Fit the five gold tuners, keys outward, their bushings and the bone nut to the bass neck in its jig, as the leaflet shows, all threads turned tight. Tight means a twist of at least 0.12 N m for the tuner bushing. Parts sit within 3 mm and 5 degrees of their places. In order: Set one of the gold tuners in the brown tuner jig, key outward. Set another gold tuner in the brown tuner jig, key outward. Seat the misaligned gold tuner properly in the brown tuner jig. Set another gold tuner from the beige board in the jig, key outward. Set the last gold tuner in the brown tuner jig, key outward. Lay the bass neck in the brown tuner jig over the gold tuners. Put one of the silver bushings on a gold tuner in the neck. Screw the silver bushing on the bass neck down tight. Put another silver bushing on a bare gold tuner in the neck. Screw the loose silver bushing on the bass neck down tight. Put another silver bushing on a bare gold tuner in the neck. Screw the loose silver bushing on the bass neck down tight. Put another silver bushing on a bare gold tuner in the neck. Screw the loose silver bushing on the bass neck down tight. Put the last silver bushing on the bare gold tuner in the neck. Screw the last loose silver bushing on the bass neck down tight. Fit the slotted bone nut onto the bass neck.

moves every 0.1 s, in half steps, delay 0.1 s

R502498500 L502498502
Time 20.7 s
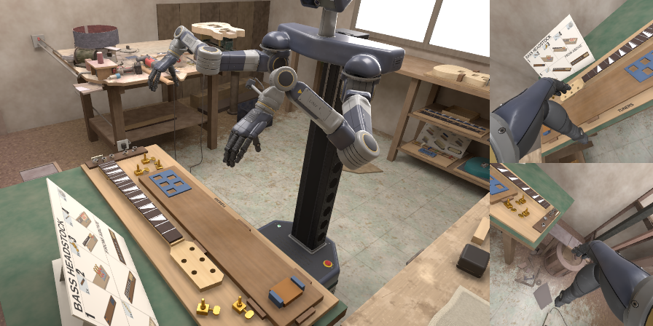C531 R417635634500600500423500436096t515488623i521606624m504606625r487607622l472604602e470591588 L505626471500600500577500564096t515512623i521394624m504394625r487393622l472396602e589618473

R502498502
R502496506500502500500
R503492514502506502500 L504500500
R501488524504510502500e494516508
R501484532504512502500e492524510
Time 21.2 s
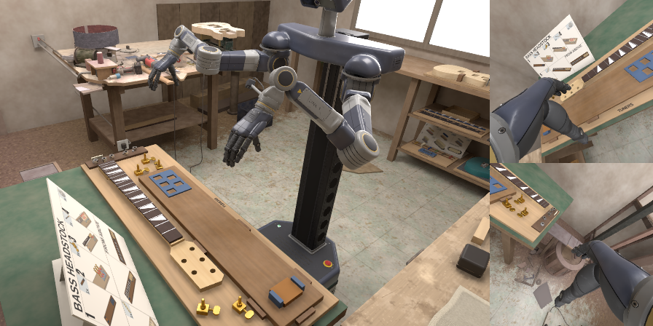C531 R417634636499600501421500438096t515488623i521606624m504606625r487607622l472604602e470592589 L505626471500600500577500564096t515512623i521394624m504394625r487393622l472396602e589618473

R504482540504514502500e491520516
R504478548506518502500e491524516
R504472552508522502500e489530522
R504466554508524504500e489532526
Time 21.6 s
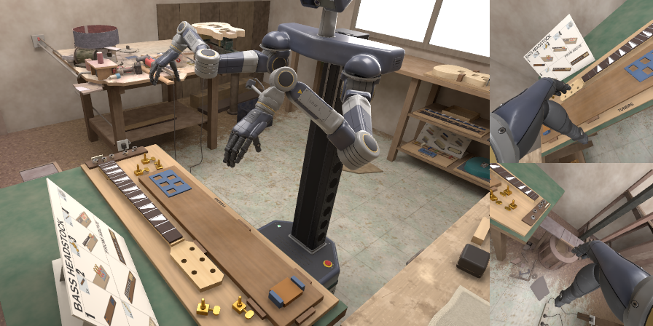C531 R417631643499600505415502447096t515488623i521606624m504606625r487607622l472604602e468595592 L505626471500600500577500564096t515512623i521394624m504394625r487393622l472396602e589618473

R506466556510524504500e489534528
R508462554510524506500e489538534 L502498500
R510460552510526506500e490544540
R512458548512526506500e492544544
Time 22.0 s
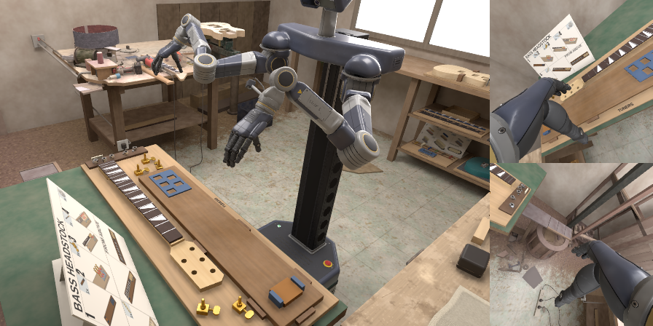C531 R417622657497599513406502466096t515488623i521606624m504606625r487607622l472604602e465605601 L505626471500600500577500564096t515512623i521394624m504394625r487393622l472396602e589618473

R512460544514524503500e496548542
R511462536514522503500e498548548
R511468528514522503500e502554552
R509474518514520501500e506554552
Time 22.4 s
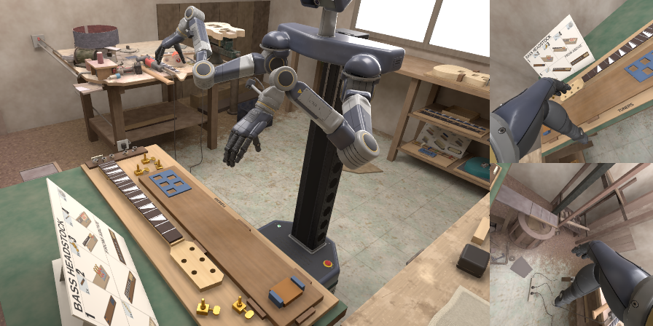C531 R419614666498597524401502484096t515488623i521606624m504606625r487607622l472604602e464616612 L505625471500600500577500564096t515512623i521394624m504394625r487393622l472396602e589618473

R506480510512518502500e508550556
R502484504512512504500e512548560
R492482500514502509500e517544567
R480472495513486516500e517532575
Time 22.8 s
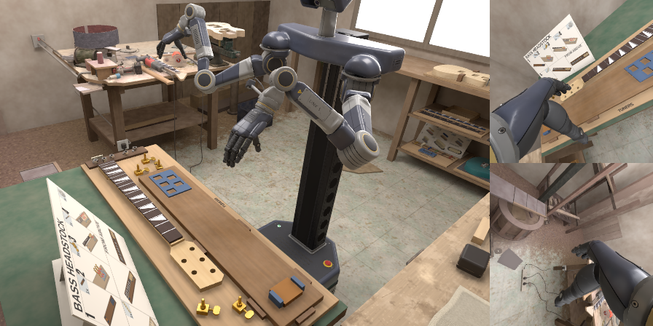C531 R419609668498594534400500495096t515488623i521606624m504606625r487607622l472604602e466626626 L505625471500600500577500564096t515512623i521394624m504394625r487393622l472396602e589618473

R474464491511472520500e515518575
R473462487511466520500e515508571
R477466481509464518500e516504565
R483472475507462516500e521502567
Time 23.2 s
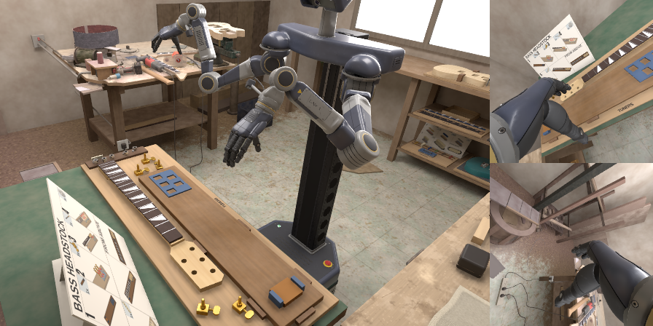C531 R413602666479589540404489474096t515488623i521606624m504606625r487607622l472604602e470629642 L505625471500600500577500564096t515512623i521394624m504394625r487393622l472396602e589618473

R491480470504462512500e524504565
R495490464502464508500e526502563
R494504454498466502500e530502559
R494524446494470496500e532502555
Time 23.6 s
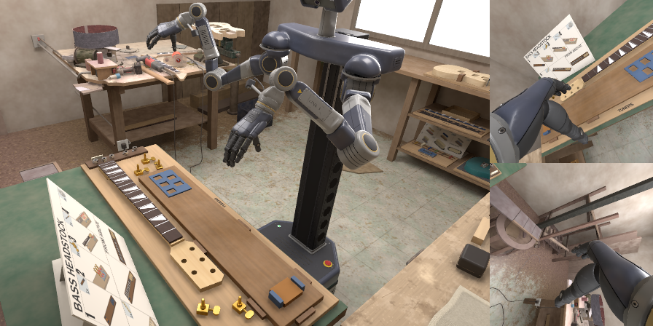C531 R409600658463586535415484449096t515488623i521606624m504606625r487607622l472604602e476629656 L505626471500600500577500564096t515512623i521394624m504394625r487393622l472396602e589618473

R496540444492476488500e532502549
R498552448489482484500e530500543
R500556454485486481500e528500539
R506560460485490479500e525500533
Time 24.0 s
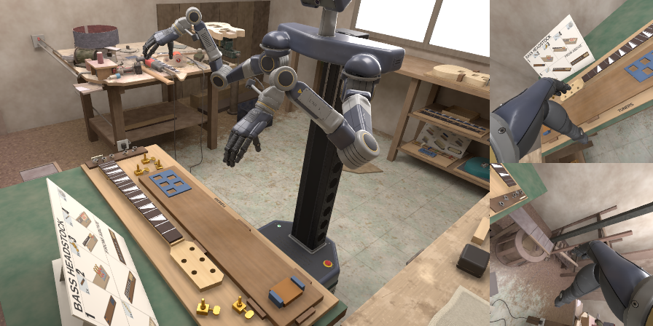C531 R408610646467592523423488437096t515488623i521606624m504606625r487607622l472604602e482629666 L505626471500600500577500564096t515512623i521394624m504394625r487393622l472396602e589618473

R513558465485494479500e525498531
R515556469485496479500e525500527
R517552475485498481500e521500521
R517548479485500481500e519500519
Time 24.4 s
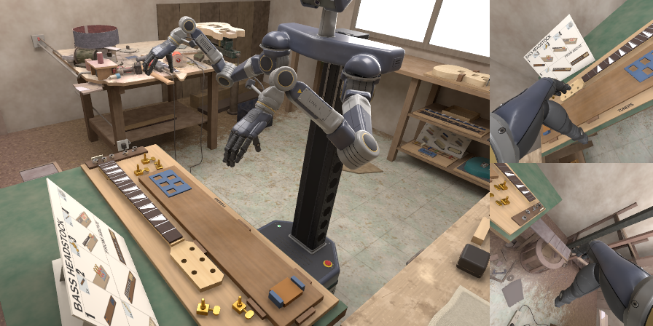C531 R411624638483598511425494435096t515488623i521606624m504606625r487607622l472604602e488629673 L505625471500600500577500564096t515512623i521394624m504394625r487393622l472396602e589618473

R517542483487500482500e517498517
R518534487489500484500e515498513
R516526491492502488500e510498510
R512520494494502490500e508500508
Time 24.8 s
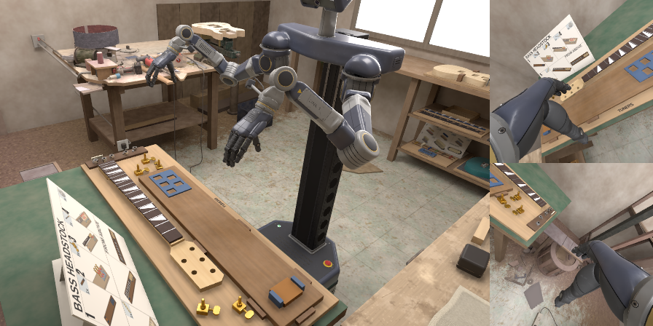C531 R415633634496600503424499435096t515488623i521606624m504606625r487607622l472604602e491629676 L505625471500600500577500564096t515512623i521394624m504394625r487393622l472396602e589618473

R510514496496500494500e504498504
R506506496498500496500e502498502
R504500498
hold
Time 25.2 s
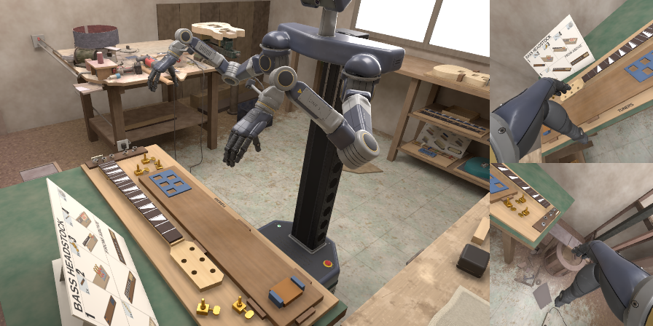C531 R416636633501600500423500436096t515488623i521606624m504606625r487607622l472604602e492629677 L505625471500600500577500564096t515512623i521394624m504394625r487393622l472396602e589618473

hold
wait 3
R506496500
hold
hold
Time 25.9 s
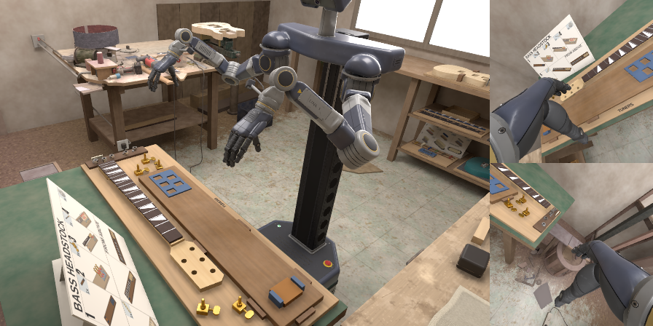C531 R417635633500600500423500436096t515488623i521606624m504606625r487607622l472604602e492629677 L505625471500600500577500564096t515512623i521394624m504394625r487393622l472396602e589618473

hold
Rm500497500
Ri498500500m500480498r500487501l500497502
Ri496500500m500453483r500460494l502476507
Ri495500500m502444459r502439468l506444494
Rm503461454r503449451l507439465
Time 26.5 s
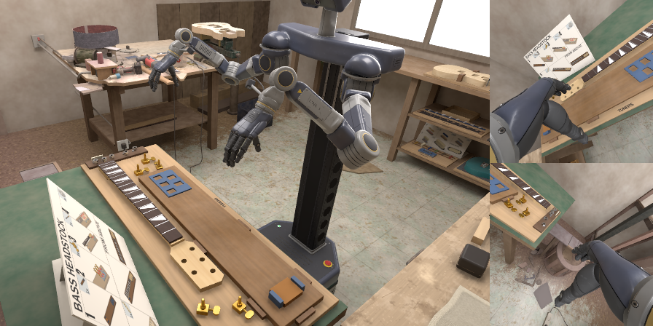C531 R417635633500600500423500436085t515488623i518605624m504570616r487578620l473589608e492629677 L505626471500600500577500564096t515512623i521394624m504394625r487393622l472396602e589618473

Ri498500500m502485467r502476453l504462454
Rr501496474l501491465
Rl500500488
Rt500501500i500498500l501501495
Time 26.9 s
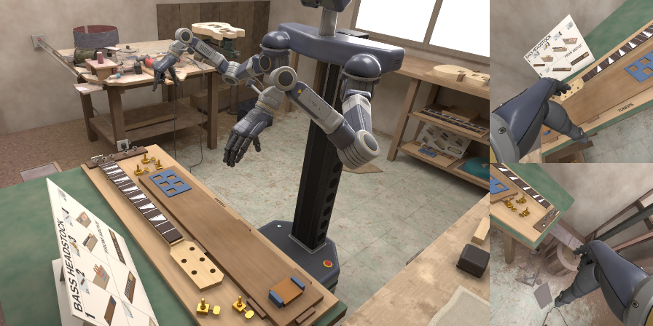C531 R417635633500600500423500436072t515488623i516605624m506544575r490540567l478538563e492629677 L505625471500600500577500564096t515512623i521394624m504394625r487393622l472396602e589618473

R505506472500502502500t500510501i500490501
R509520430500506502500t500513501i500488501
R510526406500508500500t500515501i500485501
R512528401500508500500t500513500i500486500
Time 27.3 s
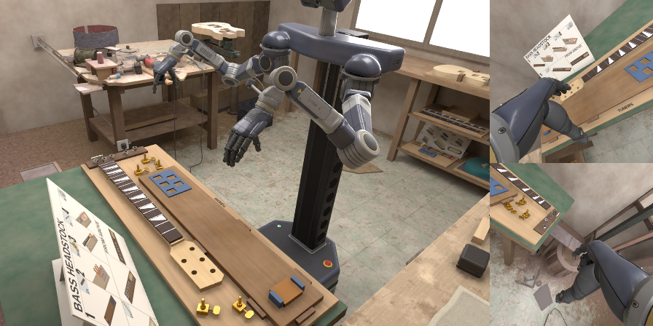C531 R418639624500600500422500438055t515499624i516594625m506544574r490540566l479539560e490632673 L505625471500600500577500564096t515512623i521394624m504394625r487393622l472396602e589618473

R512528403500508500500t500513500i500487500e477514467
R512528405500508500500t500513500i500488500e475510467
R510526406500506502500t500512500i500488500e472510461
R510526404498506502500t500510500i500494500e472510455
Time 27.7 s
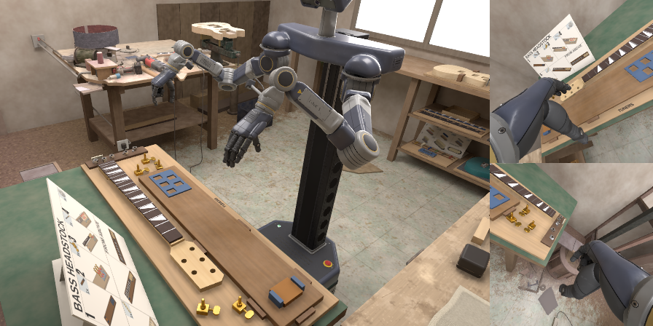C531 R420645602500600500418500443031t515514624i516577625m506544574r490540566l479539560e485635665 L505626471500600500577500564096t515512623i521394624m504394625r487393622l472396602e589618473

R510528404498508500500t500507500i500496500e470508451
R512528403500508500500t500502500i500497500e470506447
R512528403500508500500i499499500e470504443
R510528404500508502500t500508498i500491498m500500499r500500499l500501498e472502439
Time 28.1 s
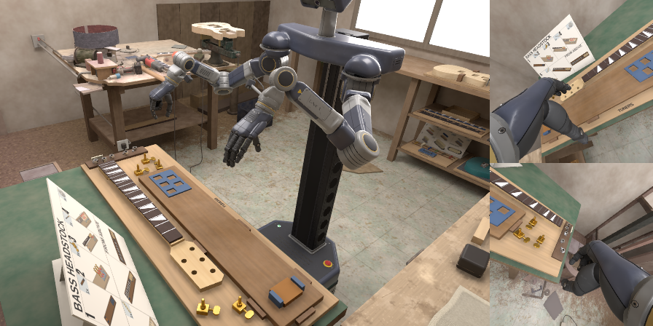C531 R422651581500600500415500447020t515522624i516571625m506544574r490540566l479539560e478636653 L505625471500600500577500564096t515512623i521394624m504394625r487393622l472396602e589618473

R510528406500506502500t500501500i500499500m500500499l500500499e472500435
R510526406500506500500t501509498i501491498m500500498r500500498l500500499e473498433
R510526406498508500500t500498501i500503501m500500501r500500501l500500501e477496429
R510526408498508502500i499503501r500500501e481496427
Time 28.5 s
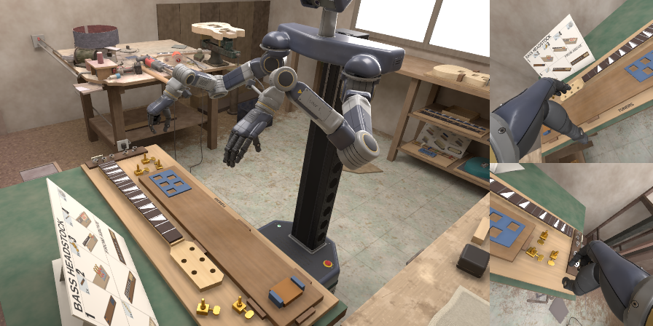C531 R424658560500600500412501452012t516528623i516565624m506544573r490540565l479539559e473636639 L505626471500600500577500564096t515512623i521394624m504394625r487393622l472396602e589618473

R511524418500506502500e485496433
R509520432500506502500e490494440
R506512452t500499500
R505506470498502500500
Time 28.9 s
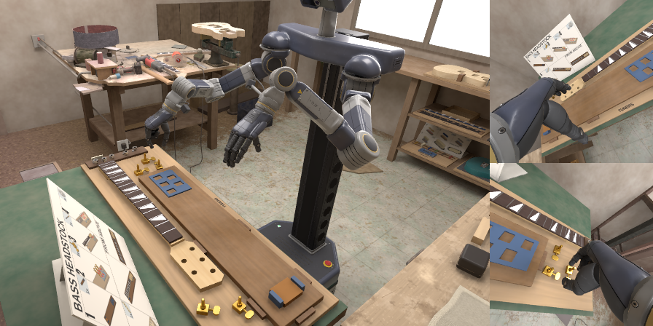C531 R426663542500600500410500456017t515525624i515570626m506543574r490540566l478539560e471634626 L505626471500600500577500564096t515512623i521394624m504394625r487393622l472396602e589618473

R503502486
hold
hold
hold
R502500502
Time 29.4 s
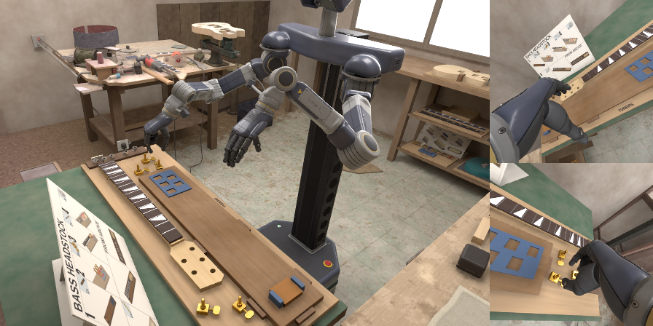C531 R426664539500600500410500457018t515524624i515570626m506543574r490540566l478539560e471634625 L505626471500600500577500564096t515512623i521394624m504394625r487393622l472396602e589618473

hold
R502500502
R500500504
hold
R502500502
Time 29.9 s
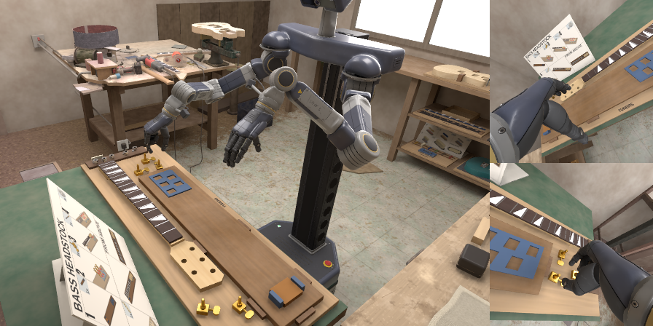C531 R426664540500600500410500457018t515524624i515570626m506543574r490540566l478539560e471635625 L505626471500600500577500564096t515512623i521394624m504394625r487393622l472396602e589618473

hold
R504510500
R506542500502498500500
R506570500
R504572500500498500500
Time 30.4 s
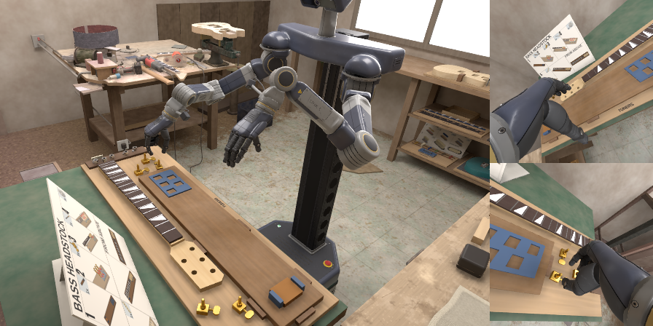C531 R426671539500600501410500456018t515524624i515570626m506543574r490540566l478539560e473639625 L505626471500600500577500564096t515512623i521394624m504394625r487393622l472396602e589618473

R502558502e512518504
R502540502
R502526502
hold
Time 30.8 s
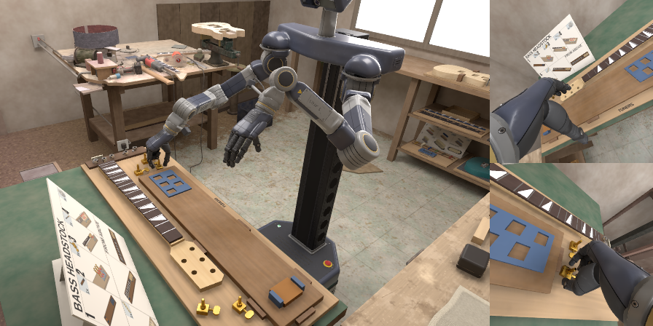C531 R426682539500600500410500456018t515524624i515570626m506543574r490540566l478539560e475642626 L505626471500600500577500564096t515512623i521394624m504394625r487393622l472396602e589618473

hold
hold
hold
hold
hold
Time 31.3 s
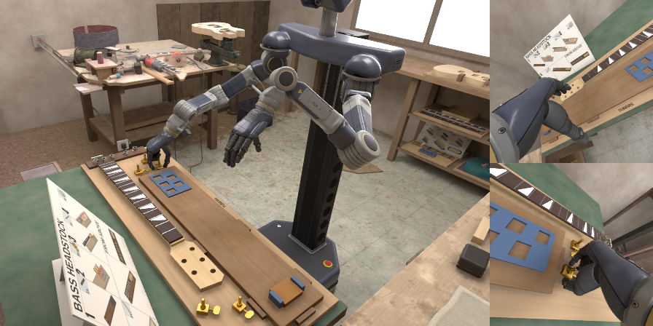C531 R426683539500600500410500456018t515524624i515570625m506543574r490540566l478539560e475642626 L505626471500600500577500564096t515512623i521394624m504394625r487393622l472396602e589618473

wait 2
Rt500499500
hold
R504498502
R504492500t500504500i500495500
hold
Rt500505500i500494500
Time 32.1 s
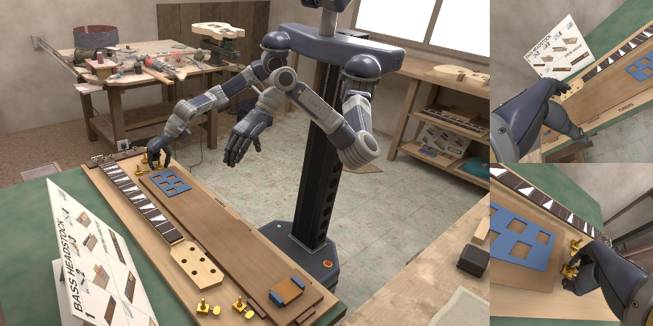C531 R427682539500600500410500456015t515525624i515568626m506543574r490540566l478539560e475642626 L505626471500600500577500564096t515512623i521394624m504394625r487393622l472396602e589618473

Rt500504500i501494500
Rt500504500i500496500
Rt500504499i501495498
Rt501511497i502488496m500500497r500500498l501500498
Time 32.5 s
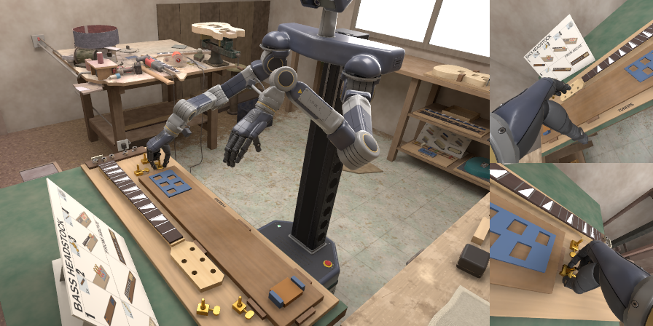C531 R427682539500600500410500456011t515528625i515564626m506543574r490540566l478539560e475642626 L505625471500600500577500564096t515512623i521394624m504394625r487393622l472396602e589618473

Rt502518494i503481493r500500497
Rt502520493i503481493m500500497l501500497
Rt502520493i503480493m500500497r500500497
Rm500500497r500500497l501500497
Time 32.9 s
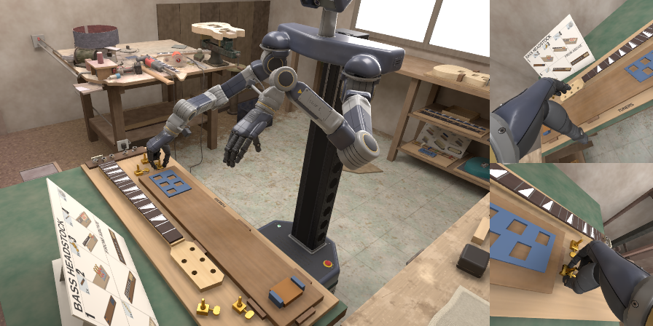C531 R427682539500600500410500456009t515529624i515563625m506544571r490540563l479539557e475642626 L505626471500600500577500564096t515512623i521394624m504394625r487393622l472396602e589618473

R502496500m500500497r500500497
Rm500500497r500500497l500500498
Rt502519494m500500497r500500497l500500498
hold
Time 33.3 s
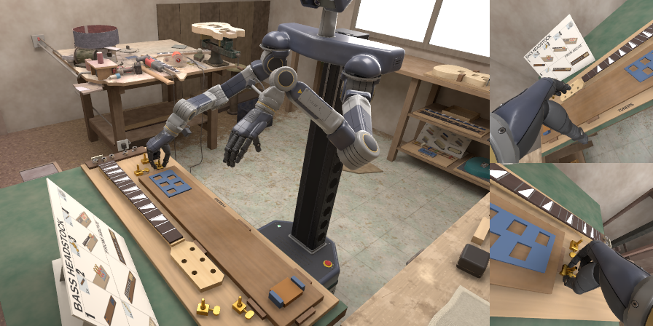C531 R427682539500600500410500456009t515530624i515563625m507544567r490540560l479539554e475642625 L505626471500600500577500564096t515512623i521394624m504394625r487393622l472396602e589618473

R504478502m500500497r500501498l500501498 L506480502
R504442502 L510446500
R504420506500494500500 L534438497
R507422514500486500500m500501498r499501499l500501499e480468513 L574462491e548488488
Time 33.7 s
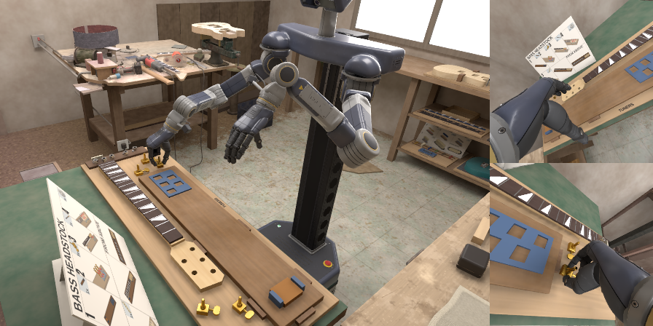C531 R427674539500600500411500455009t515530624i515563625m507544564r490541558l479540552e473638625 L507618470500600500577500564096t515512623i521394624m504394625r487393622l472396602e589614472

R515444531500468500500e490480540 L601486482e598488486
R524472553500444500500 L613496480e620484491
R531490569500430500500r500501499l500501499 L615498482e626484503
R531498575500424498500 L613500484e621496515
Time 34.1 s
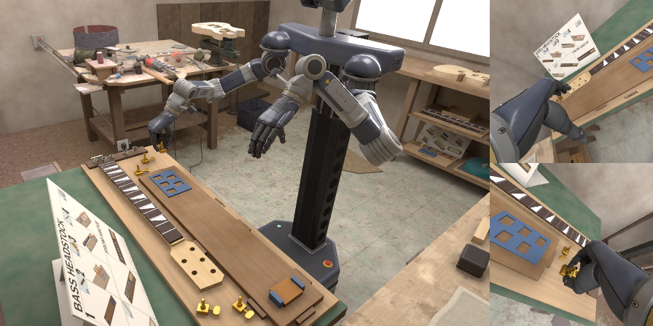C531 R431664547499600500429500430009t515530624i515563625m507545563r490542557l478541551e474637640 L529615467500600500577500564096t515512623i521394624m504394625r487393622l472396602e613611471

R531500575500420498500 L613500482e605514526
R529500575500420498500 L613500480e610510538
R529500573500420498500 L613500480e604508546
R531500575500420498500 L615498480e588520551
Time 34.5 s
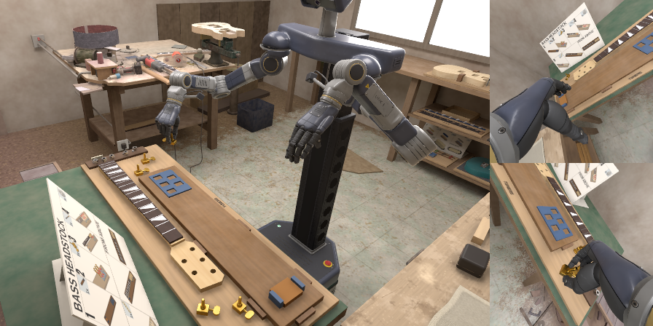C531 R437664564499600500480500402009t515530624i515563625m507545563r490542556l478542551e479637653 L553616463500600500577500564096t515512623i521394624m504394625r487393622l472396602e638613479

R533500575502422498500 L615500480e572532553
R531500573502422498500 L613500480e562532556
R526500565500430498500 L609500482e554526554
R522500555500442498500 L605498482e544522550
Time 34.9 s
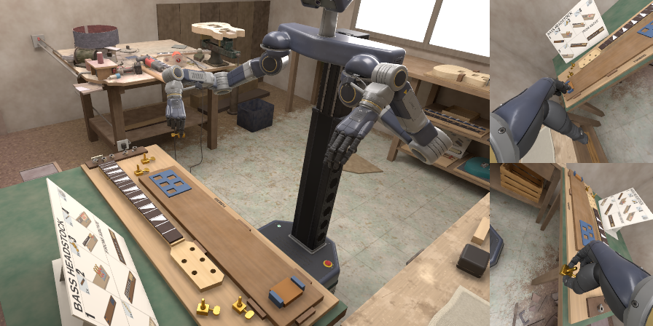C531 R443664579499600500538500408009t515530624i515563625m507545563r490542556l478542551e479634657 L578616458500600500577500564096t515512623i521394624m504394625r487393622l472396602e652620492

R516500541502456498500 L588500487e532516541
R511500528502472498500 L560500490e521508527
R507500516502484500500 L532500495
L512498500
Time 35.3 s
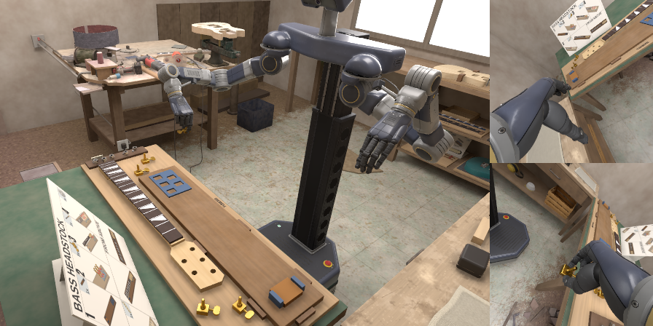C531 R447664587500600500563500422009t515530624i515563625m507545563r490542556l478542551e478632657 L595616455500600500577500564096t515512623i521394624m504394625r487393622l472396602e657623498

hold
hold
hold
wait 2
L502498502
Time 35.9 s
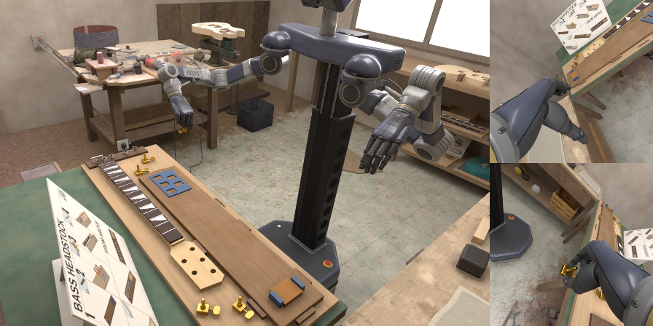C531 R446664587499600501564501423009t515530624i515563625m507545563r490542556l478542551e478632657 L595615455500600500577500564096t515512623i521394624m504394625r487393622l472396602e657623499

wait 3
B503504500
B509511500
B517520500
B523527499
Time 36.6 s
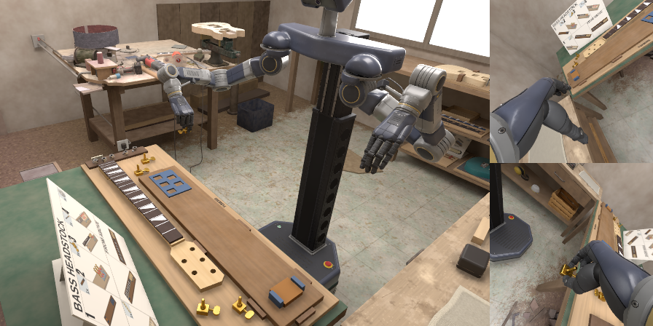C531 R446664585500600500564500423009t515530624i515563625m507545563r490542556l478542551e478632651 L595615453500600500577500564096t515512623i521394624m504394625r487393622l472396602e657622493

B528534499
B533540499
B537544500
B540547499
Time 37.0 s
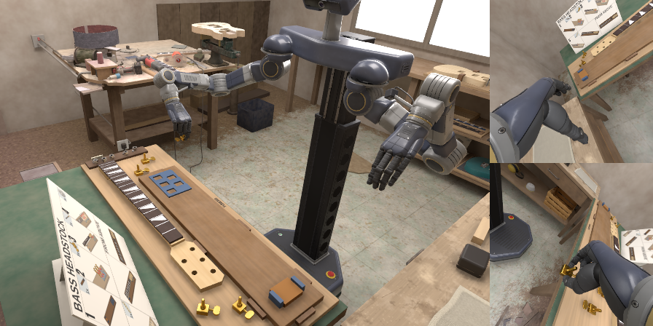C531 R446664563499600500564501423009t515530624i515563625m507545563r490542556l478542551e478632629 L595615431500600500577500564096t515512623i521394624m504394625r487393622l472396602e657622470

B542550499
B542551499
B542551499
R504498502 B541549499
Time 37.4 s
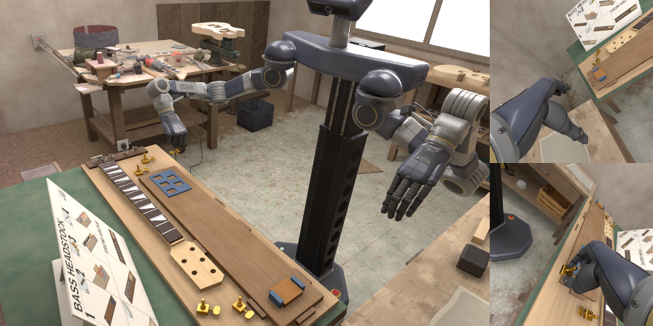C531 R446664534500600501563501423009t515530624i515563625m507545563r490542556l478542551e478632601 L594616402500600500577500564096t515512623i521394624m504394625r487393622l472396602e657622441

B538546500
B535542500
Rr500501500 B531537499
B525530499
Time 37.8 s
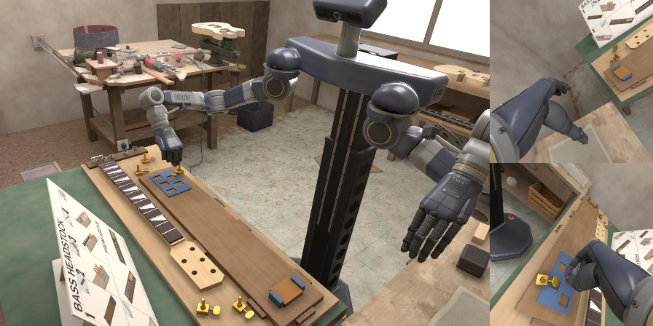C531 R446664509499600501563501423000t516540621i517551622m507545563r490542556l478542551e478632577 L594616376500600500577500563096t515512623i521394624m504394625r487393622l472396602e657623417

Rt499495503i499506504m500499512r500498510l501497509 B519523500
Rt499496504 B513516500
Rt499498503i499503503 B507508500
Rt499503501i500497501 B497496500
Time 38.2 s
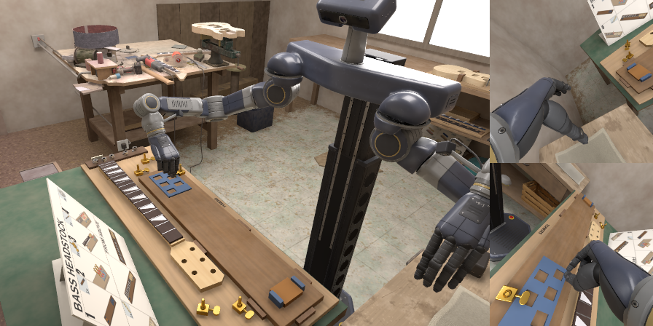C531 R446664497499600501563501423000t515537624i516556625m507544573r490540565l479539559e478632567 L594616364500600500577500563096t515512623i521394624m504394625r487393622l472396602e657622407

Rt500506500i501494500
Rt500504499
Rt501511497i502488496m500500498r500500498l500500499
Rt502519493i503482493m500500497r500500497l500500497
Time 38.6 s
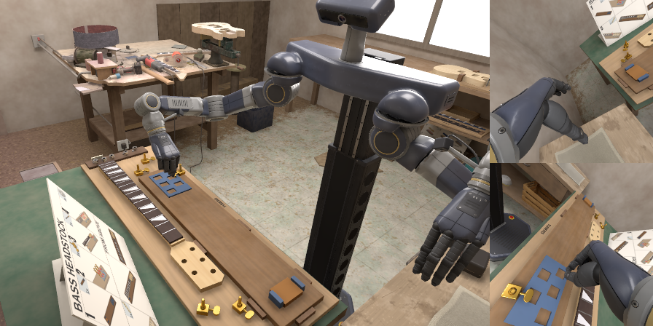C531 R446664501499600500563500422000t515540625i517551626m507544574r490540566l479539560e478632569 L594614368500600499577500563096t515512623i521394624m504394625r487393622l472396602e656622409

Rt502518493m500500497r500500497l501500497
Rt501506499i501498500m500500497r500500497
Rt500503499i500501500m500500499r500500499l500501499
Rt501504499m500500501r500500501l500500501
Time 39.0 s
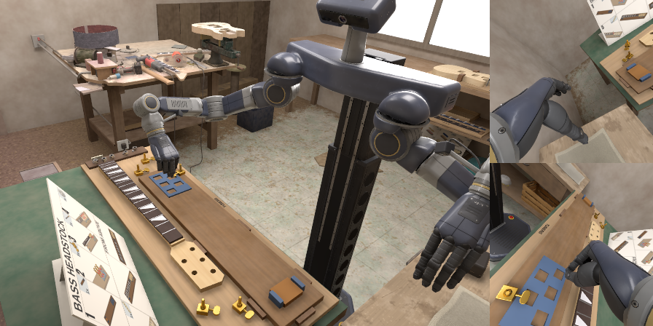C531 R446664498499600501563501423000t514540625i517550625m507544570r490540562l479539557e478632569 L594616365500600500577500563096t515512623i521394624m504394625r487393622l472396602e656622409

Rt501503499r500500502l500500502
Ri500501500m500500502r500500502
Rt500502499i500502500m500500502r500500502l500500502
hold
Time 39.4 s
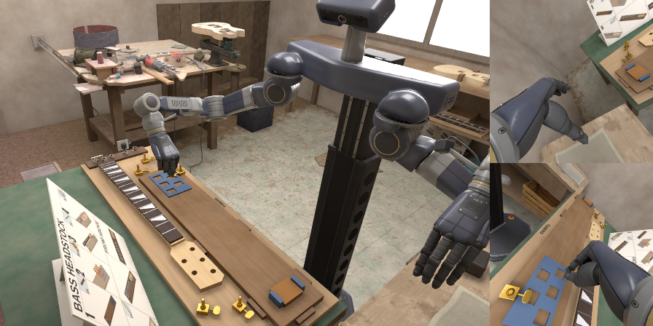C531 R446664499499600501563501423000t514539625i517550625m507544572r490540564l479539558e478632569 L594616366500600500577500563096t515512623i521394624m504394625r487393622l472396602e656623409

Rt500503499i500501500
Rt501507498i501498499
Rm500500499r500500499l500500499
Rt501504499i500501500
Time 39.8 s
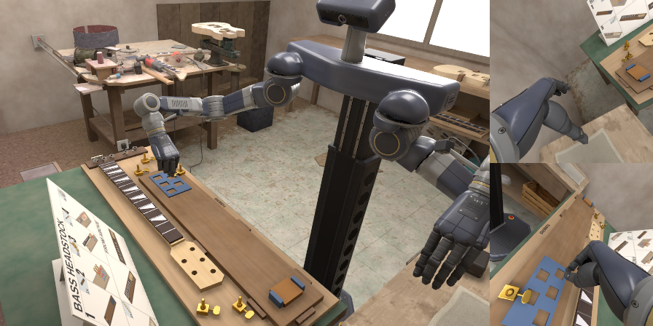C531 R446664499499600501563501423000t514539625i518549625m507544573r490540565l478539559e478632569 L594615366500600500577500563096t515512623i521394624m504394625r487393622l472396602e656622409

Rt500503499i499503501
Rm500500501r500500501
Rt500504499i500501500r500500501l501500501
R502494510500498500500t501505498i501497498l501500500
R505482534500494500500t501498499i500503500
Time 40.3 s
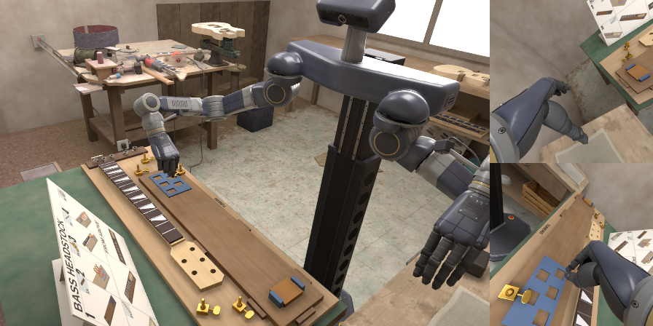C531 R446664499500600501563501423000t514540624i517553626m507544573r490540565l479539559e478632569 L594616366500600500577500563096t515512623i521394624m504394625r487393622l472396602e656622409

R510476562500490500500t500487500i498514501l500500501e512476540
R513484584500486500500t500481500i498518500r500500501e518456561
R513494590500484500500e523444567
R511498578498486498500t500492500e520444555
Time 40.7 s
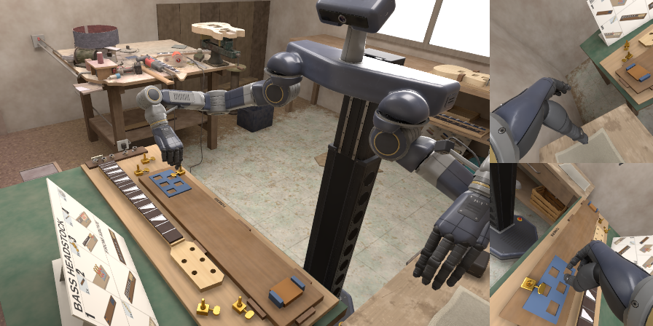C531 R448660513499600501570501428013t514527624i516567626m507544574r490540566l479539560e482624581 L594615366500600500577500563096t515512623i521394624m504394625r487393622l472396602e656622409

R508500560500488498500i499503500e516454539
R506500540500492498500e511472524
R505500522t501501500e506492510
R502498510500498500500
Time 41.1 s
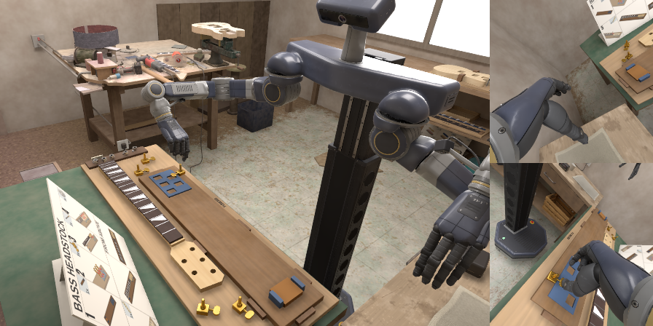C531 R449660525500600500575500434021t514522624i515571626m507544574r490540566l479539560e485617587 L594615366500600500577500563096t515512623i521394624m504394625r487393622l472396602e656622409

Ri500499500
hold
R502500500
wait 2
R502500500
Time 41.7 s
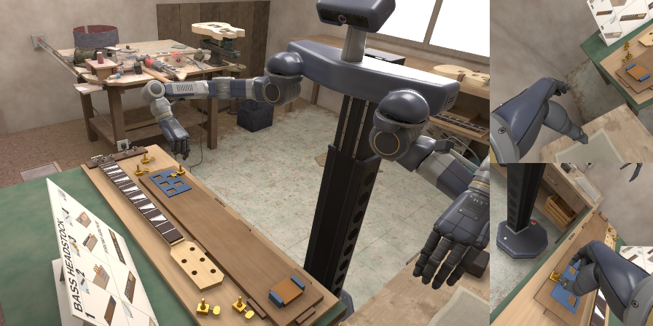C531 R450660525500600500576500434019t515523624i515571626m507544574r490540566l479539560e485617587 L594615366500600500577500563096t515512623i521394624m504394625r487393622l472396602e656622409

hold
R502500500
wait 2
R502528504500498500500
R502558506500494500500
R500566504
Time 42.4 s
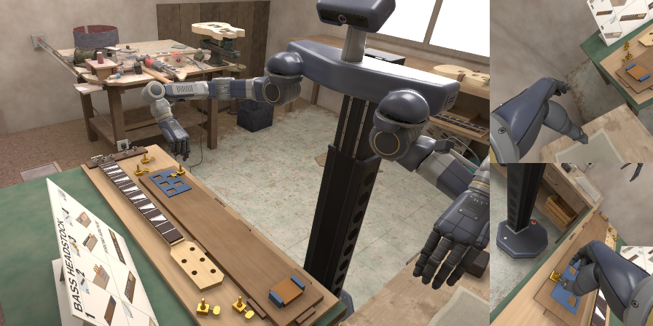C531 R450665525500600500576500435019t515523624i515571626m507544574r490540566l479539560e486621586 L594615366500600500577500563096t515512623i521394624m504394625r487393622l472396602e656622409

R500558502e504520494
R502544502
R502528502t500503501i500496500
R502514502i500495500
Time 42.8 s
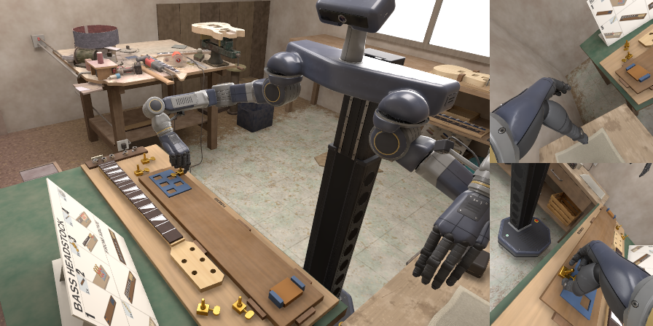C531 R450676526500600500577500437019t515523624i515571626m507544574r490540566l479539560e486625585 L594615366500600500577500563096t515512623i521394624m504394625r487393622l472396602e656622409

Rt500504500i500495500
Rt500506500i500495500
R502500500t500506500i501495500
Rt500502500i501495500
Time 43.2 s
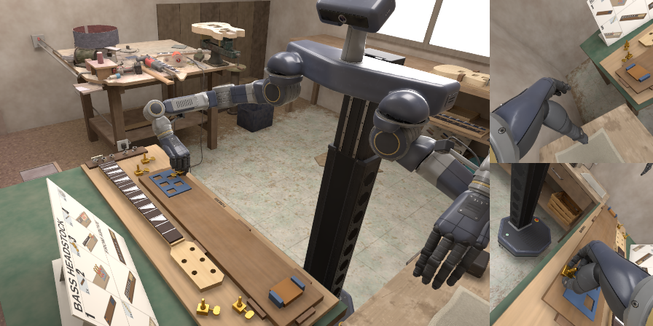C531 R450677526500600500577500436012t515528625i515565626m507544574r490540566l479539560e487625585 L594615366500600500577500563096t515512623i521394624m504394625r487393622l472396602e656622409

Rt500506498i501492498r500500499l500500499
R500494502t501514495i502486495m500500497r500500497l500500497
R500464502t502521493i503480492l501500497
R500432498m500500497r500500497
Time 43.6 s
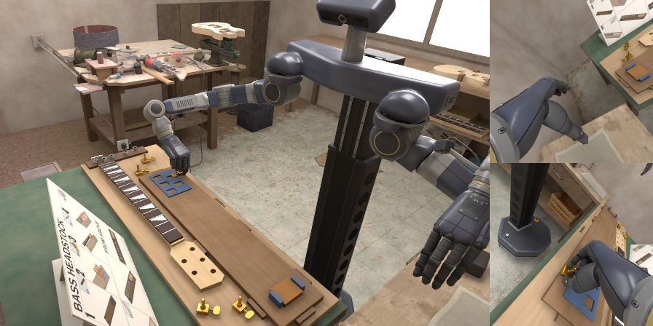C531 R450676526500600500577500436010t515529624i516562626m507544572r490540564l479539558e486624585 L594616366500600500577500563096t515512623i521394624m504394625r487393622l472396602e656622409

R499430480502504500500t502521493i503480493m500500497r500500497l501501497e482468499
R498448456500508500500m500500497r500500497e475474487
R493472428500514500500m500500497r500500497l500500498e469490471
R489492408500518500500m500500497r500500497l500500498e464502457
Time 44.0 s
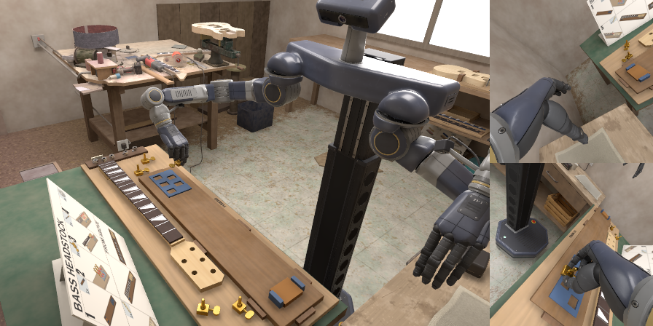C531 R449663519500600500574500433009t515529624i515563626m507544568r490540561l479540555e481619582 L594615366500600500577500563096t515512623i521394624m504394625r487393622l472396602e656622409

R486502402500520500500e464504453
R489506412498518500500m500500497r500501497l500501498e470506455
R494520442498512502500e483510469
R499534472500506502500m500500497l500501499
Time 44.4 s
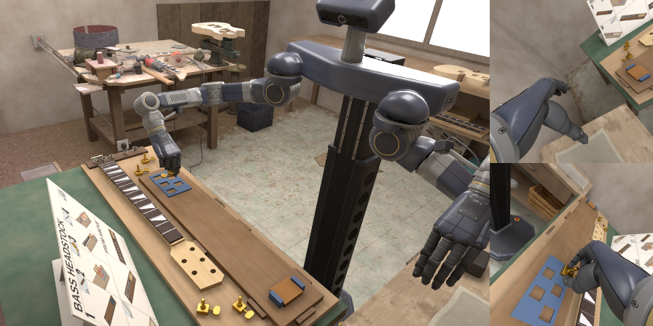C531 R446664499500600501565500424009t515530624i515563626m507544565r490541558l479540552e475620573 L594616366500600500577500563096t515512623i521394624m504394625r487393622l472396602e656622409

R500532492m500501498r499501499l500501499
R502522500
R502510502498500500500
Rr500502499
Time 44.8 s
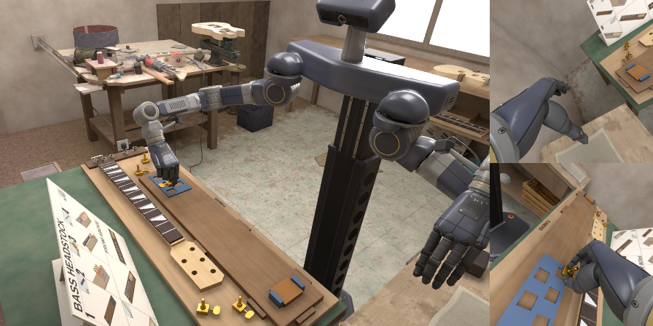C531 R446671496500600501564501423010t515530624i515563626m507545563r490542557l478541551e475623572 L594615366500600500577500563096t515512623i521394624m504394625r487393622l472396602e656623409

hold
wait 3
R500498504
hold
hold
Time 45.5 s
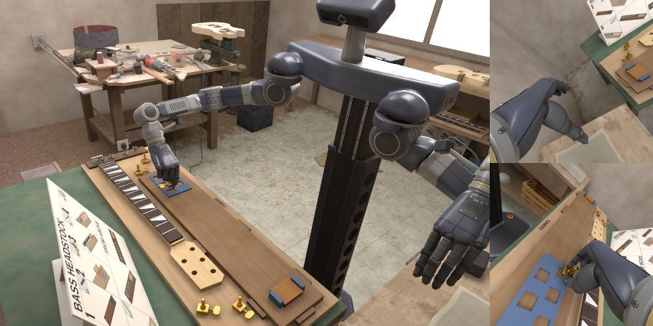C531 R446671497500600500564500423010t515530624i515563626m507545563r490543556l478541551e476623572 L594615366500600500577500563096t515512623i521394624m504394625r487393622l472396602e656623409

hold
R502508500500502500500
R502518500
R502520502
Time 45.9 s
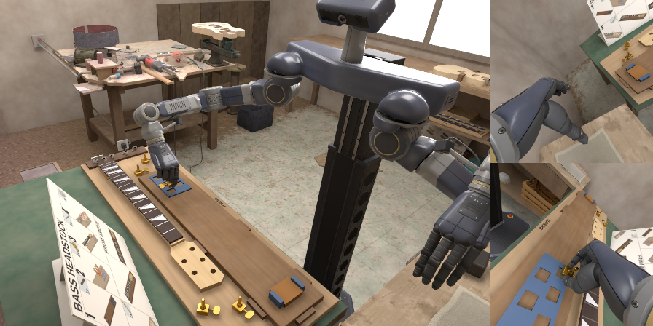C531 R446672497500600500563500422010t515530624i515563626m507545563r490543556l478541551e476624572 L594615366500600500577500563096t515512623i521394624m504394625r487393622l472396602e656623409

R502516502
R502512502
R502510502
R502508502
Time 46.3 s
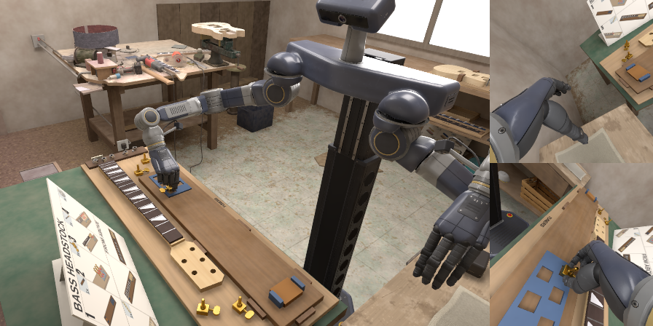C531 R446676497500600500563500422010t515530624i515563626m507545563r490543556l478541551e477626572 L594615366500600500577500563096t515512623i521394624m504394625r487393622l472396602e656622409

hold
R500502502
R500502502
hold
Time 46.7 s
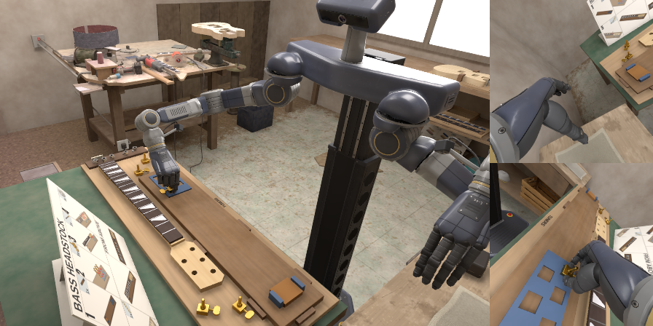C531 R446677497500600500563500422009t515530624i515563626m507545563r490543556l478541551e477626572 L594615366500600500577500563096t515512623i521394624m504394625r487393622l472396602e656622409

hold
Rt501510498i502489497
Rt499500500i500499500
Rt500499500i500501500
Rt500498500i499503500
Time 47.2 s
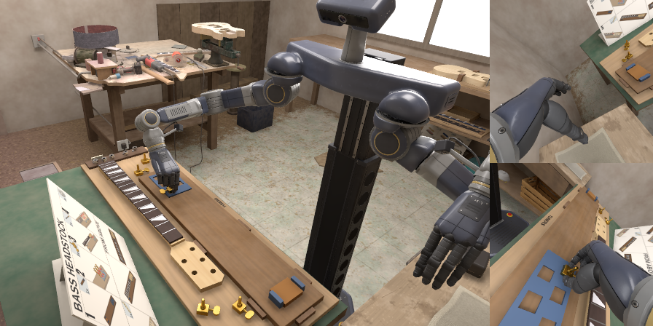C531 R446676497500600500563500422011t515528624i515564626m507545563r490543556l478541551e477626572 L594616366500600500577500563096t515512623i521394624m504394625r487393622l472396602e656623409

R500500502t501497500i500504500
R502498500t500496500i500506500m500500502r500499502l500499502
R502488500i500506500m500498506r500496503l500499504
R502472500t500499500m499498507r500499505l500499503e494482504
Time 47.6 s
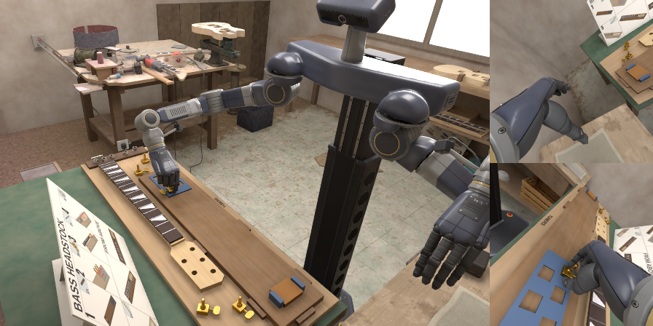C531 R446676497500600500563500422017t515525624i515568626m507545564r490542557l478541552e477626572 L594616366500600500577500563096t515512623i521394624m504394625r487393622l472396602e656623409

R504446498500502500500i500500499m499499507r500499503l501499505e490472504
R510430488500506500500t500502500i500498500m499500506r500500507l501499505e490470504
R526448457500516500500t500506499i501493499m500500503r500499504l501499503e492484498
R541478424500528500500t500501500i500498500m500500503r500500504l500500502e494502488
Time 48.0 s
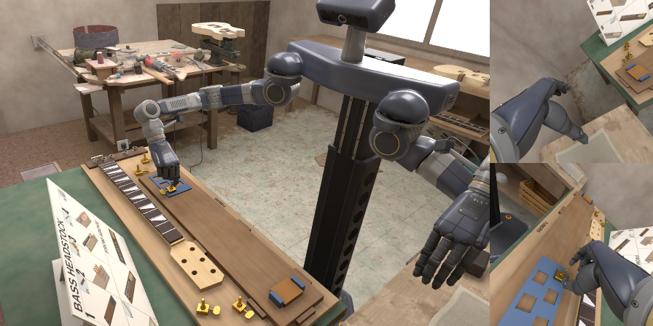C531 R447665494500600500560501420017t515525624i515570625m506543572r490540564l479539558e475621572 L594615366500600500577500563096t515512623i521394624m504394625r487393622l472396602e656623409

R550494406500536500500l500500501e493512480
R554500402500538502500e489506476
R556500400498538502500e483502465
R554500400498538500500e478500455
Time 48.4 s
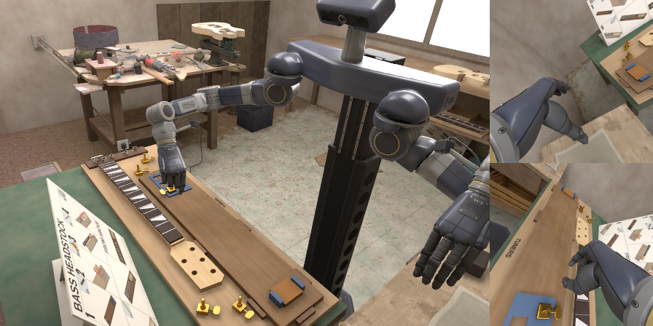C531 R459664473500600501537501407015t515526624i515568625m506543574r490541566l478539560e472622566 L594616366500600500577500563096t515512623i521394624m504394625r487393622l472396602e656622409

R554502400498540500500e474494443
R554500400498540500500e471488433
R554500400498538500500
R554500400498538502500
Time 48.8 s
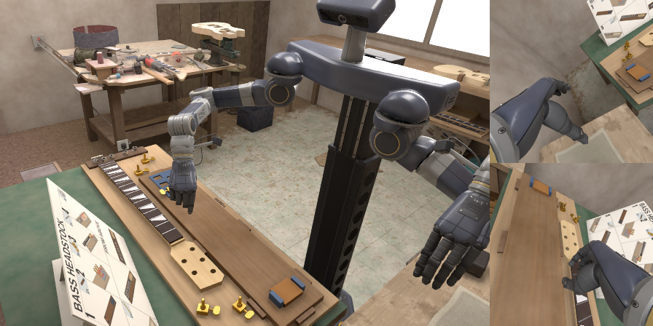C531 R471664451500600501509501400015t515526624i515568625m506543574r490541566l478539560e466620551 L594615366500600500577500563096t515512623i521394624m504394625r487393622l472396602e656622409

R554500400498540502500
R554500400498540500500e494496382
R554500402498540500500e503494376
R552500402498540502500e517494371
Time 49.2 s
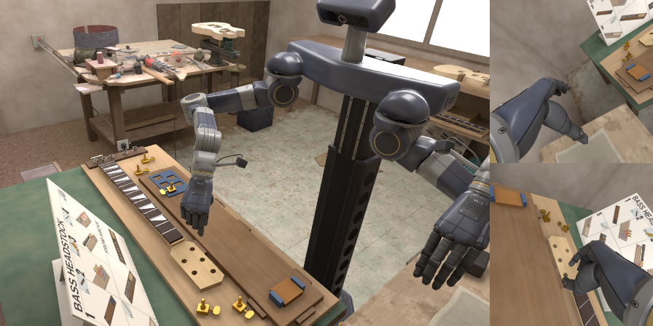C531 R483664429500600501480501402015t515526624i515568625m506543574r490541566l478539560e464618526 L594616366500600500577500563096t515512623i521394624m504394625r487393622l472396602e656623409

R552500400498540502500e531496369
R554500402500540500500e545494370
R554500404500538500500e559490374
R550498406498536500500e570486381
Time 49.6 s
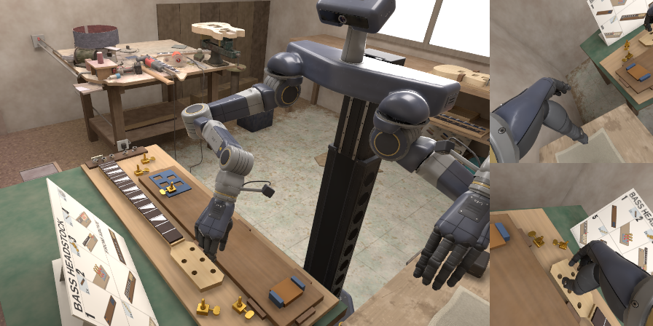C531 R495664406500600501452501412015t515526624i515568625m506543574r490541566l478539560e474617497 L594616366500600500577500563096t515512623i521394624m504394625r487393622l472396602e656622409

R545498420498532500500e570490403
R538498439498526502500e565490423
R524498459498518502500e548490450
R513498477498510500500e531494469
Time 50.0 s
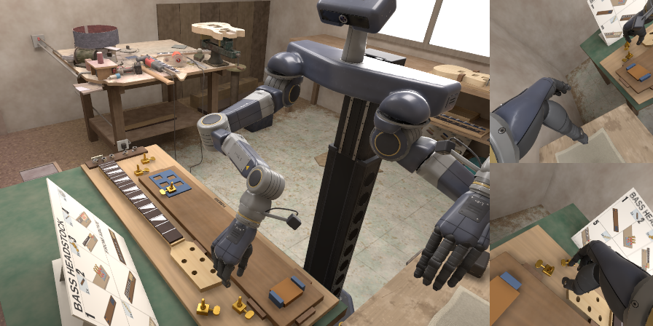C531 R504665390500600501434500425015t515526624i515568625m506543574r490541566l478539560e488614480 L594616366500600500577500563096t515512623i521394624m504394625r487393622l472396602e656622409

R506498492
R502500500
hold
hold
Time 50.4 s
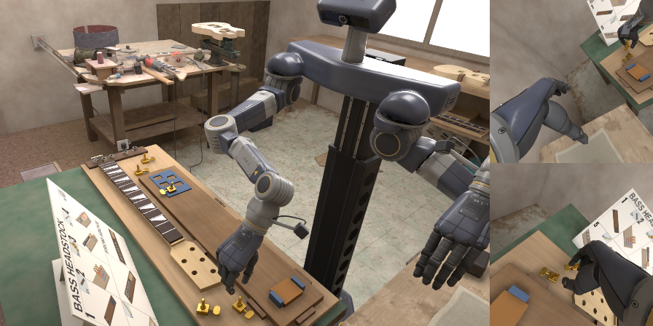C531 R505665387500600500432500427015t515526624i515568625m506543574r490541566l478539560e489614479 L594616366500600500577500563096t515512623i521394624m504394625r487393622l472396602e656622409

hold
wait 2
R498498504
hold
hold
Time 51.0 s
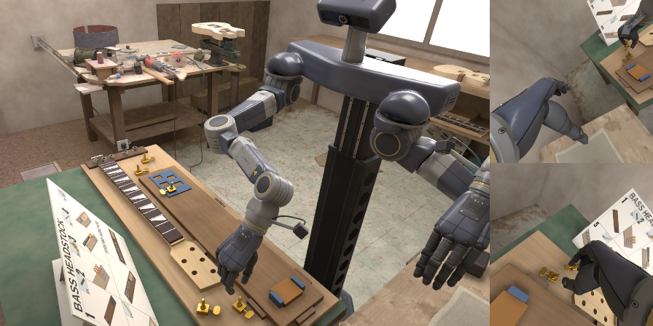C531 R505665387500600500432500427015t515526624i515568625m506543574r490541566l478539560e489614479 L594616366500600500577500563096t515512623i521394624m504394625r487393622l472396602e656622409

hold
R502528504500502500500
R504558504500504500500
R504566504
R502558504
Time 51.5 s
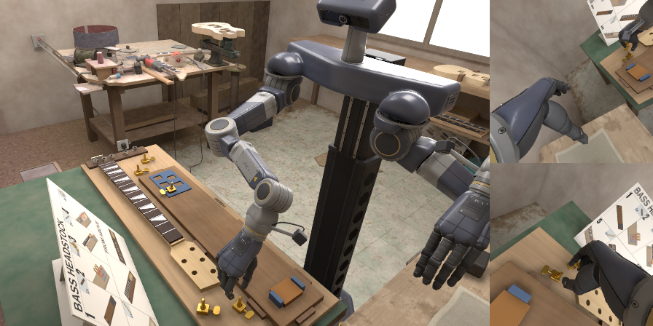C531 R505673388500600501430500428015t515526624i515568625m506543574r490541566l478539560e491619479 L594616366500600500577500563096t515512623i521394624m504394625r487393622l472396602e656622409

R502544504e508514500
R500528504t500504500i500497500
R500512502t500505500i500496500
R500504504i500496500
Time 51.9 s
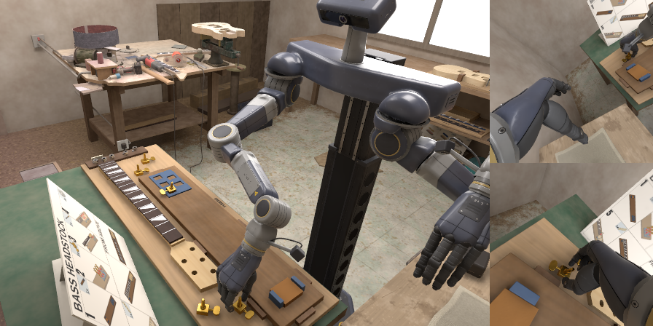C531 R505682388500600500430500428013t515527624i515567625m506543574r490541566l478539560e492622479 L594616366500600500577500563096t515512623i521394624m504394625r487393622l472396602e656622409

Rt500502500i500496500
Rt500504499i500496499m500501499
Rt501511497i502489497m500500497r500500498l500500498
Rt502519494i503482494r500500497l501500497
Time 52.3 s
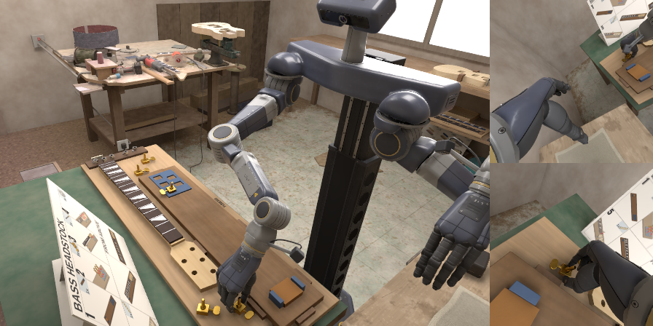C531 R505682388500600500430500428010t515529624i515565625m506543574r490541566l478539560e492622480 L594616366500600500577500563096t515512623i521394624m504394625r487393622l472396602e656622409

R500492502i503482494m500500497
R500458502t501519493i502481493m500500497r500500497l501501497
R500420504t501519494m500500497r500500497
R495412514500506500500m500500497l500500498e482460501
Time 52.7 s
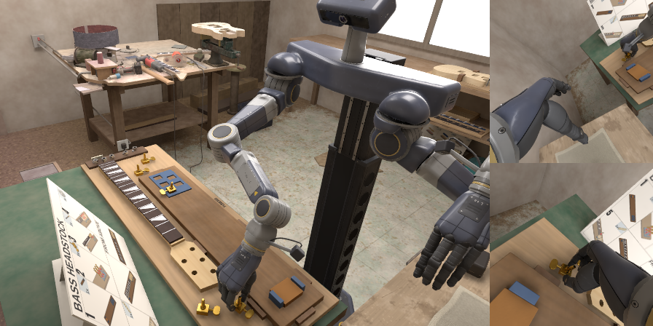C531 R505676388500600500430500428008t515531624i515564625m506543570r490540562l479540556e490619479 L594616366500600500577500563096t515512623i521394624m504394625r487393622l472396602e656622409

R487424531500512500500m500500497r500500497l500500498
R468456561500524500500
R453484590500534500500m500500497r500501497l500501498
R444498604500540500500e452510556
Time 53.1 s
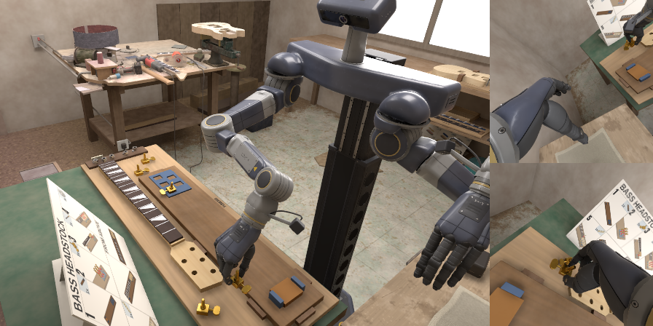C531 R500663397500600500421500438008t515531624i515564625m506543567r490540559l479540553e483616486 L594616366500600500577500563096t515512623i521394624m504394625r487393622l472396602e656622409

R442498608500542500500e456508558
R442500608500542500500m500501498r499501498l500501498e462514559
R444502608502542500500e466518563
R444500608502544500500e470518563
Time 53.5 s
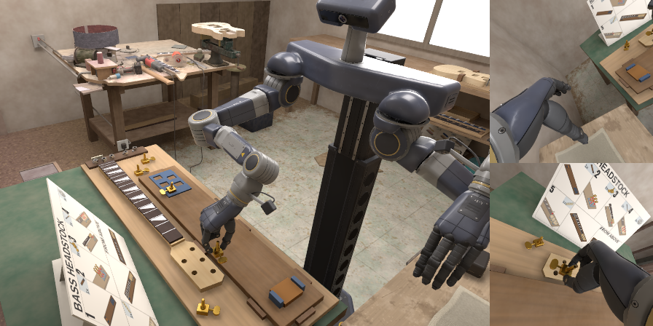C531 R488663420500600499406499465009t515531624i515564625m506544564r490542557l478541551e473619500 L594616366500600500577500563096t515512623i521394624m504394625r487393622l472396602e656622409

R444500608502544500500e473516567
R442500608500542500500e477514571
R442500606500542500500e471488573
R444500608502544500500e467456571
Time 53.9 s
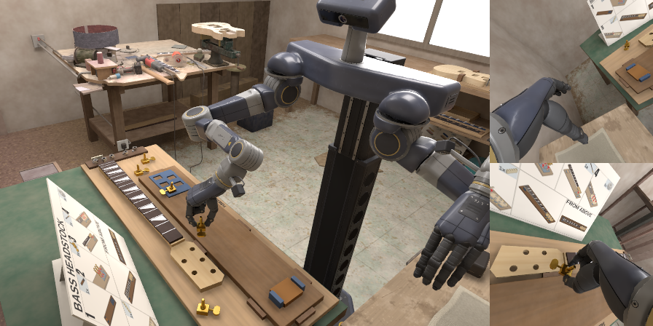C531 R475663443500600499400500497009t515531624i515564625m506545563r490542556l478542551e467620516 L594616366500600500577500563096t515512623i521394624m504394625r487393622l472396602e656623409

R444500608502544500500e467432573
R444500606500542500500e473418575
R442500608500542500500e481408577
R442498608502542498500e491406572 Le498500498
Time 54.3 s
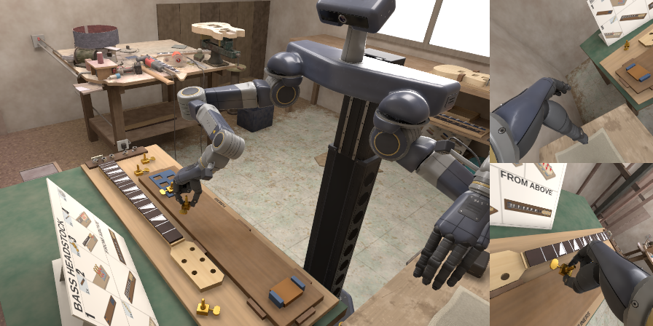C531 R462663465499600499404499529009t515531624i515564625m506545563r490542556l478542551e461603533 L594616366500600500577500563096t515512623i521394624m504394625r487393622l472396602e656623409

R444498608502542498500e501420572
R444498606500542500500e507460576
R444498606500542500500e513488576
R446500604500542500500e517494573
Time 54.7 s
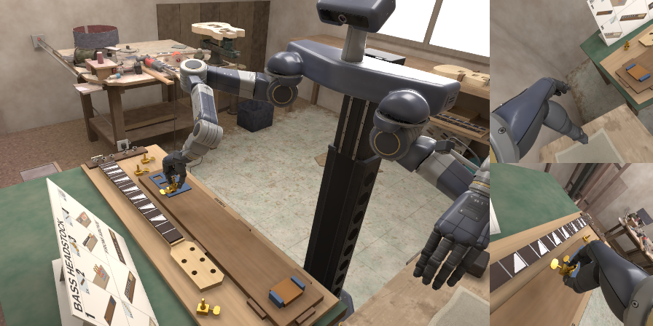C531 R450663489500600500418500558009t515531624i515564625m506545563r490542556l478542551e462592550 L594615366500600500577500563096t515512623i521394624m504394625r487393622l472396602e656623409

R448502598500538500500e519500567
R461514572502528500500e512508546
R480532543502516500500e505518520
R493536518500508502500e500520504
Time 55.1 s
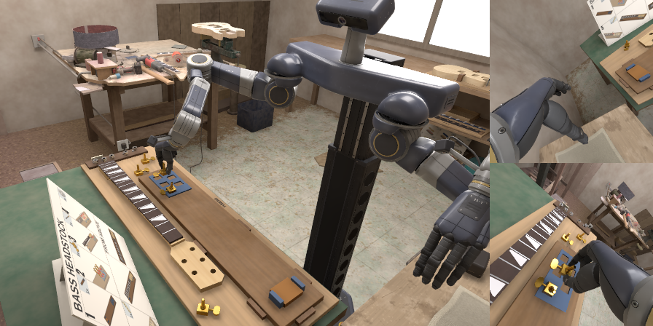C531 R440665507500600500435500576009t515531624i515564625m506545563r490542556l478542551e465594560 L594615366500600500577500563096t515512623i521394624m504394625r487393622l472396602e656623408

R498526506
R500512500
hold
hold
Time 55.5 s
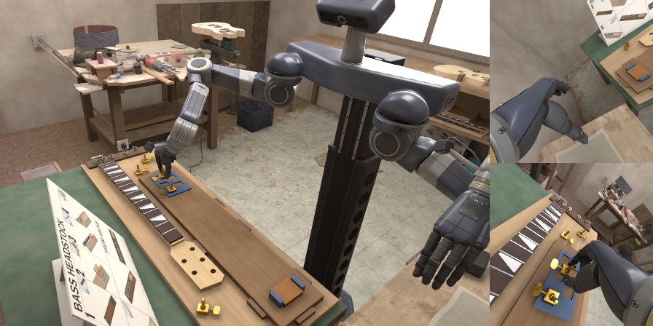C531 R439670508500600500437500578009t515531624i515564625m506545563r490542556l478542551e465596560 L594616366500600500577500563096t515512623i521394624m504394625r487393622l472396602e656623408

hold
hold
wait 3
R506510498500504500500
R508520494500506500500
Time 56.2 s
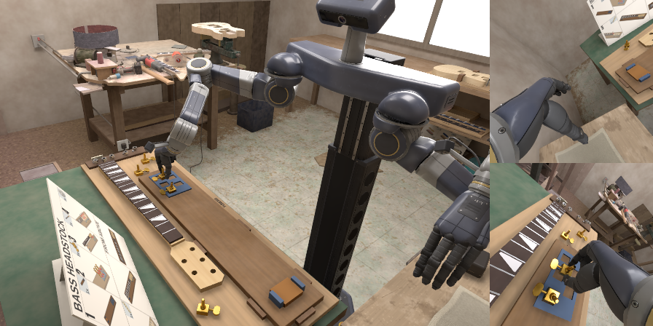C531 R439671508500600500438500578009t515531624i515564625m506545563r490542556l478542551e465597560 L594615366500600500577500563096t515512623i521394624m504394625r487393622l472396602e656623408

R506522496500506500500
R502518500
R502514502500500500500
R500510502
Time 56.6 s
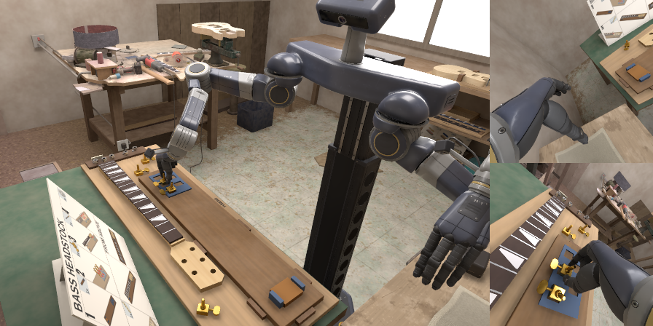C531 R440675507500600500440500580009t515531624i515564625m506545563r490542556l478542551e464600558 L594616366500600500577500563096t515512623i521394624m504394625r487393622l472396602e656623408

R500506502
R502504502
R502504502
hold
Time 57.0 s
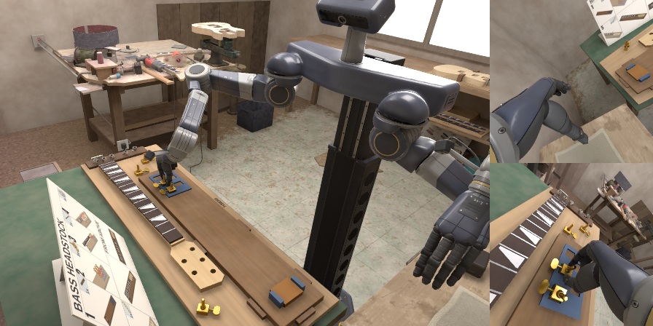C531 R440677507500600500440500580009t515531624i515564625m506545563r490542556l478542551e464601558 L594615366500600500577500563096t515512623i521394624m504394625r487393622l472396602e656623408

hold
Rt500514496i502486496r500501500
Rt500505499i501495499
Rt500499500i500501500r500499500
Rt500498500i500502500r500499500
Rt500498500i500502500
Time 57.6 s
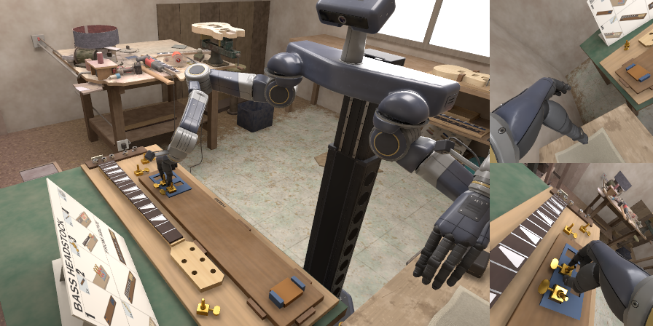C531 R440677507500600500440500580011t515530624i515566625m506545563r490542556l478542551e464601558 L594616366500600500577500563096t515512623i521394624m504394625r487393622l472396602e656623408

R500496502
R500486502t500499500
R502472502t500498500m500500502r500500501l500499501e500482502
R504448498m500499506r500499504e500466500 Le500496500
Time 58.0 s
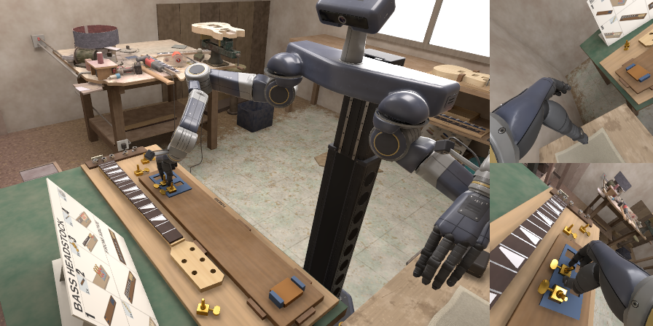C531 R440675507500600500440500580013t515528624i515567625m506545563r490541556l478542551e464599558 L594616366500600500577500563096t515512623i521394624m504394625r487393622l472396602e656623409

R508430490500498500500t500496500i500502500m500498507r500501505l500499504e500458498
R521448471500496500500i500502500m500500505r500499506l501498505e495454472
R532474453500494500500m500501504l501499506e488468452
R528490457m500501503r500498503l500500503e488490456
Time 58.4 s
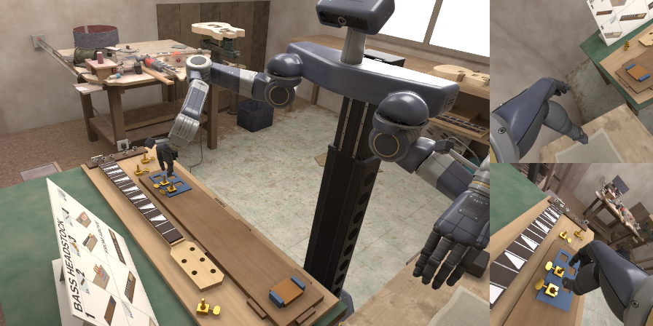C531 R442664504500600500438500579016t515525624i515569625m506543570r490541561l478540554e464592556 L594615366500600500577500563096t515512623i521394624m504394625r487393622l472396602e657623408

R519500471500498498500r500500502l500500503e493500470
R510502490500498498500m500500502r500500502
Rm500500502
Rr500500501
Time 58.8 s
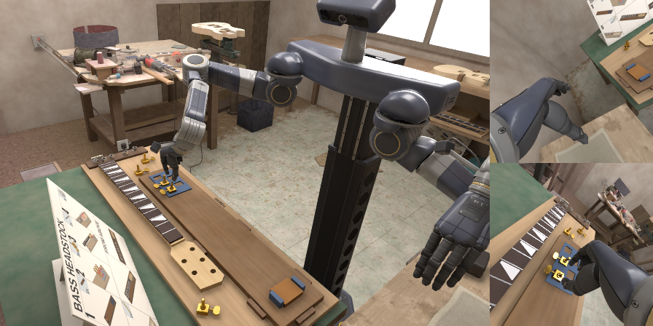C531 R446663496500600501436500577018t515524624i515570625m507544573r490540565l478539559e462590549 L594616366500600500577500563096t515512623i521394624m504394625r487393622l472396602e656622409

R500500502r500500501
R500506502
R500534504
R498562506
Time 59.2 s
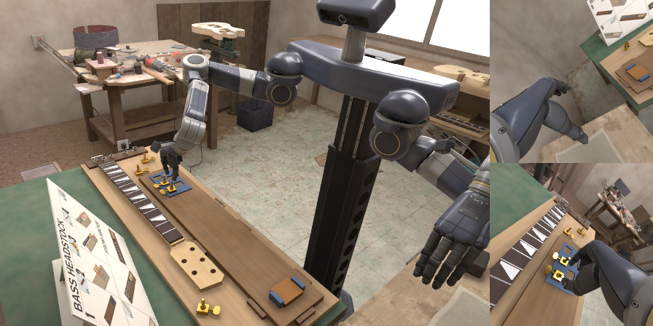C531 R446664497500600500436500577018t515524624i515570625m507544574r490540566l478539559e462592549 L594616366500600500577500563096t515512623i521394624m504394625r487393622l472396602e656622409

R498562506500500502500
R500544504t500504500i500496500e498520492
R502522502i500495500
R502506500t500504500i500495500
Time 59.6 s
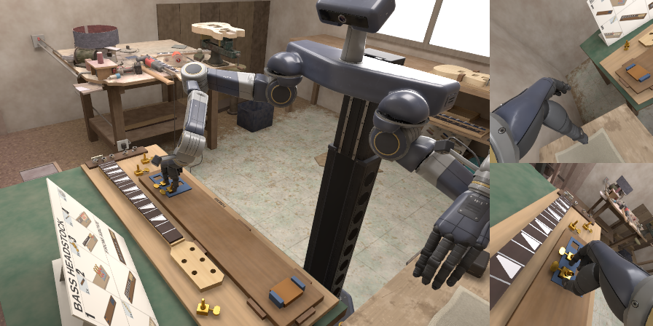C531 R446676497500600501436499577015t515526624i515568625m507544574r490540566l478539559e462597548 L594616366500600500577500563096t515512623i521394624m504394625r487393622l472396602e656622409

Rt500499500i500495500
Ri500495500
Ri500497500
Rt501506499i501495498
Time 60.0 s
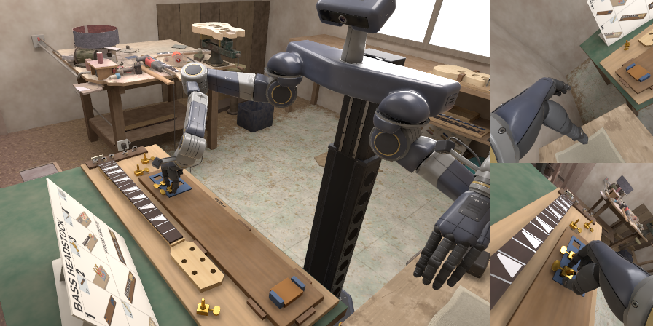C531 R446676497499600501436499577013t515526624i515563626m507544574r490540566l478539559e462597548 L594616366500600500577500563096t515512623i521394624m504394625r487393622l472396602e656622409

R502500502t501512498i501491497m500500497r500500497l501500498
R504500500t501516496i502488495
R504502498i502488496m500500497r500500497l501501497
Rt501512497i502489497m500500497r500500497
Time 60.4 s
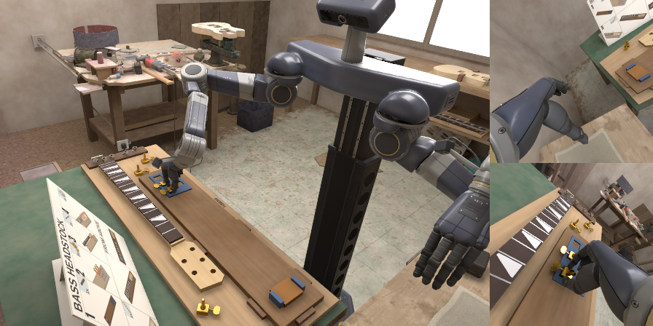C531 R446676497499600501436499577008t515529624i516561625m507544572r490540563l479539557e462598547 L594616366500600500577500563096t515512623i521394624m504394625r487393622l472396602e656622409

R502504500t501509498m500500497r500500497l501500498
Rt501510498i502488497m500500497r500500497l500500498
Rt501511497i502486495m500500497r500500497l500500498
hold
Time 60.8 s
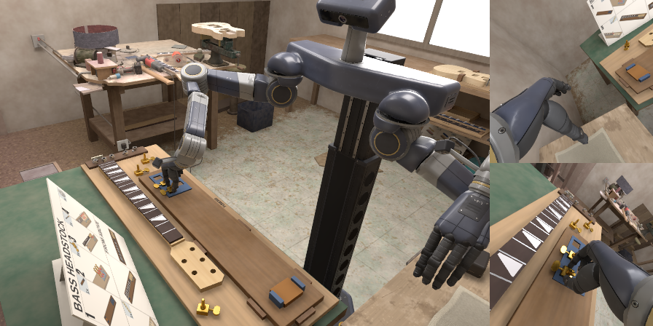C531 R446676497499600501437499577008t515530624i516561625m507544568r490540560l479540555e461598547 L594616366500600500577500563096t515512623i521394624m504394625r487393622l472396602e656622409

Rt501508498i501490497m500500498l500500499
R502502500t500503499i500497499m500500501r500500501
Rt500499500i500501500l500500501
Rt500498500i500502500
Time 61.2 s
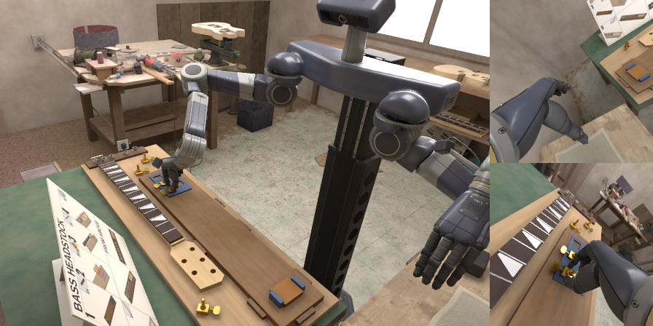C531 R446676497499600501436499577008t515530624i515562625m507544567r490540559l478540553e461598547 L594616366500600500577500563096t515512623i521394624m504394625r487393622l472396602e656622409

Rt500496500i500503500
R502500502t500495500i500504500
Rt500495500i500505500m500500502r500500502l500500502
Rt501498500m500499504l501499503
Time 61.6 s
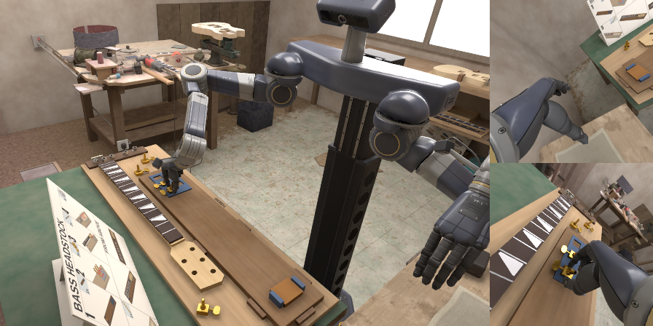C531 R446676497500600501436499577015t515526624i515566625m507544568r490540560l478540555e461598547 L594616366500600500577500563096t515512623i521394624m504394625r487393622l472396602e656622409

Rr500500502
Rt500500501m499499503r500500502l501499503
Rm499500502r500500502l500500502
R502498502m500500502r500500502
R504494500m500501502r500500502l500500501
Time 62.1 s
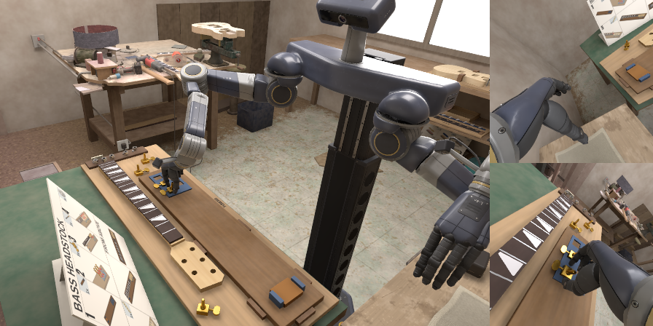C531 R446676497500600501436499577018t515524625i515570625m506543573r490540564l479539559e461598547 L594616366500600500577500563096t515512623i521394624m504394625r487393622l472396602e656622409

R504488498
R506490496r500501501
R506496496
R504500496
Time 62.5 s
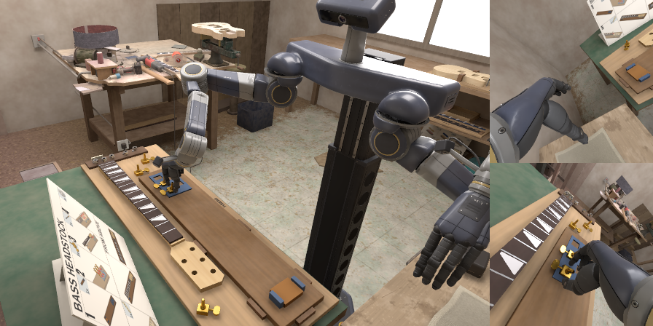C531 R447675496500600500436499577018t515524625i515570625m506544574r490540566l479539559e461597546 L594616366500600500577500563096t515512623i521394624m504394625r487393622l472396602e656622409

R504502498
hold
R502500500
hold
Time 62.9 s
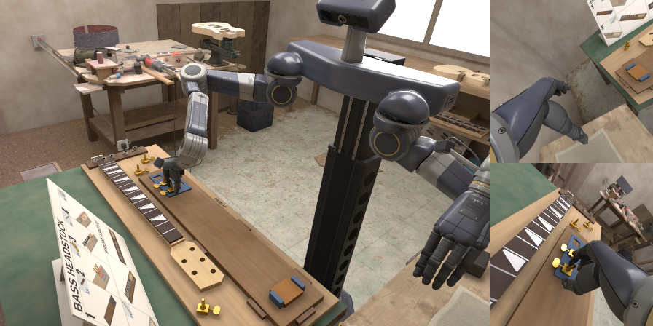C531 R448675495500600501436499577018t515524625i515570625m506544574r490540566l479539559e461598546 L594616366500600500577500563096t515512623i521394624m504394625r487393622l472396602e656622409

hold
hold
R498490508
R494476510
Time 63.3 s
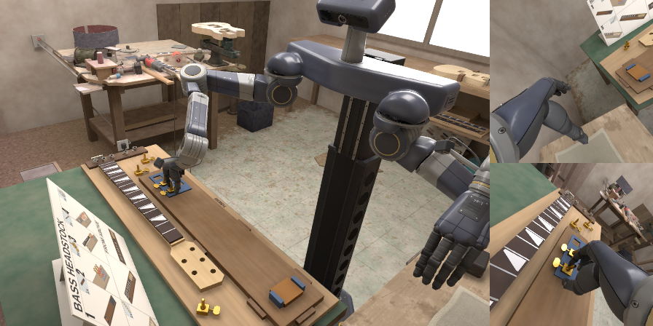C531 R448674495500600501436499577018t515524625i515570625m506544574r490540566l479539559e461597546 L594616366500600500577500563096t515512623i521394624m504394625r487393622l472396602e656622409

R498452500500496500500e502468506
R505436482500486500500e500458496
R520452445500464500500e497470472
R531480411500444500500e496482442
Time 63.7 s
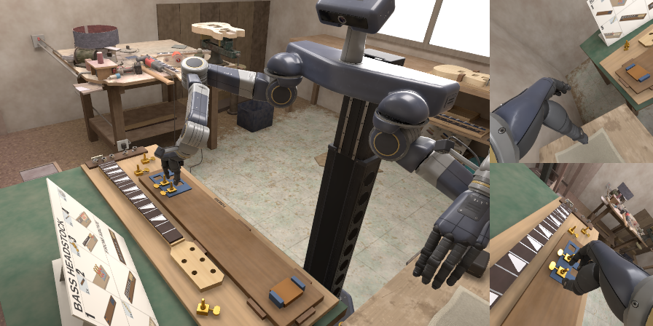C531 R449663490499600500427499568018t515524625i515570625m506544574r490540566l479539559e461590545 L594615366500600500577500563096t515512623i521394624m504394625r487393622l472396602e656622409

R538500392500434498500e495498434
R538500386500432500500e499496430
R538500388500432500500e502494436
R538500390498432500500e504500444
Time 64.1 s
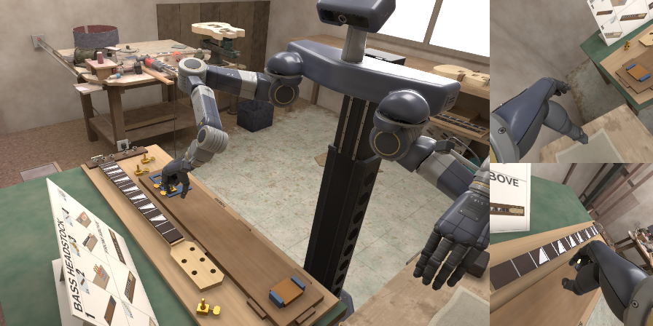C531 R457664465500600501403499523018t515524625i515570625m506544574r490540566l479539559e461589529 L594616366500600500577500563096t515512623i521394624m504394625r487393622l472396602e656623409

R538500390498430500500e506500448
R538502390500430500500e508500448
R538502390500432500500e508504454
R538500388498432498500e510510454
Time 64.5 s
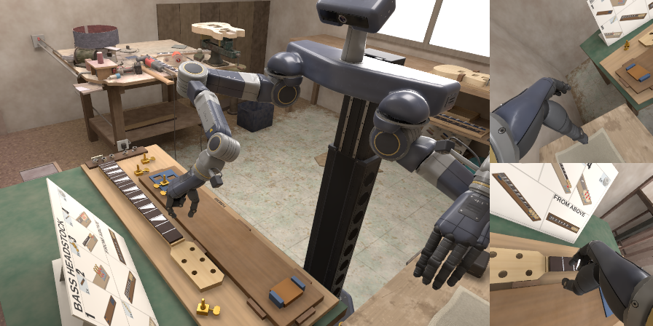C531 R466664441499600501404500471018t515524625i515570625m506544574r490540566l479539559e463589517 L594616366500600500577500563096t515512623i521394624m504394625r487393622l472396602e656623409

R538500388498430498500e512510454
R536500391498430500500e512512457
R536502393498432500500e516520451
R536500391498432498500e520522447
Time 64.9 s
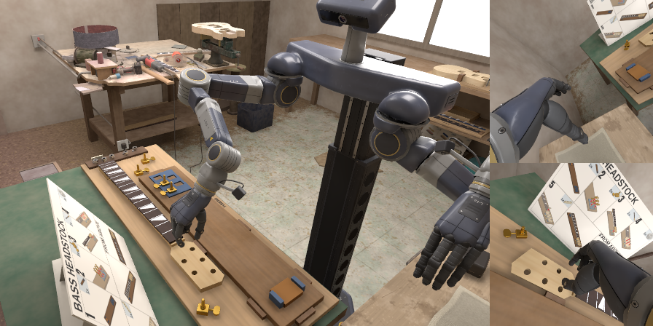C531 R474664416499600501432500427018t515524625i515570625m506544574r490540566l479539559e467592507 L594616366500600500577500563096t515512623i521394624m504394625r487393622l472396602e656622409

R536500391498432498500e526526441
R534500393498434498500e530534439
R530500407498442498500e534542445
R525498425498452500500e536538449
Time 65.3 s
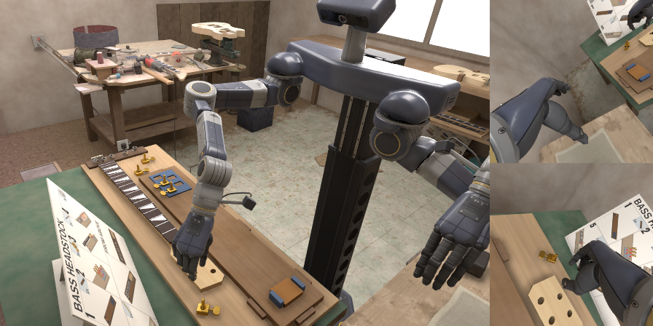C531 R482664392500600501474501403018t515524625i515570625m506544574r490540566l479539559e473598494 L594616366500600500577500563096t515512623i521394624m504394625r487393622l472396602e657623409

R516498451498468500500e530526459
R509500474498480500500e521518473
R504500490
R500500500498498498500
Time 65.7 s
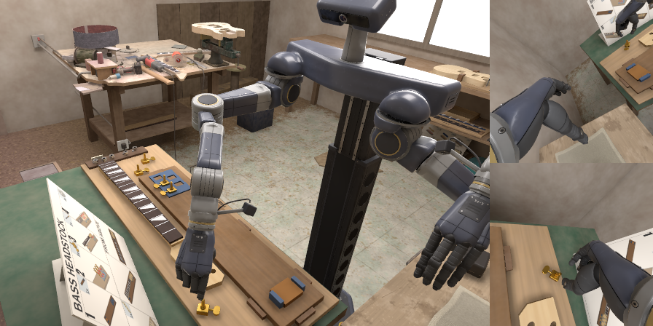C531 R485665384499600501492501400018t515524625i515570625m506544574r490540566l479539559e478602488 L594616366500600500577500563096t515512623i521394624m504394625r487393622l472396602e656622409

hold
hold
hold
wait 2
R500498504
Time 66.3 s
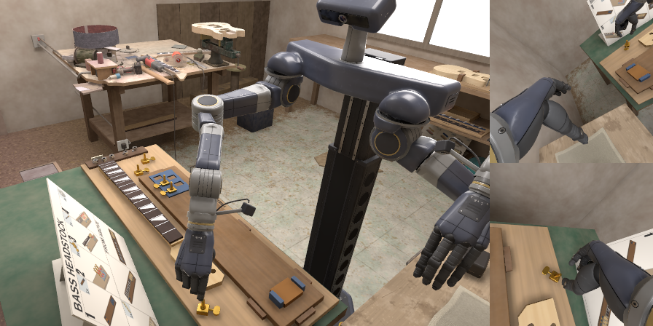C531 R485665384500600500492500400018t515524625i515570625m506544574r490540566l479539559e478603488 L594616366500600500577500563096t515512623i521394624m504394625r487393622l472396602e656622409

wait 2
R502528504500506500500
R502556504500510500500
R502566504498508500500
R500558502e510526496
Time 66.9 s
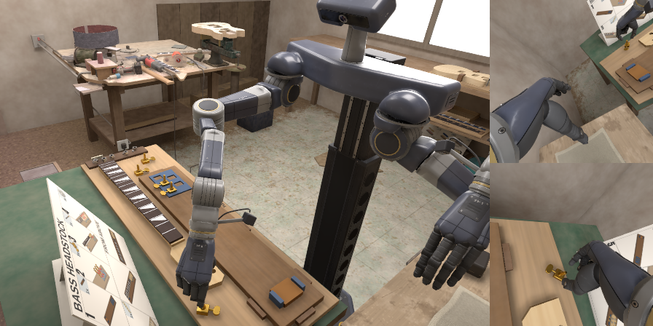C531 R485674385500600500487500401018t515524625i515570625m506544574r490540566l479539559e479607487 L594616366500600500577500563096t515512623i521394624m504394625r487393622l472396602e656622409

R500544504
R500526504t500505500i499496500
R500512502t500506500i499495500
R500504502t500506500i500495500
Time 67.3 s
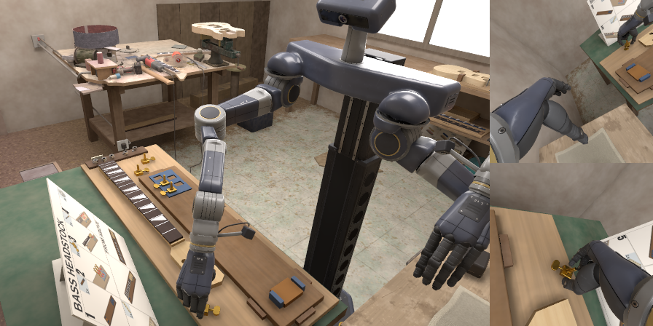C531 R485681385500600500486500401015t515526625i515568626m506544574r490540566l479539559e480610487 L594616366500600500577500563096t515512623i521394624m504394625r487393622l472396602e656622409

Rt500505500i501494500
R500500504t500501499i500498499
Rt501508497i501491497m500500499r500500499l500500499
Rt501516495i502484495m500500497r500500497l501500497
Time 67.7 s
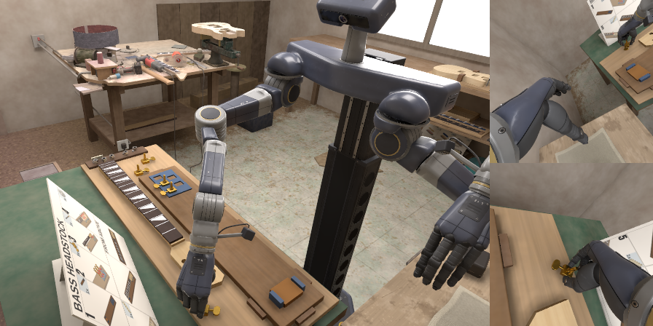C531 R485682384500600500486500401010t515529624i515565625m506544574r490540566l479539559e480611487 L594616366500600500577500563096t515512623i521394624m504394625r487393622l472396602e656622409

R502492504t502520494i503481494
R502454502t502520494m500500497r500500497l501501497
R500418504m500500497r500500497l501500497
R495410518500506500500i503481494m500500497e479444517
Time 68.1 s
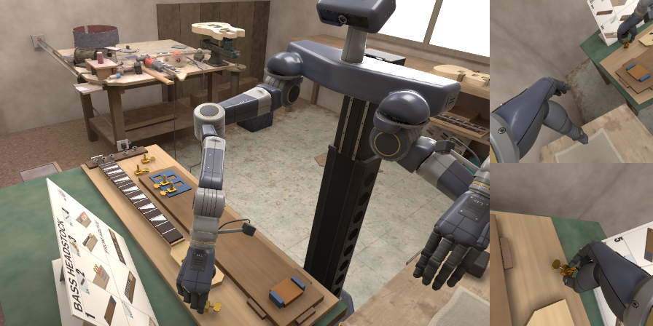C531 R485676384500600500486500401009t515531624i515564625m506544571r491540562l479539556e480609487 L594616366500600500577500563096t515512623i521394624m504394625r487393622l472396602e656622409

R487424537500516500500m500500497r499500497l500500498
R473456569500534500500
R460486600500550500500i503481493m500500497r500501497l500501498
R454498616500556500500e461462574
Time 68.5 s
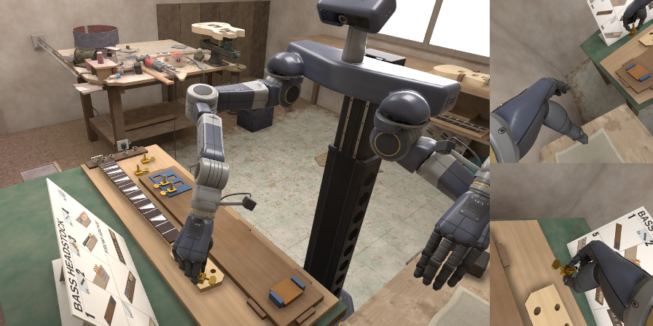C531 R479663398499600500463499407009t515531624i515564625m506544567r490540559l479540553e470595499 L594616366500600500577500563096t515512623i521394624m504394625r487393622l472396602e656622409

R454498618500558500500m500500497r500501498e471462567
R454498616500558498500m500500497r499501499l500501499e476470565
R454500614500558498500e480480563
R454500614502558500500e484486561
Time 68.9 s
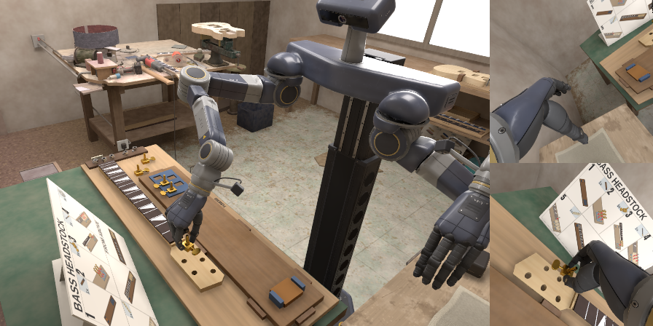C531 R469663423500600499427499431009t515530624i515564625m507544564r490541557l479541552e464588514 L594616366500600500577500563096t515512623i521394624m504394625r487393622l472396602e656622409

R454500616502558500500m500501499r500501499l500501499e488486558
R452500616502558500500e490490560
R452498616500558500500e492494562
R454500616500558500500e496494558
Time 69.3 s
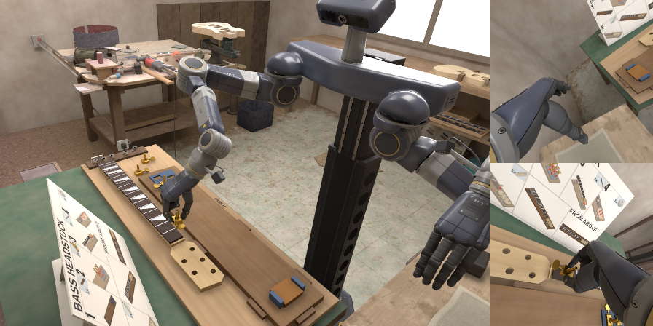C531 R458663448499600499405499469009t515530624i515564625m507545563r490542556l478542551e462586529 L594616366500600500577500563096t515512623i521394624m504394625r487393622l472396602e656622409

R454500616502558500500e498492560
R454500616502558498500e502492560
R454500616500558498500e504496564
R452500616500558500500e506500564
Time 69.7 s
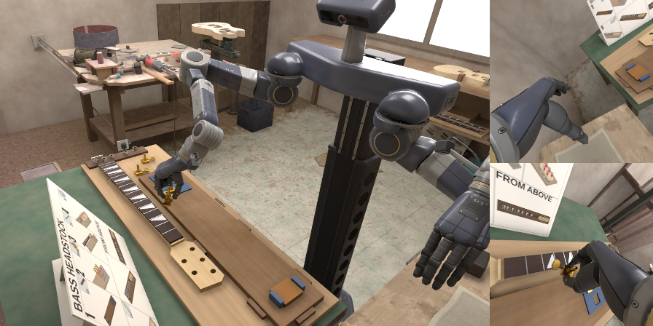C531 R448663473500600499401500512009t515530624i515564625m507545563r490542556l478542551e462584543 L594616366500600500577500563096t515512623i521394624m504394625r487393622l472396602e656622409

R454500614502556500500e510496558
R454498614502556500500e512498558
R454498614500558500500e514502560
R454500614500558500500e516502553
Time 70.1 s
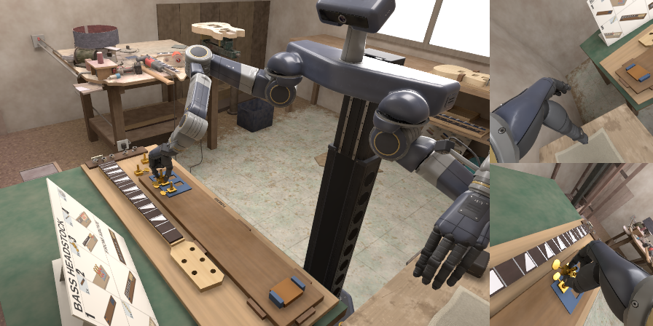C531 R437663498500600500415500553009t515530624i515564625m507545563r490542556l478542551e465584557 L594615366500600500577500563096t515512623i521394624m504394625r487393622l472396602e656622409

R458502608500554500500e518500549
R469516581500540500500
R482532549500524500500
R491534522502510500500
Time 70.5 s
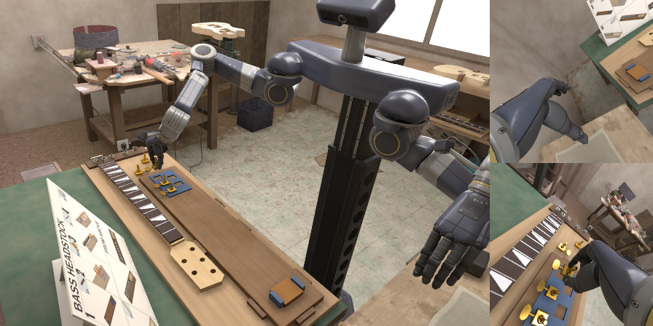C531 R430667516500600499436500576009t515530624i515564625m507545563r490542556l478542551e467587565 L594615366500600500577500563096t515512623i521394624m504394625r487393622l472396602e656622409

R498526506
R502514500
hold
hold
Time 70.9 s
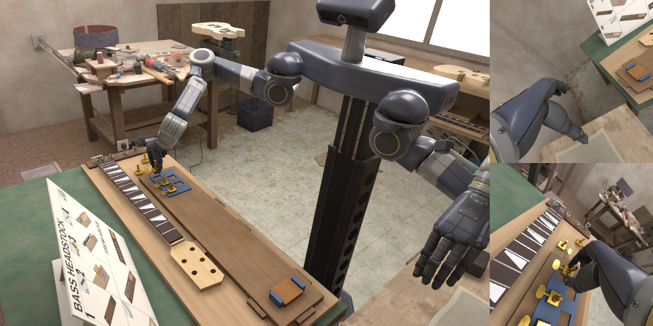C531 R430670516500600500436500577009t515530624i515564625m507545563r490542556l478542551e467589564 L594616366500600500577500563096t515512623i521394624m504394625r487393622l472396602e656622409

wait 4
R502498500
hold
hold
hold
R506510500500502500500
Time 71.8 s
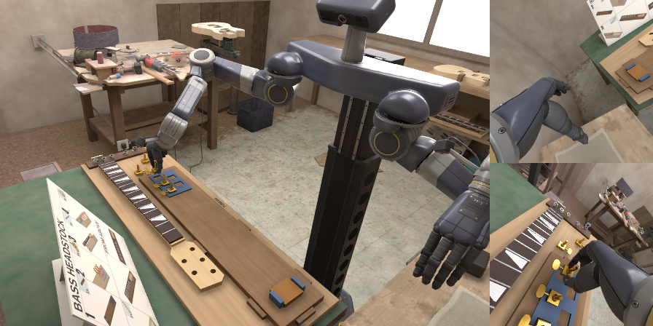C531 R430670516500600500436500577009t515530624i515564625m507545563r490542556l478542551e467589564 L594615366500600500577500563096t515512623i521394624m504394625r487393622l472396602e656622409

R508518498500504500500
R506520500
R504518502e498506496
R502514502e498504496
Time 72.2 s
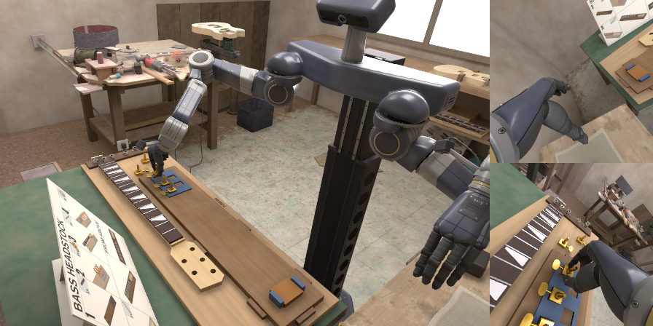C531 R431674516500600500438500578009t515530624i515564625m507545563r490542556l478542551e466592563 L594616366500600500577500563096t515512623i521394624m504394625r487393622l472396602e656623409

R500508502e498504496
R500506502e498502496
R502506502
R502504500
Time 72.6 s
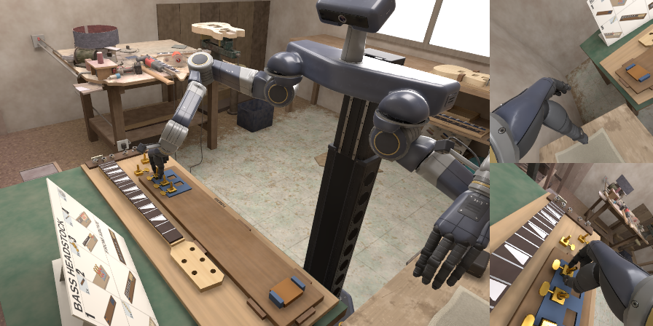C531 R431676516500600500438500578009t515530624i515564625m507545563r490542556l478542551e466592562 L594615366500600500577500563096t515512623i521394624m504394625r487393622l472396602e656622409

R502502500498502500500
hold
R500500502500500500500
hold
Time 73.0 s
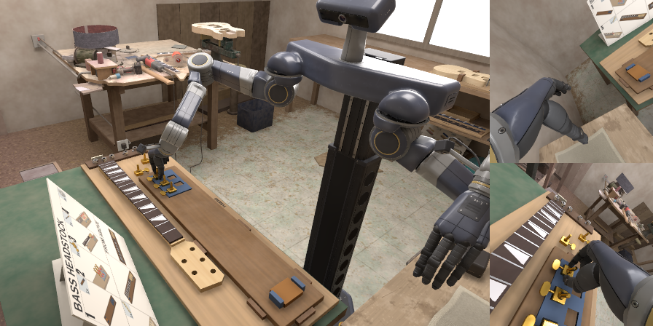C531 R431677516500600500438500579009t515530624i515564625m507545563r490542556l478542551e466593562 L594615366500600500577500563096t515512623i521394624m504394625r487393622l472396602e656622409

hold
Rt502515496i502486496r500501500
R502498502t501505499i501495499
Rt500499500i500501500r500499500
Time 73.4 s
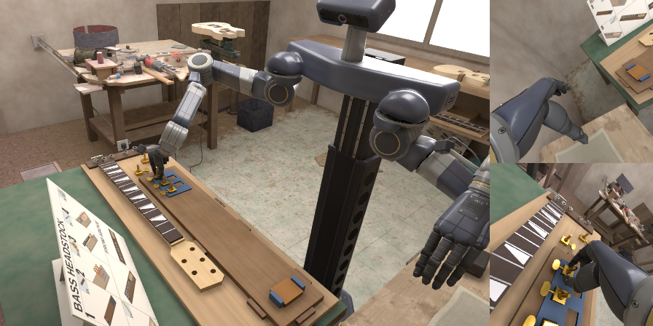C531 R431677516500600500438500578010t515530624i515564625m507545563r490543556l478542551e466592562 L594616366500600500577500563096t515512623i521394624m504394625r487393622l472396602e656622409

Rt500498500i500502500r500499500
Rt500497500i500503500
R502496500t500496500i500503500
R502486502m500500501l500500501
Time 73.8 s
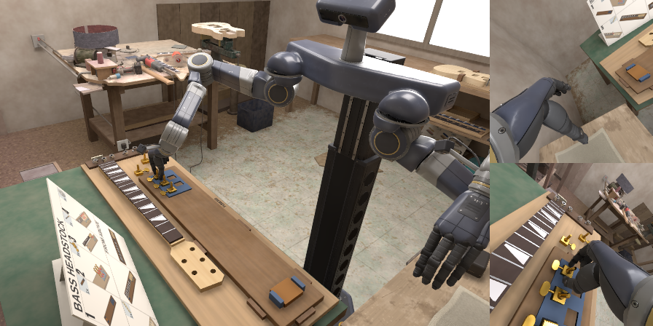C531 R431676516500600500438500579015t515527625i515568626m507545563r490542556l478542551e466592562 L594615366500600500577500563096t515512623i521394624m504394625r487393622l472396602e656622409

R500472502t500497500i500502500m500499505r500498503l500499501
R494446506m500499506r500499506l501498505
R484430513m500500506r500499505l501497505e510458512
R455450532m500501504r500500503l501499505e513468518
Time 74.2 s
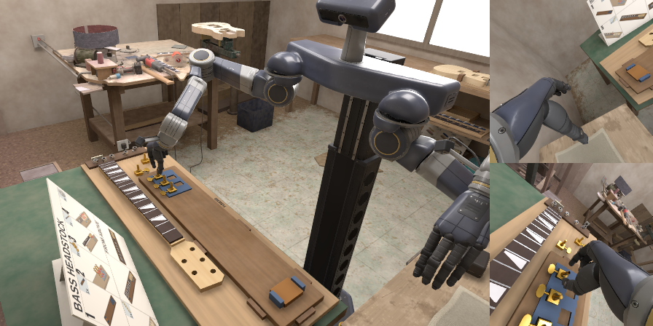C531 R429666517500600500438500578018t515524625i515570626m507544568r490540561l479539555e467586565 L594616366500600500577500563096t515512623i521394624m504394625r487393622l472396602e656622409

R424480551500498500500m500501503r500500502l500500504e511492520
R418498553r500500502e509504520
R428502547m500500502r500500502l500500502e504508512
R451502534r500500502e500504502
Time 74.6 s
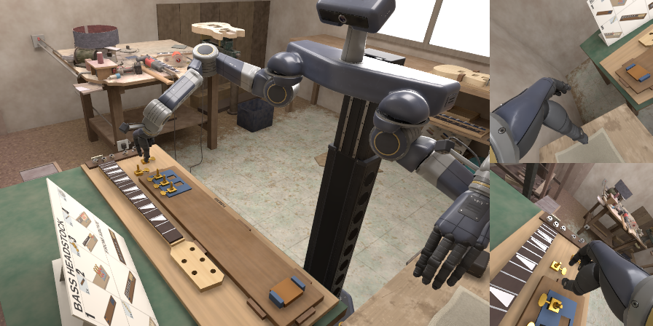C531 R413664527500600500437500578019t515524625i515570626m507545571r490540564l479539559e469586568 L594615366500600500577500563096t515512623i521394624m504394625r487393622l472396602e656622409

R473500521r500500502
R490498508m500499501
hold
R502500502m500499501
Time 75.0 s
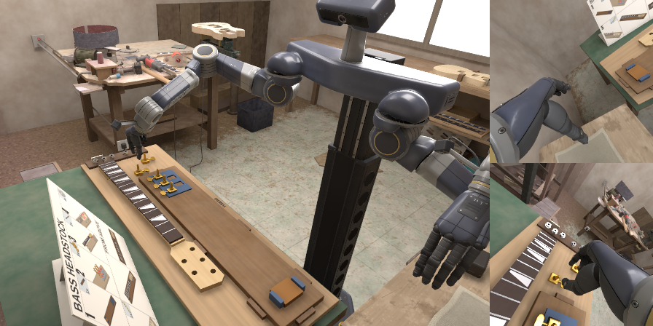C531 R409664529500600500437500578018t515524625i515570626m507544573r490540566l479539559e469586569 L594615366500600500577500563096t515512623i521394624m504394625r487393622l472396602e656622409

R500500502m500500501
hold
R502504500
R506528496
R506556492
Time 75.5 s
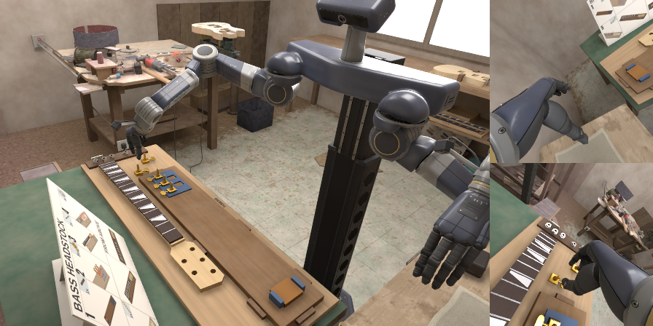C531 R409665529500600500437500578018t515524625i515570626m507544574r490540566l479539559e469588568 L594615366500600500577500563096t515512623i521394624m504394625r487393622l472396602e656622409

R504566494e489534484
R502562498
R502544502
R504530502t500505500i500495500
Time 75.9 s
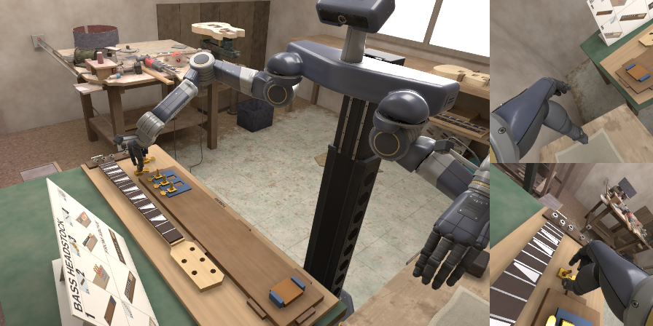C531 R409679528500600500437500578018t515524625i515570626m507544574r490540566l479539559e467595566 L594616366500600500577500563096t515512623i521394624m504394625r487393622l472396602e656622409

R502514502t500506500i500494500
R500504502i500494500
R500500502t500505500i500494500
Rt500504499i500495499
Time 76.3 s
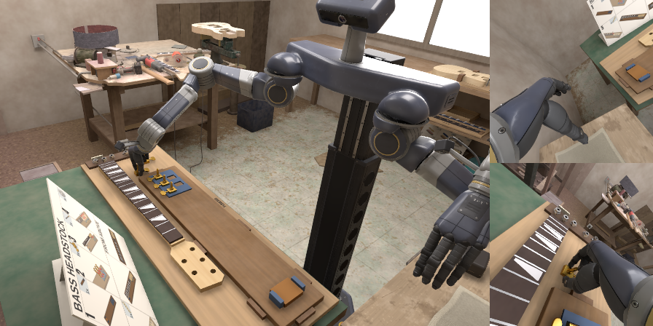C531 R409682528500600500437500578011t515528625i515565626m507544574r490540566l479539559e467597565 L594615366500600500577500563096t515512623i521394624m504394625r487393622l472396602e656622409

R502500500t501511496i502488496m500500498r500500498l500500498
Rt502518494i503482493m500500497r500500497
Rt502520493i503481493l501500497
Rt502521493i503481493m500500497r500500497
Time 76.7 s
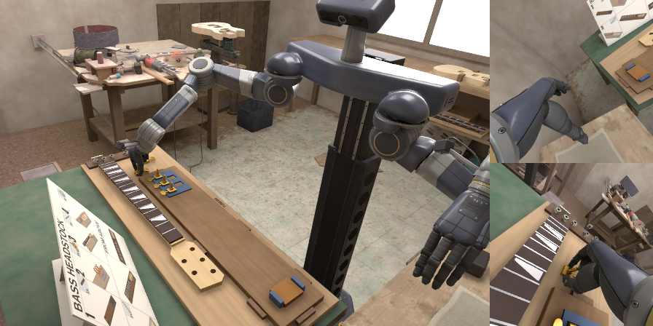C531 R409682528500600500437500578009t515529624i515562625m507544571r490540563l479539557e467597565 L594615366500600500577500563096t515512623i521394624m504394625r487393622l472396602e656622409

R502476502m500500497r500500497l501501498
R502436502m500500497l501501498
R508414500m500500497r500500497l500500498e508450512
R520416493m500500497l500500498e510446510
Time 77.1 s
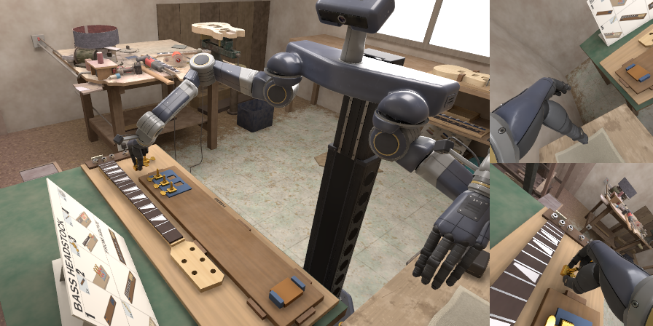C531 R410671528500600500437500578009t515529624i515563625m507544568r490540560l479540555e468590567 L594615366500600500577500563096t515512623i521394624m504394625r487393622l472396602e656622409

R543440480e508458506
R577472463500498498500m500500497r500501498l500501498e504476500
R600492452e498490492
R606498448e493496486
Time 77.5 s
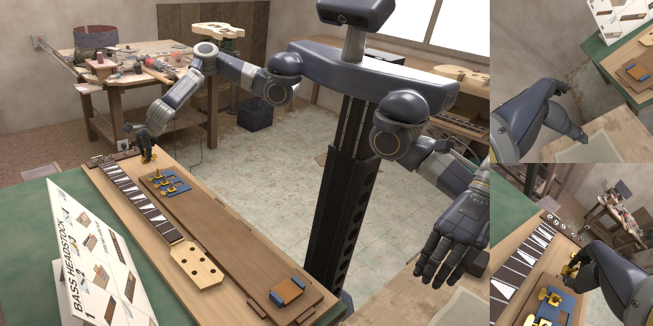C531 R425663521500600500437500577009t515530624i515563625m507544564r491541557l479541552e469584568 L594615366500600500577500563096t515512623i521394624m504394625r487393622l472396602e656622409

R606500448m499501498r499501499l500501499e487504472
R606502450500500500500e485506469
R590510457e483512463
R559526472r500501499
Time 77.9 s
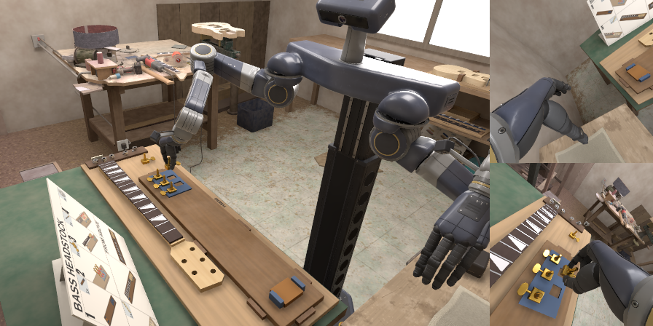C531 R447664510499600500436499577010t515530624i515563625m506545562r490542557l478542551e466585561 L594616366500600500577500563096t515512623i521394624m504394625r487393622l472396602e656623409

R532536487
R512534498
R502522500
hold
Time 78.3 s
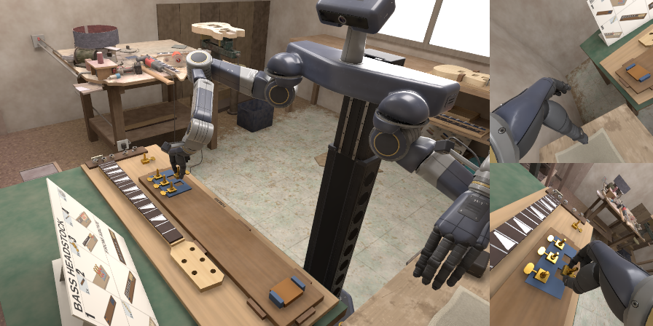C531 R451670508500600500437500577010t515530624i515563625m506545562r490542556l478542551e464590558 L594615366500600500577500563096t515512623i521394624m504394625r487393622l472396602e656622409

hold
hold
R500508502500498500500
R498520502
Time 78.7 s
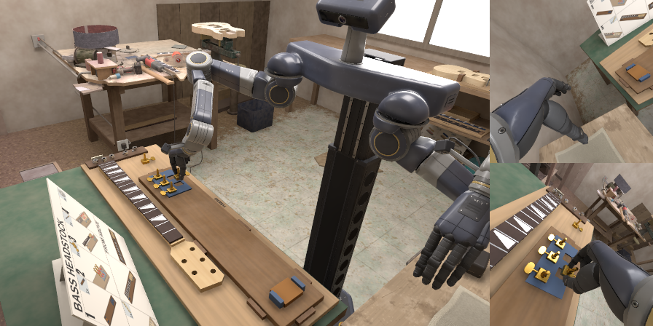C531 R451671508500600500436500577010t515530624i515563625m506545562r490542556l478542551e464591558 L594616366500600500577500563096t515512623i521394624m504394625r487393622l472396602e656623409

R500522502
R500518502
R500514502
R502510502
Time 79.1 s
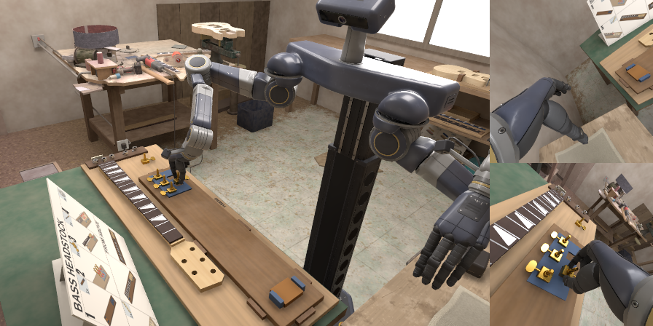C531 R450676508500600500436500577010t515530624i515563625m506545562r490542556l478542551e464594557 L594616366500600500577500563096t515512623i521394624m504394625r487393622l472396602e656623409

R502506502
R500506502e498496494
Re498494494
R500504500
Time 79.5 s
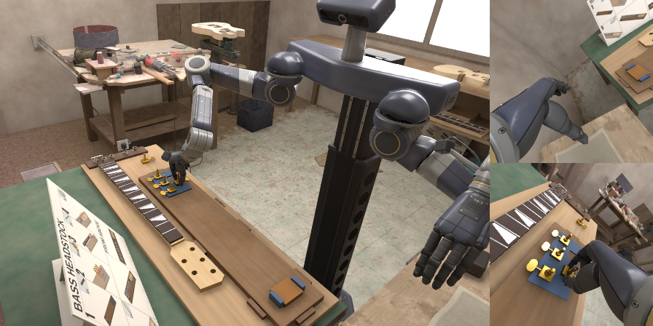C531 R450677508500600500436500577010t515529624i515563625m506545562r490542556l478542551e464593557 L594615366500600500577500563096t515512623i521394624m504394625r487393622l472396602e656622409

hold
R502504502
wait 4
R500502500
hold
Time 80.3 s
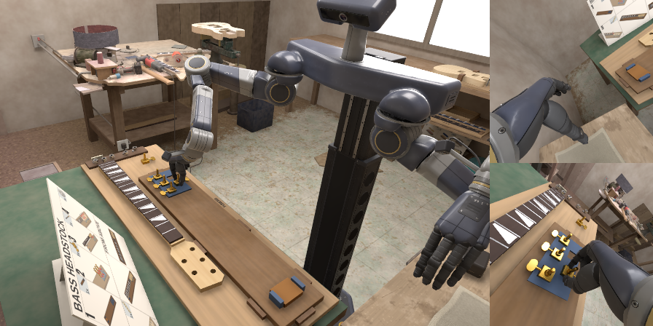C531 R450677508500600500436499577010t515530624i515563625m506545562r490542556l478542551e464593556 L594616366500600500577500563096t515512623i521394624m504394625r487393622l472396602e656622409

hold
R502502500
R504502500
R504502502
R504502504
R504502506
R502502506t501519494r500501500
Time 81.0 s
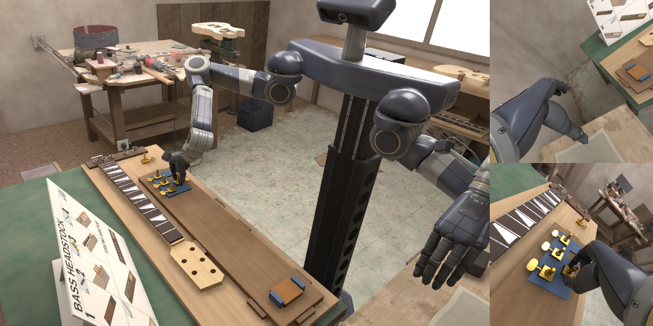C531 R451677508499600500436499577009t515530624i515563625m506545562r490542556l478542551e464593557 L594616366500600500577500563096t515512623i521394624m504394625r487393622l472396602e656622409

R500502504
R498502504
R498502502
R498502500
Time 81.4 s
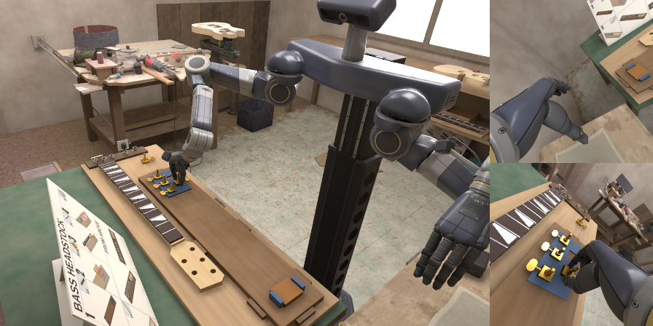C531 R450677508500600500436500577010t515529624i515563625m506545562r490543556l478542551e464593557 L594616366500600500577500563096t515512623i521394624m504394625r487393622l472396602e656622409

R498502498
R500502500
R502504502
hold
hold
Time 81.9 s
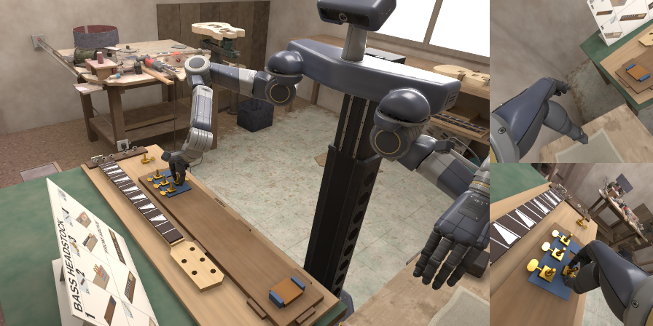C531 R450677508500600500436499577010t514530624i515563625m506545562r490543556l478542551e464594557 L594616366500600500577500563096t515512623i521394624m504394625r487393622l472396602e656622409

R500502502
R498502500
R502502498
R504502498
R506502500
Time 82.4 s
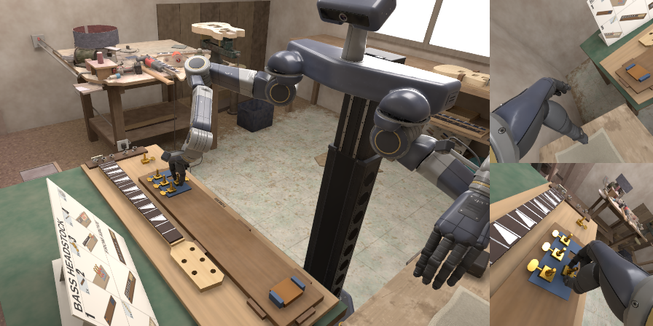C531 R450677508500600501436499577010t514530624i515563625m506545562r490543556l478542551e464594556 L594615366500600500577500563096t515512623i521394624m504394625r487393622l472396602e656622409

R508502502
R506502506
R504502508
R502502508
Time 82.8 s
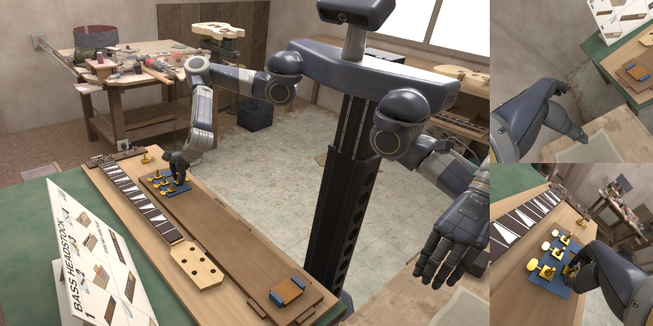C531 R451677508499600500436500577010t515530624i515563625m506545562r490543556l478542551e464594557 L594616366500600500577500563096t515512623i521394624m504394625r487393622l472396602e656622409

R498502506
R496502504
R496502502
R496502498
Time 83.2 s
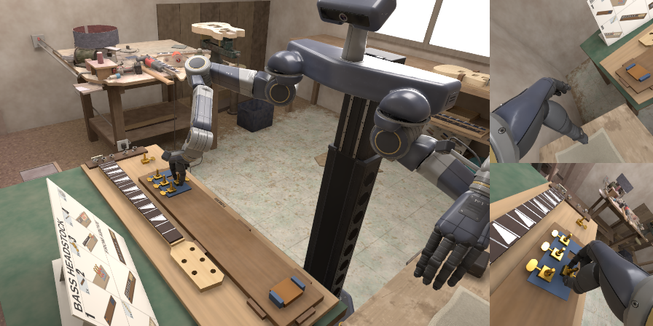C531 R450677508500600500436500577010t515529624i515563625m506545562r490543556l478542551e464594557 L594616366500600500577500563096t515512623i521394624m504394625r487393622l472396602e656622409

R498502498
R502502500
R504504502
R504504504t503520494
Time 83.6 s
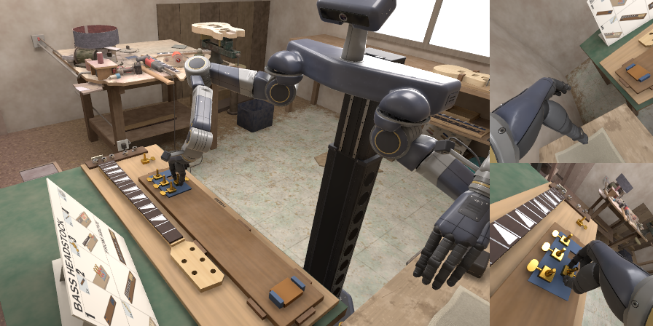C531 R450677508500600500436499577010t515530624i515563625m506545562r490543556l478542551e464594557 L594616366500600500577500563096t515512623i521394624m504394625r487393622l472396602e656622409

hold
hold
hold
Rt501510497i502490497
R502502502t499500500i500499500
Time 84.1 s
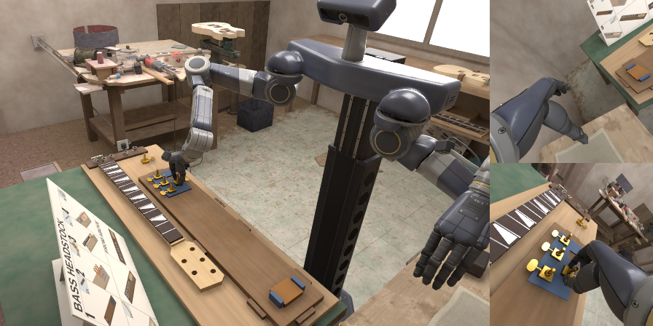C531 R450677508499600500436500577010t515530624i515563625m506545562r490543556l478542551e464594557 L594616366500600500577500563096t515512623i521394624m504394625r487393622l472396602e656622409

Rt500498500i500502500
Rt500498500i500503500
Rt500497500i500504500
R502498502t500497500
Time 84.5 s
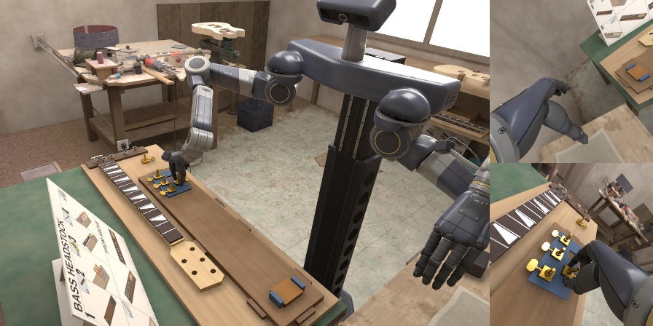C531 R450677508500600500436500577013t515528624i515565625m506545562r490543556l478542551e464594557 L594616366500600500577500563096t515512623i521394624m504394625r487393622l472396602e656622409

R502488502t500496500i499503500
R500474502t500498500i500502500m500499502r500499502l500499501
R498448506m500498507r500497503e506464510
R492430512i500501500m500498507r500498506l501498505e513452520
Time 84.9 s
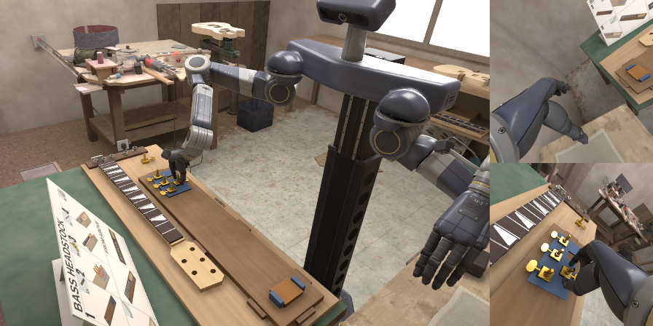C531 R450673508500600500436500577018t515524624i515569625m506545564r490542557l478541552e464590558 L594616366500600500577500563096t515512623i521394624m504394625r487393622l472396602e656622409

R471446535i500501500m500498505r500500504l500499504e520460539
R448472560500502500500m500499504r500500503l500499503e526474553
R431492577m500500502r500500502l500500502e530482557
R423500583498502500500m500500502r500500502e532488555
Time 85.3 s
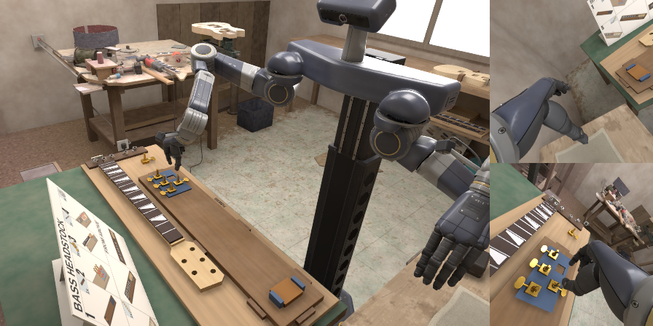C531 R442663517500600500437500577017t515524624i515570625m506542571r490541562l478539556e470583569 L594616366500600500577500563096t515512623i521394624m504394625r487393622l472396602e656623409

R421502583498502500500m500501502r500500502l501500502e530494549
R423502583500502500500r500500502e526498539
R427502581500502500500m500501502l500500502e521502531
R429500579500504502500r500500502e517502523
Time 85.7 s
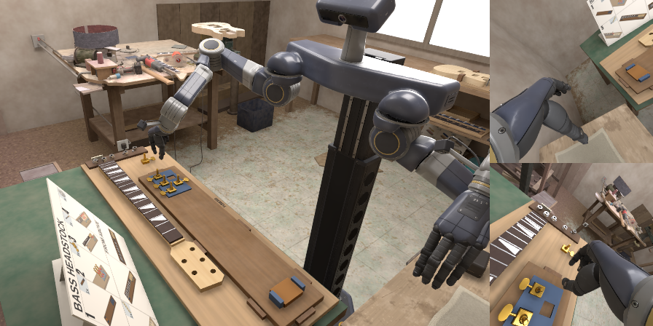C531 R424664535501600500438501578018t515524624i515570625m506543573r490541565l479539558e476582578 L594615366500600500577500563096t515512623i521394624m504394625r487393622l472396602e656622409

R439500568l500500501
R452500554m500501501
R469500535
R483498521
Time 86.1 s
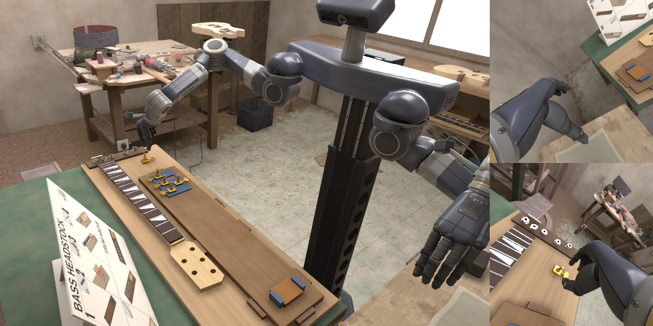C531 R412664548500600500439501579018t515524624i515570625m506543574r490541566l478539559e478584582 L594615366500600500577500563096t515512623i521394624m504394625r487393622l472396602e656622409

R492498510
hold
hold
R502530498502504500500
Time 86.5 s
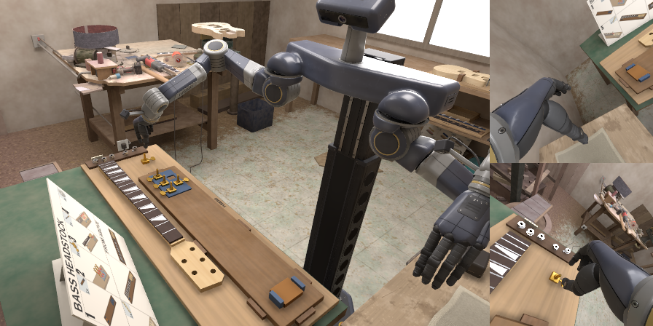C531 R410664550500600499439500579018t515524624i515570625m506544574r490541566l478539559e478584582 L594615366500600500577500563096t515512623i521394624m504394625r487393622l472396602e656622409

R504558498502508500500e479532481
R504568498e483532485
R502560500
R502544500
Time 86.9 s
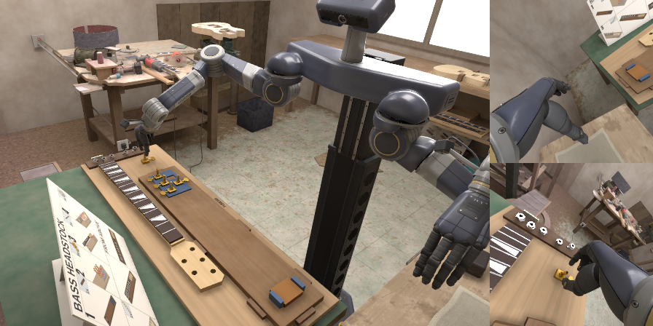C531 R410676550500600500442500581018t515524624i515570625m506544574r490541566l478539559e475592579 L594615366500600500577500563096t515512623i521394624m504394625r487393622l472396602e656622409

R502528502t500503500i500496500
R502514502t500504500
R502506502i500495500
Rt500504500i500495500
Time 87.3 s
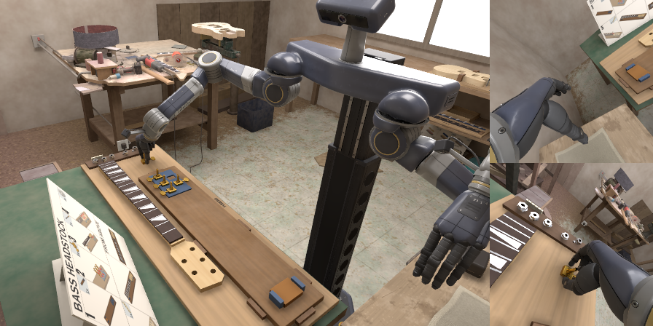C531 R410682550500600500442500581014t515527624i515567625m506544574r490541566l478539559e474595579 L594615366500600500577500563096t515512623i521394624m504394625r487393622l472396602e656622409

Ri500495500
Rt500499500i500499500
Rt501507498i501493497m500500499r500500499l500500499
R502492500t501515496i502486495m500500497r500500497l501500497
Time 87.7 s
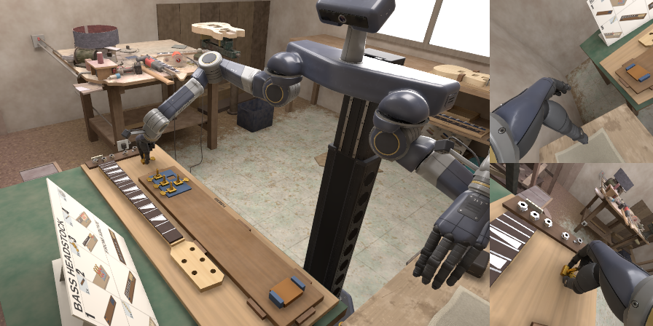C531 R410682550500600500442500581012t515527624i515564626m506544574r490541566l478539559e474595579 L594615366500600500577500563096t515512623i521394624m504394625r487393622l472396602e656622409

R500458500t502520494i503482494
R502422500m500500497r500500497e510452508
R512412492i503482494m500500497r500500497l501500498e512446508
R525426477500498500500m500500497l500500498e510456504
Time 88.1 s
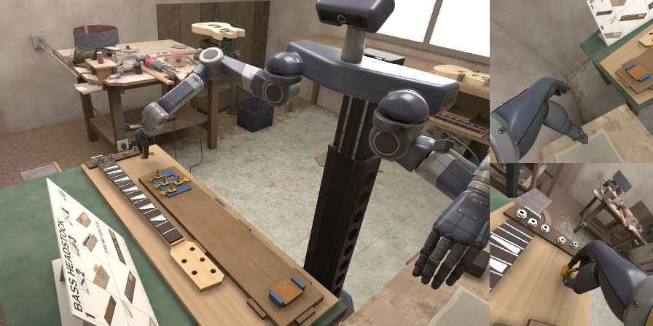C531 R410671549500600500442499581009t515530624i516563625m506544571r490541563l479539557e476587580 L594615366500600500577500563096t515512623i521394624m504394625r487393622l472396602e656622409

R548456452m500500497r500500497l500500498e502468494
R571486431500496500500m500500497r500500497l500500498e491484482
R583498419e483492473
R585500417500496500500m500500497r500501497l500501498e477500465
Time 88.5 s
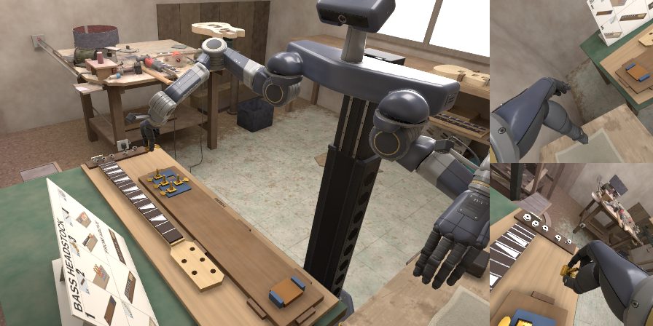C531 R420663540500600500440499580009t515530624i517563625m506544567r491541560l479539554e476582579 L594615366500600500577500563096t515512623i521394624m504394625r487393622l472396602e656622409

R583500417500496500500e472506461
R579504423500496498500m500500497e470512455
R558518446500496498500m500501498r499501499l500501499e474520461
R533534469e481526473
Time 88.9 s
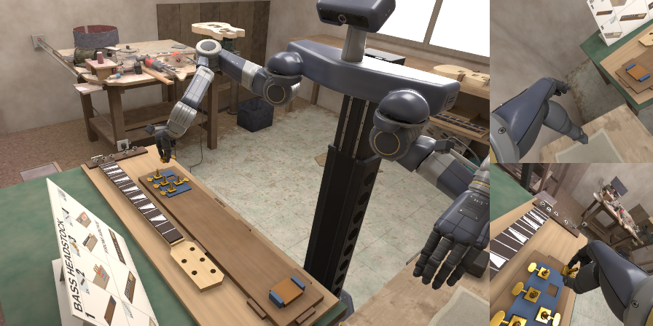C531 R440664520499600501437499578009t515530624i517563625m506544564r491541557l479540552e469584568 L594616366500600500577500563096t515512623i521394624m504394625r487393622l472396602e656622409

R514536487e487524480
R504528498
R500514502
hold
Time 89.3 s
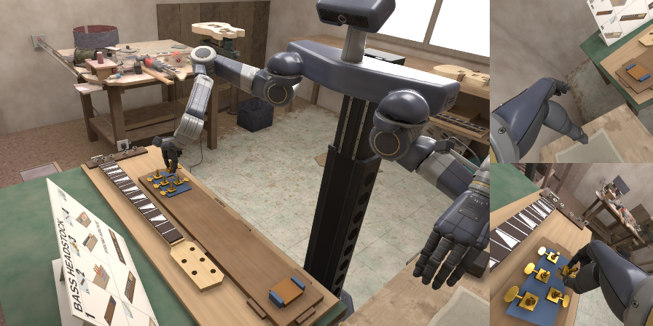C531 R442671517500600501437499578010t515530624i517563625m506545563r490542557l478541551e468588566 L594615366500600500577500563096t515512623i521394624m504394625r487393622l472396602e656622409

R502498502
hold
R502500502
R502508504
R502516504500502500500t503519494r500501499l500501499
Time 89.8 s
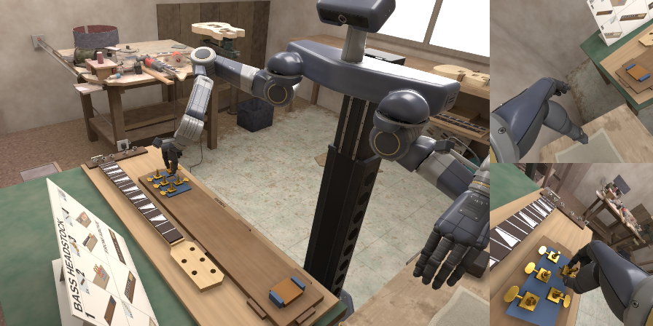C531 R443671517500600501437499578010t515530624i517563625m506545563r490542557l478541551e468589566 L594616366500600500577500563096t515512623i521394624m504394625r487393622l472396602e656622409

R500518504
R500516502
R500512502
R502508500
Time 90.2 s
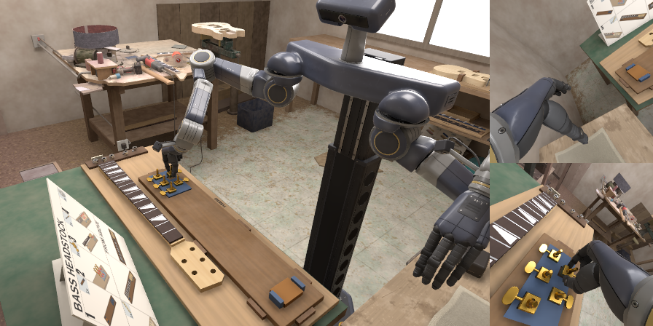C531 R443675518500600501438499578010t516530624i517563625m506545563r490543556l478542551e467591566 L594616366500600500577500563096t515512623i521394624m504394625r487393622l472396602e656622409

R502506500
R500506502
R500504502
R502502502
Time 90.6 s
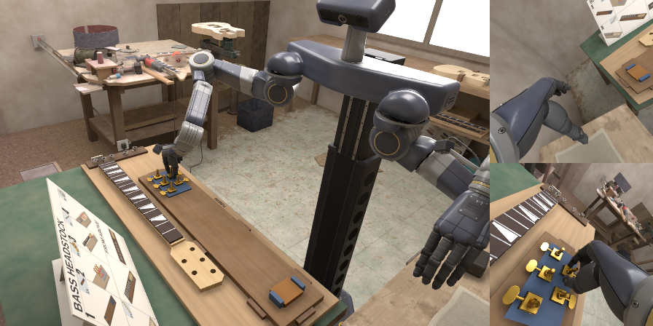C531 R443677518500600501438499578010t516530624i517563625m506545563r490543556l478542551e467592565 L594616366500600500577500563096t515512623i521394624m504394625r487393622l472396602e656622409

hold
hold
Rt501510497i500491497
R500498502t499500500i500499500
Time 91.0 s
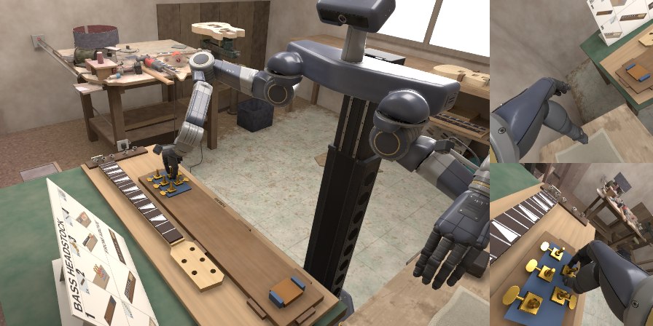C531 R443677518500600501438499578010t516530624i517563625m506545563r490543556l478542551e467592565 L594616366500600500577500563096t515512623i521394624m504394625r487393622l472396602e656622409

Rt500498500i501501500
Rt500497500i501502500
Rt500497500i500503500
R502496500
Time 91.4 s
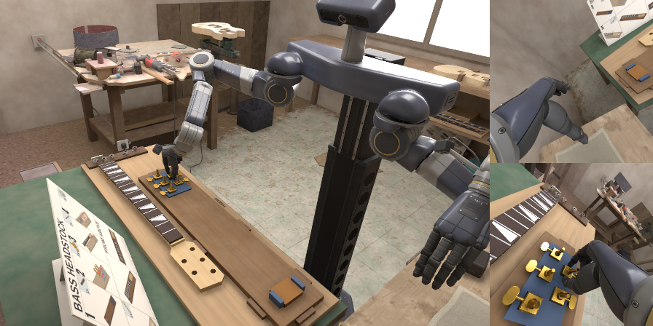C531 R443677518500600501438499578014t516527624i517565625m506545563r490543556l478542551e467592565 L594616366500600500577500563096t515512623i521394624m504394625r487393622l472396602e656622409

R502486500m500499503r500499502l500499501
R502472502i499502500m500499507r500497503l501497503e502476500
R502442504m500498507r500498506l501498506
R502422502t500499500m500500506r500499504l501499504
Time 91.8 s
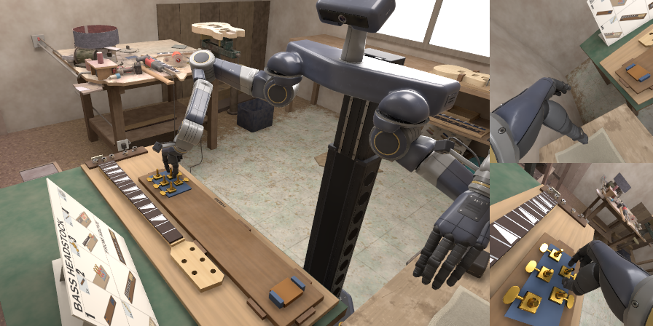C531 R443672518500600501438499578016t515525624i516568625m506544568r490541558l478540553e468587566 L594615366500600500577500563096t515512623i521394624m504394625r487393622l472396602e656622409

R502446502m500500502l500500502
Rm500500502r500501504l500500502
Rm500500502
hold
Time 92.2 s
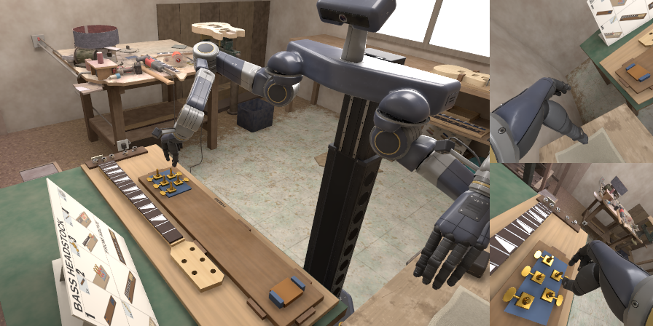C531 R443663518500600501438499578017t515525624i516569625m506543572r490541563l478540557e469584568 L594616366500600500577500563096t515512623i521394624m504394625r487393622l472396602e656622409

Rm500500502r500500502l500500502
R502498502r500499501
hold
hold
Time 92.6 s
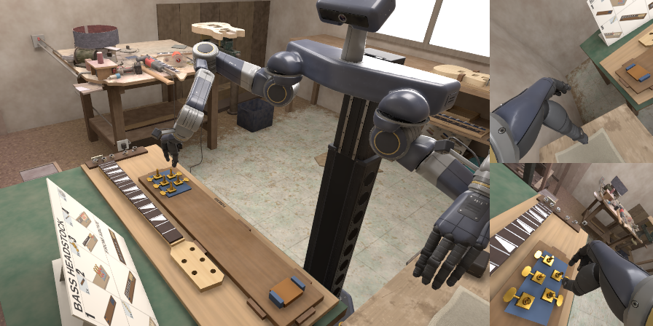C531 R443663518500600501438499578017t515524624i516569625m507543574r490540566l478540559e469584568 L594615366500600500577500563096t515512623i521394624m504394625r487393622l472396602e656622409

Rl501499501
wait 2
Rt500499500i499502500m500500501
Rt499491502i500511502m499499510r500499505l500500501
Rt499478502i500522502m498512533r499501525l501497512
Rt500469499i502529499m497542547r497526550l499509537
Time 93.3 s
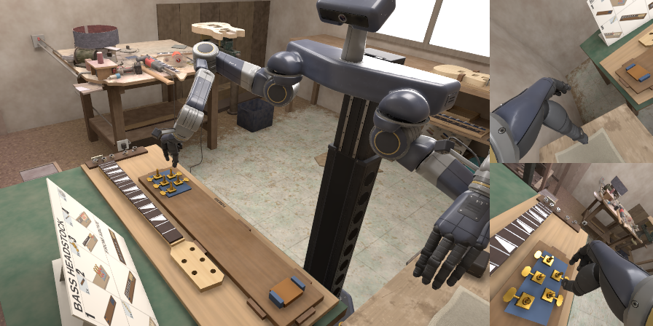C531 R443663518500600501438499578032t514515626i515581628m506543588r490538574l479537563e469584568 L594616366500600500577500563096t515512623i521394624m504394625r487393622l472396602e656622409

Rt501473497i504524497m498556539r497557549l495542546
Ri505515497m500545517r499557529l492565528
Rm501524501r500537506l493551507
Rm500513499r500519498l499524495
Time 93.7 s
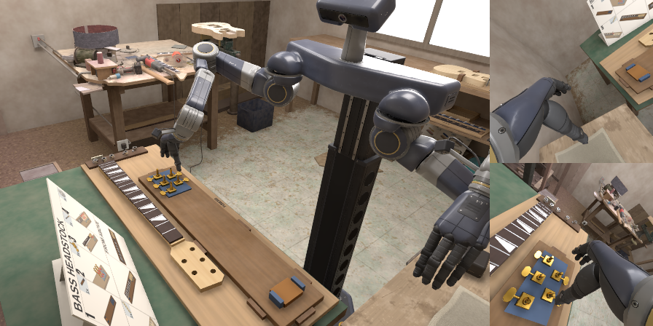C531 R443663518500600501438499578096t515489623i520605624m504597626r488593624l473588609e469584568 L594616366500600500577500563096t515512623i521394624m504394625r487393622l472396602e656622409

Rl500508497
Rr500506499l500506497
Rl500504498
R498498490500486500500t500511501i500493501m500492500r500493500l500498501
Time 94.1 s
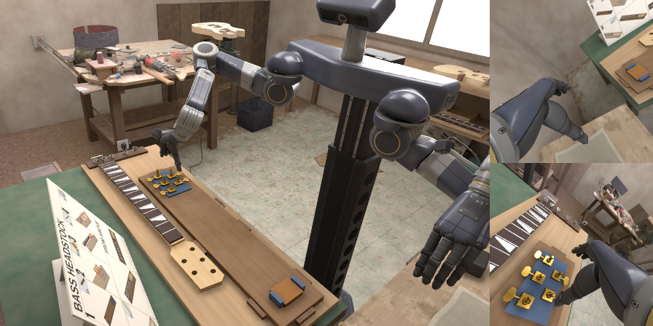C531 R443663518500600501438499578096t515488623i521605624m504606625r487606622l472604603e469584568 L594616366500600500577500563096t515512623i521394624m504394625r487393622l472396602e656622409

R486498458498454500500t500516501i500488501m500488500r500488500l501492504e500488492
R475500431498426500500i500489500m500488500r500488500
R473500421500414500500t499505500i501493499m500495500r500490500l500494503e498516500
R473498421500412500500t499502500i501499499m500495500r500495500l500494502
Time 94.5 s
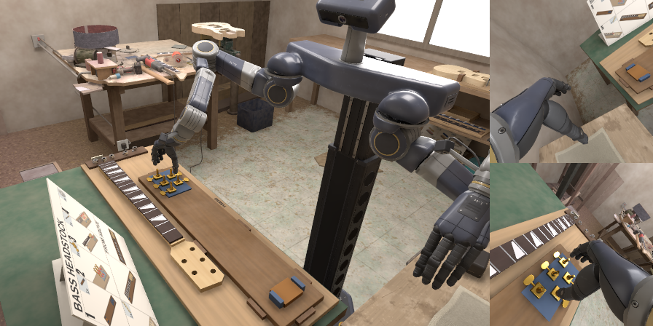C531 R438663504500600501409500540075t515504624i521592625m504594625r488593622l472596607e469584567 L594615366500600500577500563096t515512623i521394624m504394625r487393622l472396602e656622409

R473500423500414500500i500498500m500495500r500497500
R473498423498414500500t500501500i500498500m500496500e502500504
R473498423498414500500e500496498
R475498427498418502500e498500496
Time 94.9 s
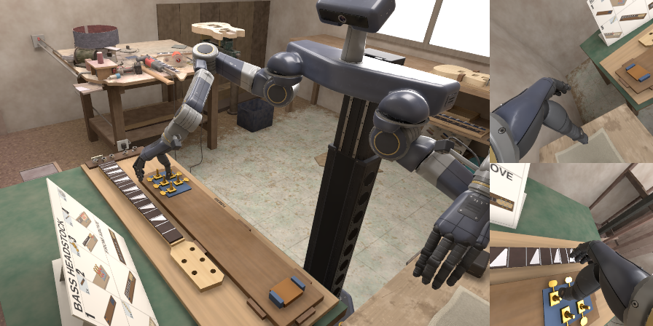C531 R432663487500600501403501477071t515504624i521590625m504590625r488590622l472591608e469584567 L594615366500600500577500563096t515512623i521394624m504394625r487393622l472396602e656622409

R478498437498430500500e496502492
R482498453498446500500e493506486
R489498468498462500500e496502492
R493498482498478500500
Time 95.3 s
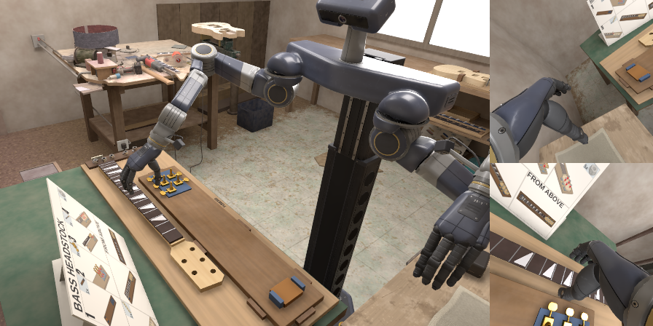C531 R429663476500600501421501438071t515504624i521590625m504590625r488590622l472591608e467585564 L594616366500600500577500563096t515512623i521394624m504394625r487393622l472396602e656622409

hold
hold
R502500502
hold
R502510502t500502500r500498500l500499501
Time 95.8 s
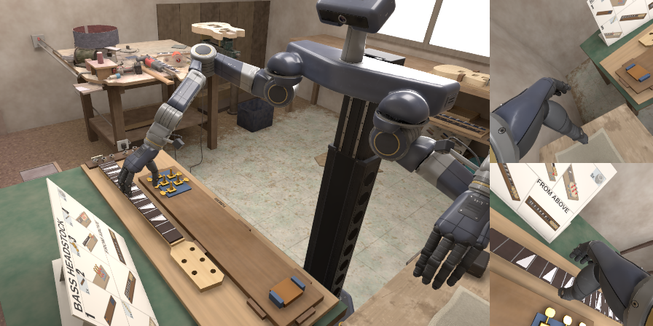C531 R428663475500600500424500435071t515504624i521590625m504590625r488590622l472591608e467585564 L594615366500600500577500563096t515512623i521394624m504394625r487393622l472396602e656622409

R504534500t500508500i500497500m500498500
R504556500t500502500i500499500m500499500
R502562500i500498500m500498500e492540490
R502556502t501500500i499500500m500499500r500497500l500496500e494536490
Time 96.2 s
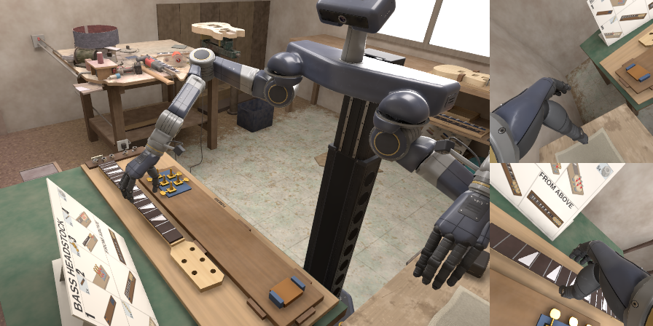C531 R429672474500600500423500436065t515508624i521588625m504588625r488588622l472590609e466592563 L594616366500600500577500563096t515512623i521394624m504394625r487393622l472396602e656622409

R502544502t500507500i500497500e496532494
R502530502t500502500i500499500m500498500r500499500l500499500e498524498
R502514502t500505500i500497500r500499500l500501500e498510494
Rt500498500i500498500m500497500
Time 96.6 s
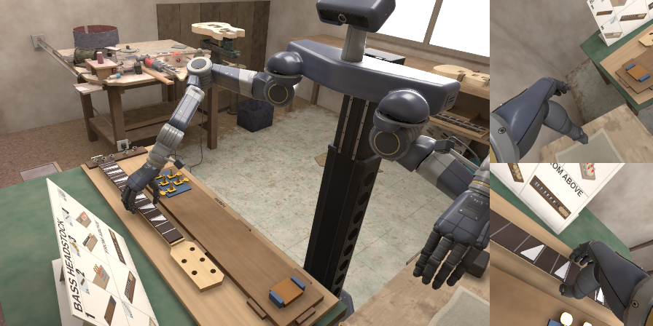C531 R429680474500600500424500436060t515511624i521586625m504587625r488586622l472588609e465597562 L594616366500600500577500563096t515512623i521394624m504394625r487393622l472396602e656623409

Rt500498500l500499500
Rt500502500i500498500m500498500r500498500l500497500
Rt500504500i500495500m500495500r500495500l500495500
Rm500495500l500495500
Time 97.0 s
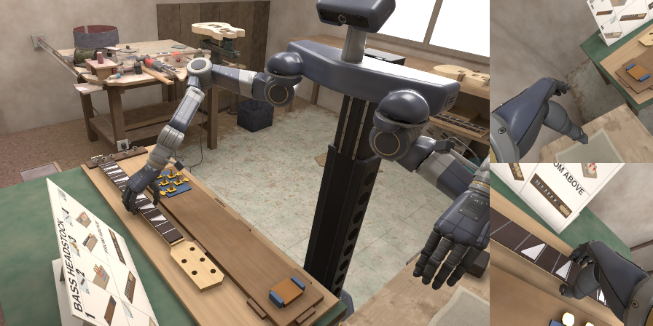C531 R429681475500600500423500436055t515513624i521583625m504583625r488583622l473584609e465597562 L594616366500600500577500563096t515512623i521394624m504394625r487393622l472396602e656622409

Rt500504500i500495500m500495500r500495500l500495500
Rt500504500i500495500m500495500r500495500l500495500
Rt500499500i500495500m500495500r500495500l500495500
Rt500503500i500498500m500499500r500499500l500496500
Rt501520497i500492499m500496499r500498500
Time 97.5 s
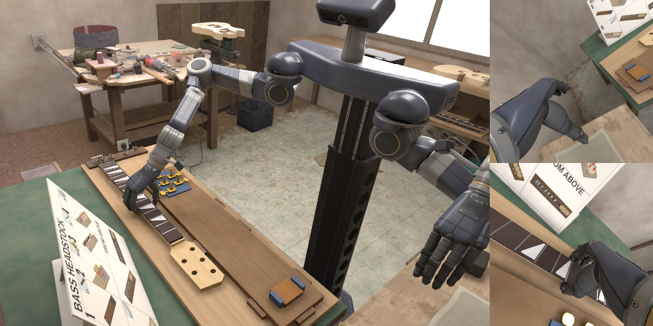C531 R429681474500600500424500436049t515513624i521577626m504577626r488578622l472577609e465597562 L594616366500600500577500563096t515512623i521394624m504394625r487393622l472396602e656622409

Rt503535491i500485497m500493498r500496499
Rt503540487i500481495m500490497r500495499
Ri499480495r500494499
Rt503540487i499477495m500487497l500497500
hold
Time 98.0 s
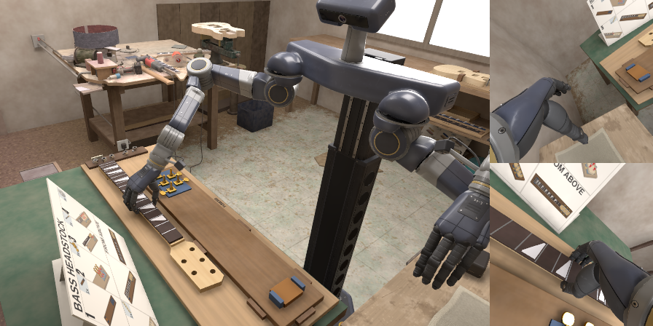C531 R429681474500600500424500435045t515517624i521577625m503577625r487578622l472574609e465597562 L594616366500600500577500563096t515512623i521394624m504394625r487393622l472396602e656622409

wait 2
R500490502
R500478502
R500458500
R502444500
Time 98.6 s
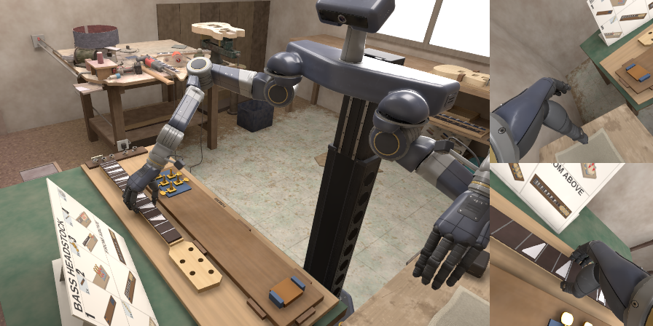C531 R428678475500600500424500436045t516517625i520577626m503577625r487578622l472573609e466594563 L594616366500600500577500563096t515512623i521394624m504394625r487393622l472396602e656622409

R504434502e504460502
R504434502e506456504
R502440500e506462502
R502450500e506472502
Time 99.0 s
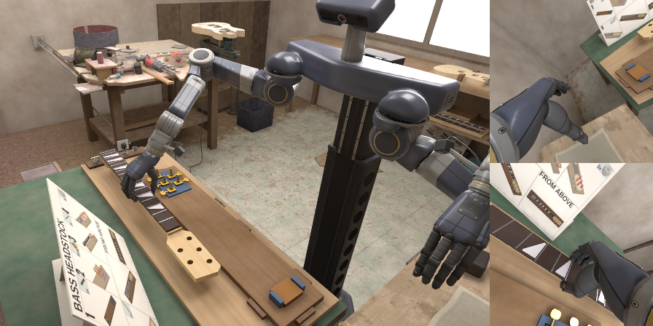C531 R429666475500600500423500436045t516517625i520577626m503577625r487577622l472573609e467586564 L594616366500600500577500563096t515512623i521394624m504394625r487393622l472396602e656623409

R502462502e504482500
R502476502e502486498
R500486502e500494496
Re500498498
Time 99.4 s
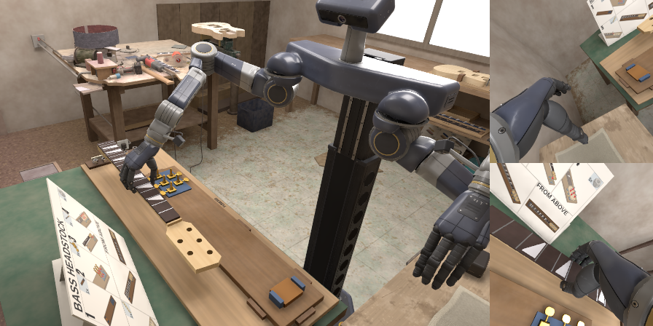C531 R429660474500600500424500436045t516517625i520577626m503577625r487577622l472573609e468583564 L594615366500600500577500563096t515512623i521394624m504394625r487393622l472396602e656622409

R502494502t501539486i500477494r501494499
hold
R502494502
R500494506500496500500
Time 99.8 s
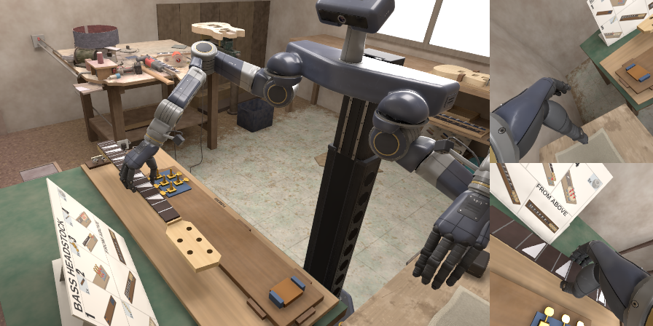C531 R429659474500600500424500436045t516518624i521577626m503577625r488578622l472573609e468583564 L594615366500600500577500563096t515512623i521394624m504394625r487393622l472396602e656622409

R500494510498490500500
R501494514498482500500
R501494520500474500500
R499494528500466500500e511518528
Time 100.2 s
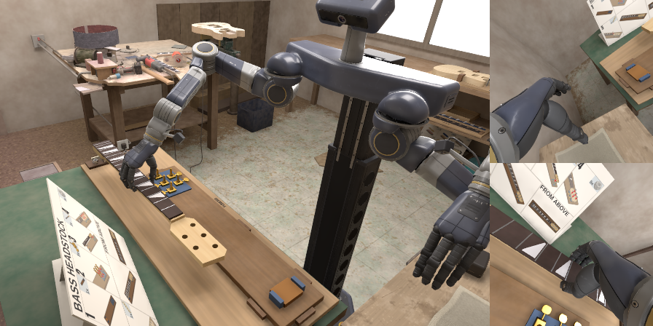C531 R428659477500600500430500428045t516518624i521577626m503577625r488577622l472573609e469584569 L594615366500600500577500563096t515512623i521394624m504394625r487393622l472396602e656622409

R497496534500458500500e513532534
R496496542500450502500t500539486m501487496e515552537
R496496548500446502500e520566539
R496494550500444500500e515566525
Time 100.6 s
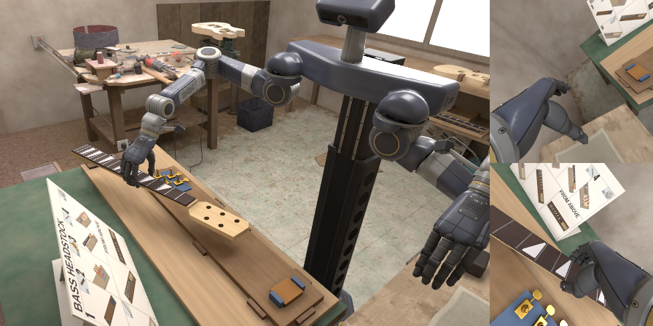C531 R427659485500600500457500410045t516518624i521577626m504577625r488577622l472573609e473595577 L594615366500600500577500563096t515512623i521394624m504394625r487393622l472396602e656623409

R498494550500442500500e508552512
R502494552500442500500e506534506
R510496554500442500500e502526500
R522494555500444500500e504518502
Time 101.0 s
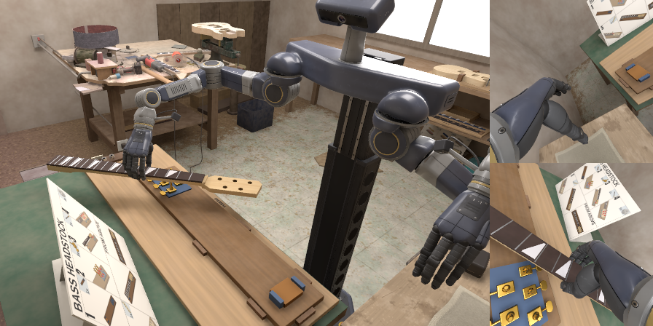C531 R426659496500600500499500400045t515517624i521576626m504577625r488578622l472573609e475604579 L594616366500600500577500563096t515512623i521394624m504394625r487393622l472396602e656623409

R534494559502444502500e506506508
R548494558502444502500e508502512
R558494558502444500500e513500516
R566494554500444500500e515498517
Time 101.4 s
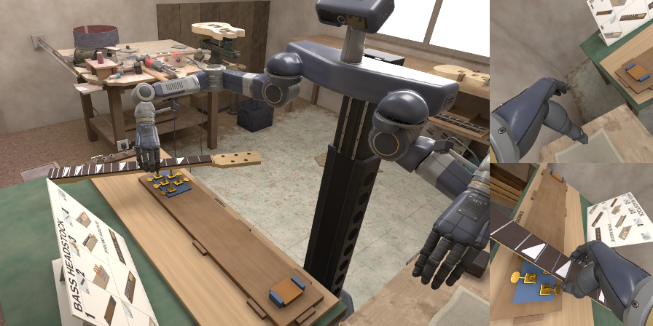C531 R434659508500600500540500408045t515517624i521576626m504577625r488578622l472573609e478606583 L594615366500600500577500563096t515512623i521394624m504394625r487393622l472396602e656622409

R574496549502444500500e515498517
R579496537502442500500e513494516
R583496521502444500500e506494508
R588496495502444498500e496496496
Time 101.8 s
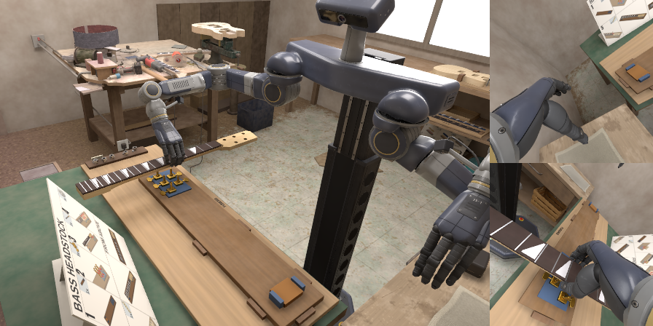C531 R450659518499600499575500433045t515517624i521576626m504577625r488578622l472573609e481605587 L594615366500600500577500563096t515512623i521394624m504394625r487393622l472396602e656622409

R589496471502444498500e481494481
R584496443502444500500e462496457
R577496421502444500500e447498434
R566496405500444500500e436498404
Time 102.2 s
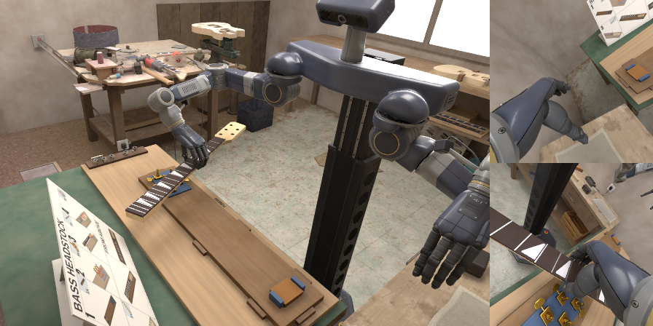C531 R468659509499600500595501470045t515517624i521576626m504577625r488578622l472573609e474605578 L594615366500600500577500563096t515512623i521394624m504394625r487393622l472396602e656622409

R556494398500444500500e435500380
R546494394500446500500e443498364
R538494394500446500500e456496356
R534494393500446500500e472494349
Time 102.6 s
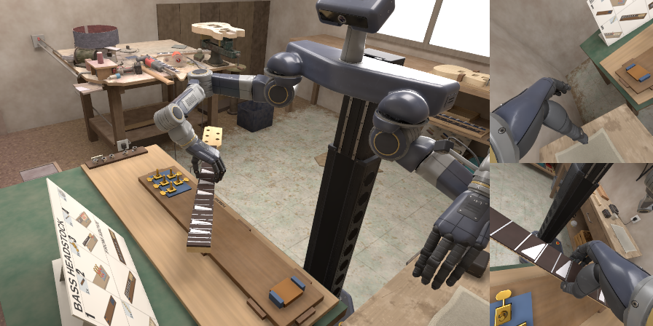C531 R479659486499600501599500512045t515517624i521576626m504577625r488578622l472573609e462605550 L594616366500600500577500563096t515512623i521394624m504394625r487393622l472396602e656622409

R532494395500446500500e488490346
R530496403498450500500e505488356
R527494413498456500500e515470375
R523494431498464500500e520470397
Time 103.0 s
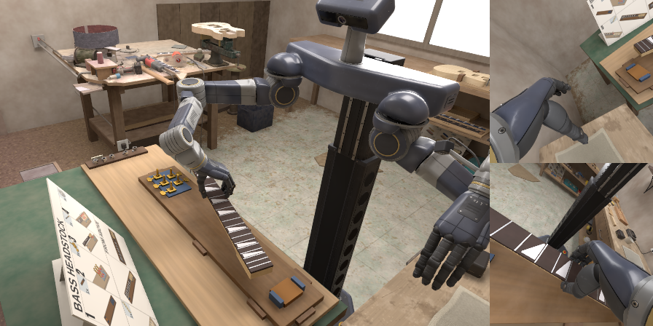C531 R486659464500600501587500550045t514517624i521576625m504577625r488578622l472573609e463601519 L594615366500600500577500563096t515512623i521394624m504394625r487393622l472396602e656622409

R518494447498474500500e523486419
R511494466500482500500
R507496482500490502500
R504498494498496502500
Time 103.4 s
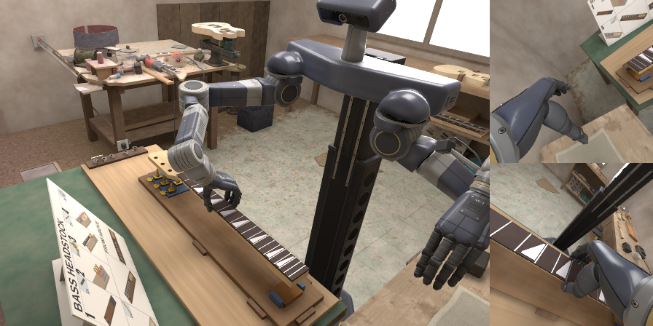C531 R490659453500600501576499565045t514517624i521576625m504577625r488578622l472573609e467599506 L594616366500600500577500563096t515512623i521394624m504394625r487393622l472396602e656622409

Rt503540487r500494499
hold
hold
hold
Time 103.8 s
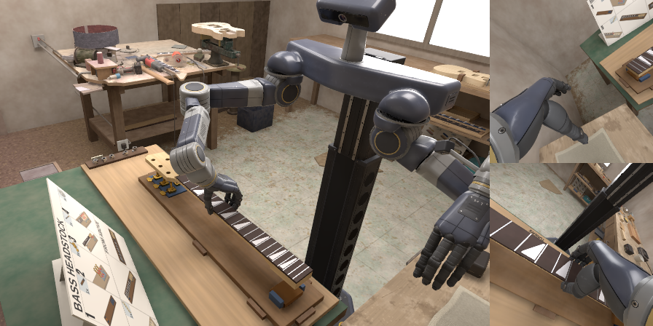C531 R490659452499600500575501566045t515517624i521576625m504577625r488578622l472573609e467599506 L594616366500600500577500563096t515512623i521394624m504394625r487393622l472396602e656622409

hold
R500494506
hold
hold
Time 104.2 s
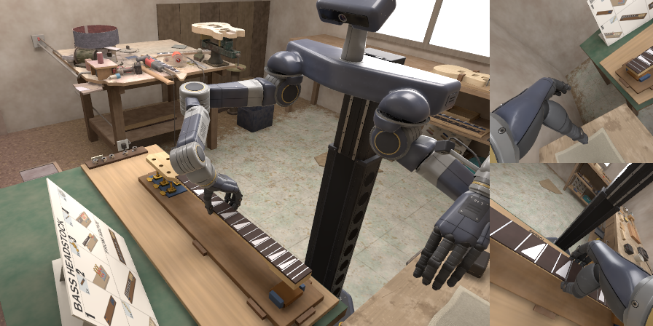C531 R490659452499600500575501566045t515517624i521576625m504577625r487578622l472573609e467599506 L594616366500600500577500563096t515512623i521394624m504394625r487393622l472396602e656622409

hold
R500502502502502498500
R500512502502504496500
R500520502502504496500
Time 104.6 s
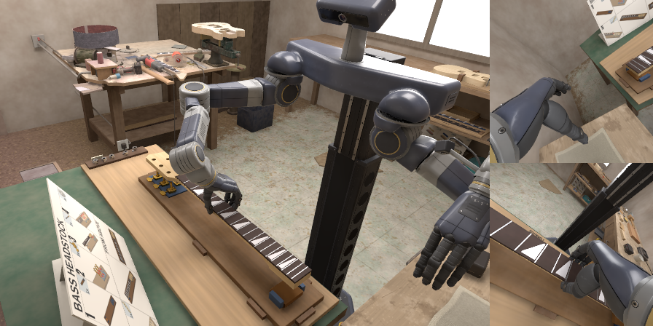C531 R490660452500600501576499565045t515517624i521576625m504577625r487578622l472573609e467601506 L594616366500600500577500563096t515512623i521394624m504394625r487393622l472396602e656622409

R500526502
R502528504
R502526504e502508498
R500518504
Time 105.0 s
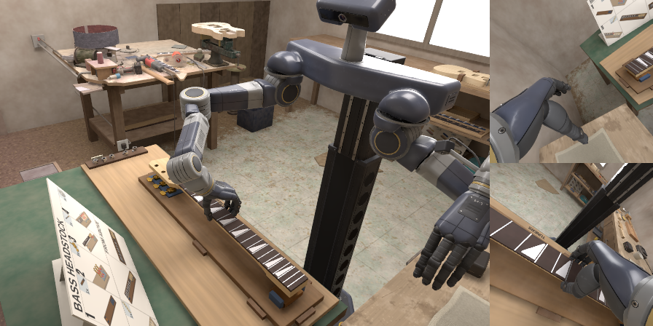C531 R490667452502600502577498564045t515517624i521576625m504577625r487578622l472573609e467604505 L594616366500600500577500563096t515512623i521394624m504394625r487393622l472396602e657623409

R500508502
hold
hold
hold
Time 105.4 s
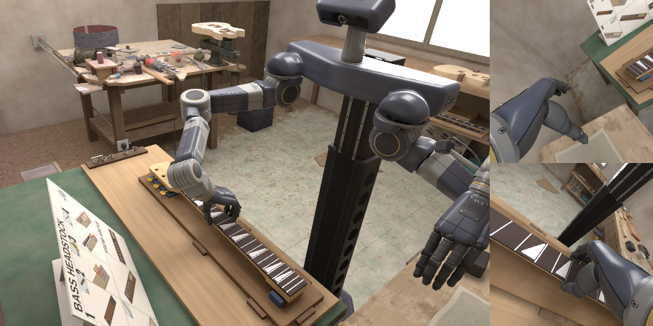C531 R490670452501600502577498564045t515517624i521576625m504577625r487578622l472573609e468605505 L594616366500600500577500563096t515512623i521394624m504394625r487393622l472396602e656622409

R502500504498502502500
R502504504
R500506504
R500508504498500502500
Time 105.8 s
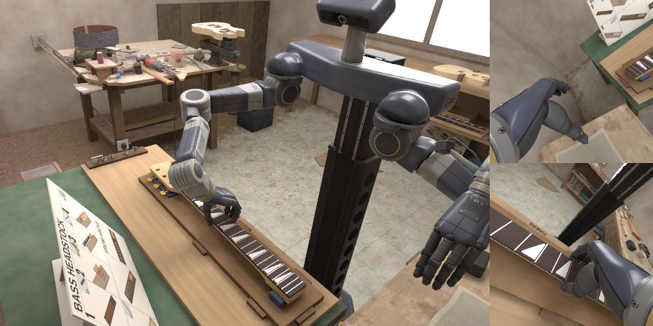C531 R490671452501600501578499563045t515517624i521576625m504577625r487578622l472573609e467606505 L594616366500600500577500563096t515512623i521394624m504394625r487393622l472396602e657623409

R502506502
R502502502500500500500
hold
R500498504
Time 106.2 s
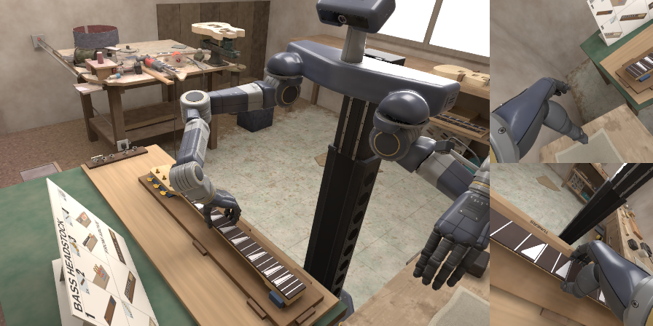C531 R490673452500600501577500563045t515517624i521576625m504577625r487578622l473573609e468607505 L594616366500600500577500563096t515512623i521394624m504394625r487393622l472396602e657622409

Rt504540487
hold
R500502504t502531492i499483497m501490498r500496499
R500500504t500511498i500494499m500497499r500499500
Rt500499500i500501500m500501500r500501500l500501500
R500498502t500498500i500502500m500502500r500502500l500503500
Rt500497500i500503500m500503500r500503500l500504500
Rt500497500i500504500m500504500r500504500l500505500
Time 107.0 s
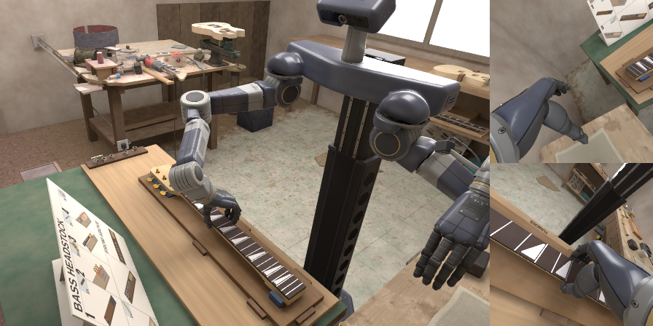C531 R490673452500600501577500563050t515514624i521579626m504579625r487580622l473574609e468607505 L594616366500600500577500563096t515512623i521394624m504394625r487393622l472396602e656623409

R500496502t500489500i500511500m500511500r500511500l500515500
R500486504i500509500m500509500r500509500l501512500
R502474504t500494500i500505500m500505500r500505500
R502458504l500503499e496474502
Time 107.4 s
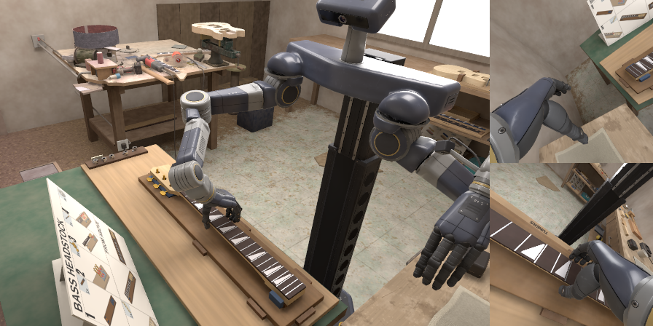C531 R490671452500600501577500563069t515505624i521588626m504589625r487589622l473588609e467605506 L594616366500600500577500563096t515512623i521394624m504394625r487393622l472396602e656622409

R500450502t500501500
R500466502
hold
hold
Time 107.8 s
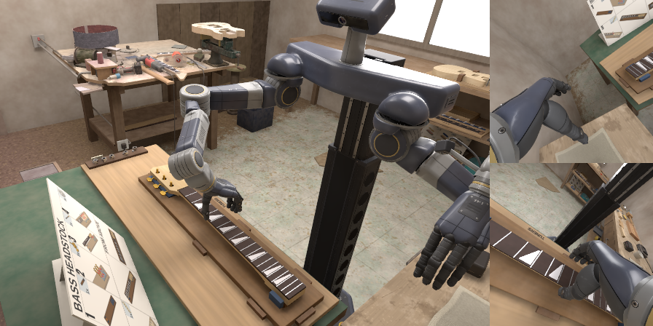C531 R490663452500600501577500563069t515505624i521588626m504589625r487589622l473591609e467601506 L594616366500600500577500563096t515512623i521394624m504394625r487393622l472396602e656623408

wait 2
R500498504l500499500
Rt500498500i499503500m500494499r500498500
Rt500493500i498508500m500478490r500484496l501493502
Rt500487500i496514499m501459469r501463481l504470499
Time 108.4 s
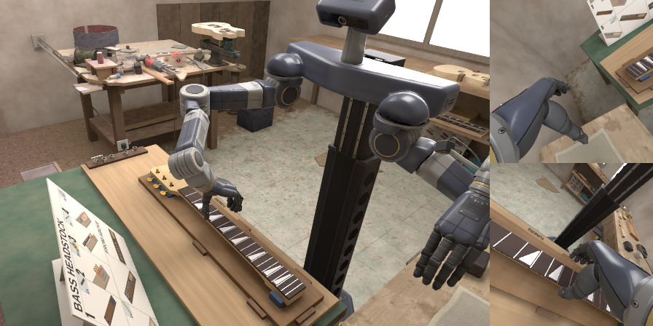C531 R490663452500600501577500563068t515503625i520592626m504580623r487584621l473588609e467601506 L594616366500600500577500563096t515512623i521394624m504394625r487393622l472396602e656623408

Rt500485499i495514498m502465458r502456458l507450479
Rm502480462r502471453l505458455
Rm501494479r501488469l501482456
Rm500499492l499500475
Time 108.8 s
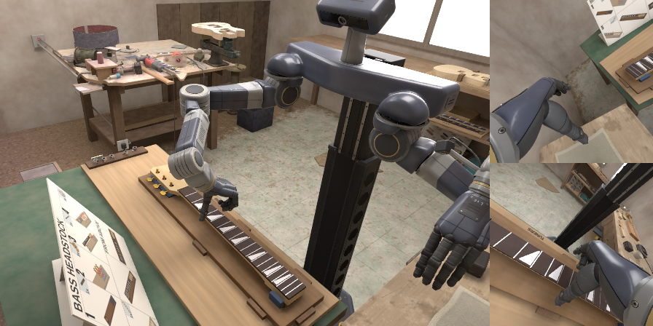C531 R490663452500600501577500563072t515489623i515606624m506544577r489541572l479537570e467601506 L594616366500600500577500563096t515512623i521394624m504394625r487393622l472396602e656623408

Rm500499497r501500497l500503492
R494500508500506500500t500508501i500496501r501500495l501500496
R465500539500536500500t500515501i500488502
R435502575498566500500t500515498i500488501e467508621
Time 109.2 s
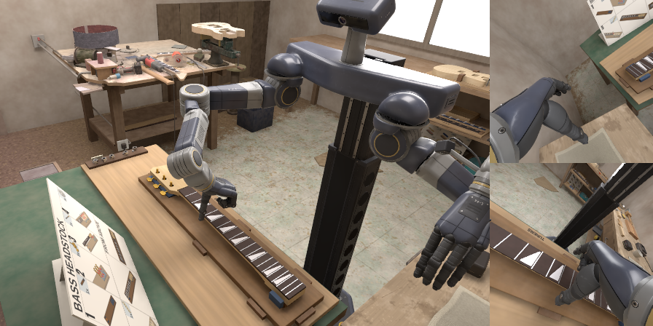C531 R487663455500600501584500554061t515496624i515600625m506543574r490540567l479539560e465602512 L594616366500600500577500563096t515512623i521394624m504394625r487393622l472396602e656623408

R418502595498580500500t500513492i500486495e472500647
R416502597500582500500t501513484i500488489e490504649
R419502593500582500500t501510485i501487483e505510642
R421500587500582500500t501512490i501490487e519504635
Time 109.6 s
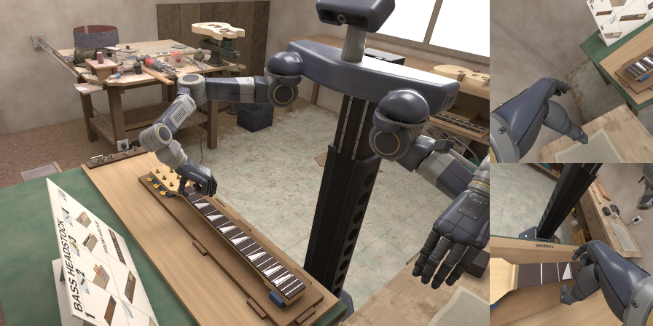C531 R468664475500600500600500495033t516514610i515581614m506543574r490540566l479539560e461603544 L594615366500600500577500563096t515512623i521394624m504394625r487393622l472396602e656622409

R421502589500582500500t501511496i501490493e529504623
R419500591500582500500t501511499i501490499e538500615
R417500591500582500500t500504500i500498500e544502600
R417502591500580500500t500505498i501494497m500500498r500501498l500501498e549502590
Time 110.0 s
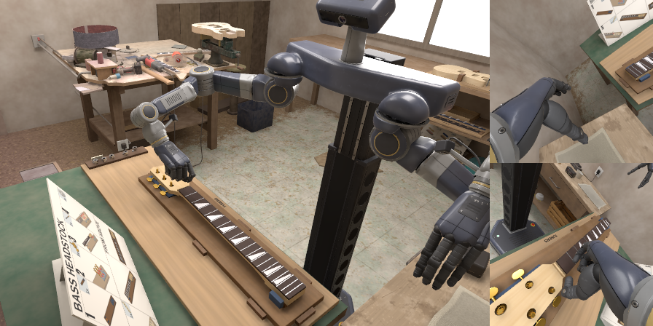C531 R450664494501600500578500437016t517526607i517570608m506543574r490540566l479539560e469604570 L594615366500600500577500563096t515512623i521394624m504394625r487393622l472396602e656623409

R419502589500580500500t500499500i500495500m500501500r499500500l500501500e549504576
R421502589500582500500t501500500i500496501r500500501e551502568
R421502589500582502500t500501501i500498502m500500501l500499501e546494558
R419502589502580502500t500502499i500497499e544494548
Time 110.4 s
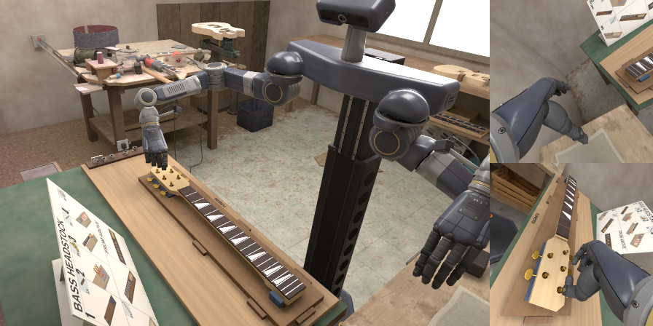C531 R432665514501600499526499403014t517527606i517566608m506544574r490540566l479539560e480604586 L594616366500600500577500563096t515512623i521394624m504394625r487393622l472396602e656623409

R419500589502580502500t501510496i502489495m500500497r500500497l500500498e535494537
R419500587500582502500t500501499i500497499m500500501r499500500l501500500e531488531
R421502589500582502500t500499501i499503501m500500501e527490525
R421500589500582502500r500500501l500500501e519484517
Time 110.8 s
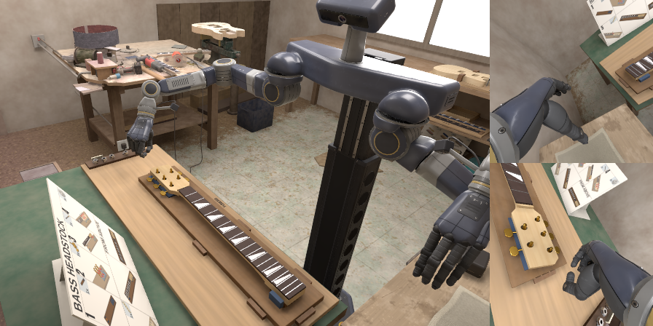C531 R413665533501600500464500407007t517531605i518562607m506543574r490540566l479539559e487602593 L594615366500600500577500563096t515512623i521394624m504394625r487393622l472396602e656622409

R419500587500582502500e508476508
R419502587502580500500e498472498
R421502585502578500500e483470487
R427508577502574502500e479472481
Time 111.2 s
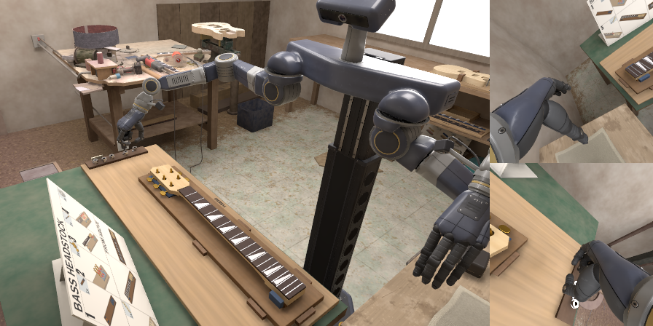C531 R396666553501600499417501444011t517529606i517565607m506543574r490540566l478539560e487597593 L594616366500600500577500563096t515512623i521394624m504394625r487393622l472396602e656623409

R450524552502552502500e475492479
R475544525502526502500e481514485
R492544508e486522489
R500530502e494516494
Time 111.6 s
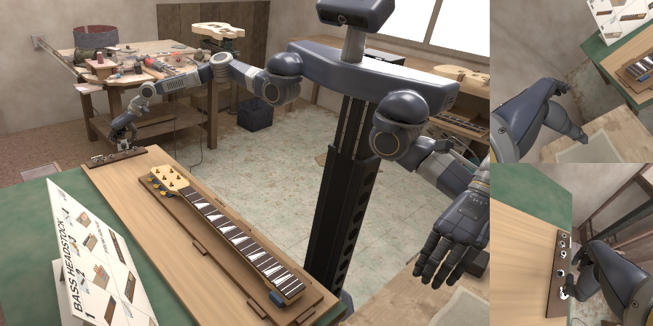C531 R388673560500600500405500468011t517529606i517565607m506543574r490540566l478539560e483598589 L594615366500600500577500563096t515512623i521394624m504394625r487393622l472396602e656622409

R504516498500500500500e496506496
Re498504498
hold
hold
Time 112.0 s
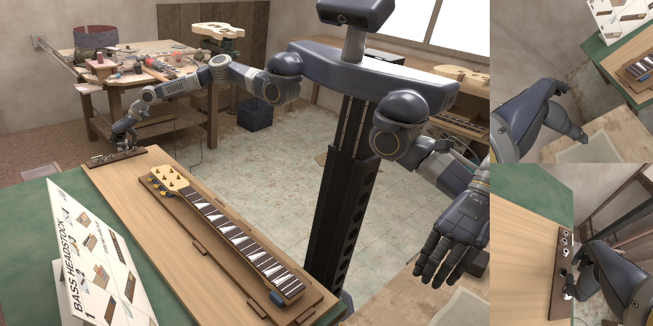C531 R388676560500600500405500468011t517529606i517565607m506543574r490540566l478539560e483599589 L594615366500600500577500563096t515512623i521394624m504394625r487393622l472396602e656622409

hold
hold
R502498498
hold
hold
R502498500
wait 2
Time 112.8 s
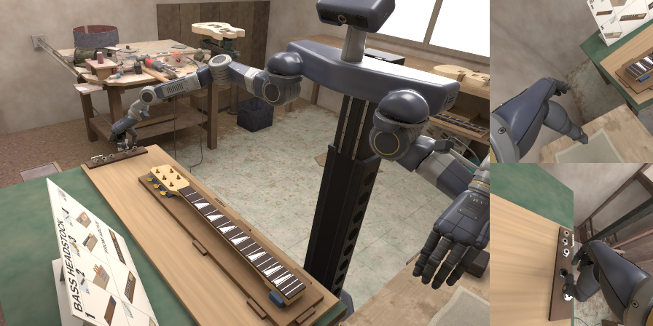C531 R388676560500600500405500468011t517529606i517565607m506543574r490540566l478539560e483599589 L594615366500600500577500563096t515512623i521394624m504394625r487393622l472396602e656622409

R504514500500514502500
R504528500500526502500
R504528498500520500500
R502522500t500504500i500496500e490498490
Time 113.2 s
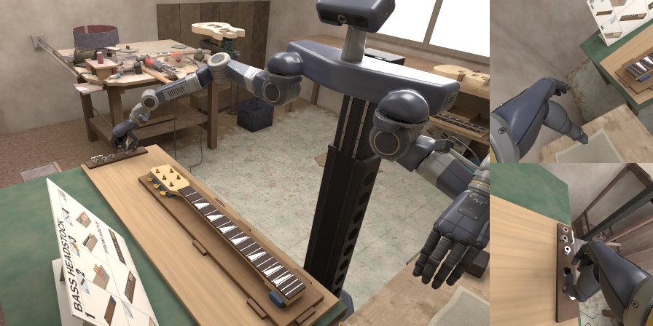C531 R388680559500600500402500480011t517529606i517565607m506543574r490540566l478539560e482597588 L594615366500600500577500563096t515512623i521394624m504394625r487393622l472396602e656622409

R502514502t500505500
R502504502i500495500
Rt500501500i500495500
Rt500497500i500495500
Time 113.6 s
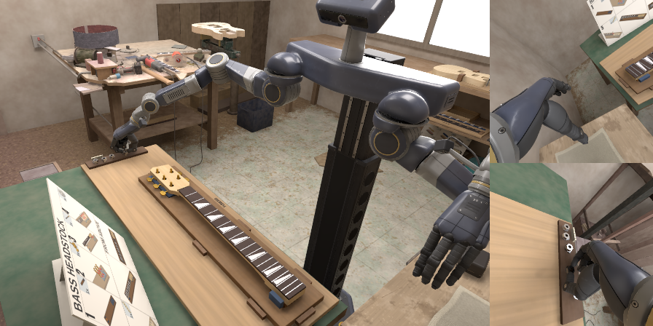C531 R388682560500600500402500480005t517533606i518561608m506543574r490540566l478539560e481597587 L594615366500600500577500563096t515512623i521394624m504394625r487393622l472396602e656622409

Rt500499499i500498499
Rt501503498i501497497m500500498r500501498l501500498
R502500500t501507498i501496498m500500497r500500497
Ri501495498m500500497r500500497l501500497
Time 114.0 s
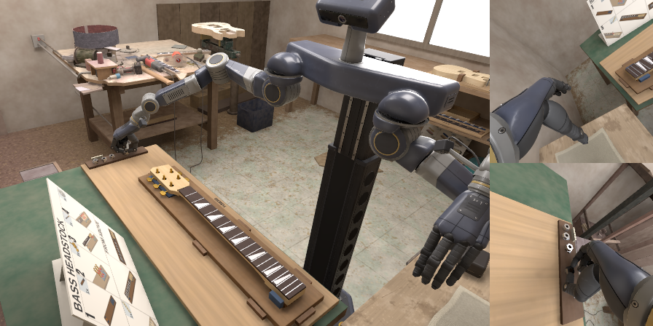C531 R388682560500600500402500480005t518532606i518560608m506543572r490540564l479539558e481597587 L594615366500600500577500563096t515512623i521394624m504394625r487393622l472396602e656622409

R502492500m500500497r500500497
R502458500t500506498i501493497m500500497r500500497l500500498
R502422500500498502500t500507497i501492496m500500497l500501498
R512416492500486502500t500509496i501492496m500500497r500501498l500501498e519458515
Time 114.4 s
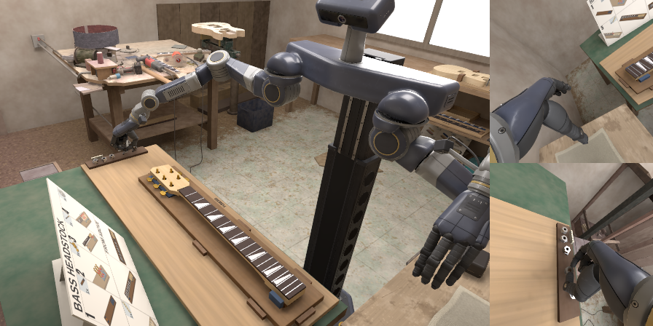C531 R388674559500600500402500479005t518532607i518560608m506544569r490540561l479539555e483592588 L594615366500600500577500563096t515512623i521394624m504394625r487393622l472396602e656622409

R525432477500472500500
R542462454500448498500t501510495i502490495m500501498r500501498l500501498
R558488438500428498500
R563500432500418500500t501512494i502489494m500501498r499501498l500501498e513550514
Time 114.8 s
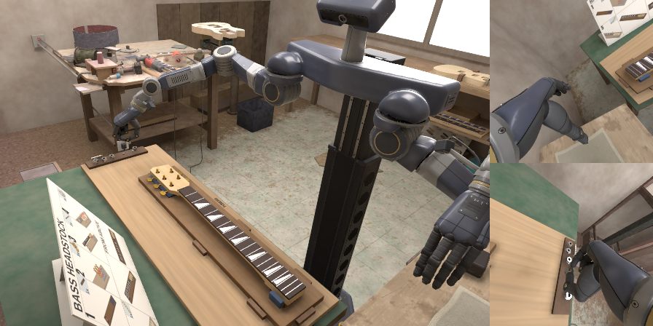C531 R397665550500600501416500446005t518532607i518559608m506544566r490541559l479541553e488594593 L594615366500600500577500563096t515512623i521394624m504394625r487393622l472396602e656622409

R565502431500414500500e502542502
R567500429500414498500m500500498r500501498l500501498e490536490
R567500427500414498500e479526481
R565500427498416498500e469520471
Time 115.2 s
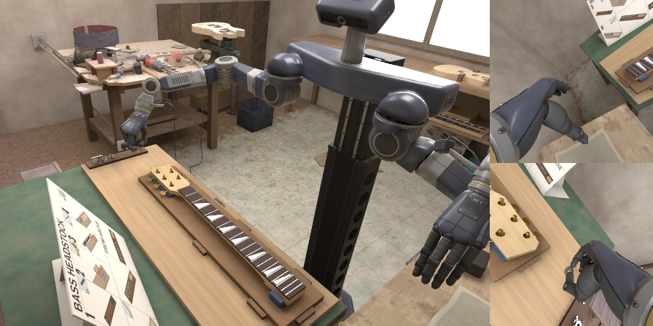C531 R411665535499600501466501406005t518532607i518559608m506545564r490542557l478542551e486601592 L594615366500600500577500563096t515512623i521394624m504394625r487393622l472396602e656622408

R565502427498416498500e463518463
R565502429500416498500e462512459
R565500429500414500500e456506452
R567500429500414500500e452502444
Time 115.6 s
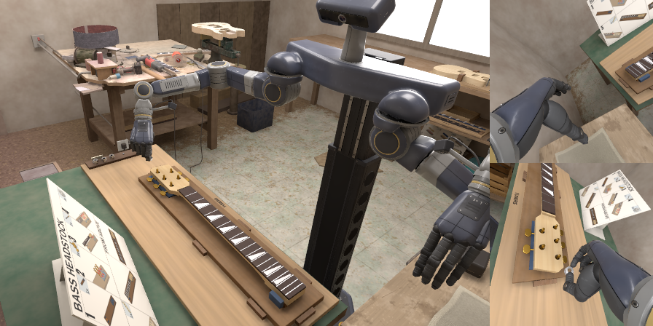C531 R425665519499600500529500404005t518532607i518559608m506545564r490542556l478542551e478604584 L594616366500600500577500563096t515512623i521394624m504394625r487393622l472396602e656623409

R565498429500416498500e454498438
R565498431502418498500e455500432
R564500434502420500500e459498429
R556500442500430500500e463496431
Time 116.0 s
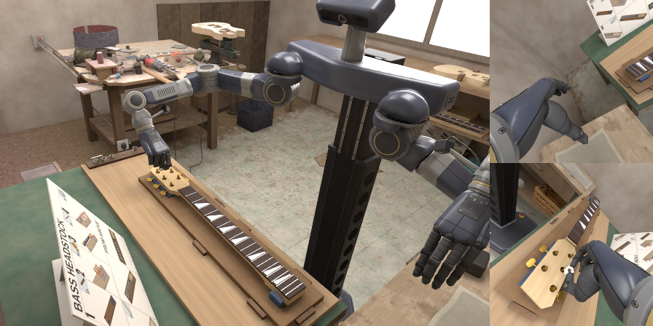C531 R440665504499600501580501440005t518532607i518559608m506545564r490542556l478542551e469603570 L594615366500600500577500563096t515512623i521394624m504394625r487393622l472396602e656622409

R544500454500444498500e474494443
R531498469500462498500e482500457
R519498481500476500500e491502474
Re496498488
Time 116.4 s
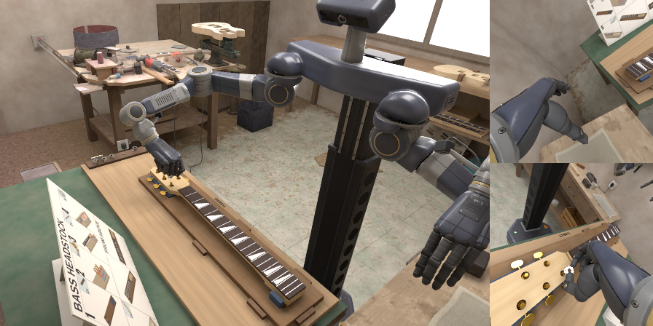C531 R447665496499600500595501469005t518532607i518559608m506545564r490542556l478542551e465603560 L594616366500600500577500563096t515512623i521394624m504394625r487393622l472396602e656622409

hold
hold
hold
hold
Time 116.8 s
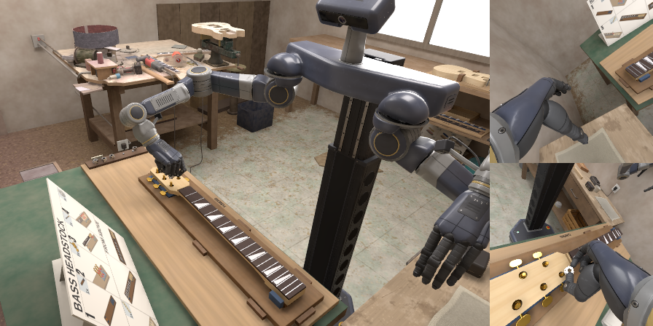C531 R447665496499600500595501470005t518532607i518559608m506545564r490542556l478542551e465603560 L594615366500600500577500563096t515512623i521394624m504394625r487393622l472396602e656623409

hold
R500514500
R498528498
R498528500
R500518502
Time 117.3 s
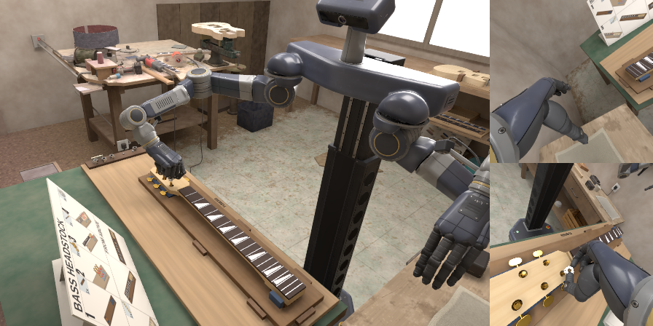C531 R446668495500600500595500470005t518532607i518560608m506545564r490542556l478542551e465605559 L594615366500600500577500563096t515512623i521394624m504394625r487393622l472396602e656623409

R502520504
R502522504
R502518504
R502516502
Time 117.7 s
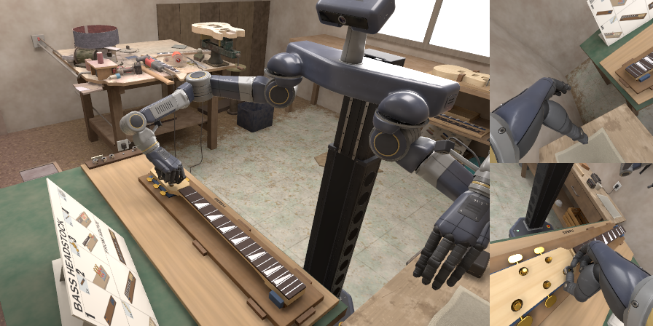C531 R446673495500600500595501470005t518532607i518560608m506545564r490542556l478542551e465608558 L594616366500600500577500563096t515512623i521394624m504394625r487393622l472396602e656623409

hold
hold
hold
hold
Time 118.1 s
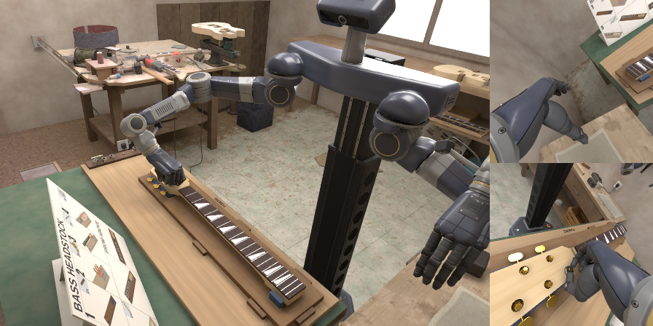C531 R446673495499600500595501470005t517532606i518560608m506545564r490542556l478542551e465608558 L594616366500600500577500563096t515512623i521394624m504394625r487393622l472396602e656623409

R500508504500544498500e515502537
R500508504498588498500e533508577
R500508506498604500500e548512594
R500508506500604500500e553508590
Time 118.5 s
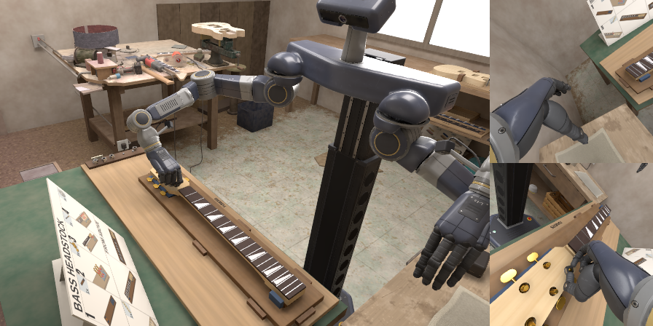C531 R446674495500600500568500427005t517533606i518560608m506545564r490542556l478542551e471608571 L594616366500600500577500563096t515512623i521394624m504394625r487393622l472396602e656623409

R502508504500606500500e555498582
R502508504500604500500e553484572
R504508504498590500500e540468553
R504508504498576500500e519440527
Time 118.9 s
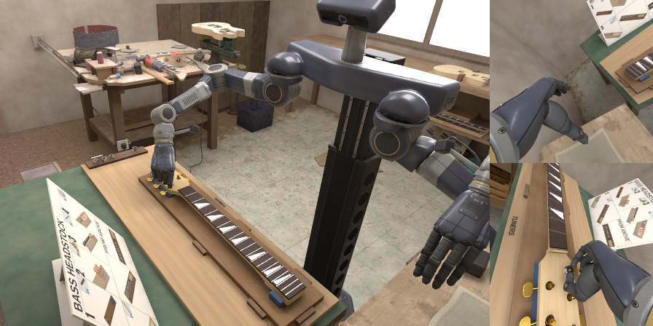C531 R445674496499600500500500400005t517533606i518560608m506545564r490542556l478542551e481604586 L594615366500600500577500563096t515512623i521394624m504394625r487393622l472396602e656622409

R504508504500568498500e502416506
R504508504500560498500e491414486
R504508502500550500500e489428480
R506508502500544500500e494466488
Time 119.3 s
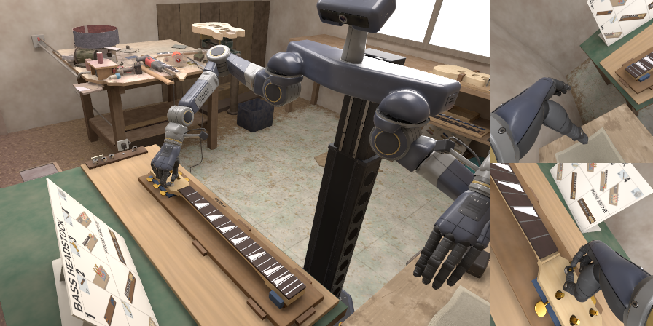C531 R445674496500600500457500410005t517533606i518560608m506545564r490542556l478542551e480587585 L594615366500600500577500563096t515512623i521394624m504394625r487393622l472396602e656622409

R506508502500542498500e498508498
R506508502500544498500
R508508502500558500500
R506508502500574500500
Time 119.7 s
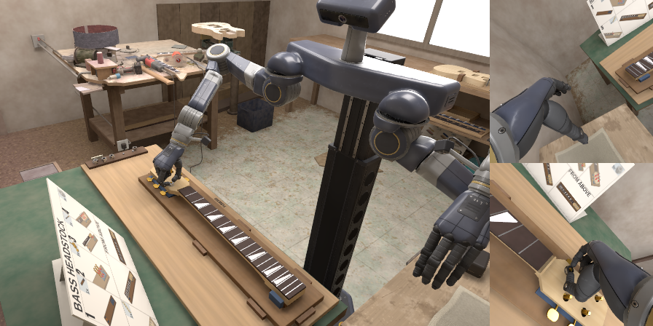C531 R445674497500600500428500431005t517533606i518560608m506545564r490542556l478542551e481593587 L594615366500600500577500563096t515512623i521394624m504394625r487393622l472396602e656622409

R506508500500586500500e481590475
R506508500500598500500e462576445
R506506500500604500500e453572420
R504506498500606500500
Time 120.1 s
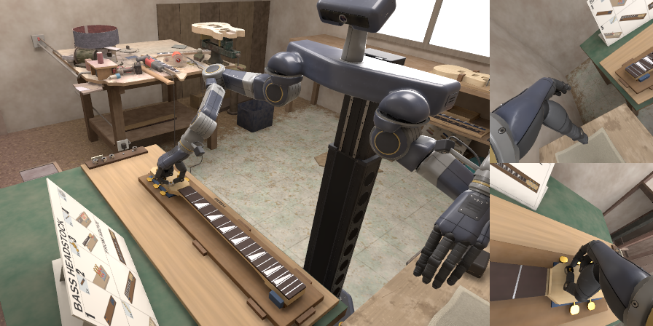C531 R446674497500600499400500494005t517533606i518560608m506545564r490542556l478542551e475610577 L594615366500600500577500563096t515512623i521394624m504394625r487393622l472396602e656622409

R504506498500588500500t501506497i501493497e463550413
R504504498502552500500t500501500i500499500
R502498498t500498500i500501500
R502490500500498500500t500496501i499503500
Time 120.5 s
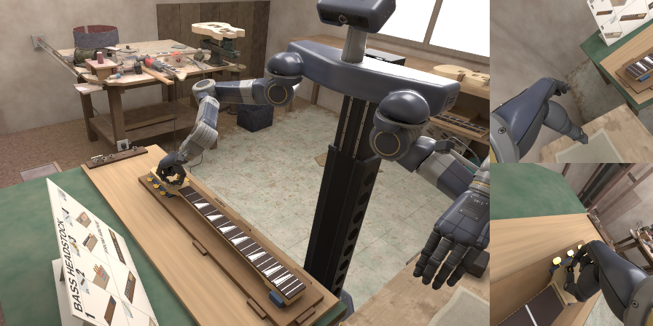C531 R446674497500600500407500536005t517533606i518561608m506545564r490542556l478542551e470617565 L594616366500600500577500563096t515512623i521394624m504394625r487393622l472396602e656622409

R500482502500470500500t501499500i500501500
R498484502500426500500t500497500i499504500m500500502r500499501l500499501e529458573
R500490502500396500500m500499505r500499504e548444598
R502496502500388500500i500503500m500500506l501498505e556440594
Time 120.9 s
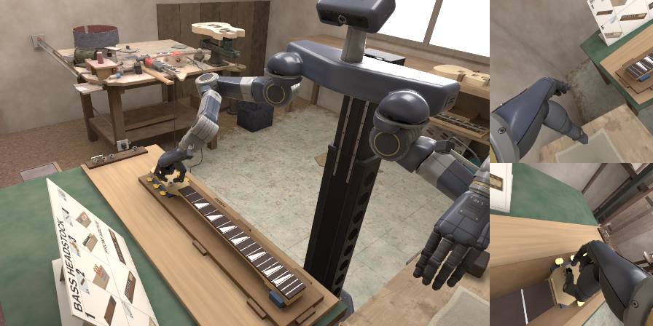C531 R446671496500600500400500499010t517530606i518564608m506544565r490542557l478541551e472612573 L594616366500600500577500563096t515512623i521394624m504394625r487393622l472396602e656622409

R500498502498396498500t500499500m500500506r500499507l500499503
R498498500498418498500m500500505l501499506e529438539
R498498498498438500500m500499504r500499505e510432512
R500500500498446500500l501499504e500424496
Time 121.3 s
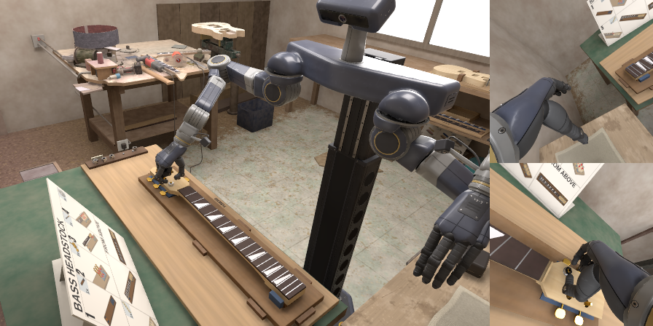C531 R446671496501600501427501431012t517528606i518566608m506544573r491540565l479540558e481595587 L594615366500600500577500563096t515512623i521394624m504394625r487393622l472396602e656622409

R500498502498446500500
R500498502498448500500
R498498500498452500500e504526508
R500500500500452500500e511582522
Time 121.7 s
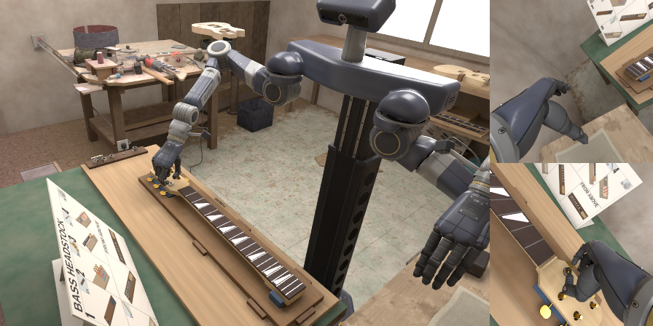C531 R445671496500600500458500409012t517528606i518566608m506543574r491540566l479539559e481589587 L594616366500600500577500563096t515512623i521394624m504394625r487393622l472396602e656623409

R502500500500450500500e513600518
R502498500498444500500e506598500
R502500500500424500500e491594476
R504500498500404500500i500499499
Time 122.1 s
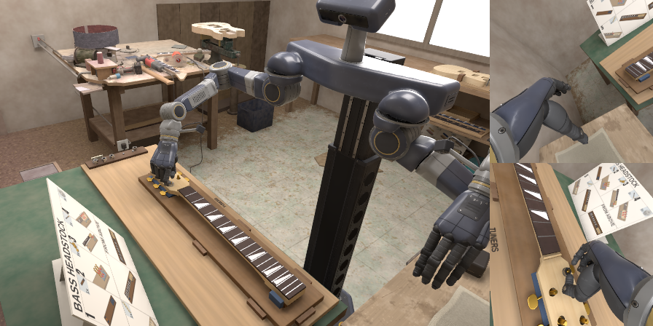C531 R446671496500600500503500400012t517528606i518566608m506543574r491540566l479539559e482610587 L594615366500600500577500563096t515512623i521394624m504394625r487393622l472396602e656623409

R504500498500390500500t500501500
R504500498500382502500e434502408
R504504500500380502500e436486400
R504508502502384500500
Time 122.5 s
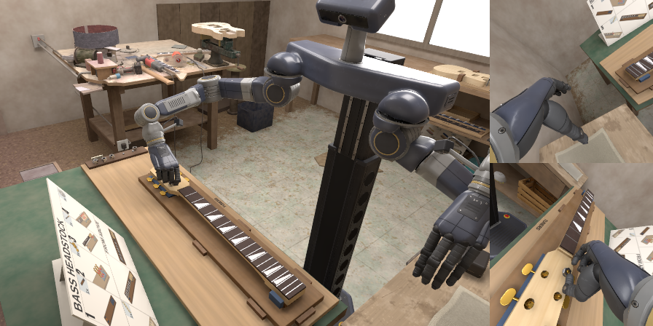C531 R446671495500600499577499437011t517529606i518565607m506543574r491540566l479539559e470613569 L594616366500600500577500563096t515512623i521394624m504394625r487393622l472396602e656622409

R504512502502420500500t500502499i500498499r500500499e465488423
R502514502502464500500t500501500i500499500r499500500
R502512506502488502500t500504500i500496500
R502506504500498502500i500496501
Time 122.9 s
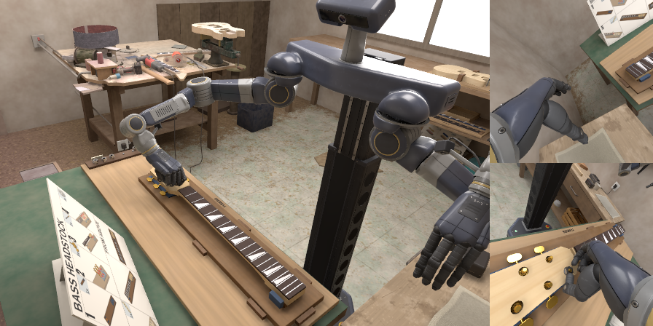C531 R447674495501600500595499470008t517530606i518564607m506543574r490540566l479539560e466612558 L594616366500600500577500563096t515512623i521394624m504394625r487393622l472396602e656622409

R500502504500510500500t500499501i500496501
R500502502500524500500i501495500
R500502502500558502500t501498500i501495500e522510551
R500502502500594502500t501501499i500499499
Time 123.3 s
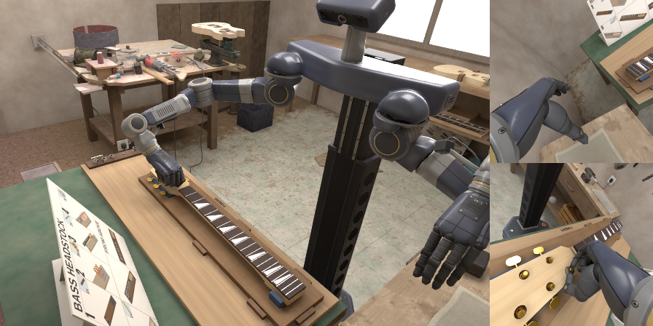C531 R446674495500600500587500450007t517529607i519559608m506543574r490540566l479539560e468613564 L594616366500600500577500563096t515512623i521394624m504394625r487393622l472396602e656623409

R498500506500612500500t501506498i500496498m500500499r500501499l500500499e556516594
R498500506500616500500t501511496i501493495m500500497r500500497l500500497
R500500504500610500500t502511495i502490494l501500497e559494580
R502500504498600500500m500500497r500500497e546476562
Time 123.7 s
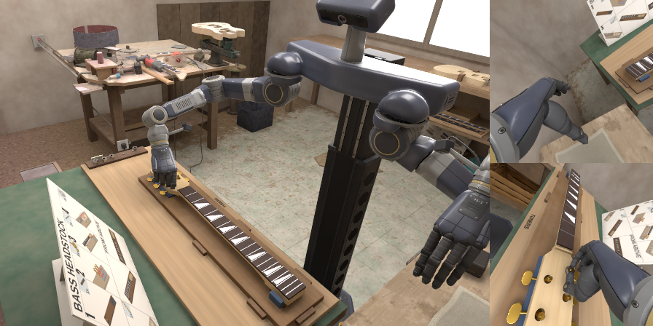C531 R445674496500600501521501402005t518532606i518560608m506543571r490540564l479539557e480615583 L594615366500600500577500563096t515512623i521394624m504394625r487393622l472396602e656622409

R502500502498588500500t501511495i502488494m500500497r500500497l501501497e530454545
R504500502500574500500m500500497
R504500502500564500500m500500497r500500497l500500498e500442510
R506502502500560500500m500500497r500501497l500500498
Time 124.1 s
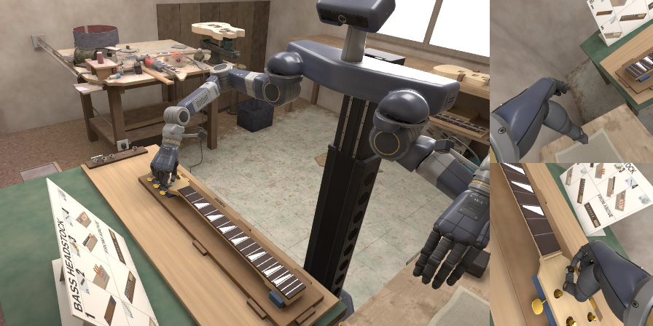C531 R445674496501600500464501407005t518532606i518560608m506543568r490540560l479540554e484604590 L594615366500600500577500563096t515512623i521394624m504394625r487393622l472396602e656622409

R506502502500560500500
R506502502500562500500t500510495m500500497r500501498l500501498
R506502502500566502500
R506502502500568502500
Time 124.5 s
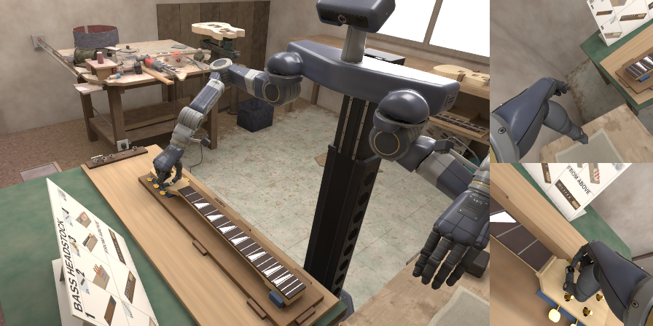C531 R445674497500600500426500433005t518532606i518560609m507543564r490541558l478540552e484606589 L594615366500600500577500563096t515512623i521394624m504394625r487393622l472396602e656622409

R506500500500582500500m500501499r500501499l500501499e481568463
R506500500500600500500
R506500500500610502500e450566408
R506500500500616502500m500501499r500501499
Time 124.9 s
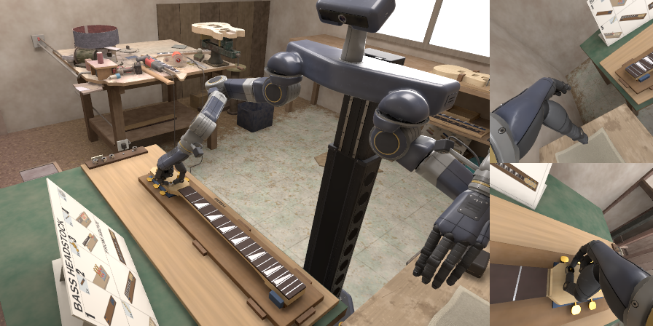C531 R446674497501600499400501498005t518532606i518560609m506544563r490542557l478541551e478621577 L594615366500600500577500563096t515512623i521394624m504394625r487393622l472396602e656622409

R506498498502590500500t500505498i501494497
R504498498502548500500t500499500i500500499m500499500r500499500e480520447
R504492500t500498500i500502500m500499501r500499501
R502482502500496502500i500501500
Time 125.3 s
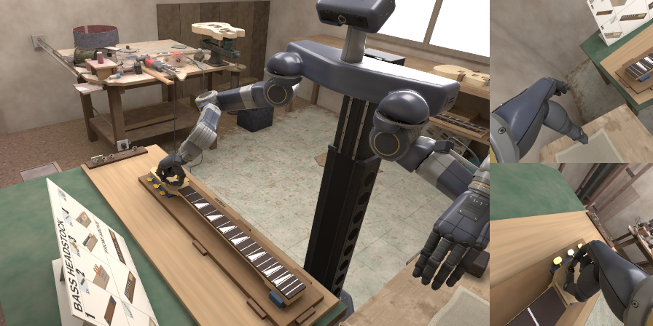C531 R446674497500600500408500540006t517532606i518561609m507544563r490541557l478541551e473627565 L594616366500600500577500563096t515512623i521394624m504394625r487393622l472396602e656623409

R500482502500460500500
R498488500500416500500t500496500i499505499m500500502r500500502l500499501e527452583
R498492502500390500500t500497500m500500506l500499504
R500496502500384500500m500500506r500500504l500499503
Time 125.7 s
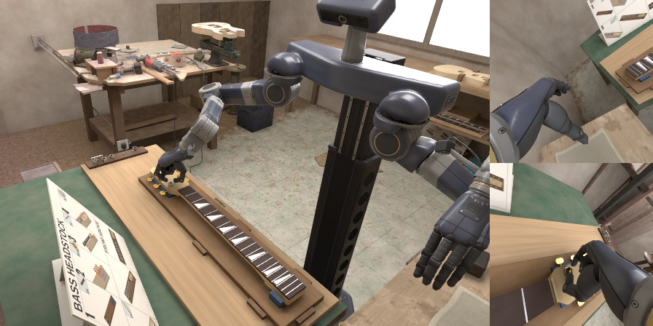C531 R446671497501600500401501487012t518528606i517565608m506544566r490541559l478541553e478618579 L594616366500600500577500563096t515512623i521394624m504394625r487393622l472396602e656622409

R500498502498396500500i500501500m500500506r500499504l501499505e547442572
R500500500498414500500m500500505l501499504e524430543
R500500498498426500500r500500502l501499504e507422522
R498498500498432500500r500500502l500500502
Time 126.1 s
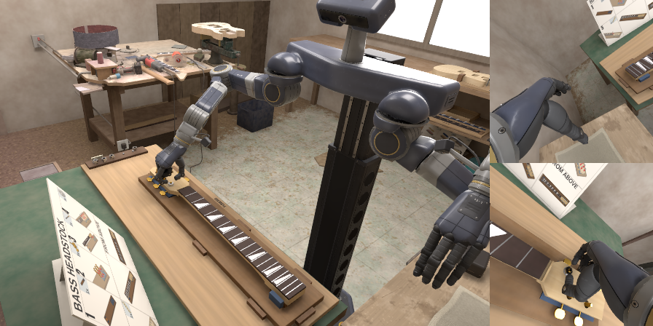C531 R446671496501600501431501427013t518528606i517566608m506544573r490540563l479539558e484604590 L594615366500600500577500563096t515512623i521394624m504394625r487393622l472396602e656622409

R498498502498436500500m500500501r500500502
R498498502498440500500r500500502l500500501
R500498500500440500500r500500502e500538498
R502498498500436500500e498568490
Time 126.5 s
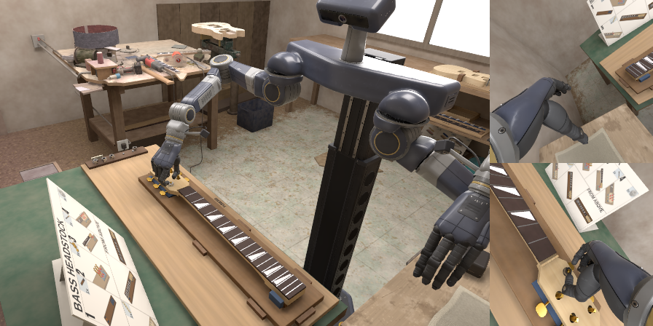C531 R446671496500600501471501404013t518527606i517566608m506543574r490540565l479539559e484602590 L594615366500600500577500563096t515512623i521394624m504394625r487393622l472396602e656622409

R502498498498422500500e493596472
R502500498500410500500t500501500i500499500e476582453
R504502500500398500500t500502499i500498499
R504500500500388500500t500505498i501495498m500500498r500500498l500500498e439502418
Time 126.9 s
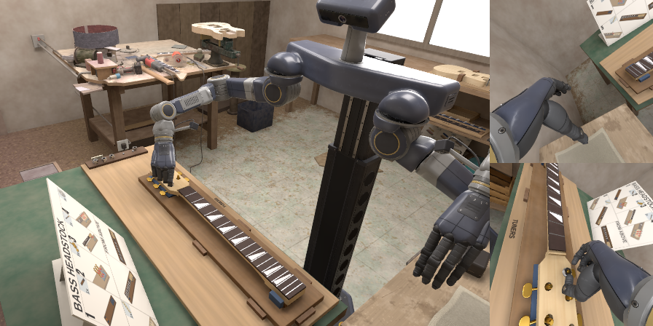C531 R446671496500600500536500407012t518528606i517566608m507543574r490540566l479539560e479617580 L594615366500600500577500563096t515512623i521394624m504394625r487393622l472396602e656623409

R504502500500382500500t500501500i500499500m500500501r499500500l501500500
R504506500500382500500t500499501r500500501e438476396
R504506502500412500500l500500501
R502502502502460502500i500501500
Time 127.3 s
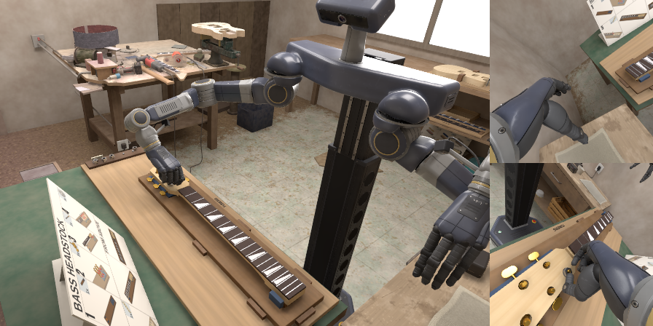C531 R446672495501600499592499460010t518529606i518565608m507543574r490540566l479539560e467614561 L594616366500600500577500563096t515512623i521394624m504394625r487393622l472396602e656623409

hold
hold
R500500504500500500500
R500500502
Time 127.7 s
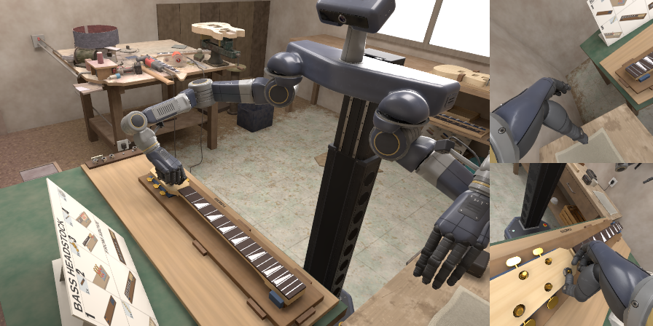C531 R446672495500600500593500464011t518529607i518565608m507543575r490540566l479539560e467614560 L594615366500600500577500563096t515512623i521394624m504394625r487393622l472396602e656623409

R502500500500496500500t500501500i500499500
R502508502500482500500
R502514504500472500500t500505500i500495500
R502510502500480500500
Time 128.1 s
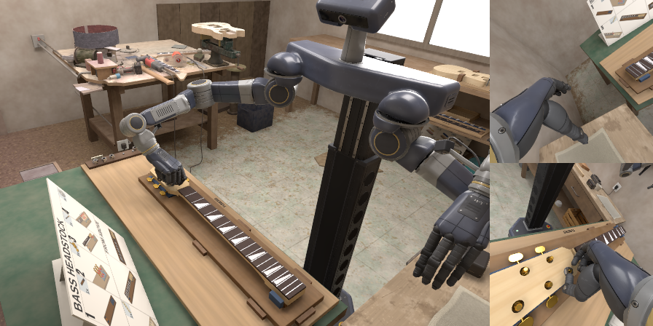C531 R447674495500600500597500476009t518530607i518564608m507543575r490540566l479539560e466614557 L594616366500600500577500563096t515512623i521394624m504394625r487393622l472396602e656623409

R500504500500496500500t500503500i501495500
R502502502500512500500t500498500i501495500
R502500502500532500500t500498500i500499500e509502526
R500502502500570502500t500504498i500497498m500500498r500500498l500500499
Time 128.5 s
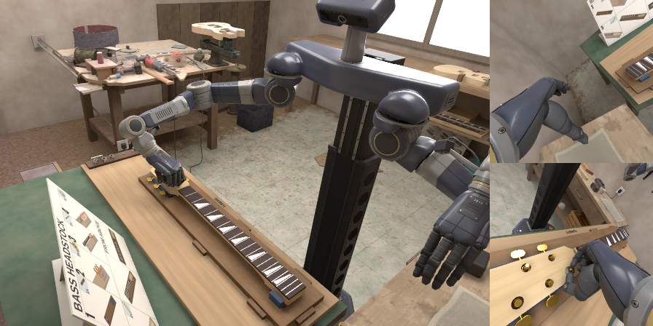C531 R447674495501600500595500468007t517530607i518559608m507543575r490540566l479539560e466614559 L594616366500600500577500563096t515512623i521394624m504394625r487393622l472396602e656623409

R498502502500602502500t501509496i501494496m500500497r500500497l501500497e545522588
R498500504500616500500t502511495i502491495m500500497
R500500504498618500500t501510495m500500497r500500497l501501497e566518592
R500500504498612500500t501511495i502489494m500500497r500500497l501500497
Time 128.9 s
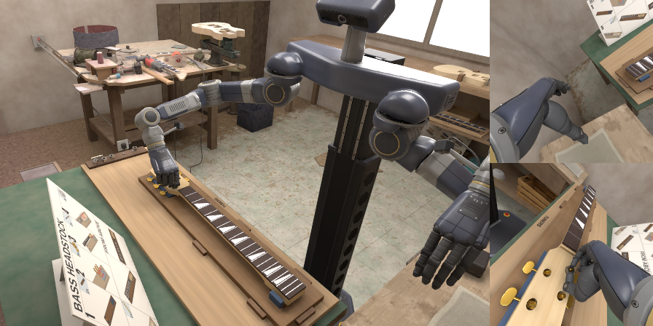C531 R445675496500600501541501409005t519532606i519560608m507544571r491540563l479539557e478619578 L594615366500600500577500563096t515512623i521394624m504394625r487393622l472396602e656622409

R502500504498604500500m500500497e555494566
R502500504498594500500m500500497r500500497l500500498
R504500504500582500500
R504502502500576500500m500500497r499500497l500500498e519492519
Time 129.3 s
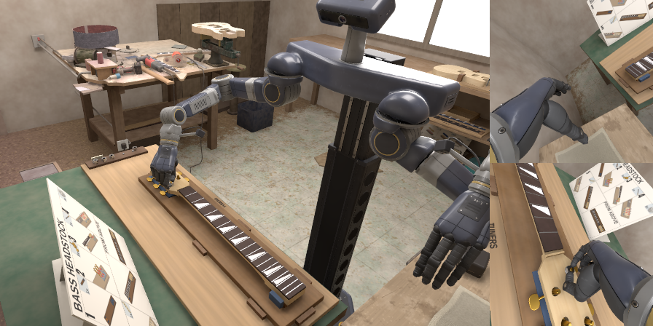C531 R445674496500600500472501404005t519532606i518560608m507544567r491540560l479540554e487616590 L594615366500600500577500563096t515512623i521394624m504394625r487393622l472396602e656623409

R504502502500574500500
R506502502500574500500t500510495i502488494m500500497r500501498l500501498
R506500502500576500500
R504500502500584500500
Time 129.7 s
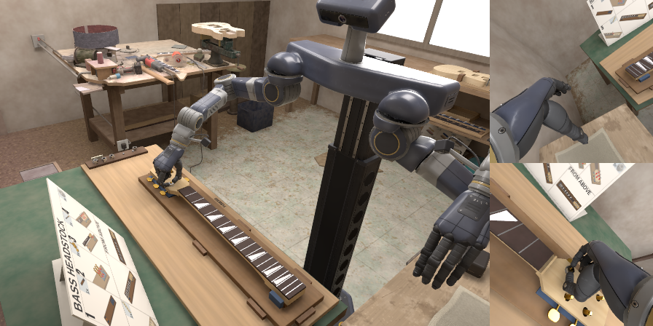C531 R445674497501600500425501433005t518532606i518560608m507544564r490541557l479540552e489620589 L594615366500600500577500563096t515512623i521394624m504394625r487393622l472396602e656622409

R504500502500596502500m500501499r499501499l500501499
R504500500500606502500
R504500500500614500500e456562396
R504500500500602502500t500506497i501493496r500501500
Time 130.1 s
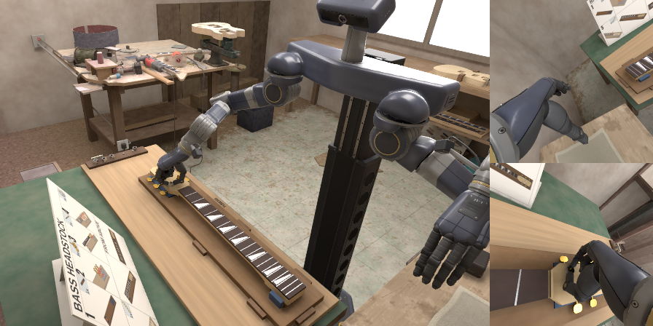C531 R446675497501600500400501504005t518532606i518560608m507545563r490541556l478541551e483635574 L594615366500600500577500563096t515512623i521394624m504394625r487393622l472396602e656622409

R504498500500562502500t500501499i500499499r501500500
R504494500t500499500i500501500
R502486502500500500500t501497500i500502500r500499500
R500480502502474500500t501498500i500500499
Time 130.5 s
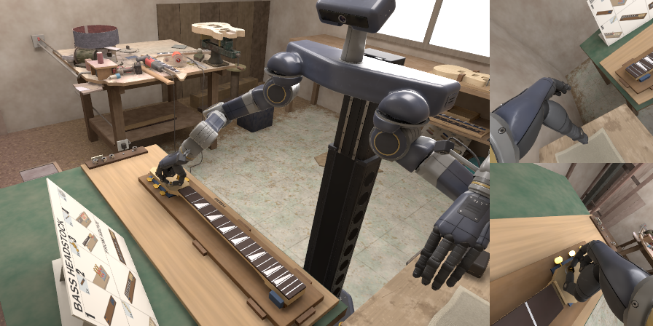C531 R446673497500600499405500530007t518531606i518562609m507545563r491541556l478541551e481638566 L594616366500600500577500563096t515512623i521394624m504394625r487393622l472396602e656622409

R498484502502430500500t500498500i500502499m500499501r500500501l500499501e517464567
R498492502500398498500t499497500i499504500m500499505r500500504l500499504e538450599
R500496502498390498500m500500506r500499503l500499503e546446596
R500498500498392500500m500500506r500499506l501499506
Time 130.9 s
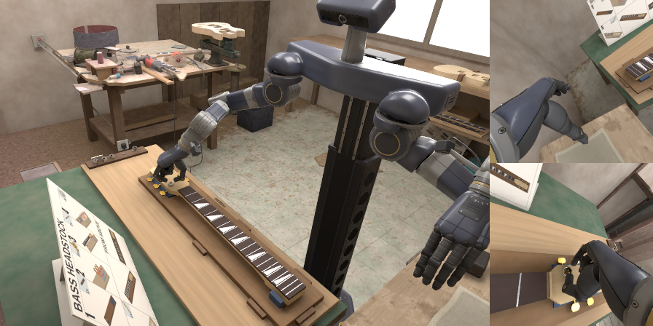C531 R446671497501600501406501465012t518528606i517565608m507544567r490541560l478540554e487629583 L594615366500600500577500563096t515512623i521394624m504394625r487393622l472396602e656623409

R500500500498404500500m500500506e520434555
R500498500498418500500e503428534
R498498500498424500500r500500502l500500502
R498498500498424500500m500500501r500500502
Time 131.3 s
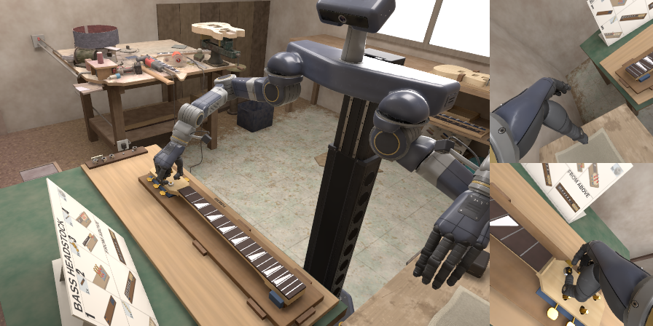C531 R446671496500600501447501415012t518527606i517566608m507544573r491540564l479539558e488615591 L594615366500600500577500563096t515512623i521394624m504394625r487393622l472396602e656622409

R500498500498424500500
R500498498498422500500l500500501
R502498498498410500500e474554453
R502500498498394498500t500501500i500499499
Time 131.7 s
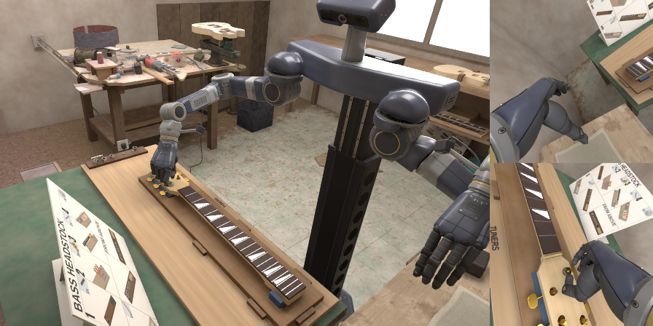C531 R445671496500600500505500400012t518527606i517566608m507543574r491540566l479539560e484619585 L594615366500600500577500563096t515512623i521394624m504394625r487393622l472396602e656622409

R504502500500384498500
R504498500500382500500i500499500
R504502500500382502500e434472404
R504508500500384502500t500501500
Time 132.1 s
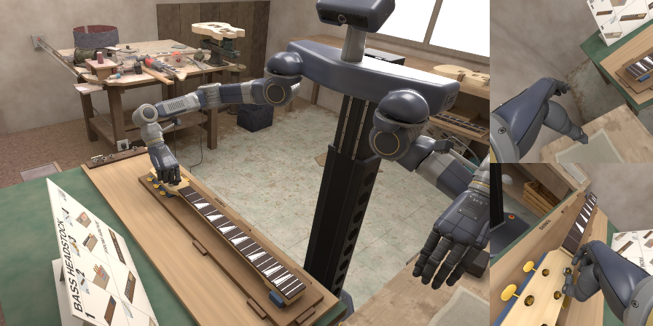C531 R446672495500600500580500441011t518528606i517565608m507543574r491540566l479539560e471618567 L594616366500600500577500563096t515512623i521394624m504394625r487393622l472396602e656623409

R504512500500416500500
R504514502502456500500t500502500i501497500
R502512504502484500500t500505500i501495500
R500506504i501495500
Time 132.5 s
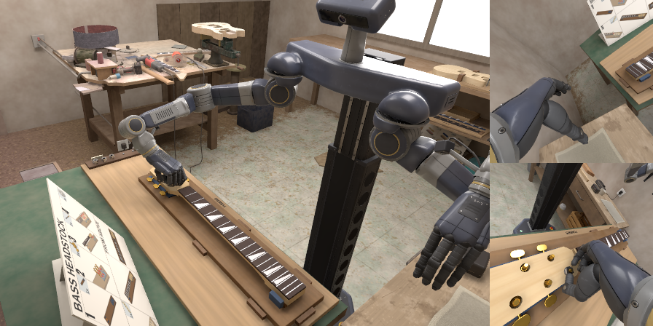C531 R447674495501600500598499478008t518530606i518562608m507543574r491540566l479539560e466617556 L594616366500600500577500563096t515512623i521394624m504394625r487393622l472396602e656622409

R500502504500508502500t500499500i500495500e500496506
R502502502500522502500i500495500e505500518
R500502502500558500500t500501499i500497498
R498502502500596500500t501505498i501497497m500500498r499501498l500500498e541526578
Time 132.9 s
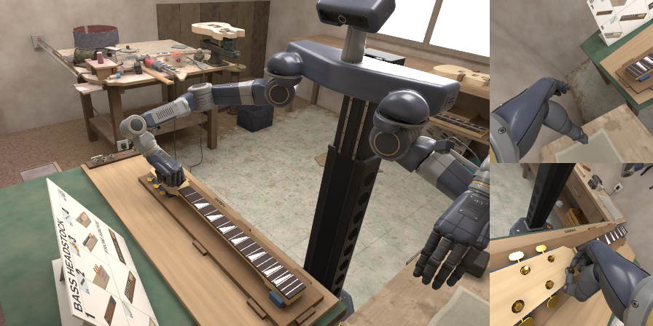C531 R447675495500600500594500466007t517529606i518558609m507543574r491540566l479539560e467617558 L594616366500600500577500563096t515512623i521394624m504394625r487393622l472396602e656623409

R496502504500614500500t501507498i501496497m500500497r500500497
R500502504500618500500i501494497m500500497r500500497l501500497e568530592
R502502504500614502500i501492496m500500497r500500497
R502502504500610502500t500505498m500500497l501500498e567512572
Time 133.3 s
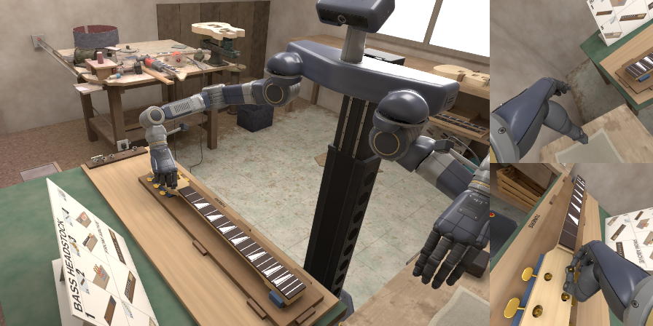C531 R445675496500600501537501407005t518532606i518560608m507544571r490540563l479539557e478623576 L594615366500600500577500563096t515512623i521394624m504394625r487393622l472396602e656623409

R502502504498602500500t500506498i502491496m500500497r500501498l500500498
R504502502498590500500
R504502502500582500500t500507497i502489495m500500497r500501498l500501498e531514521
R504502502500582500500
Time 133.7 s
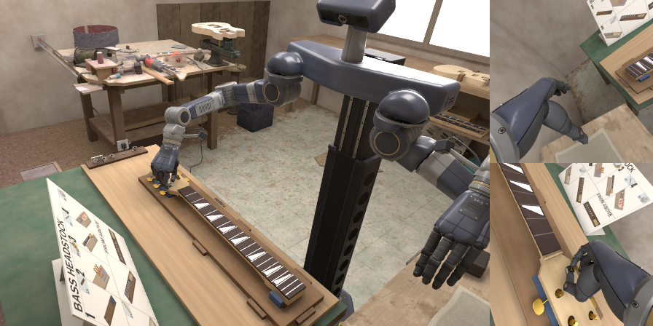C531 R445674496500600501466501406005t517532606i518560609m507544567r490541560l479539555e489624588 L594615366500600500577500563096t515512623i521394624m504394625r487393622l472396602e656622409

R504502502500584500500t501509496i502488494m500501498r499501498l500501498
R504502502500586502500
R504502502500594502500i503487493m500501498r500501498l500501498
R504502502500606500500
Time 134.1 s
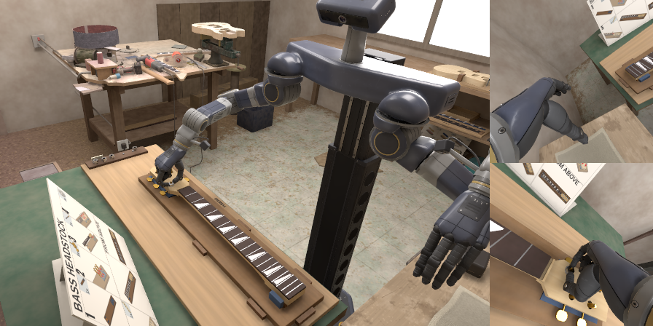C531 R446675497500600500412500453005t518532606i519560609m507545565r490542558l478541553e492635584 L594615366500600500577500563096t515512623i521394624m504394625r487393622l472396602e656622409

R504502500500614500500
R504502498500614502500t500508496i500489494r500501499e456544390
R504500498502582502500t500504498i500495497
R504498498502540502500t500499500i500501500r500500501
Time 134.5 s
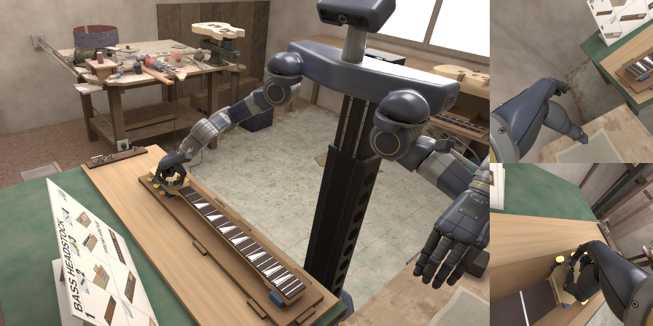C531 R446675497500600500404500527005t517532606i520560609m507545563r490543557l478542552e486645565 L594616366500600500577500563096t515512623i521394624m504394625r487393622l472396602e656622409

R502492500500510500500t501498500i501502500r500499501
R502482502500490500500t501499500i500500499
R500482502500452500500t500498500i499502500m500500501l500500501
R498488500500408500500t499497500i498505500m500499505r500499504l500500503e529466587
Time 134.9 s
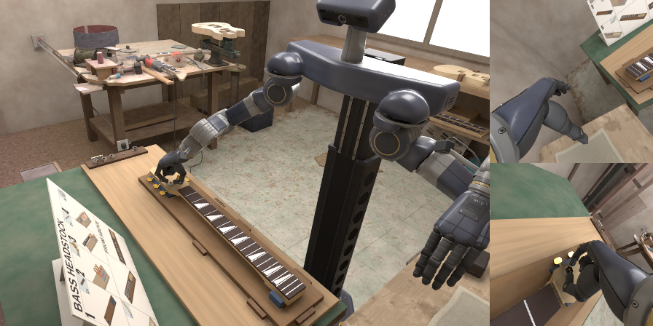C531 R446672497500600500401500516008t518531606i520561608m507545563r490542558l478541552e486644567 L594616366500600500577500563096t515512623i521394624m504394625r487393622l472396602e656622409

R498494502500390500500i498505500m500500506l500499503e538454601
R500498502500390500500t500498500i498503499m500500506l501498505
R500500500498396500500m499500506r500500502
R500498500498404500500r500500502l500499504
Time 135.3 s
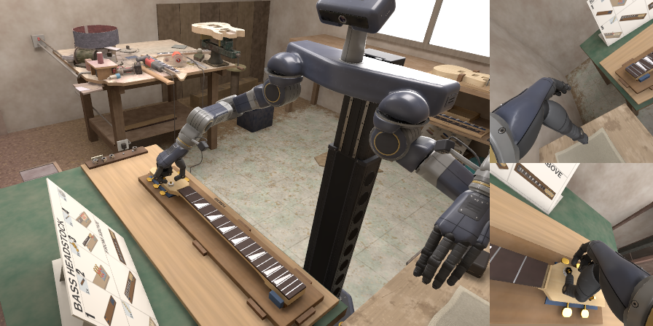C531 R446671497501600501415501447013t517528606i518566608m507544570r490541562l479540556e491636582 L594615366500600500577500563096t515512623i521394624m504394625r487393622l472396602e656623409

R500498500498410500500m500499503l500500502
R498498500498412500500r500500502
R498498500498412500500m500500501l501500501
R500498498498410500500r500500502
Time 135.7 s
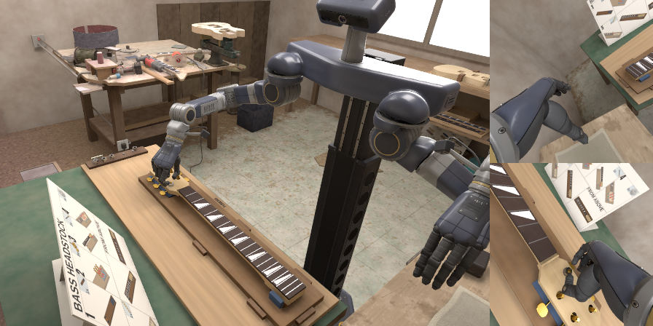C531 R446671496500600501475501403012t517528606i517566608m506543574r490541564l479539559e489625588 L594615366500600500577500563096t515512623i521394624m504394625r487393622l472396602e656622409

R502500500500402500500
R502500498500394500500i500499500r500499501
R504498498498388498500t500503499i500497499m500500499r500499500l500500499e431476427
R504498500498382498500t500501500i500499500m500500501r500500501l500499500
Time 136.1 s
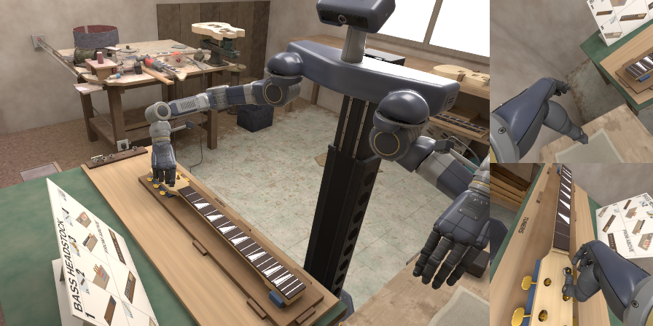C531 R446671496500600500551500414012t517528606i517565608m506544574r491540566l479539559e477623575 L594615366500600500577500563096t515512623i521394624m504394625r487393622l472396602e656622409

R504504500500382500500m500500501e434466402
R504508500500390502500m500500501
R504504502500430500500
Rl500501500
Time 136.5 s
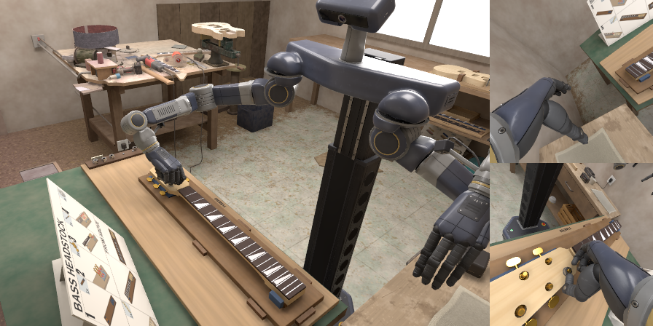C531 R447672495501600500596499471011t517529606i518565608m506543575r491541566l479538560e467618558 L594616366500600500577500563096t515512623i521394624m504394625r487393622l472396602e656622409

hold
R500500504
R500502502500496502500t500501500i500499500
R500508500500478500500
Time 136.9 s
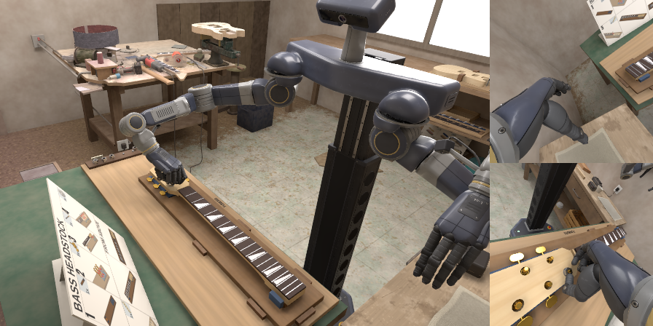C531 R446673496500600500596500473011t517529606i518565608m506543575r490541566l479539560e467617557 L594615366500600500577500563096t515512623i521394624m504394625r487393622l472396602e656623409

R502512500500462500500t500504500i500496500e487490466
R502510500500470500500t500504500i501495500
R502504502500490500500t500504500i501495500
R502502502500510500500t500498500i501495500
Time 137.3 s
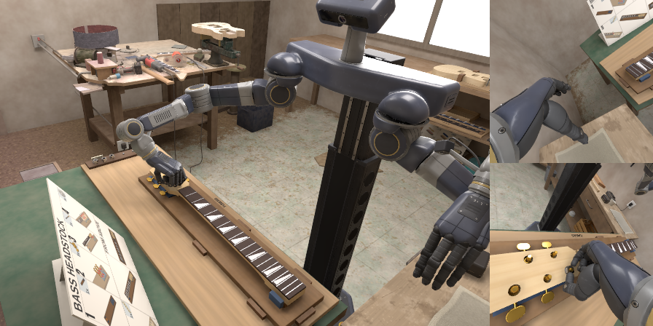C531 R446675495500600500600500492006t517532606i518561608m506543575r490541566l479539560e465616553 L594616366500600500577500563096t515512623i521394624m504394625r487393622l472396602e656623409

R502502502500528500500t500498500i500499500
R500502502500566502500t500503498i500496497m500500498r500500499l500500499e522520551
R498502504500600502500t501508497i501493496m500500497r500500497l500500497
R498500504498614500500t502511495i502491495m500500497e556534596
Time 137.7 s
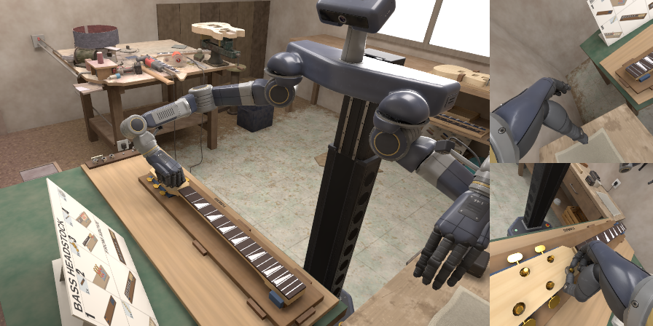C531 R446675495500600501586501448005t517532606i518560608m506543573r491541565l479539559e470620563 L594616366500600500577500563096t515512623i521394624m504394625r487393622l472396602e656622409

R500500504498618500500m500500497r499500497l501500497
R502500506500618500500t501511495i502489494m500500497r499500497l501501498e573528589
R502502506500616500500m500500497l501501498
R504502504500606500500m500500497r500500497l500500498e562510562
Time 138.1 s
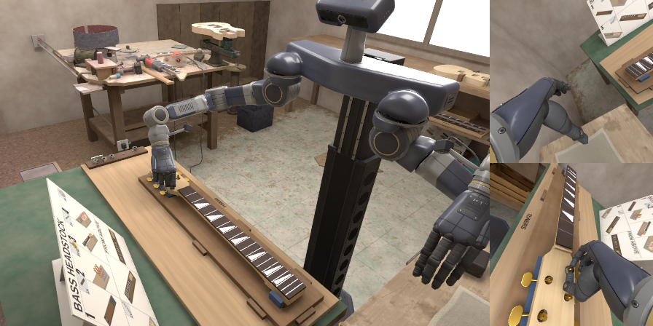C531 R445675496500600501515501401005t518532606i518560608m506544569r490541562l479540555e484626582 L594615366500600500577500563096t515512623i521394624m504394625r487393622l472396602e656622409

R506502504498596500500e555524538
R506502502498590500500i502488494m500500497r500501497l500500498e549538518
R506502502500590500500
R506502502502590500500m500500497r500501497l500501498
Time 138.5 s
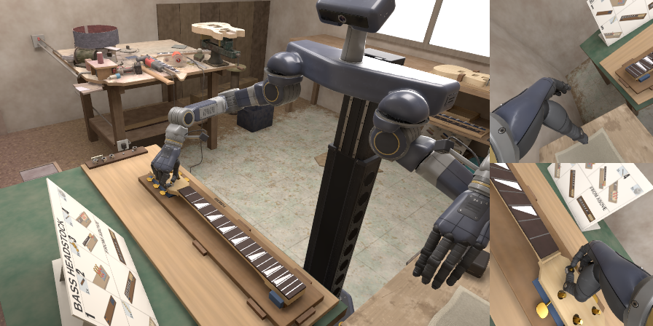C531 R445675497501600500447500415005t518532606i518560608m506544566r490541558l478540553e494632588 L594615366500600500577500563096t515512623i521394624m504394625r487393622l472396602e656622409

R506502502500594500500
R506500500500600500500
R506500500502604500500m500501499r500501499l500501499
R506500500502606502500
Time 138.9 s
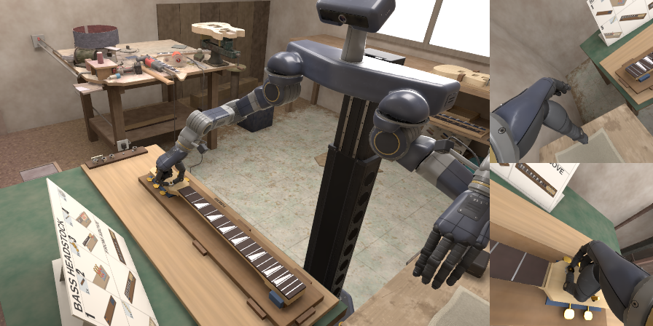C531 R446675497501600500404501473005t518533606i518560608m506544564r490542557l478541551e494644577 L594615366500600500577500563096t515512623i521394624m504394625r487393622l472396602e656622409

R506500500500592502500t500506497i501493496e457524420
R504498500500556502500t500501499i500499499m500499500r500499500l500499501
R502494500502522500500t500499500i500501500m500499501
R502486500502500500500t501497501i500503500
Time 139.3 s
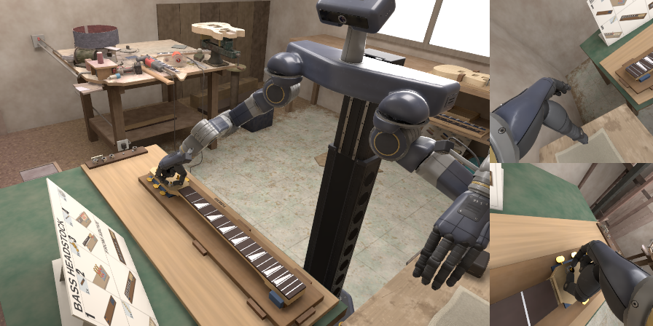C531 R446674497500600499402500518005t517533606i518561609m506544564r490541556l478541552e488647566 L594616366500600500577500563096t515512623i521394624m504394625r487393622l472396602e656623409

R500482502502472500500t501498500i500501500
R498486502500428500500t500496500i499504500m500500502r500500502l501500501e520470565
R498492502500398498500i499504499m500500505r500499504e533456591
R500496502500392498500m500500506l501499505e533450583
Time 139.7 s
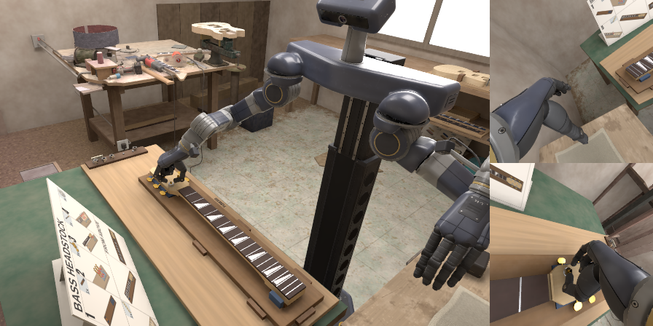C531 R446672497501600501404501472011t518528606i517565608m506543566r490541558l478541553e492641578 L594616366500600500577500563096t515512623i521394624m504394625r487393622l472396602e656622409

R500498500498396500500m500500506r500499506
R500500500498400500500m500500505l500499503
R500500500498406500500r500500504l500500502
R500498498498408500500l500500502
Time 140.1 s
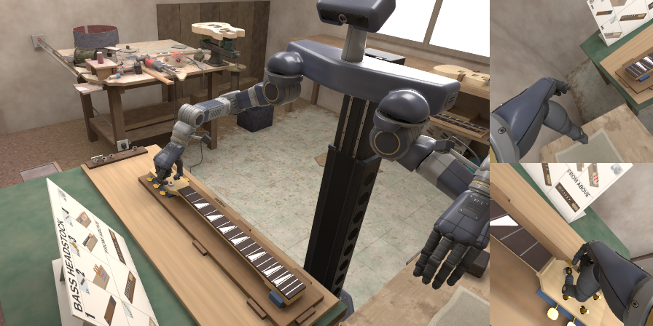C531 R446672496500600501449501414012t518528606i517567608m506543573r490540564l478539557e493630588 L594616366500600500577500563096t515512623i521394624m504394625r487393622l472396602e656622409

R500498498498408500500m500500501r500500502
R500498500498408500500
R502498500498400500500l501500501
R504500498500388498500t500501500i500498500
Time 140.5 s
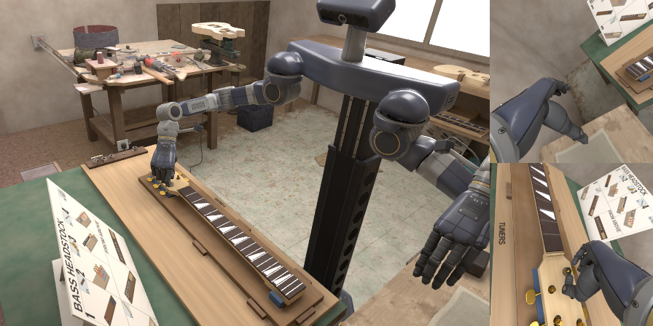C531 R446671496500600500518500402013t518528606i517567608m506543574r490540566l479539559e484627581 L594615366500600500577500563096t515512623i521394624m504394625r487393622l472396602e656622409

R504500498500382500500t500503499i501498499r500500499e425470419
R504498498498380500500t500501500i500499500r500501500
R504502500500382500500e436462404
R504508502500384500500i500499500
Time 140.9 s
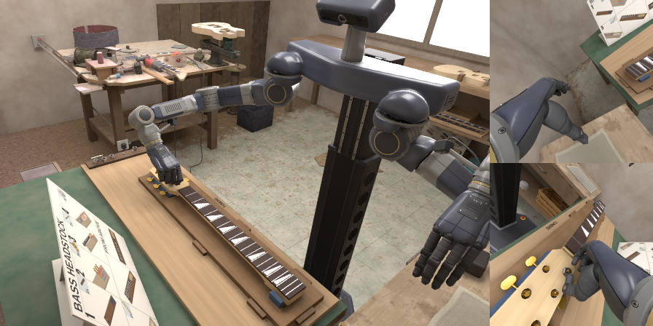C531 R446672495500600500588500453010t518529606i518565608m506543574r490540566l479539559e469620562 L594616366500600500577500563096t515512623i521394624m504394625r487393622l472396602e656623409

R504512502500416500500t500501499i500498499r500500499
R504514502500458500500t500501500i500498500r500499500
R502512504500484500500t500504500i501496500
R500508504t500504501i501496501
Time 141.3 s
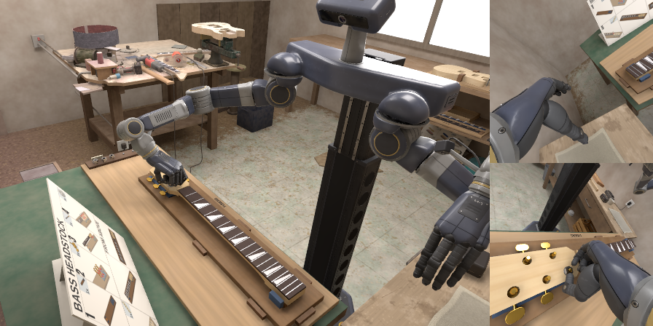C531 R447674495501600499600499492008t518530606i518563608m506543574r490540566l479539559e466618553 L594616366500600500577500563096t515512623i521394624m504394625r487393622l472396602e656623409

R500504502500510502500t500500501i501495500e500498504
R502502502500524502500t500498500i500495500
R500502502500558500500t500500499i499499499
R498502502500594500500t501504498i500497498m500500499r500501498l500500499e537528575
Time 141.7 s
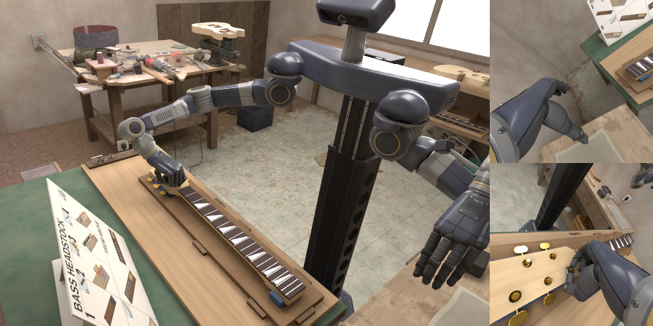C531 R447675495500600500596500471006t517530606i518559608m506543574r490540566l479539559e468620557 L594616366500600500577500563096t515512623i521394624m504394625r487393622l472396602e656623409

R498502504500614500500t501505498m500500497r500500497l500500498
R500502504500618500500t501505499i501495498l500500497e566536594
R502502504500618500500t501505498i501494497m500500497r500500497
R502502504500618500500t501505498i502493497m500500497r500500497l500500498e575528577
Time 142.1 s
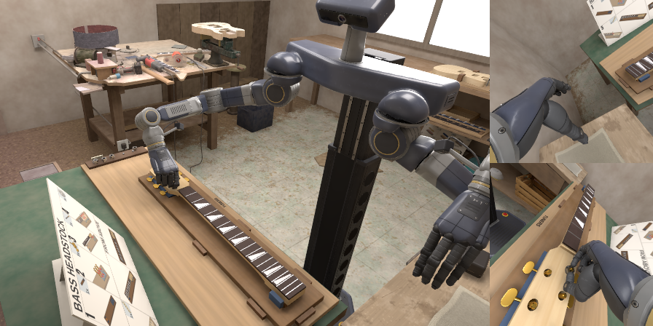C531 R445675496500600501540501408005t517532606i518561608m506543571r490540563l479539557e480627577 L594615366500600500577500563096t515512623i521394624m504394625r487393622l472396602e656622409

R502502504498610500500t501506497i502492496m500500497l500500498
R504502504498600500500m500500497r500501498l500501498e562532540
R506502502500596500500t501507497i501491496m500500497r500501498l500501498e553542520
R506502502500596502500
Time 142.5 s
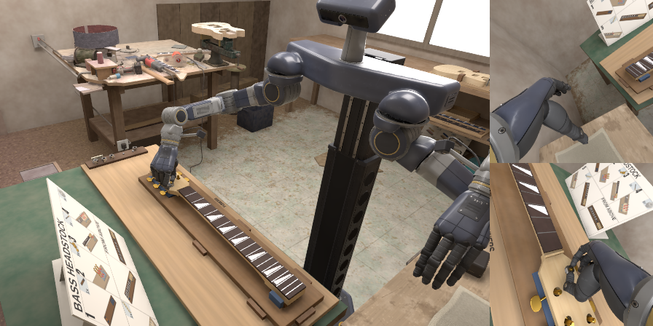C531 R445675497501600501464501407005t518533606i519561608m506543567r491541560l479540554e493633586 L594616366500600500577500563096t515512623i521394624m504394625r487393622l472396602e656623409

R506502502500594502500t501508497i502489495m500501498r499501498l500501498
R506502500500598500500t501509496i502489494m500501498r499501498
R506502500500604500500
R506502500500610502500i501488494m500501498r500501498l500501499
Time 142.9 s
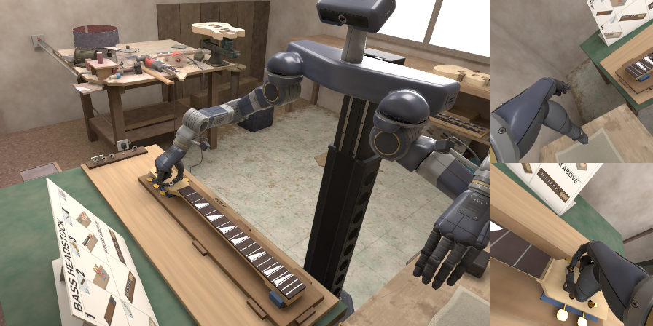C531 R446675497501600500410501456005t518533606i519561608m506544564r490541558l478541552e497644580 L594615366500600500577500563096t515512623i521394624m504394625r487393622l472396602e656622409

R504500500500614502500i502489494
R504500498500590502500t500504498i501495497r500500499e467530417
R504498498500548502500t499500500i500501500m500499501r500499501l500499501
R502492500t500498500i499502500
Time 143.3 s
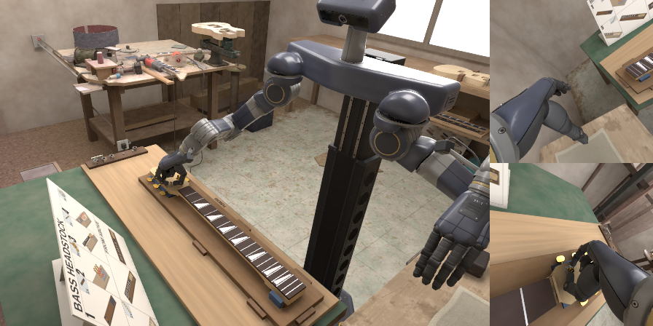C531 R446675497500600500401500517005t517533606i519561608m506545563r490542557l478542552e492651564 L594616366500600500577500563096t515512623i521394624m504394625r487393622l472396602e656622409

R502484502500496500500i500501500r500500501
R500482502500462500500i500502500m500500501
R498486500500418498500t500497500i499504499m500500505r500500503l500500502e523472571
R498492502500394498500m500500506r500500504l501498505e529460587
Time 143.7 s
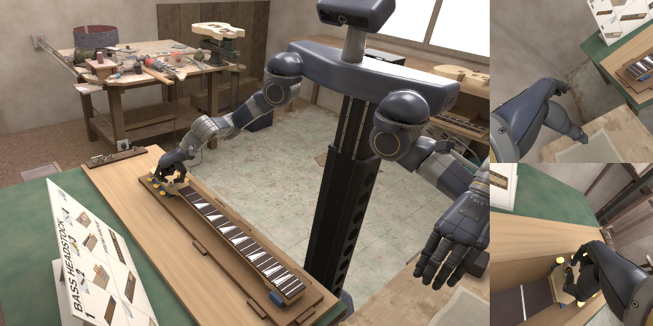C531 R446672497501600500401501487009t517530606i518564608m506544566r490541559l478541553e493648571 L594616366500600500577500563096t515512623i521394624m504394625r487393622l472396602e656622409

R500498502500390500500m500500506r500499503e527454579
R500500500498394500500m500500505r500500502l500500503
R500498500498400500500r500500502l500500502
R498498500498404500500m500500503r500500504l501500502
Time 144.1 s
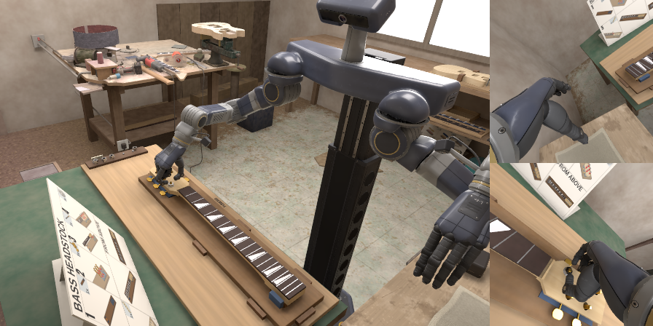C531 R446672496501600501440501420012t517528606i517566607m506544573r490541562l478540558e495637585 L594615366500600500577500563096t515512623i521394624m504394625r487393622l472396602e656622409

R498498498498404500500t500503499i500497499m499500500r500500502l501499501
R500498498498400500500t500500501i500499500m500500501r500499502l501500501
R502502500498396498500t500502500i500498500m500500499l500500499
R504508498498392498500t500499501i500500501m500500501r500500501l500500501
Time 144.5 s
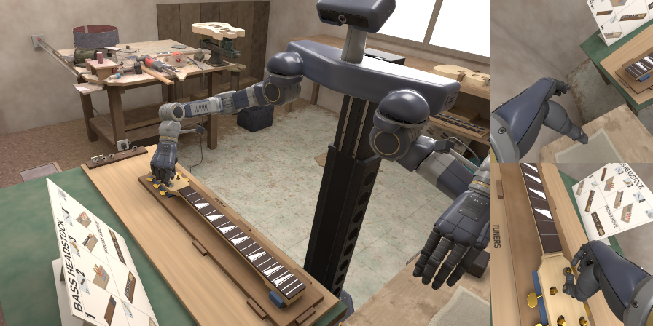C531 R446672496500600501511501401010t517529606i518565607m506544574r490540565l479539559e486631581 L594615366500600500577500563096t515512623i521394624m504394625r487393622l472396602e656622409

R502506498496424500500
R502500500498470500500l500500501
hold
hold
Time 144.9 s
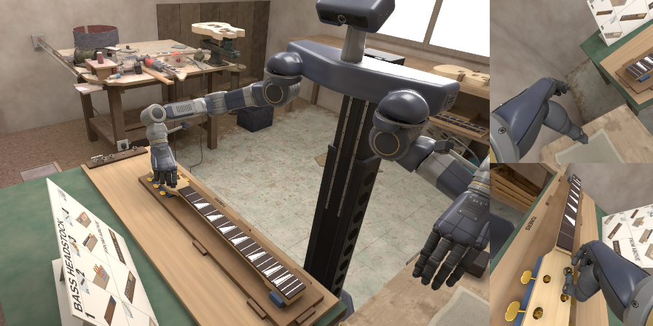C531 R446673496501600500543500410011t517529607i518565608m506543574r490540566l479539560e481629575 L594616366500600500577500563096t515512623i521394624m504394625r487393622l472396602e656622409

hold
hold
R500502500
R500502502
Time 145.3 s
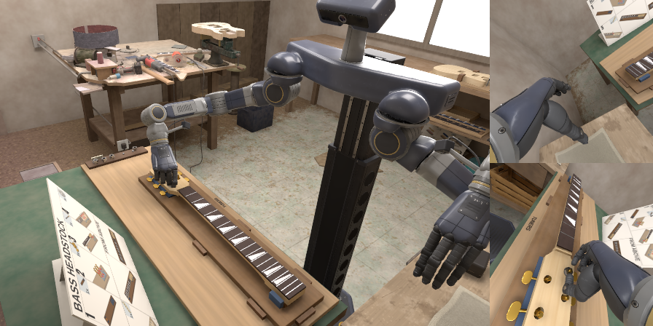C531 R446673496501600500543500410011t517529607i518565608m506543574r490540566l479539560e481629575 L594616366500600500577500563096t515512623i521394624m504394625r487393622l472396602e656622409

R500502502
hold
hold
hold
R502506500500488500500t500501500e490494492
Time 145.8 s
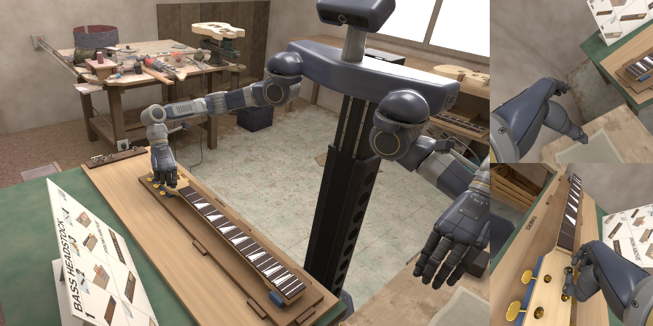C531 R446673496500600500543500410011t517529607i518565608m506543574r490540566l479539560e481629575 L594615366500600500577500563096t515512623i521394624m504394625r487393622l472396602e656622409

R502512500500478500500t500504500i500495500
R500510500500484500500t500505500
R500506502i500494500
R502502500500510500500t500498500i501494500
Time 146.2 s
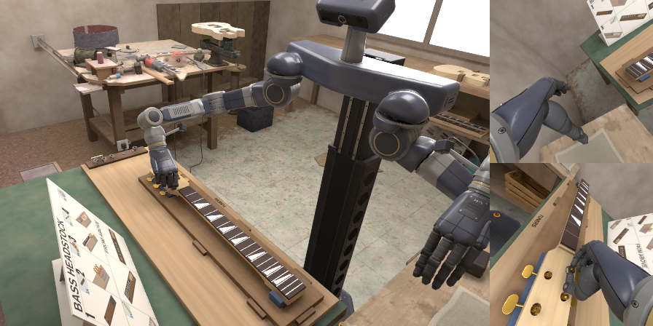C531 R446675496501600500552500415006t517532607i518561609m506543574r490540566l479539560e479629573 L594615366500600500577500563096t515512623i521394624m504394625r487393622l472396602e656622409

R502500502500528502500t501501499i501496498l500500499
R500502504500556502500t501509495i502491494m500500497r500500498l500500498e537516537
R500502504500582500500t502516492i503487491r500500497l501500497
R500500504500592500500t502516492i503485490m500500497r500500497
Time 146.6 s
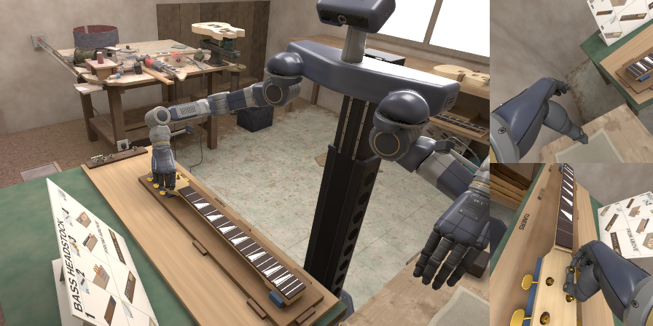C531 R445675496500600501515501401005t517532606i520560608m506544572r490540564l479539558e486632580 L594615366500600500577500563096t515512623i521394624m504394625r487393622l472396602e656623409

R502500504500594500500t502517491i501483489m500500497r500500497l501501497e553518538
R504500502500594500500t503517491i499482489m500500497r500500497
R502500502500594502500m500500497r500500497l500500498
R502500502500596502500m500500497r500500497l500500498
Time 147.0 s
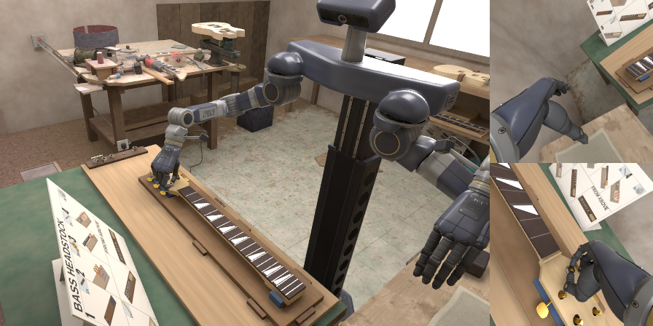C531 R445675496501600501447501415005t517532606i519560609m506544568r490540561l479540555e496636585 L594615366500600500577500563096t515512623i521394624m504394625r487393622l472396602e656622409

R502500502498596500500
R502500502500596500500m500500497r500501497l500501498
R502500502500594500500
R502500502500580502500t505517491m500500497l500501498
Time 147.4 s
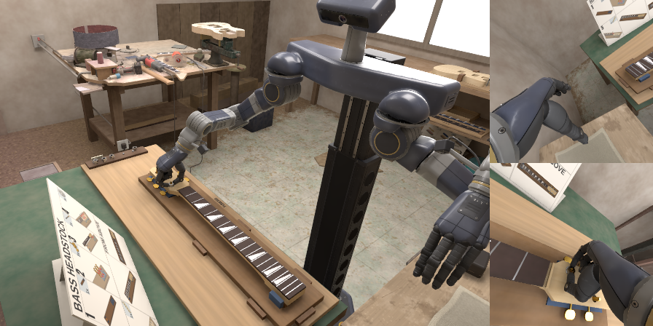C531 R446675497501600499405500470005t514532607i518561609m506544565r490541558l479541553e497647576 L594615366500600500577500563096t515512623i521394624m504394625r487393622l472396602e656622409

R502500502502560502500
R502502502502534500500t508517490m500501498r499501499l500501499
hold
R500502502
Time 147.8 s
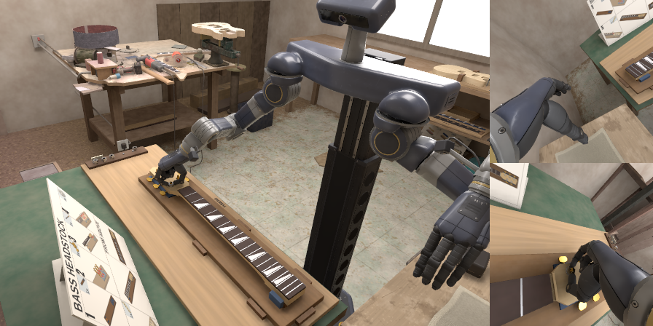C531 R446675497500600499400499497005t512532607i518560609m506544563r490542556l478542551e495651569 L594615366500600500577500563096t515512623i521394624m504394625r487393622l472396602e656622409

Rr500502499
R500502502502498500500e494494502
R500502500502486500500e499490514
R500502500500474500500t507514493i502486492
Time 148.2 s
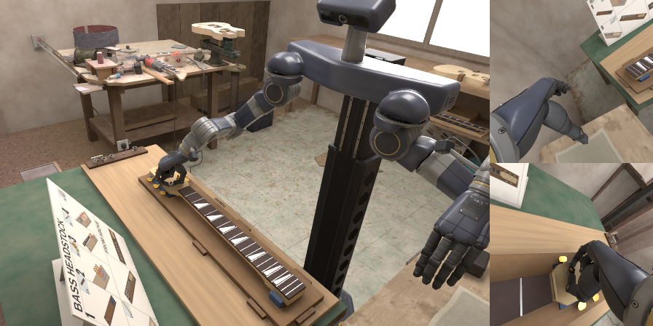C531 R446675497500600500400500492006t513532607i518560609m506545562r490543556l478542551e495650570 L594616366500600500577500563096t515512623i521394624m504394625r487393622l472396602e656622409

R500500500500476498500t502505498i501495498r500499500
R500498500500484498500t499499500i501501500
R502492500500490500500t498498500i500502500
R502486502500492502500t499500500i500501500
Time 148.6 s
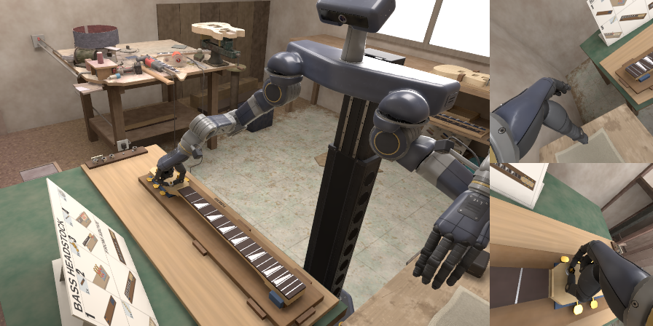C531 R446675497501600500402500479007t513531607i518561609m506545562r490542556l478542551e496648573 L594616366500600500577500563096t515512623i521394624m504394625r487393622l472396602e656622409

R500474502500490500500t500499500i500501500
R496466508500488500500t502498499i499504499m500499505r500499502l500500502
R481466531500492500500t503498499m500498507r500498506l501498505
R462472559t503499500m500498508r500500505l500499503e509476538
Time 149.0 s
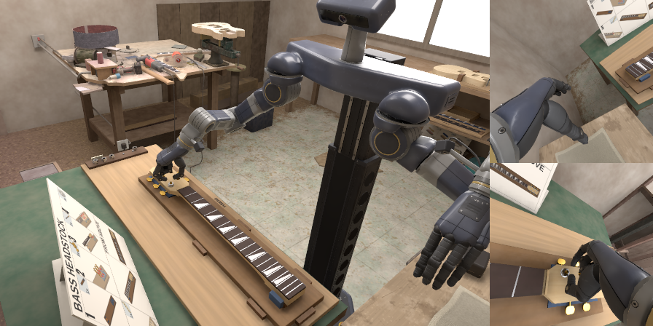C531 R444668499500600500404500472010t514529606i518565608m506543567r490541558l478541553e495645576 L594616366500600500577500563096t515512623i521394624m504394625r487393622l472396602e656622409

R445482582500498500500t503500500m500500506r500499503l501498505e522476547
R436494597t502500500m500501505r500500502l500499504e530480545
R434500601r500500502l501499503e531484539
R434500599r500500502l500500502e523482531
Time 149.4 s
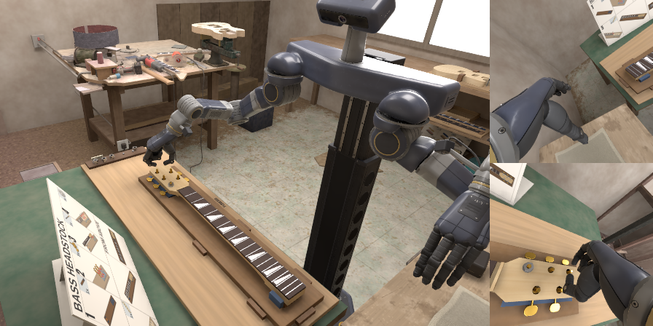C531 R430666518500600500404500471011t517529606i517566608m506543574r490541563l478539558e500640586 L594615366500600500577500563096t515512623i521394624m504394625r487393622l472396602e656622409

R432500599r500500502e515480525
R432500599500498500500r500500502e507480520
R434498599r500500502e501478516
R434498601e494476512
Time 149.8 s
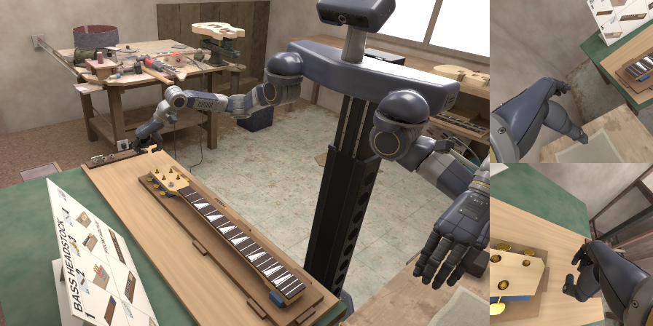C531 R415666540501600500405501470011t517529606i517566608m506543574r490541565l478539559e502636590 L594615366500600500577500563096t515512623i521394624m504394625r487393622l472396602e656622409

R434500599e486476509
R434500597e478476503
R436500597500498502500e472474497
R441506588e470476493
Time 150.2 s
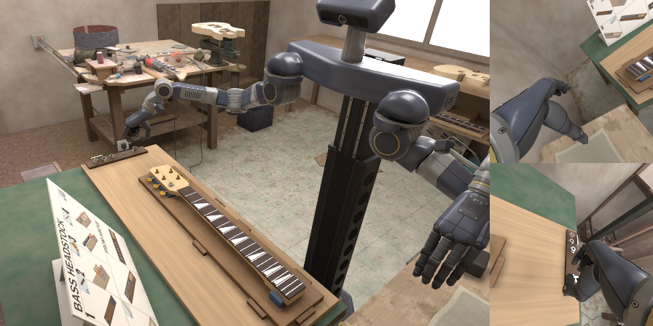C531 R400666561501600500405500469011t517529606i517566608m506543574r490541566l478539559e497630591 L594615366500600500577500563096t515512623i521394624m504394625r487393622l472396602e656622409

R462528559
R483546529
R494544510
R500530504
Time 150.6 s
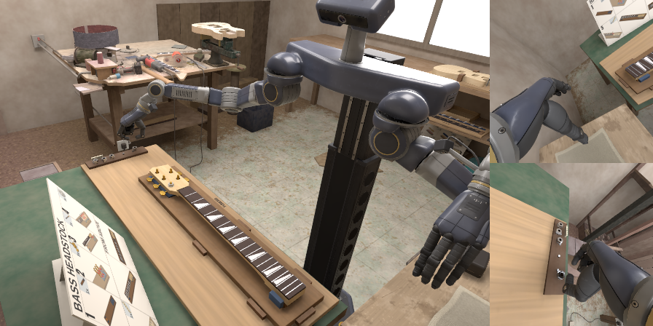C531 R394674569500600499405500469011t517529606i517566608m506543574r490541566l478539559e494631588 L594615366500600500577500563096t515512623i521394624m504394625r487393622l472396602e656623409

R504514502
R504504500
hold
hold
hold
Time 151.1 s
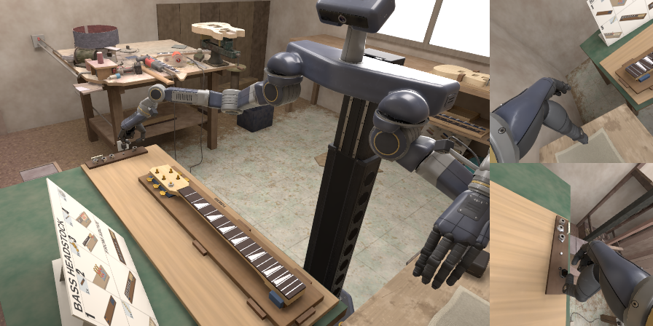C531 R394676570500600500405500469011t517529606i517566608m506543574r490541566l478539559e495632588 L594615366500600500577500563096t515512623i521394624m504394625r487393622l472396602e656622409

hold
R502496500
hold
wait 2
R506512502500508500500
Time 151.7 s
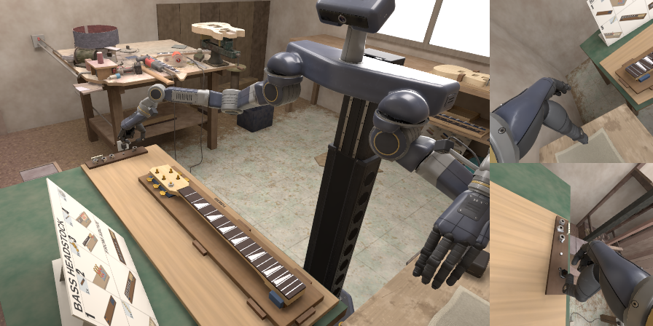C531 R394676569500600500405500469011t517529606i517566608m506543574r490541566l478539559e495632588 L594615366500600500577500563096t515512623i521394624m504394625r487393622l472396602e656622409

R508526502500516500500
R506528502500512500500
R502522502t501504500i501495500
R500514500t501505500
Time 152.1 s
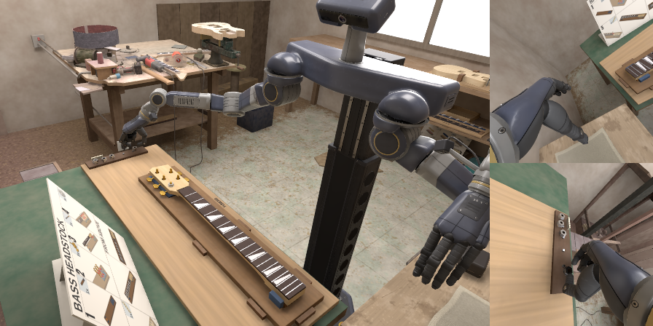C531 R395681570500600500403500476010t517530606i517565608m506543574r490541566l478539559e496635587 L594615366500600500577500563096t515512623i521394624m504394625r487393622l472396602e656622409

R502506500t500504500i500494500
Rt500499500i501494499
Rt500498499i500498498
Rt500503498i501495497m500500498r500500498l501500498
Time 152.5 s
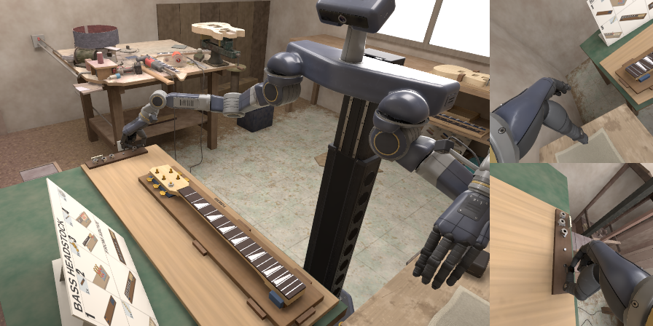C531 R395682570500600500403500476006t518531606i518560608m506543574r490541566l478539559e496635587 L594615366500600500577500563096t515512623i521394624m504394625r487393622l472396602e656622409

Rt501509496i501493496m500500497r500500497
Rt501510496i502492496m500500497l501500497
Rt501511495i502489495m500500497r500500497
R500492500m500500497r500500497l500500498
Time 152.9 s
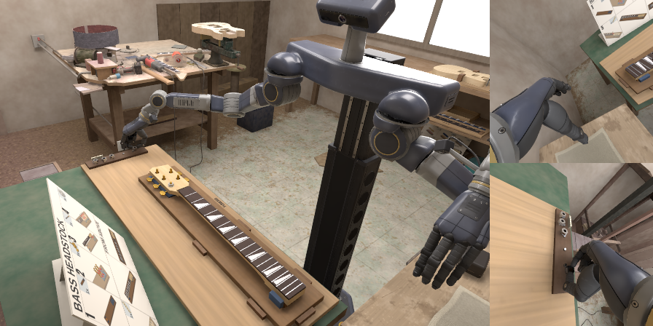C531 R395682570500600500403500476005t518532606i519560608m506544570r490541562l479539556e496635587 L594615366500600500577500563096t515512623i521394624m504394625r487393622l472396602e656622409

R500458500m500500497l500500498e496478512
R502422498500498500500m500500497r500500497l500500498e495464518
R510416490500488500500e495466516
R519432477500474500500m500500497r500501497l500501498e496476512
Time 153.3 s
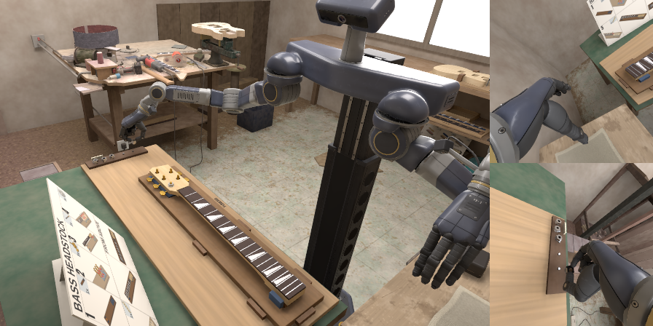C531 R395669569500600500404500472005t518532606i518560609m506544567r490540559l479540554e495629590 L594615366500600500577500563096t515512623i521394624m504394625r487393622l472396602e656622409

R532462457500450500500e498490506
R544488438500428500500e496502496
R547498430500418500500m500501498r499501498l500501498e490502490
R549500428498416498500
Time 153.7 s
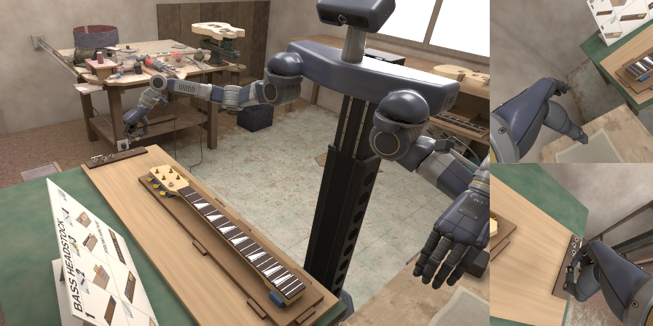C531 R404665557500600501428500431005t518532606i518560609m506544564r490542557l478541552e495628590 L594615366500600500577500563096t515512623i521394624m504394625r487393622l472396602e656622409

R551500428498416498500
R551498428498416498500
R551498428500416498500e461486473
R549500430500416500500e459484470
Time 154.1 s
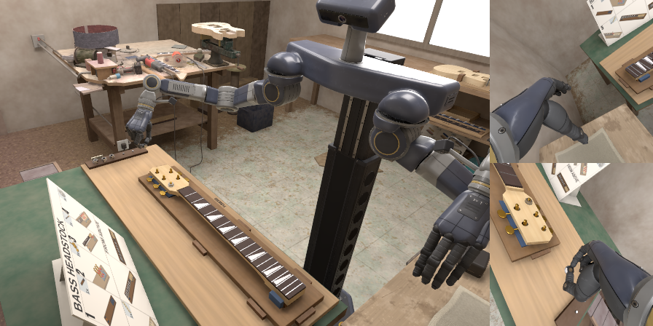C531 R415664541500600501483501401005t518532606i518560609m506545563r490542556l478541551e488627585 L594615366500600500577500563096t515512623i521394624m504394625r487393622l472396602e656622409

R549500430500416500500e457486464
R551500428500416498500e454486456
R551498428500418498500e454484452
R549498430500418498500e456484448
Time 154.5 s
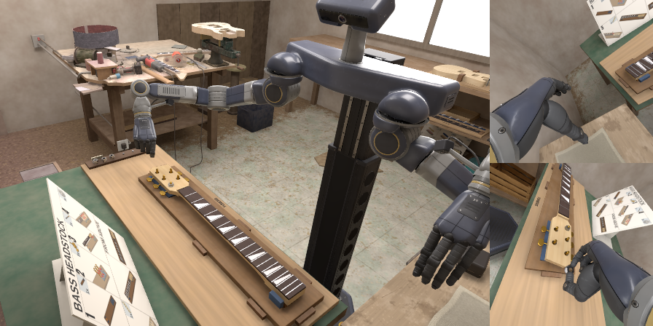C531 R425665525500600501545501411005t518532606i518560609m506545563r490542556l478541551e479624576 L594615366500600500577500563096t515512623i521394624m504394625r487393622l472396602e656622409

R549500430500418498500e456484442
R547498432500420500500e456468446
R542498442498432500500e462456457
R534498455498446498500e469456461
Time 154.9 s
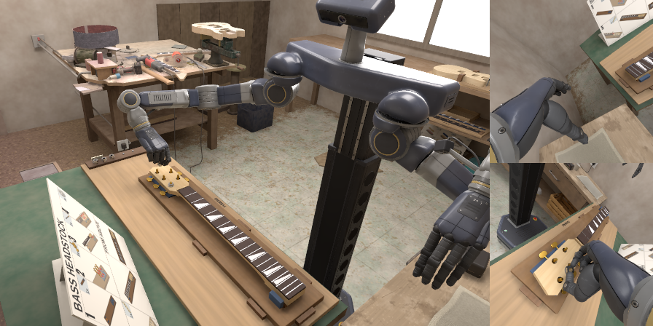C531 R436665510500600500587501451005t518532606i518560609m506545563r490542556l478541551e470618566 L594615366500600500577500563096t515512623i521394624m504394625r487393622l472396602e656622409

R523500469500462498500e479468469
R513500483500476500500e485478479
R508500494
hold
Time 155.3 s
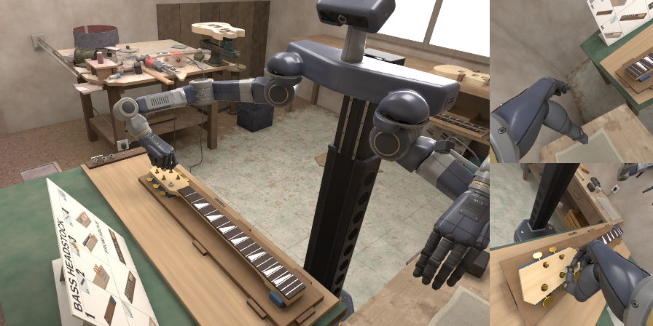C531 R439665505500600500595500470005t518532606i518560609m506545563r490542556l478541551e467612561 L594616366500600500577500563096t515512623i521394624m504394625r487393622l472396602e656623409

hold
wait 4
R500500502
hold
hold
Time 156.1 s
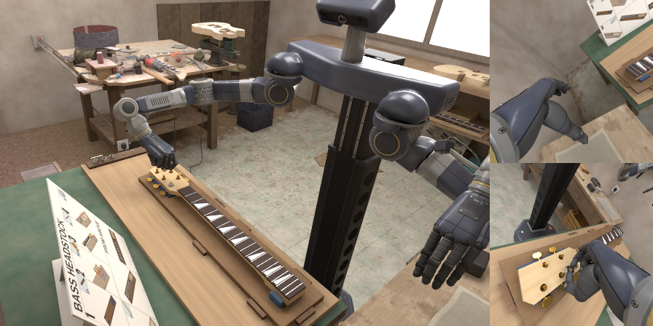C531 R439665505500600500595500470005t518532606i518560609m506545563r490542556l478541551e467613561 L594615366500600500577500563096t515512623i521394624m504394625r487393622l472396602e656623409

hold
R500514500
R498528498
R498526498
R500518500
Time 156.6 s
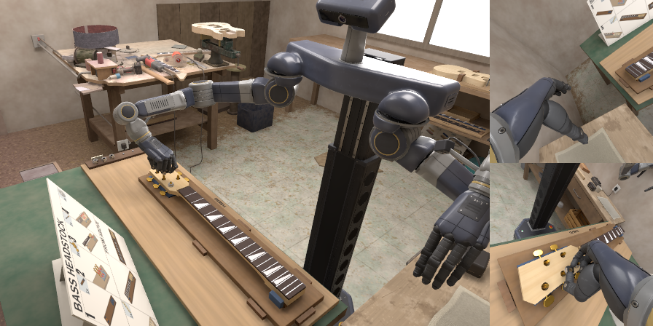C531 R438669505500600500595500470005t518532606i518560609m506545563r490542556l478541551e467615560 L594615366500600500577500563096t515512623i521394624m504394625r487393622l472396602e656623409

R502514502
R504516502
R502516502
R502516500
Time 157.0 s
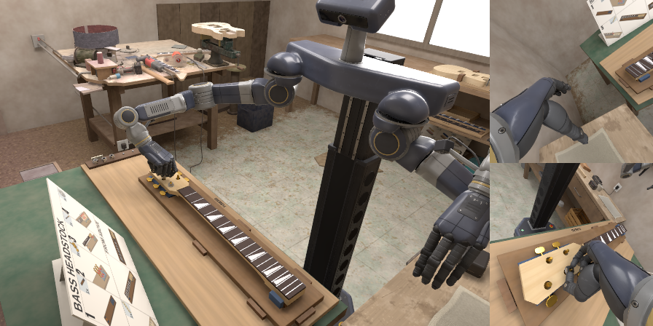C531 R438673505500600500595500469005t518532606i518560609m506545563r490542556l478541551e467616559 L594615366500600500577500563096t515512623i521394624m504394625r487393622l472396602e656623409

R502510500t500510495i503488493r500501500
hold
hold
hold
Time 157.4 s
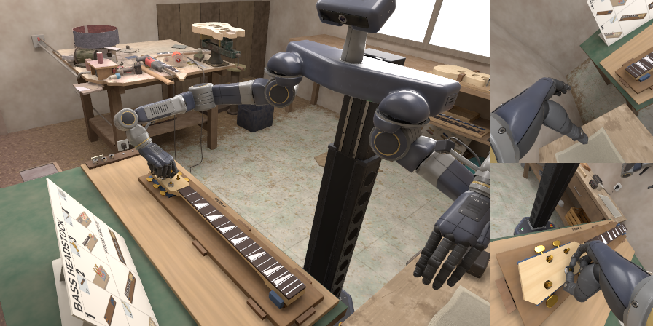C531 R438673505500600500595500469005t518533606i521560608m506545563r490543556l478541551e467617559 L594616366500600500577500563096t515512623i521394624m504394625r487393622l472396602e656623409

R502506504500542500500e517512535
R500506504500586502500
R500506506500604502500e555534584
R500504504498606500500
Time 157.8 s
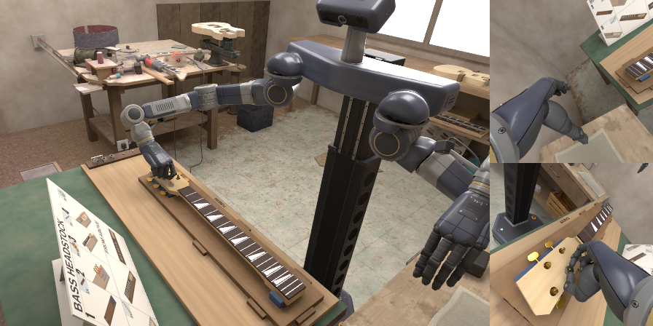C531 R438674505499600501568501427005t517533606i521560609m506545563r490543556l478541551e474621571 L594615366500600500577500563096t515512623i521394624m504394625r487393622l472396602e656622409

R500504504498606500500e571532577
R502504504498606500500
R502504504500604500500e570520561
R502504504500602500500
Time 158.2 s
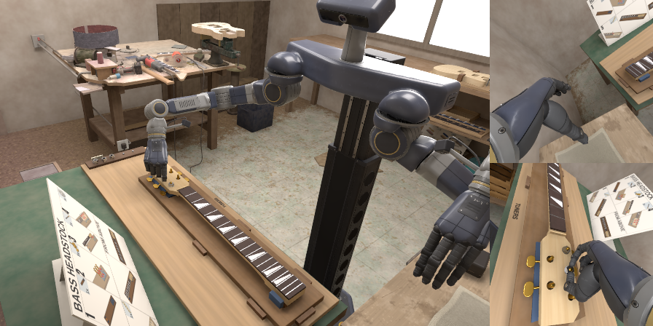C531 R437674506500600501506501400004t517533606i521560609m506545563r490543556l478541551e485626583 L594615366500600500577500563096t515512623i521394624m504394625r487393622l472396602e656622409

R504504504498598502500e563546524
R504504504498596502500e558574496
R504506502500598500500t503509496
R504504502500598500500
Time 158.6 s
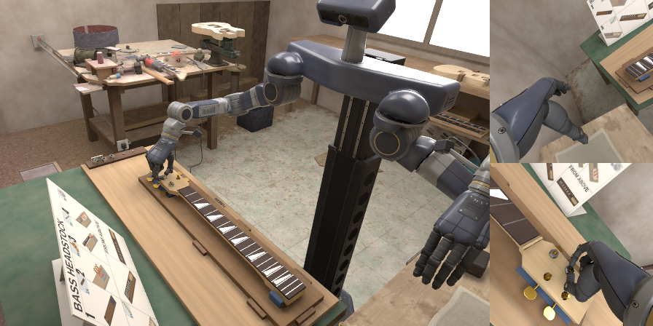C531 R438674507500600501430501428004t517533606i521560609m506545563r490543556l478541551e499637588 L594615366500600500577500563096t515512623i521394624m504394625r487393622l472396602e656622409

R504504502500598502500
R506504502500602502500
R504504500500606500500
R504504500500606500500e447522420
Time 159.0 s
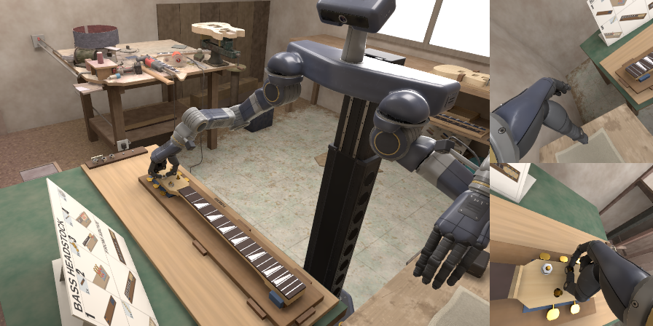C531 R438674507500600500400500496004t517533606i521560609m506545563r490543556l478541551e497648576 L594615366500600500577500563096t515512623i521394624m504394625r487393622l472396602e656622409

R504502500500586502500t501505498i499493496
R504500500500548502500t500500499i500499500
R502496500t500498500i500501500
R500486500502498500500t501496501i501503500e488488500
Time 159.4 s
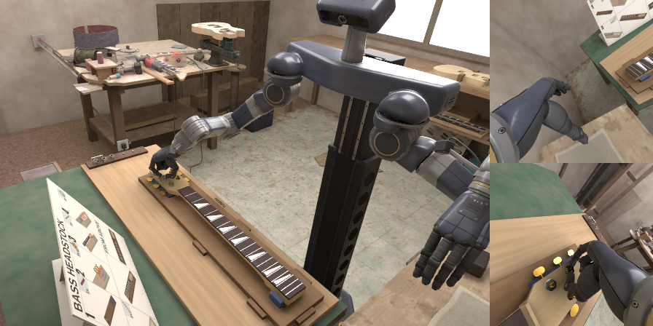C531 R439674507500600500407500536005t517533605i521561609m506545563r490543556l478541551e491649566 L594616366500600500577500563096t515512623i521394624m504394625r487393622l472396602e656623409

R500482500502466500500t500499501i500501500e501480530
R498486502500420498500t500496500i499506499m500499503r500499502l500499501e531476569
R498492504500394498500t500498500i498504499m500500506r500499504l500499503e547472586
R500496502500388500500m500500506r500497505l501497504e543464578
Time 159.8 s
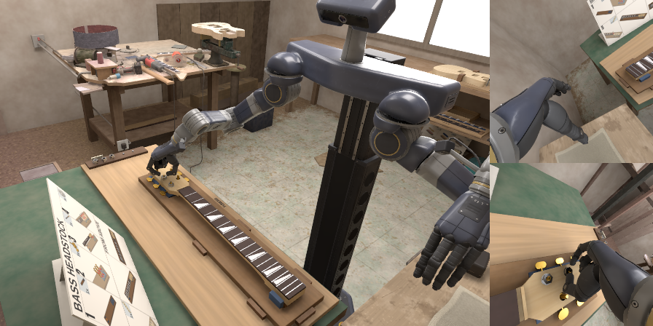C531 R438671506501600501401501486011t517529606i520566608m506544566r490542558l478541552e496644578 L594616366500600500577500563096t515512623i521394624m504394625r487393622l472396602e656623409

R500498500498392500500t500499500i498501500m500500506r500499506l501499505
R498498500498398500500m500499505
R498498500498404500500i499500500r500500504l500500502
R498498500498406500500m500500502r500500502l500500502
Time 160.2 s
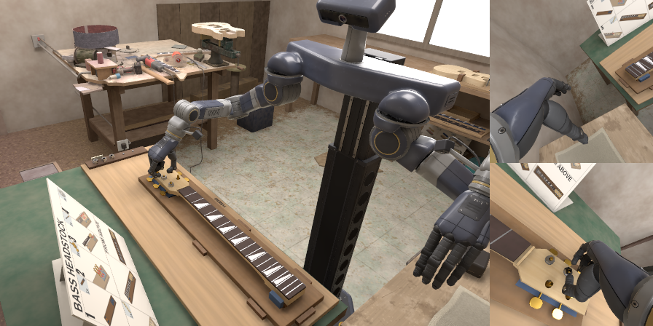C531 R438671506500600501439501421012t517528606i518566608m506543573r490541564l478539557e498635588 L594616366500600500577500563096t515512623i521394624m504394625r487393622l472396602e656622409

R498498500498406500500m500500501r500500502
R500498500498400500500l501500502
R502498500500392498500
R504498498500384500500t500501500i500499499
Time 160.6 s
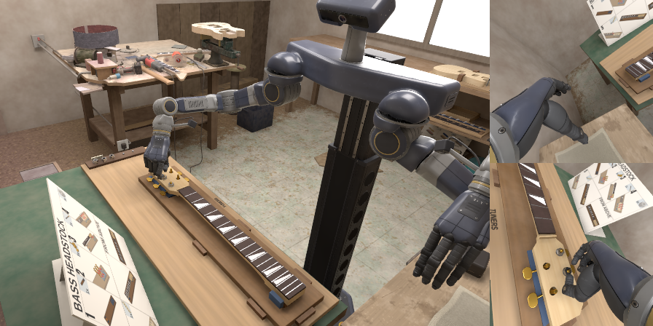C531 R438671506500600501510501401012t517528606i518566608m506543574r490541566l479539559e487629583 L594615366500600500577500563096t515512623i521394624m504394625r487393622l472396602e656622409

R504498496498380500500t500503499i500496498m500500499r500500499l500500499e419460427
R504500498498382500500t500501500i500499500m500500501r500499500l500500501
R504506500500382500500t500502499i500498499m500500499r500500499l500500499e431454411
R504510502500398500500t500499501i500500501m500500501r500500501l500500501
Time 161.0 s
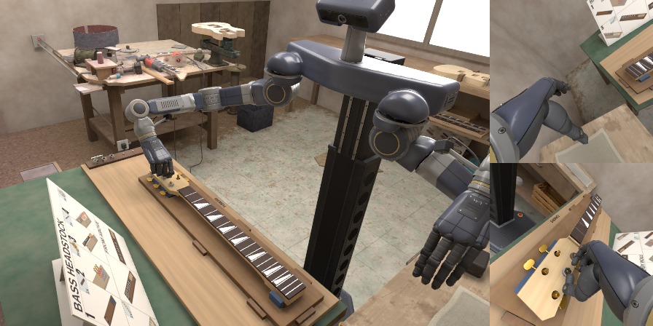C531 R438672505500600500584500446010t517529606i518564607m506543574r490540566l479539559e471620565 L594616366500600500577500563096t515512623i521394624m504394625r487393622l472396602e656623409

R502512502500442500500t500500501i500500501
R502514504502480500500t500504501i500496501
R502512504
R502506502500504500500t500504500i500495500
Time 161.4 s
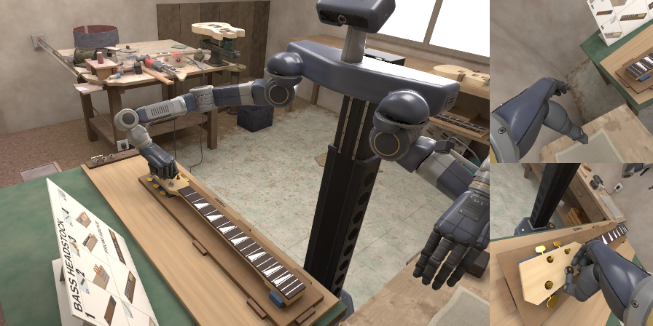C531 R438674505500600500595500470006t517532607i518561608m506543574r490540566l478539560e468619559 L594615366500600500577500563096t515512623i521394624m504394625r487393622l472396602e656623409

R502502500500514500500t501498500i501495500
R502502500500538500500t500499499i500499499
R500502502500578502500t501504498i501496497m500501498r500500498l501500498e536526561
R498502504500606502500t501509496i501493495m500500497r500500497l501500497
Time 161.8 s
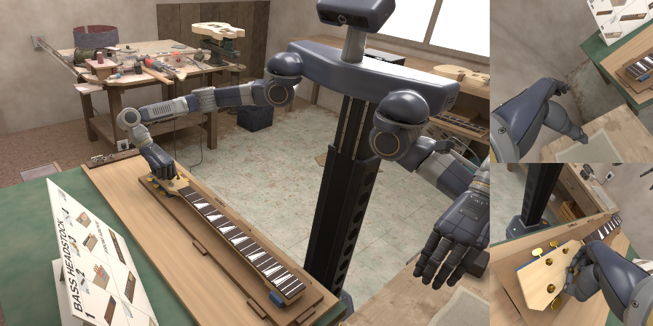C531 R438674505500600501582501442006t517531606i518560608m506543574r490540566l479539559e472622566 L594616366500600500577500563096t515512623i521394624m504394625r487393622l472396602e656623409

R500502506498616500500t502511496i502491495m500500497e573542587
R500502504498618500500i502490495m500500497r500500497l501500497
R502502504498618500500t501509496m500500497r500500497
R504502504498614502500m500500497l501501498e578530557
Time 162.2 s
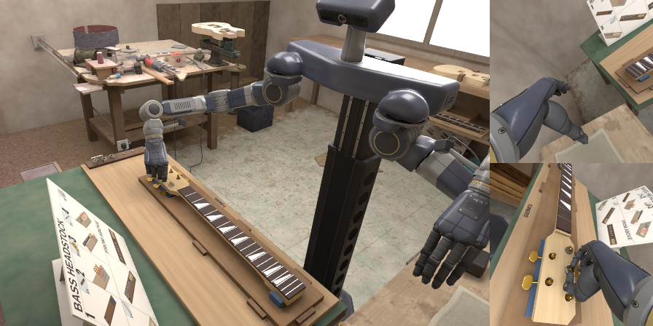C531 R437674506500600501509501400005t518532606i518560608m506544570r490540562l479539556e488631582 L594615366500600500577500563096t515512623i521394624m504394625r487393622l472396602e656623409

R504502502500604502500m500500497r500500497l500500498
R504502502498596500500
R504502502498594500500i502489494m500500497r500501497l500500498
R504502500498592500500
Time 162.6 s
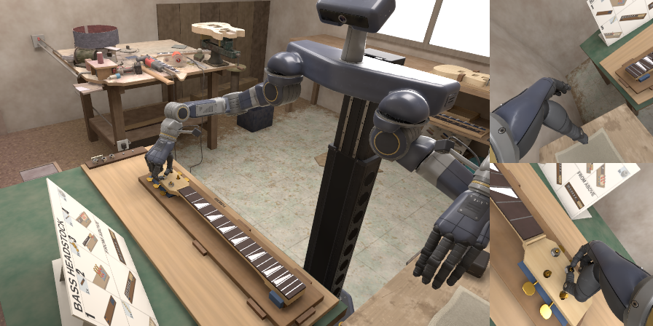C531 R437674506500600501439501421005t518533606i518560608m506544566r490540559l479539554e498635588 L594615366500600500577500563096t515512623i521394624m504394625r487393622l472396602e656622409

R504502500500594502500m500500497r500501498l500501498
R506502500500602502500
R504502500500610502500m500501498r499501498l500501499
R504500498498616502500e457540414
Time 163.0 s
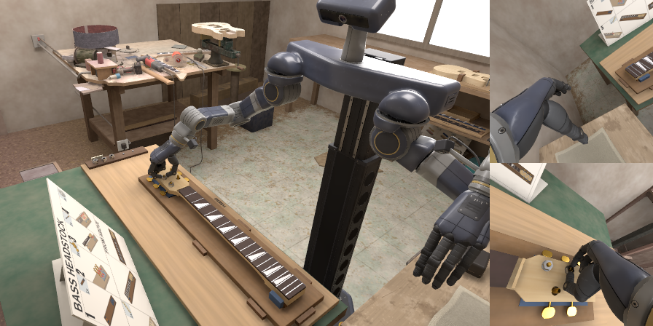C531 R438674507501600501401501484005t518533606i518560608m506544563r490541557l479540552e498645579 L594615366500600500577500563096t515512623i521394624m504394625r487393622l472396602e656622409

R504500498498610502500t500506497i502492496r500501499
R502498498500574502500t500502499i500497499r501500500
R502496498500534500500t500499500i500501500m500499501r501499501
R502488500500506500500t501497500i500502500r500499501
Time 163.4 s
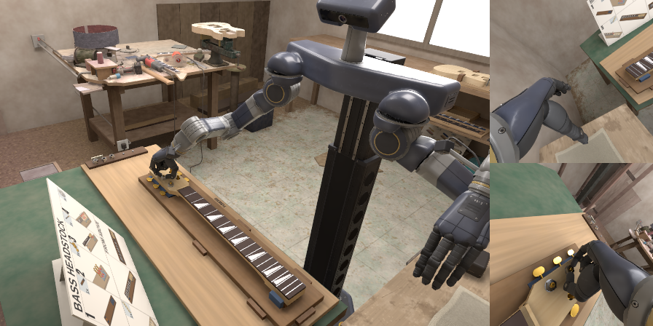C531 R439674507500600500408500539005t517533606i518561609m506544563r491541557l478541551e491649565 L594616366500600500577500563096t515512623i521394624m504394625r487393622l472396602e656622409

R500482502500484500500t501499500i500500499
R498482502500442500500t501499500i500502499l500499501e516482551
R498490502500404500500t499497500i499504499m500500505r500499503e539474583
R500494502500390500500i499504500m500500506r500499506l500499505e547468586
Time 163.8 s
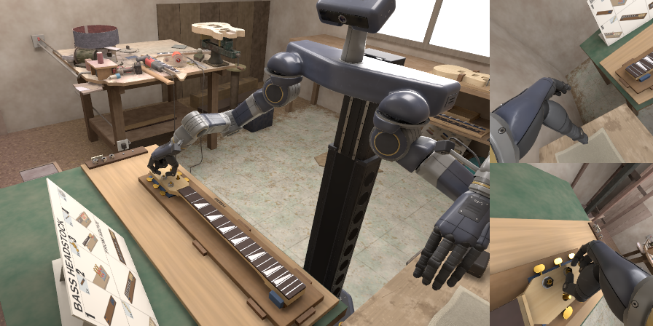C531 R438671506501600501400501500008t518530606i518564607m506543565r490540558l478540552e494646575 L594616366500600500577500563096t515512623i521394624m504394625r487393622l472396602e656623409

R500496502498390500500m500500506l500500504
R498498500498396500500m500500506l500500503
R498500498498402500500r500500502l500500502
R500500500498404500500r500500502
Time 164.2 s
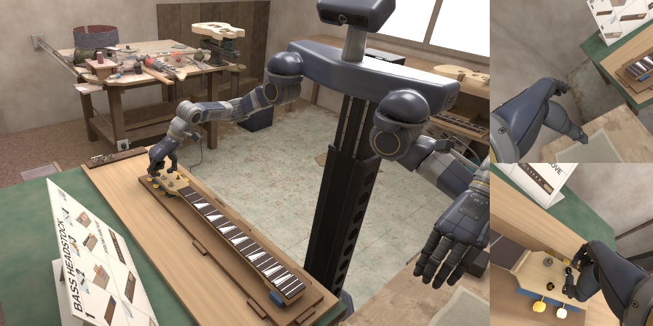C531 R438671506500600501429501429012t517528606i517566608m506543573r490540563l478539556e498637587 L594615366500600500577500563096t515512623i521394624m504394625r487393622l472396602e656622409

R500498500498404500500l501500502
R500496500498404498500m500500501r500500502
R500498498498398498500l500500502
R502498498498388500500t500501501i500499500
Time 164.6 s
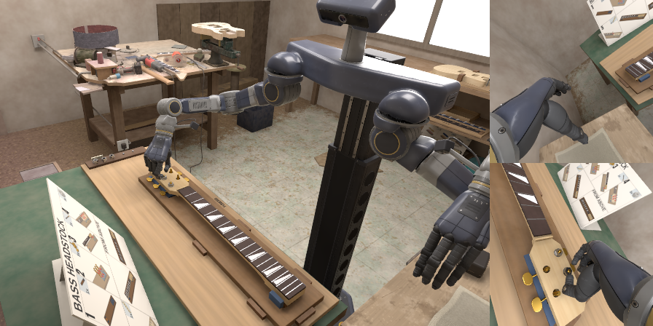C531 R438671506500600501485501401012t517528606i517566608m506543574r491540566l479539558e493632587 L594615366500600500577500563096t515512623i521394624m504394625r487393622l472396602e656622409

R502498498498382500500t500502500i500498499m500500499r500501500e420462437
R502498498500380500500t500501500i500499500m500501500
R504502498500382500500l501500500e425456413
R506508500500386500500m500500501
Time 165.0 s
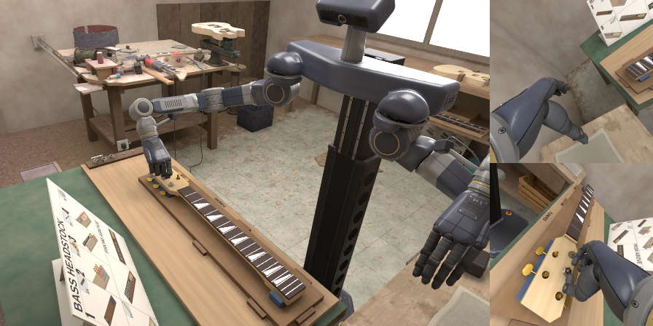C531 R438671505500600500575500434010t517529606i517565608m507544574r491541566l478539560e473622568 L594615366500600500577500563096t515512623i521394624m504394625r487393622l472396602e656622409

R504506502500422500500
R502502502500468500500
hold
hold
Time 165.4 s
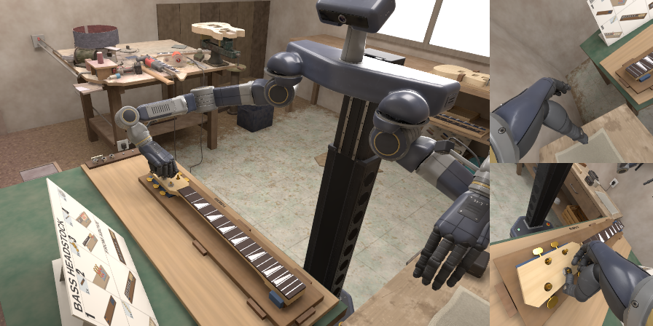C531 R438672505500600500594500465010t517529606i517565608m507543574r491541566l479539559e468620560 L594616366500600500577500563096t515512623i521394624m504394625r487393622l472396602e656623409

hold
hold
R502506502500484500500
R502514502500470500500t500504500i500496500e489490476
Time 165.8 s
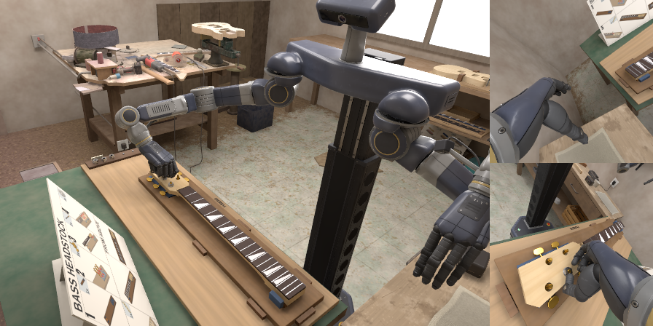C531 R439673505500600500595500469010t517529606i517565608m507543574r491541566l479539559e468619559 L594615366500600500577500563096t515512623i521394624m504394625r487393622l472396602e656623409

R502512502500478500500i501495500
R502504502500494500500i501495500
R502500502500510500500t501498500i501495500
R502500502500528500500i500495500
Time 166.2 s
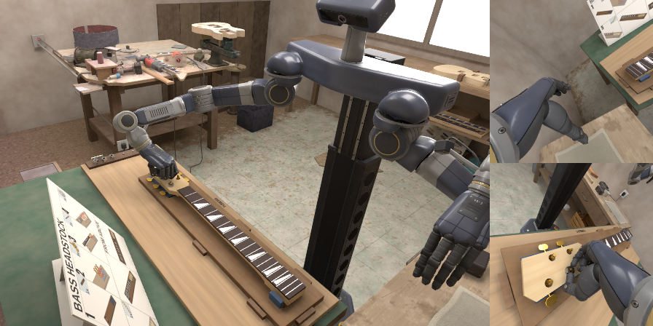C531 R438674505500600500597500475006t517531606i518560608m507543574r491541566l479539559e467619558 L594616366500600500577500563096t515512623i521394624m504394625r487393622l472396602e656622409

R500502504500564500500t501501500i500498499
R498502504500600502500t500505499i500498498m500500498r499500498l500500498e547534576
R496502504500616502500t500507498i501496497m500500497r499500497
R498502504498618500500i501494497m500500497l500500497e575544583
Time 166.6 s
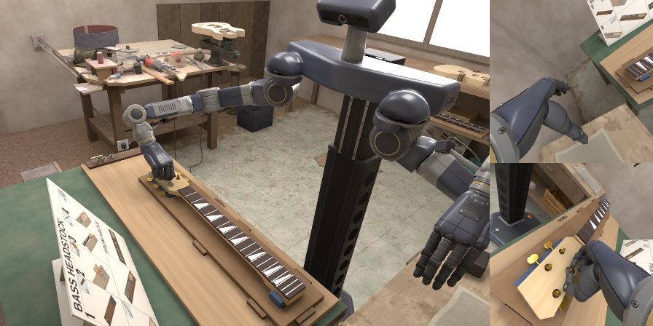C531 R438674505499600501562501422005t517532606i518560608m507543573r490541564l479539558e477625572 L594615366500600500577500563096t515512623i521394624m504394625r487393622l472396602e656622409

R500502504498618500500t500505498i501493497m500500497r500500497
R500502504500616500500t501506497i502492496m500500497r500500497l500500498e583536565
R500502504500608502500i502491496m500500497l500501498
R502502504498600502500t501507497i502490495m500500497r500501498l501501498
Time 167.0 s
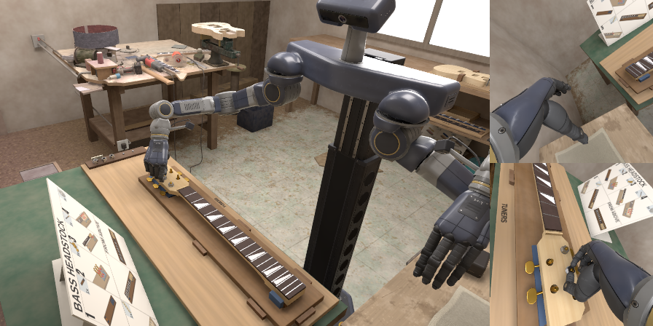C531 R437674506500600501481501402005t518532606i519560608m507543569r490540561l478540555e493633586 L594616366500600500577500563096t515512623i521394624m504394625r487393622l472396602e656623409

R502502504498596500500
R504502504500594500500t500508497i501489495m500500497r500501498l500501498
R504502504500594502500
R504502504500598502500t500509496i502488494m500501498r500501498l500501498
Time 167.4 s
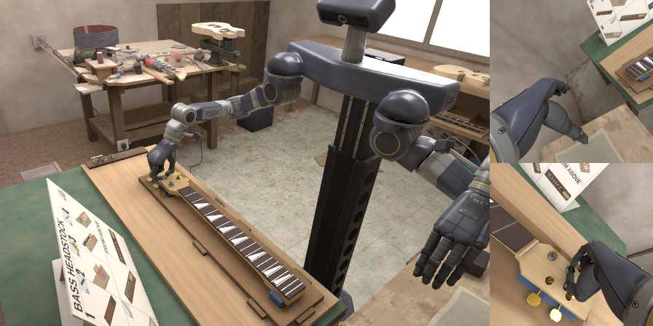C531 R438674506500600500421500438005t518533606i518560609m507543566r490541559l478541553e501640587 L594615366500600500577500563096t515512623i521394624m504394625r487393622l472396602e656622409

R502502504500604500500e484544445
R502502504500612500500i503487493m500501498r500501498
R504500502502614500500t500508496i502489494l500500499e449532414
R504500502502582502500t500504499i500495498m500500499r500500499
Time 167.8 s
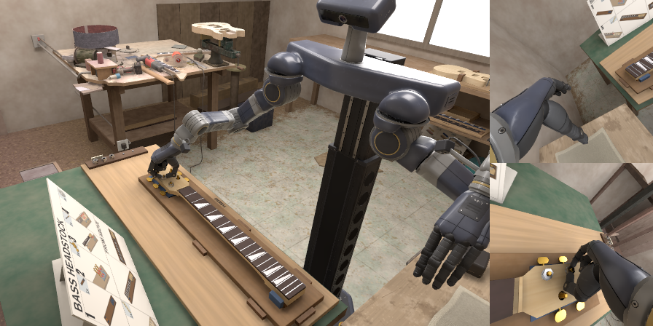C531 R438674507500600499400500504005t518533606i519560609m507545564r490542557l478542552e498647577 L594615366500600500577500563096t515512623i521394624m504394625r487393622l472396602e656622409

R504498502502540502500t500499500i499500500m500499501r500500501l500500501
R502490504502510500500t500498500i500502500l500500501
R502482504500490500500t500500499i500500499m500500501r500500501
R500482502500450498500t500498500i499503500m500500502r500499501
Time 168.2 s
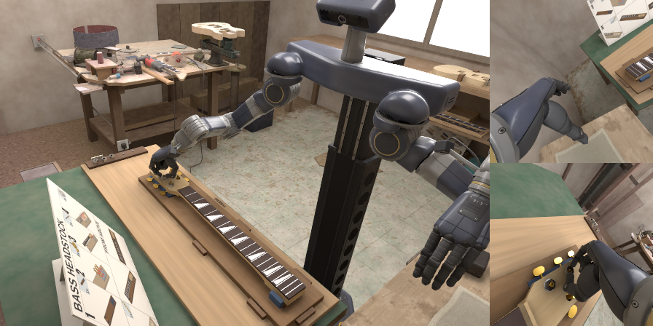C531 R438672507500600500404500528006t517531606i518561609m507544564r490542558l478542552e492649568 L594616366500600500577500563096t515512623i521394624m504394625r487393622l472396602e656622409

R498490500500408498500t500497500i499505499m500500505r500500502l501498503e535474573
R498496500500390500500m500500506r500500502l500499503e541464582
R500498502500390500500t500498500m500500506r500499506l501497504
R500498500498394500500i500501500m500500505l501498503
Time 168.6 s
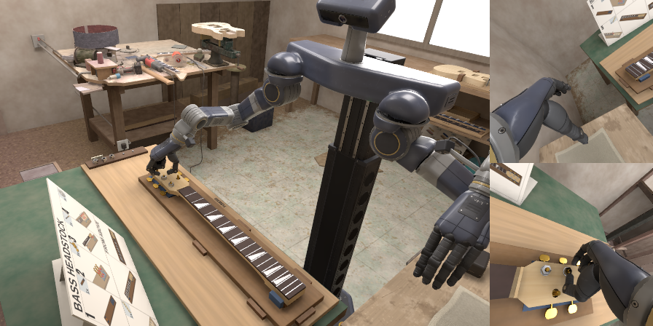C531 R438671507501600501410501456012t517528606i517566608m507544571r490541561l478540555e499642583 L594615366500600500577500563096t515512623i521394624m504394625r487393622l472396602e656622409

R500498500498400500500r500499504l501499504
R498498500498404500500r500500502
R498498500498402500500r500500502
R500498498498400500500
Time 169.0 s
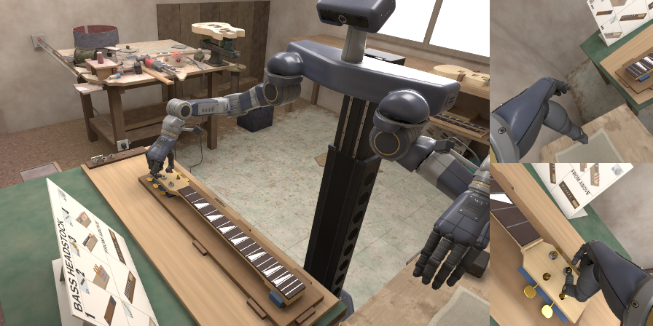C531 R438671506500600501464501407012t517528606i517566608m507544574r490541565l479539559e495633587 L594616366500600500577500563096t515512623i521394624m504394625r487393622l472396602e656622409

R502500498498396500500
R502500498500388500500t500501500i500499500
R504498498500382500500e417458433
R504498498500380498500
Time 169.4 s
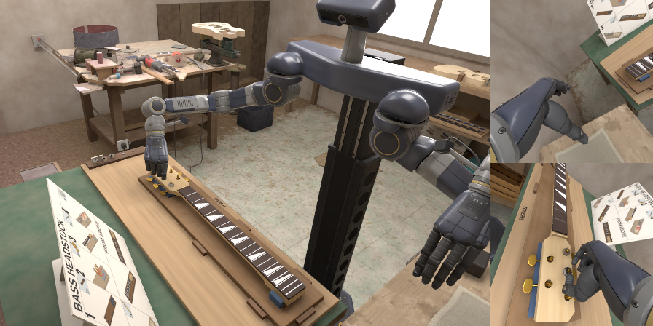C531 R438671505500600501545501411011t517529606i517566608m507544574r490540566l479539559e480627576 L594615366500600500577500563096t515512623i521394624m504394625r487393622l472396602e656622409

R504502500500382500500e427454413
R504508500500384500500i500499500
R504512502500412500500t500501500i500498499r500500499
R502514502500454500500i500498500r499500500
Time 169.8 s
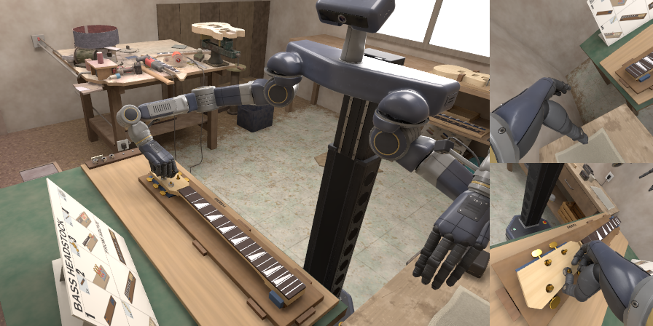C531 R439673505500600500596500471010t517529606i518565608m507544574r490540566l479539559e468619559 L594616366500600500577500563096t515512623i521394624m504394625r487393622l472396602e656622409

R502512506500482500500t500504500i501495500
R502508504
R500504502500508500500i501495500
R500502500500522500500t500498500i500495500e505500514
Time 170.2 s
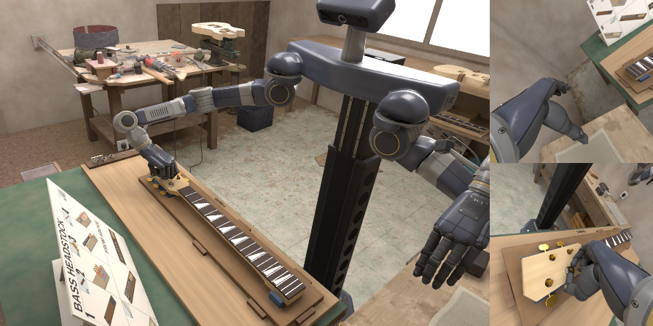C531 R438674505500600500597500476006t517532606i518560608m507544574r490540566l479539560e467620557 L594615366500600500577500563096t515512623i521394624m504394625r487393622l472396602e656623409

R502502502500554502500t501499500i500499499
R500502502502592502500t501504498i501496497m500500499r501500498l500500499
R498502504500612500500t501510496i501493495m500500497r501500497l501500497e559540584
R498502504498618500500t501511496i501491495
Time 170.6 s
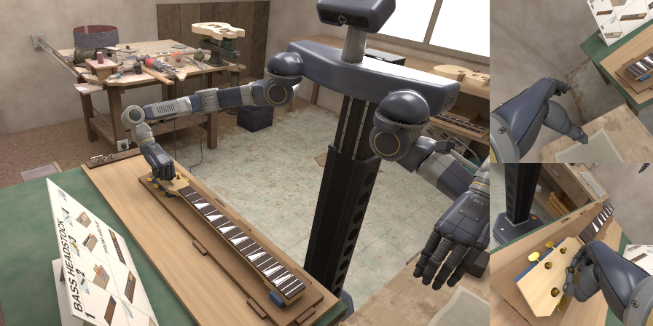C531 R438675505500600501567501426005t518532606i518560608m507544573r490540564l479539558e475625570 L594616366500600500577500563096t515512623i521394624m504394625r487393622l472396602e656623409

R500502504498620500500t501509496i502490495m500500497r500500497l501501497e583544579
R500502504500618502500m500500497r500500497l501500497
R502502504500612502500m500500497
R502502504498602500500i502489494m500500497r500500497l500500498e563526538
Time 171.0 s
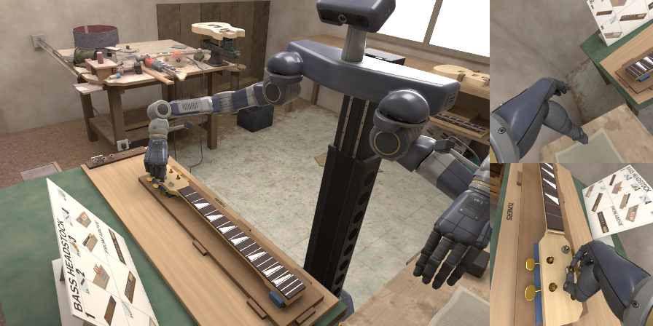C531 R437674506500600501487501401005t518533606i519560608m507544569r491540561l480539555e492633585 L594615366500600500577500563096t515512623i521394624m504394625r487393622l472396602e656622409

R504502504498596500500
R504502502500594502500m500500497r499500497l500501498
R504502502500594502500
R504502502498600500500m500500497r500501498
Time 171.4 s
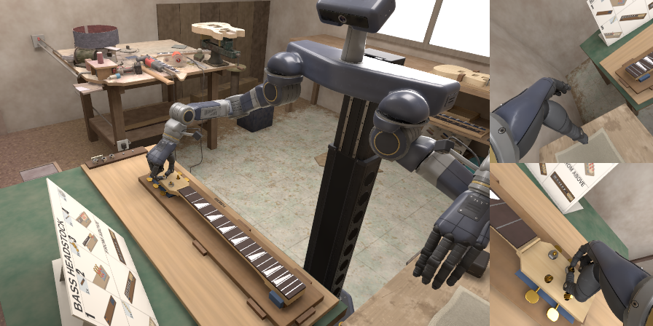C531 R438675507500600501425501433005t518533606i519560608m507544565r490540558l479540552e500639587 L594615366500600500577500563096t515512623i521394624m504394625r487393622l472396602e656622409

R504502502498604500500m500501498r500501499l500501499
R504500502500610502500
R504500502500616502500t500508496m500501499r499501499e455538414
R504500500500594502500t500504498i501494497r500501500
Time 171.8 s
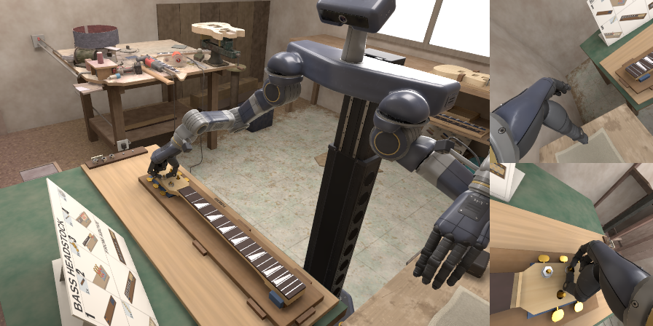C531 R438675507501600500400501498005t518533606i519560608m507545563r490541557l479541552e498647577 L594616366500600500577500563096t515512623i521394624m504394625r487393622l472396602e656622409

R504498500500552502500t500500499i500499500m500499500r500499500l500499500
R502492502t500498500i500501500m500499501r500499500
R502484502500498500500t501497500i500503499
R500482502500466500500t500499501i500501500
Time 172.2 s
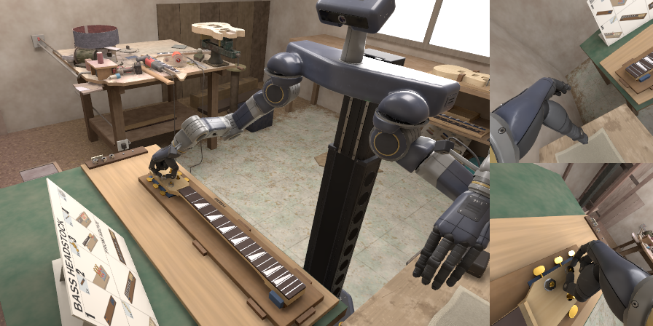C531 R438673507500600500405500530007t518531606i519562608m507544564r490540557l478540552e492650567 L594615366500600500577500563096t515512623i521394624m504394625r487393622l472396602e656623409

R498486502502420498500t500497501i499505500m500499504r500500503l501499503e528476565
R498492502502394498500m500500506r500499504e539464583
R500496502498388500500m500499507r500500507l500501504e537460577
R500500500498392500500m499500506l500500505
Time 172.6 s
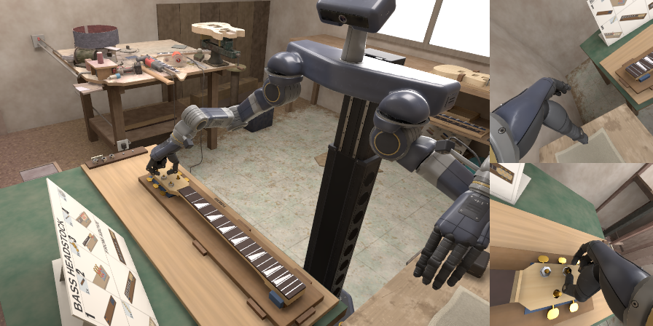C531 R438671507501600501408501461012t518528607i518566608m507543569r490540561l479539555e499643582 L594616366500600500577500563096t515512623i521394624m504394625r487393622l472396602e656623409

R498498498498398500500
R498498498498400500500m500501503r500500502
R500498500498400500500r500500502l500500501
R500498500498400500500
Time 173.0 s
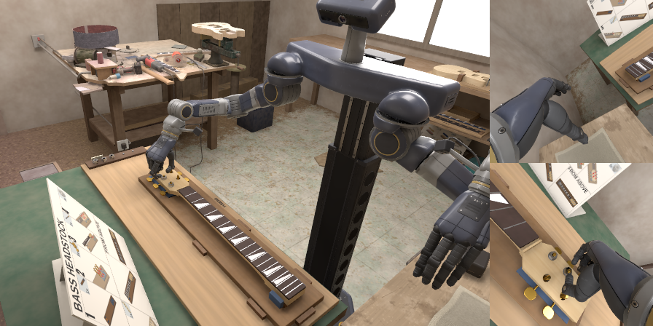C531 R438671506500600501461501408012t518528607i518567608m506544574r490540565l478539559e496634587 L594616366500600500577500563096t515512623i521394624m504394625r487393622l472396602e656622408

R500498500498396498500
R502498498498388498500l501500501
R504498496498384500500t500501500i500499500e420458437
R504498498500382500500
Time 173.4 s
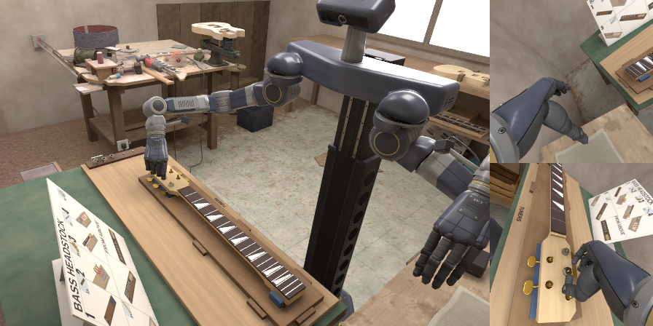C531 R438671505500600500541500409012t518528607i518566608m507544574r490540566l479539560e481627577 L594615366500600500577500563096t515512623i521394624m504394625r487393622l472396602e656622409

R504502500500382500500
R504508500500382500500i500499500e436458408
R504506502500408500500e455466428
R502502502500456500500
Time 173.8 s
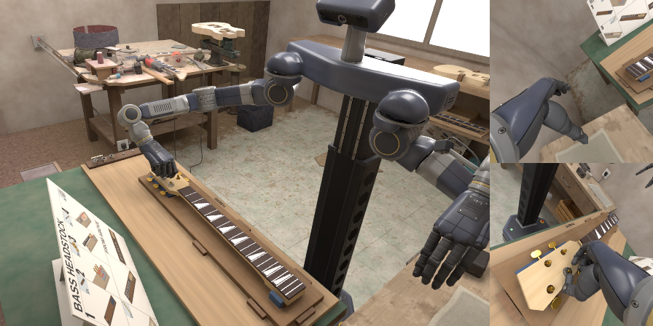C531 R438672505500600500595500468011t518529607i518565608m507544574r490540566l479539560e468619560 L594616366500600500577500563096t515512623i521394624m504394625r487393622l472396602e656623409

hold
R502500504
hold
hold
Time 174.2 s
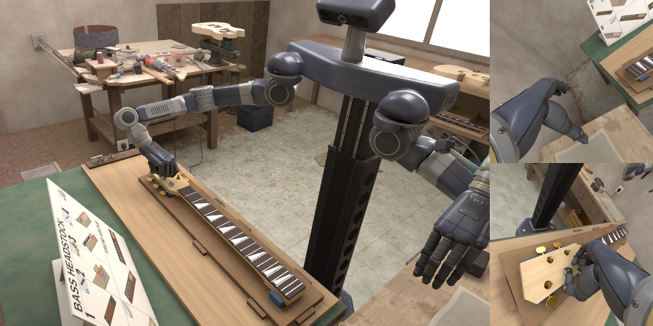C531 R439672505500600500596500472011t518529607i518565608m507544574r490540566l479539560e468619559 L594615366500600500577500563096t515512623i521394624m504394625r487393622l472396602e656623409

R502508500500490500500i500499500
R502514502500482500500t499504500i500496500
R502512504500486500500t500504500i501495500
R502506502500498500500t500504500i501495500
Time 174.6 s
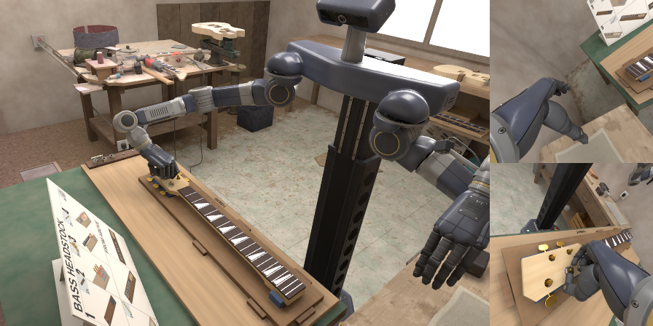C531 R439675505500600500598500481007t517531607i518562608m507544574r490540566l479539560e467619557 L594616366500600500577500563096t515512623i521394624m504394625r487393622l472396602e656622409

R502502502500512500500t500498500i500495500
R502500502500528500500i499499500
R500500502500564502500t500503498i500497498m500500499r500500499l500500499e526518549
R498502502500600502500t501509496i501494496m500500497r500500497l500500497
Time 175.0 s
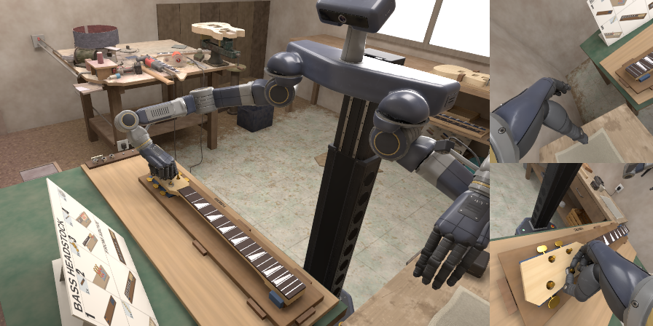C531 R439675505500600501590501457007t517530606i518560608m507544574r490540566l479539560e470621562 L594616366500600500577500563096t515512623i521394624m504394625r487393622l472396602e656622409

R498500504500616500500t502511495i502490494e563540588
R500500504498618500500m500500497r500500497l501500497
R500500506498618502500t501510495i502488494m500500497r500500497l501501498
R502500506500616500500m500500497r500500497l501501498e585538565
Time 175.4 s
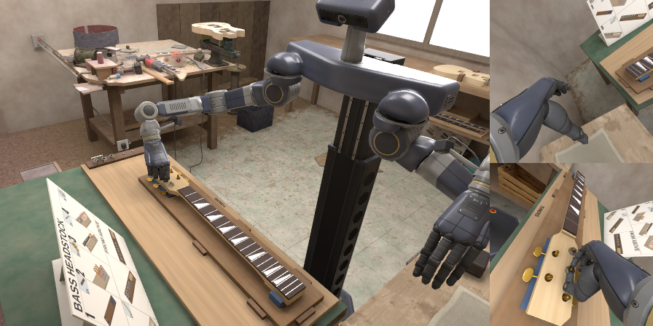C531 R438675506500600501525501403005t518532606i518560608m507544570r490540562l479540556e485631580 L594615366500600500577500563096t515512623i521394624m504394625r487393622l472396602e656623409

R502500506500610500500m500500497r500500497l500500498
R502502504498602500500
R504502504498598502500m500500497r500500497l500500498
R504500504500596502500
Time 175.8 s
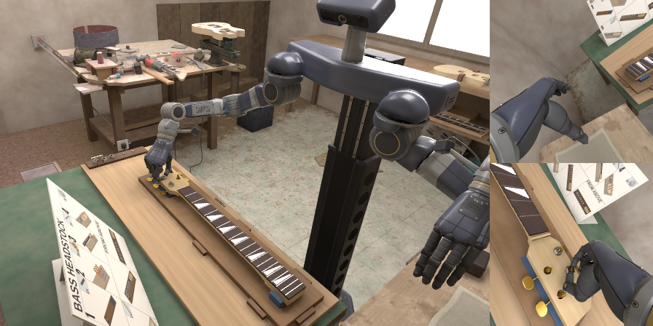C531 R437675506500600500457500410005t518533606i518560608m507544567r490540560l479540554e496635587 L594615366500600500577500563096t515512623i521394624m504394625r487393622l472396602e656622409

R504500504500596500500m500500497r500501498l500501498
R504500504500600500500
R504500504500606500500t500509496m500501498r500501499e486544446
R504500502500612502500
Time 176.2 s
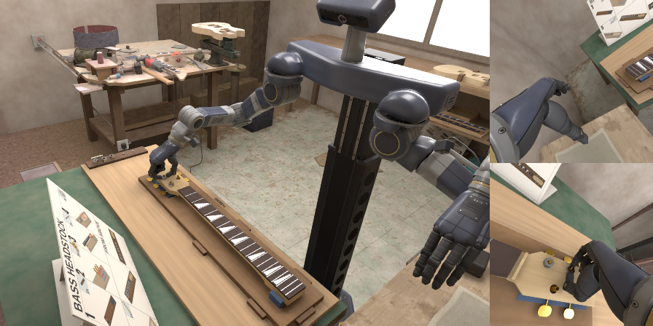C531 R438675507501600500404501472005t518533606i518560608m507544564r490541557l479541552e500646580 L594616366500600500577500563096t515512623i521394624m504394625r487393622l472396602e656622409

R504500502502612502500t499507497i502490495l500501499e453532414
R504498502500578502500t500503499i501496498
R504496502500536500500t500499500i500501500m500499501l500500501
R502488504502508500500t501498500i500502499l500499501
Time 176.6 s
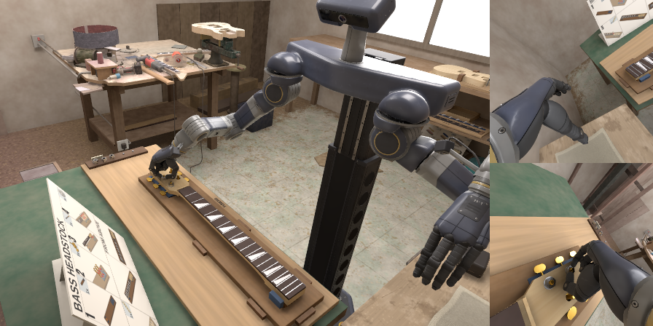C531 R438675507500600499404500528006t518532606i518561609m507545563r491541557l478541551e494651568 L594616366500600500577500563096t515512623i521394624m504394625r487393622l472396602e656622409

R502482504502488500500t501500500i500500499
R500484502500448500500t500497500i499503500m500500502r500499502l500499501e514484544
R498490500500406498500t499497500i499505500m500499505l501499504e535474575
R498494502500390498500m500500506r500499505e539464579
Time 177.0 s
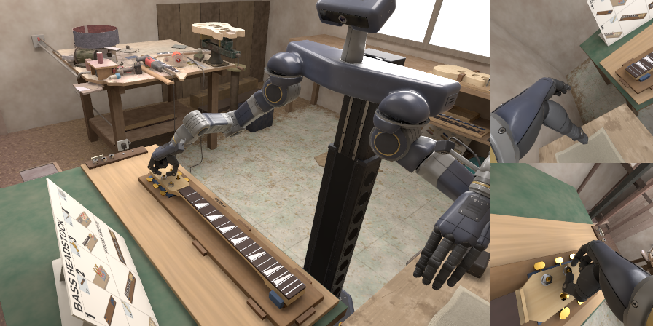C531 R438672507501600501400501491010t518530606i518564608m507544566r491540559l478540553e497647576 L594616366500600500577500563096t515512623i521394624m504394625r487393622l472396602e656623409

R498496502498390500500t499498500m500500506
R500500500498392500500m500500505l500500502
R500500498498398500500r500500502l500500502
R498498498498400500500r500500502
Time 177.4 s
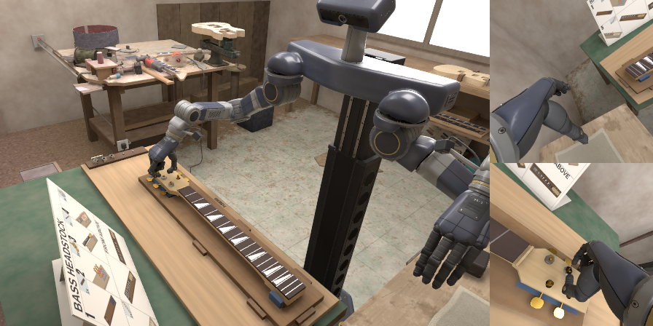C531 R438672506501600501437501422013t517528606i517567608m507543573r491540563l479540557e499638587 L594615366500600500577500563096t515512623i521394624m504394625r487393622l472396602e656622409

R498498500498400500500i500499500r500500502l500500502
R500498500498400500500m499500501r500500502
R502498500498394500500
R502498498500386500500r499501501e422462445
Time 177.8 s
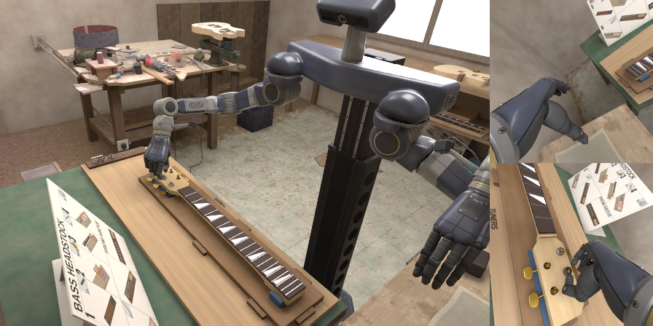C531 R438671506500600501509501400012t517528606i517566608m506543574r491540565l478540559e488631582 L594615366500600500577500563096t515512623i521394624m504394625r487393622l472396602e656622409

R504498498500382500500t500501500l500499501
R504498498500382498500e421454419
R504504500500382498500
R504508500500386500500e445460412
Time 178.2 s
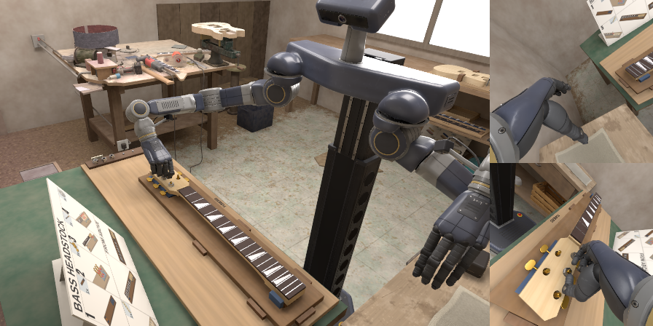C531 R438672505500600500583500445011t517528606i517566608m506543574r490540566l478539560e471622565 L594616366500600500577500563096t515512623i521394624m504394625r487393622l472396602e656623409

R504512502500420500500t500502500i500497499m500500499l501500499e466474437
R502514504500460500500i500497500m500501500l501500500e487492468
R502512504500486500500t500504500i501495500e495500486
R502508504i501495500m500500501
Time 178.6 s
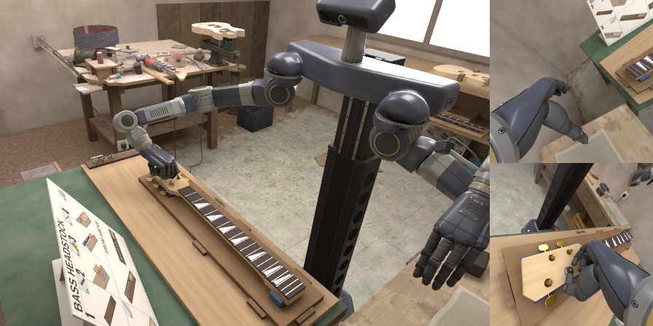C531 R439674505500600500598500481008t517530606i518563608m506544574r490541566l479539560e467619557 L594616366500600500577500563096t515512623i521394624m504394625r487393622l472396602e656623409

R500502502500510500500t500502500i501495500
R500502500500526500500t500498500i500495500
R502502500500562502500t501499500i500499499
R500502502500598502500t501503499i501496498m500500498r500500499l500501499e545536574
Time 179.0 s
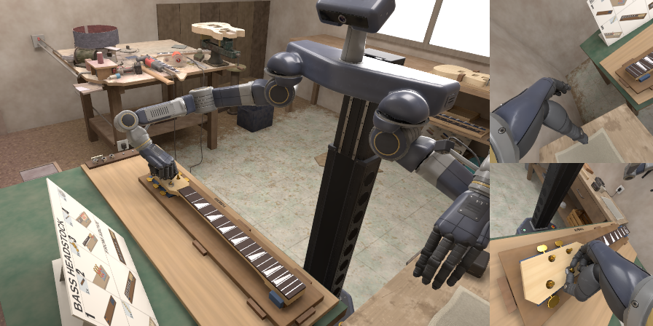C531 R439675505500600500591500459006t517530606i518559608m506543574r490541566l479539560e470622562 L594616366500600500577500563096t515512623i521394624m504394625r487393622l472396602e656623409

R498502506500614500500t501505499m500500497r500500497l500500498
R498502506498618500500t501505499i501495498m500500497l500500497e575544585
R500502506500620502500i501493497m500500497r500500497l501500497
R502502506500618500500t501505498i501492496m500500497r500500497
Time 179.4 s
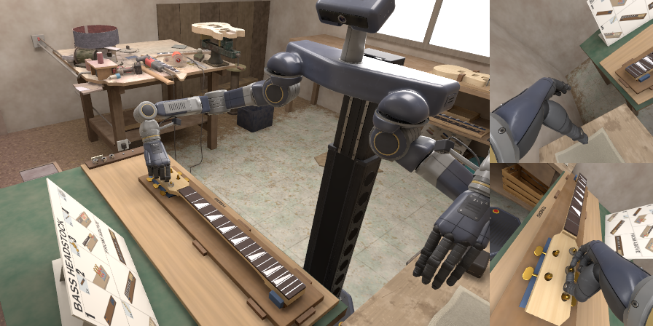C531 R438675506500600501527501404005t517532606i519561609m506543571r490540563l479539557e484630579 L594615366500600500577500563096t515512623i521394624m504394625r487393622l472396602e656622409

R502504504498612500500m500500497l501501498e578534551
R502504504498604502500
R504502504498598502500t500506497i501491495m500500497r500501498l500501498
R504502504498596500500
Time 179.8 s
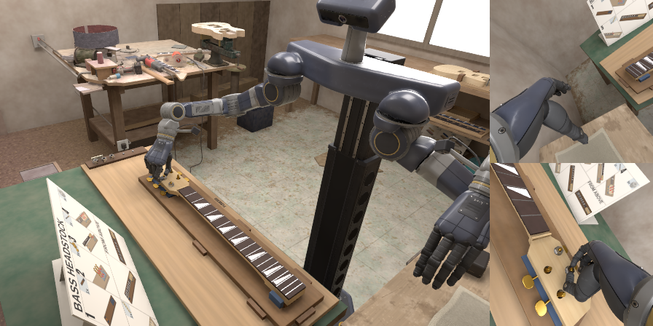C531 R438675506500600501451500413005t518533606i518561608m506543568r490541560l479540555e498636587 L594615366500600500577500563096t515512623i521394624m504394625r487393622l472396602e656623409

R504502504500596500500t500507497i502489494m500501498r500501498l500501498
R504502504500600500500
R504502504500606502500t500508496i502488493m500501498r500501498l500501498
R504502502500612502500
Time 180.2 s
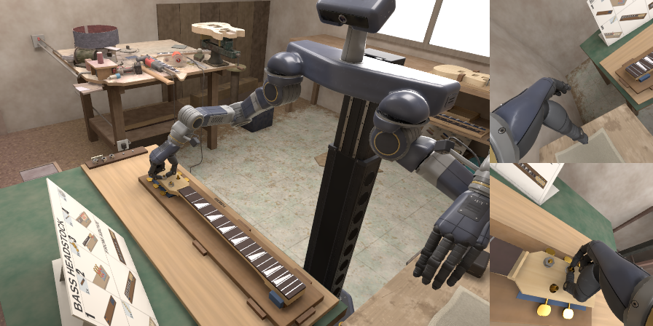C531 R438675507500600500405501470005t518533606i518561608m506544565r490542558l478541552e501646580 L594616366500600500577500563096t515512623i521394624m504394625r487393622l472396602e656622409

R504500502500614502500t500507497i502489494e455534414
R504500502500584502500t500503499i501495498
R502498502500540502500t500499500i500501500m500500501r500499501l500500501
R502490504500510500500t500498500i500502500
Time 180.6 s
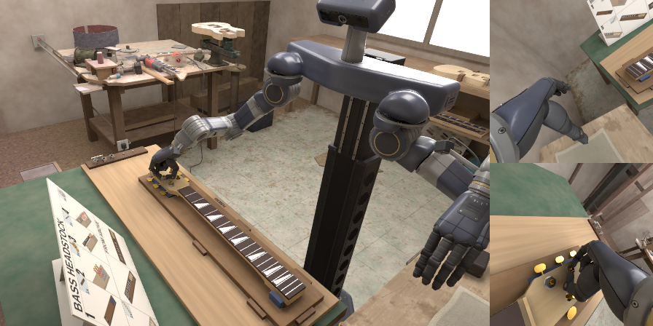C531 R438675507500600500404500528005t518533606i518561609m506545564r490542557l478542552e494651567 L594616366500600500577500563096t515512623i521394624m504394625r487393622l472396602e656622409

R502482504500492500500t500499500i500500499r500500501
R500482502500454500500t500498500i500503500m500500502r500500501l500499501
R498488500500412498500t500497501i500505500m500499505r500500503l500500502e533476569
R498494502500392500500m500499507r500500504l501498503e537464581
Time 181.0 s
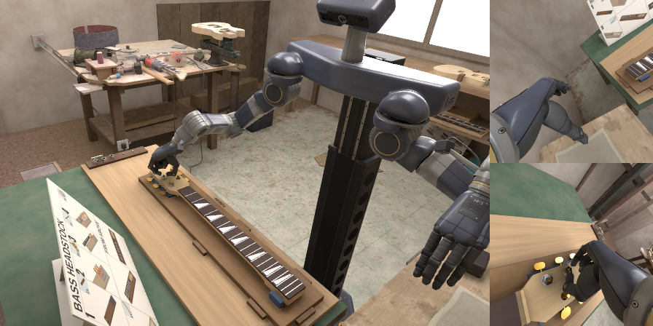C531 R438672507501600500400501495009t518530606i518564608m506544567r490541559l478541553e497648575 L594616366500600500577500563096t515512623i521394624m504394625r487393622l472396602e656622409

R500498502500390500500i500502499r500500504l501499503
R500498500498394500500m500500504r500500503
R498498498498398500500l500500502
R498498500498400500500i500499500m500500502r500500502
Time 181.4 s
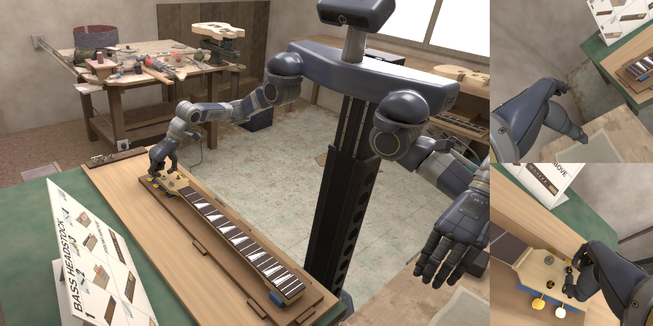C531 R438672506500600501434501425012t518528607i518566607m506543573r490541563l479540557e499639586 L594615366500600500577500563096t515512623i521394624m504394625r487393622l472396602e656623408

R498498500498400500500l500500502
R500500500498398500500
R502504498498394498500r500499501
R502506498498400498500l500499501
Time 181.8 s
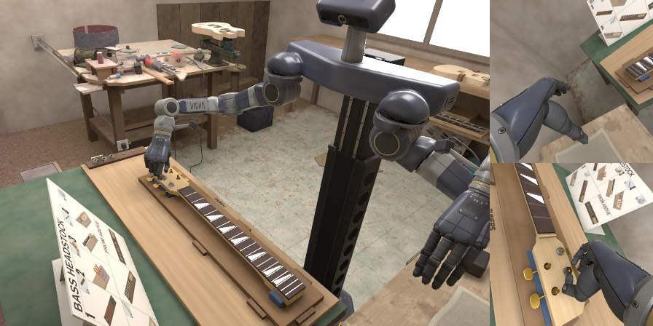C531 R438672506500600501506501400011t518528607i518565608m506543574r490541565l478540558e489632583 L594615366500600500577500563096t515512623i521394624m504394625r487393622l472396602e656623408

R500502498498438500500r500499501e457478468
hold
Rl501500500
hold
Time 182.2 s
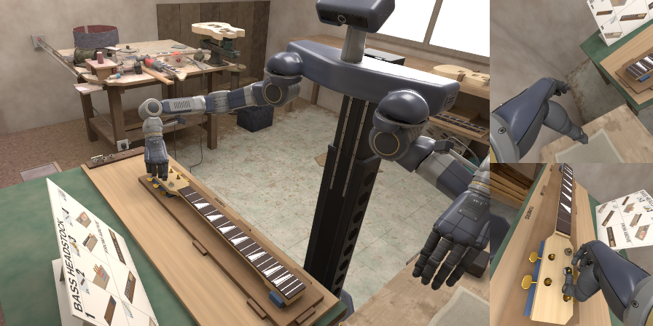C531 R438673506500600500532500405011t518528607i518565608m506543574r490540566l478539559e483629579 L594616366500600500577500563096t515512623i521394624m504394625r487393622l472396602e656623409

R502500502
hold
R500502500
hold
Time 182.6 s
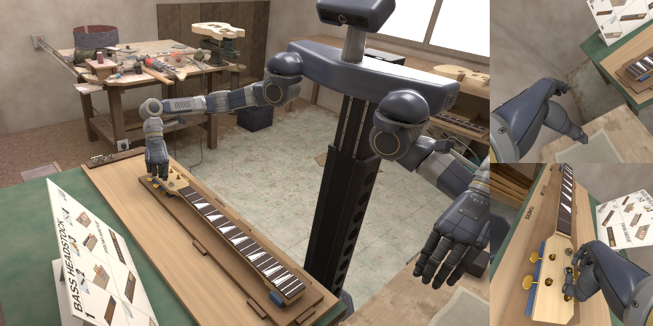C531 R438673506500600500532500405011t518528607i518565608m506543574r490540566l479539559e483629578 L594616366500600500577500563096t515512623i521394624m504394625r487393622l472396602e656623409

R502500502
hold
hold
Rt500501500
R502508500500498500500i500499500
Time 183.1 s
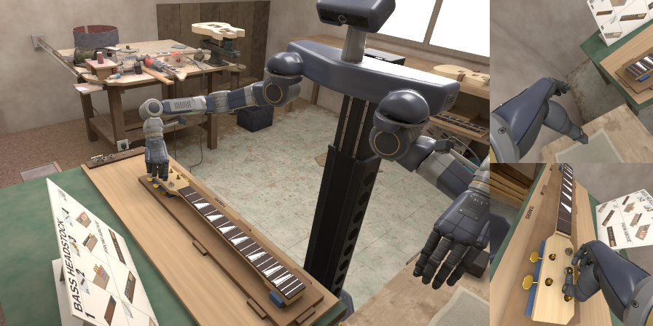C531 R438673506500600500532500405011t518528607i518565608m506543574r490540566l479539559e483630579 L594615366500600500577500563096t515512623i521394624m504394625r487393622l472396602e656622409

R502514500500496500500t500504500i500496500
R502510500t500505500i500495500
R502504502500502500500i500495500
R502502502500512500500t500498500i501495500
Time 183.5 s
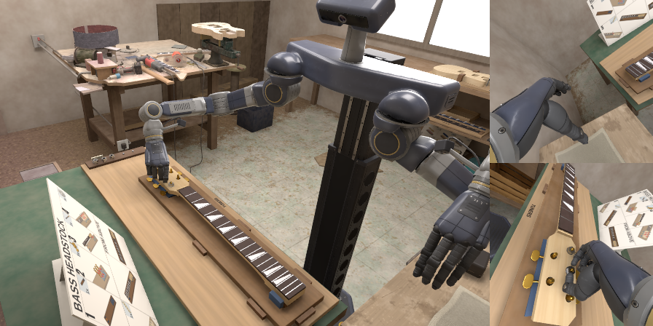C531 R438675506500600500533500406006t518532607i518562608m506543574r490540566l479539559e484631578 L594615366500600500577500563096t515512623i521394624m504394625r487393622l472396602e656622409

R502500500500526500500i500499500
R500500502500558502500t501505497i501495497m500500499r500500499l500500499e541516532
R500500504500588502500t502513494i502490494m500500497r500500497l500500497
R500500506500600502500t502517491i503486491
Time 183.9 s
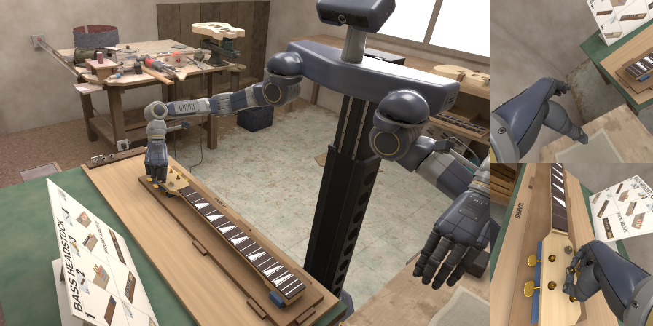C531 R438675506500600501501501400006t518531606i518560608m506543574r490540565l479539559e492634584 L594616366500600500577500563096t515512623i521394624m504394625r487393622l472396602e656623409

R502500504498598500500m500500497r500500497
R502498504498596500500t501517492i503484491m500500497r500500497l501501498
R504498504500596500500m500500497l501501498
R504500504502598502500m500500497r500500497l501501498
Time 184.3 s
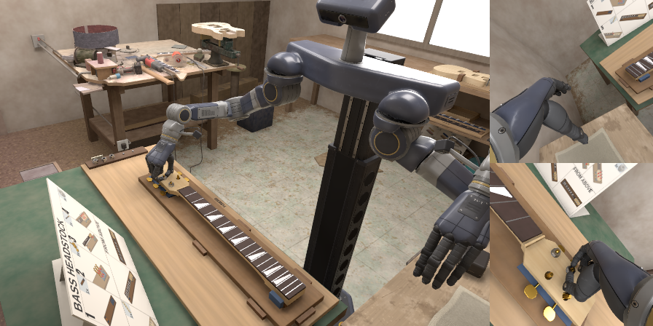C531 R438675506501600500434500425005t518533606i518561608m506543570r490540561l479540555e501641586 L594615366500600500577500563096t515512623i521394624m504394625r487393622l472396602e656622409

R504500502502600502500i503483489m500500497r500500497l500500498
R502500502500590500500e484536449
R502500504500572500500m500500497r500501498l500500498
R502500504502544500500
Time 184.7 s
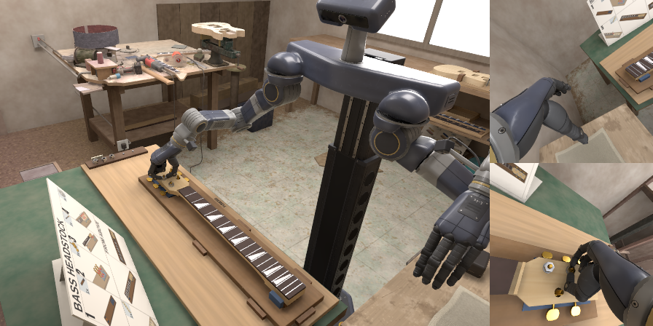C531 R438675506500600499401500484005t515532607i520561609m506543566r491540559l479540553e500649576 L594615366500600500577500563096t515512623i521394624m504394625r487393622l472396602e656622409

R502500504502518500500
Rt506517491m500501498r499501499l500501499
hold
hold
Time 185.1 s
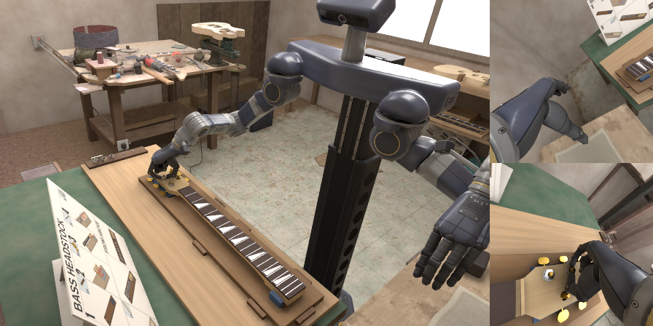C531 R438675506500600500400500497005t514533607i520561609m506544563r490541557l479541551e499650574 L594616366500600500577500563096t515512623i521394624m504394625r487393622l472396602e656622409

R500500504500490500500r500501499l500501499
R500500504500476500500t506515492
R500498502500474500500t503507497i500492496
R500498502500482500500t499500500i500501500r500499501l500499501
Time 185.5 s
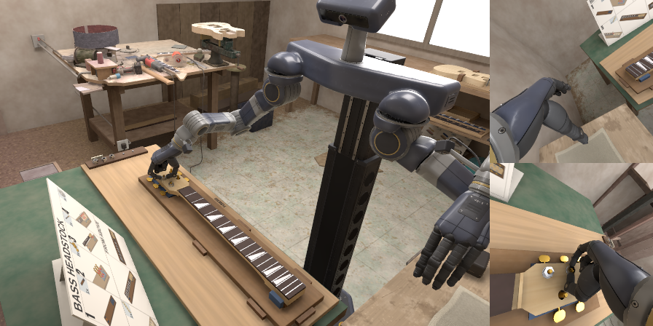C531 R438675507500600500401500483006t516532607i520561609m506544563r490542556l478542551e501649577 L594616366500600500577500563096t515512623i521394624m504394625r487393622l472396602e656622409

R502492502500490500500t498498500i500502500
R502486502500492500500t498499500i500501500
R500478500500490500500t499499500i500501500e486482511
R500470500500488500500t501498500i499504500m500499505r500500502l501499503
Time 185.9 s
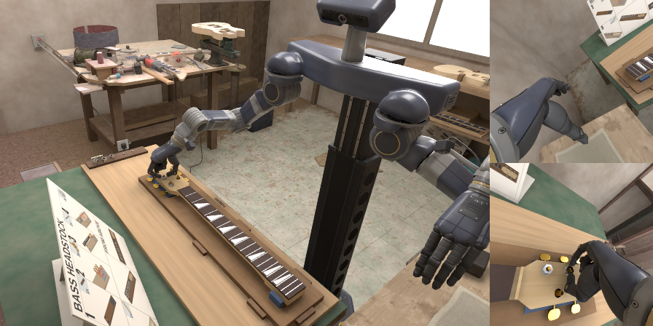C531 R438672507500600500403500476007t515531607i520562609m506544563r490541557l478541552e500646579 L594616366500600500577500563096t515512623i521394624m504394625r487393622l472396602e656622409

R501462484500478500500t502498499i498503499m500498507r500499506
R500458458500466498500t502498500m500498507
R499468426500450498500m500500506r500500503l501498503
R498488400500434500500t501500500i499500500m500501504r500500502l501498503
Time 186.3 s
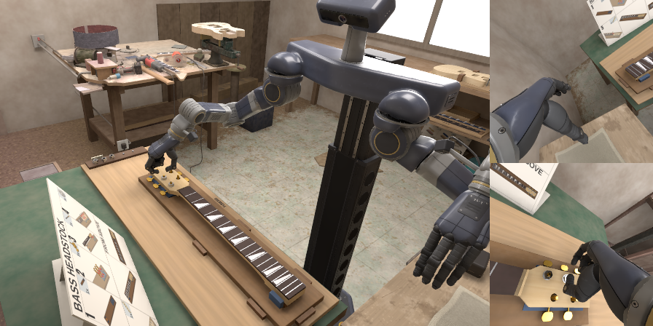C531 R438665497500600501413501451010t516529607i518565608m506542571r490540563l479539555e491640577 L594615366500600500577500563096t515512623i521394624m504394625r487393622l472396602e656622409

R498498388498424500500t501500500m500501503r500500502e436466458
R500500384498422500500r500500502l500500502e434462446
R500498386498422500500r500500502
R500500390498424500500
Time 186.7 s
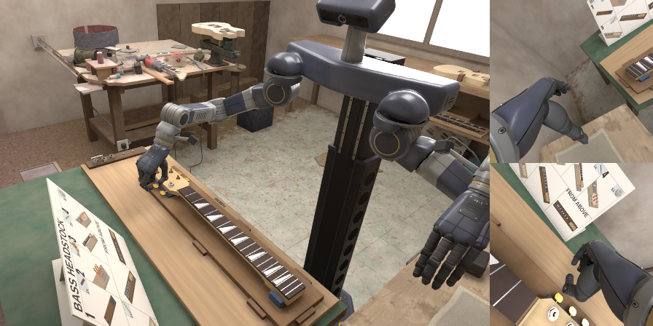C531 R438664475501600501447501415011t517529607i518565608m506543574r490540565l479538558e480634569 L594615366500600500577500563096t515512623i521394624m504394625r487393622l472396602e656622409

R500500402498434500500l500501501
R499500416498444502500
R500500442498460502500
R501500466498474500500
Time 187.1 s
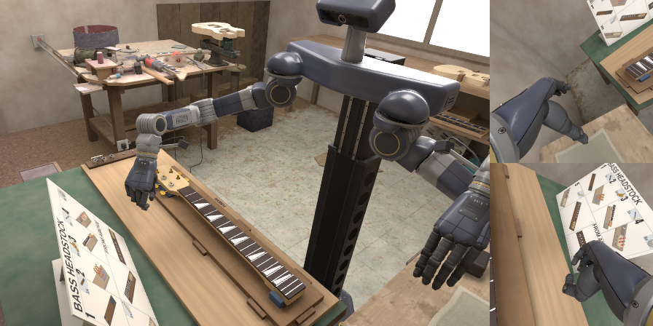C531 R438664453500600501495501400011t517529607i518565608m506543574r490540566l479539559e468628548 L594616366500600500577500563096t515512623i521394624m504394625r487393622l472396602e656623409

R501500486498486500500
R502498496
hold
hold
hold
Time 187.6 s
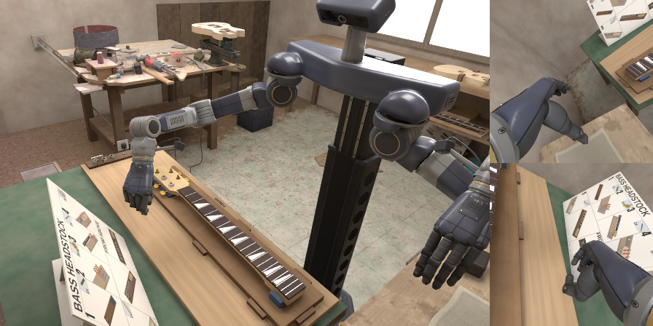C531 R438664451500600500501500400011t517529607i518565608m506543574r490540566l479539559e468628545 L594616366500600500577500563096t515512623i521394624m504394625r487393622l472396602e656623409

hold
R500500504
R500498506
hold
R502498502
hold
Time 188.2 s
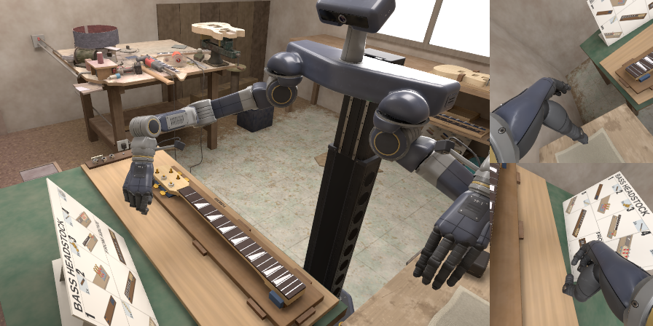C531 R438664451500600500501500400011t517529607i518565608m506543574r490540566l479539559e468628545 L594616366500600500577500563096t515512623i521394624m504394625r487393622l472396602e656623409

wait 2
B499495500
B498486500
B497476500
B496468500
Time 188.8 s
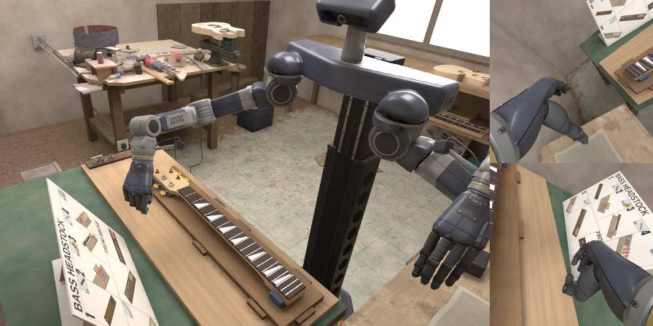C531 R436664453500600500501500400011t517529607i518565608m506543574r490540566l479539559e465628550 L593616368500600501577500563096t515512623i521394624m504394625r487393622l472396602e654622413

B495460500
B494453500
B493448500
B492443500
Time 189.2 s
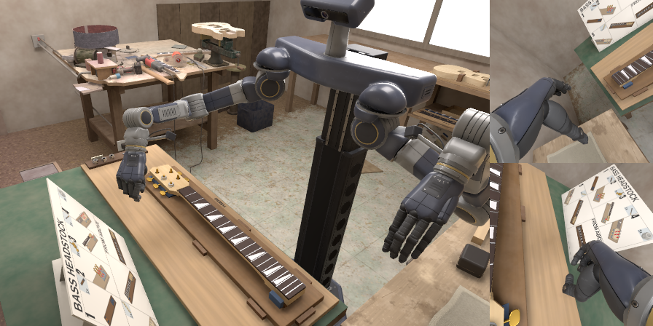C531 R426664470500600500501500400011t517529607i518565608m506543574r490540566l479539559e454628567 L582616385500600500577500563096t515512623i521394624m504394625r487393622l472396602e643622430

B491438500
R500498504500500500500 B491435500
B491433500
B491432500
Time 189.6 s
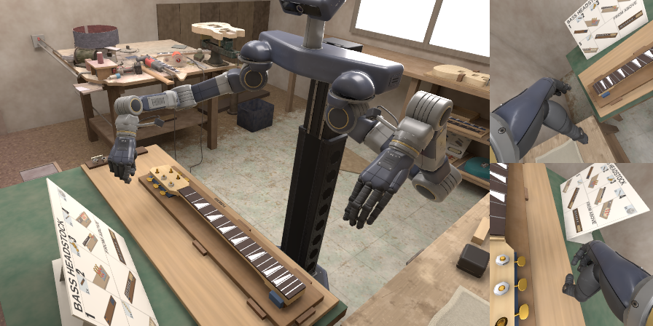C531 R413664491500600500501500400011t517529607i518565608m506543574r490540566l479539559e443628585 L570616406500600500577500563096t515512623i521394624m504394625r487393622l472396602e632622449

B490432500
B490433500
B491436500
B492440500
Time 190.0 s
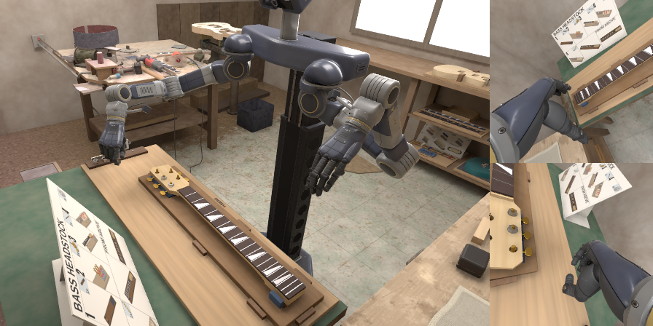C531 R395664520500600500501500400011t517529607i518565608m506543574r490540566l479539559e424628617 L552615435500600500577500563096t515512623i521394624m504394625r487393622l472396602e612623480

B493444500
B493449500
B494456500
B495464500
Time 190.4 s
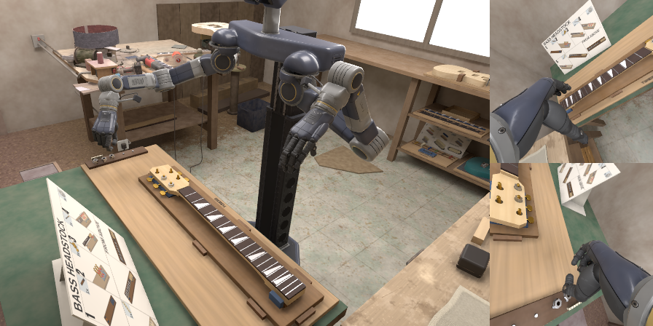C531 R382664541500600500501500400011t517529607i518565608m506543574r490540566l479539559e412628636 L539615456500600500577500563096t515512623i521394624m504394625r487393622l472396602e600623500

B496472500
B497480500
B499489500
hold
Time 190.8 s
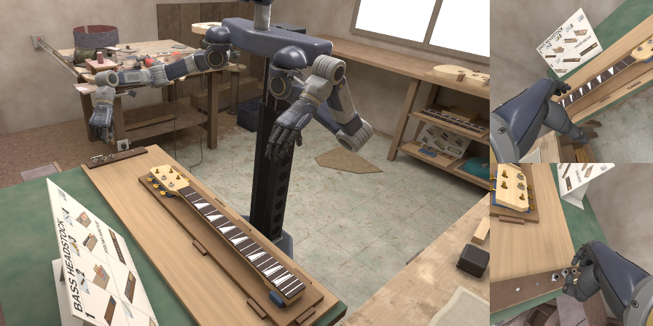C531 R376664551500600500501500400011t517529607i518565608m506543574r490540566l479539559e407628645 L533615466500600500577500563096t515512623i521394624m504394625r487393622l472396602e595623508

hold
hold
hold
hold
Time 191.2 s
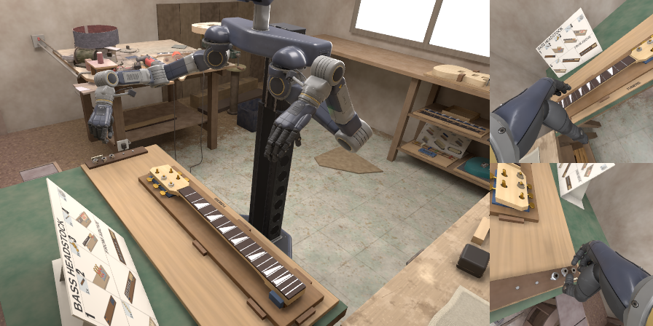C531 R377664550500600500501500400011t517529607i518565608m506543574r490540566l479539559e407628644 L533616464500600500577500563096t515512623i521394624m504394625r487393622l472396602e595623508

hold
hold
hold
hold
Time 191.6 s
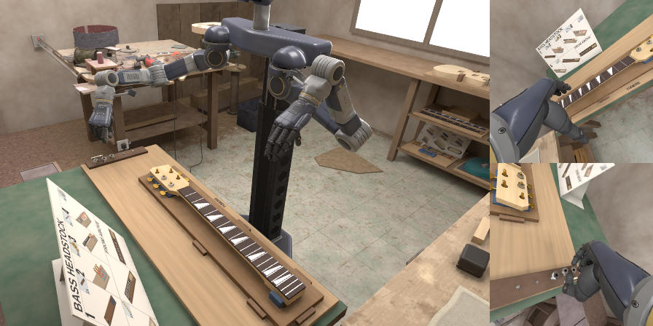C531 R376664550500600500501500400011t517529607i518565608m506543574r490540566l479539559e407628645 L533615465500600500577500563096t515512623i521394624m504394625r487393622l472396602e595623508

R502530502
R502558502
R500554502
R500534500
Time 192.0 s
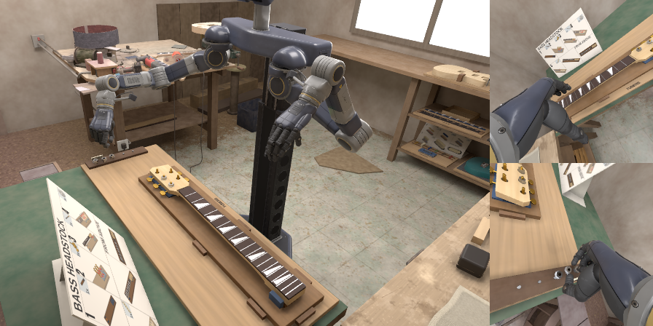C531 R377672550500600500501500400011t517529607i518565608m506543574r490540566l479539559e409632644 L533616465500600500577500563096t515512623i521394624m504394625r487393622l472396602e595623508

R502516500
hold
hold
hold
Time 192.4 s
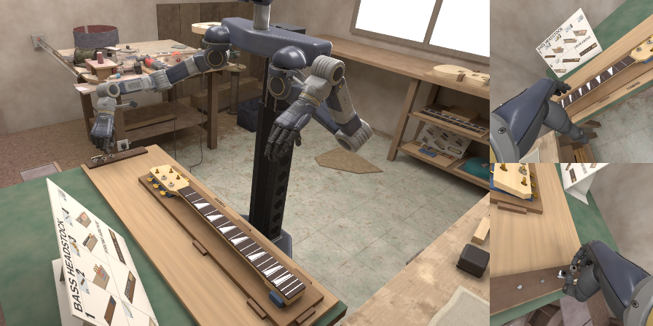C531 R377675550500600500501500400011t517529607i518565608m506543574r490540566l479539559e409633644 L533616465500600500577500563096t515512623i521394624m504394625r487393622l472396602e595623508

hold
R500504504500470500500
R502510504500438500500
R502510500500426500500
R502510500500426500500e481464429
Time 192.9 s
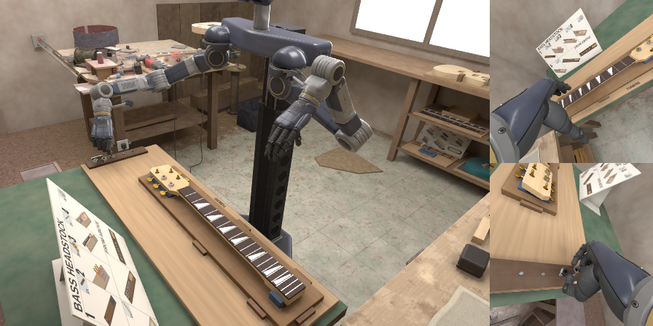C531 R377677550500600500536500407011t517529607i518565608m506543574r490540566l479539559e407630636 L533616465500600500577500563096t515512623i521394624m504394625r487393622l472396602e595623508

R502510502500426500500e485458421
R502512502500434500500
R502516502500458500500
R502520504500480500500t500504500i500496500
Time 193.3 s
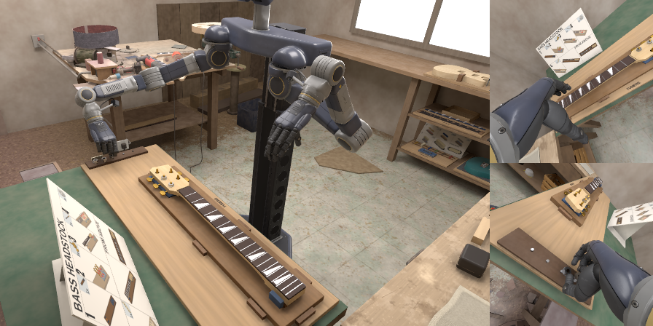C531 R377680550500600500574500433011t517529607i518565608m506543574r490540566l479539559e406624621 L533616465500600500577500563096t515512623i521394624m504394625r487393622l472396602e595623508

R500514504t500505500i500495500
R500506502i501495500
Rt501500500i501495500
Rt500499499i500498499
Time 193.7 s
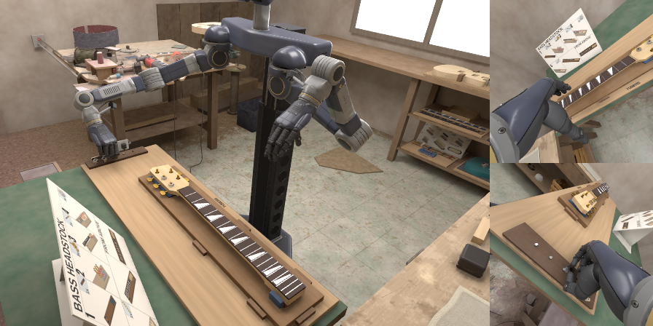C531 R377682550500600500576500435005t518532607i518561609m506543574r490540566l479539559e406624619 L533615465500600500577500563096t515512623i521394624m504394625r487393622l472396602e595622508

Rt501504497i501494496m500500498r500501498l500500499
R500500504t501509496i502492495m500500497r500500497l501500497
Rt501510495i502491495m500500497
Rt501511495i502489494m500500497r500500497l501501497
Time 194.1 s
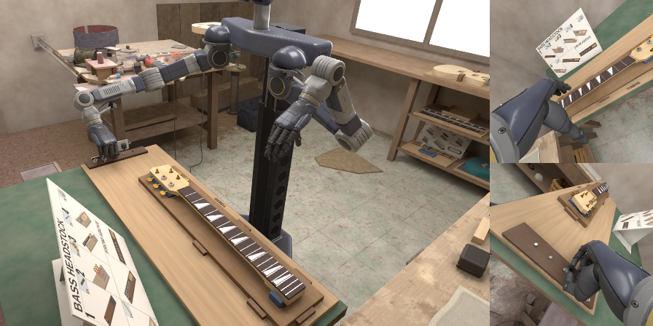C531 R377682550500600500576500435004t518532606i519560608m506543571r490540563l479539557e406624619 L533616465500600500577500563096t515512623i521394624m504394625r487393622l472396602e595623508

Rt500511495m500500497r500500497
Rm500500497r500500497l500500498
R502478502m500500497r500500497l500500498
R502440502
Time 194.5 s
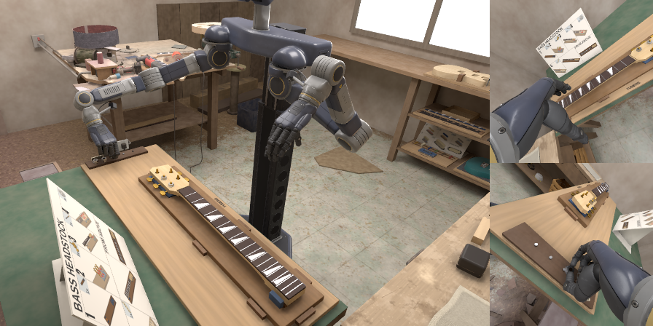C531 R377681550500600500576500435004t518533606i519560608m506543567r490540560l479540554e406623619 L533616465500600500577500563096t515512623i521394624m504394625r487393622l472396602e595623508

R508418500t501510495m500500497r500501497l500501498
R520422491500496500500
R541446474500490500500e494478492
R570476453500484500500m500501498r499501499l500501499
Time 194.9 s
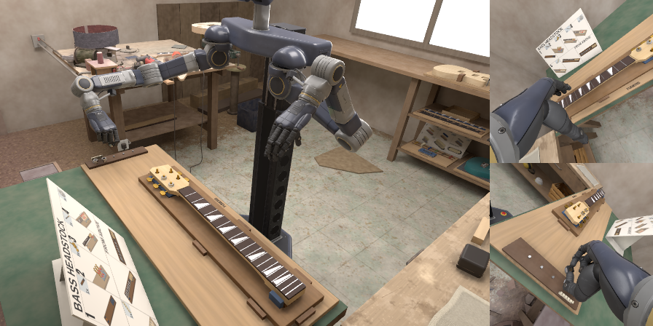C531 R382665547500600500578500437004t518533606i519560608m506543564r491541557l479541552e404618621 L533615465500600500577500563096t515512623i521394624m504394625r487393622l472396602e595623508

R590494441500482500500
R596500436500480498500
R596500438500478500500m500501499r500501499
R596498440498478500500e516500447
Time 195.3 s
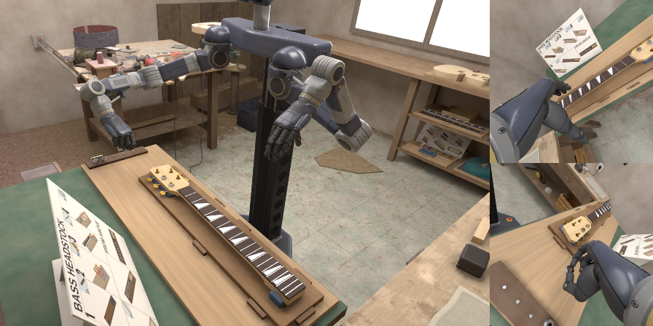C531 R402665533500600501587501450005t518533606i519560608m506545563r490542557l478541551e407621612 L533616465500600500577500563096t515512623i521394624m504394625r487393622l472396602e595623508

R594498440498480500500e518494445
R592498440500482500500e526496439
R584500445500482498500e530494439
R570500455498484498500
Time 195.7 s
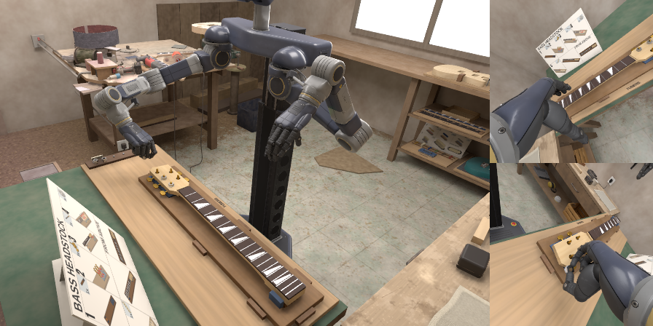C531 R422665520500600501593500463005t518533606i519560608m506545562r490542556l478541551e412619600 L533616465500600500577500563096t515512623i521394624m504394625r487393622l472396602e595622508

R551498468498488500500
R531498481
R518498491500498500500
hold
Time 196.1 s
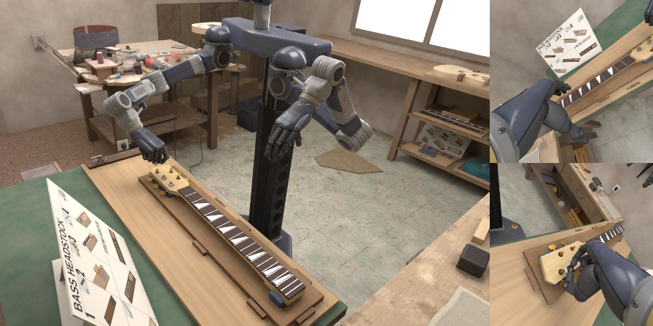C531 R430665514500600501595500469005t518533606i519560608m506545562r490542556l478541551e416619594 L533616465500600500577500563096t515512623i521394624m504394625r487393622l472396602e595622508

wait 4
R500498504
hold
hold
R500514506
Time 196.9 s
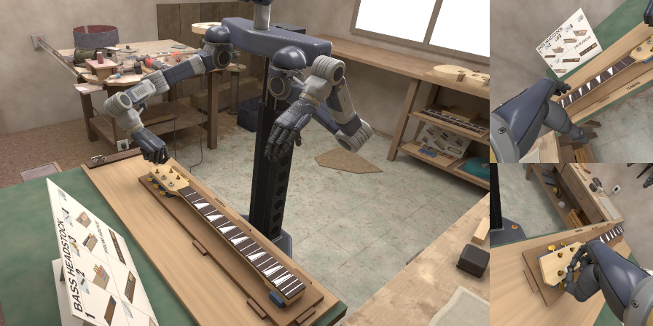C531 R430665514500600501595500469005t518533606i519560608m506545562r490542556l478541551e416619594 L533616465500600500577500563096t515512623i521394624m504394625r487393622l472396602e595622508

R502530506
R502528506
R502518504
R500514502
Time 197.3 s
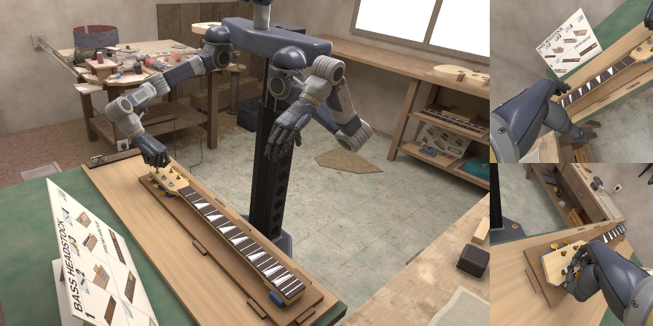C531 R430670515500600501595500469005t518533606i519560608m506545562r490542556l478541551e416622594 L533616465500600500577500563096t515512623i521394624m504394625r487393622l472396602e595622508

R500516502
R500516504
R500514504
R500508504
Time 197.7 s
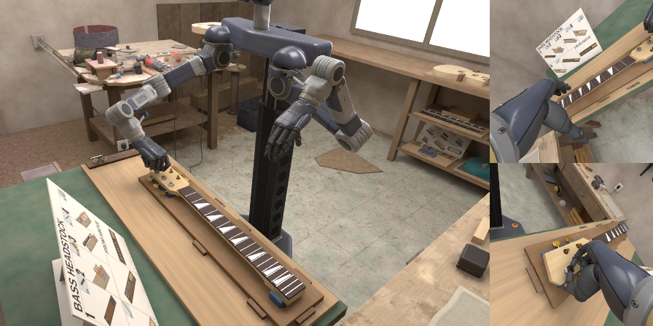C531 R430674515500600501595500469005t518533606i519560608m506545562r490542556l478541551e417623594 L533616465500600500577500563096t515512623i521394624m504394625r487393622l472396602e595622508

hold
hold
R498502504498542500500e480518545
R498502504498584500500
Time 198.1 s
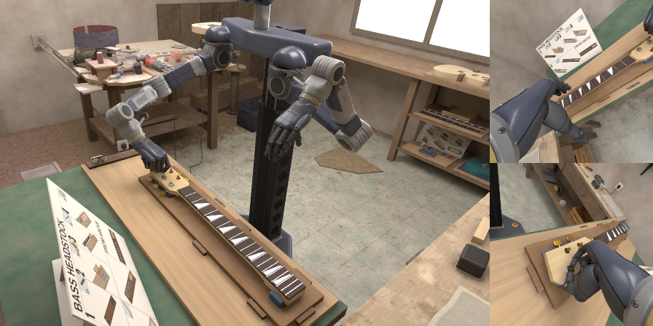C531 R430674515500600501594501465005t518533606i519560608m506545562r490542556l478541551e415625598 L533616465500600500577500563096t515512623i521394624m504394625r487393622l472396602e595622508

R496502506498598500500
R498502506500598500500
R500504506500596498500e502542558
R500502506498594498500e522558539
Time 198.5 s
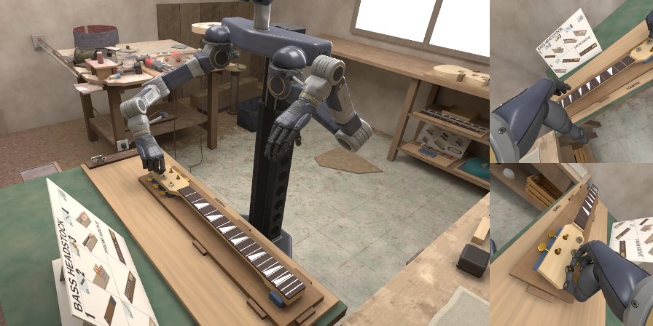C531 R430674515499600500555501417005t518533606i519561608m506545562r490542556l478541551e412631611 L533615465500600500577500563096t515512623i521394624m504394625r487393622l472396602e595622508

R500502506498592500500
R500502506500592500500
R500502506500596500500
R500502506500600500500
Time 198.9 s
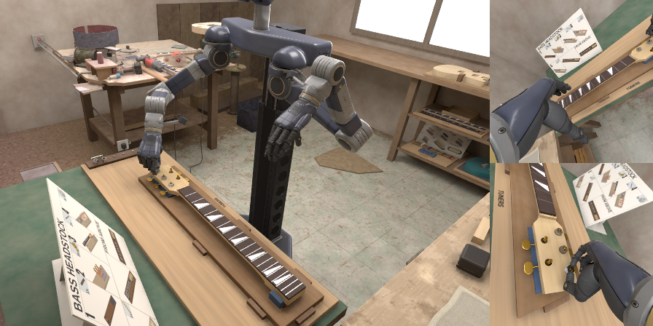C531 R429674516500600500489500401005t518533606i519561608m506545562r490542556l478541551e416640617 L533616465500600500577500563096t515512623i521394624m504394625r487393622l472396602e595622508

R502502506500604500500
R502502506500606502500
R502502506500608502500e535486417
R502500504500608500500t501509496i501488493r500501499
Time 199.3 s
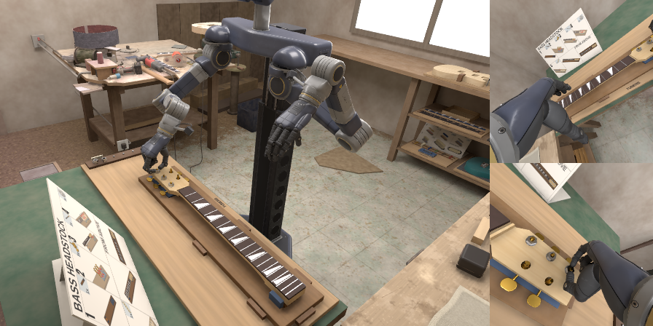C531 R430674516501600500424500435005t518533606i519561608m506545562r490542556l478541551e424644606 L533616465500600500577500563096t515512623i521394624m504394625r487393622l472396602e595622508

R502500504500600500500
R502500504500582502500e544480434
R502500504500566502500
R502500504500558500500e524470455
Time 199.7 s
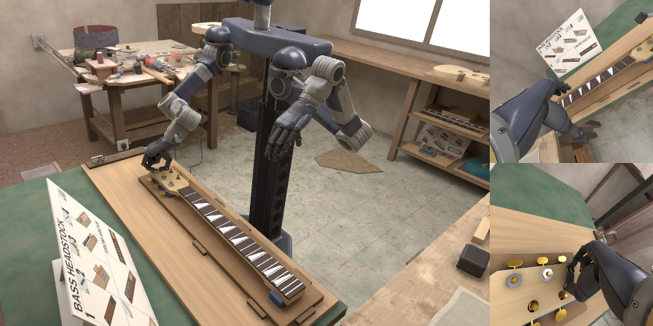C531 R430674517500600500400500508005t518533606i518560608m506545562r490543556l478541551e435639587 L533616465500600500577500563096t515512623i521394624m504394625r487393622l472396602e595622508

R502500504500546500500t501505498i501494497e501454464
R502498504500528500500t499500500i500499500e491458476
R500492504t500498500i500502500
R498482502500496500500t500497500i500503500e488482498
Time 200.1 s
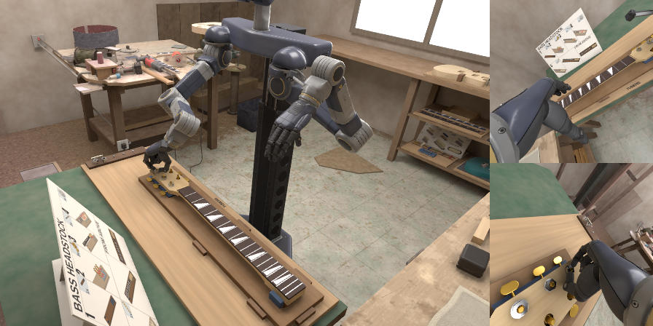C531 R431674517500600500407500536005t518533606i518560608m506545562r490543556l478541551e435632582 L533616465500600500577500563096t515512623i521394624m504394625r487393622l472396602e595622508

R498480500500464500500t500499500i500501500e471488517
R496484500500420500500t499497500i499504499m500499505r500499502l500499503e446500550
R496492502500390500500m500499506r500498506e429506579
R498498504500382500500m500500506r500499505l501497504e429504591
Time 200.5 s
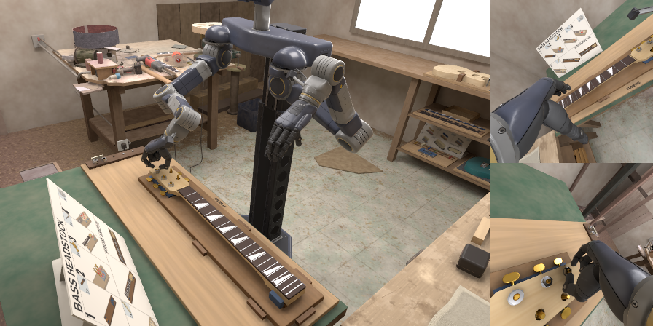C531 R430671516500600500400500496010t517530606i518564608m506544565r490542557l478541553e423631591 L533616465500600500577500563096t515512623i521394624m504394625r487393622l472396602e595622508

R500500502500382500500i500501500m500500506r500499503l501499504
R500498500500382500500m500500505r500498504l500499504e446496594
R500498500500388498500m500499504
R500498498498398498500m500500502r500499503l500500502e462474565
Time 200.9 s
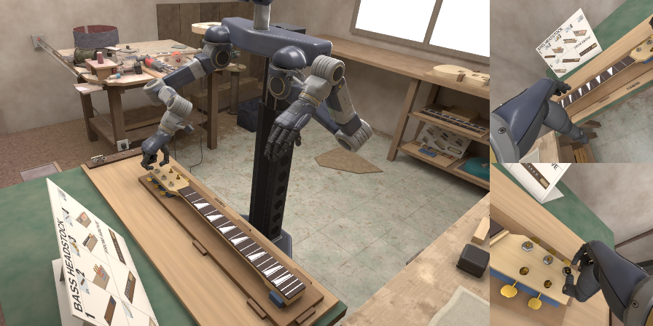C531 R430671516500600501440501420012t517528606i517566607m506544572r490540563l478539558e412630611 L533616465500600500577500563096t515512623i521394624m504394625r487393622l472396602e595623508

R500498498498406498500m500500502
R498496500498414500500m500500501r500501501l501500501
R498496498498418498500r500501501
R498496498500418498500
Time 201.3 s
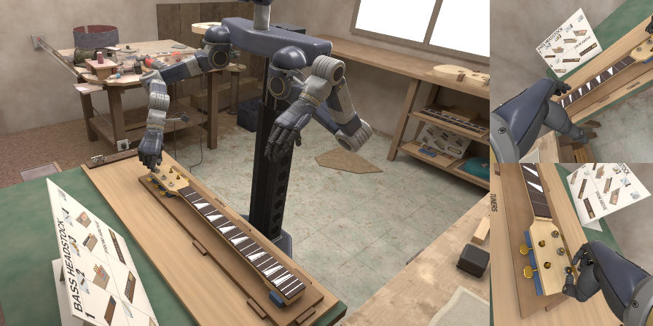C531 R430671516500600500506500400012t517528606i518566608m506544574r490540565l479539559e407625617 L533616465500600500577500563096t515512623i521394624m504394625r487393622l472396602e595623508

R500498500500418500500t500502499i500497499m500500499l500500499
R502498500498416500500t500500501i499500500m500500501l500500501
R504500500498412500500i500500501m500500501l500500501e516488441
R504504502500402500500i500500501m500500501l500500501
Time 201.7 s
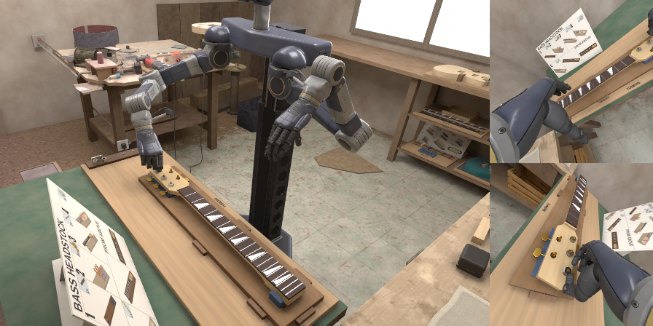C531 R430671515500600500563500422011t517529606i517565607m506543574r490540566l479539560e410624608 L533616465500600500577500563096t515512623i521394624m504394625r487393622l472396602e595623508

R504508502500402500500
R504512502498434498500t500501500
R500514502498472500500t501504500i501495500
R498510506t501505500i501495500
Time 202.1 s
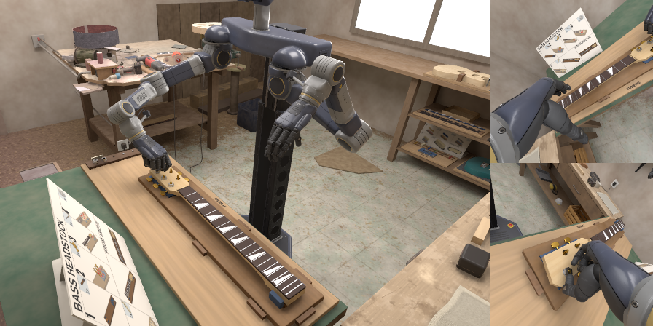C531 R431673515501600500595499469011t517529607i518565608m506543575r490540566l479539560e416621595 L533616465500600500577500563096t515512623i521394624m504394625r487393622l472396602e595623508

R500504506i500494500
R500502504500512500500t500498500i500494500
R500502502502528500500t500499499i500498499e487506525
R498502502502560502500t501504497i501495496m500500498r500500498l500500498
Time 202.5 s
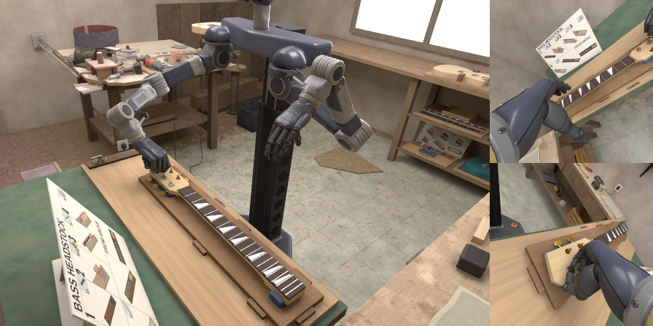C531 R431674515500600500593499464006t517530607i518559609m506543575r490540566l479539560e414622598 L533616465500600500577500563096t515512623i521394624m504394625r487393622l472396602e595623508

R494502504500590502500t502510496i502493495m500500497r500500497l501500497
R496500506498598500500t501511496i502491495m500500497e473520583
R498500506498590498500i502489494m500500497r500500497l501501497
R500500506498584498500i502488494m500500497r500500497e492510544
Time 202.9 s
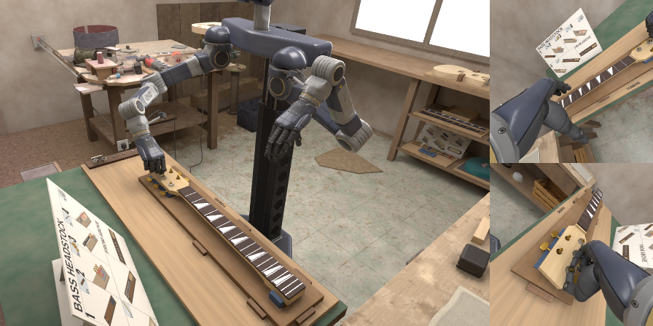C531 R430674515499600501561501421005t518532606i519560608m506544572r490540563l479539557e409626611 L533616465500600500577500563096t515512623i521394624m504394625r487393622l472396602e595622508

R500500504498582500500t501510495m500500497l500500498
R500500504500582500500m500500497r500500497l500500498
R500500506500584500500
R502500506500588500500m500500497r500501497l500501498
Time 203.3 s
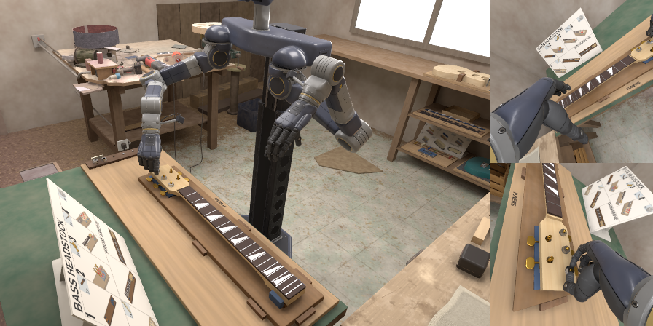C531 R429674516501600500495500400004t518532606i520560608m506544568r491540560l479540554e409628617 L533616465500600500577500563096t515512623i521394624m504394625r487393622l472396602e595623508

R502500504500592502500
R502500504500600502500m500500497l500501498e532516435
R502500504500610500500r499501499
R502500504502616500500e554506402
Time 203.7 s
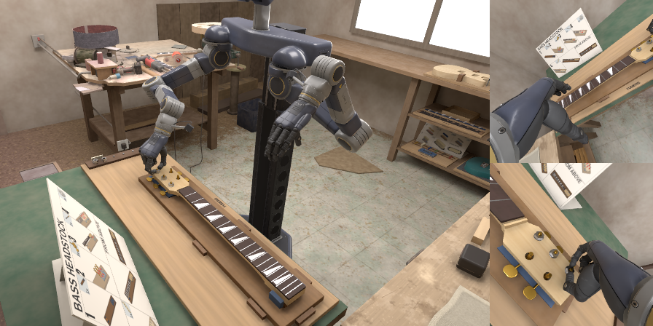C531 R430674516501600499430500428004t518533606i520560609m506544565r491541557l479541552e415632605 L533616465500600500577500563096t515512623i521394624m504394625r487393622l472396602e595622508

R502500504502618500500m500501498r499501499l500501499
R502498502502618502500e572492401
R502498502502618500500t501509496r500501499
R504498502502592500500t501504498i500494497m500500501
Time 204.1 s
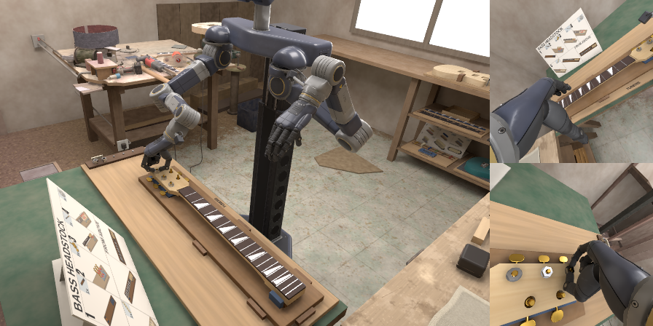C531 R430674517500600499400500508005t518532607i520560609m506545563r490542556l478542551e430632585 L533616465500600500577500563096t515512623i521394624m504394625r487393622l472396602e595622508

R502498504502548500500t501500500i500501500m500499501r500500501l500499500
R500490504t500498500i500502500r500499501e505486486
R500482504500496500500i500501500e490482496
R500480502500460500500t500498500i500502500m500500501l501500501e469488519
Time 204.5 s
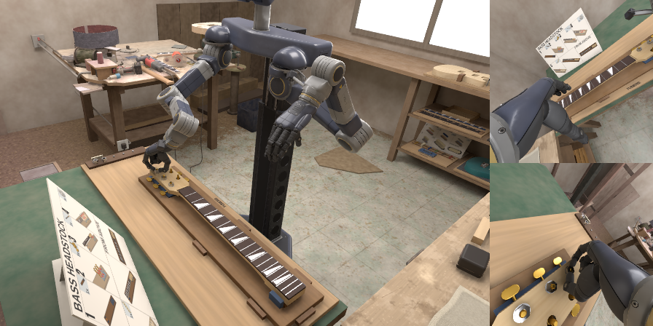C531 R430673517500600499408500539006t518531607i520561609m506544563r490542557l478541551e433629581 L533616465500600500577500563096t515512623i521394624m504394625r487393622l472396602e595622508

R498486502500416500500t500496500i499505500m500500504r500499504l501499503e442498552
R498494504502390500500t500497500i498505499m500500506e429502575
R498498504502382500500m500499507l501499506
R498498502500382500500m500500506r500500502e436498595
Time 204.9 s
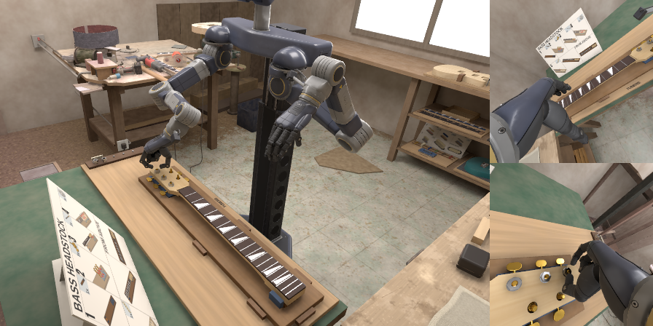C531 R430671516500600500403500475012t518528607i518566608m506543568r490541560l478540554e419629596 L533616465500600500577500563096t515512623i521394624m504394625r487393622l472396602e595622508

R500498500500382500500m500500504r500500502
R500498500500390500500m500501503r500500502l500500502e457488584
R500498500498400500500r500500502e463472567
R500498498498408498500r500500502
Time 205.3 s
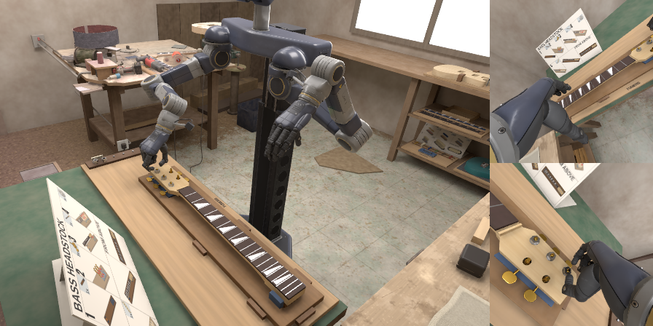C531 R430671516500600501455501411013t518528607i518566608m506544574r490541563l479539559e408626613 L533615465500600500577500563096t515512623i521394624m504394625r487393622l472396602e595622508

R500498498500414498500r500500502l500500501
R500496498498420498500r500500502e490482510
R498496498498422498500t500501500
R498498500500420500500t500503499i500497499m500500499r500499500l501500499
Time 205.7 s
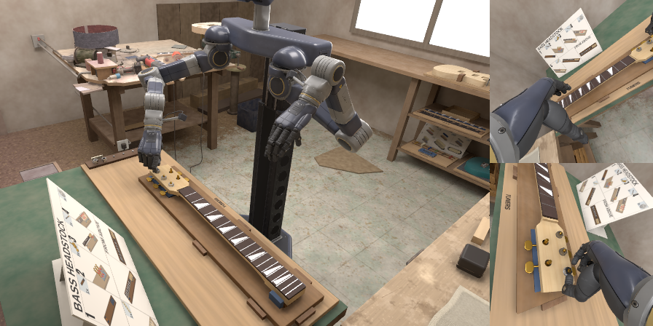C531 R430671516500600500518500402013t518528607i518566608m506544574r490541565l478539560e406622616 L533616465500600500577500563096t515512623i521394624m504394625r487393622l472396602e595623508

R502498500500418500500t500501500i499500500m500499500r500500501l501500500
R504500500500416500500t500502499i500498499m500500499r500500499l500500499
R504504502500406500500t500499500i500500501m500500501r500500501l500500501
R504506502500400500500
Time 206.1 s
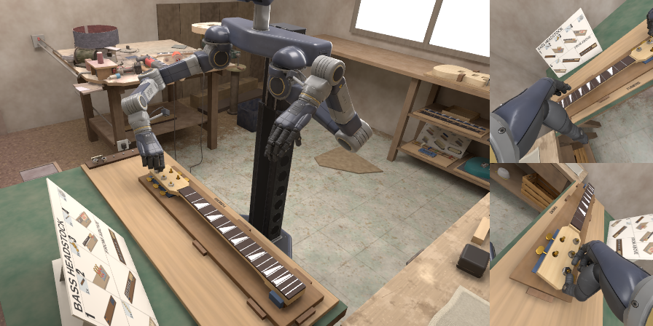C531 R430671515500600501572501431010t518530606i518565607m506544574r490540565l479539559e410622605 L533616465500600500577500563096t515512623i521394624m504394625r487393622l472396602e595623508

R504504502498432498500e527478433
hold
hold
hold
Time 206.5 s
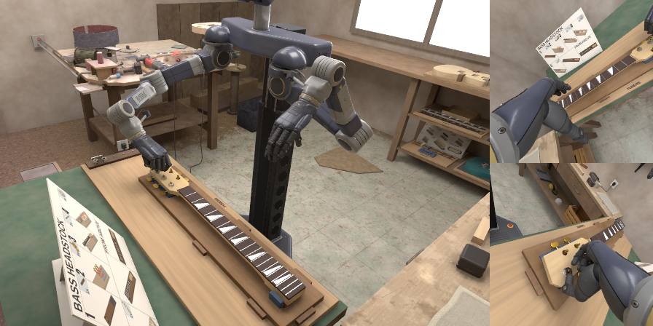C531 R431672515501600500593499464011t518529606i518565608m506544575r490540566l479539560e414620597 L533616465500600500577500563096t515512623i521394624m504394625r487393622l472396602e595622508

hold
hold
hold
R500500500
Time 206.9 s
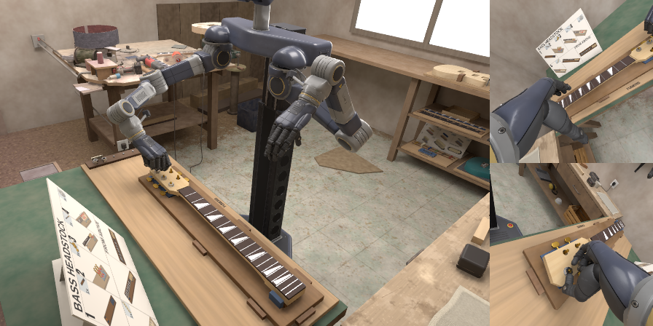C531 R431672515501600500593499464011t518529606i518565608m506544575r490540566l479539560e414620597 L533616465500600500577500563096t515512623i521394624m504394625r487393622l472396602e595622508

hold
R500498504500498500500
R500498504
hold
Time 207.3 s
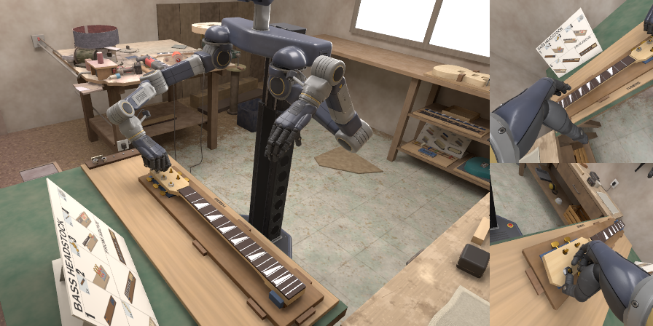C531 R430672515500600500593500464011t518529606i518565608m506544575r490540566l479539560e414619596 L533616465500600500577500563096t515512623i521394624m504394625r487393622l472396602e595622508

R500502502500494500500t500501500
R500510504500482500500
R500512506500480500500t500505500i501494499
R502508504
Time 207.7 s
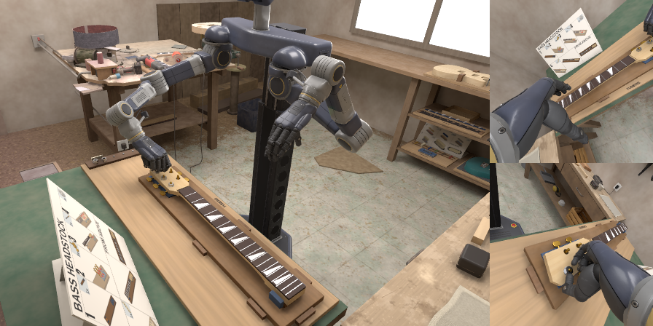C531 R430673515501600500596500470011t518529606i518565608m506544575r490540566l479539560e415619594 L533616465500600500577500563096t515512623i521394624m504394625r487393622l472396602e595622508

R500502502498502502500i500495500
R500500504498514500500t500498500i499500500
R500500504500540500500t500502498i500497498m500500499r500500499l500500499
R496502502500574500500t501506497i502493496m500500497r500500497l500500497e467522573
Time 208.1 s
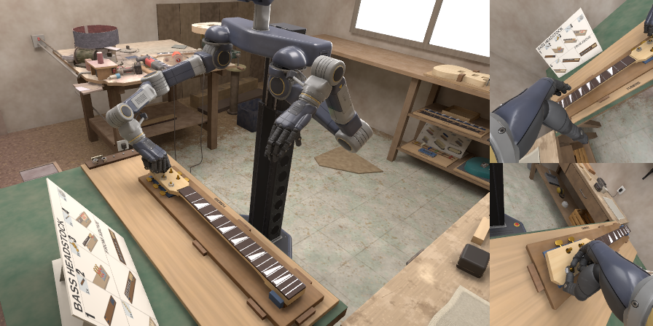C531 R430675515500600500594500467006t517531606i518561608m506544575r490540566l479539560e414621598 L533616465500600500577500563096t515512623i521394624m504394625r487393622l472396602e595622508

R496500504500594500500t501510496i502490495l501500497
R498500506500594500500m500500497r500500497
R498500506500588500500t501510496i502489495m500500497r500500497l501501497
R500500506498584500500m500500497r500500497
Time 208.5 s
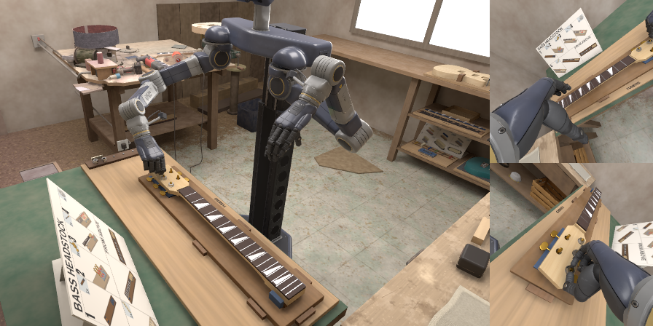C531 R430675515500600500553500415005t518532606i518560608m507544571r490540563l479539557e408624614 L533615465500600500577500563096t515512623i521394624m504394625r487393622l472396602e595623508

R500500506498580500500m500500497r500500497l500500498
R500502506500578500500m500500497r500500497l500500498
R502502506500580500500
R502502506500586500500m500500497r500501497l500501498
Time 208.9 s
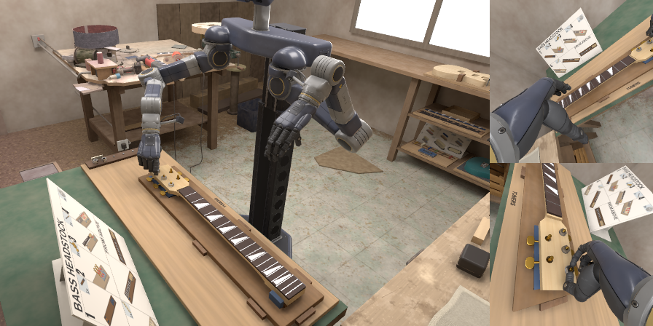C531 R429674516500600500496500400005t518533606i520560608m507544567r490540559l479540554e407625617 L533616465500600500577500563096t515512623i521394624m504394625r487393622l472396602e595623508

R502502504500590500500
R502502504502600500500m500500497l500501498
R502500504502612500500e545516414
R502500502502618502500m500501498r499501499l500501499
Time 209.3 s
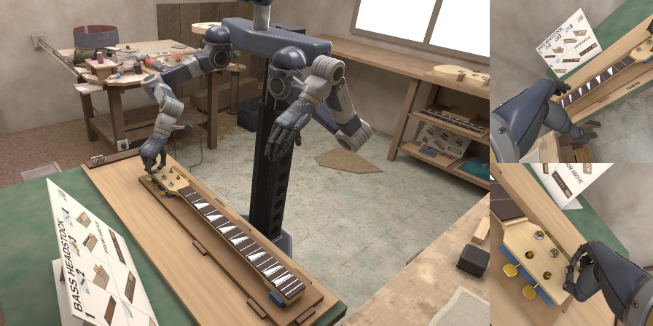C531 R429675516501600500431501428005t518532606i520560608m507544564r490541557l478541552e414630605 L533615465500600500577500563096t515512623i521394624m504394625r487393622l472396602e595622508

R502500502500618502500e566504399
R502500502500618502500
R502500502502616500500t501509496r500501500
R502498502502582500500t501504498i500496498e556488438
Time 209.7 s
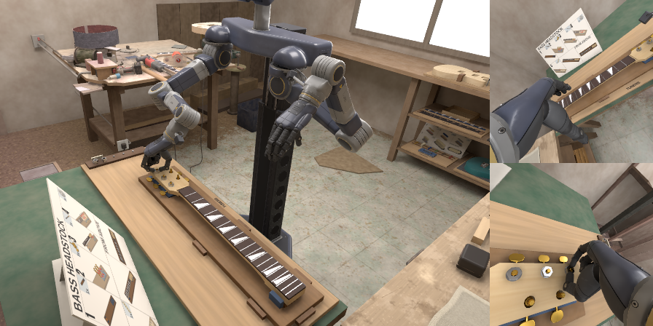C531 R430675517500600499400501507005t518532607i520560608m507545563r490542556l478542551e429631585 L533616465500600500577500563096t515512623i521394624m504394625r487393622l472396602e595622508

R502498502502540502500t501499500i500501500r500499500
R500490502502510500500t501498500i500502500r500499500
R498482504502490500500t500499500i501500500
R498482504502452500500t500498500i500503500m500499501r500500501l500499501
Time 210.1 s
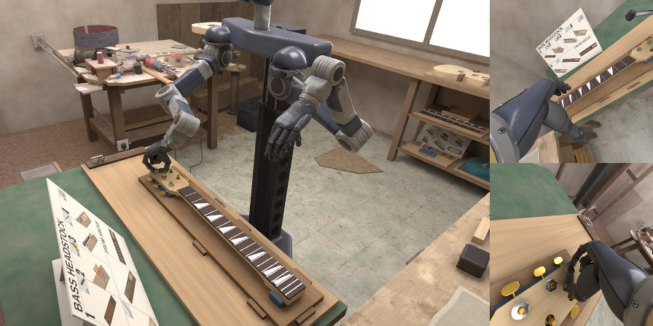C531 R430673516500600499406500533007t518531607i520561608m507545563r490541556l478542551e431629582 L533616465500600500577500563096t515512623i521394624m504394625r487393622l472396602e595622508

R498486502500410500500t499497500i498505500m500499505r500498503l501498503e440500558
R498492504500388500500m500499506r500499506l501497504e427498581
R498498504500382500500m500500506r500500504l501499505e429498593
R498500502500380500500m500500506r500500503l500499504
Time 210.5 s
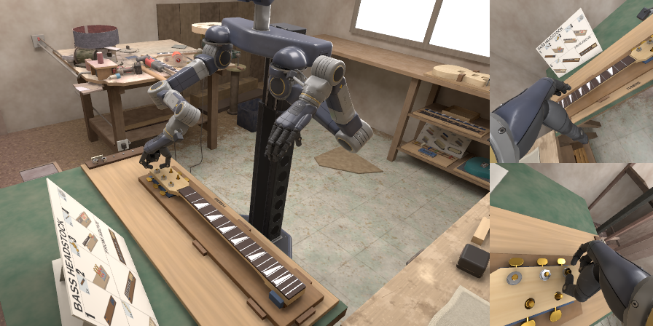C531 R430671516500600500406500466012t517528607i518566608m507544568r490540561l479539555e417629598 L533616465500600500577500563096t515512623i521394624m504394625r487393622l472396602e595622508

R500500500500382500500m500500505r500500502l500500503e449490592
R502498500500392500500r500500502e459478576
R500498500500404500500m500500502r500500502l500500502e468468555
R500498498500412498500r500500502
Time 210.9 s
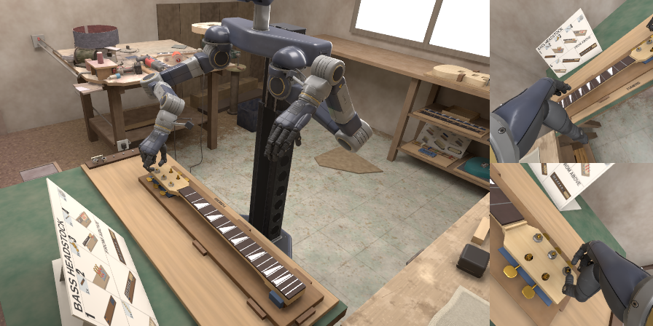C531 R430671516499600501463500407012t517528607i518566608m507543573r490540564l478539558e408624614 L533616465500600500577500563096t515512623i521394624m504394625r487393622l472396602e595622508

R498498498500418498500r500500502
R498498500498422498500
R500498500498422498500t500501500i499499500
R500498500500418500500
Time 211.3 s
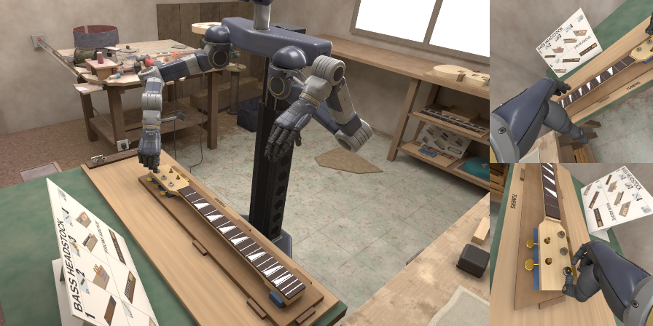C531 R430671516500600500524500403012t517528607i518566608m507543574r490540566l478539560e407623616 L533616465500600500577500563096t515512623i521394624m504394625r487393622l472396602e595623508

R502498500500414500500
R504500500500410500500i500500499
R504506502500402500500e529480415
R504508502498404500500i500499499
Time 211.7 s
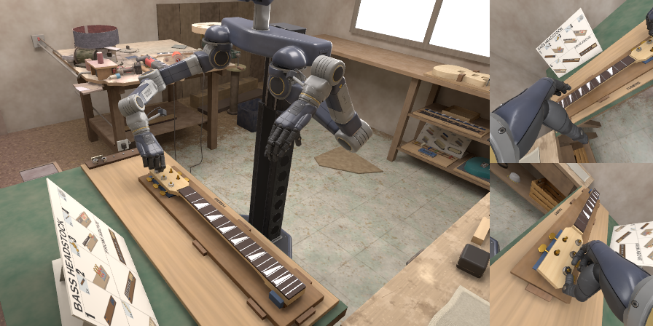C531 R430672515500600501578501438011t517529607i517565608m507543574r490540566l478539560e411621602 L533616465500600500577500563096t515512623i521394624m504394625r487393622l472396602e595623508

R502510502498434498500i500499500
R502514504500468500500t500505500i500495500
R500510504
R498504504500500502500i500495500
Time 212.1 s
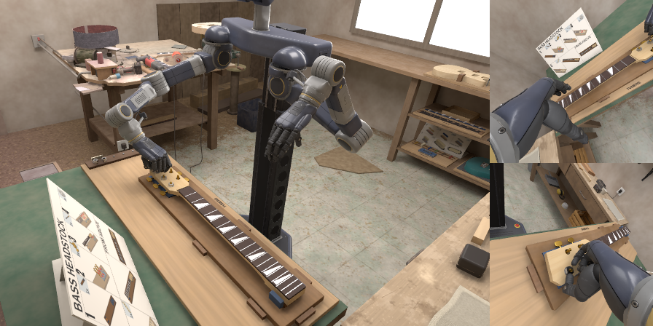C531 R431674515500600500597500475007t517531607i518563608m507543574r490540566l478539560e416619593 L533616465500600500577500563096t515512623i521394624m504394625r487393622l472396602e595622508

R500502504500512500500t500497500i500495500
R500502502500530500500t500499499i500498499
R498502504500564502500t501504497i501495497m500500498r500501498l501500498e469520567
R494502504500594502500t502510495i502493495m500500497r500500497
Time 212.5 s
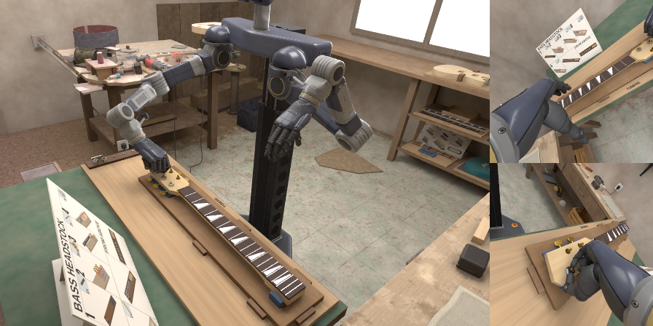C531 R431675515500600500591500459006t517530606i518560608m507543574r490540566l478539560e412622600 L533616465500600500577500563096t515512623i521394624m504394625r487393622l472396602e595622508

R496500506498598498500t502510496i502491495m500500497r500500497l501501497e469516585
R498500506498590498500t501510496i502489495m500500497r500500497
R500500506498584500500m500500497r500500497l501500498e488506546
R500500506498582500500m500500497r500500497l500500498
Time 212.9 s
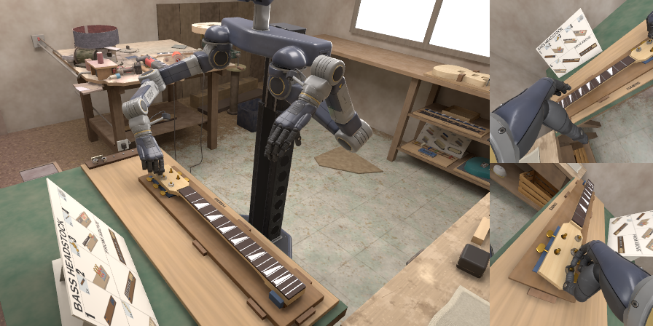C531 R430675515500600500544500410005t518533606i518561608m507544570r490540562l479540556e407624615 L533615465500600500577500563096t515512623i521394624m504394625r487393622l472396602e595622508

R500500506500580500500m500500497r500500497l500500498
R502500506500580500500
R502500504500582500500i502489494m500500497r500501497l500501498
R502500504500586500500
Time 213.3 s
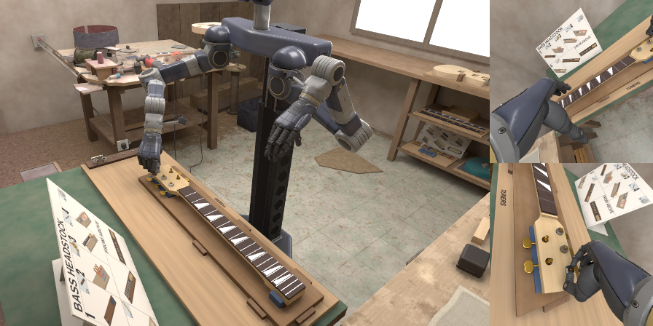C531 R429675516500600500485500401005t518533606i518560608m507544567r490540559l479540554e408626616 L533616465500600500577500563096t515512623i521394624m504394625r487393622l472396602e595623508

R502500504500594500500m500500497l500501498e526520447
R502500504498606500500
R502500504498614502500m500501498r499501499l500501499e551512408
R502500502500618502500
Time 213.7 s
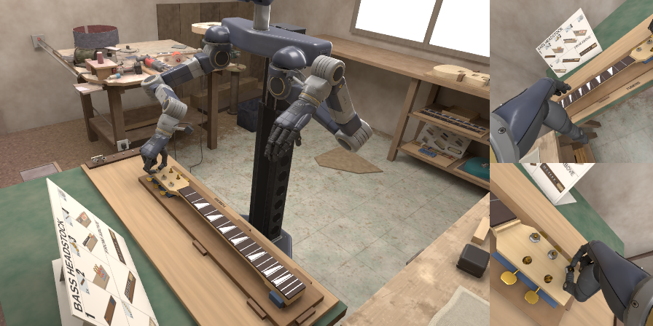C531 R430675516501600499422500437005t518533606i518560608m507544564r490541557l478541552e416630602 L533616465500600500577500563096t515512623i521394624m504394625r487393622l472396602e595622508

R502500502500620500500e570500401
R502500502500620500500m500501500r500502499l500500499
R502498502502598502500t500505498i501494497r500501500
R500498502502556502500t500501500i500499500m500499500r500499500l500500501
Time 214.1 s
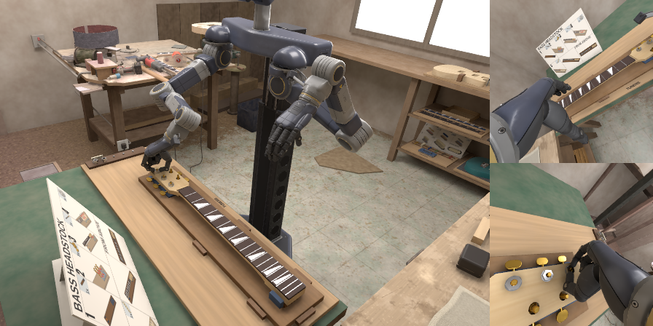C531 R430675517501600499402501519005t518533606i518560608m507545563r490543556l478542551e431630583 L533616465500600500577500563096t515512623i521394624m504394625r487393622l472396602e595622508

R500492502500520500500t500498500i500501500m500499500l500500501
R498484502498500500500t501497501i500503500r500499500
R498480502500470500500t501499500i500501500
R498484502500424500500t500497500i499505500m500499504r500500503l501498502e448496546
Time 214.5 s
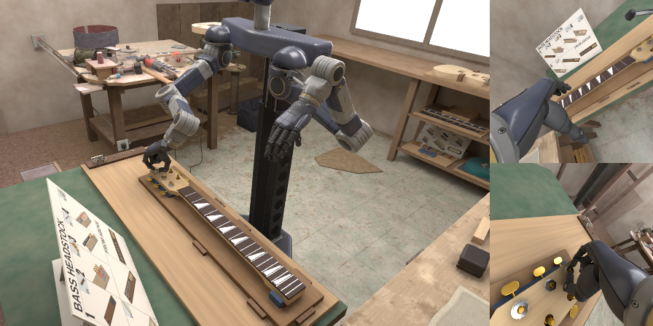C531 R430673516500600499405500530008t518530607i518562608m507544563r490541556l478542552e430629583 L533616465500600500577500563096t515512623i521394624m504394625r487393622l472396602e595622508

R498492502500394500500m500499507r500499503l501499502e427498575
R498496504500384500500m500499507r500499507l501498505e427498589
R498498504500382500500m500500506
R500500502500382500500i500500499m500501505l500500503e446492594
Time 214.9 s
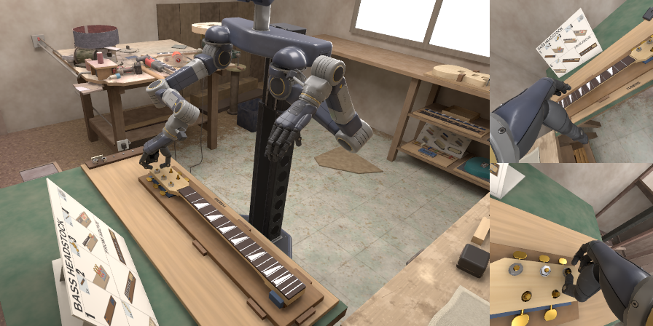C531 R430671516500600500411500454012t518528607i517566608m507543570r490540562l478540556e415629601 L533615465500600500577500563096t515512623i521394624m504394625r487393622l472396602e595622508

R500500500500388500500r500500502l500500502
R500498498500400500500r500500502e464472563
R500498498498408498500r500500502l501500502
R498498498498414498500
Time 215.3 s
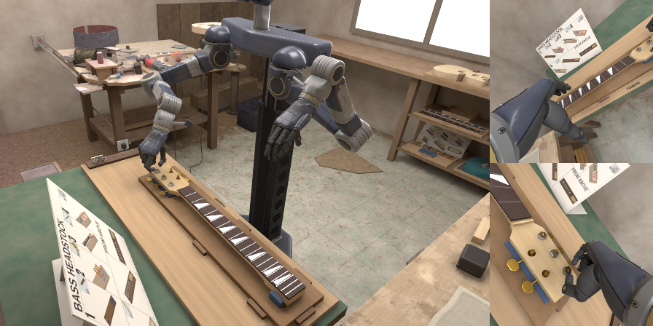C531 R430671516499600501473501404012t518528607i517566607m507544574r490540565l478539558e407624615 L533616465500600500577500563096t515512623i521394624m504394625r487393622l472396602e595622508

R498498500500420498500
R498496500500422498500t500501500i500499500
R500498498498420500500t500502499
R502500500498416500500t500501500e511500462
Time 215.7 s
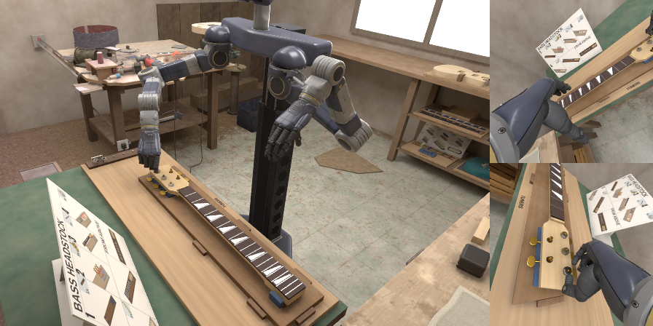C531 R429671515500600500533500406012t518528606i517566607m507544574r490540566l479540559e407623615 L533616465500600500577500563096t515512623i521394624m504394625r487393622l472396602e595623508

R504500502500414500500
R504502502500406500500
R504506502500398500500
R504504502498424498500
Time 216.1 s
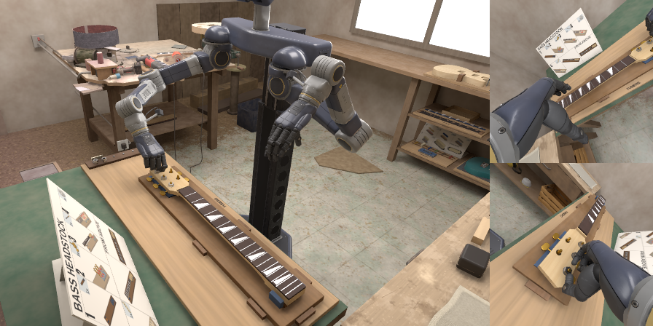C531 R430672515500600500585500447011t518529606i518565607m507544574r490540566l479540559e413621599 L533616465500600500577500563096t515512623i521394624m504394625r487393622l472396602e595623508

R502500502498468500500
R498500504500494502500
hold
hold
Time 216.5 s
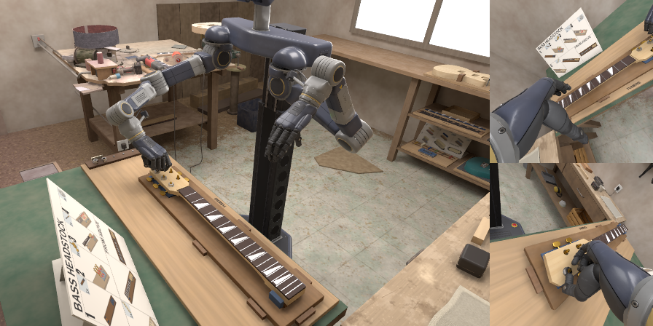C531 R430673515500600500595500469011t518529606i518565607m507544574r490540566l479540559e415620595 L533616465500600500577500563096t515512623i521394624m504394625r487393622l472396602e595623508

R500506504500484500500i500499500
R500514504500472500500t500502499i500498499
R502510502500480500500t500503500i501497500
R500504502t500504500i501496500e506492490
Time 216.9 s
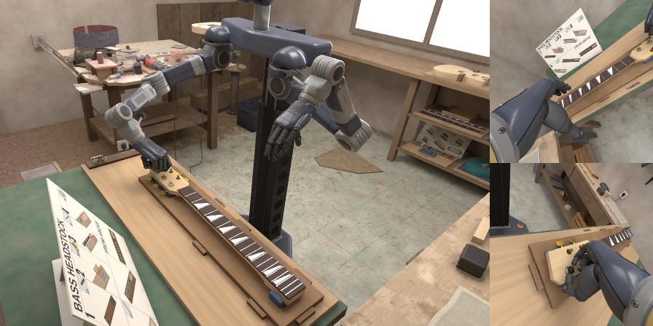C531 R430675515500600500598500482009t518530606i518564607m507544574r490540566l479540559e418619591 L533616465500600500577500563096t515512623i521394624m504394625r487393622l472396602e595623508

R500500504500510500500i501496501e492496508
R498500504500528500500t500498500i500496501
R498500504500562502500t500499499i500499499
R496500504500594502500t500504498i500496497m500500498r500500498l500500499
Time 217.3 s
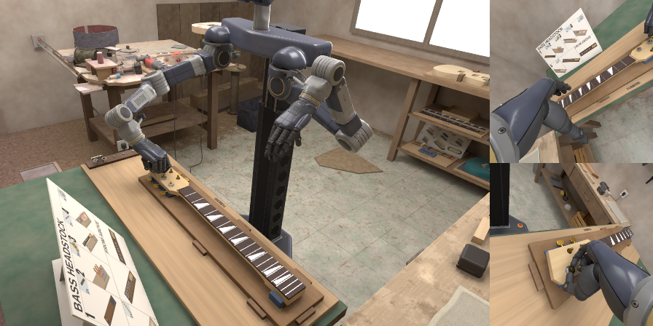C531 R430675515500600500595500468007t517531606i518561608m507544574r490540566l479540559e414621598 L533616465500600500577500563096t515512623i521394624m504394625r487393622l472396602e595623508

R496500504498600500500t501510496i501492495m500500497r500500497l500500497e466522593
R496498504498592498500t501510496i502490495m500500497
R498498504498584498500t501510496i502489495m500500497r500500497l501500497
R498498504498580500500m500500497r500500497
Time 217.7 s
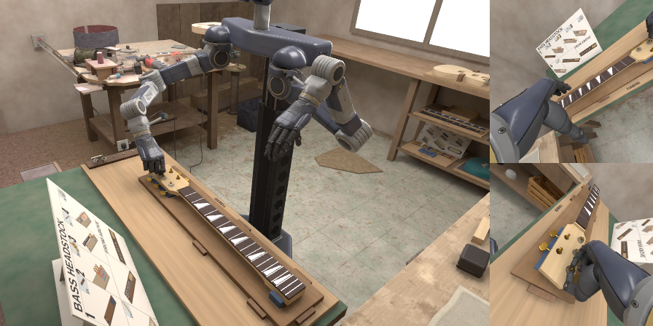C531 R430675515500600500551500414005t518533606i518561608m507544571r490540563l479540557e408624614 L533616465500600500577500563096t515512623i521394624m504394625r487393622l472396602e595622508

R498498504498578500500m500500497l501501498
R498500504500578500500i502489494m500500497r500500497l500500498e500506506
R500500506500580500500m500500497l500500498
R500500504500582500500
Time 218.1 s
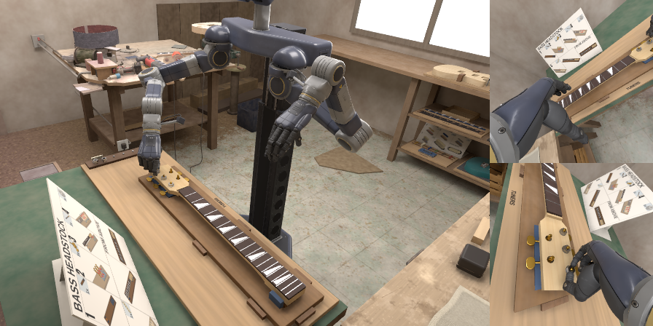C531 R430675516500600500494500400005t519533606i518561608m507544567r490540560l479540554e407625617 L533616465500600500577500563096t515512623i521394624m504394625r487393622l472396602e595623508

R500500504500588500500m500500497r500501498l500501498
R500500504500602500500e530516437
R498498504500614500500
R498498504500618500500m500501499r500501499l500501499e554510406
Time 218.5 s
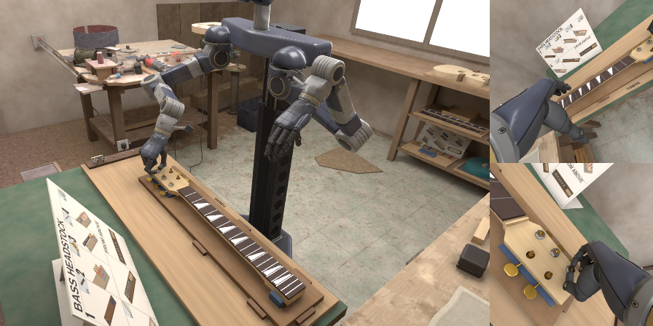C531 R430675516500600500430500428005t519533606i518561608m507544564r490541558l478541552e414629604 L533615465500600500577500563096t515512623i521394624m504394625r487393622l472396602e595622508

R500498504500618500500
R500498504500618500500e572498405
R500498504500606500500t500507497i502493496
R500496504502566500500t500502499i500498499
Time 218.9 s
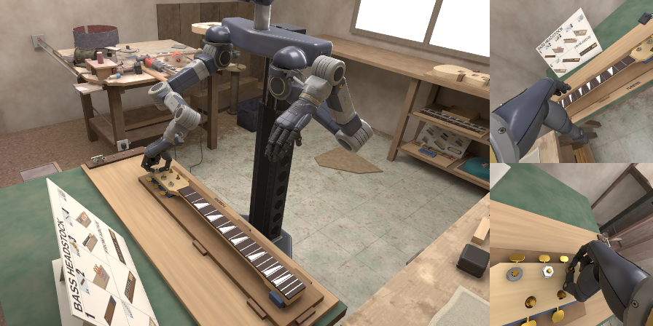C531 R430675517500600499400500507005t518532606i518560608m507545563r490541557l478542551e428630586 L533616465500600500577500563096t515512623i521394624m504394625r487393622l472396602e595622508

R500494504502526500500t500499500i500501500
R498486504500502500500t500497501i499503500
R498480504500478500500t501499500i500501500
R498484502500434500500t501499500i500502500e453494540
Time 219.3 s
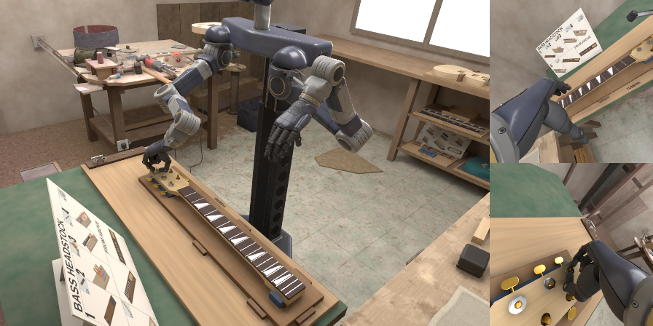C531 R430673517500600499403500524008t518530607i518562608m507545563r490541557l478542551e429629584 L533616465500600500577500563096t515512623i521394624m504394625r487393622l472396602e595622508

R498490502500398500500t500498499i500504499m500499505r500499504l500499501e433496571
R498496504502384500500m500498507l501497503e429496589
R500500502502382500500t499498500m500498508r499501505l500499504
R500500500500380498500m499500506r500500505l500499503e448492594
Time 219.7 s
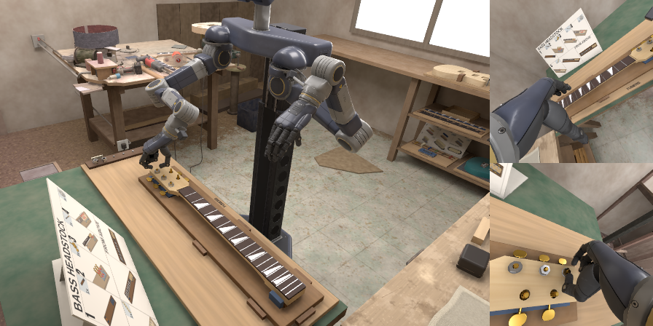C531 R429671516500600500413500451011t518529606i518566607m507543569r490540560l479540553e415628602 L533616465500600500577500563096t515512623i521394624m504394625r487393622l472396602e595622508

R500500500500386498500l500500502
R500498500498400500500m500501502r500499503l500500502e464470563
R502498500498412498500
R500498500500418498500m500500501r500500501l500500502
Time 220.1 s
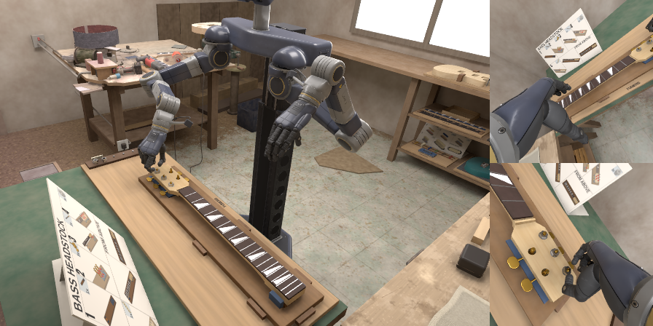C531 R429672516499600500476500403012t518528607i518566607m506544573r490540565l478540556e407623616 L533616465500600500577500563096t515512623i521394624m504394625r487393622l472396602e595623508

R500498498500420498500r500500501
R500498498498422498500l501500502
R500498500498420498500t500501500i500499500l501500502
R502498500500416500500t500504499i500497499m500500499r500500498l501500500
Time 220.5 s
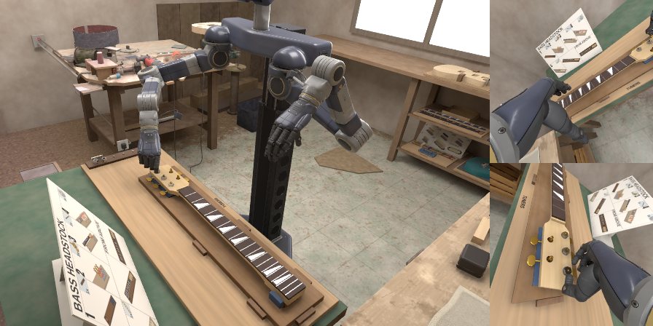C531 R430672516500600500535500406012t518528607i518566607m506544574r490540566l478540559e407623615 L533616465500600500577500563096t515512623i521394624m504394625r487393622l472396602e595623508

R504498500500412500500t500501500i500499500m500500501r500500499l500499501e520496441
R504502502500406500500t500503499i500498499m500500499r500500499l500500499
R502506502500398500500t500499500i500500501m500500501r500500501l500500501
R504508502498410500500i500499500e542468406
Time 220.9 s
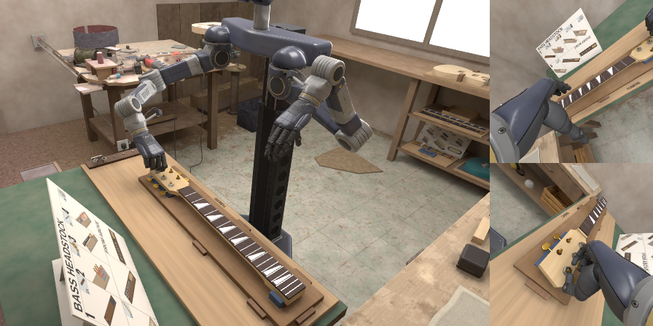C531 R430672515500600501586500449009t518531606i518565607m506543574r490540565l479539559e413620598 L533616465500600500577500563096t515512623i521394624m504394625r487393622l472396602e595623508

R504512502498446500500i500500501e532480441
R498512504500478500500t500504500i501495500
R498510506500492500500
R498504504500504502500i500495500
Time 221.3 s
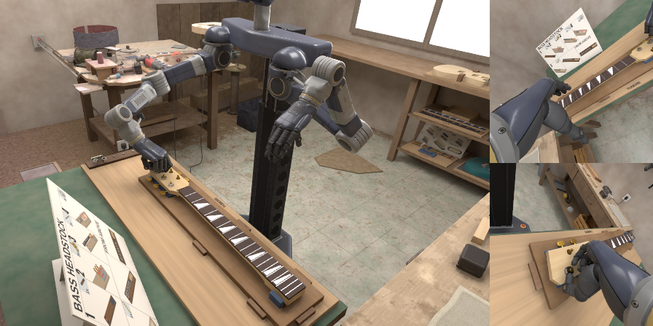C531 R431675515501600500599499483007t518531606i518562608m506543574r490540566l479539560e418618590 L533616465500600500577500563096t515512623i521394624m504394625r487393622l472396602e595623508

R500500504500516502500t500498500
R498500504500540500500t500501499i500497498m500500499r500500499l500500499
R496502504500578500500t501506497i502493496m500500497r500500497l500500497e461526582
R494502504500598500500t501511495i502490494l501500497
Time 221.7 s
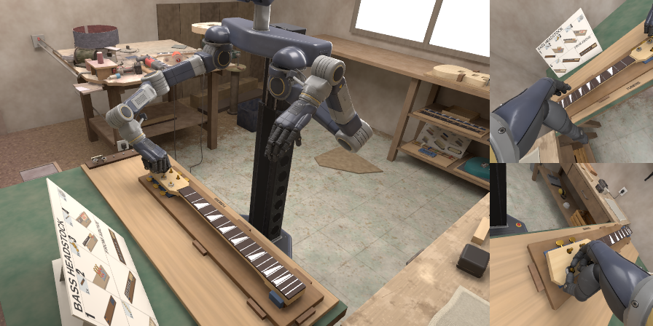C531 R430675515500600500592500461006t517532606i518560608m506543574r490540565l479539559e412621600 L533616465500600500577500563096t515512623i521394624m504394625r487393622l472396602e595622508

R496500506498596500500t501509496m500500497r500500497
R498500506498590500500t501510496i502489495m500500497r500500497l501501498e477504567
R498500506498584500500m500500497l500500498
R498500506500578500500i502488494m500500497r500500497l500500498e491500530
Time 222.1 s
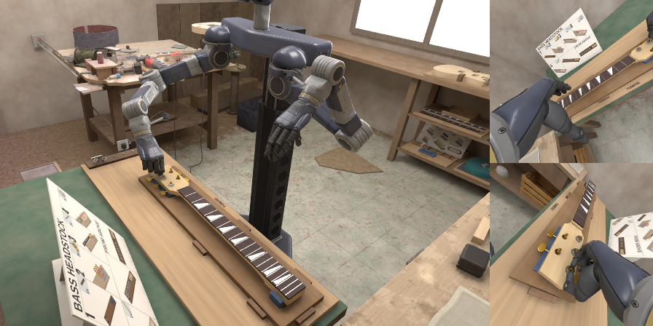C531 R430675515500600500545500411004t518533606i519561608m506544570r490540562l479540556e407623615 L533616465500600500577500563096t515512623i521394624m504394625r487393622l472396602e595623508

R500502506500576500500m500500497r500500497l500500498
R500502506500578500500
R500502506500582500500m500500497r500501498l500501498
R500502504500584500500
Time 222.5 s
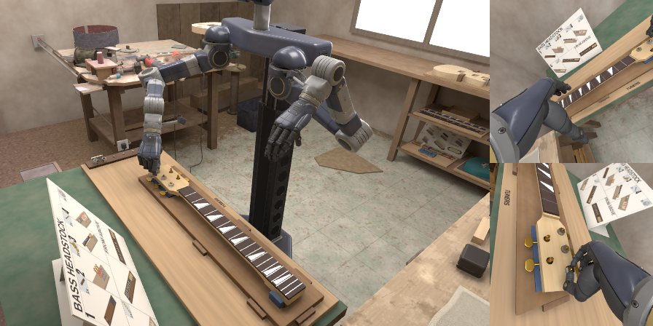C531 R430675516500600500488500401004t518533606i518561608m506544566r490540559l479540553e407625616 L533616465500600500577500563096t515512623i521394624m504394625r487393622l472396602e595623508

R500502504500592500500
R500500506500606502500m500501498r499501498l500501498e535518429
R500500506500616502500
R500500504500620502500e560508402
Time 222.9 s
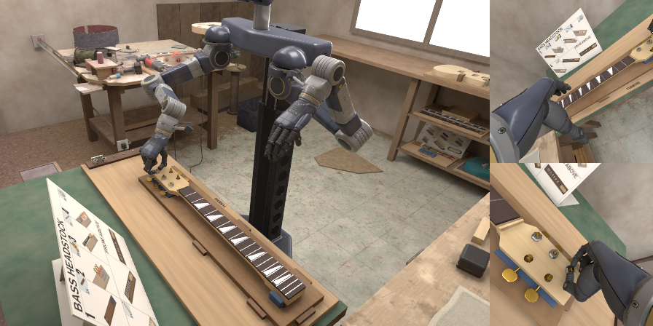C531 R430675516501600500425501434005t518533606i518560608m506544564r490541557l478541551e415629602 L533616465500600500577500563096t515512623i521394624m504394625r487393622l472396602e595622508

R500500504500618502500m500501499r500502499
R500500504500618500500t500509496i502489494r500501500e575496407
R500500504500590500500t500505498i501495497
R500498504502548502500t501500500i500501500m500499501r500499500
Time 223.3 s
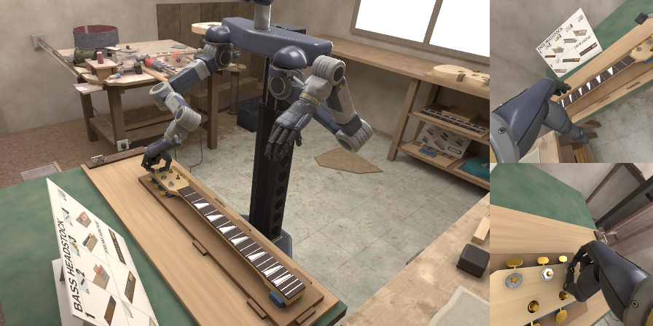C531 R430675517501600499401501515005t518533606i518560608m506545562r490542556l478542551e429629585 L533616465500600500577500563096t515512623i521394624m504394625r487393622l472396602e595622508

R498492504502514500500t501498500i500502500
R498482504500496500500t500498500i500501500
R498480502500462500500i500501500
R498486502500418500500t499496500i499505500m500500502r500499502l500499501e446496552
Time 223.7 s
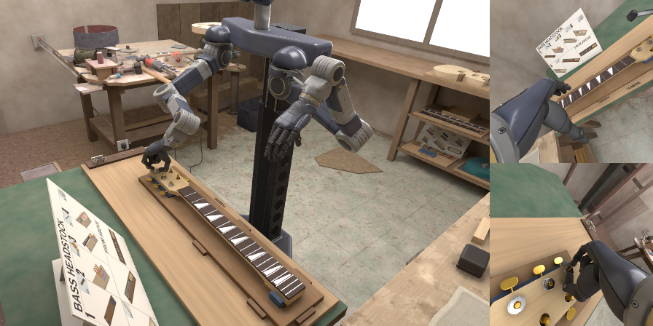C531 R430673517500600500402500522007t518531606i518562608m506544563r490542556l478542551e428628585 L533616465500600500577500563096t515512623i521394624m504394625r487393622l472396602e595622508

R498494502500394500500t499497500m500499506r500499506l501498505e431496577
R498498502500388500500m500500506r500500505l500499504
R500500502500386500500i500501499m500500506r500500503l501498504e441494592
R502500502500386500500t500501500i500499499m500500506r500500506l500499504
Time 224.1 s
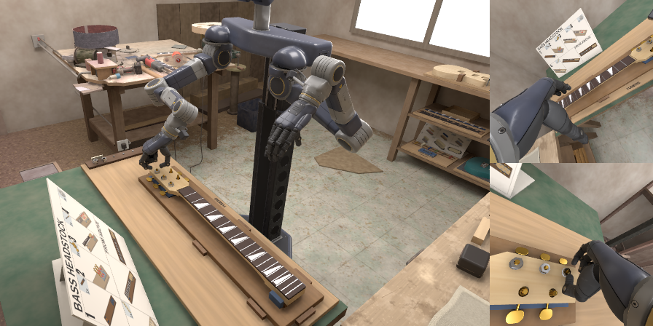C531 R429672516500600500416500446013t517528606i517566608m506544569r490541561l478540555e414627603 L533616465500600500577500563096t515512623i521394624m504394625r487393622l472396602e595622508

R502498500500392500500r500500502l500500502
R500498498500404498500r500500502l500500502e468470555
R500498498500412498500r500500502l501500502
R498500500498418498500r500500502
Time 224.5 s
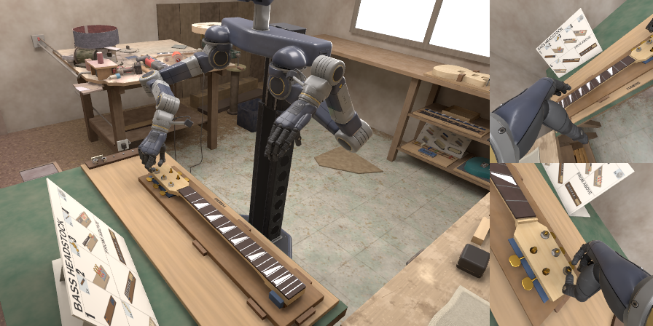C531 R430672516499600501478501402011t517528606i517566608m506543574r490541564l478539558e406622616 L533616465500600500577500563096t515512623i521394624m504394625r487393622l472396602e595623508

R500504500498422498500
R500506498498430498500e502498492
R500502500498456500500
R500498502498484500500
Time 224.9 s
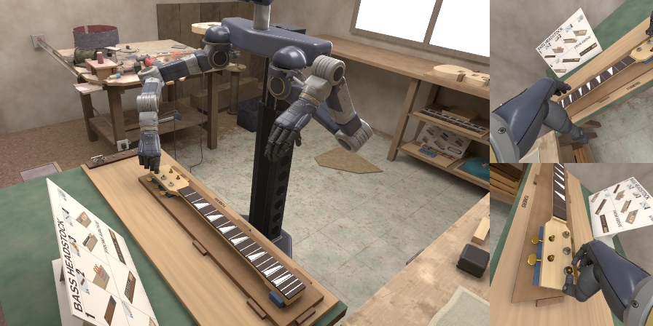C531 R430673515500600500532500405011t517529606i517566608m506543574r490541566l479539559e406622616 L533616465500600500577500563096t515512623i521394624m504394625r487393622l472396602e595622508

hold
hold
hold
R500500502
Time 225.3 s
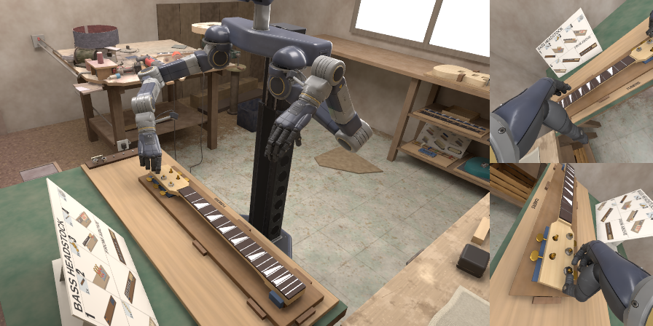C531 R430673515500600499535499406011t517529606i517566608m506543574r490541566l479539559e406622616 L533616465500600500577500563096t515512623i521394624m504394625r487393622l472396602e595623508

R500504502500506500500t500501500i500499500
R500512502500514500500t501504499i501496499m500500498r500500498l500501498
R500512502500514500500t500504500i500495500m500501500r500499500l500501500
R500508502500508500500t500504500i500495500m500500501l500500501
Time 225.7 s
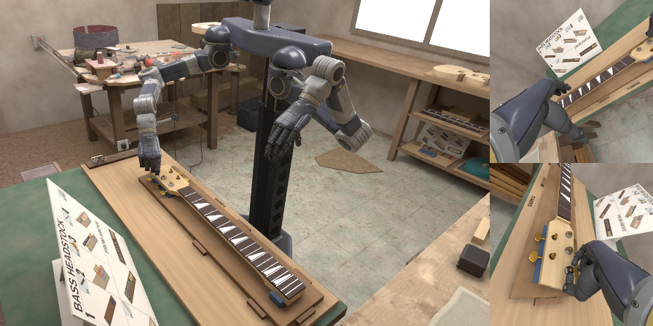C531 R430675515500600499528499404007t518531606i518563607m506544573r490540565l479540558e406623617 L533616465500600500577500563096t515512623i521394624m504394625r487393622l472396602e595622508

R500502504500510500500t500498501i501496501m500500501r500500501
R500502502500518500500i501495500
R500502502500536500500t501501499i501496498m500500499r500501499l500500499
R500502506502558500500t500504498m500500498r500500498l500500498e504510500
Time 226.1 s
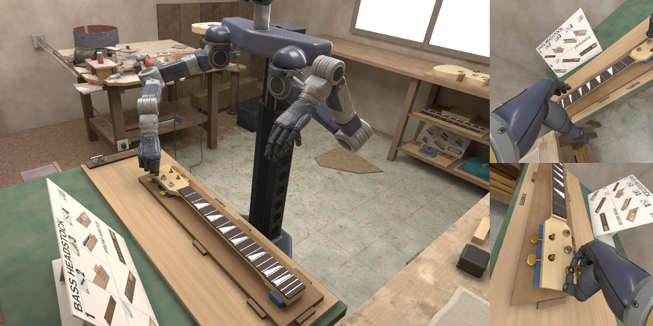C531 R430675515500600500512500401006t518530606i519559608m506543574r490540566l479539560e406623617 L533616465500600500577500563096t515512623i521394624m504394625r487393622l472396602e595622508

R498500508500572500500t500507498i500496498m500500497r500500497l500500497
R500500506500582500500t500506498i500494498m500500497r500500497
R500500504500590500500i501493497m500500497l500501498
R500500504500596500500t501506497i502492496r500501498l500501498e530516437
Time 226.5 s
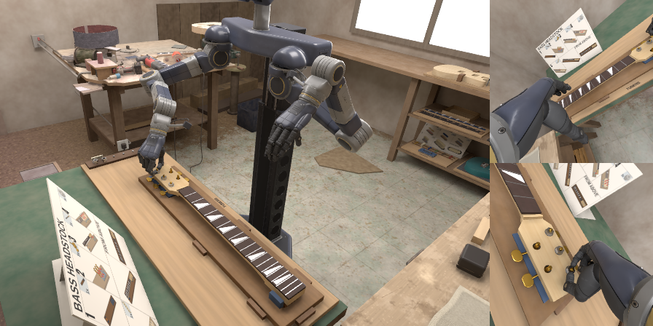C531 R430675516501600500454500411005t517532606i518561608m506544570r490540562l478539557e410628612 L533616465500600500577500563096t515512623i521394624m504394625r487393622l472396602e595622508

R500500504500598502500
R500500504500600502500t502508496i502491495m500500498r500501498e545508418
R500500504500600500500
R500500504500586500500t503509495i501489494l501500499
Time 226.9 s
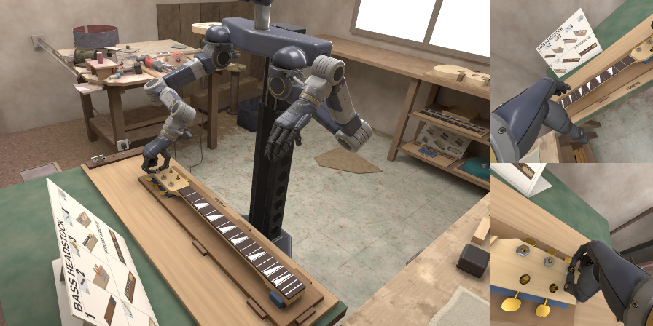C531 R430675516500600499406500465005t515532607i519561608m506544568r490542560l478540555e419630596 L533616465500600500577500563096t515512623i521394624m504394625r487393622l472396602e595622508

R500500504500566500500e540498444
R500500502502540500500t505511494i501488494m500501499r500500499l500500499
hold
Rt506512494i502488494m500500498r499500499l500501499
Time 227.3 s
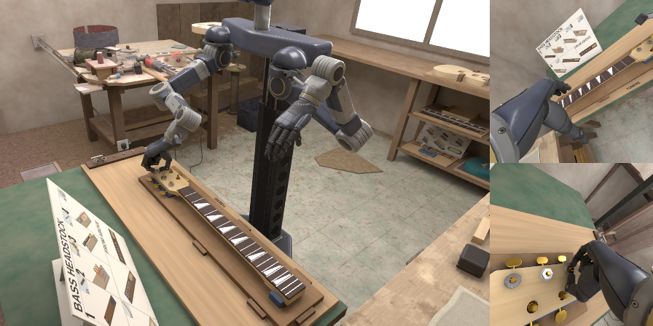C531 R430675517500600500400500497005t514532607i518560608m506544567r490541559l478540554e425630589 L533615465500600500577500563096t515512623i521394624m504394625r487393622l472396602e595622508

Rt506513493i502488493r499501499
hold
Rt507515492i503487493r500501499l500500499
Rt506513493i503488494m500501499
R500500498500498498500t502506498i500495498m500500499
R500498496498492498500t498500500i497500500m500500501l500500501
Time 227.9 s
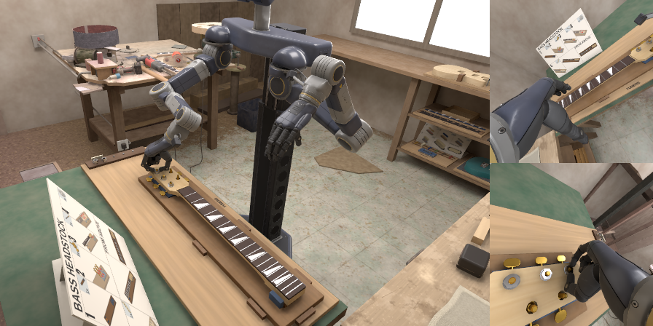C531 R430675517499600500400499497006t516532607i521560609m506544565r490543558l478541553e425630589 L533615465500600500577500563096t515512623i521394624m504394625r487393622l472396602e595623508

R500494496500490500500t498498500i497502500m500499501r500500501
R500486500500490500500t500500499i500500499
R500476502500488498500t501499499i500501499
R498468504500486498500t501497500i499504500m500500502r500499502l501500501
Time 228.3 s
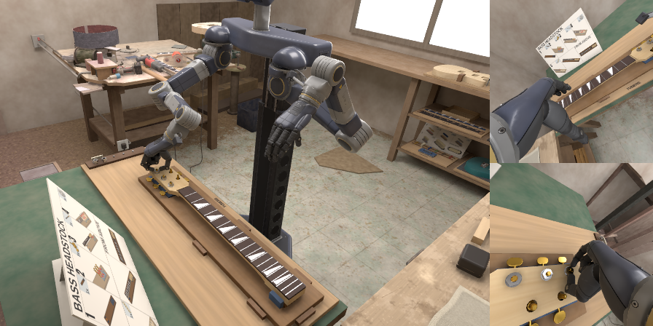C531 R430673516500600499400500490006t514531607i518561608m506544566r490543559l478541554e423629590 L533616465500600500577500563096t515512623i521394624m504394625r487393622l472396602e595623508

R475464517500476500500t502498500i499505500m500500505r500498503l500500502
R443468530500466500500m500500506r500499504
R416480543502454500500t502500500m500500505r500499505l500500502e438488596
R398492552502444500500m500500503r500499503e439490622
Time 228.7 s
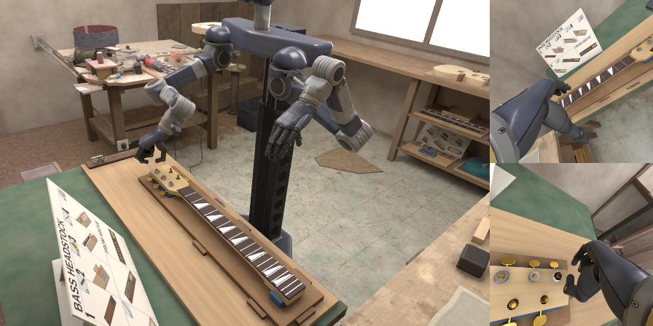C531 R421666520500600500405500470011t516529607i517565608m506543571r490541563l478541556e413626603 L533616465500600500577500563096t515512623i521394624m504394625r487393622l472396602e595622508

R392498556500442498500m500500502r500500502l500500502e453496632
R392500556500442498500r500500501e469498627
R392500556500440500500e482494615
R392500554498440502500l501498502e492490596
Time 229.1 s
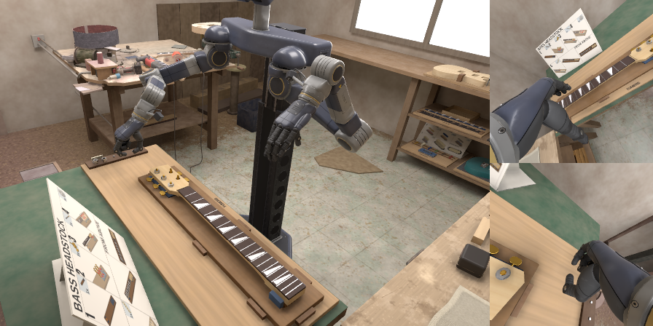C531 R397666532501600501427501432011t517529607i517566608m506543574r490540565l478541558e405625630 L533616465500600500577500563096t515512623i521394624m504394625r487393622l472396602e595623508

R394500552498442500500
R398502552500444500500l501499501
R423518539500458502500
R459540522498476502500
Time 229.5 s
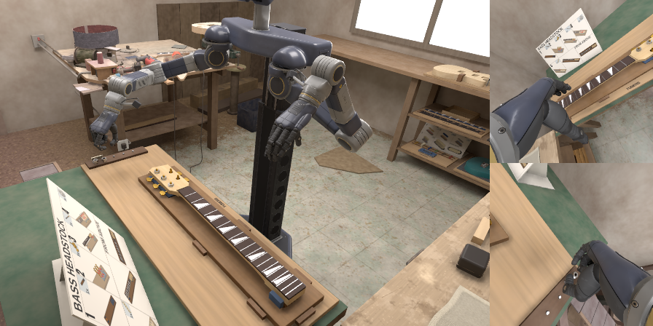C531 R374667542500600500461500408011t517529607i517566608m506543574r490540566l479539559e405624642 L533616465500600500577500563096t515512623i521394624m504394625r487393622l472396602e595623508

R486546509498488500500
R498536504500496500500
R502518502
R502506502
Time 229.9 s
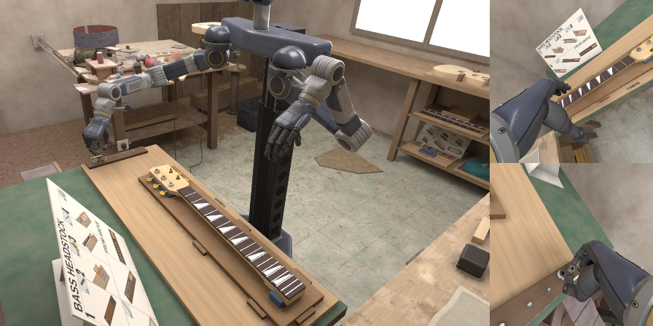C531 R371675544501600500468500405011t517529607i517566608m506543574r490540566l479539559e407628641 L533616465500600500577500563096t515512623i521394624m504394625r487393622l472396602e595623508

hold
hold
hold
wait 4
R502512504500492500500
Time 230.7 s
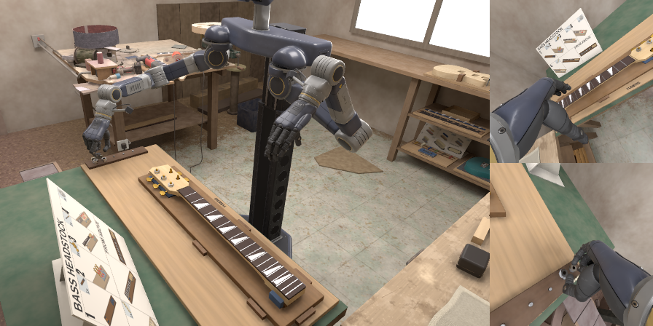C531 R371676544500600500468500405011t517529607i517566608m506543574r490540566l479539559e407628641 L533616465500600500577500563096t515512623i521394624m504394625r487393622l472396602e595623508

R504528504500484502500e502506496
R504530502
R500522502500496500500t501504500i501496500
R500512502t501505500i501495500
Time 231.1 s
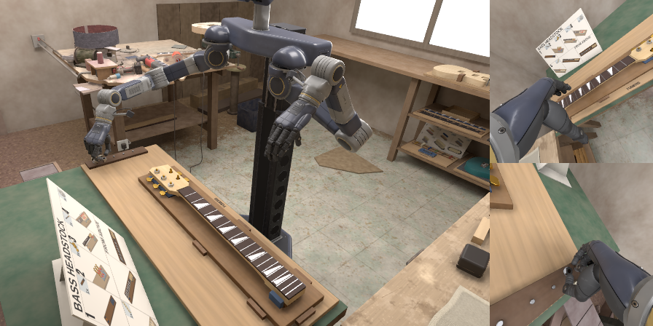C531 R371682544500600500475500403010t517529607i518565608m506543574r490540566l479539559e407630641 L533616465500600500577500563096t515512623i521394624m504394625r487393622l472396602e595623508

R502504502i500495500
Rt500498500i500495500
Rt500498499i500498499
Rt500503497i501495497m500500498r500500498l500500499
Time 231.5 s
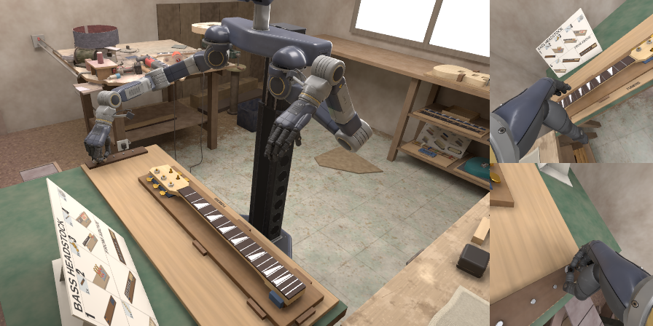C531 R372682544500600500476500403006t518531606i518560608m506543574r490540566l479539559e407630641 L533616465500600500577500563096t515512623i521394624m504394625r487393622l472396602e595623508

Rt501509496i502493496m500500497r500500497l500500497
Rt501509496m500500497l501500497
R500498502t501511495i502490495m500500497r500500497
R500492502i501489495m500500497r500500497l501501498
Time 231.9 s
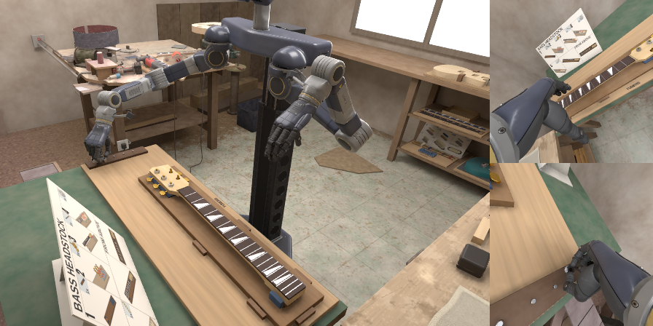C531 R372682544500600500475500403004t518533606i519560608m507543570r490540563l479539556e407630641 L533616465500600500577500563096t515512623i521394624m504394625r487393622l472396602e595623508

R500460502m500500497l500500498
R502426502m500500497r500500497l500500498
R514418497500494500500i502489494m500500497l500500498
R532432489500484500500e486466493
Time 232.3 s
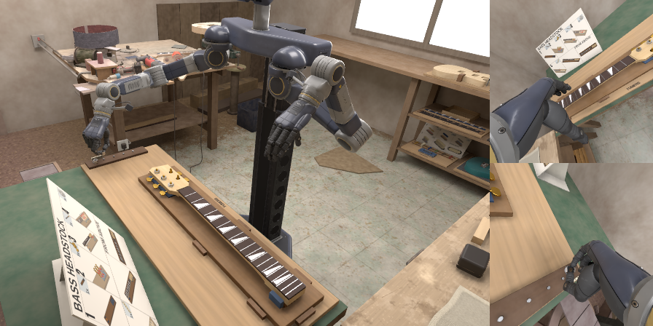C531 R372670544500600500477500403004t518532606i518560608m507543566r490540559l479540554e405625641 L533616465500600500577500563096t515512623i521394624m504394625r487393622l472396602e595623508

R561460472500466500500m500500497r500501498l500501498e489478480
R586486459500452500500
R600498454500446500500
R602500454500444500500m500501499r500501499l500501499
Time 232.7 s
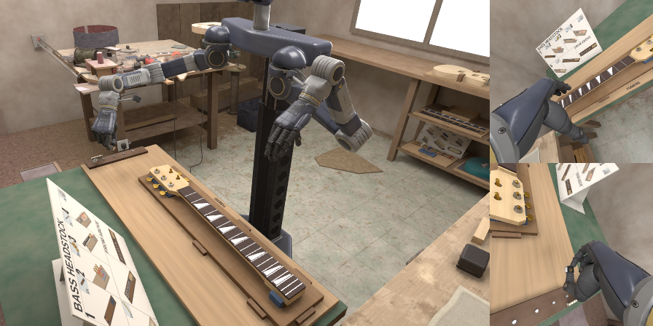C531 R389665535499600500509500400004t518532606i518560608m507543563r490541558l478541552e404623635 L533616465500600500577500563096t515512623i521394624m504394625r487393622l472396602e595623508

R602500454500444498500e502500442
R602500454500444498500e503496434
R600498454500444500500m500501500r499501499e507494428
R600498452500444500500e513494421
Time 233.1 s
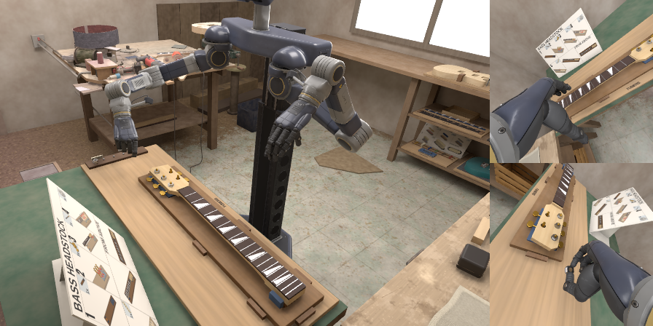C531 R412665525499600500550500413005t518532606i518560608m507544563r490542557l478542551e405623622 L533616465500600500577500563096t515512623i521394624m504394625r487393622l472396602e595623508

R600498452500444500500e519492415
R600500454500444500500e525490413
R600500456500446498500e533488411
R596498458500448498500
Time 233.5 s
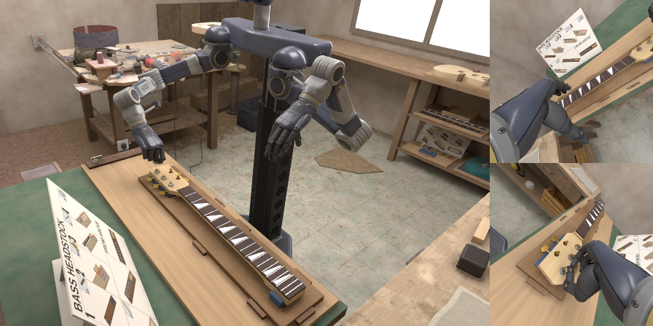C531 R434665514500600501582501442005t518532606i518560608m507545563r490542556l478542551e411621603 L533616465500600500577500563096t515512623i521394624m504394625r487393622l472396602e595623508

R581498463498456500500
R565498472498464500500
R543498482500476500500
R526498491500486500500
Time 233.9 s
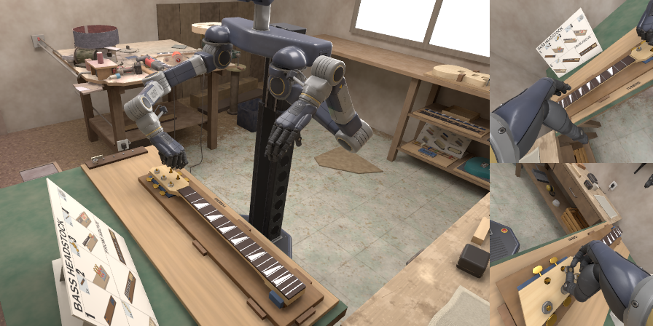C531 R449665507500600500594500467005t518532606i518560608m507545563r490542556l478542551e419619589 L533616465500600500577500563096t515512623i521394624m504394625r487393622l472396602e595622508

R512498498
hold
hold
hold
R500516502
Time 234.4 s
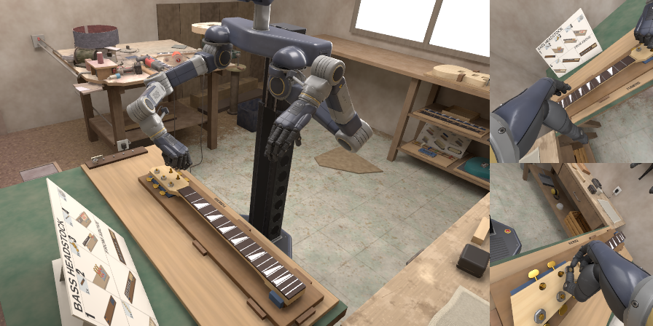C531 R450665507500600500595500469005t518532606i518560608m507545563r490542556l478542551e420618587 L533616465500600500577500563096t515512623i521394624m504394625r487393622l472396602e595622508

R500530502
R500528504
R498518504
R498516504
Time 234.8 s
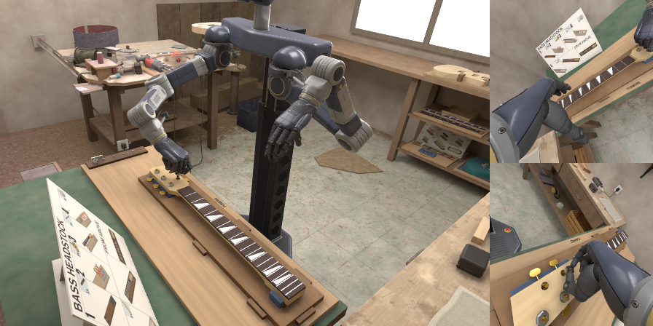C531 R451669506500600500595500469005t518533606i518560608m507545563r490542556l478542551e421621587 L533616465500600500577500563096t515512623i521394624m504394625r487393622l472396602e595622508

R500522504e502502498
R500520502
R500516502
hold
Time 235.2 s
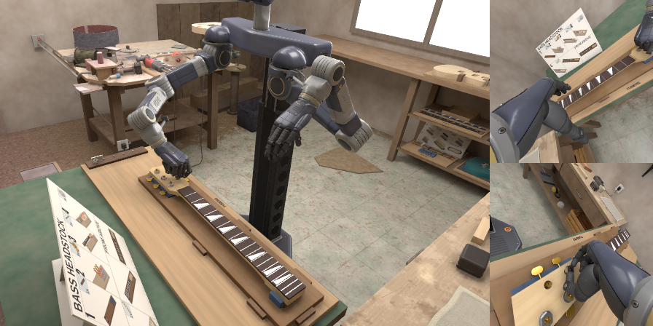C531 R450674507500600500595500469005t518533606i518560608m507545563r490542556l478542551e422622587 L533616465500600500577500563096t515512623i521394624m504394625r487393622l472396602e595622508

hold
R502506502500498500500
hold
hold
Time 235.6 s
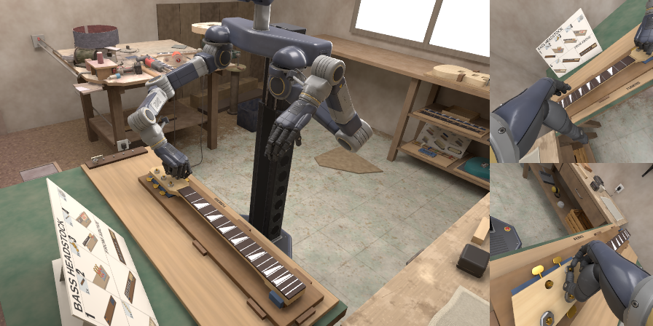C531 R450674507500600500595500470005t518532606i518560608m507545563r490542556l478542551e422622587 L533616465500600500577500563096t515512623i521394624m504394625r487393622l472396602e595623508

R500506502500544500500
R498506504500586500500
R496506504500596500500e461520572
R498506504500590500500
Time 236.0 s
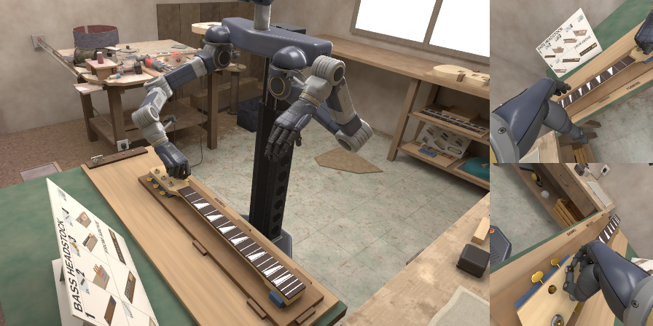C531 R450674507499600500582500442005t518532606i518560608m507545563r490542556l478542551e417625595 L533616465500600500577500563096t515512623i521394624m504394625r487393622l472396602e595623508

R498506504500584500500e484510541
R498506504500582498500
R500506506500582500500
R500506506500586500500
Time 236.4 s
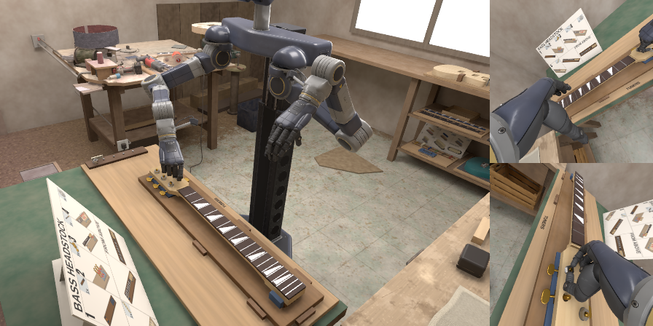C531 R449674507500600500523500403005t518532606i518560608m507545563r490542556l478542551e413627604 L533616465500600500577500563096t515512623i521394624m504394625r487393622l472396602e595623508

R500506506500588500500t500510496i502488494r500501499
R500504506500592500500
R500504506500600502500e542514444
R500504506500606502500
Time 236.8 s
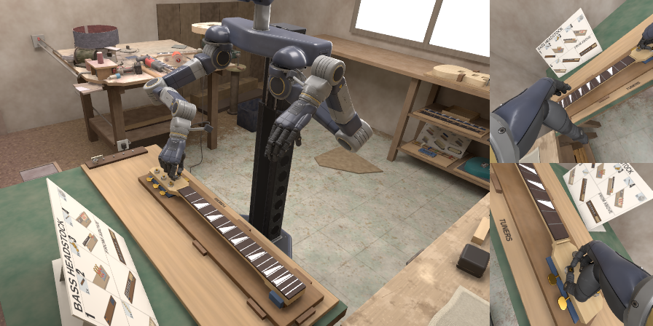C531 R449674508501600500458501409005t517532606i518560608m507545563r490543556l478542551e419631597 L533616465500600500577500563096t515512623i521394624m504394625r487393622l472396602e595622508

R500504506500608502500e565506423
R502504506500606500500
R502504506500606500500e579496427
R502504504500608502500
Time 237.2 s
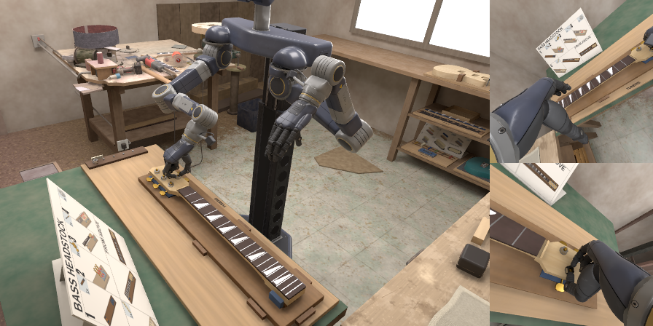C531 R450674508501600500406501466005t517532606i518560608m507545563r490543556l478542551e434631581 L533616465500600500577500563096t515512623i521394624m504394625r487393622l472396602e595622508

R504504504500608502500
R504504506500586502500t501505498i501494497
R504502506500548500500t501500500i500499500
R502496504500516500500t500498500i500501500e510484488
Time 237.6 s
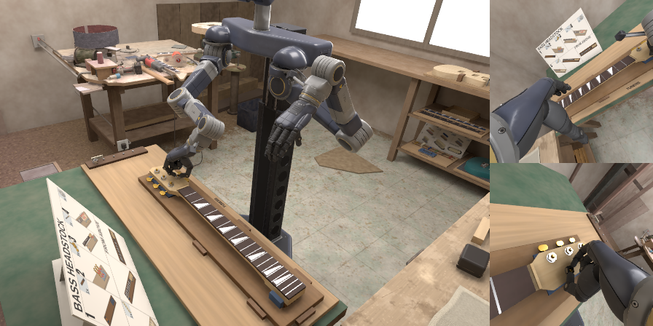C531 R450674509500600500406500533005t517532606i518560608m507545563r490543556l478542551e448628572 L533616465500600500577500563096t515512623i521394624m504394625r487393622l472396602e595622508

R500486502500496500500t500496501i500503500
R498480500500464500500t500498500i500501500e466488511
R496484502500422500500t500497500i499505500m500499504r500499502l500499501e433502537
R496490502500392500500m500498507r500498506l500500503e412508557
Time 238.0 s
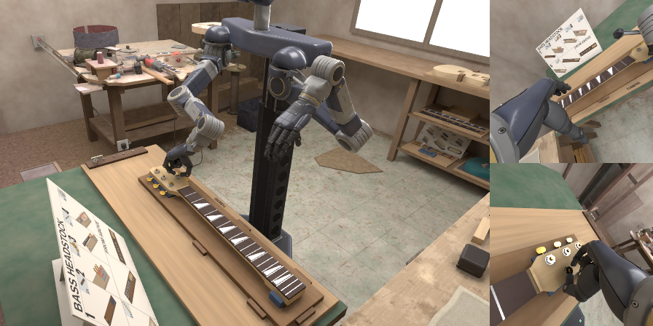C531 R450671508500600500401500517009t517529607i518562608m507545563r490543556l478542551e440627575 L533616465500600500577500563096t515512623i521394624m504394625r487393622l472396602e595622508

R498496502500384500500m500498508r500499505l500499504e411508569
R498498502500382500500m500500506r500499503l501498506
R500500502502382498500m500501504r500500502e423498583
R502500500500386498500r500500502
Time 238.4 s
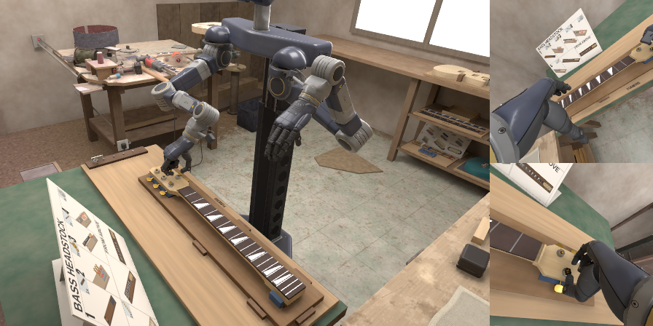C531 R449671508500600501424500435012t517528607i517566608m507543572r490541561l478540557e421628591 L533615465500600500577500563096t515512623i521394624m504394625r487393622l472396602e595622508

R502498500498394500500m500500502r500500502l500500502e447488568
R500498500500402500500r500500502e456472550
R498496498500412498500r500500502
R500496498500418498500r500500502l501500501
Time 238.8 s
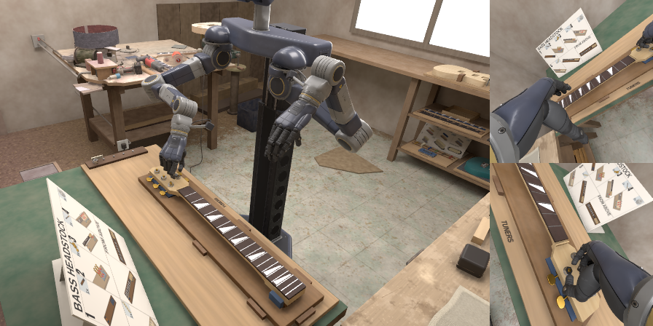C531 R450671508499600501493501400012t517528607i517566608m507543574r490541564l478539559e412623603 L533615465500600500577500563096t515512623i521394624m504394625r487393622l472396602e595622508

R500498498500420498500t500501499i500499499r500499502e492484504
R500498498500422498500t500501500i500499500
R500498500498422498500i500499500e509498478
R504500502498418498500
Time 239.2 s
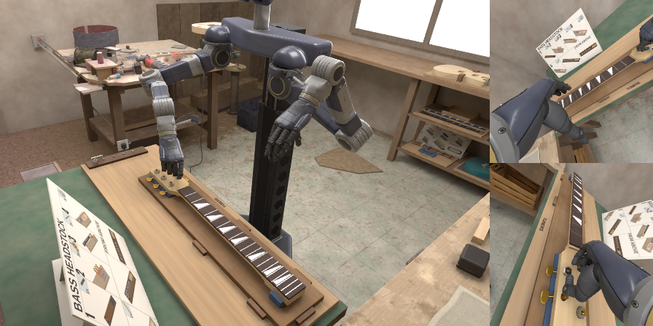C531 R450671507500600501550501413011t517528606i517566608m507543574r490540566l479539560e412621601 L533616465500600500577500563096t515512623i521394624m504394625r487393622l472396602e595623508

R502502502500412500500
R504506502500406500500t500501500i500499500
R504510502498428500500t500502499i500498499l500500499
R504514502498464500500t500501500i500498500l500500499
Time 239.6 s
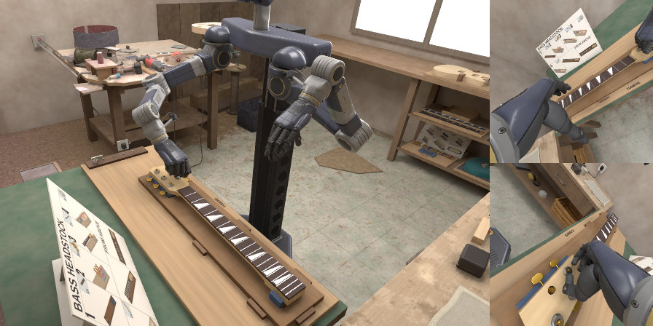C531 R450672507500600500592500461011t517529606i517565608m507543574r490540566l479539560e420621589 L533616465500600500577500563096t515512623i521394624m504394625r487393622l472396602e595623508

R500512504500488500500t501504500i501495500l500499500
R498506506t500499500l500500501
R498502504500508500500i500495500e494496506
R500500502500522502500i500495500
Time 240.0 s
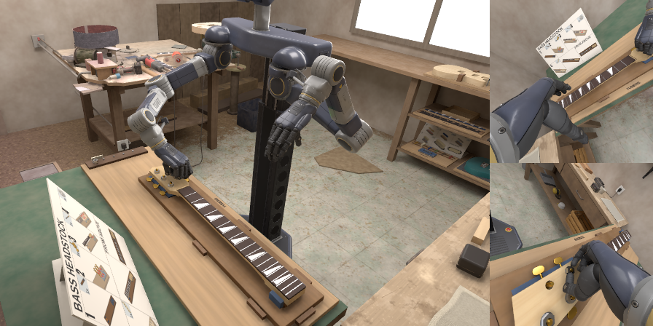C531 R450674507501600500595500470007t517530606i518561608m507543574r490540566l479539560e421621588 L533615465500600500577500563096t515512623i521394624m504394625r487393622l472396602e595622508

R498500502500548502500t501503499i501497498l500500499
R496500504500574500500t501507497i501495496m500500497r500500497l501500497
R494500506498588500500t502511496i502492495e462506563
R498500506498584500500t501509496i502490494m500500497r500500497l501501497
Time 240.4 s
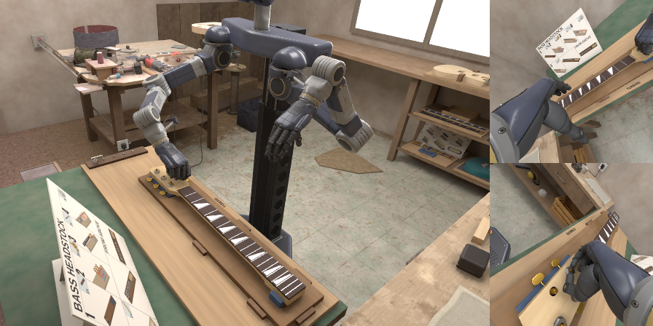C531 R450675507500600501575501433005t518532606i518560608m507544573r490540565l479539558e414623599 L533616465500600500577500563096t515512623i521394624m504394625r487393622l472396602e595622508

R500498504498578500500t501509496i502488494m500500497r500500497l501500497e483500531
R500500504500576500500m500500497r500500497
R500500504500576500500m500500497r500500497l500500498
R500500504500576500500m500500497r500500497l500500498
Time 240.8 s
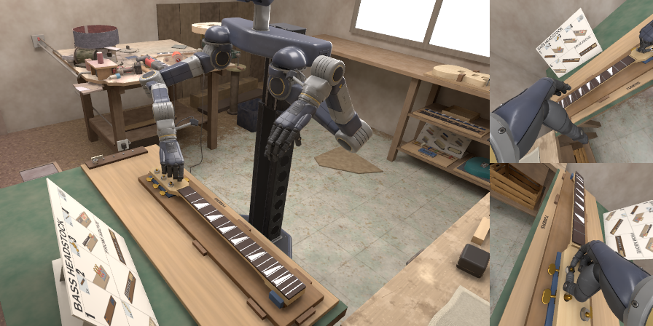C531 R450674507500600500524501403005t518532606i518560608m507544569r490540561l479539555e411623604 L533616465500600500577500563096t515512623i521394624m504394625r487393622l472396602e595623508

R500500504498578500500
R500500504500590500500m500500497r500501498l500501498
R500500504500602500500e542514442
R502500504500610500500
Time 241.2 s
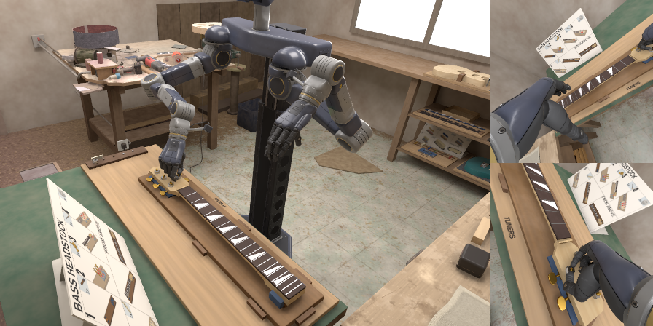C531 R450675508500600500462501408005t518532606i518560608m507544565r490540558l479540553e417626597 L533616465500600500577500563096t515512623i521394624m504394625r487393622l472396602e595622508

R502500504500616500500t500509495m500501498r500501499l500501499e571508417
R502498504500618500500
R502498504500618502500e591498416
R502498504500620502500r499501499l500501499
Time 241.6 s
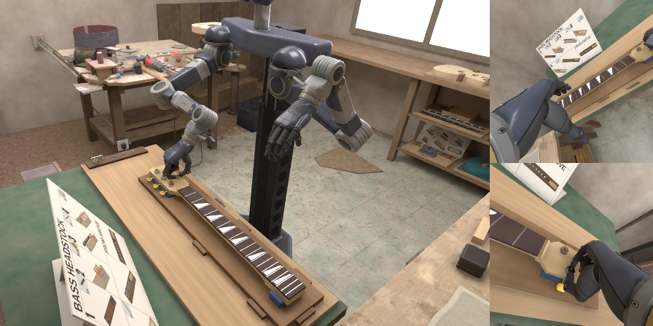C531 R450675508501600500409501458005t517532606i518560609m507544563r490541557l478541552e428628584 L533616465500600500577500563096t515512623i521394624m504394625r487393622l472396602e595622508

R502498504502616500500t501508496i502489494r500501499
R504498504502582498500t501503499i501495498
R504496504502540500500t500499500i500501500r500499501l500499501
R502488504500510500500t500498500i500502500r500499501
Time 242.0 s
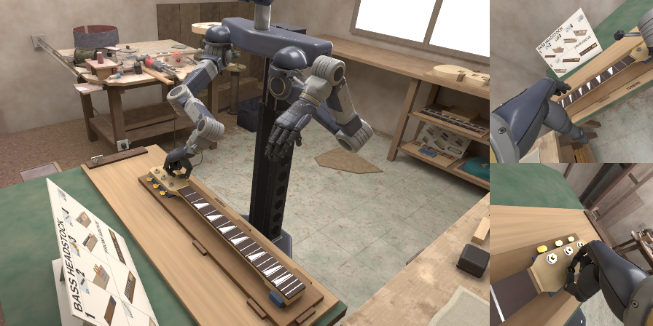C531 R450675508500600500407500537005t517533606i518560609m507545563r490542556l478542551e448625570 L533616465500600500577500563096t515512623i521394624m504394625r487393622l472396602e595622508

R500482504500490498500t501500500i500500499e488488500
R498482504502452498500t500497500i499503499m500500502r500500501l501500501e457496520
R498488502502410500500t500496500i499505499m500499506r500499504l501499504e428506543
R498496504500388500500m500498507e412512561
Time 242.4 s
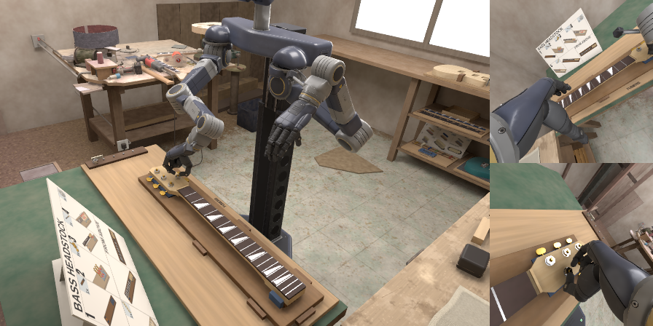C531 R450671508500600500401500515008t517530606i518562608m507544564r490541558l478541552e439625575 L533616465500600500577500563096t515512623i521394624m504394625r487393622l472396602e595622508

R498498504500382500500m500499507r500500506
R500500502502382500500m500500505l500500503e415498577
R502498500502382500500r500501503l500500502
R502498500500386498500m500501502r500500502e435492579
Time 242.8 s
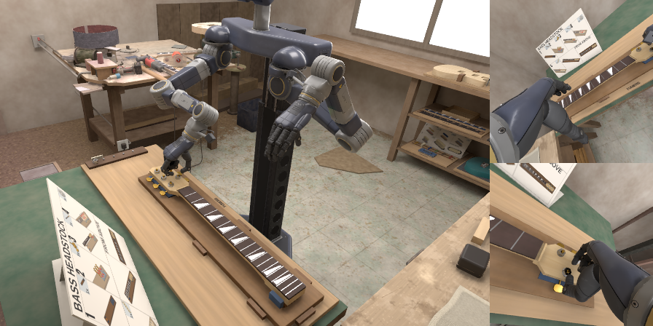C531 R449671508499600501426500432013t517527606i517566608m507543573r490540564l478540557e420625591 L533616465500600500577500563096t515512623i521394624m504394625r487393622l472396602e595622508

R502498500500392498500l500500501e447480568
R500498500500402498500e460470548
R500498498498416498500
R500498498498422498500l500499501
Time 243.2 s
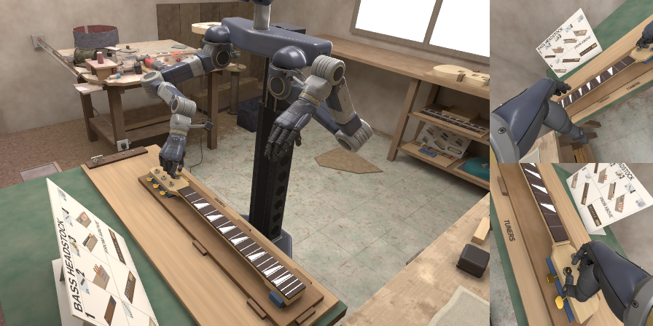C531 R450671508499600501495501400013t517527606i517566608m507544574r490540566l478540558e411621603 L533616465500600500577500563096t515512623i521394624m504394625r487393622l472396602e595623508

R500496498500424498500t500501500i500498500l501499501e494484500
R500496500500424498500t501504499i501496499m500500499r500500499l501499500
R502496500500424500500t500501500i500499500m499500500r500500501l501500501
R504500502500420500500
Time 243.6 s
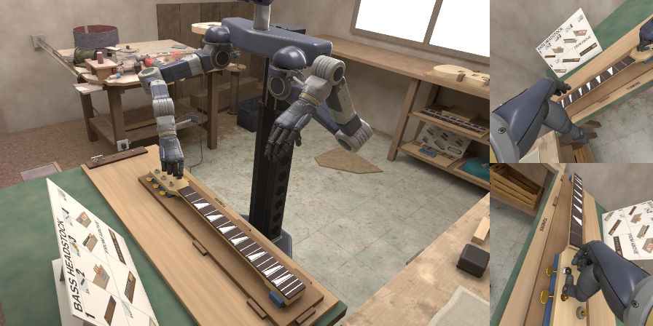C531 R450671507500600501550501413010t517529606i518564607m507544573r490540565l479539559e411620601 L533616465500600500577500563096t515512623i521394624m504394625r487393622l472396602e595623508

R502504502500412500500m500500501l500500501e532500447
R504508502500410498500
R504504502498438498500
R502500502498474500500
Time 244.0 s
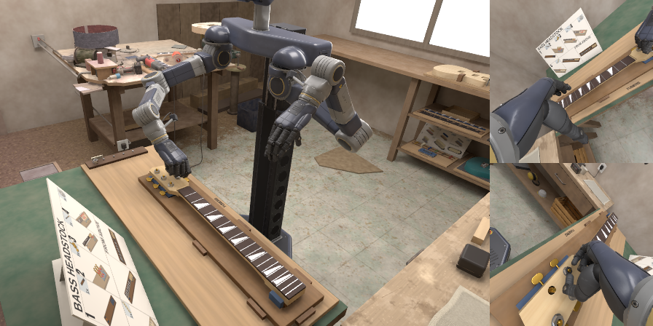C531 R451672507501600501591500459011t517529606i517565608m506544574r490540567l479539560e419620590 L533616465500600500577500563096t515512623i521394624m504394625r487393622l472396602e595623508

Rt501500500
hold
hold
hold
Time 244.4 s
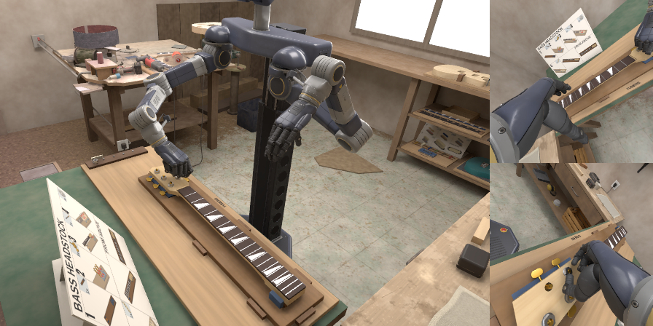C531 R450672507500600500593500464011t518529606i517565608m506544574r490540567l479539560e419620589 L533615465500600500577500563096t515512623i521394624m504394625r487393622l472396602e595622508

hold
R500500502
hold
R500500504
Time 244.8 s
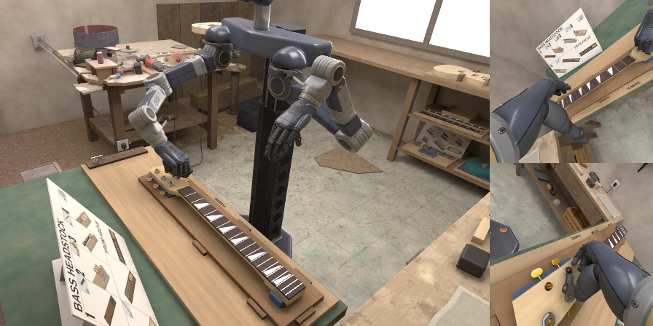C531 R450673507500600500593500464011t518529606i517565608m506544574r490540567l479539560e419620589 L533616465500600500577500563096t515512623i521394624m504394625r487393622l472396602e595622508

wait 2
R500506504500492500500t500501500
R500512504500484500500t500504500i501496500
R500510504500488500500t500505500i501495500
R502504504500498500500i501495500
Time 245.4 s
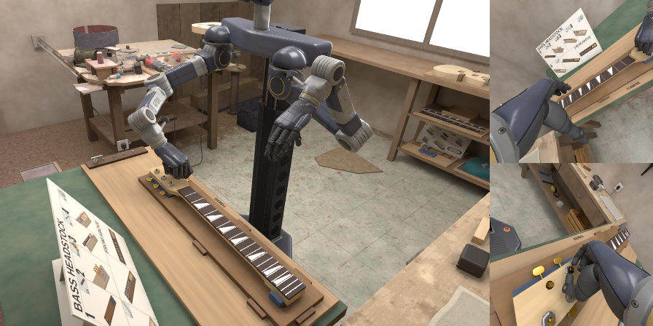C531 R450674507500600500596500471008t518531606i518563608m506544574r490540567l479539560e421620587 L533616465500600500577500563096t515512623i521394624m504394625r487393622l472396602e595623508

R500500504500512500500t500498500i500495500
R500500504500526500500t500500499i500498499r500500499
R498502504500554500500t501505497i501495496m500500497r500500497l500500498e470508545
R496500504500580502500t501510496i501492495
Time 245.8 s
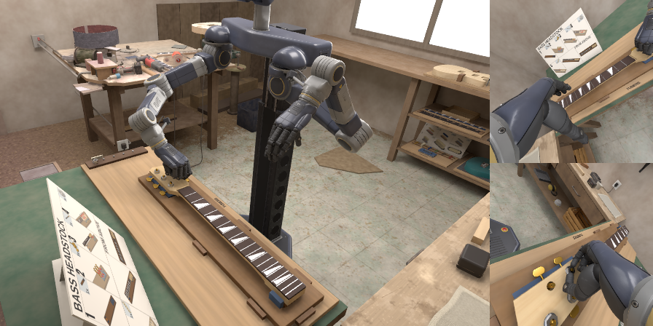C531 R450675507500600501590500457006t517531606i518560608m506544574r490540566l479539560e417622593 L533616465500600500577500563096t515512623i521394624m504394625r487393622l472396602e595622508

R496500504498588500500t501510496m500500497r500500497l501500497
R498498504498582500500t501510496i502489495m500500497r500500497e472492543
R498500504498574500500m500500497l501501497e481492529
R498500504498572500500m500500497r500500497
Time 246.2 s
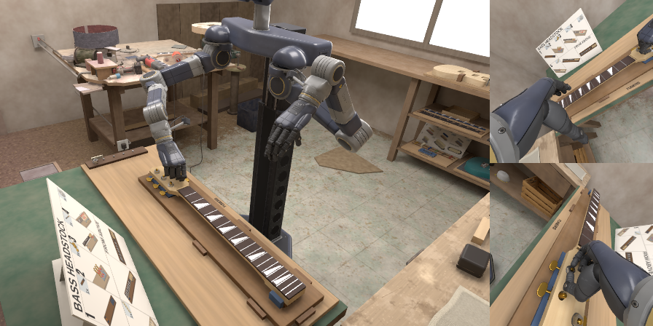C531 R450675507499600500549501413005t518533606i518561608m507544570r491540562l479539557e411621603 L533616465500600500577500563096t515512623i521394624m504394625r487393622l472396602e595623508

R500500504500574500500m500500497l500500498
R500500504500574500500m500500497r499500497l500500498
R500500504500578500500
R500500504500588500500m500500497r500501497l500501498
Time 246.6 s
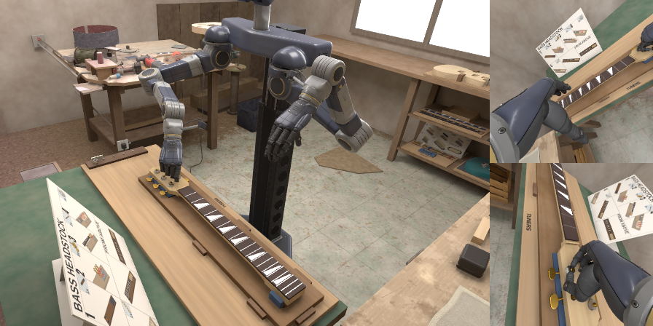C531 R450675508500600500496500400005t518533606i518560608m507544566r490540559l479540554e412622602 L533616465500600500577500563096t515512623i521394624m504394625r487393622l472396602e595623508

R500500504500598500500e540516444
R500500504500608500500
R500500504500614500500m500501499r499501499l500501499e569510419
R500500504500618500500
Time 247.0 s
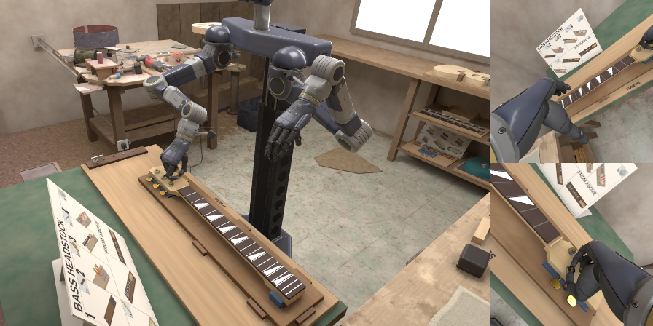C531 R450675508501600500428501430005t518533606i518560608m507544564r491541557l479541552e423625588 L533616465500600500577500563096t515512623i521394624m504394625r487393622l472396602e595622508

R500498504500618502500e589502419
R500498504500618502500r500502499
R502498502500616500500t501509496i502490495r500501499
R502498504502584500500t501504499i501496498
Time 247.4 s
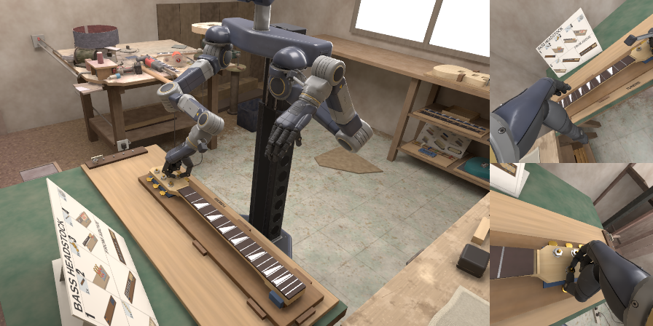C531 R450675508500600499401500511005t517533606i518560609m507545563r490542556l478542551e442626573 L533616465500600500577500563096t515512623i521394624m504394625r487393622l472396602e595622508

R502496504502540500500t501499500i500501500r500499500e537484477
R500490504500510498500t501498500i500502500
R500482506500490498500t501500500i500500499
R498482504500452498500t500497500i500503500m500499502r500499502l500499501
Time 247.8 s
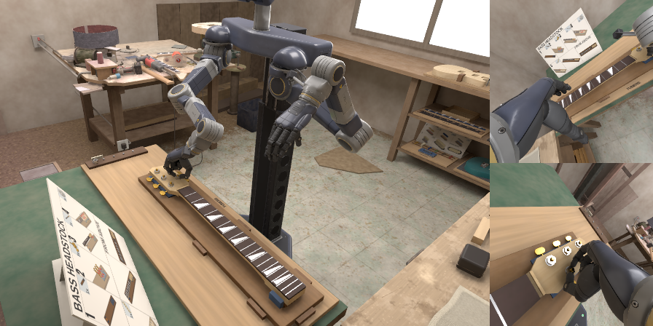C531 R450674508500600500407500537007t518531606i518561609m507545563r490542556l478542551e445624571 L533616465500600500577500563096t515512623i521394624m504394625r487393622l472396602e595622508

R498488502500410500500t499497500i499505500m500499505r500499504e427502541
R498496502502388500500i499505500m500498507l501498505e410500559
R498498502502382500500t500498500m500499507r500499506l500500504
R500498502500382500500m500500506l500499503e415496579
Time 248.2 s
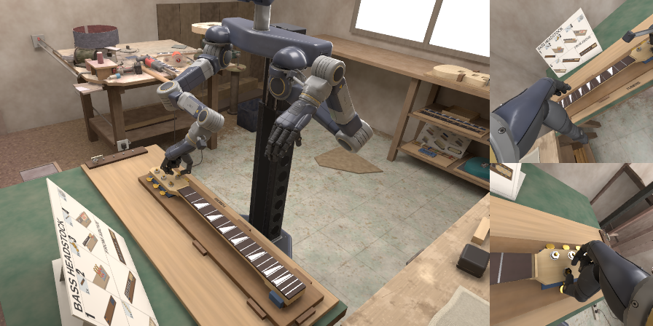C531 R449672508500600500405500470011t517528606i517566608m507543569r490541560l479540554e428624583 L533616465500600500577500563096t515512623i521394624m504394625r487393622l472396602e595622508

R500498502500382500500r500500504l500500502
R500498500500388498500r500500502e437490578
R502498498500396498500r500500502l501500502e448480566
R502498498500406498500e462472547
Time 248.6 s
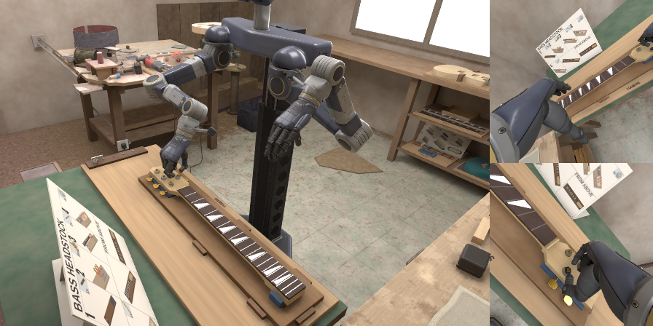C531 R449672508500600501461501408013t517528606i517567608m507543574r490540565l478540557e413621599 L533616465500600500577500563096t515512623i521394624m504394625r487393622l472396602e595623508

R500498500500416498500l500500502
R500496498500424498500m500500501
R500496498498426498500t500501500i500498499
R500498500498426498500t500504499i501496498m500500499r500501499l501500499
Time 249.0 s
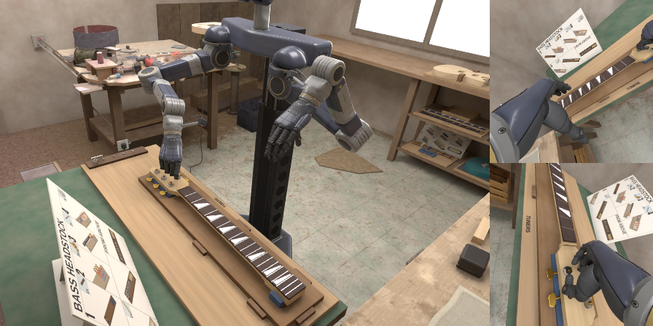C531 R450671508500600501523501403013t517528606i517567608m507543574r490540566l478540559e410619603 L533616465500600500577500563096t515512623i521394624m504394625r487393622l472396602e595623508

R502498500500424500500t500501500i500499500m499500500r500501500l501499500
R504498500500420500500
R504504502500414500500m500500501r500500501e530502449
R502508502500408500500
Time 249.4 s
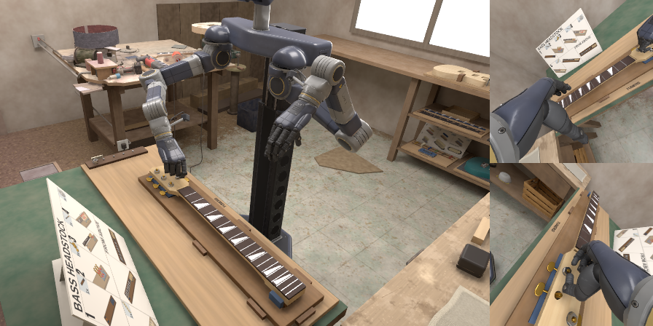C531 R450672507500600501573501431010t517529606i517565608m506543574r490541566l479539559e414621596 L533616465500600500577500563096t515512623i521394624m504394625r487393622l472396602e595623508

R502508502498426498500i500499500
R504512504498456498500
R500512504500482500500t500505500i501495500
R498506504500494502500i501495500
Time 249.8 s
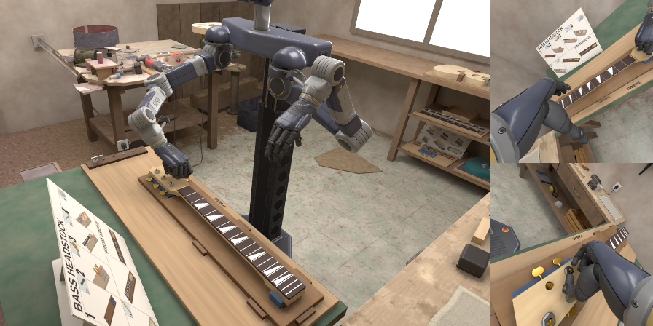C531 R451674507501600500596499471010t517529606i518564608m506543574r490540566l479539559e421620587 L533616465500600500577500563096t515512623i521394624m504394625r487393622l472396602e595623508

R498502504500506502500i501495500
R500500502500520500500t500498500
R500500502500544500500t500501498i500496497m500500499r500500499e473506537
R498502502500572502500t501506496i501493495m500500497r500500497l500500498
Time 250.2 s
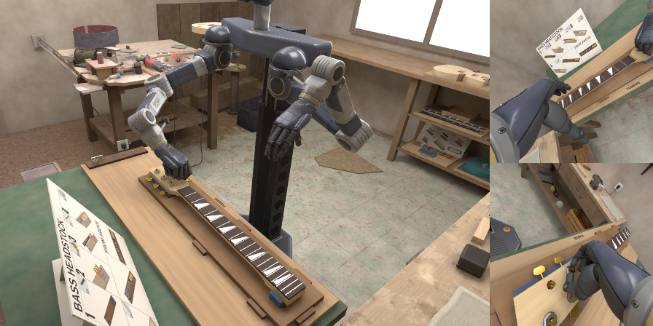C531 R450675507500600501592500461006t517531607i519560608m506543574r490540566l479539559e418621591 L533616465500600500577500563096t515512623i521394624m504394625r487393622l472396602e595623508

R496500504498586502500t502511495i502491494l501500497
R498498506498584500500t501509496i502491495m500500497r500500497e468494551
R500500506498578498500t501510496i502489495m500500497r500500497l501501497
R500500504500574498500m500500497r500500497e489494518
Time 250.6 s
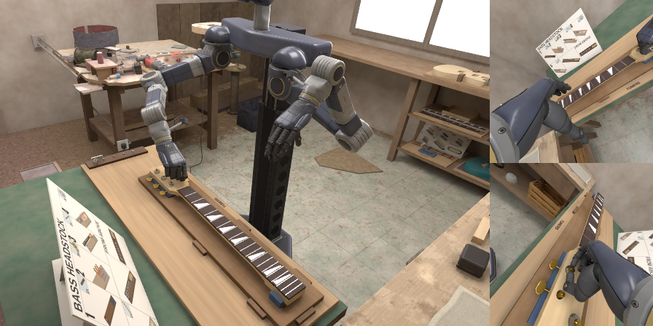C531 R449675507500600500553501415005t518533606i519561608m506543571r490540563l480539557e411620603 L533615465500600500577500563096t515512623i521394624m504394625r487393622l472396602e595622508

R500500504500572500500m500500497r500500497l500500498
R500500506500574500500m500500497r500500497l500500498
R500500504500574500500
R502500504500582500500m500500497r500501498l500501498
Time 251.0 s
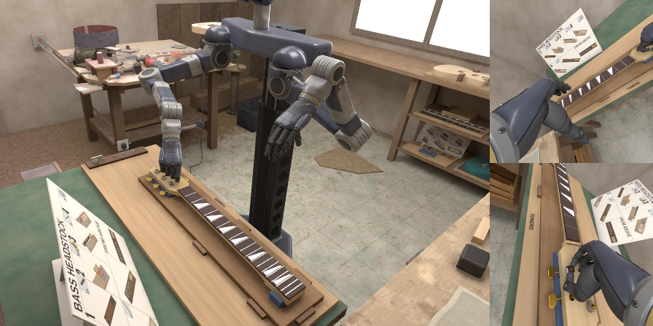C531 R449675508500600500501500400004t518533606i519560608m506543567r491540559l479539554e411621603 L533616465500600500577500563096t515512623i521394624m504394625r487393622l472396602e595623508

R502500504500594502500e536516449
R502500504500604502500
R502500504500612500500m500501498r499501499l500501499e565514419
R502500502500618500500
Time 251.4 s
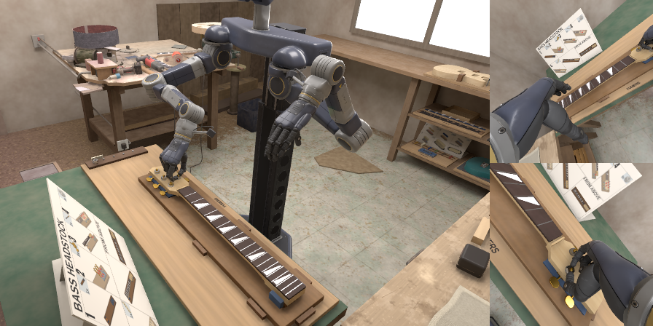C531 R449675508501600499435500424004t518533606i519560608m507543564r491541558l479540552e421625590 L533616465500600500577500563096t515512623i521394624m504394625r487393622l472396602e595623508

R502500502502620502500e589500413
R502500502502620500500m500501499r500501499l500501499
R502498502502618500500
R502500504502598500500t501505498i501493497
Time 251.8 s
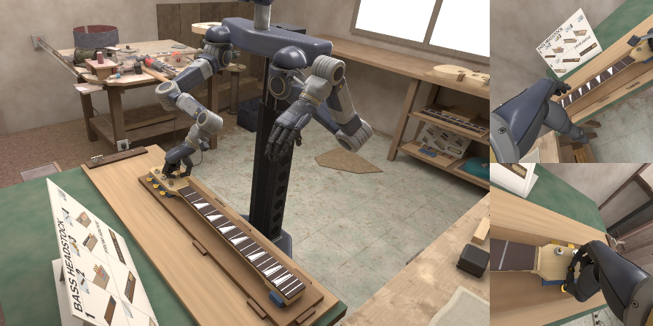C531 R450675508501600499400501503005t517533606i519560608m506545563r490542557l478542551e440625574 L533616465500600500577500563096t515512623i521394624m504394625r487393622l472396602e595622508

R502498504502558502500t500501500i500499500m500499501r500499501l500499501
R502492504t500498500i500501500
R500484504502498500500t501497501i500503500
R498482504502470498500t501499500i500501500e470492513
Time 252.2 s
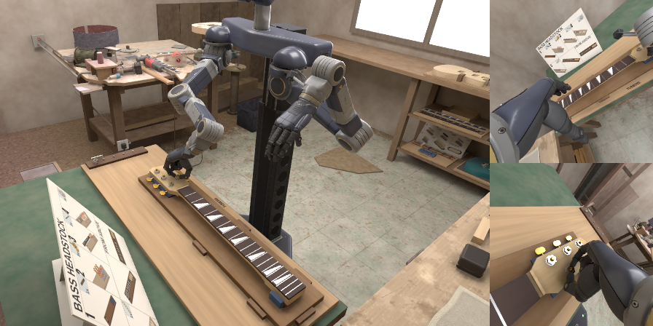C531 R450674508499600500407499537006t517532606i519561609m507544563r490541557l478541552e446624570 L533616465500600500577500563096t515512623i521394624m504394625r487393622l472396602e595622508

R498486504500426498500t500496500i499505500m500499504r500500502l501499502e435498532
R498492504500394500500t500498499i499504499m500500506r500498503l501499504e414502553
R498496504502384500500m500499507r500499506l500499503e410502567
R500498502502382500500m500500506l501498503
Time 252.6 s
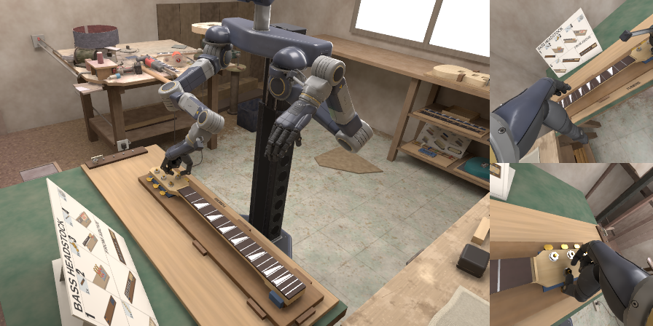C531 R449672508500600500402500478012t518528606i518566608m507544568r490540560l479540554e429624581 L533616465500600500577500563096t515512623i521394624m504394625r487393622l472396602e595622508

R500500500500382500500m500500505l501499503e421494581
R502500500500386500500r500500502
R502498502500392498500r500500502e445486572
R502498500500400498500l500500502e454472556
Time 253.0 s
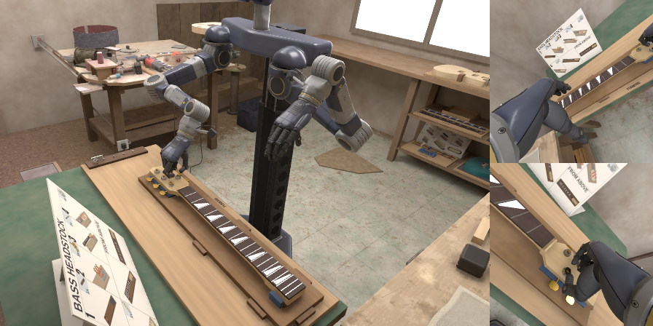C531 R450672508499600501454501411012t518528606i518566608m507543574r490540564l479539558e414622598 L533616465500600500577500563096t515512623i521394624m504394625r487393622l472396602e595622508

R500496498500412498500
R500496498500422498500r500500501
R500496498498426498500i500499500e492492512
R500498500498426498500
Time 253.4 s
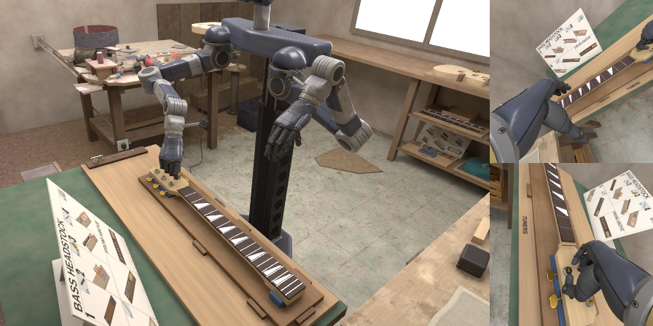C531 R450672508500600501517501402012t518528606i518566608m507543574r490540566l479539559e410618603 L533616465500600500577500563096t515512623i521394624m504394625r487393622l472396602e595622508

R500498500500426500500
R502498502500426500500
R504500502500420500500
R504506502500410500500
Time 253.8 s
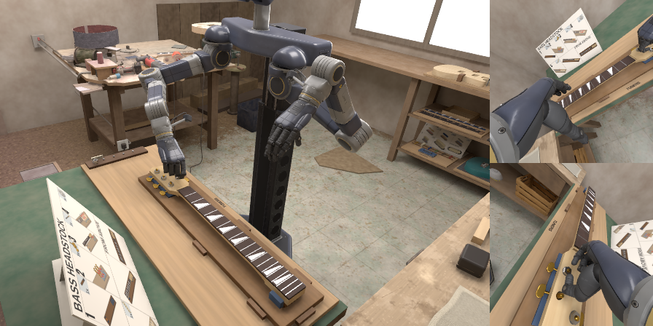C531 R450671507500600501567501426011t518528606i518565608m507543574r490540566l479539559e413620598 L533616465500600500577500563096t515512623i521394624m504394625r487393622l472396602e595623508

R504508502500414498500
R504502502498448498500e528488455
hold
hold
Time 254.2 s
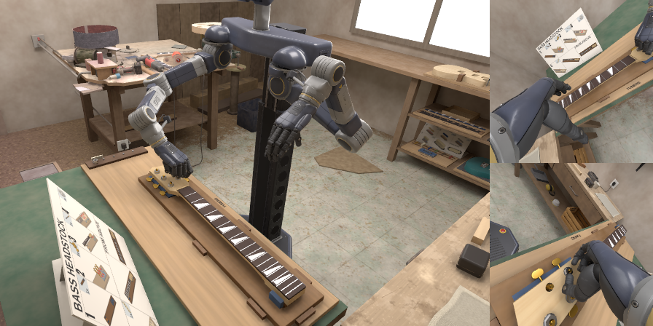C531 R451673507501600500594499466011t518528606i518565608m507543574r490540566l479539559e419619589 L533616465500600500577500563096t515512623i521394624m504394625r487393622l472396602e595623508

R498500506
hold
Ri500499500
R500504502500490500500t500502500i500498499
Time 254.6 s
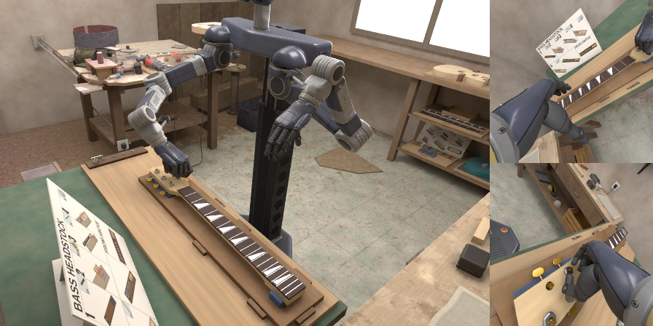C531 R450673507501600500594499465011t518528606i518565608m507543574r490540566l479539559e419619589 L533615465500600500577500563096t515512623i521394624m504394625r487393622l472396602e595622508

R500512502500476502500t500504499i500496498m500500498r500501498l500501498
R500512502500476502500t500505500i501495500m500500501r500501500l500501500
R502506504500488500500m500500501
R500500504500504500500t500501501i500496501r500500501l500500501
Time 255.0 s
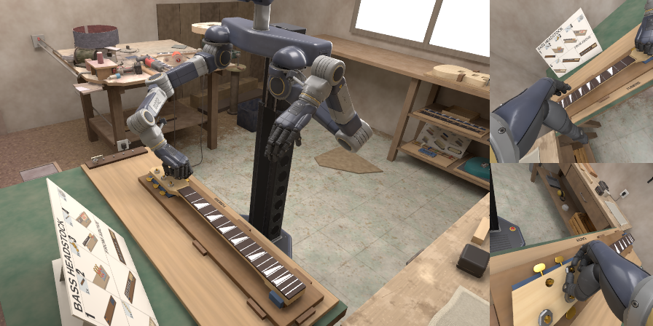C531 R450675507500600500598500479006t518532606i518561607m507543574r490541565l479539559e423619585 L533616465500600500577500563096t515512623i521394624m504394625r487393622l472396602e595622508

R500500504500518500500t500500499i500499499
R498502504500544500500t501504497i501495497m500500497r500500497l500500498
R496502504500574500500t501509496i502492495e456514566
R496500504498590500500m500500497r500500497l501501497
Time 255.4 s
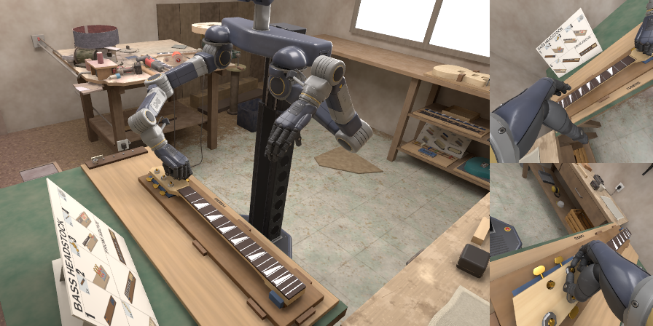C531 R450675507500600501593500463005t517532605i518560607m507543574r490541565l478539559e419621590 L533616465500600500577500563096t515512623i521394624m504394625r487393622l472396602e595622508

R498500504498588500500t501510496i502489495m500500497r500500497
R498500504498580500500m500500497l501501498
R498500504500576500500i501489495m500500497r500500497l500500498
R498500504500574500500m500500497r500500497l500500498
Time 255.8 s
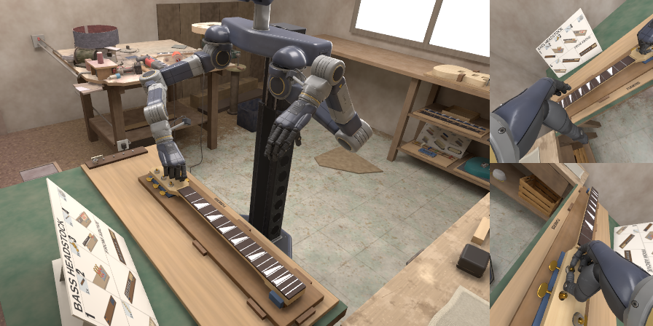C531 R450675507500600500546500411004t518533606i520561608m507543569r490541561l479540555e411620603 L533616465500600500577500563096t515512623i521394624m504394625r487393622l472396602e595622508

R500502506500574500500
R498502506500574500500m500500497r500501497l500501498
R498502504500582500500
R498500504500590502500
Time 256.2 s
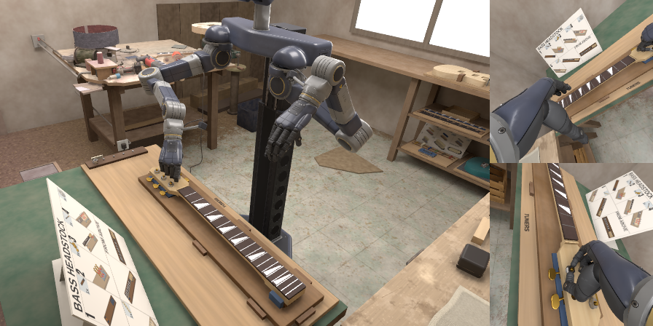C531 R449675508501600500492501400004t518533606i518561608m507544566r490541558l479541553e412621601 L533616465500600500577500563096t515512623i521394624m504394625r487393622l472396602e595622508

R498500504500598502500i502489494m500501498r499501499l500501498e542516440
R498500504500610500500
R500500504500616500500e573512417
R500500504500618502500
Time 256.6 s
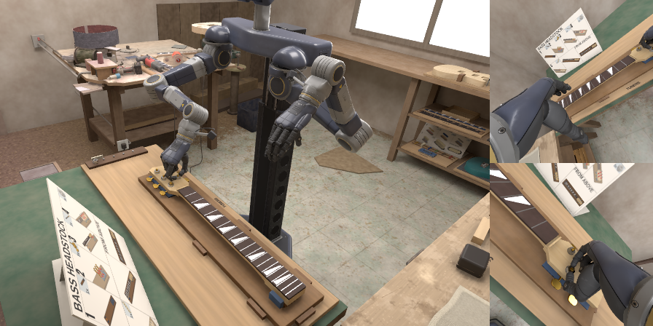C531 R450675508501600500424501435005t518533606i518560608m507544563r490542556l478542551e424625587 L533616465500600500577500563096t515512623i521394624m504394625r487393622l472396602e595622508

R500500504500618502500e591500420
R500500504500618500500
R500498504500598500500t501506498i501494497
R500498504502558500500t500501500i500499500
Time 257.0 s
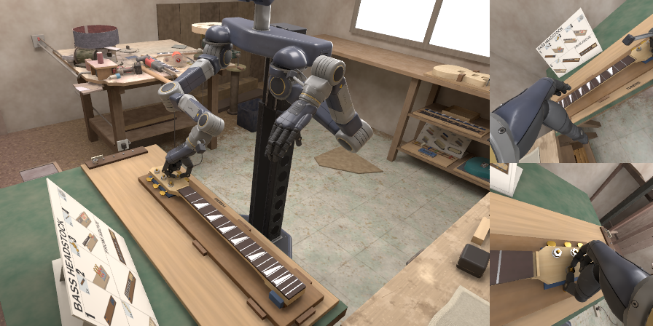C531 R450675509500600499401500515005t517533606i518560608m507545563r490542556l478542551e442625573 L533616465500600500577500563096t515512623i521394624m504394625r487393622l472396602e595622508

R500492504t500498500i500501500
R498484504500498500500t501497501i500503500
R498482504500468500500t501499500i500501500e472492511
R498486502500424500500t500497500i499505500m500499504r500500502l500500502e437496534
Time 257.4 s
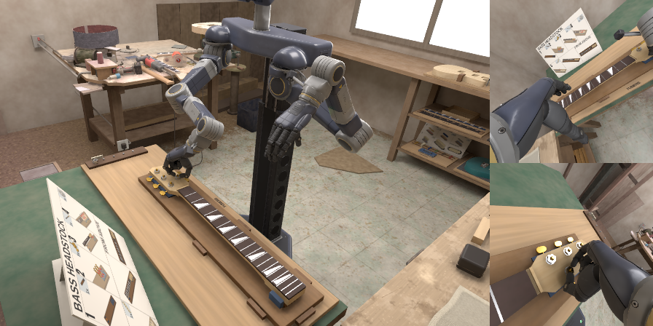C531 R450673509500600500404500527008t517530607i518562608m507545563r490542556l478542551e442623573 L533616465500600500577500563096t515512623i521394624m504394625r487393622l472396602e595622508

R498492502500394500500m500500506r500498506l501498505e416500555
R498498502502384500500m500500506l501497505e413500569
R500498502502382498500m500500506r500499503l501498505
R500498502500382498500m500499505r500500502l500500503e423494583
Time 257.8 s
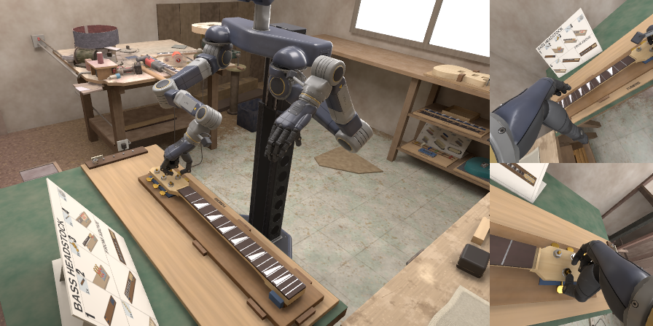C531 R449672508500600500413500450012t517528607i517566608m507544569r490540562l479540556e423623587 L533615465500600500577500563096t515512623i521394624m504394625r487393622l472396602e595622508

R502500500500386500500r500500502l500500502
R502498500500396500500l500500502e448478564
R502498498500404498500m500500501r500500502e460468548
R500498498500414498500r500500502
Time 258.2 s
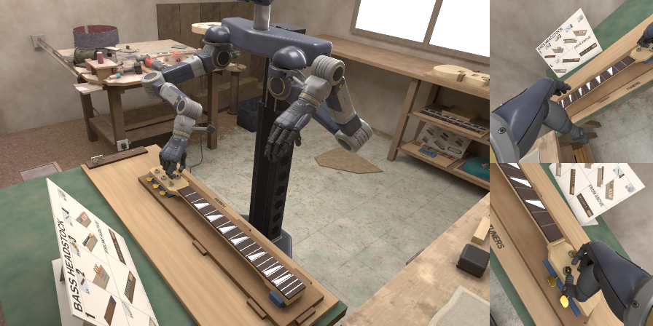C531 R449672508499600501478501402012t517528607i517566608m507543573r490540564l478539559e411619601 L533616465500600500577500563096t515512623i521394624m504394625r487393622l472396602e595623508

R498496498500422498500
R500496498498426498500t500501500i500499500
R502496500498426498500
R502498500500424498500
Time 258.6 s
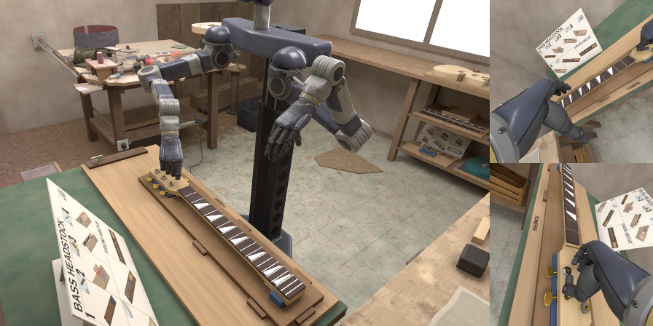C531 R450672507499600500536500407012t517528607i517566608m507543574r490540566l478540559e410619603 L533616465500600500577500563096t515512623i521394624m504394625r487393622l472396602e595623508

R502500500500422498500e523510465
R502502502500416500500
R502504502500408500500
R504508502500412500500i500499500
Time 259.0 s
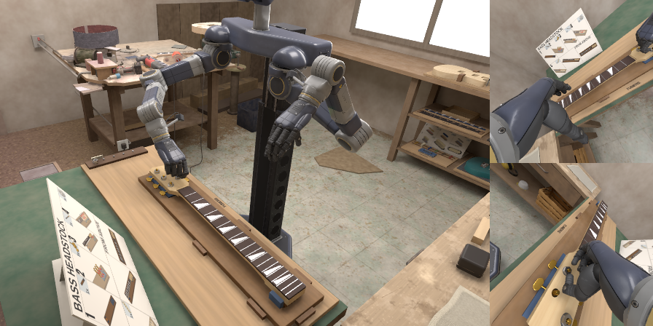C531 R450672507500600501583501445011t517529606i517566608m507543574r490540566l478540559e417620592 L533616465500600500577500563096t515512623i521394624m504394625r487393622l472396602e595623508

R504512502498442500500
R502514504498472500500t500504500i501494500
R498510506
R498504504500502500500t500504500i501494500
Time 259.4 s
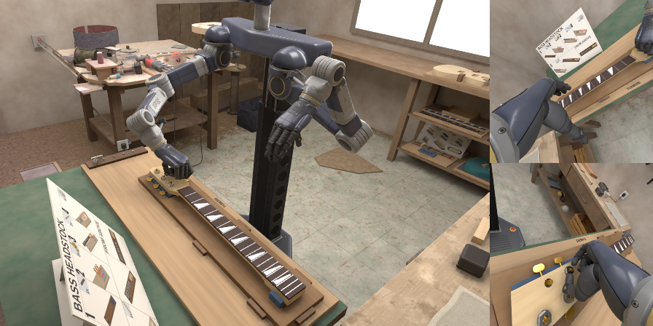C531 R450675507500600500598500479008t517530607i518562608m507543574r490540566l478540559e423620585 L533616465500600500577500563096t515512623i521394624m504394625r487393622l472396602e595622508

R498500504500514500500t500498500e488498512
R498500502500532502500t501501499i501496498
R496502502500564502500t501506496i501493495m500500497r500500497l501500498
R496502504500588500500t502511495i502490494e455514572
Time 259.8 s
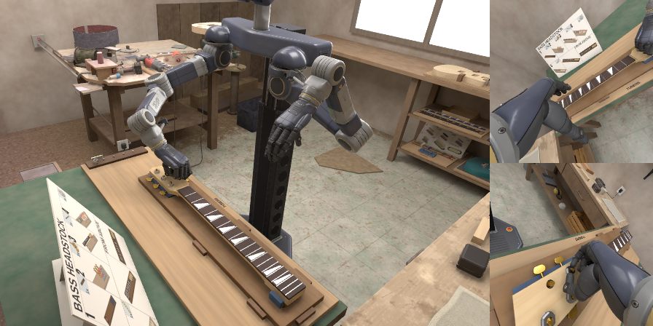C531 R450675507500600500592501462006t517531606i519559608m507543574r490540566l478540559e418621592 L533616465500600500577500563096t515512623i521394624m504394625r487393622l472396602e595623508

R496500506498588500500m500500497r500500497l501500497
R498500504498580500500i502488494m500500497r500500497
R498500504500574500500m500500497l500500498
R500500506500572500500m500500497r500500497l500500498
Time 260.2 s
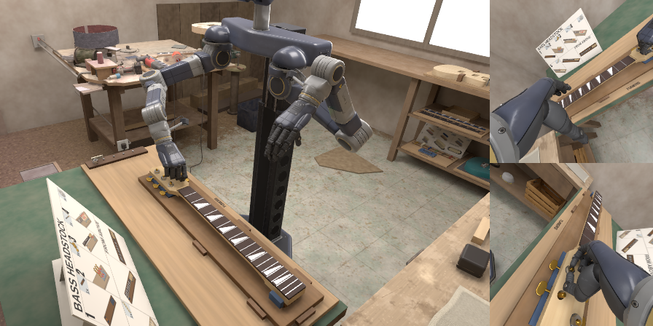C531 R450675507500600500551500414004t518532606i519560608m507543570r490540562l479540556e411620603 L533616465500600500577500563096t515512623i521394624m504394625r487393622l472396602e595622508

R498500506500574500500
R500500506500574500500t500510495m500500497r500501497l500501498
R500500506500578500500
R500500504500586500500m500500497r500501498l500501498
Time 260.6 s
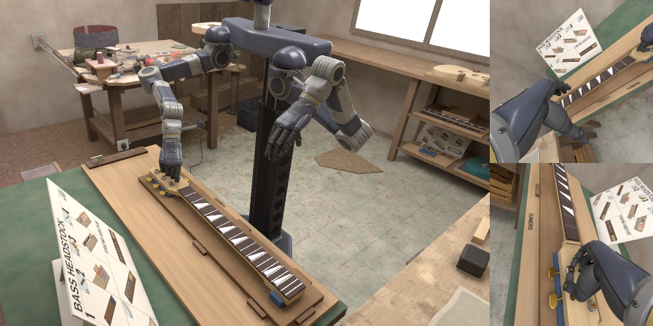C531 R449675508500600501499501400004t518533606i518560608m507543566r490540559l478540554e411619602 L533616465500600500577500563096t515512623i521394624m504394625r487393622l472396602e595623508

R500500504500594500500
R500500504500604502500e551518432
R500500504500612502500m500501499r500501499l500501498
R500500504500618500500e579510417
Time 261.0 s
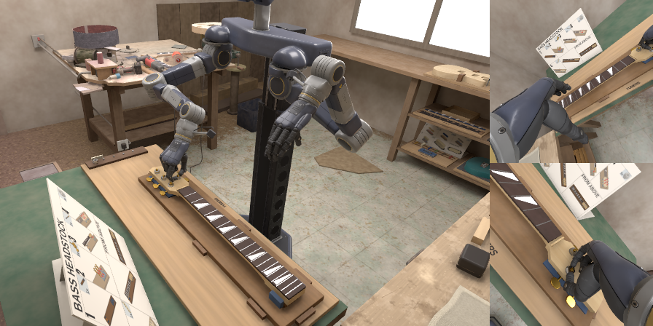C531 R449675508500600500432500426004t517532606i518560608m507543564r490541557l478541552e421624589 L533616465500600500577500563096t515512623i521394624m504394625r487393622l472396602e595622508

R500500504500620500500
R500498504500618502500m500501499r499501499
R502498504502614500500t502508496i502490495r500501499e593492432
R502498504502580500500t501503498i501496498
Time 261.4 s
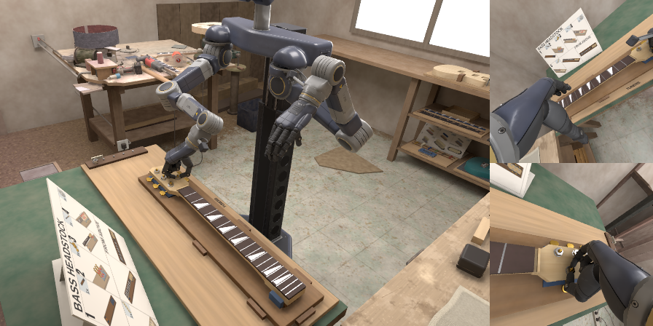C531 R450675508500600499400500505005t517532606i518560609m507545563r490542556l478542551e441625574 L533616465500600500577500563096t515512623i521394624m504394625r487393622l472396602e595622508

R500496504502536500500t500499500i500501500m500499501r500499501
R500488504500506498500t500498500i499502499r500499501
R500482504500488498500t500499500i499500500
R498482504502450500500t500498500i499503500m500500501r500500501l500499501
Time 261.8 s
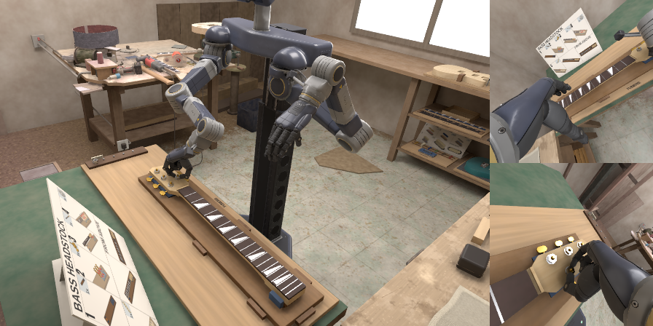C531 R450674508500600499404500529007t517531606i518561608m507544564r490542557l478542550e443623572 L533616465500600500577500563096t515512623i521394624m504394625r487393622l472396602e595622508

R498488502502410500500t500497500i499505500m500499505r500500503l501498503e430498543
R498496502502390500500m500499507r500499503l501498505e414496561
R498498504500386500500t501498500i500503499m500499507r500499507l500499503
R500500502500388498500m500501505l500499505e421494577
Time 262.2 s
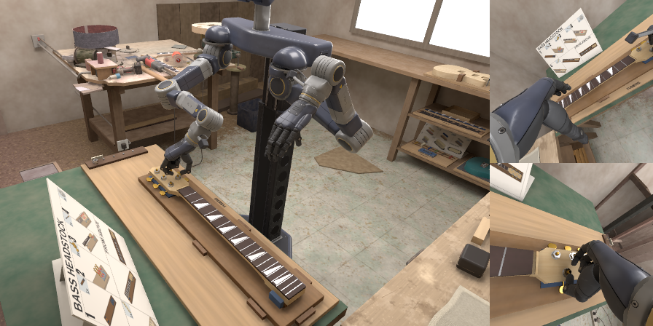C531 R449672508499600500407500463011t517528606i517566608m507543569r490541560l479540554e426623584 L533616465500600500577500563096t515512623i521394624m504394625r487393622l472396602e595622508

R502500500502388498500t501501500i500499500m500501503
R502498500500392500500t500501500i500499500m500501502r500500502l501500504e441488574
R502498500500398498500r500500502e450474562
R500500500500408498500e464468543
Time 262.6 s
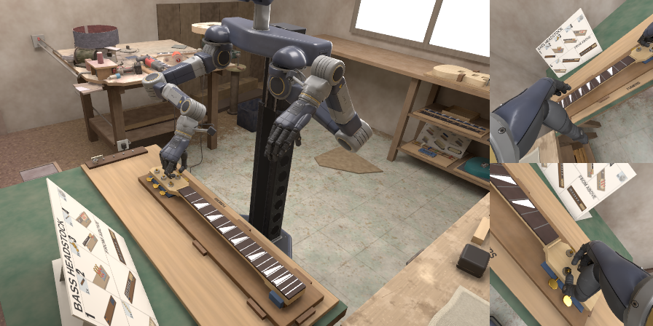C531 R449672508499600501465500406011t517528606i517565608m507544573r490540565l479539559e412620599 L533616465500600500577500563096t515512623i521394624m504394625r487393622l472396602e595623508

R500502500498418498500
R500504498500426498500
R500502498500444498500
R500500498498472498500
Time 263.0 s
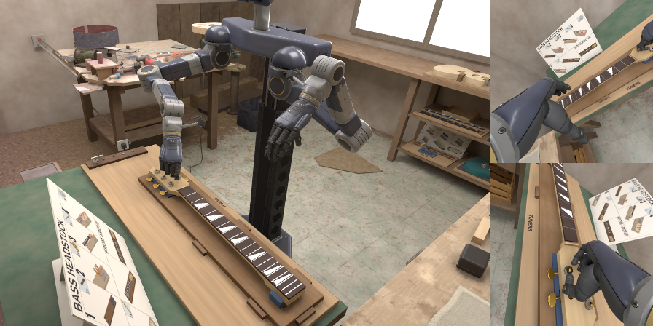C531 R449673508500600501524501403011t517529606i517565608m507544574r490540566l479539560e409617603 L533616465500600500577500563096t515512623i521394624m504394625r487393622l472396602e595623508

R500500502
hold
hold
hold
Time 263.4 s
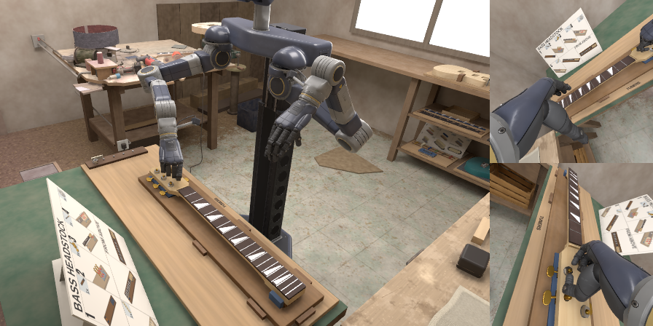C531 R449673507500600500531500405011t517529606i517565608m507544574r490540566l479539560e409618604 L533616465500600500577500563096t515512623i521394624m504394625r487393622l472396602e595623508

R500506502500496500500
R500514502500490500500t500503499i500497499r500500499l500500499
R500512502t500503500i500497500r500499500l500499500
R500504502t500504500i500495500
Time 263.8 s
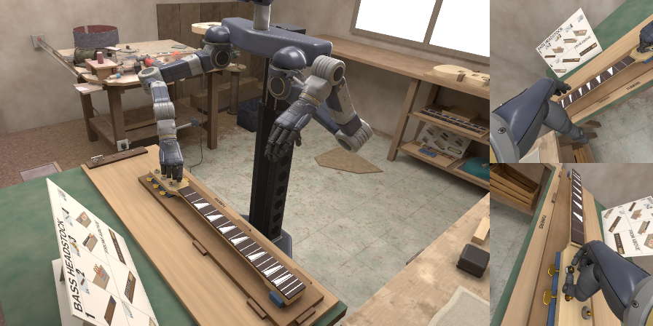C531 R449675507500600500535500406008t517530606i518563607m507544574r490540566l479539559e410620604 L533616465500600500577500563096t515512623i521394624m504394625r487393622l472396602e595623508

R502500502500510500500i500496500l500500501
R502498504500526500500t500498500i501495500
R500500506500548502500t501501499i501497499r500501500l500501500
R498500506500568502500t502508496i502491495m500500498r500501498l500500498
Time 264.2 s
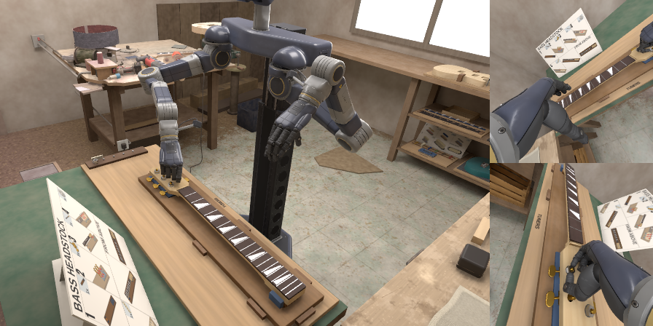C531 R450675507500600500516500401007t517530606i518561608m507544574r490540566l479539560e410619603 L533616465500600500577500563096t515512623i521394624m504394625r487393622l472396602e595623508

R498498506500580500500t502515493i503486492m500500497r500500497l501500497
R500498504500590500500t502516492i503485490m500500497r500500497
R502498504498598500500t502517491i501483489m500500497r500500497l501501497
R502498504498602502500m500500497r500500497e553516432
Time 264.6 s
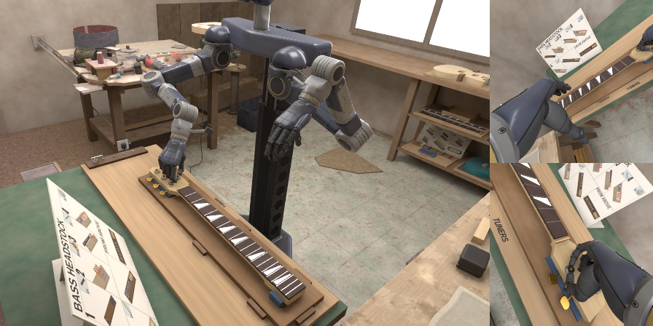C531 R449676508500600500452500412005t518532606i518561608m507544570r490540563l479539557e416623596 L533615465500600500577500563096t515512623i521394624m504394625r487393622l472396602e595623508

R500498504500604502500m500500497r500500497l500500498
R500498502500606500500m500500497r500500497l500500498e571504423
R500498502500600500500
R500498502500582500500t503517491m500500497r500501497l500501498
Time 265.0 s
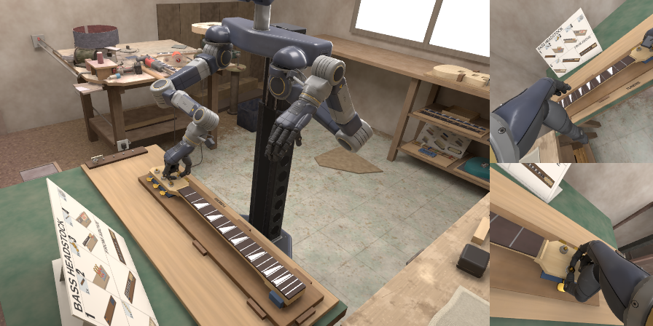C531 R450675509500600500405500470005t516532606i520561609m507544567r491540559l479540554e430625581 L533616465500600500577500563096t515512623i521394624m504394625r487393622l472396602e595622508

R500498502500558500500
R498498504500532500500
Rt507517491m500501498r499501499l500501498
hold
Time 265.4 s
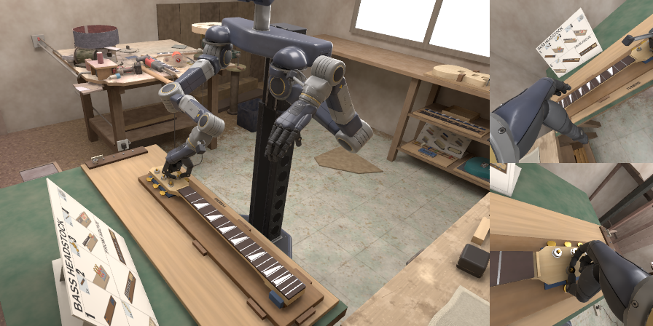C531 R450675508500600499400500497005t513532607i520561609m507544564r490541557l479541552e436626577 L533616465500600500577500563096t515512623i521394624m504394625r487393622l472396602e595622508

hold
R498500502502484500500t508517490r500501499
R498500502502472500500t506513493i501486491e477494515
R498498502500476500500t502505498i500495498
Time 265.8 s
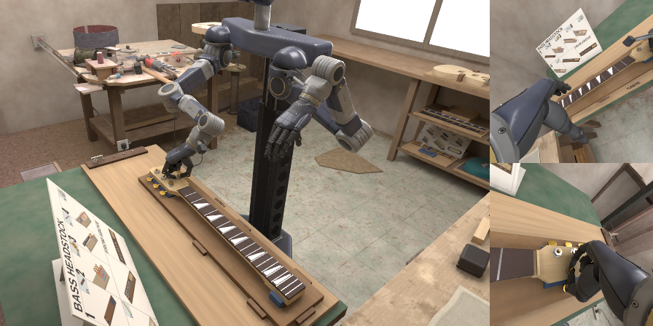C531 R450675509500600500401500486006t515532607i520561609m507545563r490542556l478542551e434625578 L533615465500600500577500563096t515512623i521394624m504394625r487393622l472396602e595622508

R498496502500484500500t498499500i500501500r500499501
R498490500500490500500t498498500i500503500
R498484502500490500500t498500500i500501500
R500474504500488498500t499499500i500502500
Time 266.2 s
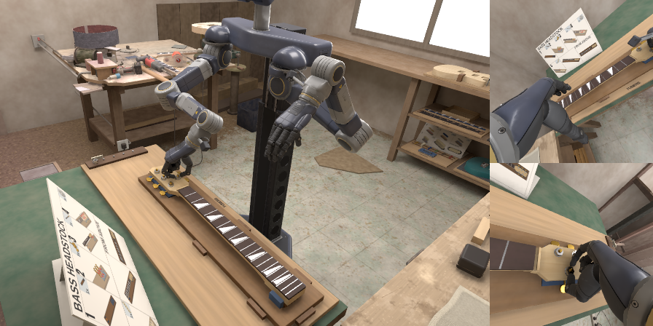C531 R449674508499600500403499477008t514531607i520562609m507545563r490541557l478542551e432624580 L533616465500600500577500563096t515512623i521394624m504394625r487393622l472396602e595622508

R494466506500488498500t500497500i500504500m500500501r500500501l500500501
R469466515500486500500t502498499i499504499m500499505r500500502l501498503
R435470526500484500500t503499499i498502499m500500506r500499506l500498505e446488546
R407482538500480500500m500500506l500499503e431490571
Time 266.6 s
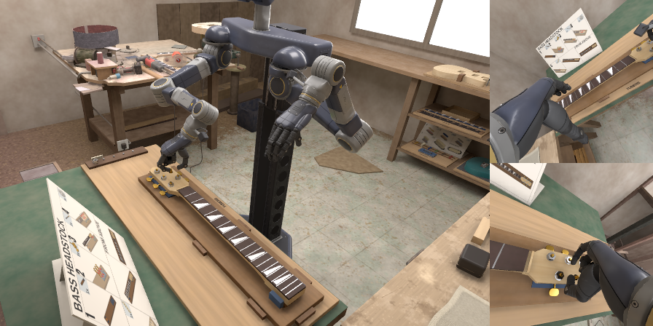C531 R442667511500600500406500467012t515529606i519566608m507544567r490541560l479540554e424622585 L533616465500600500577500563096t515512623i521394624m504394625r487393622l472396602e595622508

R394494544500476500500t502500500m499500506r500500503l500500502e429494587
R388498546500476500500r500500502l500500502e438498594
R388498546500476500500m500499503r500500502e450500596
R390500544500476500500r500500502e460496594
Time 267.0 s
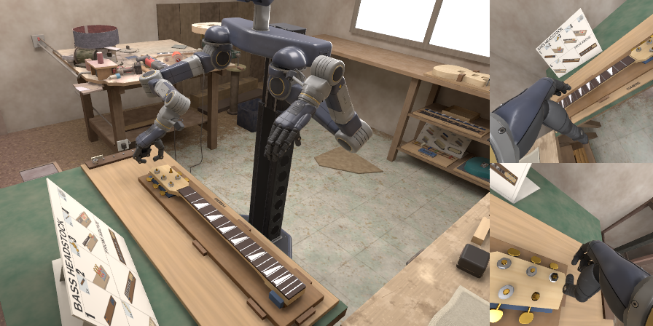C531 R418666520500600500413500450011t517529606i518566608m506544573r490540564l478540557e409621606 L533615465500600500577500563096t515512623i521394624m504394625r487393622l472396602e595622508

R390500544500476500500m500500501r500500502l501500502e467494591
R388498544500476500500m500500501e475494589
R388498546500476500500e485498579
R388498546500476500500l500500501e491496568
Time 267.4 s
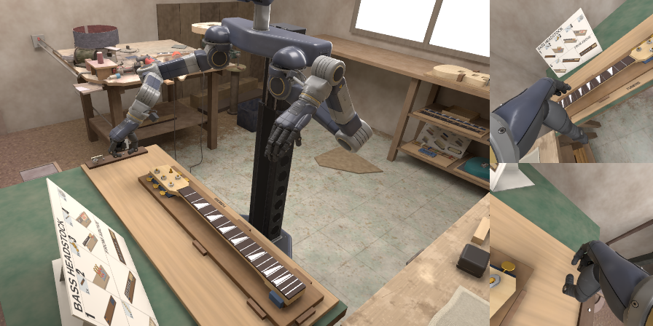C531 R393666529500600500424500435011t517529606i518566608m506544574r490540566l479539559e404620625 L533616465500600500577500563096t515512623i521394624m504394625r487393622l472396602e595623508

R390500546500476500500e494494556
R392500544500476500500e496492542
R399506540500478500500e499496530
R431526529498486502500
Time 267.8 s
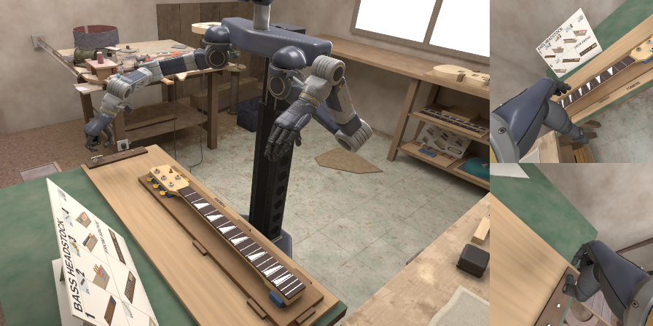C531 R369667538501600501436501423011t517529606i518566608m506543574r490540566l478539559e403619635 L533616465500600500577500563096t515512623i521394624m504394625r487393622l472396602e595623508

R467544515498492502500
R490544506
R500530502
R502514502
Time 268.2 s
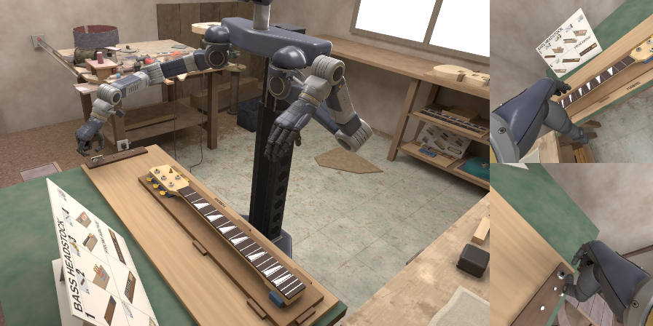C531 R364675540500600500439500421011t517529606i518566608m506543574r490540566l478539559e404623636 L533616465500600500577500563096t515512623i521394624m504394625r487393622l472396602e595623508

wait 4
R502498502
hold
R502498502
hold
hold
R502514504500510500500
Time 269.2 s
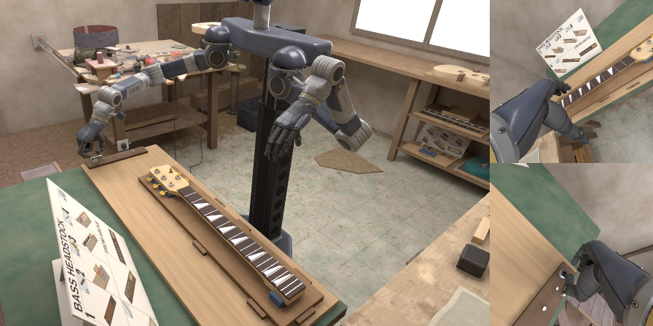C531 R365676540500600500439500421011t517529606i518566608m506543574r490540566l478539559e404623636 L533616465500600500577500563096t515512623i521394624m504394625r487393622l472396602e595623508

R502528506500518500500
R502530504500514500500
R502524504t500504500i500496500e500504492
R502514504t500505500i500495500
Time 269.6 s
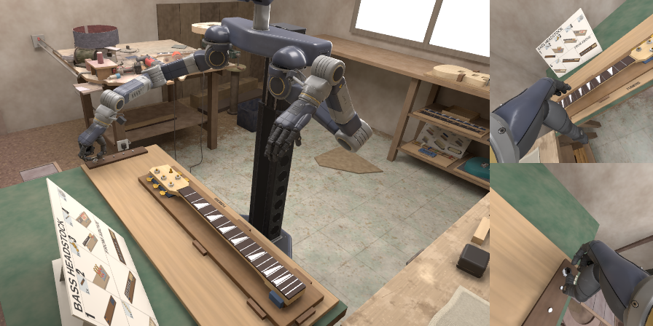C531 R365681540500600500432500427011t517529606i518566608m506543574r490540566l479539559e405626635 L533616465500600500577500563096t515512623i521394624m504394625r487393622l472396602e595623508

R500504504i500495500
R500500502i501495500
R500498502t500497500i500499500
Rt501501498i501496497m500500499r500500499l500500499
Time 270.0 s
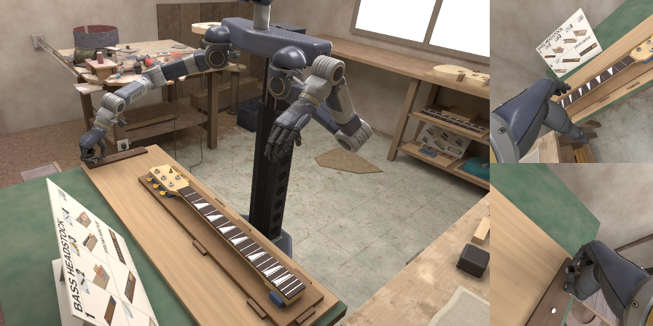C531 R365682540500600500432500427005t517532607i518561609m506543574r490540566l479539559e405626635 L533615465500600500577500563096t515512623i521394624m504394625r487393622l472396602e595623508

Rt501506496i501493495m500500497r500500497l500500497
Rt501510496i502491495l501500497
Rm500500497r500500497
R500492502t500510496i502489495m500500497r500500497l501501498
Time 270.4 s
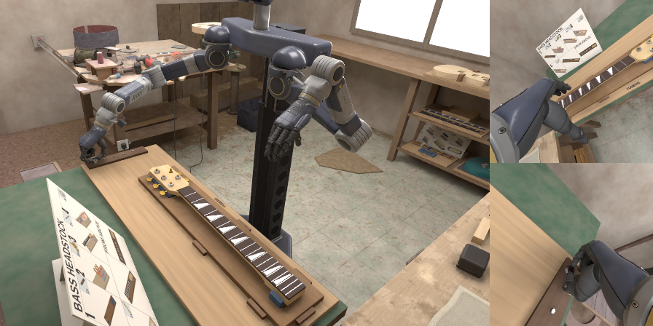C531 R365682540500600500432500427005t518532606i518560607m506544572r490540563l479539557e405626635 L533616465500600500577500563096t515512623i521394624m504394625r487393622l472396602e595623508

R500458502m500500497l500501498
R504422500500498500500i502488494m500500497r500500497l500500498
R520418497500486500500t501511495m500500497r500500497l500500498
R542434490500470500500e490470504
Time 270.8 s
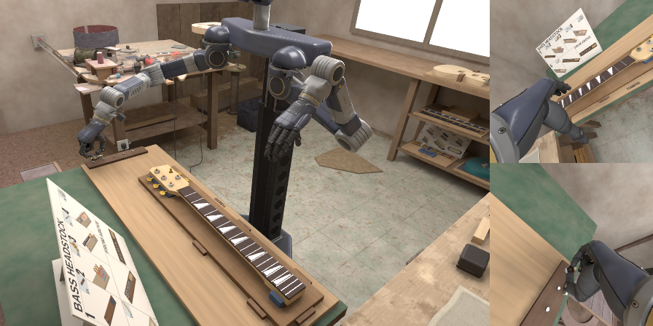C531 R366671540500600500434500425005t518532607i519560608m506544568r490540560l479540554e403621636 L533616465500600500577500563096t515512623i521394624m504394625r487393622l472396602e595623508

R571462479500448498500m500500497r500501498l500501498e494482502
R599488470502426498500
R613500466500416500500
R615500466500416500500t501511493m500501498r499501499l500501499
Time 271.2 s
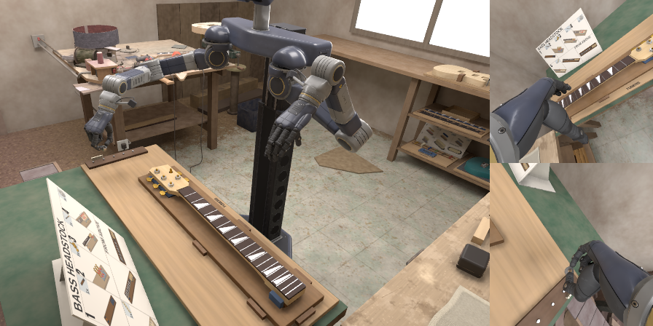C531 R383665535500600501473501404005t518532607i520559608m506544565r490541558l478541552e403620636 L533616465500600500577500563096t515512623i521394624m504394625r487393622l472396602e595623508

R615500466500416498500
R613500468500414498500e506508444
R613500466500414498500i501490494r500501499e507500432
R613498466500416498500e511496420
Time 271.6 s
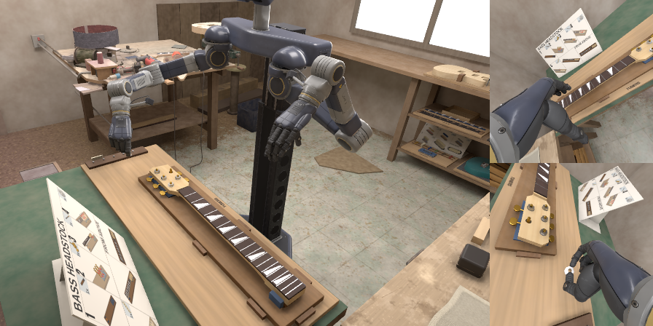C531 R408665527500600501536501407005t518532607i520559608m506545563r490542557l478542551e404622624 L533616465500600500577500563096t515512623i521394624m504394625r487393622l472396602e595623508

R613498468500416498500e519496411
R609498468498418500500e526492405
R593500472498428500500e531490411
R575500479500442500500e531488423
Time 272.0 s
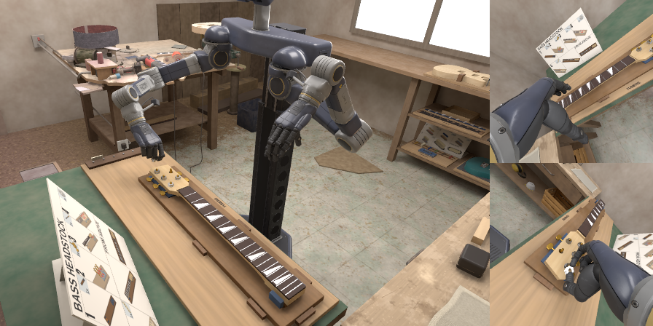C531 R432665519500600500584500445005t518532607i520559608m506545563r490542556l478542551e410620605 L533616465500600500577500563096t515512623i521394624m504394625r487393622l472396602e595622508

R552498488500460500500
R532498495500476498500
R514498499
hold
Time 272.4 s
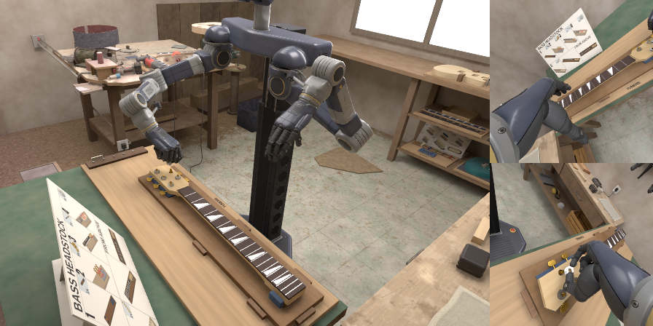C531 R442665516500600501595500469005t518532607i520559608m506545563r490542556l478542551e413619597 L533616465500600500577500563096t515512623i521394624m504394625r487393622l472396602e595623508

hold
R500500502
R500502502
R500508504
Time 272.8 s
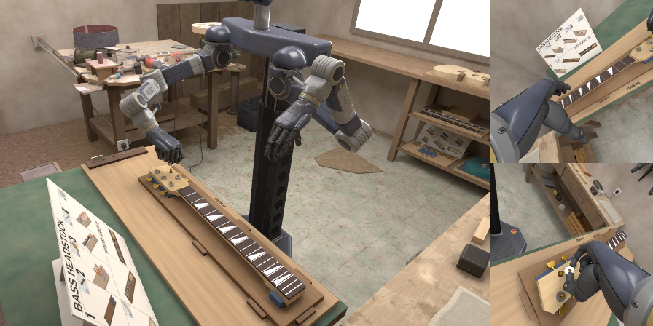C531 R442665516501600501595500469005t518532607i520559608m506545563r490542556l478542551e414619596 L533616465500600500577500563096t515512623i521394624m504394625r487393622l472396602e595622508

R500516504
R500522504
R500520504
R500516504
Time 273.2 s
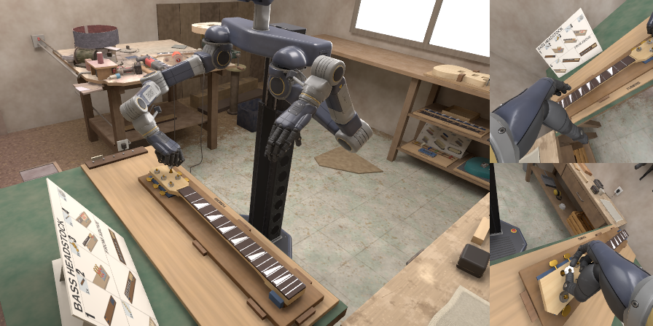C531 R442669516501600501595499469005t518533606i520560608m506545563r490542556l478542551e414621597 L533616465500600500577500563096t515512623i521394624m504394625r487393622l472396602e595622508

R500518504500500502500
R500522504
R500528506
R498528504
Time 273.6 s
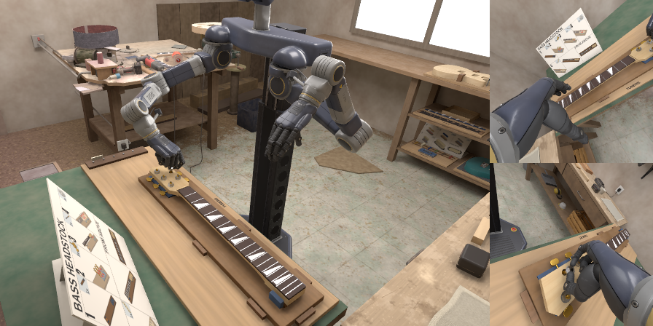C531 R442672516500600501595500469005t518533605i520561608m506545563r490542556l478542551e415623597 L533616465500600500577500563096t515512623i521394624m504394625r487393622l472396602e595623508

R500522502
R500522502
hold
hold
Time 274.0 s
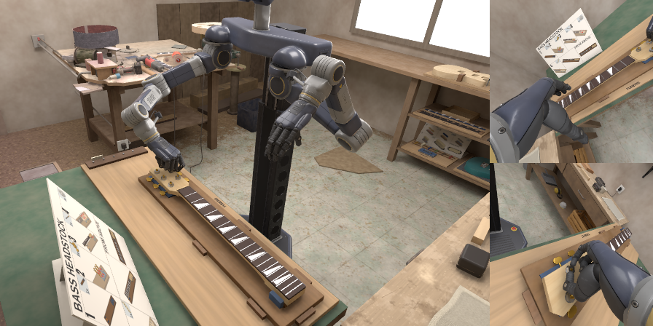C531 R442674517500600501595500469005t519533605i520561607m506545563r490542556l478542551e415623597 L533616465500600500577500563096t515512623i521394624m504394625r487393622l472396602e595623508

hold
R498510502498544502500e481514539
R498510502498586502500e467522579
R498510504498596500500e473518577
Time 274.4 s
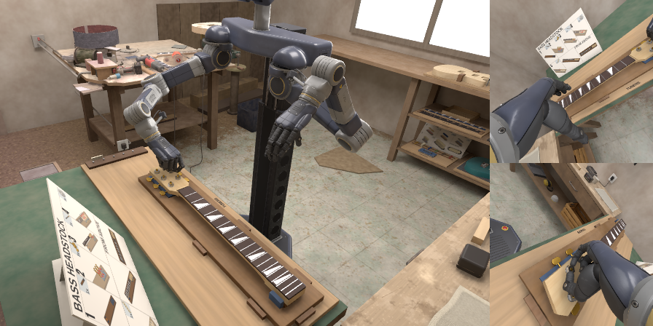C531 R442674517499600500581501442005t518533605i520561607m506545563r490542556l478542551e412625605 L533616465500600500577500563096t515512623i521394624m504394625r487393622l472396602e595623508

R498510504500592500500e484516561
R498506502500588500500e494518544
R498506502498584500500
R500506504498582500500
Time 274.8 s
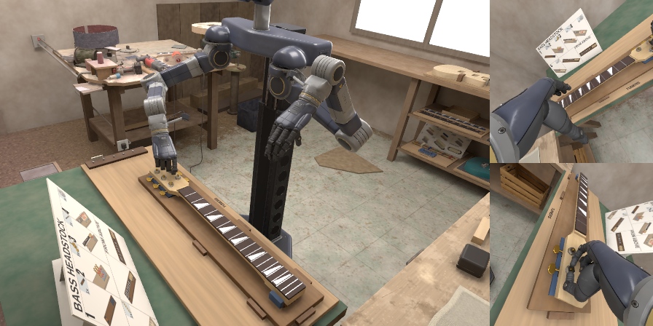C531 R442674517499600500536501407005t518533605i520561608m506545563r490542556l478542551e409628614 L533615465500600500577500563096t515512623i521394624m504394625r487393622l472396602e595623508

R500506504500584500500
R500506504500588500500
R500506504500594500500e528526459
R500504504498602500500
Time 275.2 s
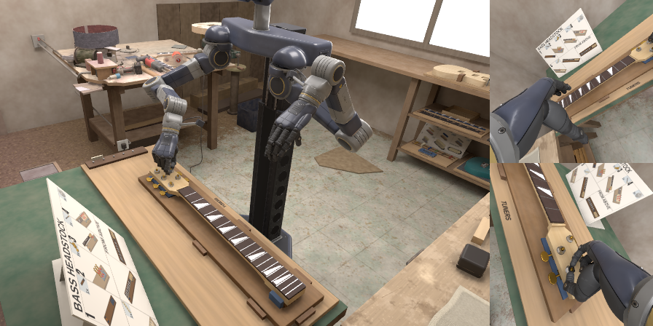C531 R442674518500600500464500407005t518533605i520561608m506545563r490542556l478542551e413633611 L533616465500600500577500563096t515512623i521394624m504394625r487393622l472396602e595623508

R500504504498606500500e547518424
R500504504500606500500
R500504504500606500500
R500504504500608500500e569500417
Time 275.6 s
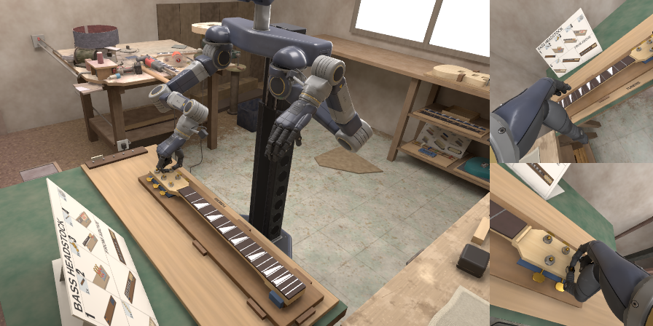C531 R442674518500600499409500459005t518533605i520561608m506545563r490542556l478542551e425637595 L533616465500600500577500563096t515512623i521394624m504394625r487393622l472396602e595622508

R502504504500598500500
R502504504500582500500e544472436
R502506504500574500500t501509496r500501499e514430439
R500504504500558500500t500504498i500494497e504426450
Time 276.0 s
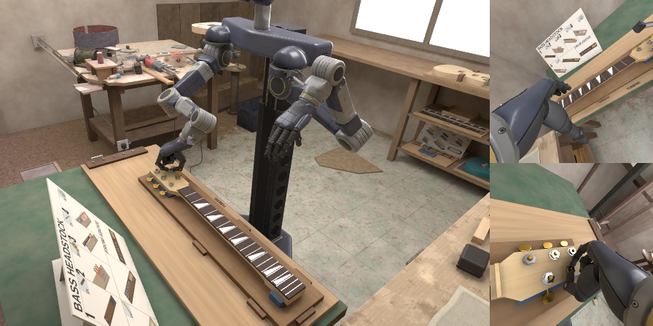C531 R442675518499600499403500523005t518533605i520561608m506545563r490542556l478542551e433629581 L533616465500600500577500563096t515512623i521394624m504394625r487393622l472396602e595622508

R500502504500534500500t500499500i500500501r500499500e505456472
R500494502500510500500t500498500i500502500r500499500
R498482502500494500500i500501500e492478496
R498478504500460498500i500501500e468476513
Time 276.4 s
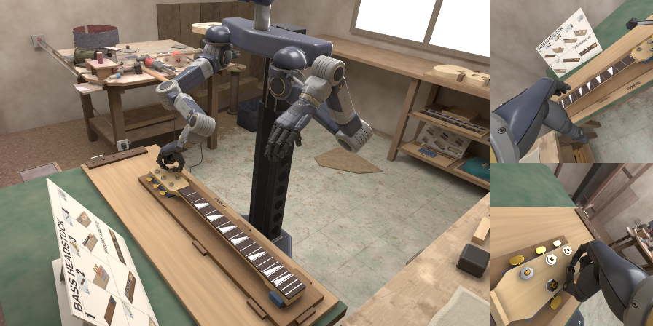C531 R442673518499600500406499534007t518531605i519562608m506545563r490542556l478542551e433622577 L533616465500600500577500563096t515512623i521394624m504394625r487393622l472396602e595622508

R496482502500418500500t500497501i499504500m500499504r500500503l500499501e441478540
R496492502502390500500m500500506r500499503l501498505e426480561
R498496502502382500500t500497501i499503500m500500506r500499507l500499503e423476575
R498498502500382500500m500500506l501499506
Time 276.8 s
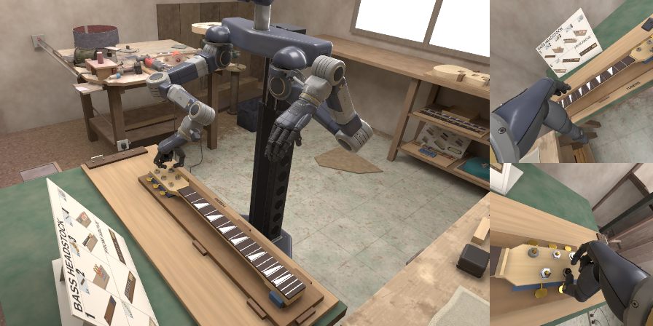C531 R442671518499600500408499461012t518528606i518566608m506544568r490541560l478540555e418617590 L533616465500600500577500563096t515512623i521394624m504394625r487393622l472396602e595623508

R500500500500382500500i499500500m500499505e435480593
R500500500502390500500m500499504r500500502
R500498500500400498500m500500502r500500502e463476571
R500498500500408498500l500499501e472460551
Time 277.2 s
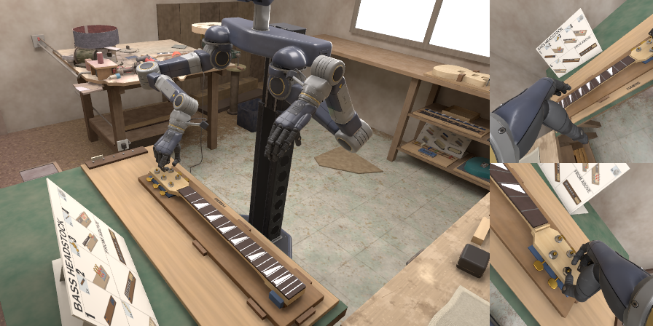C531 R442671518499600501467500406012t518528607i517566608m506543574r490541564l479540559e406612607 L533615465500600500577500563096t515512623i521394624m504394625r487393622l472396602e595622508

R500498500500420498500r500500502
R498496498500430498500
R498496498500432498500
R500498498498432500500t500501500i500499500
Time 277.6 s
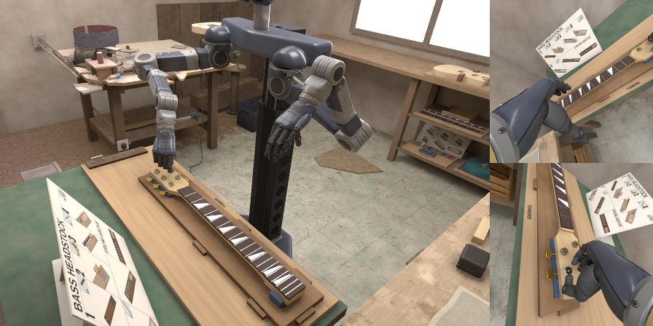C531 R442671517499600501523501403012t518528607i517566608m506544574r490541566l479539559e404608613 L533616465500600500577500563096t515512623i521394624m504394625r487393622l472396602e595623508

R502498498498432500500
R502498500500430500500
R502500502500426500500e523546467
R502504502500416500500e536554447
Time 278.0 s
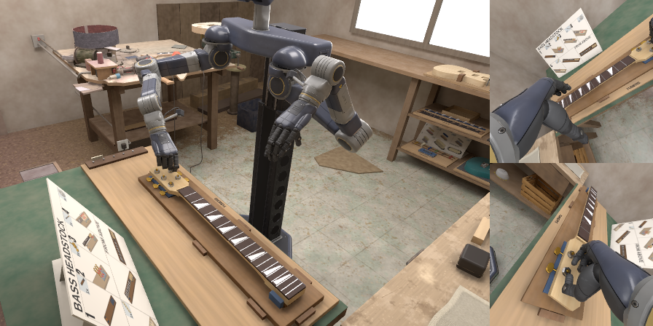C531 R442671516499600500569501427011t518528607i517565608m506544574r490541566l479539559e407616609 L533616465500600500577500563096t515512623i521394624m504394625r487393622l472396602e595622508

R504508502502408500500t500501500
R504512504500428500500
R502514502498464500500i500498500
R500512504t500505500i501495500
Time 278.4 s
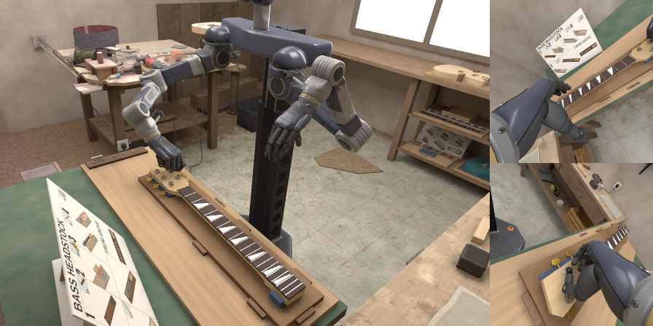C531 R443674516500600500595500469010t518529607i517565608m506544574r490541566l479539559e413620598 L533616465500600500577500563096t515512623i521394624m504394625r487393622l472396602e595623508

R498506506i501495500
R498502504500508500500t500499500i501495500
R500500502500520500500i500495500
R500502502500548502500t500501499i500497498r500500499
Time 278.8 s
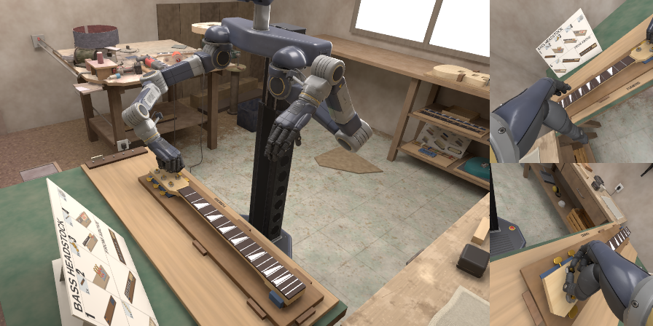C531 R443674516500600500593500463007t517530607i518559609m506544574r490541566l479539559e413621599 L533616465500600500577500563096t515512623i521394624m504394625r487393622l472396602e595623508

R496502504500578502500t501508497i501495496m500500497r500500497l500501498e472508563
R494500506498590500500t501512495i502491494l501500497
R498498506498584498500t501510496m500500497r500500497l501501497e478492551
R500500504498578498500t501510496i502488494m500500497r500500497l501501497e487494531
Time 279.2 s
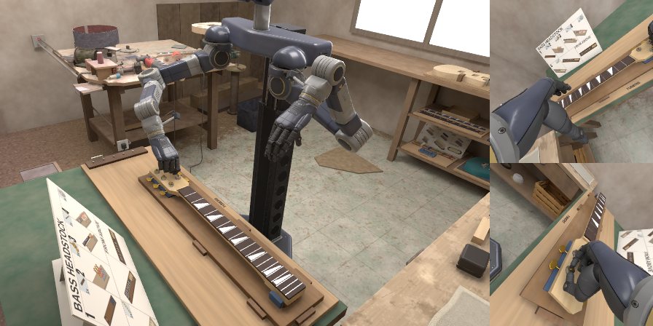C531 R442675517499600500555500417005t518532606i518560608m507544571r490541563l479539557e407621612 L533616465500600500577500563096t515512623i521394624m504394625r487393622l472396602e595623508

R500500504500576500500m500500497r500500497
R500500504500576500500m500500497r500500497l500500498
R500500504500576500500m500500497r500500497l500500498
R500500504498578500500
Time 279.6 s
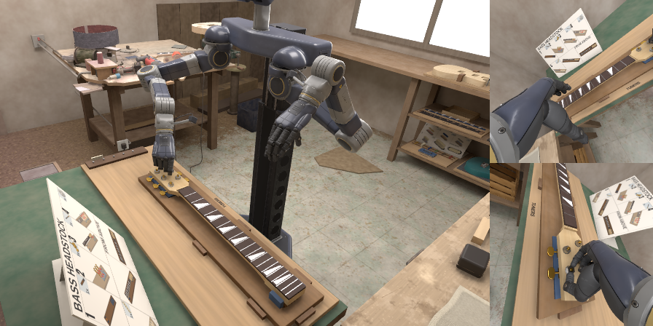C531 R441675517500600500501500400005t518532606i518560608m507544567r490541560l479540554e407621614 L533616465500600500577500563096t515512623i521394624m504394625r487393622l472396602e595623508

R502500504500588502500m500500497r500501497l500501498
R502500504500598502500
R502500504498608500500e547526422
R502500504498616500500m500501498r499501499l500501499
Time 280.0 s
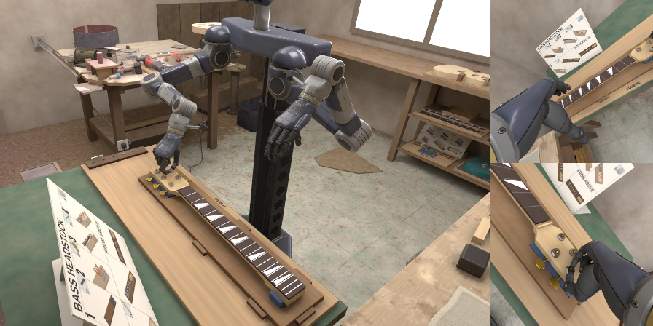C531 R442675518500600499435500424005t518532606i518560609m507544564r490541557l479541552e414628603 L533616465500600500577500563096t515512623i521394624m504394625r487393622l472396602e595623508

R502500504500618500500e570514403
R502498502502618500500
R502498502502610502500
R504500504502600502500e563478428
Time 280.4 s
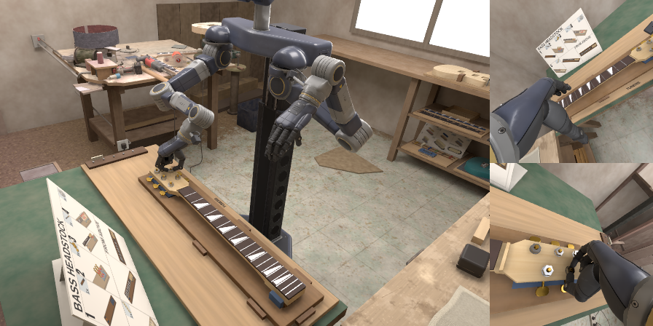C531 R442675518500600499400500499005t517532607i518560609m507545563r490542556l478542551e429631585 L533616465500600500577500563096t515512623i521394624m504394625r487393622l472396602e595623508

R504500502500584500500t501506497i502492496e536442439
R502496502500552500500t500501500i500499500e517448461
R500492502t500499500i500501500
R500484502502500500500t500497501i499503500e496480494
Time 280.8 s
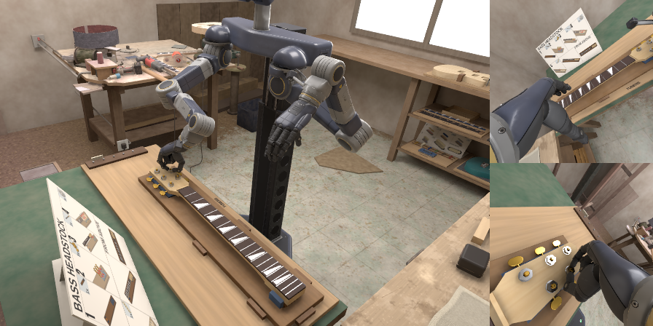C531 R442674518499600499408499539006t517532607i518560609m507545563r490542556l478542551e434622577 L533616465500600500577500563096t515512623i521394624m504394625r487393622l472396602e595622508

R500480502502474500500t500499500i500500499e480478505
R498484502502430500500t500495500i499506500m500499503r500499502l500499502e451480532
R498490504502396500500t500497499i499505499m500499507r501497503l501498503e430478555
R498496504502384500500i500504499m500499509r500499506l501498506e425482571
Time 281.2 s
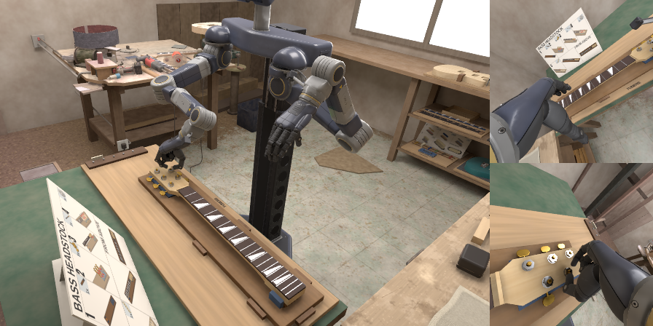C531 R442671517499600500400499493012t517528607i517565609m507544566r490541558l478541553e424618583 L533616465500600500577500563096t515512623i521394624m504394625r487393622l472396602e595622508

R498500504502382498500e425480583
R500500502502382498500m500500504r500499503l500500503
R500498500500386500500m500500503r500500502l500500502e443476588
R502498498500394500500r500500502l500500502
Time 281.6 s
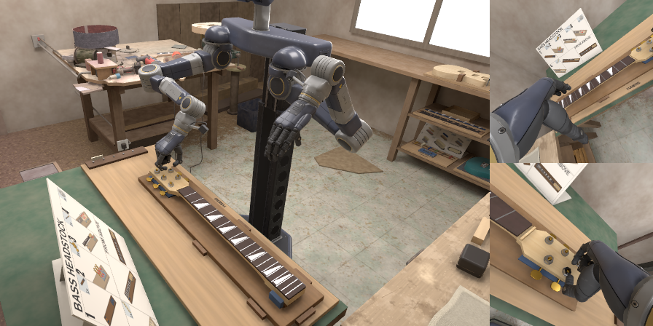C531 R442671518499600501442500418013t517527606i518566608m507543573r490540563l478540558e409613602 L533616465500600500577500563096t515512623i521394624m504394625r487393622l472396602e595622508

R502498500500402498500r500500502e468464559
R500498500500416498500r500500502
R498496498500428498500e487470525
R500498498500434498500
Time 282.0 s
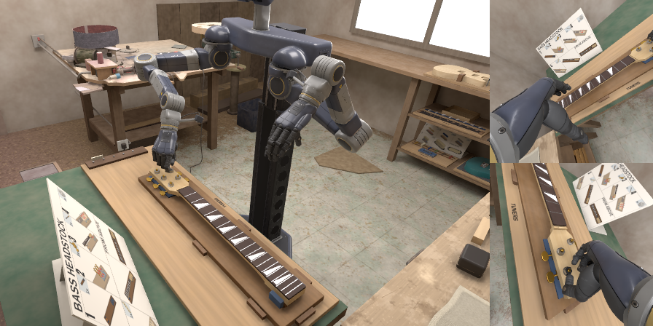C531 R442671517499600501504501400013t517527606i518566608m507543574r490540566l478540559e404606611 L533616465500600500577500563096t515512623i521394624m504394625r487393622l472396602e595623508

R498496498498436500500t501501500i500499500
R500498500498434500500t500503499i500497499m500500499r500500499
R502498502500432500500t500501500i500499500m499500500r500500501
R504498502500430500500e519554475
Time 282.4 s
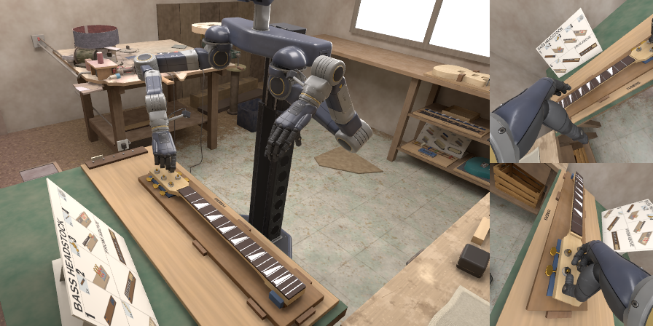C531 R442671517499600500551501414010t517529606i518564607m506543574r490540565l478540559e404610612 L533616465500600500577500563096t515512623i521394624m504394625r487393622l472396602e595623508

R504502500500422500500r500500501e530564459
R504508502502410500500
R504508504500418500500
R502502502498454500500
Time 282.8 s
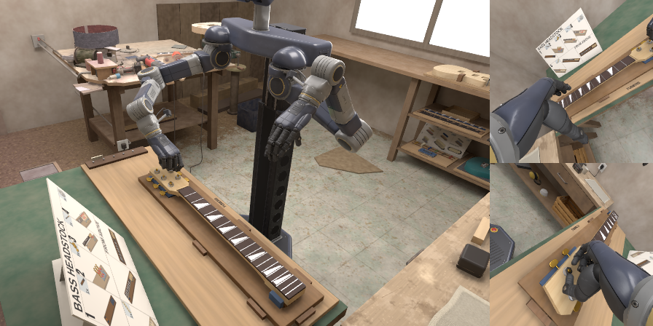C531 R443672516500600500591500458011t517529606i518565608m506543574r490540566l478540559e411619601 L533616465500600500577500563096t515512623i521394624m504394625r487393622l472396602e595623508

R500500504500486500500
hold
hold
hold
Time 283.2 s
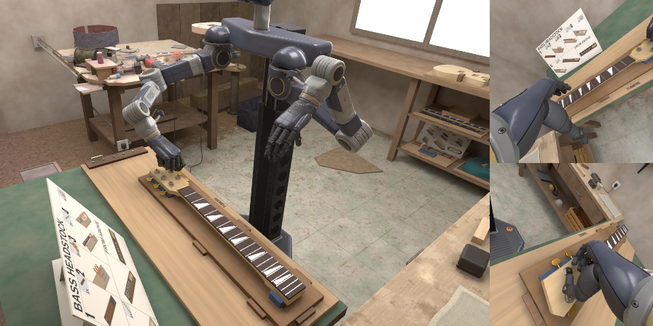C531 R442672517500600500593500464011t517528606i518565608m506543574r490540566l478540559e412619599 L533615465500600500577500563096t515512623i521394624m504394625r487393622l472396602e595623508

hold
R500500502
R498500502
hold
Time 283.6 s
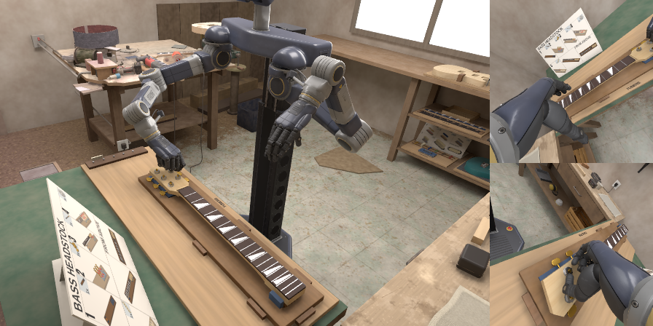C531 R442673516500600500593500464011t517528606i518565608m506543574r490540566l478540559e412619599 L533616465500600500577500563096t515512623i521394624m504394625r487393622l472396602e595623508

R500500504
hold
R500500502500498500500t501501500i500499500
R500504502500484500500
R502510502500468500500t500502500i500498500
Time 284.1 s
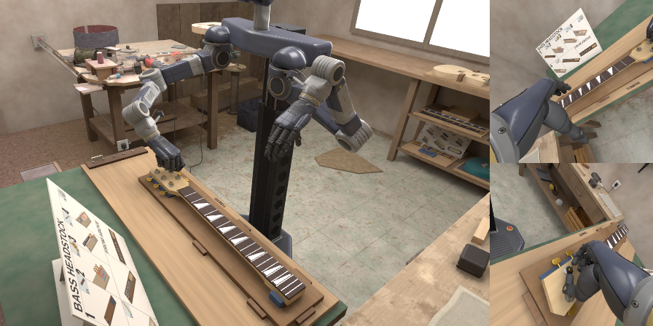C531 R442673516500600500594500466010t517529606i518565608m506543574r490540566l478540559e413619597 L533616465500600500577500563096t515512623i521394624m504394625r487393622l472396602e595623508

R502510502500472500500t500505500i500495500
R502506504
R500500504500506500500t500501500i500495500
R500500504498522500500t500498500i501495500
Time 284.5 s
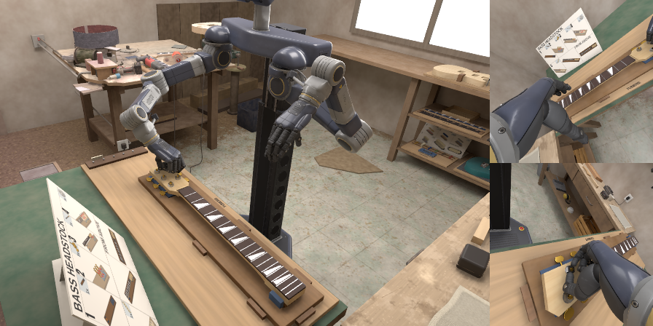C531 R442675516500600500598500480006t517532607i518561608m506543574r490540566l478540559e415619595 L533616465500600500577500563096t515512623i521394624m504394625r487393622l472396602e595623508

R498500504498554502500t501501499i501496498r500500499
R496502504500586502500t501507497i501494496m501500497r500500497l501500498e465510575
R494500504498596500500t502512495i502491494
R496498504498588498500t501510495m500500497r500500497l501500497
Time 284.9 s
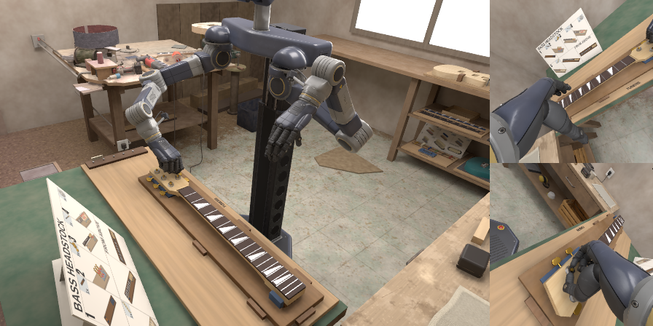C531 R442675516499600500578501438005t517532606i518561608m506543572r490540565l479540558e409621608 L533616465500600500577500563096t515512623i521394624m504394625r487393622l472396602e595622508

R498500504498582498500t501510496i502488494m500500497r500500497
R500500504498578500500m500500497r500500497l500500498
R500500504500574500500m500500497r500500497l500500498
R500500504500574500500m500500497r500500497l500500498
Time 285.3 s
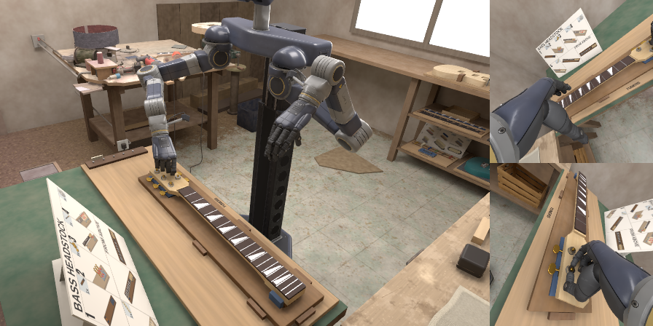C531 R442675517499600500529500404005t517532606i518561608m506543569r490540561l479540555e406619614 L533616465500600500577500563096t515512623i521394624m504394625r487393622l472396602e595623508

R500500504500578500500
R500500504498584500500m500500497r500501497l500501498
R500500504498590500500
R500500504500600500500e539528432
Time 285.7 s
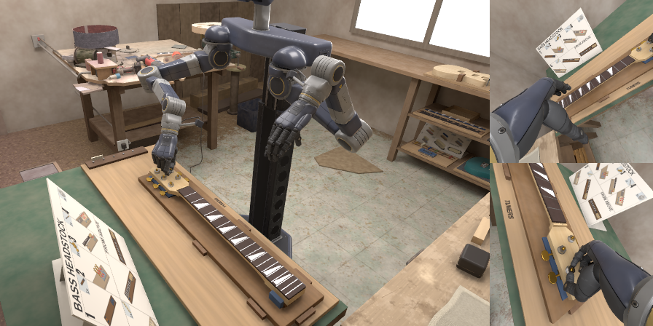C531 R441675517500600500469500405005t517532606i518560609m506543565r490540558l479540553e409624609 L533616465500600500577500563096t515512623i521394624m504394625r487393622l472396602e595623508

R500500504500612500500m500501498r500501499l500501498
R500498504500618500500e564520405
R500498502500618500500
R502498502500618502500m500501499r499501499e581508411
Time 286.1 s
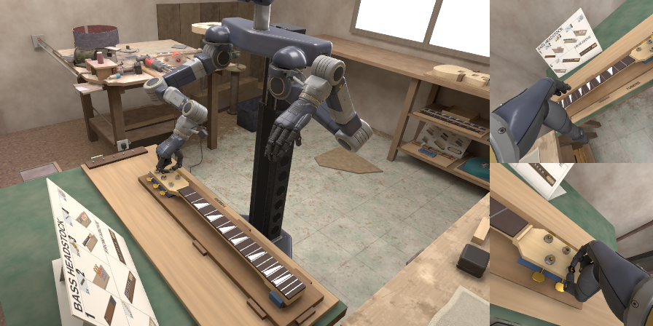C531 R442675518500600499409500459005t517532606i518560609m506544563r491541557l478542551e422629591 L533616465500600500577500563096t515512623i521394624m504394625r487393622l472396602e595623508

R502498502500616500500t502509496i502490494m500501500e579496419
R502498502500584500500t501504499i501496498r500501500e554484444
R500496502502540500500t500499500i500501500m500499500r501499501e521476471
R500488502502510500500t500498500i500502500m500499500
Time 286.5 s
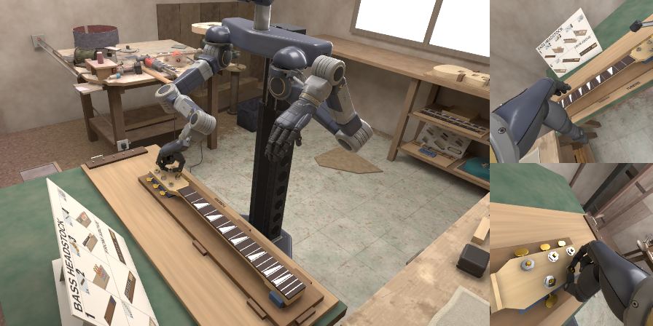C531 R442675518499600499404499527006t517532607i518561609m506545563r490542556l478542551e433627580 L533616465500600500577500563096t515512623i521394624m504394625r487393622l472396602e595622508

R500482504502492500500t501500500i500500499
R500484504502452498500t501499500i500502500m500500501l500500501e463484521
R498488502502408498500t500497500i499505500m500499506r499499502l500499503e432480551
R496494504502386500500t500497500i499505500m500498507r499501505e423482571
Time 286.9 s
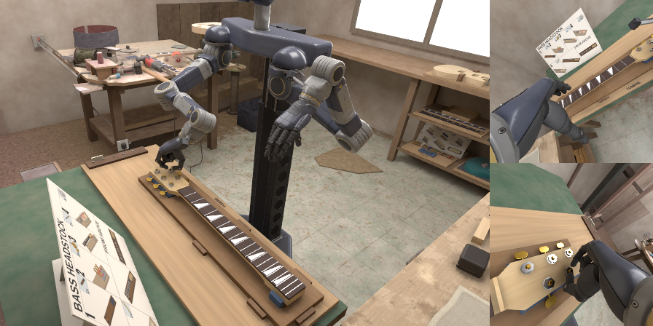C531 R442672517499600500400499504008t517531607i518562609m506544563r491541557l478542551e425623584 L533616465500600500577500563096t515512623i521394624m504394625r487393622l472396602e595623508

R498498504502382500500m500499507r499499505l501498506
R500500502502382500500i500501499m500501506l500499504e431484591
R500498500500384498500i500500499m500501504r500500502l500500503e439476590
R502498500500392498500r500500502l500500502
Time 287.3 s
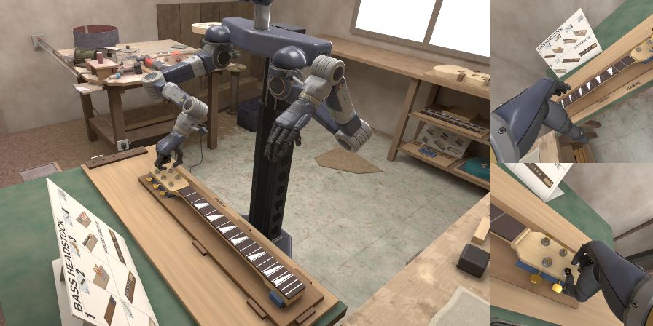C531 R441672518499600501434500425012t517528607i517566608m506543572r490540562l478540557e410619603 L533616465500600500577500563096t515512623i521394624m504394625r487393622l472396602e595623508

R502498500500404498500m500500501r500500502e466466559
R500498500500412498500r500500502
R498498500500422498500r500500502l501500501e485470525
R500498498500430498500
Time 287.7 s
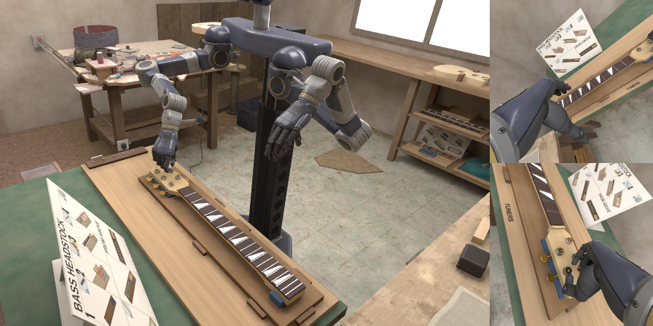C531 R442672517499600501500501400012t517528607i517566608m506543574r490540565l478539558e404612613 L533616465500600500577500563096t515512623i521394624m504394625r487393622l472396602e595623508

R500496496500432498500t500501500i500499500
R500498498500428500500
R502500502500424500500
R504498502500422498500
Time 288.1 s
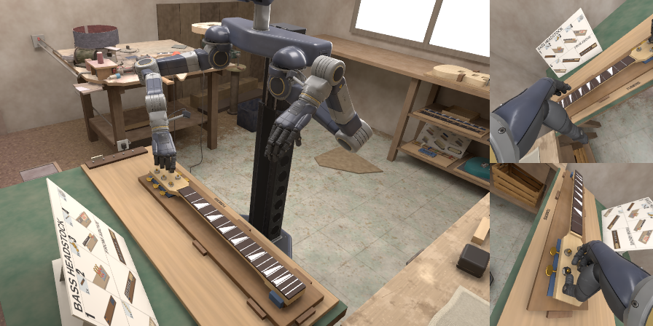C531 R442672517499600501551501414011t517529607i517566608m506543574r490540566l479540559e406615611 L533616465500600500577500563096t515512623i521394624m504394625r487393622l472396602e595623508

R502500500500414500500e532530445
R502508502500400500500
R504512504500410500500t500501499i500498499
R504512502498446500500t501503498i501496498m500500498r500501498l500500499
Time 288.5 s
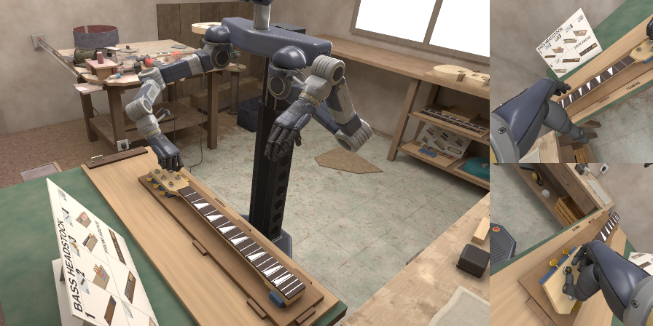C531 R442673516500600500594500465011t517529607i517566608m506543574r490540566l479540559e414619597 L533616465500600500577500563096t515512623i521394624m504394625r487393622l472396602e595623508

R500512504500478500500t500504500i500495500m500500501r500501500l500500501
R498508506i500496501r500500501
R498504504500506502500t500498501i500496501
R500502502498518502500i500499500
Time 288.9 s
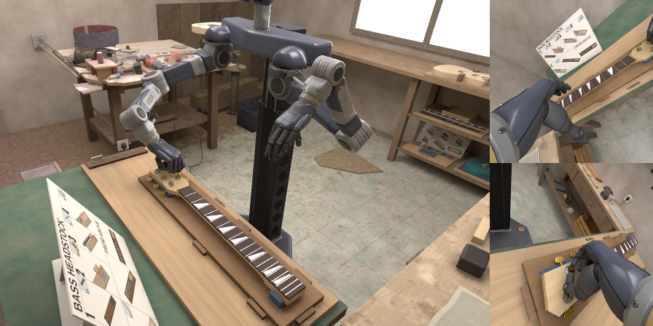C531 R442675516500600500598500480005t517532606i518561608m506543574r490540566l479539560e415619594 L533616465500600500577500563096t515512623i521394624m504394625r487393622l472396602e595622508

R498502502500542502500t501502499i501497498m500500499r500500499l500500499e480510541
R496502502500578500500t501508497i501493496m500500497r500500497l500500497
R496500504498596500500t501511496i502490495e465508579
R496500506496590500500t501509496m500500497r500500497l501500497
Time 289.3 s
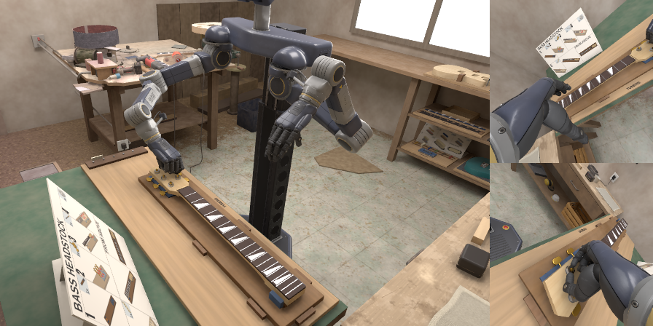C531 R442675516499600501581501441005t518532606i518560607m506543573r490540564l479540558e409622607 L533616465500600500577500563096t515512623i521394624m504394625r487393622l472396602e595622508

R498500504498582500500t501510496i502489495m500500497r500500497l501501498
R498500504498578500500m500500497r500500497l501501498
R500500504498576500500m500500497r500500497l500500498
R500502506500574500500
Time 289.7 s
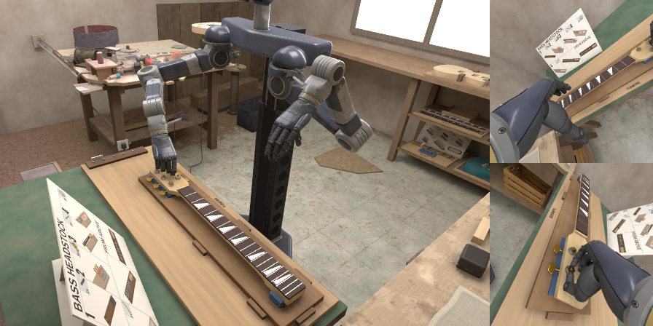C531 R441675517499600500532500405005t518532606i518560608m507543569r490540561l479540555e406619614 L533616465500600500577500563096t515512623i521394624m504394625r487393622l472396602e595623508

R500502506500574500500t501510495i502489494m500500497r500501497l500500498
R500500504500582500500
R500500504498592500500m500500497r500501498l500501498
R500500504498602500500
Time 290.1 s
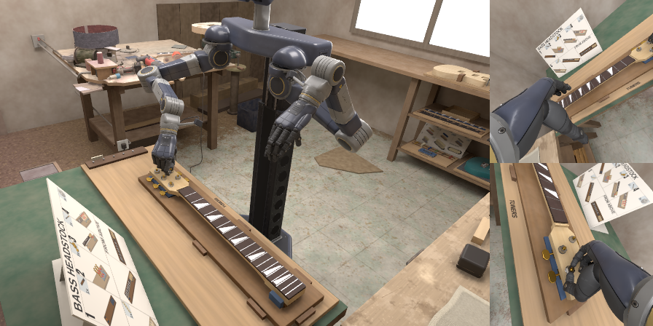C531 R441675517500600500473500404005t518532606i518560608m507543566r490541558l479540553e409624610 L533616465500600500577500563096t515512623i521394624m504394625r487393622l472396602e595623508

R500500504500610500500m500501498r500501498l500501498e551526416
R502500502500616502500
R502500502500618502500e572514403
R502500502500620500500m500501499r499502499
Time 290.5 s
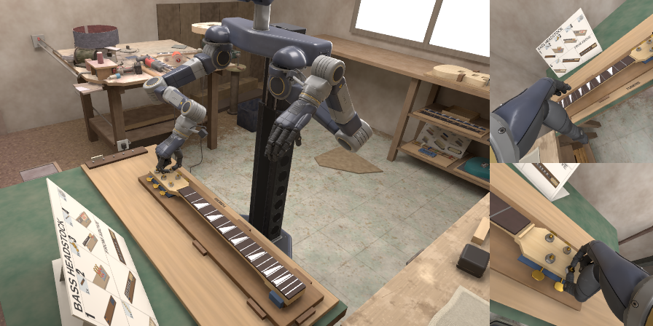C531 R442675518500600499411500455005t518532606i518560608m507544563r490542556l478541551e422629592 L533616465500600500577500563096t515512623i521394624m504394625r487393622l472396602e595623508

R502500502500618500500r499501500e581498417
R502498502500590500500t500505498i501495498e556480438
R500496502502548500500t501500500i500500501m500499501r501499500e525474465
R500490502502514500500t501498500i500502500
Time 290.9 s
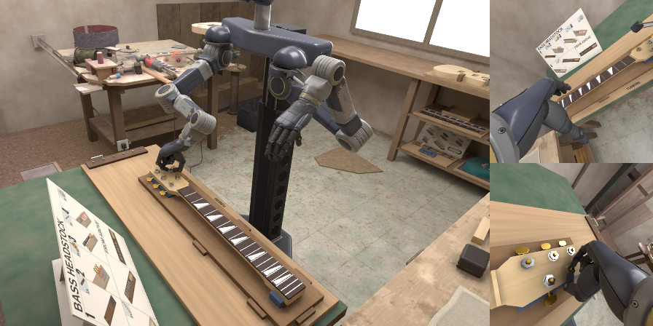C531 R442675518499600499403500526006t517532607i518560609m507545563r490543556l478542551e433627580 L533616465500600500577500563096t515512623i521394624m504394625r487393622l472396602e595622508

R498482502502496500500t501498500i500500499e494480494
R498482502502460500500i500501499e471482515
R498486502500416500500t499497500i499505500m500500504r500499502l501498502e442486544
R498492504500390500500m500500506r499499506l501498505e424484567
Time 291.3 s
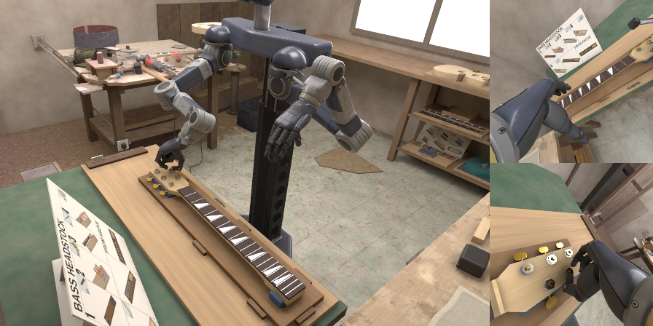C531 R442672517499600500400499507008t518530607i518561608m507544564r491542556l478541551e426624584 L533616465500600500577500563096t515512623i521394624m504394625r487393622l472396602e595622508

R498496504502382500500t500498500m500499507l500499504e423484581
R500500502502382500500m500500506l500499503
R500500500502382500500m500500504r500500502l500500502e439480592
R502498500502390500500r500500502
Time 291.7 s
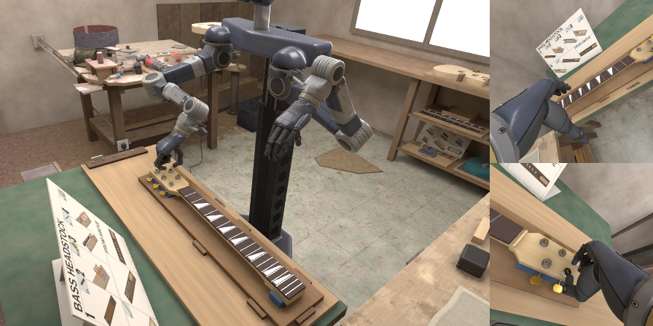C531 R441672518499600500431500427012t517528607i517566608m507543572r490541562l478539556e411620602 L533615465500600500577500563096t515512623i521394624m504394625r487393622l472396602e595622508

R502498500500402498500m500500501r500500502l500500502e462464563
R500498500500412498500m500500501r500500502
R498498498500420498500r500500502l500500502e483468527
R500498498500428498500r500500502
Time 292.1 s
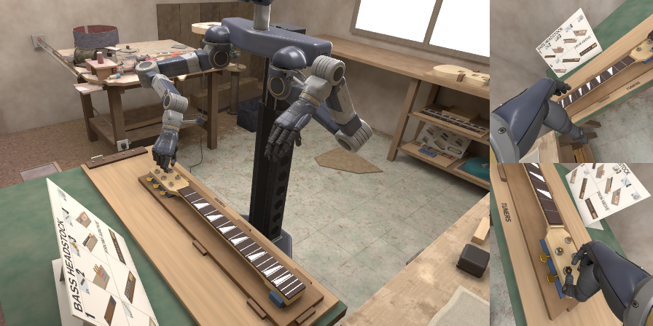C531 R442672517498600501497501400012t517528607i517566608m507543574r490541564l478539558e404613613 L533616465500600500577500563096t515512623i521394624m504394625r487393622l472396602e595623508

R500496498500432498500
R500496498500430498500t500501500i500499500l501500501
R502498500500426498500
R502500500500422500500
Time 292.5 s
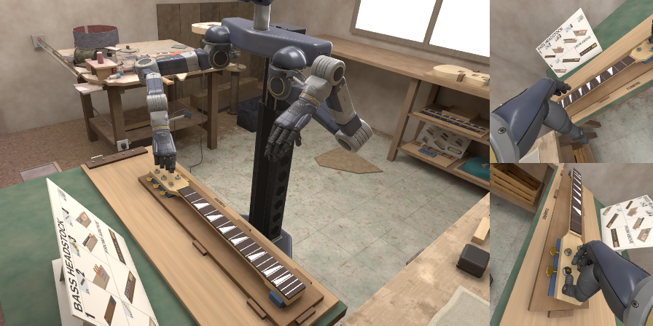C531 R442671517499600501548501412012t517528607i517566608m507543574r490541566l479539559e405615612 L533616465500600500577500563096t515512623i521394624m504394625r487393622l472396602e595623508

R502500500500416500500
R504506502500402500500e541522424
R504508502500408500500
R504504504500448498500i500500499
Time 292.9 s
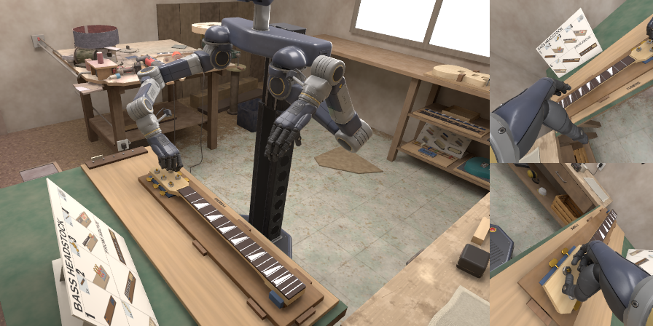C531 R442673516499600500592501461011t518528607i517566608m507543574r490541566l479539560e413619598 L533616465500600500577500563096t515512623i521394624m504394625r487393622l472396602e595623508

R500498504500484500500
hold
hold
hold
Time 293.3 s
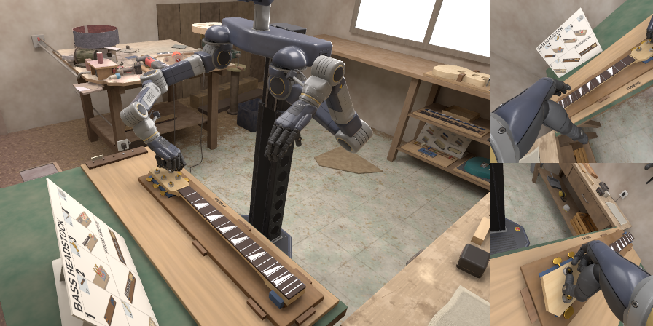C531 R442673516500600500597500475011t517529607i517566607m507543574r490541566l479539560e414619596 L533616465500600500577500563096t515512623i521394624m504394625r487393622l472396602e595623508

R500508502500480500500t500501500i500499500
R500514502500462500500t500502499i500498499
R502510502500472500500t500503500i500497500
R502504502t500504500i500496501
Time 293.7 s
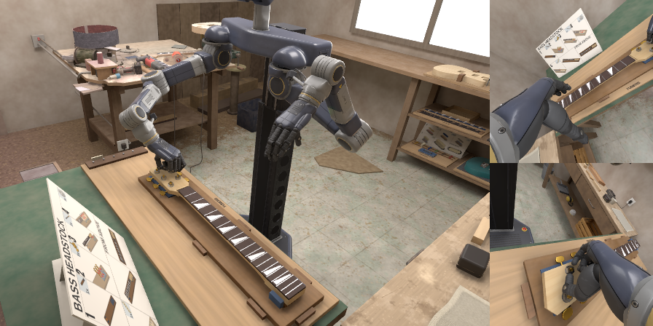C531 R442675516500600500600500491009t518530606i518564607m507543574r490541566l479539560e418618590 L533616465500600500577500563096t515512623i521394624m504394625r487393622l472396602e595623508

R498502504498510500500i501496501
R498502504498530500500i501495500e481508527
R498502504500564500500t500498499i500499499
R496502504500594500500t500502498i500496498m500500499r500500499l500500499e457518586
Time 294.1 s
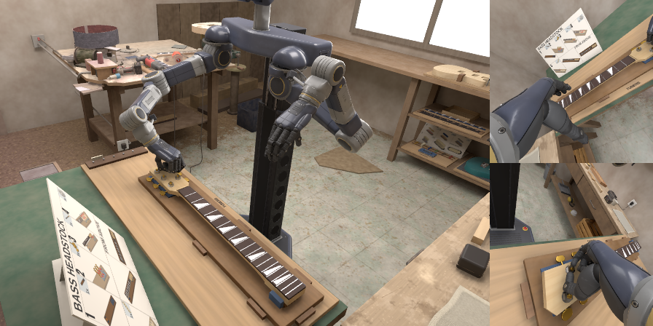C531 R442675516499600500597501477005t517532607i518561608m507543574r490541566l479539560e414620597 L533616465500600500577500563096t515512623i521394624m504394625r487393622l472396602e595623508

R496500504498600500500t501507496i501493496m500500497r500500497l500500497
R496500504498592500500t502510496i502490496
R496500504498586500500i502490495m500500497r500500497l501500497e478488549
R498500504498580500500t501510496i502489495m500500497r500500497l501501498e485490533
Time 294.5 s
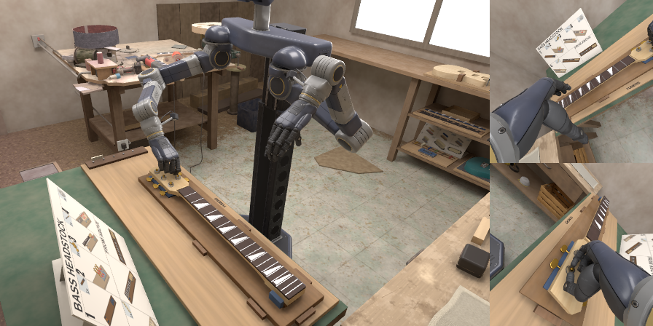C531 R442675517499600500559501419005t518533605i518561607m507543571r490541563l479539557e407621612 L533616465500600500577500563096t515512623i521394624m504394625r487393622l472396602e595623508

R498500504498576500500m500500497l501501498
R500500506498574498500m500500497r500500497l500500498
R500502506498578500500m500500497l500500498
R500500504500582500500
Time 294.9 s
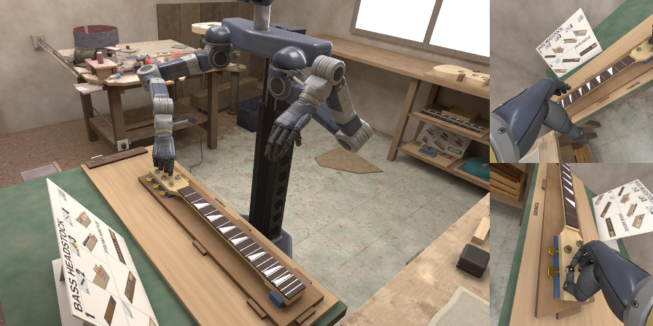C531 R441675517499600500506500400004t518533606i519561608m507544568r490541560l479540554e406621614 L533616465500600500577500563096t515512623i521394624m504394625r487393622l472396602e595623508

R500500504500586500500i502489494m500500497r500501497l500501498
R500500504498600500500e536528441
R500500504498612500500
R500500502498618500500m500501498r499501499l500501499e563520408
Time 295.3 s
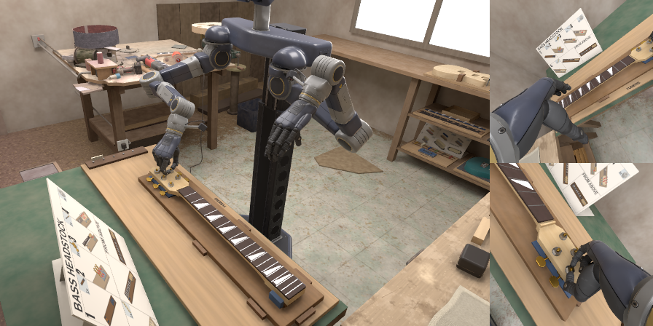C531 R441675518500600500440500420004t518533606i519560608m507544564r490541557l478541552e414628602 L533615465500600500577500563096t515512623i521394624m504394625r487393622l472396602e595622508

R500500502500618500500
R500500502500618502500e579510409
R502500502500610500500t501507497i501492496
R500498502500570500500t500502499i500498499
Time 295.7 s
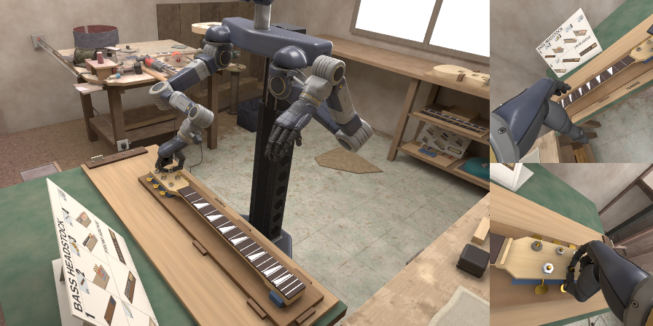C531 R442675518499600499400499495005t517533606i519560608m507545563r490542556l478542551e430630584 L533616465500600500577500563096t515512623i521394624m504394625r487393622l472396602e595623508

R500496502502528500500t501499500i500501500m500500501
R498488502502504500500t501497500i500502500
R498480502500482500500t501499500i500501500
R498482502502438500500t500499500i500502500e455488534
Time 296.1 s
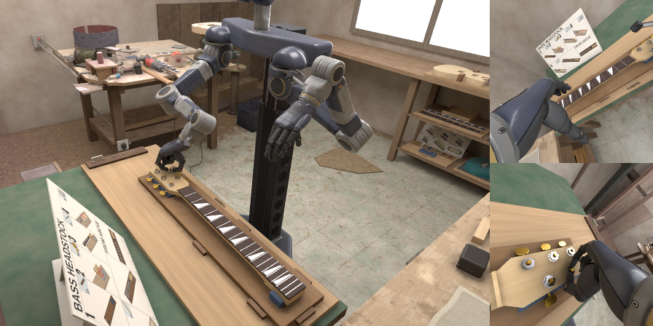C531 R442674518499600500401499515008t518530607i519561608m507545563r490542556l478542551e431630583 L533616465500600500577500563096t515512623i521394624m504394625r487393622l472396602e595622508

R498490502502400500500t499497500i499505500m500499503r501498502l501498502e428486563
R498496504502384498500m500499507r500499504l500499503e423486581
R500498502502382498500t500498500m500499507l501498504
R502500500502380500500i499501499m500500506r500500506l500499505e437482592
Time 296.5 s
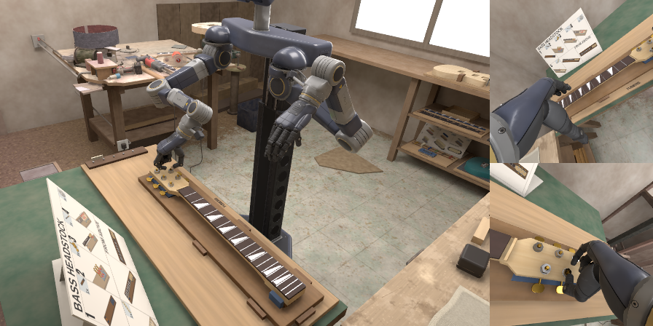C531 R441672518499600500417500444012t517528606i518566608m507543568r490541559l478540553e416627599 L533615465500600500577500563096t515512623i521394624m504394625r487393622l472396602e595622508

R502500500500384500500m500500504l500500503
R500498500500398498500r500500505l500500503e458462566
R500498500500412498500r500500502
R500498500500420498500m500500501
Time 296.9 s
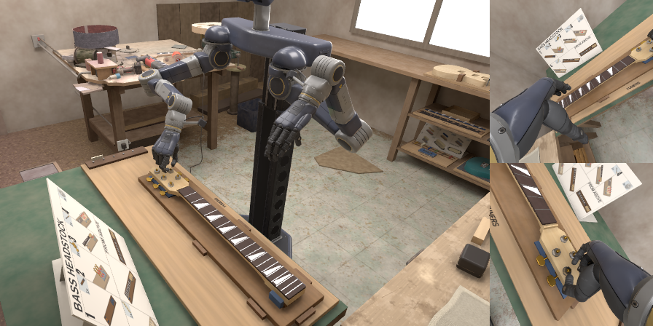C531 R441672517498600501484501401012t517528607i517566607m507543573r490541565l478540558e406620613 L533615465500600500577500563096t515512623i521394624m504394625r487393622l472396602e595623508

R502498500500424498500r500500501l501500501
R500496498500426498500
R500496498500424498500
R502498500500420500500t500503499i500498499m500500499r500500499
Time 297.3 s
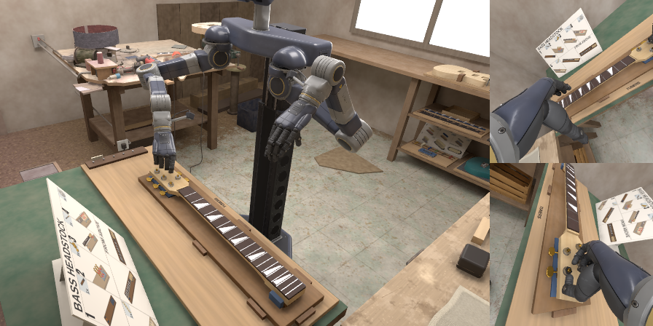C531 R441672517499600501540501408012t518528607i517567607m507543574r490541566l479539559e406619613 L533616465500600500577500563096t515512623i521394624m504394625r487393622l472396602e595623508

R504500502500416500500t500501500i500500501m499500500r500499500e518506455
R504502502500412500500t500503499i500498499r500500499
R502504502500400500500t500504499i500496499m500500497r500500497l500500498
R504508504500400500500t500499500i500499500m500500501r500501500l500500501
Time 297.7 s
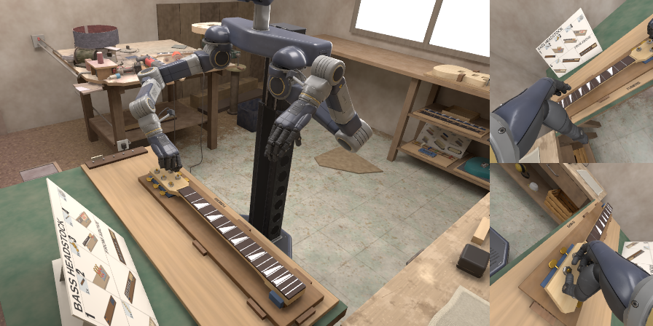C531 R442672517499600500587501451010t518530606i518565607m506543574r490540566l479539559e412620600 L533616465500600500577500563096t515512623i521394624m504394625r487393622l472396602e595623508

R504512502500432498500t500501500i500498500m500501500l500499500e539484428
R502514504500468500500t500501501i500497501m500501502r500500502l500500501
R498510506500488502500t500503501i500496501
R498504504500500500500t500500501i500496501m500500501
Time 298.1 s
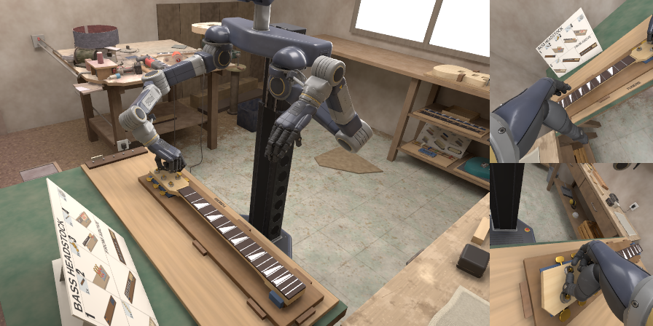C531 R443675516500600500600500493007t517532606i518562608m506544573r490541566l479539559e417618591 L533616465500600500577500563096t515512623i521394624m504394625r487393622l472396602e595623508

R498502502500514500500t500498500i501495500
R498502502500532500500t501502499i501497498r500500499
R496502502498566502500t501507497i501494496m500500497r500500497l500500498e464518565
R494502504498596502500t501512495i501491494l501500497
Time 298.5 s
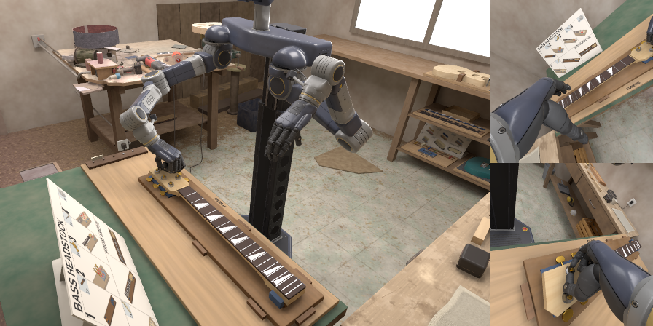C531 R442675516499600500597501476006t518531606i519560608m506544574r490540566l479539559e413620598 L533616465500600500577500563096t515512623i521394624m504394625r487393622l472396602e595623508

R496500506498598500500m500500497r500500497e463510583
R496500504498590498500i502489495m500500497r500500497l501501498
R498500504498584500500m500500497r500500497l501500498
R498500504498580500500m500500497r500500497l500500498
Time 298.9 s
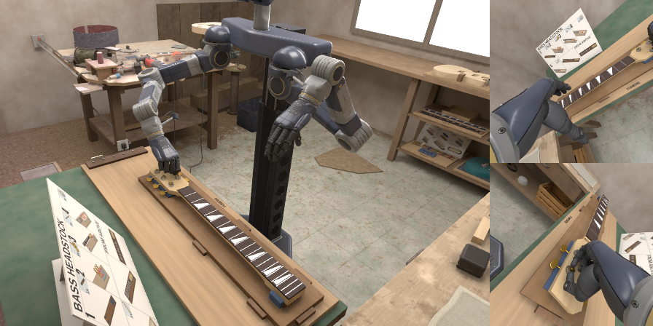C531 R442675517499600500558501418005t518533606i518561608m506544570r490540562l479540556e407620612 L533615465500600500577500563096t515512623i521394624m504394625r487393622l472396602e595623508

R498500504498576500500m500500497r500500497l500500498e495496514
R498502504500574500500
R498502504500578500500m500500497r500501497l500501498
R498500504498582500500
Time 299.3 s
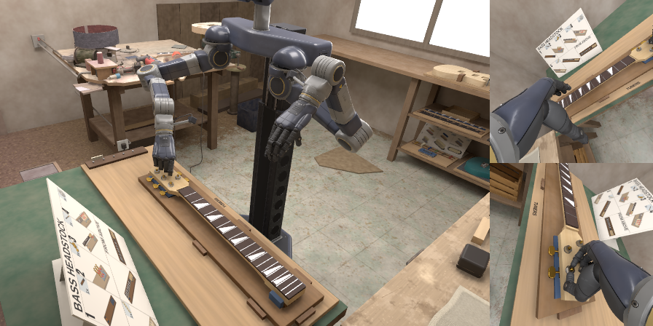C531 R441675517499600500504500400005t517533606i518560608m506544566r490540559l479540553e407621614 L533616465500600500577500563096t515512623i521394624m504394625r487393622l472396602e595623508

R498500504498588500500e524526459
R498500504500602500500m500501498r499501499l500501499
R500500504500614500500e551524416
R500500504498618500500
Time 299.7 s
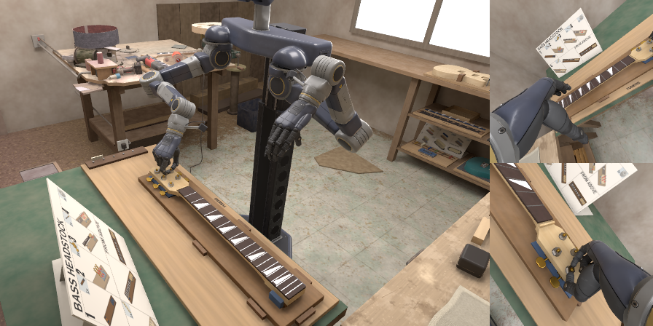C531 R441675518500600500438500422005t517533606i518560608m506544564r490542557l478541552e414627601 L533616465500600500577500563096t515512623i521394624m504394625r487393622l472396602e595622508

R500500502498618500500t501511495r500501499e573516407
R500500502500618500500
R500500502502606500500t501507497i501493496
R500498504502566500500t500502499i500498499e546498454
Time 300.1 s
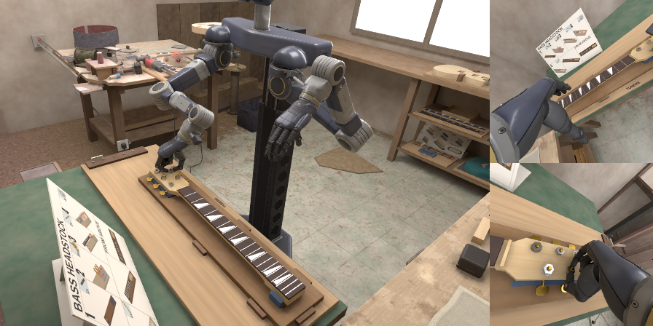C531 R442675518500600499400500497005t517532606i518560608m506545563r490542556l478542551e430631584 L533616465500600500577500563096t515512623i521394624m504394625r487393622l472396602e595622508

R500496502500526500500t501499500i500501500r500499500
R498486502500502500500t501497501i500503500
R498480504502478500500t501499500i500501500
R498484502502436498500t500498500i500503500m500500501r500500501l500500501
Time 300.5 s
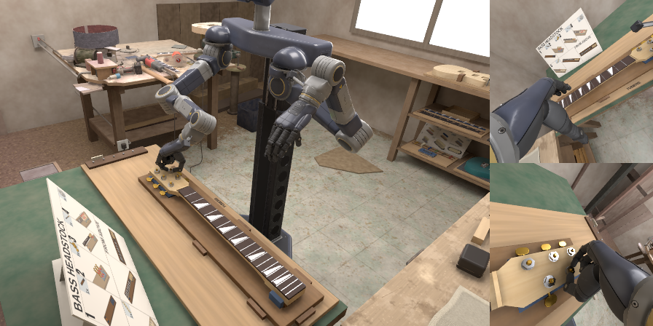C531 R442673518499600499401499514008t517530607i518562608m506545563r490542556l478542551e431629583 L533616465500600500577500563096t515512623i521394624m504394625r487393622l472396602e595622508

R498490502502402498500t500497499i500504499m500499505r500499504l500500502e432488563
R498496502502388500500m500500506r500499503l500499503e425482577
R500498502500386500500i499502500m500500506r500499506l501498505
R502500502502386500500m500500506e439484590
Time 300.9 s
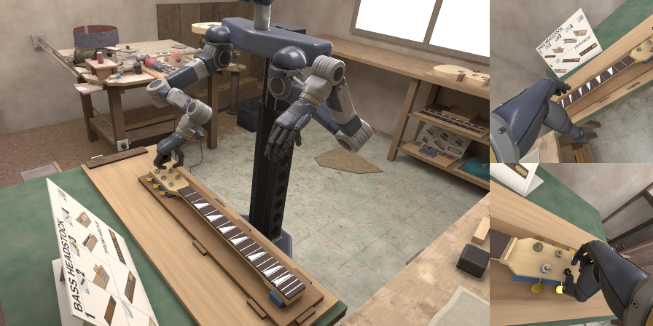C531 R441672518499600500417499444013t517528606i518566608m506544568r490540560l478541554e416627599 L533616465500600500577500563096t515512623i521394624m504394625r487393622l472396602e595623508

R500500500502390500500t500501500i500499500m500499505r500500506l501499505
R500498500500400498500t500504499i501497498m500499502r500500502l500500502e460468566
R502498500500408498500t500501500i500499499m500500502r500500502l500500502e468460547
R500500498500416498500
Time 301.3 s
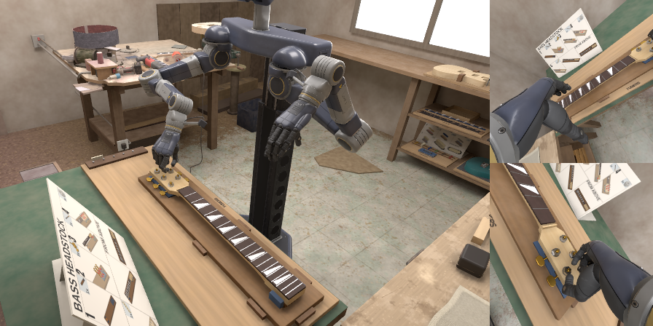C531 R441672518498600501482501402010t518529606i518564607m506543573r490540565l479539559e406620613 L533616465500600500577500563096t515512623i521394624m504394625r487393622l472396602e595623508

R500504498500424498500i500501501
R500506498500428498500
R500504500498444498500
R502500500498472498500e502502496
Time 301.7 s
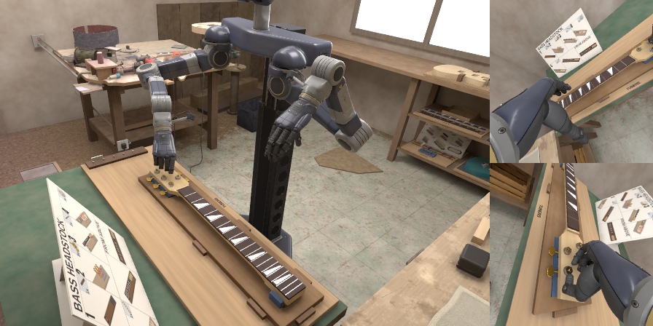C531 R441673517499600500537501407011t518529606i518565608m506544574r490540566l478539560e406619614 L533616465500600500577500563096t515512623i521394624m504394625r487393622l472396602e595623508

hold
hold
hold
R500508502500494500500t500501500
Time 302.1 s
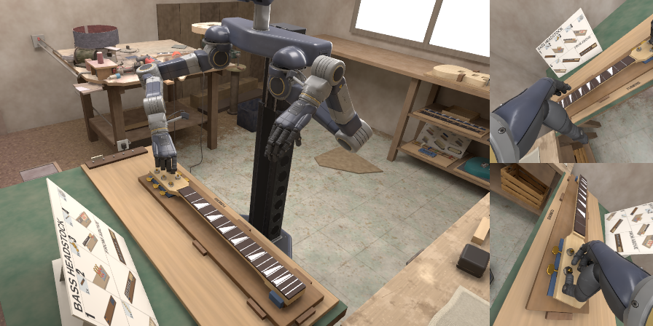C531 R442673517499600500544500410011t518529606i518565608m506544574r490540566l478539560e406618614 L533616465500600500577500563096t515512623i521394624m504394625r487393622l472396602e595623508

R500514502500488500500t500504500i500496500
R500510502t500505500i500495500
R500504502500500500500i500495500
R500502502500512500500t500498500i501495500
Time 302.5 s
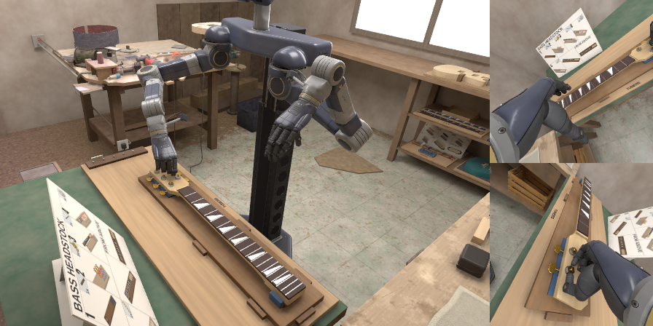C531 R442675516499600500548500412006t518531606i518562608m506544574r490540566l478539560e406620613 L533616465500600500577500563096t515512623i521394624m504394625r487393622l472396602e595623508

R500500502500524500500i501495500
R500500504500546500500t501504498i501495497m500500499r500500499l500500499e498502508
R498500506500566500500t502513495i502490494m500500497r500500497l500500497
R498500506498576500500t502518492i503486490l501500497
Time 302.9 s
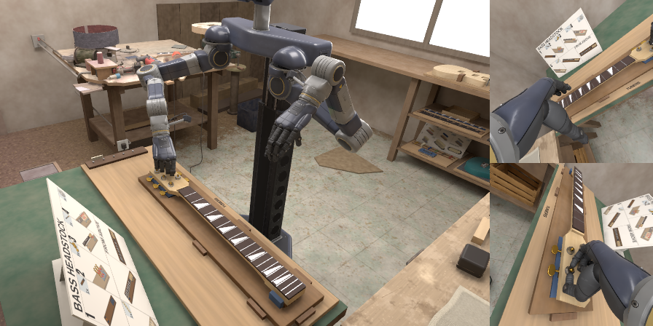C531 R442675516500600500524500403006t517531606i518559608m506544574r490540565l478539559e406620614 L533616465500600500577500563096t515512623i521394624m504394625r487393622l472396602e595623508

R500500504498580500500t502516492m500500497r500500497
R500500504500584500500t502517492i504483490m500500497r500500497l501501498
R500500502500590500500m500500497l501501498
R500500502500592502500i504483489m500500497r500500497l500500498e538522435
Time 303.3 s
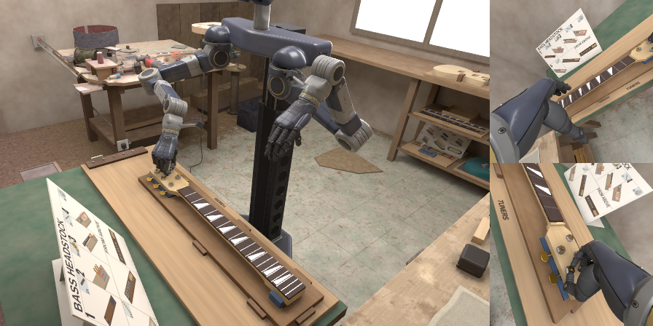C531 R441675517500600500464500407005t518532606i518560608m506544570r490540561l479540556e411626608 L533615465500600500577500563096t515512623i521394624m504394625r487393622l472396602e595623508

R500500502498592502500t502517491m500500497r500500497l500500498
R500500502498594500500e551512424
R500500502500594500500m500500497r500501498l500501498
R500500502500588500500
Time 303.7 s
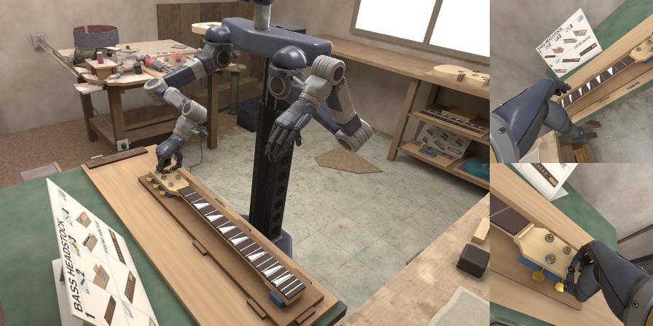C531 R442675518500600499412499452005t517532607i518560609m506544566r490540559l479540553e421629593 L533615465500600500577500563096t515512623i521394624m504394625r487393622l472396602e595622508

R500500502500572500500e550504444
R500500502502550500500m500501498r499501499l500501499
R500500502502526500500
hold
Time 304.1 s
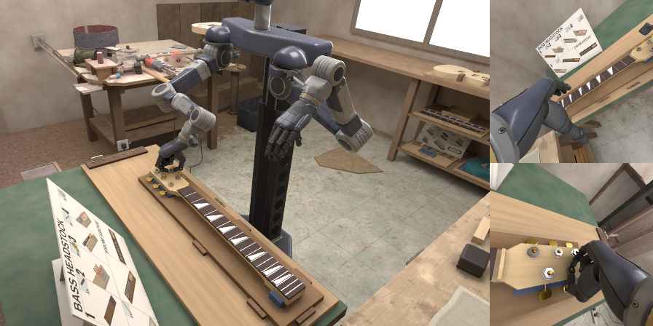C531 R442675518499600500400499496005t514532607i518560609m506544564r490541557l478541552e429630585 L533616465500600500577500563096t515512623i521394624m504394625r487393622l472396602e595622508

Rt506517490i504482488r500501499l500500499
R498500502
R498500502500510500500
R498500502500530500500
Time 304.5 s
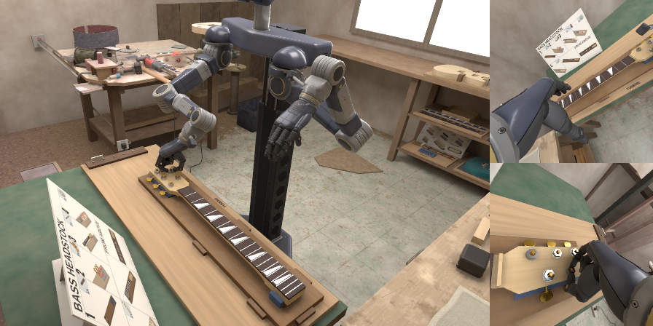C531 R442675518499600499400499500006t514532607i518560609m506545563r490542556l478542551e429630585 L533615465500600500577500563096t515512623i521394624m504394625r487393622l472396602e595622508

R500500502500540500500
R500500502502526498500
hold
hold
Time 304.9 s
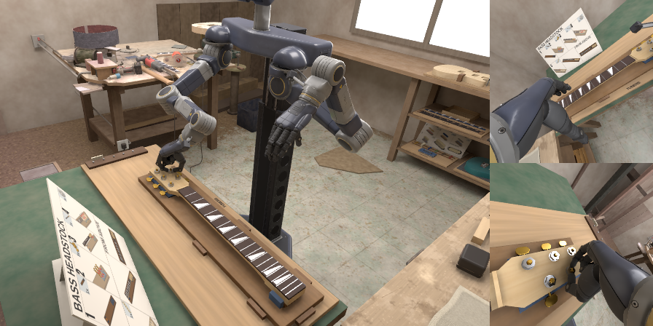C531 R442675518499600500402499517006t513532607i518560609m506545563r490542556l478542551e433630582 L533616465500600500577500563096t515512623i521394624m504394625r487393622l472396602e595622508

R498500502500486500500t508517490r500501500
R498500502500472500500t506513493i502486491
R498498502500476500500t502505498i501495498
R498496502502486500500t499499500i501501500r500499500e488490504
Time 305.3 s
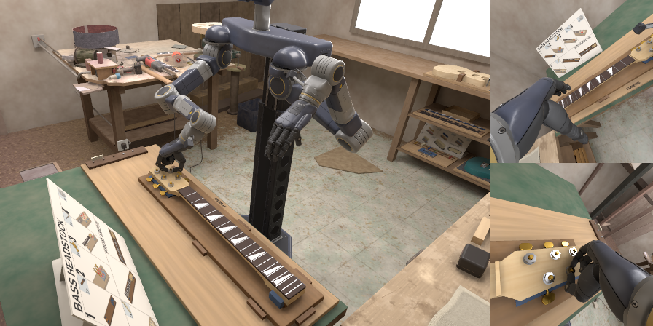C531 R442675518499600499400499503006t515532607i518560609m506545563r490543556l478542551e430631584 L533616465500600500577500563096t515512623i521394624m504394625r487393622l472396602e595622508

R498492500500492500500t498498500i500503500
R498484502500492500500t498500500i500501500
R500474504500488500500t500499500i500502500
R502464504500488500500t501497500i499504500m500499504r500499502l500499501
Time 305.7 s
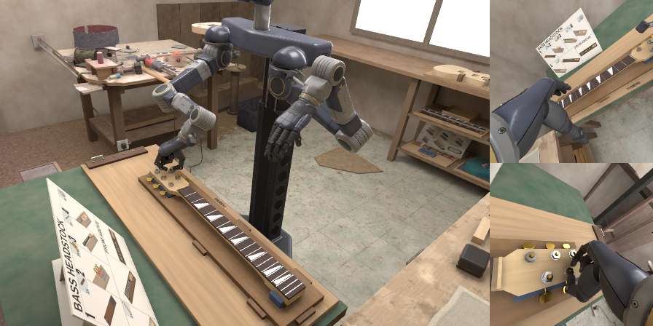C531 R442672518499600500400499495008t513531607i518562609m506545563r490542556l478542551e428629585 L533616465500600500577500563096t515512623i521394624m504394625r487393622l472396602e595622508

R500456504500492500500t502498499i499504499m500500506r500499506l501498505
R500454504t503499500m500500506r500499506l500499504
R502468502t503500500i500500499m500500506l500499503
Rm500499505r500500502l500500502
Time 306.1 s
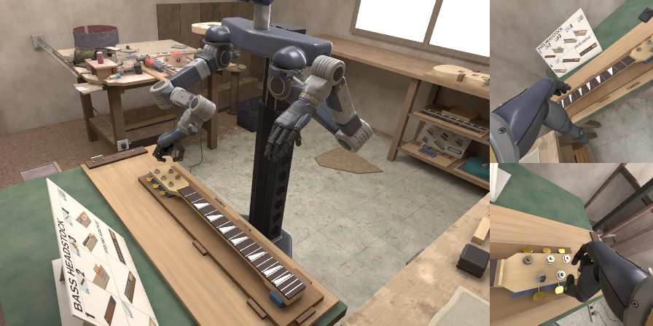C531 R442664518499600500400499492011t516529607i517566608m506544570r490541562l478540555e427625584 L533616465500600500577500563096t515512623i521394624m504394625r487393622l472396602e595622508

Rm500499504r500500502
Rr500500502l501500502
hold
Rt501498504i499504506r500500501
Rt501487514i498516515l500499501
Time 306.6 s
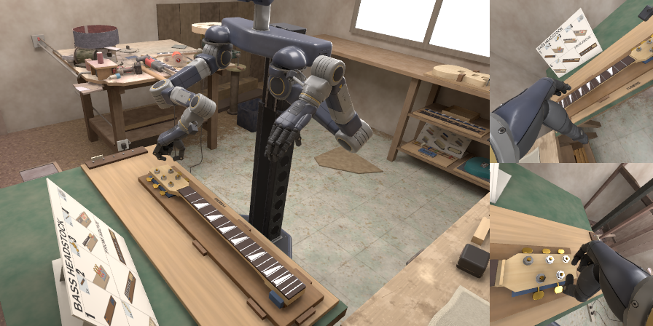C531 R442664518499600500400499492012t517528608i517566609m506543574r490541564l479540557e427625584 L533616465500600500577500563096t515512623i521394624m504394625r487393622l472396602e595622508

Rt501475517i498531516r500500501
Rt499466512i499534508l500500501
Rt499472503i500522501r500500501l500500502
Rt497484498i500509498
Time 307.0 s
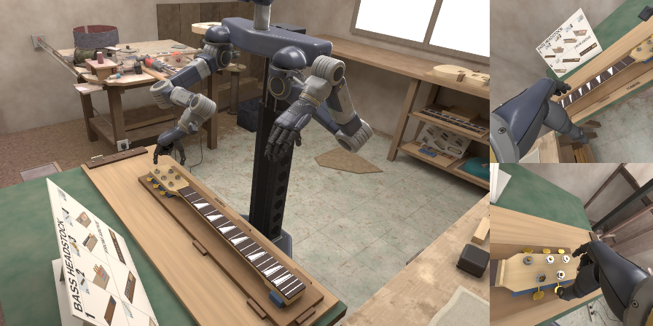C531 R442664518499600500400499492065t517494625i515604624m506543574r490541565l478539559e427625584 L533616465500600500577500563096t515512623i521394624m504394625r487393622l472396602e595622508

hold
hold
Rt499499500
hold
hold
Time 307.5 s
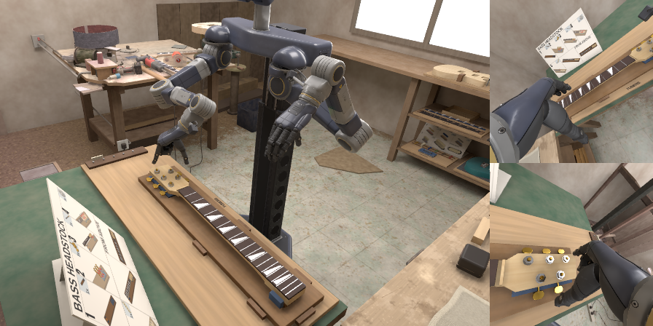C531 R442664518499600500400499492070t515488623i515602625m506543574r490540566l478539560e427625584 L533616465500600500577500563096t515512623i521394624m504394625r487393622l472396602e595622508

R453500522500490500500t500515502i500492501e463496535
R405500540500480500500t500517502i500488501e431494577
R384500548500474498500i500491500
R386500548500474498500t500510499
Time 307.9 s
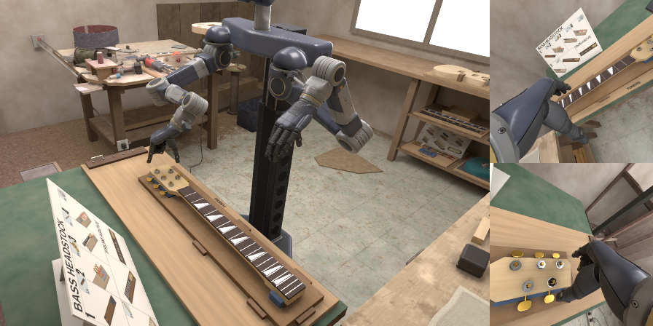C531 R429664523499600500402499482051t515502625i515591627m506543574r490540566l478539560e415625598 L533616465500600500577500563096t515512623i521394624m504394625r487393622l472396602e595622508

R390500546500474500500t500509500i500495499
R392500544500474500500t500504500i500491500e462494598
R392500544500476500500t500503500i500499500e470490595
R390498546500476500500t501513499i501491500m500500498r500500498l501500498e479492589
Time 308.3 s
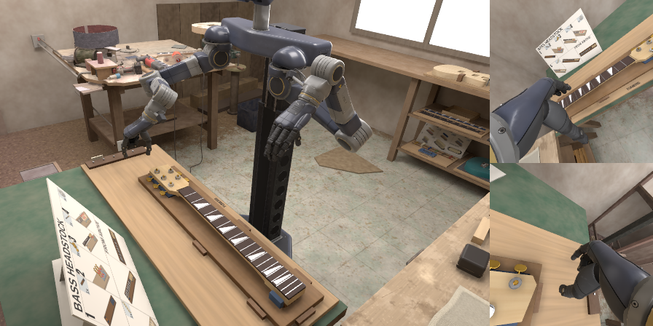C531 R404664532500600500407500463038t515510625i515584626m506543574r490540566l478539560e406624620 L533616465500600500577500563096t515512623i521394624m504394625r487393622l472396602e595623508

R388500548500474500500t500500499i500499500m500500501r500499500l501500500e487494583
R388500546500474500500t501510499i501486499m500500499r500500499l500500499e491492572
R392500544500476500500t499495500i499501499m500500501r500500501l500500501e496492560
R398502542500476500500e500494546
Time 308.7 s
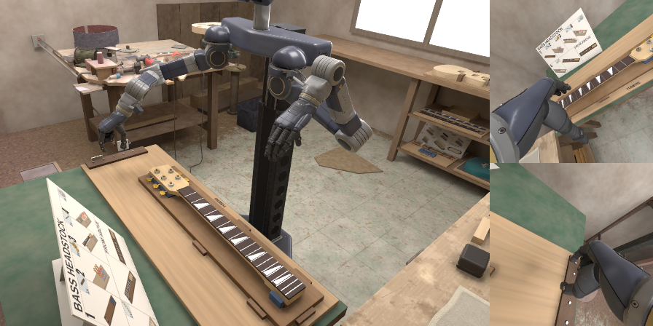C531 R379664541501600500416501446027t516518624i516576626m506543573r490540565l479539559e404622636 L533616465500600500577500563096t515512623i521394624m504394625r487393622l472396602e595623508

R421514533498482502500i499506500e501500530
R451526524498490502500
R478530513500494500500
R496526504
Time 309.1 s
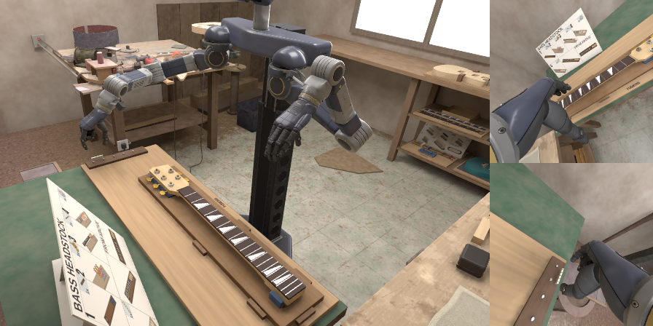C531 R364668547500600500423500437035t514513624i515581625m506543574r490540566l479539560e405624641 L533616465500600500577500563096t515512623i521394624m504394625r487393622l472396602e595623508

hold
R502504502
hold
hold
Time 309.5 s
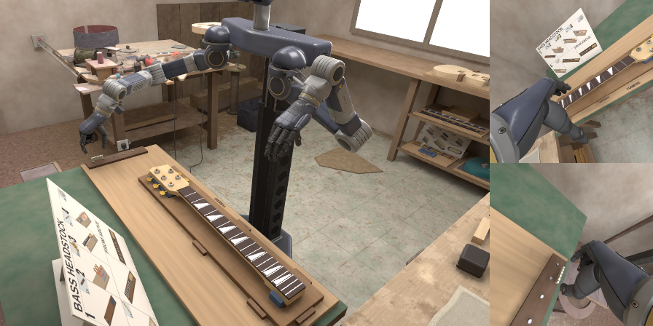C531 R364671547501600500423500436035t514512624i515581625m506543574r490540566l479539560e405625641 L533616465500600500577500563096t515512623i521394624m504394625r487393622l472396602e595623508

hold
hold
R502496502
hold
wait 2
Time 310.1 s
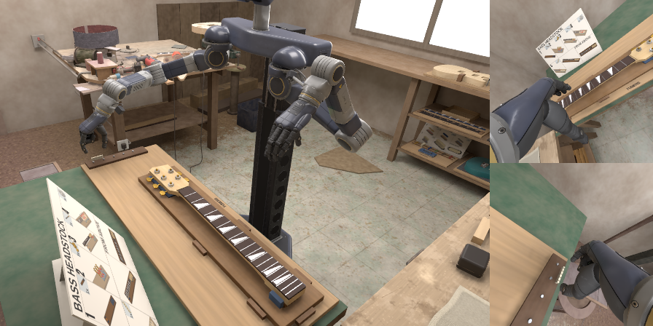C531 R364671547500600500423500436035t514512624i515581625m506543574r490540566l479539560e405625641 L533616465500600500577500563096t515512623i521394624m504394625r487393622l472396602e595623508

R502518500
R502536500500498502500
R504540502
R502532502t500505500i500496500
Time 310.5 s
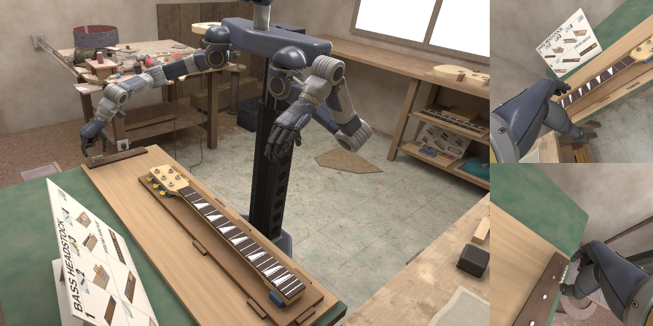C531 R364676547500600500424500435035t514512624i515581625m506543574r490540566l479539560e406627640 L533616465500600500577500563096t515512623i521394624m504394625r487393622l472396602e595623508

R500520502t500506500i500495500
R500506502i500495500
Rt500504500i500495500
Rt500503500i500495500
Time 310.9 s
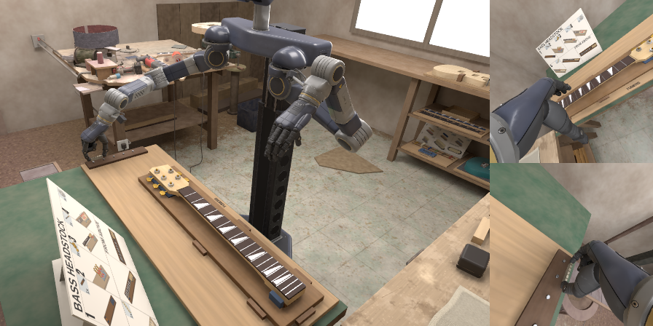C531 R364680547500600500424500435027t515518624i515576625m506543574r490540566l479539560e407629640 L533616465500600500577500563096t515512623i521394624m504394625r487393622l472396602e595623508

Rt500499500i500498500
Rt501504499i501495499l500500499
Rt501510498i501490498m500500497r500500497l500500498
Rt502515497i502487497l501500497
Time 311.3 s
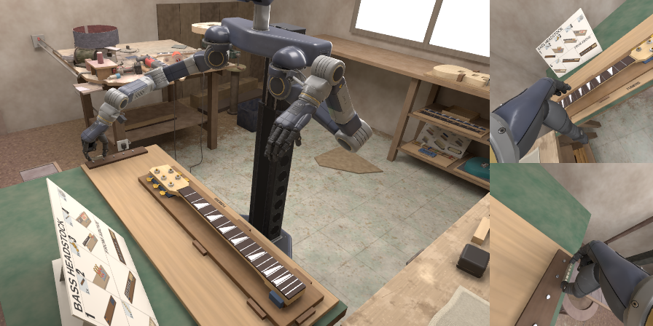C531 R364680547500600500424500435025t515518624i515573625m507543573r490540565l479539559e407629640 L533616465500600500577500563096t515512623i521394624m504394625r487393622l472396602e595623508

R502492502t501514498m500500497r500500497
R502458502t501515498i502486498m500500497r500500497l501501497e490476500
R504422500m500500497r500500497e484460501
R520422491m500500497r500500497l500500498e484462491
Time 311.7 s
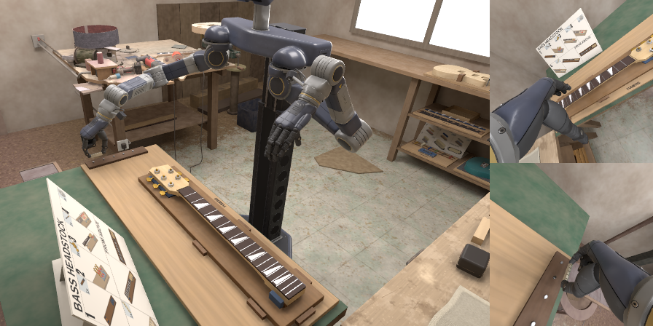C531 R364671547499600500424500435024t515520624i516574625m507543569r490540561l479540555e405625641 L533615465500600500577500563096t515512623i521394624m504394625r487393622l472396602e595622508

R543442476i501486497m500500497r500500497l500500498
R570468457
R592490444m500500497r500501497l500501498
R602500438e502502440
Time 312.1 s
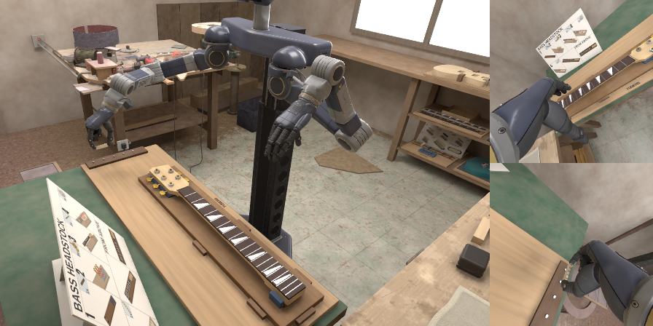C531 R379663538500600500424500435024t515520624i515573625m507543566r491540558l479540553e404622634 L533616465500600500577500563096t515512623i521394624m504394625r487393622l472396602e595623508

R602500438e502494436
R602500440500502500500m500501498r499501499l500501499e507496428
R602500440e513500423
R602500440e519500419
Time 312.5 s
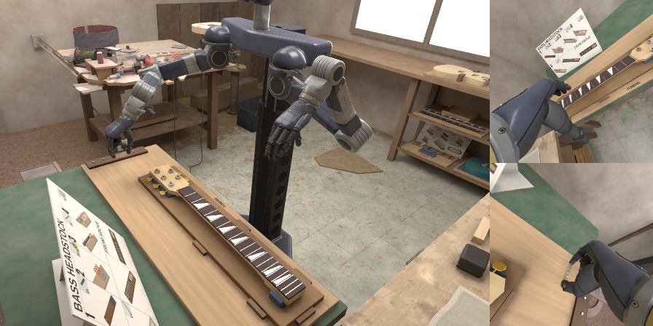C531 R401663524500600500423500436024t515520624i515573625m507544563r490542556l478541552e406622619 L533616465500600500577500563096t515512623i521394624m504394625r487393622l472396602e595623508

R602500440m500501499r500502499l500501499e525498415
R602500440e531496415
R600500440e539494412
R600498440e547492412
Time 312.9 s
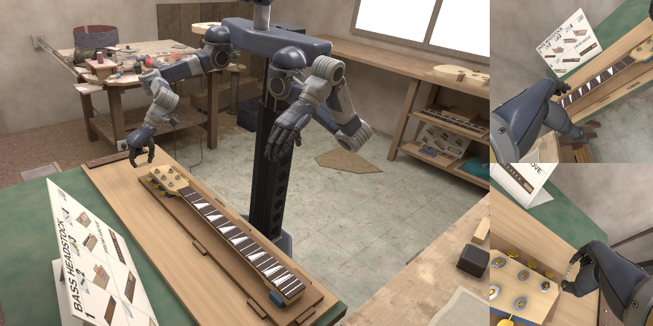C531 R424664511500600501423500436025t515520624i515573625m507545562r490543556l478542551e412621600 L533616465500600500577500563096t515512623i521394624m504394625r487393622l472396602e595623508

R602498440e555492414
R600500440e563494418
R596500442e567490423
R586498451498500500500e564488436
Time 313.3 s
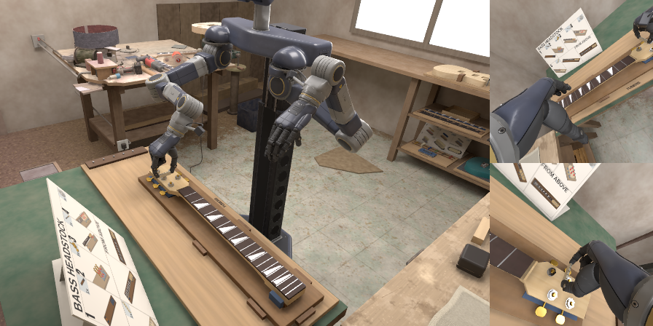C531 R446664497500600501423500436025t515520624i515573625m507545562r490543556l478542551e426619582 L533616465500600500577500563096t515512623i521394624m504394625r487393622l472396602e595622508

R571498461e556490450
R547498474
R527498485
R512498496
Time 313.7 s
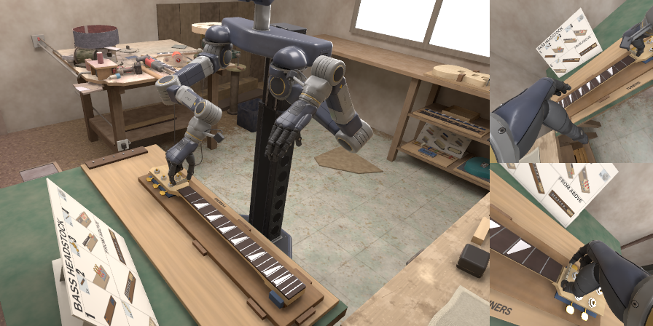C531 R457664490500600500423500436025t515520624i515573625m507545562r490543556l478542551e435617574 L533616465500600500577500563096t515512623i521394624m504394625r487393622l472396602e595622508

hold
hold
hold
hold
R500508502512504510500
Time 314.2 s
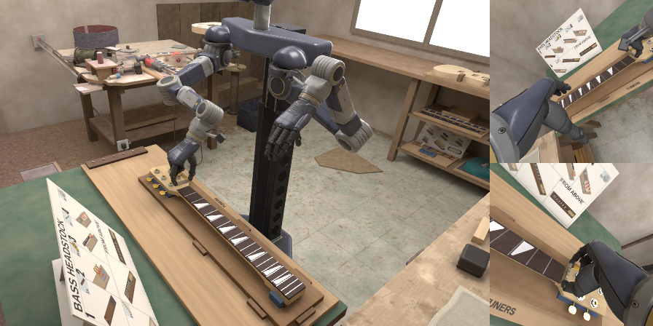C531 R458664490500600500423500436025t515520624i515573625m507545562r490543556l478542551e435617574 L533616465500600500577500563096t515512623i521394624m504394625r487393622l472396602e595622508

R502514502523504519500
R506516500525502521500
R504514498523502517500
R502510500512500510500
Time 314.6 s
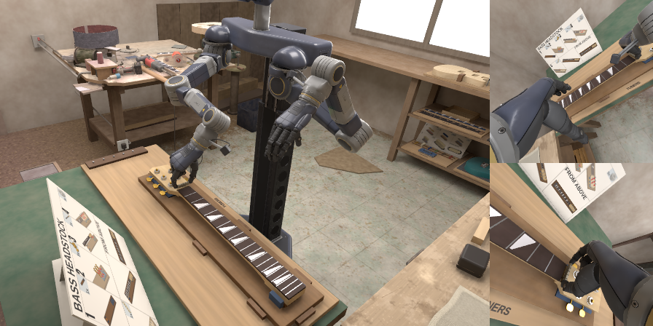C531 R458668490486597518422500438025t515520624i515573625m507545562r490543556l478542551e447614567 L533616465500600500577500563096t515512623i521394624m504394625r487393622l472396602e595622508

R500506502
R498504504
R500502502
hold
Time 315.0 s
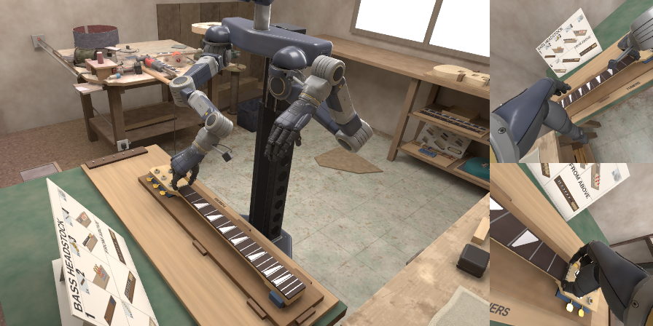C531 R458669490485597519422500438025t515520624i515573625m507545562r490543556l478542551e448615567 L533616465500600500577500563096t515512623i521394624m504394625r487393622l472396602e595622508

R504500502498500500500
R500500504490500492500
R496500508479500483500
R492500510475500479500e443518532
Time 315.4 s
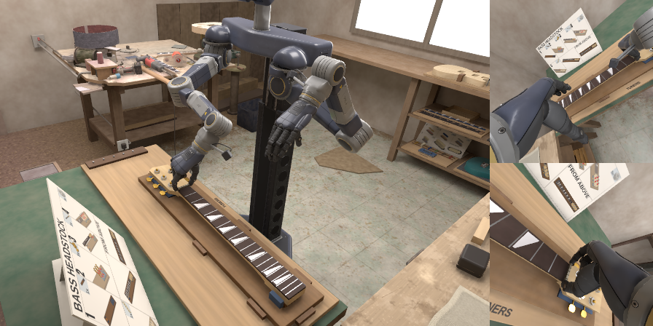C531 R458669490491599511422500438025t514520624i515573625m507545562r490543556l478542551e443617569 L533616465500600500577500563096t515512623i521394624m504394625r487393622l472396602e595622508

R494502512475500481500e449518534
R498504508486500489500
R500506504
hold
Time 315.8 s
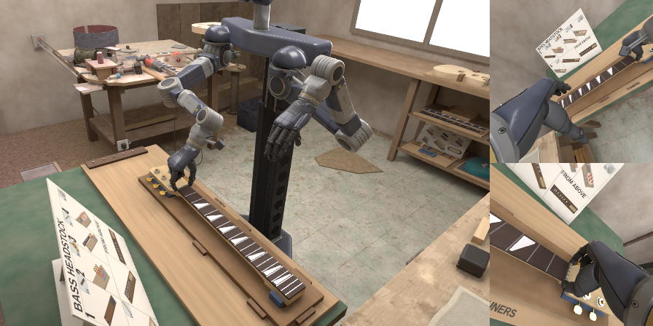C531 R457670490500600500422500438025t515520624i515573625m507545562r490543556l478542551e436620574 L533616465500600500577500563096t515512623i521394624m504394625r487393622l472396602e595622508

hold
hold
hold
R500500504t501507499i501493499
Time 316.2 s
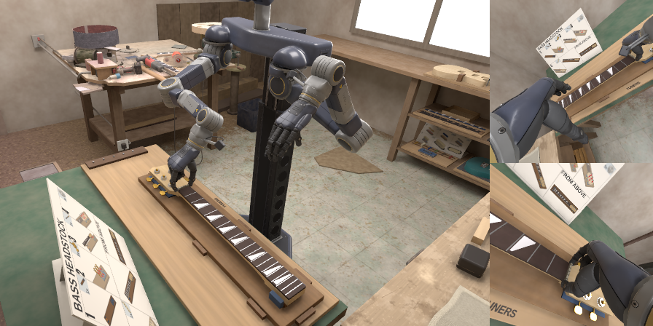C531 R457670490500600500422500438025t515520624i515573625m507545562r490543556l478542551e436620574 L533616465500600500577500563096t515512623i521394624m504394625r487393622l472396602e595622508

Rt500501500i500500501
Rt500498500i500501500
Rt500497500i500502500
R500498502t500496500i500503499
R500494502t500494500i500506500m500499503r500499502l500499501
R500484504t500496500m500499506r500496504l501497503
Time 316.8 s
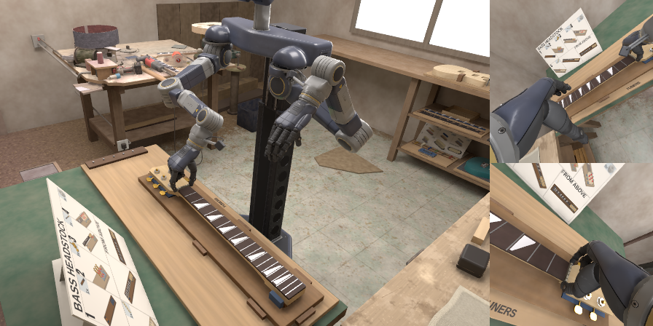C531 R457670490500600501422500438031t515516624i515577625m507545562r490543556l478542551e436620574 L533616465500600500577500563096t515512623i521394624m504394625r487393622l472396602e595622508

R500474504r500499505l500499504
R504460506t500491500i500509500m500500506r500499503l500499503
R510454512t500489500i500511500m500500506r500501505l501499505
R521458519
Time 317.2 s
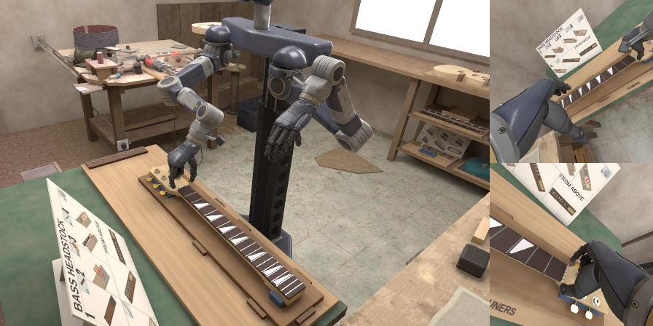C531 R458663491500600500422500438042t514508625i515586626m507544570r490541561l478540555e435617574 L533616465500600500577500563096t515512623i521394624m504394625r487393622l472396602e595622508

R531466527m500500503l501500504
R539472533r500500502l500500502e502486494
R541474534
R535478531r500499501
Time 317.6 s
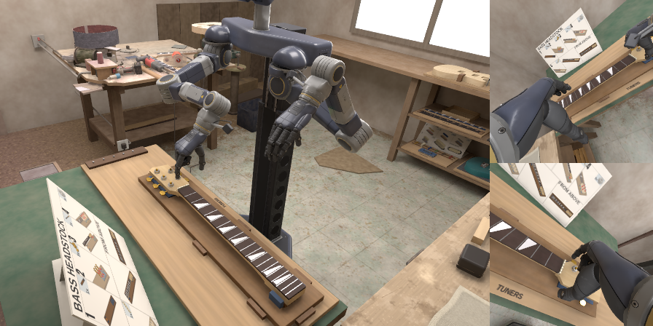C531 R465656496500600500422500438051t514502624i515592626m507544574r490541565l479539559e435614573 L533616465500600500577500563096t515512623i521394624m504394625r487393622l472396602e595623508

R529484527r500499501
R521488519
R512492512
hold
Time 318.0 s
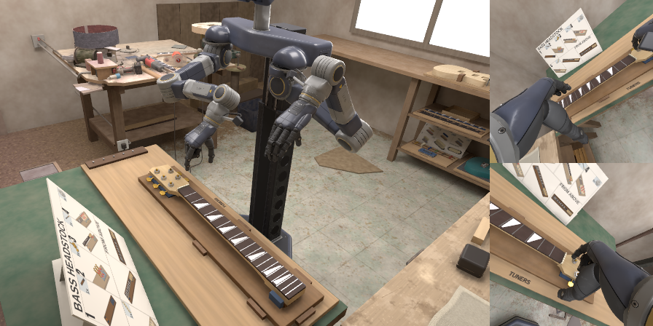C531 R471653501500600500422500438052t514501624i515592626m507544574r490540566l479539560e436614572 L533616465500600500577500563096t515512623i521394624m504394625r487393622l472396602e595622508

R502498504
hold
hold
hold
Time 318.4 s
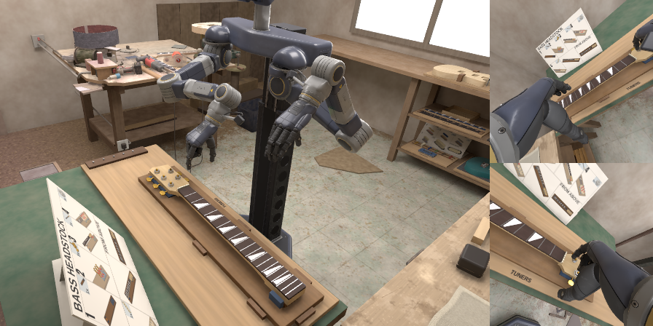C531 R471653501500600501422500438052t514501624i515592626m507544574r490540566l479539560e436614572 L533616465500600500577500563096t515512623i521394624m504394625r487393622l472396602e595622508

hold
hold
hold
hold
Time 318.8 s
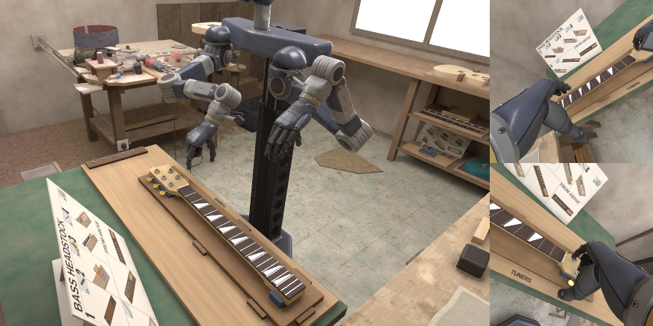C531 R471653501500600501422500438052t514501624i515592626m507544574r490540566l479539560e436614572 L533616465500600500577500563096t515512623i521394624m504394625r487393622l472396602e595622508

done
